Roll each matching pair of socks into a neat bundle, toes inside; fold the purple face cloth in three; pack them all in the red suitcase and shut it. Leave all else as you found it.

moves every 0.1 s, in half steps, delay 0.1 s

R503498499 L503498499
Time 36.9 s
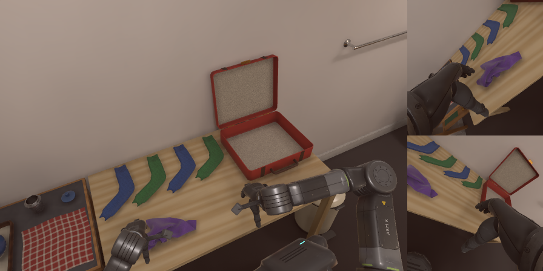C544 R523709378500600500474500596096t515488623i521606624m504606625r487607622l472604602e606670374 L433726359500600500526500404096t515512623i521394624m504394625r488393622l472396602e405720278

R503496499
R504492498
R502488497e498496499 Le502492492
R502484497
R502480497e499488497 L501498498e502484485
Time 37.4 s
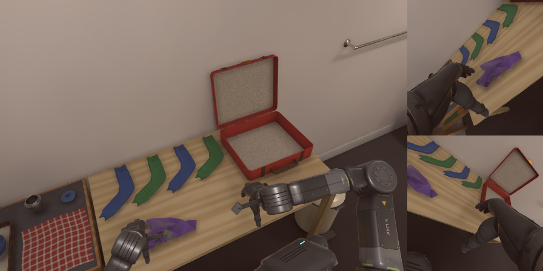C544 R523708378500600500474500596096t515488623i521606624m504606625r487607622l472604602e606670374 L433726359500600500526500403096t515512623i521394624m504394625r488393622l472396602e406719278

R504480498e500486496 Le503482483
R503470499502500501500e502476492 L501498498e504476482
R503470499e502476492 Le504478482
R503468499e501472491 L503500499e505474480
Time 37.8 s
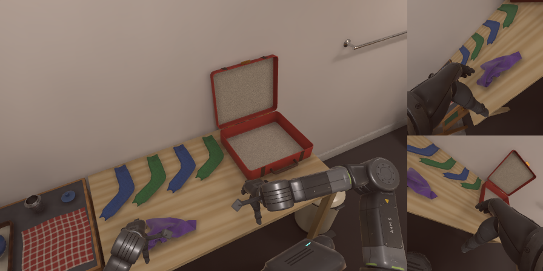C544 R523703377500600500474500596096t515488623i521606624m504606625r487607622l472604602e606666372 L433726359500600500526500403096t515512623i521394624m504394625r488393622l472396602e406715275

R501464498e501468491 Le507470481
R502462497e502464489 Le507470481
R504460498e502464489 Le507470481
R503456499e502462489 Le507466481
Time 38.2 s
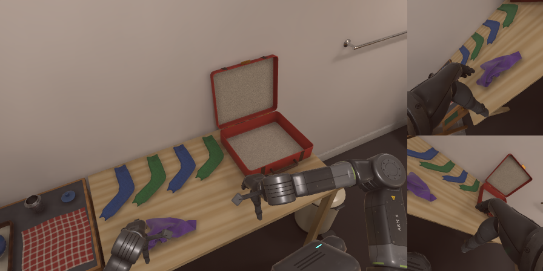C544 R523696377500600500474500596096t515488623i521606624m504606625r487607622l472604602e607659370 L433726359500600500526500403096t515512623i521394624m504394625r488393622l472396602e407710271

R503456499e502460489 Le507466481
R503454499e502458489 Le507466481
R503454499e502458489 Le508468484
R503454499e501458491 Le507468485
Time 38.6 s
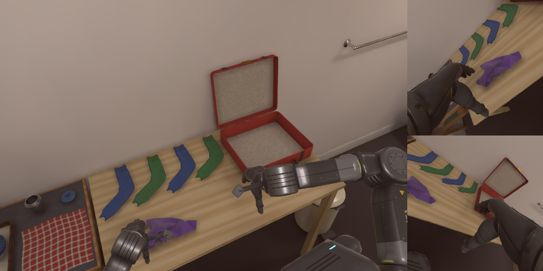C544 R523687377500600500474500596096t515488623i521606624m504606625r487607622l472604602e607651368 L433726359500600500526500403096t515512623i521394624m504394625r488393622l472396602e409702267

R503454499e501458491 Le507470485
R503452499e501458491 Le506468487
R503454499e500460493 L504498498e507470488
R503454499e500458493 Le507470488
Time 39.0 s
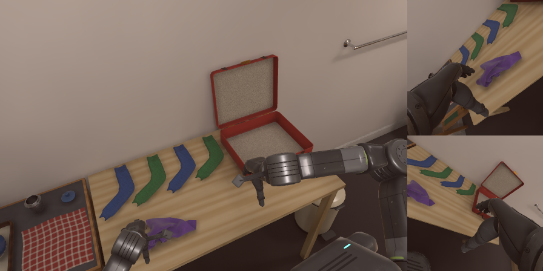C544 R523677377500600500474500596096t515488623i521606624m504606625r487607622l472604602e607642366 L433726359500600500526500403096t515512623i521394624m504394625r488393622l472396602e410696264

R503454499e500458493 Le506470490
R503460499e500462496 L501498498e505472491
R502462501e499464497 Le507474493
R502462501e499464497 Le507472493
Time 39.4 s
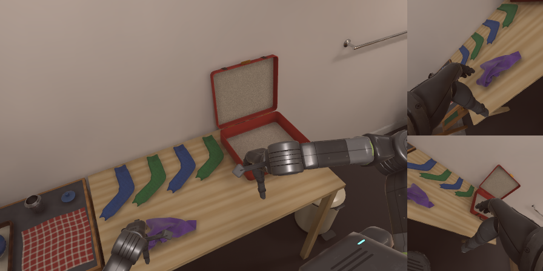C544 R523668377500600500474500596096t515488623i521606624m504606625r487607622l472604602e608633365 L433726359500600500526500403096t515512623i521394624m504394625r488393622l472396602e411690262

R503464499e499464497 L503496499e507472493
R504468498e500466500 Le506472494
R504470498e500468500 Le506474494
R503474499e500476500 Le505480496
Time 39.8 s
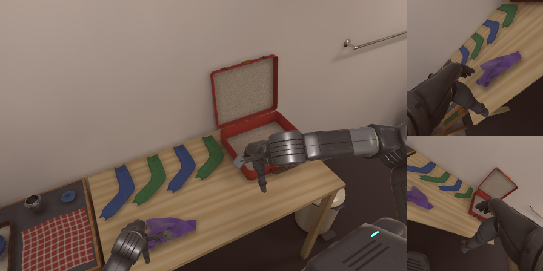C544 R523661378500600500474500596096t515488623i521606624m504606625r487607622l472604602e608626365 L434726359500600500526500403096t515512623i521394624m504394625r488393622l472396602e413684261

R503478499e498482499 Le504486498
R503482499e498486499 Le503490499
R504486498e498486499
R504488498e497494501
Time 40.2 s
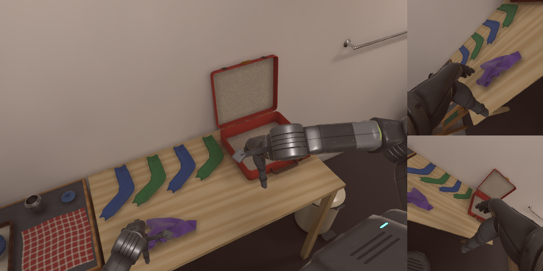C544 R523657378500600500474500596096t515488623i521606624m504606625r487607622l472604602e608621365 L433726359500600500526500403096t515512623i521394624m504394625r488393622l472396602e414681261

Re497498501
hold
hold
B501500500
B507499502
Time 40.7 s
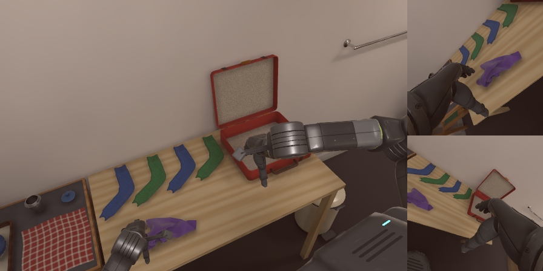C544 R523655378500600500474500596096t515488623i521606624m504606625r487607622l472604602e608621365 L433726359500600500526500403096t515512623i521394624m504394625r488393622l472396602e414680261

B517497505
R501500505 B528495508
B537494510
B544493512
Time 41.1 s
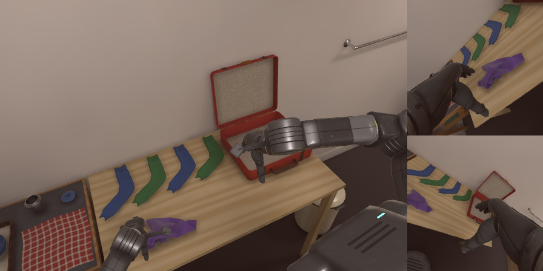C544 R521655382500600501472499596096t515488623i521606624m504606625r487607622l472604602e606621372 L432725363500600501528501404096t515512623i521394624m504394625r488393622l472396602e413680266

B550492514
B556491516
B558491516
B560491517
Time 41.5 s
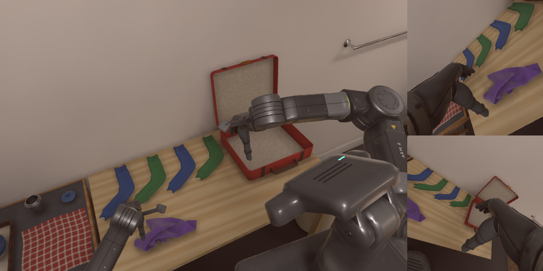C544 R514655404500600500468500595096t515488623i521606624m504606625r487607622l472604602e599621396 L426726381500600500531500405096t515512623i521394624m504394625r488393622l472396602e411680281

R502500504498500499500 B558491516
B557491516
B553492515
B547493513
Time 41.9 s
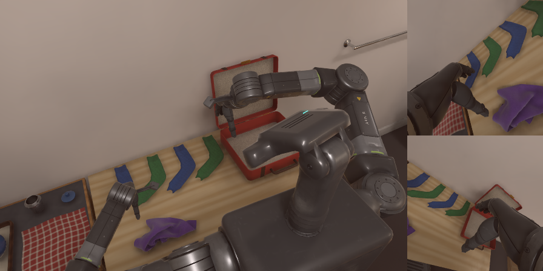C544 R504656429501600500464501593096t515488623i521606624m504606625r487607622l472604602e589621424 L417726401500600500536500407096t515512623i521394624m504394625r488393622l472396602e408680300

B540493511
B531495508
B522496506
B511498503
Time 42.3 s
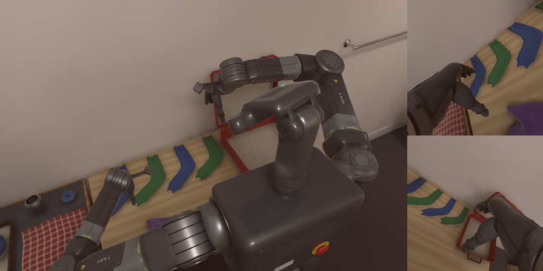C544 R496656445501600500461501592096t515488623i521606624m504606625r487607622l472604602e582620443 L410726414500600500539500408096t515512623i521394624m504394625r488393622l472396602e404679313

hold
hold
L502496497
hold
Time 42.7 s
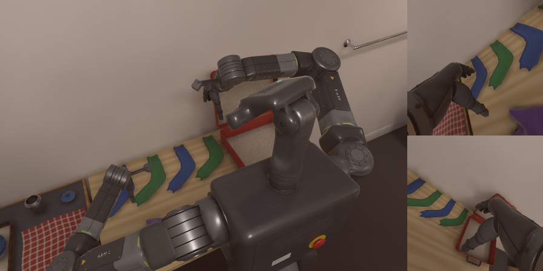C544 R496655447500600500460500592096t515488623i521606624m504606625r487607622l472604602e581620446 L410726416500600500540500408096t515512623i521394624m504394625r488393622l472396602e404679315

R500502507
hold
hold
hold
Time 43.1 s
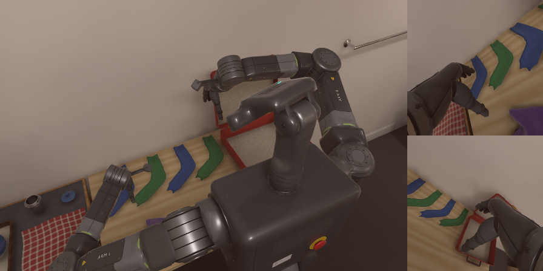C544 R495656448501600500460500592096t515488623i521606624m504606625r487607622l472604602e581621446 L409726416500600500540500408096t515512623i521394624m504394625r488393622l472396602e404680316

hold
L504498500
L513506510499502497500
L528520527500506493500e505516526
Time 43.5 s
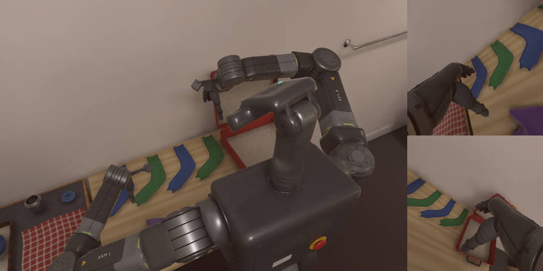C544 R495655447501600500460500592096t515488623i521606624m504606625r487607622l472604602e581621447 L409726416500600500540500408096t515512623i521394624m504394625r488393622l472396602e404680316

L550534545502510489500e508524540
L572542563501514487500e512530561
L595548579502520485500e519534580
L615548591501526487500e526532596
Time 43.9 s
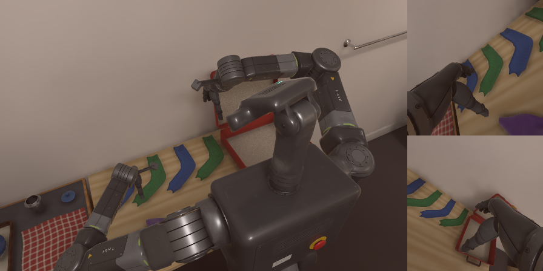C544 R495655447501600500460500592096t515488623i521606624m504606625r487607622l472604602e581621446 L419733425508600500533497406096t515512623i521394624m504394625r488393622l472396602e406685325

L634546596502530489500e534526610
L646538599504534493500e539514620
L649530593505538499500e544502623
L643520585504538505500e550488622
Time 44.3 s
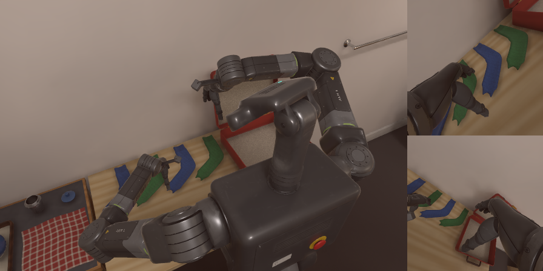C544 R495655447501600500460500592096t515488623i521606624m504606625r487607622l472604602e581621446 L447743444516599498512496401096t515512623i521394624m504394625r488393622l472396602e413690347

L630512575505536510500e552478614
L615504565507532511500e552470602
L593502552508528514500e548470583
R501498498 L571498541508524514500e542470565
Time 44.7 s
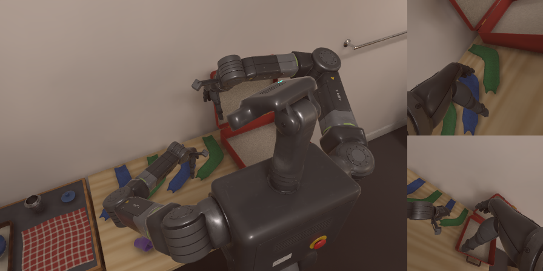C544 R496655448500600500460500592096t515488623i521606624m504606625r487607622l472604602e581621446 L474747460509600497486498401096t515512623i521394624m504394625r488393622l472396602e424686371

L546496528505516510500e533476546
L527494517503510507500e521484527
L510496506502504504500e509494512
hold
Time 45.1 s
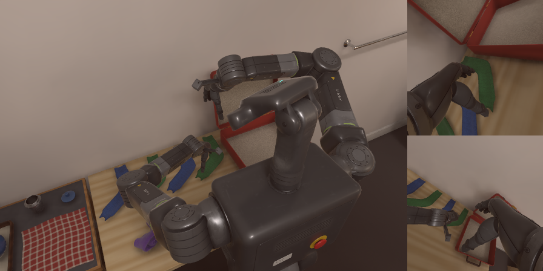C544 R496655448500600500460500592096t515488623i521606624m504606625r487607622l472604602e581621447 L485747467501600500473500404096t515512623i521394624m504394625r488393622l472396602e432681382

hold
hold
hold
hold
hold
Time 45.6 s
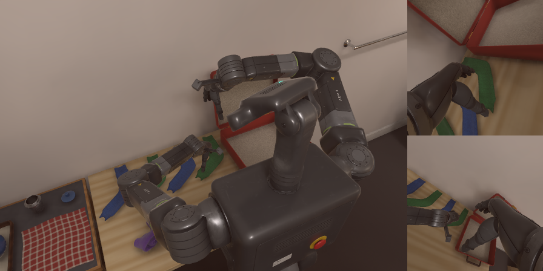C544 R496655448500600500460500592096t515488623i521606624m504606625r487607622l472604602e581621446 L485747467500600501472501404096t515512623i521394624m504394625r488393622l472396602e432681382

L500496496
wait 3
Lt500499500i500501500m500501500r500501500
L501500498t500498501i500502501m500503500r500503500l500502501
L499504497t500493502i500504501m500504500r500503500
L499508497t500495501i500505501m500502500r500502500
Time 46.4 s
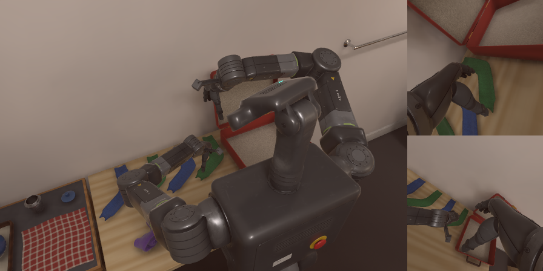C544 R496655448500600500460500592096t515488623i521606624m504606625r487607622l472604602e581621446 L485747467500600501473501404096t515511623i521396625m504395625r488395622l472396603e432681382

L499510497t500496501i500503501r500504500l500503502
L500510496t500491501i500504501m500502500r500507500l500505503
L500510496t500497500i500504500m500505500r500504500l500501501
L498512496t500498499m500505500r500505500l500503501
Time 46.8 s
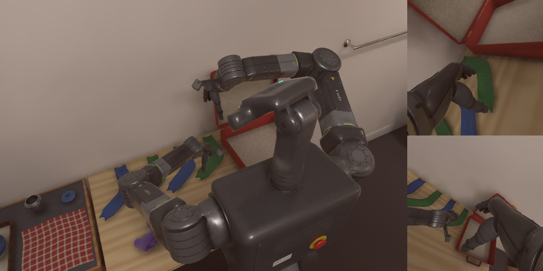C544 R496655448500600500460500592096t515488623i521606624m504606625r487607622l472604602e581621446 L485749467500600501472501404090t515504625i521400626m504397625r488400622l472400605e432682382

L499512497t500499499i500502499m500505500r500504500l500504502
L500510496t500497499i500503499m500505500r500505500l500505502
L500510496t500495500i500504500m500505500r500505500l500503501
L498510496t500494500i500505500m500505500r500505500l500504501
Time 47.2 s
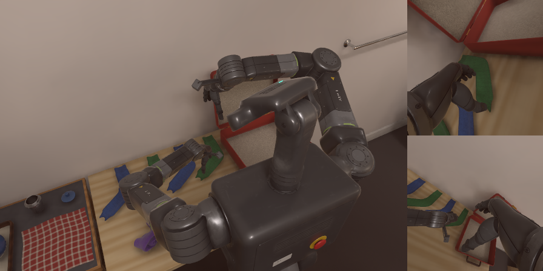C544 R496655448500600500460500592096t515488623i521606624m504606625r487607622l472604602e581621446 L485752467500600501472501404080t515500624i521406625m504404625r488406622l472406607e433683381

L499510497i500506500m500505500r500505500l500504501
L499510497t500495500m500505500r500505500l500505501
L500512496t500495500i500505500m500505500r500505500l500504501
L500512496t500495500i500506500m500505500r500505500l500504500
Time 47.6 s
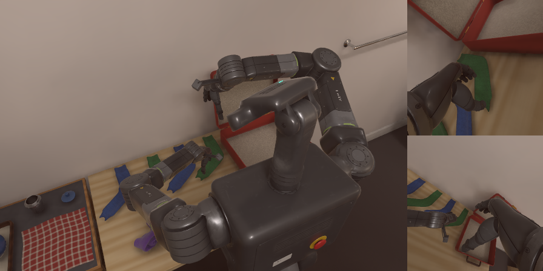C544 R496655448500600500460500592096t515488623i521606624m504606625r487607622l472604602e581621446 L484754466500600501473501404068t515494624i521412625m504411625r488412622l472411609e433685381

L499520497m500505500l500503500
L499528497t500497500i500501500m500501500
L499532497500502500500t500489500i500505500m500503500
L501528498t500498500i500501500m500501500
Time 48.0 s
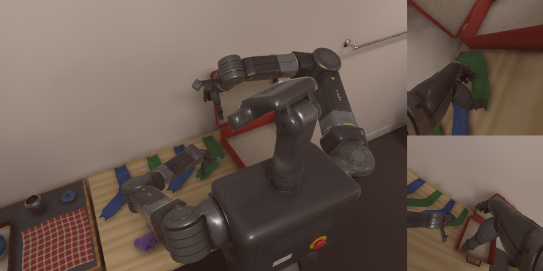C544 R496655448500600500460500592096t515488623i521606624m504606625r487607622l472604602e581621446 L484759466500600500473501404057t515489624i521418625m504416625r488417622l472416609e435687380

L501516498t500502500m500502500
Li500498500
L499498497
hold
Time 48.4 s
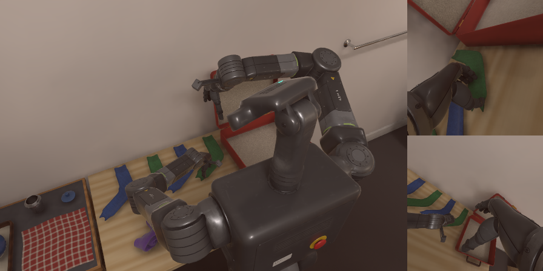C544 R496655448500600500460500592096t515488623i521606624m504606625r487607622l472604602e581621446 L484763466500600501472501404055t515487624i521419625m504418625r488417622l472416609e436689380

hold
L501502498
L501504498
L501506498
L501506498
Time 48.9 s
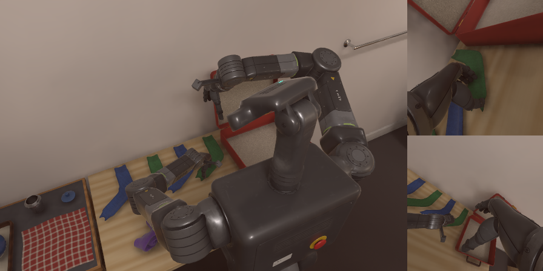C544 R496655448500600500460500592096t515488623i521606624m504606625r487607622l472604602e581621446 L484764466500600500472501404055t515488624i521418625m504418625r488417622l472416609e437689380

L501506498
L499506497
L499506497500500500500
hold
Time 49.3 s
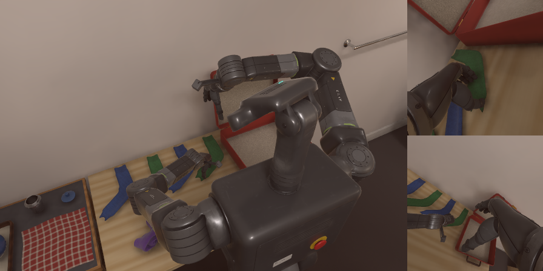C544 R496655447500600500460500592096t515488623i521606624m504606625r487607622l472604602e581621446 L484765466500600501472501404055t515489624i521419625m504419625r488417622l472416609e437689380

hold
Lt500497500i500502500m500502500r500503500l500503500
Lt500492500i500504500m500501500r500507500l500506500
Lt501484499i500507500m500503500
Lt501478497i500511499m500505500l500504500
Lt501480496i500511498m500507499r500504500l500504500
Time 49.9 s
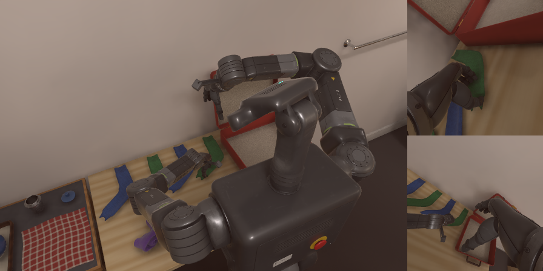C544 R496655448500600500460500592096t515488623i521606624m504606625r487607622l472604602e581621446 L484764466500600501472501404043t515479624i521423625m504421625r488423622l472421609e437689380

Lt501486496i500511498m500508499r500506500l500506500
Lt501492498i500508499m500508499r500507500l500507500
L499504495t500495499i500506500m500506500r500506500l500506500
L499506495t500499500r500505500l500505500
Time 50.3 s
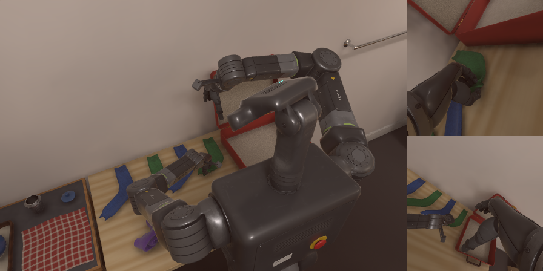C544 R496656448500600500460500592096t515488623i521606624m504606625r487607622l472604602e581621446 L484765466501600501472501404014t517462620i521435623m504431623r488430622l472429609e437690380

Lt499503502i500501501m500502501r500505500l500504500
Lt499506503r500504500l500504500
Lt499506503i500499501r500503500
Lm500501501r500502500l500503500
Lt500504501i500498501m500500501r499500500l501500500
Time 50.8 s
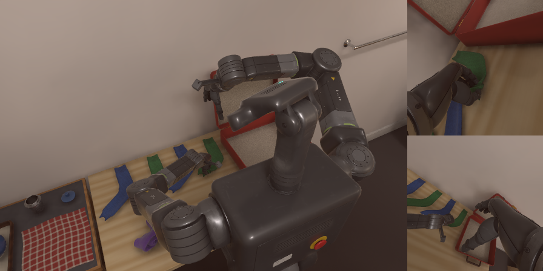C544 R496655448500600500460500592096t515488623i521606624m504606625r487607622l472604602e581621446 L484765466501600502472502404016t515466623i521437624m504433624r488437622l472435609e437690380

Lt500506501r500497500l500497500
Lt500502501m500499501r500501500l500501500
Lt500496499i501500500
Lt500493499i500501500m500501500
Lt501492498i500502500
L499506495t501488496i500506498m500503499
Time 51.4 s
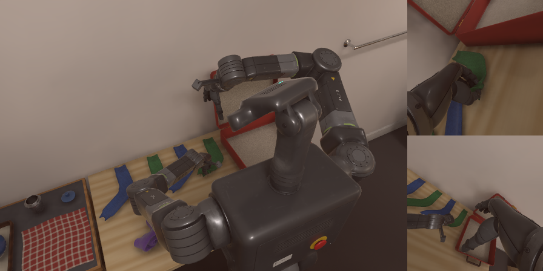C544 R496655448500600500460500592096t515488623i521606624m504606625r487607622l472604602e581621446 L484765466501600502472502404013t515463622i521437624m504434624r488438622l472436609e437690380

Lt501488496i500507498m500504499r500501500
Ll500501500
L499506495r500501500
Lt501492497i500506499m500502500r500501500l500501500
Lm500503500r500501500l500501500
L499508495t501491497r500501500
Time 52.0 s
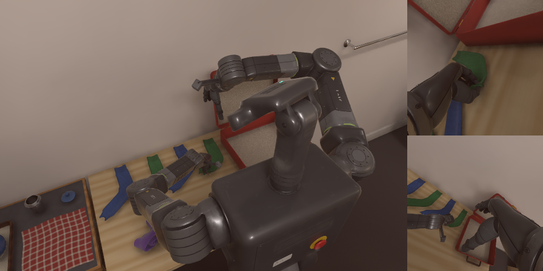C544 R496655448500600500460500592096t515488623i521606624m504606625r487607622l472604602e581621446 L484765466501600502472502404004t516458621i521440624m504437624r488439622l472438609e437690380

Li499507498r500502500l500501500
Lt501490496m500503499l500502500
L499506495
Li500508498
L499508495
hold
Lt501489496r500501500
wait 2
L501494498m500503500
L500488500l500501500
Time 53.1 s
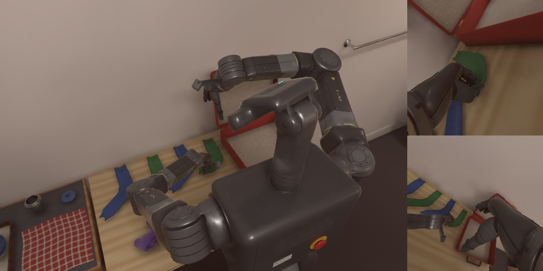C544 R496655448500600500460500592096t515488623i521606624m504606625r487607622l472604602e581621446 L484765466501600502472502404004t516458622i521440624m504438624r488442622l472440609e437690380

L503470507497500501500i499509497m500504499
L504448512t501488495r500501500
L506428518499500502500
L505418519499498502500
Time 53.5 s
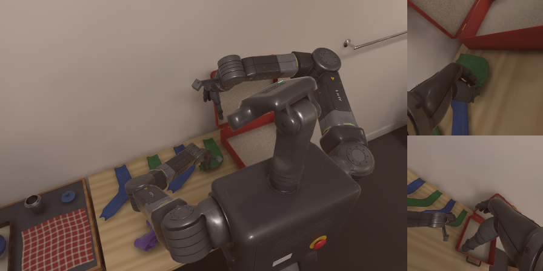C544 R496655448500600500460500592096t515488623i521606624m504606625r487607622l472604602e581621446 L485757468500600500472500404003t516457622i520440625m504439624r488443622l472441609e437687382

L507406523
L508400526i500510497e497446528
L508396529
L508394529l500501500
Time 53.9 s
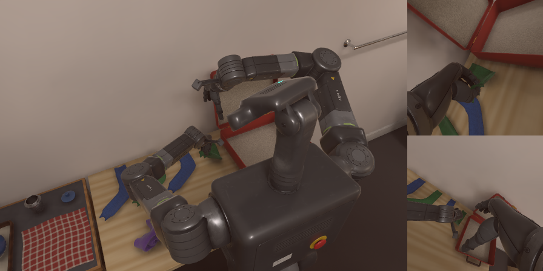C544 R496655448500600500460500592096t515488623i521606624m504606625r487607622l472604602e581621446 L486738474499600500473500404003t516458622i521440625m504439624r488443622l472441609e435678386

L500402526
L489408526
L468422522503498499500
L449440518505498499500
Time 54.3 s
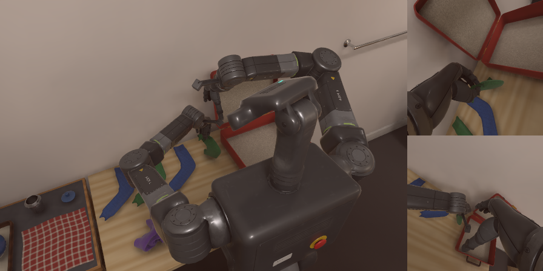C544 R496655448500600500460500592096t515488623i521606624m504606625r487607622l472604602e581621446 L485718480500600500473500404003t516458622i521440625m504439624r488443622l472442609e435668390

L423460514507496500500e468478483
L406472513508496498500
L395480511509496496500
L393484510511494497500
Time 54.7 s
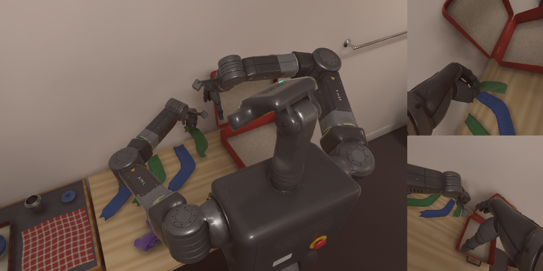C544 R496656448500600500460500592096t515488623i521606624m504606625r487607622l472604602e581621446 L469710484501600505475505403003t516458622i521440625m504439624r488443622l472442609e429663388

L391486511510494499500
L391486511510494499500
L393486510511494497500
L396486509511494497500
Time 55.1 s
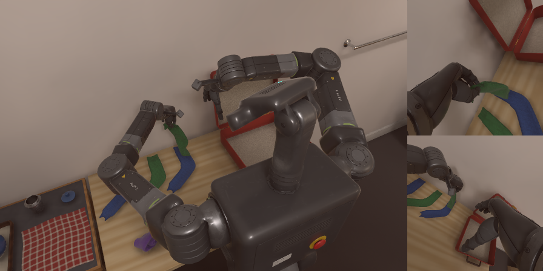C544 R496655448500600500460500592096t515488623i521606624m504606625r487607622l472604602e581621446 L446707487502599512479512403003t516457622i521440625m504439624r488443622l472442609e423663382

L406488508510496499500m500504499e491492495
L420490508507496500500e499492502
L445490506504498500500r500501500
L470494503503498499500
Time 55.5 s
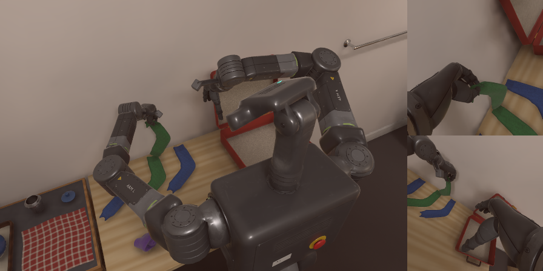C544 R495655448500600500460500592096t515488623i521606624m504606625r487607622l472604602e581621446 L426705490503598518483519403003t516457622i521440625m504440625r488443622l472442609e421663380

L487496499
hold
L501496498502500501500
hold
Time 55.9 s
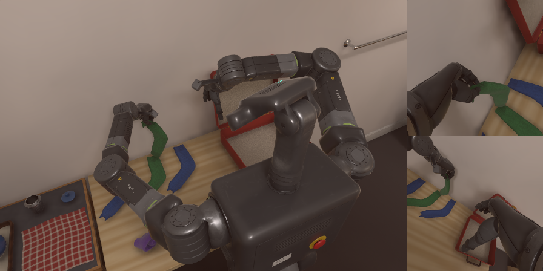C544 R495655448500600500460500592096t515488623i521606624m504606625r487607622l472604602e581621446 L424705490503598519483520403003t516457622i521440625m504440625r488444622l472442609e421663380

hold
hold
hold
L502498497
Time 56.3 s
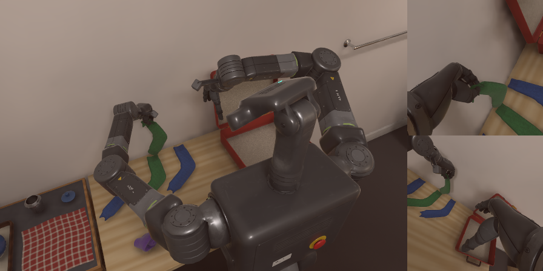C544 R495655448500600500460500592096t515488623i521606624m504606625r487607622l472604602e581621446 L423705491503598520483520404003t516457622i521440625m504440625r488444622l472442609e421663380

hold
hold
hold
hold
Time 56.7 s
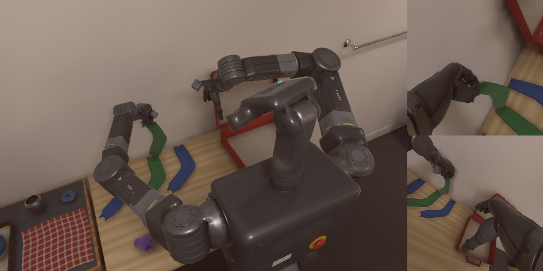C544 R495655448500600500460500592096t515488623i521606624m504606625r487607622l472604602e581621446 L423705490503598520483520403003t516457622i521440625m504440625r488444622l472442609e421663380

hold
hold
hold
hold
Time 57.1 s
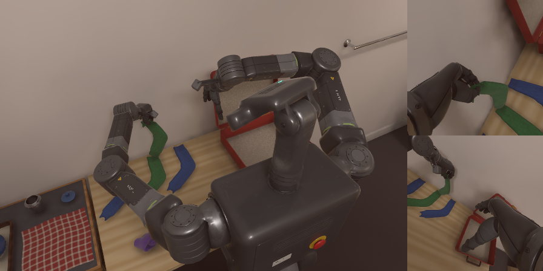C544 R495655448500600500460500592096t515488623i521606624m504606625r487607622l472604602e581621446 L423705490503598520483520403003t516457622i521440625m504440625r488444622l472442609e421663380

hold
hold
hold
hold
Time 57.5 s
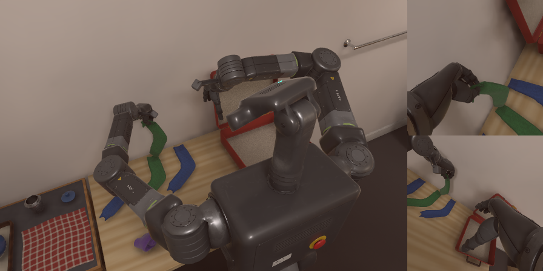C544 R495655448500600500460500592096t515488623i521606624m504606625r487607622l472604602e581621446 L423705490503598520483520403003t516457622i521440625m504440625r488444622l472442609e421663380

hold
hold
hold
hold
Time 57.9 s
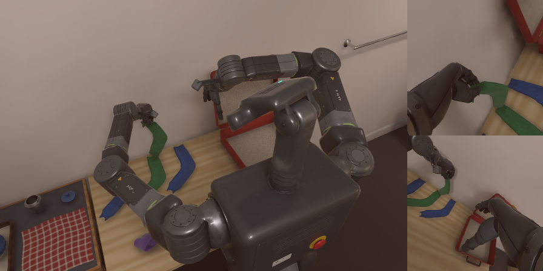C544 R495655448500600500460500592096t515488623i521606624m504606625r487607622l472604602e581621446 L423705490503598520483520403003t516457622i521440625m504440625r488444622l472442609e421663380

hold
hold
hold
hold
hold
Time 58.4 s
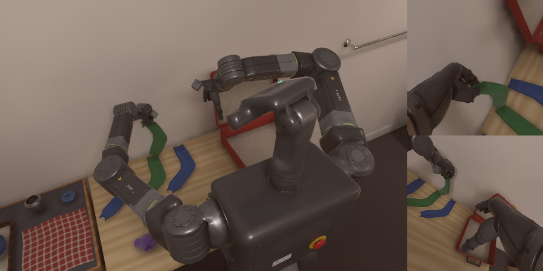C544 R495655448500600500460500592096t515488623i521606624m504606625r487607622l472604602e581621446 L423705490503598520483520403003t516457622i521440625m504440625r488444622l472442609e421663380

L502506492497500501500
L501516487
L498532473495500501500
L495544462490500501500
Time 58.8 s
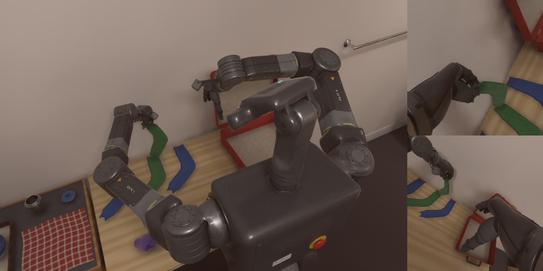C544 R496655448500600500460500592096t515488623i521606624m504606625r487607622l472604602e581621446 L423708489503598518483518403003t516457622i521440625m504440625r488444622l472442609e421664380

L495554455489500503500
L494560449490500501500
L494562445490500501500
L493564442490500501500
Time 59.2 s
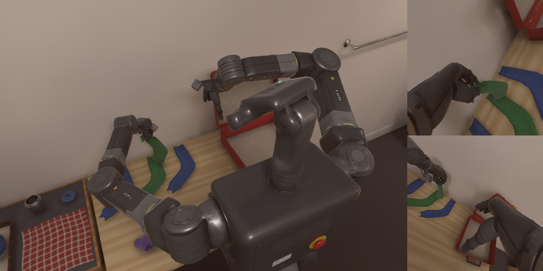C544 R495655448500600500460500592096t515488623i521606624m504606625r487607622l472604602e581621446 L421720479502599511483511402003t516458622i521440625m504440625r488444622l472442609e417668374

L494562440492502502500e481518462
L493562439493502500500
L491560438493502500500
L492560436493502500500
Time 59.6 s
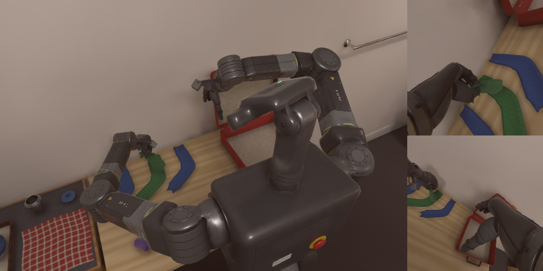C544 R495655448500600500460500592096t515488623i521606624m504606625r487607622l472604602e581621446 L419734466501600505482505402003t516458622i521440625m504440625r488444622l472442609e413673365

L494556438495502501500
L494554440495502501500
L493552439497504501500
L493548439497506501500t501487495
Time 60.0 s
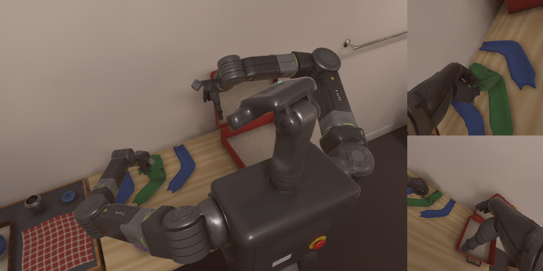C544 R495655447500600500460500592096t515488623i521606624m504606625r487607622l472604602e581621446 L417746454500600501480501402003t516458622i521440625m504440625r488444622l472442609e409677356

L493546439497506501500
L495544447500506500500
L496544465500504500500i500510497l501501500
L500540484500504500500e505510499
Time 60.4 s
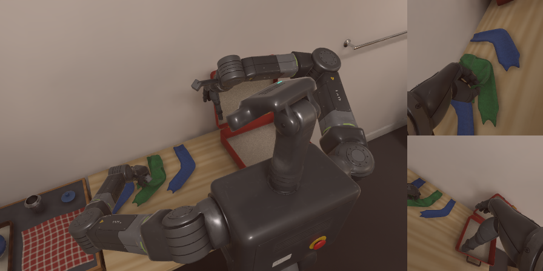C544 R495655447500600500460500592096t515488623i521606624m504606625r487607622l472604602e581621446 L415757442500600500476500403003t516458622i521440625m504440625r488444622l472442609e408681347

L502530497e508510510
L503518502499502502500i499511497r500501500
L503508502m500504499
hold
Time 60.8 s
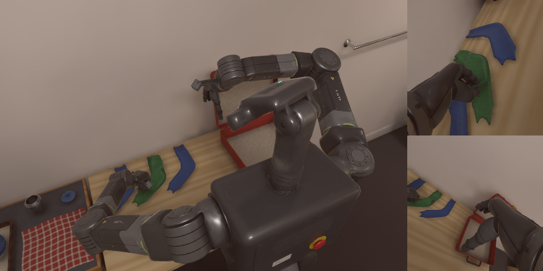C544 R495655448500600500460500592096t515488623i521606624m504606625r487607622l472604602e581621447 L415763441500600500474500403003t516458622i521440625m504440625r488445622l473443609e409683347

Lt501486494l500501500
Lm501504498
Li500511496r500501500
hold
L503496499i499511496
L504496500
hold
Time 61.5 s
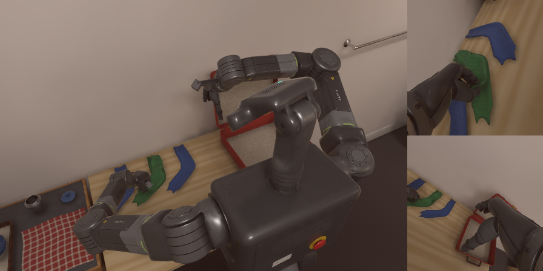C544 R495655448501600500460500592096t515488623i521606624m504606625r487607622l472604602e581621446 L415763441499600500474500403003t517458623i521441626m504441625r488446622l473444609e409683348

Lt501485494
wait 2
Lt501488495i500510497m500503499r500499500l500499500
Lt500498499i500503498m500499500r500494500l499495501
Lt499510501i500497499m500495500r500491500l500492500
Lt499513502i500494500m500494501r500491500l500492500
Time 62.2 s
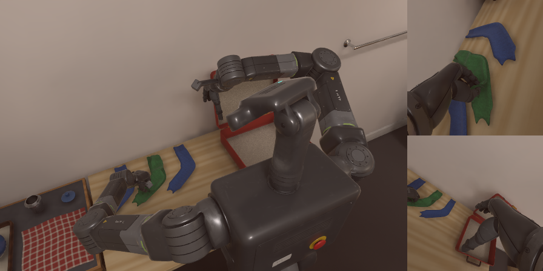C544 R495655447501600500460500592096t515488623i521606624m504606625r487607622l472604602e581621446 L415763441499600500474500403004t516459623i521440625m504440625r488442621l472441609e409683348

Lt499514502i500493501r500493500l500493500
Lt499507501i500496501l500496500
Lt500502500i500499500
hold
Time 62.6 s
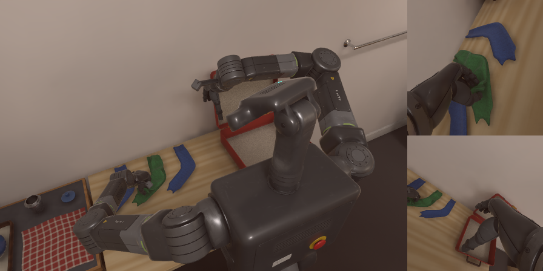C544 R495655447501600500460500592096t515488623i521606624m504606625r487607622l472604602e581621446 L415763441499600500474500403023t515472624i521434625m504435626r488434621l473432609e409683348

Ll500499500
hold
L502496497500502500500t500502500i500498500m500497500r500498500l500497500
L503496495500504500500
L502498492500504500500t500505500i500495500m500495500r500495500l500495500
L502498492500506500500l500497500
L502498492500506500500t500504500i500496500m500497500r500496500l500496500
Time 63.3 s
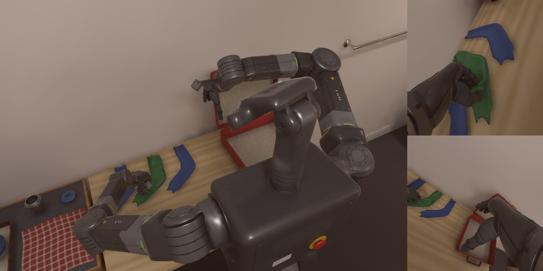C544 R495655448501600500460500592096t515488623i521606624m504606625r487607622l472604602e581621446 L415763441499600500472500404028t515474624i521432625m504431626r488431621l472429609e409683347

L504498490500506500500t500504500i500496500m500497500r500496500l500496500
L504498490500506500500t500504500i500496500m500496500r500496500l500496500
L504496490500506500500t500505500i500496500m500495500r500496500l500496500
L502496492500506500500i500497500r500497500l500497500
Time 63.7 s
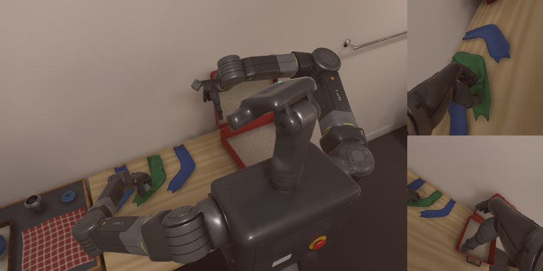C544 R495655447501600500460500592096t515488623i521606624m504606625r487607622l472604602e581621446 L415763439500600500468500405038t515479624i521426625m504427626r488426622l472424609e409683346

L502498492500506500500t500505500i500495500m500495500r500495500l500495500
L502498489500506500500
L502498489500506500500t500506500i500495500m500495500r500495500l500495500
L502500492500504500500t500504500l500497500
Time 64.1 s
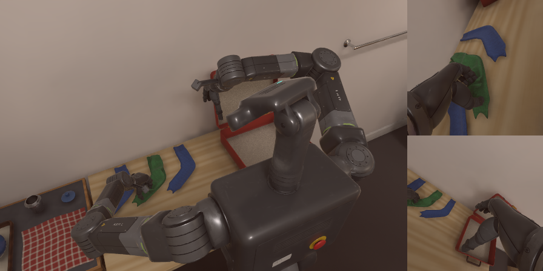C544 R495655448501600500460500592096t515488623i521606624m504606625r487607622l472604602e581621446 L415763437500600500464500407049t515485624i521421625m504421626r488420622l472418609e409684345

L503504495t500504500i500497500m500497500r500497500l500497500
L502506497
hold
Li500499500m500499500
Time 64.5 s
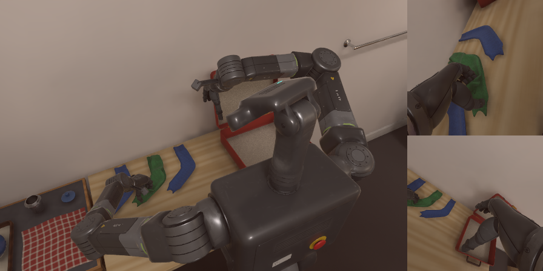C544 R495655447501600500460500592096t515488623i521606624m504606625r487607622l472604602e581621446 L415764436500600500462500407057t515489624i521418625m504417626r488417622l472414609e409684344

hold
L503500499
Li500499500
L503502499m500498500
L503504499
Li500498500
L504504498
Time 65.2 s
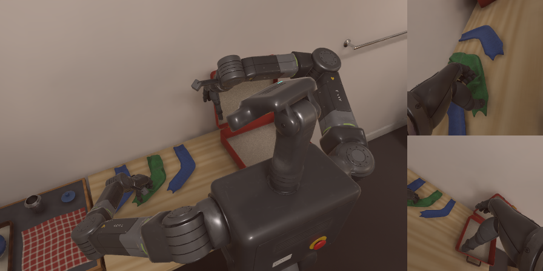C544 R495655447500600500460500592096t515488623i521606624m504606625r487607622l472604602e581621447 L415764436500600500462500407058t515490624i521418625m504417625r488416622l472414609e409684344

L502506497
hold
hold
hold
L503506499500502500500m499498501
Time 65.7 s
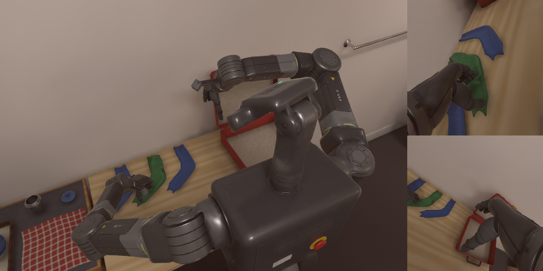C544 R495655447500600500460500592096t515488623i521606624m504606625r487607622l472604602e581621447 L415764436500600501462501407058t515490624i521417625m504417625r488416622l472414609e409685344

L502506497503502499500
hold
Lt500497500i500502500m500502500r500503500l500502500
Lt501496500m500501500r500506500l500506500
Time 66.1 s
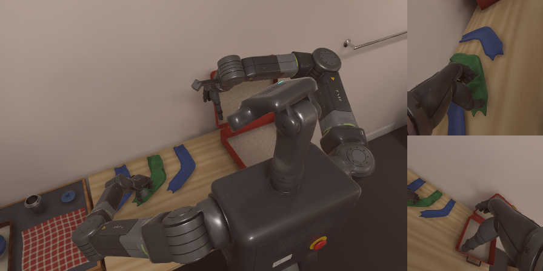C544 R495655447500600500460500592096t515488623i521606624m504606625r487607622l472604602e581621447 L415764436501600503461503408058t515490624i521416625m504417625r488416622l472414609e409685343

Lt501490499i500505500m500503500l500506500
Lt500498500i500501500m500501500r500501500l500502500
Lt500493500i500505500m500503500r500503500l500503500
L502506497t500500501i500502500m500502500r500501500l501500500
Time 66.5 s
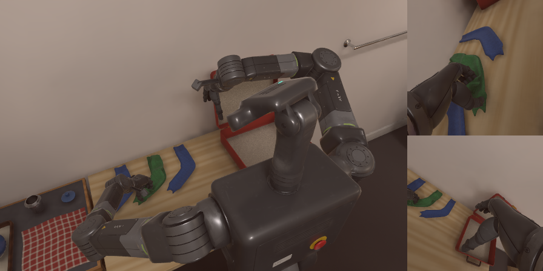C544 R495655448500600500460500592096t515488623i521606624m504606625r487607622l472604602e581621447 L415764437501600503461503408051t515484624i521419625m504418625r488422622l472420609e409685344

Lt500498500m500501500r500502500l500502500
Lt501490499i500506500m500503500r500502500l500502500
Lt500498500i500505500m500504500
Lt500499500m500504500
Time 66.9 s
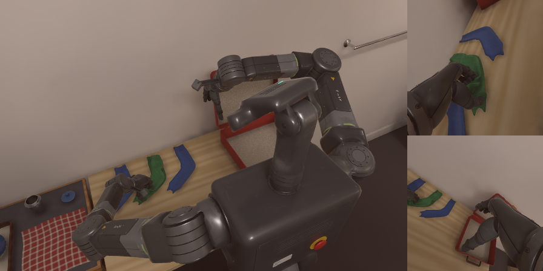C544 R495655447500600500460500592096t515488623i521606624m504606625r487607622l472604602e581621447 L415764437501600503461503408047t515482624i521420625m504420625r488424622l472422609e409685344

Lt500501500i500501500m500499500r500502500l500501500
Lt500495499i500503499m501500500r500502500l500502500
Lt500499500i500502500m500502500r500502500
Li500504500m500504500r500502500l500502500
Lm500504501
Li500504501m500504501
Lt500499500i500501500m500499500r500501500l500502500
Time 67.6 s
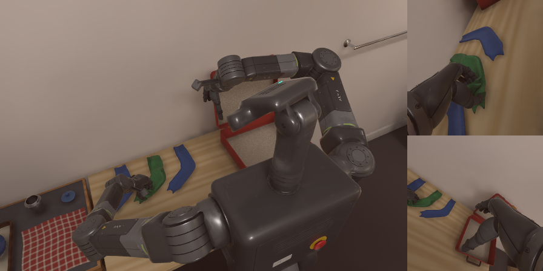C544 R495655448500600500460500592096t515488623i521606624m504606625r487607622l472604602e581621446 L415764437501600503461503408038t515478624i521425625m504425625r488428622l472425609e409685344

Lt500491498i500505499m500501499r500502500l500503500
Lt500497500i501506499m500505500r500502500
Li500504500m500504501r500502500
Li500503501m500504501
Lt500499500i500501500m500499500r500503500l500502500
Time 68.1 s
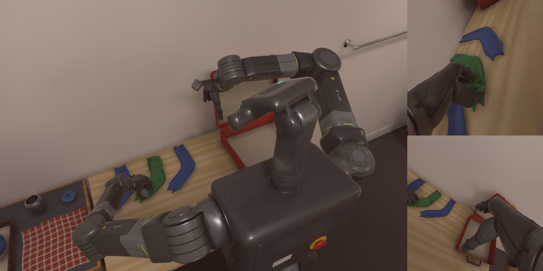C544 R495655447500600500460500592096t515488623i521606624m504606625r487607622l472604602e581621446 L415764437501600503461503408031t515474624i521429625m504429625r488430622l472428609e409685344

Lt501491498i500504499m500502499l500503500
Lt500499500i500502500m500501500
Lt500496499i500504499m500502500r500503500l500503500
Lt499503502i500503501m500503501r500501500l500501500
Li500503500m500504500
Lt500499500i500501500m500500501r500501500l500501500
Lt501489497i500506498m500503499r500503500l500503500
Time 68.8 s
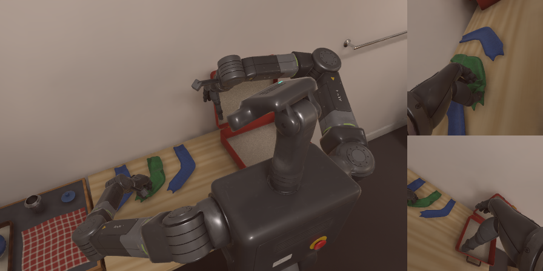C544 R495655447500600500460500592096t515488623i521606624m504606625r487607622l472604602e581621446 L415764437501600503461503408024t515471624i521433625m504433625r488434622l472432609e409685344

Lt500498500i500504500m500504500r500502500
Li500503501
hold
Lt500496499i500501500m500500501r500503500l500503500
Lt500501500m500501500r499500500l501500500
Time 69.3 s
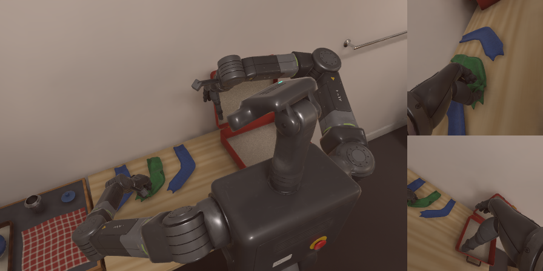C544 R495655447500600500460500592096t515488623i521606624m504606625r487607622l472604602e581621446 L415764437501600503461503408016t515467624i521436625m504436625r488438622l472436609e409685344

Lt500499500i500503500m500502500r500502500l500502500
Lt500501500i500501500m500500501r500503500l500503500
Lt501493498i500504499m500501500
Lt500499500i500503500m500503500r500501500l501500500
Lt500496499i500503499m500501499r500502500l500501500
Lt501490497i500506498m500503499l500502500
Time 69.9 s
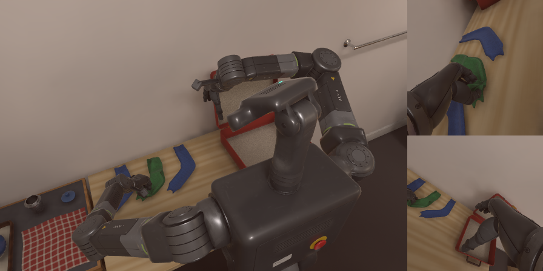C544 R495655448500600500460500592096t515488623i521606624m504606625r487607622l472604602e581621446 L415764437501600503461503408011t516464623i521439625m504438625r488440622l472439609e409685344

Lt500502501i500500501m500499501r500500499l500500499
Lt500498500i500502500m500501501r500502500l500502500
L501508494t501491497i500506499m500503500
L500508496t500501500i500499500m500499500r500499500l500499500
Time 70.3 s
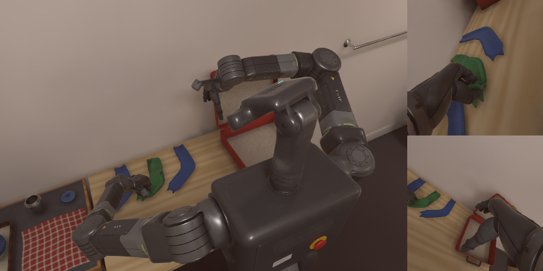C544 R495655447500600500460500592096t515488623i521606624m504606625r487607622l472604602e581621447 L415764437501600503461503408009t516464623i521441625m504439625r487441621l472440609e409685344

Lt499502502i500498501m500501501r500499500l500499500
Lt499503501i500499500m500499501r500502500l500502500
Lt500495498i500503499m500501500
L501506494t499500500i500502500m500503500r500501500l501500500
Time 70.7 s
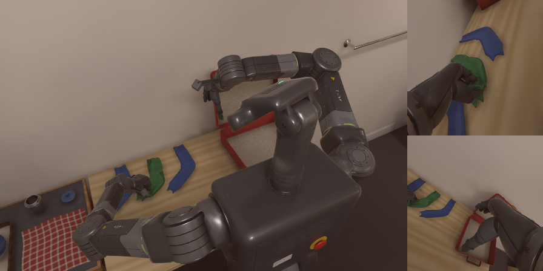C544 R496655447500600500460500592096t515488623i521606624m504606625r487607622l472604602e581621447 L415764437501600503461503408008t515464624i521441625m504440625r487442622l472440609e409685344

Lt500494499m500501500r500501500l500501500
Lt501487496i500505498m500502499
Lt500501501i500500501m500501501r500498500l500499500
Lt500498499i500501500m500500501r500502500l500501500
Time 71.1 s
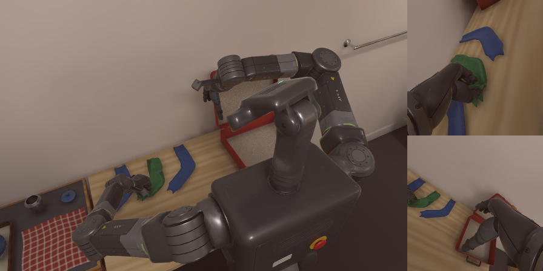C544 R495655448500600500460500592096t515488623i521606624m504606625r487607622l472604602e581621447 L415764437501600503461503408004t515461623i521442625m504441624r487444622l472442609e409685344

Lt501491497i500505499m500502500r500502500
Lt500496500i500503500m500504500r500505500l500505500
Lt500502500i500499500r500505500l500506500
Lt500502500i500499500m500504500r500505500l500506500
Lm500505500r500505500l501505500
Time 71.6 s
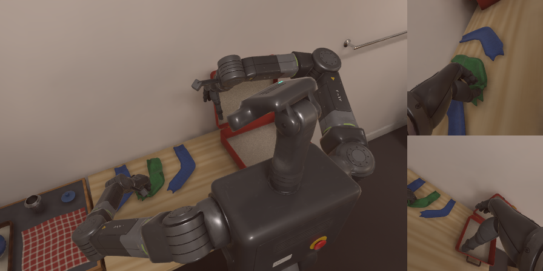C544 R495655448500600500460500592096t515488623i521606624m504606625r487607622l472604602e581621446 L415764437501600503461503408005t515463625i521443625m504443625r487448622l472446610e409685344

Lm500505500
Lm501500500r500498500l500499500
Lt500491498i500503499m500501499l500496500
Lt499497500i500501501m500501500r500501500l500500499
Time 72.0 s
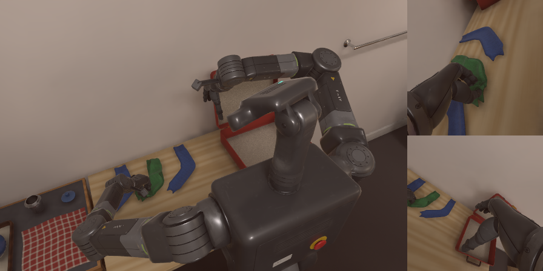C544 R495655448500600500460500592096t515488623i521606624m504606625r487607622l472604602e581621447 L415764437501600503461503408006t516465624i521443625m504446625r487452622l473451610e409685344

Lt499495500i500503500m500499500l500502500
Lt499500500i500504500
Li500505500
Lt500493498i500502499m500501500r500497500l500497500
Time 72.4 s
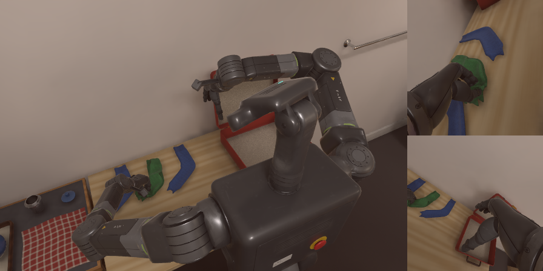C544 R495655447500600500460500592096t515488623i521606624m504606625r487607622l472604602e581621447 L415764437501600503461503408005t515464625i521444626m504445625r487452622l472450609e409685344

Lt501484495i500505497m500503499
Lt502477492i499509496m500505498
Lt502478491i499510496
Lt502479492
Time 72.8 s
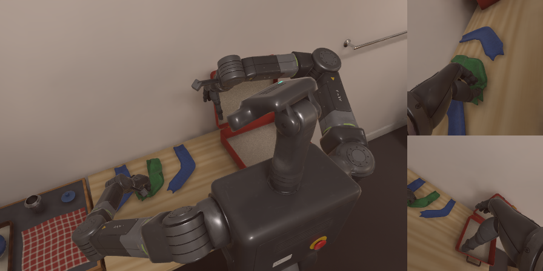C544 R495655447500600500460500592096t515488623i521606624m504606625r487607622l472604602e581621447 L415764437501600503461503408002t515461624i521444625m504445625r487449622l472448609e409685344

Lt500494498i500503499m500501500
L502506497t501486495i500506498m500503499
Lt502479492i500510496m500505498
hold
L503498499500500500500
L503494499m501505498
L503488502497498501500
L505470508496496502500
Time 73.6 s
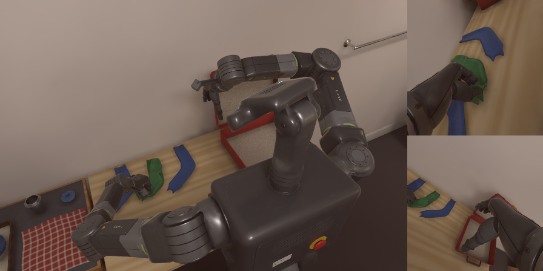C544 R495656448501600500460500592096t515488623i521606624m504606625r487607622l472604602e581621447 L415764437501600502462503408002t516461624i522444625m504444625r487449622l472448609e409685344

L507450516497494501500
L508432521497494501500
L509420524497494501500
L509408527497494501500
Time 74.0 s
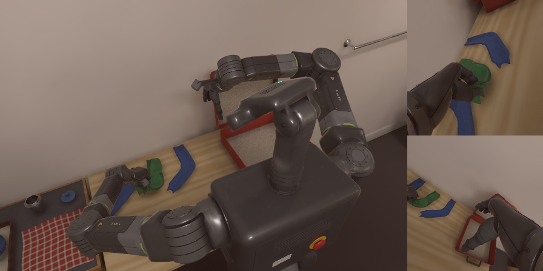C544 R495655447501600500460500592096t515488623i521606624m504606625r487607622l472604602e581621446 L416753440500600500465500406002t516461624i522444625m504444625r487449622l472447609e407681345

L509404527498494499500
L508398529500494500500e488456516
L511398528500494500500
L517400527500494500500
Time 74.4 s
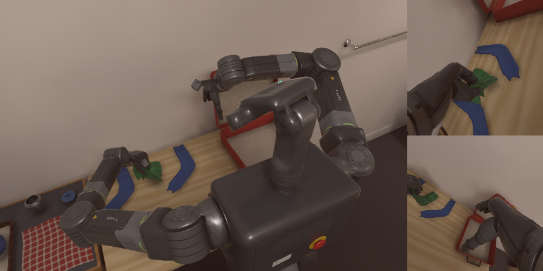C544 R495655448501600500460500592096t515488623i521606624m504606625r487607622l472604602e581621446 L418733446500600499470499405002t516461624i522444625m504444625r487449622l472447609e404673347

L525410520500492500500
L539422512502490501500
L556438501503488499500
L575456489504484500500
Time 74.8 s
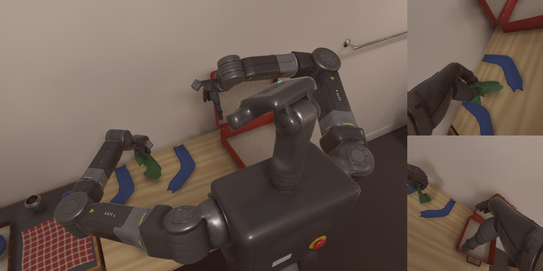C544 R495655448501600500460500592096t515488623i521606624m504606625r487607622l472604602e581621446 L424715450500600500476500403002t515461624i522444625m504444625r487449622l472447609e403666350

L588472479504482500500
L600482474507480500500
L605486470507480500500
L607488471504480500500e510512522
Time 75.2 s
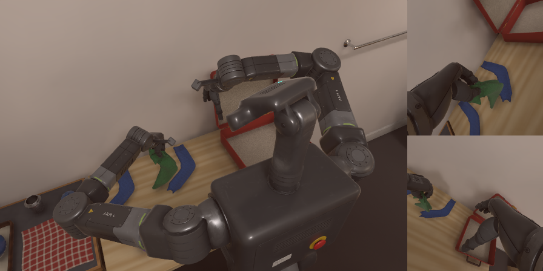C544 R495655447501600500460500592096t515488623i521606624m504606625r487607622l472604602e581621446 L442710445499600505489505401002t515460624i522444625m504444625r487449622l472447609e403665349

L607488471504478500500e518514539
L608488472505478499500e525520548
L607488471505480499500
L608488470506480501500
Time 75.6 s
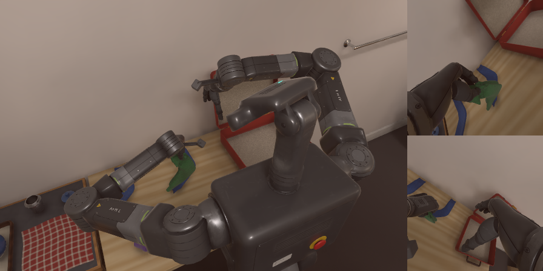C544 R495655448501600500460500592096t515488623i521606624m504606625r487607622l472604602e581621446 L464708439499600509505509401002t515460624i522444625m504444625r487449622l472447609e406668356

L605488470506478501500
L608488470505478499500
L605488470504480500500e576522586
L594490473504482500500
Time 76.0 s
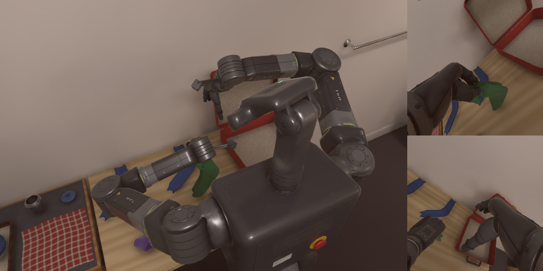C544 R495655448501600500460500592096t515488623i521606624m504606625r487607622l472604602e581621447 L486706433497599513520513403002t515460624i522444625m504444625r487449622l472447609e418675371

L577490477504484500500
L554494484502490501500
L532496489502494501500
L514498492
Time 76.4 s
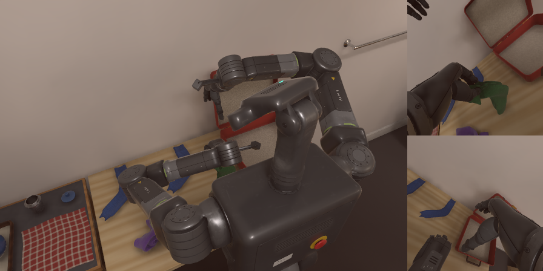C544 R496655448500600500460500592096t515488623i521606624m504606625r487607622l472604602e581621446 L500704429495599516529516406002t514460624i522444625m504443625r487449622l472447609e433679384

L505498496
hold
hold
hold
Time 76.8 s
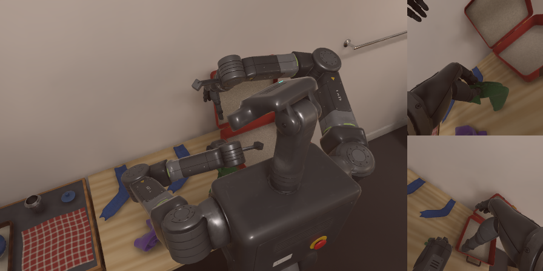C544 R496655448500600500460500592096t515488623i521606624m504606625r487607622l472604602e581621446 L502704428495599516530516406002t514460624i522444625m504443625r487449622l472447609e435679385

hold
L498498496
L498500496
hold
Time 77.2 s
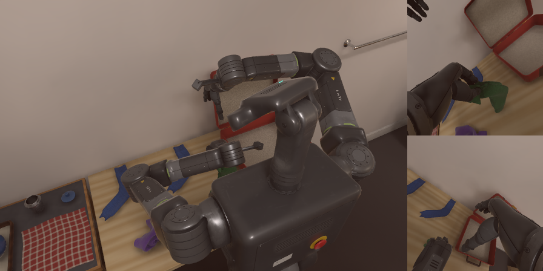C544 R496655448500600500460500592096t515488623i521606624m504606625r487607622l472604602e581621446 L501704428495599516530516406002t514460624i522444625m504443625r487449622l472447609e435679385

hold
hold
hold
hold
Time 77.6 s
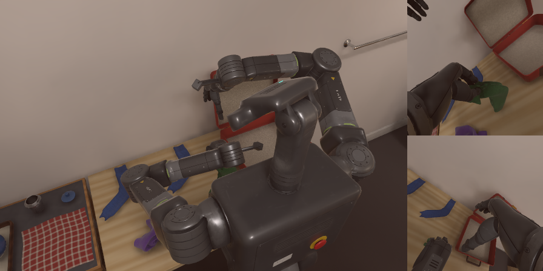C544 R496655448500600500460500592096t515488623i521606624m504606625r487607622l472604602e581621447 L501704428495599516530516406002t514460624i522444625m504443625r487449622l472447609e435679385

hold
hold
hold
hold
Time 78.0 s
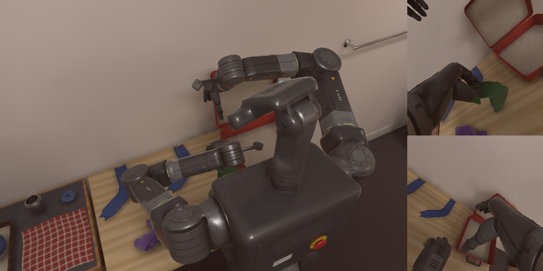C544 R496655448500600500460500592096t515488623i521606624m504606625r487607622l472604602e581621447 L501704428495599516530516406002t514460624i522444625m504443625r487449622l472447609e435679385

hold
hold
hold
hold
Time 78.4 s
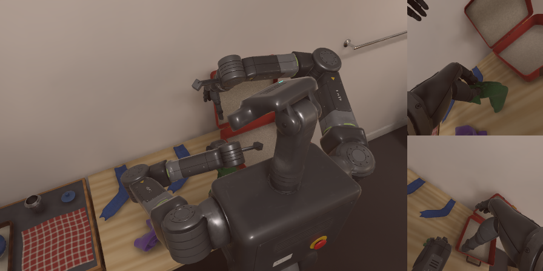C544 R496655448500600500460500592096t515488623i521606624m504606625r487607622l472604602e581621447 L501704428495599516530516406002t514460624i522444625m504443625r487449622l472447609e435679385

hold
hold
hold
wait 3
L497510505
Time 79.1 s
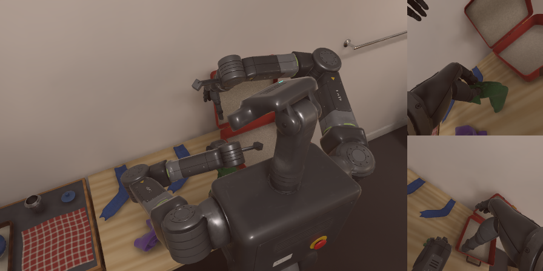C544 R496655448500600500460500592096t515488623i521606624m504606625r487607622l472604602e581621446 L501704428495599516530516406002t514460624i522444625m504443625r487449622l472447609e435679385

L493522515498500499500
L491540527
L486554538496500500500e491510488
L481566550494500499500e493510489
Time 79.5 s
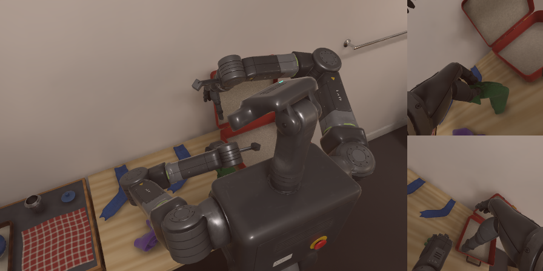C544 R496655448500600500460500592096t515488623i521606624m504606625r487607622l472604602e581621446 L500711433496599514530515406002t514460624i522444625m504443625r487449622l472447609e434681384

L480568556495498497500e497512489
L480568556495498497500
L481564559495496497500
L481564559495494497500
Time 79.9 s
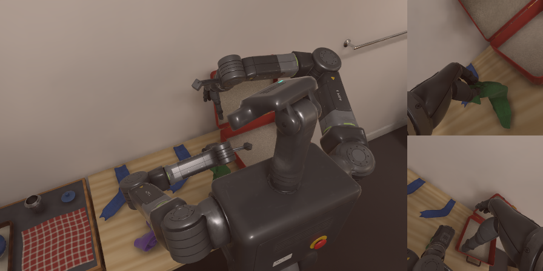C544 R496655448500600500460500592096t515488623i521606624m504606625r487607622l472604602e581621446 L496726445497600509531510405002t514460624i522444625m504443625r487449622l472447609e434683381

L480562560495492497500
L480562560495490497500
L481560559495488497500e533510518
L481558559495486497500
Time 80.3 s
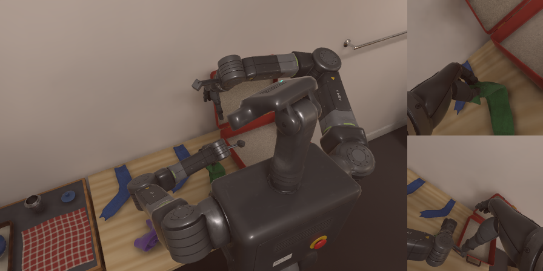C544 R496655448500600500460500592096t515488623i521606624m504606625r487607622l472604602e581621447 L492740458498600504537504407002t514460624i522444625m504443625r487449622l472447609e439687383

L481554559497484498500
L483552555497482498500
L483548551497480498500
L486546546499480497500
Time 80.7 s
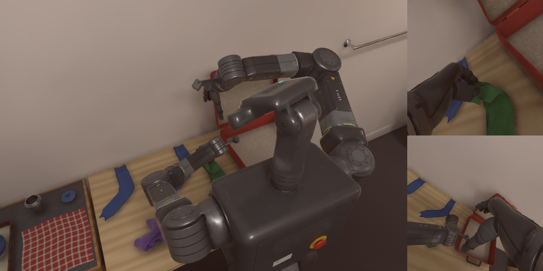C544 R496655448500600500460500592096t515488623i521606624m504606625r487607622l472604602e581621446 L488752470500600500548500412002t514460624i522444625m504443625r487449622l472447609e448689387

L489538538501482498500
L491526527502486501500
L495514516502492501500
L497506505
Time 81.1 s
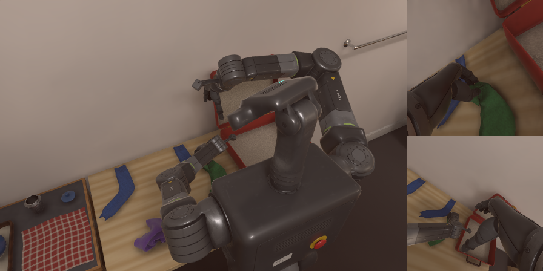C544 R496655448500600500460500592096t515488623i521606624m504606625r487607622l472604602e581621446 L486759477500600499558499418002t514460624i522444625m504443625r487449622l472447609e460690391

hold
L499498497
hold
hold
L503494495503498502500
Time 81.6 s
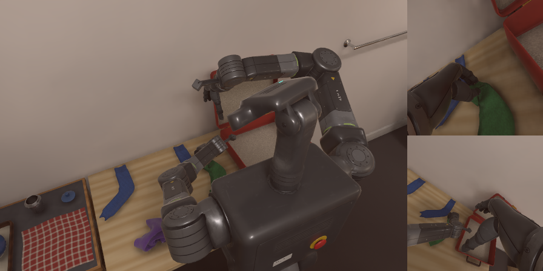C544 R496655448500600500460500592096t515488623i521606624m504606625r487607622l472604602e581621446 L486760478500600499558499419002t514460624i522444625m504443625r487449622l472447609e461690391

L505492491509496505500
L510488483514496511500
L515484476520494517500e493506493
L520484475524494519500
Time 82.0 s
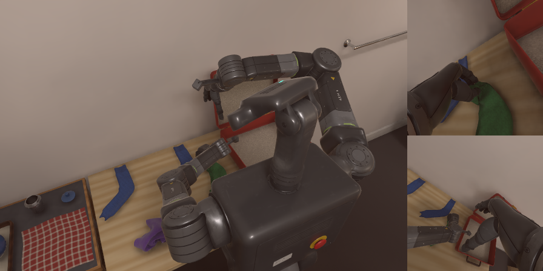C544 R496655448500600500460500592096t515488623i521606624m504606625r487607622l472604602e581621446 L487758476495600507560509420002t514460624i522444625m504443625r487449622l472447609e460692390

L520486475525496520500
L521492473527498521500
L521494473529498522500e518528483
L521500473526498523500e525536478
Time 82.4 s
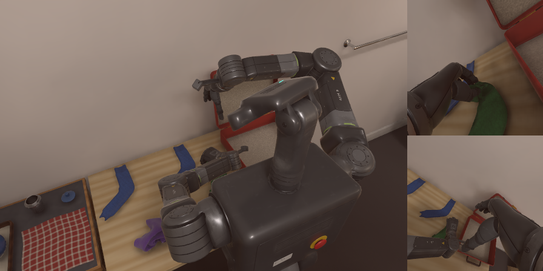C544 R496655448500600500460500592096t515488623i521606624m504606625r487607622l472604602e581621446 L491756472480595526559533426002t514460624i522444625m504443626r487449622l472447609e460694388

L522504471526500523500e530542474
L522510471526500523500e537542471
L521514473525500520500e542540469
L515514479519500514500e536530475
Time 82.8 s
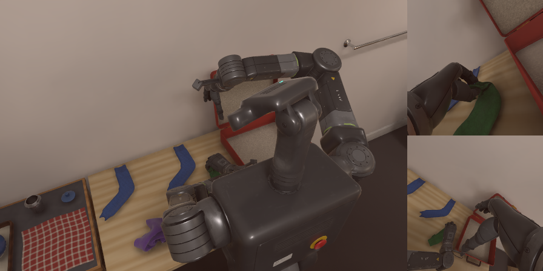C544 R496655448500600500460500592096t515488623i521606624m504606625r487607622l472604602e581621446 L495757467465583543552555435002t514460624i522444625m504443626r487449622l472447609e466702382

L511510486513500510500t503481492e525520482
L504504490507500507500t502488495i499506498m500503498r500497500l500496500
Lt502502499i499497499m500496499r500489500l500493500
Lt501512500i499491500m500492499r501491499l500485500
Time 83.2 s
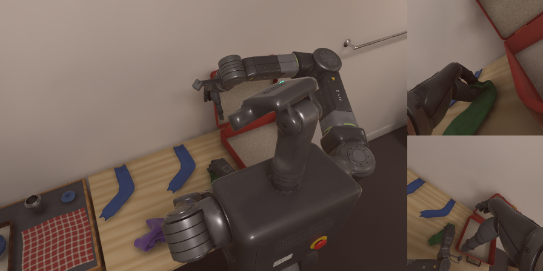C544 R496656448500600500460500592096t515488623i521606624m504606625r487607622l472604602e581621446 L497759465460577550548564440003t514460624i521443625m504442626r487447622l472445609e472707378

L498498499t501514501i500490500m500492500r500489499l500488500
Lr500493500
Lt500504500i500498500l500497500
hold
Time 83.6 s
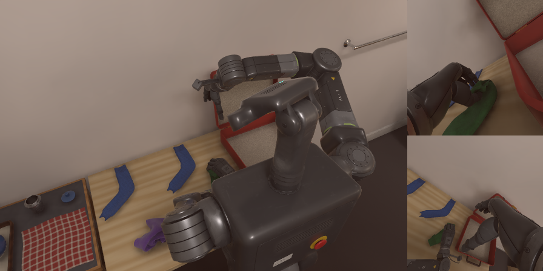C544 R496655448500600500460500592096t515488623i521606624m504606625r487607622l472604602e581621446 L496759465460577550548564440025t515473625i521433625m504434625r487434622l472432609e472707378

L501496498
L504492493497500498500
L508484486494500494500e490506489
L513474480491500492500e484512483
L516466477487500490500t500501500i500499500m500499500r500498500l500499500e482508487
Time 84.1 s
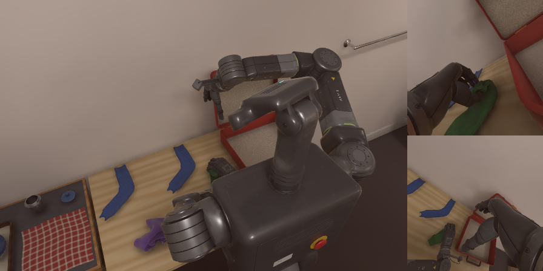C544 R496655448500600500460500592096t515488623i521606624m504606625r487607622l472604602e581621446 L498758464461579548549562439025t515473624i521434625m504434625r487434622l472431610e471708377

L508464486483500485500e478498498
L497466501478500482500t500502500i500498500m500498500r500498500l500498500e474486508
L484470514475500480500e470474522
L479472522475500480500t500503500i500498500m500498500r500498500l500497500e468466530
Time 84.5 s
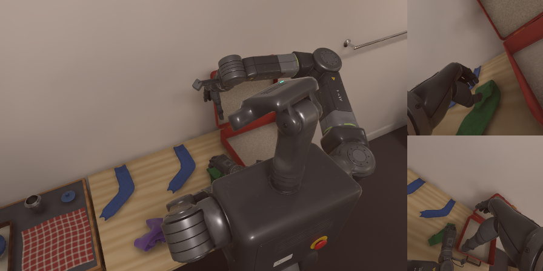C544 R496655448500600500460500592096t515488623i521606624m504606625r487607622l472604602e581621447 L500751461470588538555548432027t515474624i521432625m504432625r487432622l472430610e466708377

L477470526474500477500e472466527
L478470524474500477500t500502500i500497500m500497500r500497500l500497500e479470522
L478472524474500477500i500498500m500498500
L477474523475500480500t500502500i500498500m500498500r500498500
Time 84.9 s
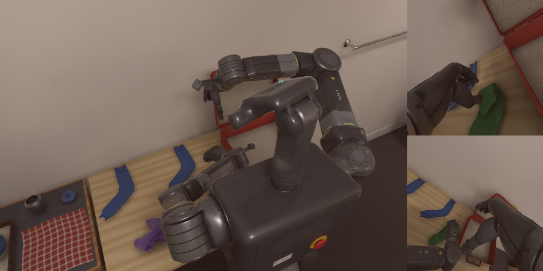C544 R496655448500600500460500592096t515488623i521606624m504606625r487607622l472604602e581621446 L496746466484597520560525424032t515476624i521430625m504430625r487429622l472427610e461701382

L480476521478500482500
L485478517482500484500e491470523
L488484512488500488500e489470522
L491490506493500493500e492478514
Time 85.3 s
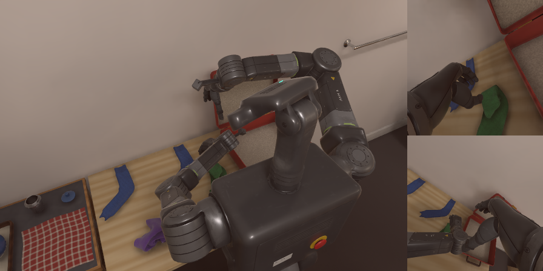C544 R496656448500600500460500592096t515488623i521606624m504606625r487607622l472604602e581621446 L493742470498600503562504422035t515478624i521428625m504428625r487428622l472426610e459695387

Le498488508
hold
L499498497
hold
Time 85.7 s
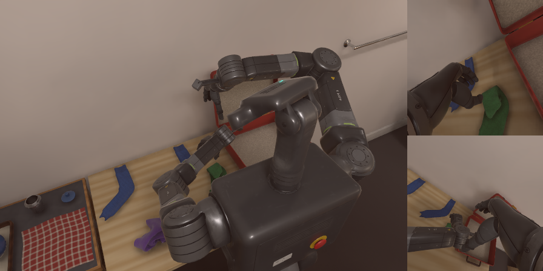C544 R496655448500600500460500592096t515488623i521606624m504606625r487607622l472604602e581621446 L492741471501600499562499422035t515478624i521428625m504428625r487427622l472426610e458692388

Ll500499500
L499504497497500498500
L499512497493504496500t500501500i500499500m500499500r500499500
L498524499487508490500e497492505
L498534499482510487500m500499500l500499500e496484510
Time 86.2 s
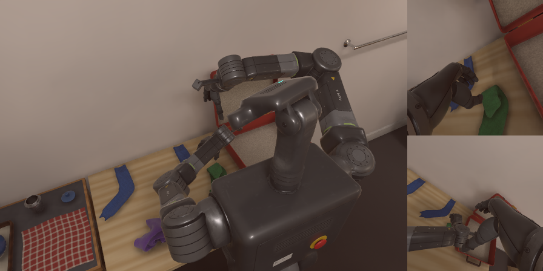C544 R496655448500600500460500592096t515488623i521606624m504606625r487607622l472604602e581621446 L492742471502600497561496421036t515478624i521428625m504428625r487427622l472425610e458692389

L497544501479512485500e502480513
L500548500480512483500e508482514
L500554496484510488500e511484513
L504554490491506492500e510488511
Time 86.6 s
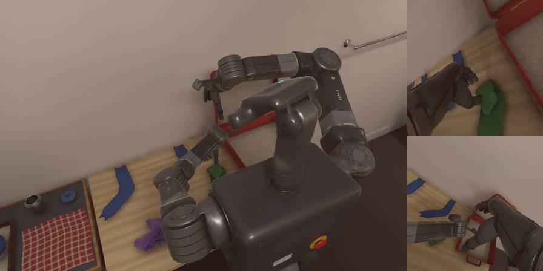C544 R496655448500600500460500592096t515488623i521606624m504606625r487607622l472604602e581621446 L492752471511598482553478418037t515479624i521427625m504427625r487427622l472425610e458689391

L507548485e507496504
L508536484r500501500l500501500e505506499
L509520482t501496500i500502500m500502500r500506500l500506500
L509508485t501491499i500504499m500503499
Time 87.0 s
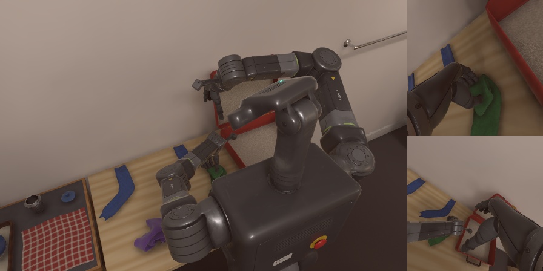C544 R496655448500600500460500592096t515488623i521606624m504606625r487607622l472604602e581621446 L493762468514596477550473418037t515479624i521427625m504427625r487427622l472425610e460688392

L505504489t501488498i500505499m500503499
Lt500493499m500502500r500503500l501503500
L500502496t500499500
Lt500496499i500503500m500502500r500503500l500503500
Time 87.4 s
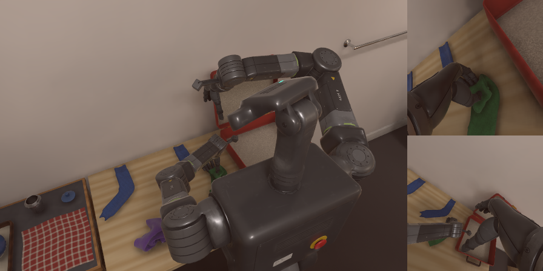C544 R496655448500600500460500592096t515488623i521606624m504606625r487607622l472604602e581621447 L494763467514596477551473418023t516469623i521432624m504431624r487433622l472431610e459689391

Lt500496499m500502500
L500502496t501491498i500505500m500503500
Lt501488497i500507499m500504500r500502500l500502500
L499502497t501488497i500507499m500504500r500502500l500502500
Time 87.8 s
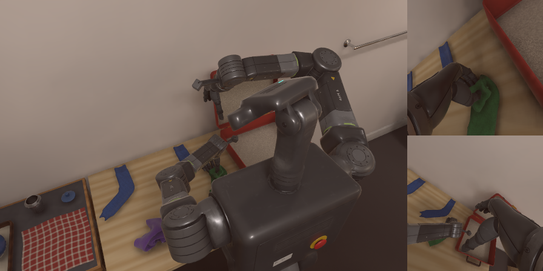C544 R496655448500600500460500592096t515488623i521606624m504606625r487607622l472604602e581621447 L494763467514596477551473418017t516466622i521435624m504434624r487436622l472433610e460689391

L499502497t501490497i499507499m500504500r500503500l500503500
Lt501490497i499507498m500504499r500504500l500503500
L500504496i500507498m500504499l500503500
Lt501489496i500508498m500504499r500503500l500503500
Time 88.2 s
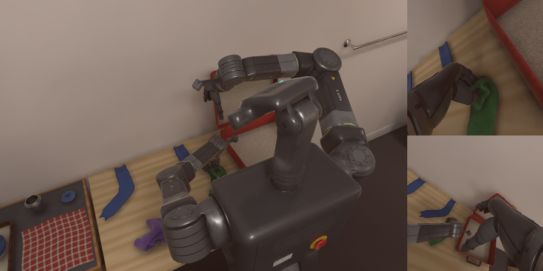C544 R496655448500600500460500592096t515488623i521606624m504606625r487607622l472604602e581621446 L494763467514596477550473418009t515462622i521439624m504438624r487439622l472437610e460689391

hold
Lt501488496
L499506497m500504499r500501500l501501500
Li500508498
Lt502487495r500502499l500501500
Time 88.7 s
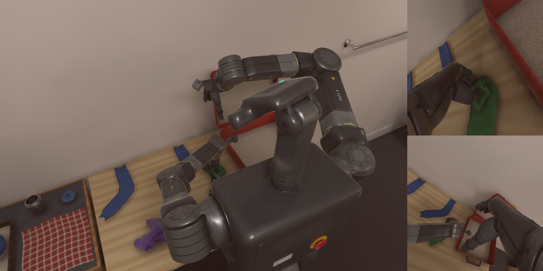C544 R496655448500600500460500592096t515488623i521606624m504606625r487607622l472604602e581621447 L494764467514596478551474418008t515462622i521440624m504440624r487441622l472440610e460689391

L499506495l500501500
Lt502486495i499508497m501504499
Ll500501500
hold
Lm500504499r500501500
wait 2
Li500509498
hold
Lr500501500l500501500
R499498497 Lt501484495i499509497m500504499r500502500
hold
Ll500501500
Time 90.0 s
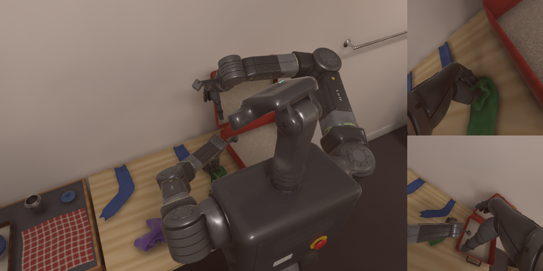C544 R496655448500600500460500592096t515488623i521606624m504606625r487607622l472604602e581621447 L494764467514596478550474418007t515462623i521441625m504441625r487444622l472443610e460689391

L500504493501500503500i500510497m500505498
L501502491503502502500t502483494r501502500l500501500
L502494489509506505500
L505486489514508508500m501506498l500501500
L506476487522512511500
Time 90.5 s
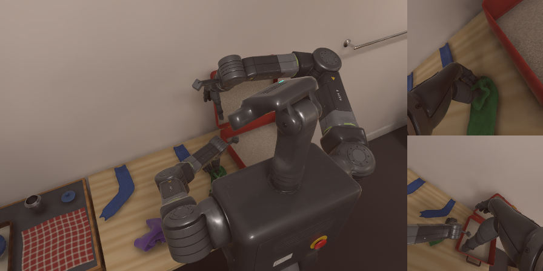C544 R496656448500600500460500592096t515488623i521606624m504606625r487607622l472604602e581621446 L495763466512597481549477416006t516461623i522440626m504441625r488445622l472444610e458689390

L508468484525514513500i499512496
L506466483527516514500l500501500
L506466483529516513500e463496487
L504472482529518511500r500502500
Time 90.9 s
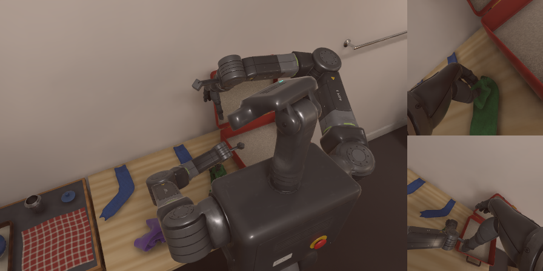C544 R496655448500600500460500592096t515488623i521606624m504606625r487607622l472604602e581621446 L496758464502600497542496409006t516461623i522440626m504441625r488446622l472444610e451690387

L501476479527520509500t501484494
L498484476527520509500
L496488472526522507500r500501499
L494494471526524504500
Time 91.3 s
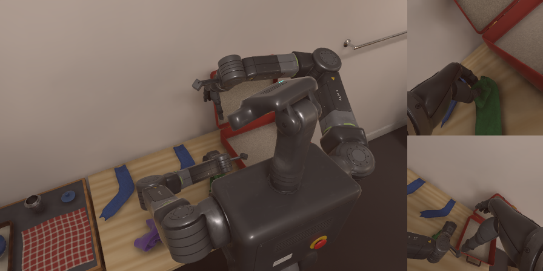C544 R496655448500600500460500592096t515488623i521606624m504606625r487607622l472604602e581621446 L496753461496598518529519406006t517461623i522440626m504441625r488447622l472445610e442690383

L493496470524524503500
L494498468524524503500t500484494e459502463
L493496470526524504500
L493500470526524504500m500507498
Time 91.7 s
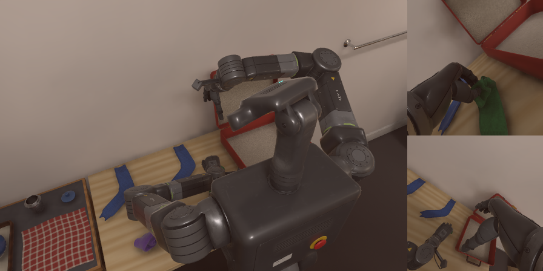C544 R496655448500600500460500592096t515488623i521606624m504606625r487607622l472604602e581621446 L494752456498593536511536407005t517460623i522440626m504441625r488447622l472445610e434692375

L494506468524526503500
L495512466525526501500i499513496m500507497
L496518465526526500500r500501500l500501500
L498522466523524497500t500484494e485518456
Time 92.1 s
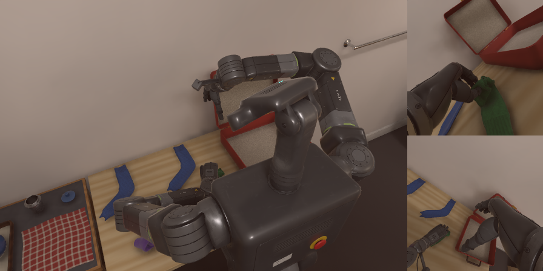C544 R496655448500600500460500592096t515488623i521606624m504606625r487607622l472604602e581621446 L493752450504585553494553415005t518460623i522439626m504442626r488447622l472445610e427694366

L499522471519520495500i499514495m500507497e490514466
L501518479515516498500
L502512485510510499500r500501500
L501504491505506499500t499487495i499512496m501505498r500499500l500499500
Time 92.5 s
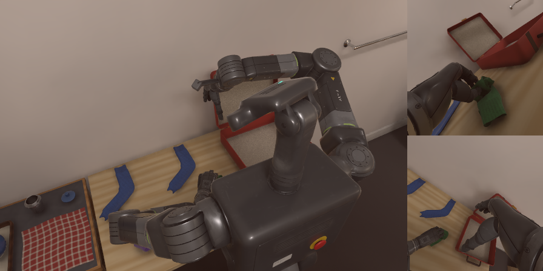C544 R495655447500600500460500592096t515488623i521606624m504606625r487607622l472604602e581621446 L493757444515577563483564425004t518460623i522439626m504442626r488448622l472446610e424697358

Lt498498499i499504498m501499499r500493500l500494500
Lt497509501i499497499m500494499r500489500l500489500
Lt497512501i500494499m500493499r500492499l500491500
Lt498512501i500494500m500493500r500492500l500491500
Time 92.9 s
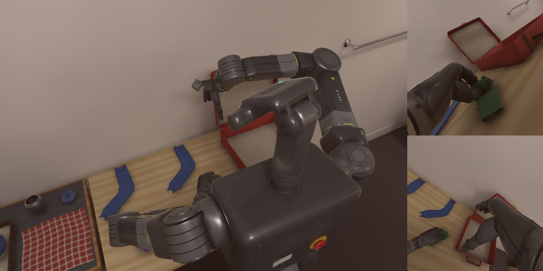C544 R496655448500600500460500592096t515488623i521606624m504606625r487607622l472604602e581621446 L493758443517575564482566427009t517463624i521439626m504439625r488442622l472440610e424698357

Lt499507500m500497500
Lt500502500i500499500
hold
L500494496499500502500r500499500
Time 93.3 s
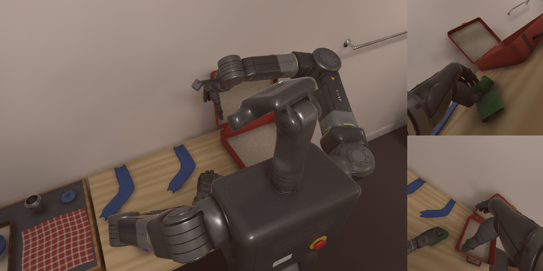C544 R496655448500600500460500592096t515488623i521606624m504606625r487607622l472604602e581621446 L493758443517575564482566427025t515473624i521433625m504433625r488434622l472432610e424698357

L498488487496500502500
L496478479491500504500
L494466471484500504500m500499500r500499500l500499500
L496462479478500505500t500501500i500499500
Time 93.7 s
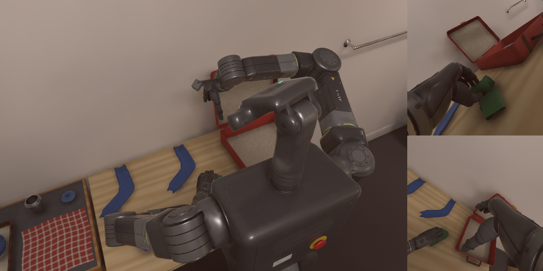C544 R496655448500600500460500592096t515488623i521606624m504606625r487607622l472604602e581621446 L492755440515578560480562424025t515473624i521433625m504433625r488433622l472431610e422696356

L501464498474500505500
L507468516468500506500t500502500i500498500m500498500r500498500l500498500
L509470527467500508500t500501500i500499500m500499500r500499500l501499500
L510472530464500509500t500502500i500498500m500498500r500498500l501497500e511420582
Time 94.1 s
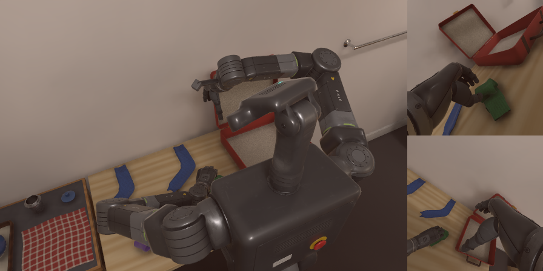C544 R495655447501600500460500592096t515488623i521606624m504606625r487607622l472604602e581621446 L492748440511589543478545413028t515475624i521432625m504432625r488431622l472430610e418686362

L511474532464500509500t500501500i500499500m500499500r500499500l500499500e519412584
L509472531464500509500t500503500i500497500m500498500r500497500l500497500
L509474531464500509500t500501500i500499500m500499500r500499500l500500499
L508474529467500508500t500502500i500498500m500498500r500498500l500498500
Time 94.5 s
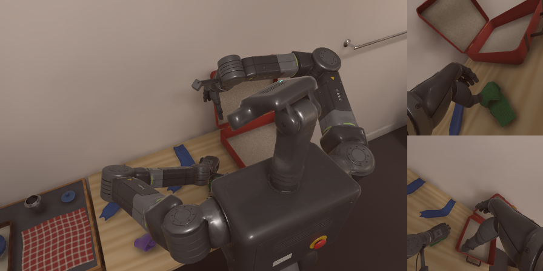C544 R496656448501600500460500592096t515488623i521606624m504606625r487607622l472604602e581621447 L494744446505598519476520405032t515477624i521430625m504430625r487429622l473427610e421669378

L507478523473500507500t500502500m500498500l500498500
L506482518479500504500
L503488511486498503500
L501492505
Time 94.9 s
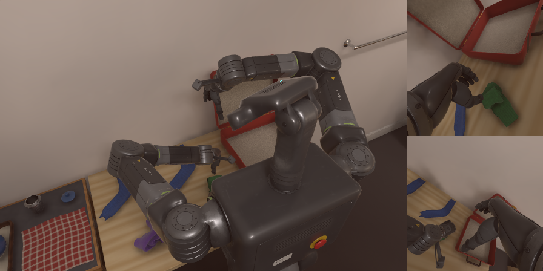C544 R496656448500600500460500592096t515488623i521606624m504606625r487607622l472604602e581621447 L495740451501600501475501403036t515478624i521428625m504428625r487428622l473426609e429655389

L503496499497500501500
hold
L499498497
hold
hold
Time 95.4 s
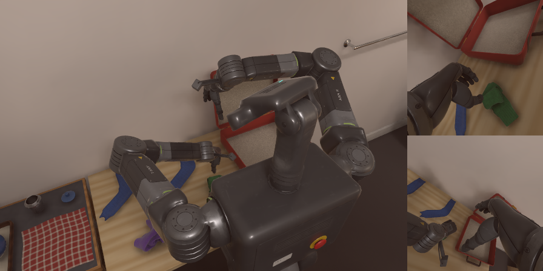C544 R496655448500600500460500592096t515488623i521606624m504606625r487607622l472604602e581621446 L495740451500600499475499403036t515478624i521428625m504428625r487428622l473426609e431653390

L500502500498496499500i500499500r500499500
L498506499496492500500t500501500m500499500l500499500
L497512501493486500500i500499500r500499500
L496518502490482501500t500502500i500499500m500499500r500499500l500498500
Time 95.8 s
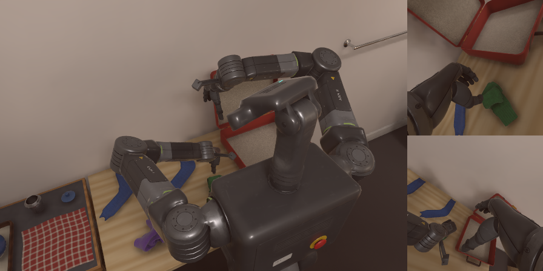C544 R496655448500600500460500592096t515488623i521606624m504606625r487607622l472604602e581621447 L495741451500600497479497402037t515479624i521428625m504427625r487427622l473425609e431653391

L494524506486476501500i500499500m500499500r500499500
L492528505483470501500i500498500m500498500r500498500e523528512
L492530505481468500500m500499500l500499500e523536509
L492532505481468500500t500501500m500499500l500499500e528530512
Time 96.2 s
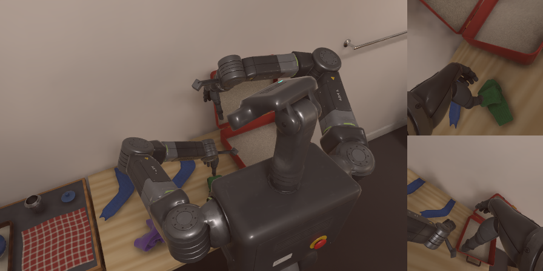C544 R496656448500600500460500592096t515488623i521606624m504606625r487607622l472604602e581621447 L494747452501599486498486401040t515480624i521426625m504426625r487425622l473424609e435657393

L492534505484472500500r500499500
L495536501487476502500
L496542495492484502500
L499546490496492500500
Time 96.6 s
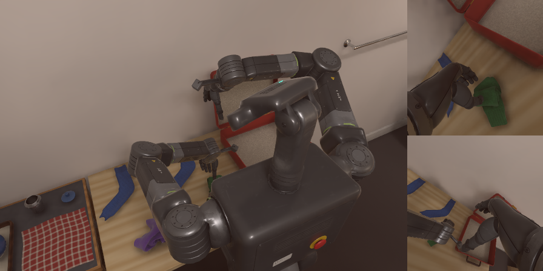C544 R496655448500600500460500592096t515488623i521606624m504606625r487607622l472604602e581621446 L492754453505597475517475405041t514481624i521425625m504425625r487424622l473423609e441663395

L502542485
L503532480500498500500t501499500i500501500r500503500l500502500
L503518480m500501500r500501500l500501500
L502508485r500501500
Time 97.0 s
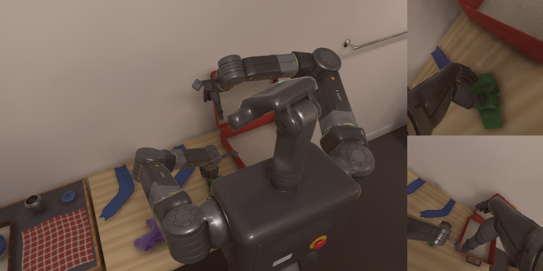C544 R496655448500600500460500592096t515488623i521606624m504606625r487607622l472604602e581621446 L493763450506596474520473406041t515481624i521426625m504425625r487426622l472424609e443669394

L502502489
hold
hold
Lt500498500i500503500m500503500r500503500l500502500
Lt500496500m500501500r500506500l500506500
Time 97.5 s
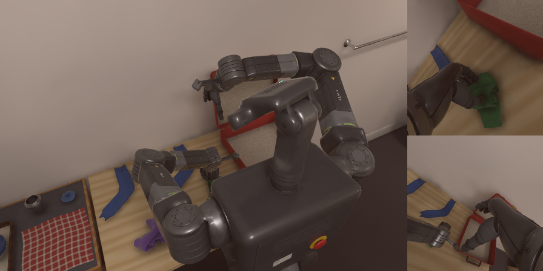C544 R496655448500600500460500592096t515488623i521606624m504606625r487607622l472604602e581621446 L493763449506596474520473406039t515480624i521426625m504426625r487426622l472424609e442670394

L499502497t501488498i500506499m500503499
Lt502481496i500510498m500505499r500504500l500505500
Lr500503500
Lt501486497i499507499m500505500r500503500l500503500
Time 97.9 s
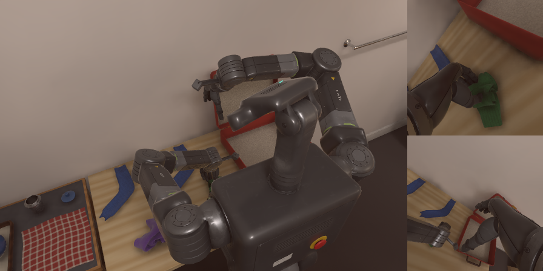C544 R496655448500600500460500592096t515488623i521606624m504606625r487607622l472604602e581621446 L493763449506596474520473406027t515473623i521432625m504430625r487432622l472430609e442670394

Li499505499m500504499r500504500l500503500
Lt501490497i500505499m500504499l500504500
L498504499t501488497i500506499m500505499r500503500
Li500506499r500502500l500503500
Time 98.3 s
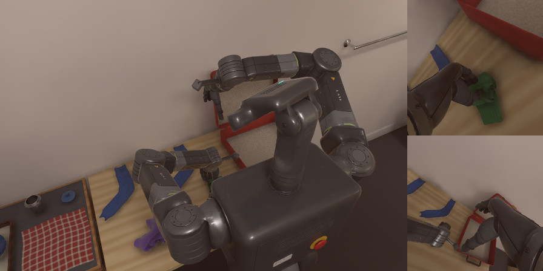C544 R496655448500600500460500592096t515488623i521606624m504606625r487607622l472604602e581621446 L493763449506596474520473406016t515466622i521437624m504434624r487436622l472434609e442670394

L498504499t501487496i500506498r500502500
Lt502486495i500507498m500504499r500503500l500502500
L498506499l500502500
hold
L498506499i499507498m501504499
L498508499t501487496
hold
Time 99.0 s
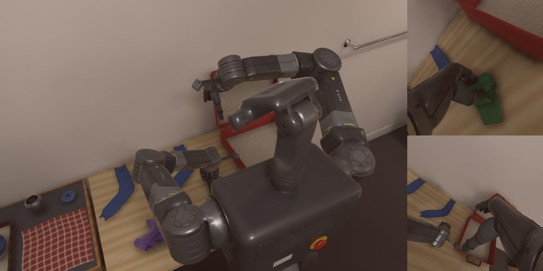C544 R496655447500600500460500592096t515488623i521606624m504606625r487607622l472604602e581621446 L493763449506596474520473406012t515465622i521439624m504437624r487440622l472438609e442670394

Lt502486495r500501500l500501500
Lm500504499
hold
hold
Li500507498
hold
Lr500501500
Lt502485496l500501500
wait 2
L499506495503502502500t502484495i500508498m500504499r500501500
L500500493508502502500l500501500
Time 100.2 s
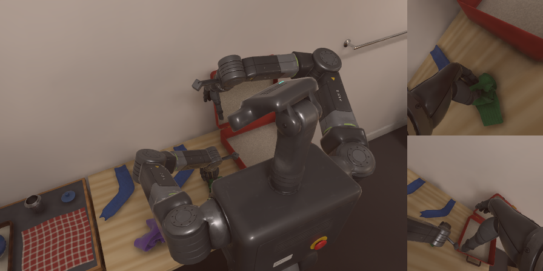C544 R496655447500600500460500592096t515488623i521606624m504606625r487607622l472604602e581621446 L493763449506596474520473406010t515465623i521440624m504438624r487442622l472440609e443670394

L499492490517504503500r500501500
L499484486523506505500t502484494i499509497m500505498r500501500l500501500e472508481
L502474482529508506500l500501500e466512475
L503466480534510506500r500501500e466508475
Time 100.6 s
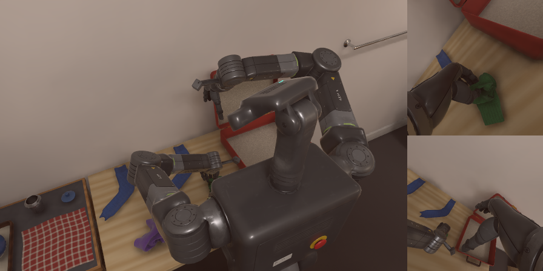C544 R496656448500600500460500592096t515488623i521606624m504606625r487607622l472604602e581621446 L493761448503599486517485403008t516462623i521440625m504439625r487443622l472441609e439670392

L504464479536510506500m500505499e468506476
L502468478536510503500t501486495e469508474
L501476475534512502500r500501500
L501482472534514502500i500511497l501501500
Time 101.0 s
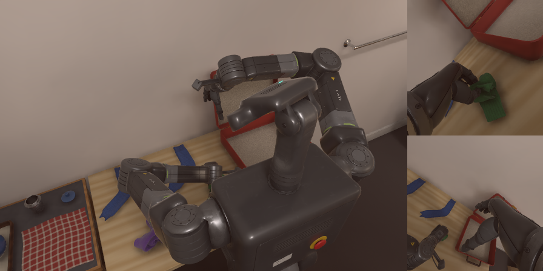C544 R496655447500600500460500592096t515488623i521606624m504606625r487607622l472604602e581621446 L493754445500599511510511401007t516461622i521439625m504439625r487444622l472442609e432672387

L500488469534516502500t501486495m501506498
L496492467534516502500
L496496465532516501500t501486495i499512496r500501500l500501500e476526459
L497498463533516499500m500506497e477524460
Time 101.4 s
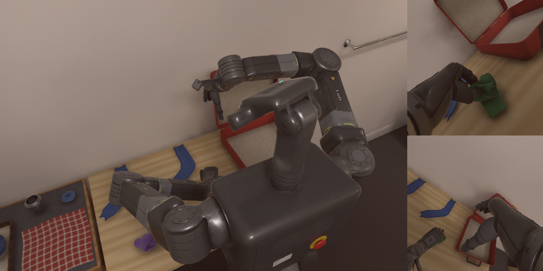C544 R496655448500600500460500592096t515488623i521606624m504606625r487607622l472604602e581621446 L493752439501594534499534406007t516461623i521439626m504439626r487445622l473443609e426677379

L499504464533518499500
L500512462532518498500t501486495r500501500l500501500
L499518460531516495500e486546442
L499522460528514496500m500506498e489550437
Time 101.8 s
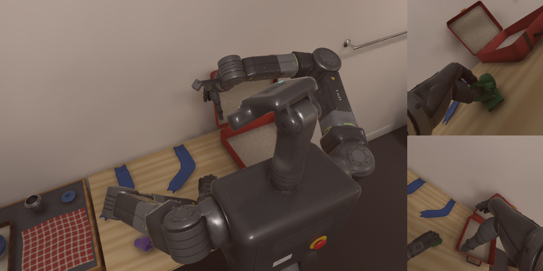C544 R496655448500600500460500592096t515488623i521606624m504606625r487607622l472604602e581621447 L492753433508583555489555417006t517460623i520439626m504440625r487446622l473444609e422683370

L500520469521512496500e495536455
L501512479514508499500
L501504491507504500500t500492497i500508497m501503498r500497500l500497500
Lt499504500i500500499m501498499r500491500l500493500
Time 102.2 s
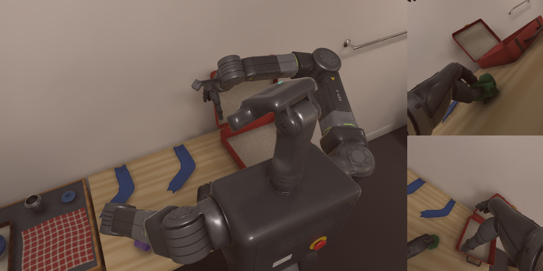C544 R495655447500600500460500592096t515488623i521606624m504606625r487607622l472604602e581621446 L492756428514575565484566427006t517460623i520439626m503440626r487446622l473444609e420691361

Lt498512502i501495500m500494500r500492499l500488500
Lt498512501i500494500m500494500r500491500
Lt499510501r500494500l500494500
Lt500504500
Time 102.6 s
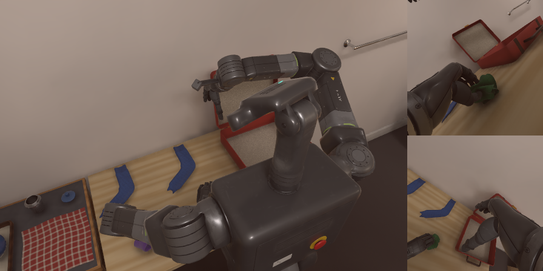C544 R496655448500600500460500592096t515488623i521606624m504606625r487607622l472604602e581621447 L492757428514575565484566427023t515472624i521434625m504434625r487436621l473432609e420691361

Lt501500500
L501496498t500499500
L501492491497500501500t500499500i500501500
L499484483495500501500
L496474476489500503500
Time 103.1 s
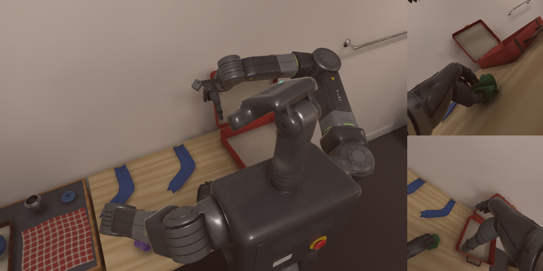C544 R495655448500600500460500592096t515488623i521606624m504606625r487607622l472604602e581621446 L492756427514575564484566426025t515473624i521433625m504433625r487433622l473431609e420690360

L495464474482500503500t500501500i500499500m500499500r500499500l500499500
L498462487475500506500
L502466504470500507500t500502500i500498500m500498500r500498500l500498500e487448532
L506470520468500506500m500499500e496440549
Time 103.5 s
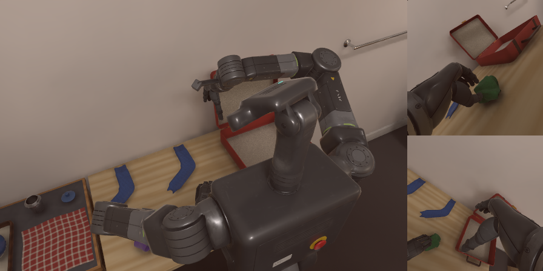C544 R495655447500600500460500592096t515488623i521606624m504606625r487607622l472604602e581621446 L491750423512583554483556419026t515474624i521433625m504432625r487432622l473431609e415684360

L508472529465500507500t500502500i500497500m500498500r500498500l500497500
L510472534465500507500
L508472533465500507500t500502500i500497500m500498500r500497500l500497500
L507474530465500507500t500502500r500498500
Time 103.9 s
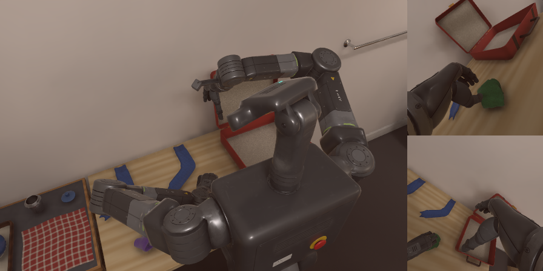C544 R495655448501600500460500592096t515488623i521606624m504606625r487607622l472604602e581621446 L492745427507594533480533408031t515476624i521430625m504430625r487430622l472428609e416671371

L507474530465500507500t500502500m500498500r500498500l500498500
L508476529468500506500i500499500e536420557
L507480523474500505500
L505484515482500503500
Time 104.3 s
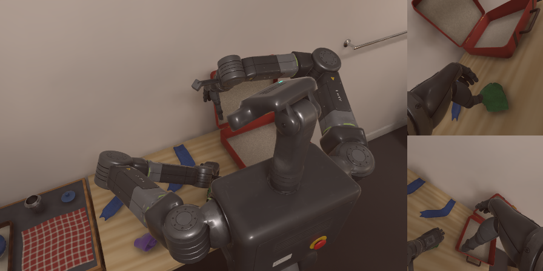C544 R496655448500600500460500592096t515488623i521606624m504606625r487607622l472604602e581621446 L494740433502600509479509403035t515478624i521428625m504428625r487428622l472426609e422655383

L502488508489500503500
hold
hold
hold
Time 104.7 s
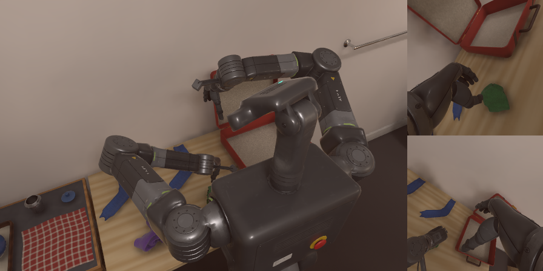C544 R496655448500600500460500592096t515488623i521606624m504606625r487607622l472604602e581621446 L494738435500600499478499402035t515478624i521428625m504428625r487428622l472425609e426648387

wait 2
L500498500
L495498504
L490500508497498501500e493510493
L483500513e488520488
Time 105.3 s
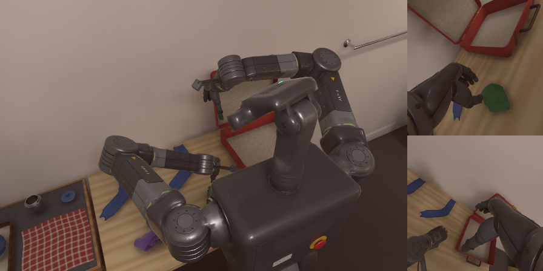C544 R496655448500600500460500592096t515488623i521606624m504606625r487607622l472604602e581621446 L494738436500600500478500402035t515478624i521428625m504428625r487428622l472425609e426648387

L476502516495500501500e483524482
L465502519495500501500e478532475
L456502522493498500500e473538467
L445506521493498500500e472540464
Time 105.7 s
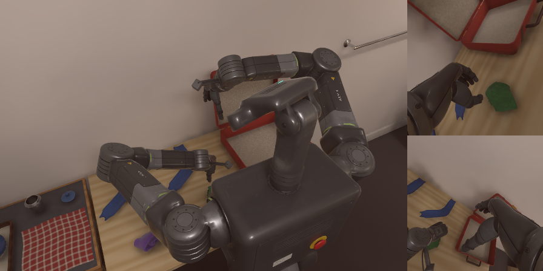C544 R496655448500600500460500592096t515488623i521606624m504606625r487607622l472604602e581621446 L489739440499600496479496402035t515478624i521428625m504428625r487428622l472425609e422653383

L434508520492500498500e471540459
L421510518492500498500e469544451
L410512513492500498500e471544447
L401514505493500496500e472542443
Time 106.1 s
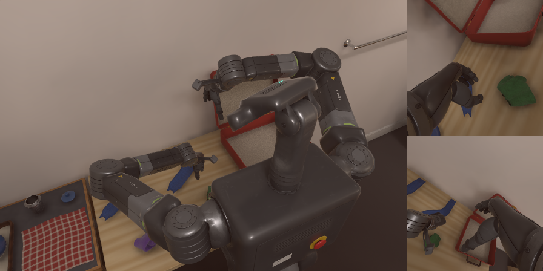C544 R496655448500600500460500592096t515488623i521606624m504606625r487607622l472604602e581621446 L475741444500599490480490403035t515478624i521428625m504428625r487428622l472425609e416662375

L391514499494500494500e472538438
L377516491497500493500e473538432
L369516481499500495500e476534432
L367516473501500494500e479528431
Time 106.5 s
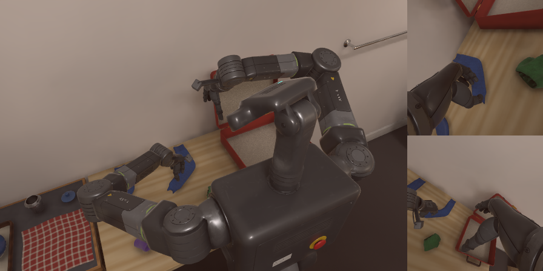C544 R496655448500600500460500592096t515488623i521606624m504606625r487607622l472604602e581621446 L452744445504599485479486403035t515478624i521428625m504428625r487428622l472425609e410671362

L365514464505500496500e482522430
L364510457507498500500e484516434
L368506452509498501500e486512438
L374504449510498504500e489508442
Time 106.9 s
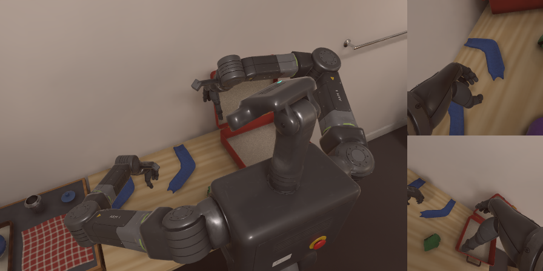C544 R495655447500600500460500592096t515488623i521606624m504606625r487607622l472604602e581621446 L423748438508599487480489403035t515478624i521428625m504428625r487428622l472425609e405675347

L382498447511498505500e490506447
L394494447510498506500
L408492451509498508500
L421492457509498508500
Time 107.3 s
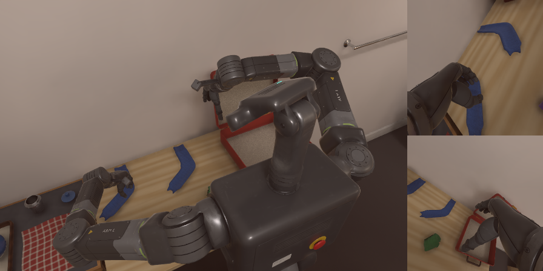C544 R495655447501600500460500592096t515488623i521606624m504606625r487607622l472604602e581621447 L397748428506600495482496402035t515478624i521428625m504428625r487428622l472425609e403676335

L436492463507498507500
L454492472504500505500
L472492481502500504500
L489496491
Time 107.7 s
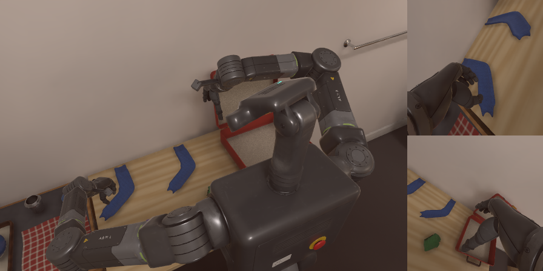C544 R495655447500600500460500592096t515488623i521606624m504606625r487607622l472604602e581621447 L382747421501600500483501402035t515478624i521428625m504428625r487428622l472425609e402675329

hold
L503496499
hold
hold
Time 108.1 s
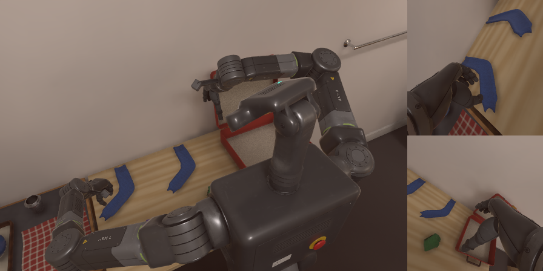C544 R495655447501600500460500592096t515488623i521606624m504606625r487607622l472604602e581621447 L380747420501600501483501402035t515478624i521428625m504428625r487428622l472425609e402675328

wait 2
L504496500
hold
L504496500
hold
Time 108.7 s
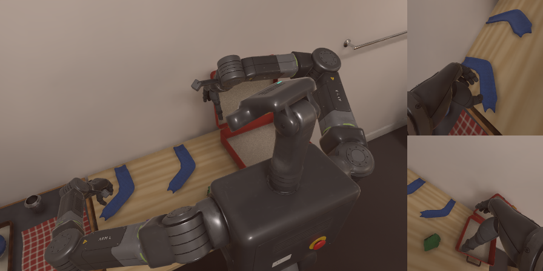C544 R495655447501600500460500592096t515488623i521606624m504606625r487607622l472604602e581621447 L380747420501600501483501402035t515478624i521428625m504428625r487428622l472425609e402675328

hold
L502502497t500502500i500499500m500499500r500499500l500499500
L502508497t500503500i500498500m500497500r500497500l500498500
L503516495t500504500i500496500m500496500r500496500l500496500
L501524494t500502500i500498500m500498500r500498500l500498500
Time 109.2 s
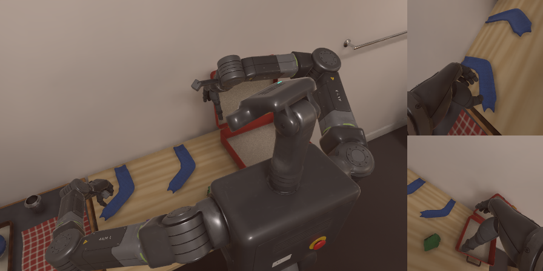C544 R495655447501600500460500592096t515488623i521606624m504606625r487607622l472604602e581621447 L380748420501600501483501402039t515480624i521427625m504426625r487426622l472424609e402675328

L501534491499502502500t500506500i500494500m500494500r500494500l500494500
L500542488t500503500i500498500m500498500r500498500l500498500
L501546491502502501500t500506500i500494500m500495500r500495500l500495500
L501546494
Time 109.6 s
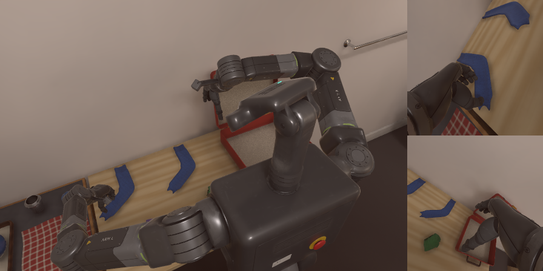C544 R495655447501600500460500592096t515488623i521606624m504606625r487607622l472604602e581621447 L380756418500600500482500402048t514485624i521422625m504421625r487421622l472419610e403679329

L502538497i500497500r500497500
L504526498
L503512499
hold
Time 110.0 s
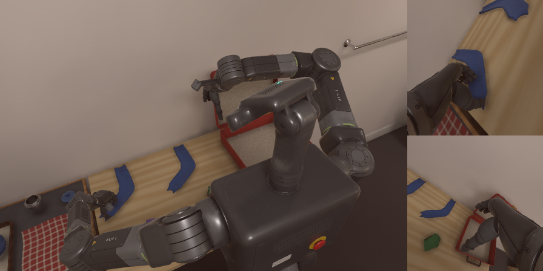C544 R495655447501600500460500592096t515488623i521606624m504606625r487607622l472604602e581621446 L380764418500600501481501402055t514488624i521418625m504419625r487418622l472416610e406684332

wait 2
L501498498
L501502498
L503504499
L503506499
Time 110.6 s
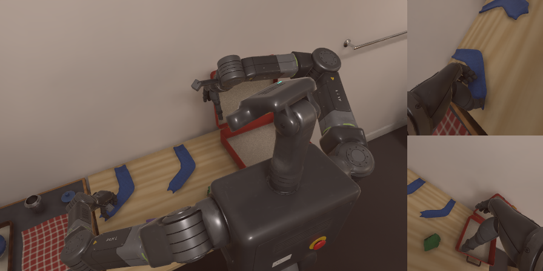C544 R495655447500600500460500592096t515488623i521606624m504606625r487607622l472604602e581621446 L380764418500600501481501402055t515488624i521418625m504419625r487418622l472416610e406684332

Lt501500500m500499500
L504506498
hold
hold
Lt501497500i500502500m500502500r500502500l500501500
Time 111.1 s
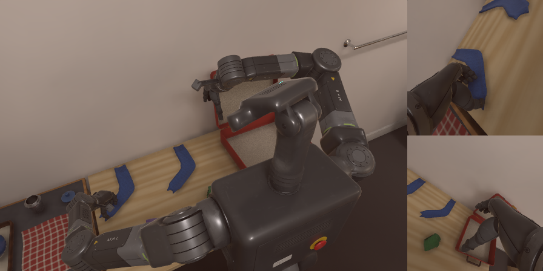C544 R495655447500600500460500592096t515488623i521606624m504606625r487607622l472604602e581621446 L380765418500600501481501402055t515489624i521418625m504419625r487418622l472416610e407685332

Lt501492500i500504500r500506500l500506500
L504506498497500501500t501484499i500508500m500504500
Lt501478497i500511499m500505499r500504500l500505500
Lt501481496i500511498m500507499r500504500l500504500
Lt501486497i500511498m500508499r500506500l500506500
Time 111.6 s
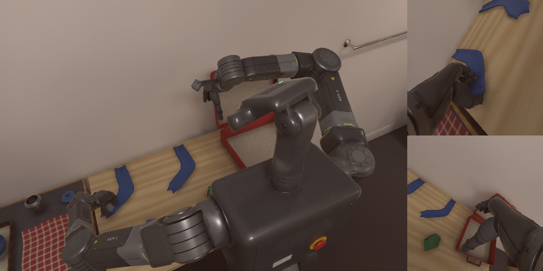C544 R495655447500600500460500592096t515488623i521606624m504606625r487607622l472604602e581621446 L380765418500600501482501402036t516475623i521424625m504423625r487424622l472422610e406685333

Li500509499m500507500r500507500l500506500
Lt500495499i500507499m500506500r500506500l500506500
Lt500499500i500504500r500506500l500506500
L504506498t499503502i500501501m500502501r500505500
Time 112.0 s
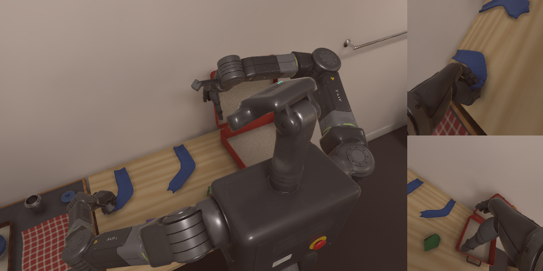C544 R495655447501600500460500592096t515488623i521606624m504606625r487607622l472604602e581621447 L380765418500600501482501402013t516461620i521436623m504432624r487431622l472429610e407685333

Lt499506502i500499501r500504500l500504500
Lt499506502i500498501r500503500l500503500
L503506495m500500501r500502500
Lt500504501i500497501r501500500l501500500
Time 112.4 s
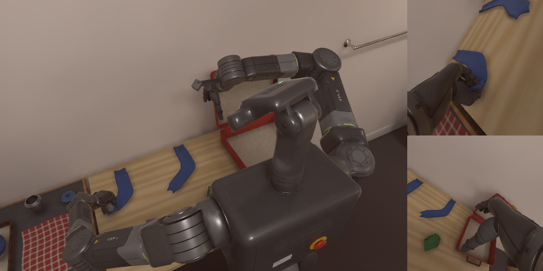C544 R495655447500600500460500592096t515488623i521606624m504606625r487607622l472604602e581621446 L380765418500600501482501402015t515466622i521438624m504434624r487437622l472435610e407685333

Lt500506502i500497502r500497500l500497500
Lt500502501i500497501m500498501r500500499l500500499
Lt501495499i500500501m500500501r500501500
Lt501489497i500503499m500502499r500502500l500502500
Lt501489497i500504499
Lt501488496i500506498m500504499r500502500l500502500
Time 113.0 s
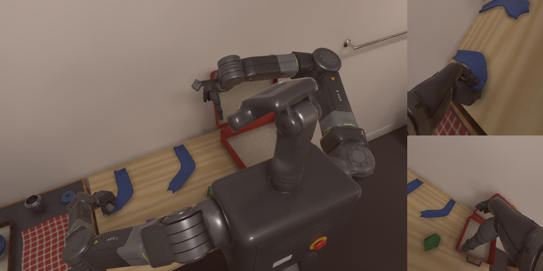C544 R495655447500600500460500592096t515488623i521606624m504606625r487607622l472604602e581621447 L380765418500600501482501402013t516464622i521438624m504435624r488437622l472435609e407685333

hold
Li500505499
Lt501493498m500502500r500501500l500501500
Lr500501500
Lt501492498i499506499m500502500l500501500
Lt501492497m500503500r500502500l500502500
Lt501491497i500507499
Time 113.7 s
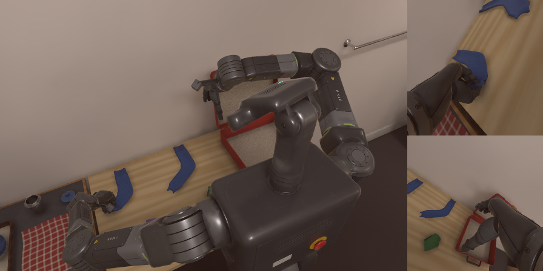C544 R495655447500600500460500592096t515488623i521606624m504606625r487607622l472604602e581621446 L380765418500600501482501402003t516457621i521440624m504438624r488440622l472438609e407685333

L503508495i500507498m500503499r500502500
Lt501490496i500508498m500503499l500501500
Lr500502500l500502500
L503506495
Lt501489496m500503500
hold
Li499509497m500504499
Lt501488495r500501500l500501500
L503496499500500500500
L503494499
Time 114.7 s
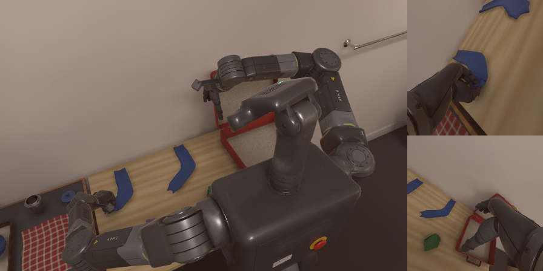C544 R495655447500600500460500592096t515488623i521606624m504606625r487607622l472604602e581621447 L380765418500600501482501402002t516457622i521440625m504440624r488444622l472442609e407685333

L505488503497500501500
L506468509
L507444516
L507426519500502500500
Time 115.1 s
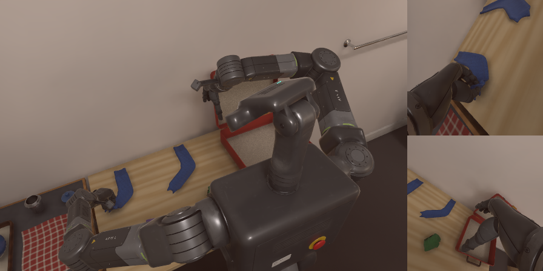C544 R495655447501600500460500592096t515488623i521606624m504606625r487607622l472604602e581621447 L380760419500600500482500402002t516457622i520440625m504441624r488444622l472442609e406683332

L509414524i500510497
L507404527
L508398529498500499500m500504499
L507392530e487456511
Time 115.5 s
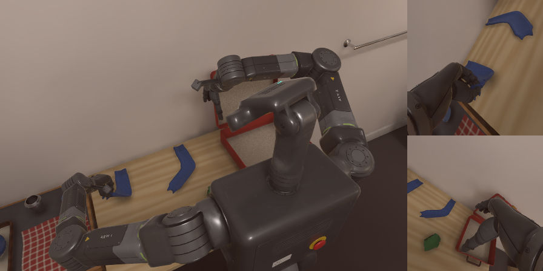C544 R495655447501600500460500592096t515488623i521606624m504606625r487607622l472604602e581621447 L382742425500600500481500402002t516457622i521441625m504441624r488444622l472442609e402676332

L509394531
L516398535t501487495r500501500l501501500
L524412541502500501500
L537428551
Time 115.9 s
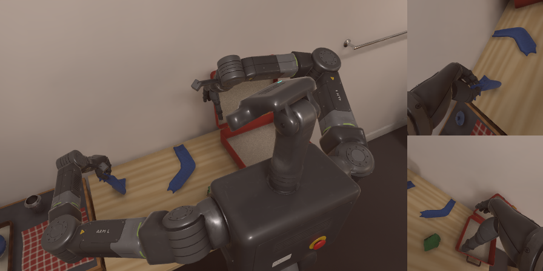C544 R495655447501600500460500592096t515488623i521606624m504606625r487607622l472604602e581621447 L384721432500600499481499402002t516457622i521440625m504441625r488445622l472443609e400668334

L549446558503498499500i500511497
L563466569505498499500
L572480574507498500500m501504498
L580486579507498500500t501486494i499511496m501505498r500501500l500501500e516502559
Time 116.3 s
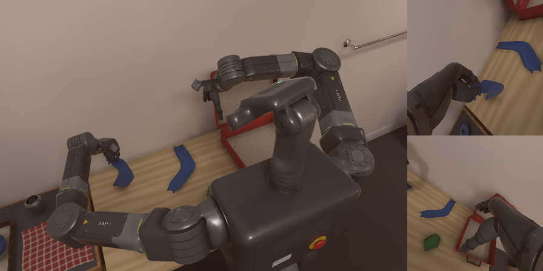C544 R495655447501600500460500592096t515488623i521606624m504606625r487607622l472604602e581621447 L395712445500600502482502402002t516458622i522441626m504441625r488445622l473443609e401666343

L581488578507498500500e519500561
L581490578507498500500
L580490577507496500500
L580490579507496500500
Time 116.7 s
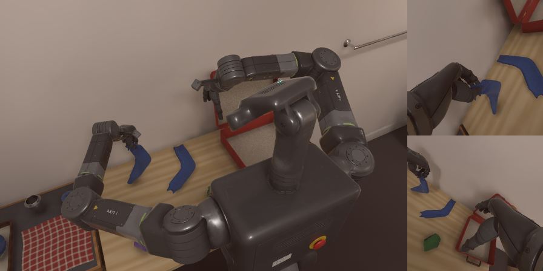C544 R495655447501600500460500592096t515488623i521606624m504606625r487607622l472604602e581621446 L411710462501600507484507402002t517458622i522441626m504441625r488446622l473444609e406667355

L580488579507498500500
L580488579507498500500
L580488579507498500500
L580490577507498500500e553492570
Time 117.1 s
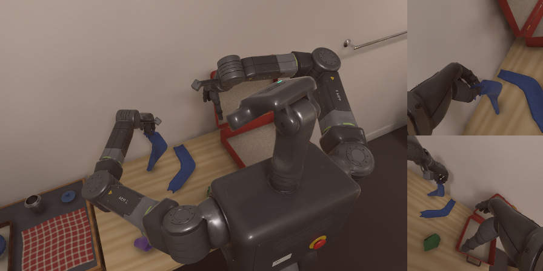C544 R495655448501600500460500592096t515488623i521606624m504606625r487607622l472604602e581621446 L428708479502599511486512402002t517457622i522441626m504441625r488446622l473444609e414668370

L581490578507496500500e559486571
L579488578507496500500
L578490576507498500500
L570490569507498500500
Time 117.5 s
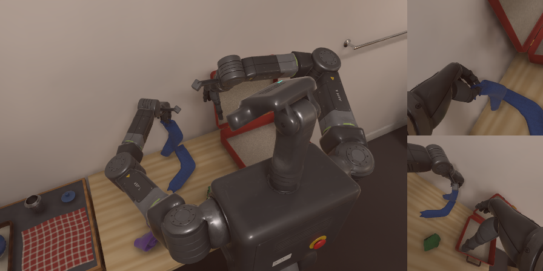C544 R495655448501600500460500592096t515488623i521606624m504606625r487607622l472604602e581621446 L445706496502599516488516402002t517457622i522441626m504441625r488446622l473444609e427666385

L561492558506498501500
L542492539504498500500
L528496524504498500500
L509496508
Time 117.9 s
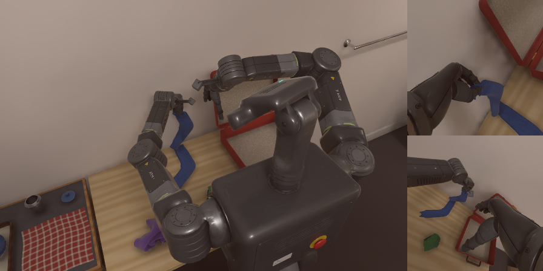C544 R496655448500600500460500592096t515488623i521606624m504606625r487607622l472604602e581621446 L457705507502598519489519402002t516457622i522441626m504441625r488446622l473444609e443663396

hold
hold
hold
hold
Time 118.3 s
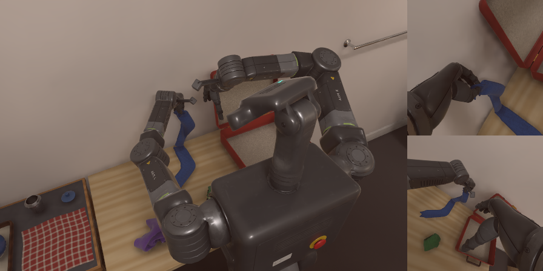C544 R496655448500600500460500592096t515488623i521606624m504606625r487607622l472604602e581621446 L457705508502598520489520403002t516457622i522441626m504441625r488446622l473444609e445663397

hold
hold
hold
hold
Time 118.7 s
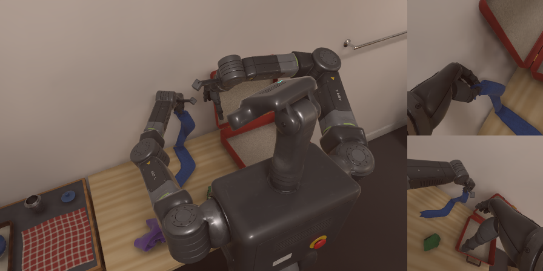C544 R496655448500600500460500592096t515488623i521606624m504606625r487607622l472604602e581621446 L458705508502598520489520403002t516457622i522441626m504441625r488446622l473444609e445663397

hold
hold
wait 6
L499506490498500499500
L499516483497500501500
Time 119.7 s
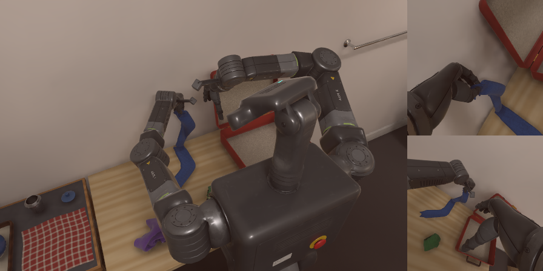C544 R496655448500600500460500592096t515488623i521606624m504606625r487607622l472604602e581621446 L457705508502598520489520403002t516457622i522441626m504441625r488446622l473444609e445663397

L496532472495500501500
L498544461490500501500
L496556453488500500500
L497560447490500501500
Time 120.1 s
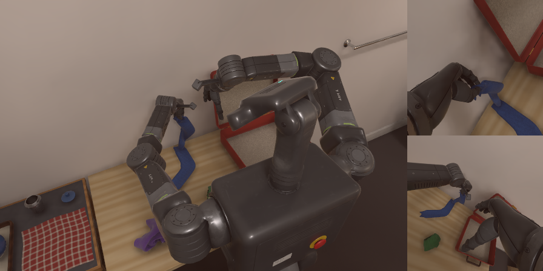C544 R496655448500600500460500592096t515488623i521606624m504606625r487607622l472604602e581621446 L457712503501599515489516402002t516457622i522441626m504441625r488446622l473444609e441667394

L495562443490500501500e468530469
L496564441491500499500e467528466
L497562440491502499500
L495562439493502500500
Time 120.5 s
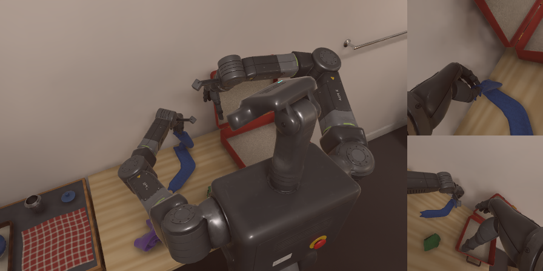C544 R496655448500600500460500592096t515488623i521606624m504606625r487607622l472604602e581621446 L456725491501600509489509401002t516457622i522441626m504441625r488446622l473444609e434673387

L495560439493502500500
L495560436493502500500
L495558436495502501500
L496554437496502500500
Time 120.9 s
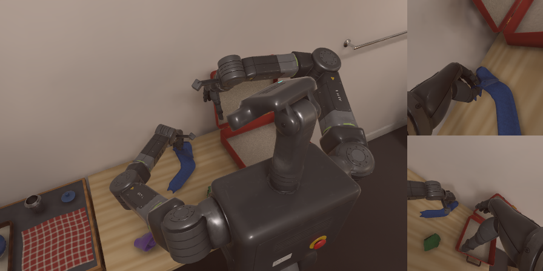C544 R496655448500600500460500592096t515488623i521606624m504606625r487607622l472604602e581621446 L454739478500600503488503401002t516458622i522441626m504442625r488446622l473444609e427680378

L498552438496504500500
L497548440497506501500
L496548441497506501500
L496546446498506499500
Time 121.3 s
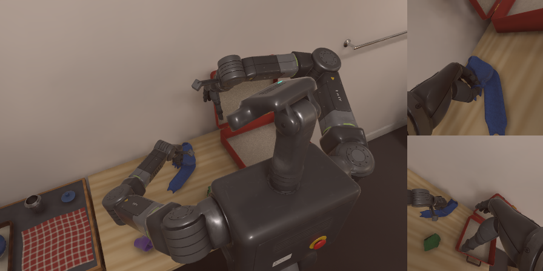C544 R496655447500600500460500592096t515488623i521606624m504606625r487607622l472604602e581621446 L453750465500600501485501401002t517458622i522441626m504442625r488446622l473444609e422686369

L497542463498506499500e493510477
L500540481e501508494
L502530497500502500500
L503520502500502500500
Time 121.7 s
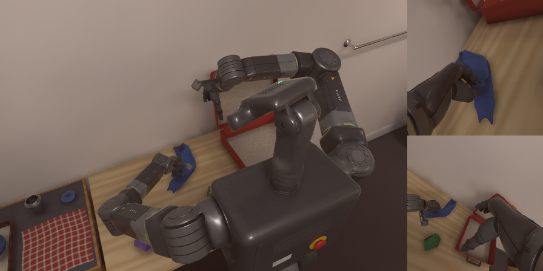C544 R495655447500600500460500592096t515488623i521606624m504606625r487607622l472604602e581621446 L452760457500600500482500402002t517458622i522441626m504442625r488446622l473444609e421689363

L502506501
L501502498
hold
hold
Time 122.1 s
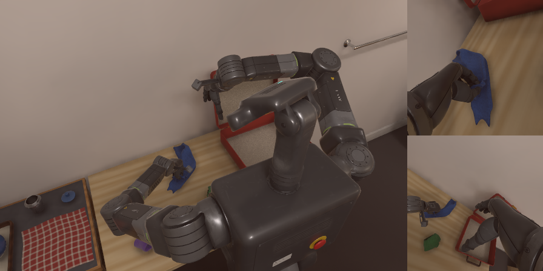C544 R496655448500600500460500592096t515488623i521606624m504606625r487607622l472604602e581621446 L452763458500600500481500402002t517458622i522441626m504442625r488446622l473444609e422690364

hold
Lt500493497i499507497m500502499r500497500l499497501
Lt499505500i499499499m500497500r500492500l499492501
Lt498513502i500494500m500493501r500491500l499489500
Lt499514502i500493500r500491500
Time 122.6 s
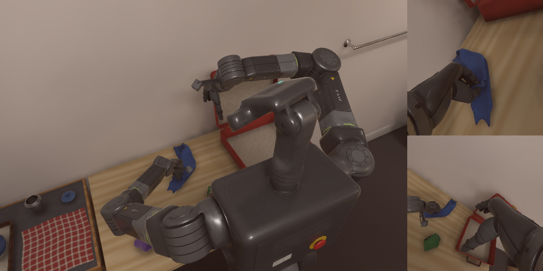C544 R495655448500600500460500592096t515488623i521606624m504606625r487607622l472604602e581621446 L452763458500600500481500402005t516460622i521441625m504440625r488441621l472439610e422690364

Ll501495500
Lt500504501l501498500
Lt500501500
Lm500499500r500499500l500499500
hold
L501498498500502500500t500502500i500498501m500497500r500498500l500497500
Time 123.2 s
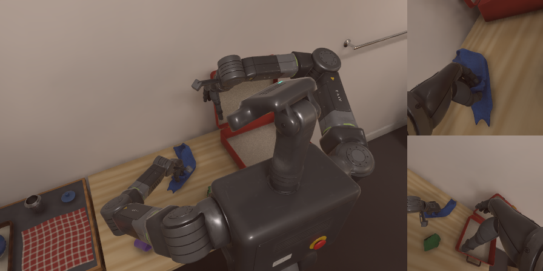C544 R495655448500600500460500592096t515488623i521606624m504606625r487607622l472604602e581621446 L452763458500600500481500402023t515472624i521434625m504434626r488434622l472432609e422690364

L500498496r500498500l500498500
L501496494502504501500t500503500i500497500m500497500r500497500l500498500
L502496492502506501500t500504500i500497500m500497500r500496500l500497500
L504498490500506500500t500502500i500498500m500499500r500498500l500498500
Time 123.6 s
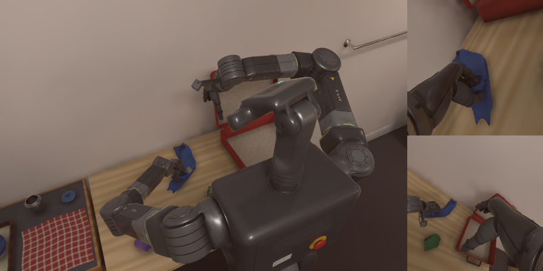C544 R495655448500600500460500592096t515488623i521606624m504606625r487607622l472604602e581621446 L452763457500600500478500402029t515475624i521432625m504431626r488431622l472429609e421690364

L502498489500506500500t500505500i500495500m500495500r500496500l500495500
L501498491500506500500t500502500i500498500m500498500r500498500l500498500
L502498492500506500500t500506500i500494500m500494500r500494500l500494500
L502498492500506500500t500502500i500499500m500498500r500498500l500498500
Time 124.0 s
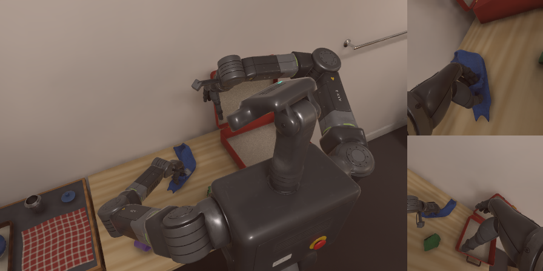C544 R495655447500600500460500592096t515488623i521606624m504606625r487607622l472604602e581621446 L452763455500600500474500403037t515479624i521427626m504427626r488427622l472425609e420689363

L504496490500506500500t500507500i500494500m500494500r500494500l500493500
L504496490500506500500t500502500i500499500m500499500r500499500l500499500
L504498490500506500500t500507500i500494500m500494500r500494500l500494500
L501500491500504500500t500501500i500498500m500499500r500499500l500499500
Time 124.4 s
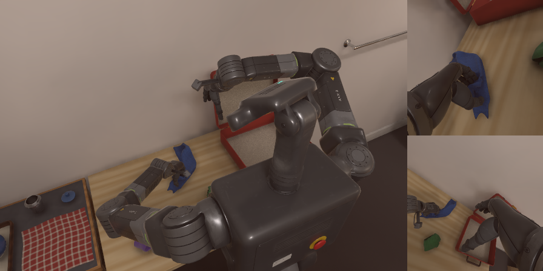C544 R495655448500600500460500592096t515488623i521606624m504606625r487607622l472604602e581621446 L453763454500600500470500405046t515484624i521423626m504423626r488422622l472420610e419689362

L501504494500504500500t500505500i500494500m500494500r500495500l500495500
L502506497r500496500
L502506497
L502502497m500498500
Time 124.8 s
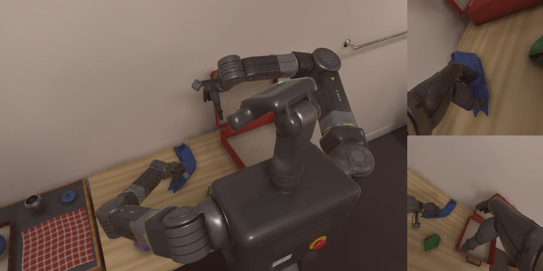C544 R495655447500600500460500592096t515488623i521606624m504606625r487607622l472604602e581621446 L452764453500600500468500405056t515489624i521417626m504418625r487417622l472414610e419689361

hold
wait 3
L501504498i500499499m500498500
hold
L502506497
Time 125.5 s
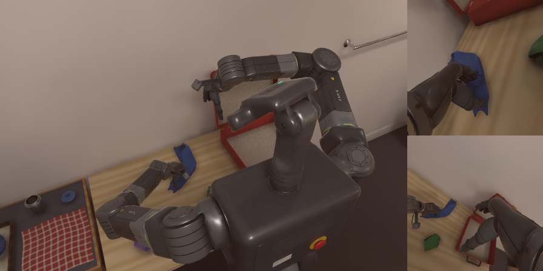C544 R495655447500600500460500592096t515488623i521606624m504606625r487607622l472604602e581621446 L452764453500600501468501405057t515489624i521417625m504417625r487416622l472414610e419689361

hold
hold
L502506497i500499501
hold
Lm499497501
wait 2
Li500498500
L502506497500500500500
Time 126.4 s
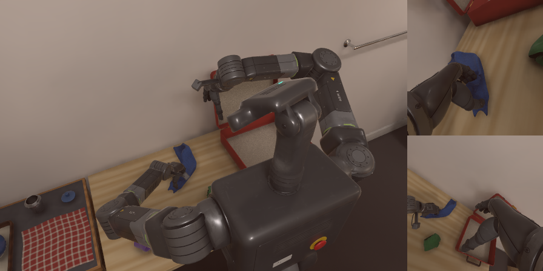C544 R495655447500600500460500592096t515488623i521606624m504606625r487607622l472604602e581621446 L452764453500600501468501405058t515489624i521417625m504417625r487416622l472414610e419689361

hold
Lm500497501
L502508497t500499500i500501500m500499500r500505500l500504500
Lt501493500i500504500m501502500r500506500l500506500
L502506497t500498500i500502500r500502500l500500499
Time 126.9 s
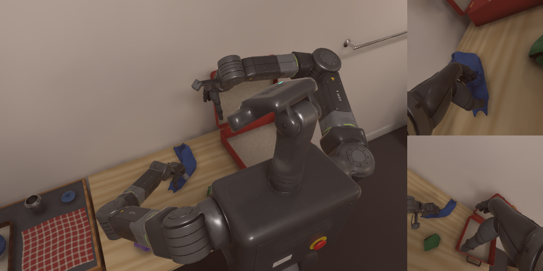C544 R495655447500600500460500592096t515488623i521606624m504606625r487607622l472604602e581621446 L453764453501600502468502405058t515489624i521417625m504417625r487419622l472417610e419689361

Lt501495500i500503500r500503500l500502499
Lt501488499i500507500m500503500r500503500l500503500
Lt500498500i500501500m500500501r500501500l500501500
Lt500494499i500504500m500503500r500503500l500503500
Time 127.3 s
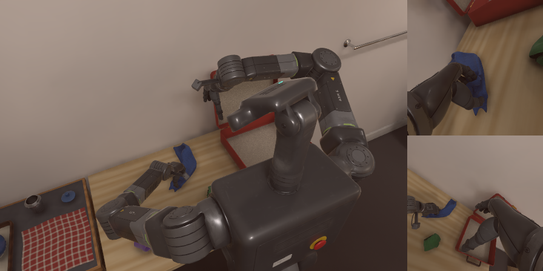C544 R495656448500600500460500592096t515488623i521606624m504606625r487607622l472604602e581621446 L453764453501600502468502405047t515481624i521421625m504419625r488423622l472420609e419689361

Lt500503500i500502500m500503500r500499500l500499500
L501508494t500496500i500503500m500501500r500502500l500503500
Lt500500501i500502500m500501501l500502500
Li500504500m500504500
Lt500501500
L499508495t500494499m500501500r500502500l500502500
Lt500501500m500501500r500501500l501500500
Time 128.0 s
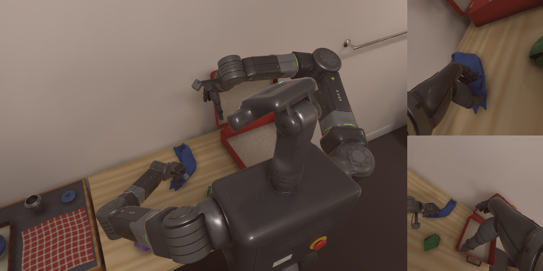C544 R496655447500600500460500592096t515488623i521606624m504606625r487607622l472604602e581621446 L453764453501600502468502405042t515480624i521423625m504423625r488425622l472423609e419689361

Lt500499500i500505500m500504500r500503500l500502500
hold
Lt500501500i500501500m500501501l500502500
L501508494t500495499i500502499r500503500l500503500
Lt500500501i500502500m500501500r500500499l500501500
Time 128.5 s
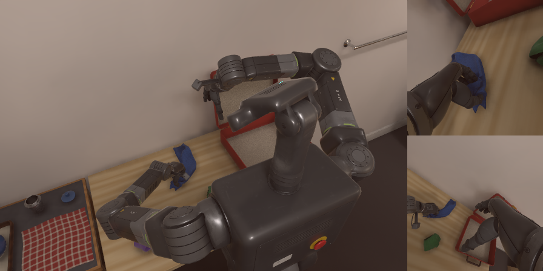C544 R496655447500600500460500592096t515488623i521606624m504606625r487607622l472604602e581621446 L453764453501600502467503405037t515478624i521426625m504426625r488428622l472426609e419689361

Lt500496500i500503500r500503500l500503500
Lt501490498i500507499m500503499l500503500
Lt500499500i500501500m500500501r500500501l501500500
Lt500496499i500502500m500501500r500501500l500501500
Lt499504501i500500501m500500501r500500499l500499500
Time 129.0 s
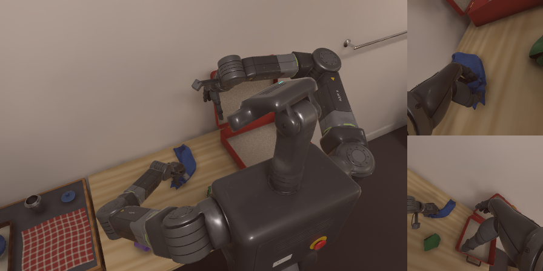C544 R496655448500600500460500592096t515488623i521606624m504606625r487607622l472604602e581621446 L453764453501600502468502405029t516472623i521429625m504428624r488430622l473428609e419689361

L500508493t500501500r500502500l500502500
Lt500493499i500504499m500502500r500502500l500502500
Lt500502501i500502500m500503501r500499500l500499500
Lt500497500i500504500m500501500r500502500l500502500
Lt500503501i500500501m500501501
Lm500500501r500503500l500503500
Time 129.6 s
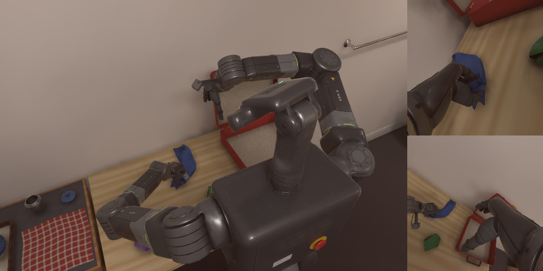C544 R496655448500600500460500592096t515488623i521606624m504606625r487607622l472604602e581621446 L453764453501600503467503405025t515471624i521431625m504430625r488432622l472430609e419689361

Lt500494499i500503499m500502500r500503500l500503500
Lt500501500i500503500m500502500r500499500l501500500
Lt500499500i500505500m500505500r500502500l500502500
hold
L500508493i500504500m500504501
Lt500497499i500503499m499500500r500503500l500503500
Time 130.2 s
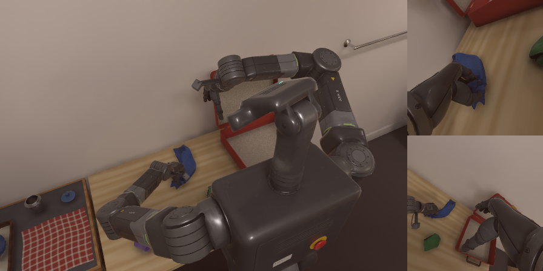C544 R496655448500600500460500592096t515488623i521606624m504606625r487607622l472604602e581621446 L453764453501600503467503405020t515470624i521435626m504435625r488436622l472434609e419689361

Lt501490497i500506498m500501499r500503500l500504500
Lt500499500i500501500m500501500r500502500l500502500
Lt500497500i500503500m500502500r500503500l500503500
Lt499502502i500502501m500503501r500501500l501500500
Lt500503501i500498501m500499501r500501500l500501500
Lt500495499i500503499m500501500r500502500l500502500
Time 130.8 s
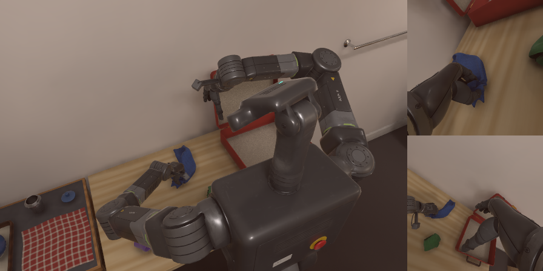C544 R496655447500600500460500592096t515488623i521606624m504606625r487607622l472604602e581621446 L453764453501600502467503405013t515466624i521439625m504438625r488440622l473438609e419689361

Lt500500501i500501500m500501500r500499500l500499500
Lt500496499i500502499m500501500r500502500l500502500
Lt501491497i500506499m500502500r500502500l500502500
Lt500502501i500500501m500501501r500499500l500499500
Lt499502501i500502501m500503501r500501500l501500500
Lt499504501i500499500m500499501l500501500
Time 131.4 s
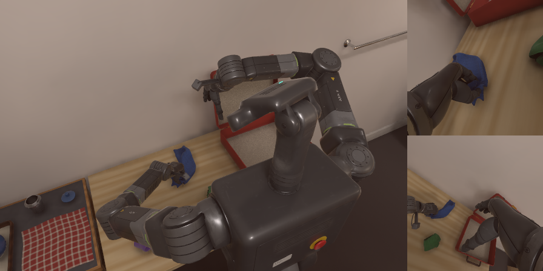C544 R496655447500600500460500592096t515488623i521606624m504606625r487607622l472604602e581621446 L453764453501600502467502405008t515463624i521441625m504440625r488441622l472439609e419689361

Lt500495499i500502500m500501500r500504500l500504500
Lt500499500i500501500m500502500r500500499l500501500
Lt500496500i500504500m500504500r500505500l500505500
Lt500497500i500505500m500504500l500505500
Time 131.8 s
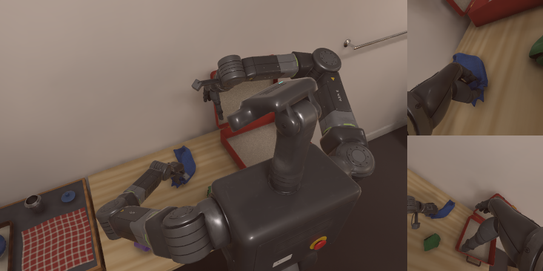C544 R496655447500600500460500592096t515488623i521606624m504606625r487607622l472604602e581621446 L453764453501600502467502405007t515463624i521442625m504441625r488444621l473442609e419689361

Lt500496500i500505500m500504500l500505500
Lt500495500i500501500m500504500r500505500l500506500
Lt500494499m500505500r500505500
Lt500494499m500505500
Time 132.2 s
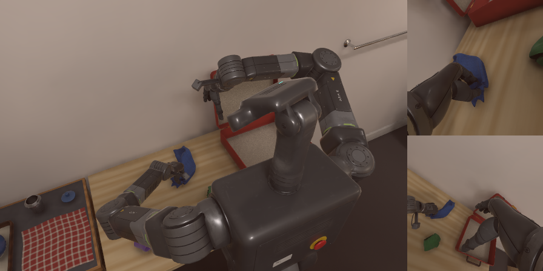C544 R496655447500600500460500592096t515488623i521606624m504606625r487607622l472604602e581621446 L453764453501600502467503405004t515463625i521444626m504444626r487450622l472449610e419689361

Li500503499m500501499r500500499l501499500
Lt501488496i500507498m500502498
L500508493t501481493i500511497m501504498r500499500l500499500
Lt502476490i499513495m501506497
Lr500501500
hold
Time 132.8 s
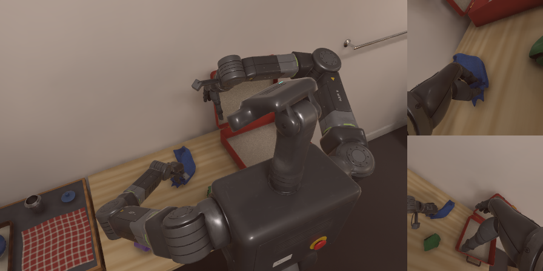C544 R496655447500600500460500592096t515488623i521606624m504606625r487607622l472604602e581621446 L453764453501600502468502405001t515460625i521444626m504445625r487451622l472450609e419689361

Li499513495
L500496500500500500500
L502492501499498502500
L503480507497496501500
L504458512497494501500
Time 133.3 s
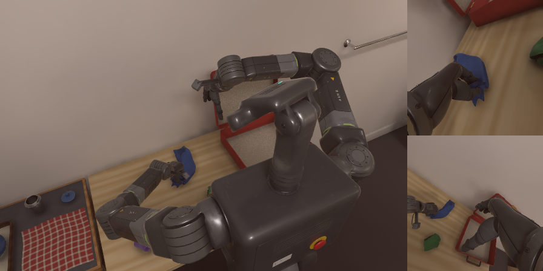C544 R495656448500600500460500592096t515488623i521606624m504606625r487607622l472604602e581621446 L453763453500600501468501405001t515460625i521444626m504445625r487451622l472450609e419689361

L505434519497494501500
L506418525497494501500
L507410527497492501500
L507400530500492500500
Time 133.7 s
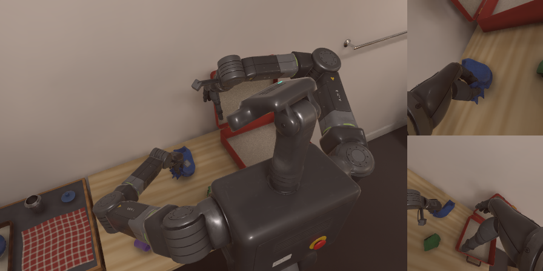C544 R495655447500600500460500592096t515488623i521606624m504606625r487607622l472604602e581621446 L453750458500600500473500404001t515460625i521444626m504445625r487451622l472450609e418685363

L507394530500494500500t502478491e494454529
L506392529500494500500e496452530
L509396524500494500500e498454527
L512404514502490501500e496460518
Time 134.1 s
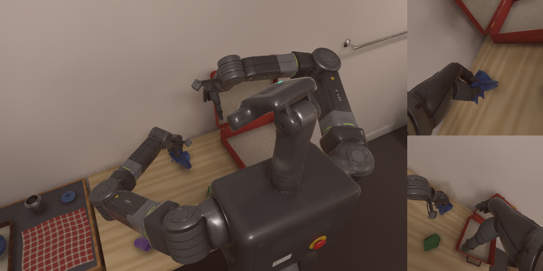C544 R495655448500600500460500592096t515488623i521606624m504606625r487607622l472604602e581621446 L454728464500600500478500403001t515460625i521444626m504445625r487451622l472450609e417676369

L518420497503484502500
L524436480504478500500
L530454462506474501500
L535470446508470502500
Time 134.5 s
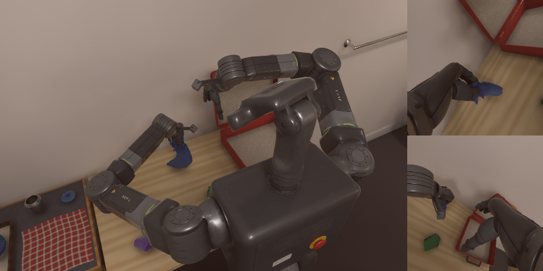C544 R496655448500600500460500592096t515488623i521606624m504606625r487607622l472604602e581621446 L459712463499600502490502400001t515460625i521444626m504444625r487451622l472450609e415670371

L540480438509466501500
L541482433509464501500
L542484432509464501500
L543484433508464502500e511512509
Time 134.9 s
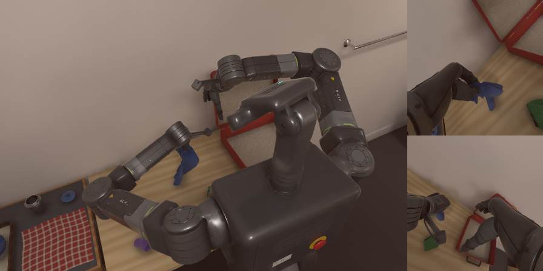C544 R495655447500600500460500592096t515488623i521606624m504606625r487607622l472604602e581621446 L466708450497600509515510402001t514460625i521444626m504444625r487451622l472450609e414672367

L540486438506466501500
L536486445506470501500
L530490455504476500500
L519492469503484502500
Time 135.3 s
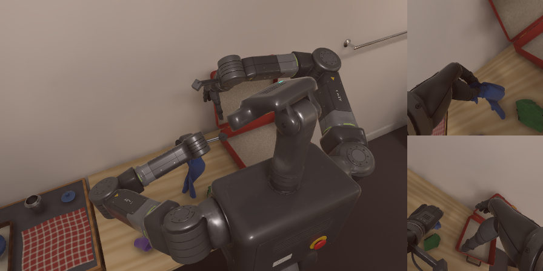C544 R496655448500600500460500592096t515488623i521606624m504606625r487607622l472604602e581621446 L473705438494599515538516409000t514460625i521444626m504444625r487451622l472450609e417675369

L510496483501492503500
hold
L502500497
L502498497500500500500
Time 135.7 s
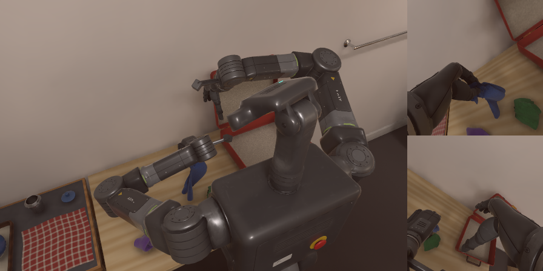C544 R496655448500600500460500592096t515488623i521606624m504606625r487607622l472604602e581621446 L475704435492599515543517411000t514460625i521444626m504444625r487451622l472450609e419677372

hold
L503498499
hold
hold
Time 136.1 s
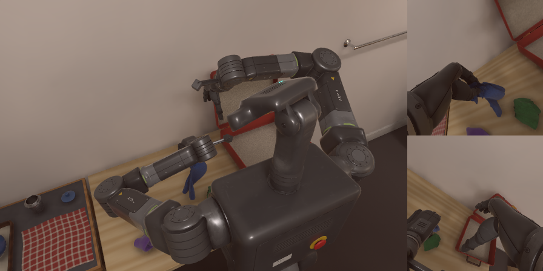C544 R496655448500600500460500592096t515488623i521606624m504606625r487607622l472604602e581621446 L475704435493599515543517411000t514460625i521444626m504444625r487451622l472450609e419677372

hold
hold
hold
hold
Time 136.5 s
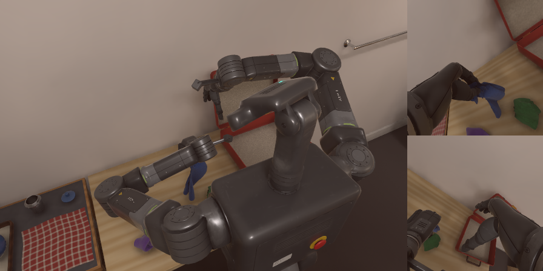C544 R496655448500600500460500592096t515488623i521606624m504606625r487607622l472604602e581621446 L475704435493599515543517411000t514460625i521444626m504444625r487451622l472450609e419677372

hold
hold
hold
hold
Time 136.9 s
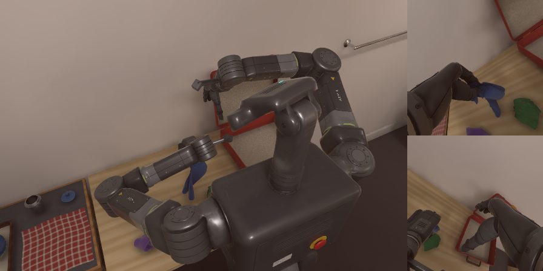C544 R496655448500600500460500592096t515488623i521606624m504606625r487607622l472604602e581621446 L475704435493599515543517411000t514460625i521444626m504444625r487451622l472450609e419677372

hold
hold
hold
hold
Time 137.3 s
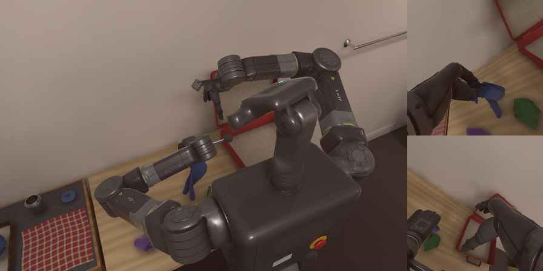C544 R496655448500600500460500592096t515488623i521606624m504606625r487607622l472604602e581621446 L475704435493599515543517411000t514460625i521444626m504444625r487451622l472450609e419677372

hold
hold
hold
L502490497
L502482492503500502500
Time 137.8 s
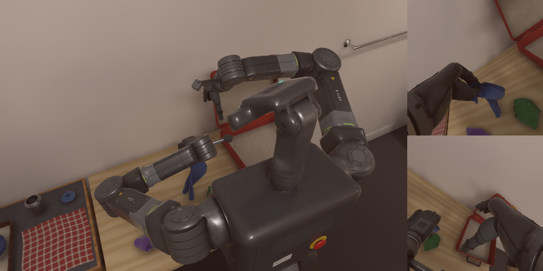C544 R496655448500600500460500592096t515488623i521606624m504606625r487607622l472604602e581621446 L475704435493599515543517411000t514460625i521444626m504444625r487451622l472450609e419677372

L504468490507500504500
L505460489507500504500
L506464490508500502500e496480510
L504476493e499488506
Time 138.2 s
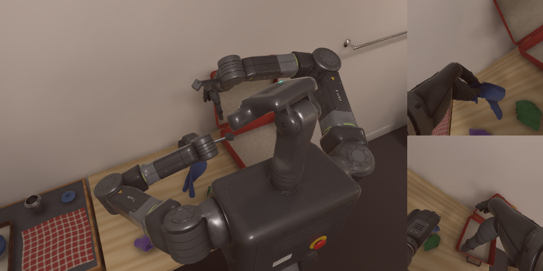C544 R496655448500600500460500592096t515488623i521606624m504606625r487607622l472604602e581621446 L476698433491598519542522412000t514459625i521444626m504444625r487451622l472450609e419675373

L500486496e501496503
L502494497e501498503
L501498498
hold
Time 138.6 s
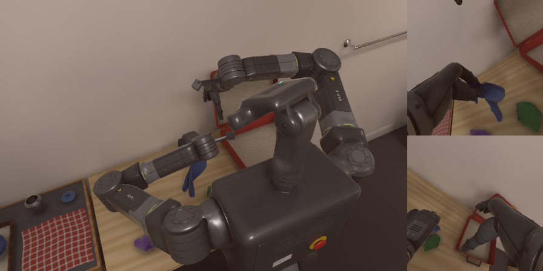C544 R496656448500600500460500592096t515488623i521606624m504606625r487607622l472604602e581621446 L476696433490597521542523412000t514459625i521444626m504444625r487451622l472450609e419673374

L501498498502500501500
hold
hold
hold
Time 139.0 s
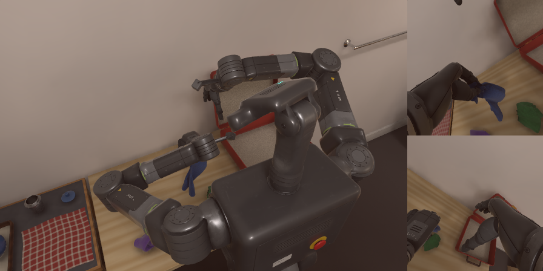C544 R496655448500600500460500592096t515488623i521606624m504606625r487607622l472604602e581621446 L476696433490597522542524412000t514459625i521444626m504444625r487451622l472450609e419673374

hold
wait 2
L501500498499500497500
L499502497500500496500
L498508499502500489500
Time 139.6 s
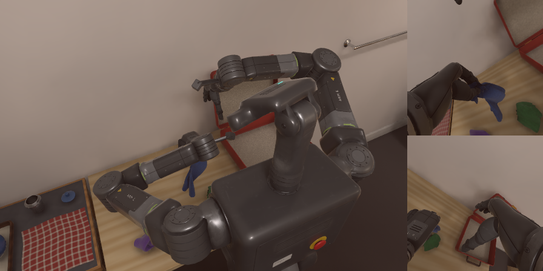C544 R496655448500600500460500592096t515488623i521606624m504606625r487607622l472604602e581621446 L476696433491597521542523412000t514459625i521444626m504444625r487451622l472450609e419673374

L497512501505500484500
L496516500505500480500
L496518500505500477500
L497518498504502479500
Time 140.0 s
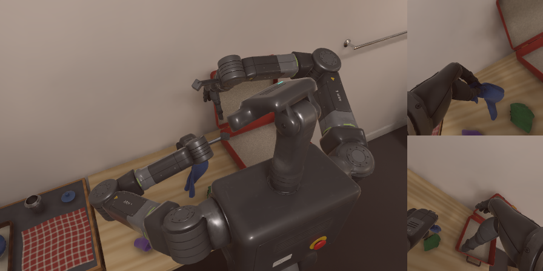C544 R496655448500600500460500592096t515488623i521606624m504606625r487607622l472604602e581621446 L475699433503597524545520413000t514459625i521444626m504444625r487451622l472450609e416676369

L498514499504502482500
L500510500504500486500
L500506500502500492500
L501502498502500497500
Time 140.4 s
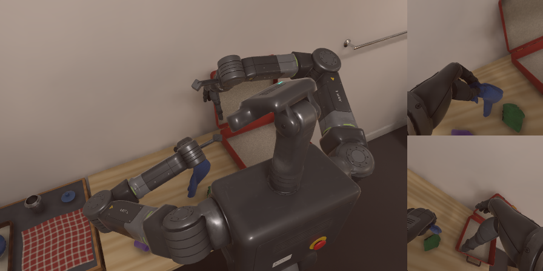C544 R495655447500600500460500592096t515488623i521606624m504606625r487607622l472604602e581621446 L475702434515596526546516413000t514459625i521444626m504444625r487451622l472450609e413680361

hold
hold
hold
hold
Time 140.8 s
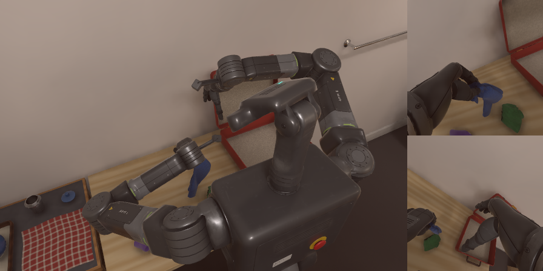C544 R495655448500600500460500592096t515488623i521606624m504606625r487607622l472604602e581621446 L475703434516595526547516413000t514459625i521444626m504444625r487451622l472450609e413680360

hold
L495504504500502500500
L488514509501504498500
L478528517502508497500
L474538524500508496500
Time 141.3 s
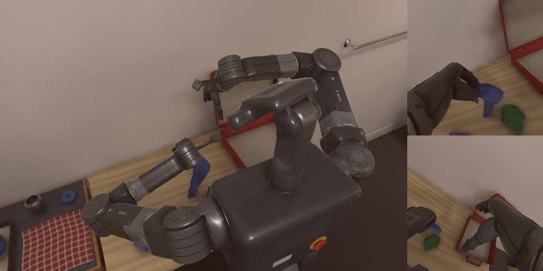C544 R496655448500600500460500592096t515488623i521606624m504606625r487607622l472604602e581621446 L473705435517595526545516412000t514459625i521444626m504444625r487451622l472450609e412680358

L473548533497504498500e493502484
L475556541496500500500
L479560546493496500500
L481564547492494502500
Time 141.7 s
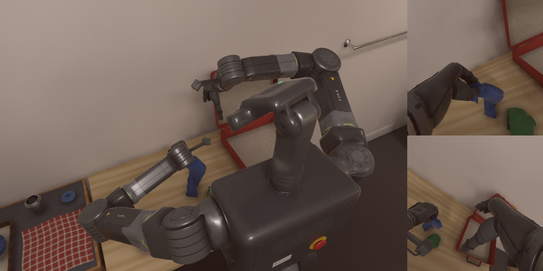C544 R495655447501600500460500592096t515488623i521606624m504606625r487607622l472604602e581621446 L468716443519595523543513411000t514459625i521444626m504444625r487451622l472450609e411681355

L481562550490492505500
L481560550490492505500
L481560554488490504500e533510546
L481560554487488506500e536508548
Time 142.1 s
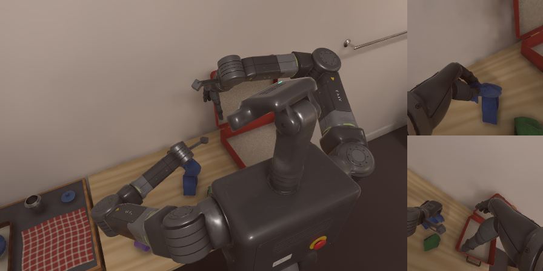C544 R495655448500600500460500592096t515488623i521606624m504606625r487607622l472604602e581621446 L463730454515598516547507412000t514459625i521444626m504444625r487451622l472450609e417686361

L480558556489488507500e543508552
L480558556489488507500
L481556554489486507500
L482554552490484508500
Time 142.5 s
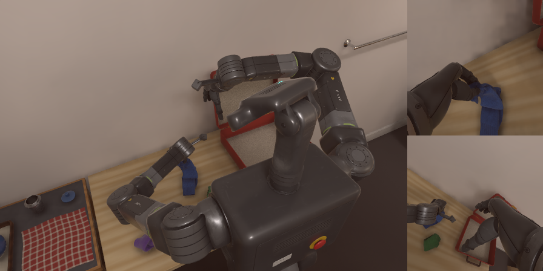C544 R495655448500600500460500592096t515488623i521606624m504606625r487607622l472604602e581621446 L459743466510599508555501416000t514459625i521444626m504444625r487451622l472450609e426687372

L482552552490484508500
L482548552493482507500
L483542543493484507500
L485538536496486507500
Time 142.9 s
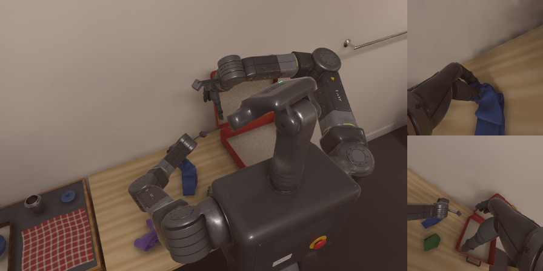C544 R496655448500600500460500592096t515488623i521606624m504606625r487607622l472604602e581621446 L455754477504600501564498423000t514459624i521444626m504444625r487451622l472450609e440689382

L490526524499490506500
L493516515500494504500
hold
hold
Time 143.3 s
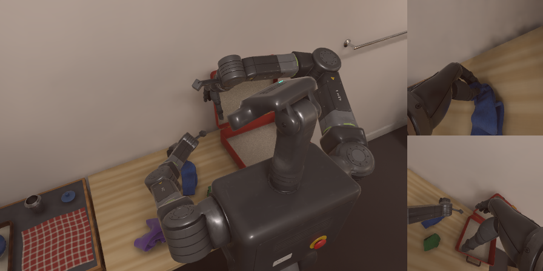C544 R496655448500600500460500592096t515488623i521606624m504606625r487607622l472604602e581621446 L453760482501600499569499427000t514459624i521444626m504444625r487451622l472450609e452688389

hold
hold
hold
L503496495502498504500
L507492493507498507500
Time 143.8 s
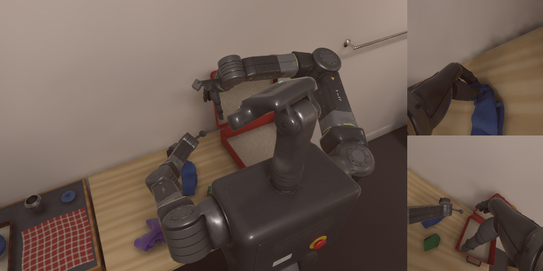C544 R496655448500600500460500592096t515488623i521606624m504606625r487607622l472604602e581621446 L453760482501600499569499427000t514459624i521444626m504444625r487451622l472450609e452688390

L513488487513496513500
L516484482518496520500
L521484478521496522500e486512484
L521486478523496523500
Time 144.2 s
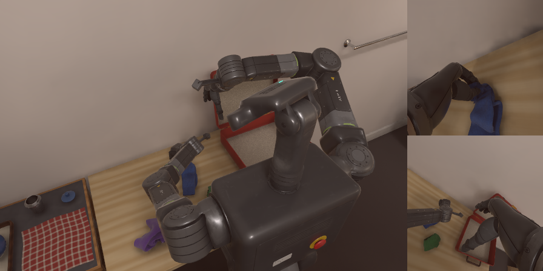C544 R496655448500600500460500592096t515488623i521606624m504606625r487607622l472604602e581621446 L455758480491599508570512429000t513459624i521444626m504444625r487451622l472450609e449690387

L523492477525498525500
L523496477524500526500
L521498478524500526500m500507497
L522504479522500525500
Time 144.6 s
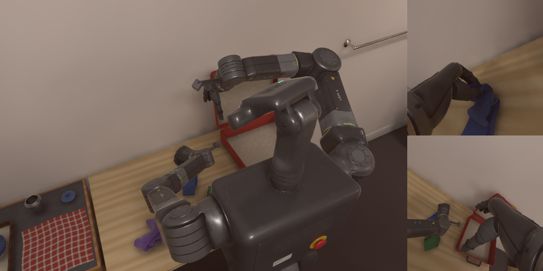C544 R496655448500600500460500592096t515488623i521606624m504606625r487607622l472604602e581621446 L459756476474593525567536435000t514459624i521444626m504444625r487451622l472450609e448694383

L522510479523500523500
L523516477521500522500
L516514482517500518500
L512508488512500512500
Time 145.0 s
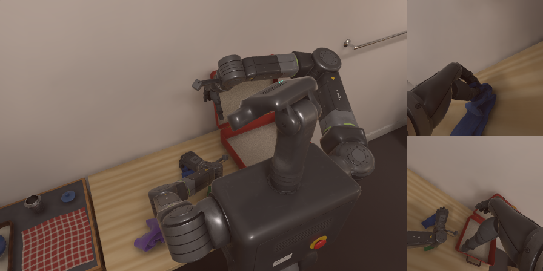C544 R496655448500600500460500592096t515488623i521606624m504606625r487607622l472604602e581621446 L462758472459582540559557443000t514459624i521444626m504444626r487451622l472450609e453700381

L504504493506500506500t503487495i499507497m500503498r500496500l499496500
L502500497t502502499i500497499m500496499r500492500l499491500
Lt501513500i500491499m500491499r500482501l500485500
Lt501515500i500490499m501491500r500487500
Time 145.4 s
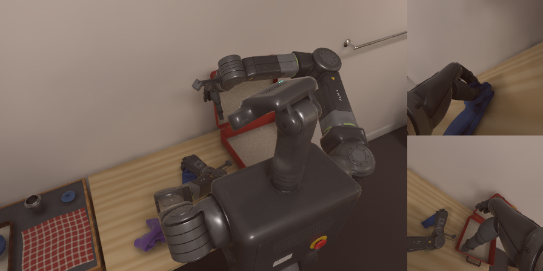C544 R496655448500600500460500592096t515488623i521606624m504606625r487607622l472604602e581621446 L464759471455577545555564446002t514459624i521443626m504442625r487447622l472446609e456702380

Lt500513500r500491500l500491500
Lt500505500i500497500l501495500
hold
hold
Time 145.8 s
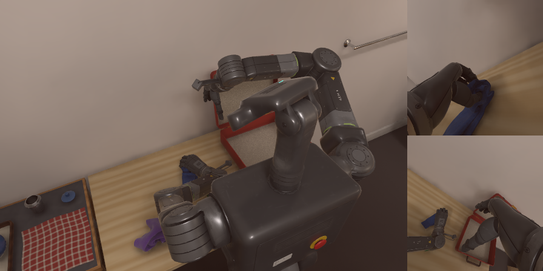C544 R496655448500600500460500592096t515488623i521606624m504606625r487607622l472604602e581621446 L464759471455577545555564446026t515474624i521433625m505433625r487433622l472432609e456702380

L504492493498500499500t500499500
L510484487495500497500e485492502
L516472482492500490500e475488503
L520464479489500487500t500501500i500499500r500499500l500499500e468486499
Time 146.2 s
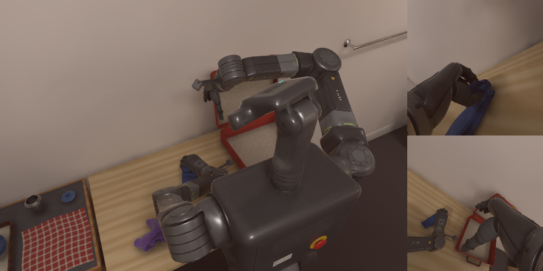C544 R496656448500600500460500592096t515488623i521606624m504606625r487607622l472604602e581621446 L466757470456579543556561444025t515473624i521433625m505433625r487433622l473431609e455701380

L510464487484500483500
L496468500479498480500t500502500i500498500m499498500r500498500l500498500
L484468514477498477500
L478470521478500475500t500502500i500498500m500497500r500498500l500498500
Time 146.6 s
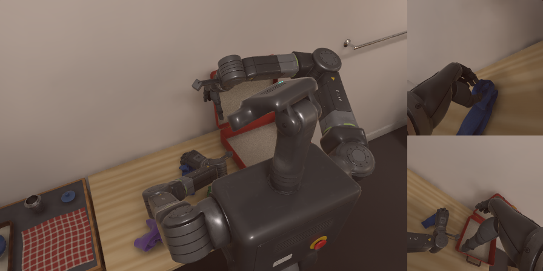C544 R496655448500600500460500592096t515488623i521606624m504606625r487607622l472604602e581621446 L467751468467589532564546438027t515474624i521432625m504432625r487431622l473430609e448697380

L475472522478500475500
L473472521477500477500t500503500i500498500m500498500r500498500l500497500
L475472522477500477500
L475472522478500475500t500503500i500498500m500498500r500498500l500498500
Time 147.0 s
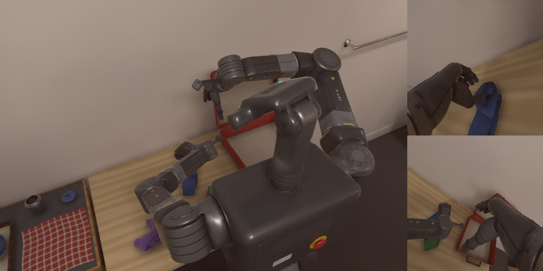C544 R496656448500600500460500592096t515488623i521606624m504606625r487607622l472604602e581621446 L462746472483597515570523432032t515477624i521430625m504430625r487429622l473427609e443692383

L480476518481500477500e493468519
L483478516485500482500
L488484512488500488500
L494490506493500493500
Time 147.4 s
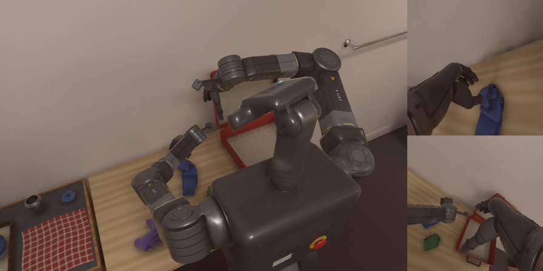C544 R496655448500600500460500592096t515488623i521606624m504606625r487607622l472604602e581621446 L459741476498600502572502430036t514479624i521428625m504428625r487428622l473426609e442685386

L497494501
hold
hold
hold
L498506499498502496500r500499500l500499500
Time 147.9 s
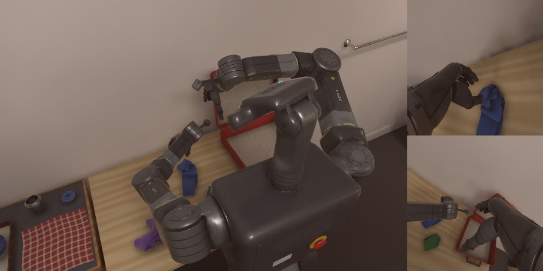C544 R496655448500600500460500592096t515488623i521606624m504606625r487607622l472604602e581621446 L458741477500600500572499430036t514479624i521428625m504428625r487428622l473426609e442684387

L497512501494504494500i500499500m500499500
L495524501488504488500
L492536502484506483500t501501500l500499500
L491548504481506481500
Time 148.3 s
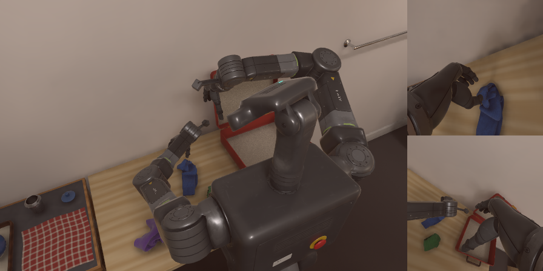C544 R496655448500600500460500592096t515488623i521606624m504606625r487607622l472604602e581621446 L458744477505600495570493429037t514479624i521427625m504427625r487427622l473425609e444684388

L493554503481508481500
L498556499487506487500
L502556492494502494500
L510544487499500497500
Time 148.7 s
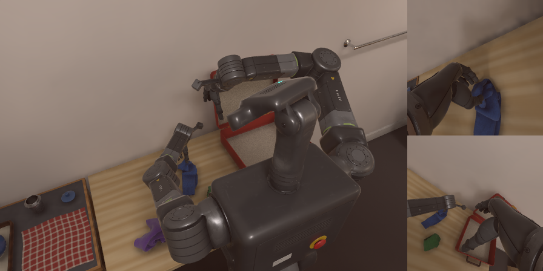C544 R496656448500600500460500592096t515488623i521606624m504606625r487607622l472604602e581621446 L457755477516597481565475428038t515480624i521427625m504427625r487427622l473424609e452684392

L512532484t500498500i500501500m500501500r500501500l500501500
L512518484t500494500i500502500m500502500r500505500l500506500
L508508486t501487498i499506499m500504499
L505504489t501483496i499508499m500505499r500505500l500505500
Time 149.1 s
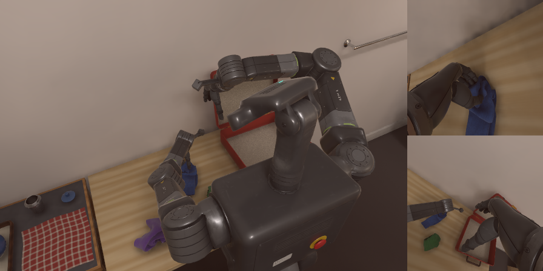C544 R496655447500600500460500592096t515488623i521606624m504606625r487607622l472604602e581621446 L459763475518597481564474428034t515477624i521428625m504428625r487429622l473426610e454687391

Lt500490497i500506499r500504500l500503500
Lt500498500i500502500r500504500l500503500
Lt499503502m500501501l500503500
L500500496t500504502i500499501m500500501r501500500l500501500
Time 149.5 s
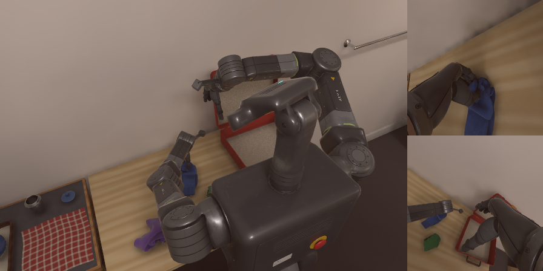C544 R496655448500600500460500592096t515488623i521606624m504606625r487607622l472604602e581621446 L460763474517597481564474428016t516465621i521435624m504433624r487434622l473432610e453688390

L500502496t499506502i500498501r500498500l500498500
Lt500501501i500499501r500502500l500502500
Lt500493499i500502500m500501500
L500504496t501486496i500505499m500503500
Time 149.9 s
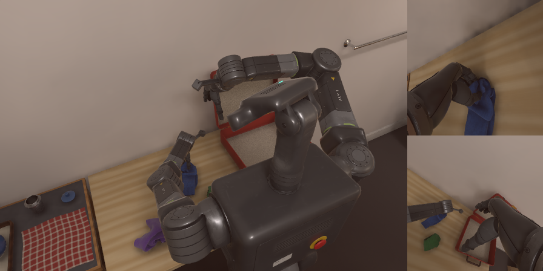C544 R496655447500600500460500592096t515488623i521606624m504606625r487607622l472604602e581621446 L460763474517597481564474428021t515470624i521435625m504434624r487435622l472433610e453688390

Lt501483494i500508498m500504499r500502500l500502500
Lt501488496m500504500r500502500l500502500
Lt501491497m500503500
L500504496t501491497i500505499r500502500l500502500
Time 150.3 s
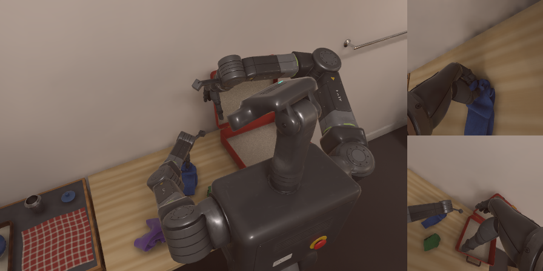C544 R496655448500600500460500592096t515488623i521606624m504606625r487607622l472604602e581621446 L460763474517597481564474428007t516460621i521439624m504438624r487438622l472437610e454688390

Lt501489496i500506498m500503499
Lm500503499r500502499
Ll500501500
L500506496
hold
Li499506499
hold
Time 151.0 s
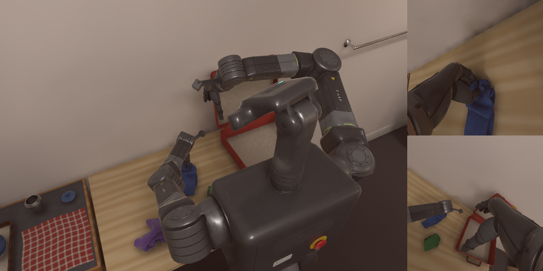C544 R496655447500600500460500592096t515488623i521606624m504606625r487607622l472604602e581621446 L459764474517597481564474428006t516460622i521440624m504439624r487441621l472439610e454688390

Lm500503500
Lt501488496i500507498r500501500l500501500
hold
Lm500504499r500502500
Lt502487495i500507498l500501500
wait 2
L500502496499500502500
L499494497502500504500
L496478500507498507500
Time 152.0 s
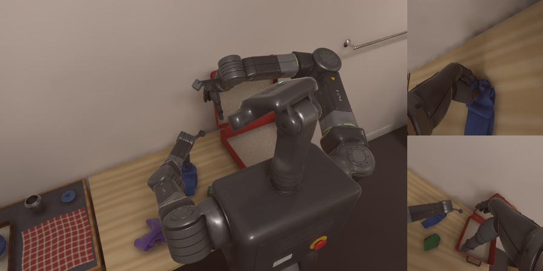C544 R496655448500600500460500592096t515488623i521606624m504606625r487607622l472604602e581621446 L459763474517597481564474428005t516460622i521440624m504440624r487442621l472441610e454688390

L490462501513498510500
L488450504515498514500t501487495i499508497r500501500l500501500e462490489
L486444508514498516500
L483440513515496514500
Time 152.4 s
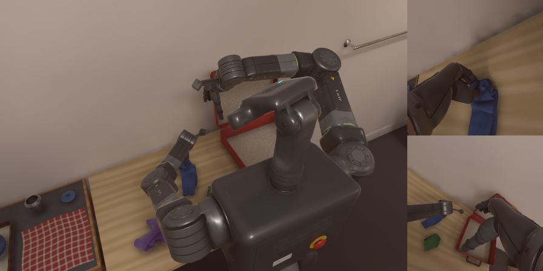C544 R496656448500600500460500592096t515488623i521606624m504606625r487607622l472604602e581621446 L458757476510599489567485427005t516459622i521440625m504440624r487442621l472441610e448688388

L481442516515496514500
L480456518512496512500
L481474516508496510500
L481500516506494506500
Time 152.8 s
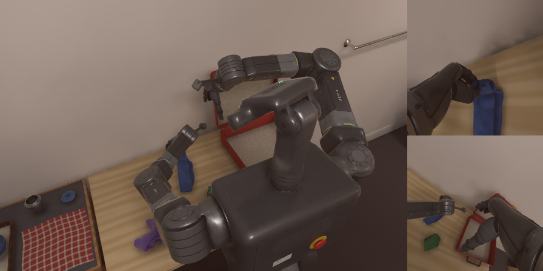C544 R496655448500600500460500592096t515488623i521606624m504606625r487607622l472604602e581621446 L453746479501600499569499428005t515459622i520440624m504439625r487443622l472442609e444685387

L484524514503494502500
L488540512
L487544511500496500500
L488542509498496499500
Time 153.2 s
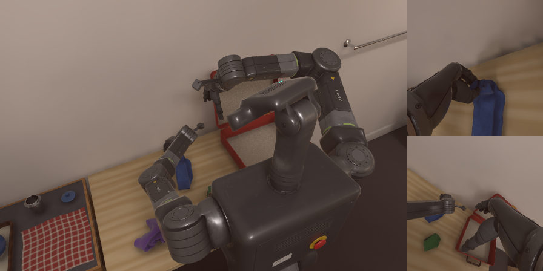C544 R496655448500600500460500592096t515488623i521606624m504606625r487607622l472604602e581621446 L450750483498600501572502431005t515459622i520440624m504439625r487443622l472442609e448685390

L491536506498496496500e543492522
L496526502e532488520
L497514501e522492514
L498506499500500500500
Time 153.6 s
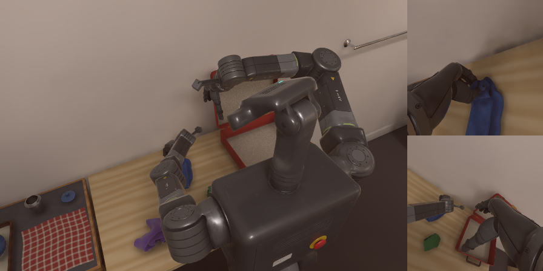C544 R496655448500600500460500592096t515488623i521606624m504606625r487607622l472604602e581621446 L448759485500600500574500432005t515459622i520440624m504439625r487443622l472442609e456684393

hold
hold
hold
L503492495502502501500
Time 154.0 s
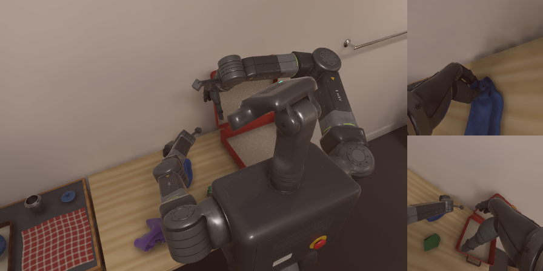C544 R496655448500600500460500592096t515488623i521606624m504606625r487607622l472604602e581621446 L448760485500600500574499432005t515459622i520440624m504439625r487443622l472442609e458684394

L506488494505508503500
L509482489507514507500
L514476485511520509500
L514472481514526511500
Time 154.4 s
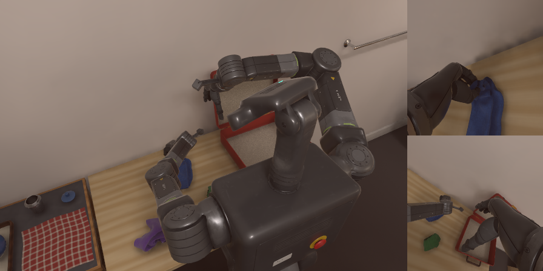C544 R496655448500600500460500592096t515488623i521606624m504606625r487607622l472604602e581621446 L449757485497600504568505427004t515459622i520440624m504439625r487443622l472442609e452685391

L515476479518528513500
L513484475520528513500m501505498
L511490471522526511500
L506494471523526512500
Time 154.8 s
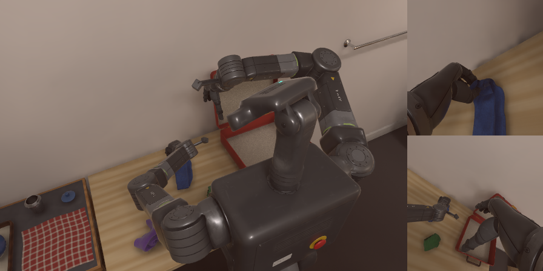C544 R496655448500600500460500592096t515488623i521606624m504606625r487607622l472604602e581621446 L451753481490598519552521417004t516459622i520440625m504439625r487443622l472442609e439687383

L505496473524526510500
L506498471524526510500
L506498471524526510500e468512457
L507500469524526510500
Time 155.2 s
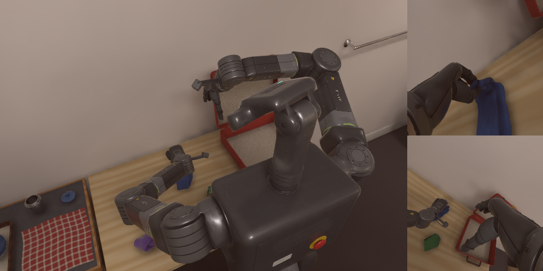C544 R496655448500600500460500592096t515488623i521606624m504606625r487607622l472604602e581621446 L453752475488592538533540414004t516458622i520440625m504440625r487443621l472442609e430691373

L507506469523526509500
L509512470524526507500
L510518469525524506500
L512520470523522505500
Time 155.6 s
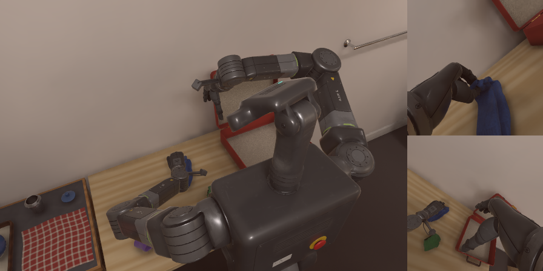C544 R496655447500600500460500592096t515488623i521606624m504606625r487607622l472604602e581621446 L454754470491583555514556418004t517458622i520440625m504440625r487443621l472442609e424695363

L508520475520520503500
L509516482513516501500
L505508489509510501500m500504499
L503502495t500494498i500505498m500502499r500498500l500497500
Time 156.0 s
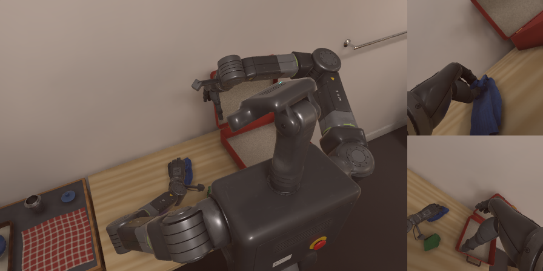C544 R495655447500600500460500592096t515488623i521606624m504606625r487607622l472604602e581621446 L456757466498576565503565424004t517458622i520440625m504440625r487443621l472442609e425701355

Lt499506501i501499500m500497500r500494500l500493500
Lt498514502i501495500m500494500r500491500l500493500
Lt498514502i501494501l500493500
Lt499511502
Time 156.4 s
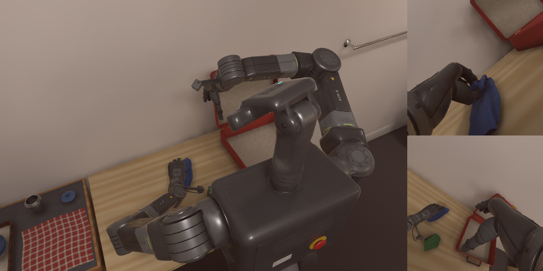C544 R495655448500600500460500592096t515488623i521606624m504606625r487607622l472604602e581621446 L456758465498575566502566425016t515467623i521436625m504435625r487436621l472435610e425701354

L501496498t500504501i500498501
L500490493497500501500
L500482484495500501500t500499500i500501500
L503470476488500500500
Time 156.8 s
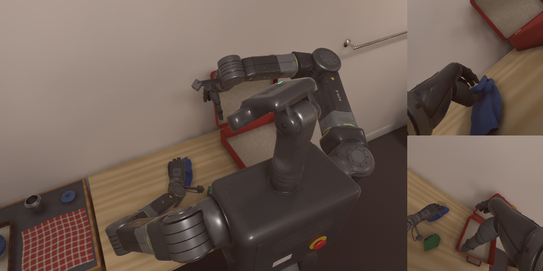C544 R495655448500600500460500592096t515488623i521606624m504606625r487607622l472604602e581621446 L456757464498576565502565424026t515474625i521433626m504434625r487434621l472432610e424701353

L503464472482500498500t500500499i500499500m500499501r500498500l500498500e460456497
L502464485475500499500t500501500
L501468505469500497500t500502500i500498500m500498500r500498500l500498500
L501470522466500498500
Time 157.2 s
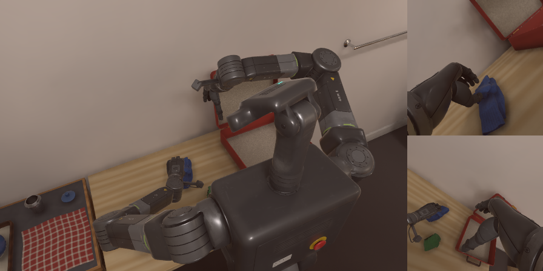C544 R495655447500600500460500592096t515488623i521606624m504606625r487607622l472604602e581621446 L456751460498584554503554416027t515474624i521432626m504433626r487432621l472430610e417693353

L503472530463502499500t500502500i500498500m500498500r500498500l500498500
L502472532463500499500m500498500
L501472533463500499500t500502500i500498500m500498500r500498500l500498500
L500472531463500499500m500498500r500498500l500498500
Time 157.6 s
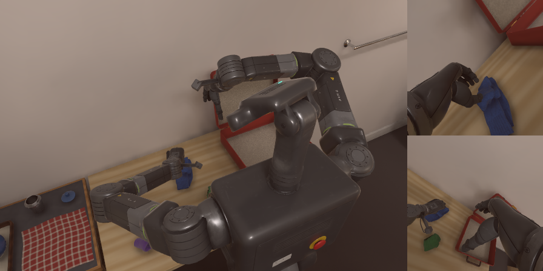C544 R495656448501600500460500592096t515488623i521606624m504606625r487607622l472604602e581621446 L456746466499595530503530405031t515476624i521430626m504430625r487430622l472428610e415677367

L500472531466500498500t500502500i500498500e531408575
L499474528469498497500m500498500r500498500l500498500
L499476525473498498500m500499500
L502484515482500498500
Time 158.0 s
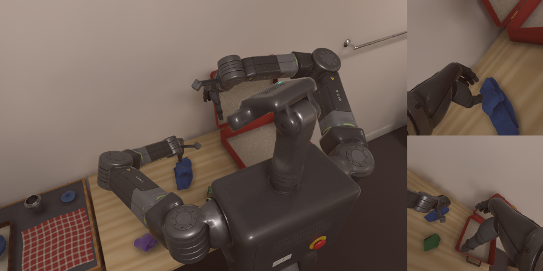C544 R496655448500600500460500592096t515488623i521606624m504606625r487607622l472604602e581621446 L456741472500600507503507400035t514478624i521428626m504428625r487428622l472426610e422659382

L502490508488500500500
L502496501
hold
hold
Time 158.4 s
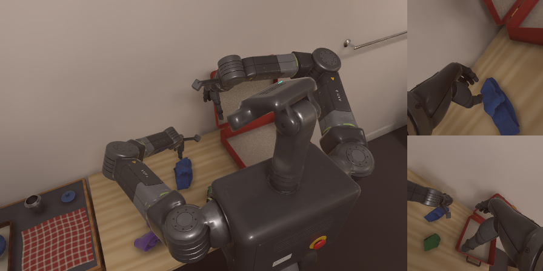C544 R496655448500600500460500592096t515488623i521606624m504606625r487607622l472604602e581621446 L456740473500600499503499400035t514478624i521428626m504428625r487427622l472425610e426654387

L500500500498496499500t501501500
L499504502497492498500i500499500m500499500
L499510506492486498500
L496516510490480496500t500501500r500499500l500499500
L493522515488474497500
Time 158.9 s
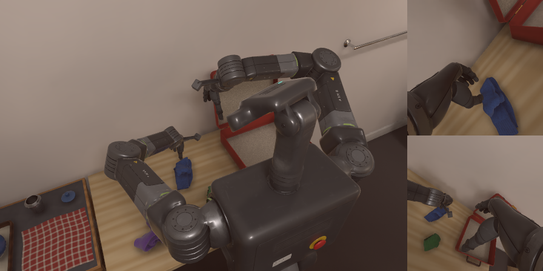C544 R496655448500600500460500592096t515488623i521606624m504606625r487607622l472604602e581621446 L455741474501600496509496400036t515479624i521428626m504427625r487427622l472425610e428655388

L491528515486470496500t500501500i500499500m500499500l500499500
L492528516484468495500t500501500
L492528516484468495500t500501500r501499500l500499500
L493528515486470496500t500501500
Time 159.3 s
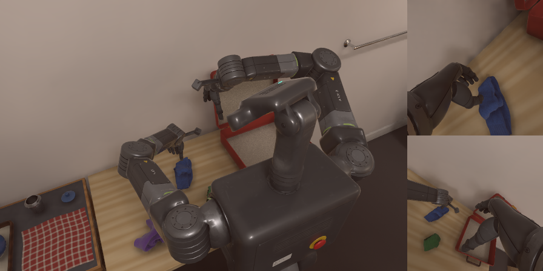C544 R496655448500600500460500592096t515488623i521606624m504606625r487607622l472604602e581621446 L454747477506599486529485405038t515479624i521427626m504426625r487426622l472424610e436661393

L494530513486472496500r500499500
L496536507489478498500
L501542498494484499500
L504544490497492501500
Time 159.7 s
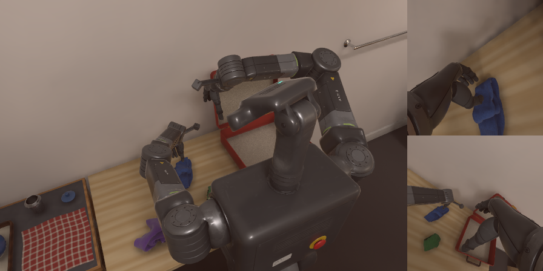C544 R496655448500600500460500592096t515488623i521606624m504606625r487607622l472604602e581621446 L453754480513597478546474415039t515480624i521426626m504426625r487425622l472424610e450670397

L508542486r500501500
L509528482
L509512482
L504502486
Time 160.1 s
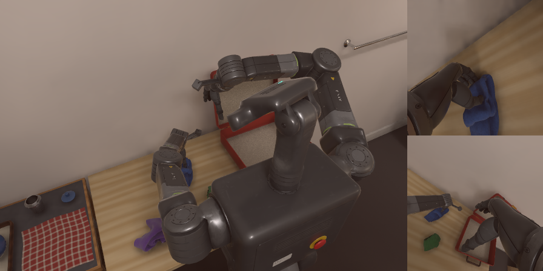C544 R496655448500600500460500592096t515488623i521606624m504606625r487607622l472604602e581621446 L455763478514596477549473417039t515480624i522426626m504426625r487426622l472424610e455676397

hold
Li499500500
Lt500497500i499502500m500503500r500502500l501502500
Lt500493499i499505499m500502499r500506500l501507500
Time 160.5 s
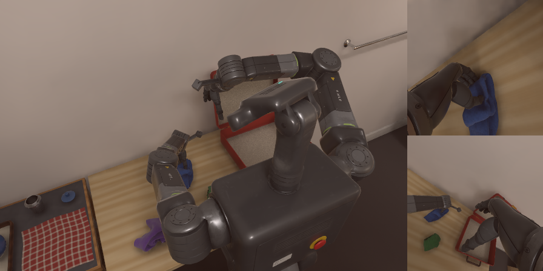C544 R496655448500600500460500592096t515488623i521606624m504606625r487607622l472604602e581621446 L455763477513597477549474417039t515480624i521427626m504426625r487426622l472424610e452675396

L501502494t501485497i500508498m500504499r500506500
Lt501483496i500510498m500505499r500505500l500505500
Lt501490498i500506499m500503500r500504500l500503500
Lt500495499i500504500m500503500r500504500l500503500
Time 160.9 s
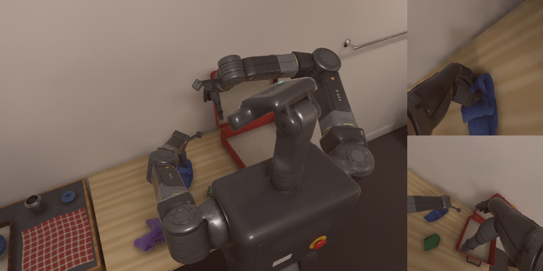C544 R496656448500600500460500592096t515488623i521606624m504606625r487607622l472604602e581621446 L455764477513596477549474417016t516465621i521436624m504432624r487433622l473431610e452675396

L501498498t500500501m500502500r500504500l500504500
Lt500499500i500503500m500503500r500503500l500504500
Lt500496499i500504499m500503499r500503500l500503500
L499498497t500497500i500503500m500503500r500503500l500503500
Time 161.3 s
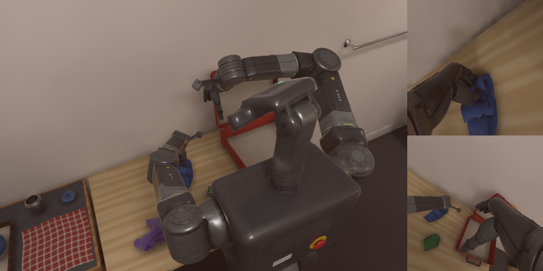C544 R496655448500600500460500592096t515488623i521606624m504606625r487607622l472604602e581621446 L455764477513596477549473417012t516463622i521439624m504435624r487437622l473436610e453675396

L499500497t501492498i500505499m500504500
L499500497t501491497i500506498r500502500l500502500
Lt501493498i500505499m500503500r500503500l500502500
Lt500497500i500503500l500502500
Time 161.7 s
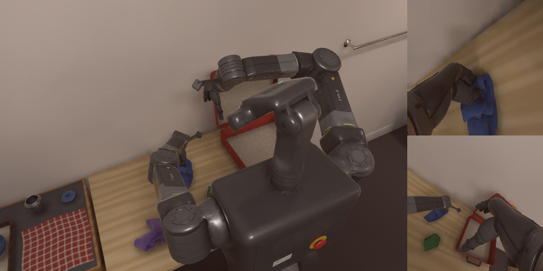C544 R496655448500600500460500592096t515488623i521606624m504606625r487607622l472604602e581621446 L455764477513596477549473417006t516460621i521441624m504438624r487440622l473438610e453676396

Lt500496499i500504499l500502500
Lt501491497i499507498m500504499r500502500l500502500
L499500497t501490497i499508498r500502500l500502500
Lt501489496m500504499
Lt501488495i500509497r500502500l500502500
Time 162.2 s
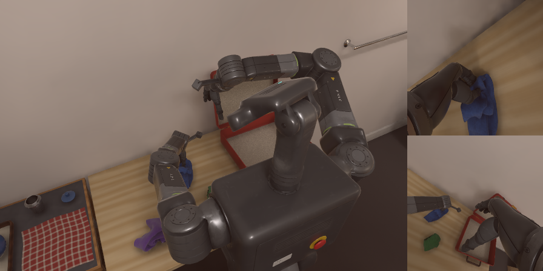C544 R496655448500600500460500592096t515488623i521606624m504606625r487607622l472604602e581621446 L455764477513596477549473417004t516460622i521442625m504441624r487444622l472441610e453676396

L499502497t501487495i500509497m500504499
hold
hold
Lt501486495i499509497m500504498r500501500l500501500
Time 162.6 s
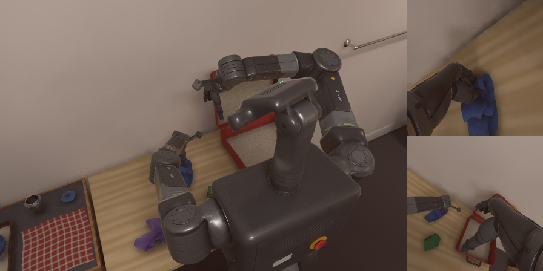C544 R496655448500600500460500592096t515488623i521606624m504606625r487607622l472604602e581621446 L455764477513596477549474417004t516460622i521442625m504442625r487445622l472444610e454676396

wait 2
Li500510497
hold
Lm501504499r500501500
Ll500501500
Lt501485494m501505498
Li499510496m500505498
hold
L502500497502500501500
L503498495505502503500
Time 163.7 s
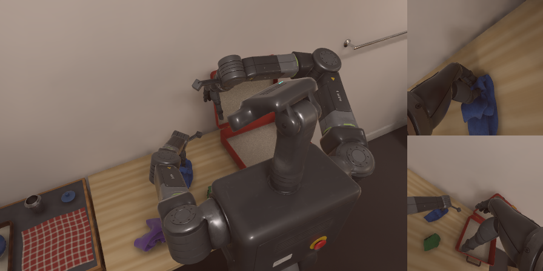C544 R496655448500600500460500592096t515488623i521606624m504606625r487607622l472604602e581621446 L455764477513596477549474417003t516461623i521443625m504442625r487446622l472445610e454676396

L504490493510504506500
L504482490515504509500r500501500e448476485
L506472487523506512500
L508468484527508514500
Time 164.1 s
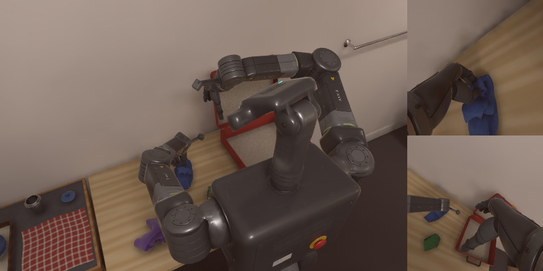C544 R496656448500600500460500592096t515488623i521606624m504606625r487607622l472604602e581621446 L455762476508599486548484414003t516460622i521442625m504442625r487447622l472445610e447673395

L508466479530510516500e446478477
L508468479530510516500e452494471
L506472475529512513500
L503480472530514512500
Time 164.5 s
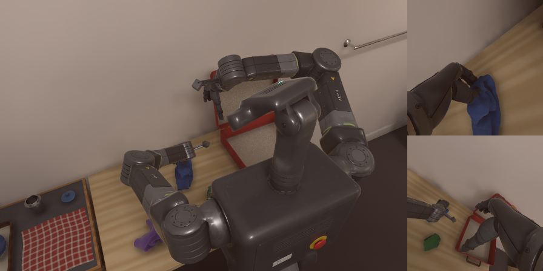C544 R496655447500600500460500592096t515488623i521606624m504606625r487607622l472604602e581621446 L457755473496600507542508410003t516460622i521442625m504442625r487447622l472445610e435668390

L500488465529516511500
L499492460529518511500
L498498457529520511500e463522457
L501506456529520511500t501486495
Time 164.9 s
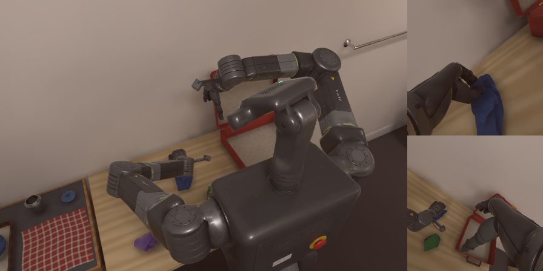C544 R496655448500600500460500592096t515488623i521606624m504606625r487607622l472604602e581621446 L457753467491595529530531409003t516460622i521442625m504442625r487447622l472445610e425670382

L503514457529518511500
L504522458528516508500
L505524468525512506500
L505518477517508503500i499512496l500501500
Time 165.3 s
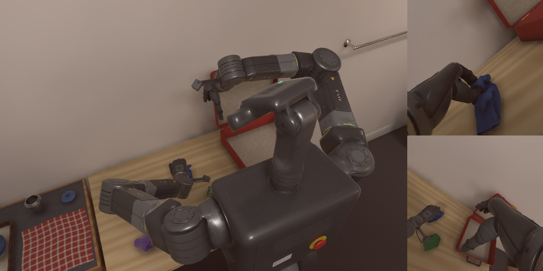C544 R496655447500600500460500592096t515488623i521606624m504606625r487607622l472604602e581621446 L457756459491587549516550415003t517459622i521441626m504442625r487447622l472445610e420677373

L501510487511506502500t500488495i499510496m500504498r500499500l500499500
Lt499498499i499504498m500499499r500494500l500494500
Lt499510501i500496499m500494500r501492499l500489500
Lt499514502i500493500m500492500r500488500l500492500
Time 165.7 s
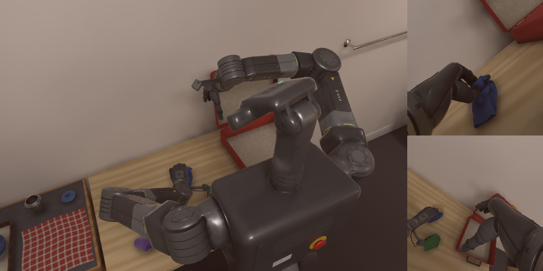C544 R495655448500600500460500592096t515488623i521606624m504606625r487607622l472604602e581621446 L457758457492583555512556418005t516460622i521441625m504441625r487444622l472442610e419682369

Lt499514502i500492501m500493501r500491500l501493500
Lt499507501i500496500m500497500l500495500
Lt500502500i500499500r500498500
hold
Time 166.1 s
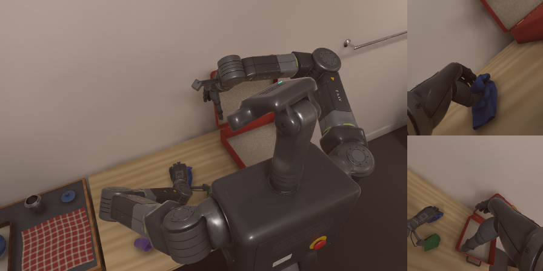C544 R495655448500600500460500592096t515488623i521606624m504606625r487607622l472604602e581621446 L457758457492583555512556418025t515473624i521433625m504433625r487434622l473432610e419682369

L503494495497500501500
L505488489496500500500
L504478479491500499500e486474501
L503468472485500498500
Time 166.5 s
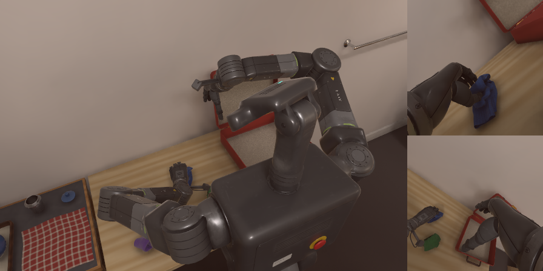C544 R495655448500600500460500592096t515488623i521606624m504606625r487607622l472604602e581621446 L458756456492584553513553416024t515473624i521433625m504434625r487433622l472431610e419681369

L503460480479500496500t500501500i500499500m500499500r500498500l500499500
L501462498473500495500
L497464520468500495500t500503500i500497500m500497500r500497500l500497500
L498466534465500495500i500498500
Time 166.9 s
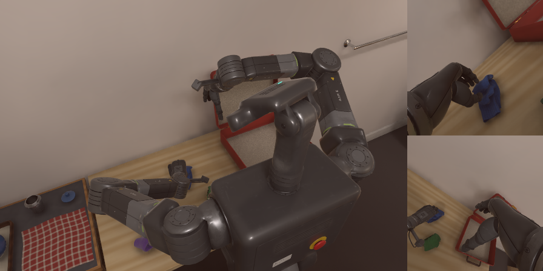C544 R495655447500600500460500592096t515488623i521606624m504606625r487607622l472604602e581621446 L458750453494592538514539409026t515473624i521433625m504433625r487432622l472430610e415671369

L497466540465500495500t500503500i500497500m500497500r500497500l500497500e522418556
L494466541465500495500e529418555
L493466538468500495500t500503500i500498500m500498500r500498500l500497500e528436543
L497470531471498494500e527456533
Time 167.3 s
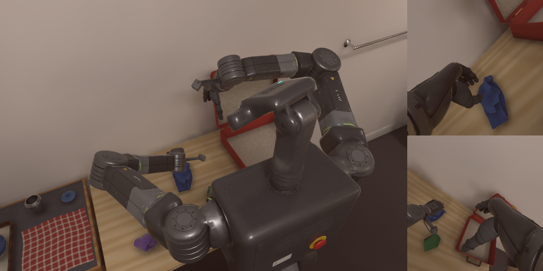C544 R496656448500600500460500592096t515488623i521606624m504606625r487607622l472604602e581621446 L457743461497599514514515402032t515477624i521429625m504429625r487428622l472427610e418655379

L498476522477498495500i500499500m500498500r500499500e524472526
L500482516486500496500i500499500e516488517
L499492506e508500510
L499496502497500501500e502502501
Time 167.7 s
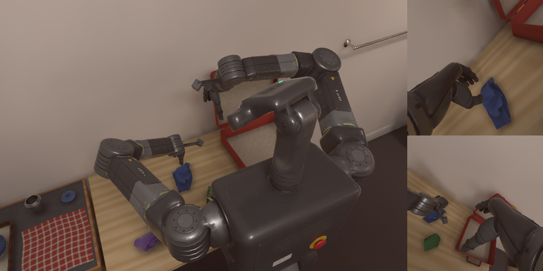C544 R496656448500600500460500592096t515488623i521606624m504606625r487607622l472604602e581621446 L456739465500600500515500401036t515478624i521428625m504427625r487427622l472425610e423649384

L501498498e502502501
hold
hold
hold
L502502492502496501500
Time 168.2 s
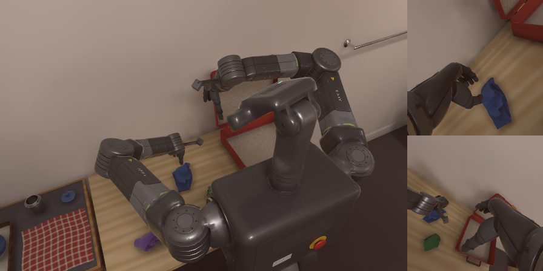C544 R496655448500600500460500592096t515488623i521606624m504606625r487607622l472604602e581621446 L456739465500600499515499401036t515479624i521428625m504427625r487427622l472425610e423649385

L504506486504492500500t500501500i500499500r500499500l500499500
L507512476510488504500
L510518469513482506500t500502500i500498500m500499500r500498500l500498500
L512526461516476508500i500499500r500499500
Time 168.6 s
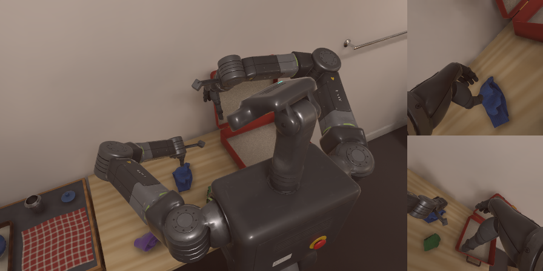C544 R496655448500600500460500592096t515488623i521606624m504606625r487607622l472604602e581621446 L457741463499600503520503402037t515479624i521427625m504427625r487427622l472425610e422651383

L515528456519472507500i500499500m500498500r500499500
L516530454519470507500r500499500e506552494
L515530456519470507500t500501500i500499500l500499500e513550498
L514534462516474508500r500499500e518550502
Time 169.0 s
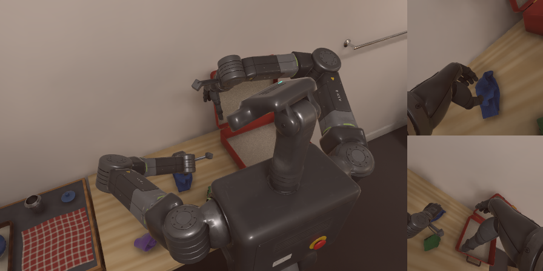C544 R495655447500600500460500592096t515488623i521606624m504606625r487607622l472604602e581621446 L459747454493599515538516409040t515480624i521426626m504425625r487425622l472423610e421662381

L511538471513480506500e520546503
L504546486508488502500
L497546498503496502500
L493538507
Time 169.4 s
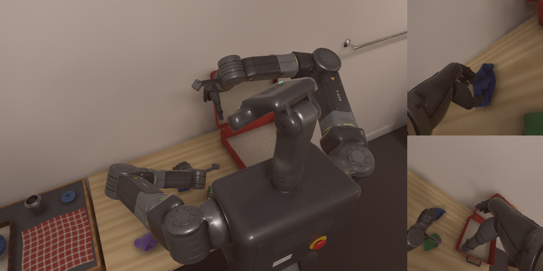C544 R496655448500600500460500592096t515488623i521606624m504606625r487607622l472604602e581621446 L461755449487596523550527418041t515481624i521425626m504425625r487424622l472422610e425672381

L491526515i500501500r500501500l500501500
L491512515t501496500i500503500m500501500r500506500l500506500
L494504510t500499500i500501500r500501500l500500499
Lt500496500i500502500r500505500l500504500
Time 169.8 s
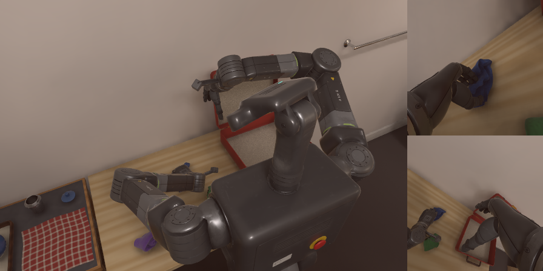C544 R496655448500600500460500592096t515488623i521606624m504606625r487607622l472604602e581621446 L459762452486596523550527418040t515480624i521426626m504425625r487426622l472424610e427676381

L500498500t500501500i500499500r500498500l500498500
hold
Lt500500501i500501500r500501500l501502500
Lt500494499i500505499m500501500r500505500l501505500
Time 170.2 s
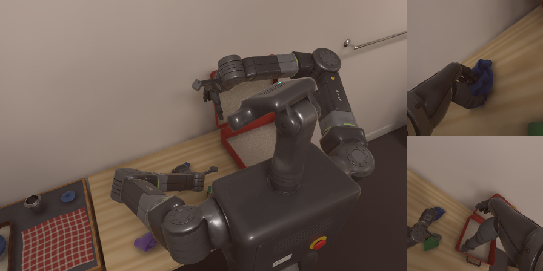C544 R496655448500600500460500592096t515488623i521606624m504606625r487607622l472604602e581621446 L459762453486596523550527418038t515479624i521426626m504426625r487427622l472425609e427676381

L501500498t500499500i500502500m500502500r500501500l500501500
Lt500496499i500502500r500503500l500503500
Lt501492499i500504500m500502500
Lt500499500i500502500m500504500r500501500l500501500
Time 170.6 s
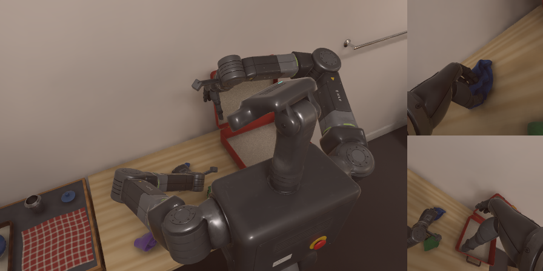C544 R496655448500600500460500592096t515488623i521606624m504606625r487607622l472604602e581621446 L459762453486596523550527418032t515475624i521430625m504428625r487431622l472429610e427676381

Lt500497500i500503500m500502500r500503500l500503500
Lt499503501i500499500r500499500l500499500
L501500498t500501500i500501500r500503500l500503500
Lt500495499i500504499m500502500r500504500l500504500
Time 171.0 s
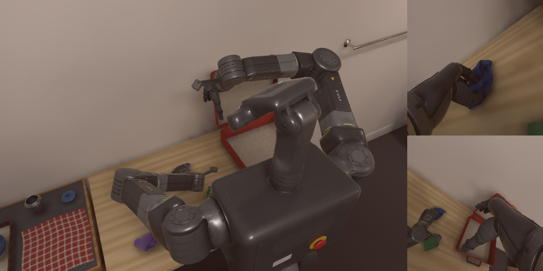C544 R496655448500600500460500592096t515488623i521606624m504606625r487607622l472604602e581621446 L459762453486596523550527418027t515473624i521432625m504430625r487432622l472430610e427676381

Lt500499500i500502500r500501500l500501500
Lt500499500m500501500r500502500l500502500
Lt501493498i500504499m500502499r500502500l500502500
Lt500501500i500501500m501500500r500501500l500500499
Lt500497500i500502500m500502500r500502500l500502500
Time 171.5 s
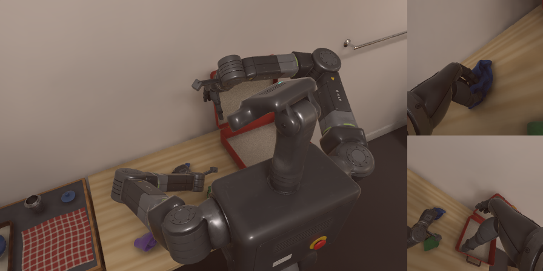C544 R496655448500600500460500592096t515488623i521606624m504606625r487607622l472604602e581621446 L459762453486596523550527418022t515470623i521435625m504432625r487436622l472434610e428676381

L502500497t499504502i500500501m500501501r500499500l500499500
Lt499500501i500501500m500504500
Lt500495499i500503499m500502499r500503500l500503500
Lt500499500i500501500m500502500r500500499l501500500
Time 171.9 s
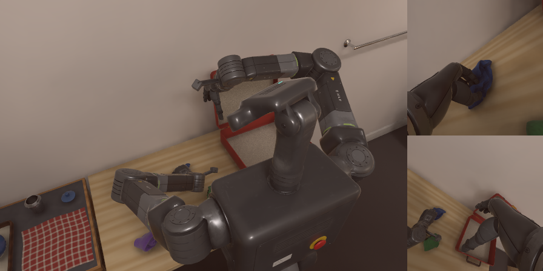C544 R496655448500600500460500592096t515488623i521606624m504606625r487607622l472604602e581621446 L459762452486596523550527418020t515470624i521436625m504435625r487436622l472434609e428677381

Lt500497499i500502500r500503500l500503500
Lt501493498i500504499m500502500r500503500l500503500
Lt500500501i500502500m500504500r500501500l500501500
L501500498t500498500i500502500m500501500r500502500l500502500
Lt499503501i500500501m500501500r500499500l500499500
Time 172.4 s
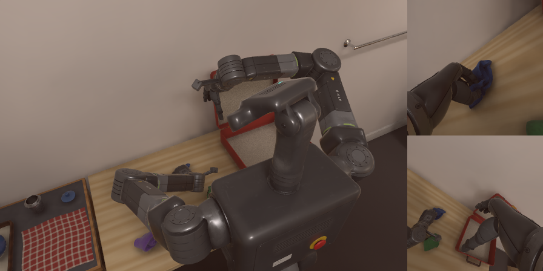C544 R496655448500600500460500592096t515488623i521606624m504606625r487607622l472604602e581621446 L459763452486596523550527418013t515466624i521439625m504437625r487440622l472438609e428677381

Lt500497499i500502499m500501499r500503500l500503500
Lt501491497i500505498m500504499r500503500l500503500
Lt500499501i500503500m500504500r500501500l500501500
Lt500499500i500502500m500501500r500502500l500501500
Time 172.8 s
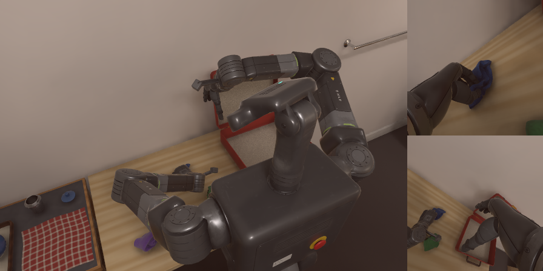C544 R496655448500600500460500592096t515488623i521606624m504606625r487607622l472604602e581621446 L459763452486596523550527418008t516462623i521441624m504439625r487442622l472441609e428677381

L499500497t501492497i499506498m500502499r500502500l500502500
Lt500499500i499500500m500501500r500501500l500501500
Lt500496499i500502500m500502500r500502500l500502500
L501500498t500505502i500500501m500501501r500501500l501500500
Lt500501500r500502500l500502500
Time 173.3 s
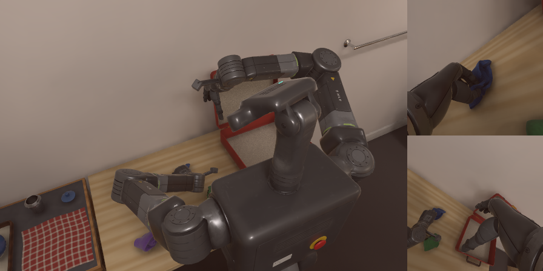C544 R496655448500600500460500592096t515488623i521606624m504606625r487607622l472604602e581621446 L459763452486596523550527418007t515462623i521442625m504440625r487444622l472442609e428677381

Lt501493498i500504499m500503499
Lt500498501i500503500m500503500r500499500l500499500
Lt500497499i500503499m500502499r500502500l500502500
Lt501489496i500507497m500505498r500503500l500503500
Lt500499500i500502500m500503500r500499500l500499500
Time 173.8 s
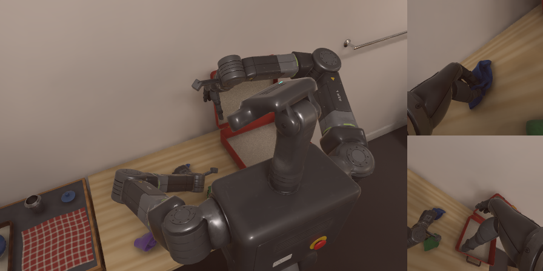C544 R496655448500600500460500592096t515488623i521606624m504606625r487607622l472604602e581621446 L459763452486596523550527418006t515463624i521443626m504441626r487445622l472443609e428677381

Lt500502501i500499500m500505500r500505500l500505500
Lm500505500r500506500l500506500
L502502497m500506500
Lm501507499
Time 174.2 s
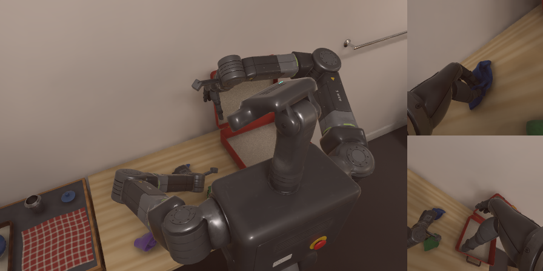C544 R496655448500600500460500592096t515488623i521606624m504606625r487607622l472604602e581621446 L459763452486596523550527418005t515464625i521443625m503444626r487450622l472448610e428677381

Lt500498500m501503499r500499500
Lt500492498i500503499m501503498r500498500l500498500
Lt501485495i500506498m500505497
Lt502479492i499510497m500507497
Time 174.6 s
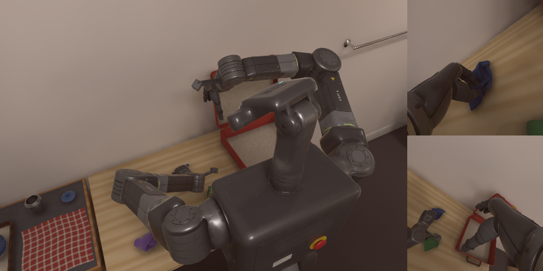C544 R496655448500600500460500592096t515488623i521606624m504606625r487607622l472604602e581621446 L459763452486596523550527418003t515462624i521443625m504446626r487451622l472450609e428677381

Lm500507496
hold
Lt502481493i500510496m501507497
hold
L501498498m501507497l500501500
L500492500498500499500t502482492i499511496r500501500e501490505
L498482503497500498500e498480508
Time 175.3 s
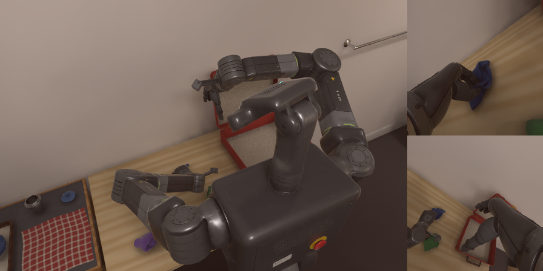C544 R496655447500600500460500592096t515488623i521606624m504606625r487607622l472604602e581621446 L459763452486596523550527418000t516459624i522443625m504447626r487451622l472449610e428677381

L499468506495500497500
L496454507495500497500
L495442509493500496500
L494434510493500496500e481454500
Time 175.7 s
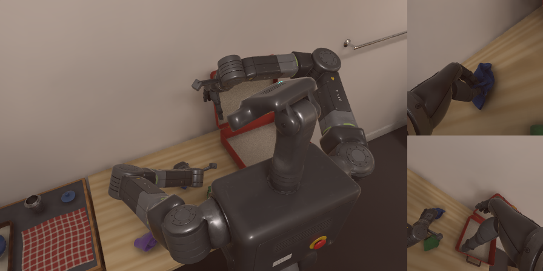C544 R496656448500600500460500592096t515488623i521606624m504606625r487607622l472604602e581621446 L458757453488597520551524417000t516459624i521443625m504447625r487452622l472450610e426672382

L494428513493500496500e483448501
L497426512491502495500e485444502
L498430511491502495500e485450498
L498444508493502496500e489460498
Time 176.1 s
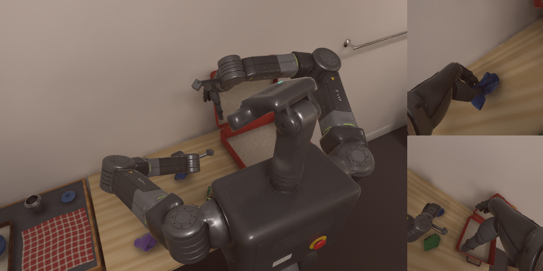C544 R496655448500600500460500592096t515488623i521606624m504606625r487607622l472604602e581621446 L457743456491598515551517416000t516459624i521443625m504448625r487452622l472450610e422661382

L499460506e494472499
L499478502498500499500
hold
L501496498
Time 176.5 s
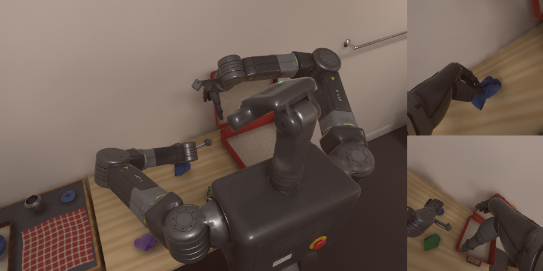C544 R496655448500600500460500592096t515488623i521606624m504606625r487607622l472604602e581621446 L457734457493599512551514415000t516459624i521443625m504448625r487452622l472450610e421655381

hold
hold
hold
hold
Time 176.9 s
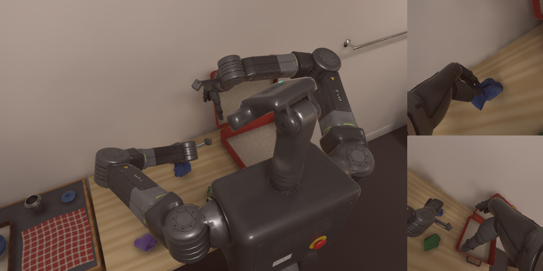C544 R496655448500600500460500592096t515488623i521606624m504606625r487607622l472604602e581621446 L457734457493599511551513415000t516459624i521443625m504448625r487452622l472450610e420655381

hold
hold
hold
hold
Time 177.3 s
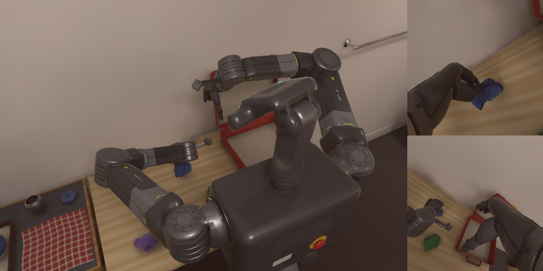C544 R496655448500600500460500592096t515488623i521606624m504606625r487607622l472604602e581621446 L457734457493599511551513415000t516459624i521443625m504448625r487452622l472450610e420655381

hold
hold
hold
hold
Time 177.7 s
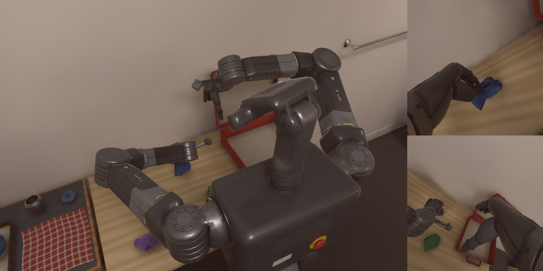C544 R496655448500600500460500592096t515488623i521606624m504606625r487607622l472604602e581621446 L457734457493599511551513415000t516459624i521443625m504448625r487452622l472450610e420655381

hold
hold
hold
hold
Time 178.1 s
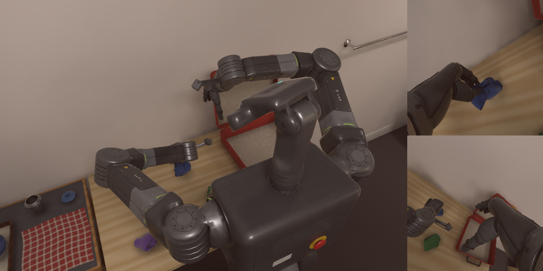C544 R496655448500600500460500592096t515488623i521606624m504606625r487607622l472604602e581621446 L457734457493599511551513415000t516459624i521443625m504448625r487452622l472450610e420655381

hold
hold
hold
hold
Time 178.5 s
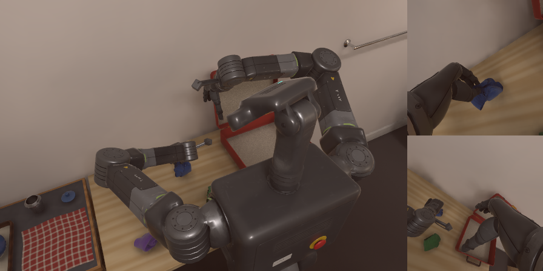C544 R496655448500600500460500592096t515488623i521606624m504606625r487607622l472604602e581621446 L457734457493599511551513415000t516459624i521443625m504448625r487452622l472450610e420655381

hold
hold
hold
hold
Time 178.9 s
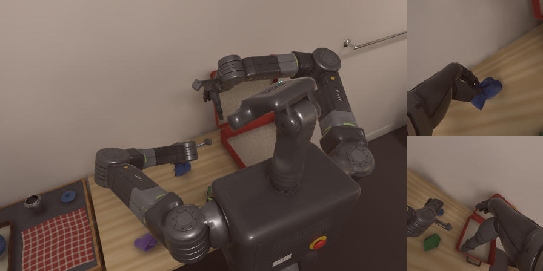C544 R496655448500600500460500592096t515488623i521606624m504606625r487607622l472604602e581621446 L457734457493599511551513415000t516459624i521443625m504448625r487452622l472450610e420655381

hold
hold
hold
hold
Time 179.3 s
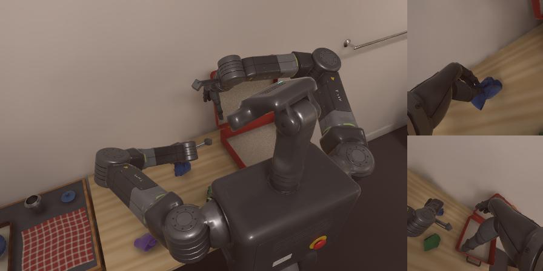C544 R496655448500600500460500592096t515488623i521606624m504606625r487607622l472604602e581621446 L457734457493599511551513415000t516459624i521443625m504448625r487452622l472450610e420655381

hold
hold
hold
hold
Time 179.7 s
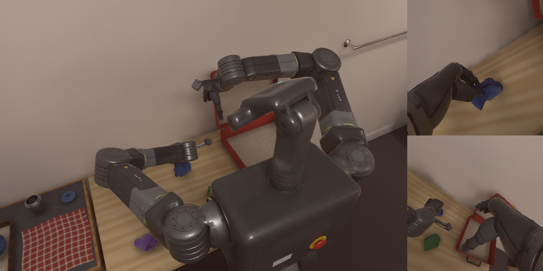C544 R496655448500600500460500592096t515488623i521606624m504606625r487607622l472604602e581621446 L457734457493599511551513415000t516459624i521443625m504448625r487452622l472450610e420655381

hold
hold
hold
hold
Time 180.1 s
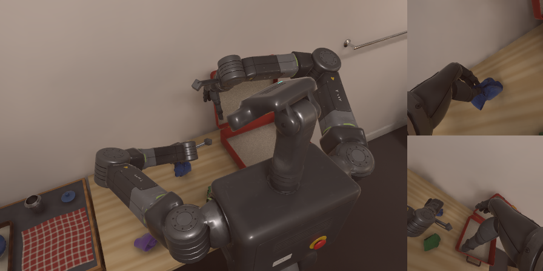C544 R496655448500600500460500592096t515488623i521606624m504606625r487607622l472604602e581621446 L457734457493599511551513415000t516459624i521443625m504448625r487452622l472450610e420655381

hold
hold
hold
L500512500
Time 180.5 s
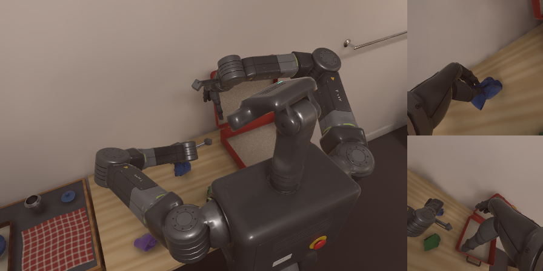C544 R496655448500600500460500592096t515488623i521606624m504606625r487607622l472604602e581621446 L457734457493599511551513415000t516459624i521443625m504448625r487452622l472450610e420655381

L499526502500502500500
L501546498502504501500
L504558490503504502500e509536501
L509566477505504503500e510542499
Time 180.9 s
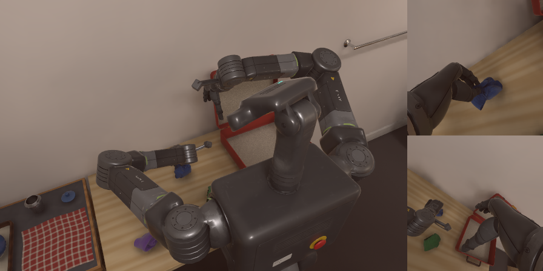C544 R496655448500600500460500592096t515488623i521606624m504606625r487607622l472604602e581621446 L457740458493599512549514414000t516459624i521443625m504448625r487452622l472450610e421659382

L513562468508504502500e507546493
L516560463511504505500e506550490
L513554463514502508500e509550489
L513548468514502508500e512548491
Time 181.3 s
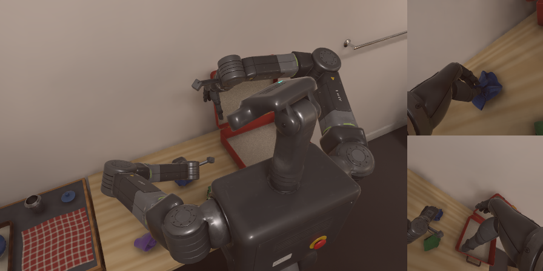C544 R496655448500600500460500592096t515488623i521606624m504606625r487607622l472604602e581621446 L459753452491598517547519414000t516459624i521443625m504448625r487452622l472450610e423668380

L509538477513502506500e512542491
L506532483510502506500e511534493
L505522489509500505500e509524496
L500512496t501487495i499508497m500504498r500497500l500498500
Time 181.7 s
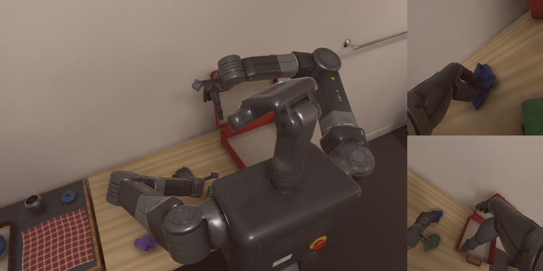C544 R496655447500600500460500592096t515488623i521606624m504606625r487607622l472604602e581621446 L460762448486595526544530415000t516459624i521443625m504448625r487452622l472450610e425677378

L498508499t500497499i500504499m500499499r500493500l499495500
L497506501t499506501i500498500m500493500r500489500l500490500
L496506502t499505501i500501500m500495500r500493500l501493500
L495504504497500498500t499511501i500495500m500491501r500492500l501493500
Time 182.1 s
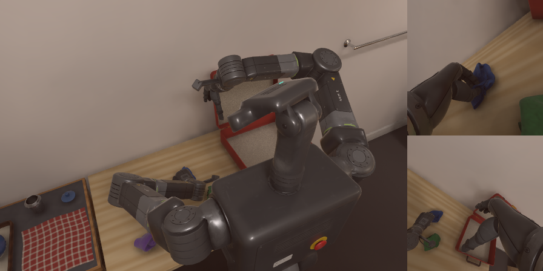C544 R496655447500600500460500592096t515488623i521606624m504606625r487607622l472604602e581621446 L460763448485595529544532416002t516460624i521442626m504445625r487445622l471444609e426678378

L495504504493500496500t499508501i500498500m500495501r500498500
L494504506490500496500t500514500i500492499m500490500r500494500l500493500
L495504504490500496500t500511501i500496500m500495500r500498500l500497500
L495504504493500496500t500516501i499491500m500490500r500494500l500493500
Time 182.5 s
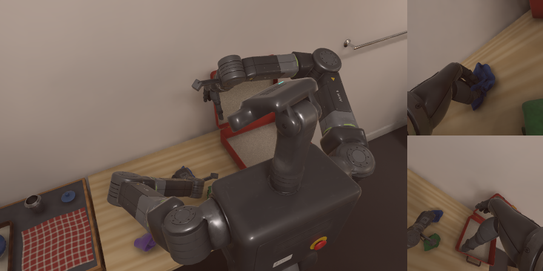C544 R496655447500600500460500592096t515488623i521606624m504606625r487607622l472604602e581621446 L460763449487596525544528415013t515465623i521438625m504437625r487438622l472437610e425677379

L495504504491500495500t499515501i499493500r500495500
L495504504490500496500t500518501i499491500m500491500r500494500l500494500
L496504502492500498500t500517501i500492500m501493500r500495500l500495500
L496504502495500497500t500516501i500493500m501494500r500495500l500495500
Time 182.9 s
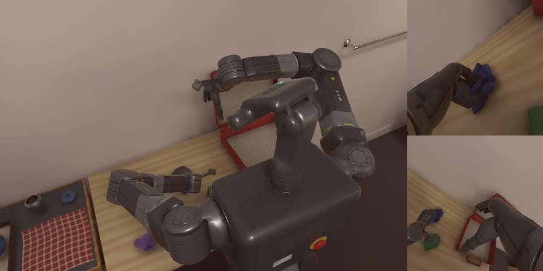C544 R496655448500600500460500592096t515488623i521606624m504606625r487607622l472604602e581621446 L459763450490597520545522414033t515475623i520429625m504427625r487432622l472430610e425675379

L497504501495500497500t500516501i500493500m500495500r500494500l500494500
L497504501495500497500i501499500m499500500
L499506502497500498500t500509500i501499500m499500500r500499500l500499500
L498506503496500500500t501503500i500501500
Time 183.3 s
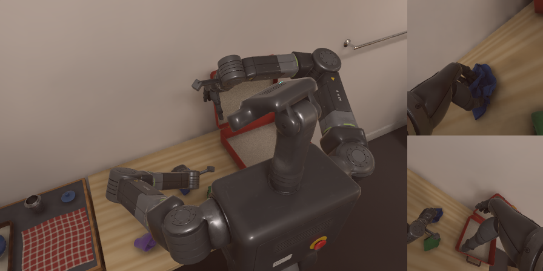C544 R496655447500600500460500592096t515488623i521606624m504606625r487607622l472604602e581621446 L458763451492598516545518413050t515486624i521421625m504421625r487425622l472423610e425673380

L496506502496500500500t501501500i500498500m500498500r500497500l500497500
L496504502497500498500t501499501r500494500l500494500
L495504504t501501501i500496500m500496500r500493500l500493500
L497504505498500499500i500495501m500495501r500495500l500495500
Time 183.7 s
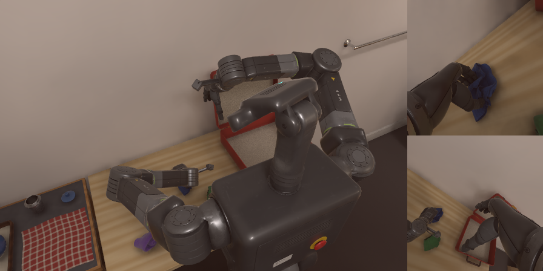C544 R496655447500600500460500592096t515488623i521606624m504606625r487607622l472604602e581621446 L458763452493599513546515412052t515488624i521421625m504421625r487422622l472420610e425673380

L497504505498500499500t501501501i500495501m500495501e506496509
L495504504498500499500t501503500i500493500m500495500r500496500l500497500
L495504504
L495504504498498499500t501504500i500493499m500496499r500495500l501496499
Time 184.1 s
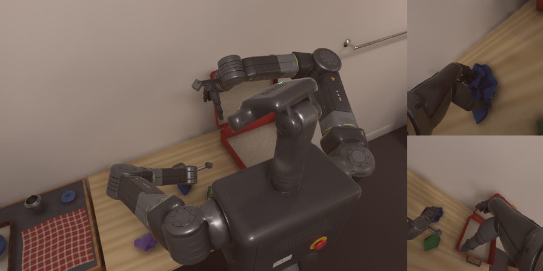C544 R496655447500600500460500592096t515488623i521606624m504606625r487607622l472604602e581621446 L457763453494599511546513412062t514492624i521415626m504416626r487417622l472414610e425671381

L497504505i500495500m500497500l500497499
L497504505500500500500t501505501i500494500m500496501r500495500l500495499
L495504504l500497499
L495504504500500500500t502505500m500496500r500495500l500496499
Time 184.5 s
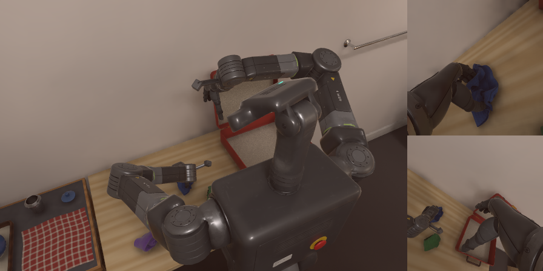C544 R496655448500600500460500592096t515488623i521606624m504606625r487607622l472604602e581621446 L456763455495599510546511412073t514497624i521408625m504411625r487411622l472409609e426671382

L496504502498500499500t502505499m500495499r500495500l500496498
L499504502
Lt501503500
L501502498t501501500
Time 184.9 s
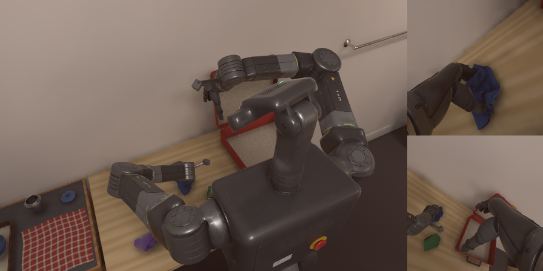C544 R496655448500600500460500592096t515488623i521606624m504606625r487607622l472604602e581621446 L456763456496600508546509412082t515503624i521406625m504406625r487405622l472405607e426671382

hold
Lt501500500
hold
Lt501499501
hold
Lt501498501
L500496500500500500500
L499486502r501500500
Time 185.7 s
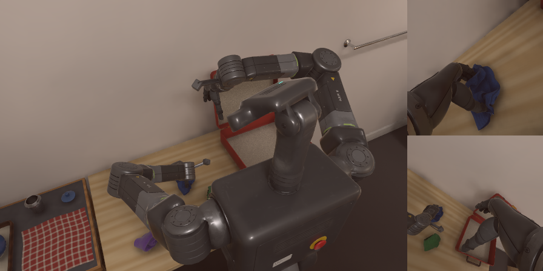C544 R496655447500600500460500592096t515488623i521606624m504606625r487607622l472604602e581621446 L456763456496600509546510412082t515502625i521405625m504406625r487405622l472404606e426671382

L498466503498500499500t500497500i500503500m500502500r501506500l500505502
L496448510497500498500t500492501i500506501m500503501r500507500
L496434526495498497500t500485501i500509501m500505500l500505502e500452516
L496432542492498498500t500500499i500504500m500504500r500501500l500502501
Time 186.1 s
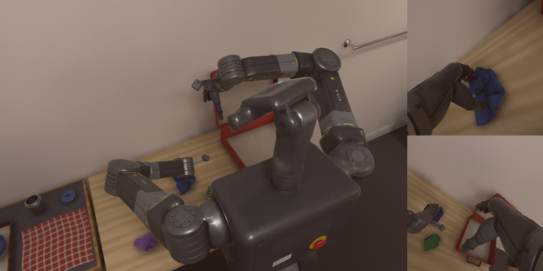C544 R495656448500600500460500592096t515488623i521606624m504606625r487607622l472604602e581621446 L455757457497600507546508412076t516498625i521408625m504407625r488410622l472408608e424667382

L493432557492496498500t499503499i500502500m500505500r500502500l500502501
L493438561493496496500t499503498i500502499m500505500r500504500l500504501
L496454549493498496500t500498499
L496470530497498498500t500496500i500502500l500502500
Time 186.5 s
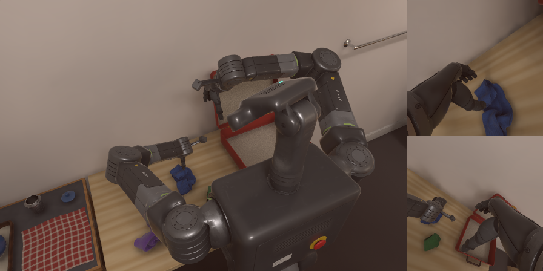C544 R496655448500600500460500592096t515488623i521606624m504606625r487607622l472604602e581621446 L454744468499600501549502413067t515495625i521414626m504413625r487413622l472411609e427658387

L499484513t500495500i500503500m500502500
Lt500491500i500505500m500503500
Lt500499500i500499500m501500500
Lm500499500
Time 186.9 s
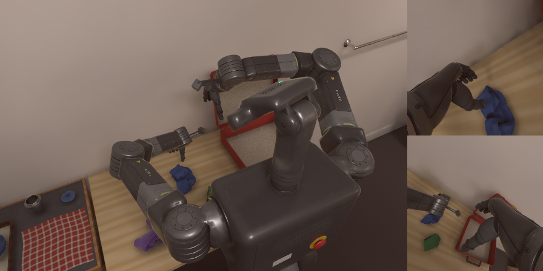C544 R496655448500600500460500592096t515488623i521606624m504606625r487607622l472604602e581621446 L453740472500600499549499413057t515489624i521418625m504416625r487415622l472414609e429656389

L499500497t500503500i500498500m500499500
L498504496497498498500
L493508496493494496500t500498500i500503500m500503500r500503500l500502500
L489518495491490492500t500496500i500502500m500501500l500503500
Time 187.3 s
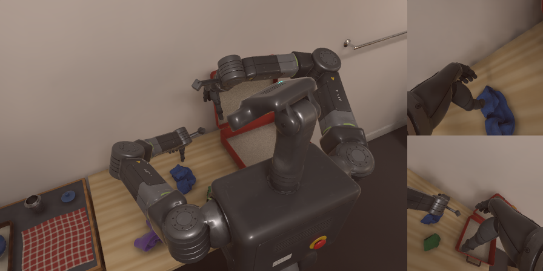C544 R496655448500600500460500592096t515488623i521606624m504606625r487607622l472604602e581621446 L453741472501600499550499413059t515490624i521416625m504416625r487415622l472413609e429657389

L484530492486486489500t500490500i500504500m500502500r500506500l500505500
L477540491481484486500t500496500i500504500m500504500r500504500e520524513
L476546490479482485500t500497500i500503500m500502500r500504500l500504500
L481550489484484488500t501492499i500506500m500504500
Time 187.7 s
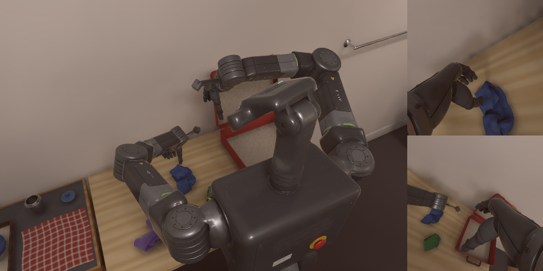C544 R496655448500600500460500592096t515488623i521606624m504606625r487607622l472604602e581621446 L450747471509599488557486419049t515483624i521420625m504419625r487421622l472419609e432660390

L491550488489488491500t500499500i500502500m500504500
L498550487493494496500t500495500i500504500m500503500
L507548488t499503500i501500500m500502500r500501500
L511534486500498500500
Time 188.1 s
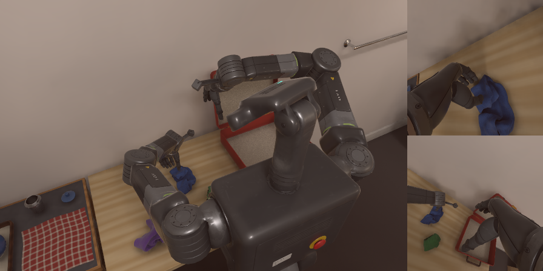C544 R496655448500600500460500592096t515488623i521606624m504606625r487607622l472604602e581621446 L448758468517596480562474426041t515480624i521424625m504423625r487423622l472421609e436668391

L515518483t500501500i500501500m500502500r500503500l500502500
L510506487t500496500i499502500m500501500r500507500l500507500
L505502491t501489499i499505500m500502500
L501502494t501484497i500508499m500503499
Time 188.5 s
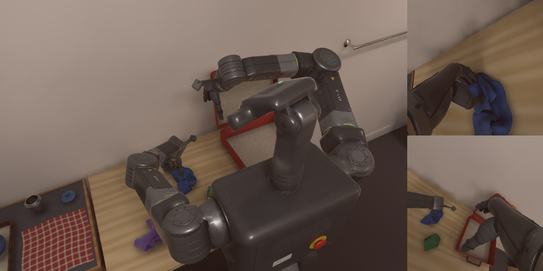C544 R496655447500600500460500592096t515488623i521606624m504606625r487607622l472604602e581621446 L450763466517597480563474427039t515480624i521426625m504425625r487426622l472424609e437671390

Lt501488498m500504499r500503500l500503500
Lt500496499r500503500l500504500
L501498498t500501500m500502500r500503500
Lt500504501i500499501r500501500l500501500
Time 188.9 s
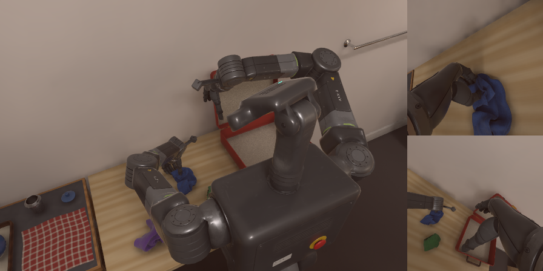C544 R496655448500600500460500592096t515488623i521606624m504606625r487607622l472604602e581621446 L450763466517596480563474427021t516467622i521434624m504429624r488432622l472430609e437671390

L501500498t499507502i500498501m500501501r500498500l500498500
Lt499504502m500499501r500501500l500501500
L501500498t500496500i500501500m500501500r500503500l500503500
Lt501491498i500503499m500502499
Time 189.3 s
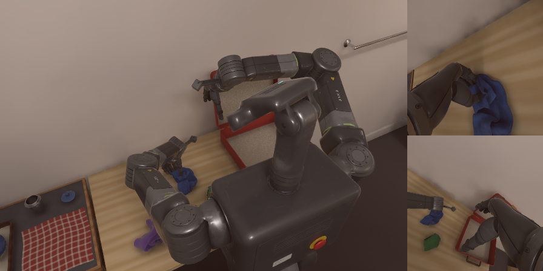C544 R496655447500600500460500592096t515488623i521606624m504606625r487607622l472604602e581621446 L450763466517596480563474427026t515472624i521434625m504429625r488433622l472431609e437671390

Lt501490497i500504499m500503499r500503500l500503500
L500500500t501487496i500506498m500504499
Lt501488497i500506499
L501500498t501490497i500506499m500503500
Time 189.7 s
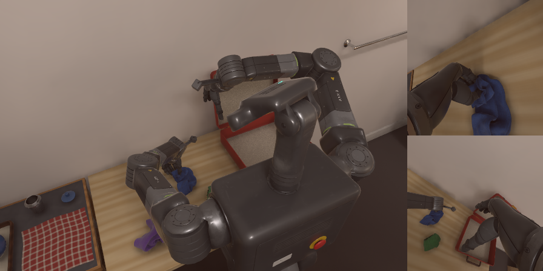C544 R496655448500600500460500592096t515488623i521606624m504606625r487607622l472604602e581621446 L450764466517596480563473427011t516461621i521438623m504433624r488436622l472434609e437672390

L499500497t501491497i500506499m500503500r500502500l501501500
Lt501491497i499507499m500503500l501502500
L498500499i499507498m500503499r500503500l500503500
Lt501490497m500503500l500503500
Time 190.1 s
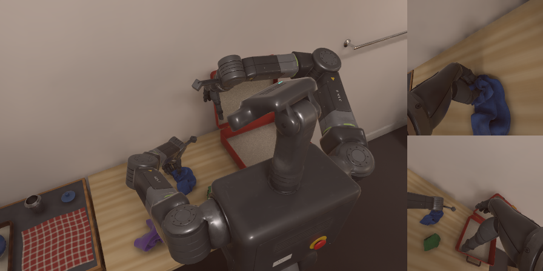C544 R496655448500600500460500592096t515488623i521606624m504606625r487607622l472604602e581621446 L450764466517596480563474427007t516459621i521439624m504436624r488438622l473436609e437672390

L499502497i500508498r500502500
L499502497m500503500
Lt502489496m500503499r500502500l500502500
L499504497t502488496i500509498m500503499
Li499509497m500503499r500502500
Lt501487495l500501500
L499504497t501486495i499509497m500503499r500502500l500501500
hold
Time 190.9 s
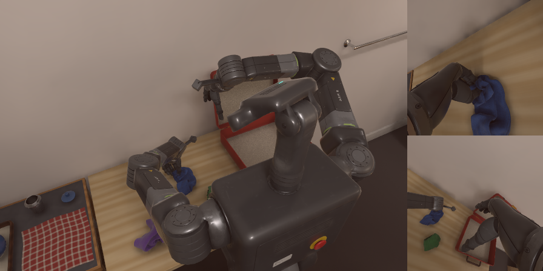C544 R496655447500600500460500592096t515488623i521606624m504606625r487607622l472604602e581621446 L450764466517596480563474427005t516460622i521440625m504439624r488442622l472440609e438672390

hold
Li500510497l500501500
Lm500503499
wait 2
Lt502485494
Li499510496
L500500496
L500492496502502504500
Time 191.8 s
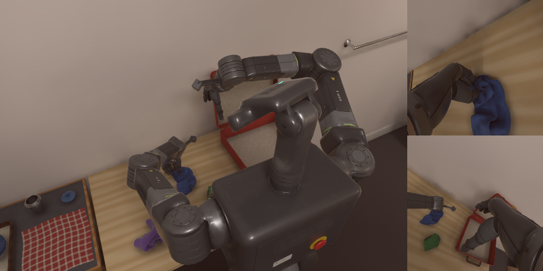C544 R496655448500600500460500592096t515488623i521606624m504606625r487607622l472604602e581621446 L450764466517596480563474427005t515460623i521441625m504440624r488444622l472442609e438672391

L501478494506502506500e483474497
L502458492511502509500
L506440487514504511500
L509426485515504514500
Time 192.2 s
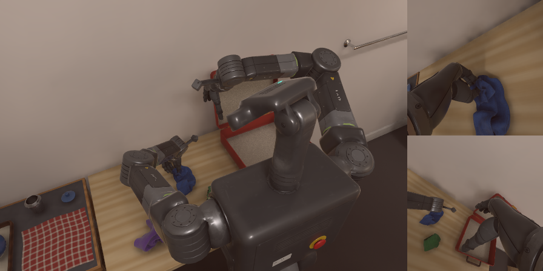C544 R496656448500600500460500592096t515488623i521606624m504606625r487607622l472604602e581621446 L450758466512598485563481425004t515459622i520440625m504440624r488444622l472442609e434667390

L513418480515506514500
L517414475514508511500e467440485
L519412469513508510500e468438480
L522410464511510509500e468438476
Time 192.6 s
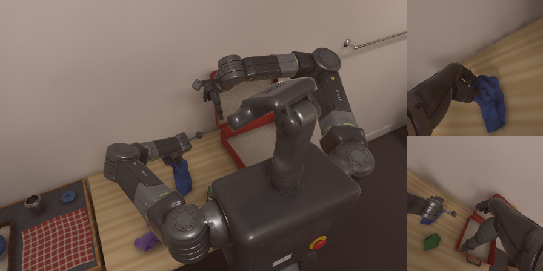C544 R496655447500600500460500592096t515488623i521606624m504606625r487607622l472604602e581621446 L452741462503600496560495420004t516458622i520440625m504439624r488444622l472442609e426656387

L525412459510510506500e471444475
L526418453510510506500
L532424444510510506500
L536430437510510504500
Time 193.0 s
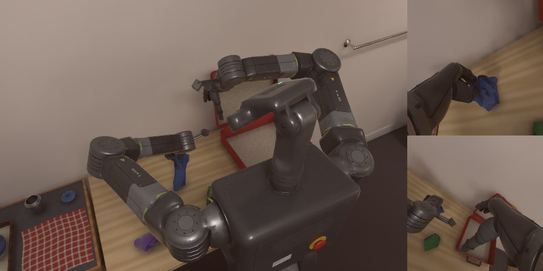C544 R496656448500600500460500592096t515488623i521606624m504606625r487607622l472604602e581621446 L457723453497600505555506416004t516458622i520439625m504439624r488444622l472442609e420644381

L539438432508512502500e478466470
L540446426509512501500t501487495e482468472
L539454428509510501500e486476477
L535460435507508500500e490482482
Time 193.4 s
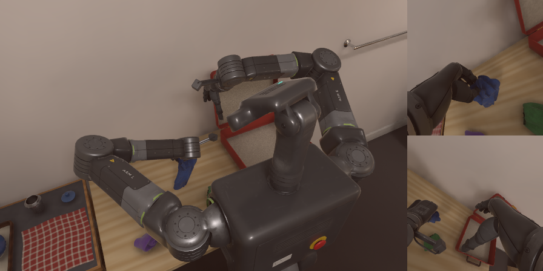C544 R496655447500600500460500592096t515488623i521606624m504606625r487607622l472604602e581621446 L465711438497599513548513413004t516458622i520439625m504439624r488444622l472442609e415637375

L530468448504508500500
L521478466504506500500
L511488481
hold
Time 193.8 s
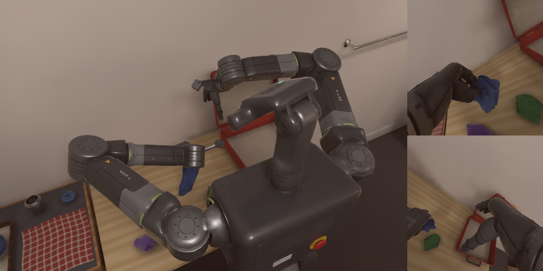C544 R496655447500600500460500592096t515488623i521606624m504606625r487607622l472604602e581621446 L470705429497598518543517412004t516458622i520439625m504439624r488444622l472442609e413634372

hold
hold
hold
hold
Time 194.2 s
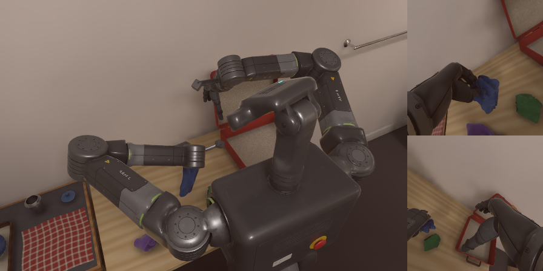C544 R495656448500600500460500592096t515488623i521606624m504606625r487607622l472604602e581621446 L470705429497598518543517412004t516458622i520439625m504439624r488444622l472442609e413634372

L503498499
hold
hold
hold
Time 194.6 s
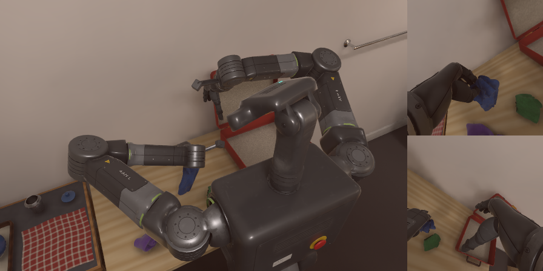C544 R496655448500600500460500592096t515488623i521606624m504606625r487607622l472604602e581621446 L470705429497598517543517412004t516458622i520439625m504439624r488444622l472442609e413634372

hold
hold
hold
hold
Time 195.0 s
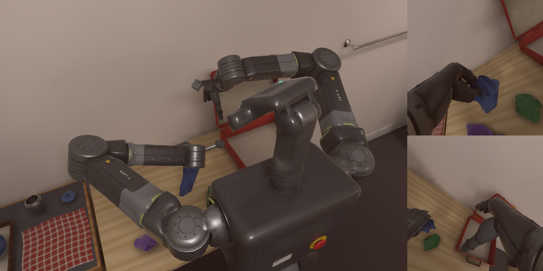C544 R495655448500600500460500592096t515488623i521606624m504606625r487607622l472604602e581621446 L470705429497598517543517412004t516458622i520439625m504439624r488444622l472442609e413634372

hold
hold
hold
hold
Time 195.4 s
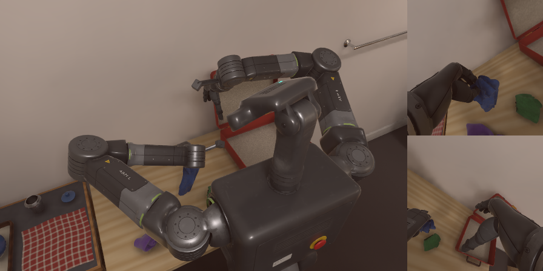C544 R495655448500600500460500592096t515488623i521606624m504606625r487607622l472604602e581621446 L470705429497598517543517411004t516458622i520439625m504439624r488444622l472442609e413634372

hold
hold
L503508499
L501522503
L498540508498500499500
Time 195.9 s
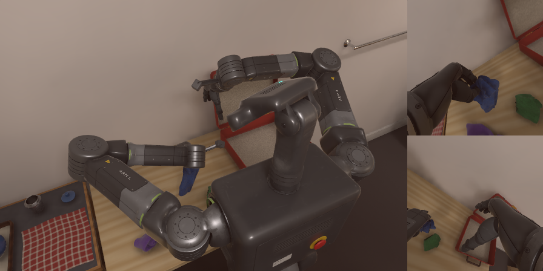C544 R496655447500600500460500592096t515488623i521606624m504606625r487607622l472604602e581621446 L470706429497598518543517412004t516458622i520439625m504439624r488444622l472442609e413634372

L492554516496500500500e506526513
L488562528496500500500e509528515
L485560540496500500500e508530517
L482558548494500499500e508534517
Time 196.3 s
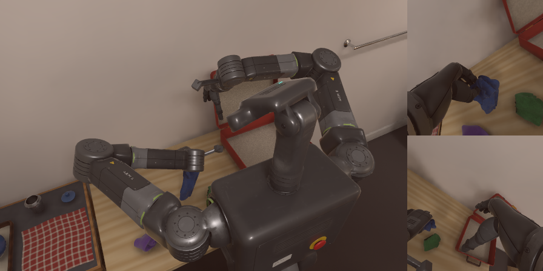C544 R495655448500600500460500592096t515488623i521606624m504606625r487607622l472604602e581621446 L468717433498599515543515411004t516458622i520439625m504439624r488444622l472442609e414640375

L479554553496500500500e515526521
L479562553494498499500
L480554556494498499500
L479548557496496500500
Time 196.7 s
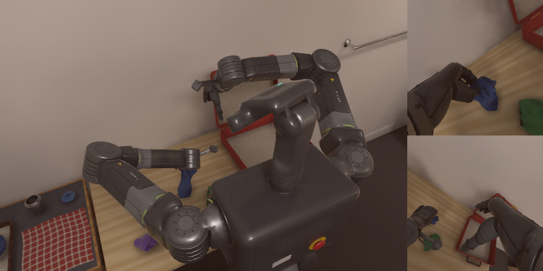C544 R495656448501600500460501592096t515488623i521606624m504606625r487607622l472604602e581622446 L464730444499599510544510411004t516458622i520439625m504439624r488444622l472442609e417647379

L478554555493496500500e532530531
L479554557493496500500e535530531
L478550559496494500500e538532530
L480550556496492500500
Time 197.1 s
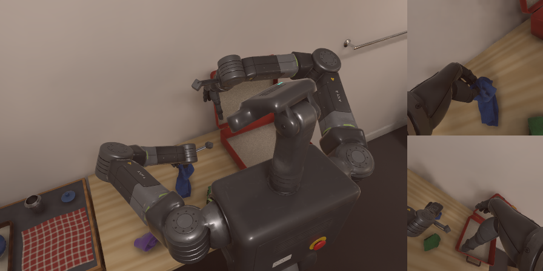C544 R495655447500600500460500592096t515488623i521606624m504606625r487607622l472604602e581621446 L460741456499600504546505411004t516458622i520439625m504439624r488444622l472442609e423653385

L482546552496492500500
L483542551497492498500
L481540550498492499500
L482538545498494499500e541552513
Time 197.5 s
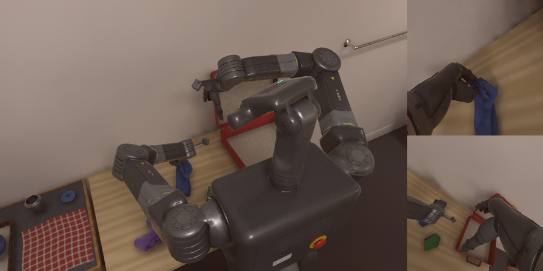C544 R496656448500600500460500592096t515488623i521606624m504606625r487607622l472604602e581621446 L456752468500600500551500414004t516458622i520439625m504439624r488444622l472442609e432661390

L484534537500494500500
L489526526
L493514515502496501500
L499506506
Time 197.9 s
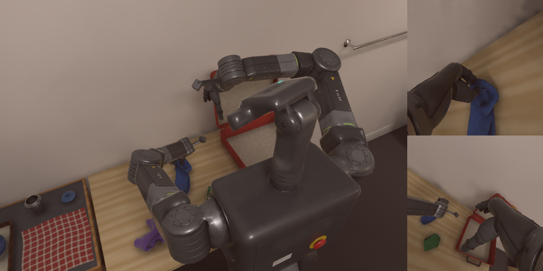C544 R496656448500600500460500592096t515488623i521606624m504606625r487607622l472604602e581621446 L453759477500600499555499416004t516458622i520439625m504439624r488444622l472442609e440670393

hold
L501498498
hold
hold
hold
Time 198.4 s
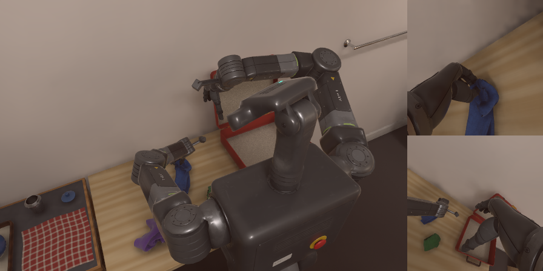C544 R496655448500600500460500592096t515488623i521606624m504606625r487607622l472604602e581621446 L453760478500600500556500417004t515458622i520439625m504439624r488444622l472442609e442671393

L500496496502502501500
L502492492505506503500
L503486488512510507500
L503484483517512510500e466498479
L505482480522514511500e459508471
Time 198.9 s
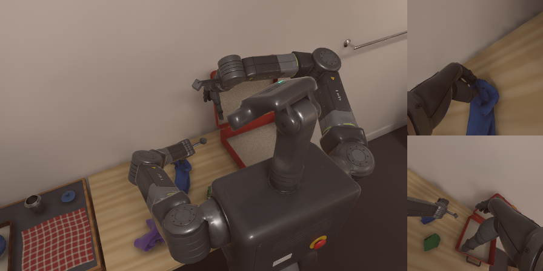C544 R496655448500600500460500592096t515488623i521606624m504606625r487607622l472604602e581621446 L453759477497600504552505415004t516458622i520439625m504439624r488444622l472442609e439670392

L507482476525518513500
L507486474527518514500m501504499
L507490474528516512500r500501500
L507494474528516512500
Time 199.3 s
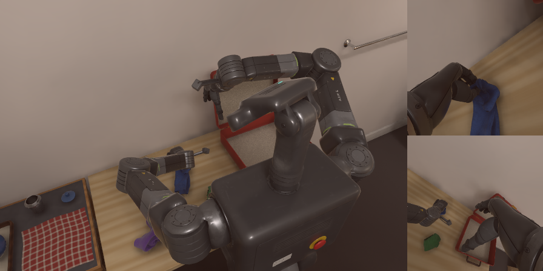C544 R496655448500600500460500592096t515488623i521606624m504606625r487607622l472604602e581621446 L454755473490597522540524412004t516457622i520439625m504439625r488444622l472442609e430671386

L508498472529516511500l500501500
L509504470529516511500
L506508471529516511500i500512496e490532470
L506514471530514509500e495534474
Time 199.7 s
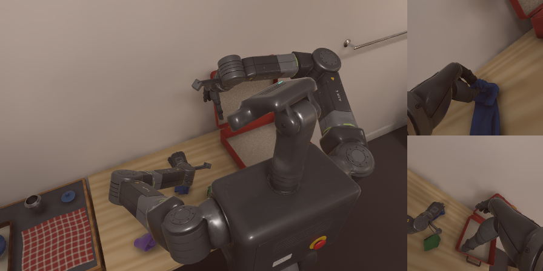C544 R496655448500600500460500592096t515488623i521606624m504606625r487607622l472604602e581621446 L455755468486589543528545415003t516457622i520439625m504440625r488445622l472443609e425677379

L508518472528514508500
L506516478520510505500
L504508486514506504500
L502504492t500494498i499508498m500501499r500497500l500497500
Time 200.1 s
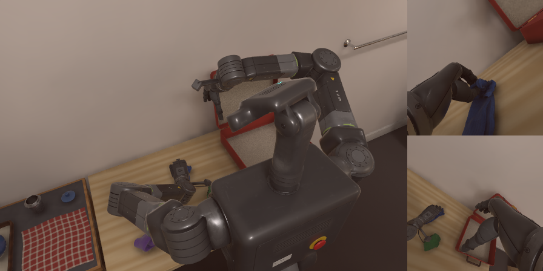C544 R496655448500600500460500592096t515488623i521606624m504606625r487607622l472604602e581621446 L456758464487579560517561423003t516457622i521439625m504440625r488445622l472443609e424684373

L502502497502502501500t499506501i500501499m500497500r500492500l500493500
Lt499515502i500496500m500495500r500491499l500490500
Lt499515502i500494500m500495501r500492500
Lt499512501i500494500l500495500
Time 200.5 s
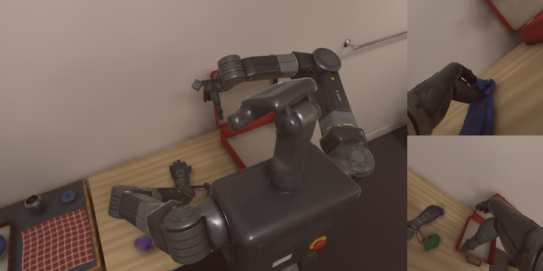C544 R496655448500600500460500592096t515488623i521606624m504606625r487607622l472604602e581621446 L456758463487577563515564425011t515464623i521438625m504437625r488438622l472436609e425685373

Lt500504500i500498500
Lr500499500
L501496498t500499500
L502492492498500499500
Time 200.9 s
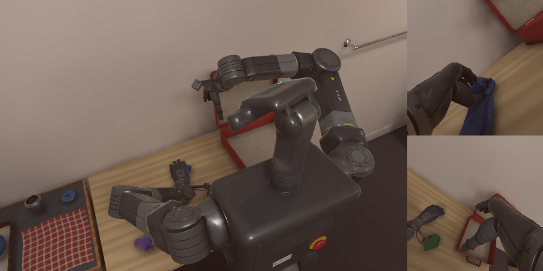C544 R496655448500600500460500592096t515488623i521606624m504606625r487607622l472604602e581621446 L456758463487577562515564425025t515473624i521433625m504434626r488433622l472431609e425685373

L502484485494500499500
L506472475488500497500
L508464472483500497500t500501500i500499500m500499499r500499500l500499500
L504464486477500495500e476450504
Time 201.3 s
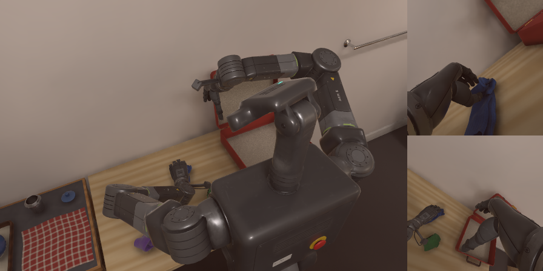C544 R495655448500600500460500592096t515488623i521606624m504606625r487607622l472604602e581621446 L457755459488581558517559421025t515473624i521433625m504434626r488433622l472431609e422682371

L498466503473500495500t500502500i500498500m500498500r500498500l500498500e485442517
L497468520469500493500l500498500e493438526
L497472528467500492500t500502500i500498500m500497500r500498500l500497500e500436531
L495470535465500493500m500498500r500498500
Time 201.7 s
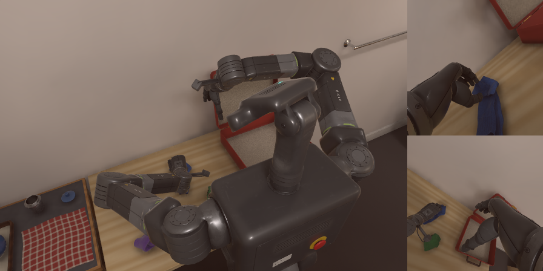C544 R495656448500600500460500592096t515488623i521606624m504606625r487607622l472604602e581621446 L457749460492591540519541411029t515475624i521431625m504432625r488431622l472429609e418671374

L492470533465500493500t500503500i500498500m500498500r500497500l500498500
L493472531466500494500t500502500r500498500
L493472531467500492500t500502500i500498500m500498500r500498500l500498500
L495474527471500494500e529458534
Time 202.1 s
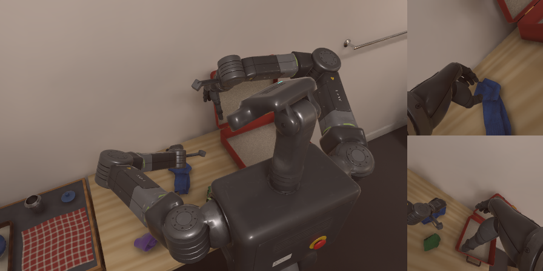C544 R495656448501600500460500592096t515488623i521606624m504606625r487607622l472604602e581621446 L455744466496599516520517403033t515477624i521429625m504429625r487428622l472427609e421657382

L497478524477500495500e523478523
L498486515483500497500e519490519
L499490509489500498500
L499494502
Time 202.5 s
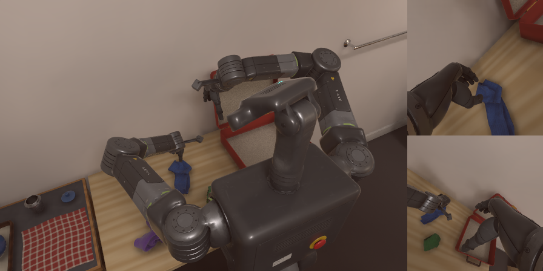C544 R496656448500600500460500592096t515488623i521606624m504606625r487607622l472604602e581621446 L455740471499600501520501402035t515478624i521428625m504428625r487427622l472426609e426651387

hold
hold
hold
L502500489500498500500t500501500i500499500m500499500r500499500l500499500
L502504478t500503500i500498500m500498500r500498500l500498500
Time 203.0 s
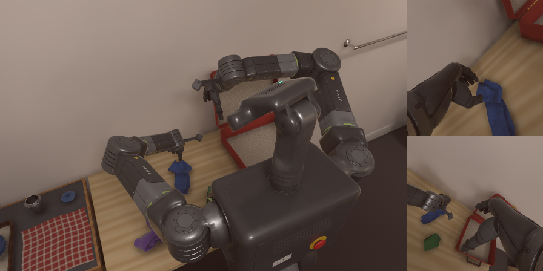C544 R496655448500600500460500592096t515488623i521606624m504606625r487607622l472604602e581621446 L455740471500600500520500402035t515478624i521428625m504428625r487427622l472426609e427650388

L504510458500496500500i500498500
L505514442501494498500i500498500m500498500r500498500l500498500
L506520421501492498500t501503500i500497500m500497500r500497500l500497500e468510469
L506524413500492500500
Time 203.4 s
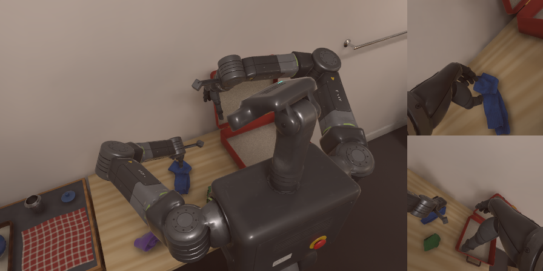C544 R496655448500600500460500592096t515488623i521606624m504606625r487607622l472604602e581621446 L455743462500600500523500403040t514481624i521426625m504425625r487425622l472423609e423651384

L507520420500494500500t500503500i500497500m500497500r500497500l500497500
L506518433500494500500
L503512453t500502500
L503506472i500499500
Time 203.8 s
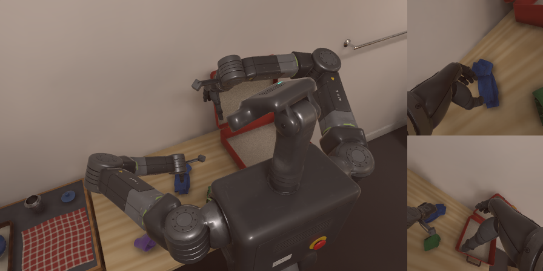C544 R495655447500600500460500592096t515488623i521606624m504606625r487607622l472604602e581621446 L456747446500600500528500404047t515484624i521422625m504422625r487422622l472420609e416654376

L502502485
hold
hold
hold
L503502499
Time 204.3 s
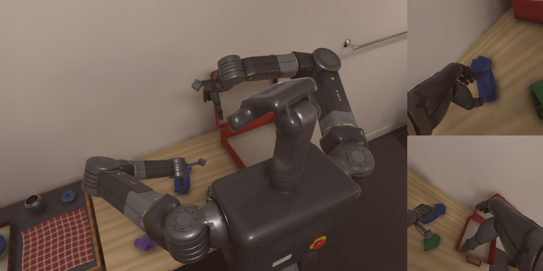C544 R495655448500600500460500592096t515488623i521606624m504606625r487607622l472604602e581621446 L456748443500600500528500404048t515484624i521422625m504422625r487421622l472420609e414656374

L501510498
L500520500
L500530500e509518508
L501542498e514526511
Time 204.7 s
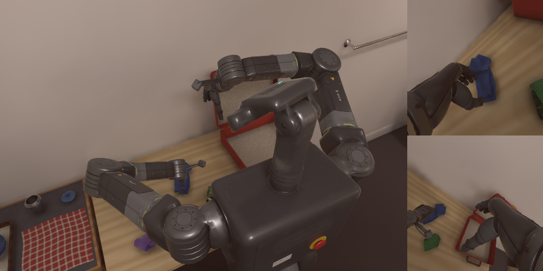C544 R495655447500600500460500592096t515488623i521606624m504606625r487607622l472604602e581621446 L456751443500600500528500404048t515485624i521422625m504422625r487421622l472420609e415657375

L499548497
L501544498
L501536498502498501500
L501524498
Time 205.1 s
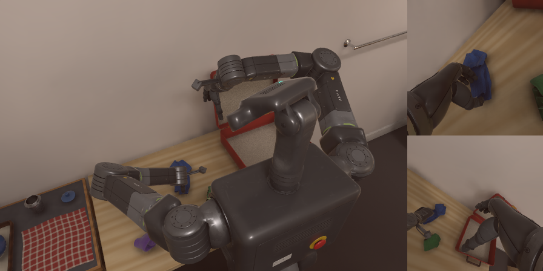C544 R495655448500600500460500592096t515488623i521606624m504606625r487607622l472604602e581621446 L456761443500600500528500404048t515485624i521422625m504422625r487421622l472420609e417664376

L498514499
L500504500
hold
Lm500499500
L501500498
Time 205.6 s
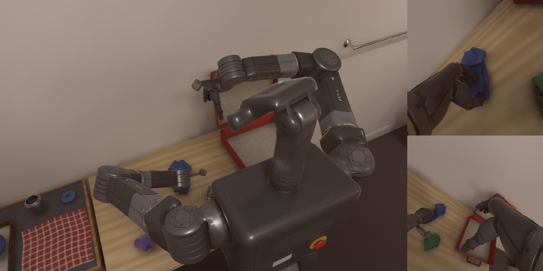C544 R496655447500600500460500592096t515488623i521606624m504606625r487607622l472604602e581621446 L456764443500600501529501404048t515485624i521422625m504422625r487421622l472420609e418667376

hold
L501502498
L501504498
L501504498
Li500499500m499498501
hold
L501506498
Lm500498501
Li500498500
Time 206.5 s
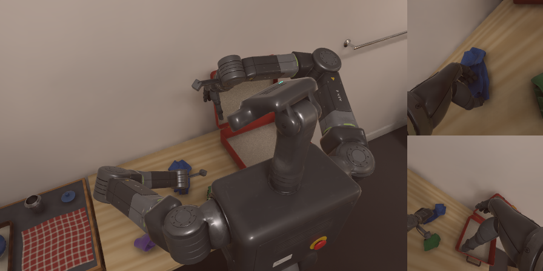C544 R496655447500600500460500592096t515488623i521606624m504606625r487607622l472604602e581621446 L456764444500600501529502404047t515485624i521423625m504423625r487421622l472420609e418667376

hold
Lm500497501
hold
L500504496i500497501
L500504496500500500500m500496501
hold
L499506497500500500500t500497500i500502500m500501501r500503500l500502500
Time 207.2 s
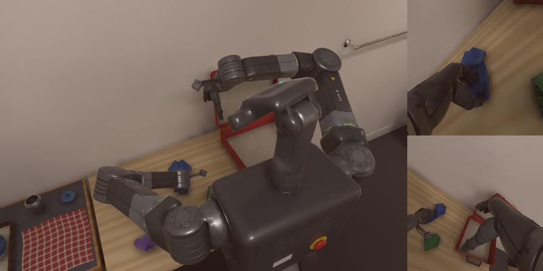C544 R496655447500600500460500592096t515488623i521606624m504606625r487607622l472604602e581621446 L456764444499600502529502404048t515485624i521422625m504422625r487421622l472420609e418668376

L499504497t500496500m500501500r500506500l500505500
Lt501490499i500505500m500503500l500505500
Lt500499500i500501500m500501500r500502500l500502500
Lt500494499i500505499m500503500r500503500l500503500
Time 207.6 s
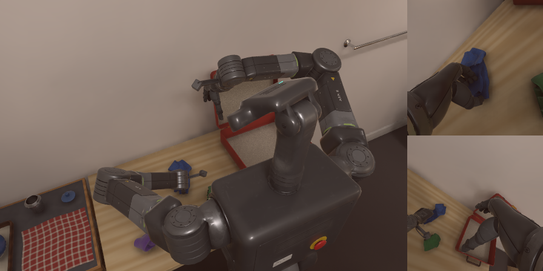C544 R496655448500600500460500592096t515488623i521606624m504606625r487607622l472604602e581621446 L456764444499600503529503404042t515480624i521423625m504423625r487426622l472424609e418668375

L501506494t499501500i500502500m500502500r500500499l500501500
Lt500499500m500501500r500502500l501502500
Lt500492499i500505500m500502500l501502500
Lt501484497i500509499m500504500r500502500
Lt501483496i500511498m500505499r500502500l500502500
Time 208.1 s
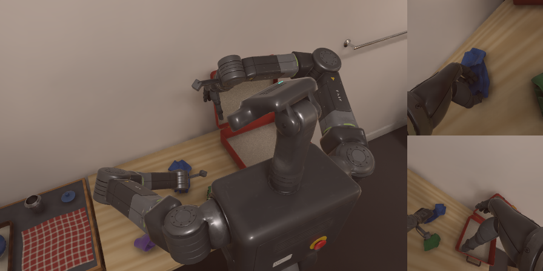C544 R496655447500600500460500592096t515488623i521606624m504606625r487607622l472604602e581621446 L456764444499600503529503404033t515473623i521426625m504426625r487429622l473427609e418668375

Lt501487497i500510498m500506499r500503500l500503500
Li500507499m500505500r500504500l500504500
L501498498500500500500t499513504i500496502m500497502r500500499l500500499
Lt499507503i500498501m500498501r500503500l500503500
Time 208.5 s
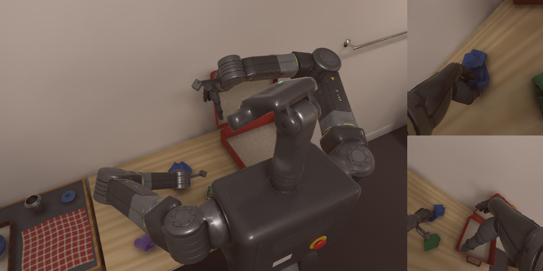C544 R496655448500600500460500592096t515488623i521606624m504606625r487607622l472604602e581621446 L456764444499600503529503404010t516459620i521436624m504433624r487433622l473431609e418668375

Lt500498500i500503500m500501500r500503500l500503500
Lt501487496i500507498m500504499
Lt501488496r500502500l500502500
Lt499515503i500493501m500498501r500495500l500495500
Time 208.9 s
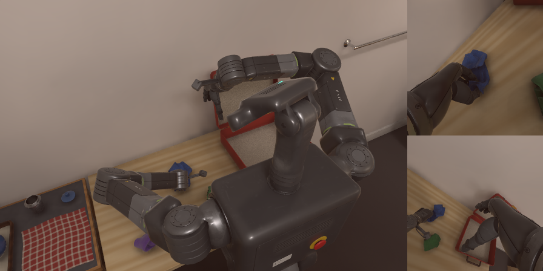C544 R496655448500600500460500592096t515488623i521606624m504606625r487607622l472604602e581621446 L456764444499600503529503404008t516459621i521438624m504434624r487435621l473434609e418668375

Lt499522504i500490502m500496502
Lt499522503i500490502m500496502
Lt500507501i501493502m500496502
Lt500499500i501495501
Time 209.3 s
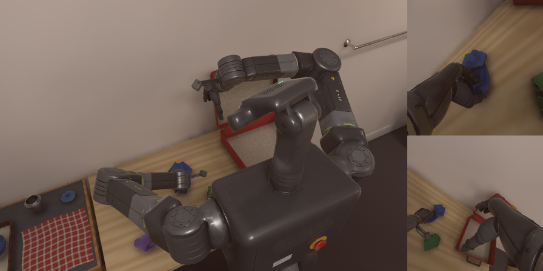C544 R496655447500600500460500592096t515488623i521606624m504606625r487607622l472604602e581621446 L456764444499600503529503404033t515479624i521430625m504431625r487430621l473429609e418668375

hold
hold
Lt500499500i500498500
L500500500t500497500i500502500m500502500r500503500l500503500
L499492502t500495500i500505500m500505500r500505500l500505500
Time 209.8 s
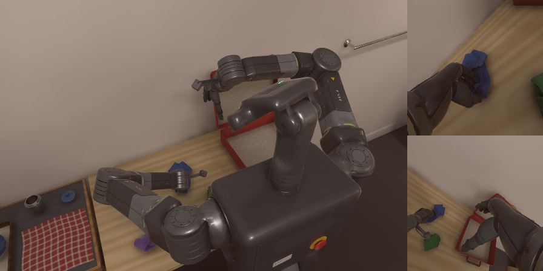C544 R496655447500600500460500592096t515488623i521606624m504606625r487607622l472604602e581621446 L456764444499600503529503404032t515476624i521429626m504430626r487430622l473429609e418668375

L498482503t500495500i500505500m500506500r500505500
L496462510498500499500t500496500i500506500m500506500r500505500l500505500
L496442514496500500500t500496500i500506500m500506500r500505500l500505500
L496428518t500496500i500506500m500506500r500505500l500505500e494442510
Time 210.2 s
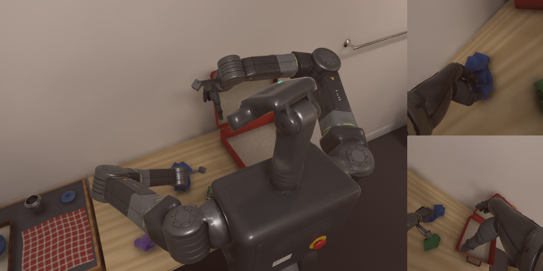C544 R495656448500600500460500592096t515488623i521606624m504606625r487607622l472604602e581621446 L455759445500600502529502404020t515471624i521435626m504437626r487437622l473435609e417665375

L496418521498502499500t500496500i500506500m500506500r500505500l500505500e493436507
L494410525t500496500i500506500m500506500r500505500l500505500e492432502
L493404526500502500500t500496500i500506500m500506500r500505500l500505500e492434498
L493400526502502501500t500495500i500506500m500506500r500505500l500506500e496434500
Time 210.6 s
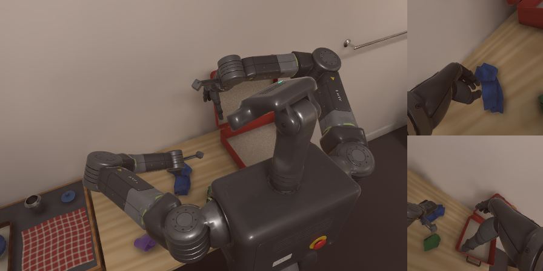C544 R496655448500600500460500592096t515488623i521606624m504606625r487607622l472604602e581621446 L454742450500600501528501404007t516466624i521443626m504445626r487443622l472441609e416653376

L492398525502502501500t499495500i500506499m500504499r500505500l500505500
L493402515502504501500t499495500
L496402507503504502500t500495500
L503408488502506501500t501497499i499502500m500501500e493440477
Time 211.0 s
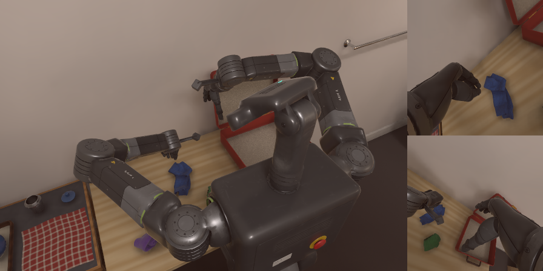C544 R496655448500600500460500592096t515488623i521606624m504606625r487607622l472604602e581621446 L452721455499600502526503403000t515460625i521449625m504450625r487449622l472447609e414639375

L507414469502506501500t501491496i499506498m500502499
L512422449502506501500t501490496i499507498
L515428434503506499500t500496499i500503499m500501500
L517444426500508500500i500503499
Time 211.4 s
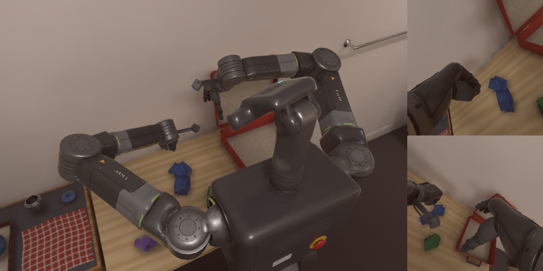C544 R496655448500600500460500592096t515488623i521606624m504606625r487607622l472604602e581621446 L454704447499600504522505402000t515458624i521449626m504451625r487449622l472447609e411628367

L520458421500508500500t501497499e481476446
L524474419500508500500e484484450
L526488420500508500500m500500499e483494452
L525498424498508499500e484500457
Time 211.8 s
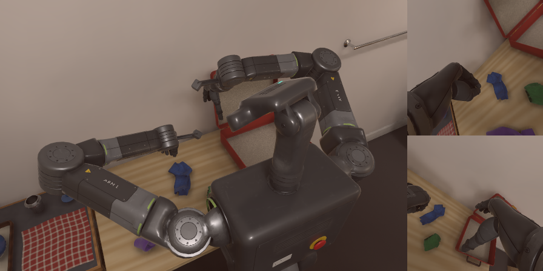C544 R495655447500600500460500592096t515488623i521606624m504606625r487607622l472604602e581621446 L457696431499600506516506401000t515459624i521449626m504451625r487449622l472447609e406623355

L521500435498506499500
L516502454498504499500
L511502471
L506500487499502502500
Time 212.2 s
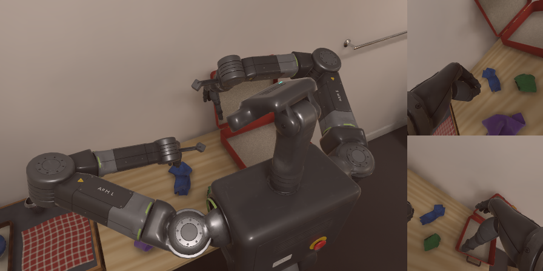C544 R495655447500600500460500592096t515488623i521606624m504606625r487607622l472604602e581621446 L461696419500600505512505401000t515459624i521449626m504450625r487449622l472447609e403624348

hold
hold
L502502501
L501510505
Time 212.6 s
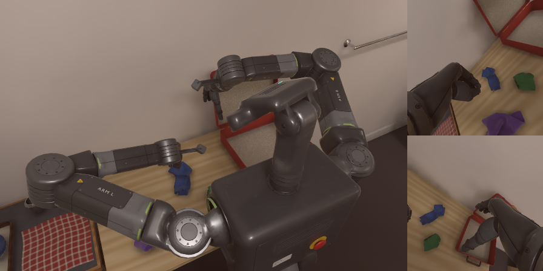C544 R495656448501600500460500592096t515488623i521606624m504606625r487607622l472604602e581621446 L461697418499600505511505401000t515459624i521449626m504450625r487449622l472447609e403624347

L500524512500498500500t501498499i500501499m500499500r500499500l500498500
L497536517t500501500i500498500m500497501r500497500l500497500
L495546523500496500500t500507501i500489501m500490501r500492500l500493500
L493552526t500503501i500496500m500495501r500496500l500496500e505526531
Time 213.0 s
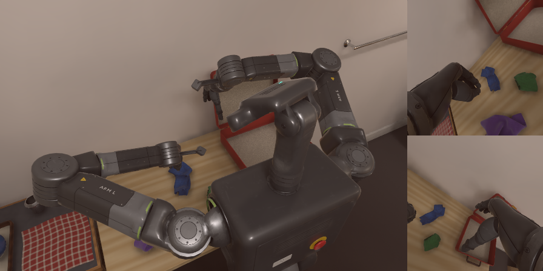C544 R495655447500600500460500592096t515488623i521606624m504606625r487607622l472604602e581621446 L460703421499600505512505401000t515460624i521447626m504448625r487447622l472445609e403627350

L494556529500498500500t500507500i500493500m500492500r500493500l500493500e509526536
L495554527500498500500t500501500i500500499m500499500r500498500l500498500
L495554527500496500500t500506500i500494500m500494500r500493500l500493500
L495556527500496500500t500502500i500498500m500499500r500498500l500498500
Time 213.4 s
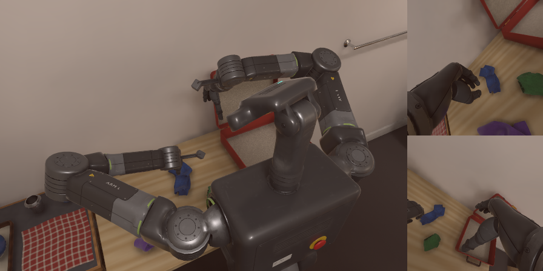C544 R495655448500600500460500592096t515488623i521606624m504606625r487607622l472604602e581621446 L459715427499600504514504401010t515466625i521441625m504441626r487440622l472439609e404633357

L493554526500496500500t500507500i500493500m500493500r500494500l500493500
L492554528t500501500i500499500m500499500r500499500l500499500
L494554529500498500500t500506500i500494500m500494500r500494500l500494500e513532529
Re502502501 L495556527500496500500t501502500i500499500m500499500r500498500l500499500e515532530
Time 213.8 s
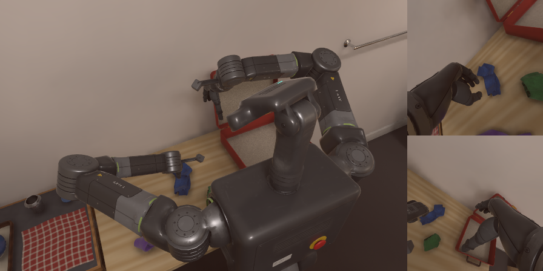C544 R495655447500600500460500592096t515488623i521606624m504606625r487607622l472604602e581621446 L457727434499600503517503401020t514470625i521436625m504436626r487435622l472433609e406641363

L495556527t501507500i500493500m500493500r500493500l500493500e517538529
L493554526500496500500t500501500i500499500m500499500r500499500l500499500e514538523
L493554526t500506500i500494500m500494500r500494500l500494500e518538525
L494554525t500502500i500499500m500499500r500499500l500499500e517536522
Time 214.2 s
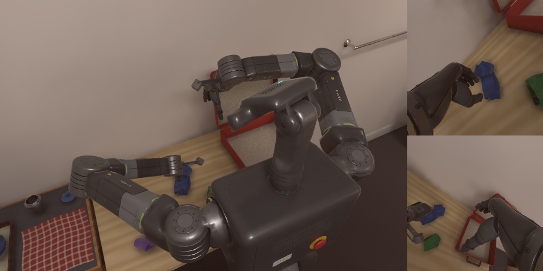C544 R495655448500600500460500592096t515488623i521606624m504606625r487607622l472604602e581621446 L455739440500600503519503402029t515475625i521431626m504431626r487430622l472428610e410649369

L496554518502498501500t500507500i500493500m500493500r500494500l500494500e518540520
L497552517t500501500i500499500m500499500r500499500l500499500
L498552515t500506500i500494500m500494500r500494500l501494500
L500552512t500501500i500499500m500499500r500499500l501499500
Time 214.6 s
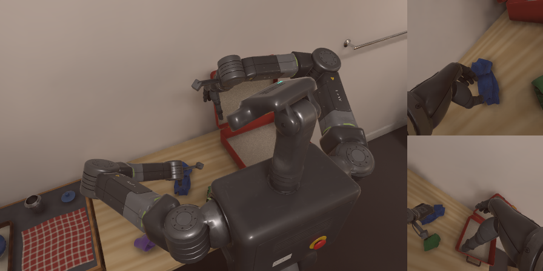C544 R495655448500600500460500592096t515488623i521606624m504606625r487607622l472604602e581621446 L454751444499600503520503402039t515480625i521426626m504426626r487426622l472424610e413657373

L500550504t500507500i500494500m500494500r500494500l500494500
L501544503t500506500i500495500m500495500r500495500l500495500
L500534500e512522507
L501520498
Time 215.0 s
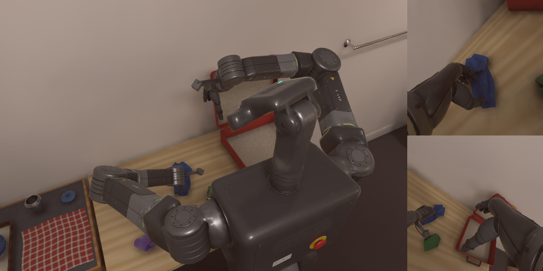C544 R495655448500600500460500592096t515488623i521606624m504606625r487607622l472604602e581621446 L454762446499600503520503402052t515486625i521420626m504420626r487419622l472417610e416665374

L501508498
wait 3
L501502498
L501504498
hold
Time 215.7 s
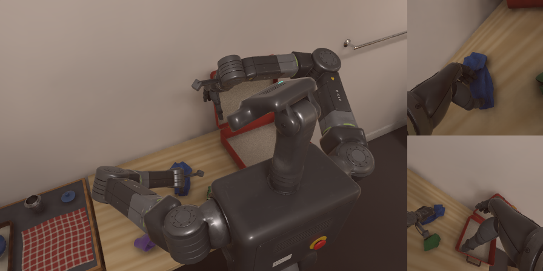C544 R496655447500600500460500592096t515488623i521606624m504606625r487607622l472604602e581621446 L454764446499600503520503402054t514488625i521419626m504419626r487419622l473417610e418667375

L501504498
L501506498t501500500
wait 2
Lt502500500
L500504496i499499500
Lt502499500
Lm501499499
L500506496500500500500
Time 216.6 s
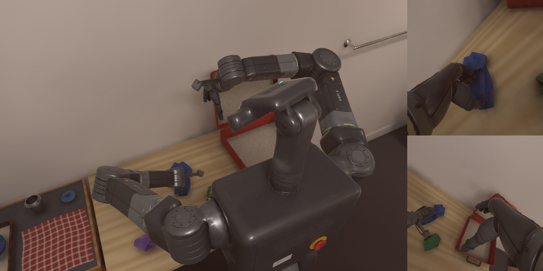C544 R496655448500600500460500592096t515488623i521606624m504606625r487607622l472604602e581621446 L454764446499600503520503402055t514488624i521419626m504419626r487419622l473417610e418667375

L499506497498500499500t502499500
hold
L501504498
L502504497t501499501r500504500l500504500
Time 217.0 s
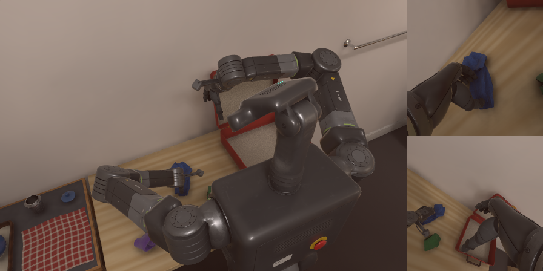C544 R496655447500600500460500592096t515488623i521606624m504606625r487607622l472604602e581621446 L454764446500600502520502402055t515488624i521419626m505419625r487419622l473417610e418666376

Lt501491500i500504500m499501501r500505500l500505500
Lt501483498i500508499m500503500
Lt502478497i500511499m500505500
L499506497t502481497i500511499m500507499r500504500l500504500
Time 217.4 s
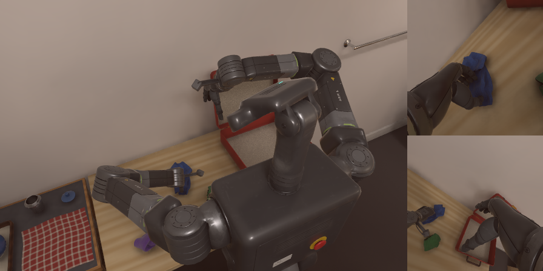C544 R496655447500600500460500592096t515488623i521606624m504606625r487607622l472604602e581621446 L454764446500600502520502402041t515478623i521424625m504420625r487423622l473421610e418666376

Lt501489498i500509499m500507499r500506500l500506500
Lt500498500m500506500r500507500l500507500
L501504494497500501500t499503502i500503500r500506500l500506500
L501506494t499505502m500502501r500505500l500505500
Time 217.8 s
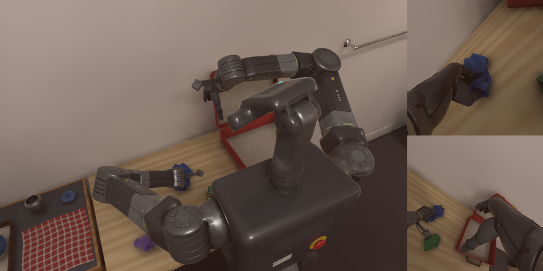C544 R496655448500600500460500592096t515488623i521606624m504606625r487607622l472604602e581621446 L454764447500600503520503402020t516465621i521432624m504429624r487430622l472428610e418667376

Lt499505502m500502501r500504500l500504499
Lr500503500l500503499
Lt500503500r500503500l500502500
Lt500503500r500501500
Lt500505501i500498501m500499501r500497500l500497500
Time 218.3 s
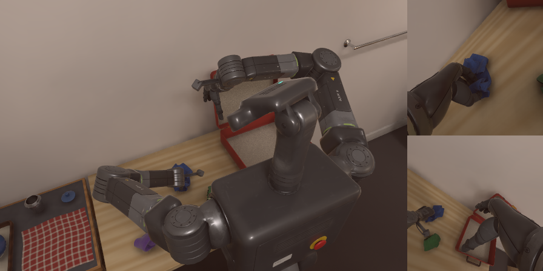C544 R496655447500600500460500592096t515488623i521606624m504606625r487607622l472604602e581621446 L454764447499600503520503402024t515470623i520433624m504431625r487436622l472434609e418667376

Lt500507501i501496501m500498500r500493500l500493500
Lt500506501i501495501m500497500r500492500l500492500
Lt500505500
Lt500504501i500495501m500497501
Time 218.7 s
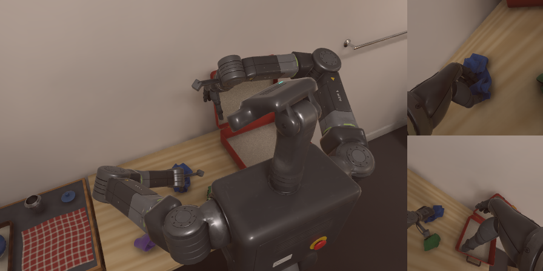C544 R496655447500600500460500592096t515488623i521606624m504606625r487607622l472604602e581621446 L454764446499600503520503402032t515477624i521431625m504429625r487428622l472426609e418667376

Lt500504500i500494501
hold
L500506496t500498499i500499500m500499500r500505500l500505500
Lt500490499i500503500m500501500r500507500l500507500
Lt501482497i500507499m500503500
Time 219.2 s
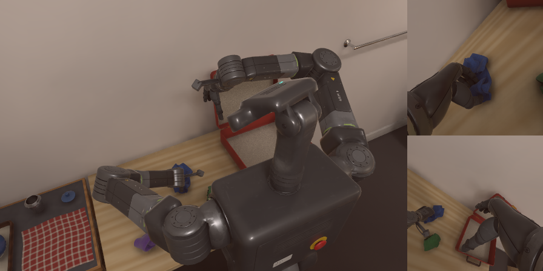C544 R496655447500600500460500592096t515488623i521606624m504606625r487607622l472604602e581621446 L454764446499600502520502402035t515478624i521430625m504428625r487430622l472428609e418667376

Lt502480495i500509498m500504499
Lt501485496i500509498m500505499r500502500l500502500
Lt501491497i500508498m500505499r500503500l500503500
hold
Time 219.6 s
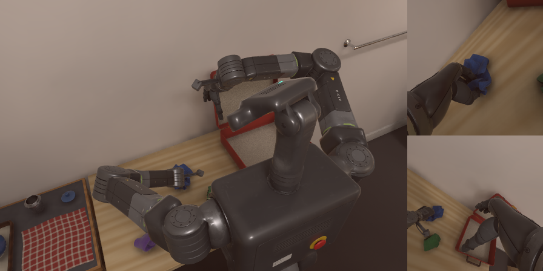C544 R496656448500600500460500592096t515488623i521606624m504606625r487607622l472604602e581621446 L454765447499600502520502402009t516459620i521437624m504434624r487435622l472433609e418667376

L501506494t500495498i500506499m500503500r500503500l500503500
Lt500494498i500506499
Li500507499m500503500r500502500l500502500
Lt500493498
L501508494m500503500r500502500l500501500
Lt501492497i499507498l500502500
Lt501491497i499508498m500503499r500502500
L502506492
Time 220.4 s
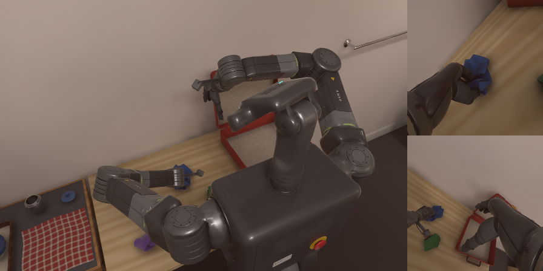C544 R496655447500600500460500592096t515488623i521606624m504606625r487607622l472604602e581621446 L454764447499600503520503402006t516459621i521439624m504437624r487440622l472438609e418667376

hold
Lm500503500r500501500l500501500
Li500509498
Lt501490497
Lm500503499r500501500l500501500
Lt501489496i500510497m500504499
Lr500502500l500502500
hold
Lt500488496m500504499
hold
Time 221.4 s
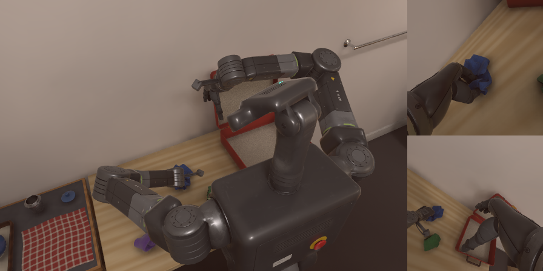C544 R496655447500600500460500592096t515488623i521606624m504606625r487607622l472604602e581621446 L454764447499600503520503402005t517459622i521440625m504439625r487444622l472442609e418667376

L501496498500500500500
L501494498498500499500i499511497m500505498r500501500
L500482500l500501500
L500460504496500500500t501487495
L498438511i499512496r500501500
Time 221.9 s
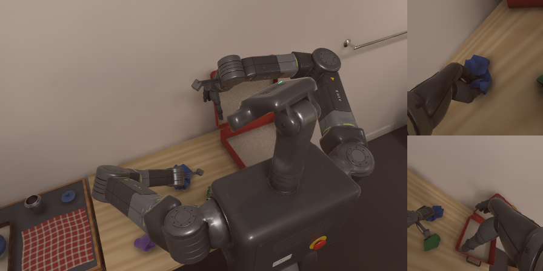C544 R495656448500600500460500592096t515488623i521606624m504606625r487607622l472604602e581621446 L454763447500600502520502402005t516459622i521440625m504440625r487444622l472442609e418666376

L498424515l501501500e493440507
L497416517498500499500e496434510
L497406520e495428504
L496400521500500500500e496430500
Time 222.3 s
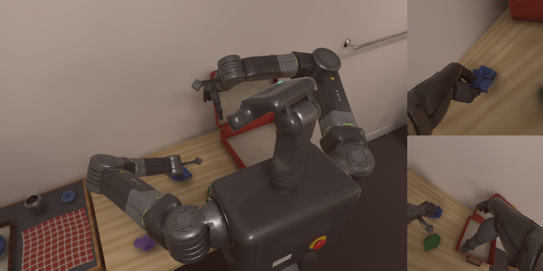C544 R495655447500600500460500592096t515488623i521606624m504606625r487607622l472604602e581621446 L453748450500600500520500402005t516459623i520440625m504440624r487445622l473443609e416654377

L495400520502500501500e498434496
L496398518504500500500e498430492
L498402511e497436486
L500404496502502501500e491442476
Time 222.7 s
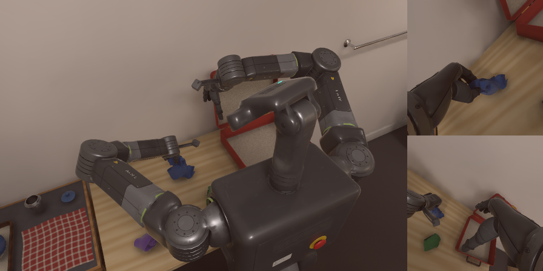C544 R495656448500600500460500592096t515488623i521606624m504606625r487607622l472604602e581621446 L452728454500600502520502402005t516459623i520440625m504440625r487445622l473444609e415639376

L505410477502502501500e490446470
L509418459502502501500
L514426443502504501500m501505499
L517438430502504501500
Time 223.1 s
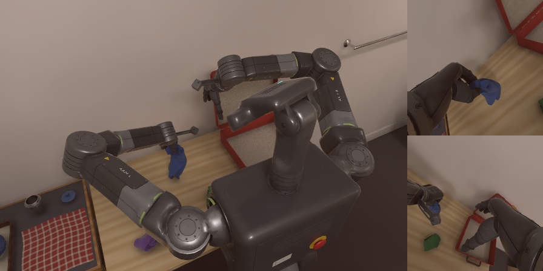C544 R496655448500600500460500592096t515488623i521606624m504606625r487607622l472604602e581621446 L453709451500600503519503402005t516459623i520440625m504440625r487445622l473444609e412628369

L519448423500504500500i500512496e479470443
L521464419500506500500t501486494m500505498r500501500e481478446
L524482419500506500500l500501500e481490451
L525494421500506500500e482498456
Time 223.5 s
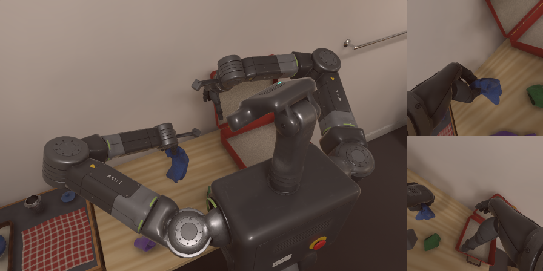C544 R495655447500600500460500592096t515488623i521606624m504606625r487607622l472604602e581621446 L456698435499600505516505401004t517459623i521440626m504440625r487445622l473444609e407622357

L522500429498506499500
L517502445
L514502462
L508500479499502502500
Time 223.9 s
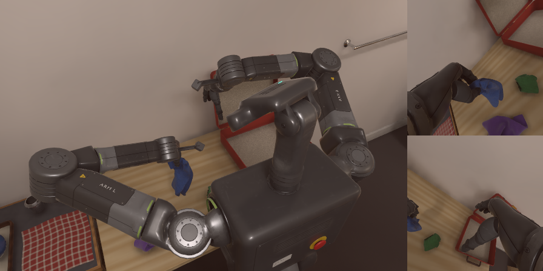C544 R495655447500600500460500592096t515488623i521606624m504606625r487607622l472604602e581621447 L460698420500600505512505401004t517459622i521440626m504440625r487446622l473444609e404622349

hold
L504498498
hold
hold
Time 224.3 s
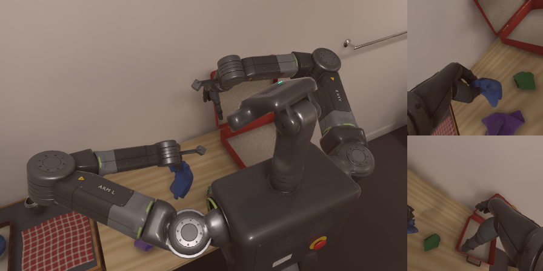C544 R495655448500600500460500592096t515488623i521606624m504606625r487607622l472604602e581621447 L461698418499600504511505401004t517459622i521440626m504440625r487446622l473444609e403623348

hold
hold
hold
hold
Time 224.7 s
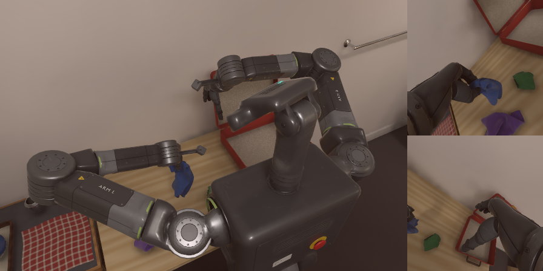C544 R495655447500600500460500592096t515488623i521606624m504606625r487607622l472604602e581621447 L461698418499600504511504401004t517459622i521440626m504440625r487446622l473444609e403623348

hold
hold
hold
hold
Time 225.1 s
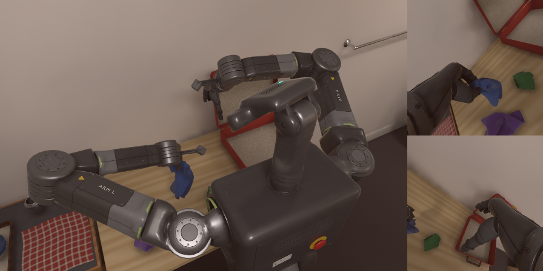C544 R495655447500600500460500592096t515488623i521606624m504606625r487607622l472604602e581621446 L461698418499600504511504401004t517459622i521440626m504440625r487446622l473444609e403622348

hold
hold
hold
hold
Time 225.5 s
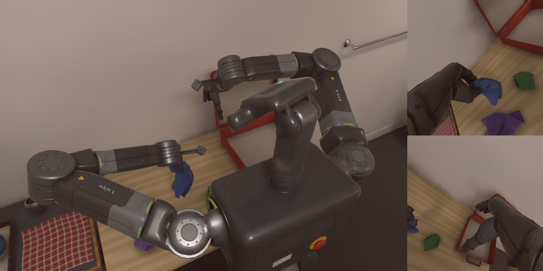C544 R495655447500600500460500592096t515488623i521606624m504606625r487607622l472604602e581621446 L461698418499600504511504401004t517459622i521440626m504440625r487446622l473444609e403622348

hold
hold
hold
hold
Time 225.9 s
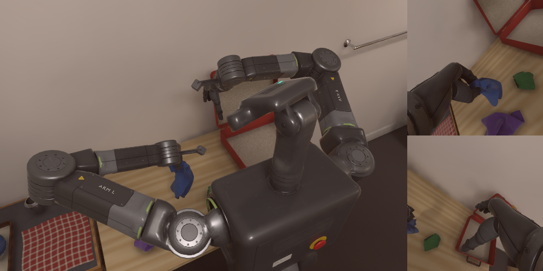C544 R495655447500600500460500592096t515488623i521606624m504606625r487607622l472604602e581621446 L461698418499600504511504401004t517459622i521440626m504440625r487446622l473444609e403622348

hold
hold
hold
hold
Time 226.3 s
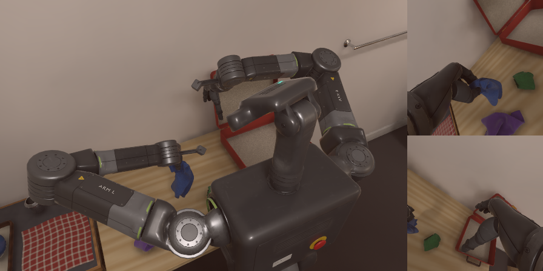C544 R495655447500600500460500592096t515488623i521606624m504606625r487607622l472604602e581621446 L461698418499600504511504401004t517459623i521440626m504440625r487446622l473444609e403623348

hold
hold
hold
hold
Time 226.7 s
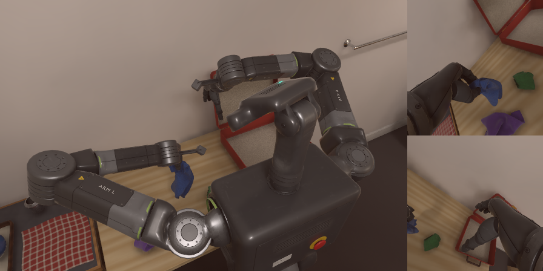C544 R495655447500600500460500592096t515488623i521606624m504606625r487607622l472604602e581621446 L461698418499600504511504401004t517459623i521440626m504440625r487446622l473444609e403623348

hold
hold
L501498510
L498500522
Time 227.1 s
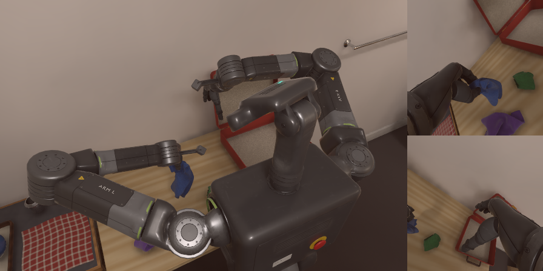C544 R495655447500600500460500592096t515488623i521606624m504606625r487607622l472604602e581621446 L461698418499600504511504401004t517459623i521440626m504440625r487446622l473444609e403623348

L495504546
L492506568e518496544
L492506586e523494554
L489506599e530498563
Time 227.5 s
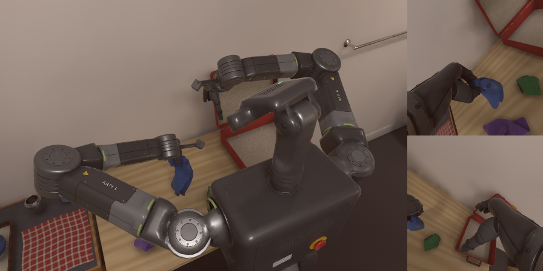C544 R495655447501600500460500592096t515488623i521606624m504606625r487607622l472604602e581621447 L459699427499600504511504401004t517459623i521440626m504441625r487446622l473444609e406622354

L488508605e530504563
L486510604e531510561
L489518591e532518559
L491528576e529524553
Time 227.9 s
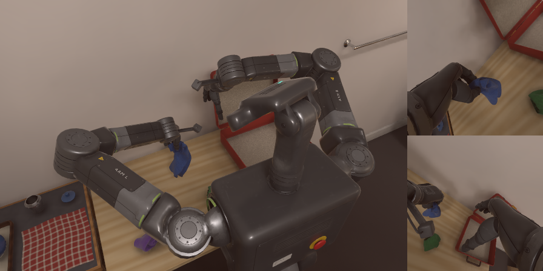C544 R495656448501600500460500592096t515488623i521606624m504606625r487607622l472604602e581621446 L457702449499600504511504401004t517459623i521440626m504441625r487446622l473444609e413623367

L494546555e521536543
L496562533e514546534
L500574512e508552526
L501578494e501552514
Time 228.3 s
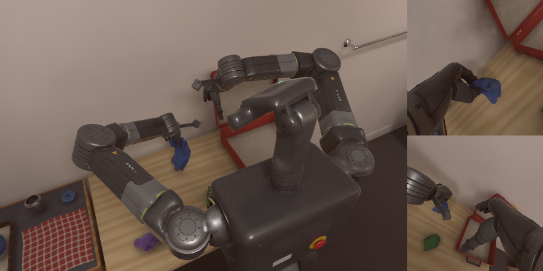C544 R496655448500600500460500592096t515488623i521606624m504606625r487607622l472604602e581621446 L456711462499600504511504401004t517459623i521440626m504441625r487446622l473444609e418630377

L503572476
L506566464
L507560455
L508556449
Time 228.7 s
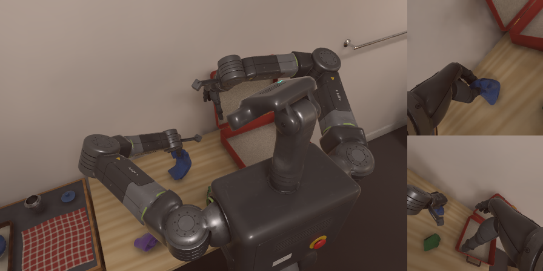C544 R496655448500600500460500592096t515488623i521606624m504606625r487607622l472604602e581621446 L456727459499600504511504401004t517459622i521440626m504441625r487446622l473444609e417640378

L508552444e485542482
L508550444e485536479
L509550440e486540477
L508546441e485538475
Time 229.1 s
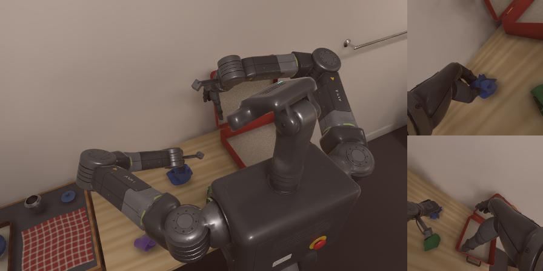C544 R495656447500600500460500592096t515488623i521606624m504606625r487607622l472604602e581621446 L457739447499600505511505401004t517459622i521440626m504441625r487446622l473444609e413649373

L509544442e486540473
L508542444e488536474
L509538447e490532475
L508536449e494530480
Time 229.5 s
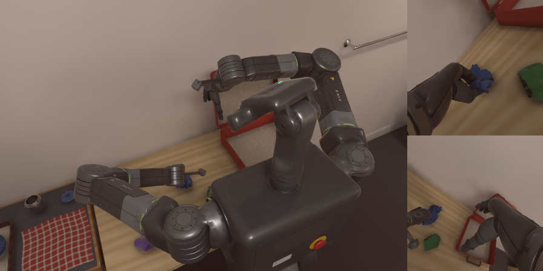C544 R495655447500600500460500592096t515488623i521606624m504606625r487607622l472604602e581621446 L459748436499600505511505401004t517459622i521440626m504441625r487446622l473444609e410657368

L507530455
L506524464
L506514475
L503508483
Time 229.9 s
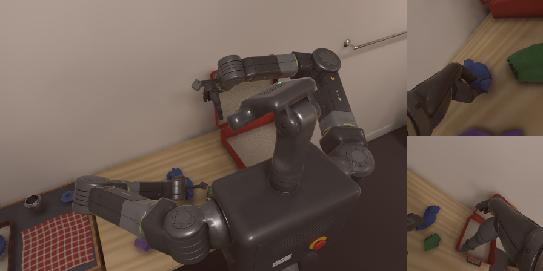C544 R495655447500600500460500592096t515488623i521606624m504606625r487607622l472604602e581621446 L460755426499600505511505401004t517459622i521440626m504441625r487446622l473444609e408663364

hold
hold
L503498499
hold
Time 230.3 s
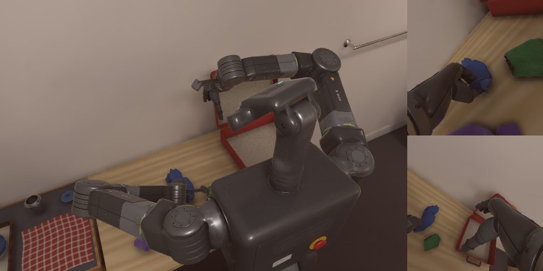C544 R495655448500600500460500592096t515488623i521606624m504606625r487607622l472604602e581621446 L460757424499600504511505401004t517459622i521440626m504441625r487446622l473444609e408664362

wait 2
L501488503
L500474504
L498452511
L498434515e492452502
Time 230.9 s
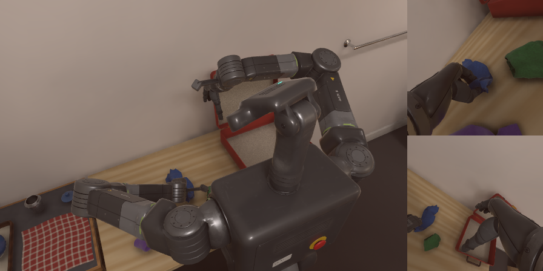C544 R495655447500600500460500592096t515488623i521606624m504606625r487607622l472604602e581621446 L460755425499600505511505401004t517459622i521440626m504441625r487446622l473444609e408663362

L496416518e492434505
L496404518e493428500
L499398513e493430493
L500396507e494430487
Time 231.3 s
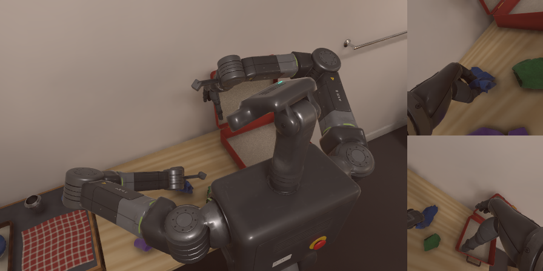C544 R495655448500600500460500592096t515488623i521606624m504606625r487607622l472604602e581621446 L459739429499600505511505401004t517459622i521440626m504441625r487446622l473444609e406651362

L502396497e494430480
L504398490e496432476
L504404482e495440469
L507410474e494446464
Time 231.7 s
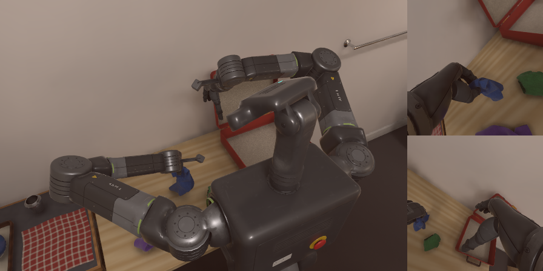C544 R495656447501600500460500592096t515488623i521606624m504606625r487607622l472604602e581621447 L459717429499600505511505401004t517459622i521440626m504441625r487446622l473444609e404636358

L510426461e493458461
L512442453e493468461
L511460460e495480469
L507474474e496488479
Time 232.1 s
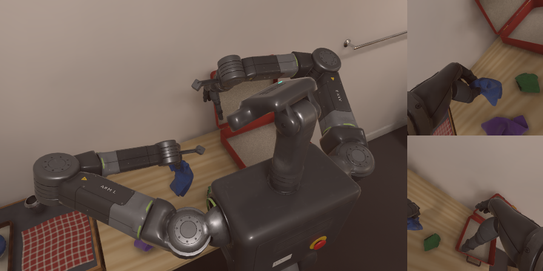C544 R495655447500600500460500592096t515488623i521606624m504606625r487607622l472604602e581621446 L460701421499600505511505401004t517459622i521440626m504441625r487446622l473444609e403627350

L506488487e500494493
L504496498
L503498499
hold
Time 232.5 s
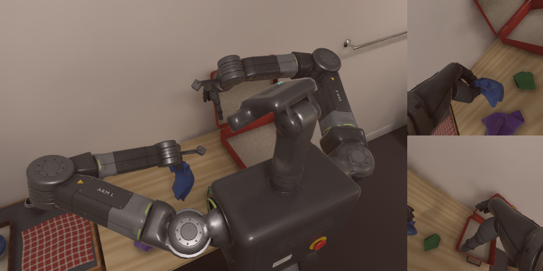C544 R495655447500600500460500592096t515488623i521606624m504606625r487607622l472604602e581621446 L461698418499600504511505401004t517459622i521440626m504441625r487446622l473444609e402626347

hold
hold
hold
hold
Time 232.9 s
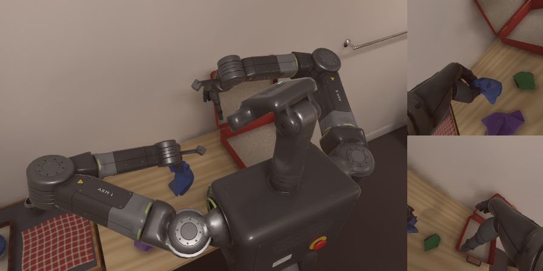C544 R495655447501600500460500592096t515488623i521606624m504606625r487607622l472604602e581621446 L461698418499600504511504401004t517459622i521440626m504441625r487446622l473444609e402626347

hold
hold
hold
hold
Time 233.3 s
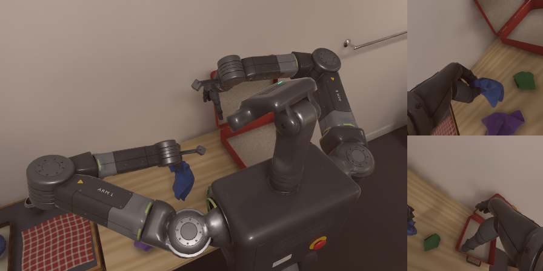C544 R495655447500600500460500592096t515488623i521606624m504606625r487607622l472604602e581621446 L461698418499600504511504401004t517459622i521440626m504441625r487446622l473444609e402626347

hold
hold
hold
hold
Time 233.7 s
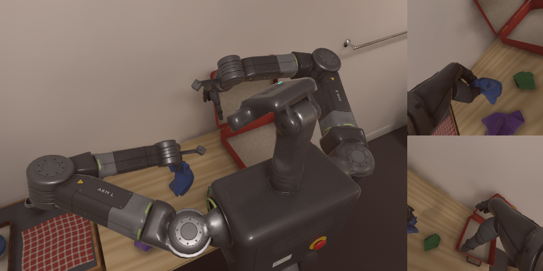C544 R495655447500600500460500592096t515488623i521606624m504606625r487607622l472604602e581621446 L461698418499600504511504401004t517459622i521440626m504441625r487446622l473444609e402626347

hold
hold
hold
hold
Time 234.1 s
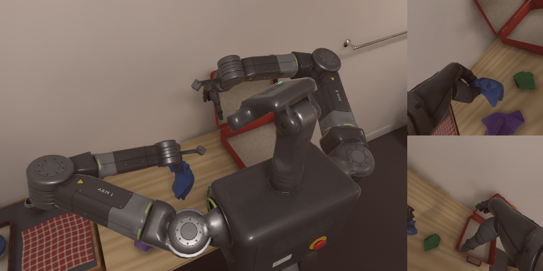C544 R495655447500600500460500592096t515488623i521606624m504606625r487607622l472604602e581621446 L461698418499600504511504401004t517459622i521440626m504441625r487446622l473444609e402626347

hold
hold
hold
hold
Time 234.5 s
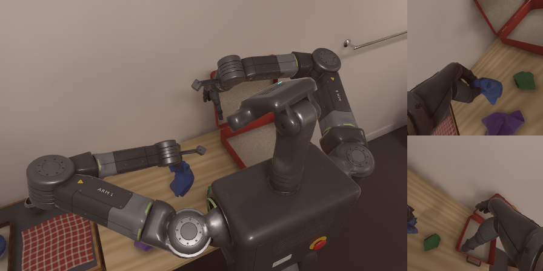C544 R495655447500600500460500592096t515488623i521606624m504606625r487607622l472604602e581621446 L461698418499600504511504401004t517459622i521440626m504441625r487446622l473444609e402626347

hold
hold
hold
hold
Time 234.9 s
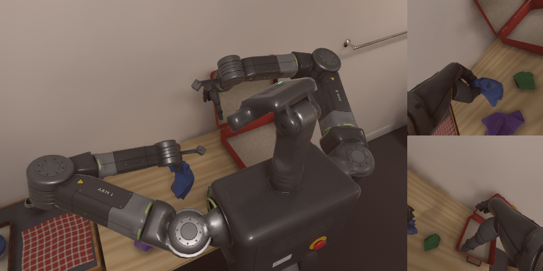C544 R495655447500600500460500592096t515488623i521606624m504606625r487607622l472604602e581621446 L461698418499600504511504401004t517459622i521440626m504441625r487446622l473444609e402626347

hold
hold
hold
hold
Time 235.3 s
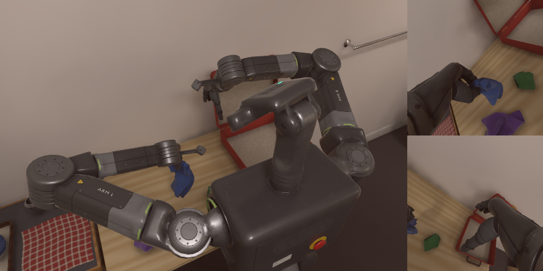C544 R495655447500600500460500592096t515488623i521606624m504606625r487607622l472604602e581621446 L461698418499600504511504401004t517459622i521440626m504441625r487446622l473444609e402626347

hold
hold
hold
hold
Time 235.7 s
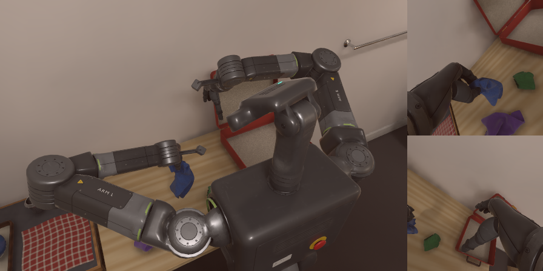C544 R495655447500600500460500592096t515488623i521606624m504606625r487607622l472604602e581621446 L461698418499600504511504401004t517459622i521440626m504441625r487446622l473444609e402626347

hold
hold
hold
hold
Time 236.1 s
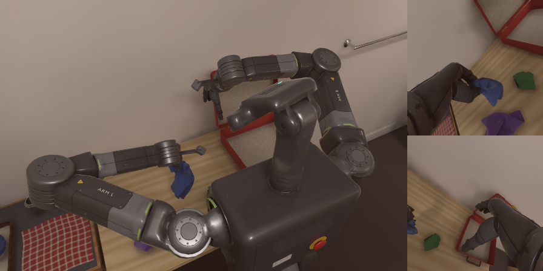C544 R495655447500600500460500592096t515488623i521606624m504606625r487607622l472604602e581621446 L461698418499600504511504401004t517459622i521440626m504441625r487446622l473444609e402626347

hold
hold
hold
hold
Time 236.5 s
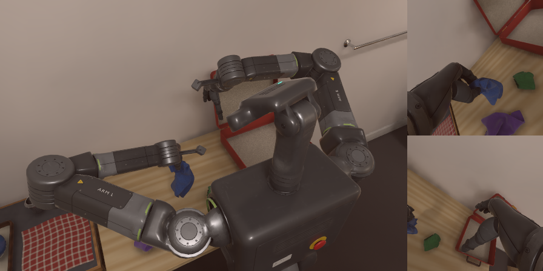C544 R495655447500600500460500592096t515488623i521606624m504606625r487607622l472604602e581621446 L461698418499600504511504401004t517459622i521440626m504441625r487446622l473444609e402626347

hold
hold
hold
hold
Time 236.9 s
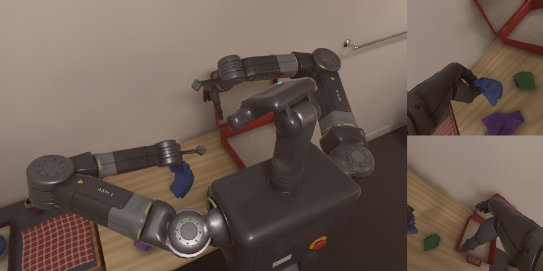C544 R495655447500600500460500592096t515488623i521606624m504606625r487607622l472604602e581621446 L461698418499600504511504401004t517459622i521440626m504441625r487446622l473444609e402626347

hold
hold
hold
hold
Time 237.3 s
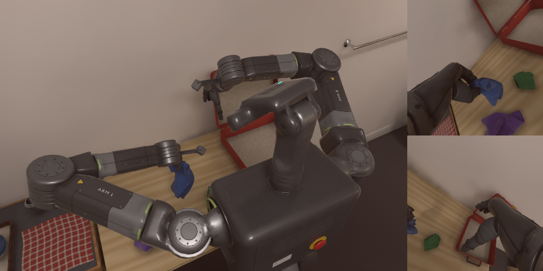C544 R495655447500600500460500592096t515488623i521606624m504606625r487607622l472604602e581621446 L461698418499600504511504401004t517459622i521440626m504441625r487446622l473444609e402626347

hold
hold
L501498498501500498500
L501500498501498494500
L499504497503498488500
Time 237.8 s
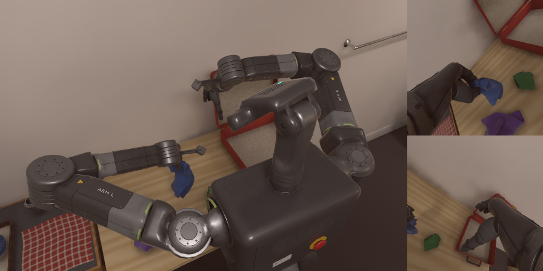C544 R495655447500600500460500592096t515488623i521606624m504606625r487607622l472604602e581621446 L461698418500600505511505401004t517459622i521440626m504441625r487446622l473444609e402626347

L495506497505498484500
L493506496507496481500
L494508494508496479500
L494510494506496478500
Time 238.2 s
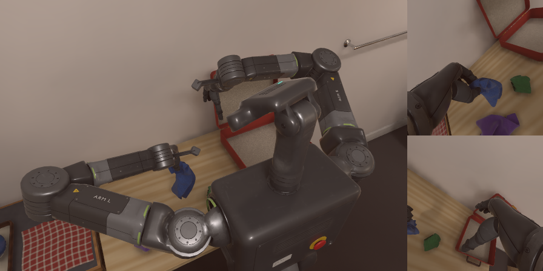C544 R495655447500600500460500592096t515488623i521606624m504606625r487607622l472604602e581621446 L460700418511599508514506401004t517459622i521440626m504441625r487446622l473444609e400630341

L494510494506496478500
L495508497508496479500
L497506498506496483500
L499504497503498488500
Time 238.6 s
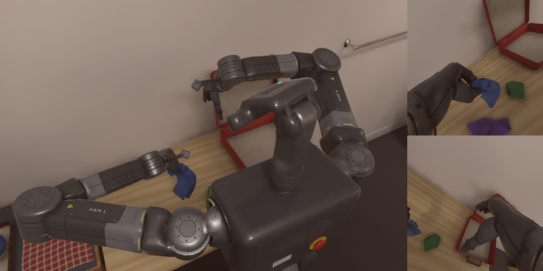C544 R495655447500600500460500592096t515488623i521606624m504606625r487607622l472604602e581621446 L459702417526596513518508402004t517459622i521440626m504441625r487446622l473444609e397637332

L501502498502498492500
hold
hold
hold
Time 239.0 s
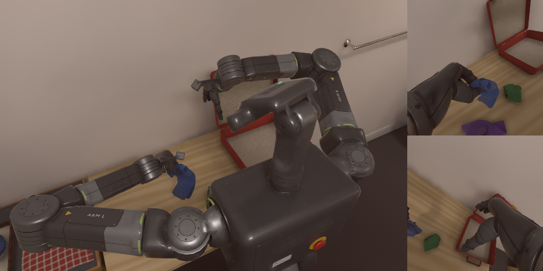C544 R495655447501600500460500592096t515488623i521606624m504606625r487607622l472604602e581621446 L458703417532594515520509402004t517459622i521440626m504441625r487446622l473444609e397639329

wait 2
L498498499500496500500
L493496500500490500500
L486496503500482500500
L481496505500474500500e500496504
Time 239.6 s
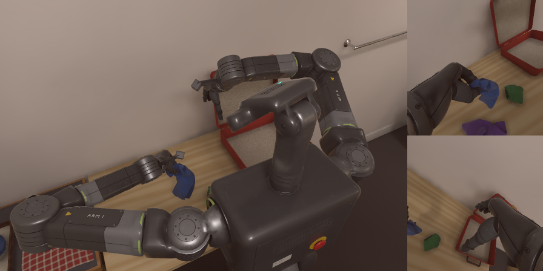C544 R495655447501600500460500592096t515488623i521606624m504606625r487607622l472604602e581621446 L457703417531593517525509404004t517459622i521440626m504441625r487446622l473444609e397639329

L474496508498468499500e501494510
L470494510497464501500
L468496511497460501500
L468496511499460502500
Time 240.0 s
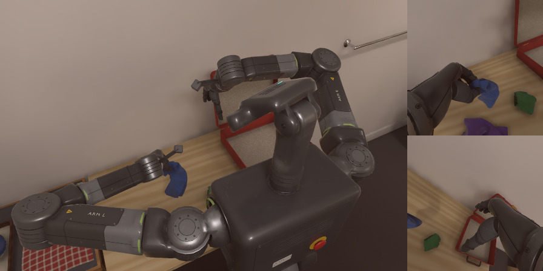C544 R495656447501600500460500592096t515488623i521606624m504606625r487607622l472604602e581621447 L451702420527594522547507412004t516459622i521440626m504440625r487446622l473444609e397639331

L466496510499460502500
L468494511497460501500
L469496509498462499500
L468496511499462502500
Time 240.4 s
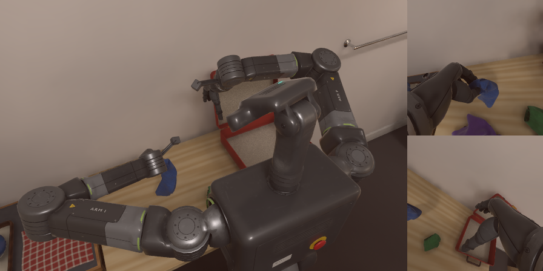C544 R495655447501600500460500592096t515488623i521606624m504606625r487607622l472604602e581621447 L443702423520594528571506430004t516459622i521440626m504440625r487446622l473444609e397639336

L467496508497460501500e507490535
L467496508497460501500e507488535
L466498505500460500500i499512496e507494530
L465500504500460500500
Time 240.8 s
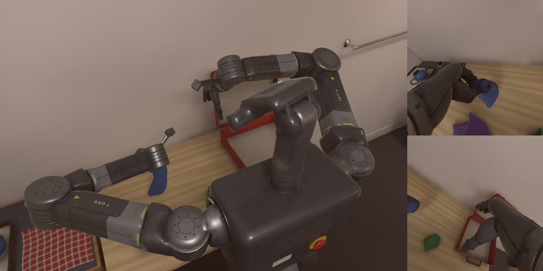C544 R495655447501600500460500592096t515488623i521606624m504606625r487607622l472604602e581621446 L435702425511594531588505453004t515459622i521441626m504440625r487446622l473444609e399638342

L464500501498460499500t502486495
L465502500498462499500
L463502499498462499500
L461502499498460499500m500506498r500501500
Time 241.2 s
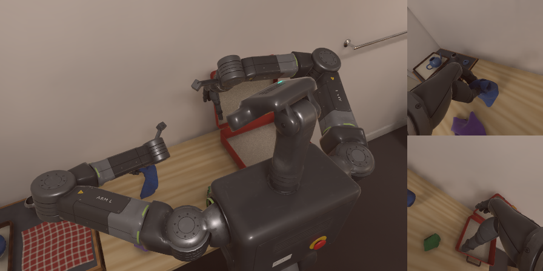C544 R495655447501600500460500592096t515488623i521606624m504606625r487607622l472604602e581621447 L426702425503594533598504480004t515459623i521441626m504440625r487446622l473444609e400638347

L462502500498460499500
L463502499498460499500l500501500e509496524
L463502499500460500500t503485494i499513496
L463502499500462500500
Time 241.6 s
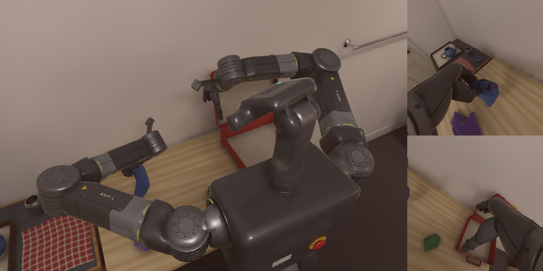C544 R495656448501600500460500592096t515488623i521606624m504606625r487607622l472604602e581621446 L417703426495595532600503509004t514459623i521441626m503440626r487447622l473445609e401639351

L463504499498462499500m501507497
L468510499497464501500
L477524500499472502500r500501500
L486540501500482500500
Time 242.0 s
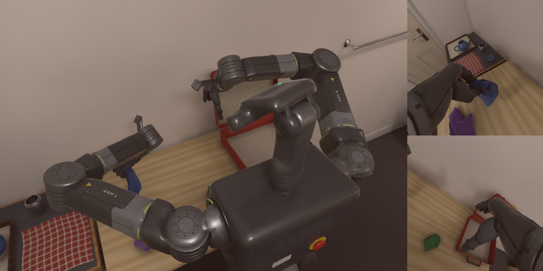C544 R495655447500600500460500592096t515488623i521606624m504606625r487607622l472604602e581621446 L409706426487595528594503535004t514459623i520441626m504440626r487447622l473445609e403640355

L501558503
L513568506498498499500e510528525
L529570511496502500500e518528539
L541568518496506500500e524534545
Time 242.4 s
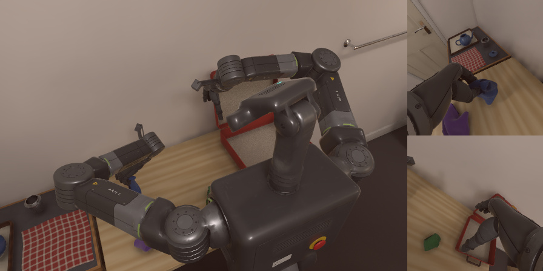C544 R495655447501600500460500592096t515488623i521606624m504606625r487607622l472604602e581621446 L409718427486595526592502540003t514459623i520441626m504440626r487448622l473445609e404646359

L550568521494508499500e527538547
L555558524493508496500
L562558526490510496500
L563554527490512496500
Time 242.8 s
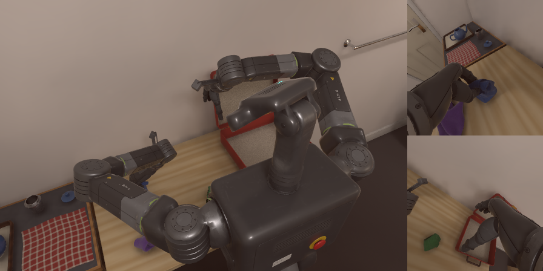C544 R495656448501600500460500592096t515488623i521606624m504606625r487607622l472604602e581621446 L420733431489597522594503535004t514459623i520441626m504440626r487448622l473445609e410653369

L562552529490512496500
L562548529489512495500e550530552
L564542530489512495500
L566540531489512498500
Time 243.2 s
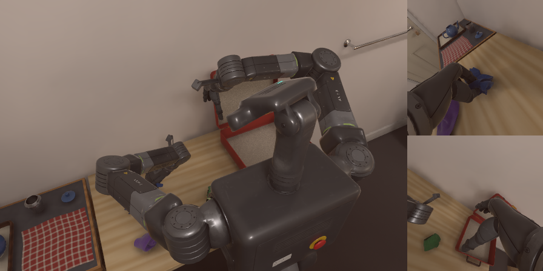C544 R495655448500600500460500592096t515488623i521606624m504606625r487607622l472604602e581621446 L433744437493599515596503526004t514459623i520441626m504440626r487448622l473445609e420661380

L565538528489512498500
L563532527489512498500
L555532524490510496500
L542532519490510496500e547520526
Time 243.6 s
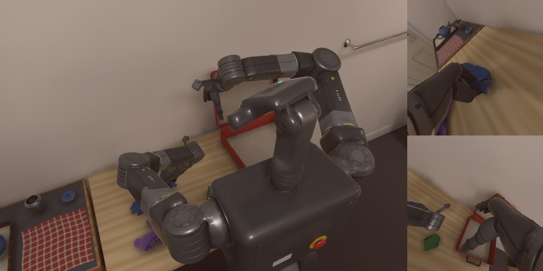C544 R496655448500600500460500592096t515488623i521606624m504606625r487607622l472604602e581621446 L447752443495600507598503517004t514459623i520441626m504440626r487448622l473445609e432668388

L523532512492508498500i500513495
L508530502494506499500
L498528496
L491524495498502499500
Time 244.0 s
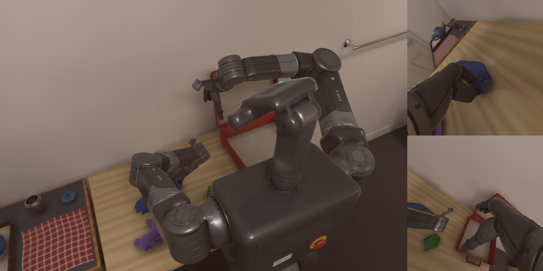C544 R496655448500600500460500592096t515488623i521606624m504606625r487607622l472604602e581621446 L451760445497600501599503512003t515459623i522442626m504440626r487448622l473445609e440672392

L491516495
L495508497
L498502499500500500500
L499500497
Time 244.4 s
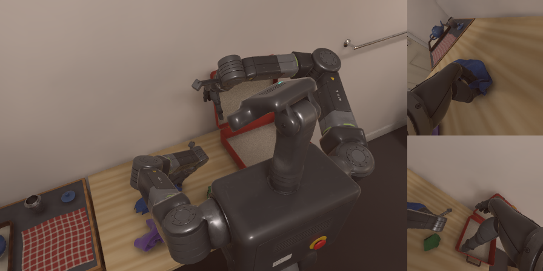C544 R496655448500600500460500592096t515488623i521606624m504606625r487607622l472604602e581621446 L450763445498600500599502512003t515459623i522442626m504440626r487448622l473445609e440674391

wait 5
L498498499
hold
hold
L499500497
hold
hold
hold
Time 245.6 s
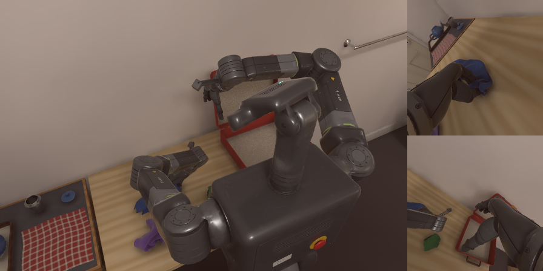C544 R496655448500600500460500592096t515488623i521606624m504606625r487607622l472604602e581621446 L450763444498600500599502512004t514459623i522441626m504440626r487448622l473445609e440675391

Lt502488496i499510497m500506498
Lt502491497i499508497m500505498
Lt502493498r500499500
L502500497t501498499i499504498m500503498r500496500l500497500
Lt501504501i500501499m500501499r500493500l500494500
Lt501505501i500499500m500500499r500494500l500494500
Lt501507501i500496500m500497500r500493500l500493500
L501500498t500506500
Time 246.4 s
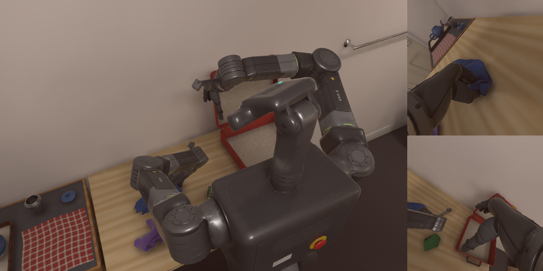C544 R496655448500600500460500592096t515488623i521606624m504606625r487607622l472604602e581621446 L450763444498600500599502512008t515464624i521441625m504441625r487442622l473440609e440675391

Lt500505500
Lt500501500i500498500
L499498497t500502500i499495500m500497500r500498500l500497500
L499500497t500501500r500498500
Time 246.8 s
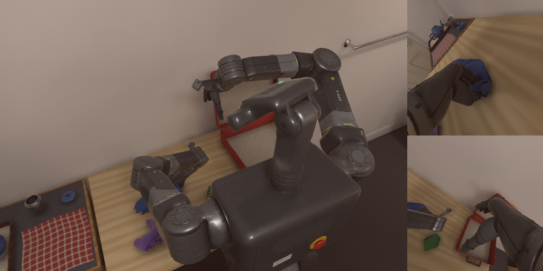C544 R496655448500600500460500592096t515488623i521606624m504606625r487607622l472604602e581621446 L450764444498600500599502512017t515470624i521438625m504438625r487437622l473436609e440675391

L499500497t500504500i500493500m500495500r500496500l500495500
Lt500503500l500497500
hold
Lr500499500
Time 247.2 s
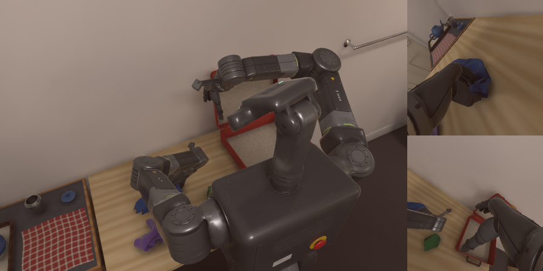C544 R496655448500600500460500592096t515488623i521606624m504606625r487607622l472604602e581621446 L450764444498600500599502512026t515473624i521431625m504434625r487434622l473431609e440675391

L501500498t500503500i500496500m501496501r500497500l500497500
hold
Lt500505500i500494500m501493500r500495500l500495500
Lt500503500m500494500
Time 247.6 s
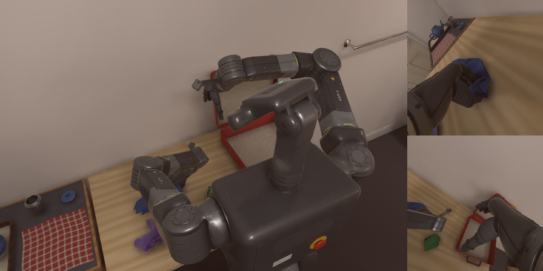C544 R496655448500600500460500592096t515488623i521606624m504606625r487607622l472604602e581621446 L450764444498600500599502512032t515476624i521428625m504431625r487430622l473428609e441675391

Lm500494500l500498500
Li500499500
Lt500503500i500497500m500495500r500497500l500497500
L501498498
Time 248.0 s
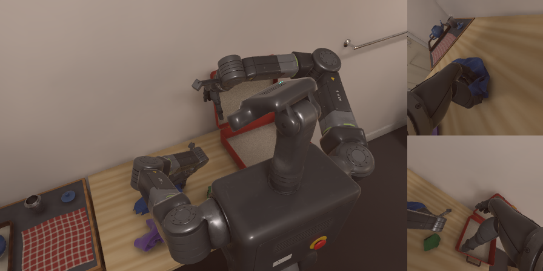C544 R496655448500600500460500592096t515488623i521606624m504606625r487607622l472604602e581621446 L450764444497600500599502512039t515478624i521425625m505425625r487427622l473425609e441675391

Lt500505500i500495500m499495500r500496500l500495500
Ll500497500
L501494498500502500500t500505500i500496500m499495500r500496500l500496500
L501486498i500497500
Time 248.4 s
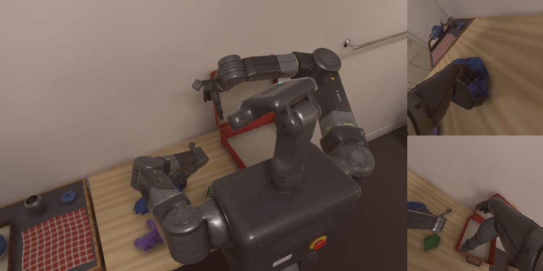C544 R496655448500600500460500592096t515488623i521606624m504606625r487607622l472604602e581621446 L450764444498600500599502512049t515483624i521420625m504420625r487423622l473420609e441675391

L499472497500502500500m500498500r500497500l500497500
L499456497500504500500i500501500m501502500
L498440496500506500500e475458499
L494426494500506500500i500502500e471448498
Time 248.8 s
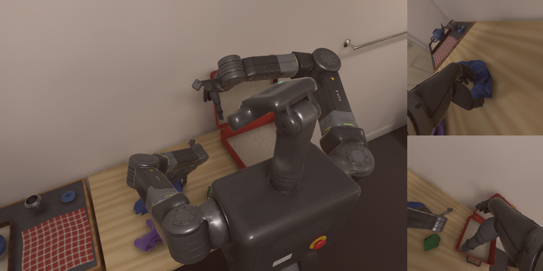C544 R496655448500600500460500592096t515488623i521606624m504606625r487607622l472604602e581621446 L450757444497600500600503509053t514486624i521418625m504418625r487420622l472417609e438672391

L494420494500506500500m500501500e470448496
L496426495500506500500e474454493
L498442496498506499500
L498462496498504499500
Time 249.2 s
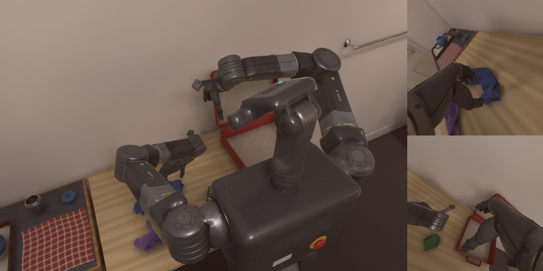C544 R496655448500600500460500592096t515488623i521606624m504606625r487607622l472604602e581621446 L449742443497600501600503504052t515486624i521420625m504419625r487420622l472417609e432661390

L498478496
hold
hold
L501498498
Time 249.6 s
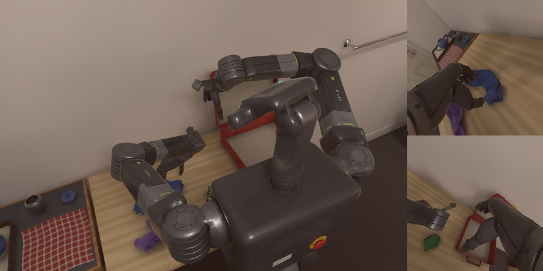C544 R496656448500600500460500592096t515488623i521606624m504606625r487607622l472604602e581621446 L449738443498600500600502503052t515486624i521420625m504419625r487420622l472417609e430658389

hold
L501498498500502500500
L502500497498502499500
L501502494497504498500
L502504492493506496500
L502506489488508493500
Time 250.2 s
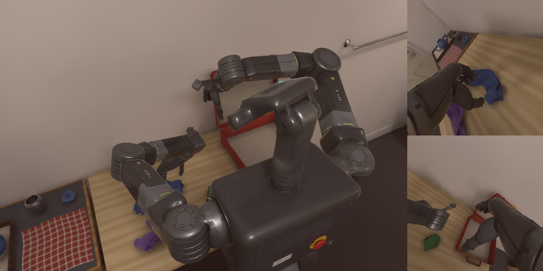C544 R496655448500600500460500592096t515488623i521606624m504606625r487607622l472604602e581621446 L449739443498600498600502501052t515486624i521420625m504419625r487420622l472417609e430658389

L504508486486512489500
L503510483483516485500
L504512482482518484500e488512488
L505512480478520482500e488516486
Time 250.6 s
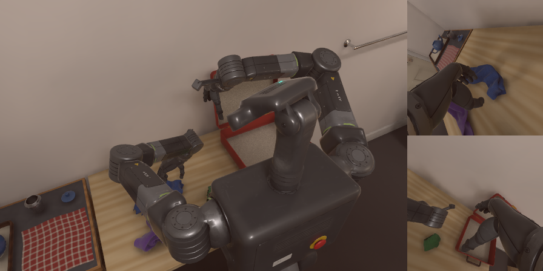C544 R496655448500600500460500592096t515488623i521606624m504606625r487607622l472604602e581621446 L450741440505599488600494493052t515486624i521420625m504419625r487420622l472417609e428659387

L506512478478524479500e486516484
L506512475478526475500e484512483
L508512475479530473500e482514480
L507510474480532471500e482514480
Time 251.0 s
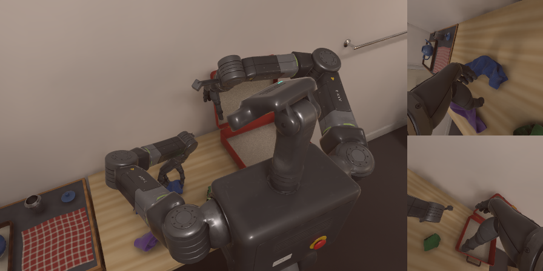C544 R496656448500600500460500592096t515488623i521606624m504606625r487607622l472604602e581621446 L451744435516594470595477479052t515486624i521420625m504419625r487420622l472417609e425662384

L507510474479536469500e483516478
L504506474482538468500e481514474
L502506473484542465500e481516474
L500504474487542464500e480516471
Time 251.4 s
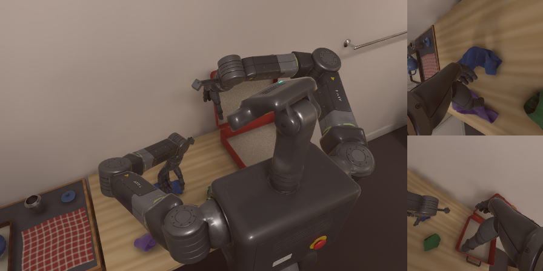C544 R496655448500600500460500592096t515488623i521606624m504606625r487607622l472604602e581621446 L453746429526583451579453461052t515486624i521420625m504419625r487420622l472417609e421665379

L498502476491544462500
L497500477496546460500
L495498478501548461500
L489498479507548462500
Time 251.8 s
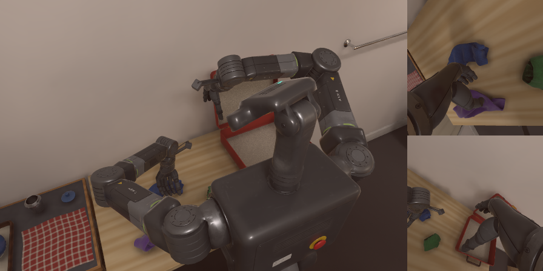C544 R495655448500600500460500592096t515488623i521606624m504606625r487607622l472604602e581621446 L452746423529571436548431445052t515486624i521420625m504419625r487420622l472417609e416668373

L485496482510546464500
L483496482514546466500
L481496486518548467500
L477496488522546469500
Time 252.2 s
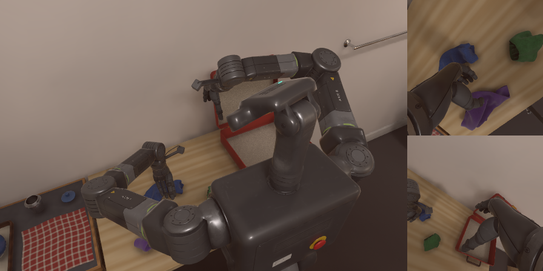C544 R495655447500600500460500592096t515488623i521606624m504606625r487607622l472604602e581621446 L449746419524568431507428431052t515486624i521420625m504419625r487420622l472417609e412670366

L475494492527544472500
L472494492529542476500
L468496495532540478500
L467496496532538482500
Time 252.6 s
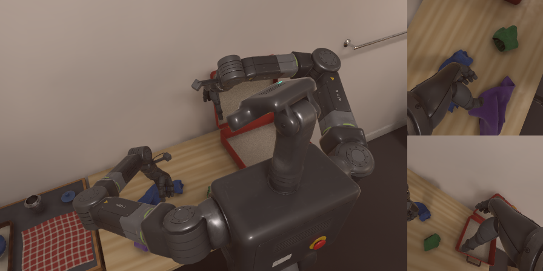C544 R495655447500600500460500592096t515488623i521606624m504606625r487607622l472604602e581621446 L443745418517576437468444424052t515486624i521420625m504419625r487420622l472417609e408672358

L466496498534536486500
L465494500535534489500
L465494500536530491500
L465492500534528495500
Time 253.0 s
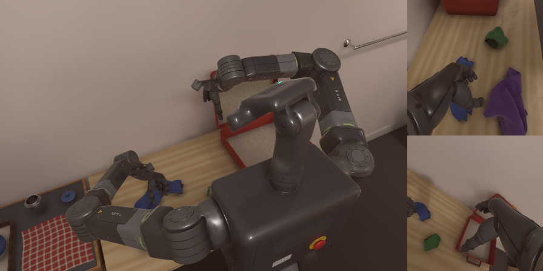C544 R495655447500600500460500592096t515488623i521606624m504606625r487607622l472604602e581621446 L435745419512587453443468425052t515486624i521420625m504419625r487419622l472417609e406674351

L467494501533526496500e492496471
L466494502532524498500e492494474
L468494502529520502500e493496477
L471492501527518502500
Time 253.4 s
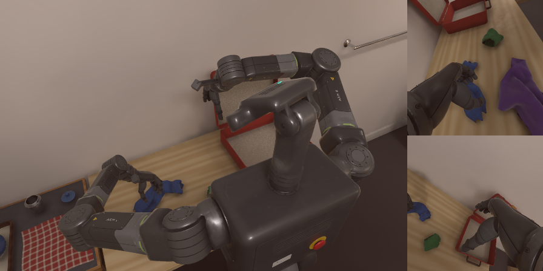C544 R495655447500600500460500592096t515488623i521606624m504606625r487607622l472604602e581621446 L427745420508596474428488432052t515486624i521420625m504419625r487419622l472417609e404673345

L475492503524516503500
L476492502523514505500
L480494502518512504500
L483492501516508505500
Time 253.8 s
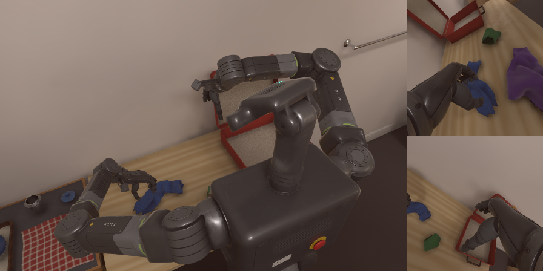C544 R495655447501600500460500592096t515488623i521606624m504606625r487607622l472604602e581621446 L421744421505600491420498440052t515486624i521420625m504419625r487419622l472417609e403674340

L488494500512506503500
L491494499508506502500
L496496500504504500500
hold
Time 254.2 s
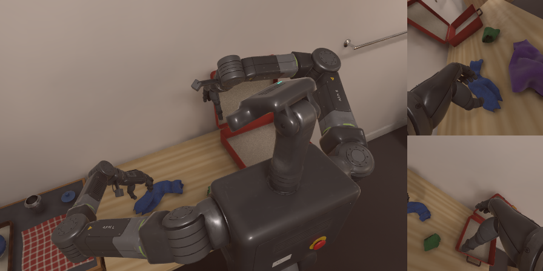C544 R495655447501600500460500592096t515488623i521606624m504606625r487607622l472604602e581621446 L418743422502600500417502444052t515486624i521420625m504419625r487419622l472417609e402674338

hold
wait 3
L504496500
hold
hold
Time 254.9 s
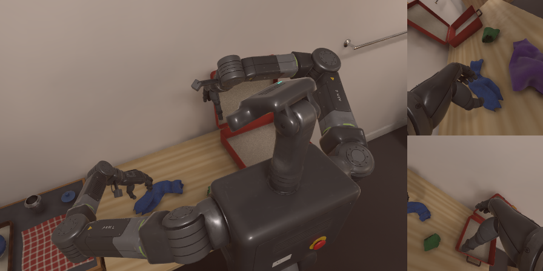C544 R495655447501600500460500592096t515488623i521606624m504606625r487607622l472604602e581621446 L417743422502600501417503445052t515486624i521420625m504419625r487419622l472417609e402674338

hold
L503506499502498501500t500501500
L502516501r500499500
L500532500499494502500e505508508
L499548502499492502500t501501500i500499500m500499500l500499500e507514511
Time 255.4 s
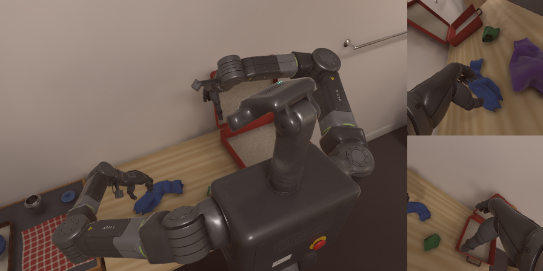C544 R495655447501600500460500592096t515488623i521606624m504606625r487607622l472604602e581621446 L417745423502600502417503444052t514486624i521420625m504419625r487419622l472417609e403675338

L499558502500492500500
L499560502500494500500
L501550503502496501500t500501500
L503544499
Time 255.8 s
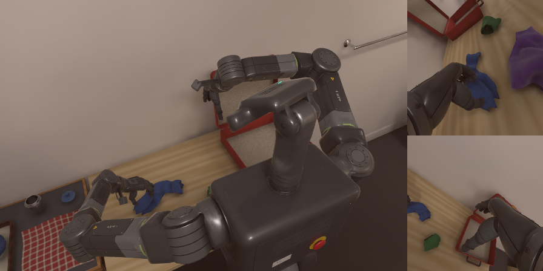C544 R495656447501600500460500592096t515488623i521606624m504606625r487607622l472604602e581621446 L417756423502600501420502440054t515487624i521419625m504419625r487419622l472416609e405679341

L503528499
L501516498
L503506499
hold
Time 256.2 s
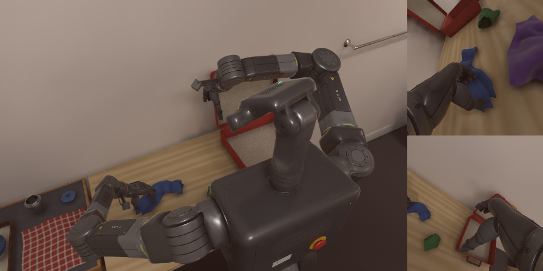C544 R495655447501600500460500592096t515488623i521606624m504606625r487607622l472604602e581621446 L417764423502600502421502439054t515488624i521419625m504418625r487419622l472416609e407683342

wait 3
L501500498
L501502498
L503504499
Lm500501501
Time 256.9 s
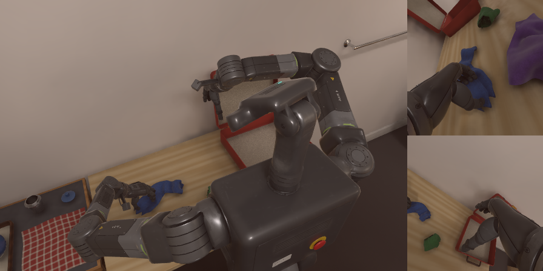C544 R495655447500600500460500592096t515488623i521606624m504606625r487607622l472604602e581621446 L417764423502600502421502439054t515488624i521419625m504418625r487419622l472416609e407683342

hold
L501504498
Lm499500501
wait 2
Lt500498500i500501500m500501499r500504500l500505500
Lt500491499i500505500m500503499r500506500l500507500
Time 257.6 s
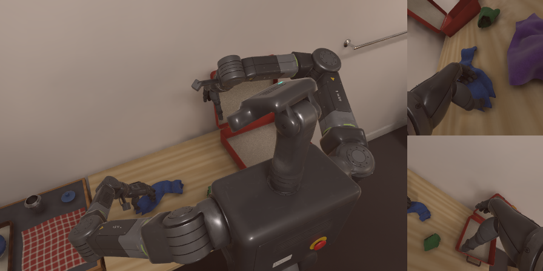C544 R495655447500600500460500592096t515488623i521606624m504606625r487607622l472604602e581621446 L417764424502600502421502439054t515488624i521419625m504419626r487419622l472416609e408684343

Lt501483498i500508500m500505499
Lt501478497i500510499m500506499r500504500l500503500
L504504498t501482497i500510499m500507499r500504500l500504500
L504504498t501488498i500509499m500507500r500506500l500506500
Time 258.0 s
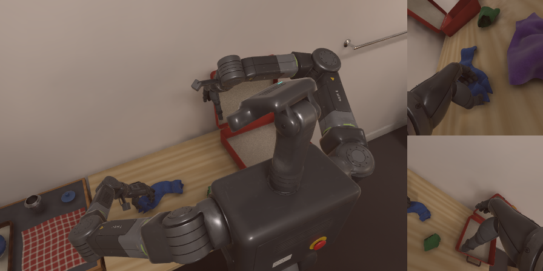C544 R495655447501600500460500592096t515488623i521606624m504606625r487607622l472604602e581621446 L417764424501600502421502439034t516474623i521426625m504424624r487425622l472423609e408684343

L502504497t500493499i500508499m500507500r500506500l500506500
Lt500499501i500504500r500506500l500506500
L499504497t499503501m500503501r500506500l500506500
L499506497t499505502m500502501r500505500l500505500
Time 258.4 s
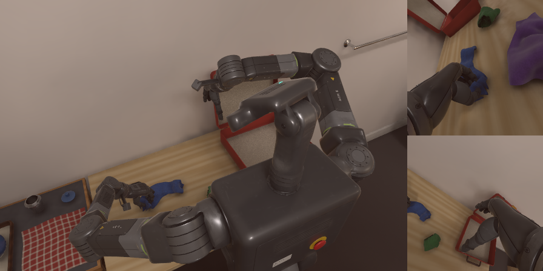C544 R495655447500600500460500592096t515488623i521606624m504606625r487607622l472604602e581621446 L417765424502600502421503439014t517462621i521435624m504432623r487432622l472430609e408684343

Lt499506502i500500501r500504500l500504500
L500506496t499505502i500499501m500501501
Lt499505501m500500501l500501500
Lt499506501i500497500m500498501r500497500l500497500
Lt499508502i500496501m500497501r500494500l500494500
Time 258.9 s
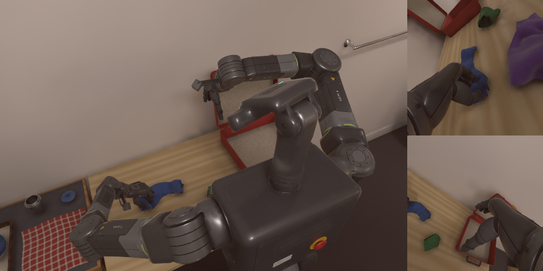C544 R496655447500600500460500592096t515488623i521606624m504606625r487607622l472604602e581621446 L417764424502600502421503439017t516467623i521436625m504434624r487438622l472436609e408684343

Lt500508502i500495501m500497501r500493500l500493500
L500506496t500509502i500496501m500496501
Lt500509501i500496500
Lt500509501
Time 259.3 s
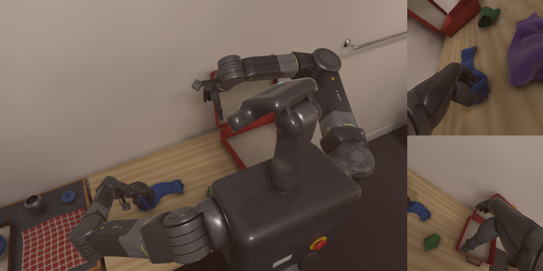C544 R495655447500600500460500592096t515488623i521606624m504606625r487607622l472604602e581621446 L417764424502600502421503439023t515470624i521432625m504432624r487431622l472429609e408684343

Lt500509501m500497501
L501506494t500502501m500498501r500505500l500504500
Lt501493499i500504500m500501500l500505500
L502506497t501485496i500508498m500503499
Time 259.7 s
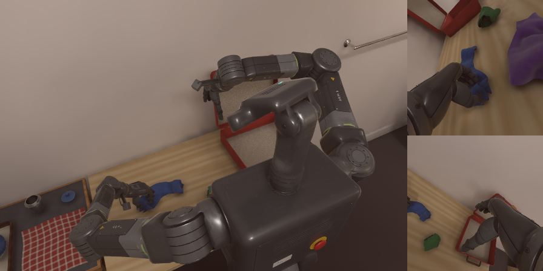C544 R495655447500600500460500592096t515488623i521606624m504606625r487607622l472604602e581621446 L417764424501600502421502439029t515475624i521430625m504431625r487431622l472429609e408684343

L502506497t502481495i500510498m500505499
Lr500501500
Lt501492498i500505499m500503500r500502500l500502500
Lt500495498i500505499m500503500r500503500l500503500
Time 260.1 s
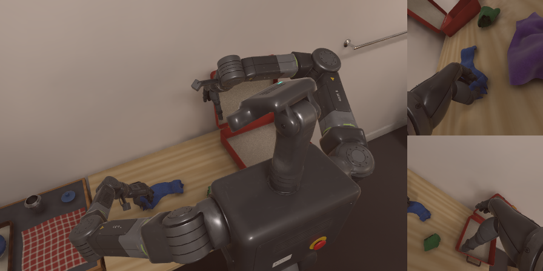C544 R495655448501600500460500592096t515488623i521606624m504606625r487607622l472604602e581621446 L417765424502600502421503439007t516458620i521438624m504435623r487435622l472433609e408684343

L502504497t500494498m500503500r500503500
L502506497i499506499m500503500l501502500
Lr500502500l501502500
Lt500495499i500504499l500502500
L500506496t500497500m500502501r500502500l500502500
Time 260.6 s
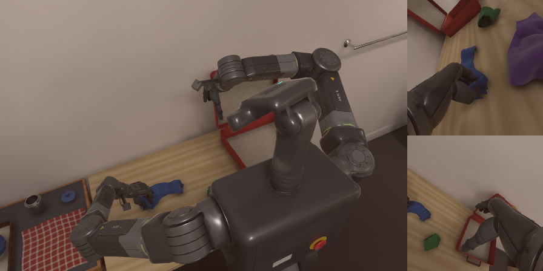C544 R495655447500600500460500592096t515488623i521606624m504606625r487607622l472604602e581621446 L417765424502600502421503439005t516458621i520439624m504438623r487439622l473437609e408684343

Lt501493498i500506499m500503500
Lt501491497m500504500r500502500l500501500
Li499507498l500502500
Lt501490496m500504499r500502500
Li500508498
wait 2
L500506496l500501500
Lt501489496m501504499
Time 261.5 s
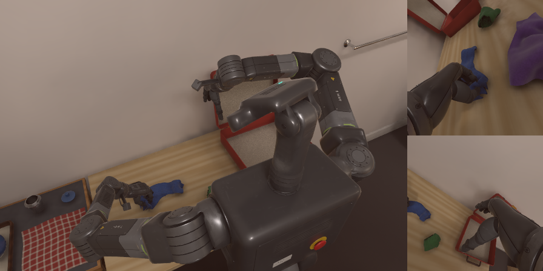C544 R495655447500600500460500592096t515488623i521606624m504606625r487607622l472604602e581621446 L417764424502600502421503439004t516458622i521440625m504439624r487443622l472441609e408684343

hold
Li499508497r500501500
Li499509497
hold
Lm500504499
hold
L503496499
L504492498499498502500
L507480500498496503500m500504499l500501500
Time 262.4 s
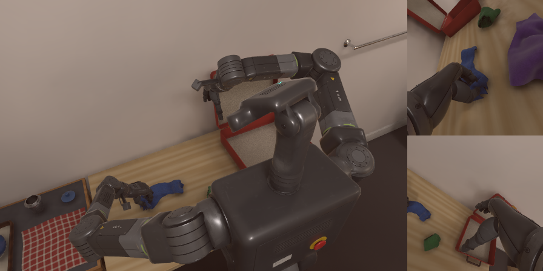C544 R495655447501600500460500592096t515488623i521606624m504606625r487607622l472604602e581621446 L417764424502600502421502439003t516458622i521440625m504440624r487444622l472441609e408684343

L513460501496496502500t501488495
L519438507499494502500
L522422511499490502500r500501500
L523412512499486502500
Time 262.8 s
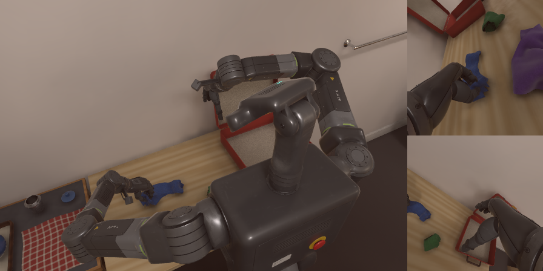C544 R495655447501600500460500592096t515488623i521606624m504606625r487607622l472604602e581621446 L420755425500600501423500436003t516458622i521440625m504440625r487444622l472442609e405680340

L525404513498484499500e481452486
L528402512501480498500
L528396515501478498500
L529398513501478498500
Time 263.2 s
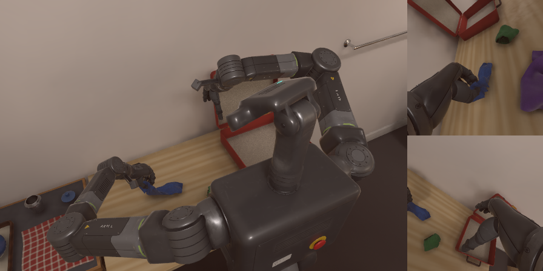C544 R495655447501600500460500592096t515488623i521606624m504606625r487607622l472604602e581621446 L425735427500600501432500426003t516458622i521440625m504440625r487445622l472442609e401670337

L529400513501476498500m500504498
L531412507503474499500
L533424504504470500500
L536442499504468500500m500504499
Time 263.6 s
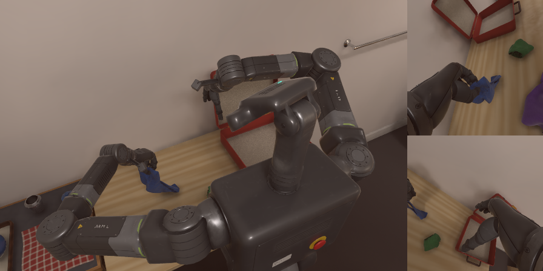C544 R495655447501600500460500592096t515488623i521606624m504606625r487607622l472604602e581621447 L430716430500600502447502415003t515458622i521440625m504441624r487445622l472442609e399663335

L538460495506466501500
L542470493506466501500e497488493
L543476491505464503500i500510497e499494502
L541478490505462503500e500500507
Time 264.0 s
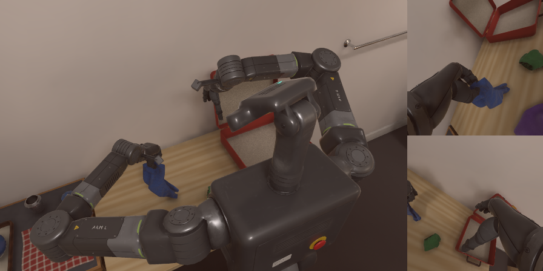C544 R495656447501600500460500592096t515488623i521606624m504606625r487607622l472604602e581621446 L438708429498600506469505405003t515458622i521440625m504440625r487445622l472442609e398660332

L541480490507462504500e502506515
L541480490507462504500t502487495m501505498l500501500
L542480488507462504500
L541478490507462504500r500501500
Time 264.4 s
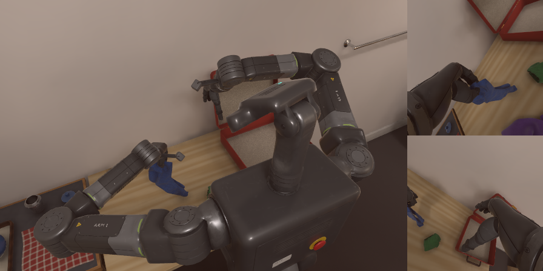C544 R495655447501600500460500592096t515488623i521606624m504606625r487607622l472604602e581621446 L446704427493599510496510401003t515458622i521441625m504440625r487445622l472443609e398660335

L541478490507462504500m500505498
L543480491507462504500
L543480491505464503500
L540482492505466503500
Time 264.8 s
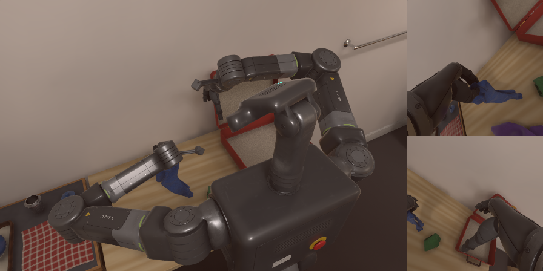C544 R495655447501600500460500592096t515488623i521606624m504606625r487607622l472604602e581621446 L454700425487598513523515404003t514458622i521441625m504440625r487445622l472443609e401664346

L534482490504468505500
L529486492502476504500
L519490495501484503500
L509496496501492503500
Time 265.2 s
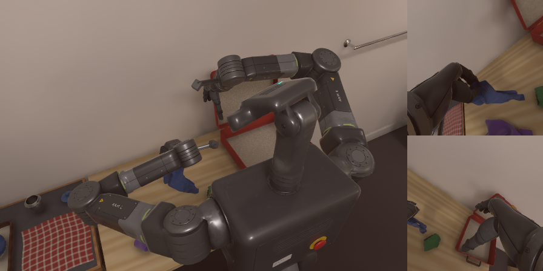C544 R496655448500600500460500592096t515488623i521606624m504606625r487607622l472604602e581621446 L460697423483598513542519411003t514458622i521441625m504440625r487445622l472443609e408667360

L505498496
hold
hold
hold
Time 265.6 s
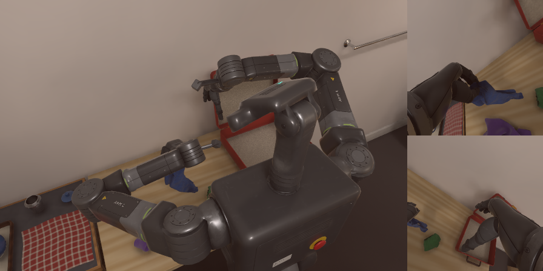C544 R495655447500600500460500592096t515488623i521606624m504606625r487607622l472604602e581621446 L461697423482597513543520412003t514458622i521441625m504440625r487445622l472443609e409668363

hold
hold
hold
hold
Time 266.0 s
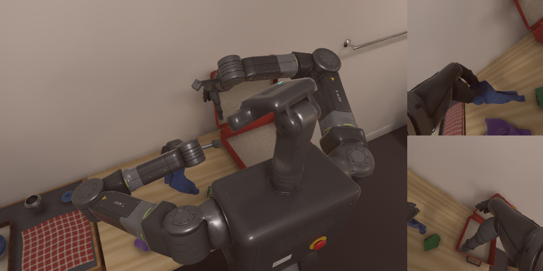C544 R495655448500600500460500592096t515488623i521606624m504606625r487607622l472604602e581621446 L461697423482597513543520412003t514458622i521441625m504440625r487445622l472443609e409668363

hold
hold
hold
hold
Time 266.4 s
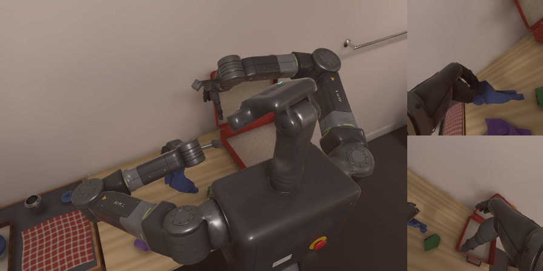C544 R495655448500600500460500592096t515488623i521606624m504606625r487607622l472604602e581621446 L461697423482597513543520412003t514458622i521441625m504440625r487445622l472443609e409667363

hold
hold
hold
hold
hold
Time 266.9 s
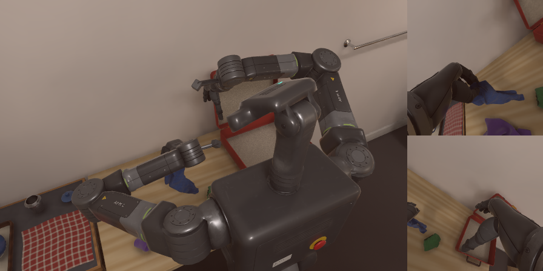C544 R495655448500600500460500592096t515488623i521606624m504606625r487607622l472604602e581621446 L461697423482597513543520412003t514458622i521441625m504440625r487445622l472443609e409667363

hold
hold
L499514502498498499500e499500497
L497530505497496498500
L491550511495496497500
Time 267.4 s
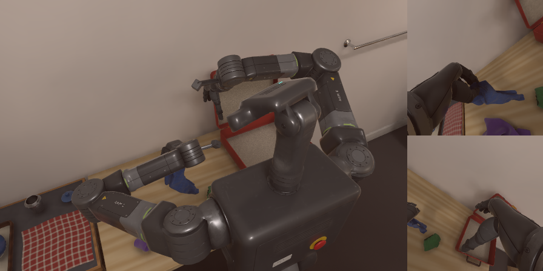C544 R495655447500600500460500592096t515488623i521606624m504606625r487607622l472604602e581621446 L460699423482598512544519412003t514458622i521441625m504440625r487445622l472443609e409667363

L487562520495496497500
L477564533497496498500
L472562546498496496500
L466562552496498495500e502512497
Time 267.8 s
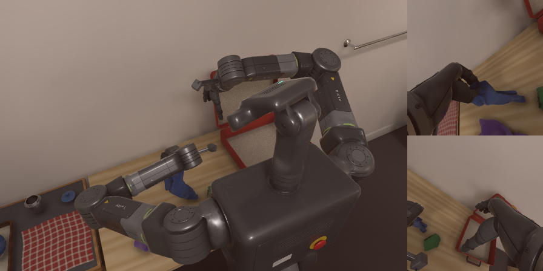C544 R495655447500600500460500592096t515488623i521606624m504606625r487607622l472604602e581621446 L456712429484598508547515413003t514458622i521441625m504440625r487445622l472443609e410672361

L465562554496500495500e504510500
L464560555497500493500e506512501
L464562555497502493500e509514505
L464562555497504493500
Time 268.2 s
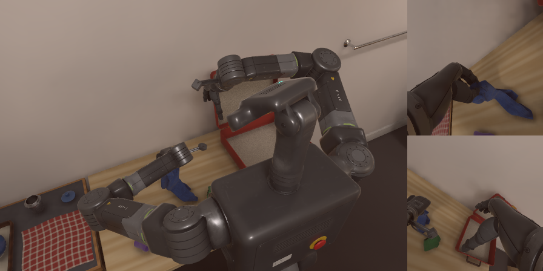C544 R495655448500600500460500592096t515488623i521606624m504606625r487607622l472604602e581621446 L449726441488599504548509413003t514458622i521441625m504440625r487445622l472443609e411675360

L466562556498506492500
L466560556498508492500
L464558555498510492500
L465556554498512492500
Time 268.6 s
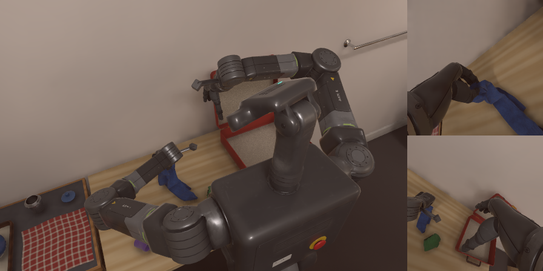C544 R495655448500600500460500592096t515488623i521606624m504606625r487607622l472604602e581621446 L442739453493600501544504410003t514458622i521441625m504440625r487445622l472443609e414679363

L466554552500514493500
L470550550500516493500e523506531
L471550548499518495500e529504534
L474542543500518496500e530506535
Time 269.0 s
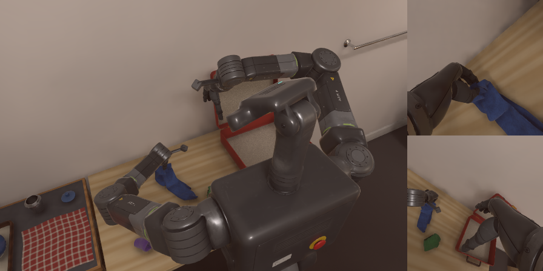C544 R495655447500600500460500592096t515488623i521606624m504606625r487607622l472604602e581621446 L435752464499600499534499406003t514458622i521441625m504441625r487445622l472443609e418681368

L479536534501516498500
L485526524503512499500
L492516514
L497506505502502501500
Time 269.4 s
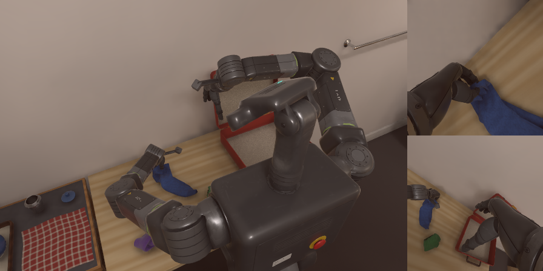C544 R495656448500600500460500592096t515488623i521606624m504606625r487607622l472604602e581621446 L431759471501600499525499403003t514458622i521441625m504441625r487445622l472443609e424683374

hold
L502496501
hold
hold
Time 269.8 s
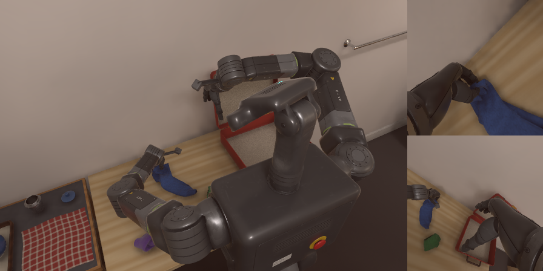C544 R495655447500600500460500592096t515488623i521606624m504606625r487607622l472604602e581621446 L430760471500600499524499403003t514458622i521441625m504441625r487445622l472443609e426683375

hold
L503496495504498500500
L506494490508496502500
L507490481514492504500
L510484476521490508500
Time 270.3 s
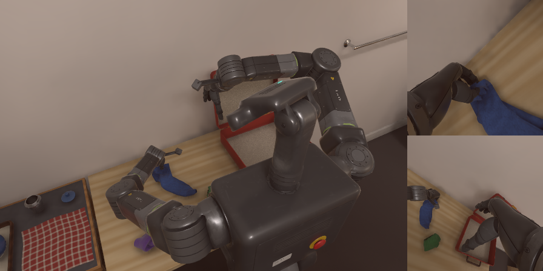C544 R496655448500600500460500592096t515488623i521606624m504606625r487607622l472604602e581621446 L431760471499600502525502403003t514458622i521441625m504441625r487445622l472443609e424684373

L513484471527490509500
L516486470531490510500
L514490469533494511500e493540442
L516494470535498512500e499542443
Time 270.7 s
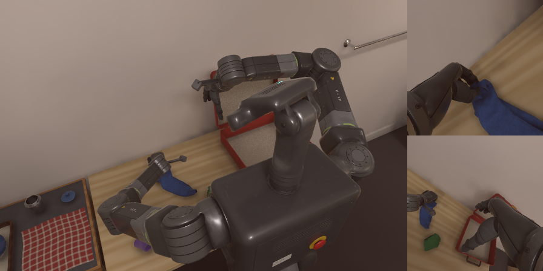C544 R495655447500600500460500592096t515488623i521606624m504606625r487607622l472604602e581621446 L433757466493598520532521408003t514458622i521441625m504441625r487445622l472443609e420689362

L514498469535498512500
L515504467532498513500
L515510467534500514500
L517516468532500513500
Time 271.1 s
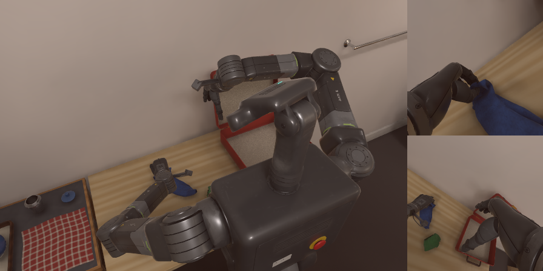C544 R495655447500600500460500592096t515488623i521606624m504606625r487607622l472604602e581621446 L435756460485589543530546416003t514458622i521441625m504440625r487445622l472443609e421699350

L514518473525500508500
L510512483517500506500
L505506491t502494498i499506498m500502499r500497500l500497500
Lt501506501i499499500m500497500r500492500l500493500
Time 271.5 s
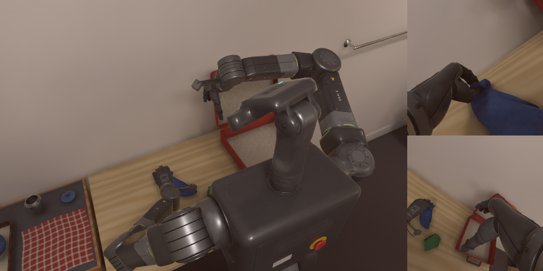C544 R495655447500600500460500592096t515488623i521606624m504606625r487607622l472604602e581621446 L437758456480578559527562426002t514458622i521440625m504440625r487445622l472443609e426707341

Lt501514502i500494500m500494500r500489500l500493500
Lt501515502i500493500m500494500r500491500l500492500
Ll500494500
Lt500504501i500498500
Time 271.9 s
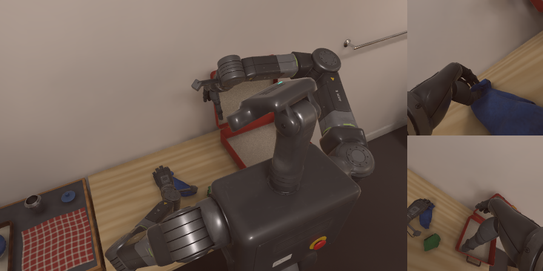C544 R495656448500600500460500592096t515488623i521606624m504606625r487607622l472604602e581621446 L438759456479578560527563427019t515469624i521436625m504435625r487435622l472435609e426707341

hold
L502498497
L502492492497500501500
L507484485496500500500
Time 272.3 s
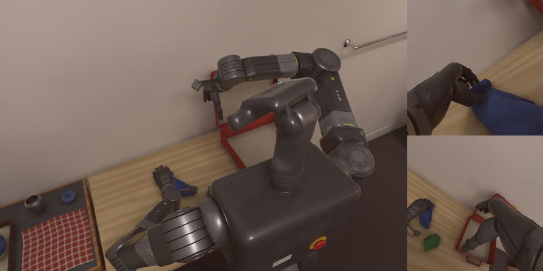C544 R495655447500600500460500592096t515488623i521606624m504606625r487607622l472604602e581621446 L438759455479578559527563427025t515473625i521434625m504433625r487433622l472432609e426707341

L509472477490500496500
L511466474484500492500i500499500m500499500r500499500l500499500
L506462487477500491500e463460508
L501466503473500491500t500502500i500498500m500498500r500498500l500497500
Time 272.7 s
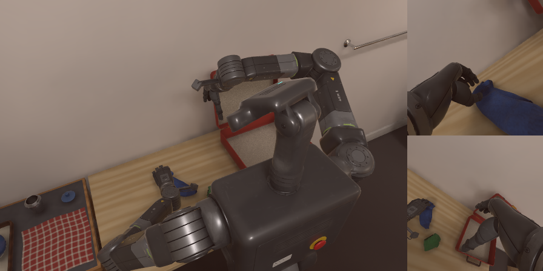C544 R495655447500600500460500592096t515488623i521606624m504606625r487607622l472604602e581621446 L439753451482583552529555422026t515473625i521433625m504433625r487433622l472431609e422704339

L496468518469500490500l500498500
L492472528468500487500t500502500i500498500m500498500r500498500l500498500
L490470531468500487500t500502500r500498500l500498500
L488472530468500487500t500502500i500498500m500498500r500498500l500498500
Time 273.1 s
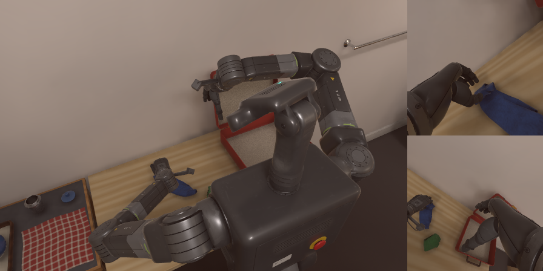C544 R495656448501600500460500592096t515488623i521606624m504606625r487607622l472604602e581621446 L438748455488594532532534412030t515475625i521431625m504431625r487431622l472429609e416695346

L490472531468502487500t500502500i500498500r500498500l500498500
L491472530468500487500t500502500i500498500m500498500l500498500
L493474526471500489500r500498500e503458556
L495480523477500491500e507466546
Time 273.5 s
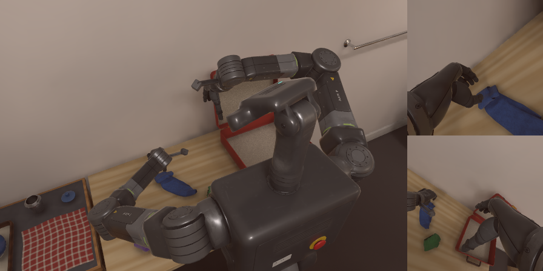C544 R495655447501600500460500592096t515488623i521606624m504606625r487607622l472604602e581621446 L436743460496599509534510406034t515477625i521429625m504429625r487428622l472426609e415686359

L495484516485500493500
L499488509490500496500
hold
hold
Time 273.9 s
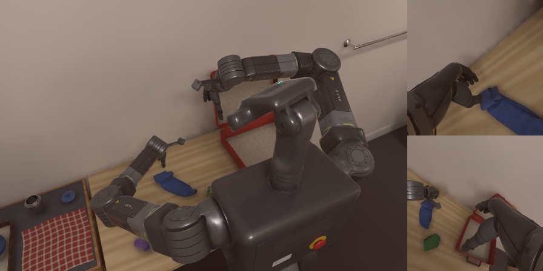C544 R495655448500600500460500592096t515488623i521606624m504606625r487607622l472604602e581621446 L435741463500600499534499406035t515478625i521428625m504428625r487427622l472426609e417680366

hold
L498504499497500498500t500501500i500499500m500499500l500499500
L496512500493498496500
L490526501485496493500
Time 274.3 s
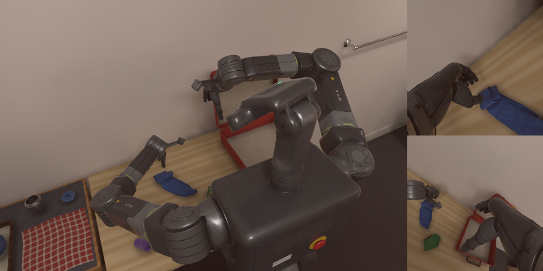C544 R495655447500600500460500592096t515488623i521606624m504606625r487607622l472604602e581621446 L435742463501600497534497406036t515478625i521428625m504428625r487427622l472425609e417680366

L485538498477494491500t500501500i500499500r500499500l500499500
L485548498473494491500
L486554496475496492500
L493556493483496494500
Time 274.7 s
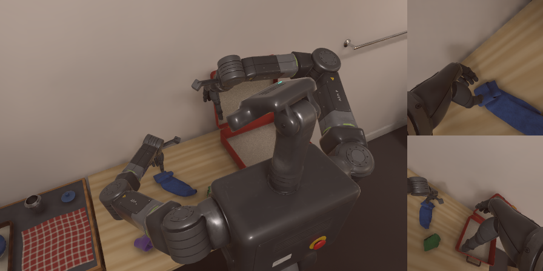C544 R495655448501600500460500592096t515488623i521606624m504606625r487607622l472604602e581621446 L432751462508598481537479409037t515479625i521427625m504427625r487426622l472424609e422681372

L500554488492498498500
L506544483
L508532479500500500500t500499500i500502500m500501500r500502500l500502500
L507518481
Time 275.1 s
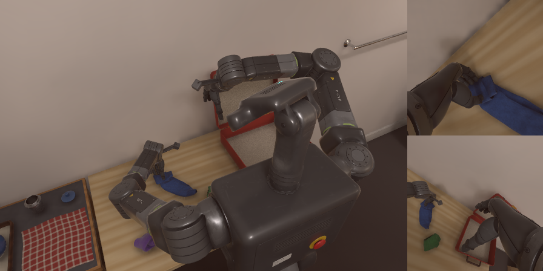C544 R496655448500600500460500592096t515488623i521606624m504606625r487607622l472604602e581621446 L432761460510596475537473411037t515479625i521427625m504427625r487426622l472424609e427685375

L506508487
L504506490
L504504493
hold
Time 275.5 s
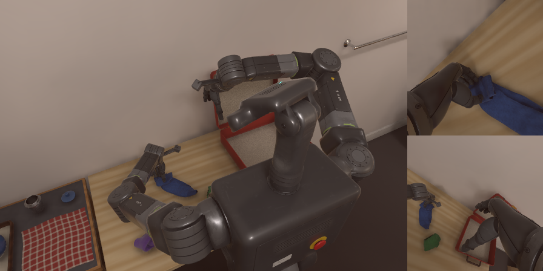C544 R496655447500600500460500592096t515488623i521606624m504606625r487607622l472604602e581621446 L432762458510596476537474411035t515478625i521429625m504429625r487428622l472426609e426686373

Lt500497500i500502501m500502501r500502500l500502500
L501504494t500494499i500502500m500500501r500505500l500505500
Lt501486497i500506499m500502500r500506500l500506500
Lt502482495i500509498m500504499r500505500l500505500
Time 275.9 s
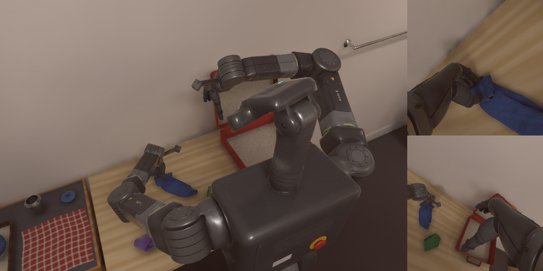C544 R496655448500600500460500592096t515488623i521606624m504606625r487607622l472604602e581621446 L432762458510596476537474411029t515474624i521431625m504431625r487432622l472430609e426686373

Lt501485496m500504499
L502504497t501489496i500507498m500504499r500503500l501503500
Lt500493498i500505499m500503500r500503500l501503500
Lt501494498i500505498l500503500
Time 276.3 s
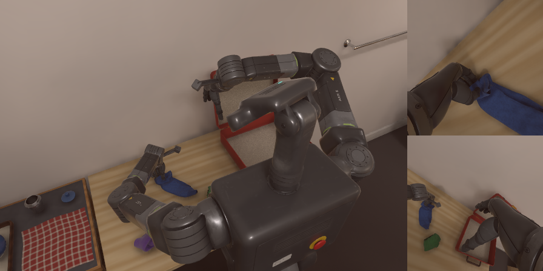C544 R495655448500600500460500592096t515488623i521606624m504606625r487607622l472604602e581621446 L433763458510596475537473411007t516459620i521439624m504436623r487436622l472434609e426687373

L502502497t501494499i499505499m500502501r500502500
Lt501493498i499506499m500502500r500502500l500502500
L501504498m500502500
Lt501492497i500507498m500503499r500502500l500503500
L502504497t501491497i500507498m500503500r500502500
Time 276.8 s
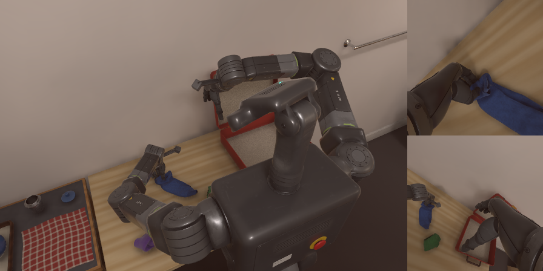C544 R496655447500600500460500592096t515488623i521606624m504606625r487607622l472604602e581621446 L433763458510596475537473411005t516459621i520440624m504439624r487440622l472437609e426687373

hold
hold
Lt501490497i500508498m500502500r500501500l500501500
L502506497
Lm500503499r500502500l500501500
Lt501489496i499509497m500503499l500502500
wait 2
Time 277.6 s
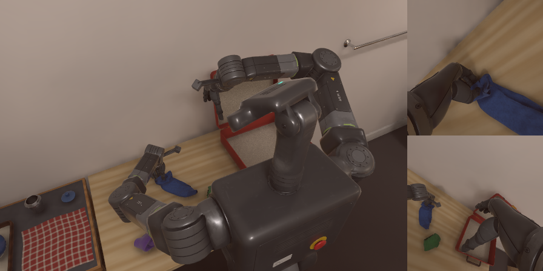C544 R496655447500600500460500592096t515488623i521606624m504606625r487607622l472604602e581621446 L432763458510596475537473411004t516459622i521441625m504441624r487443622l472442609e427687373

hold
L501502494502498501500
L502498492505498503500e488496488
L505490489512496507500m501503499
L506482487517492510500t501489496r500501500
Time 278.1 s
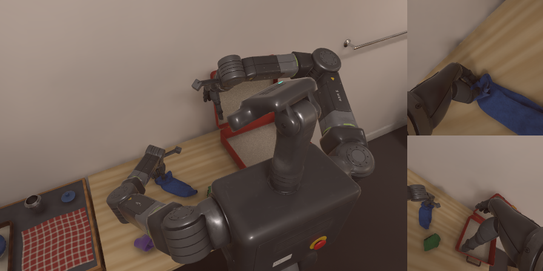C544 R496655448500600500460500592096t515488623i521606624m504606625r487607622l472604602e581621446 L433763458509597478538476411003t516458622i520440625m504441624r487443622l472442609e425687372

L507474485523490512500
L507466485528488515500t501489496
L510466483528488515500m500504499
L512468484528488515500t501489496i500510497
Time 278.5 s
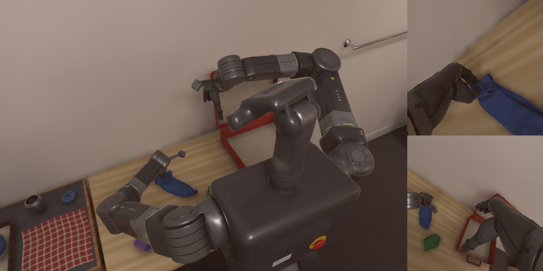C544 R495655447500600500460500592096t515488623i521606624m504606625r487607622l472604602e581621446 L433758455501600496547496412003t516458622i520440625m505441624r487444622l472442609e420687364

L514474485527486517500
L518480483526484518500t501489496r500501500l500501500
L522486483524482519500t501488495i499511496e510524487
L523490481524482519500
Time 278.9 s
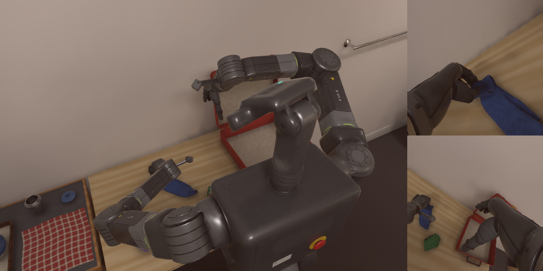C544 R495655447500600500460500592096t515488623i521606624m504606625r487607622l472604602e581621446 L436753453488598515555519418002t516457622i521439625m504441625r487445622l472443609e418691357

L527494483524480519500
L525496482522480518500
L528498482521480520500
L527502479521480520500
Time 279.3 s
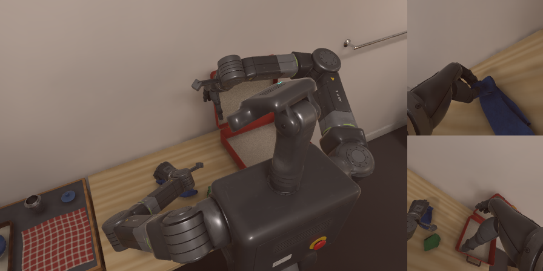C544 R495655447500600500460500592096t515488623i521606624m504606625r487607622l472604602e581621446 L440752450473592528562539432002t516457621i520439625m504441625r487445622l472443609e423698356

L528510477521480520500m500505498
L529518476520478521500
L526522476515480521500
L525524478513484517500t502489496e547526515
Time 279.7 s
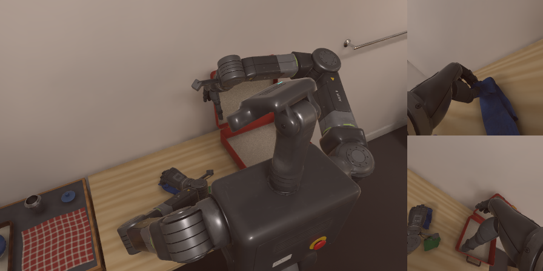C544 R495655447500600500460500592096t515488623i521606624m504606625r487607622l472604602e581621446 L445754445455582536564557449002t515457621i520439625m504441625r487445622l472443609e432706356

L517516484511488513500
L511510490506492509500
L507506493t501496498i500508497m500502499r500497500l500497500
Lt500507501i500500499m500497500r500492500l500493500
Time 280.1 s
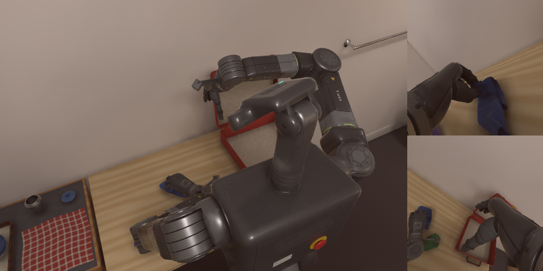C544 R496655448500600500460500592096t515488623i521606624m504606625r487607622l472604602e581621446 L448757442446575537562566458002t515457622i520439625m504441625r487445622l472443609e440710358

Lt500515503i500495500m500493501r500489500l500493500
Lt500515503i500493501r500491500l500492500
Lt500511502l500494500
Lt500504500i500498500m500499500
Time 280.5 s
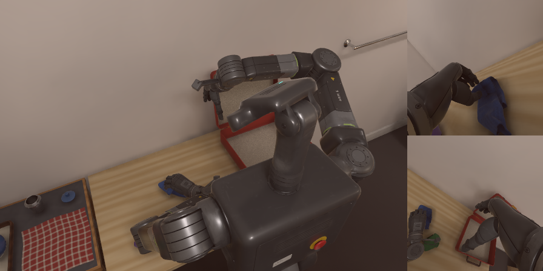C544 R496655448500600500460500592096t515488623i521606624m504606625r487607622l472604602e581621446 L448758442446575537562566458022t515471624i521434626m504434626r487434622l472434609e440710358

hold
L501496498
L506490494498500499500
L512484491496500495500
L520474486493500489500
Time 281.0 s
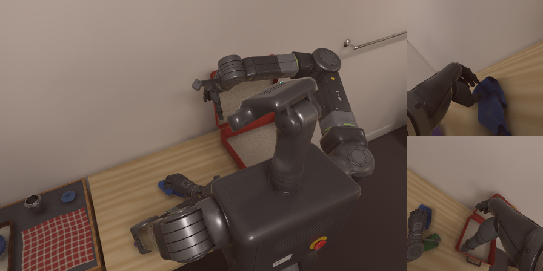C544 R496655448500600500460500592096t515488623i521606624m504606625r487607622l472604602e581621446 L448757442446576537562565457025t515473624i521433625m504434626r487433622l472431609e440710358

L522464483491500485500t500501500i500499500m500499500r500499500l500499500
L511462490486500480500
L496466502482500475500t500502500i500498500m500497500r500498500l500498500
L481470512482498472500m500498500
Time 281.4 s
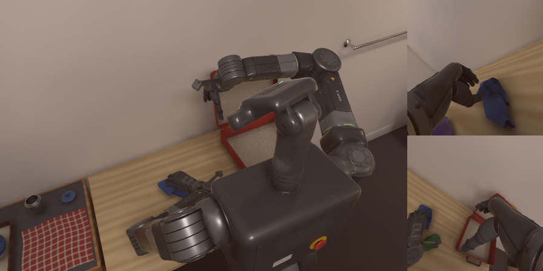C544 R496655447500600500460500592096t515488623i521606624m504606625r487607622l472604602e581621446 L452751439455583531569555453026t515474624i521433625m504433626r487432622l472431609e437709357

L475472515481500470500t500502500i500498500m500497500r500498500l500497500e470474507
L471472517481500470500e470470507
L472472518483500471500t500502500i500498500m500498500r500497500l500497500e474472508
L472472518482500472500
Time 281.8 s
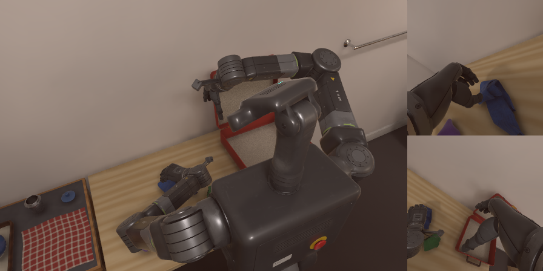C544 R496656448500600500460500592096t515488623i521606624m504606625r487607622l472604602e581621446 L448746442473595518578532447031t515476624i521431625m504430626r487430622l472428609e431704358

L473474517480500471500t500502500i500498500m500498500l501498500
L475476515483500473500t500502500
L478480513487500478500l500499500
L486486508491500485500
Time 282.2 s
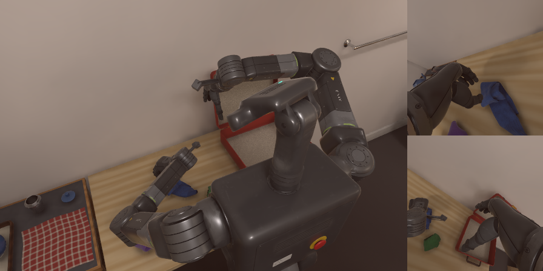C544 R496656448500600500460500592096t515488623i521606624m504606625r487607622l472604602e581621446 L443741445493600505582508444035t515478624i521428625m504428626r487428622l473426609e427699360

L492488505494500491500
L499492502498500496500
hold
hold
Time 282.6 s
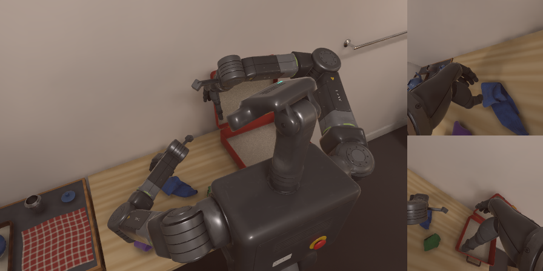C544 R495655448500600500460500592096t515488623i521606624m504606625r487607622l472604602e581621446 L441739447501600499583499444036t515478624i521428625m504428626r487428622l472425609e426697362

hold
hold
hold
L499500497
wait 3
L500502500498504499500i500499500r500499500
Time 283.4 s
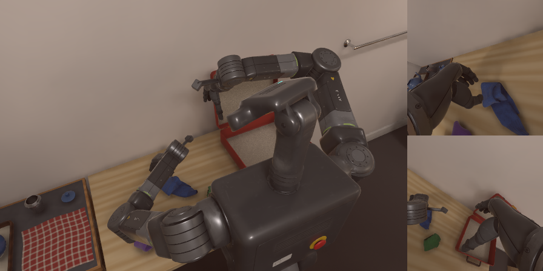C544 R495655448500600500460500592096t515488623i521606624m504606625r487607622l472604602e581621446 L441740447501600500583499444036t515478624i521428625m504428626r487428622l472425609e426697361

L499508502496508495500t500501500m500499500r500498500l500499500
L496514507493514493500
L494522513492520490500t500502500i500498500m500498500l500498500
L494528517488526488500
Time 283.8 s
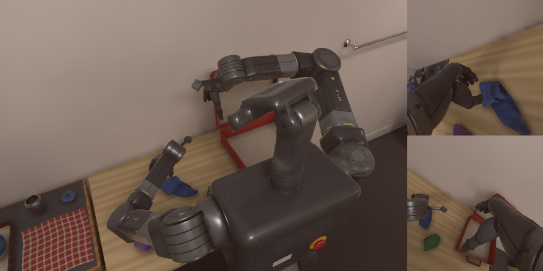C544 R496655447500600500460500592096t515488623i521606624m504606625r487607622l472604602e581621446 L440742448504600495578494438037t515479624i521427625m504427626r487426622l472424609e426697361

L494532517486530484500t500502501r500498500l500498500
L494534517486530484500
L495536516488528486500t500501500i500499500m500499500
L498542511490522489500
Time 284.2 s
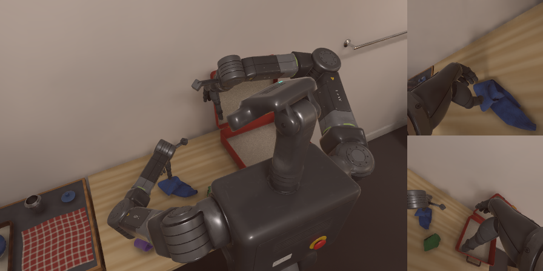C544 R495655448500600500460500592096t515488623i521606624m504606625r487607622l472604602e581621446 L439750451512598483562479424041t515481625i521425625m504426626r487424622l472422609e426695364

L501546503494514494500
L506548494498506496500e507508500
L508544486i500501500m500501500r500501500l500501500
L511530481
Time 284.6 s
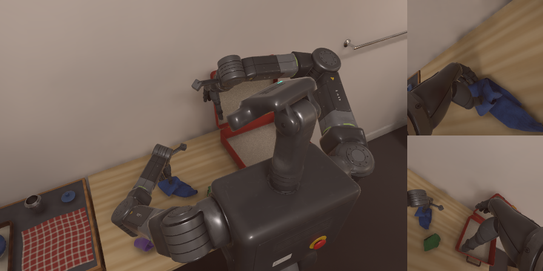C544 R496656448500600500460500592096t515488623i521606624m504606625r487607622l472604602e581621446 L440760452515596477553472420042t515481624i521425625m504425626r487424622l472422609e428696366

L511514481502500501500
L510504487
L504502493t501500500
Lm500499500
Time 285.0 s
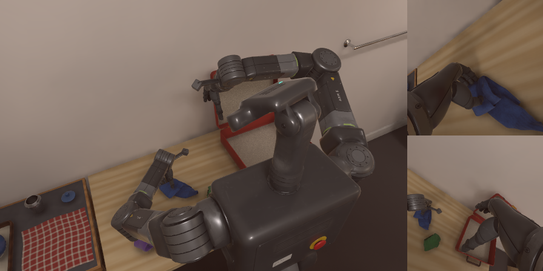C544 R496655447500600500460500592096t515488623i521606624m504606625r487607622l472604602e581621446 L441763449515596478553473420041t515481624i521426625m504426625r487425622l472423609e428698363

Lt500497500i500502500m500502500r501502500l500502500
Lt500495500i500503500r500507500l500507500
Lt501488498i500506499m500504499
Lt502481496i500510498m500506499r500505500l500505500
L501500498t501483496i500509498r500504500l500503500
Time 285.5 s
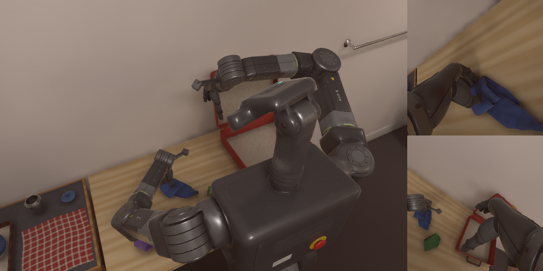C544 R495655448500600500460500592096t515488623i521606624m504606625r487607622l472604602e581621446 L441763449515596478553473420029t516474623i521431625m504430625r487431622l472429610e428698363

Lt501488497i500508499m500505500r500504500l500504500
L500500500t500496500i500504500r500504500l501505500
Lt500498500m500503500r500504500
Li500503500m500503500r500504500l500504500
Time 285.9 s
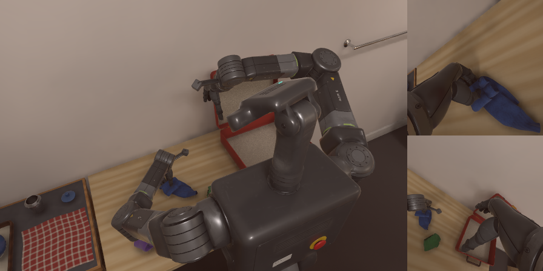C544 R496655447500600500460500592096t515488623i521606624m504606625r487607622l472604602e581621446 L441763449515596478553473420013t516464622i521437624m504435625r487436622l472435610e428698363

L501502498t500497499i500504499m500503499r500504500l500503500
Lt500493498i500506499m500504499l500503500
L501502498t500494499i500505499r500502500
Lt500492498i500505499m500503500
L501502498t501488496i500507498m500504499r500502500l500501500
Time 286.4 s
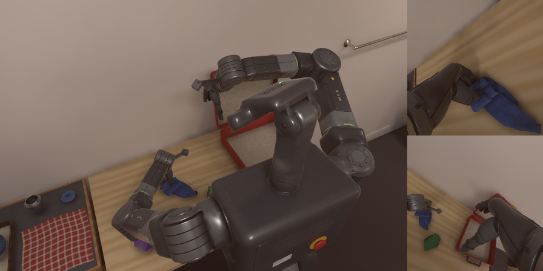C544 R496655447500600500460500592096t515488623i521606624m504606625r487607622l472604602e581621446 L441764449515596478553473420010t516464622i521439625m504438624r487440622l473439610e428698363

Lt501487496i499508498m500505499l500502500
L501504498r500502499
Lt501487495i499509497r500502499l500502500
L501504498t501486495m501505498r500502500
Li500509497l500501500
L499506497
Li500509497r500501500l500501500
hold
Lt501485495
Lm500505499
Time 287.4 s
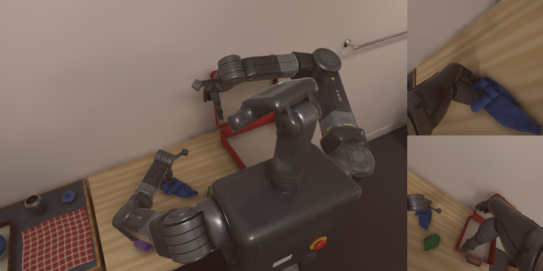C544 R496655447500600500460500592096t515488623i521606624m504606625r487607622l472604602e581621446 L441764449515596478553473420008t516463623i521441625m504440624r487444622l472443610e429698364

Li500509497r501501499
Ll500501500
Lt501484494i500510497m500505498r500502500
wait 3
L503500495502500504500
L504494493506498506500
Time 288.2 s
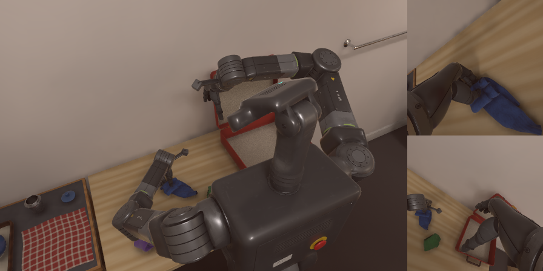C544 R496655448500600500460500592096t515488623i521606624m504606625r487607622l472604602e581621446 L441764449515596478554473420007t516463623i521441625m504441625r487445622l472444609e429698364

L506486490513496510500
L509474485518494516500l500501500
L513462482524492519500m500505498
L514458481527490521500
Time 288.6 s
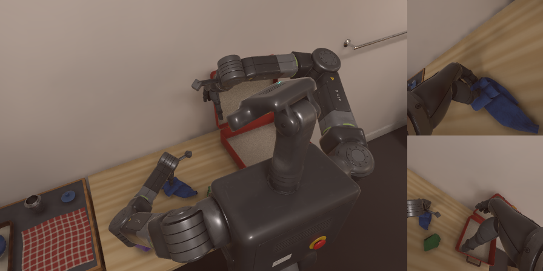C544 R495656448500600500460500592096t515488623i521606624m504606625r487607622l472604602e581621446 L442760448507599488558486420007t516462623i522441625m504441625r487446622l472444610e427699359

L516460482529488522500
L519466481528488524500
L525472482525486525500
L529480480523486523500
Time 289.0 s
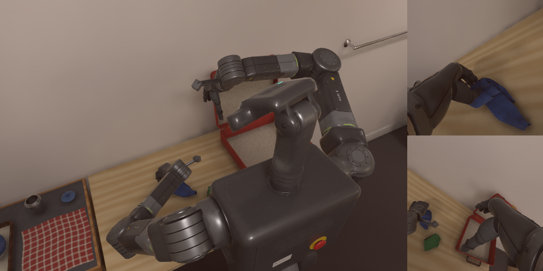C544 R495655447500600500460500592096t515488623i521606624m504606625r487607622l472604602e581621446 L445752445491599509565512425006t516462623i522441625m503441625r487446622l472445609e426703352

L535488481523484523500e527522498
L538494481522482525500m501506498
L538496481522482525500
L539500479520482524500r500501500
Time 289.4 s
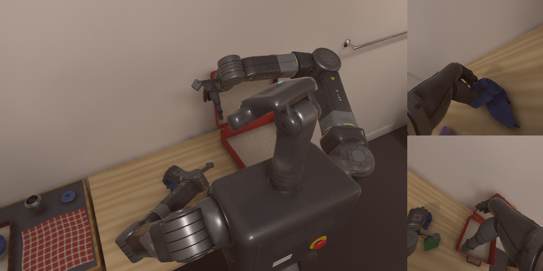C544 R495655448500600500460500592096t515488623i521606624m504606625r487607622l472604602e581621446 L451750441473593523569536437006t516461623i522441625m504441625r487446622l472445609e431708351

L540508477520482524500
L539518475519482526500
L537526474518484525500t502485495
L533528476515486521500
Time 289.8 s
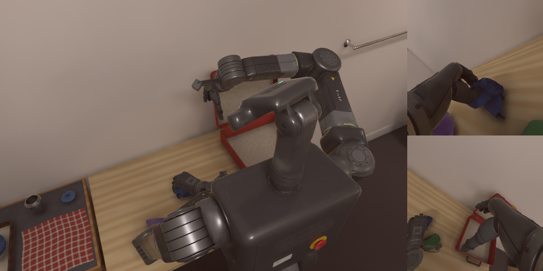C544 R496655448500600500460500592096t515488623i521606624m504606625r487607622l472604602e581621446 L458752437453583532568556453006t515461622i522441625m504441626r487446622l472445609e442714352

L525524482509488515500i499511496
L517514487505492510500
L507506493t501492497i499507498m500503498r500497500l500497500
Lt500503500i499499499m500497499r500491500l499491500
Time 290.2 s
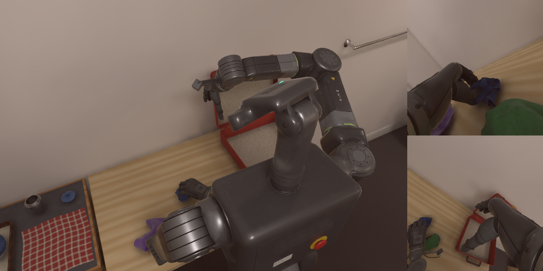C544 R496655448500600500460500592096t515488623i521606624m504606625r487607622l472604602e581621447 L462757433443575533565566462005t515461623i522441625m504441626r487446622l472444609e452718353

Lt500511502i499494500m500493500r500489500l500492500
Lt500512501i500493500m500493500r500491499l500490500
Lt500510501i500494500r500495500
Lt500504500i500498500m500499500
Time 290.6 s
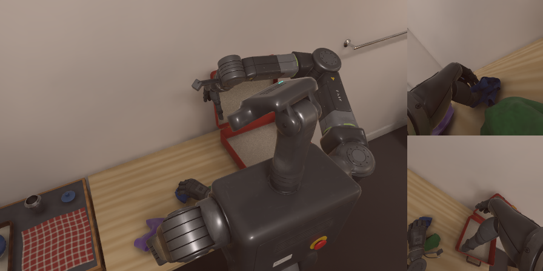C544 R496655448500600500460500592096t515488623i521606624m504606625r487607622l472604602e581621447 L462757433443575533565566462023t515471624i521435625m504434625r487435621l472433610e452718353

Lt500501500
L501496498t500499500
L508490495499500497500e495498504
L512484491497500493500
L521474485495500490500e501504491
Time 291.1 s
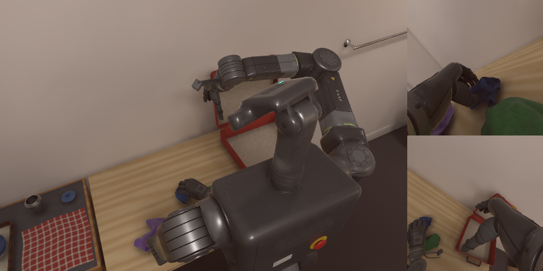C544 R496656448500600500460500592096t515488623i521606624m504606625r487607622l472604602e581621446 L463756433444576533565565462025t515473624i521434625m504434625r487434622l472431610e452718353

L527464483491500485500t500501500i500499500m500499500r500499500l500499500e510512480
L514462492487500478500e511512478
L495466501485498475500t500502500i500498500m500498500r500497500l500498500e504508482
L478470510484500472500
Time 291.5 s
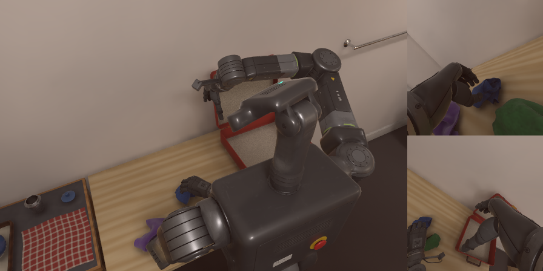C544 R496656448500600500460500592096t515488623i521606624m504606625r487607622l472604602e581621446 L467750431453584528572555458026t515474624i521433625m504433625r487433622l472431610e453720350

L473474514484500469500t500502500i500498500m500497500r500497500l500497500
L469474516484500469500m500498500
L470474515483500471500t500502500i500498500m500498500r500498500l500498500
L470472515483500471500t500502500i500498500
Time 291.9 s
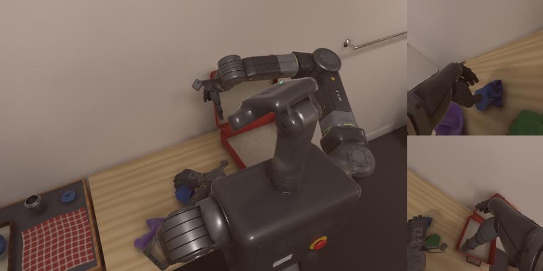C544 R496655448500600500460500592096t515488623i521606624m504606625r487607622l472604602e581621446 L463745433472595516582532452031t515476624i521431625m504430625r487430622l472428610e450719350

L472472516483500471500t500502500i500498500m500498500r500498500l501498500
L476476513486500473500t500502500
L479480511489500477500i500499500
L484486507491500485500
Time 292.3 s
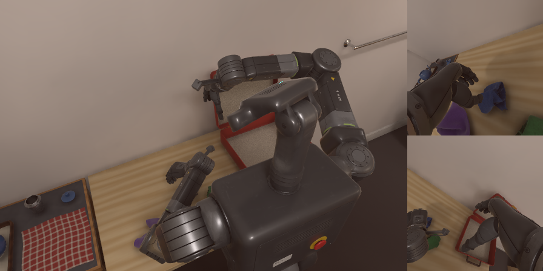C544 R496655448500600500460500592096t515488623i521606624m504606625r487607622l472604602e581621446 L457740436493600504586508450035t515478624i521429625m504428625r487427622l473426610e447716354

L491490504495500492500
L497494501498500496500
hold
hold
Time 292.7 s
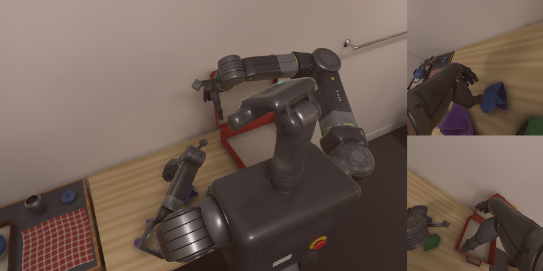C544 R496655448500600500460500592096t515488623i521606624m504606625r487607622l472604602e581621446 L455739437501600499586499449036t515478624i521428625m504428625r487427622l473425610e446715356

hold
B498505500
B494515500
B490526500
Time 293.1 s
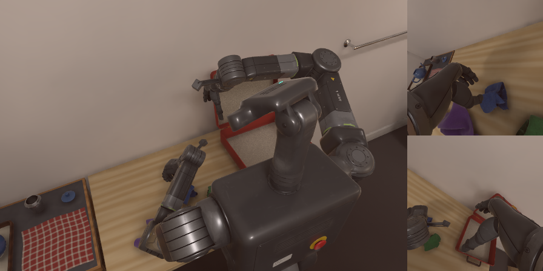C544 R495656447500600499460501592096t515488623i521606624m504606625r487607622l472604602e580621446 L455739437501600499586499449036t515478624i521428625m504428625r487427622l473425610e446715355

B486536500
B482545500
B479552500
B478558500
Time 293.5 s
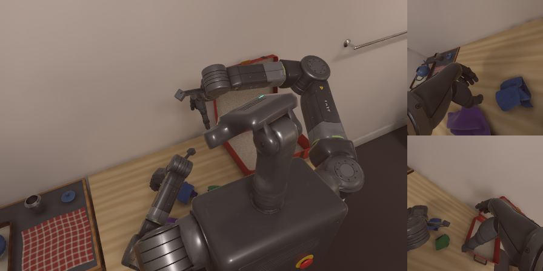C544 R482655434500600500460500592096t515488623i521606624m504606625r487607622l472604602e568621435 L442739424501600499586499449036t515478624i521428625m504428625r487427622l473425610e434715344

B477561499
B476561499
B476560500
B477558500
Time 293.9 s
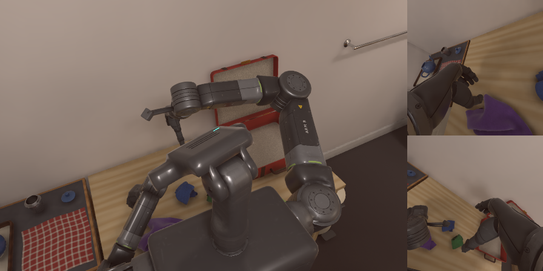C544 R462655414500600500460500592096t515488623i521606624m504606625r487607622l472604602e550621415 L422739404501600499586499449036t515478624i521428625m504428625r487427622l473425610e415715325

B479553500
B481548500
B484540500
B488530500
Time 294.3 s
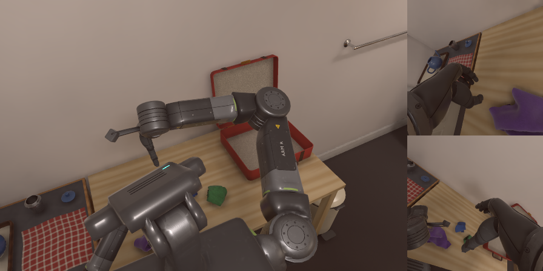C544 R445655397501600500460500592096t515488623i521606624m504606625r487607622l472604602e532621398 L405739387501600499586499449036t515478624i521428625m504428625r487427622l473425610e397715307

B492520500
B497509500
hold
hold
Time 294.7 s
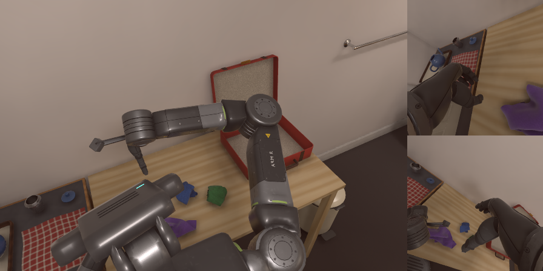C544 R439655391501600500460500592096t515488623i521606624m504606625r487607622l472604602e525621391 L399738381501600499586499449036t515478624i521428625m504428625r487427622l473425610e390715300

hold
hold
hold
hold
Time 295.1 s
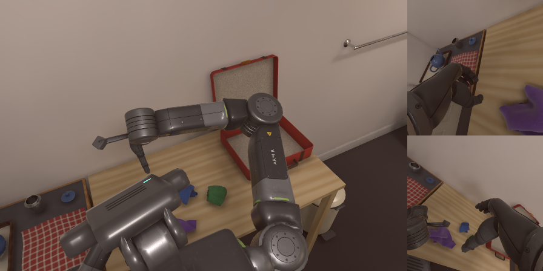C544 R440656392500600500460500592096t515488623i521606624m504606625r487607622l472604602e525621391 L400739382501600499586499449036t515478624i521428625m504428625r487427622l473425610e390715300

hold
hold
hold
R500500496499500502500
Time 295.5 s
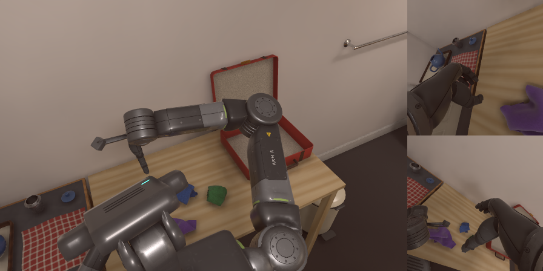C544 R440655392500600500460500592096t515488623i521606624m504606625r487607622l472604602e525621391 L400739382501600499586499449036t515478624i521428625m504428625r487427622l473425610e390715300

R497504489493500503500
R493512481486500508500
R491520473478502513500e510512504
R487526464469504516500e511516505
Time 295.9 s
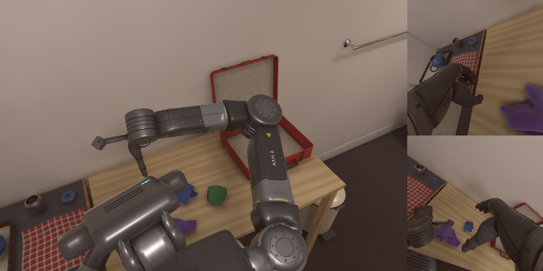C544 R438658389496600493460505592096t515488623i521606624m504606625r487607622l472604602e525623391 L400739382501600499586499449036t515478624i521428625m504428625r487427622l473425610e390715300

R483526452460506520500e515522507
R480528441449510525500e515530507
R479524431439514526500e521536508
R479516424429518527500e525544508
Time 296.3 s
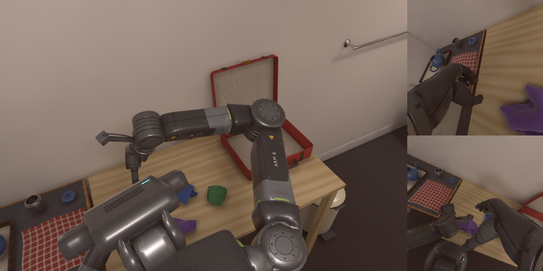C544 R433663378479591463463528589096t515488623i521606624m504606625r487607622l472604602e528627392 L400739382501600499586499449036t515478624i521428625m504428625r487427622l473425610e390715300

R479504419420524528500e525544506
R481490420411530527500e530550504
R481474427401534524500e534548502
R482460437390540519500e535556500
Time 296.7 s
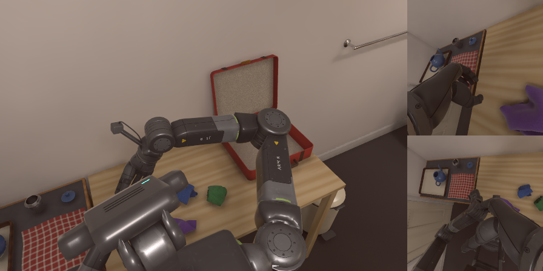C544 R428662360453549426468568566096t515488623i521606624m504606625r487607622l472604602e533636394 L400739382501600499586499449036t515478624i521428625m504428625r487427622l473425610e390715300

R484446457382546512500e540554499
R487438483375548508500e541556494
R493440512371550503500e546558490
R497446540365552499500e546560486
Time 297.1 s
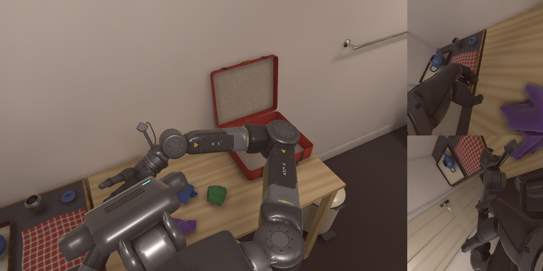C544 R423648354426478436471596501096t515488623i521606624m504606625r487607622l472604602e541647393 L400739382501600499586499449036t515478624i521428625m504428625r487427622l473425610e390715300

R502460567359552493500e550556484
R508484591355552491500e547552480
R517512606354552490500
R527542613355552489500
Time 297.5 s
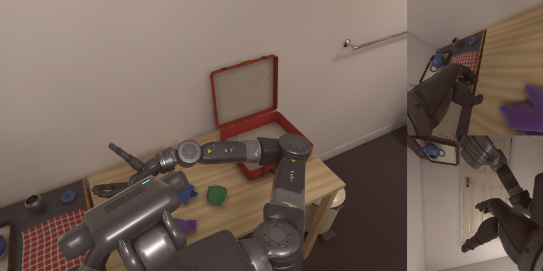C544 R423641372413451511459557429096t515488623i521606624m504606625r487607622l472604602e551657390 L400739382501600499586499449036t515478624i521428625m504428625r487427622l473425610e390715300

R538572610357552488500
R549596600365552488500
R561618584369554488500
R571632564375556489500 L499498497
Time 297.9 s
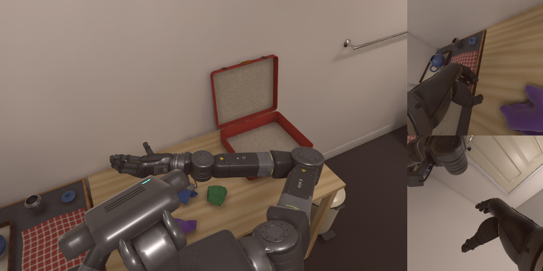C544 R433660397429504570431480431096t515488623i521606624m504606625r487607622l472604602e561666384 L400739382501600499586499449036t515478624i521428625m504428625r487427622l473425610e390715300

R577638542383556487500
R582638519393556487500e537512474
R584630500403556486500e533506476
R588622483412554484500e532506475
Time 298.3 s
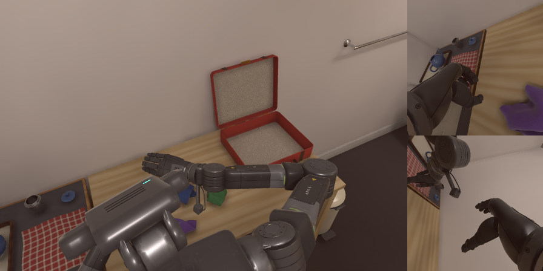C544 R451692405461567562412453496096t515488623i521606624m504606625r487607622l472604602e569671377 L400739382501600499586499449036t515478624i521428625m504428625r487427622l473425610e390715300

R585606472424550482500
R580592465434546481500
R572574459445542483500
R562560460454536484500
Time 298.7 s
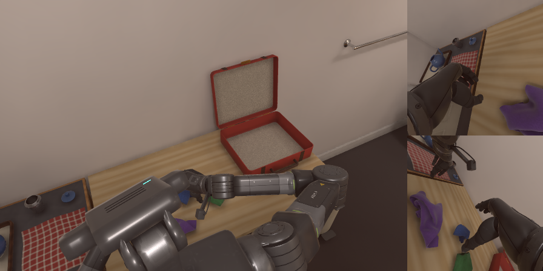C544 R470715398486595527416475548096t515488623i521606624m504606625r487607622l472604602e576672372 L400739382501600499586499449036t515478624i521428625m504428625r487427622l473425610e390715300

R551546463463530484500
R539532470472522488500
R528522477482516491500
R516512486490510494500
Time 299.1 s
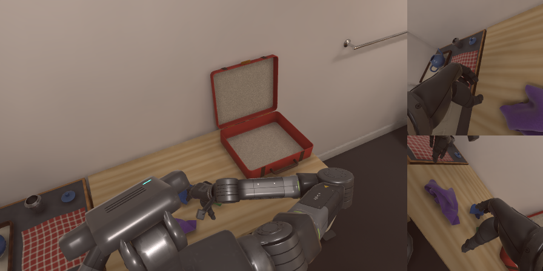C544 R481724390498600503427496568096t515488623i521606624m504606625r487607622l472604602e579672369 L400739382501600499586499449036t515478624i521428625m504428625r487427622l473425610e390715300

hold
hold
hold
hold
hold
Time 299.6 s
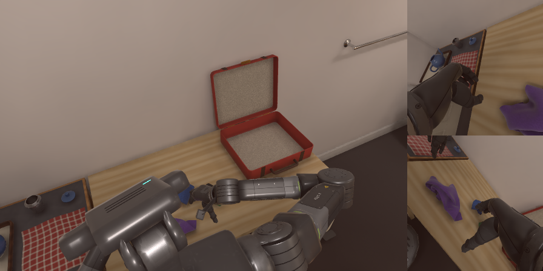C544 R482726388500600500429500570096t515488623i521606624m504606625r487607622l472604602e579672369 L400739382501600499586499449036t515478624i521428625m504428625r487427622l473425610e390715300

R498496496
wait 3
R498498499m500499500 L502500501500504500500
R498500499t500502501i500498501m500498500r500498500l500499501 L509500505498508499500
R497504498t500505501i500497501 L517502510497514498500
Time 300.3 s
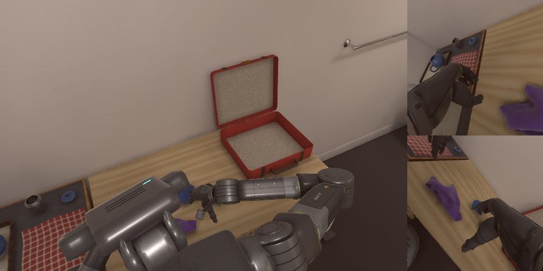C544 R482725388500600500429500570096t515488623i521606624m504606625r487607622l472604602e579672369 L400739382501600499586499448036t515478624i521428625m504428625r487427622l473425610e390715300

R497508498t500502501i500498501m500498500r500498500 L526502518496522495500
R497510498t500505501i500496501m500498500r500497500l500498501 L534504525494528494500
R496510500t500512503i500493502m500496501r500495500l500496502 L539504528493532493500
R494512499t500503500i500498500m500495500l500498501 L541506529491534495500
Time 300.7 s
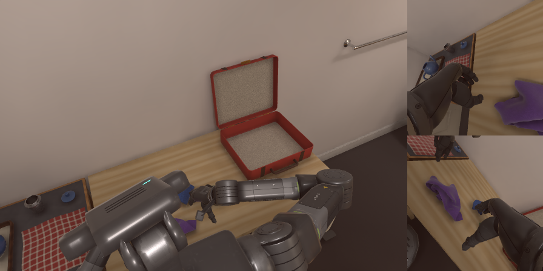C544 R482727388500600500429500570096t515492624i521602626m504604625r488604622l472603603e578673369 L406740386503600495577495436036t515478624i521428625m504428625r487427622l473425610e391714303

R494512499t500501500r500495500 L541506529493536493500
R495510497t500497498m500496499 L541504529493534493500
R495510497t500501499i500501498m500495500r500496500l500498501 L541504529493534493500
R497512498t500503499i500499498r500497500l500495502 L541504529493534493500
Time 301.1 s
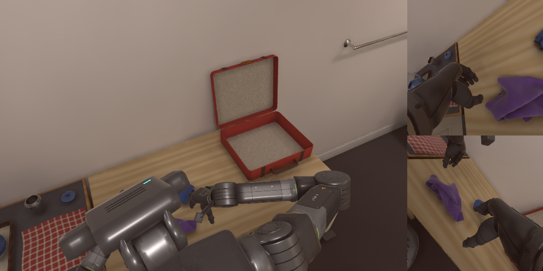C544 R481730388500600500429500570085t515497625i521595627m504598625r488598622l472600604e577675369 L415741392505599487558487420036t515478624i521428625m504428625r487427622l473425610e393711309

R496512500t500509501i500501499m500497500r500497500l500495503 L541506529493536493500
R494510499t500502500i500503499m500498500l500504498 L541506529494536494500
R495510497t500503500i500497500m500496500r500496500l500501500 L541504529494534494500
R495510497i500496499m500496500l501496502 L537504525494530494500e511480532
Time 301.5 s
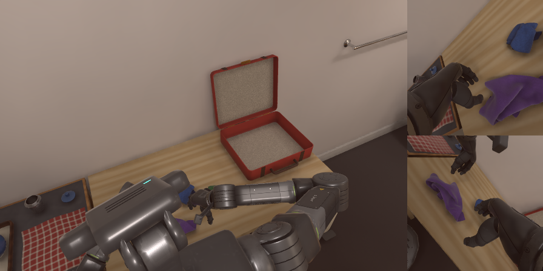C544 R480733388500600500429500570078t515503625i521597626m504594625r488594622l472597606e576676369 L424743398505598480535480408036t515478624i521428625m504428625r487427622l473425610e396708315

R497508498t500502500i500496500r500497500 L531502522494526494500
R497506498l500497501 L520502513496518495500
Rt500507500i500496501m500498500l500497501 L512500507499510497500
Rt500501500i500498500m500499500 L503498502
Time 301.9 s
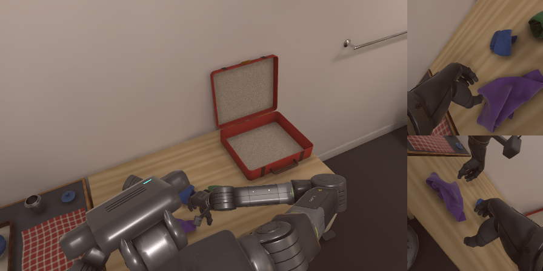C544 R479735389500600500429500570072t515504625i521592625m504590625r488591622l473593608e576678369 L431744403504597474516474405036t515478624i521428625m504428625r487427622l473425610e399704321

Rt500503500i500498500m500499500 L501498498
R499498497t500497500 L499498497500500500500
R499498497
hold
hold
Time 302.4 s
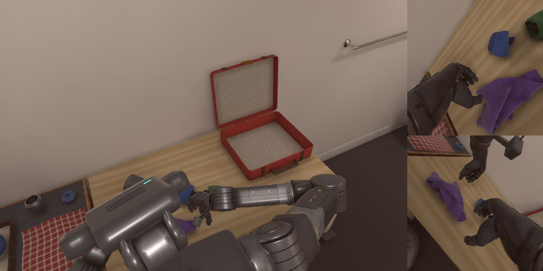C544 R479735388500600500429500570069t515505625i521590626m504589625r488590622l473589609e576678369 L431744403504597474514474404036t515478624i521428625m504428625r487427622l473425610e399704322

hold
R500498496 L498498496
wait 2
Rm500501500
hold
Rt500504500i500496500m500495500r500495500l499497500 L498512499
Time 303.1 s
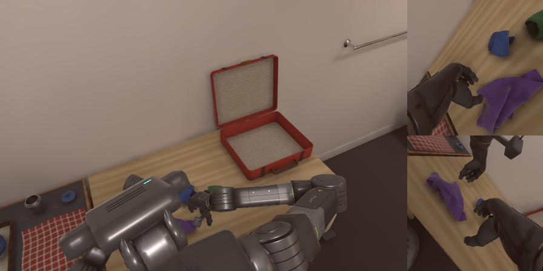C544 R479735388500600500429500570070t515505625i521590626m504589625r488590622l473589609e576678369 L431744403504597474514474404036t515478624i521428625m504428625r487427622l473425610e399704322

Rm500495500l499497500 L499538497
Rt500504500i500496500m500495500r500495500l500499499 L499558495
Rt500504500i500496500m500496500r500496500l500502499 L501564491
Rt500504500i500496500m500495500r500495500l499503498 L501560487
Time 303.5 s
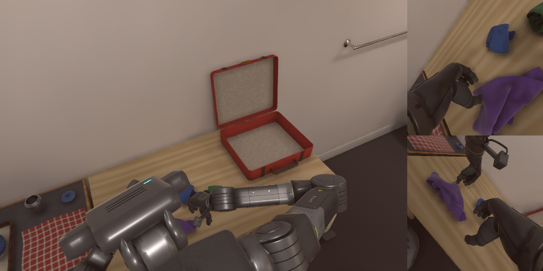C544 R479735388500600500429500570061t515508625i521585626m504584625r488585622l473583611e576678369 L431753403504597474514474405036t515478624i521428625m504428625r487427622l473425610e400706320

Rt500504500i500496500m500495500r500495500l499504498 L502550482
Rt500508500i500492500m500495500r500495500l499508498 L501532479t500499500i500501500m500501500r500501499l500501500
Rt500504500i500495500m500495500r500495500 L502516478
Rt500504500i500495500m500495500r500495500 L503504483
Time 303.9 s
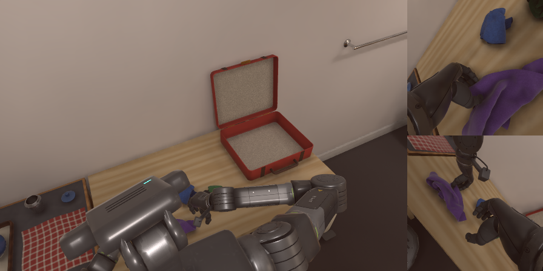C544 R479735388500600500429500570048t516515625i521578626m504578625r488579622l473587610e576678369 L432762400504597474514474404035t515478624i521428625m504428625r487428621l473426610e401709316

Rt499504500i500496500r500496500 L501500491
hold
Rt500505499i500497499m500498499
Rt500501500i501500500m500499500l500498500 Lt500499500r500504500l500504500
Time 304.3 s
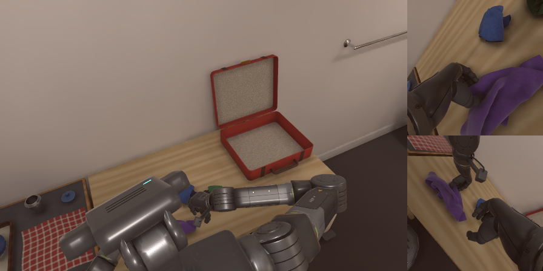C544 R479735388500600500429500570039t515519625i521573626m504574625r488574622l473590609e576678369 L432763398504597474514474404034t515478624i521429625m504429625r487428621l473426610e401711315

Ri500501500l499488501 Lt501492498i500504499m500502499r500506500l500506500
L499500497t501484497i500508499m500505499
Rm500501500 Lt502481495i500510498m500506498
Rl501497499 Lt501486496i500508498m500505499r500502500l500502500
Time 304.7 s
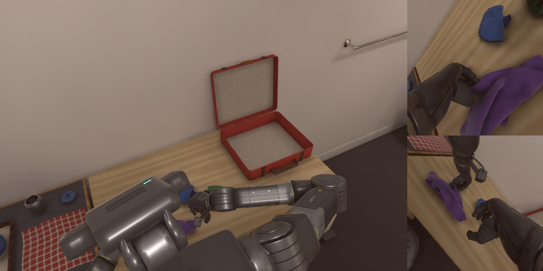C544 R479735388500600500429500570038t515520625i521574625m504573625r488574622l472579610e576678369 L432763398504597474514474404019t516467622i521435624m504432624r487434621l473432610e401711315

Rl501497499 Lt501491497i500506498m500505499r500504500l500504500
Lt500495499
L498500499i499504500m500503500r500503500l500503500
Lt500495499i499505500m500503500r500503500l500502500
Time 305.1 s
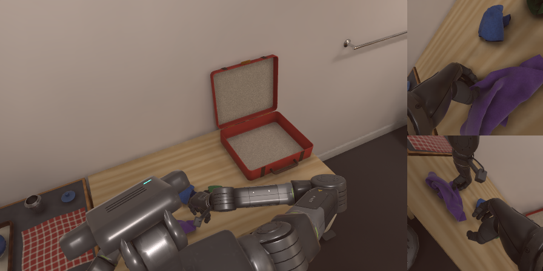C544 R479735388500600500429500570039t515520625i521574625m504574625r488574622l473576609e576678369 L432763398504597474514474404005t516458620i521439623m504438623r487438621l473436610e401711315

L499500497t501494498i500506499l500502500
Lt501493498i500507498m500503500r500503500l500503500
L499500497t501492498i500507498m500503500r500503500l500503500
hold
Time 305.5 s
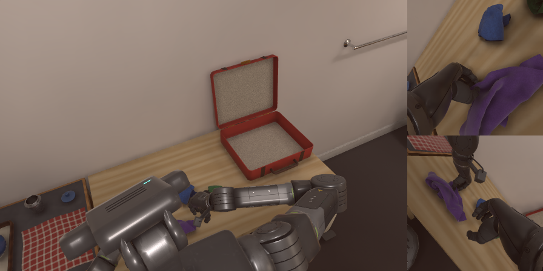C544 R479735388500600500429500570039t515520625i521574625m504574625r488574622l473576609e576678369 L432764398504597474514474404003t516458621i521440624m504440624r487441621l473439610e401711315

Lt501492497i500508498m500504499r500502500l500502500
L501500498t501491497i499509498r500502500l500502500
hold
L499500497t501490496i499509497m500504499l500502500
Lt501489496i500510497r500502500
Lm501504499
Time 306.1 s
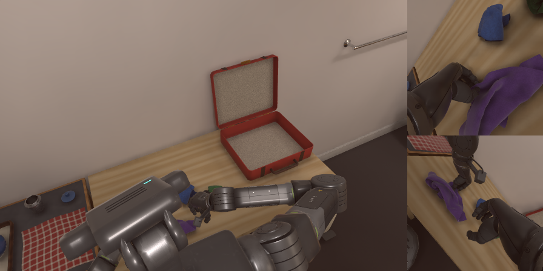C544 R480735388500600500429500570039t515520625i521574625m504574625r488574622l473576609e576678369 L432764398504597475514474404002t515458622i521441625m504442624r487444621l472443610e401711315

Lm501504499l500501500
Lt501488495m500505498l500501500
Lm500505498r500501500
Li499510496l500501500
hold
L499496497
L499488495504500500500
L498474492509500501500
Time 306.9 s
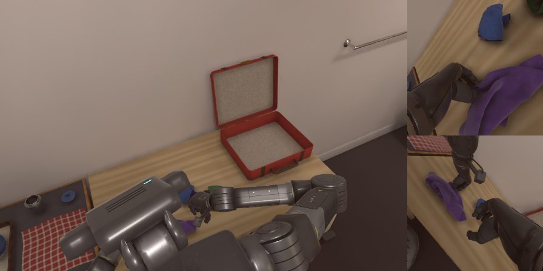C544 R480735388500600500429500570039t515520625i521574625m504574625r488574622l473576609e576678369 L432764398504597474514474404001t515457622i521441625m504442625r487446621l472444610e401711314

L497458489512500503500
R497500498 L499444483517500503500
R494506499 L501434475520498503500e473506472
R487516502 L499428464520494503500
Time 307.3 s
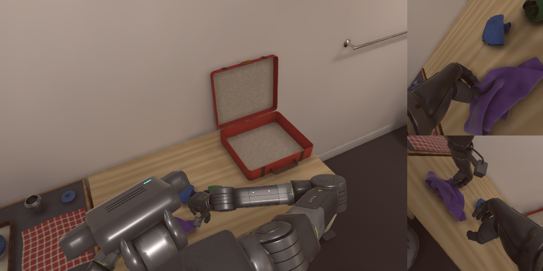C544 R479735388500600500429500570039t515520625i521574625m504574625r488574622l473576609e576678369 L432756396502599483515483403001t515457622i521441625m504442625r487446621l472444610e398712310

R479530504 L499426452517492503500
R472540504 L499432443512488503500
R469542505 L500438442510488504500
R474536505 L499450448506488501500
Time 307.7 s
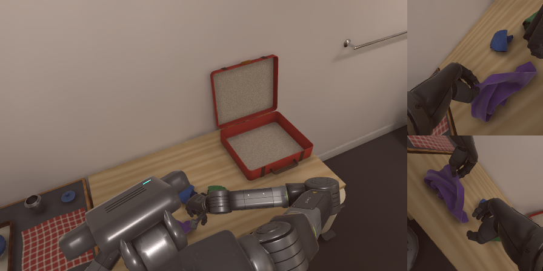C544 R475741389500600500429500570039t515520625i521574625m504574625r488574622l473576609e572682369 L432742388501600496521496402001t515457622i521441625m504442625r487446621l472444610e393714303

R482524503502498501500 L500466465504492500500
R490514501 L498482480502496501500
hold
L499498497
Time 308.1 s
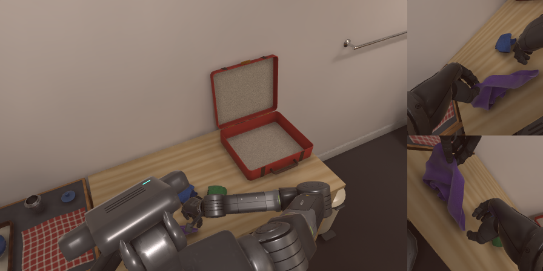C544 R471747390500600500428500570039t515520625i521574625m504574625r488574622l473576609e568687370 L431734380500600501527501404001t515457622i521441625m504442625r487446621l472444610e392716299

hold
hold
hold
hold
R495506492500506500500
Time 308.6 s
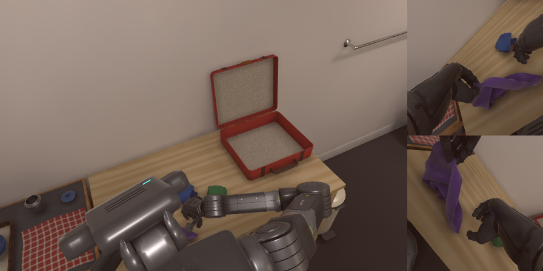C544 R471748390500600500428499570039t515520625i521574625m504574625r488574622l473576609e568687370 L432734380500600500527500404001t515457622i521441625m504442625r487446621l472444610e392716299

R491514485500512500500
R482530475500520500500
R478542470500526500500
R478552470500526500500
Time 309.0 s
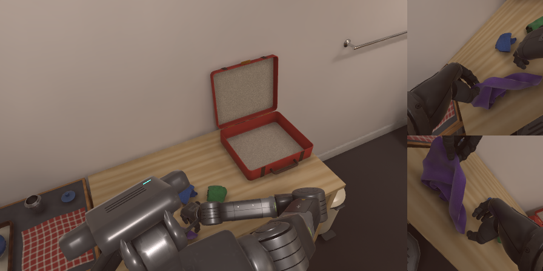C544 R469753387499600500436499577039t515520625i521574625m504574625r488574622l473576609e565692368 L432734380500600500527500404001t515457622i521441625m504442625r487446621l472444610e392716299

R484554476501520498500
R492546486501510498500
R497532493
R500516500
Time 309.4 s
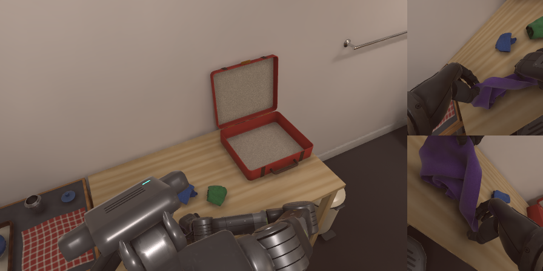C544 R466763383500600500446500584039t515520625i521574625m504574625r488574622l473576609e558701363 L431734380500600500527500404001t515457622i521441625m504442625r487446621l472444610e392716299

hold
R499500497
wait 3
R498502499i501499500m499500501
R498504499
hold
Rm500500501
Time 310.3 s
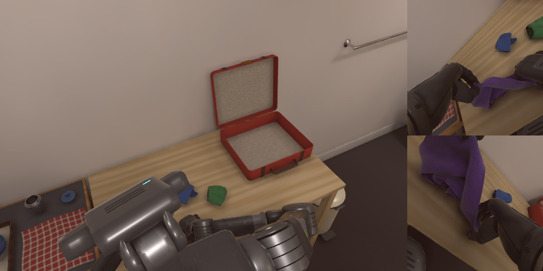C544 R466764383500600501446499584038t515520625i521573625m504573625r488574622l473576609e558702362 L432734380500600500527500404001t515457622i521441625m504442625r487446621l472444610e392716299

R501504498
hold
Ri500501500
Rm500501500
hold
R501504498500502500500
Rm501501501
R501504498502500501500
hold
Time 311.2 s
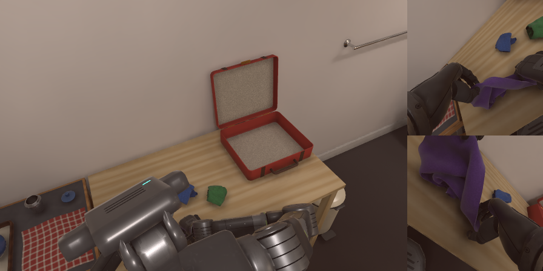C544 R466765383499600502446498584038t515520625i521573625m504573625r488574622l473576609e558703362 L431734380500600500527500404001t515457622i521441625m504442625r487446621l472444610e392716299

Rt500504500i500498501m500498501r500497500l500497500
Rt500504499i500499500m500499500r500494500l500494500
Rt501511498i499495499m500497499r500494500
Rt501517496i499491498m500495499r500495500l500495500
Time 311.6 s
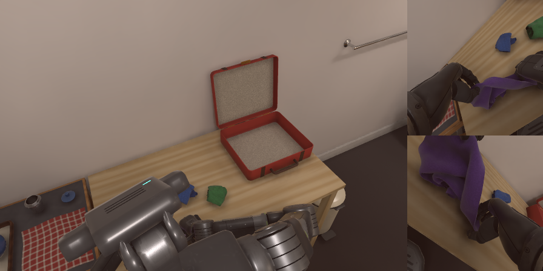C544 R466765383499600503446497584035t515523624i521572626m504572625r488571622l472573609e558703362 L432734380500600500527500404001t515457622i521441625m504442625r487446621l472444610e392716299

R500502496t501511498i500494499
Rt499496502i500499501m500497501r499500500l500500501
R501504498t499496502i500501501m500501501r500498500l500498500
Rt500505499i500496499m500498500r500497500l500497500
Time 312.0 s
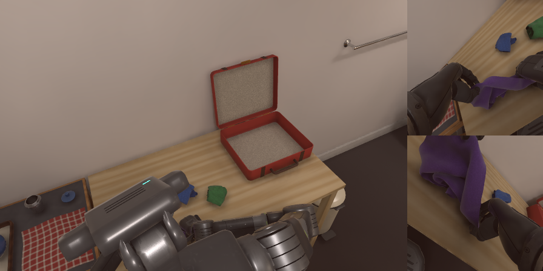C544 R466765383499600503446497584017t516534622i521566625m504568624r488567622l472568609e558703362 L431734380500600500527500404001t515457622i521441625m504442625r487446621l472444610e392716299

Rt502516495i500492498m500496499r500496500l500496500
Rt502515495i500492498m500495499
R499502497t501510497i500494499r500498500l500498500
R499502497i500495499m500497500r500498500l500498500
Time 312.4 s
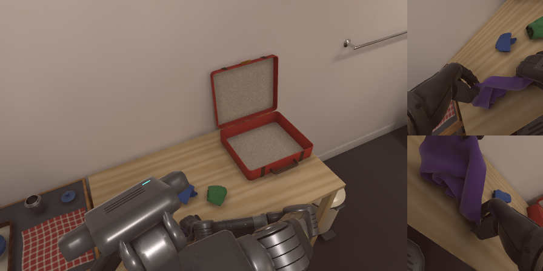C544 R466765383499600503446497584004t517543620i521560623m504564623r487563622l472565609e558703362 L431734380500600500527500404001t515457622i521441625m504442625r487446621l472444610e392716299

R499504497t500506498r500498500l500498500
Ri500494499m500497500r500498500l500498500
Rt500507498r500498500l500498500
Ri500493498m500497500r500498500
R501504498t500508497m500497500r500498500l500498500
Rt500508497i499492498r500498500
Rt500509497
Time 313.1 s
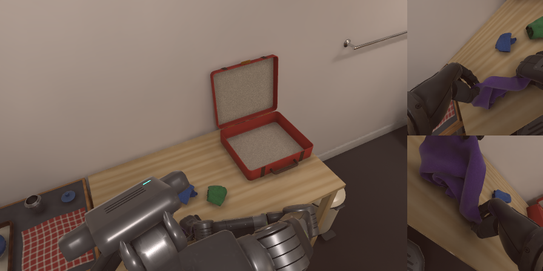C544 R466765383499600503446497584001t517544621i521559624m504561624r487558622l472560609e558703362 L432734380500600500527500404001t515457622i521441625m504442625r487446621l472444610e392716299

Rm500497499r500499500l501499500
R501504498t501510496i500492497m500496499r500499500l500498500
Ri500491497r500498500
R501504498
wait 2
R499494502m500496499 L496492500
R497484505 L490486501
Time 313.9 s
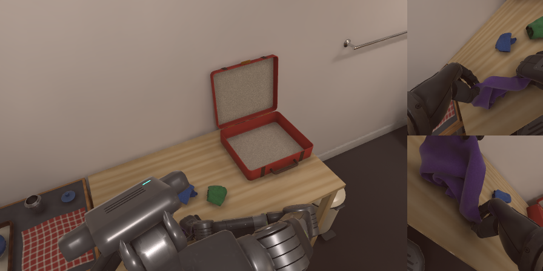C544 R466765383499600502446497584001t516544621i521559625m504560624r487556622l472558609e558703362 L431734380500600500527500404001t515457622i521441625m504442625r487446621l472444610e392716299

R494462513498498499500t501510496 L481472505500502500500
R491440518498496499500t501511496i500490497l501499500 L474462508
R490426524498496499500 L467452508500502500500
R488416528498496499500m500496499 L463446510500504500500e471476520
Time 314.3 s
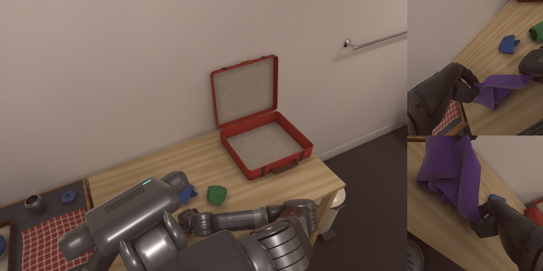C544 R465756386499600501444499583000t517544622i521559625m504560624r487556622l472558609e558700364 L427728381500600500526500403001t515457622i521441625m504442625r487446621l472444610e390714301

R484410530498496499500t500512495r500499500l500499500 L460444511e470472522
R480408530498496499500i499489496m500495498 L460446511500502500500
R475404534498498499500e474462543 L460446511500504500500
R471400536r500499500e466460545 L459446513
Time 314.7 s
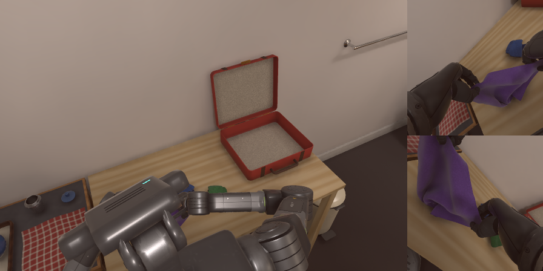C544 R462737393500600500442500582000t517544622i521559625m504559625r487555622l473556609e556694372 L419717384500600500524500403001t515457622i521441625m504442625r487446621l472444610e384709305

R469398540e461458544 L459446513500502500500
R467400539 L459448513500502500500
R467398539 L459448513
R467398539 L460450511500502500500
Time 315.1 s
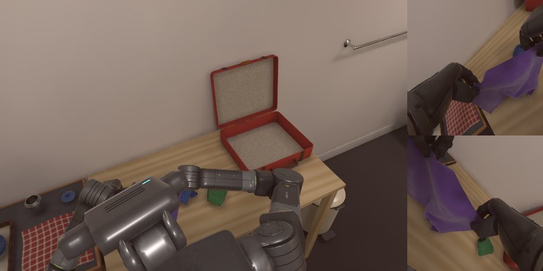C544 R455716402500600500442500582000t517544622i521559625m503559625r487554622l473556609e549685381 L411706387500600500522500402001t515457622i521441625m504442625r487446621l472444610e380703310

R471408536 L465454511
R475420529 L470458510500502500500
R483442520 L478468505
R490462513 L486480501
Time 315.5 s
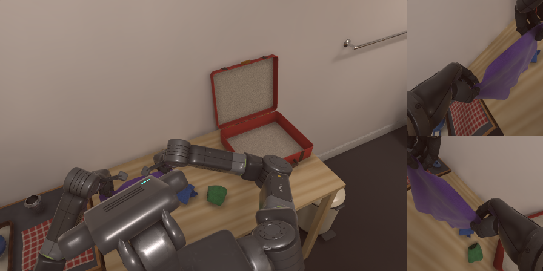C544 R449698409500600499442500582000t517544622i521559625m503559625r487554622l473556609e539677387 L404697390500600500520500402001t515457622i521441625m504442625r487446621l472444610e377697313

R495482504 L494492499
L498496499
hold
hold
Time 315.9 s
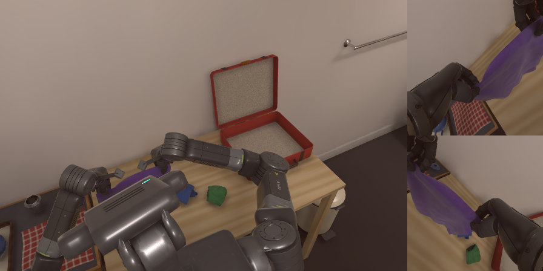C544 R448695410500600500442500582000t517544622i521559625m503559625r487554622l473556609e537675389 L402695391500600500520500402001t515457622i521441625m504442625r487446621l472444610e376696314

hold
hold
R503498499
hold
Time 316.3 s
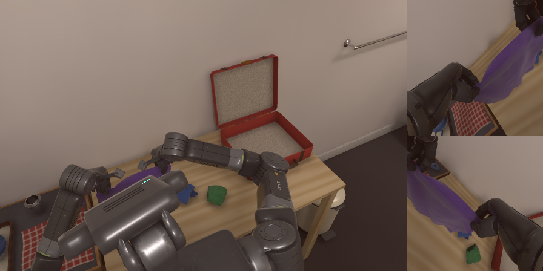C544 R448695410500600500442500582000t517544622i521559625m503559625r487554622l473556609e537675389 L402695391500600500520500402001t515457622i521441625m504442625r487446621l472444610e376696314

hold
R501498498
hold
hold
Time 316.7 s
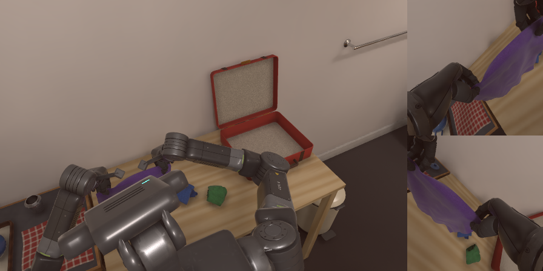C544 R449695411500600500442500582000t517544622i521559625m503559625r487554622l473556609e537675389 L402695391500600500520500402001t515457622i521441625m504442625r487446621l472444610e376696314

hold
hold
R501498498
hold
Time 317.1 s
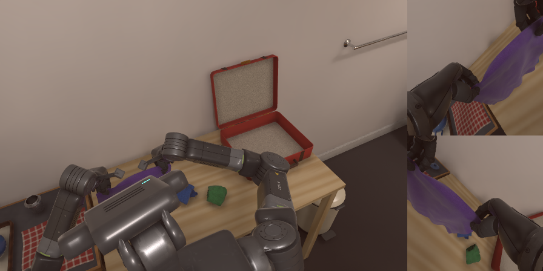C544 R449695411500600500442500582000t517544622i521559625m503559625r487554622l473556609e537675389 L402695391500600500520500402001t515457622i521441625m504442625r487446621l472444610e376696314

hold
hold
hold
hold
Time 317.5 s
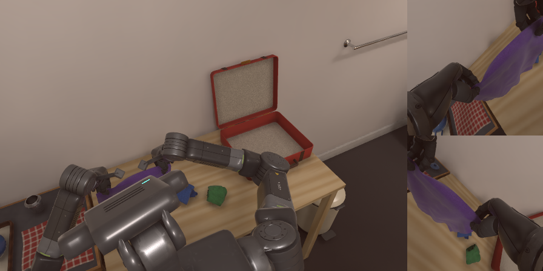C544 R449695411500600500442500582000t517544622i521559625m503559625r487554622l473556609e537675389 L402695391500600500520500402001t515457622i521441625m504442625r487446621l472444610e376696314

hold
hold
hold
hold
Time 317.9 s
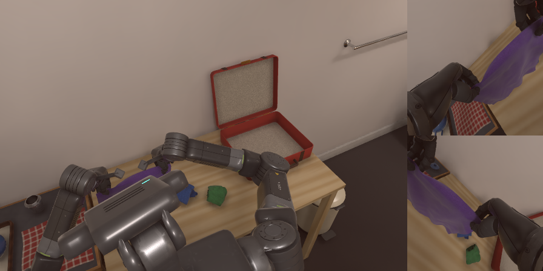C544 R449695411500600500442500582000t517544622i521559625m503559625r487554622l473556609e537675389 L402695391500600500520500402001t515457622i521441625m504442625r487446621l472444610e376696314

hold
hold
hold
hold
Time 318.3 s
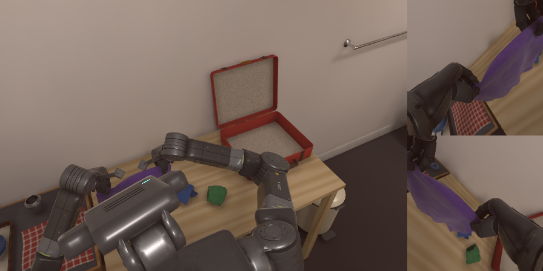C544 R449695411500600500442500582000t517544622i521559625m503559625r487554622l473556609e537675389 L402695391500600500520500402001t515457622i521441625m504442625r487446621l472444610e376696314

hold
hold
hold
hold
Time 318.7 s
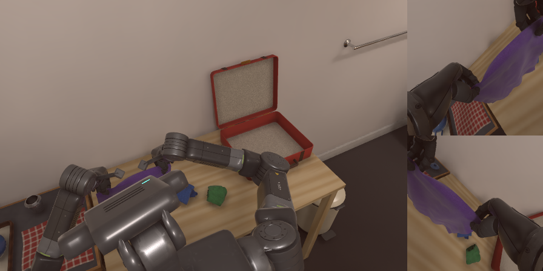C544 R449695411500600500442500582000t517544622i521559625m503559625r487554622l473556609e537675389 L402695391500600500520500402001t515457622i521441625m504442625r487446621l472444610e376696314

hold
hold
hold
hold
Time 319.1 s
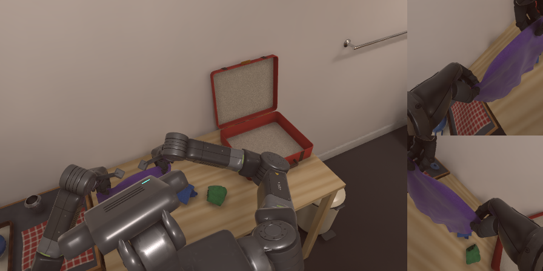C544 R449695411500600500442500582000t517544622i521559625m503559625r487554622l473556609e537675389 L402695391500600500520500402001t515457622i521441625m504442625r487446621l472444610e376696314

hold
hold
hold
hold
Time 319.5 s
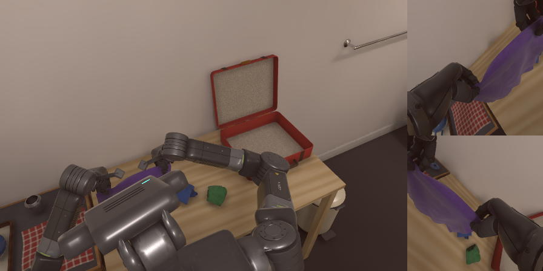C544 R449695411500600500442500582000t517544622i521559625m503559625r487554622l473556609e537675389 L402695391500600500520500402001t515457622i521441625m504442625r487446621l472444610e376696314

hold
hold
hold
hold
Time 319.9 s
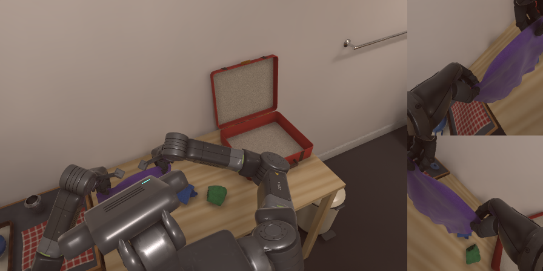C544 R449695411500600500442500582000t517544622i521559625m503559625r487554622l473556609e537675389 L402695391500600500520500402001t515457622i521441625m504442625r487446621l472444610e376696314

hold
hold
hold
hold
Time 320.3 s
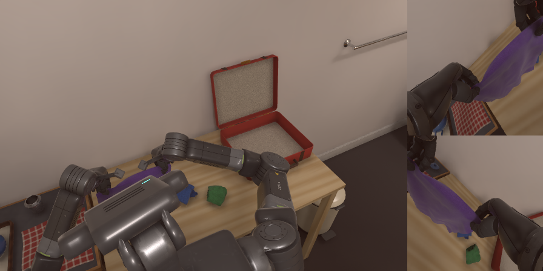C544 R449695411500600500442500582000t517544622i521559625m503559625r487554622l473556609e537675389 L402695391500600500520500402001t515457622i521441625m504442625r487446621l472444610e376696314

hold
hold
hold
R494502506 L494502506
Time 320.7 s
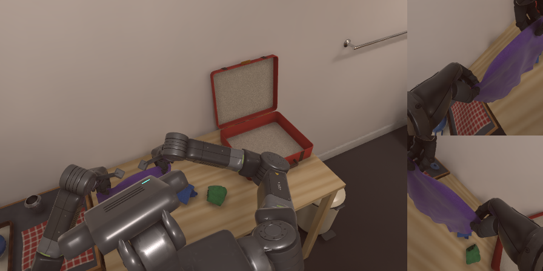C544 R449695411500600500442500582000t517544622i521559625m503559625r487554622l473556609e537675389 L402695391500600500520500402001t515457622i521441625m504442625r487446621l472444610e376696314

R487506518 L487506518
R473514537500502500500 L473514537
R460520553 L460520553502498501500
R449526568500502500500 L449526568502496501500
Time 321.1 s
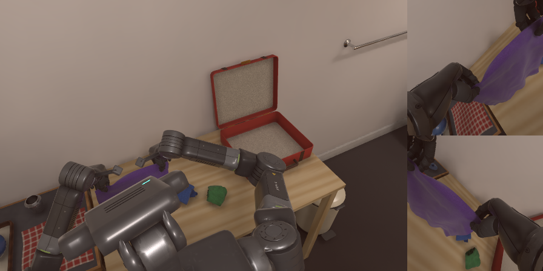C544 R445698416500600499443501582000t517544622i521559625m503559625r488554622l473556609e534675389 L399698397500600499520499402001t515457622i521441625m504442625r487446621l472444610e376695315

R446532570502504501500e444496503 L446532570500496500500
R458542549502504501500 L458542549
R479550520 L479552520503498499500
R503560483503502502500 L502560482506498501500
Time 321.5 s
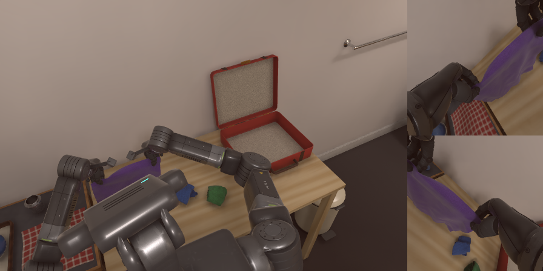C544 R435706429501600499445501583000t517544622i521559625m503559625r487554622l473556609e524675389 L389706409500600499522499403001t515457622i521441625m504442625r487446621l472444610e377693318

R519566458505500503500 L517566457
R528570442509500505500 L527570444509500505500
R529566441511500505500 L527568441510500506500
R528568439511500505500 L528568439513500506500
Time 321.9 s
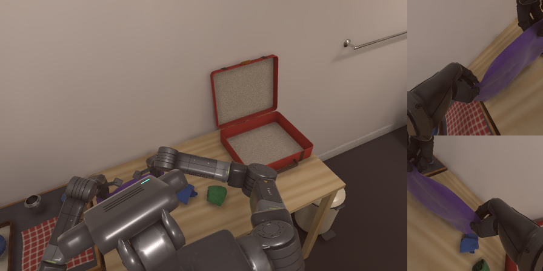C544 R439720421498600504445496583000t517544622i521559625m503559625r488554622l473556609e529684386 L392720401498600504523504403001t515457622i521441625m504442625r487446621l472444610e377702308

R527568441513500506500e545540469 L528566439513500506500
R527566441513500506500 L527564441513500506500
R528564439513500506500 L528564439513500506500
R528562439514500508500 L528562439513500506500e509528416
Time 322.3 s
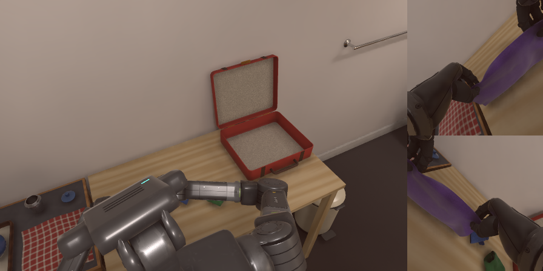C544 R444735409495599513445486582000t517544622i521559625m503559625r488554622l473556609e538693379 L398734389494599514523515404000t515457621i521441625m504442625r487446621l472444610e378712290

R529560441515500507500 L528560439515500507500e513522417
R529558441515500507500 L527558441516500508500e519520415
R527554441516500508500 L527556441516500508500
R527556441516500508500 L528556439516500508500t502489496
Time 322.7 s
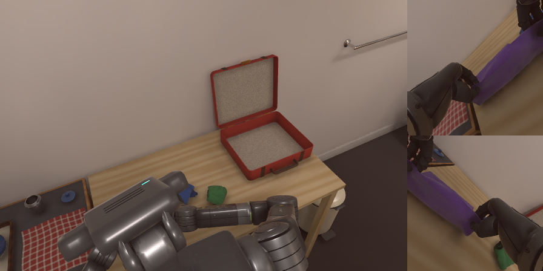C544 R449748396490597524446474580000t516544622i521559625m503559625r488554622l473556609e546702369 L403747377489596525522527406000t515457621i521441625m504442625r487446621l472444610e381717272

R525554443516500508500 L527554441516500508500
R525550447515500507500e523526455 L525550447515500507500
R521542454513500506500e517520464 L520544456513500506500
R513528471510500504500e511514474 L514530469509500505500
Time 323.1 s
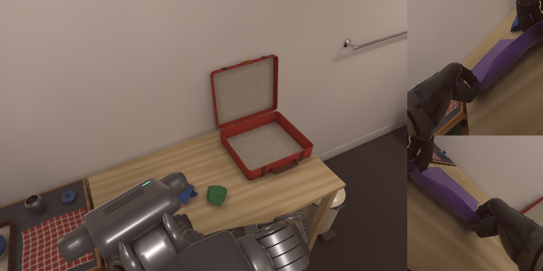C544 R454758385485593535448463577000t516544622i521559625m503559625r487554622l473556609e552709358 L408758365485592536520538410000t515456622i521441625m504442625r487446621l472444610e388720255

R508518484505500503500e506508483 L509518482505500503500i500511497
R504510493t500505498i500493498m501499499r500504500l500503500 L502508492t501496498i500506498m500502499r500497501l500497500
Rt499492501i500502499m501504500r500509500l500507500 Lt500508501i500498499m500496499r500490501l500494500
Rt499483503i500507500m500508501r500512500l501508500 Lt500516503i500493500m500492500r500488500l500489500
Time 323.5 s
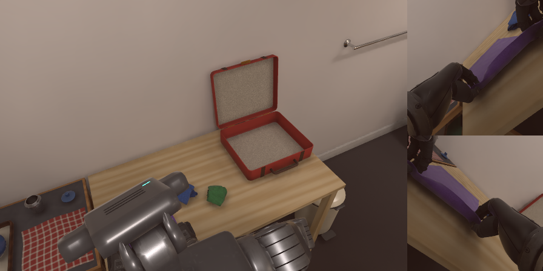C544 R456762381483591538448459575001t517544622i521560625m504560625r487556622l473558609e554711354 L410761361483591539519542411002t515457622i521441625m504441625r487445622l472443610e393720248

Rt498482503i500508500m500508501r500510500l500508500 L499500502t500516502i500492500m500491500r501491499l501492500
R499498502m500504501l500507500 Lt500511502m500494501r500494500l500492500
Rt500496500m500501500 Lt500504500m500498500r500497500
Lt500501500
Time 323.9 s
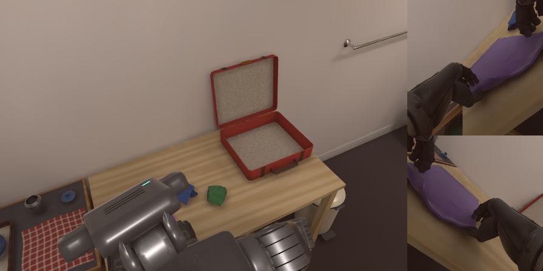C544 R456762381483591538448459575026t515526625i521567625m504567626r487567622l473568609e554711354 L409762362483591539519542411027t515474624i521433625m504432625r487433622l473432610e393720248

R500498500l500501500 L500498500
R503492495 L501492494498500499500
R507484488497500498500t500499500m500501500r500501500l500501500 L504484486497500498500r500499500l500499500
R510470483493500496500 L506470483492498498500
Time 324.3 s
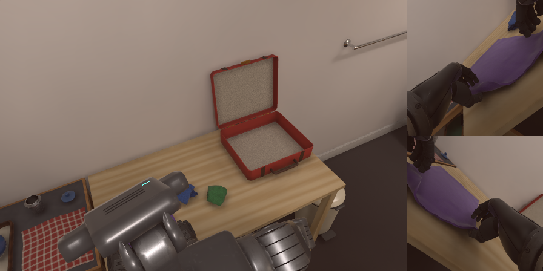C544 R456761381483591538448459575026t515526624i521567625m504567625r487568622l473570609e554711354 L410761361484591538520541411027t515474624i521432625m504433625r487432621l472430610e392720248

R510458487489502495500t500497500i500503500m500503500r500503500l500503500 L505456484489498495500t500504500i500497500m500496500r500496500l500496500
R498446515481504493500t500496500i500504500m500504500r500503500l500504500 L491446511482498491500i500496500
R485440544474504489500t500498500i500503500m500502500l500503500e474472554 L475440541475496487500e454498582
R473436568469506486500t500495500i500506500m500505500r500506500l500506500e458462568 L465436565470494484500t500505500i500495500m500495500r500495500l500495500e455498616
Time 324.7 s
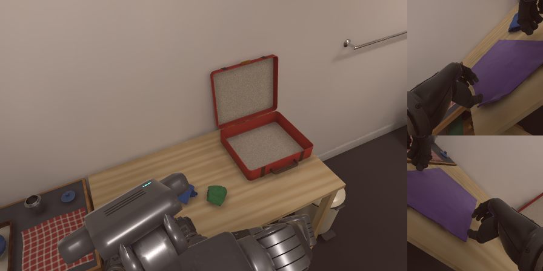C544 R457752380488595528448470580033t515523624i521570625m504571625r487571622l473573609e555709356 L409751360487595528523531408034t515477624i521429625m504429625r487429621l472427610e388719250

R469438577467506485500t500498500i500502500m500502500r500503500l500502500e451460569 L461438572467494485500t500503500i500497500m500497500r500497500l500497500
R472440569471504487500t500493500i500506500m500507500r500506500l500506500e453462558 L466440568472494485500t500506500i500494500m500494500r500494500l500494500
R477448556476504490500t500498500i500501500m500502500r500501500l500502500e457466547 L473448556477496488500t500503500i500498500m500498500r500498500l500497500
R486462538483504494500t500495500i500505500m500505500r500505500l500505500 L483462536484498492500t500505500i500496500m500496500r500496500l500496500
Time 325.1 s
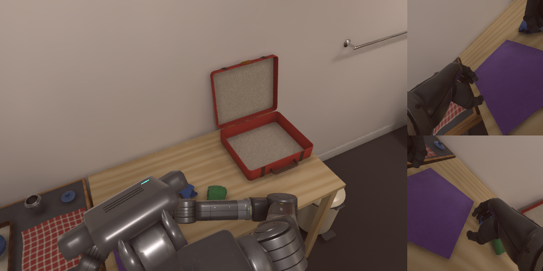C544 R452740395498600507449493586043t515518624i521576625m504576625r487576622l472578610e546701370 L402739373497600507529508405044t515482624i521424625m504424625r487423622l472421610e381717274

R491476523489502495500r500503500 L487474520490498494500t500503500
R496488507 L495488509
hold
R501498498
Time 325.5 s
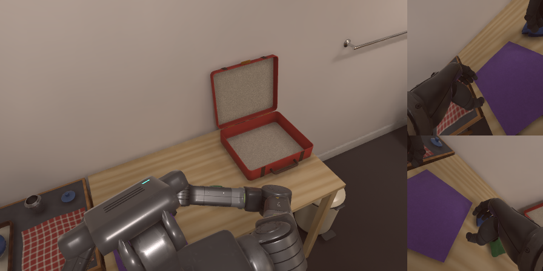C544 R450735399500600499451501587049t515515624i521579625m504579625r487580622l472582609e541697375 L400735377500600500530500405050t515486624i521421625m504421625r487421622l472419610e380715285

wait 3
L501498498
hold
hold
R497504501 L500504500
R492512505 L497512505500498500500
R484526511500498500500 L491526511
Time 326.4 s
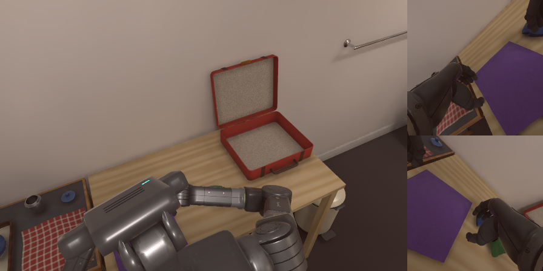C544 R450736399500600500451500587049t515515624i521579625m504579625r487580622l472582609e541697375 L400736378500600500530500405050t515486624i521421625m504421625r487421621l472419610e381715285

R475538518500496500500 L484538514500496500500
R468552525502494501500 L480552518500494500500
R461560530501492503500 L477560523502492501500
R460564532501492503500 L475564525502492501500
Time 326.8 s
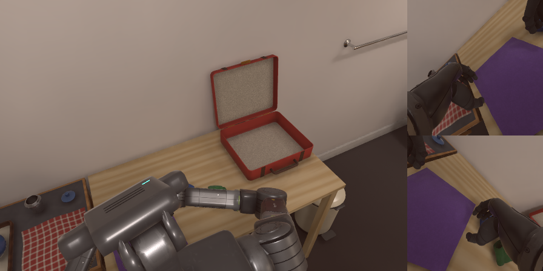C544 R445744403500600500448500586049t515515624i521579625m504579625r487580622l472582609e537699374 L397744381500600500533500406050t515486624i521421625m504421625r487420621l472419610e382716285

R462562531502494501500 L477564523502494501500
R472560523502494501500e465508495 L482562517502496501500
R482554515 L490554508502496501500
R491542506 L496542502
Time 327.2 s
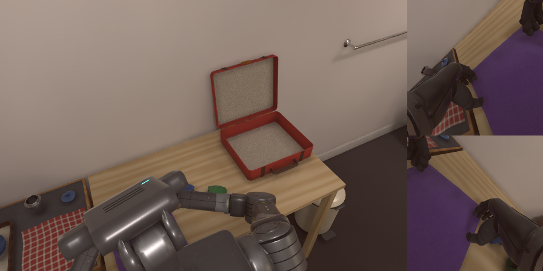C544 R437758409500600499444500583050t515515624i521579625m504579625r487580622l472582609e529702373 L392758386500600500537500407050t515486624i521421625m504421625r487420622l472419610e385717286

R500528500 L501528498
R501512498 L501512498
hold
hold
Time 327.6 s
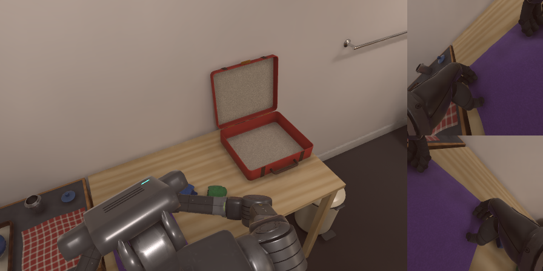C544 R436764410499600500444500583050t515515624i521579625m504579625r487580622l472582609e527703371 L392764387500600501538501408050t515486624i521421625m504421625r487420622l472419610e387718285

R501502498 L503502499
R501504498t500499500 L501504498
Ri499500500 L501504498m500499501
R502506497t501499500 Lt501500501i500499501
L501506498
hold
R503506499
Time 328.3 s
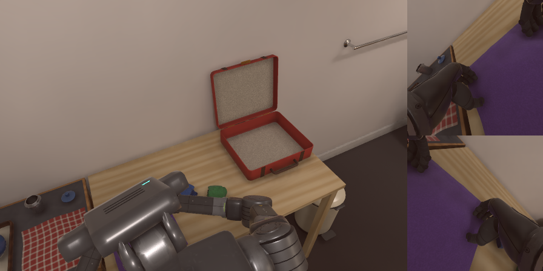C544 R436764410499600500444499583050t515514624i521579625m504579625r487580622l472582609e526703371 L392764387499600501538501408050t515486625i521421626m504421625r487420622l472419610e387718286

Lt501500500
Li500499500
Ri501501500
hold
Rt501503500i500499500m500499500r500495500l500496500 Lt501497500i500502500m500501500r500505500l500503499
R501508498498500499500t501511499i500495500m500497500r500494500l500494500 Lt501489499i500507499m500503500r500507500l500507499
Rt501519497i500491499m500495499 L501506498t501481497i500510498m500505499
Rt502521497i500489499m500494499r500497500l500497500 Lt502479496i500512498m500507499r500504500l500504500
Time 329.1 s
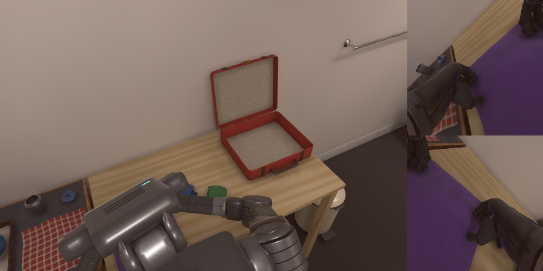C544 R436764410499600500443499582043t515519624i521577625m504578625r487575622l472577609e526703371 L392764387499600501538501408043t515481624i521425625m504423625r487426622l472424609e387718286

R504506498499500497500t501516496i500490498m500493499r500496500l500496500 Lt501483496i500510498m500507499r500504500l500504500
Rt501510498i500491499m500493500r500495500l500494500 Lt501490497i500508499m500507499r500505500l500505500
R504506498i500493499m500494500r500494500l500494500 L502504497t500496500m500505500r500506500l500506500
R504506498t500500501i500496500r500495500l500495500 L502506497t500502502i500502501r500505500l500505500
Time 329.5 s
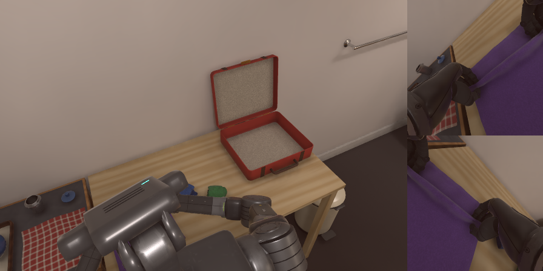C544 R436765411500600500443500582014t516538620i521565624m504569624r487570622l472571609e526703371 L392765387499600501538502408013t516461620i521436623m504431623r487431622l472429609e387718286

Rt499496502i500499501m500498501r500495500l500495500 Lt499506502i500500501m500501501r500504500l500504500
Rt499494502r500496500l500496500 Lt499506502m500501501r500504500l500504500
R504508498t499494502i500501501m500499501r500497500l500497500 Lt499506502i500499501
Rt499495502r500497500l500497500 Lt499505502r500502500
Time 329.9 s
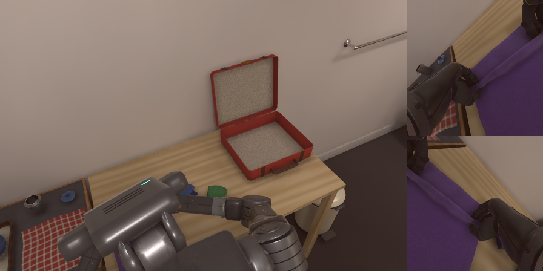C544 R436765411500600500443499582015t516535622i521563624m504566624r487564622l472566610e526703371 L392765387499600502538502408015t516465622i521437624m504433624r487437622l472435609e387718286

Rr500499500l500499500 Li500498501m500500501
Rt500495502i500503501m500501501r500502500l500502500 Lt500506501i500497501m500499501r500497500l500497500
Rt500494502m500500501r500504500l500504500 Lt500506502m500501501r500496500l500496500
Rt499493502 Lt500506502i500497501
Rt500498501i500499501m500497501r500499500l500499500 Lt500501502i500500501m500504501r500501500l501501500
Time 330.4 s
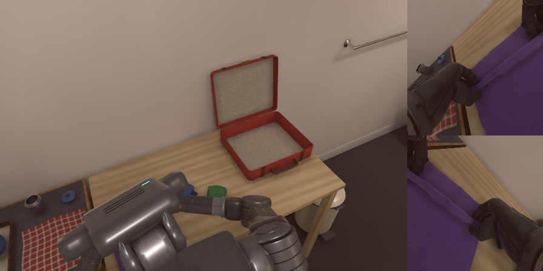C544 R436765411500600500443499582018t515532624i521564625m504566625r487565622l472567610e526703371 L392764387499600502538502408019t515469623i521437625m504434625r487435622l472433609e387718286

R507508497t500505499i500498500m500499500r500496500l500496500 Lt500495499i500503500m500501500r500505500l501505500
Rt501513496i500494498m500497499r500495500l500495500 Lt501487496i500508498m500503499r500506500l500506500
Rt501517494i500492497m500496498r500496500 L502508497t501485495i500509497m500504498r500506500l500506500
Rt501514495i499492498l501498500 Lt502486495i500509497
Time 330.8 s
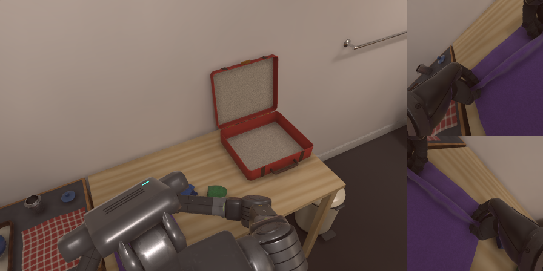C544 R436765410500600500443500582007t516540622i521561624m504563624r487561622l472563610e526703371 L392764387499600502538502408007t516461622i521441624m504437624r487440622l472438609e387718286

Lm500503499
R504508498 L501506494t501490496
R505508499t501509497m500498500r500499500l500499500 Lt501490496i499507498
Rt501510497i500493498m500497500 L502506497t501489496m500503500
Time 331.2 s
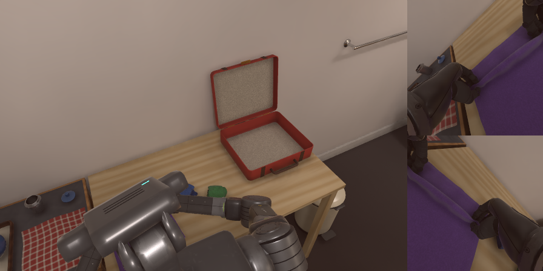C544 R435765410499600500443499582003t515542621i520559624m504562623r487559622l473562610e526704371 L392765387499600502538502408004t516459622i521441624m504439624r487443622l473441609e387718286

Rr500499500l500499500
Rt501510496r500499500l500499500 Li499508498r500501500l500501500
Rt501511496i500492498m501496499r500498500l500498500 L500508496
Lt501488496
Li500509497m501503499r500501500l500501500
Ri499491497m500496499
Rt501512495l500499500 Lm500504499r500501500
Rr500499500 Ll500501500
Lt501487495
hold
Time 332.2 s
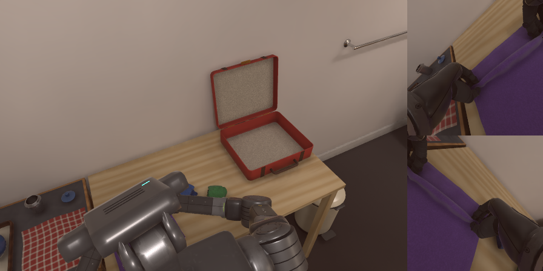C544 R436765410499600500443499582003t516543622i521560625m504561624r487556622l472558610e526704371 L392764387499600502538502408003t516459622i521442625m504440624r487445622l472443609e387718285

R505506499 L500504496
R507500497 L501498494
R508486495502502501500 L502486492499500502500i499510497r500501500
R508468491505502503500 L505468489502500504500
R513454482510500504500 L510454480507500504500
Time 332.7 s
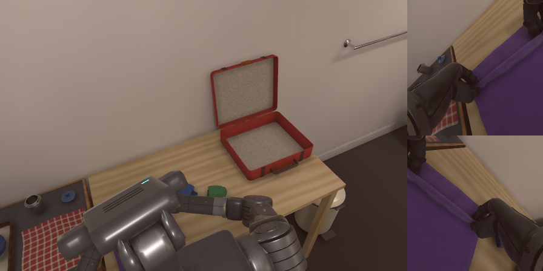C544 R436763410499600501444498583003t516543622i520560625m504561625r487556622l472558610e527704371 L392763386499600501538502408003t516459622i521441625m504441624r487445622l472443609e387718285

R519452469513500506500 L517452468510500506500m501504499l500501500
R526460457517500510500 L524460456517500510500
R531468449520500513500 L530468448522500514500
R533476443527500514500e555518468 L534478441526500516500t501486495i500511497
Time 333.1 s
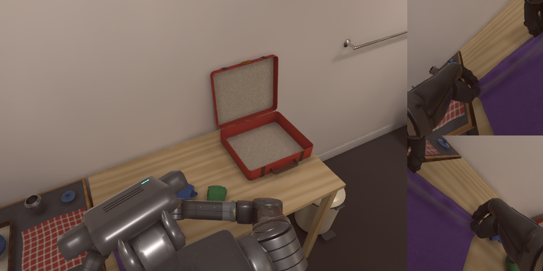C544 R440754403493599512444486582002t516543622i520560625m504561625r487556622l472558610e535705369 L396754379493599512538514408003t516459622i521441625m504441625r487445622l472444609e386719277

R534488441530500516500 L535486439527500517500
R534500441530500516500 L533498443530500516500m500505498r500501500
R533510443532500517500 L532510444532500517500t501486494i499512496r500502500l500501500e538502406
R531522446531500519500 L531522446531500519500e547500412
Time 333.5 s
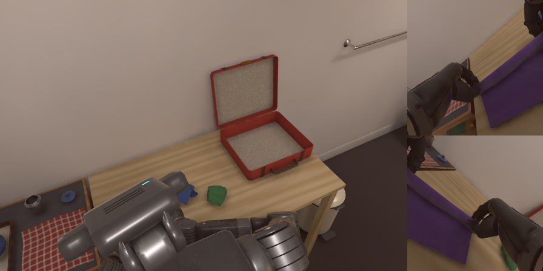C544 R446752392483593533447463576002t516543622i520560625m504561625r487556622l472558610e546709360 L402752368482593532535537414003t516458623i522441626m504441625r487446622l472444609e391722259

R529532449529500518500 L529530449531500519500t501486494e556498419
R526538457527500514500m500495498 L524538456526500516500
R522540464522500511500 L522540464520500513500
R514534473515500509500 L516536474514500508500
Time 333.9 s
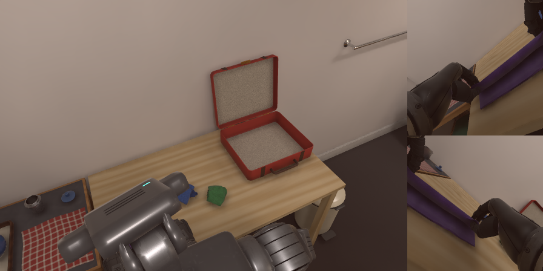C544 R452758382473582551452443567002t516544621i520560625m504561625r487556622l472558610e554715348 L407757358472582550530557423002t516458622i521441626m504441625r487447622l472445609e401721242

R508526484509500505500 L509526485509500505500i499513495
R502514492505500503500t501508497i500491498m500496499r500501500l500501500 L504516493505500503500t501489496i499511496r500499500l500499500
R501506498t500499500i500497499m500500499r500505500l500505500 Lt500499499i499504498m500500499r500493500l500494501
Rt499488502i500504500m500504500r500509500l500509500 Lt499511501i500496499m500495500r500488500l500490501
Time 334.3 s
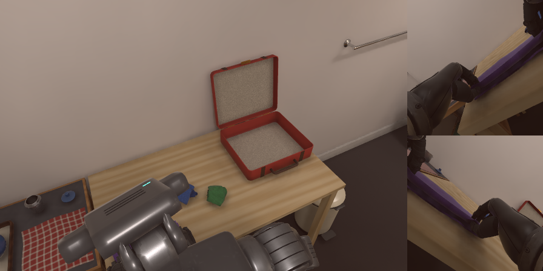C544 R453762379470577556455437563002t516543622i521560625m504561625r487557622l472559610e554717342 L409762355469577555527563427002t516458622i521441626m504441625r487447622l472444609e406721238

Rt499484503i500506500m500505500r500509500l500509500 Lt499515502i500493499m500493500r500488500l499489500
Rt499485502i500507500m500505500r500506500 Lt499515502i500492500l500493500
Rt500492501i500503500m500502500 Lt500508501i500496500l500496500
Rt500498500 Ll501498500
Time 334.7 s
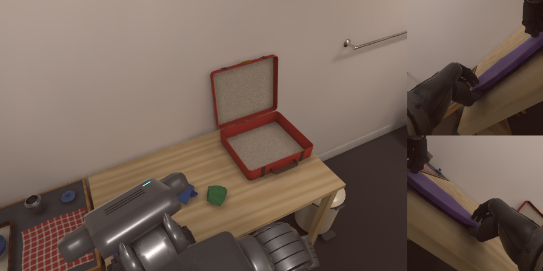C544 R453762379470577556455437563023t515528624i521566625m504566625r487566622l472568610e555717342 L409762355469577555527563427022t515470624i521433625m504434625r487434621l472433610e406721238

Lt500504501
R500496500498500499500 L501498498t500505501
R504492493e506494506 L505492491498500499500
R508482486495500497500 L508482484495500497500t500505501
R514470478491500495500 L512470477491500495500
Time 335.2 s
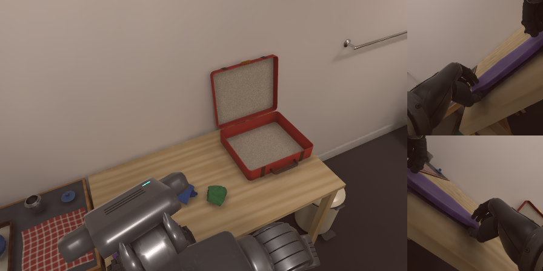C544 R454761377470578555454438563024t515527624i521566625m504566625r487567622l472568610e555716343 L410761353469578554528562427025t515474624i521433625m504433625r487433622l473431609e407720237

R512462484486500492500t500499500i500501500m500501500r500501500l500501500 L509462482486500492500t500501500i500499500m500499500r500499500l500499500
R504462498480500487500 L499462497481500489500t500499499
R495464516474500484500t500498500i500502500m500502500r500502500l500503500 L488462512474500484500i500498500m500498500r500497500l500498500
R489464526470500484500r500502500 L482464522471500482500r500498500
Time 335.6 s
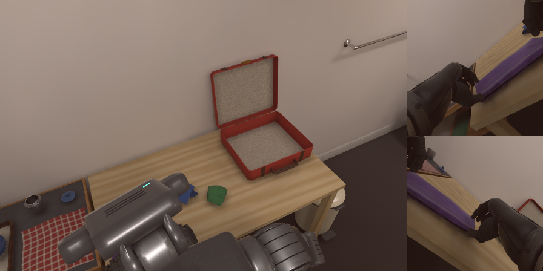C544 R456754375476586545450449570026t515527624i521567625m504567625r487567622l472569610e558714344 L411754350475586545532551420028t515475624i521433625m504433625r487433622l473430609e405719234

R487466529468500483500t500497500i500502500m500503500r500503500l500503500 L482466526468500483500t500502500i500498500m500498500r500497500l500497500
R487464529468500483500r500502500e471480555 L482466526468500483500
R488464528469500481500t500497500i500502500m500503500r500502500l500502500 L483464527468500480500t500503500i500498500m500498500r500498500l500497500
R488464528468500480500i500502500 L482464526468500480500
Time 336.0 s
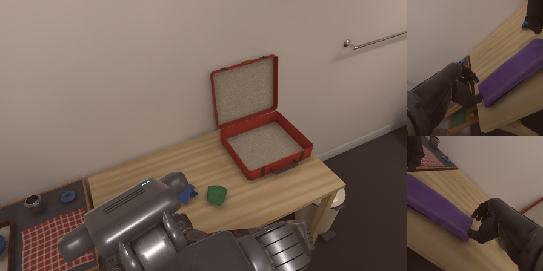C544 R454747380487596525446472579031t515524624i521569625m504570625r487570622l472573610e554711354 L407747354486596524537528411031t515476624i521431625m504431625r487429622l473428609e397721246

R489468526468500483500i500502500r500502500l500502500 L485468524470502484500i500498500m500498500r500498500
R490470524473500486500 L485470521473502486500
R493478519478500489500t500499500i500501500m500501500 L490476517480500487500t500501500l500499500
R495484511486500492500 L494484510486500492500i500499500m500499500
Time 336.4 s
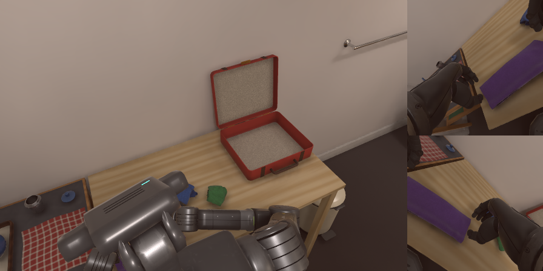C544 R452741385498600504444495583034t514522624i521572625m504572625r487572622l472574610e547707364 L405741359497600504538505408035t515478624i521428625m504428625r487427622l473426609e392722263

R497490505493500496500 L497490505491500495500
hold
hold
hold
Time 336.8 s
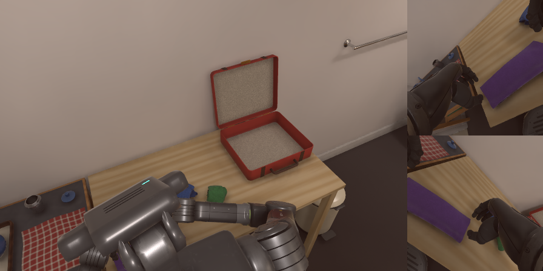C544 R452739385500600499444501583036t514522624i521572625m503572625r487573622l472575610e544705366 L404739359500600498538498407036t515478624i521428625m504428625r487427622l473425609e391722269

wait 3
R500500500 L499500502
hold
hold
R500500500
hold
R499500502498500499500 L500500500
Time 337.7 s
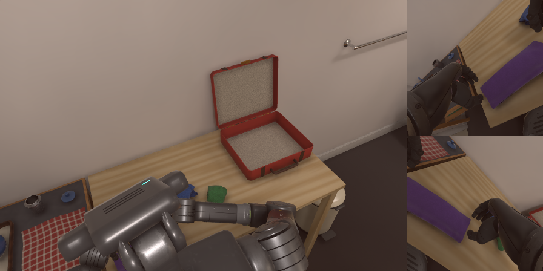C544 R452740386500600499444501583036t514522624i521572625m503572625r487573622l472575610e544705366 L404739360500600498538498407036t515478624i521428625m504428625r487427622l473425609e391722269

R497504505497498498500 L498506503497500498500
R491510511493498496500 L494514510493500496500
R482526522486496492500 L487526520486500492500
R471538532478494489500 L484538530481498489500
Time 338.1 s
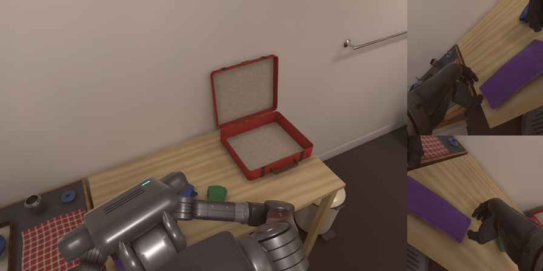C544 R451742387503600495443505582036t514522624i521572625m503572625r487573622l472575610e543705367 L404742361502600495538494408036t515478624i521428625m504428625r487427622l473425609e391722270

R469550535477492488500 L482548533478498486500
R471554532477492488500 L483554532478500486500
R481556519485494491500e464498509 L490558520483500490500
R492556505491498495500 L498556503491500495500
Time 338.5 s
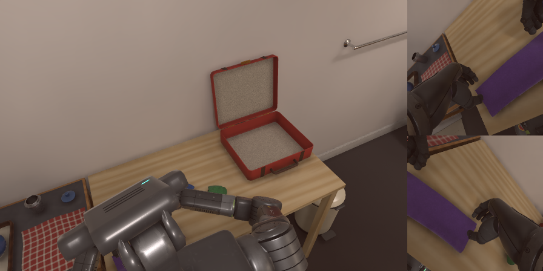C544 R445753393512597479440524576036t514522624i521572625m503572625r487573622l472575610e533704370 L400752367512597479537476410036t515478624i521428625m504428625r487427622l473425609e392721280

R504550493 L505548491e502504485
R509540485500500500500r500499500l500499500 L509540485500500500500t500499500i500501500m500501500r500501500l500501500
R510524483t501505500i500498500m501499500r500496500l500496500 L510526483t500496500
R510512483t501501500i500499500r500499500l500499500 L510512483t500499500
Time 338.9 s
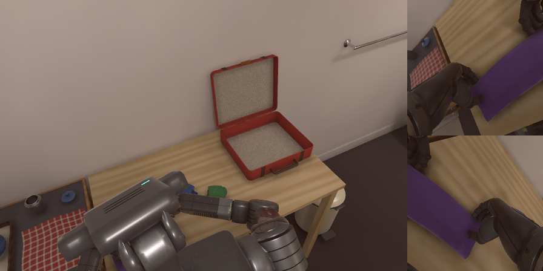C544 R446763392514596477440527575035t514522624i521572625m504572625r487572622l472574610e531706369 L401763366513596476536473411035t515478624i521428625m504428625r487428622l473426609e392722279

R506502490t501503500i500498500r500496500l500496500 L506502490t500497500i500502500m500501500r500505500l500505500
Rt501507499i500496500m500498500r500496500l500496500 Lt501493499i500504500m500502500r500506500l500506500
Rt500507499 Lt501491498i500505499m500503499
Rt500507499m500498500r500497500l500497500 Lt501491498i500505499m500503499r500503500l500503500
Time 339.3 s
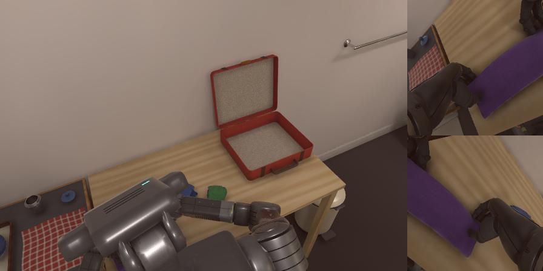C544 R446764390514596477440527575027t516527624i521568625m504571625r487567622l472569610e532707368 L402763364513596476537473411027t515472623i521431625m504430625r487433622l473431609e393723277

R501500498t500510498i500495499m500496500r500497500l500497500 Lt500490498i500506499m500504499r500502500l500502500
Rt501510497i500494498m500496499 Lt500491498i500505499m500504500
R501502498t501513496i500492498m500494499r500497500l501497500 L502500501t501489497i500506499m500505500r500502500l500502500
Rt501511497i500493498 Lt501490497i499506498m500505499r500503500l500503500
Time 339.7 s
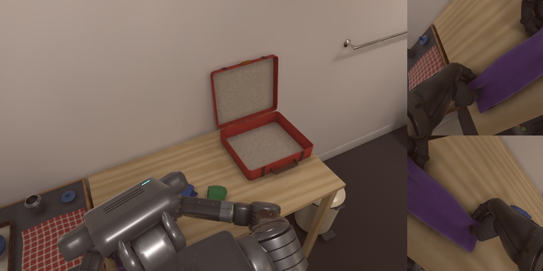C544 R447764390514596477440527575015t516536622i521564624m504567624r487564622l472566610e532707367 L402764364513596476537473411012t516463621i521437624m504434624r487435622l472433610e393723276

Rt501510497i500493498m500496499 L503500499i499506499m500505499r500503500l500503500
R498500499t501510496i500492498m500496499r500498500l500498500 Lt500493498i500506499m500504499r500503500l500503500
Rt500510496m500496499 L501502498t501493498m500504499
R499502497r500498500 Lt501492497i500507498m500504499r500502500l500502500
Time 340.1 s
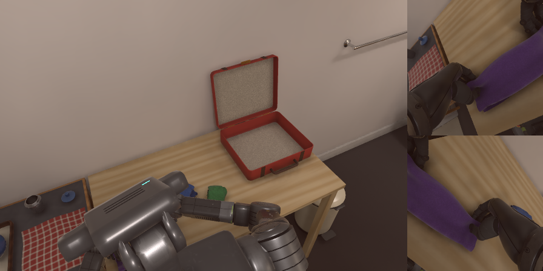C544 R446764390514596477440527575010t517538622i521562624m504564624r487562622l473563610e532707367 L403764364513596476537473411007t516459621i521439624m504437624r487439622l472437610e393723277

Rt500511496 Lt501491497m500504499r500502500l500502500
Rm500496499l500499500 Li499507498m500504499r500502500
Ri499492498r500499500 Li500508498m500504499l500502500
L503502499r500501500
R499502497t501512496 Lt501490497i500508498m500505499r500501500
Rt501512496i500492498m500496499r500499500l500499500 Li499508498l500501500
R499504497 L501502498i499509497m500505498r500502500
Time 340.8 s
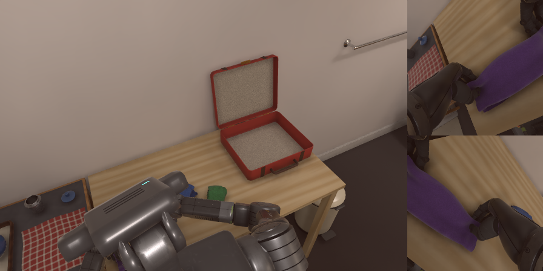C544 R446764390514596477440527575009t516538622i520561624m504563624r487560622l472562610e532707367 L403764364513596476537473411006t516459622i521439625m504439625r487442622l472440609e393723277

Rt501513496i500492498m500496499r500499500 Lt501489496m500506498r500502500l500502500
Ri500492498m500496499r500499500l500499500 L501504498t501488496i500510497
hold
Rt501514495i500491497m500495499r500498500l500499500 Lr500501500
Rl500499500 Lt501488495m501506498l500501500
Li499510497r500501500
Ri500491497
Rl500499500
Lt501487495r500501500
Rt501515495 L501502498
R503498495500500500500 L502498497502500501500i500511497
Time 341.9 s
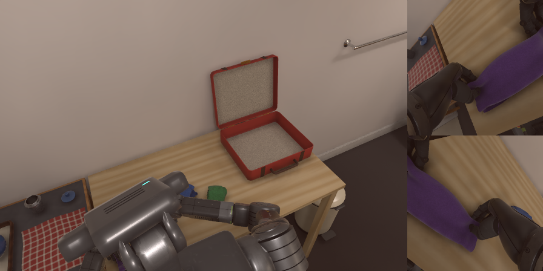C544 R446764390514596477440527575008t516538623i521560625m504561625r487557622l472559610e532707367 L403764364513596476537473411005t516459622i521440625m504440625r487445622l472443609e393723277

R504490493502500501500 L504488493
R508474491505500503500i499490497m501495498r500499500 L505472489503500502500m500506497l500501500
R510456487507500504500l500499500 L507456485507500504500t501486495i499511496m500506498r500501500
R516438486509500505500 L510440487509500505500
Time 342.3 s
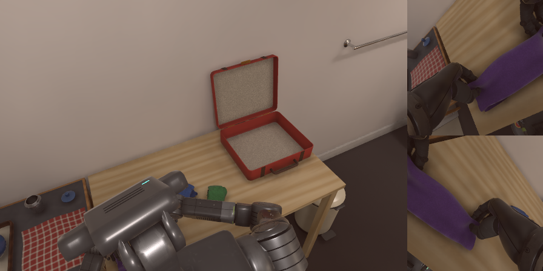C544 R447761389513597479439524576007t517539623i521561625m504561625r487557622l472558610e533707367 L403760363512597479537475410004t517460622i521441626m504441625r487446622l472444609e393723275

R518426485509502505500m500495498r500499500 L512428488510502506500
R522418490510506506500t500514494 L515416495510506506500m500506498l500501500
R524412491510508506500e524478515 L516412500509508505500t501486494r500501500
R526406495509510505500i500489496 L518406509509510505500i500512496
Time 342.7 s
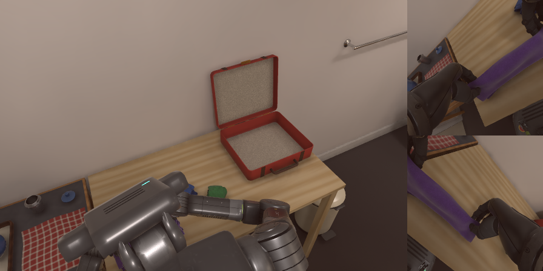C544 R451745386508599486441516579007t516539623i520561625m504561625r487556622l472558610e539705368 L406745361508599486535484408004t517459623i521440626m504442626r487447622l472445609e392722274

R528404496510510504500 L518404513510510506500m500506497
R524414496508510502500t501514495 L516414512509510505500
R521428496507508504500 L514428511507510504500
R514450497503506502500 L509448508t500486495
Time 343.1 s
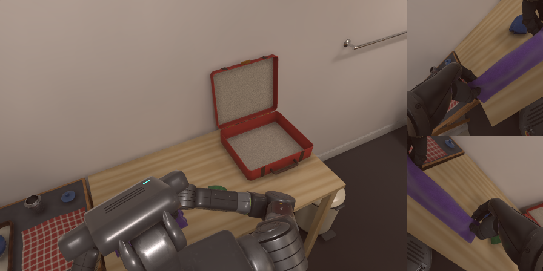C544 R456726386504600492446508584007t516539623i521561625m504561625r487556622l472557610e543700371 L409726364503600492529492405003t517459622i522440626m504442626r487447622l472445609e391720283

R508468498503504499500 L507468504502504501500
R503484499m500494498 L502486501
Rr500499499 Lt500485494
Lm501507497r500501500l500501500
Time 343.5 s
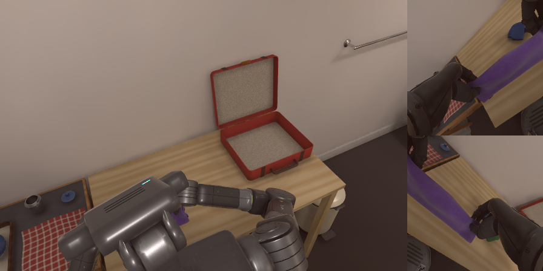C544 R457721386503600494448507585007t516539623i521561625m504561625r487556622l472557610e543699373 L410721365502600493527493404003t517459623i522440626m504442626r487447622l472445609e390719289

Ri500488497
L501498498
Rt501515494l500499500
Ri499488496m500494498r500499500
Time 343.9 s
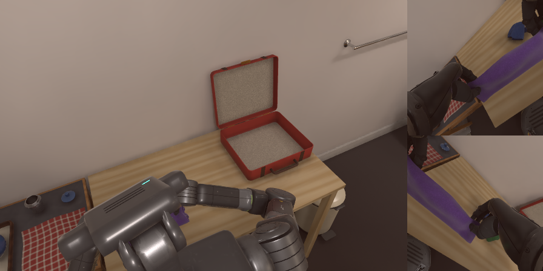C544 R457721386503600494448507585007t517539623i521560626m504561625r487556621l472557610e543699373 L410721365502600493527493404003t517458623i522440626m504442626r487448622l472446609e390719289

R499498497
hold
Rt501516494r500499500l500499500
hold
Rm501494498
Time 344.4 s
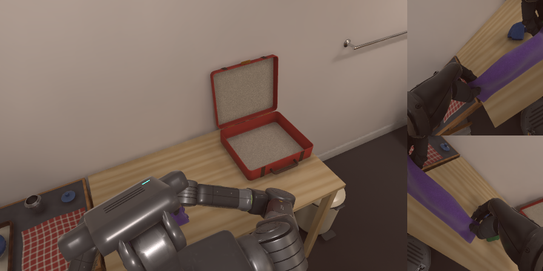C544 R457721386503600494448507585007t516539623i521560626m504560625r487555622l472556610e543699373 L410721365502600493527493404003t517458623i522440626m504442626r487448622l472446609e390719289

Rr500499500 B500498500
B501494500
Rt501517494 B502487500
Ri499488496 B503480500
B504473500
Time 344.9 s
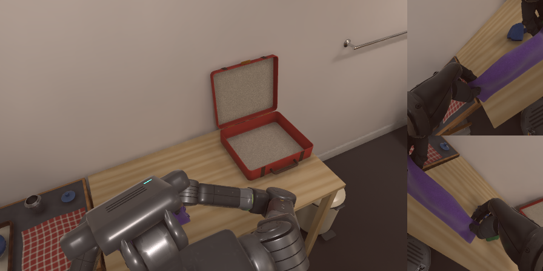C544 R459721386504600494448507585006t517539623i521560626m504560626r487554622l472556610e545699374 L412721366502600494527493404003t517458623i522440626m504442626r487448622l472446609e393719290

Ri499487495m500493497r500499500 B505466500
Rl500499500 B506460500
B506455501
B507451501
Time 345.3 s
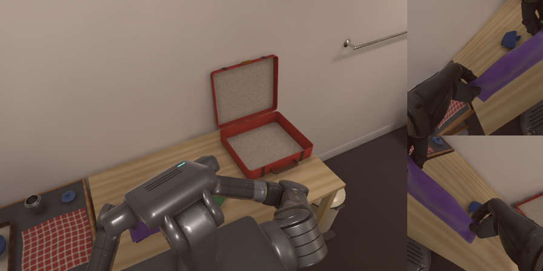C544 R471721394503600494448507585006t516539623i521560626m504560626r487554622l472555610e557699382 L425721374502600494527493404003t517458623i522440626m504442626r487448622l472446609e405719298

B508445500
B508442500
B509438501
Rt501517493 B509435501
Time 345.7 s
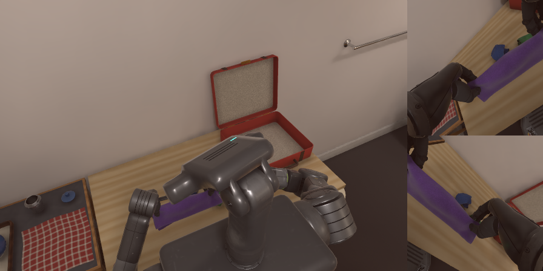C544 R491721406503600494448507585006t516539624i520560626m504560626r487554622l472555610e577699394 L444721386502600494527493404003t517458623i522440626m504442626r487448622l472446609e424719309

B509434500
B510433500
B510432500
B510432501
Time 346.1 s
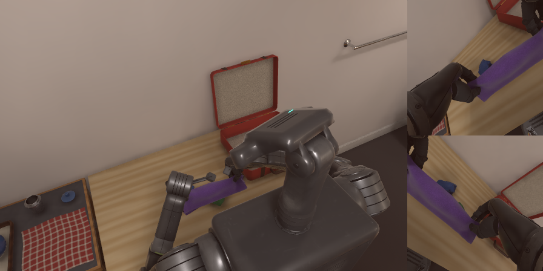C544 R516721422503600494448507585006t516539623i520560626m504560626r487554622l472555610e601699409 L469721401502600493527493404003t517458623i522440626m504442626r487448622l472446609e449719324

B509435501
B509436500
B509439500
B508442500
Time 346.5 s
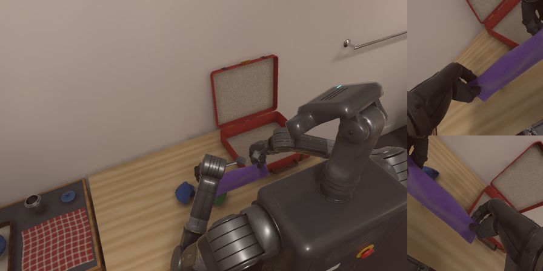C544 R540721437503600494448507585006t516539623i520560626m504560626r487554622l472555610e626699425 L494721416502600493527493404003t517458623i522440626m504442626r487448622l472446609e474719340

B508446501
B507451501
B506455500
B505461500
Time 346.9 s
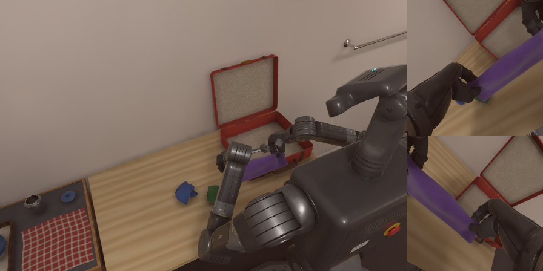C544 R561721450503600494448507585006t516539623i520560626m504560626r487554622l472555610e645699437 L514721429502600493527493404003t517458623i522440626m504442626r487448622l472446609e494719352

B505467500
B504474500
B503480500
B502487500
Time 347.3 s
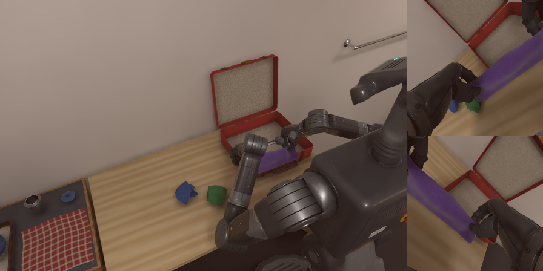C544 R573721458503600494448507585006t516539623i520560626m504560626r487554622l472555610e658699445 L527721437502600493527493404003t517458623i522440626m504442626r487448622l472446609e507719360

hold
hold
hold
hold
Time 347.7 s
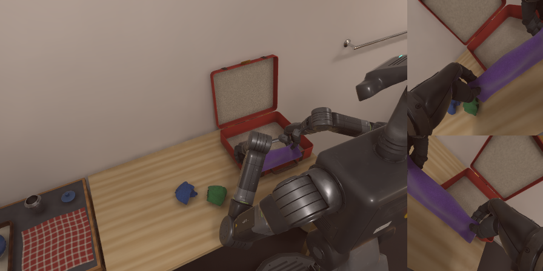C544 R576721459503600494448507585006t516539623i520560626m504560626r487554622l472555610e661699447 L529721439502600493527493404003t517458623i522440626m504442626r487448622l472446609e509719362

hold
hold
R508500510 L508500510
R516500519 L516500519
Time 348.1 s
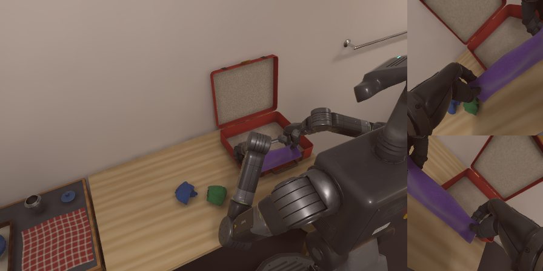C544 R576721459503600494448507585006t516539623i520560626m504560626r487554622l472555610e661699447 L529721438502600493527493404003t517458623i522440626m504442626r487448622l472446609e509719362

R531502538 L533502539
R547504557502500501500 L546504559502500501500e516488554
R560506574 L561506577e499472570
R565510582501500503500 L567510583503500499500e487460574
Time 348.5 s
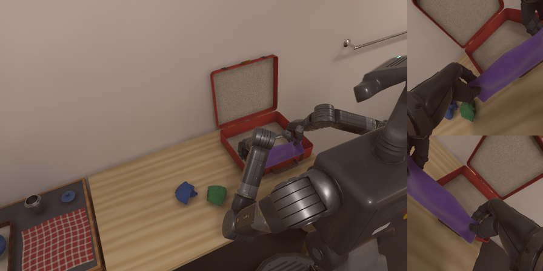C544 R582721467503600494448506585006t516539623i520560626m504560626r487554622l472555610e669696447 L535722446502600494527493404003t517458623i522440626m504442626r487448622l472446609e513718369

R557526572 L558526570e487464560
R543546552 L541546551e490476536
R524570526498500499500 L524570526499500497500e497496505
R506584509497502498500 L506588509498500496500e503512483
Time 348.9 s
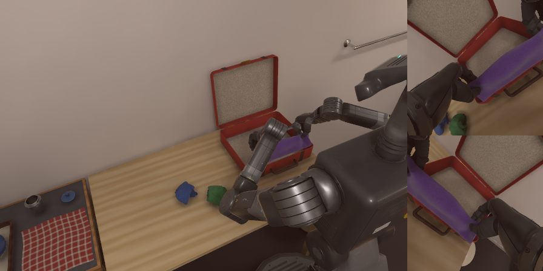C544 R594728482502600494447506585006t516539623i520561626m504560626r487554622l472555610e681691444 L548727461501600494527494404003t517458623i522440626m504442626r487448622l472446609e511711382

R495584509493502496500 L495588509491500495500
R489572519490500494500 L489576519488500493500
R483564532484500492500 L484564530485500491500
R480556540482500491500 L480556537482500491500
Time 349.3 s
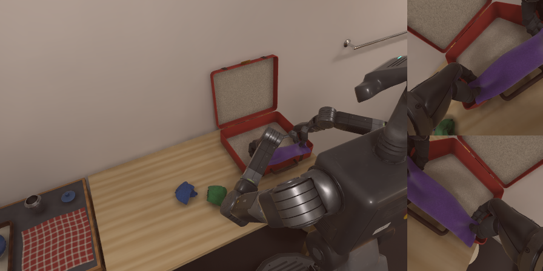C544 R594745485505599488448512584006t516539623i520560626m504560626r487554622l472555610e679696442 L548745465505599488527487405003t517459623i522440626m504442626r487448622l472446609e513712381

R479548541480500490500 L479548541480500490500i499513495
R480544540478500489500i500487496 L480544540478500489500
R481538535477500491500 L481540535478500489500
R485532528480500490500 L483532527480500490500
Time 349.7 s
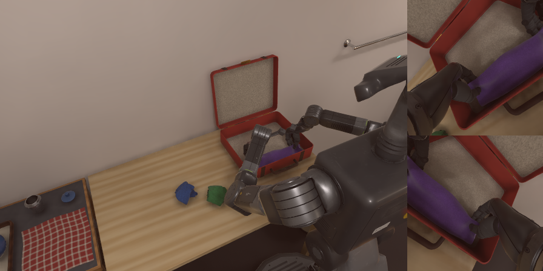C544 R591757493512596473449529581006t516539624i521560626m504559625r487554622l472555610e666698446 L545756473511595472525470408003t517459623i522440626m504442626r487448622l472446609e517708390

R490522520486500492500r500499500 L489522519486500492500
R494512510491500495500 L493512512491500495500t500485494i499512496
R496502502t500511496i499493497m500497498r500503500l500504500 Lt499491496i499508497m500502498r500496500l500496500
R498498499t499498500i500501499m500503500r500509500l500508500 Lt498504500i499499499m500495499r500489500l500490500
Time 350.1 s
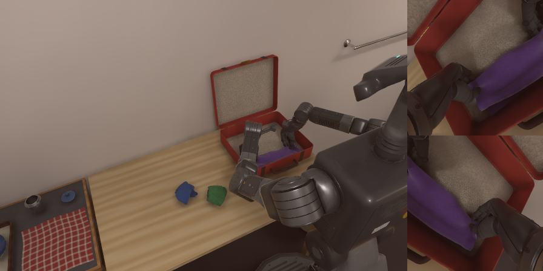C544 R589762498517591462451541577006t517539624i521559626m504559625r487553622l472555610e655697450 L542762478517591461523458412003t517459623i522441626m504442625r487448622l472446609e521703398

Rt499489501i500507500m500507500r501510499l501509500 Lt498513501i499493500m500491500r501490500l500487500
Rt499488501i500508500m500507500r501509499l500507500 L498500499t498514502i500492500m500491501r500488500
Rt499489500i500507500m500506500r500507500l500508500 Lt498513501i500493500l501493500
Rt499492500i500502500m500502500 Lt499505500i500496500m500497500
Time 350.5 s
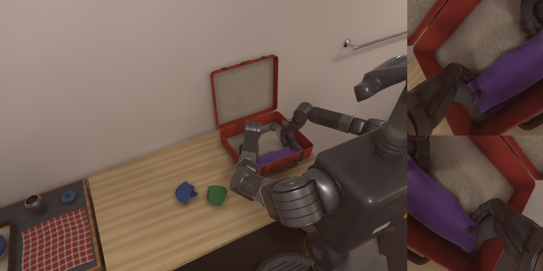C544 R589762498517591462451542577021t515530625i521565626m504566625r488563621l472564610e654697450 L542762478517591461523458412020t515470624i521436625m504435625r488437622l472434609e521702398

Rt500498500i500501500 Lt500501500
R498498499t500502500 L498498499t500499500m499497500
R496492502 L496492502i500497501m499497501
R495484509 L493484507
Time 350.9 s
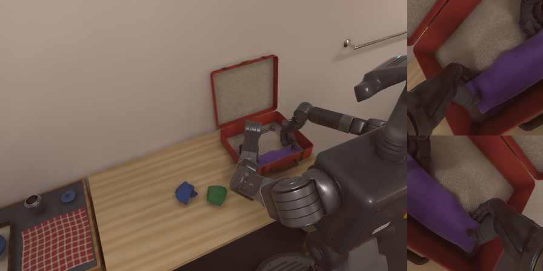C544 R589762498517591462451541577028t515524624i521567625m504567625r487568622l472570610e654697450 L542762478517591461523458412026t515475624i521434625m504433625r487432622l473430610e521702398

R491470515 L492472514502500501500i500499500m500499500
R489458519503500502500t500498500i500502500m500502500r500503500l500503500 L491460518505500503500t500502500i500499500m501499500r500498500l500498500
R493448512513500506500 L493446515513500506500
R497438505520500510500t500497500i500502500m500503500 L495438504521500508500t500503500i500498500m500498500r500497500l500497500
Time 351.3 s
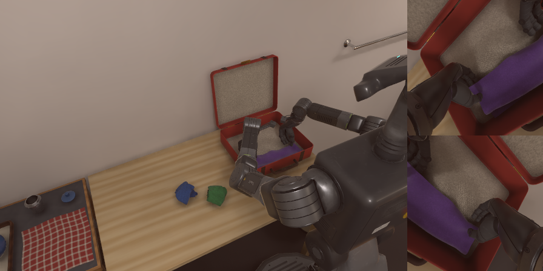C544 R587757502516591462451541577027t515526624i521568625m504568625r487568622l472570610e653695452 L541757481516591462523460412029t515475624i521431626m504431625r487431622l473430610e521700400

R500434496526500511500t500497500i500503500m500503500r500503500l500503500e550490498 L499436495526500511500t500503500i500498500m500497500r500497500l500497500
R501432494529500513500e553488495 L502434492528500512500i500498500m500498500
R502442492526500511500t500497500i500503500m500503500r500503500l500503500 L502442492526500511500t500503500i500497500m500497500r500497500l500497500
R501454494522500511500 L501452494522500511500
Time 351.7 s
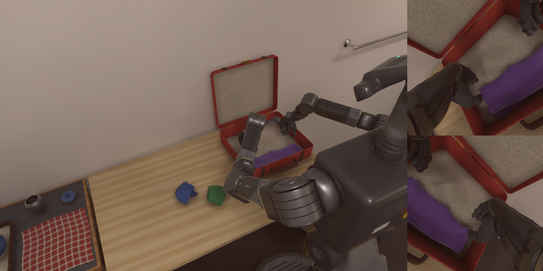C544 R587744503509598480448522583034t515522624i521571625m504571625r487572622l472574610e663693451 L540744482509597480526478406035t515478624i521429626m504428625r487428622l473426610e515703395

R499468495515500507500t500497500i500502500m500502500r500502500l500502500 L500470496515500507500i500498500m500498500r500498500l500498500
R499478497509500505500 L499480497508500502500e488498497
L499490497503500502500t501501500
R499496497
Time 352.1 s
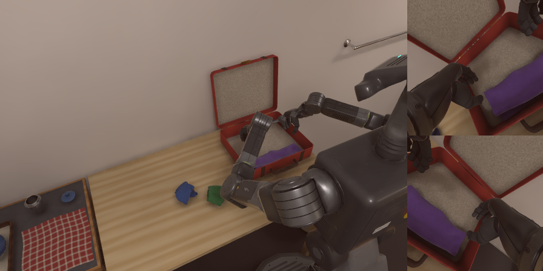C544 R587737503503600492448509585039t515520624i521574625m504574625r487575622l472576610e668693450 L541737482504600491527491404039t514480624i521426626m504426625r487425622l473424610e513704392

hold
hold
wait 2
R499496497 L498496496
hold
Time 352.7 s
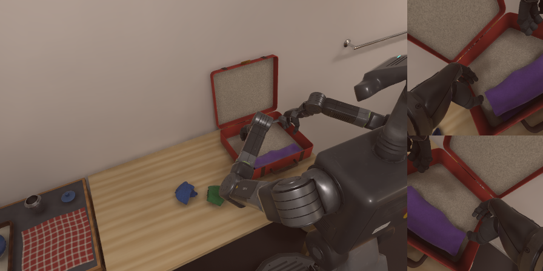C544 R587737503503600492448508585040t515519624i521574625m504574625r487575622l472577610e668693450 L540737482503600492527491404040t515480624i521426626m504426625r487425622l473424610e512704392

hold
hold
R504494498 L491498488500502500500t500502500i500498500m500499500r500499500l500498500
R511488502t500501500i500499500r500499500l500499500 L481496477500504500500t500503500i500497500m500498500r500497500l500497500
R522476506503502499500 L467496459503508499500t500505500i500495500m500495500r500495500l500495500
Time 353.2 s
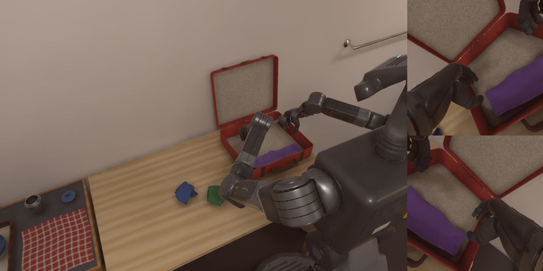C544 R587736503503600492448508585040t515519624i521574625m504574625r487575622l472577610e669692450 L540736481503600492526491404041t515481624i521426626m504425625r487425622l473423610e511704392

R533466511504502500500i500499500 L451496442504514500500t500502500i500498500m500498500r500498500l500498500
R542458512503502502500t501505500i500498500m500499500r500499500 L438498425504518500500t500506500i500494500m500494500r500494500l500494500
R547456515503502502500t500502500m500498500r500498500l501499500 L432496416503518499500t500502500i500498500m500498500r500498500l500498500
R551452517t500504500i500498500 L428496414503520499500t500507500i500494500m500493500r500493500l500494500
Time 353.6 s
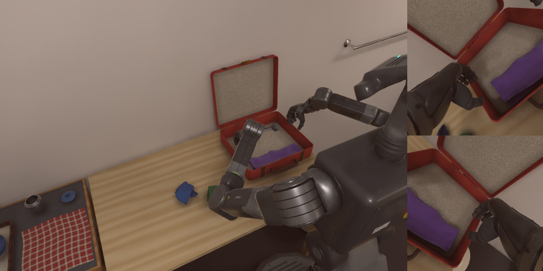C544 R594730505502600494449506586037t515521624i521573625m504574625r487574622l472576610e674689449 L530736471502600494517494402050t515485624i521421626m504421625r487421622l473418610e501706380

R551452517503502502500t499500500m500498500 L428498414502520501500t500502500i500499500m500498500r500498500l500499500
R552452518t500499500r500499500l500498500 L425498412503520502500t500507500i500494500m500493500r500494500l500494499
R551454517504504500500t501500500i500499500m500498500r500499500 L427496413504520500500t500502500i500498500m500498500r500498500l500499499
R551452517t501504500i500498500m500499500r500499500 L428496414503520499500t500507500i500493500m500493500r500493500l500495499
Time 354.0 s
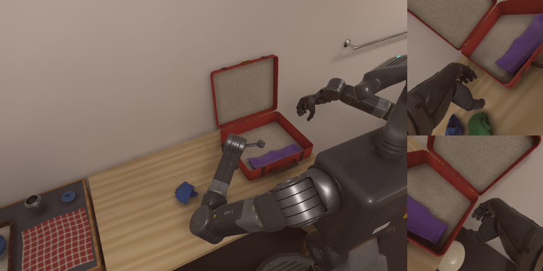C544 R605721509501600496450504586033t515523624i521571625m504571625r487572622l473575610e683684448 L514736453500600496503496400060t515491624i521416626m504416625r487415622l473413610e486704359

R551452517503502502500t500501500i500499500m500499500r500499500 L428496414503518499500t500502500i500497500m500498500r500498500l500498499
R544458515503502502500t500504500i500498500m500499500r500499500l500499500 L436496424503516499500t500507500i500493500m500493500r500493500l500495499
R538464514t499499500i501500500 L445496433502514501500t500503500i500497500m500498500r500497500e462436423
R527474509i500501500 L461498453502512501500t500508500i500493500m500493500r500493500l500493497
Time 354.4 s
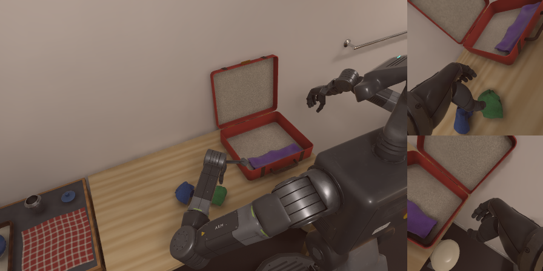C544 R615711513500600499452501587029t515525624i521569625m504570625r487571622l473573610e690678446 L499735436500600499489499401072t515496624i521410626m504410626r487409622l472409608e475694337

R519482507502502501500t500498500i500501500 L476498471t500511500i500493500m500489500r501490500l500491496
L489500487t500513499i500488499m500487500r501490500l500490495
R503496499500500500500 Lr500492499
Li500495499r500495499
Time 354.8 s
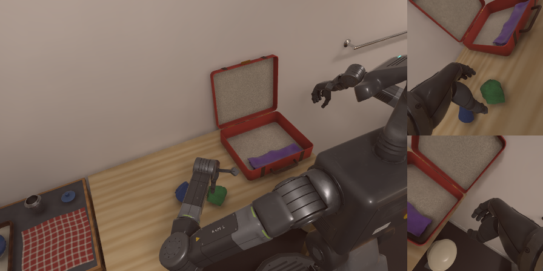C544 R619708514499600500452500588030t515524624i521570625m504569625r487570622l472573610e692676446 L493735429500600500484500401096t515509624i521400625m504398626r488398622l472398604e471686329

R500498500 L500498500
L500498500500502500500
hold
R501500498 L500498500500500500500
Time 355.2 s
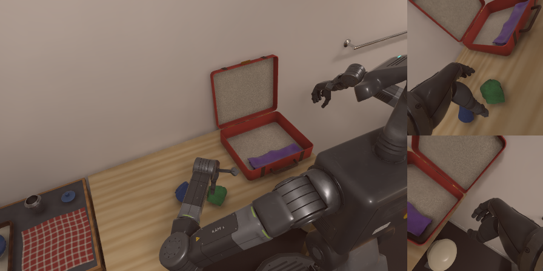C544 R619708514500600500452500588030t515524624i521570625m504569625r487570622l472573610e692676446 L493735429500600500484500401096t515512623i521394624m504394626r488393621l472396602e471686329

hold
hold
R500498500
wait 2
L501504498
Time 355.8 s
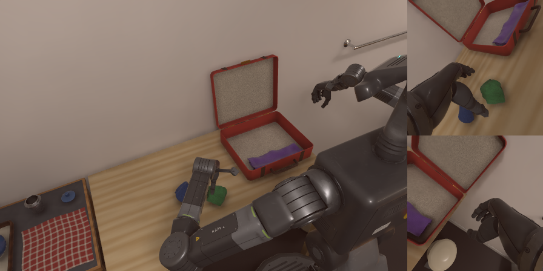C544 R619708514500600500452500588030t515524624i521570625m504569625r487570622l472573610e692676446 L493735429500600500484500401096t515512623i521395624m504394626r488393621l472396602e471686330

L502512497
L502524497
L501534498
L501544498
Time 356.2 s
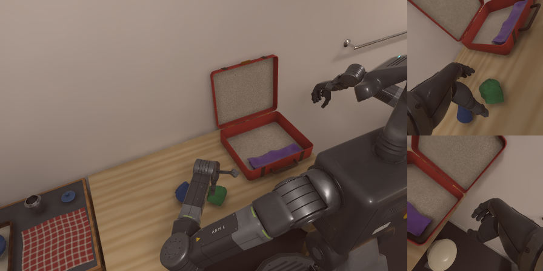C544 R619708514500600500452500588030t515524624i521570625m504569625r487570622l472573610e692676446 L494738429500600500484500401096t515512623i521395624m504394626r488393621l472396602e472687329

L502550497
L502554497
L502554497
L502554497
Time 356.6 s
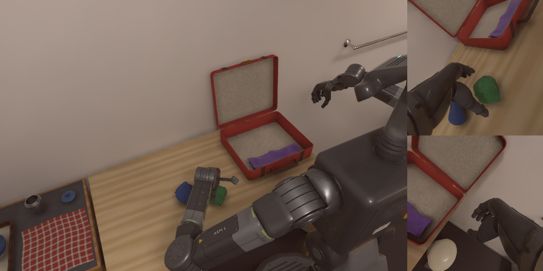C544 R619708514500600500452500588030t515524624i521570625m504569625r487570622l472573610e692676446 L494748429500600500484500401096t515512623i521395624m504394626r488393621l472396602e474691329

L504554498
L502548497
L502540497
L501526498
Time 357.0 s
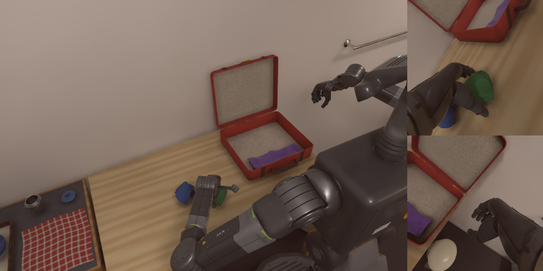C544 R619708514500600500452500588030t515524624i521570625m504569625r487570622l472573610e692676446 L494760428500600500484500401096t515512623i521395624m504394626r488393621l472396602e477696329

L501516498
hold
hold
hold
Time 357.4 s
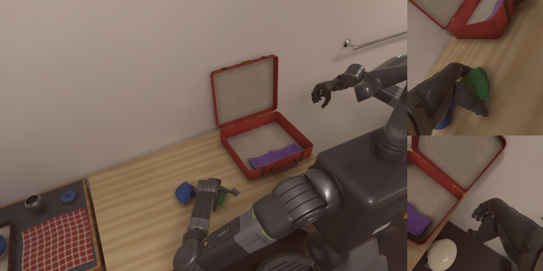C544 R619708514500600500452500588030t515524624i521570625m504569625r487570622l472573610e692676446 L494764428500600500484500401096t515512623i521394624m504394626r488393621l472396602e479697330

Lt500495502i500505501m500505500r500507500l500504502
Lt500489502i500511501m500511500r500512500l500508504
Lt500489501i500512501m500512500r500513500
Lt500488500i500512500m500512500r500513500l500505503
Li500510500m500511500r500506500l500506503
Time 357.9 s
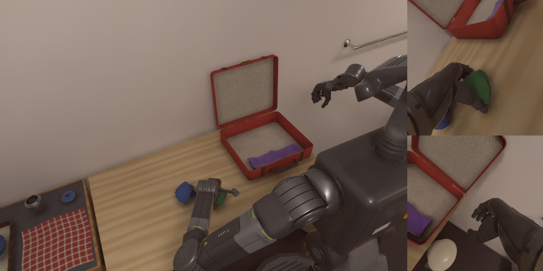C544 R619708514500600500452500588030t515524624i521570625m504569625r487570622l472573610e692676446 L495764428500600500484500401085t515504624i521405625m504404625r488405621l472403606e479697330

Li500504500m500505500r500506500l500507503
Lt500497499i500503500m500504500
Lt500499500i500503500r500506500l500507501
Lt500491501i500508500m500505500r500507500l500509500
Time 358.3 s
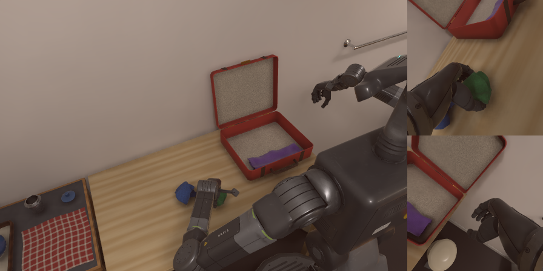C544 R619708514500600500452500588030t515524624i521570625m504569625r487570622l472573610e692676446 L494764428500600500484500401068t515495624i521413625m504413625r488413621l472410609e479697330

Lt501483499i500512499m500507499
Lt501481498i500512499m500507499r500504500l500504500
Lt501483497i500512499m500509499r500506500l500505500
Lt501486497i500512499m500511499r500511500l500510500
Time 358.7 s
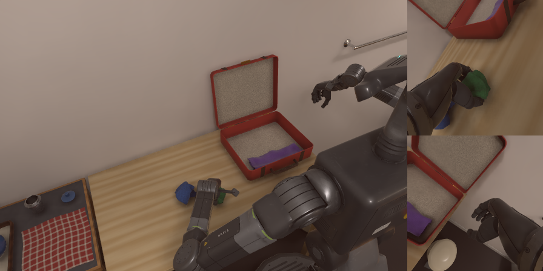C544 R619708514500600500452500588030t515524624i521570625m504569625r487570622l472573610e692676446 L494764428500600500484500401043t516480624i521425625m504420625r488420621l472419609e479697330

Lt500489497i500511498m500511499r500511500l500511500
Lt500491498i500509498m500509499r500510500l500510500
Lt500492499i500507499m500507500r500507500l500507500
Lt500493499i499507499m500506500r500506500l500505500
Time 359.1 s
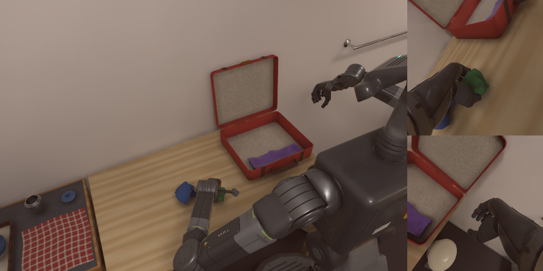C544 R619708514500600500452500588030t515524624i521570625m504569625r487570622l472573610e692676446 L494764428500600500484500401019t516468621i521436623m504432624r488432621l472431609e479697330

Li499507499m500505499r500505500l500504500
Lt500496499i500506499m500505499r500505500l500505500
L502500501t500499500i500504500m500503500r500504500
Lt500501500i500503500r500504500l500503500
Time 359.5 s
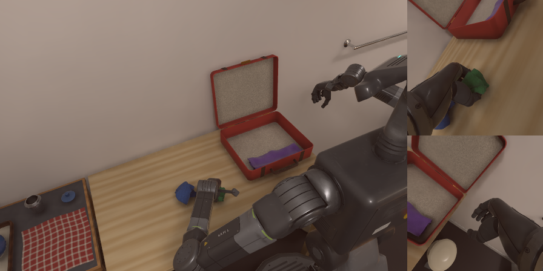C544 R619708514500600500452500588030t515524624i521570625m504569625r487570622l472573610e692676446 L494764428500600500484500401015t516468622i521439624m504437624r488439622l472437609e479697330

Lt500501500i500502500l500502500
Lt499501501m500502500r500503500
Lt499500501i500501500m500501500
Lt499500500l501501500
Lm500501500r500502500l501502500
L498496499
L500490500t500499500l500501500
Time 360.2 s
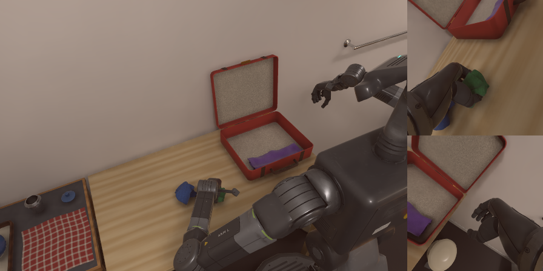C544 R619708514500600500452500588030t515524624i521570625m504569625r487570622l472573610e692676446 L495764428500600500484500401020t516473624i521439625m504438625r488443622l473442609e479697330

L500482500
L502466501
L503450502
L507434504i500501500
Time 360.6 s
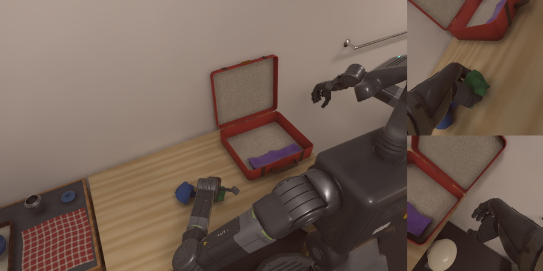C544 R619708514500600500452500588030t515524624i521570625m504569625r487570622l472573610e692676446 L495760429500600500484500401020t516474624i521439625m504439625r488444622l473443609e478696330

L511426509
L521424520
L530428528
L537432535
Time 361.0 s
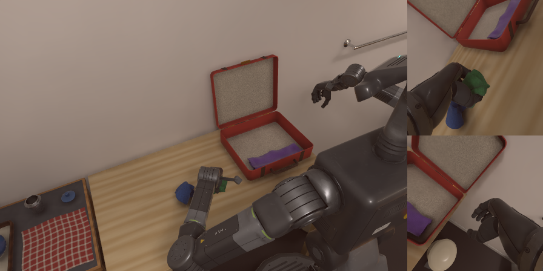C544 R619708514500600500452500588030t515524624i521570625m504569625r487570622l472573610e692676446 L497746431500600500484500401020t516474624i521439625m504439625r488444622l473443609e475693331

L536442536
L530458528
L518474516
L509486505
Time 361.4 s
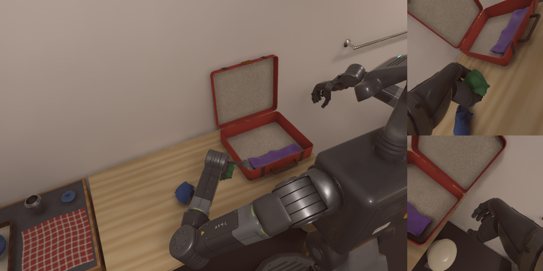C544 R619708514500600500452500588030t515524624i521570625m504569625r487570622l472573610e692676446 L504734438500600500484500401020t516474624i521439625m504439625r488444622l473443609e476695340

hold
L501498498
hold
R501498498
L500498500
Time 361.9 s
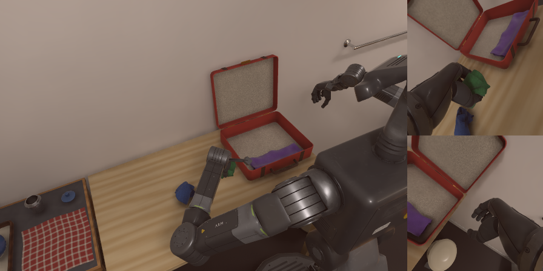C544 R619708514500600500452500588030t515524624i521570625m504569625r487570622l472573610e692676446 L506733439500600500484500401020t516474624i521439625m504439625r488444622l473443609e476695342

L507500507
L516500519
L533500539503498499500
L546500556504496500500
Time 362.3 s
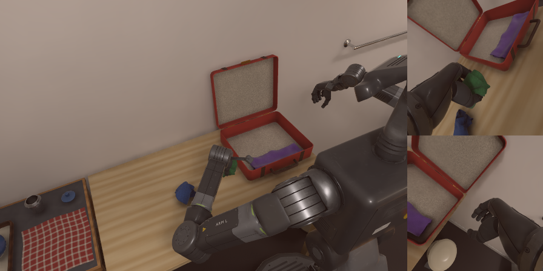C544 R619708514500600500452500588030t515524624i521570625m504569625r487570622l472573610e692676446 L508733442500600500484500401020t516474624i521439625m504439625r488444622l473443609e477696344

L561502570504494500500
L569500579504494500500
L571500583504494500500
L573500584504494500500
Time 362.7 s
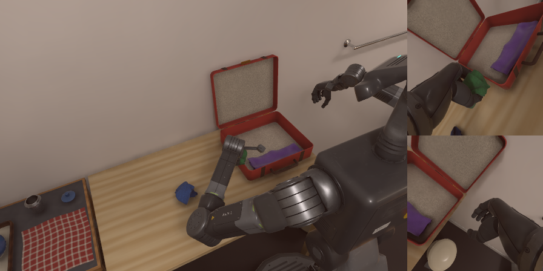C544 R619708514500600500452500588030t515524624i521570625m504569625r487570622l472573610e692676446 L521734457500600503488503401020t516474624i521439625m504439625r488444622l473443609e486703359

L573502584505494499500
L573502584505494499500
L571502583506494501500
L571500583506494501500
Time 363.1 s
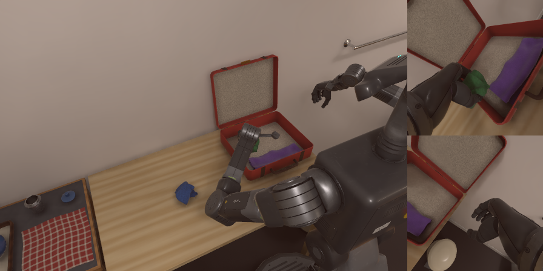C544 R619708515500600500452500588030t515524624i521570625m504569625r487570622l472573610e692676446 L537734475500600505492505400020t516474624i521439625m504439625r488444622l473443609e500707378

L569500582507494500500
L566504580505494499500
L558516573505496499500
L549532562504496500500e557480549
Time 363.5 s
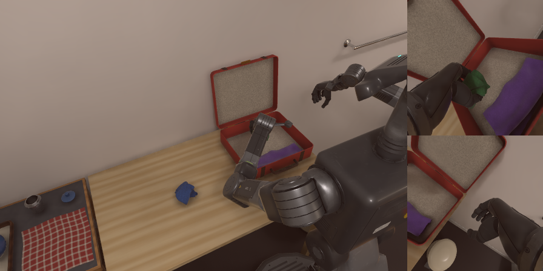C544 R620708515500600500452500588030t515524624i521570625m504569625r487570622l472573610e692676446 L552736493500600508496508400020t516474624i521439625m504439625r488444622l473443609e515704393

L535552547e535476538
L522564537e524472533
L511566532e521470531
L505564531e528466536
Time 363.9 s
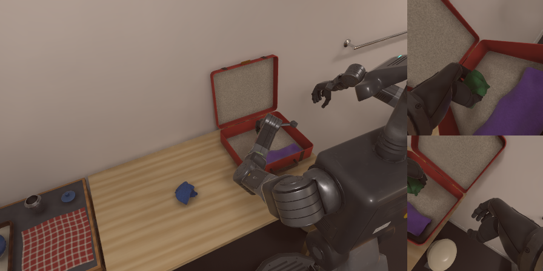C544 R619708515500600500452500588030t515524624i521570625m504569625r487570622l472573610e692676446 L560747503499600509497509400020t516474624i521439625m504439625r488444622l473443609e525699402

L501558533e538462537
Re502492501 L497548531e550458537
L495538523e554464531
L493526515t499499500e552472522
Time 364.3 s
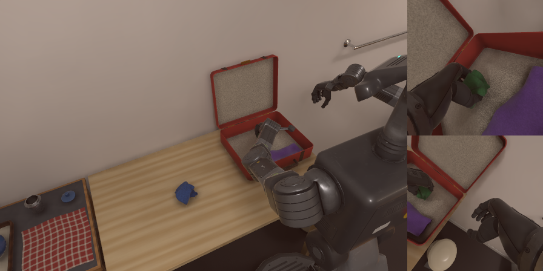C544 R619708515500600500452500588030t515524624i521570625m504569625r487570622l472573610e692675446 L561759511500600509497509400020t516474624i521439625m504439625r488444622l473443609e533691410

L495514504t499505501i500493501m500493501r499492501l499492502e535484512
Lt499515501i500480501m500480501r499479501l498479502
Lt500522500i500473500m500475500r500468500l498471500
Li500478499m500482500r501476499l501477498
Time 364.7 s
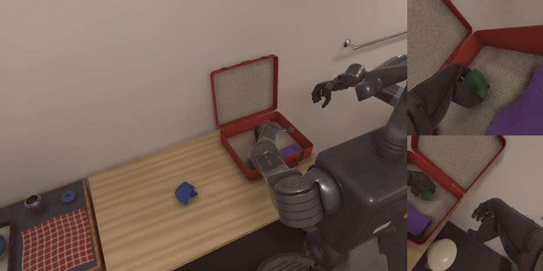C544 R619708515500600500452500588030t515524624i521570625m504569625r487570622l472573610e692675446 L560762512500600510497510401043t515484625i521426627m504425626r487430624l471428612e540687413

Lt500510499m500488499l502488497
Lr500494499l502493497
Lr500496499
hold
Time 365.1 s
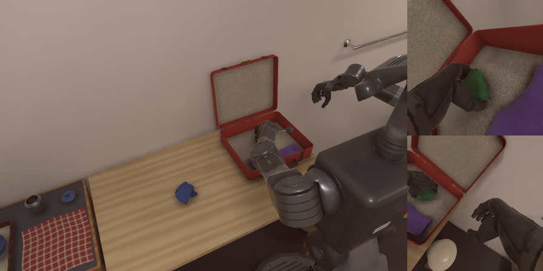C544 R619708515500600500452500588030t515524624i521570625m504569625r487570622l472573610e692675446 L560762512500600510497510401073t515497624i521409625m504409625r487410622l473412609e540687413

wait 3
L498496496
hold
L499496495
L499496495
hold
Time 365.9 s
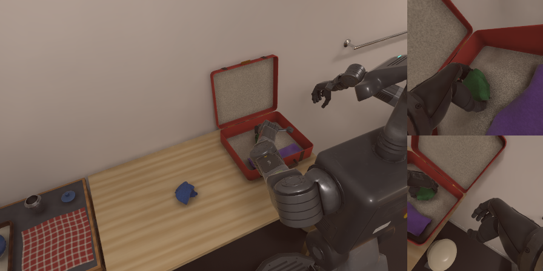C544 R619708515500600500452500588030t515524624i521570625m504569625r487570622l472573610e692675446 L560762512500600510497510401074t515498624i521409625m504409625r487408622l473411609e539688412

hold
L499486497t500501500i500499500m500499500r500499500l499495498
L499474497t500502500i500498500m500498500r500498500l499494498
L498456496t500504500i500496500m500496500r500496500l499493498e453484500
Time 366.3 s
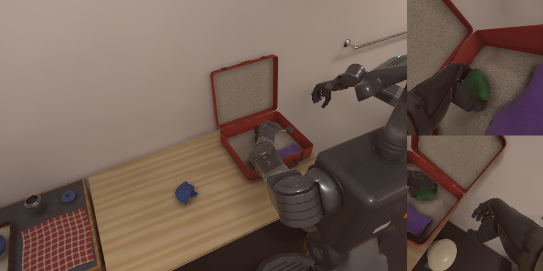C544 R619708515500600500452500588030t515524624i521570625m504569625r487570622l472573610e692675446 L560761512500600510497510401074t515498624i521409625m504409625r487408622l473410609e538688412

L497438493t500502500i500498500m500498500r500498500l499496498e437472504
L491420488t500505500i500495500m500495500r500495500l499495498e427468500
L486410480501498498500t500502500i500498500m500498500r500498500l500496499e424466498
L477422465503492499500t500505500i500495500m500495500r500495500l499494497e421474487
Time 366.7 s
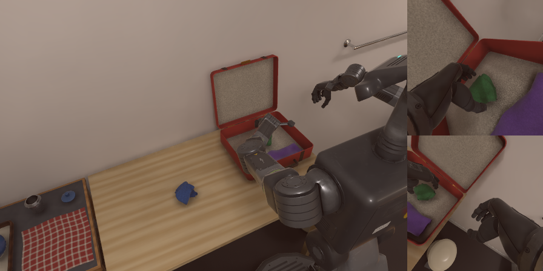C544 R619708515500600500452500588030t515524624i521570625m504569625r487570622l472573610e692675446 L559750511500599510498510401082t515502624i521405625m504405625r487404622l473406607e525684413

L466450449504484500500
L452482436506474501500l500498499
L444508426509468501500
L446518427509466501500
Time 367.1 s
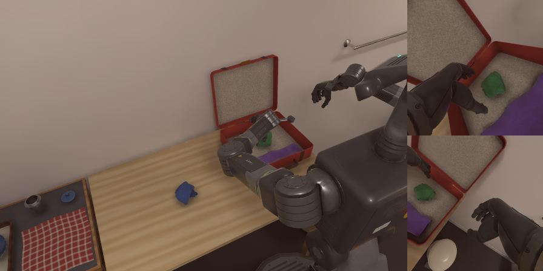C544 R619708515500600500452500588030t515524624i521570625m504569625r487570622l472573610e692675446 L552738502498599514509514401092t514507624i521400625m504400625r487399622l472400605e509682407

L452518436509470501500e463528457
L467512454506478501500
L477508472502488501500
L489502487500494500500
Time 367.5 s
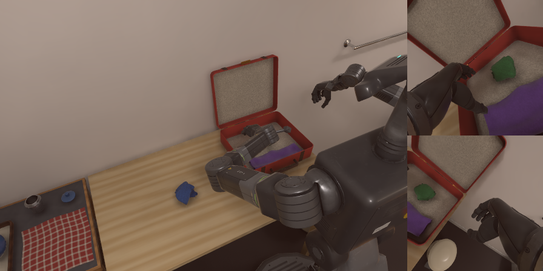C544 R619708514500600500452500588030t515524624i521570625m504569625r487570622l472573610e692675446 L542742490494598520529521406092t514507624i521400625m504400625r487399622l472400605e499689398

hold
L499498497
hold
hold
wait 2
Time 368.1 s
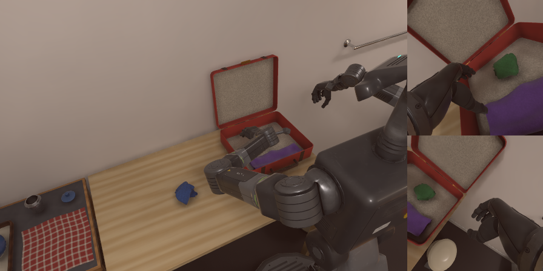C544 R619708515500600500452500588030t515524624i521570625m504569625r487570622l472573610e692675446 L541743488493598519531521407092t514507624i521400625m504400625r487399622l472400605e499689397

L498500499
hold
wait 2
L499506497
L499516497
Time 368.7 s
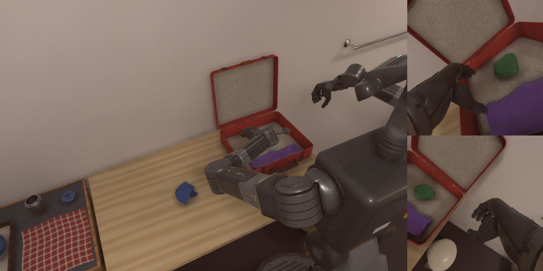C544 R619708515500600500452500588030t515524624i521570625m504569625r487570622l472573610e692675446 L541743488493598519531521407092t514507624i521400625m504400625r487399622l472400605e499689397

L498534496
L498548496
L498552496
L500544496
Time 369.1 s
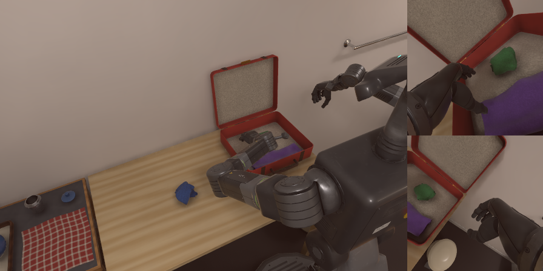C544 R619708515500600500452500588030t515524624i521570625m504569625r487570622l472573610e692675446 L541751488493598519531520407092t514507624i521400625m504400625r487399622l472400605e501692396

L500532493
L502520489e504506498
L504510486
L506502483
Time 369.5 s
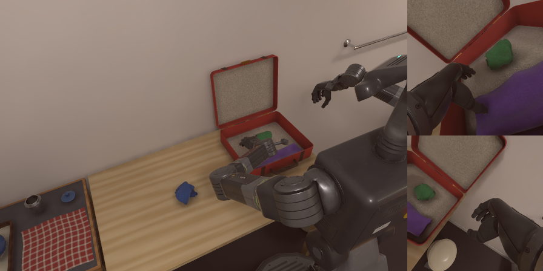C544 R619708515500600500452500588030t515524624i521570625m504569625r487570622l472573610e692675446 L541758487493598519531520407092t514507624i521400625m504400625r487399622l472400605e503696395

L506500483
L505498484t501500500
L503498488
hold
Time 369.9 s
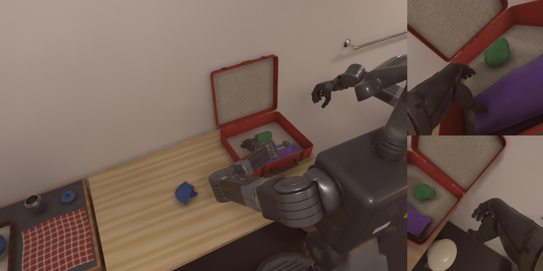C544 R619708514500600500452500588030t515524624i521570625m504569625r487570622l472573610e692675446 L542758484493598520531521407092t515506624i521400625m504400625r487399622l472400605e502696393

L500498496
Lt500501500
hold
Lt500501500
Lt500501500
L501498494
L504492490
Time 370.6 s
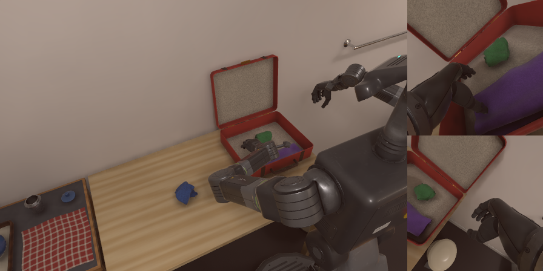C544 R619708515500600500452500588030t515524624i521570625m504569625r487570622l472573610e692675446 L543758484493598519531521407092t515507625i521400625m504400625r487399622l472400605e502697393

L501474494
L496454500t500501500m500499500r500499500l500499500
L490438501497498498500e481470512
L484428500494494499500t500501500i500498500m500498500r500498500l500499499e477464514
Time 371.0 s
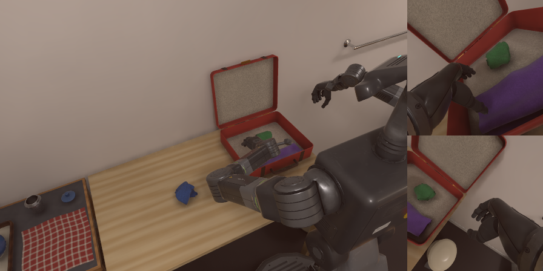C544 R619708514500600500452500588030t515524624i521570625m504569625r487570622l472573610e692675446 L543752483493598519531520407094t515508624i521400625m504400625r487399622l472399604e500696393

L475426494490490496500r500499500e477464511
L464430485487486494500t500501500m500498500r500499500l500498499e472466504
L448442473489486495500r500499500e462470489
L433462459490486496500t500501500i500499500e454478472
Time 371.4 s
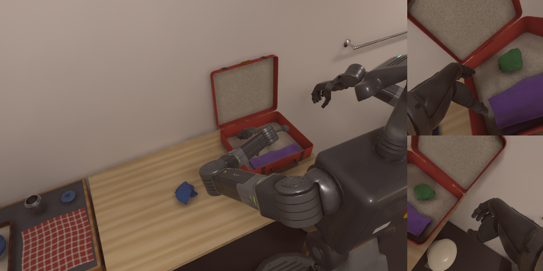C544 R619708515500600500452500588030t515524624i521570625m504569625r487570622l472573610e692675446 L537737481495599512539512409096t515509624i521398625m504398625r487397622l472398603e495688395

L419484448495484497500r500499500e448488454
L411494443497484498500t500501500m500499500r500499500e447490442
L408500439497484498500e448490435
L408498439497484498500t500501500m500499500r500499500l500499500e451486435
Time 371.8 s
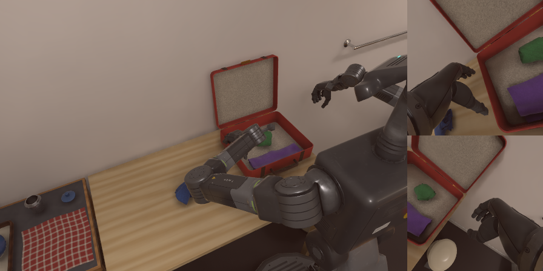C544 R619708514500600500452500588030t515524624i521570625m504569625r487570622l472573610e692675446 L519734471496600507549508413096t515510624i521398625m504397625r487396622l472397603e484685386

L408500439497484498500i500498499
L409500442497484498500t500501500m500499500r500499500
L409500442497484498500i500497499
L410500440497484498500t500501500m501498500r500499500l500498499
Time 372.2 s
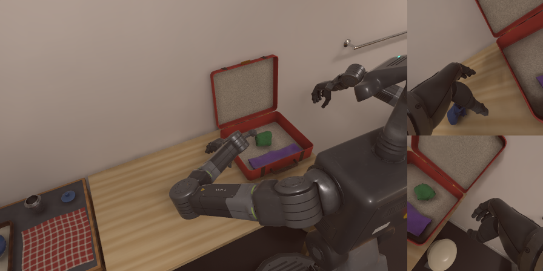C544 R619708514500600500452500588030t515524624i521570625m504569625r487570622l472573610e692675446 L500735459497600505560506420096t515511624i521400626m503396625r487395622l472398604e474682371

L408500439497484498500e467470431
L406500438497484498500t500501500i500497499m500499500r500499500l500498499e471466433
L407498441497484498500e476468436
L412500441497486498500t500501500i500498499m500499500l500499499
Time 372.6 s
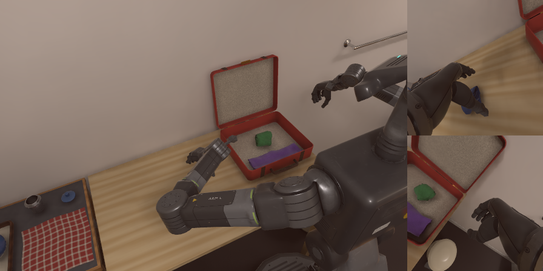C544 R619708514500600500452500588030t515524624i521570625m504569625r487570622l472573610e692675446 L480735446498600502569503427096t515511623i521396625m504394625r487394622l472396603e467676357

L420498447498486496500
L434498455498488499500
L453500466498492499500
L470498480500494500500
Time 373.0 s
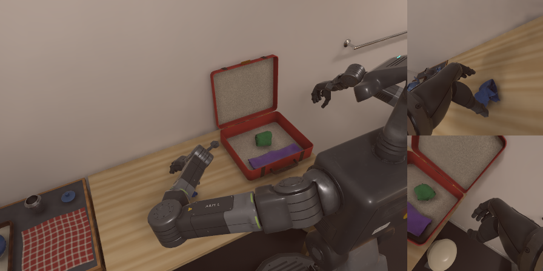C544 R619708514500600500452500588030t515524624i521570625m504569625r487570622l472573610e692675446 L464735436500600500575500434096t515512623i521398626m504394625r487394622l473399604e463671345

L486498492
hold
L501498498
hold
hold
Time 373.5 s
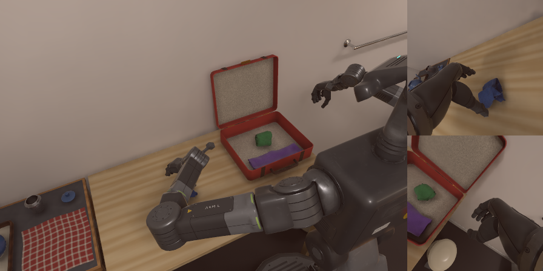C544 R619708514500600500452500588030t515524624i521570625m504569625r487570622l472573610e692675446 L461735435500600500576500435096t515512623i521399626m504394625r487394622l473399604e463670343

hold
hold
L503498499
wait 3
L501502498
L501510498
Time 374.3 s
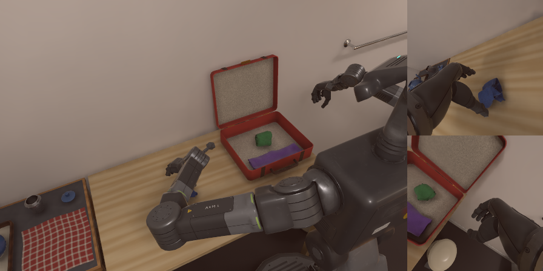C544 R619708514500600500452500588030t515524624i521570625m504569625r487570622l472573610e692675446 L461735435500600500576500435096t515512623i521399626m504394625r487394622l473399604e463670343

L501522498
L501534498
L499544497
L501550498
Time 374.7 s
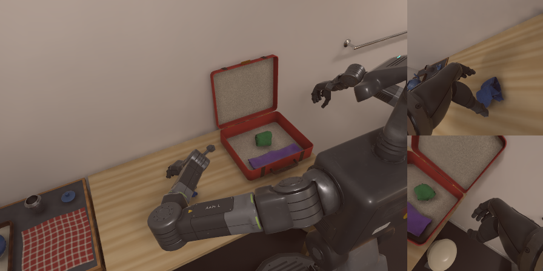C544 R619708514500600500452500588030t515524624i521570625m504569625r487570622l472573610e692675446 L461740435500600500576500435096t515512623i521399626m504394625r487394622l473399604e464672343

L500554496500500500500e505516510
L502554497
L499554497
L499552497
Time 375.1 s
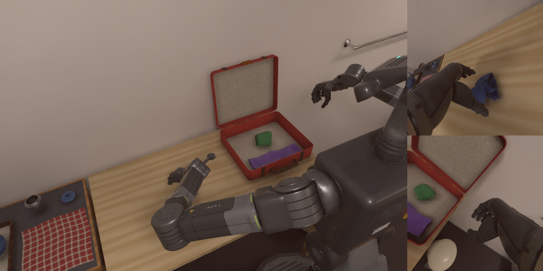C544 R619708514500600500452500588030t515524624i521570625m504569625r487570622l472573610e692675446 L461751435500600500576500435096t515512623i521399626m504394625r487394622l473399604e465676345

L499546497
L501538498
L501526498
L501516498
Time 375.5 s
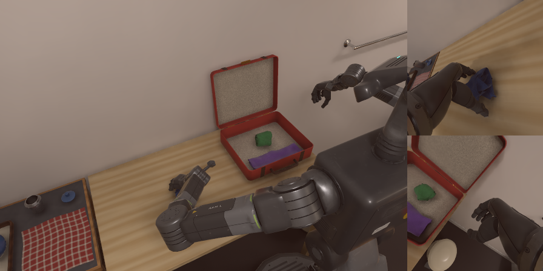C544 R619708514500600500452500588030t515524624i521570625m504569625r487570622l472573610e692675446 L461762435500600500576500435096t515512623i521399626m504394625r487394622l473399604e467681347

hold
L501500498i500495498
hold
Lt500493502i500503500m500506500r500505500l499506503
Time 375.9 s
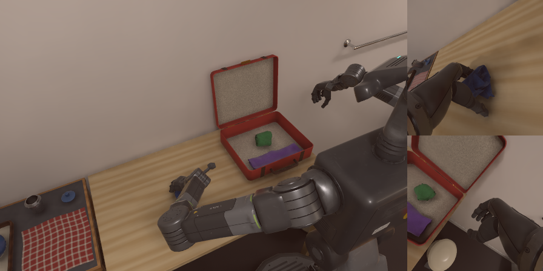C544 R619708514500600500452500588030t515524624i521570625m504569625r487570622l472573610e692675446 L461764435500600500576500435096t515512623i521398625m504394625r487394622l473399604e468682347

Lt500487501i500509500m500511500r500511500l500510505
Lt500486501i500509500m500512500r500511500l500512504
Lm500512500r500511500l500505502
Li500508499m500511500r500511500l500503501
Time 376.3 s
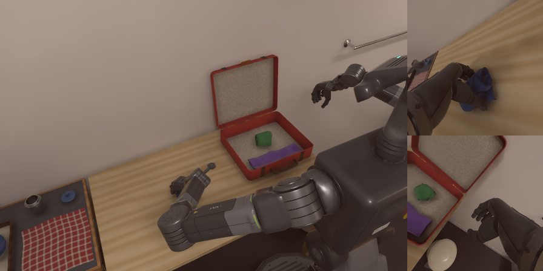C544 R619708514500600500452500588030t515524624i521570625m504569625r487570622l472573610e692675446 L461764434500600500576500435077t515498626i521408626m504405625r487405622l473411609e468682347

Lt500497499i500503500m500505500r500505500
Li500504500m500504500r500504500
Lt500497500i500502500
hold
Lt500498500
Lt500497500i500502500m500502500r500505500l500504500
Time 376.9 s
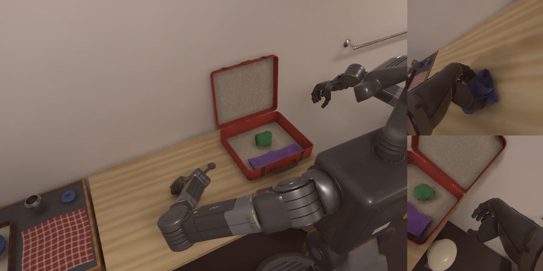C544 R619708514500600500452500588030t515524624i521570625m504569625r487570622l472573610e692675446 L461764434500600500576500435064t515493625i521414626m504415625r487414622l473412610e468682347

Lt501489500i500506500m500504500r500506500l500506500
Lt501482498i500510499m500506499
Lt501488498m500506499r500505500l499504499
Lt500490498i500508499m500508499r500508500l500507500
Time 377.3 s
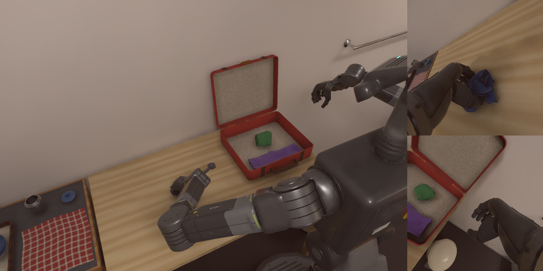C544 R619708514500600500452500588030t515524624i521570625m504569625r487570622l472573610e692675446 L461764434500600500576500435044t516480624i521422625m504420625r487420622l473418610e468682347

Lt500487497i500511499m500510499r500509500l500508500
Lt500487497i500510499m500509499r500507500l500507500
Lt501489498i500509499m500507499r500506500l500506500
Lt501492499i500507499m500506500r500506500l500506500
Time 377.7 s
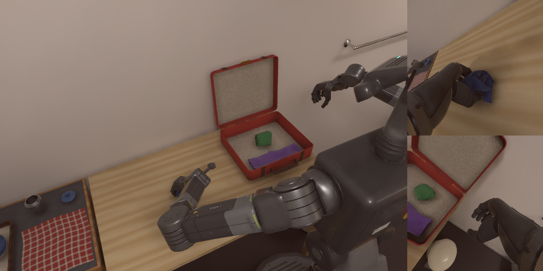C544 R619708514500600500452500588030t515524624i521570625m504569625r487570622l472573610e692675446 L461764435500600500576500435021t516467621i521433624m504430624r487429622l473427609e468682347

Lt500493499i500507499m500506500r500506500l500506500
Li500507499m500506500r500505500l500505500
Lt500496499r500504500l500505500
Lt500499500i500504500r500504500l500504500
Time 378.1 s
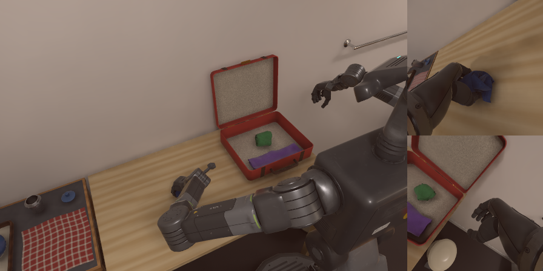C544 R619708514500600500452500588030t515524624i521570625m504569625r487570622l472573610e692675446 L461764435500600500576500435014t516464622i521436624m504436624r487436622l472435609e468682347

Lt500501501i500503500m500502500l500503500
L501494498t500503501i500501500r500503500l500502500
L501486498l500502500
L502472501t499502501i500501500r500502500
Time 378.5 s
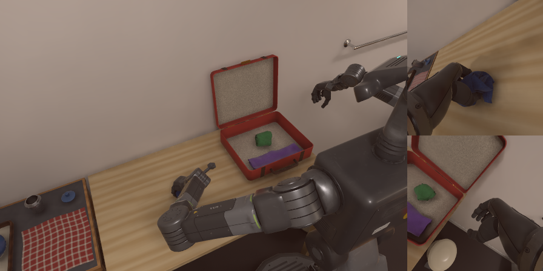C544 R619708514500600500452500588030t515524624i521570625m504569625r487570622l472573610e692675446 L461763434500600500576500435017t516469623i521436625m504437625r487440622l472438609e468682347

L502458501m500501500
L503442502t499501500
L509430505r500501500l500501500
L518424513e488470504
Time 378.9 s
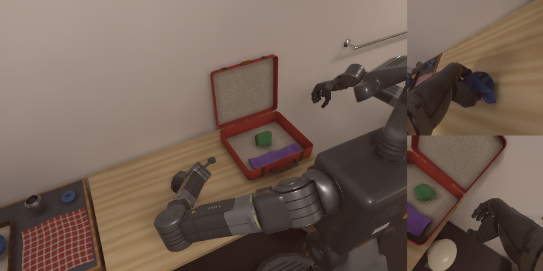C544 R619708514500600500452500588030t515524624i521570625m504569625r487570622l472573610e692675446 L462754435500600500576500435020t515471624i521437625m504438625r487442622l472440609e466679346

L526424523t500499500
L535428531
L542436535
L535448531
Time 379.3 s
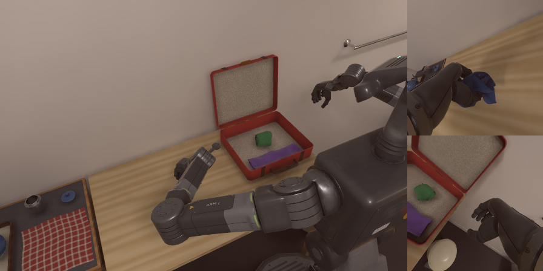C544 R619708514500600500452500588030t515524624i521570625m504569625r487570622l472573610e692675446 L468739440500600500576500435020t515472624i521437625m504438625r487442622l472440609e465674348

L524464522
L513482510
L505492503
hold
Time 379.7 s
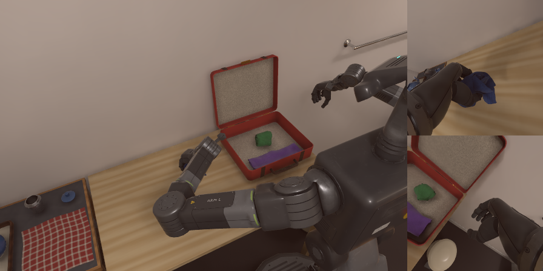C544 R619708515500600500452500588030t515524624i521570625m504569625r487570622l472573610e692675446 L472733445500600500576500435020t515472624i521437625m504438625r487442622l472440609e465674353

Lt500500501
L501498498
L506498501500502500500
L514498508500506500500t500498499m500502500r500501500l500501500
L528498519502510501500i500501500
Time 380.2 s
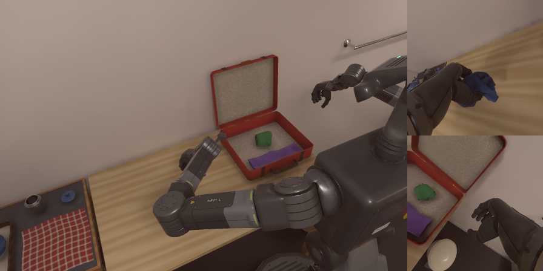C544 R619708514500600500452500588030t515524624i521570625m504569625r487570622l472573610e692675446 L473733445500600500576500435021t515472625i521437625m504438625r487442622l472440609e465674354

L546500533502516501500
L563502546503524502500
L576502556503530502500e518512551
L584502563505532503500e521512557
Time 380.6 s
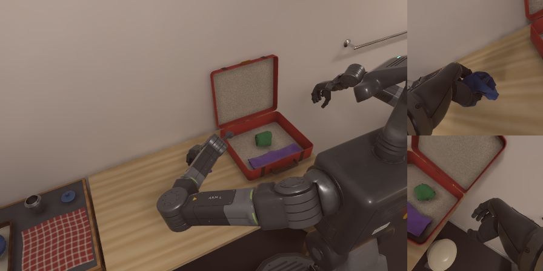C544 R619708514500600500452500588030t515524624i521570625m504569625r487570622l472573610e692675446 L482733452499600501568501426019t515471624i521437625m504439625r487443622l472441609e467677360

L585500564505532503500e525512560
L585502561504532500500
L584498563504532500500
L584502563505532503500
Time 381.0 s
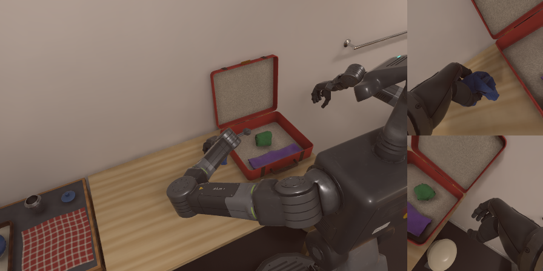C544 R619708515500600500452500588030t515524624i521570625m504569625r487570622l472573610e692675446 L500734465498600504548505413019t515471624i521437625m504439625r487443622l472441609e473679372

L585502564506534501500
L584502563506532501500e539504559
L582504562506532501500e542500561
L572514555503528502500
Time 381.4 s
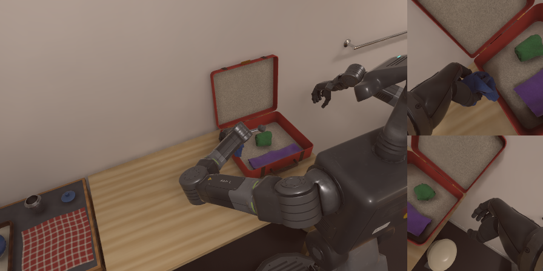C544 R619708515500600500452500588030t515524624i521570625m504569625r487570622l472573610e692675446 L518735479498600508526508404018t515471624i521437625m504439625r487443622l472441609e481682385

L558528547503520502500
L542544539503512499500
L528560531503506499500
L514566527
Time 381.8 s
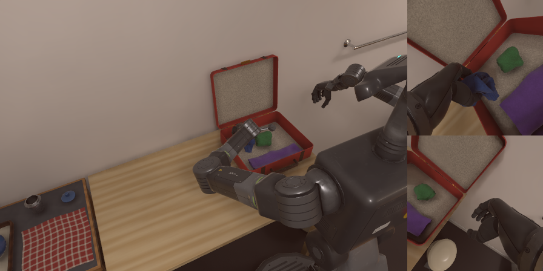C544 R620708515500600500452500588030t515524624i521570625m504569625r487570622l472573610e692675446 L531741490498600510510510401018t515471624i521437625m504439625r487443622l472441609e492684395

L508564526
L499556528
L497550528
L494540525
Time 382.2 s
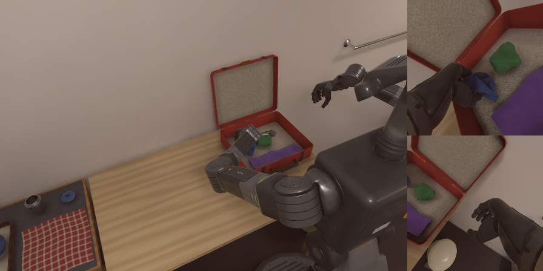C544 R619708515500600500452500588030t515524624i521570625m504569625r487570622l472573610e692675446 L534754496499599510509510401018t515471624i521437625m504439625r487443622l472441609e501689399

L497530517e531500519
L496520507t500502501i500498501m500498501r500497500l500497501
Lt500512501i500488501m499486501r500488501l499488502
Lt500522501i500476501m500477501r500475501l498474501
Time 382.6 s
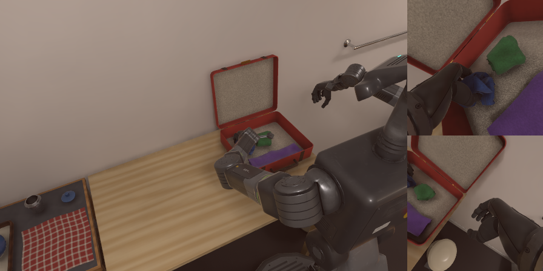C544 R620708515500600500452500588030t515524624i521570625m504569625r487570622l472573610e692675446 L534762501499599510510510401019t515472624i521437625m504439625r487443622l472441610e508690402

Lt500523499i500476499m500475499r501473500l500475499
Lt500516499i500484499m500483499l500481497
Lr500488498l502490497
hold
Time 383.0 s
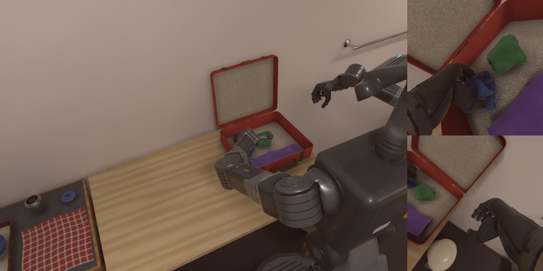C544 R619708514500600500452500588030t515524624i521570625m504569625r487570622l472573610e692675446 L533762501499599510510511401069t515495625i521411626m504412626r488414623l471412610e508690402

hold
Lr500499500
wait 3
L501490498t500501500i500499500m500499500r500499500l500499499
L501478498t500503500i500497500m500497500r500497500l500497499
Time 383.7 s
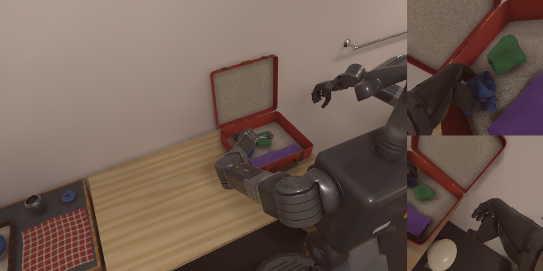C544 R619708515500600500452500588030t515524624i521570625m504569625r487570622l472573610e692675446 L533762501499599510510511401074t515498624i521409626m504409625r488408621l472407608e508690402

L498460499t500503500i500497500m500496500r500496500
L495444497r500498500
L494424491t500504500i500496500m500495500r500496500l500495498
R497496498t500501500r500499500l500499500 L488414486t500503500i500497500m500498500r500498500l500497499
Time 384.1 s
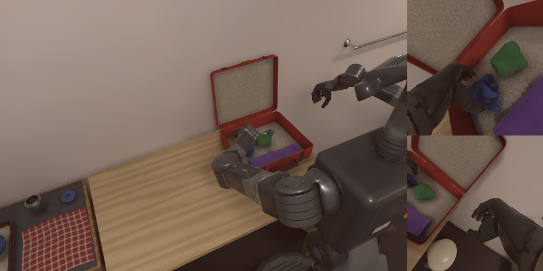C544 R619708515500600500452500588030t515524624i521570625m504569625r487570622l472573610e692675446 L533755501498599511510511401080t515501624i521406626m504405625r487405621l472405607e504688402

R482490498502500501500i500499500 L480416476498500499500t500505500i500495500m500495500r500495500l500496498
R462482498506502501500i499500500 L473428467497498498500m500497500e449464480
R434472500508502502500t500504499i500498500m500499500 L464448455496496500500
R412464502511502505500t499500500i501500500m501500500r500499500l500499500 L458468446496496500500
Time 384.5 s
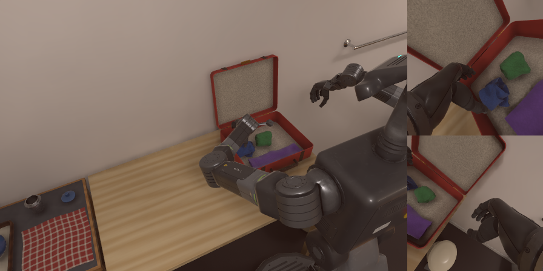C544 R616707515499600501453498588029t515525624i521569625m504569625r487569622l472572610e690676447 L529738497499599510511510401091t515506624i521400626m504400625r487400622l472400605e494681398

R400458502510504506500t500504500i500498500m500499500 L455480440496496500500
R398458501510504506500t500500501m500498500r500499500l500498500 L455482440497494498500
R398458501513504506500t500503500i500498500m500499500r500499500 L455482440494494499500
R398458501513504506500t500499500i500499500m500498500r500499500 L455482440494494499500
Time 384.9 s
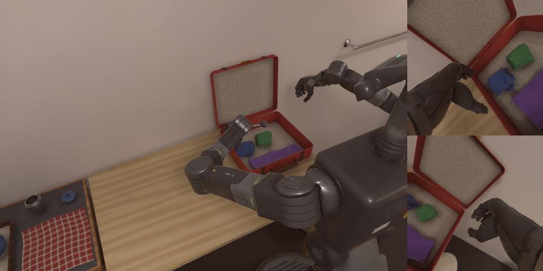C544 R596699517495600508455490589025t515528624i521568625m504568625r487568622l472571610e675679455 L520733485499600508514508401092t515507624i521400626m504400625r487399622l472400605e483679389

R400458502513504506500m500499500 L455480440496494500500e459480452
R400458502513504506500t500499500i500499500m500499500r500499500l500499500 L455482440496494500500e460478450
R400458502513504506500m500499500 L455482440494494499500
R402458503512502507500i500501500m500501500r500499500l500498500 L457484441494494499500
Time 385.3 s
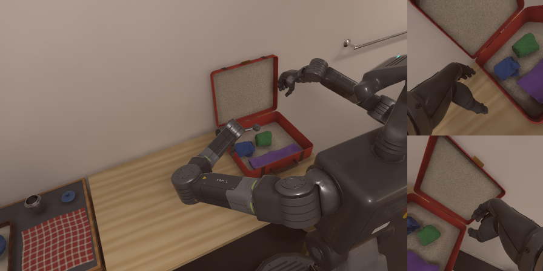C544 R574691518492598518458481589024t515527624i521567625m504567625r487567621l472570610e657679461 L510729473499600504519504402092t515507624i521400626m504400625r487399622l472400605e474675378

R408456509512502507500t500505499i500498500m500499500r500499500 L461484446496496500500
R416450519511502509500t500502500i500498500m500498500r500498500e424466510 L467484454497496498500
R429444532510500511500t500504499m500499500 L475488464
R442438545509500512500t500500501m500498500l500499500 L483492473497498501500
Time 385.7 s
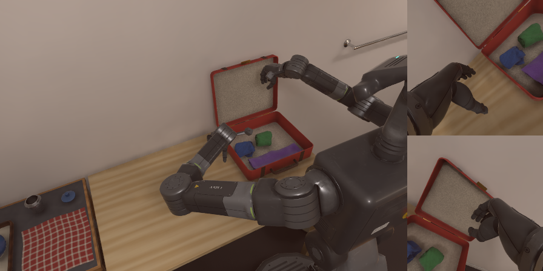C544 R554681522488596526461472588020t515530624i521565625m504566625r487566621l472568610e639674464 L501726462500600501522501403092t515507624i521400626m504400625r487399622l472400605e468672368

R457434556506498513500t500502500i500498500m500499500 L492494486
R468430565506496513500t500499500i500499500m500498500r500499500l500499500
R475434564506496513500m500499500 L501496498
R481446554504498512500t500499500
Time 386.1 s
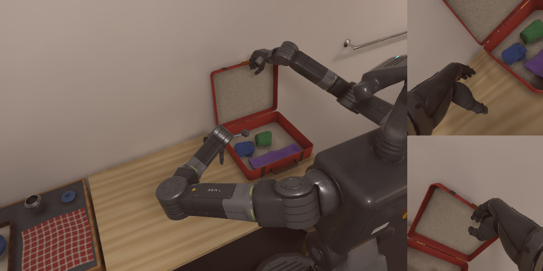C544 R543668533480593530462464585018t515531624i521563625m504564625r487565621l472567610e627664465 L499725458500600500523500403092t515507624i521400626m504400625r487399622l472400605e467671364

R489458538504498509500
R495474523503498507500
R501486510
R505494503
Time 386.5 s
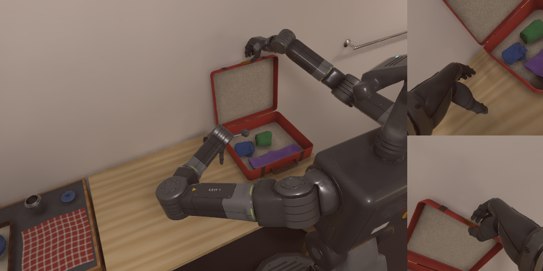C544 R539659542474591531463460584018t515530624i521563625m504563625r487564621l472567610e621657465 L498725458500600500523500403092t515507624i521400626m504400625r487399622l472400605e467671364

hold
R504498500
hold
hold
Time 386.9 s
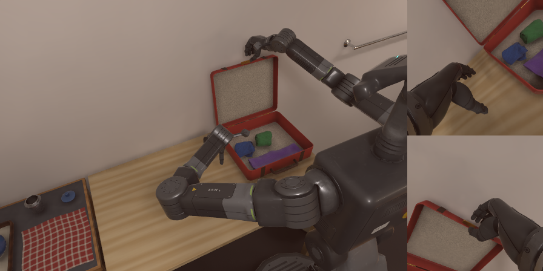C544 R539659543473591532463460584018t515530624i521563625m504563625r487564621l472567610e621656465 L499725458500600500523500403092t515507624i521400626m504400625r487399622l472400605e467671364

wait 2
R507496497 L504498500
hold
R505498499
hold
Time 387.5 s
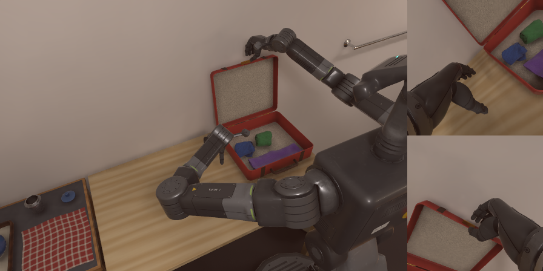C544 R539659543473591532463460584018t515530624i521563625m504563625r487564621l472567610e621656465 L499725458500600500523500403092t515507624i521400626m504400625r487399622l472400605e467671365

hold
R500504504
R497510512
R491520523
R489526529
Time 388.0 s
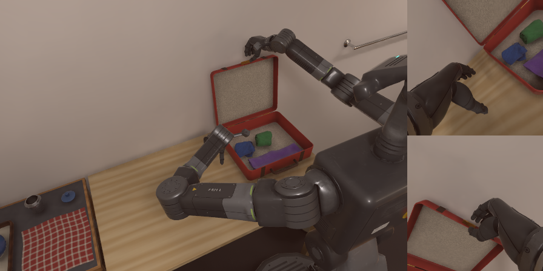C544 R539660544473591532463460584018t515530624i521563625m504563625r487564621l472567610e620656465 L499725458500600500523500403092t515507624i521400626m504400625r487399622l472400605e467671365

R491530523
R497530512t500502500i500499500m500499500r500498500l500498500
R500526504t500504500i500498500
R503518499t500501500i500499500m500499500r500499500
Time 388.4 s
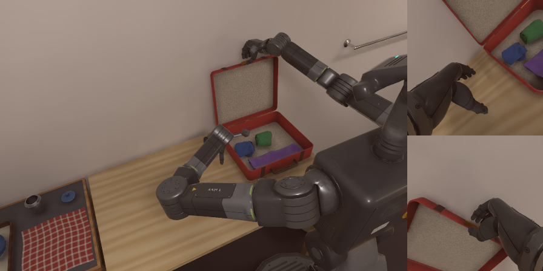C544 R537667549473591531463460584018t515530624i521563625m504563625r487564621l472566610e616656463 L499725458500600500523500403092t515507624i521400626m504400625r487399622l472400605e467671365

Rt500503500i500498500m500499500
R505502499t500499500i500501500
Ri500501500
Rt500501500i500499500m500499500r500495500l500495500
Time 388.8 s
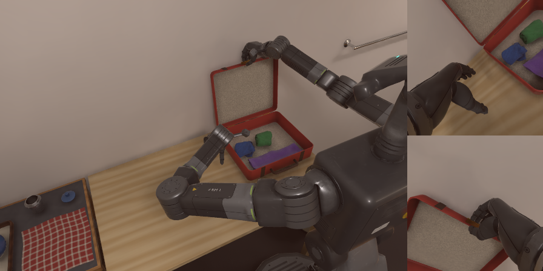C544 R536669549473591532463459584015t515533624i521562625m504563625r487563621l472565610e616657463 L499725458500600500523500403092t515507624i521400626m504400625r487399622l472400605e467671365

R504502500t500506498i500496499r500494500l500494500
Rt501507498i500495499m500498499r500499500
R503504499i500497499r500497499
hold
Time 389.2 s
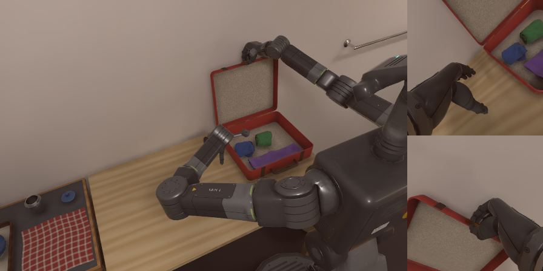C544 R536669550473591532463459583007t516538623i521559625m504562625r487561622l472559610e616657463 L499725458500600500523500403092t515507624i521400626m504400625r487399622l472400605e467671365

Rt500501500r500498499
hold
hold
hold
Rr501499500
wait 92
R504502500
hold
hold
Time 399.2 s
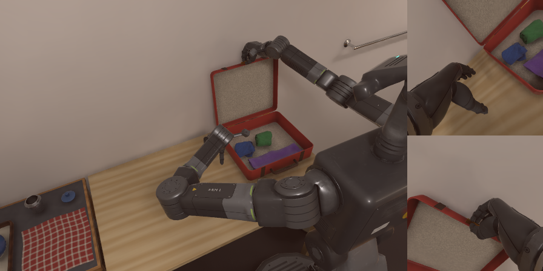C544 R536669550473591532463459584006t516539622i521559624m504562624r488560622l472559610e615656463 L499725458500600500523500403092t515507624i521400626m504400625r487399622l472400605e467671365

hold
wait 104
R508502491
R513500480
R520498463500500500500
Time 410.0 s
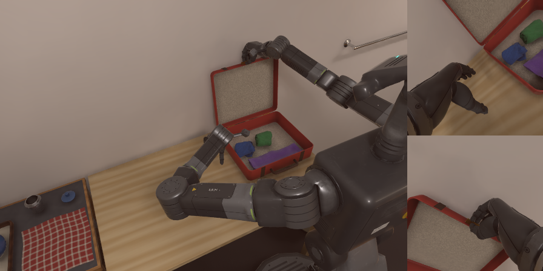C544 R537668549473591532463459584006t516539622i521558624m504562624r488560622l472559610e616657463 L499725458500600500523500403092t515507624i521400626m504400625r487399622l472400605e467671365

R529498445502500501500e555542510
R538500427e568546508
R544504412502500501500
R547514404502500501500
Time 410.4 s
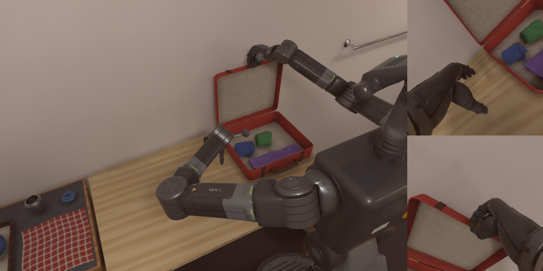C544 R542667537472590534464457583006t516539622i521559624m504562624r488560622l472559610e627665465 L499725458500600500523500403092t515507624i521400626m504400625r487399622l472400605e467671365

R549522401502500501500
R548530403502500501500t500501500
R547538404503500502500t500502500i500498500m500499501e564550483
R546548406507500504500e566554477
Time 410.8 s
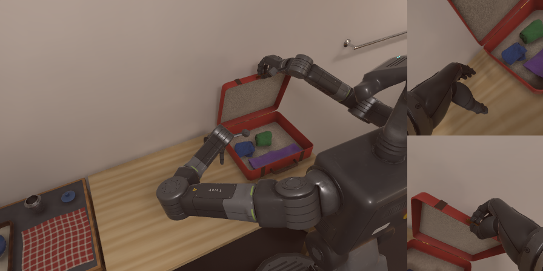C544 R551670516470587538465452581004t516540622i521558624m504561624r488559621l472559610e641676463 L499725458500600500523500403092t515507624i521400626m504400625r487399622l472400605e467671365

R545554408511500505500m500500501e564558469
R544562409513500506500t500502499i500499499m500500501l500499500e564562460
R540568415515500507500t499500500i499500500l500498500e563562454
R540574419516500508500t500501500i500501501e564562445
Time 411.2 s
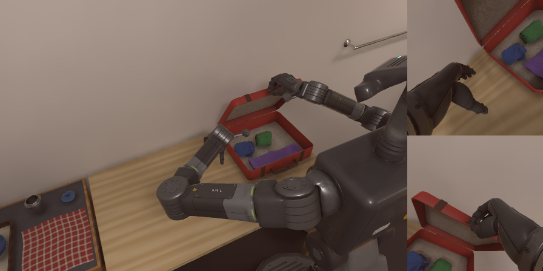C544 R559679497466581547467443575000t516542622i521554623m504560624r488559621l472558610e654688456 L499725458500600500523500403092t515507624i521400626m504400625r487399622l472400605e467671365

R539580421518500509500r500499500e565562436
R537584429518500509500m500499500e561556432
R533584431518500509500t500501500e558550428
R531590437519500507500i500499500e554546423
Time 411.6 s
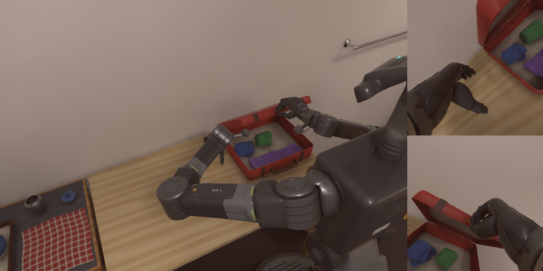C544 R567695481461572558471431566001t516541623i521555624m504559624r488558621l472557610e667700444 L499725458500600500523500403092t515507624i521400626m504400625r487399622l472400605e467671365

R527592444519500507500l501499500e549538424
R525596447520500510500t500502499e542532427
R523596455520500510500e531526434
R518596462518500509500e519522446
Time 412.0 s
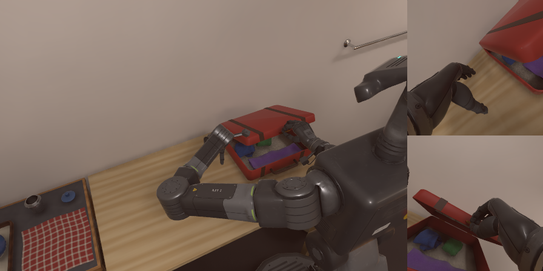C544 R572714469457560567476421556001t516541623i521555624m504558624r488558621l473556610e677709428 L499725458500600500523500403092t515507624i521400626m504400625r487399622l472400605e467671365

R515592467516500508500e507520458
R511580474515500507500t500503500i500499500e498516468
R507568481513500506500t500504499m500499500
R506552487511500505500
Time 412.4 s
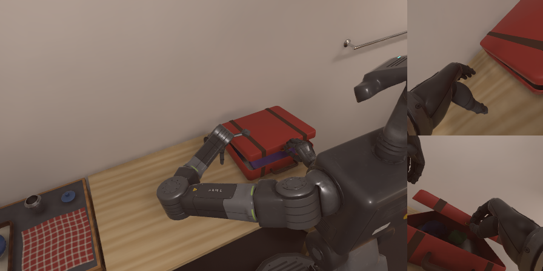C544 R574732463454550574480413546001t515540623i521554624m504558624r488558621l473556610e679713418 L499725458500600500523500403092t515507624i521400626m504400625r487399622l472400605e467671365

R505542491507500504500 L501498498
R503534495505500503500i500499499m500499500l500499500
R503528495505500503500
R502522497t499498502i500498501m500497501r499496500l500497500
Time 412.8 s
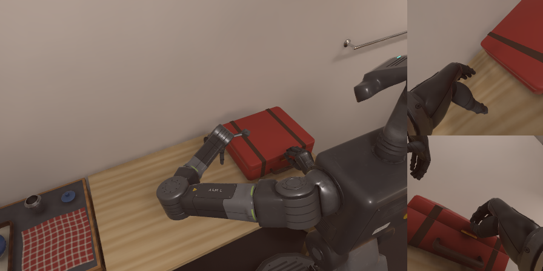C544 R575740462453544576482410541000t516543622i521554624m504557624r488558621l473555610e677715416 L499725458500600500523500403092t515507624i521400626m504400625r487399622l472400605e467671365

R504518498503500499500i500499501
R503514499503500499500t500500502i500497501m500496501r500495500
R501512498502500501500t500502500i500497500m500495500r500496500
R501510498502500501500t501504499i500497499m500499499
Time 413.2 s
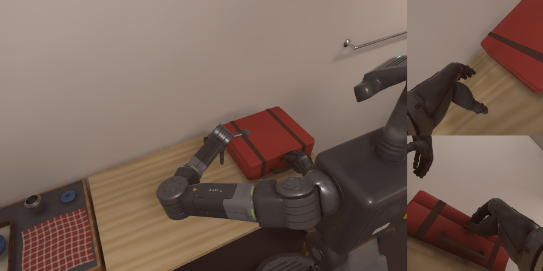C544 R575744461453542577483409539000t515541625i521553626m504554626r487553622l473553610e675716415 L499725458500600500523500403092t515507624i521400626m504400625r487399622l472400605e467671365

R501508498502500501500t501509497i499494498m500498499
R500508500t501506499i500496499
R500506500502500501500t500504499m500499500
R503506499t501505498r500496500l500496500
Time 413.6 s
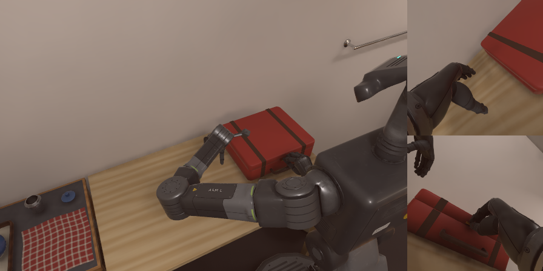C544 R575746461452541578484409538000t515543624i521553626m504552625r487551622l473553610e674717414 L499725458500600500523500403092t515507624i521400626m504400625r487399622l472400605e467671365

R502506501t501506497i499495498r500499500
R502506501m500498499r501498499
Rt501506498r501497499
R501506503r501497499
hold
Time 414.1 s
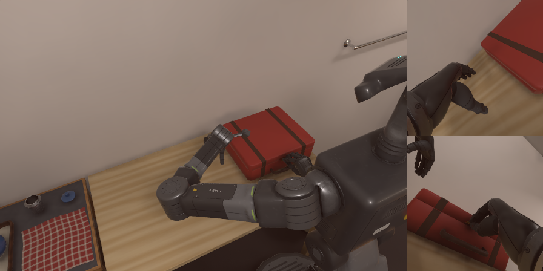C544 R575746461453540578484408537000t514543624i521552626m504553625r487552623l473549610e674717414 L499725458499600500523500403092t515507624i521400626m504400625r487399622l472400605e467671365

hold
R500500500500500500500
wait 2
R502500501r500498499
R500498500500500500500
hold
Rt501505498
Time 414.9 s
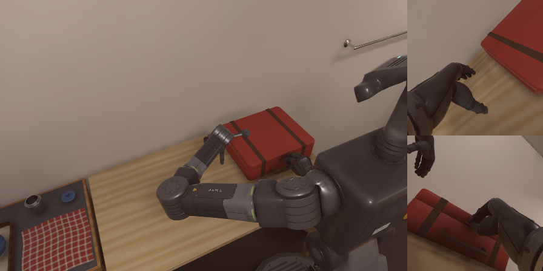C544 R575746461453539579483408536000t514543624i521552626m504552625r487550622l473549610e674717414 L499725458500600500523500403092t515507624i521400626m504400625r487399622l472400605e467671365

hold
Ri500496499
Rt501503499i500498499m500500499r500501500l499502500
Rt500496500i500504500m500506500r500507501l497508500
Rt500487500i500510499m500509500r499512500l499515500
Rt500485501i501514501m500512501r500514500l501516500
Ri500510500r500509499l502510500
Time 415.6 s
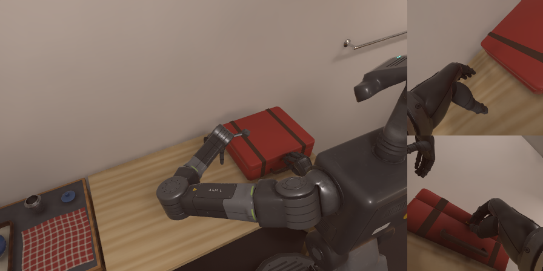C544 R575746461453540579483408536008t514536624i521558625m504559625r487559622l471560610e674717414 L499725458500600500523500403092t515507624i521400626m504400625r487399622l472400605e467671365

Rl501505500
hold
Rt501500500
R505502496t501500500m500501500r500502500l500502500
R508504491497500501500
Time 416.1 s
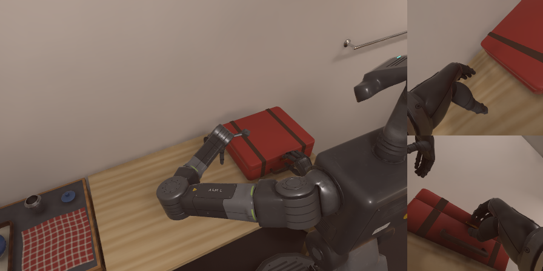C544 R575746461453539579484408536023t515527625i521566625m504565625r487565621l472567610e674717414 L499725458500600500523500403092t515507624i521400626m504400625r487399622l472400605e467671365

R515502479t500496500i500504500m500504500r500504500l500505500
R523492467m500504500
R535472465t500496500i500504500m500504500r500504500l500504500
R551446475t500494500i500506500m500506500r500506500l500506500
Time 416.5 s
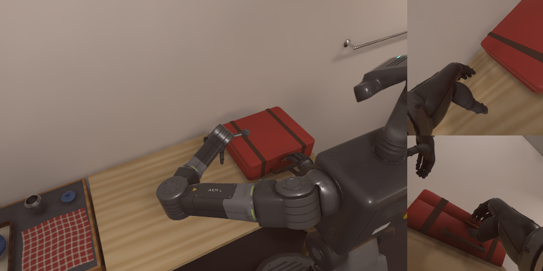C544 R578746457453541578484409537029t515525625i521569625m504569625r487569621l472572610e676717412 L499725458500600500523500403092t515507624i521400626m504400625r487399622l472400605e467671365

R558432486t500496500i500504500m500504500r500504500l500504500
R555430491t500492500i500508500m500508500r500507500l500507499
R545442495t500497500i500503500m500503500r500503500l500502499
R530460497t500494500i500505500m500506500r500506500l500505500
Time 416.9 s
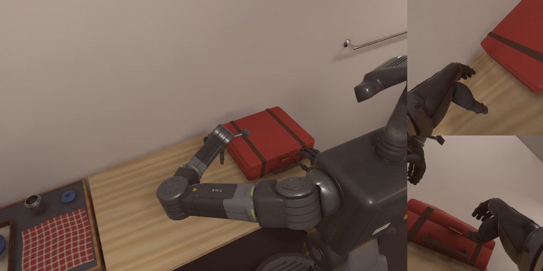C544 R589734452453541578484409538041t515519625i521575626m504575625r487575621l472578610e689709412 L499725458500600500523500403092t515507624i521400626m504400625r487399622l472400605e467671365

R517476499m500503500
hold
hold
hold
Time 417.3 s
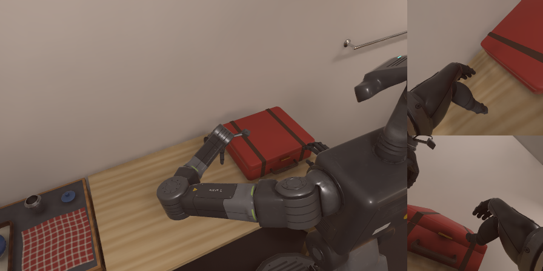C544 R593728452453541578484409537051t515514625i521580625m504580625r487581621l472583609e694705412 L499725458499600500523500403092t515507624i521400626m504400625r487399622l472400605e467671365

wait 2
R499500502
hold
R499500502
hold
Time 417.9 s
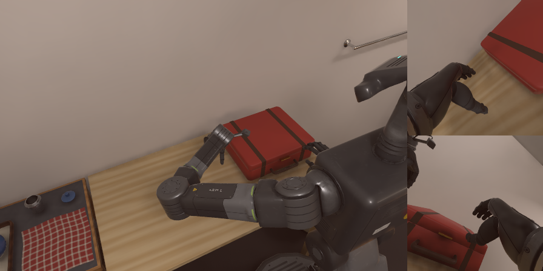C544 R593728452453540578484409537052t515513625i521580625m504580625r487581621l472583609e694706412 L499725458499600500523500403092t515507624i521400626m504400625r487399622l472400605e467671365

hold
hold
hold
hold
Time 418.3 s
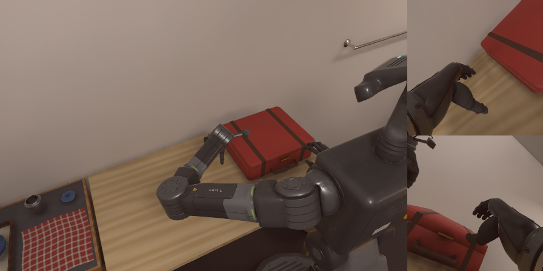C544 R593728452453540578484409537052t515513625i521580625m504580625r487581621l472583609e694706412 L499725458499600500523500403092t515507624i521400626m504400625r487399622l472400605e467671365

hold
hold
hold
hold
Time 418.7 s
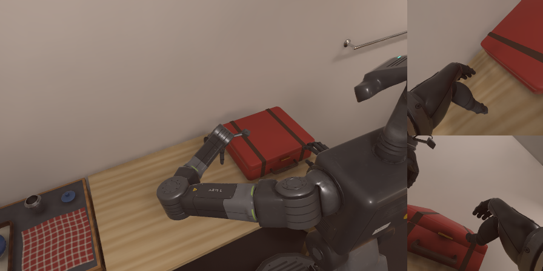C544 R593728452453540578484409537052t515513625i521580625m504580625r487581621l472583609e694706412 L499725458499600500523500403092t515507624i521400626m504400625r487399622l472400605e467671365

done
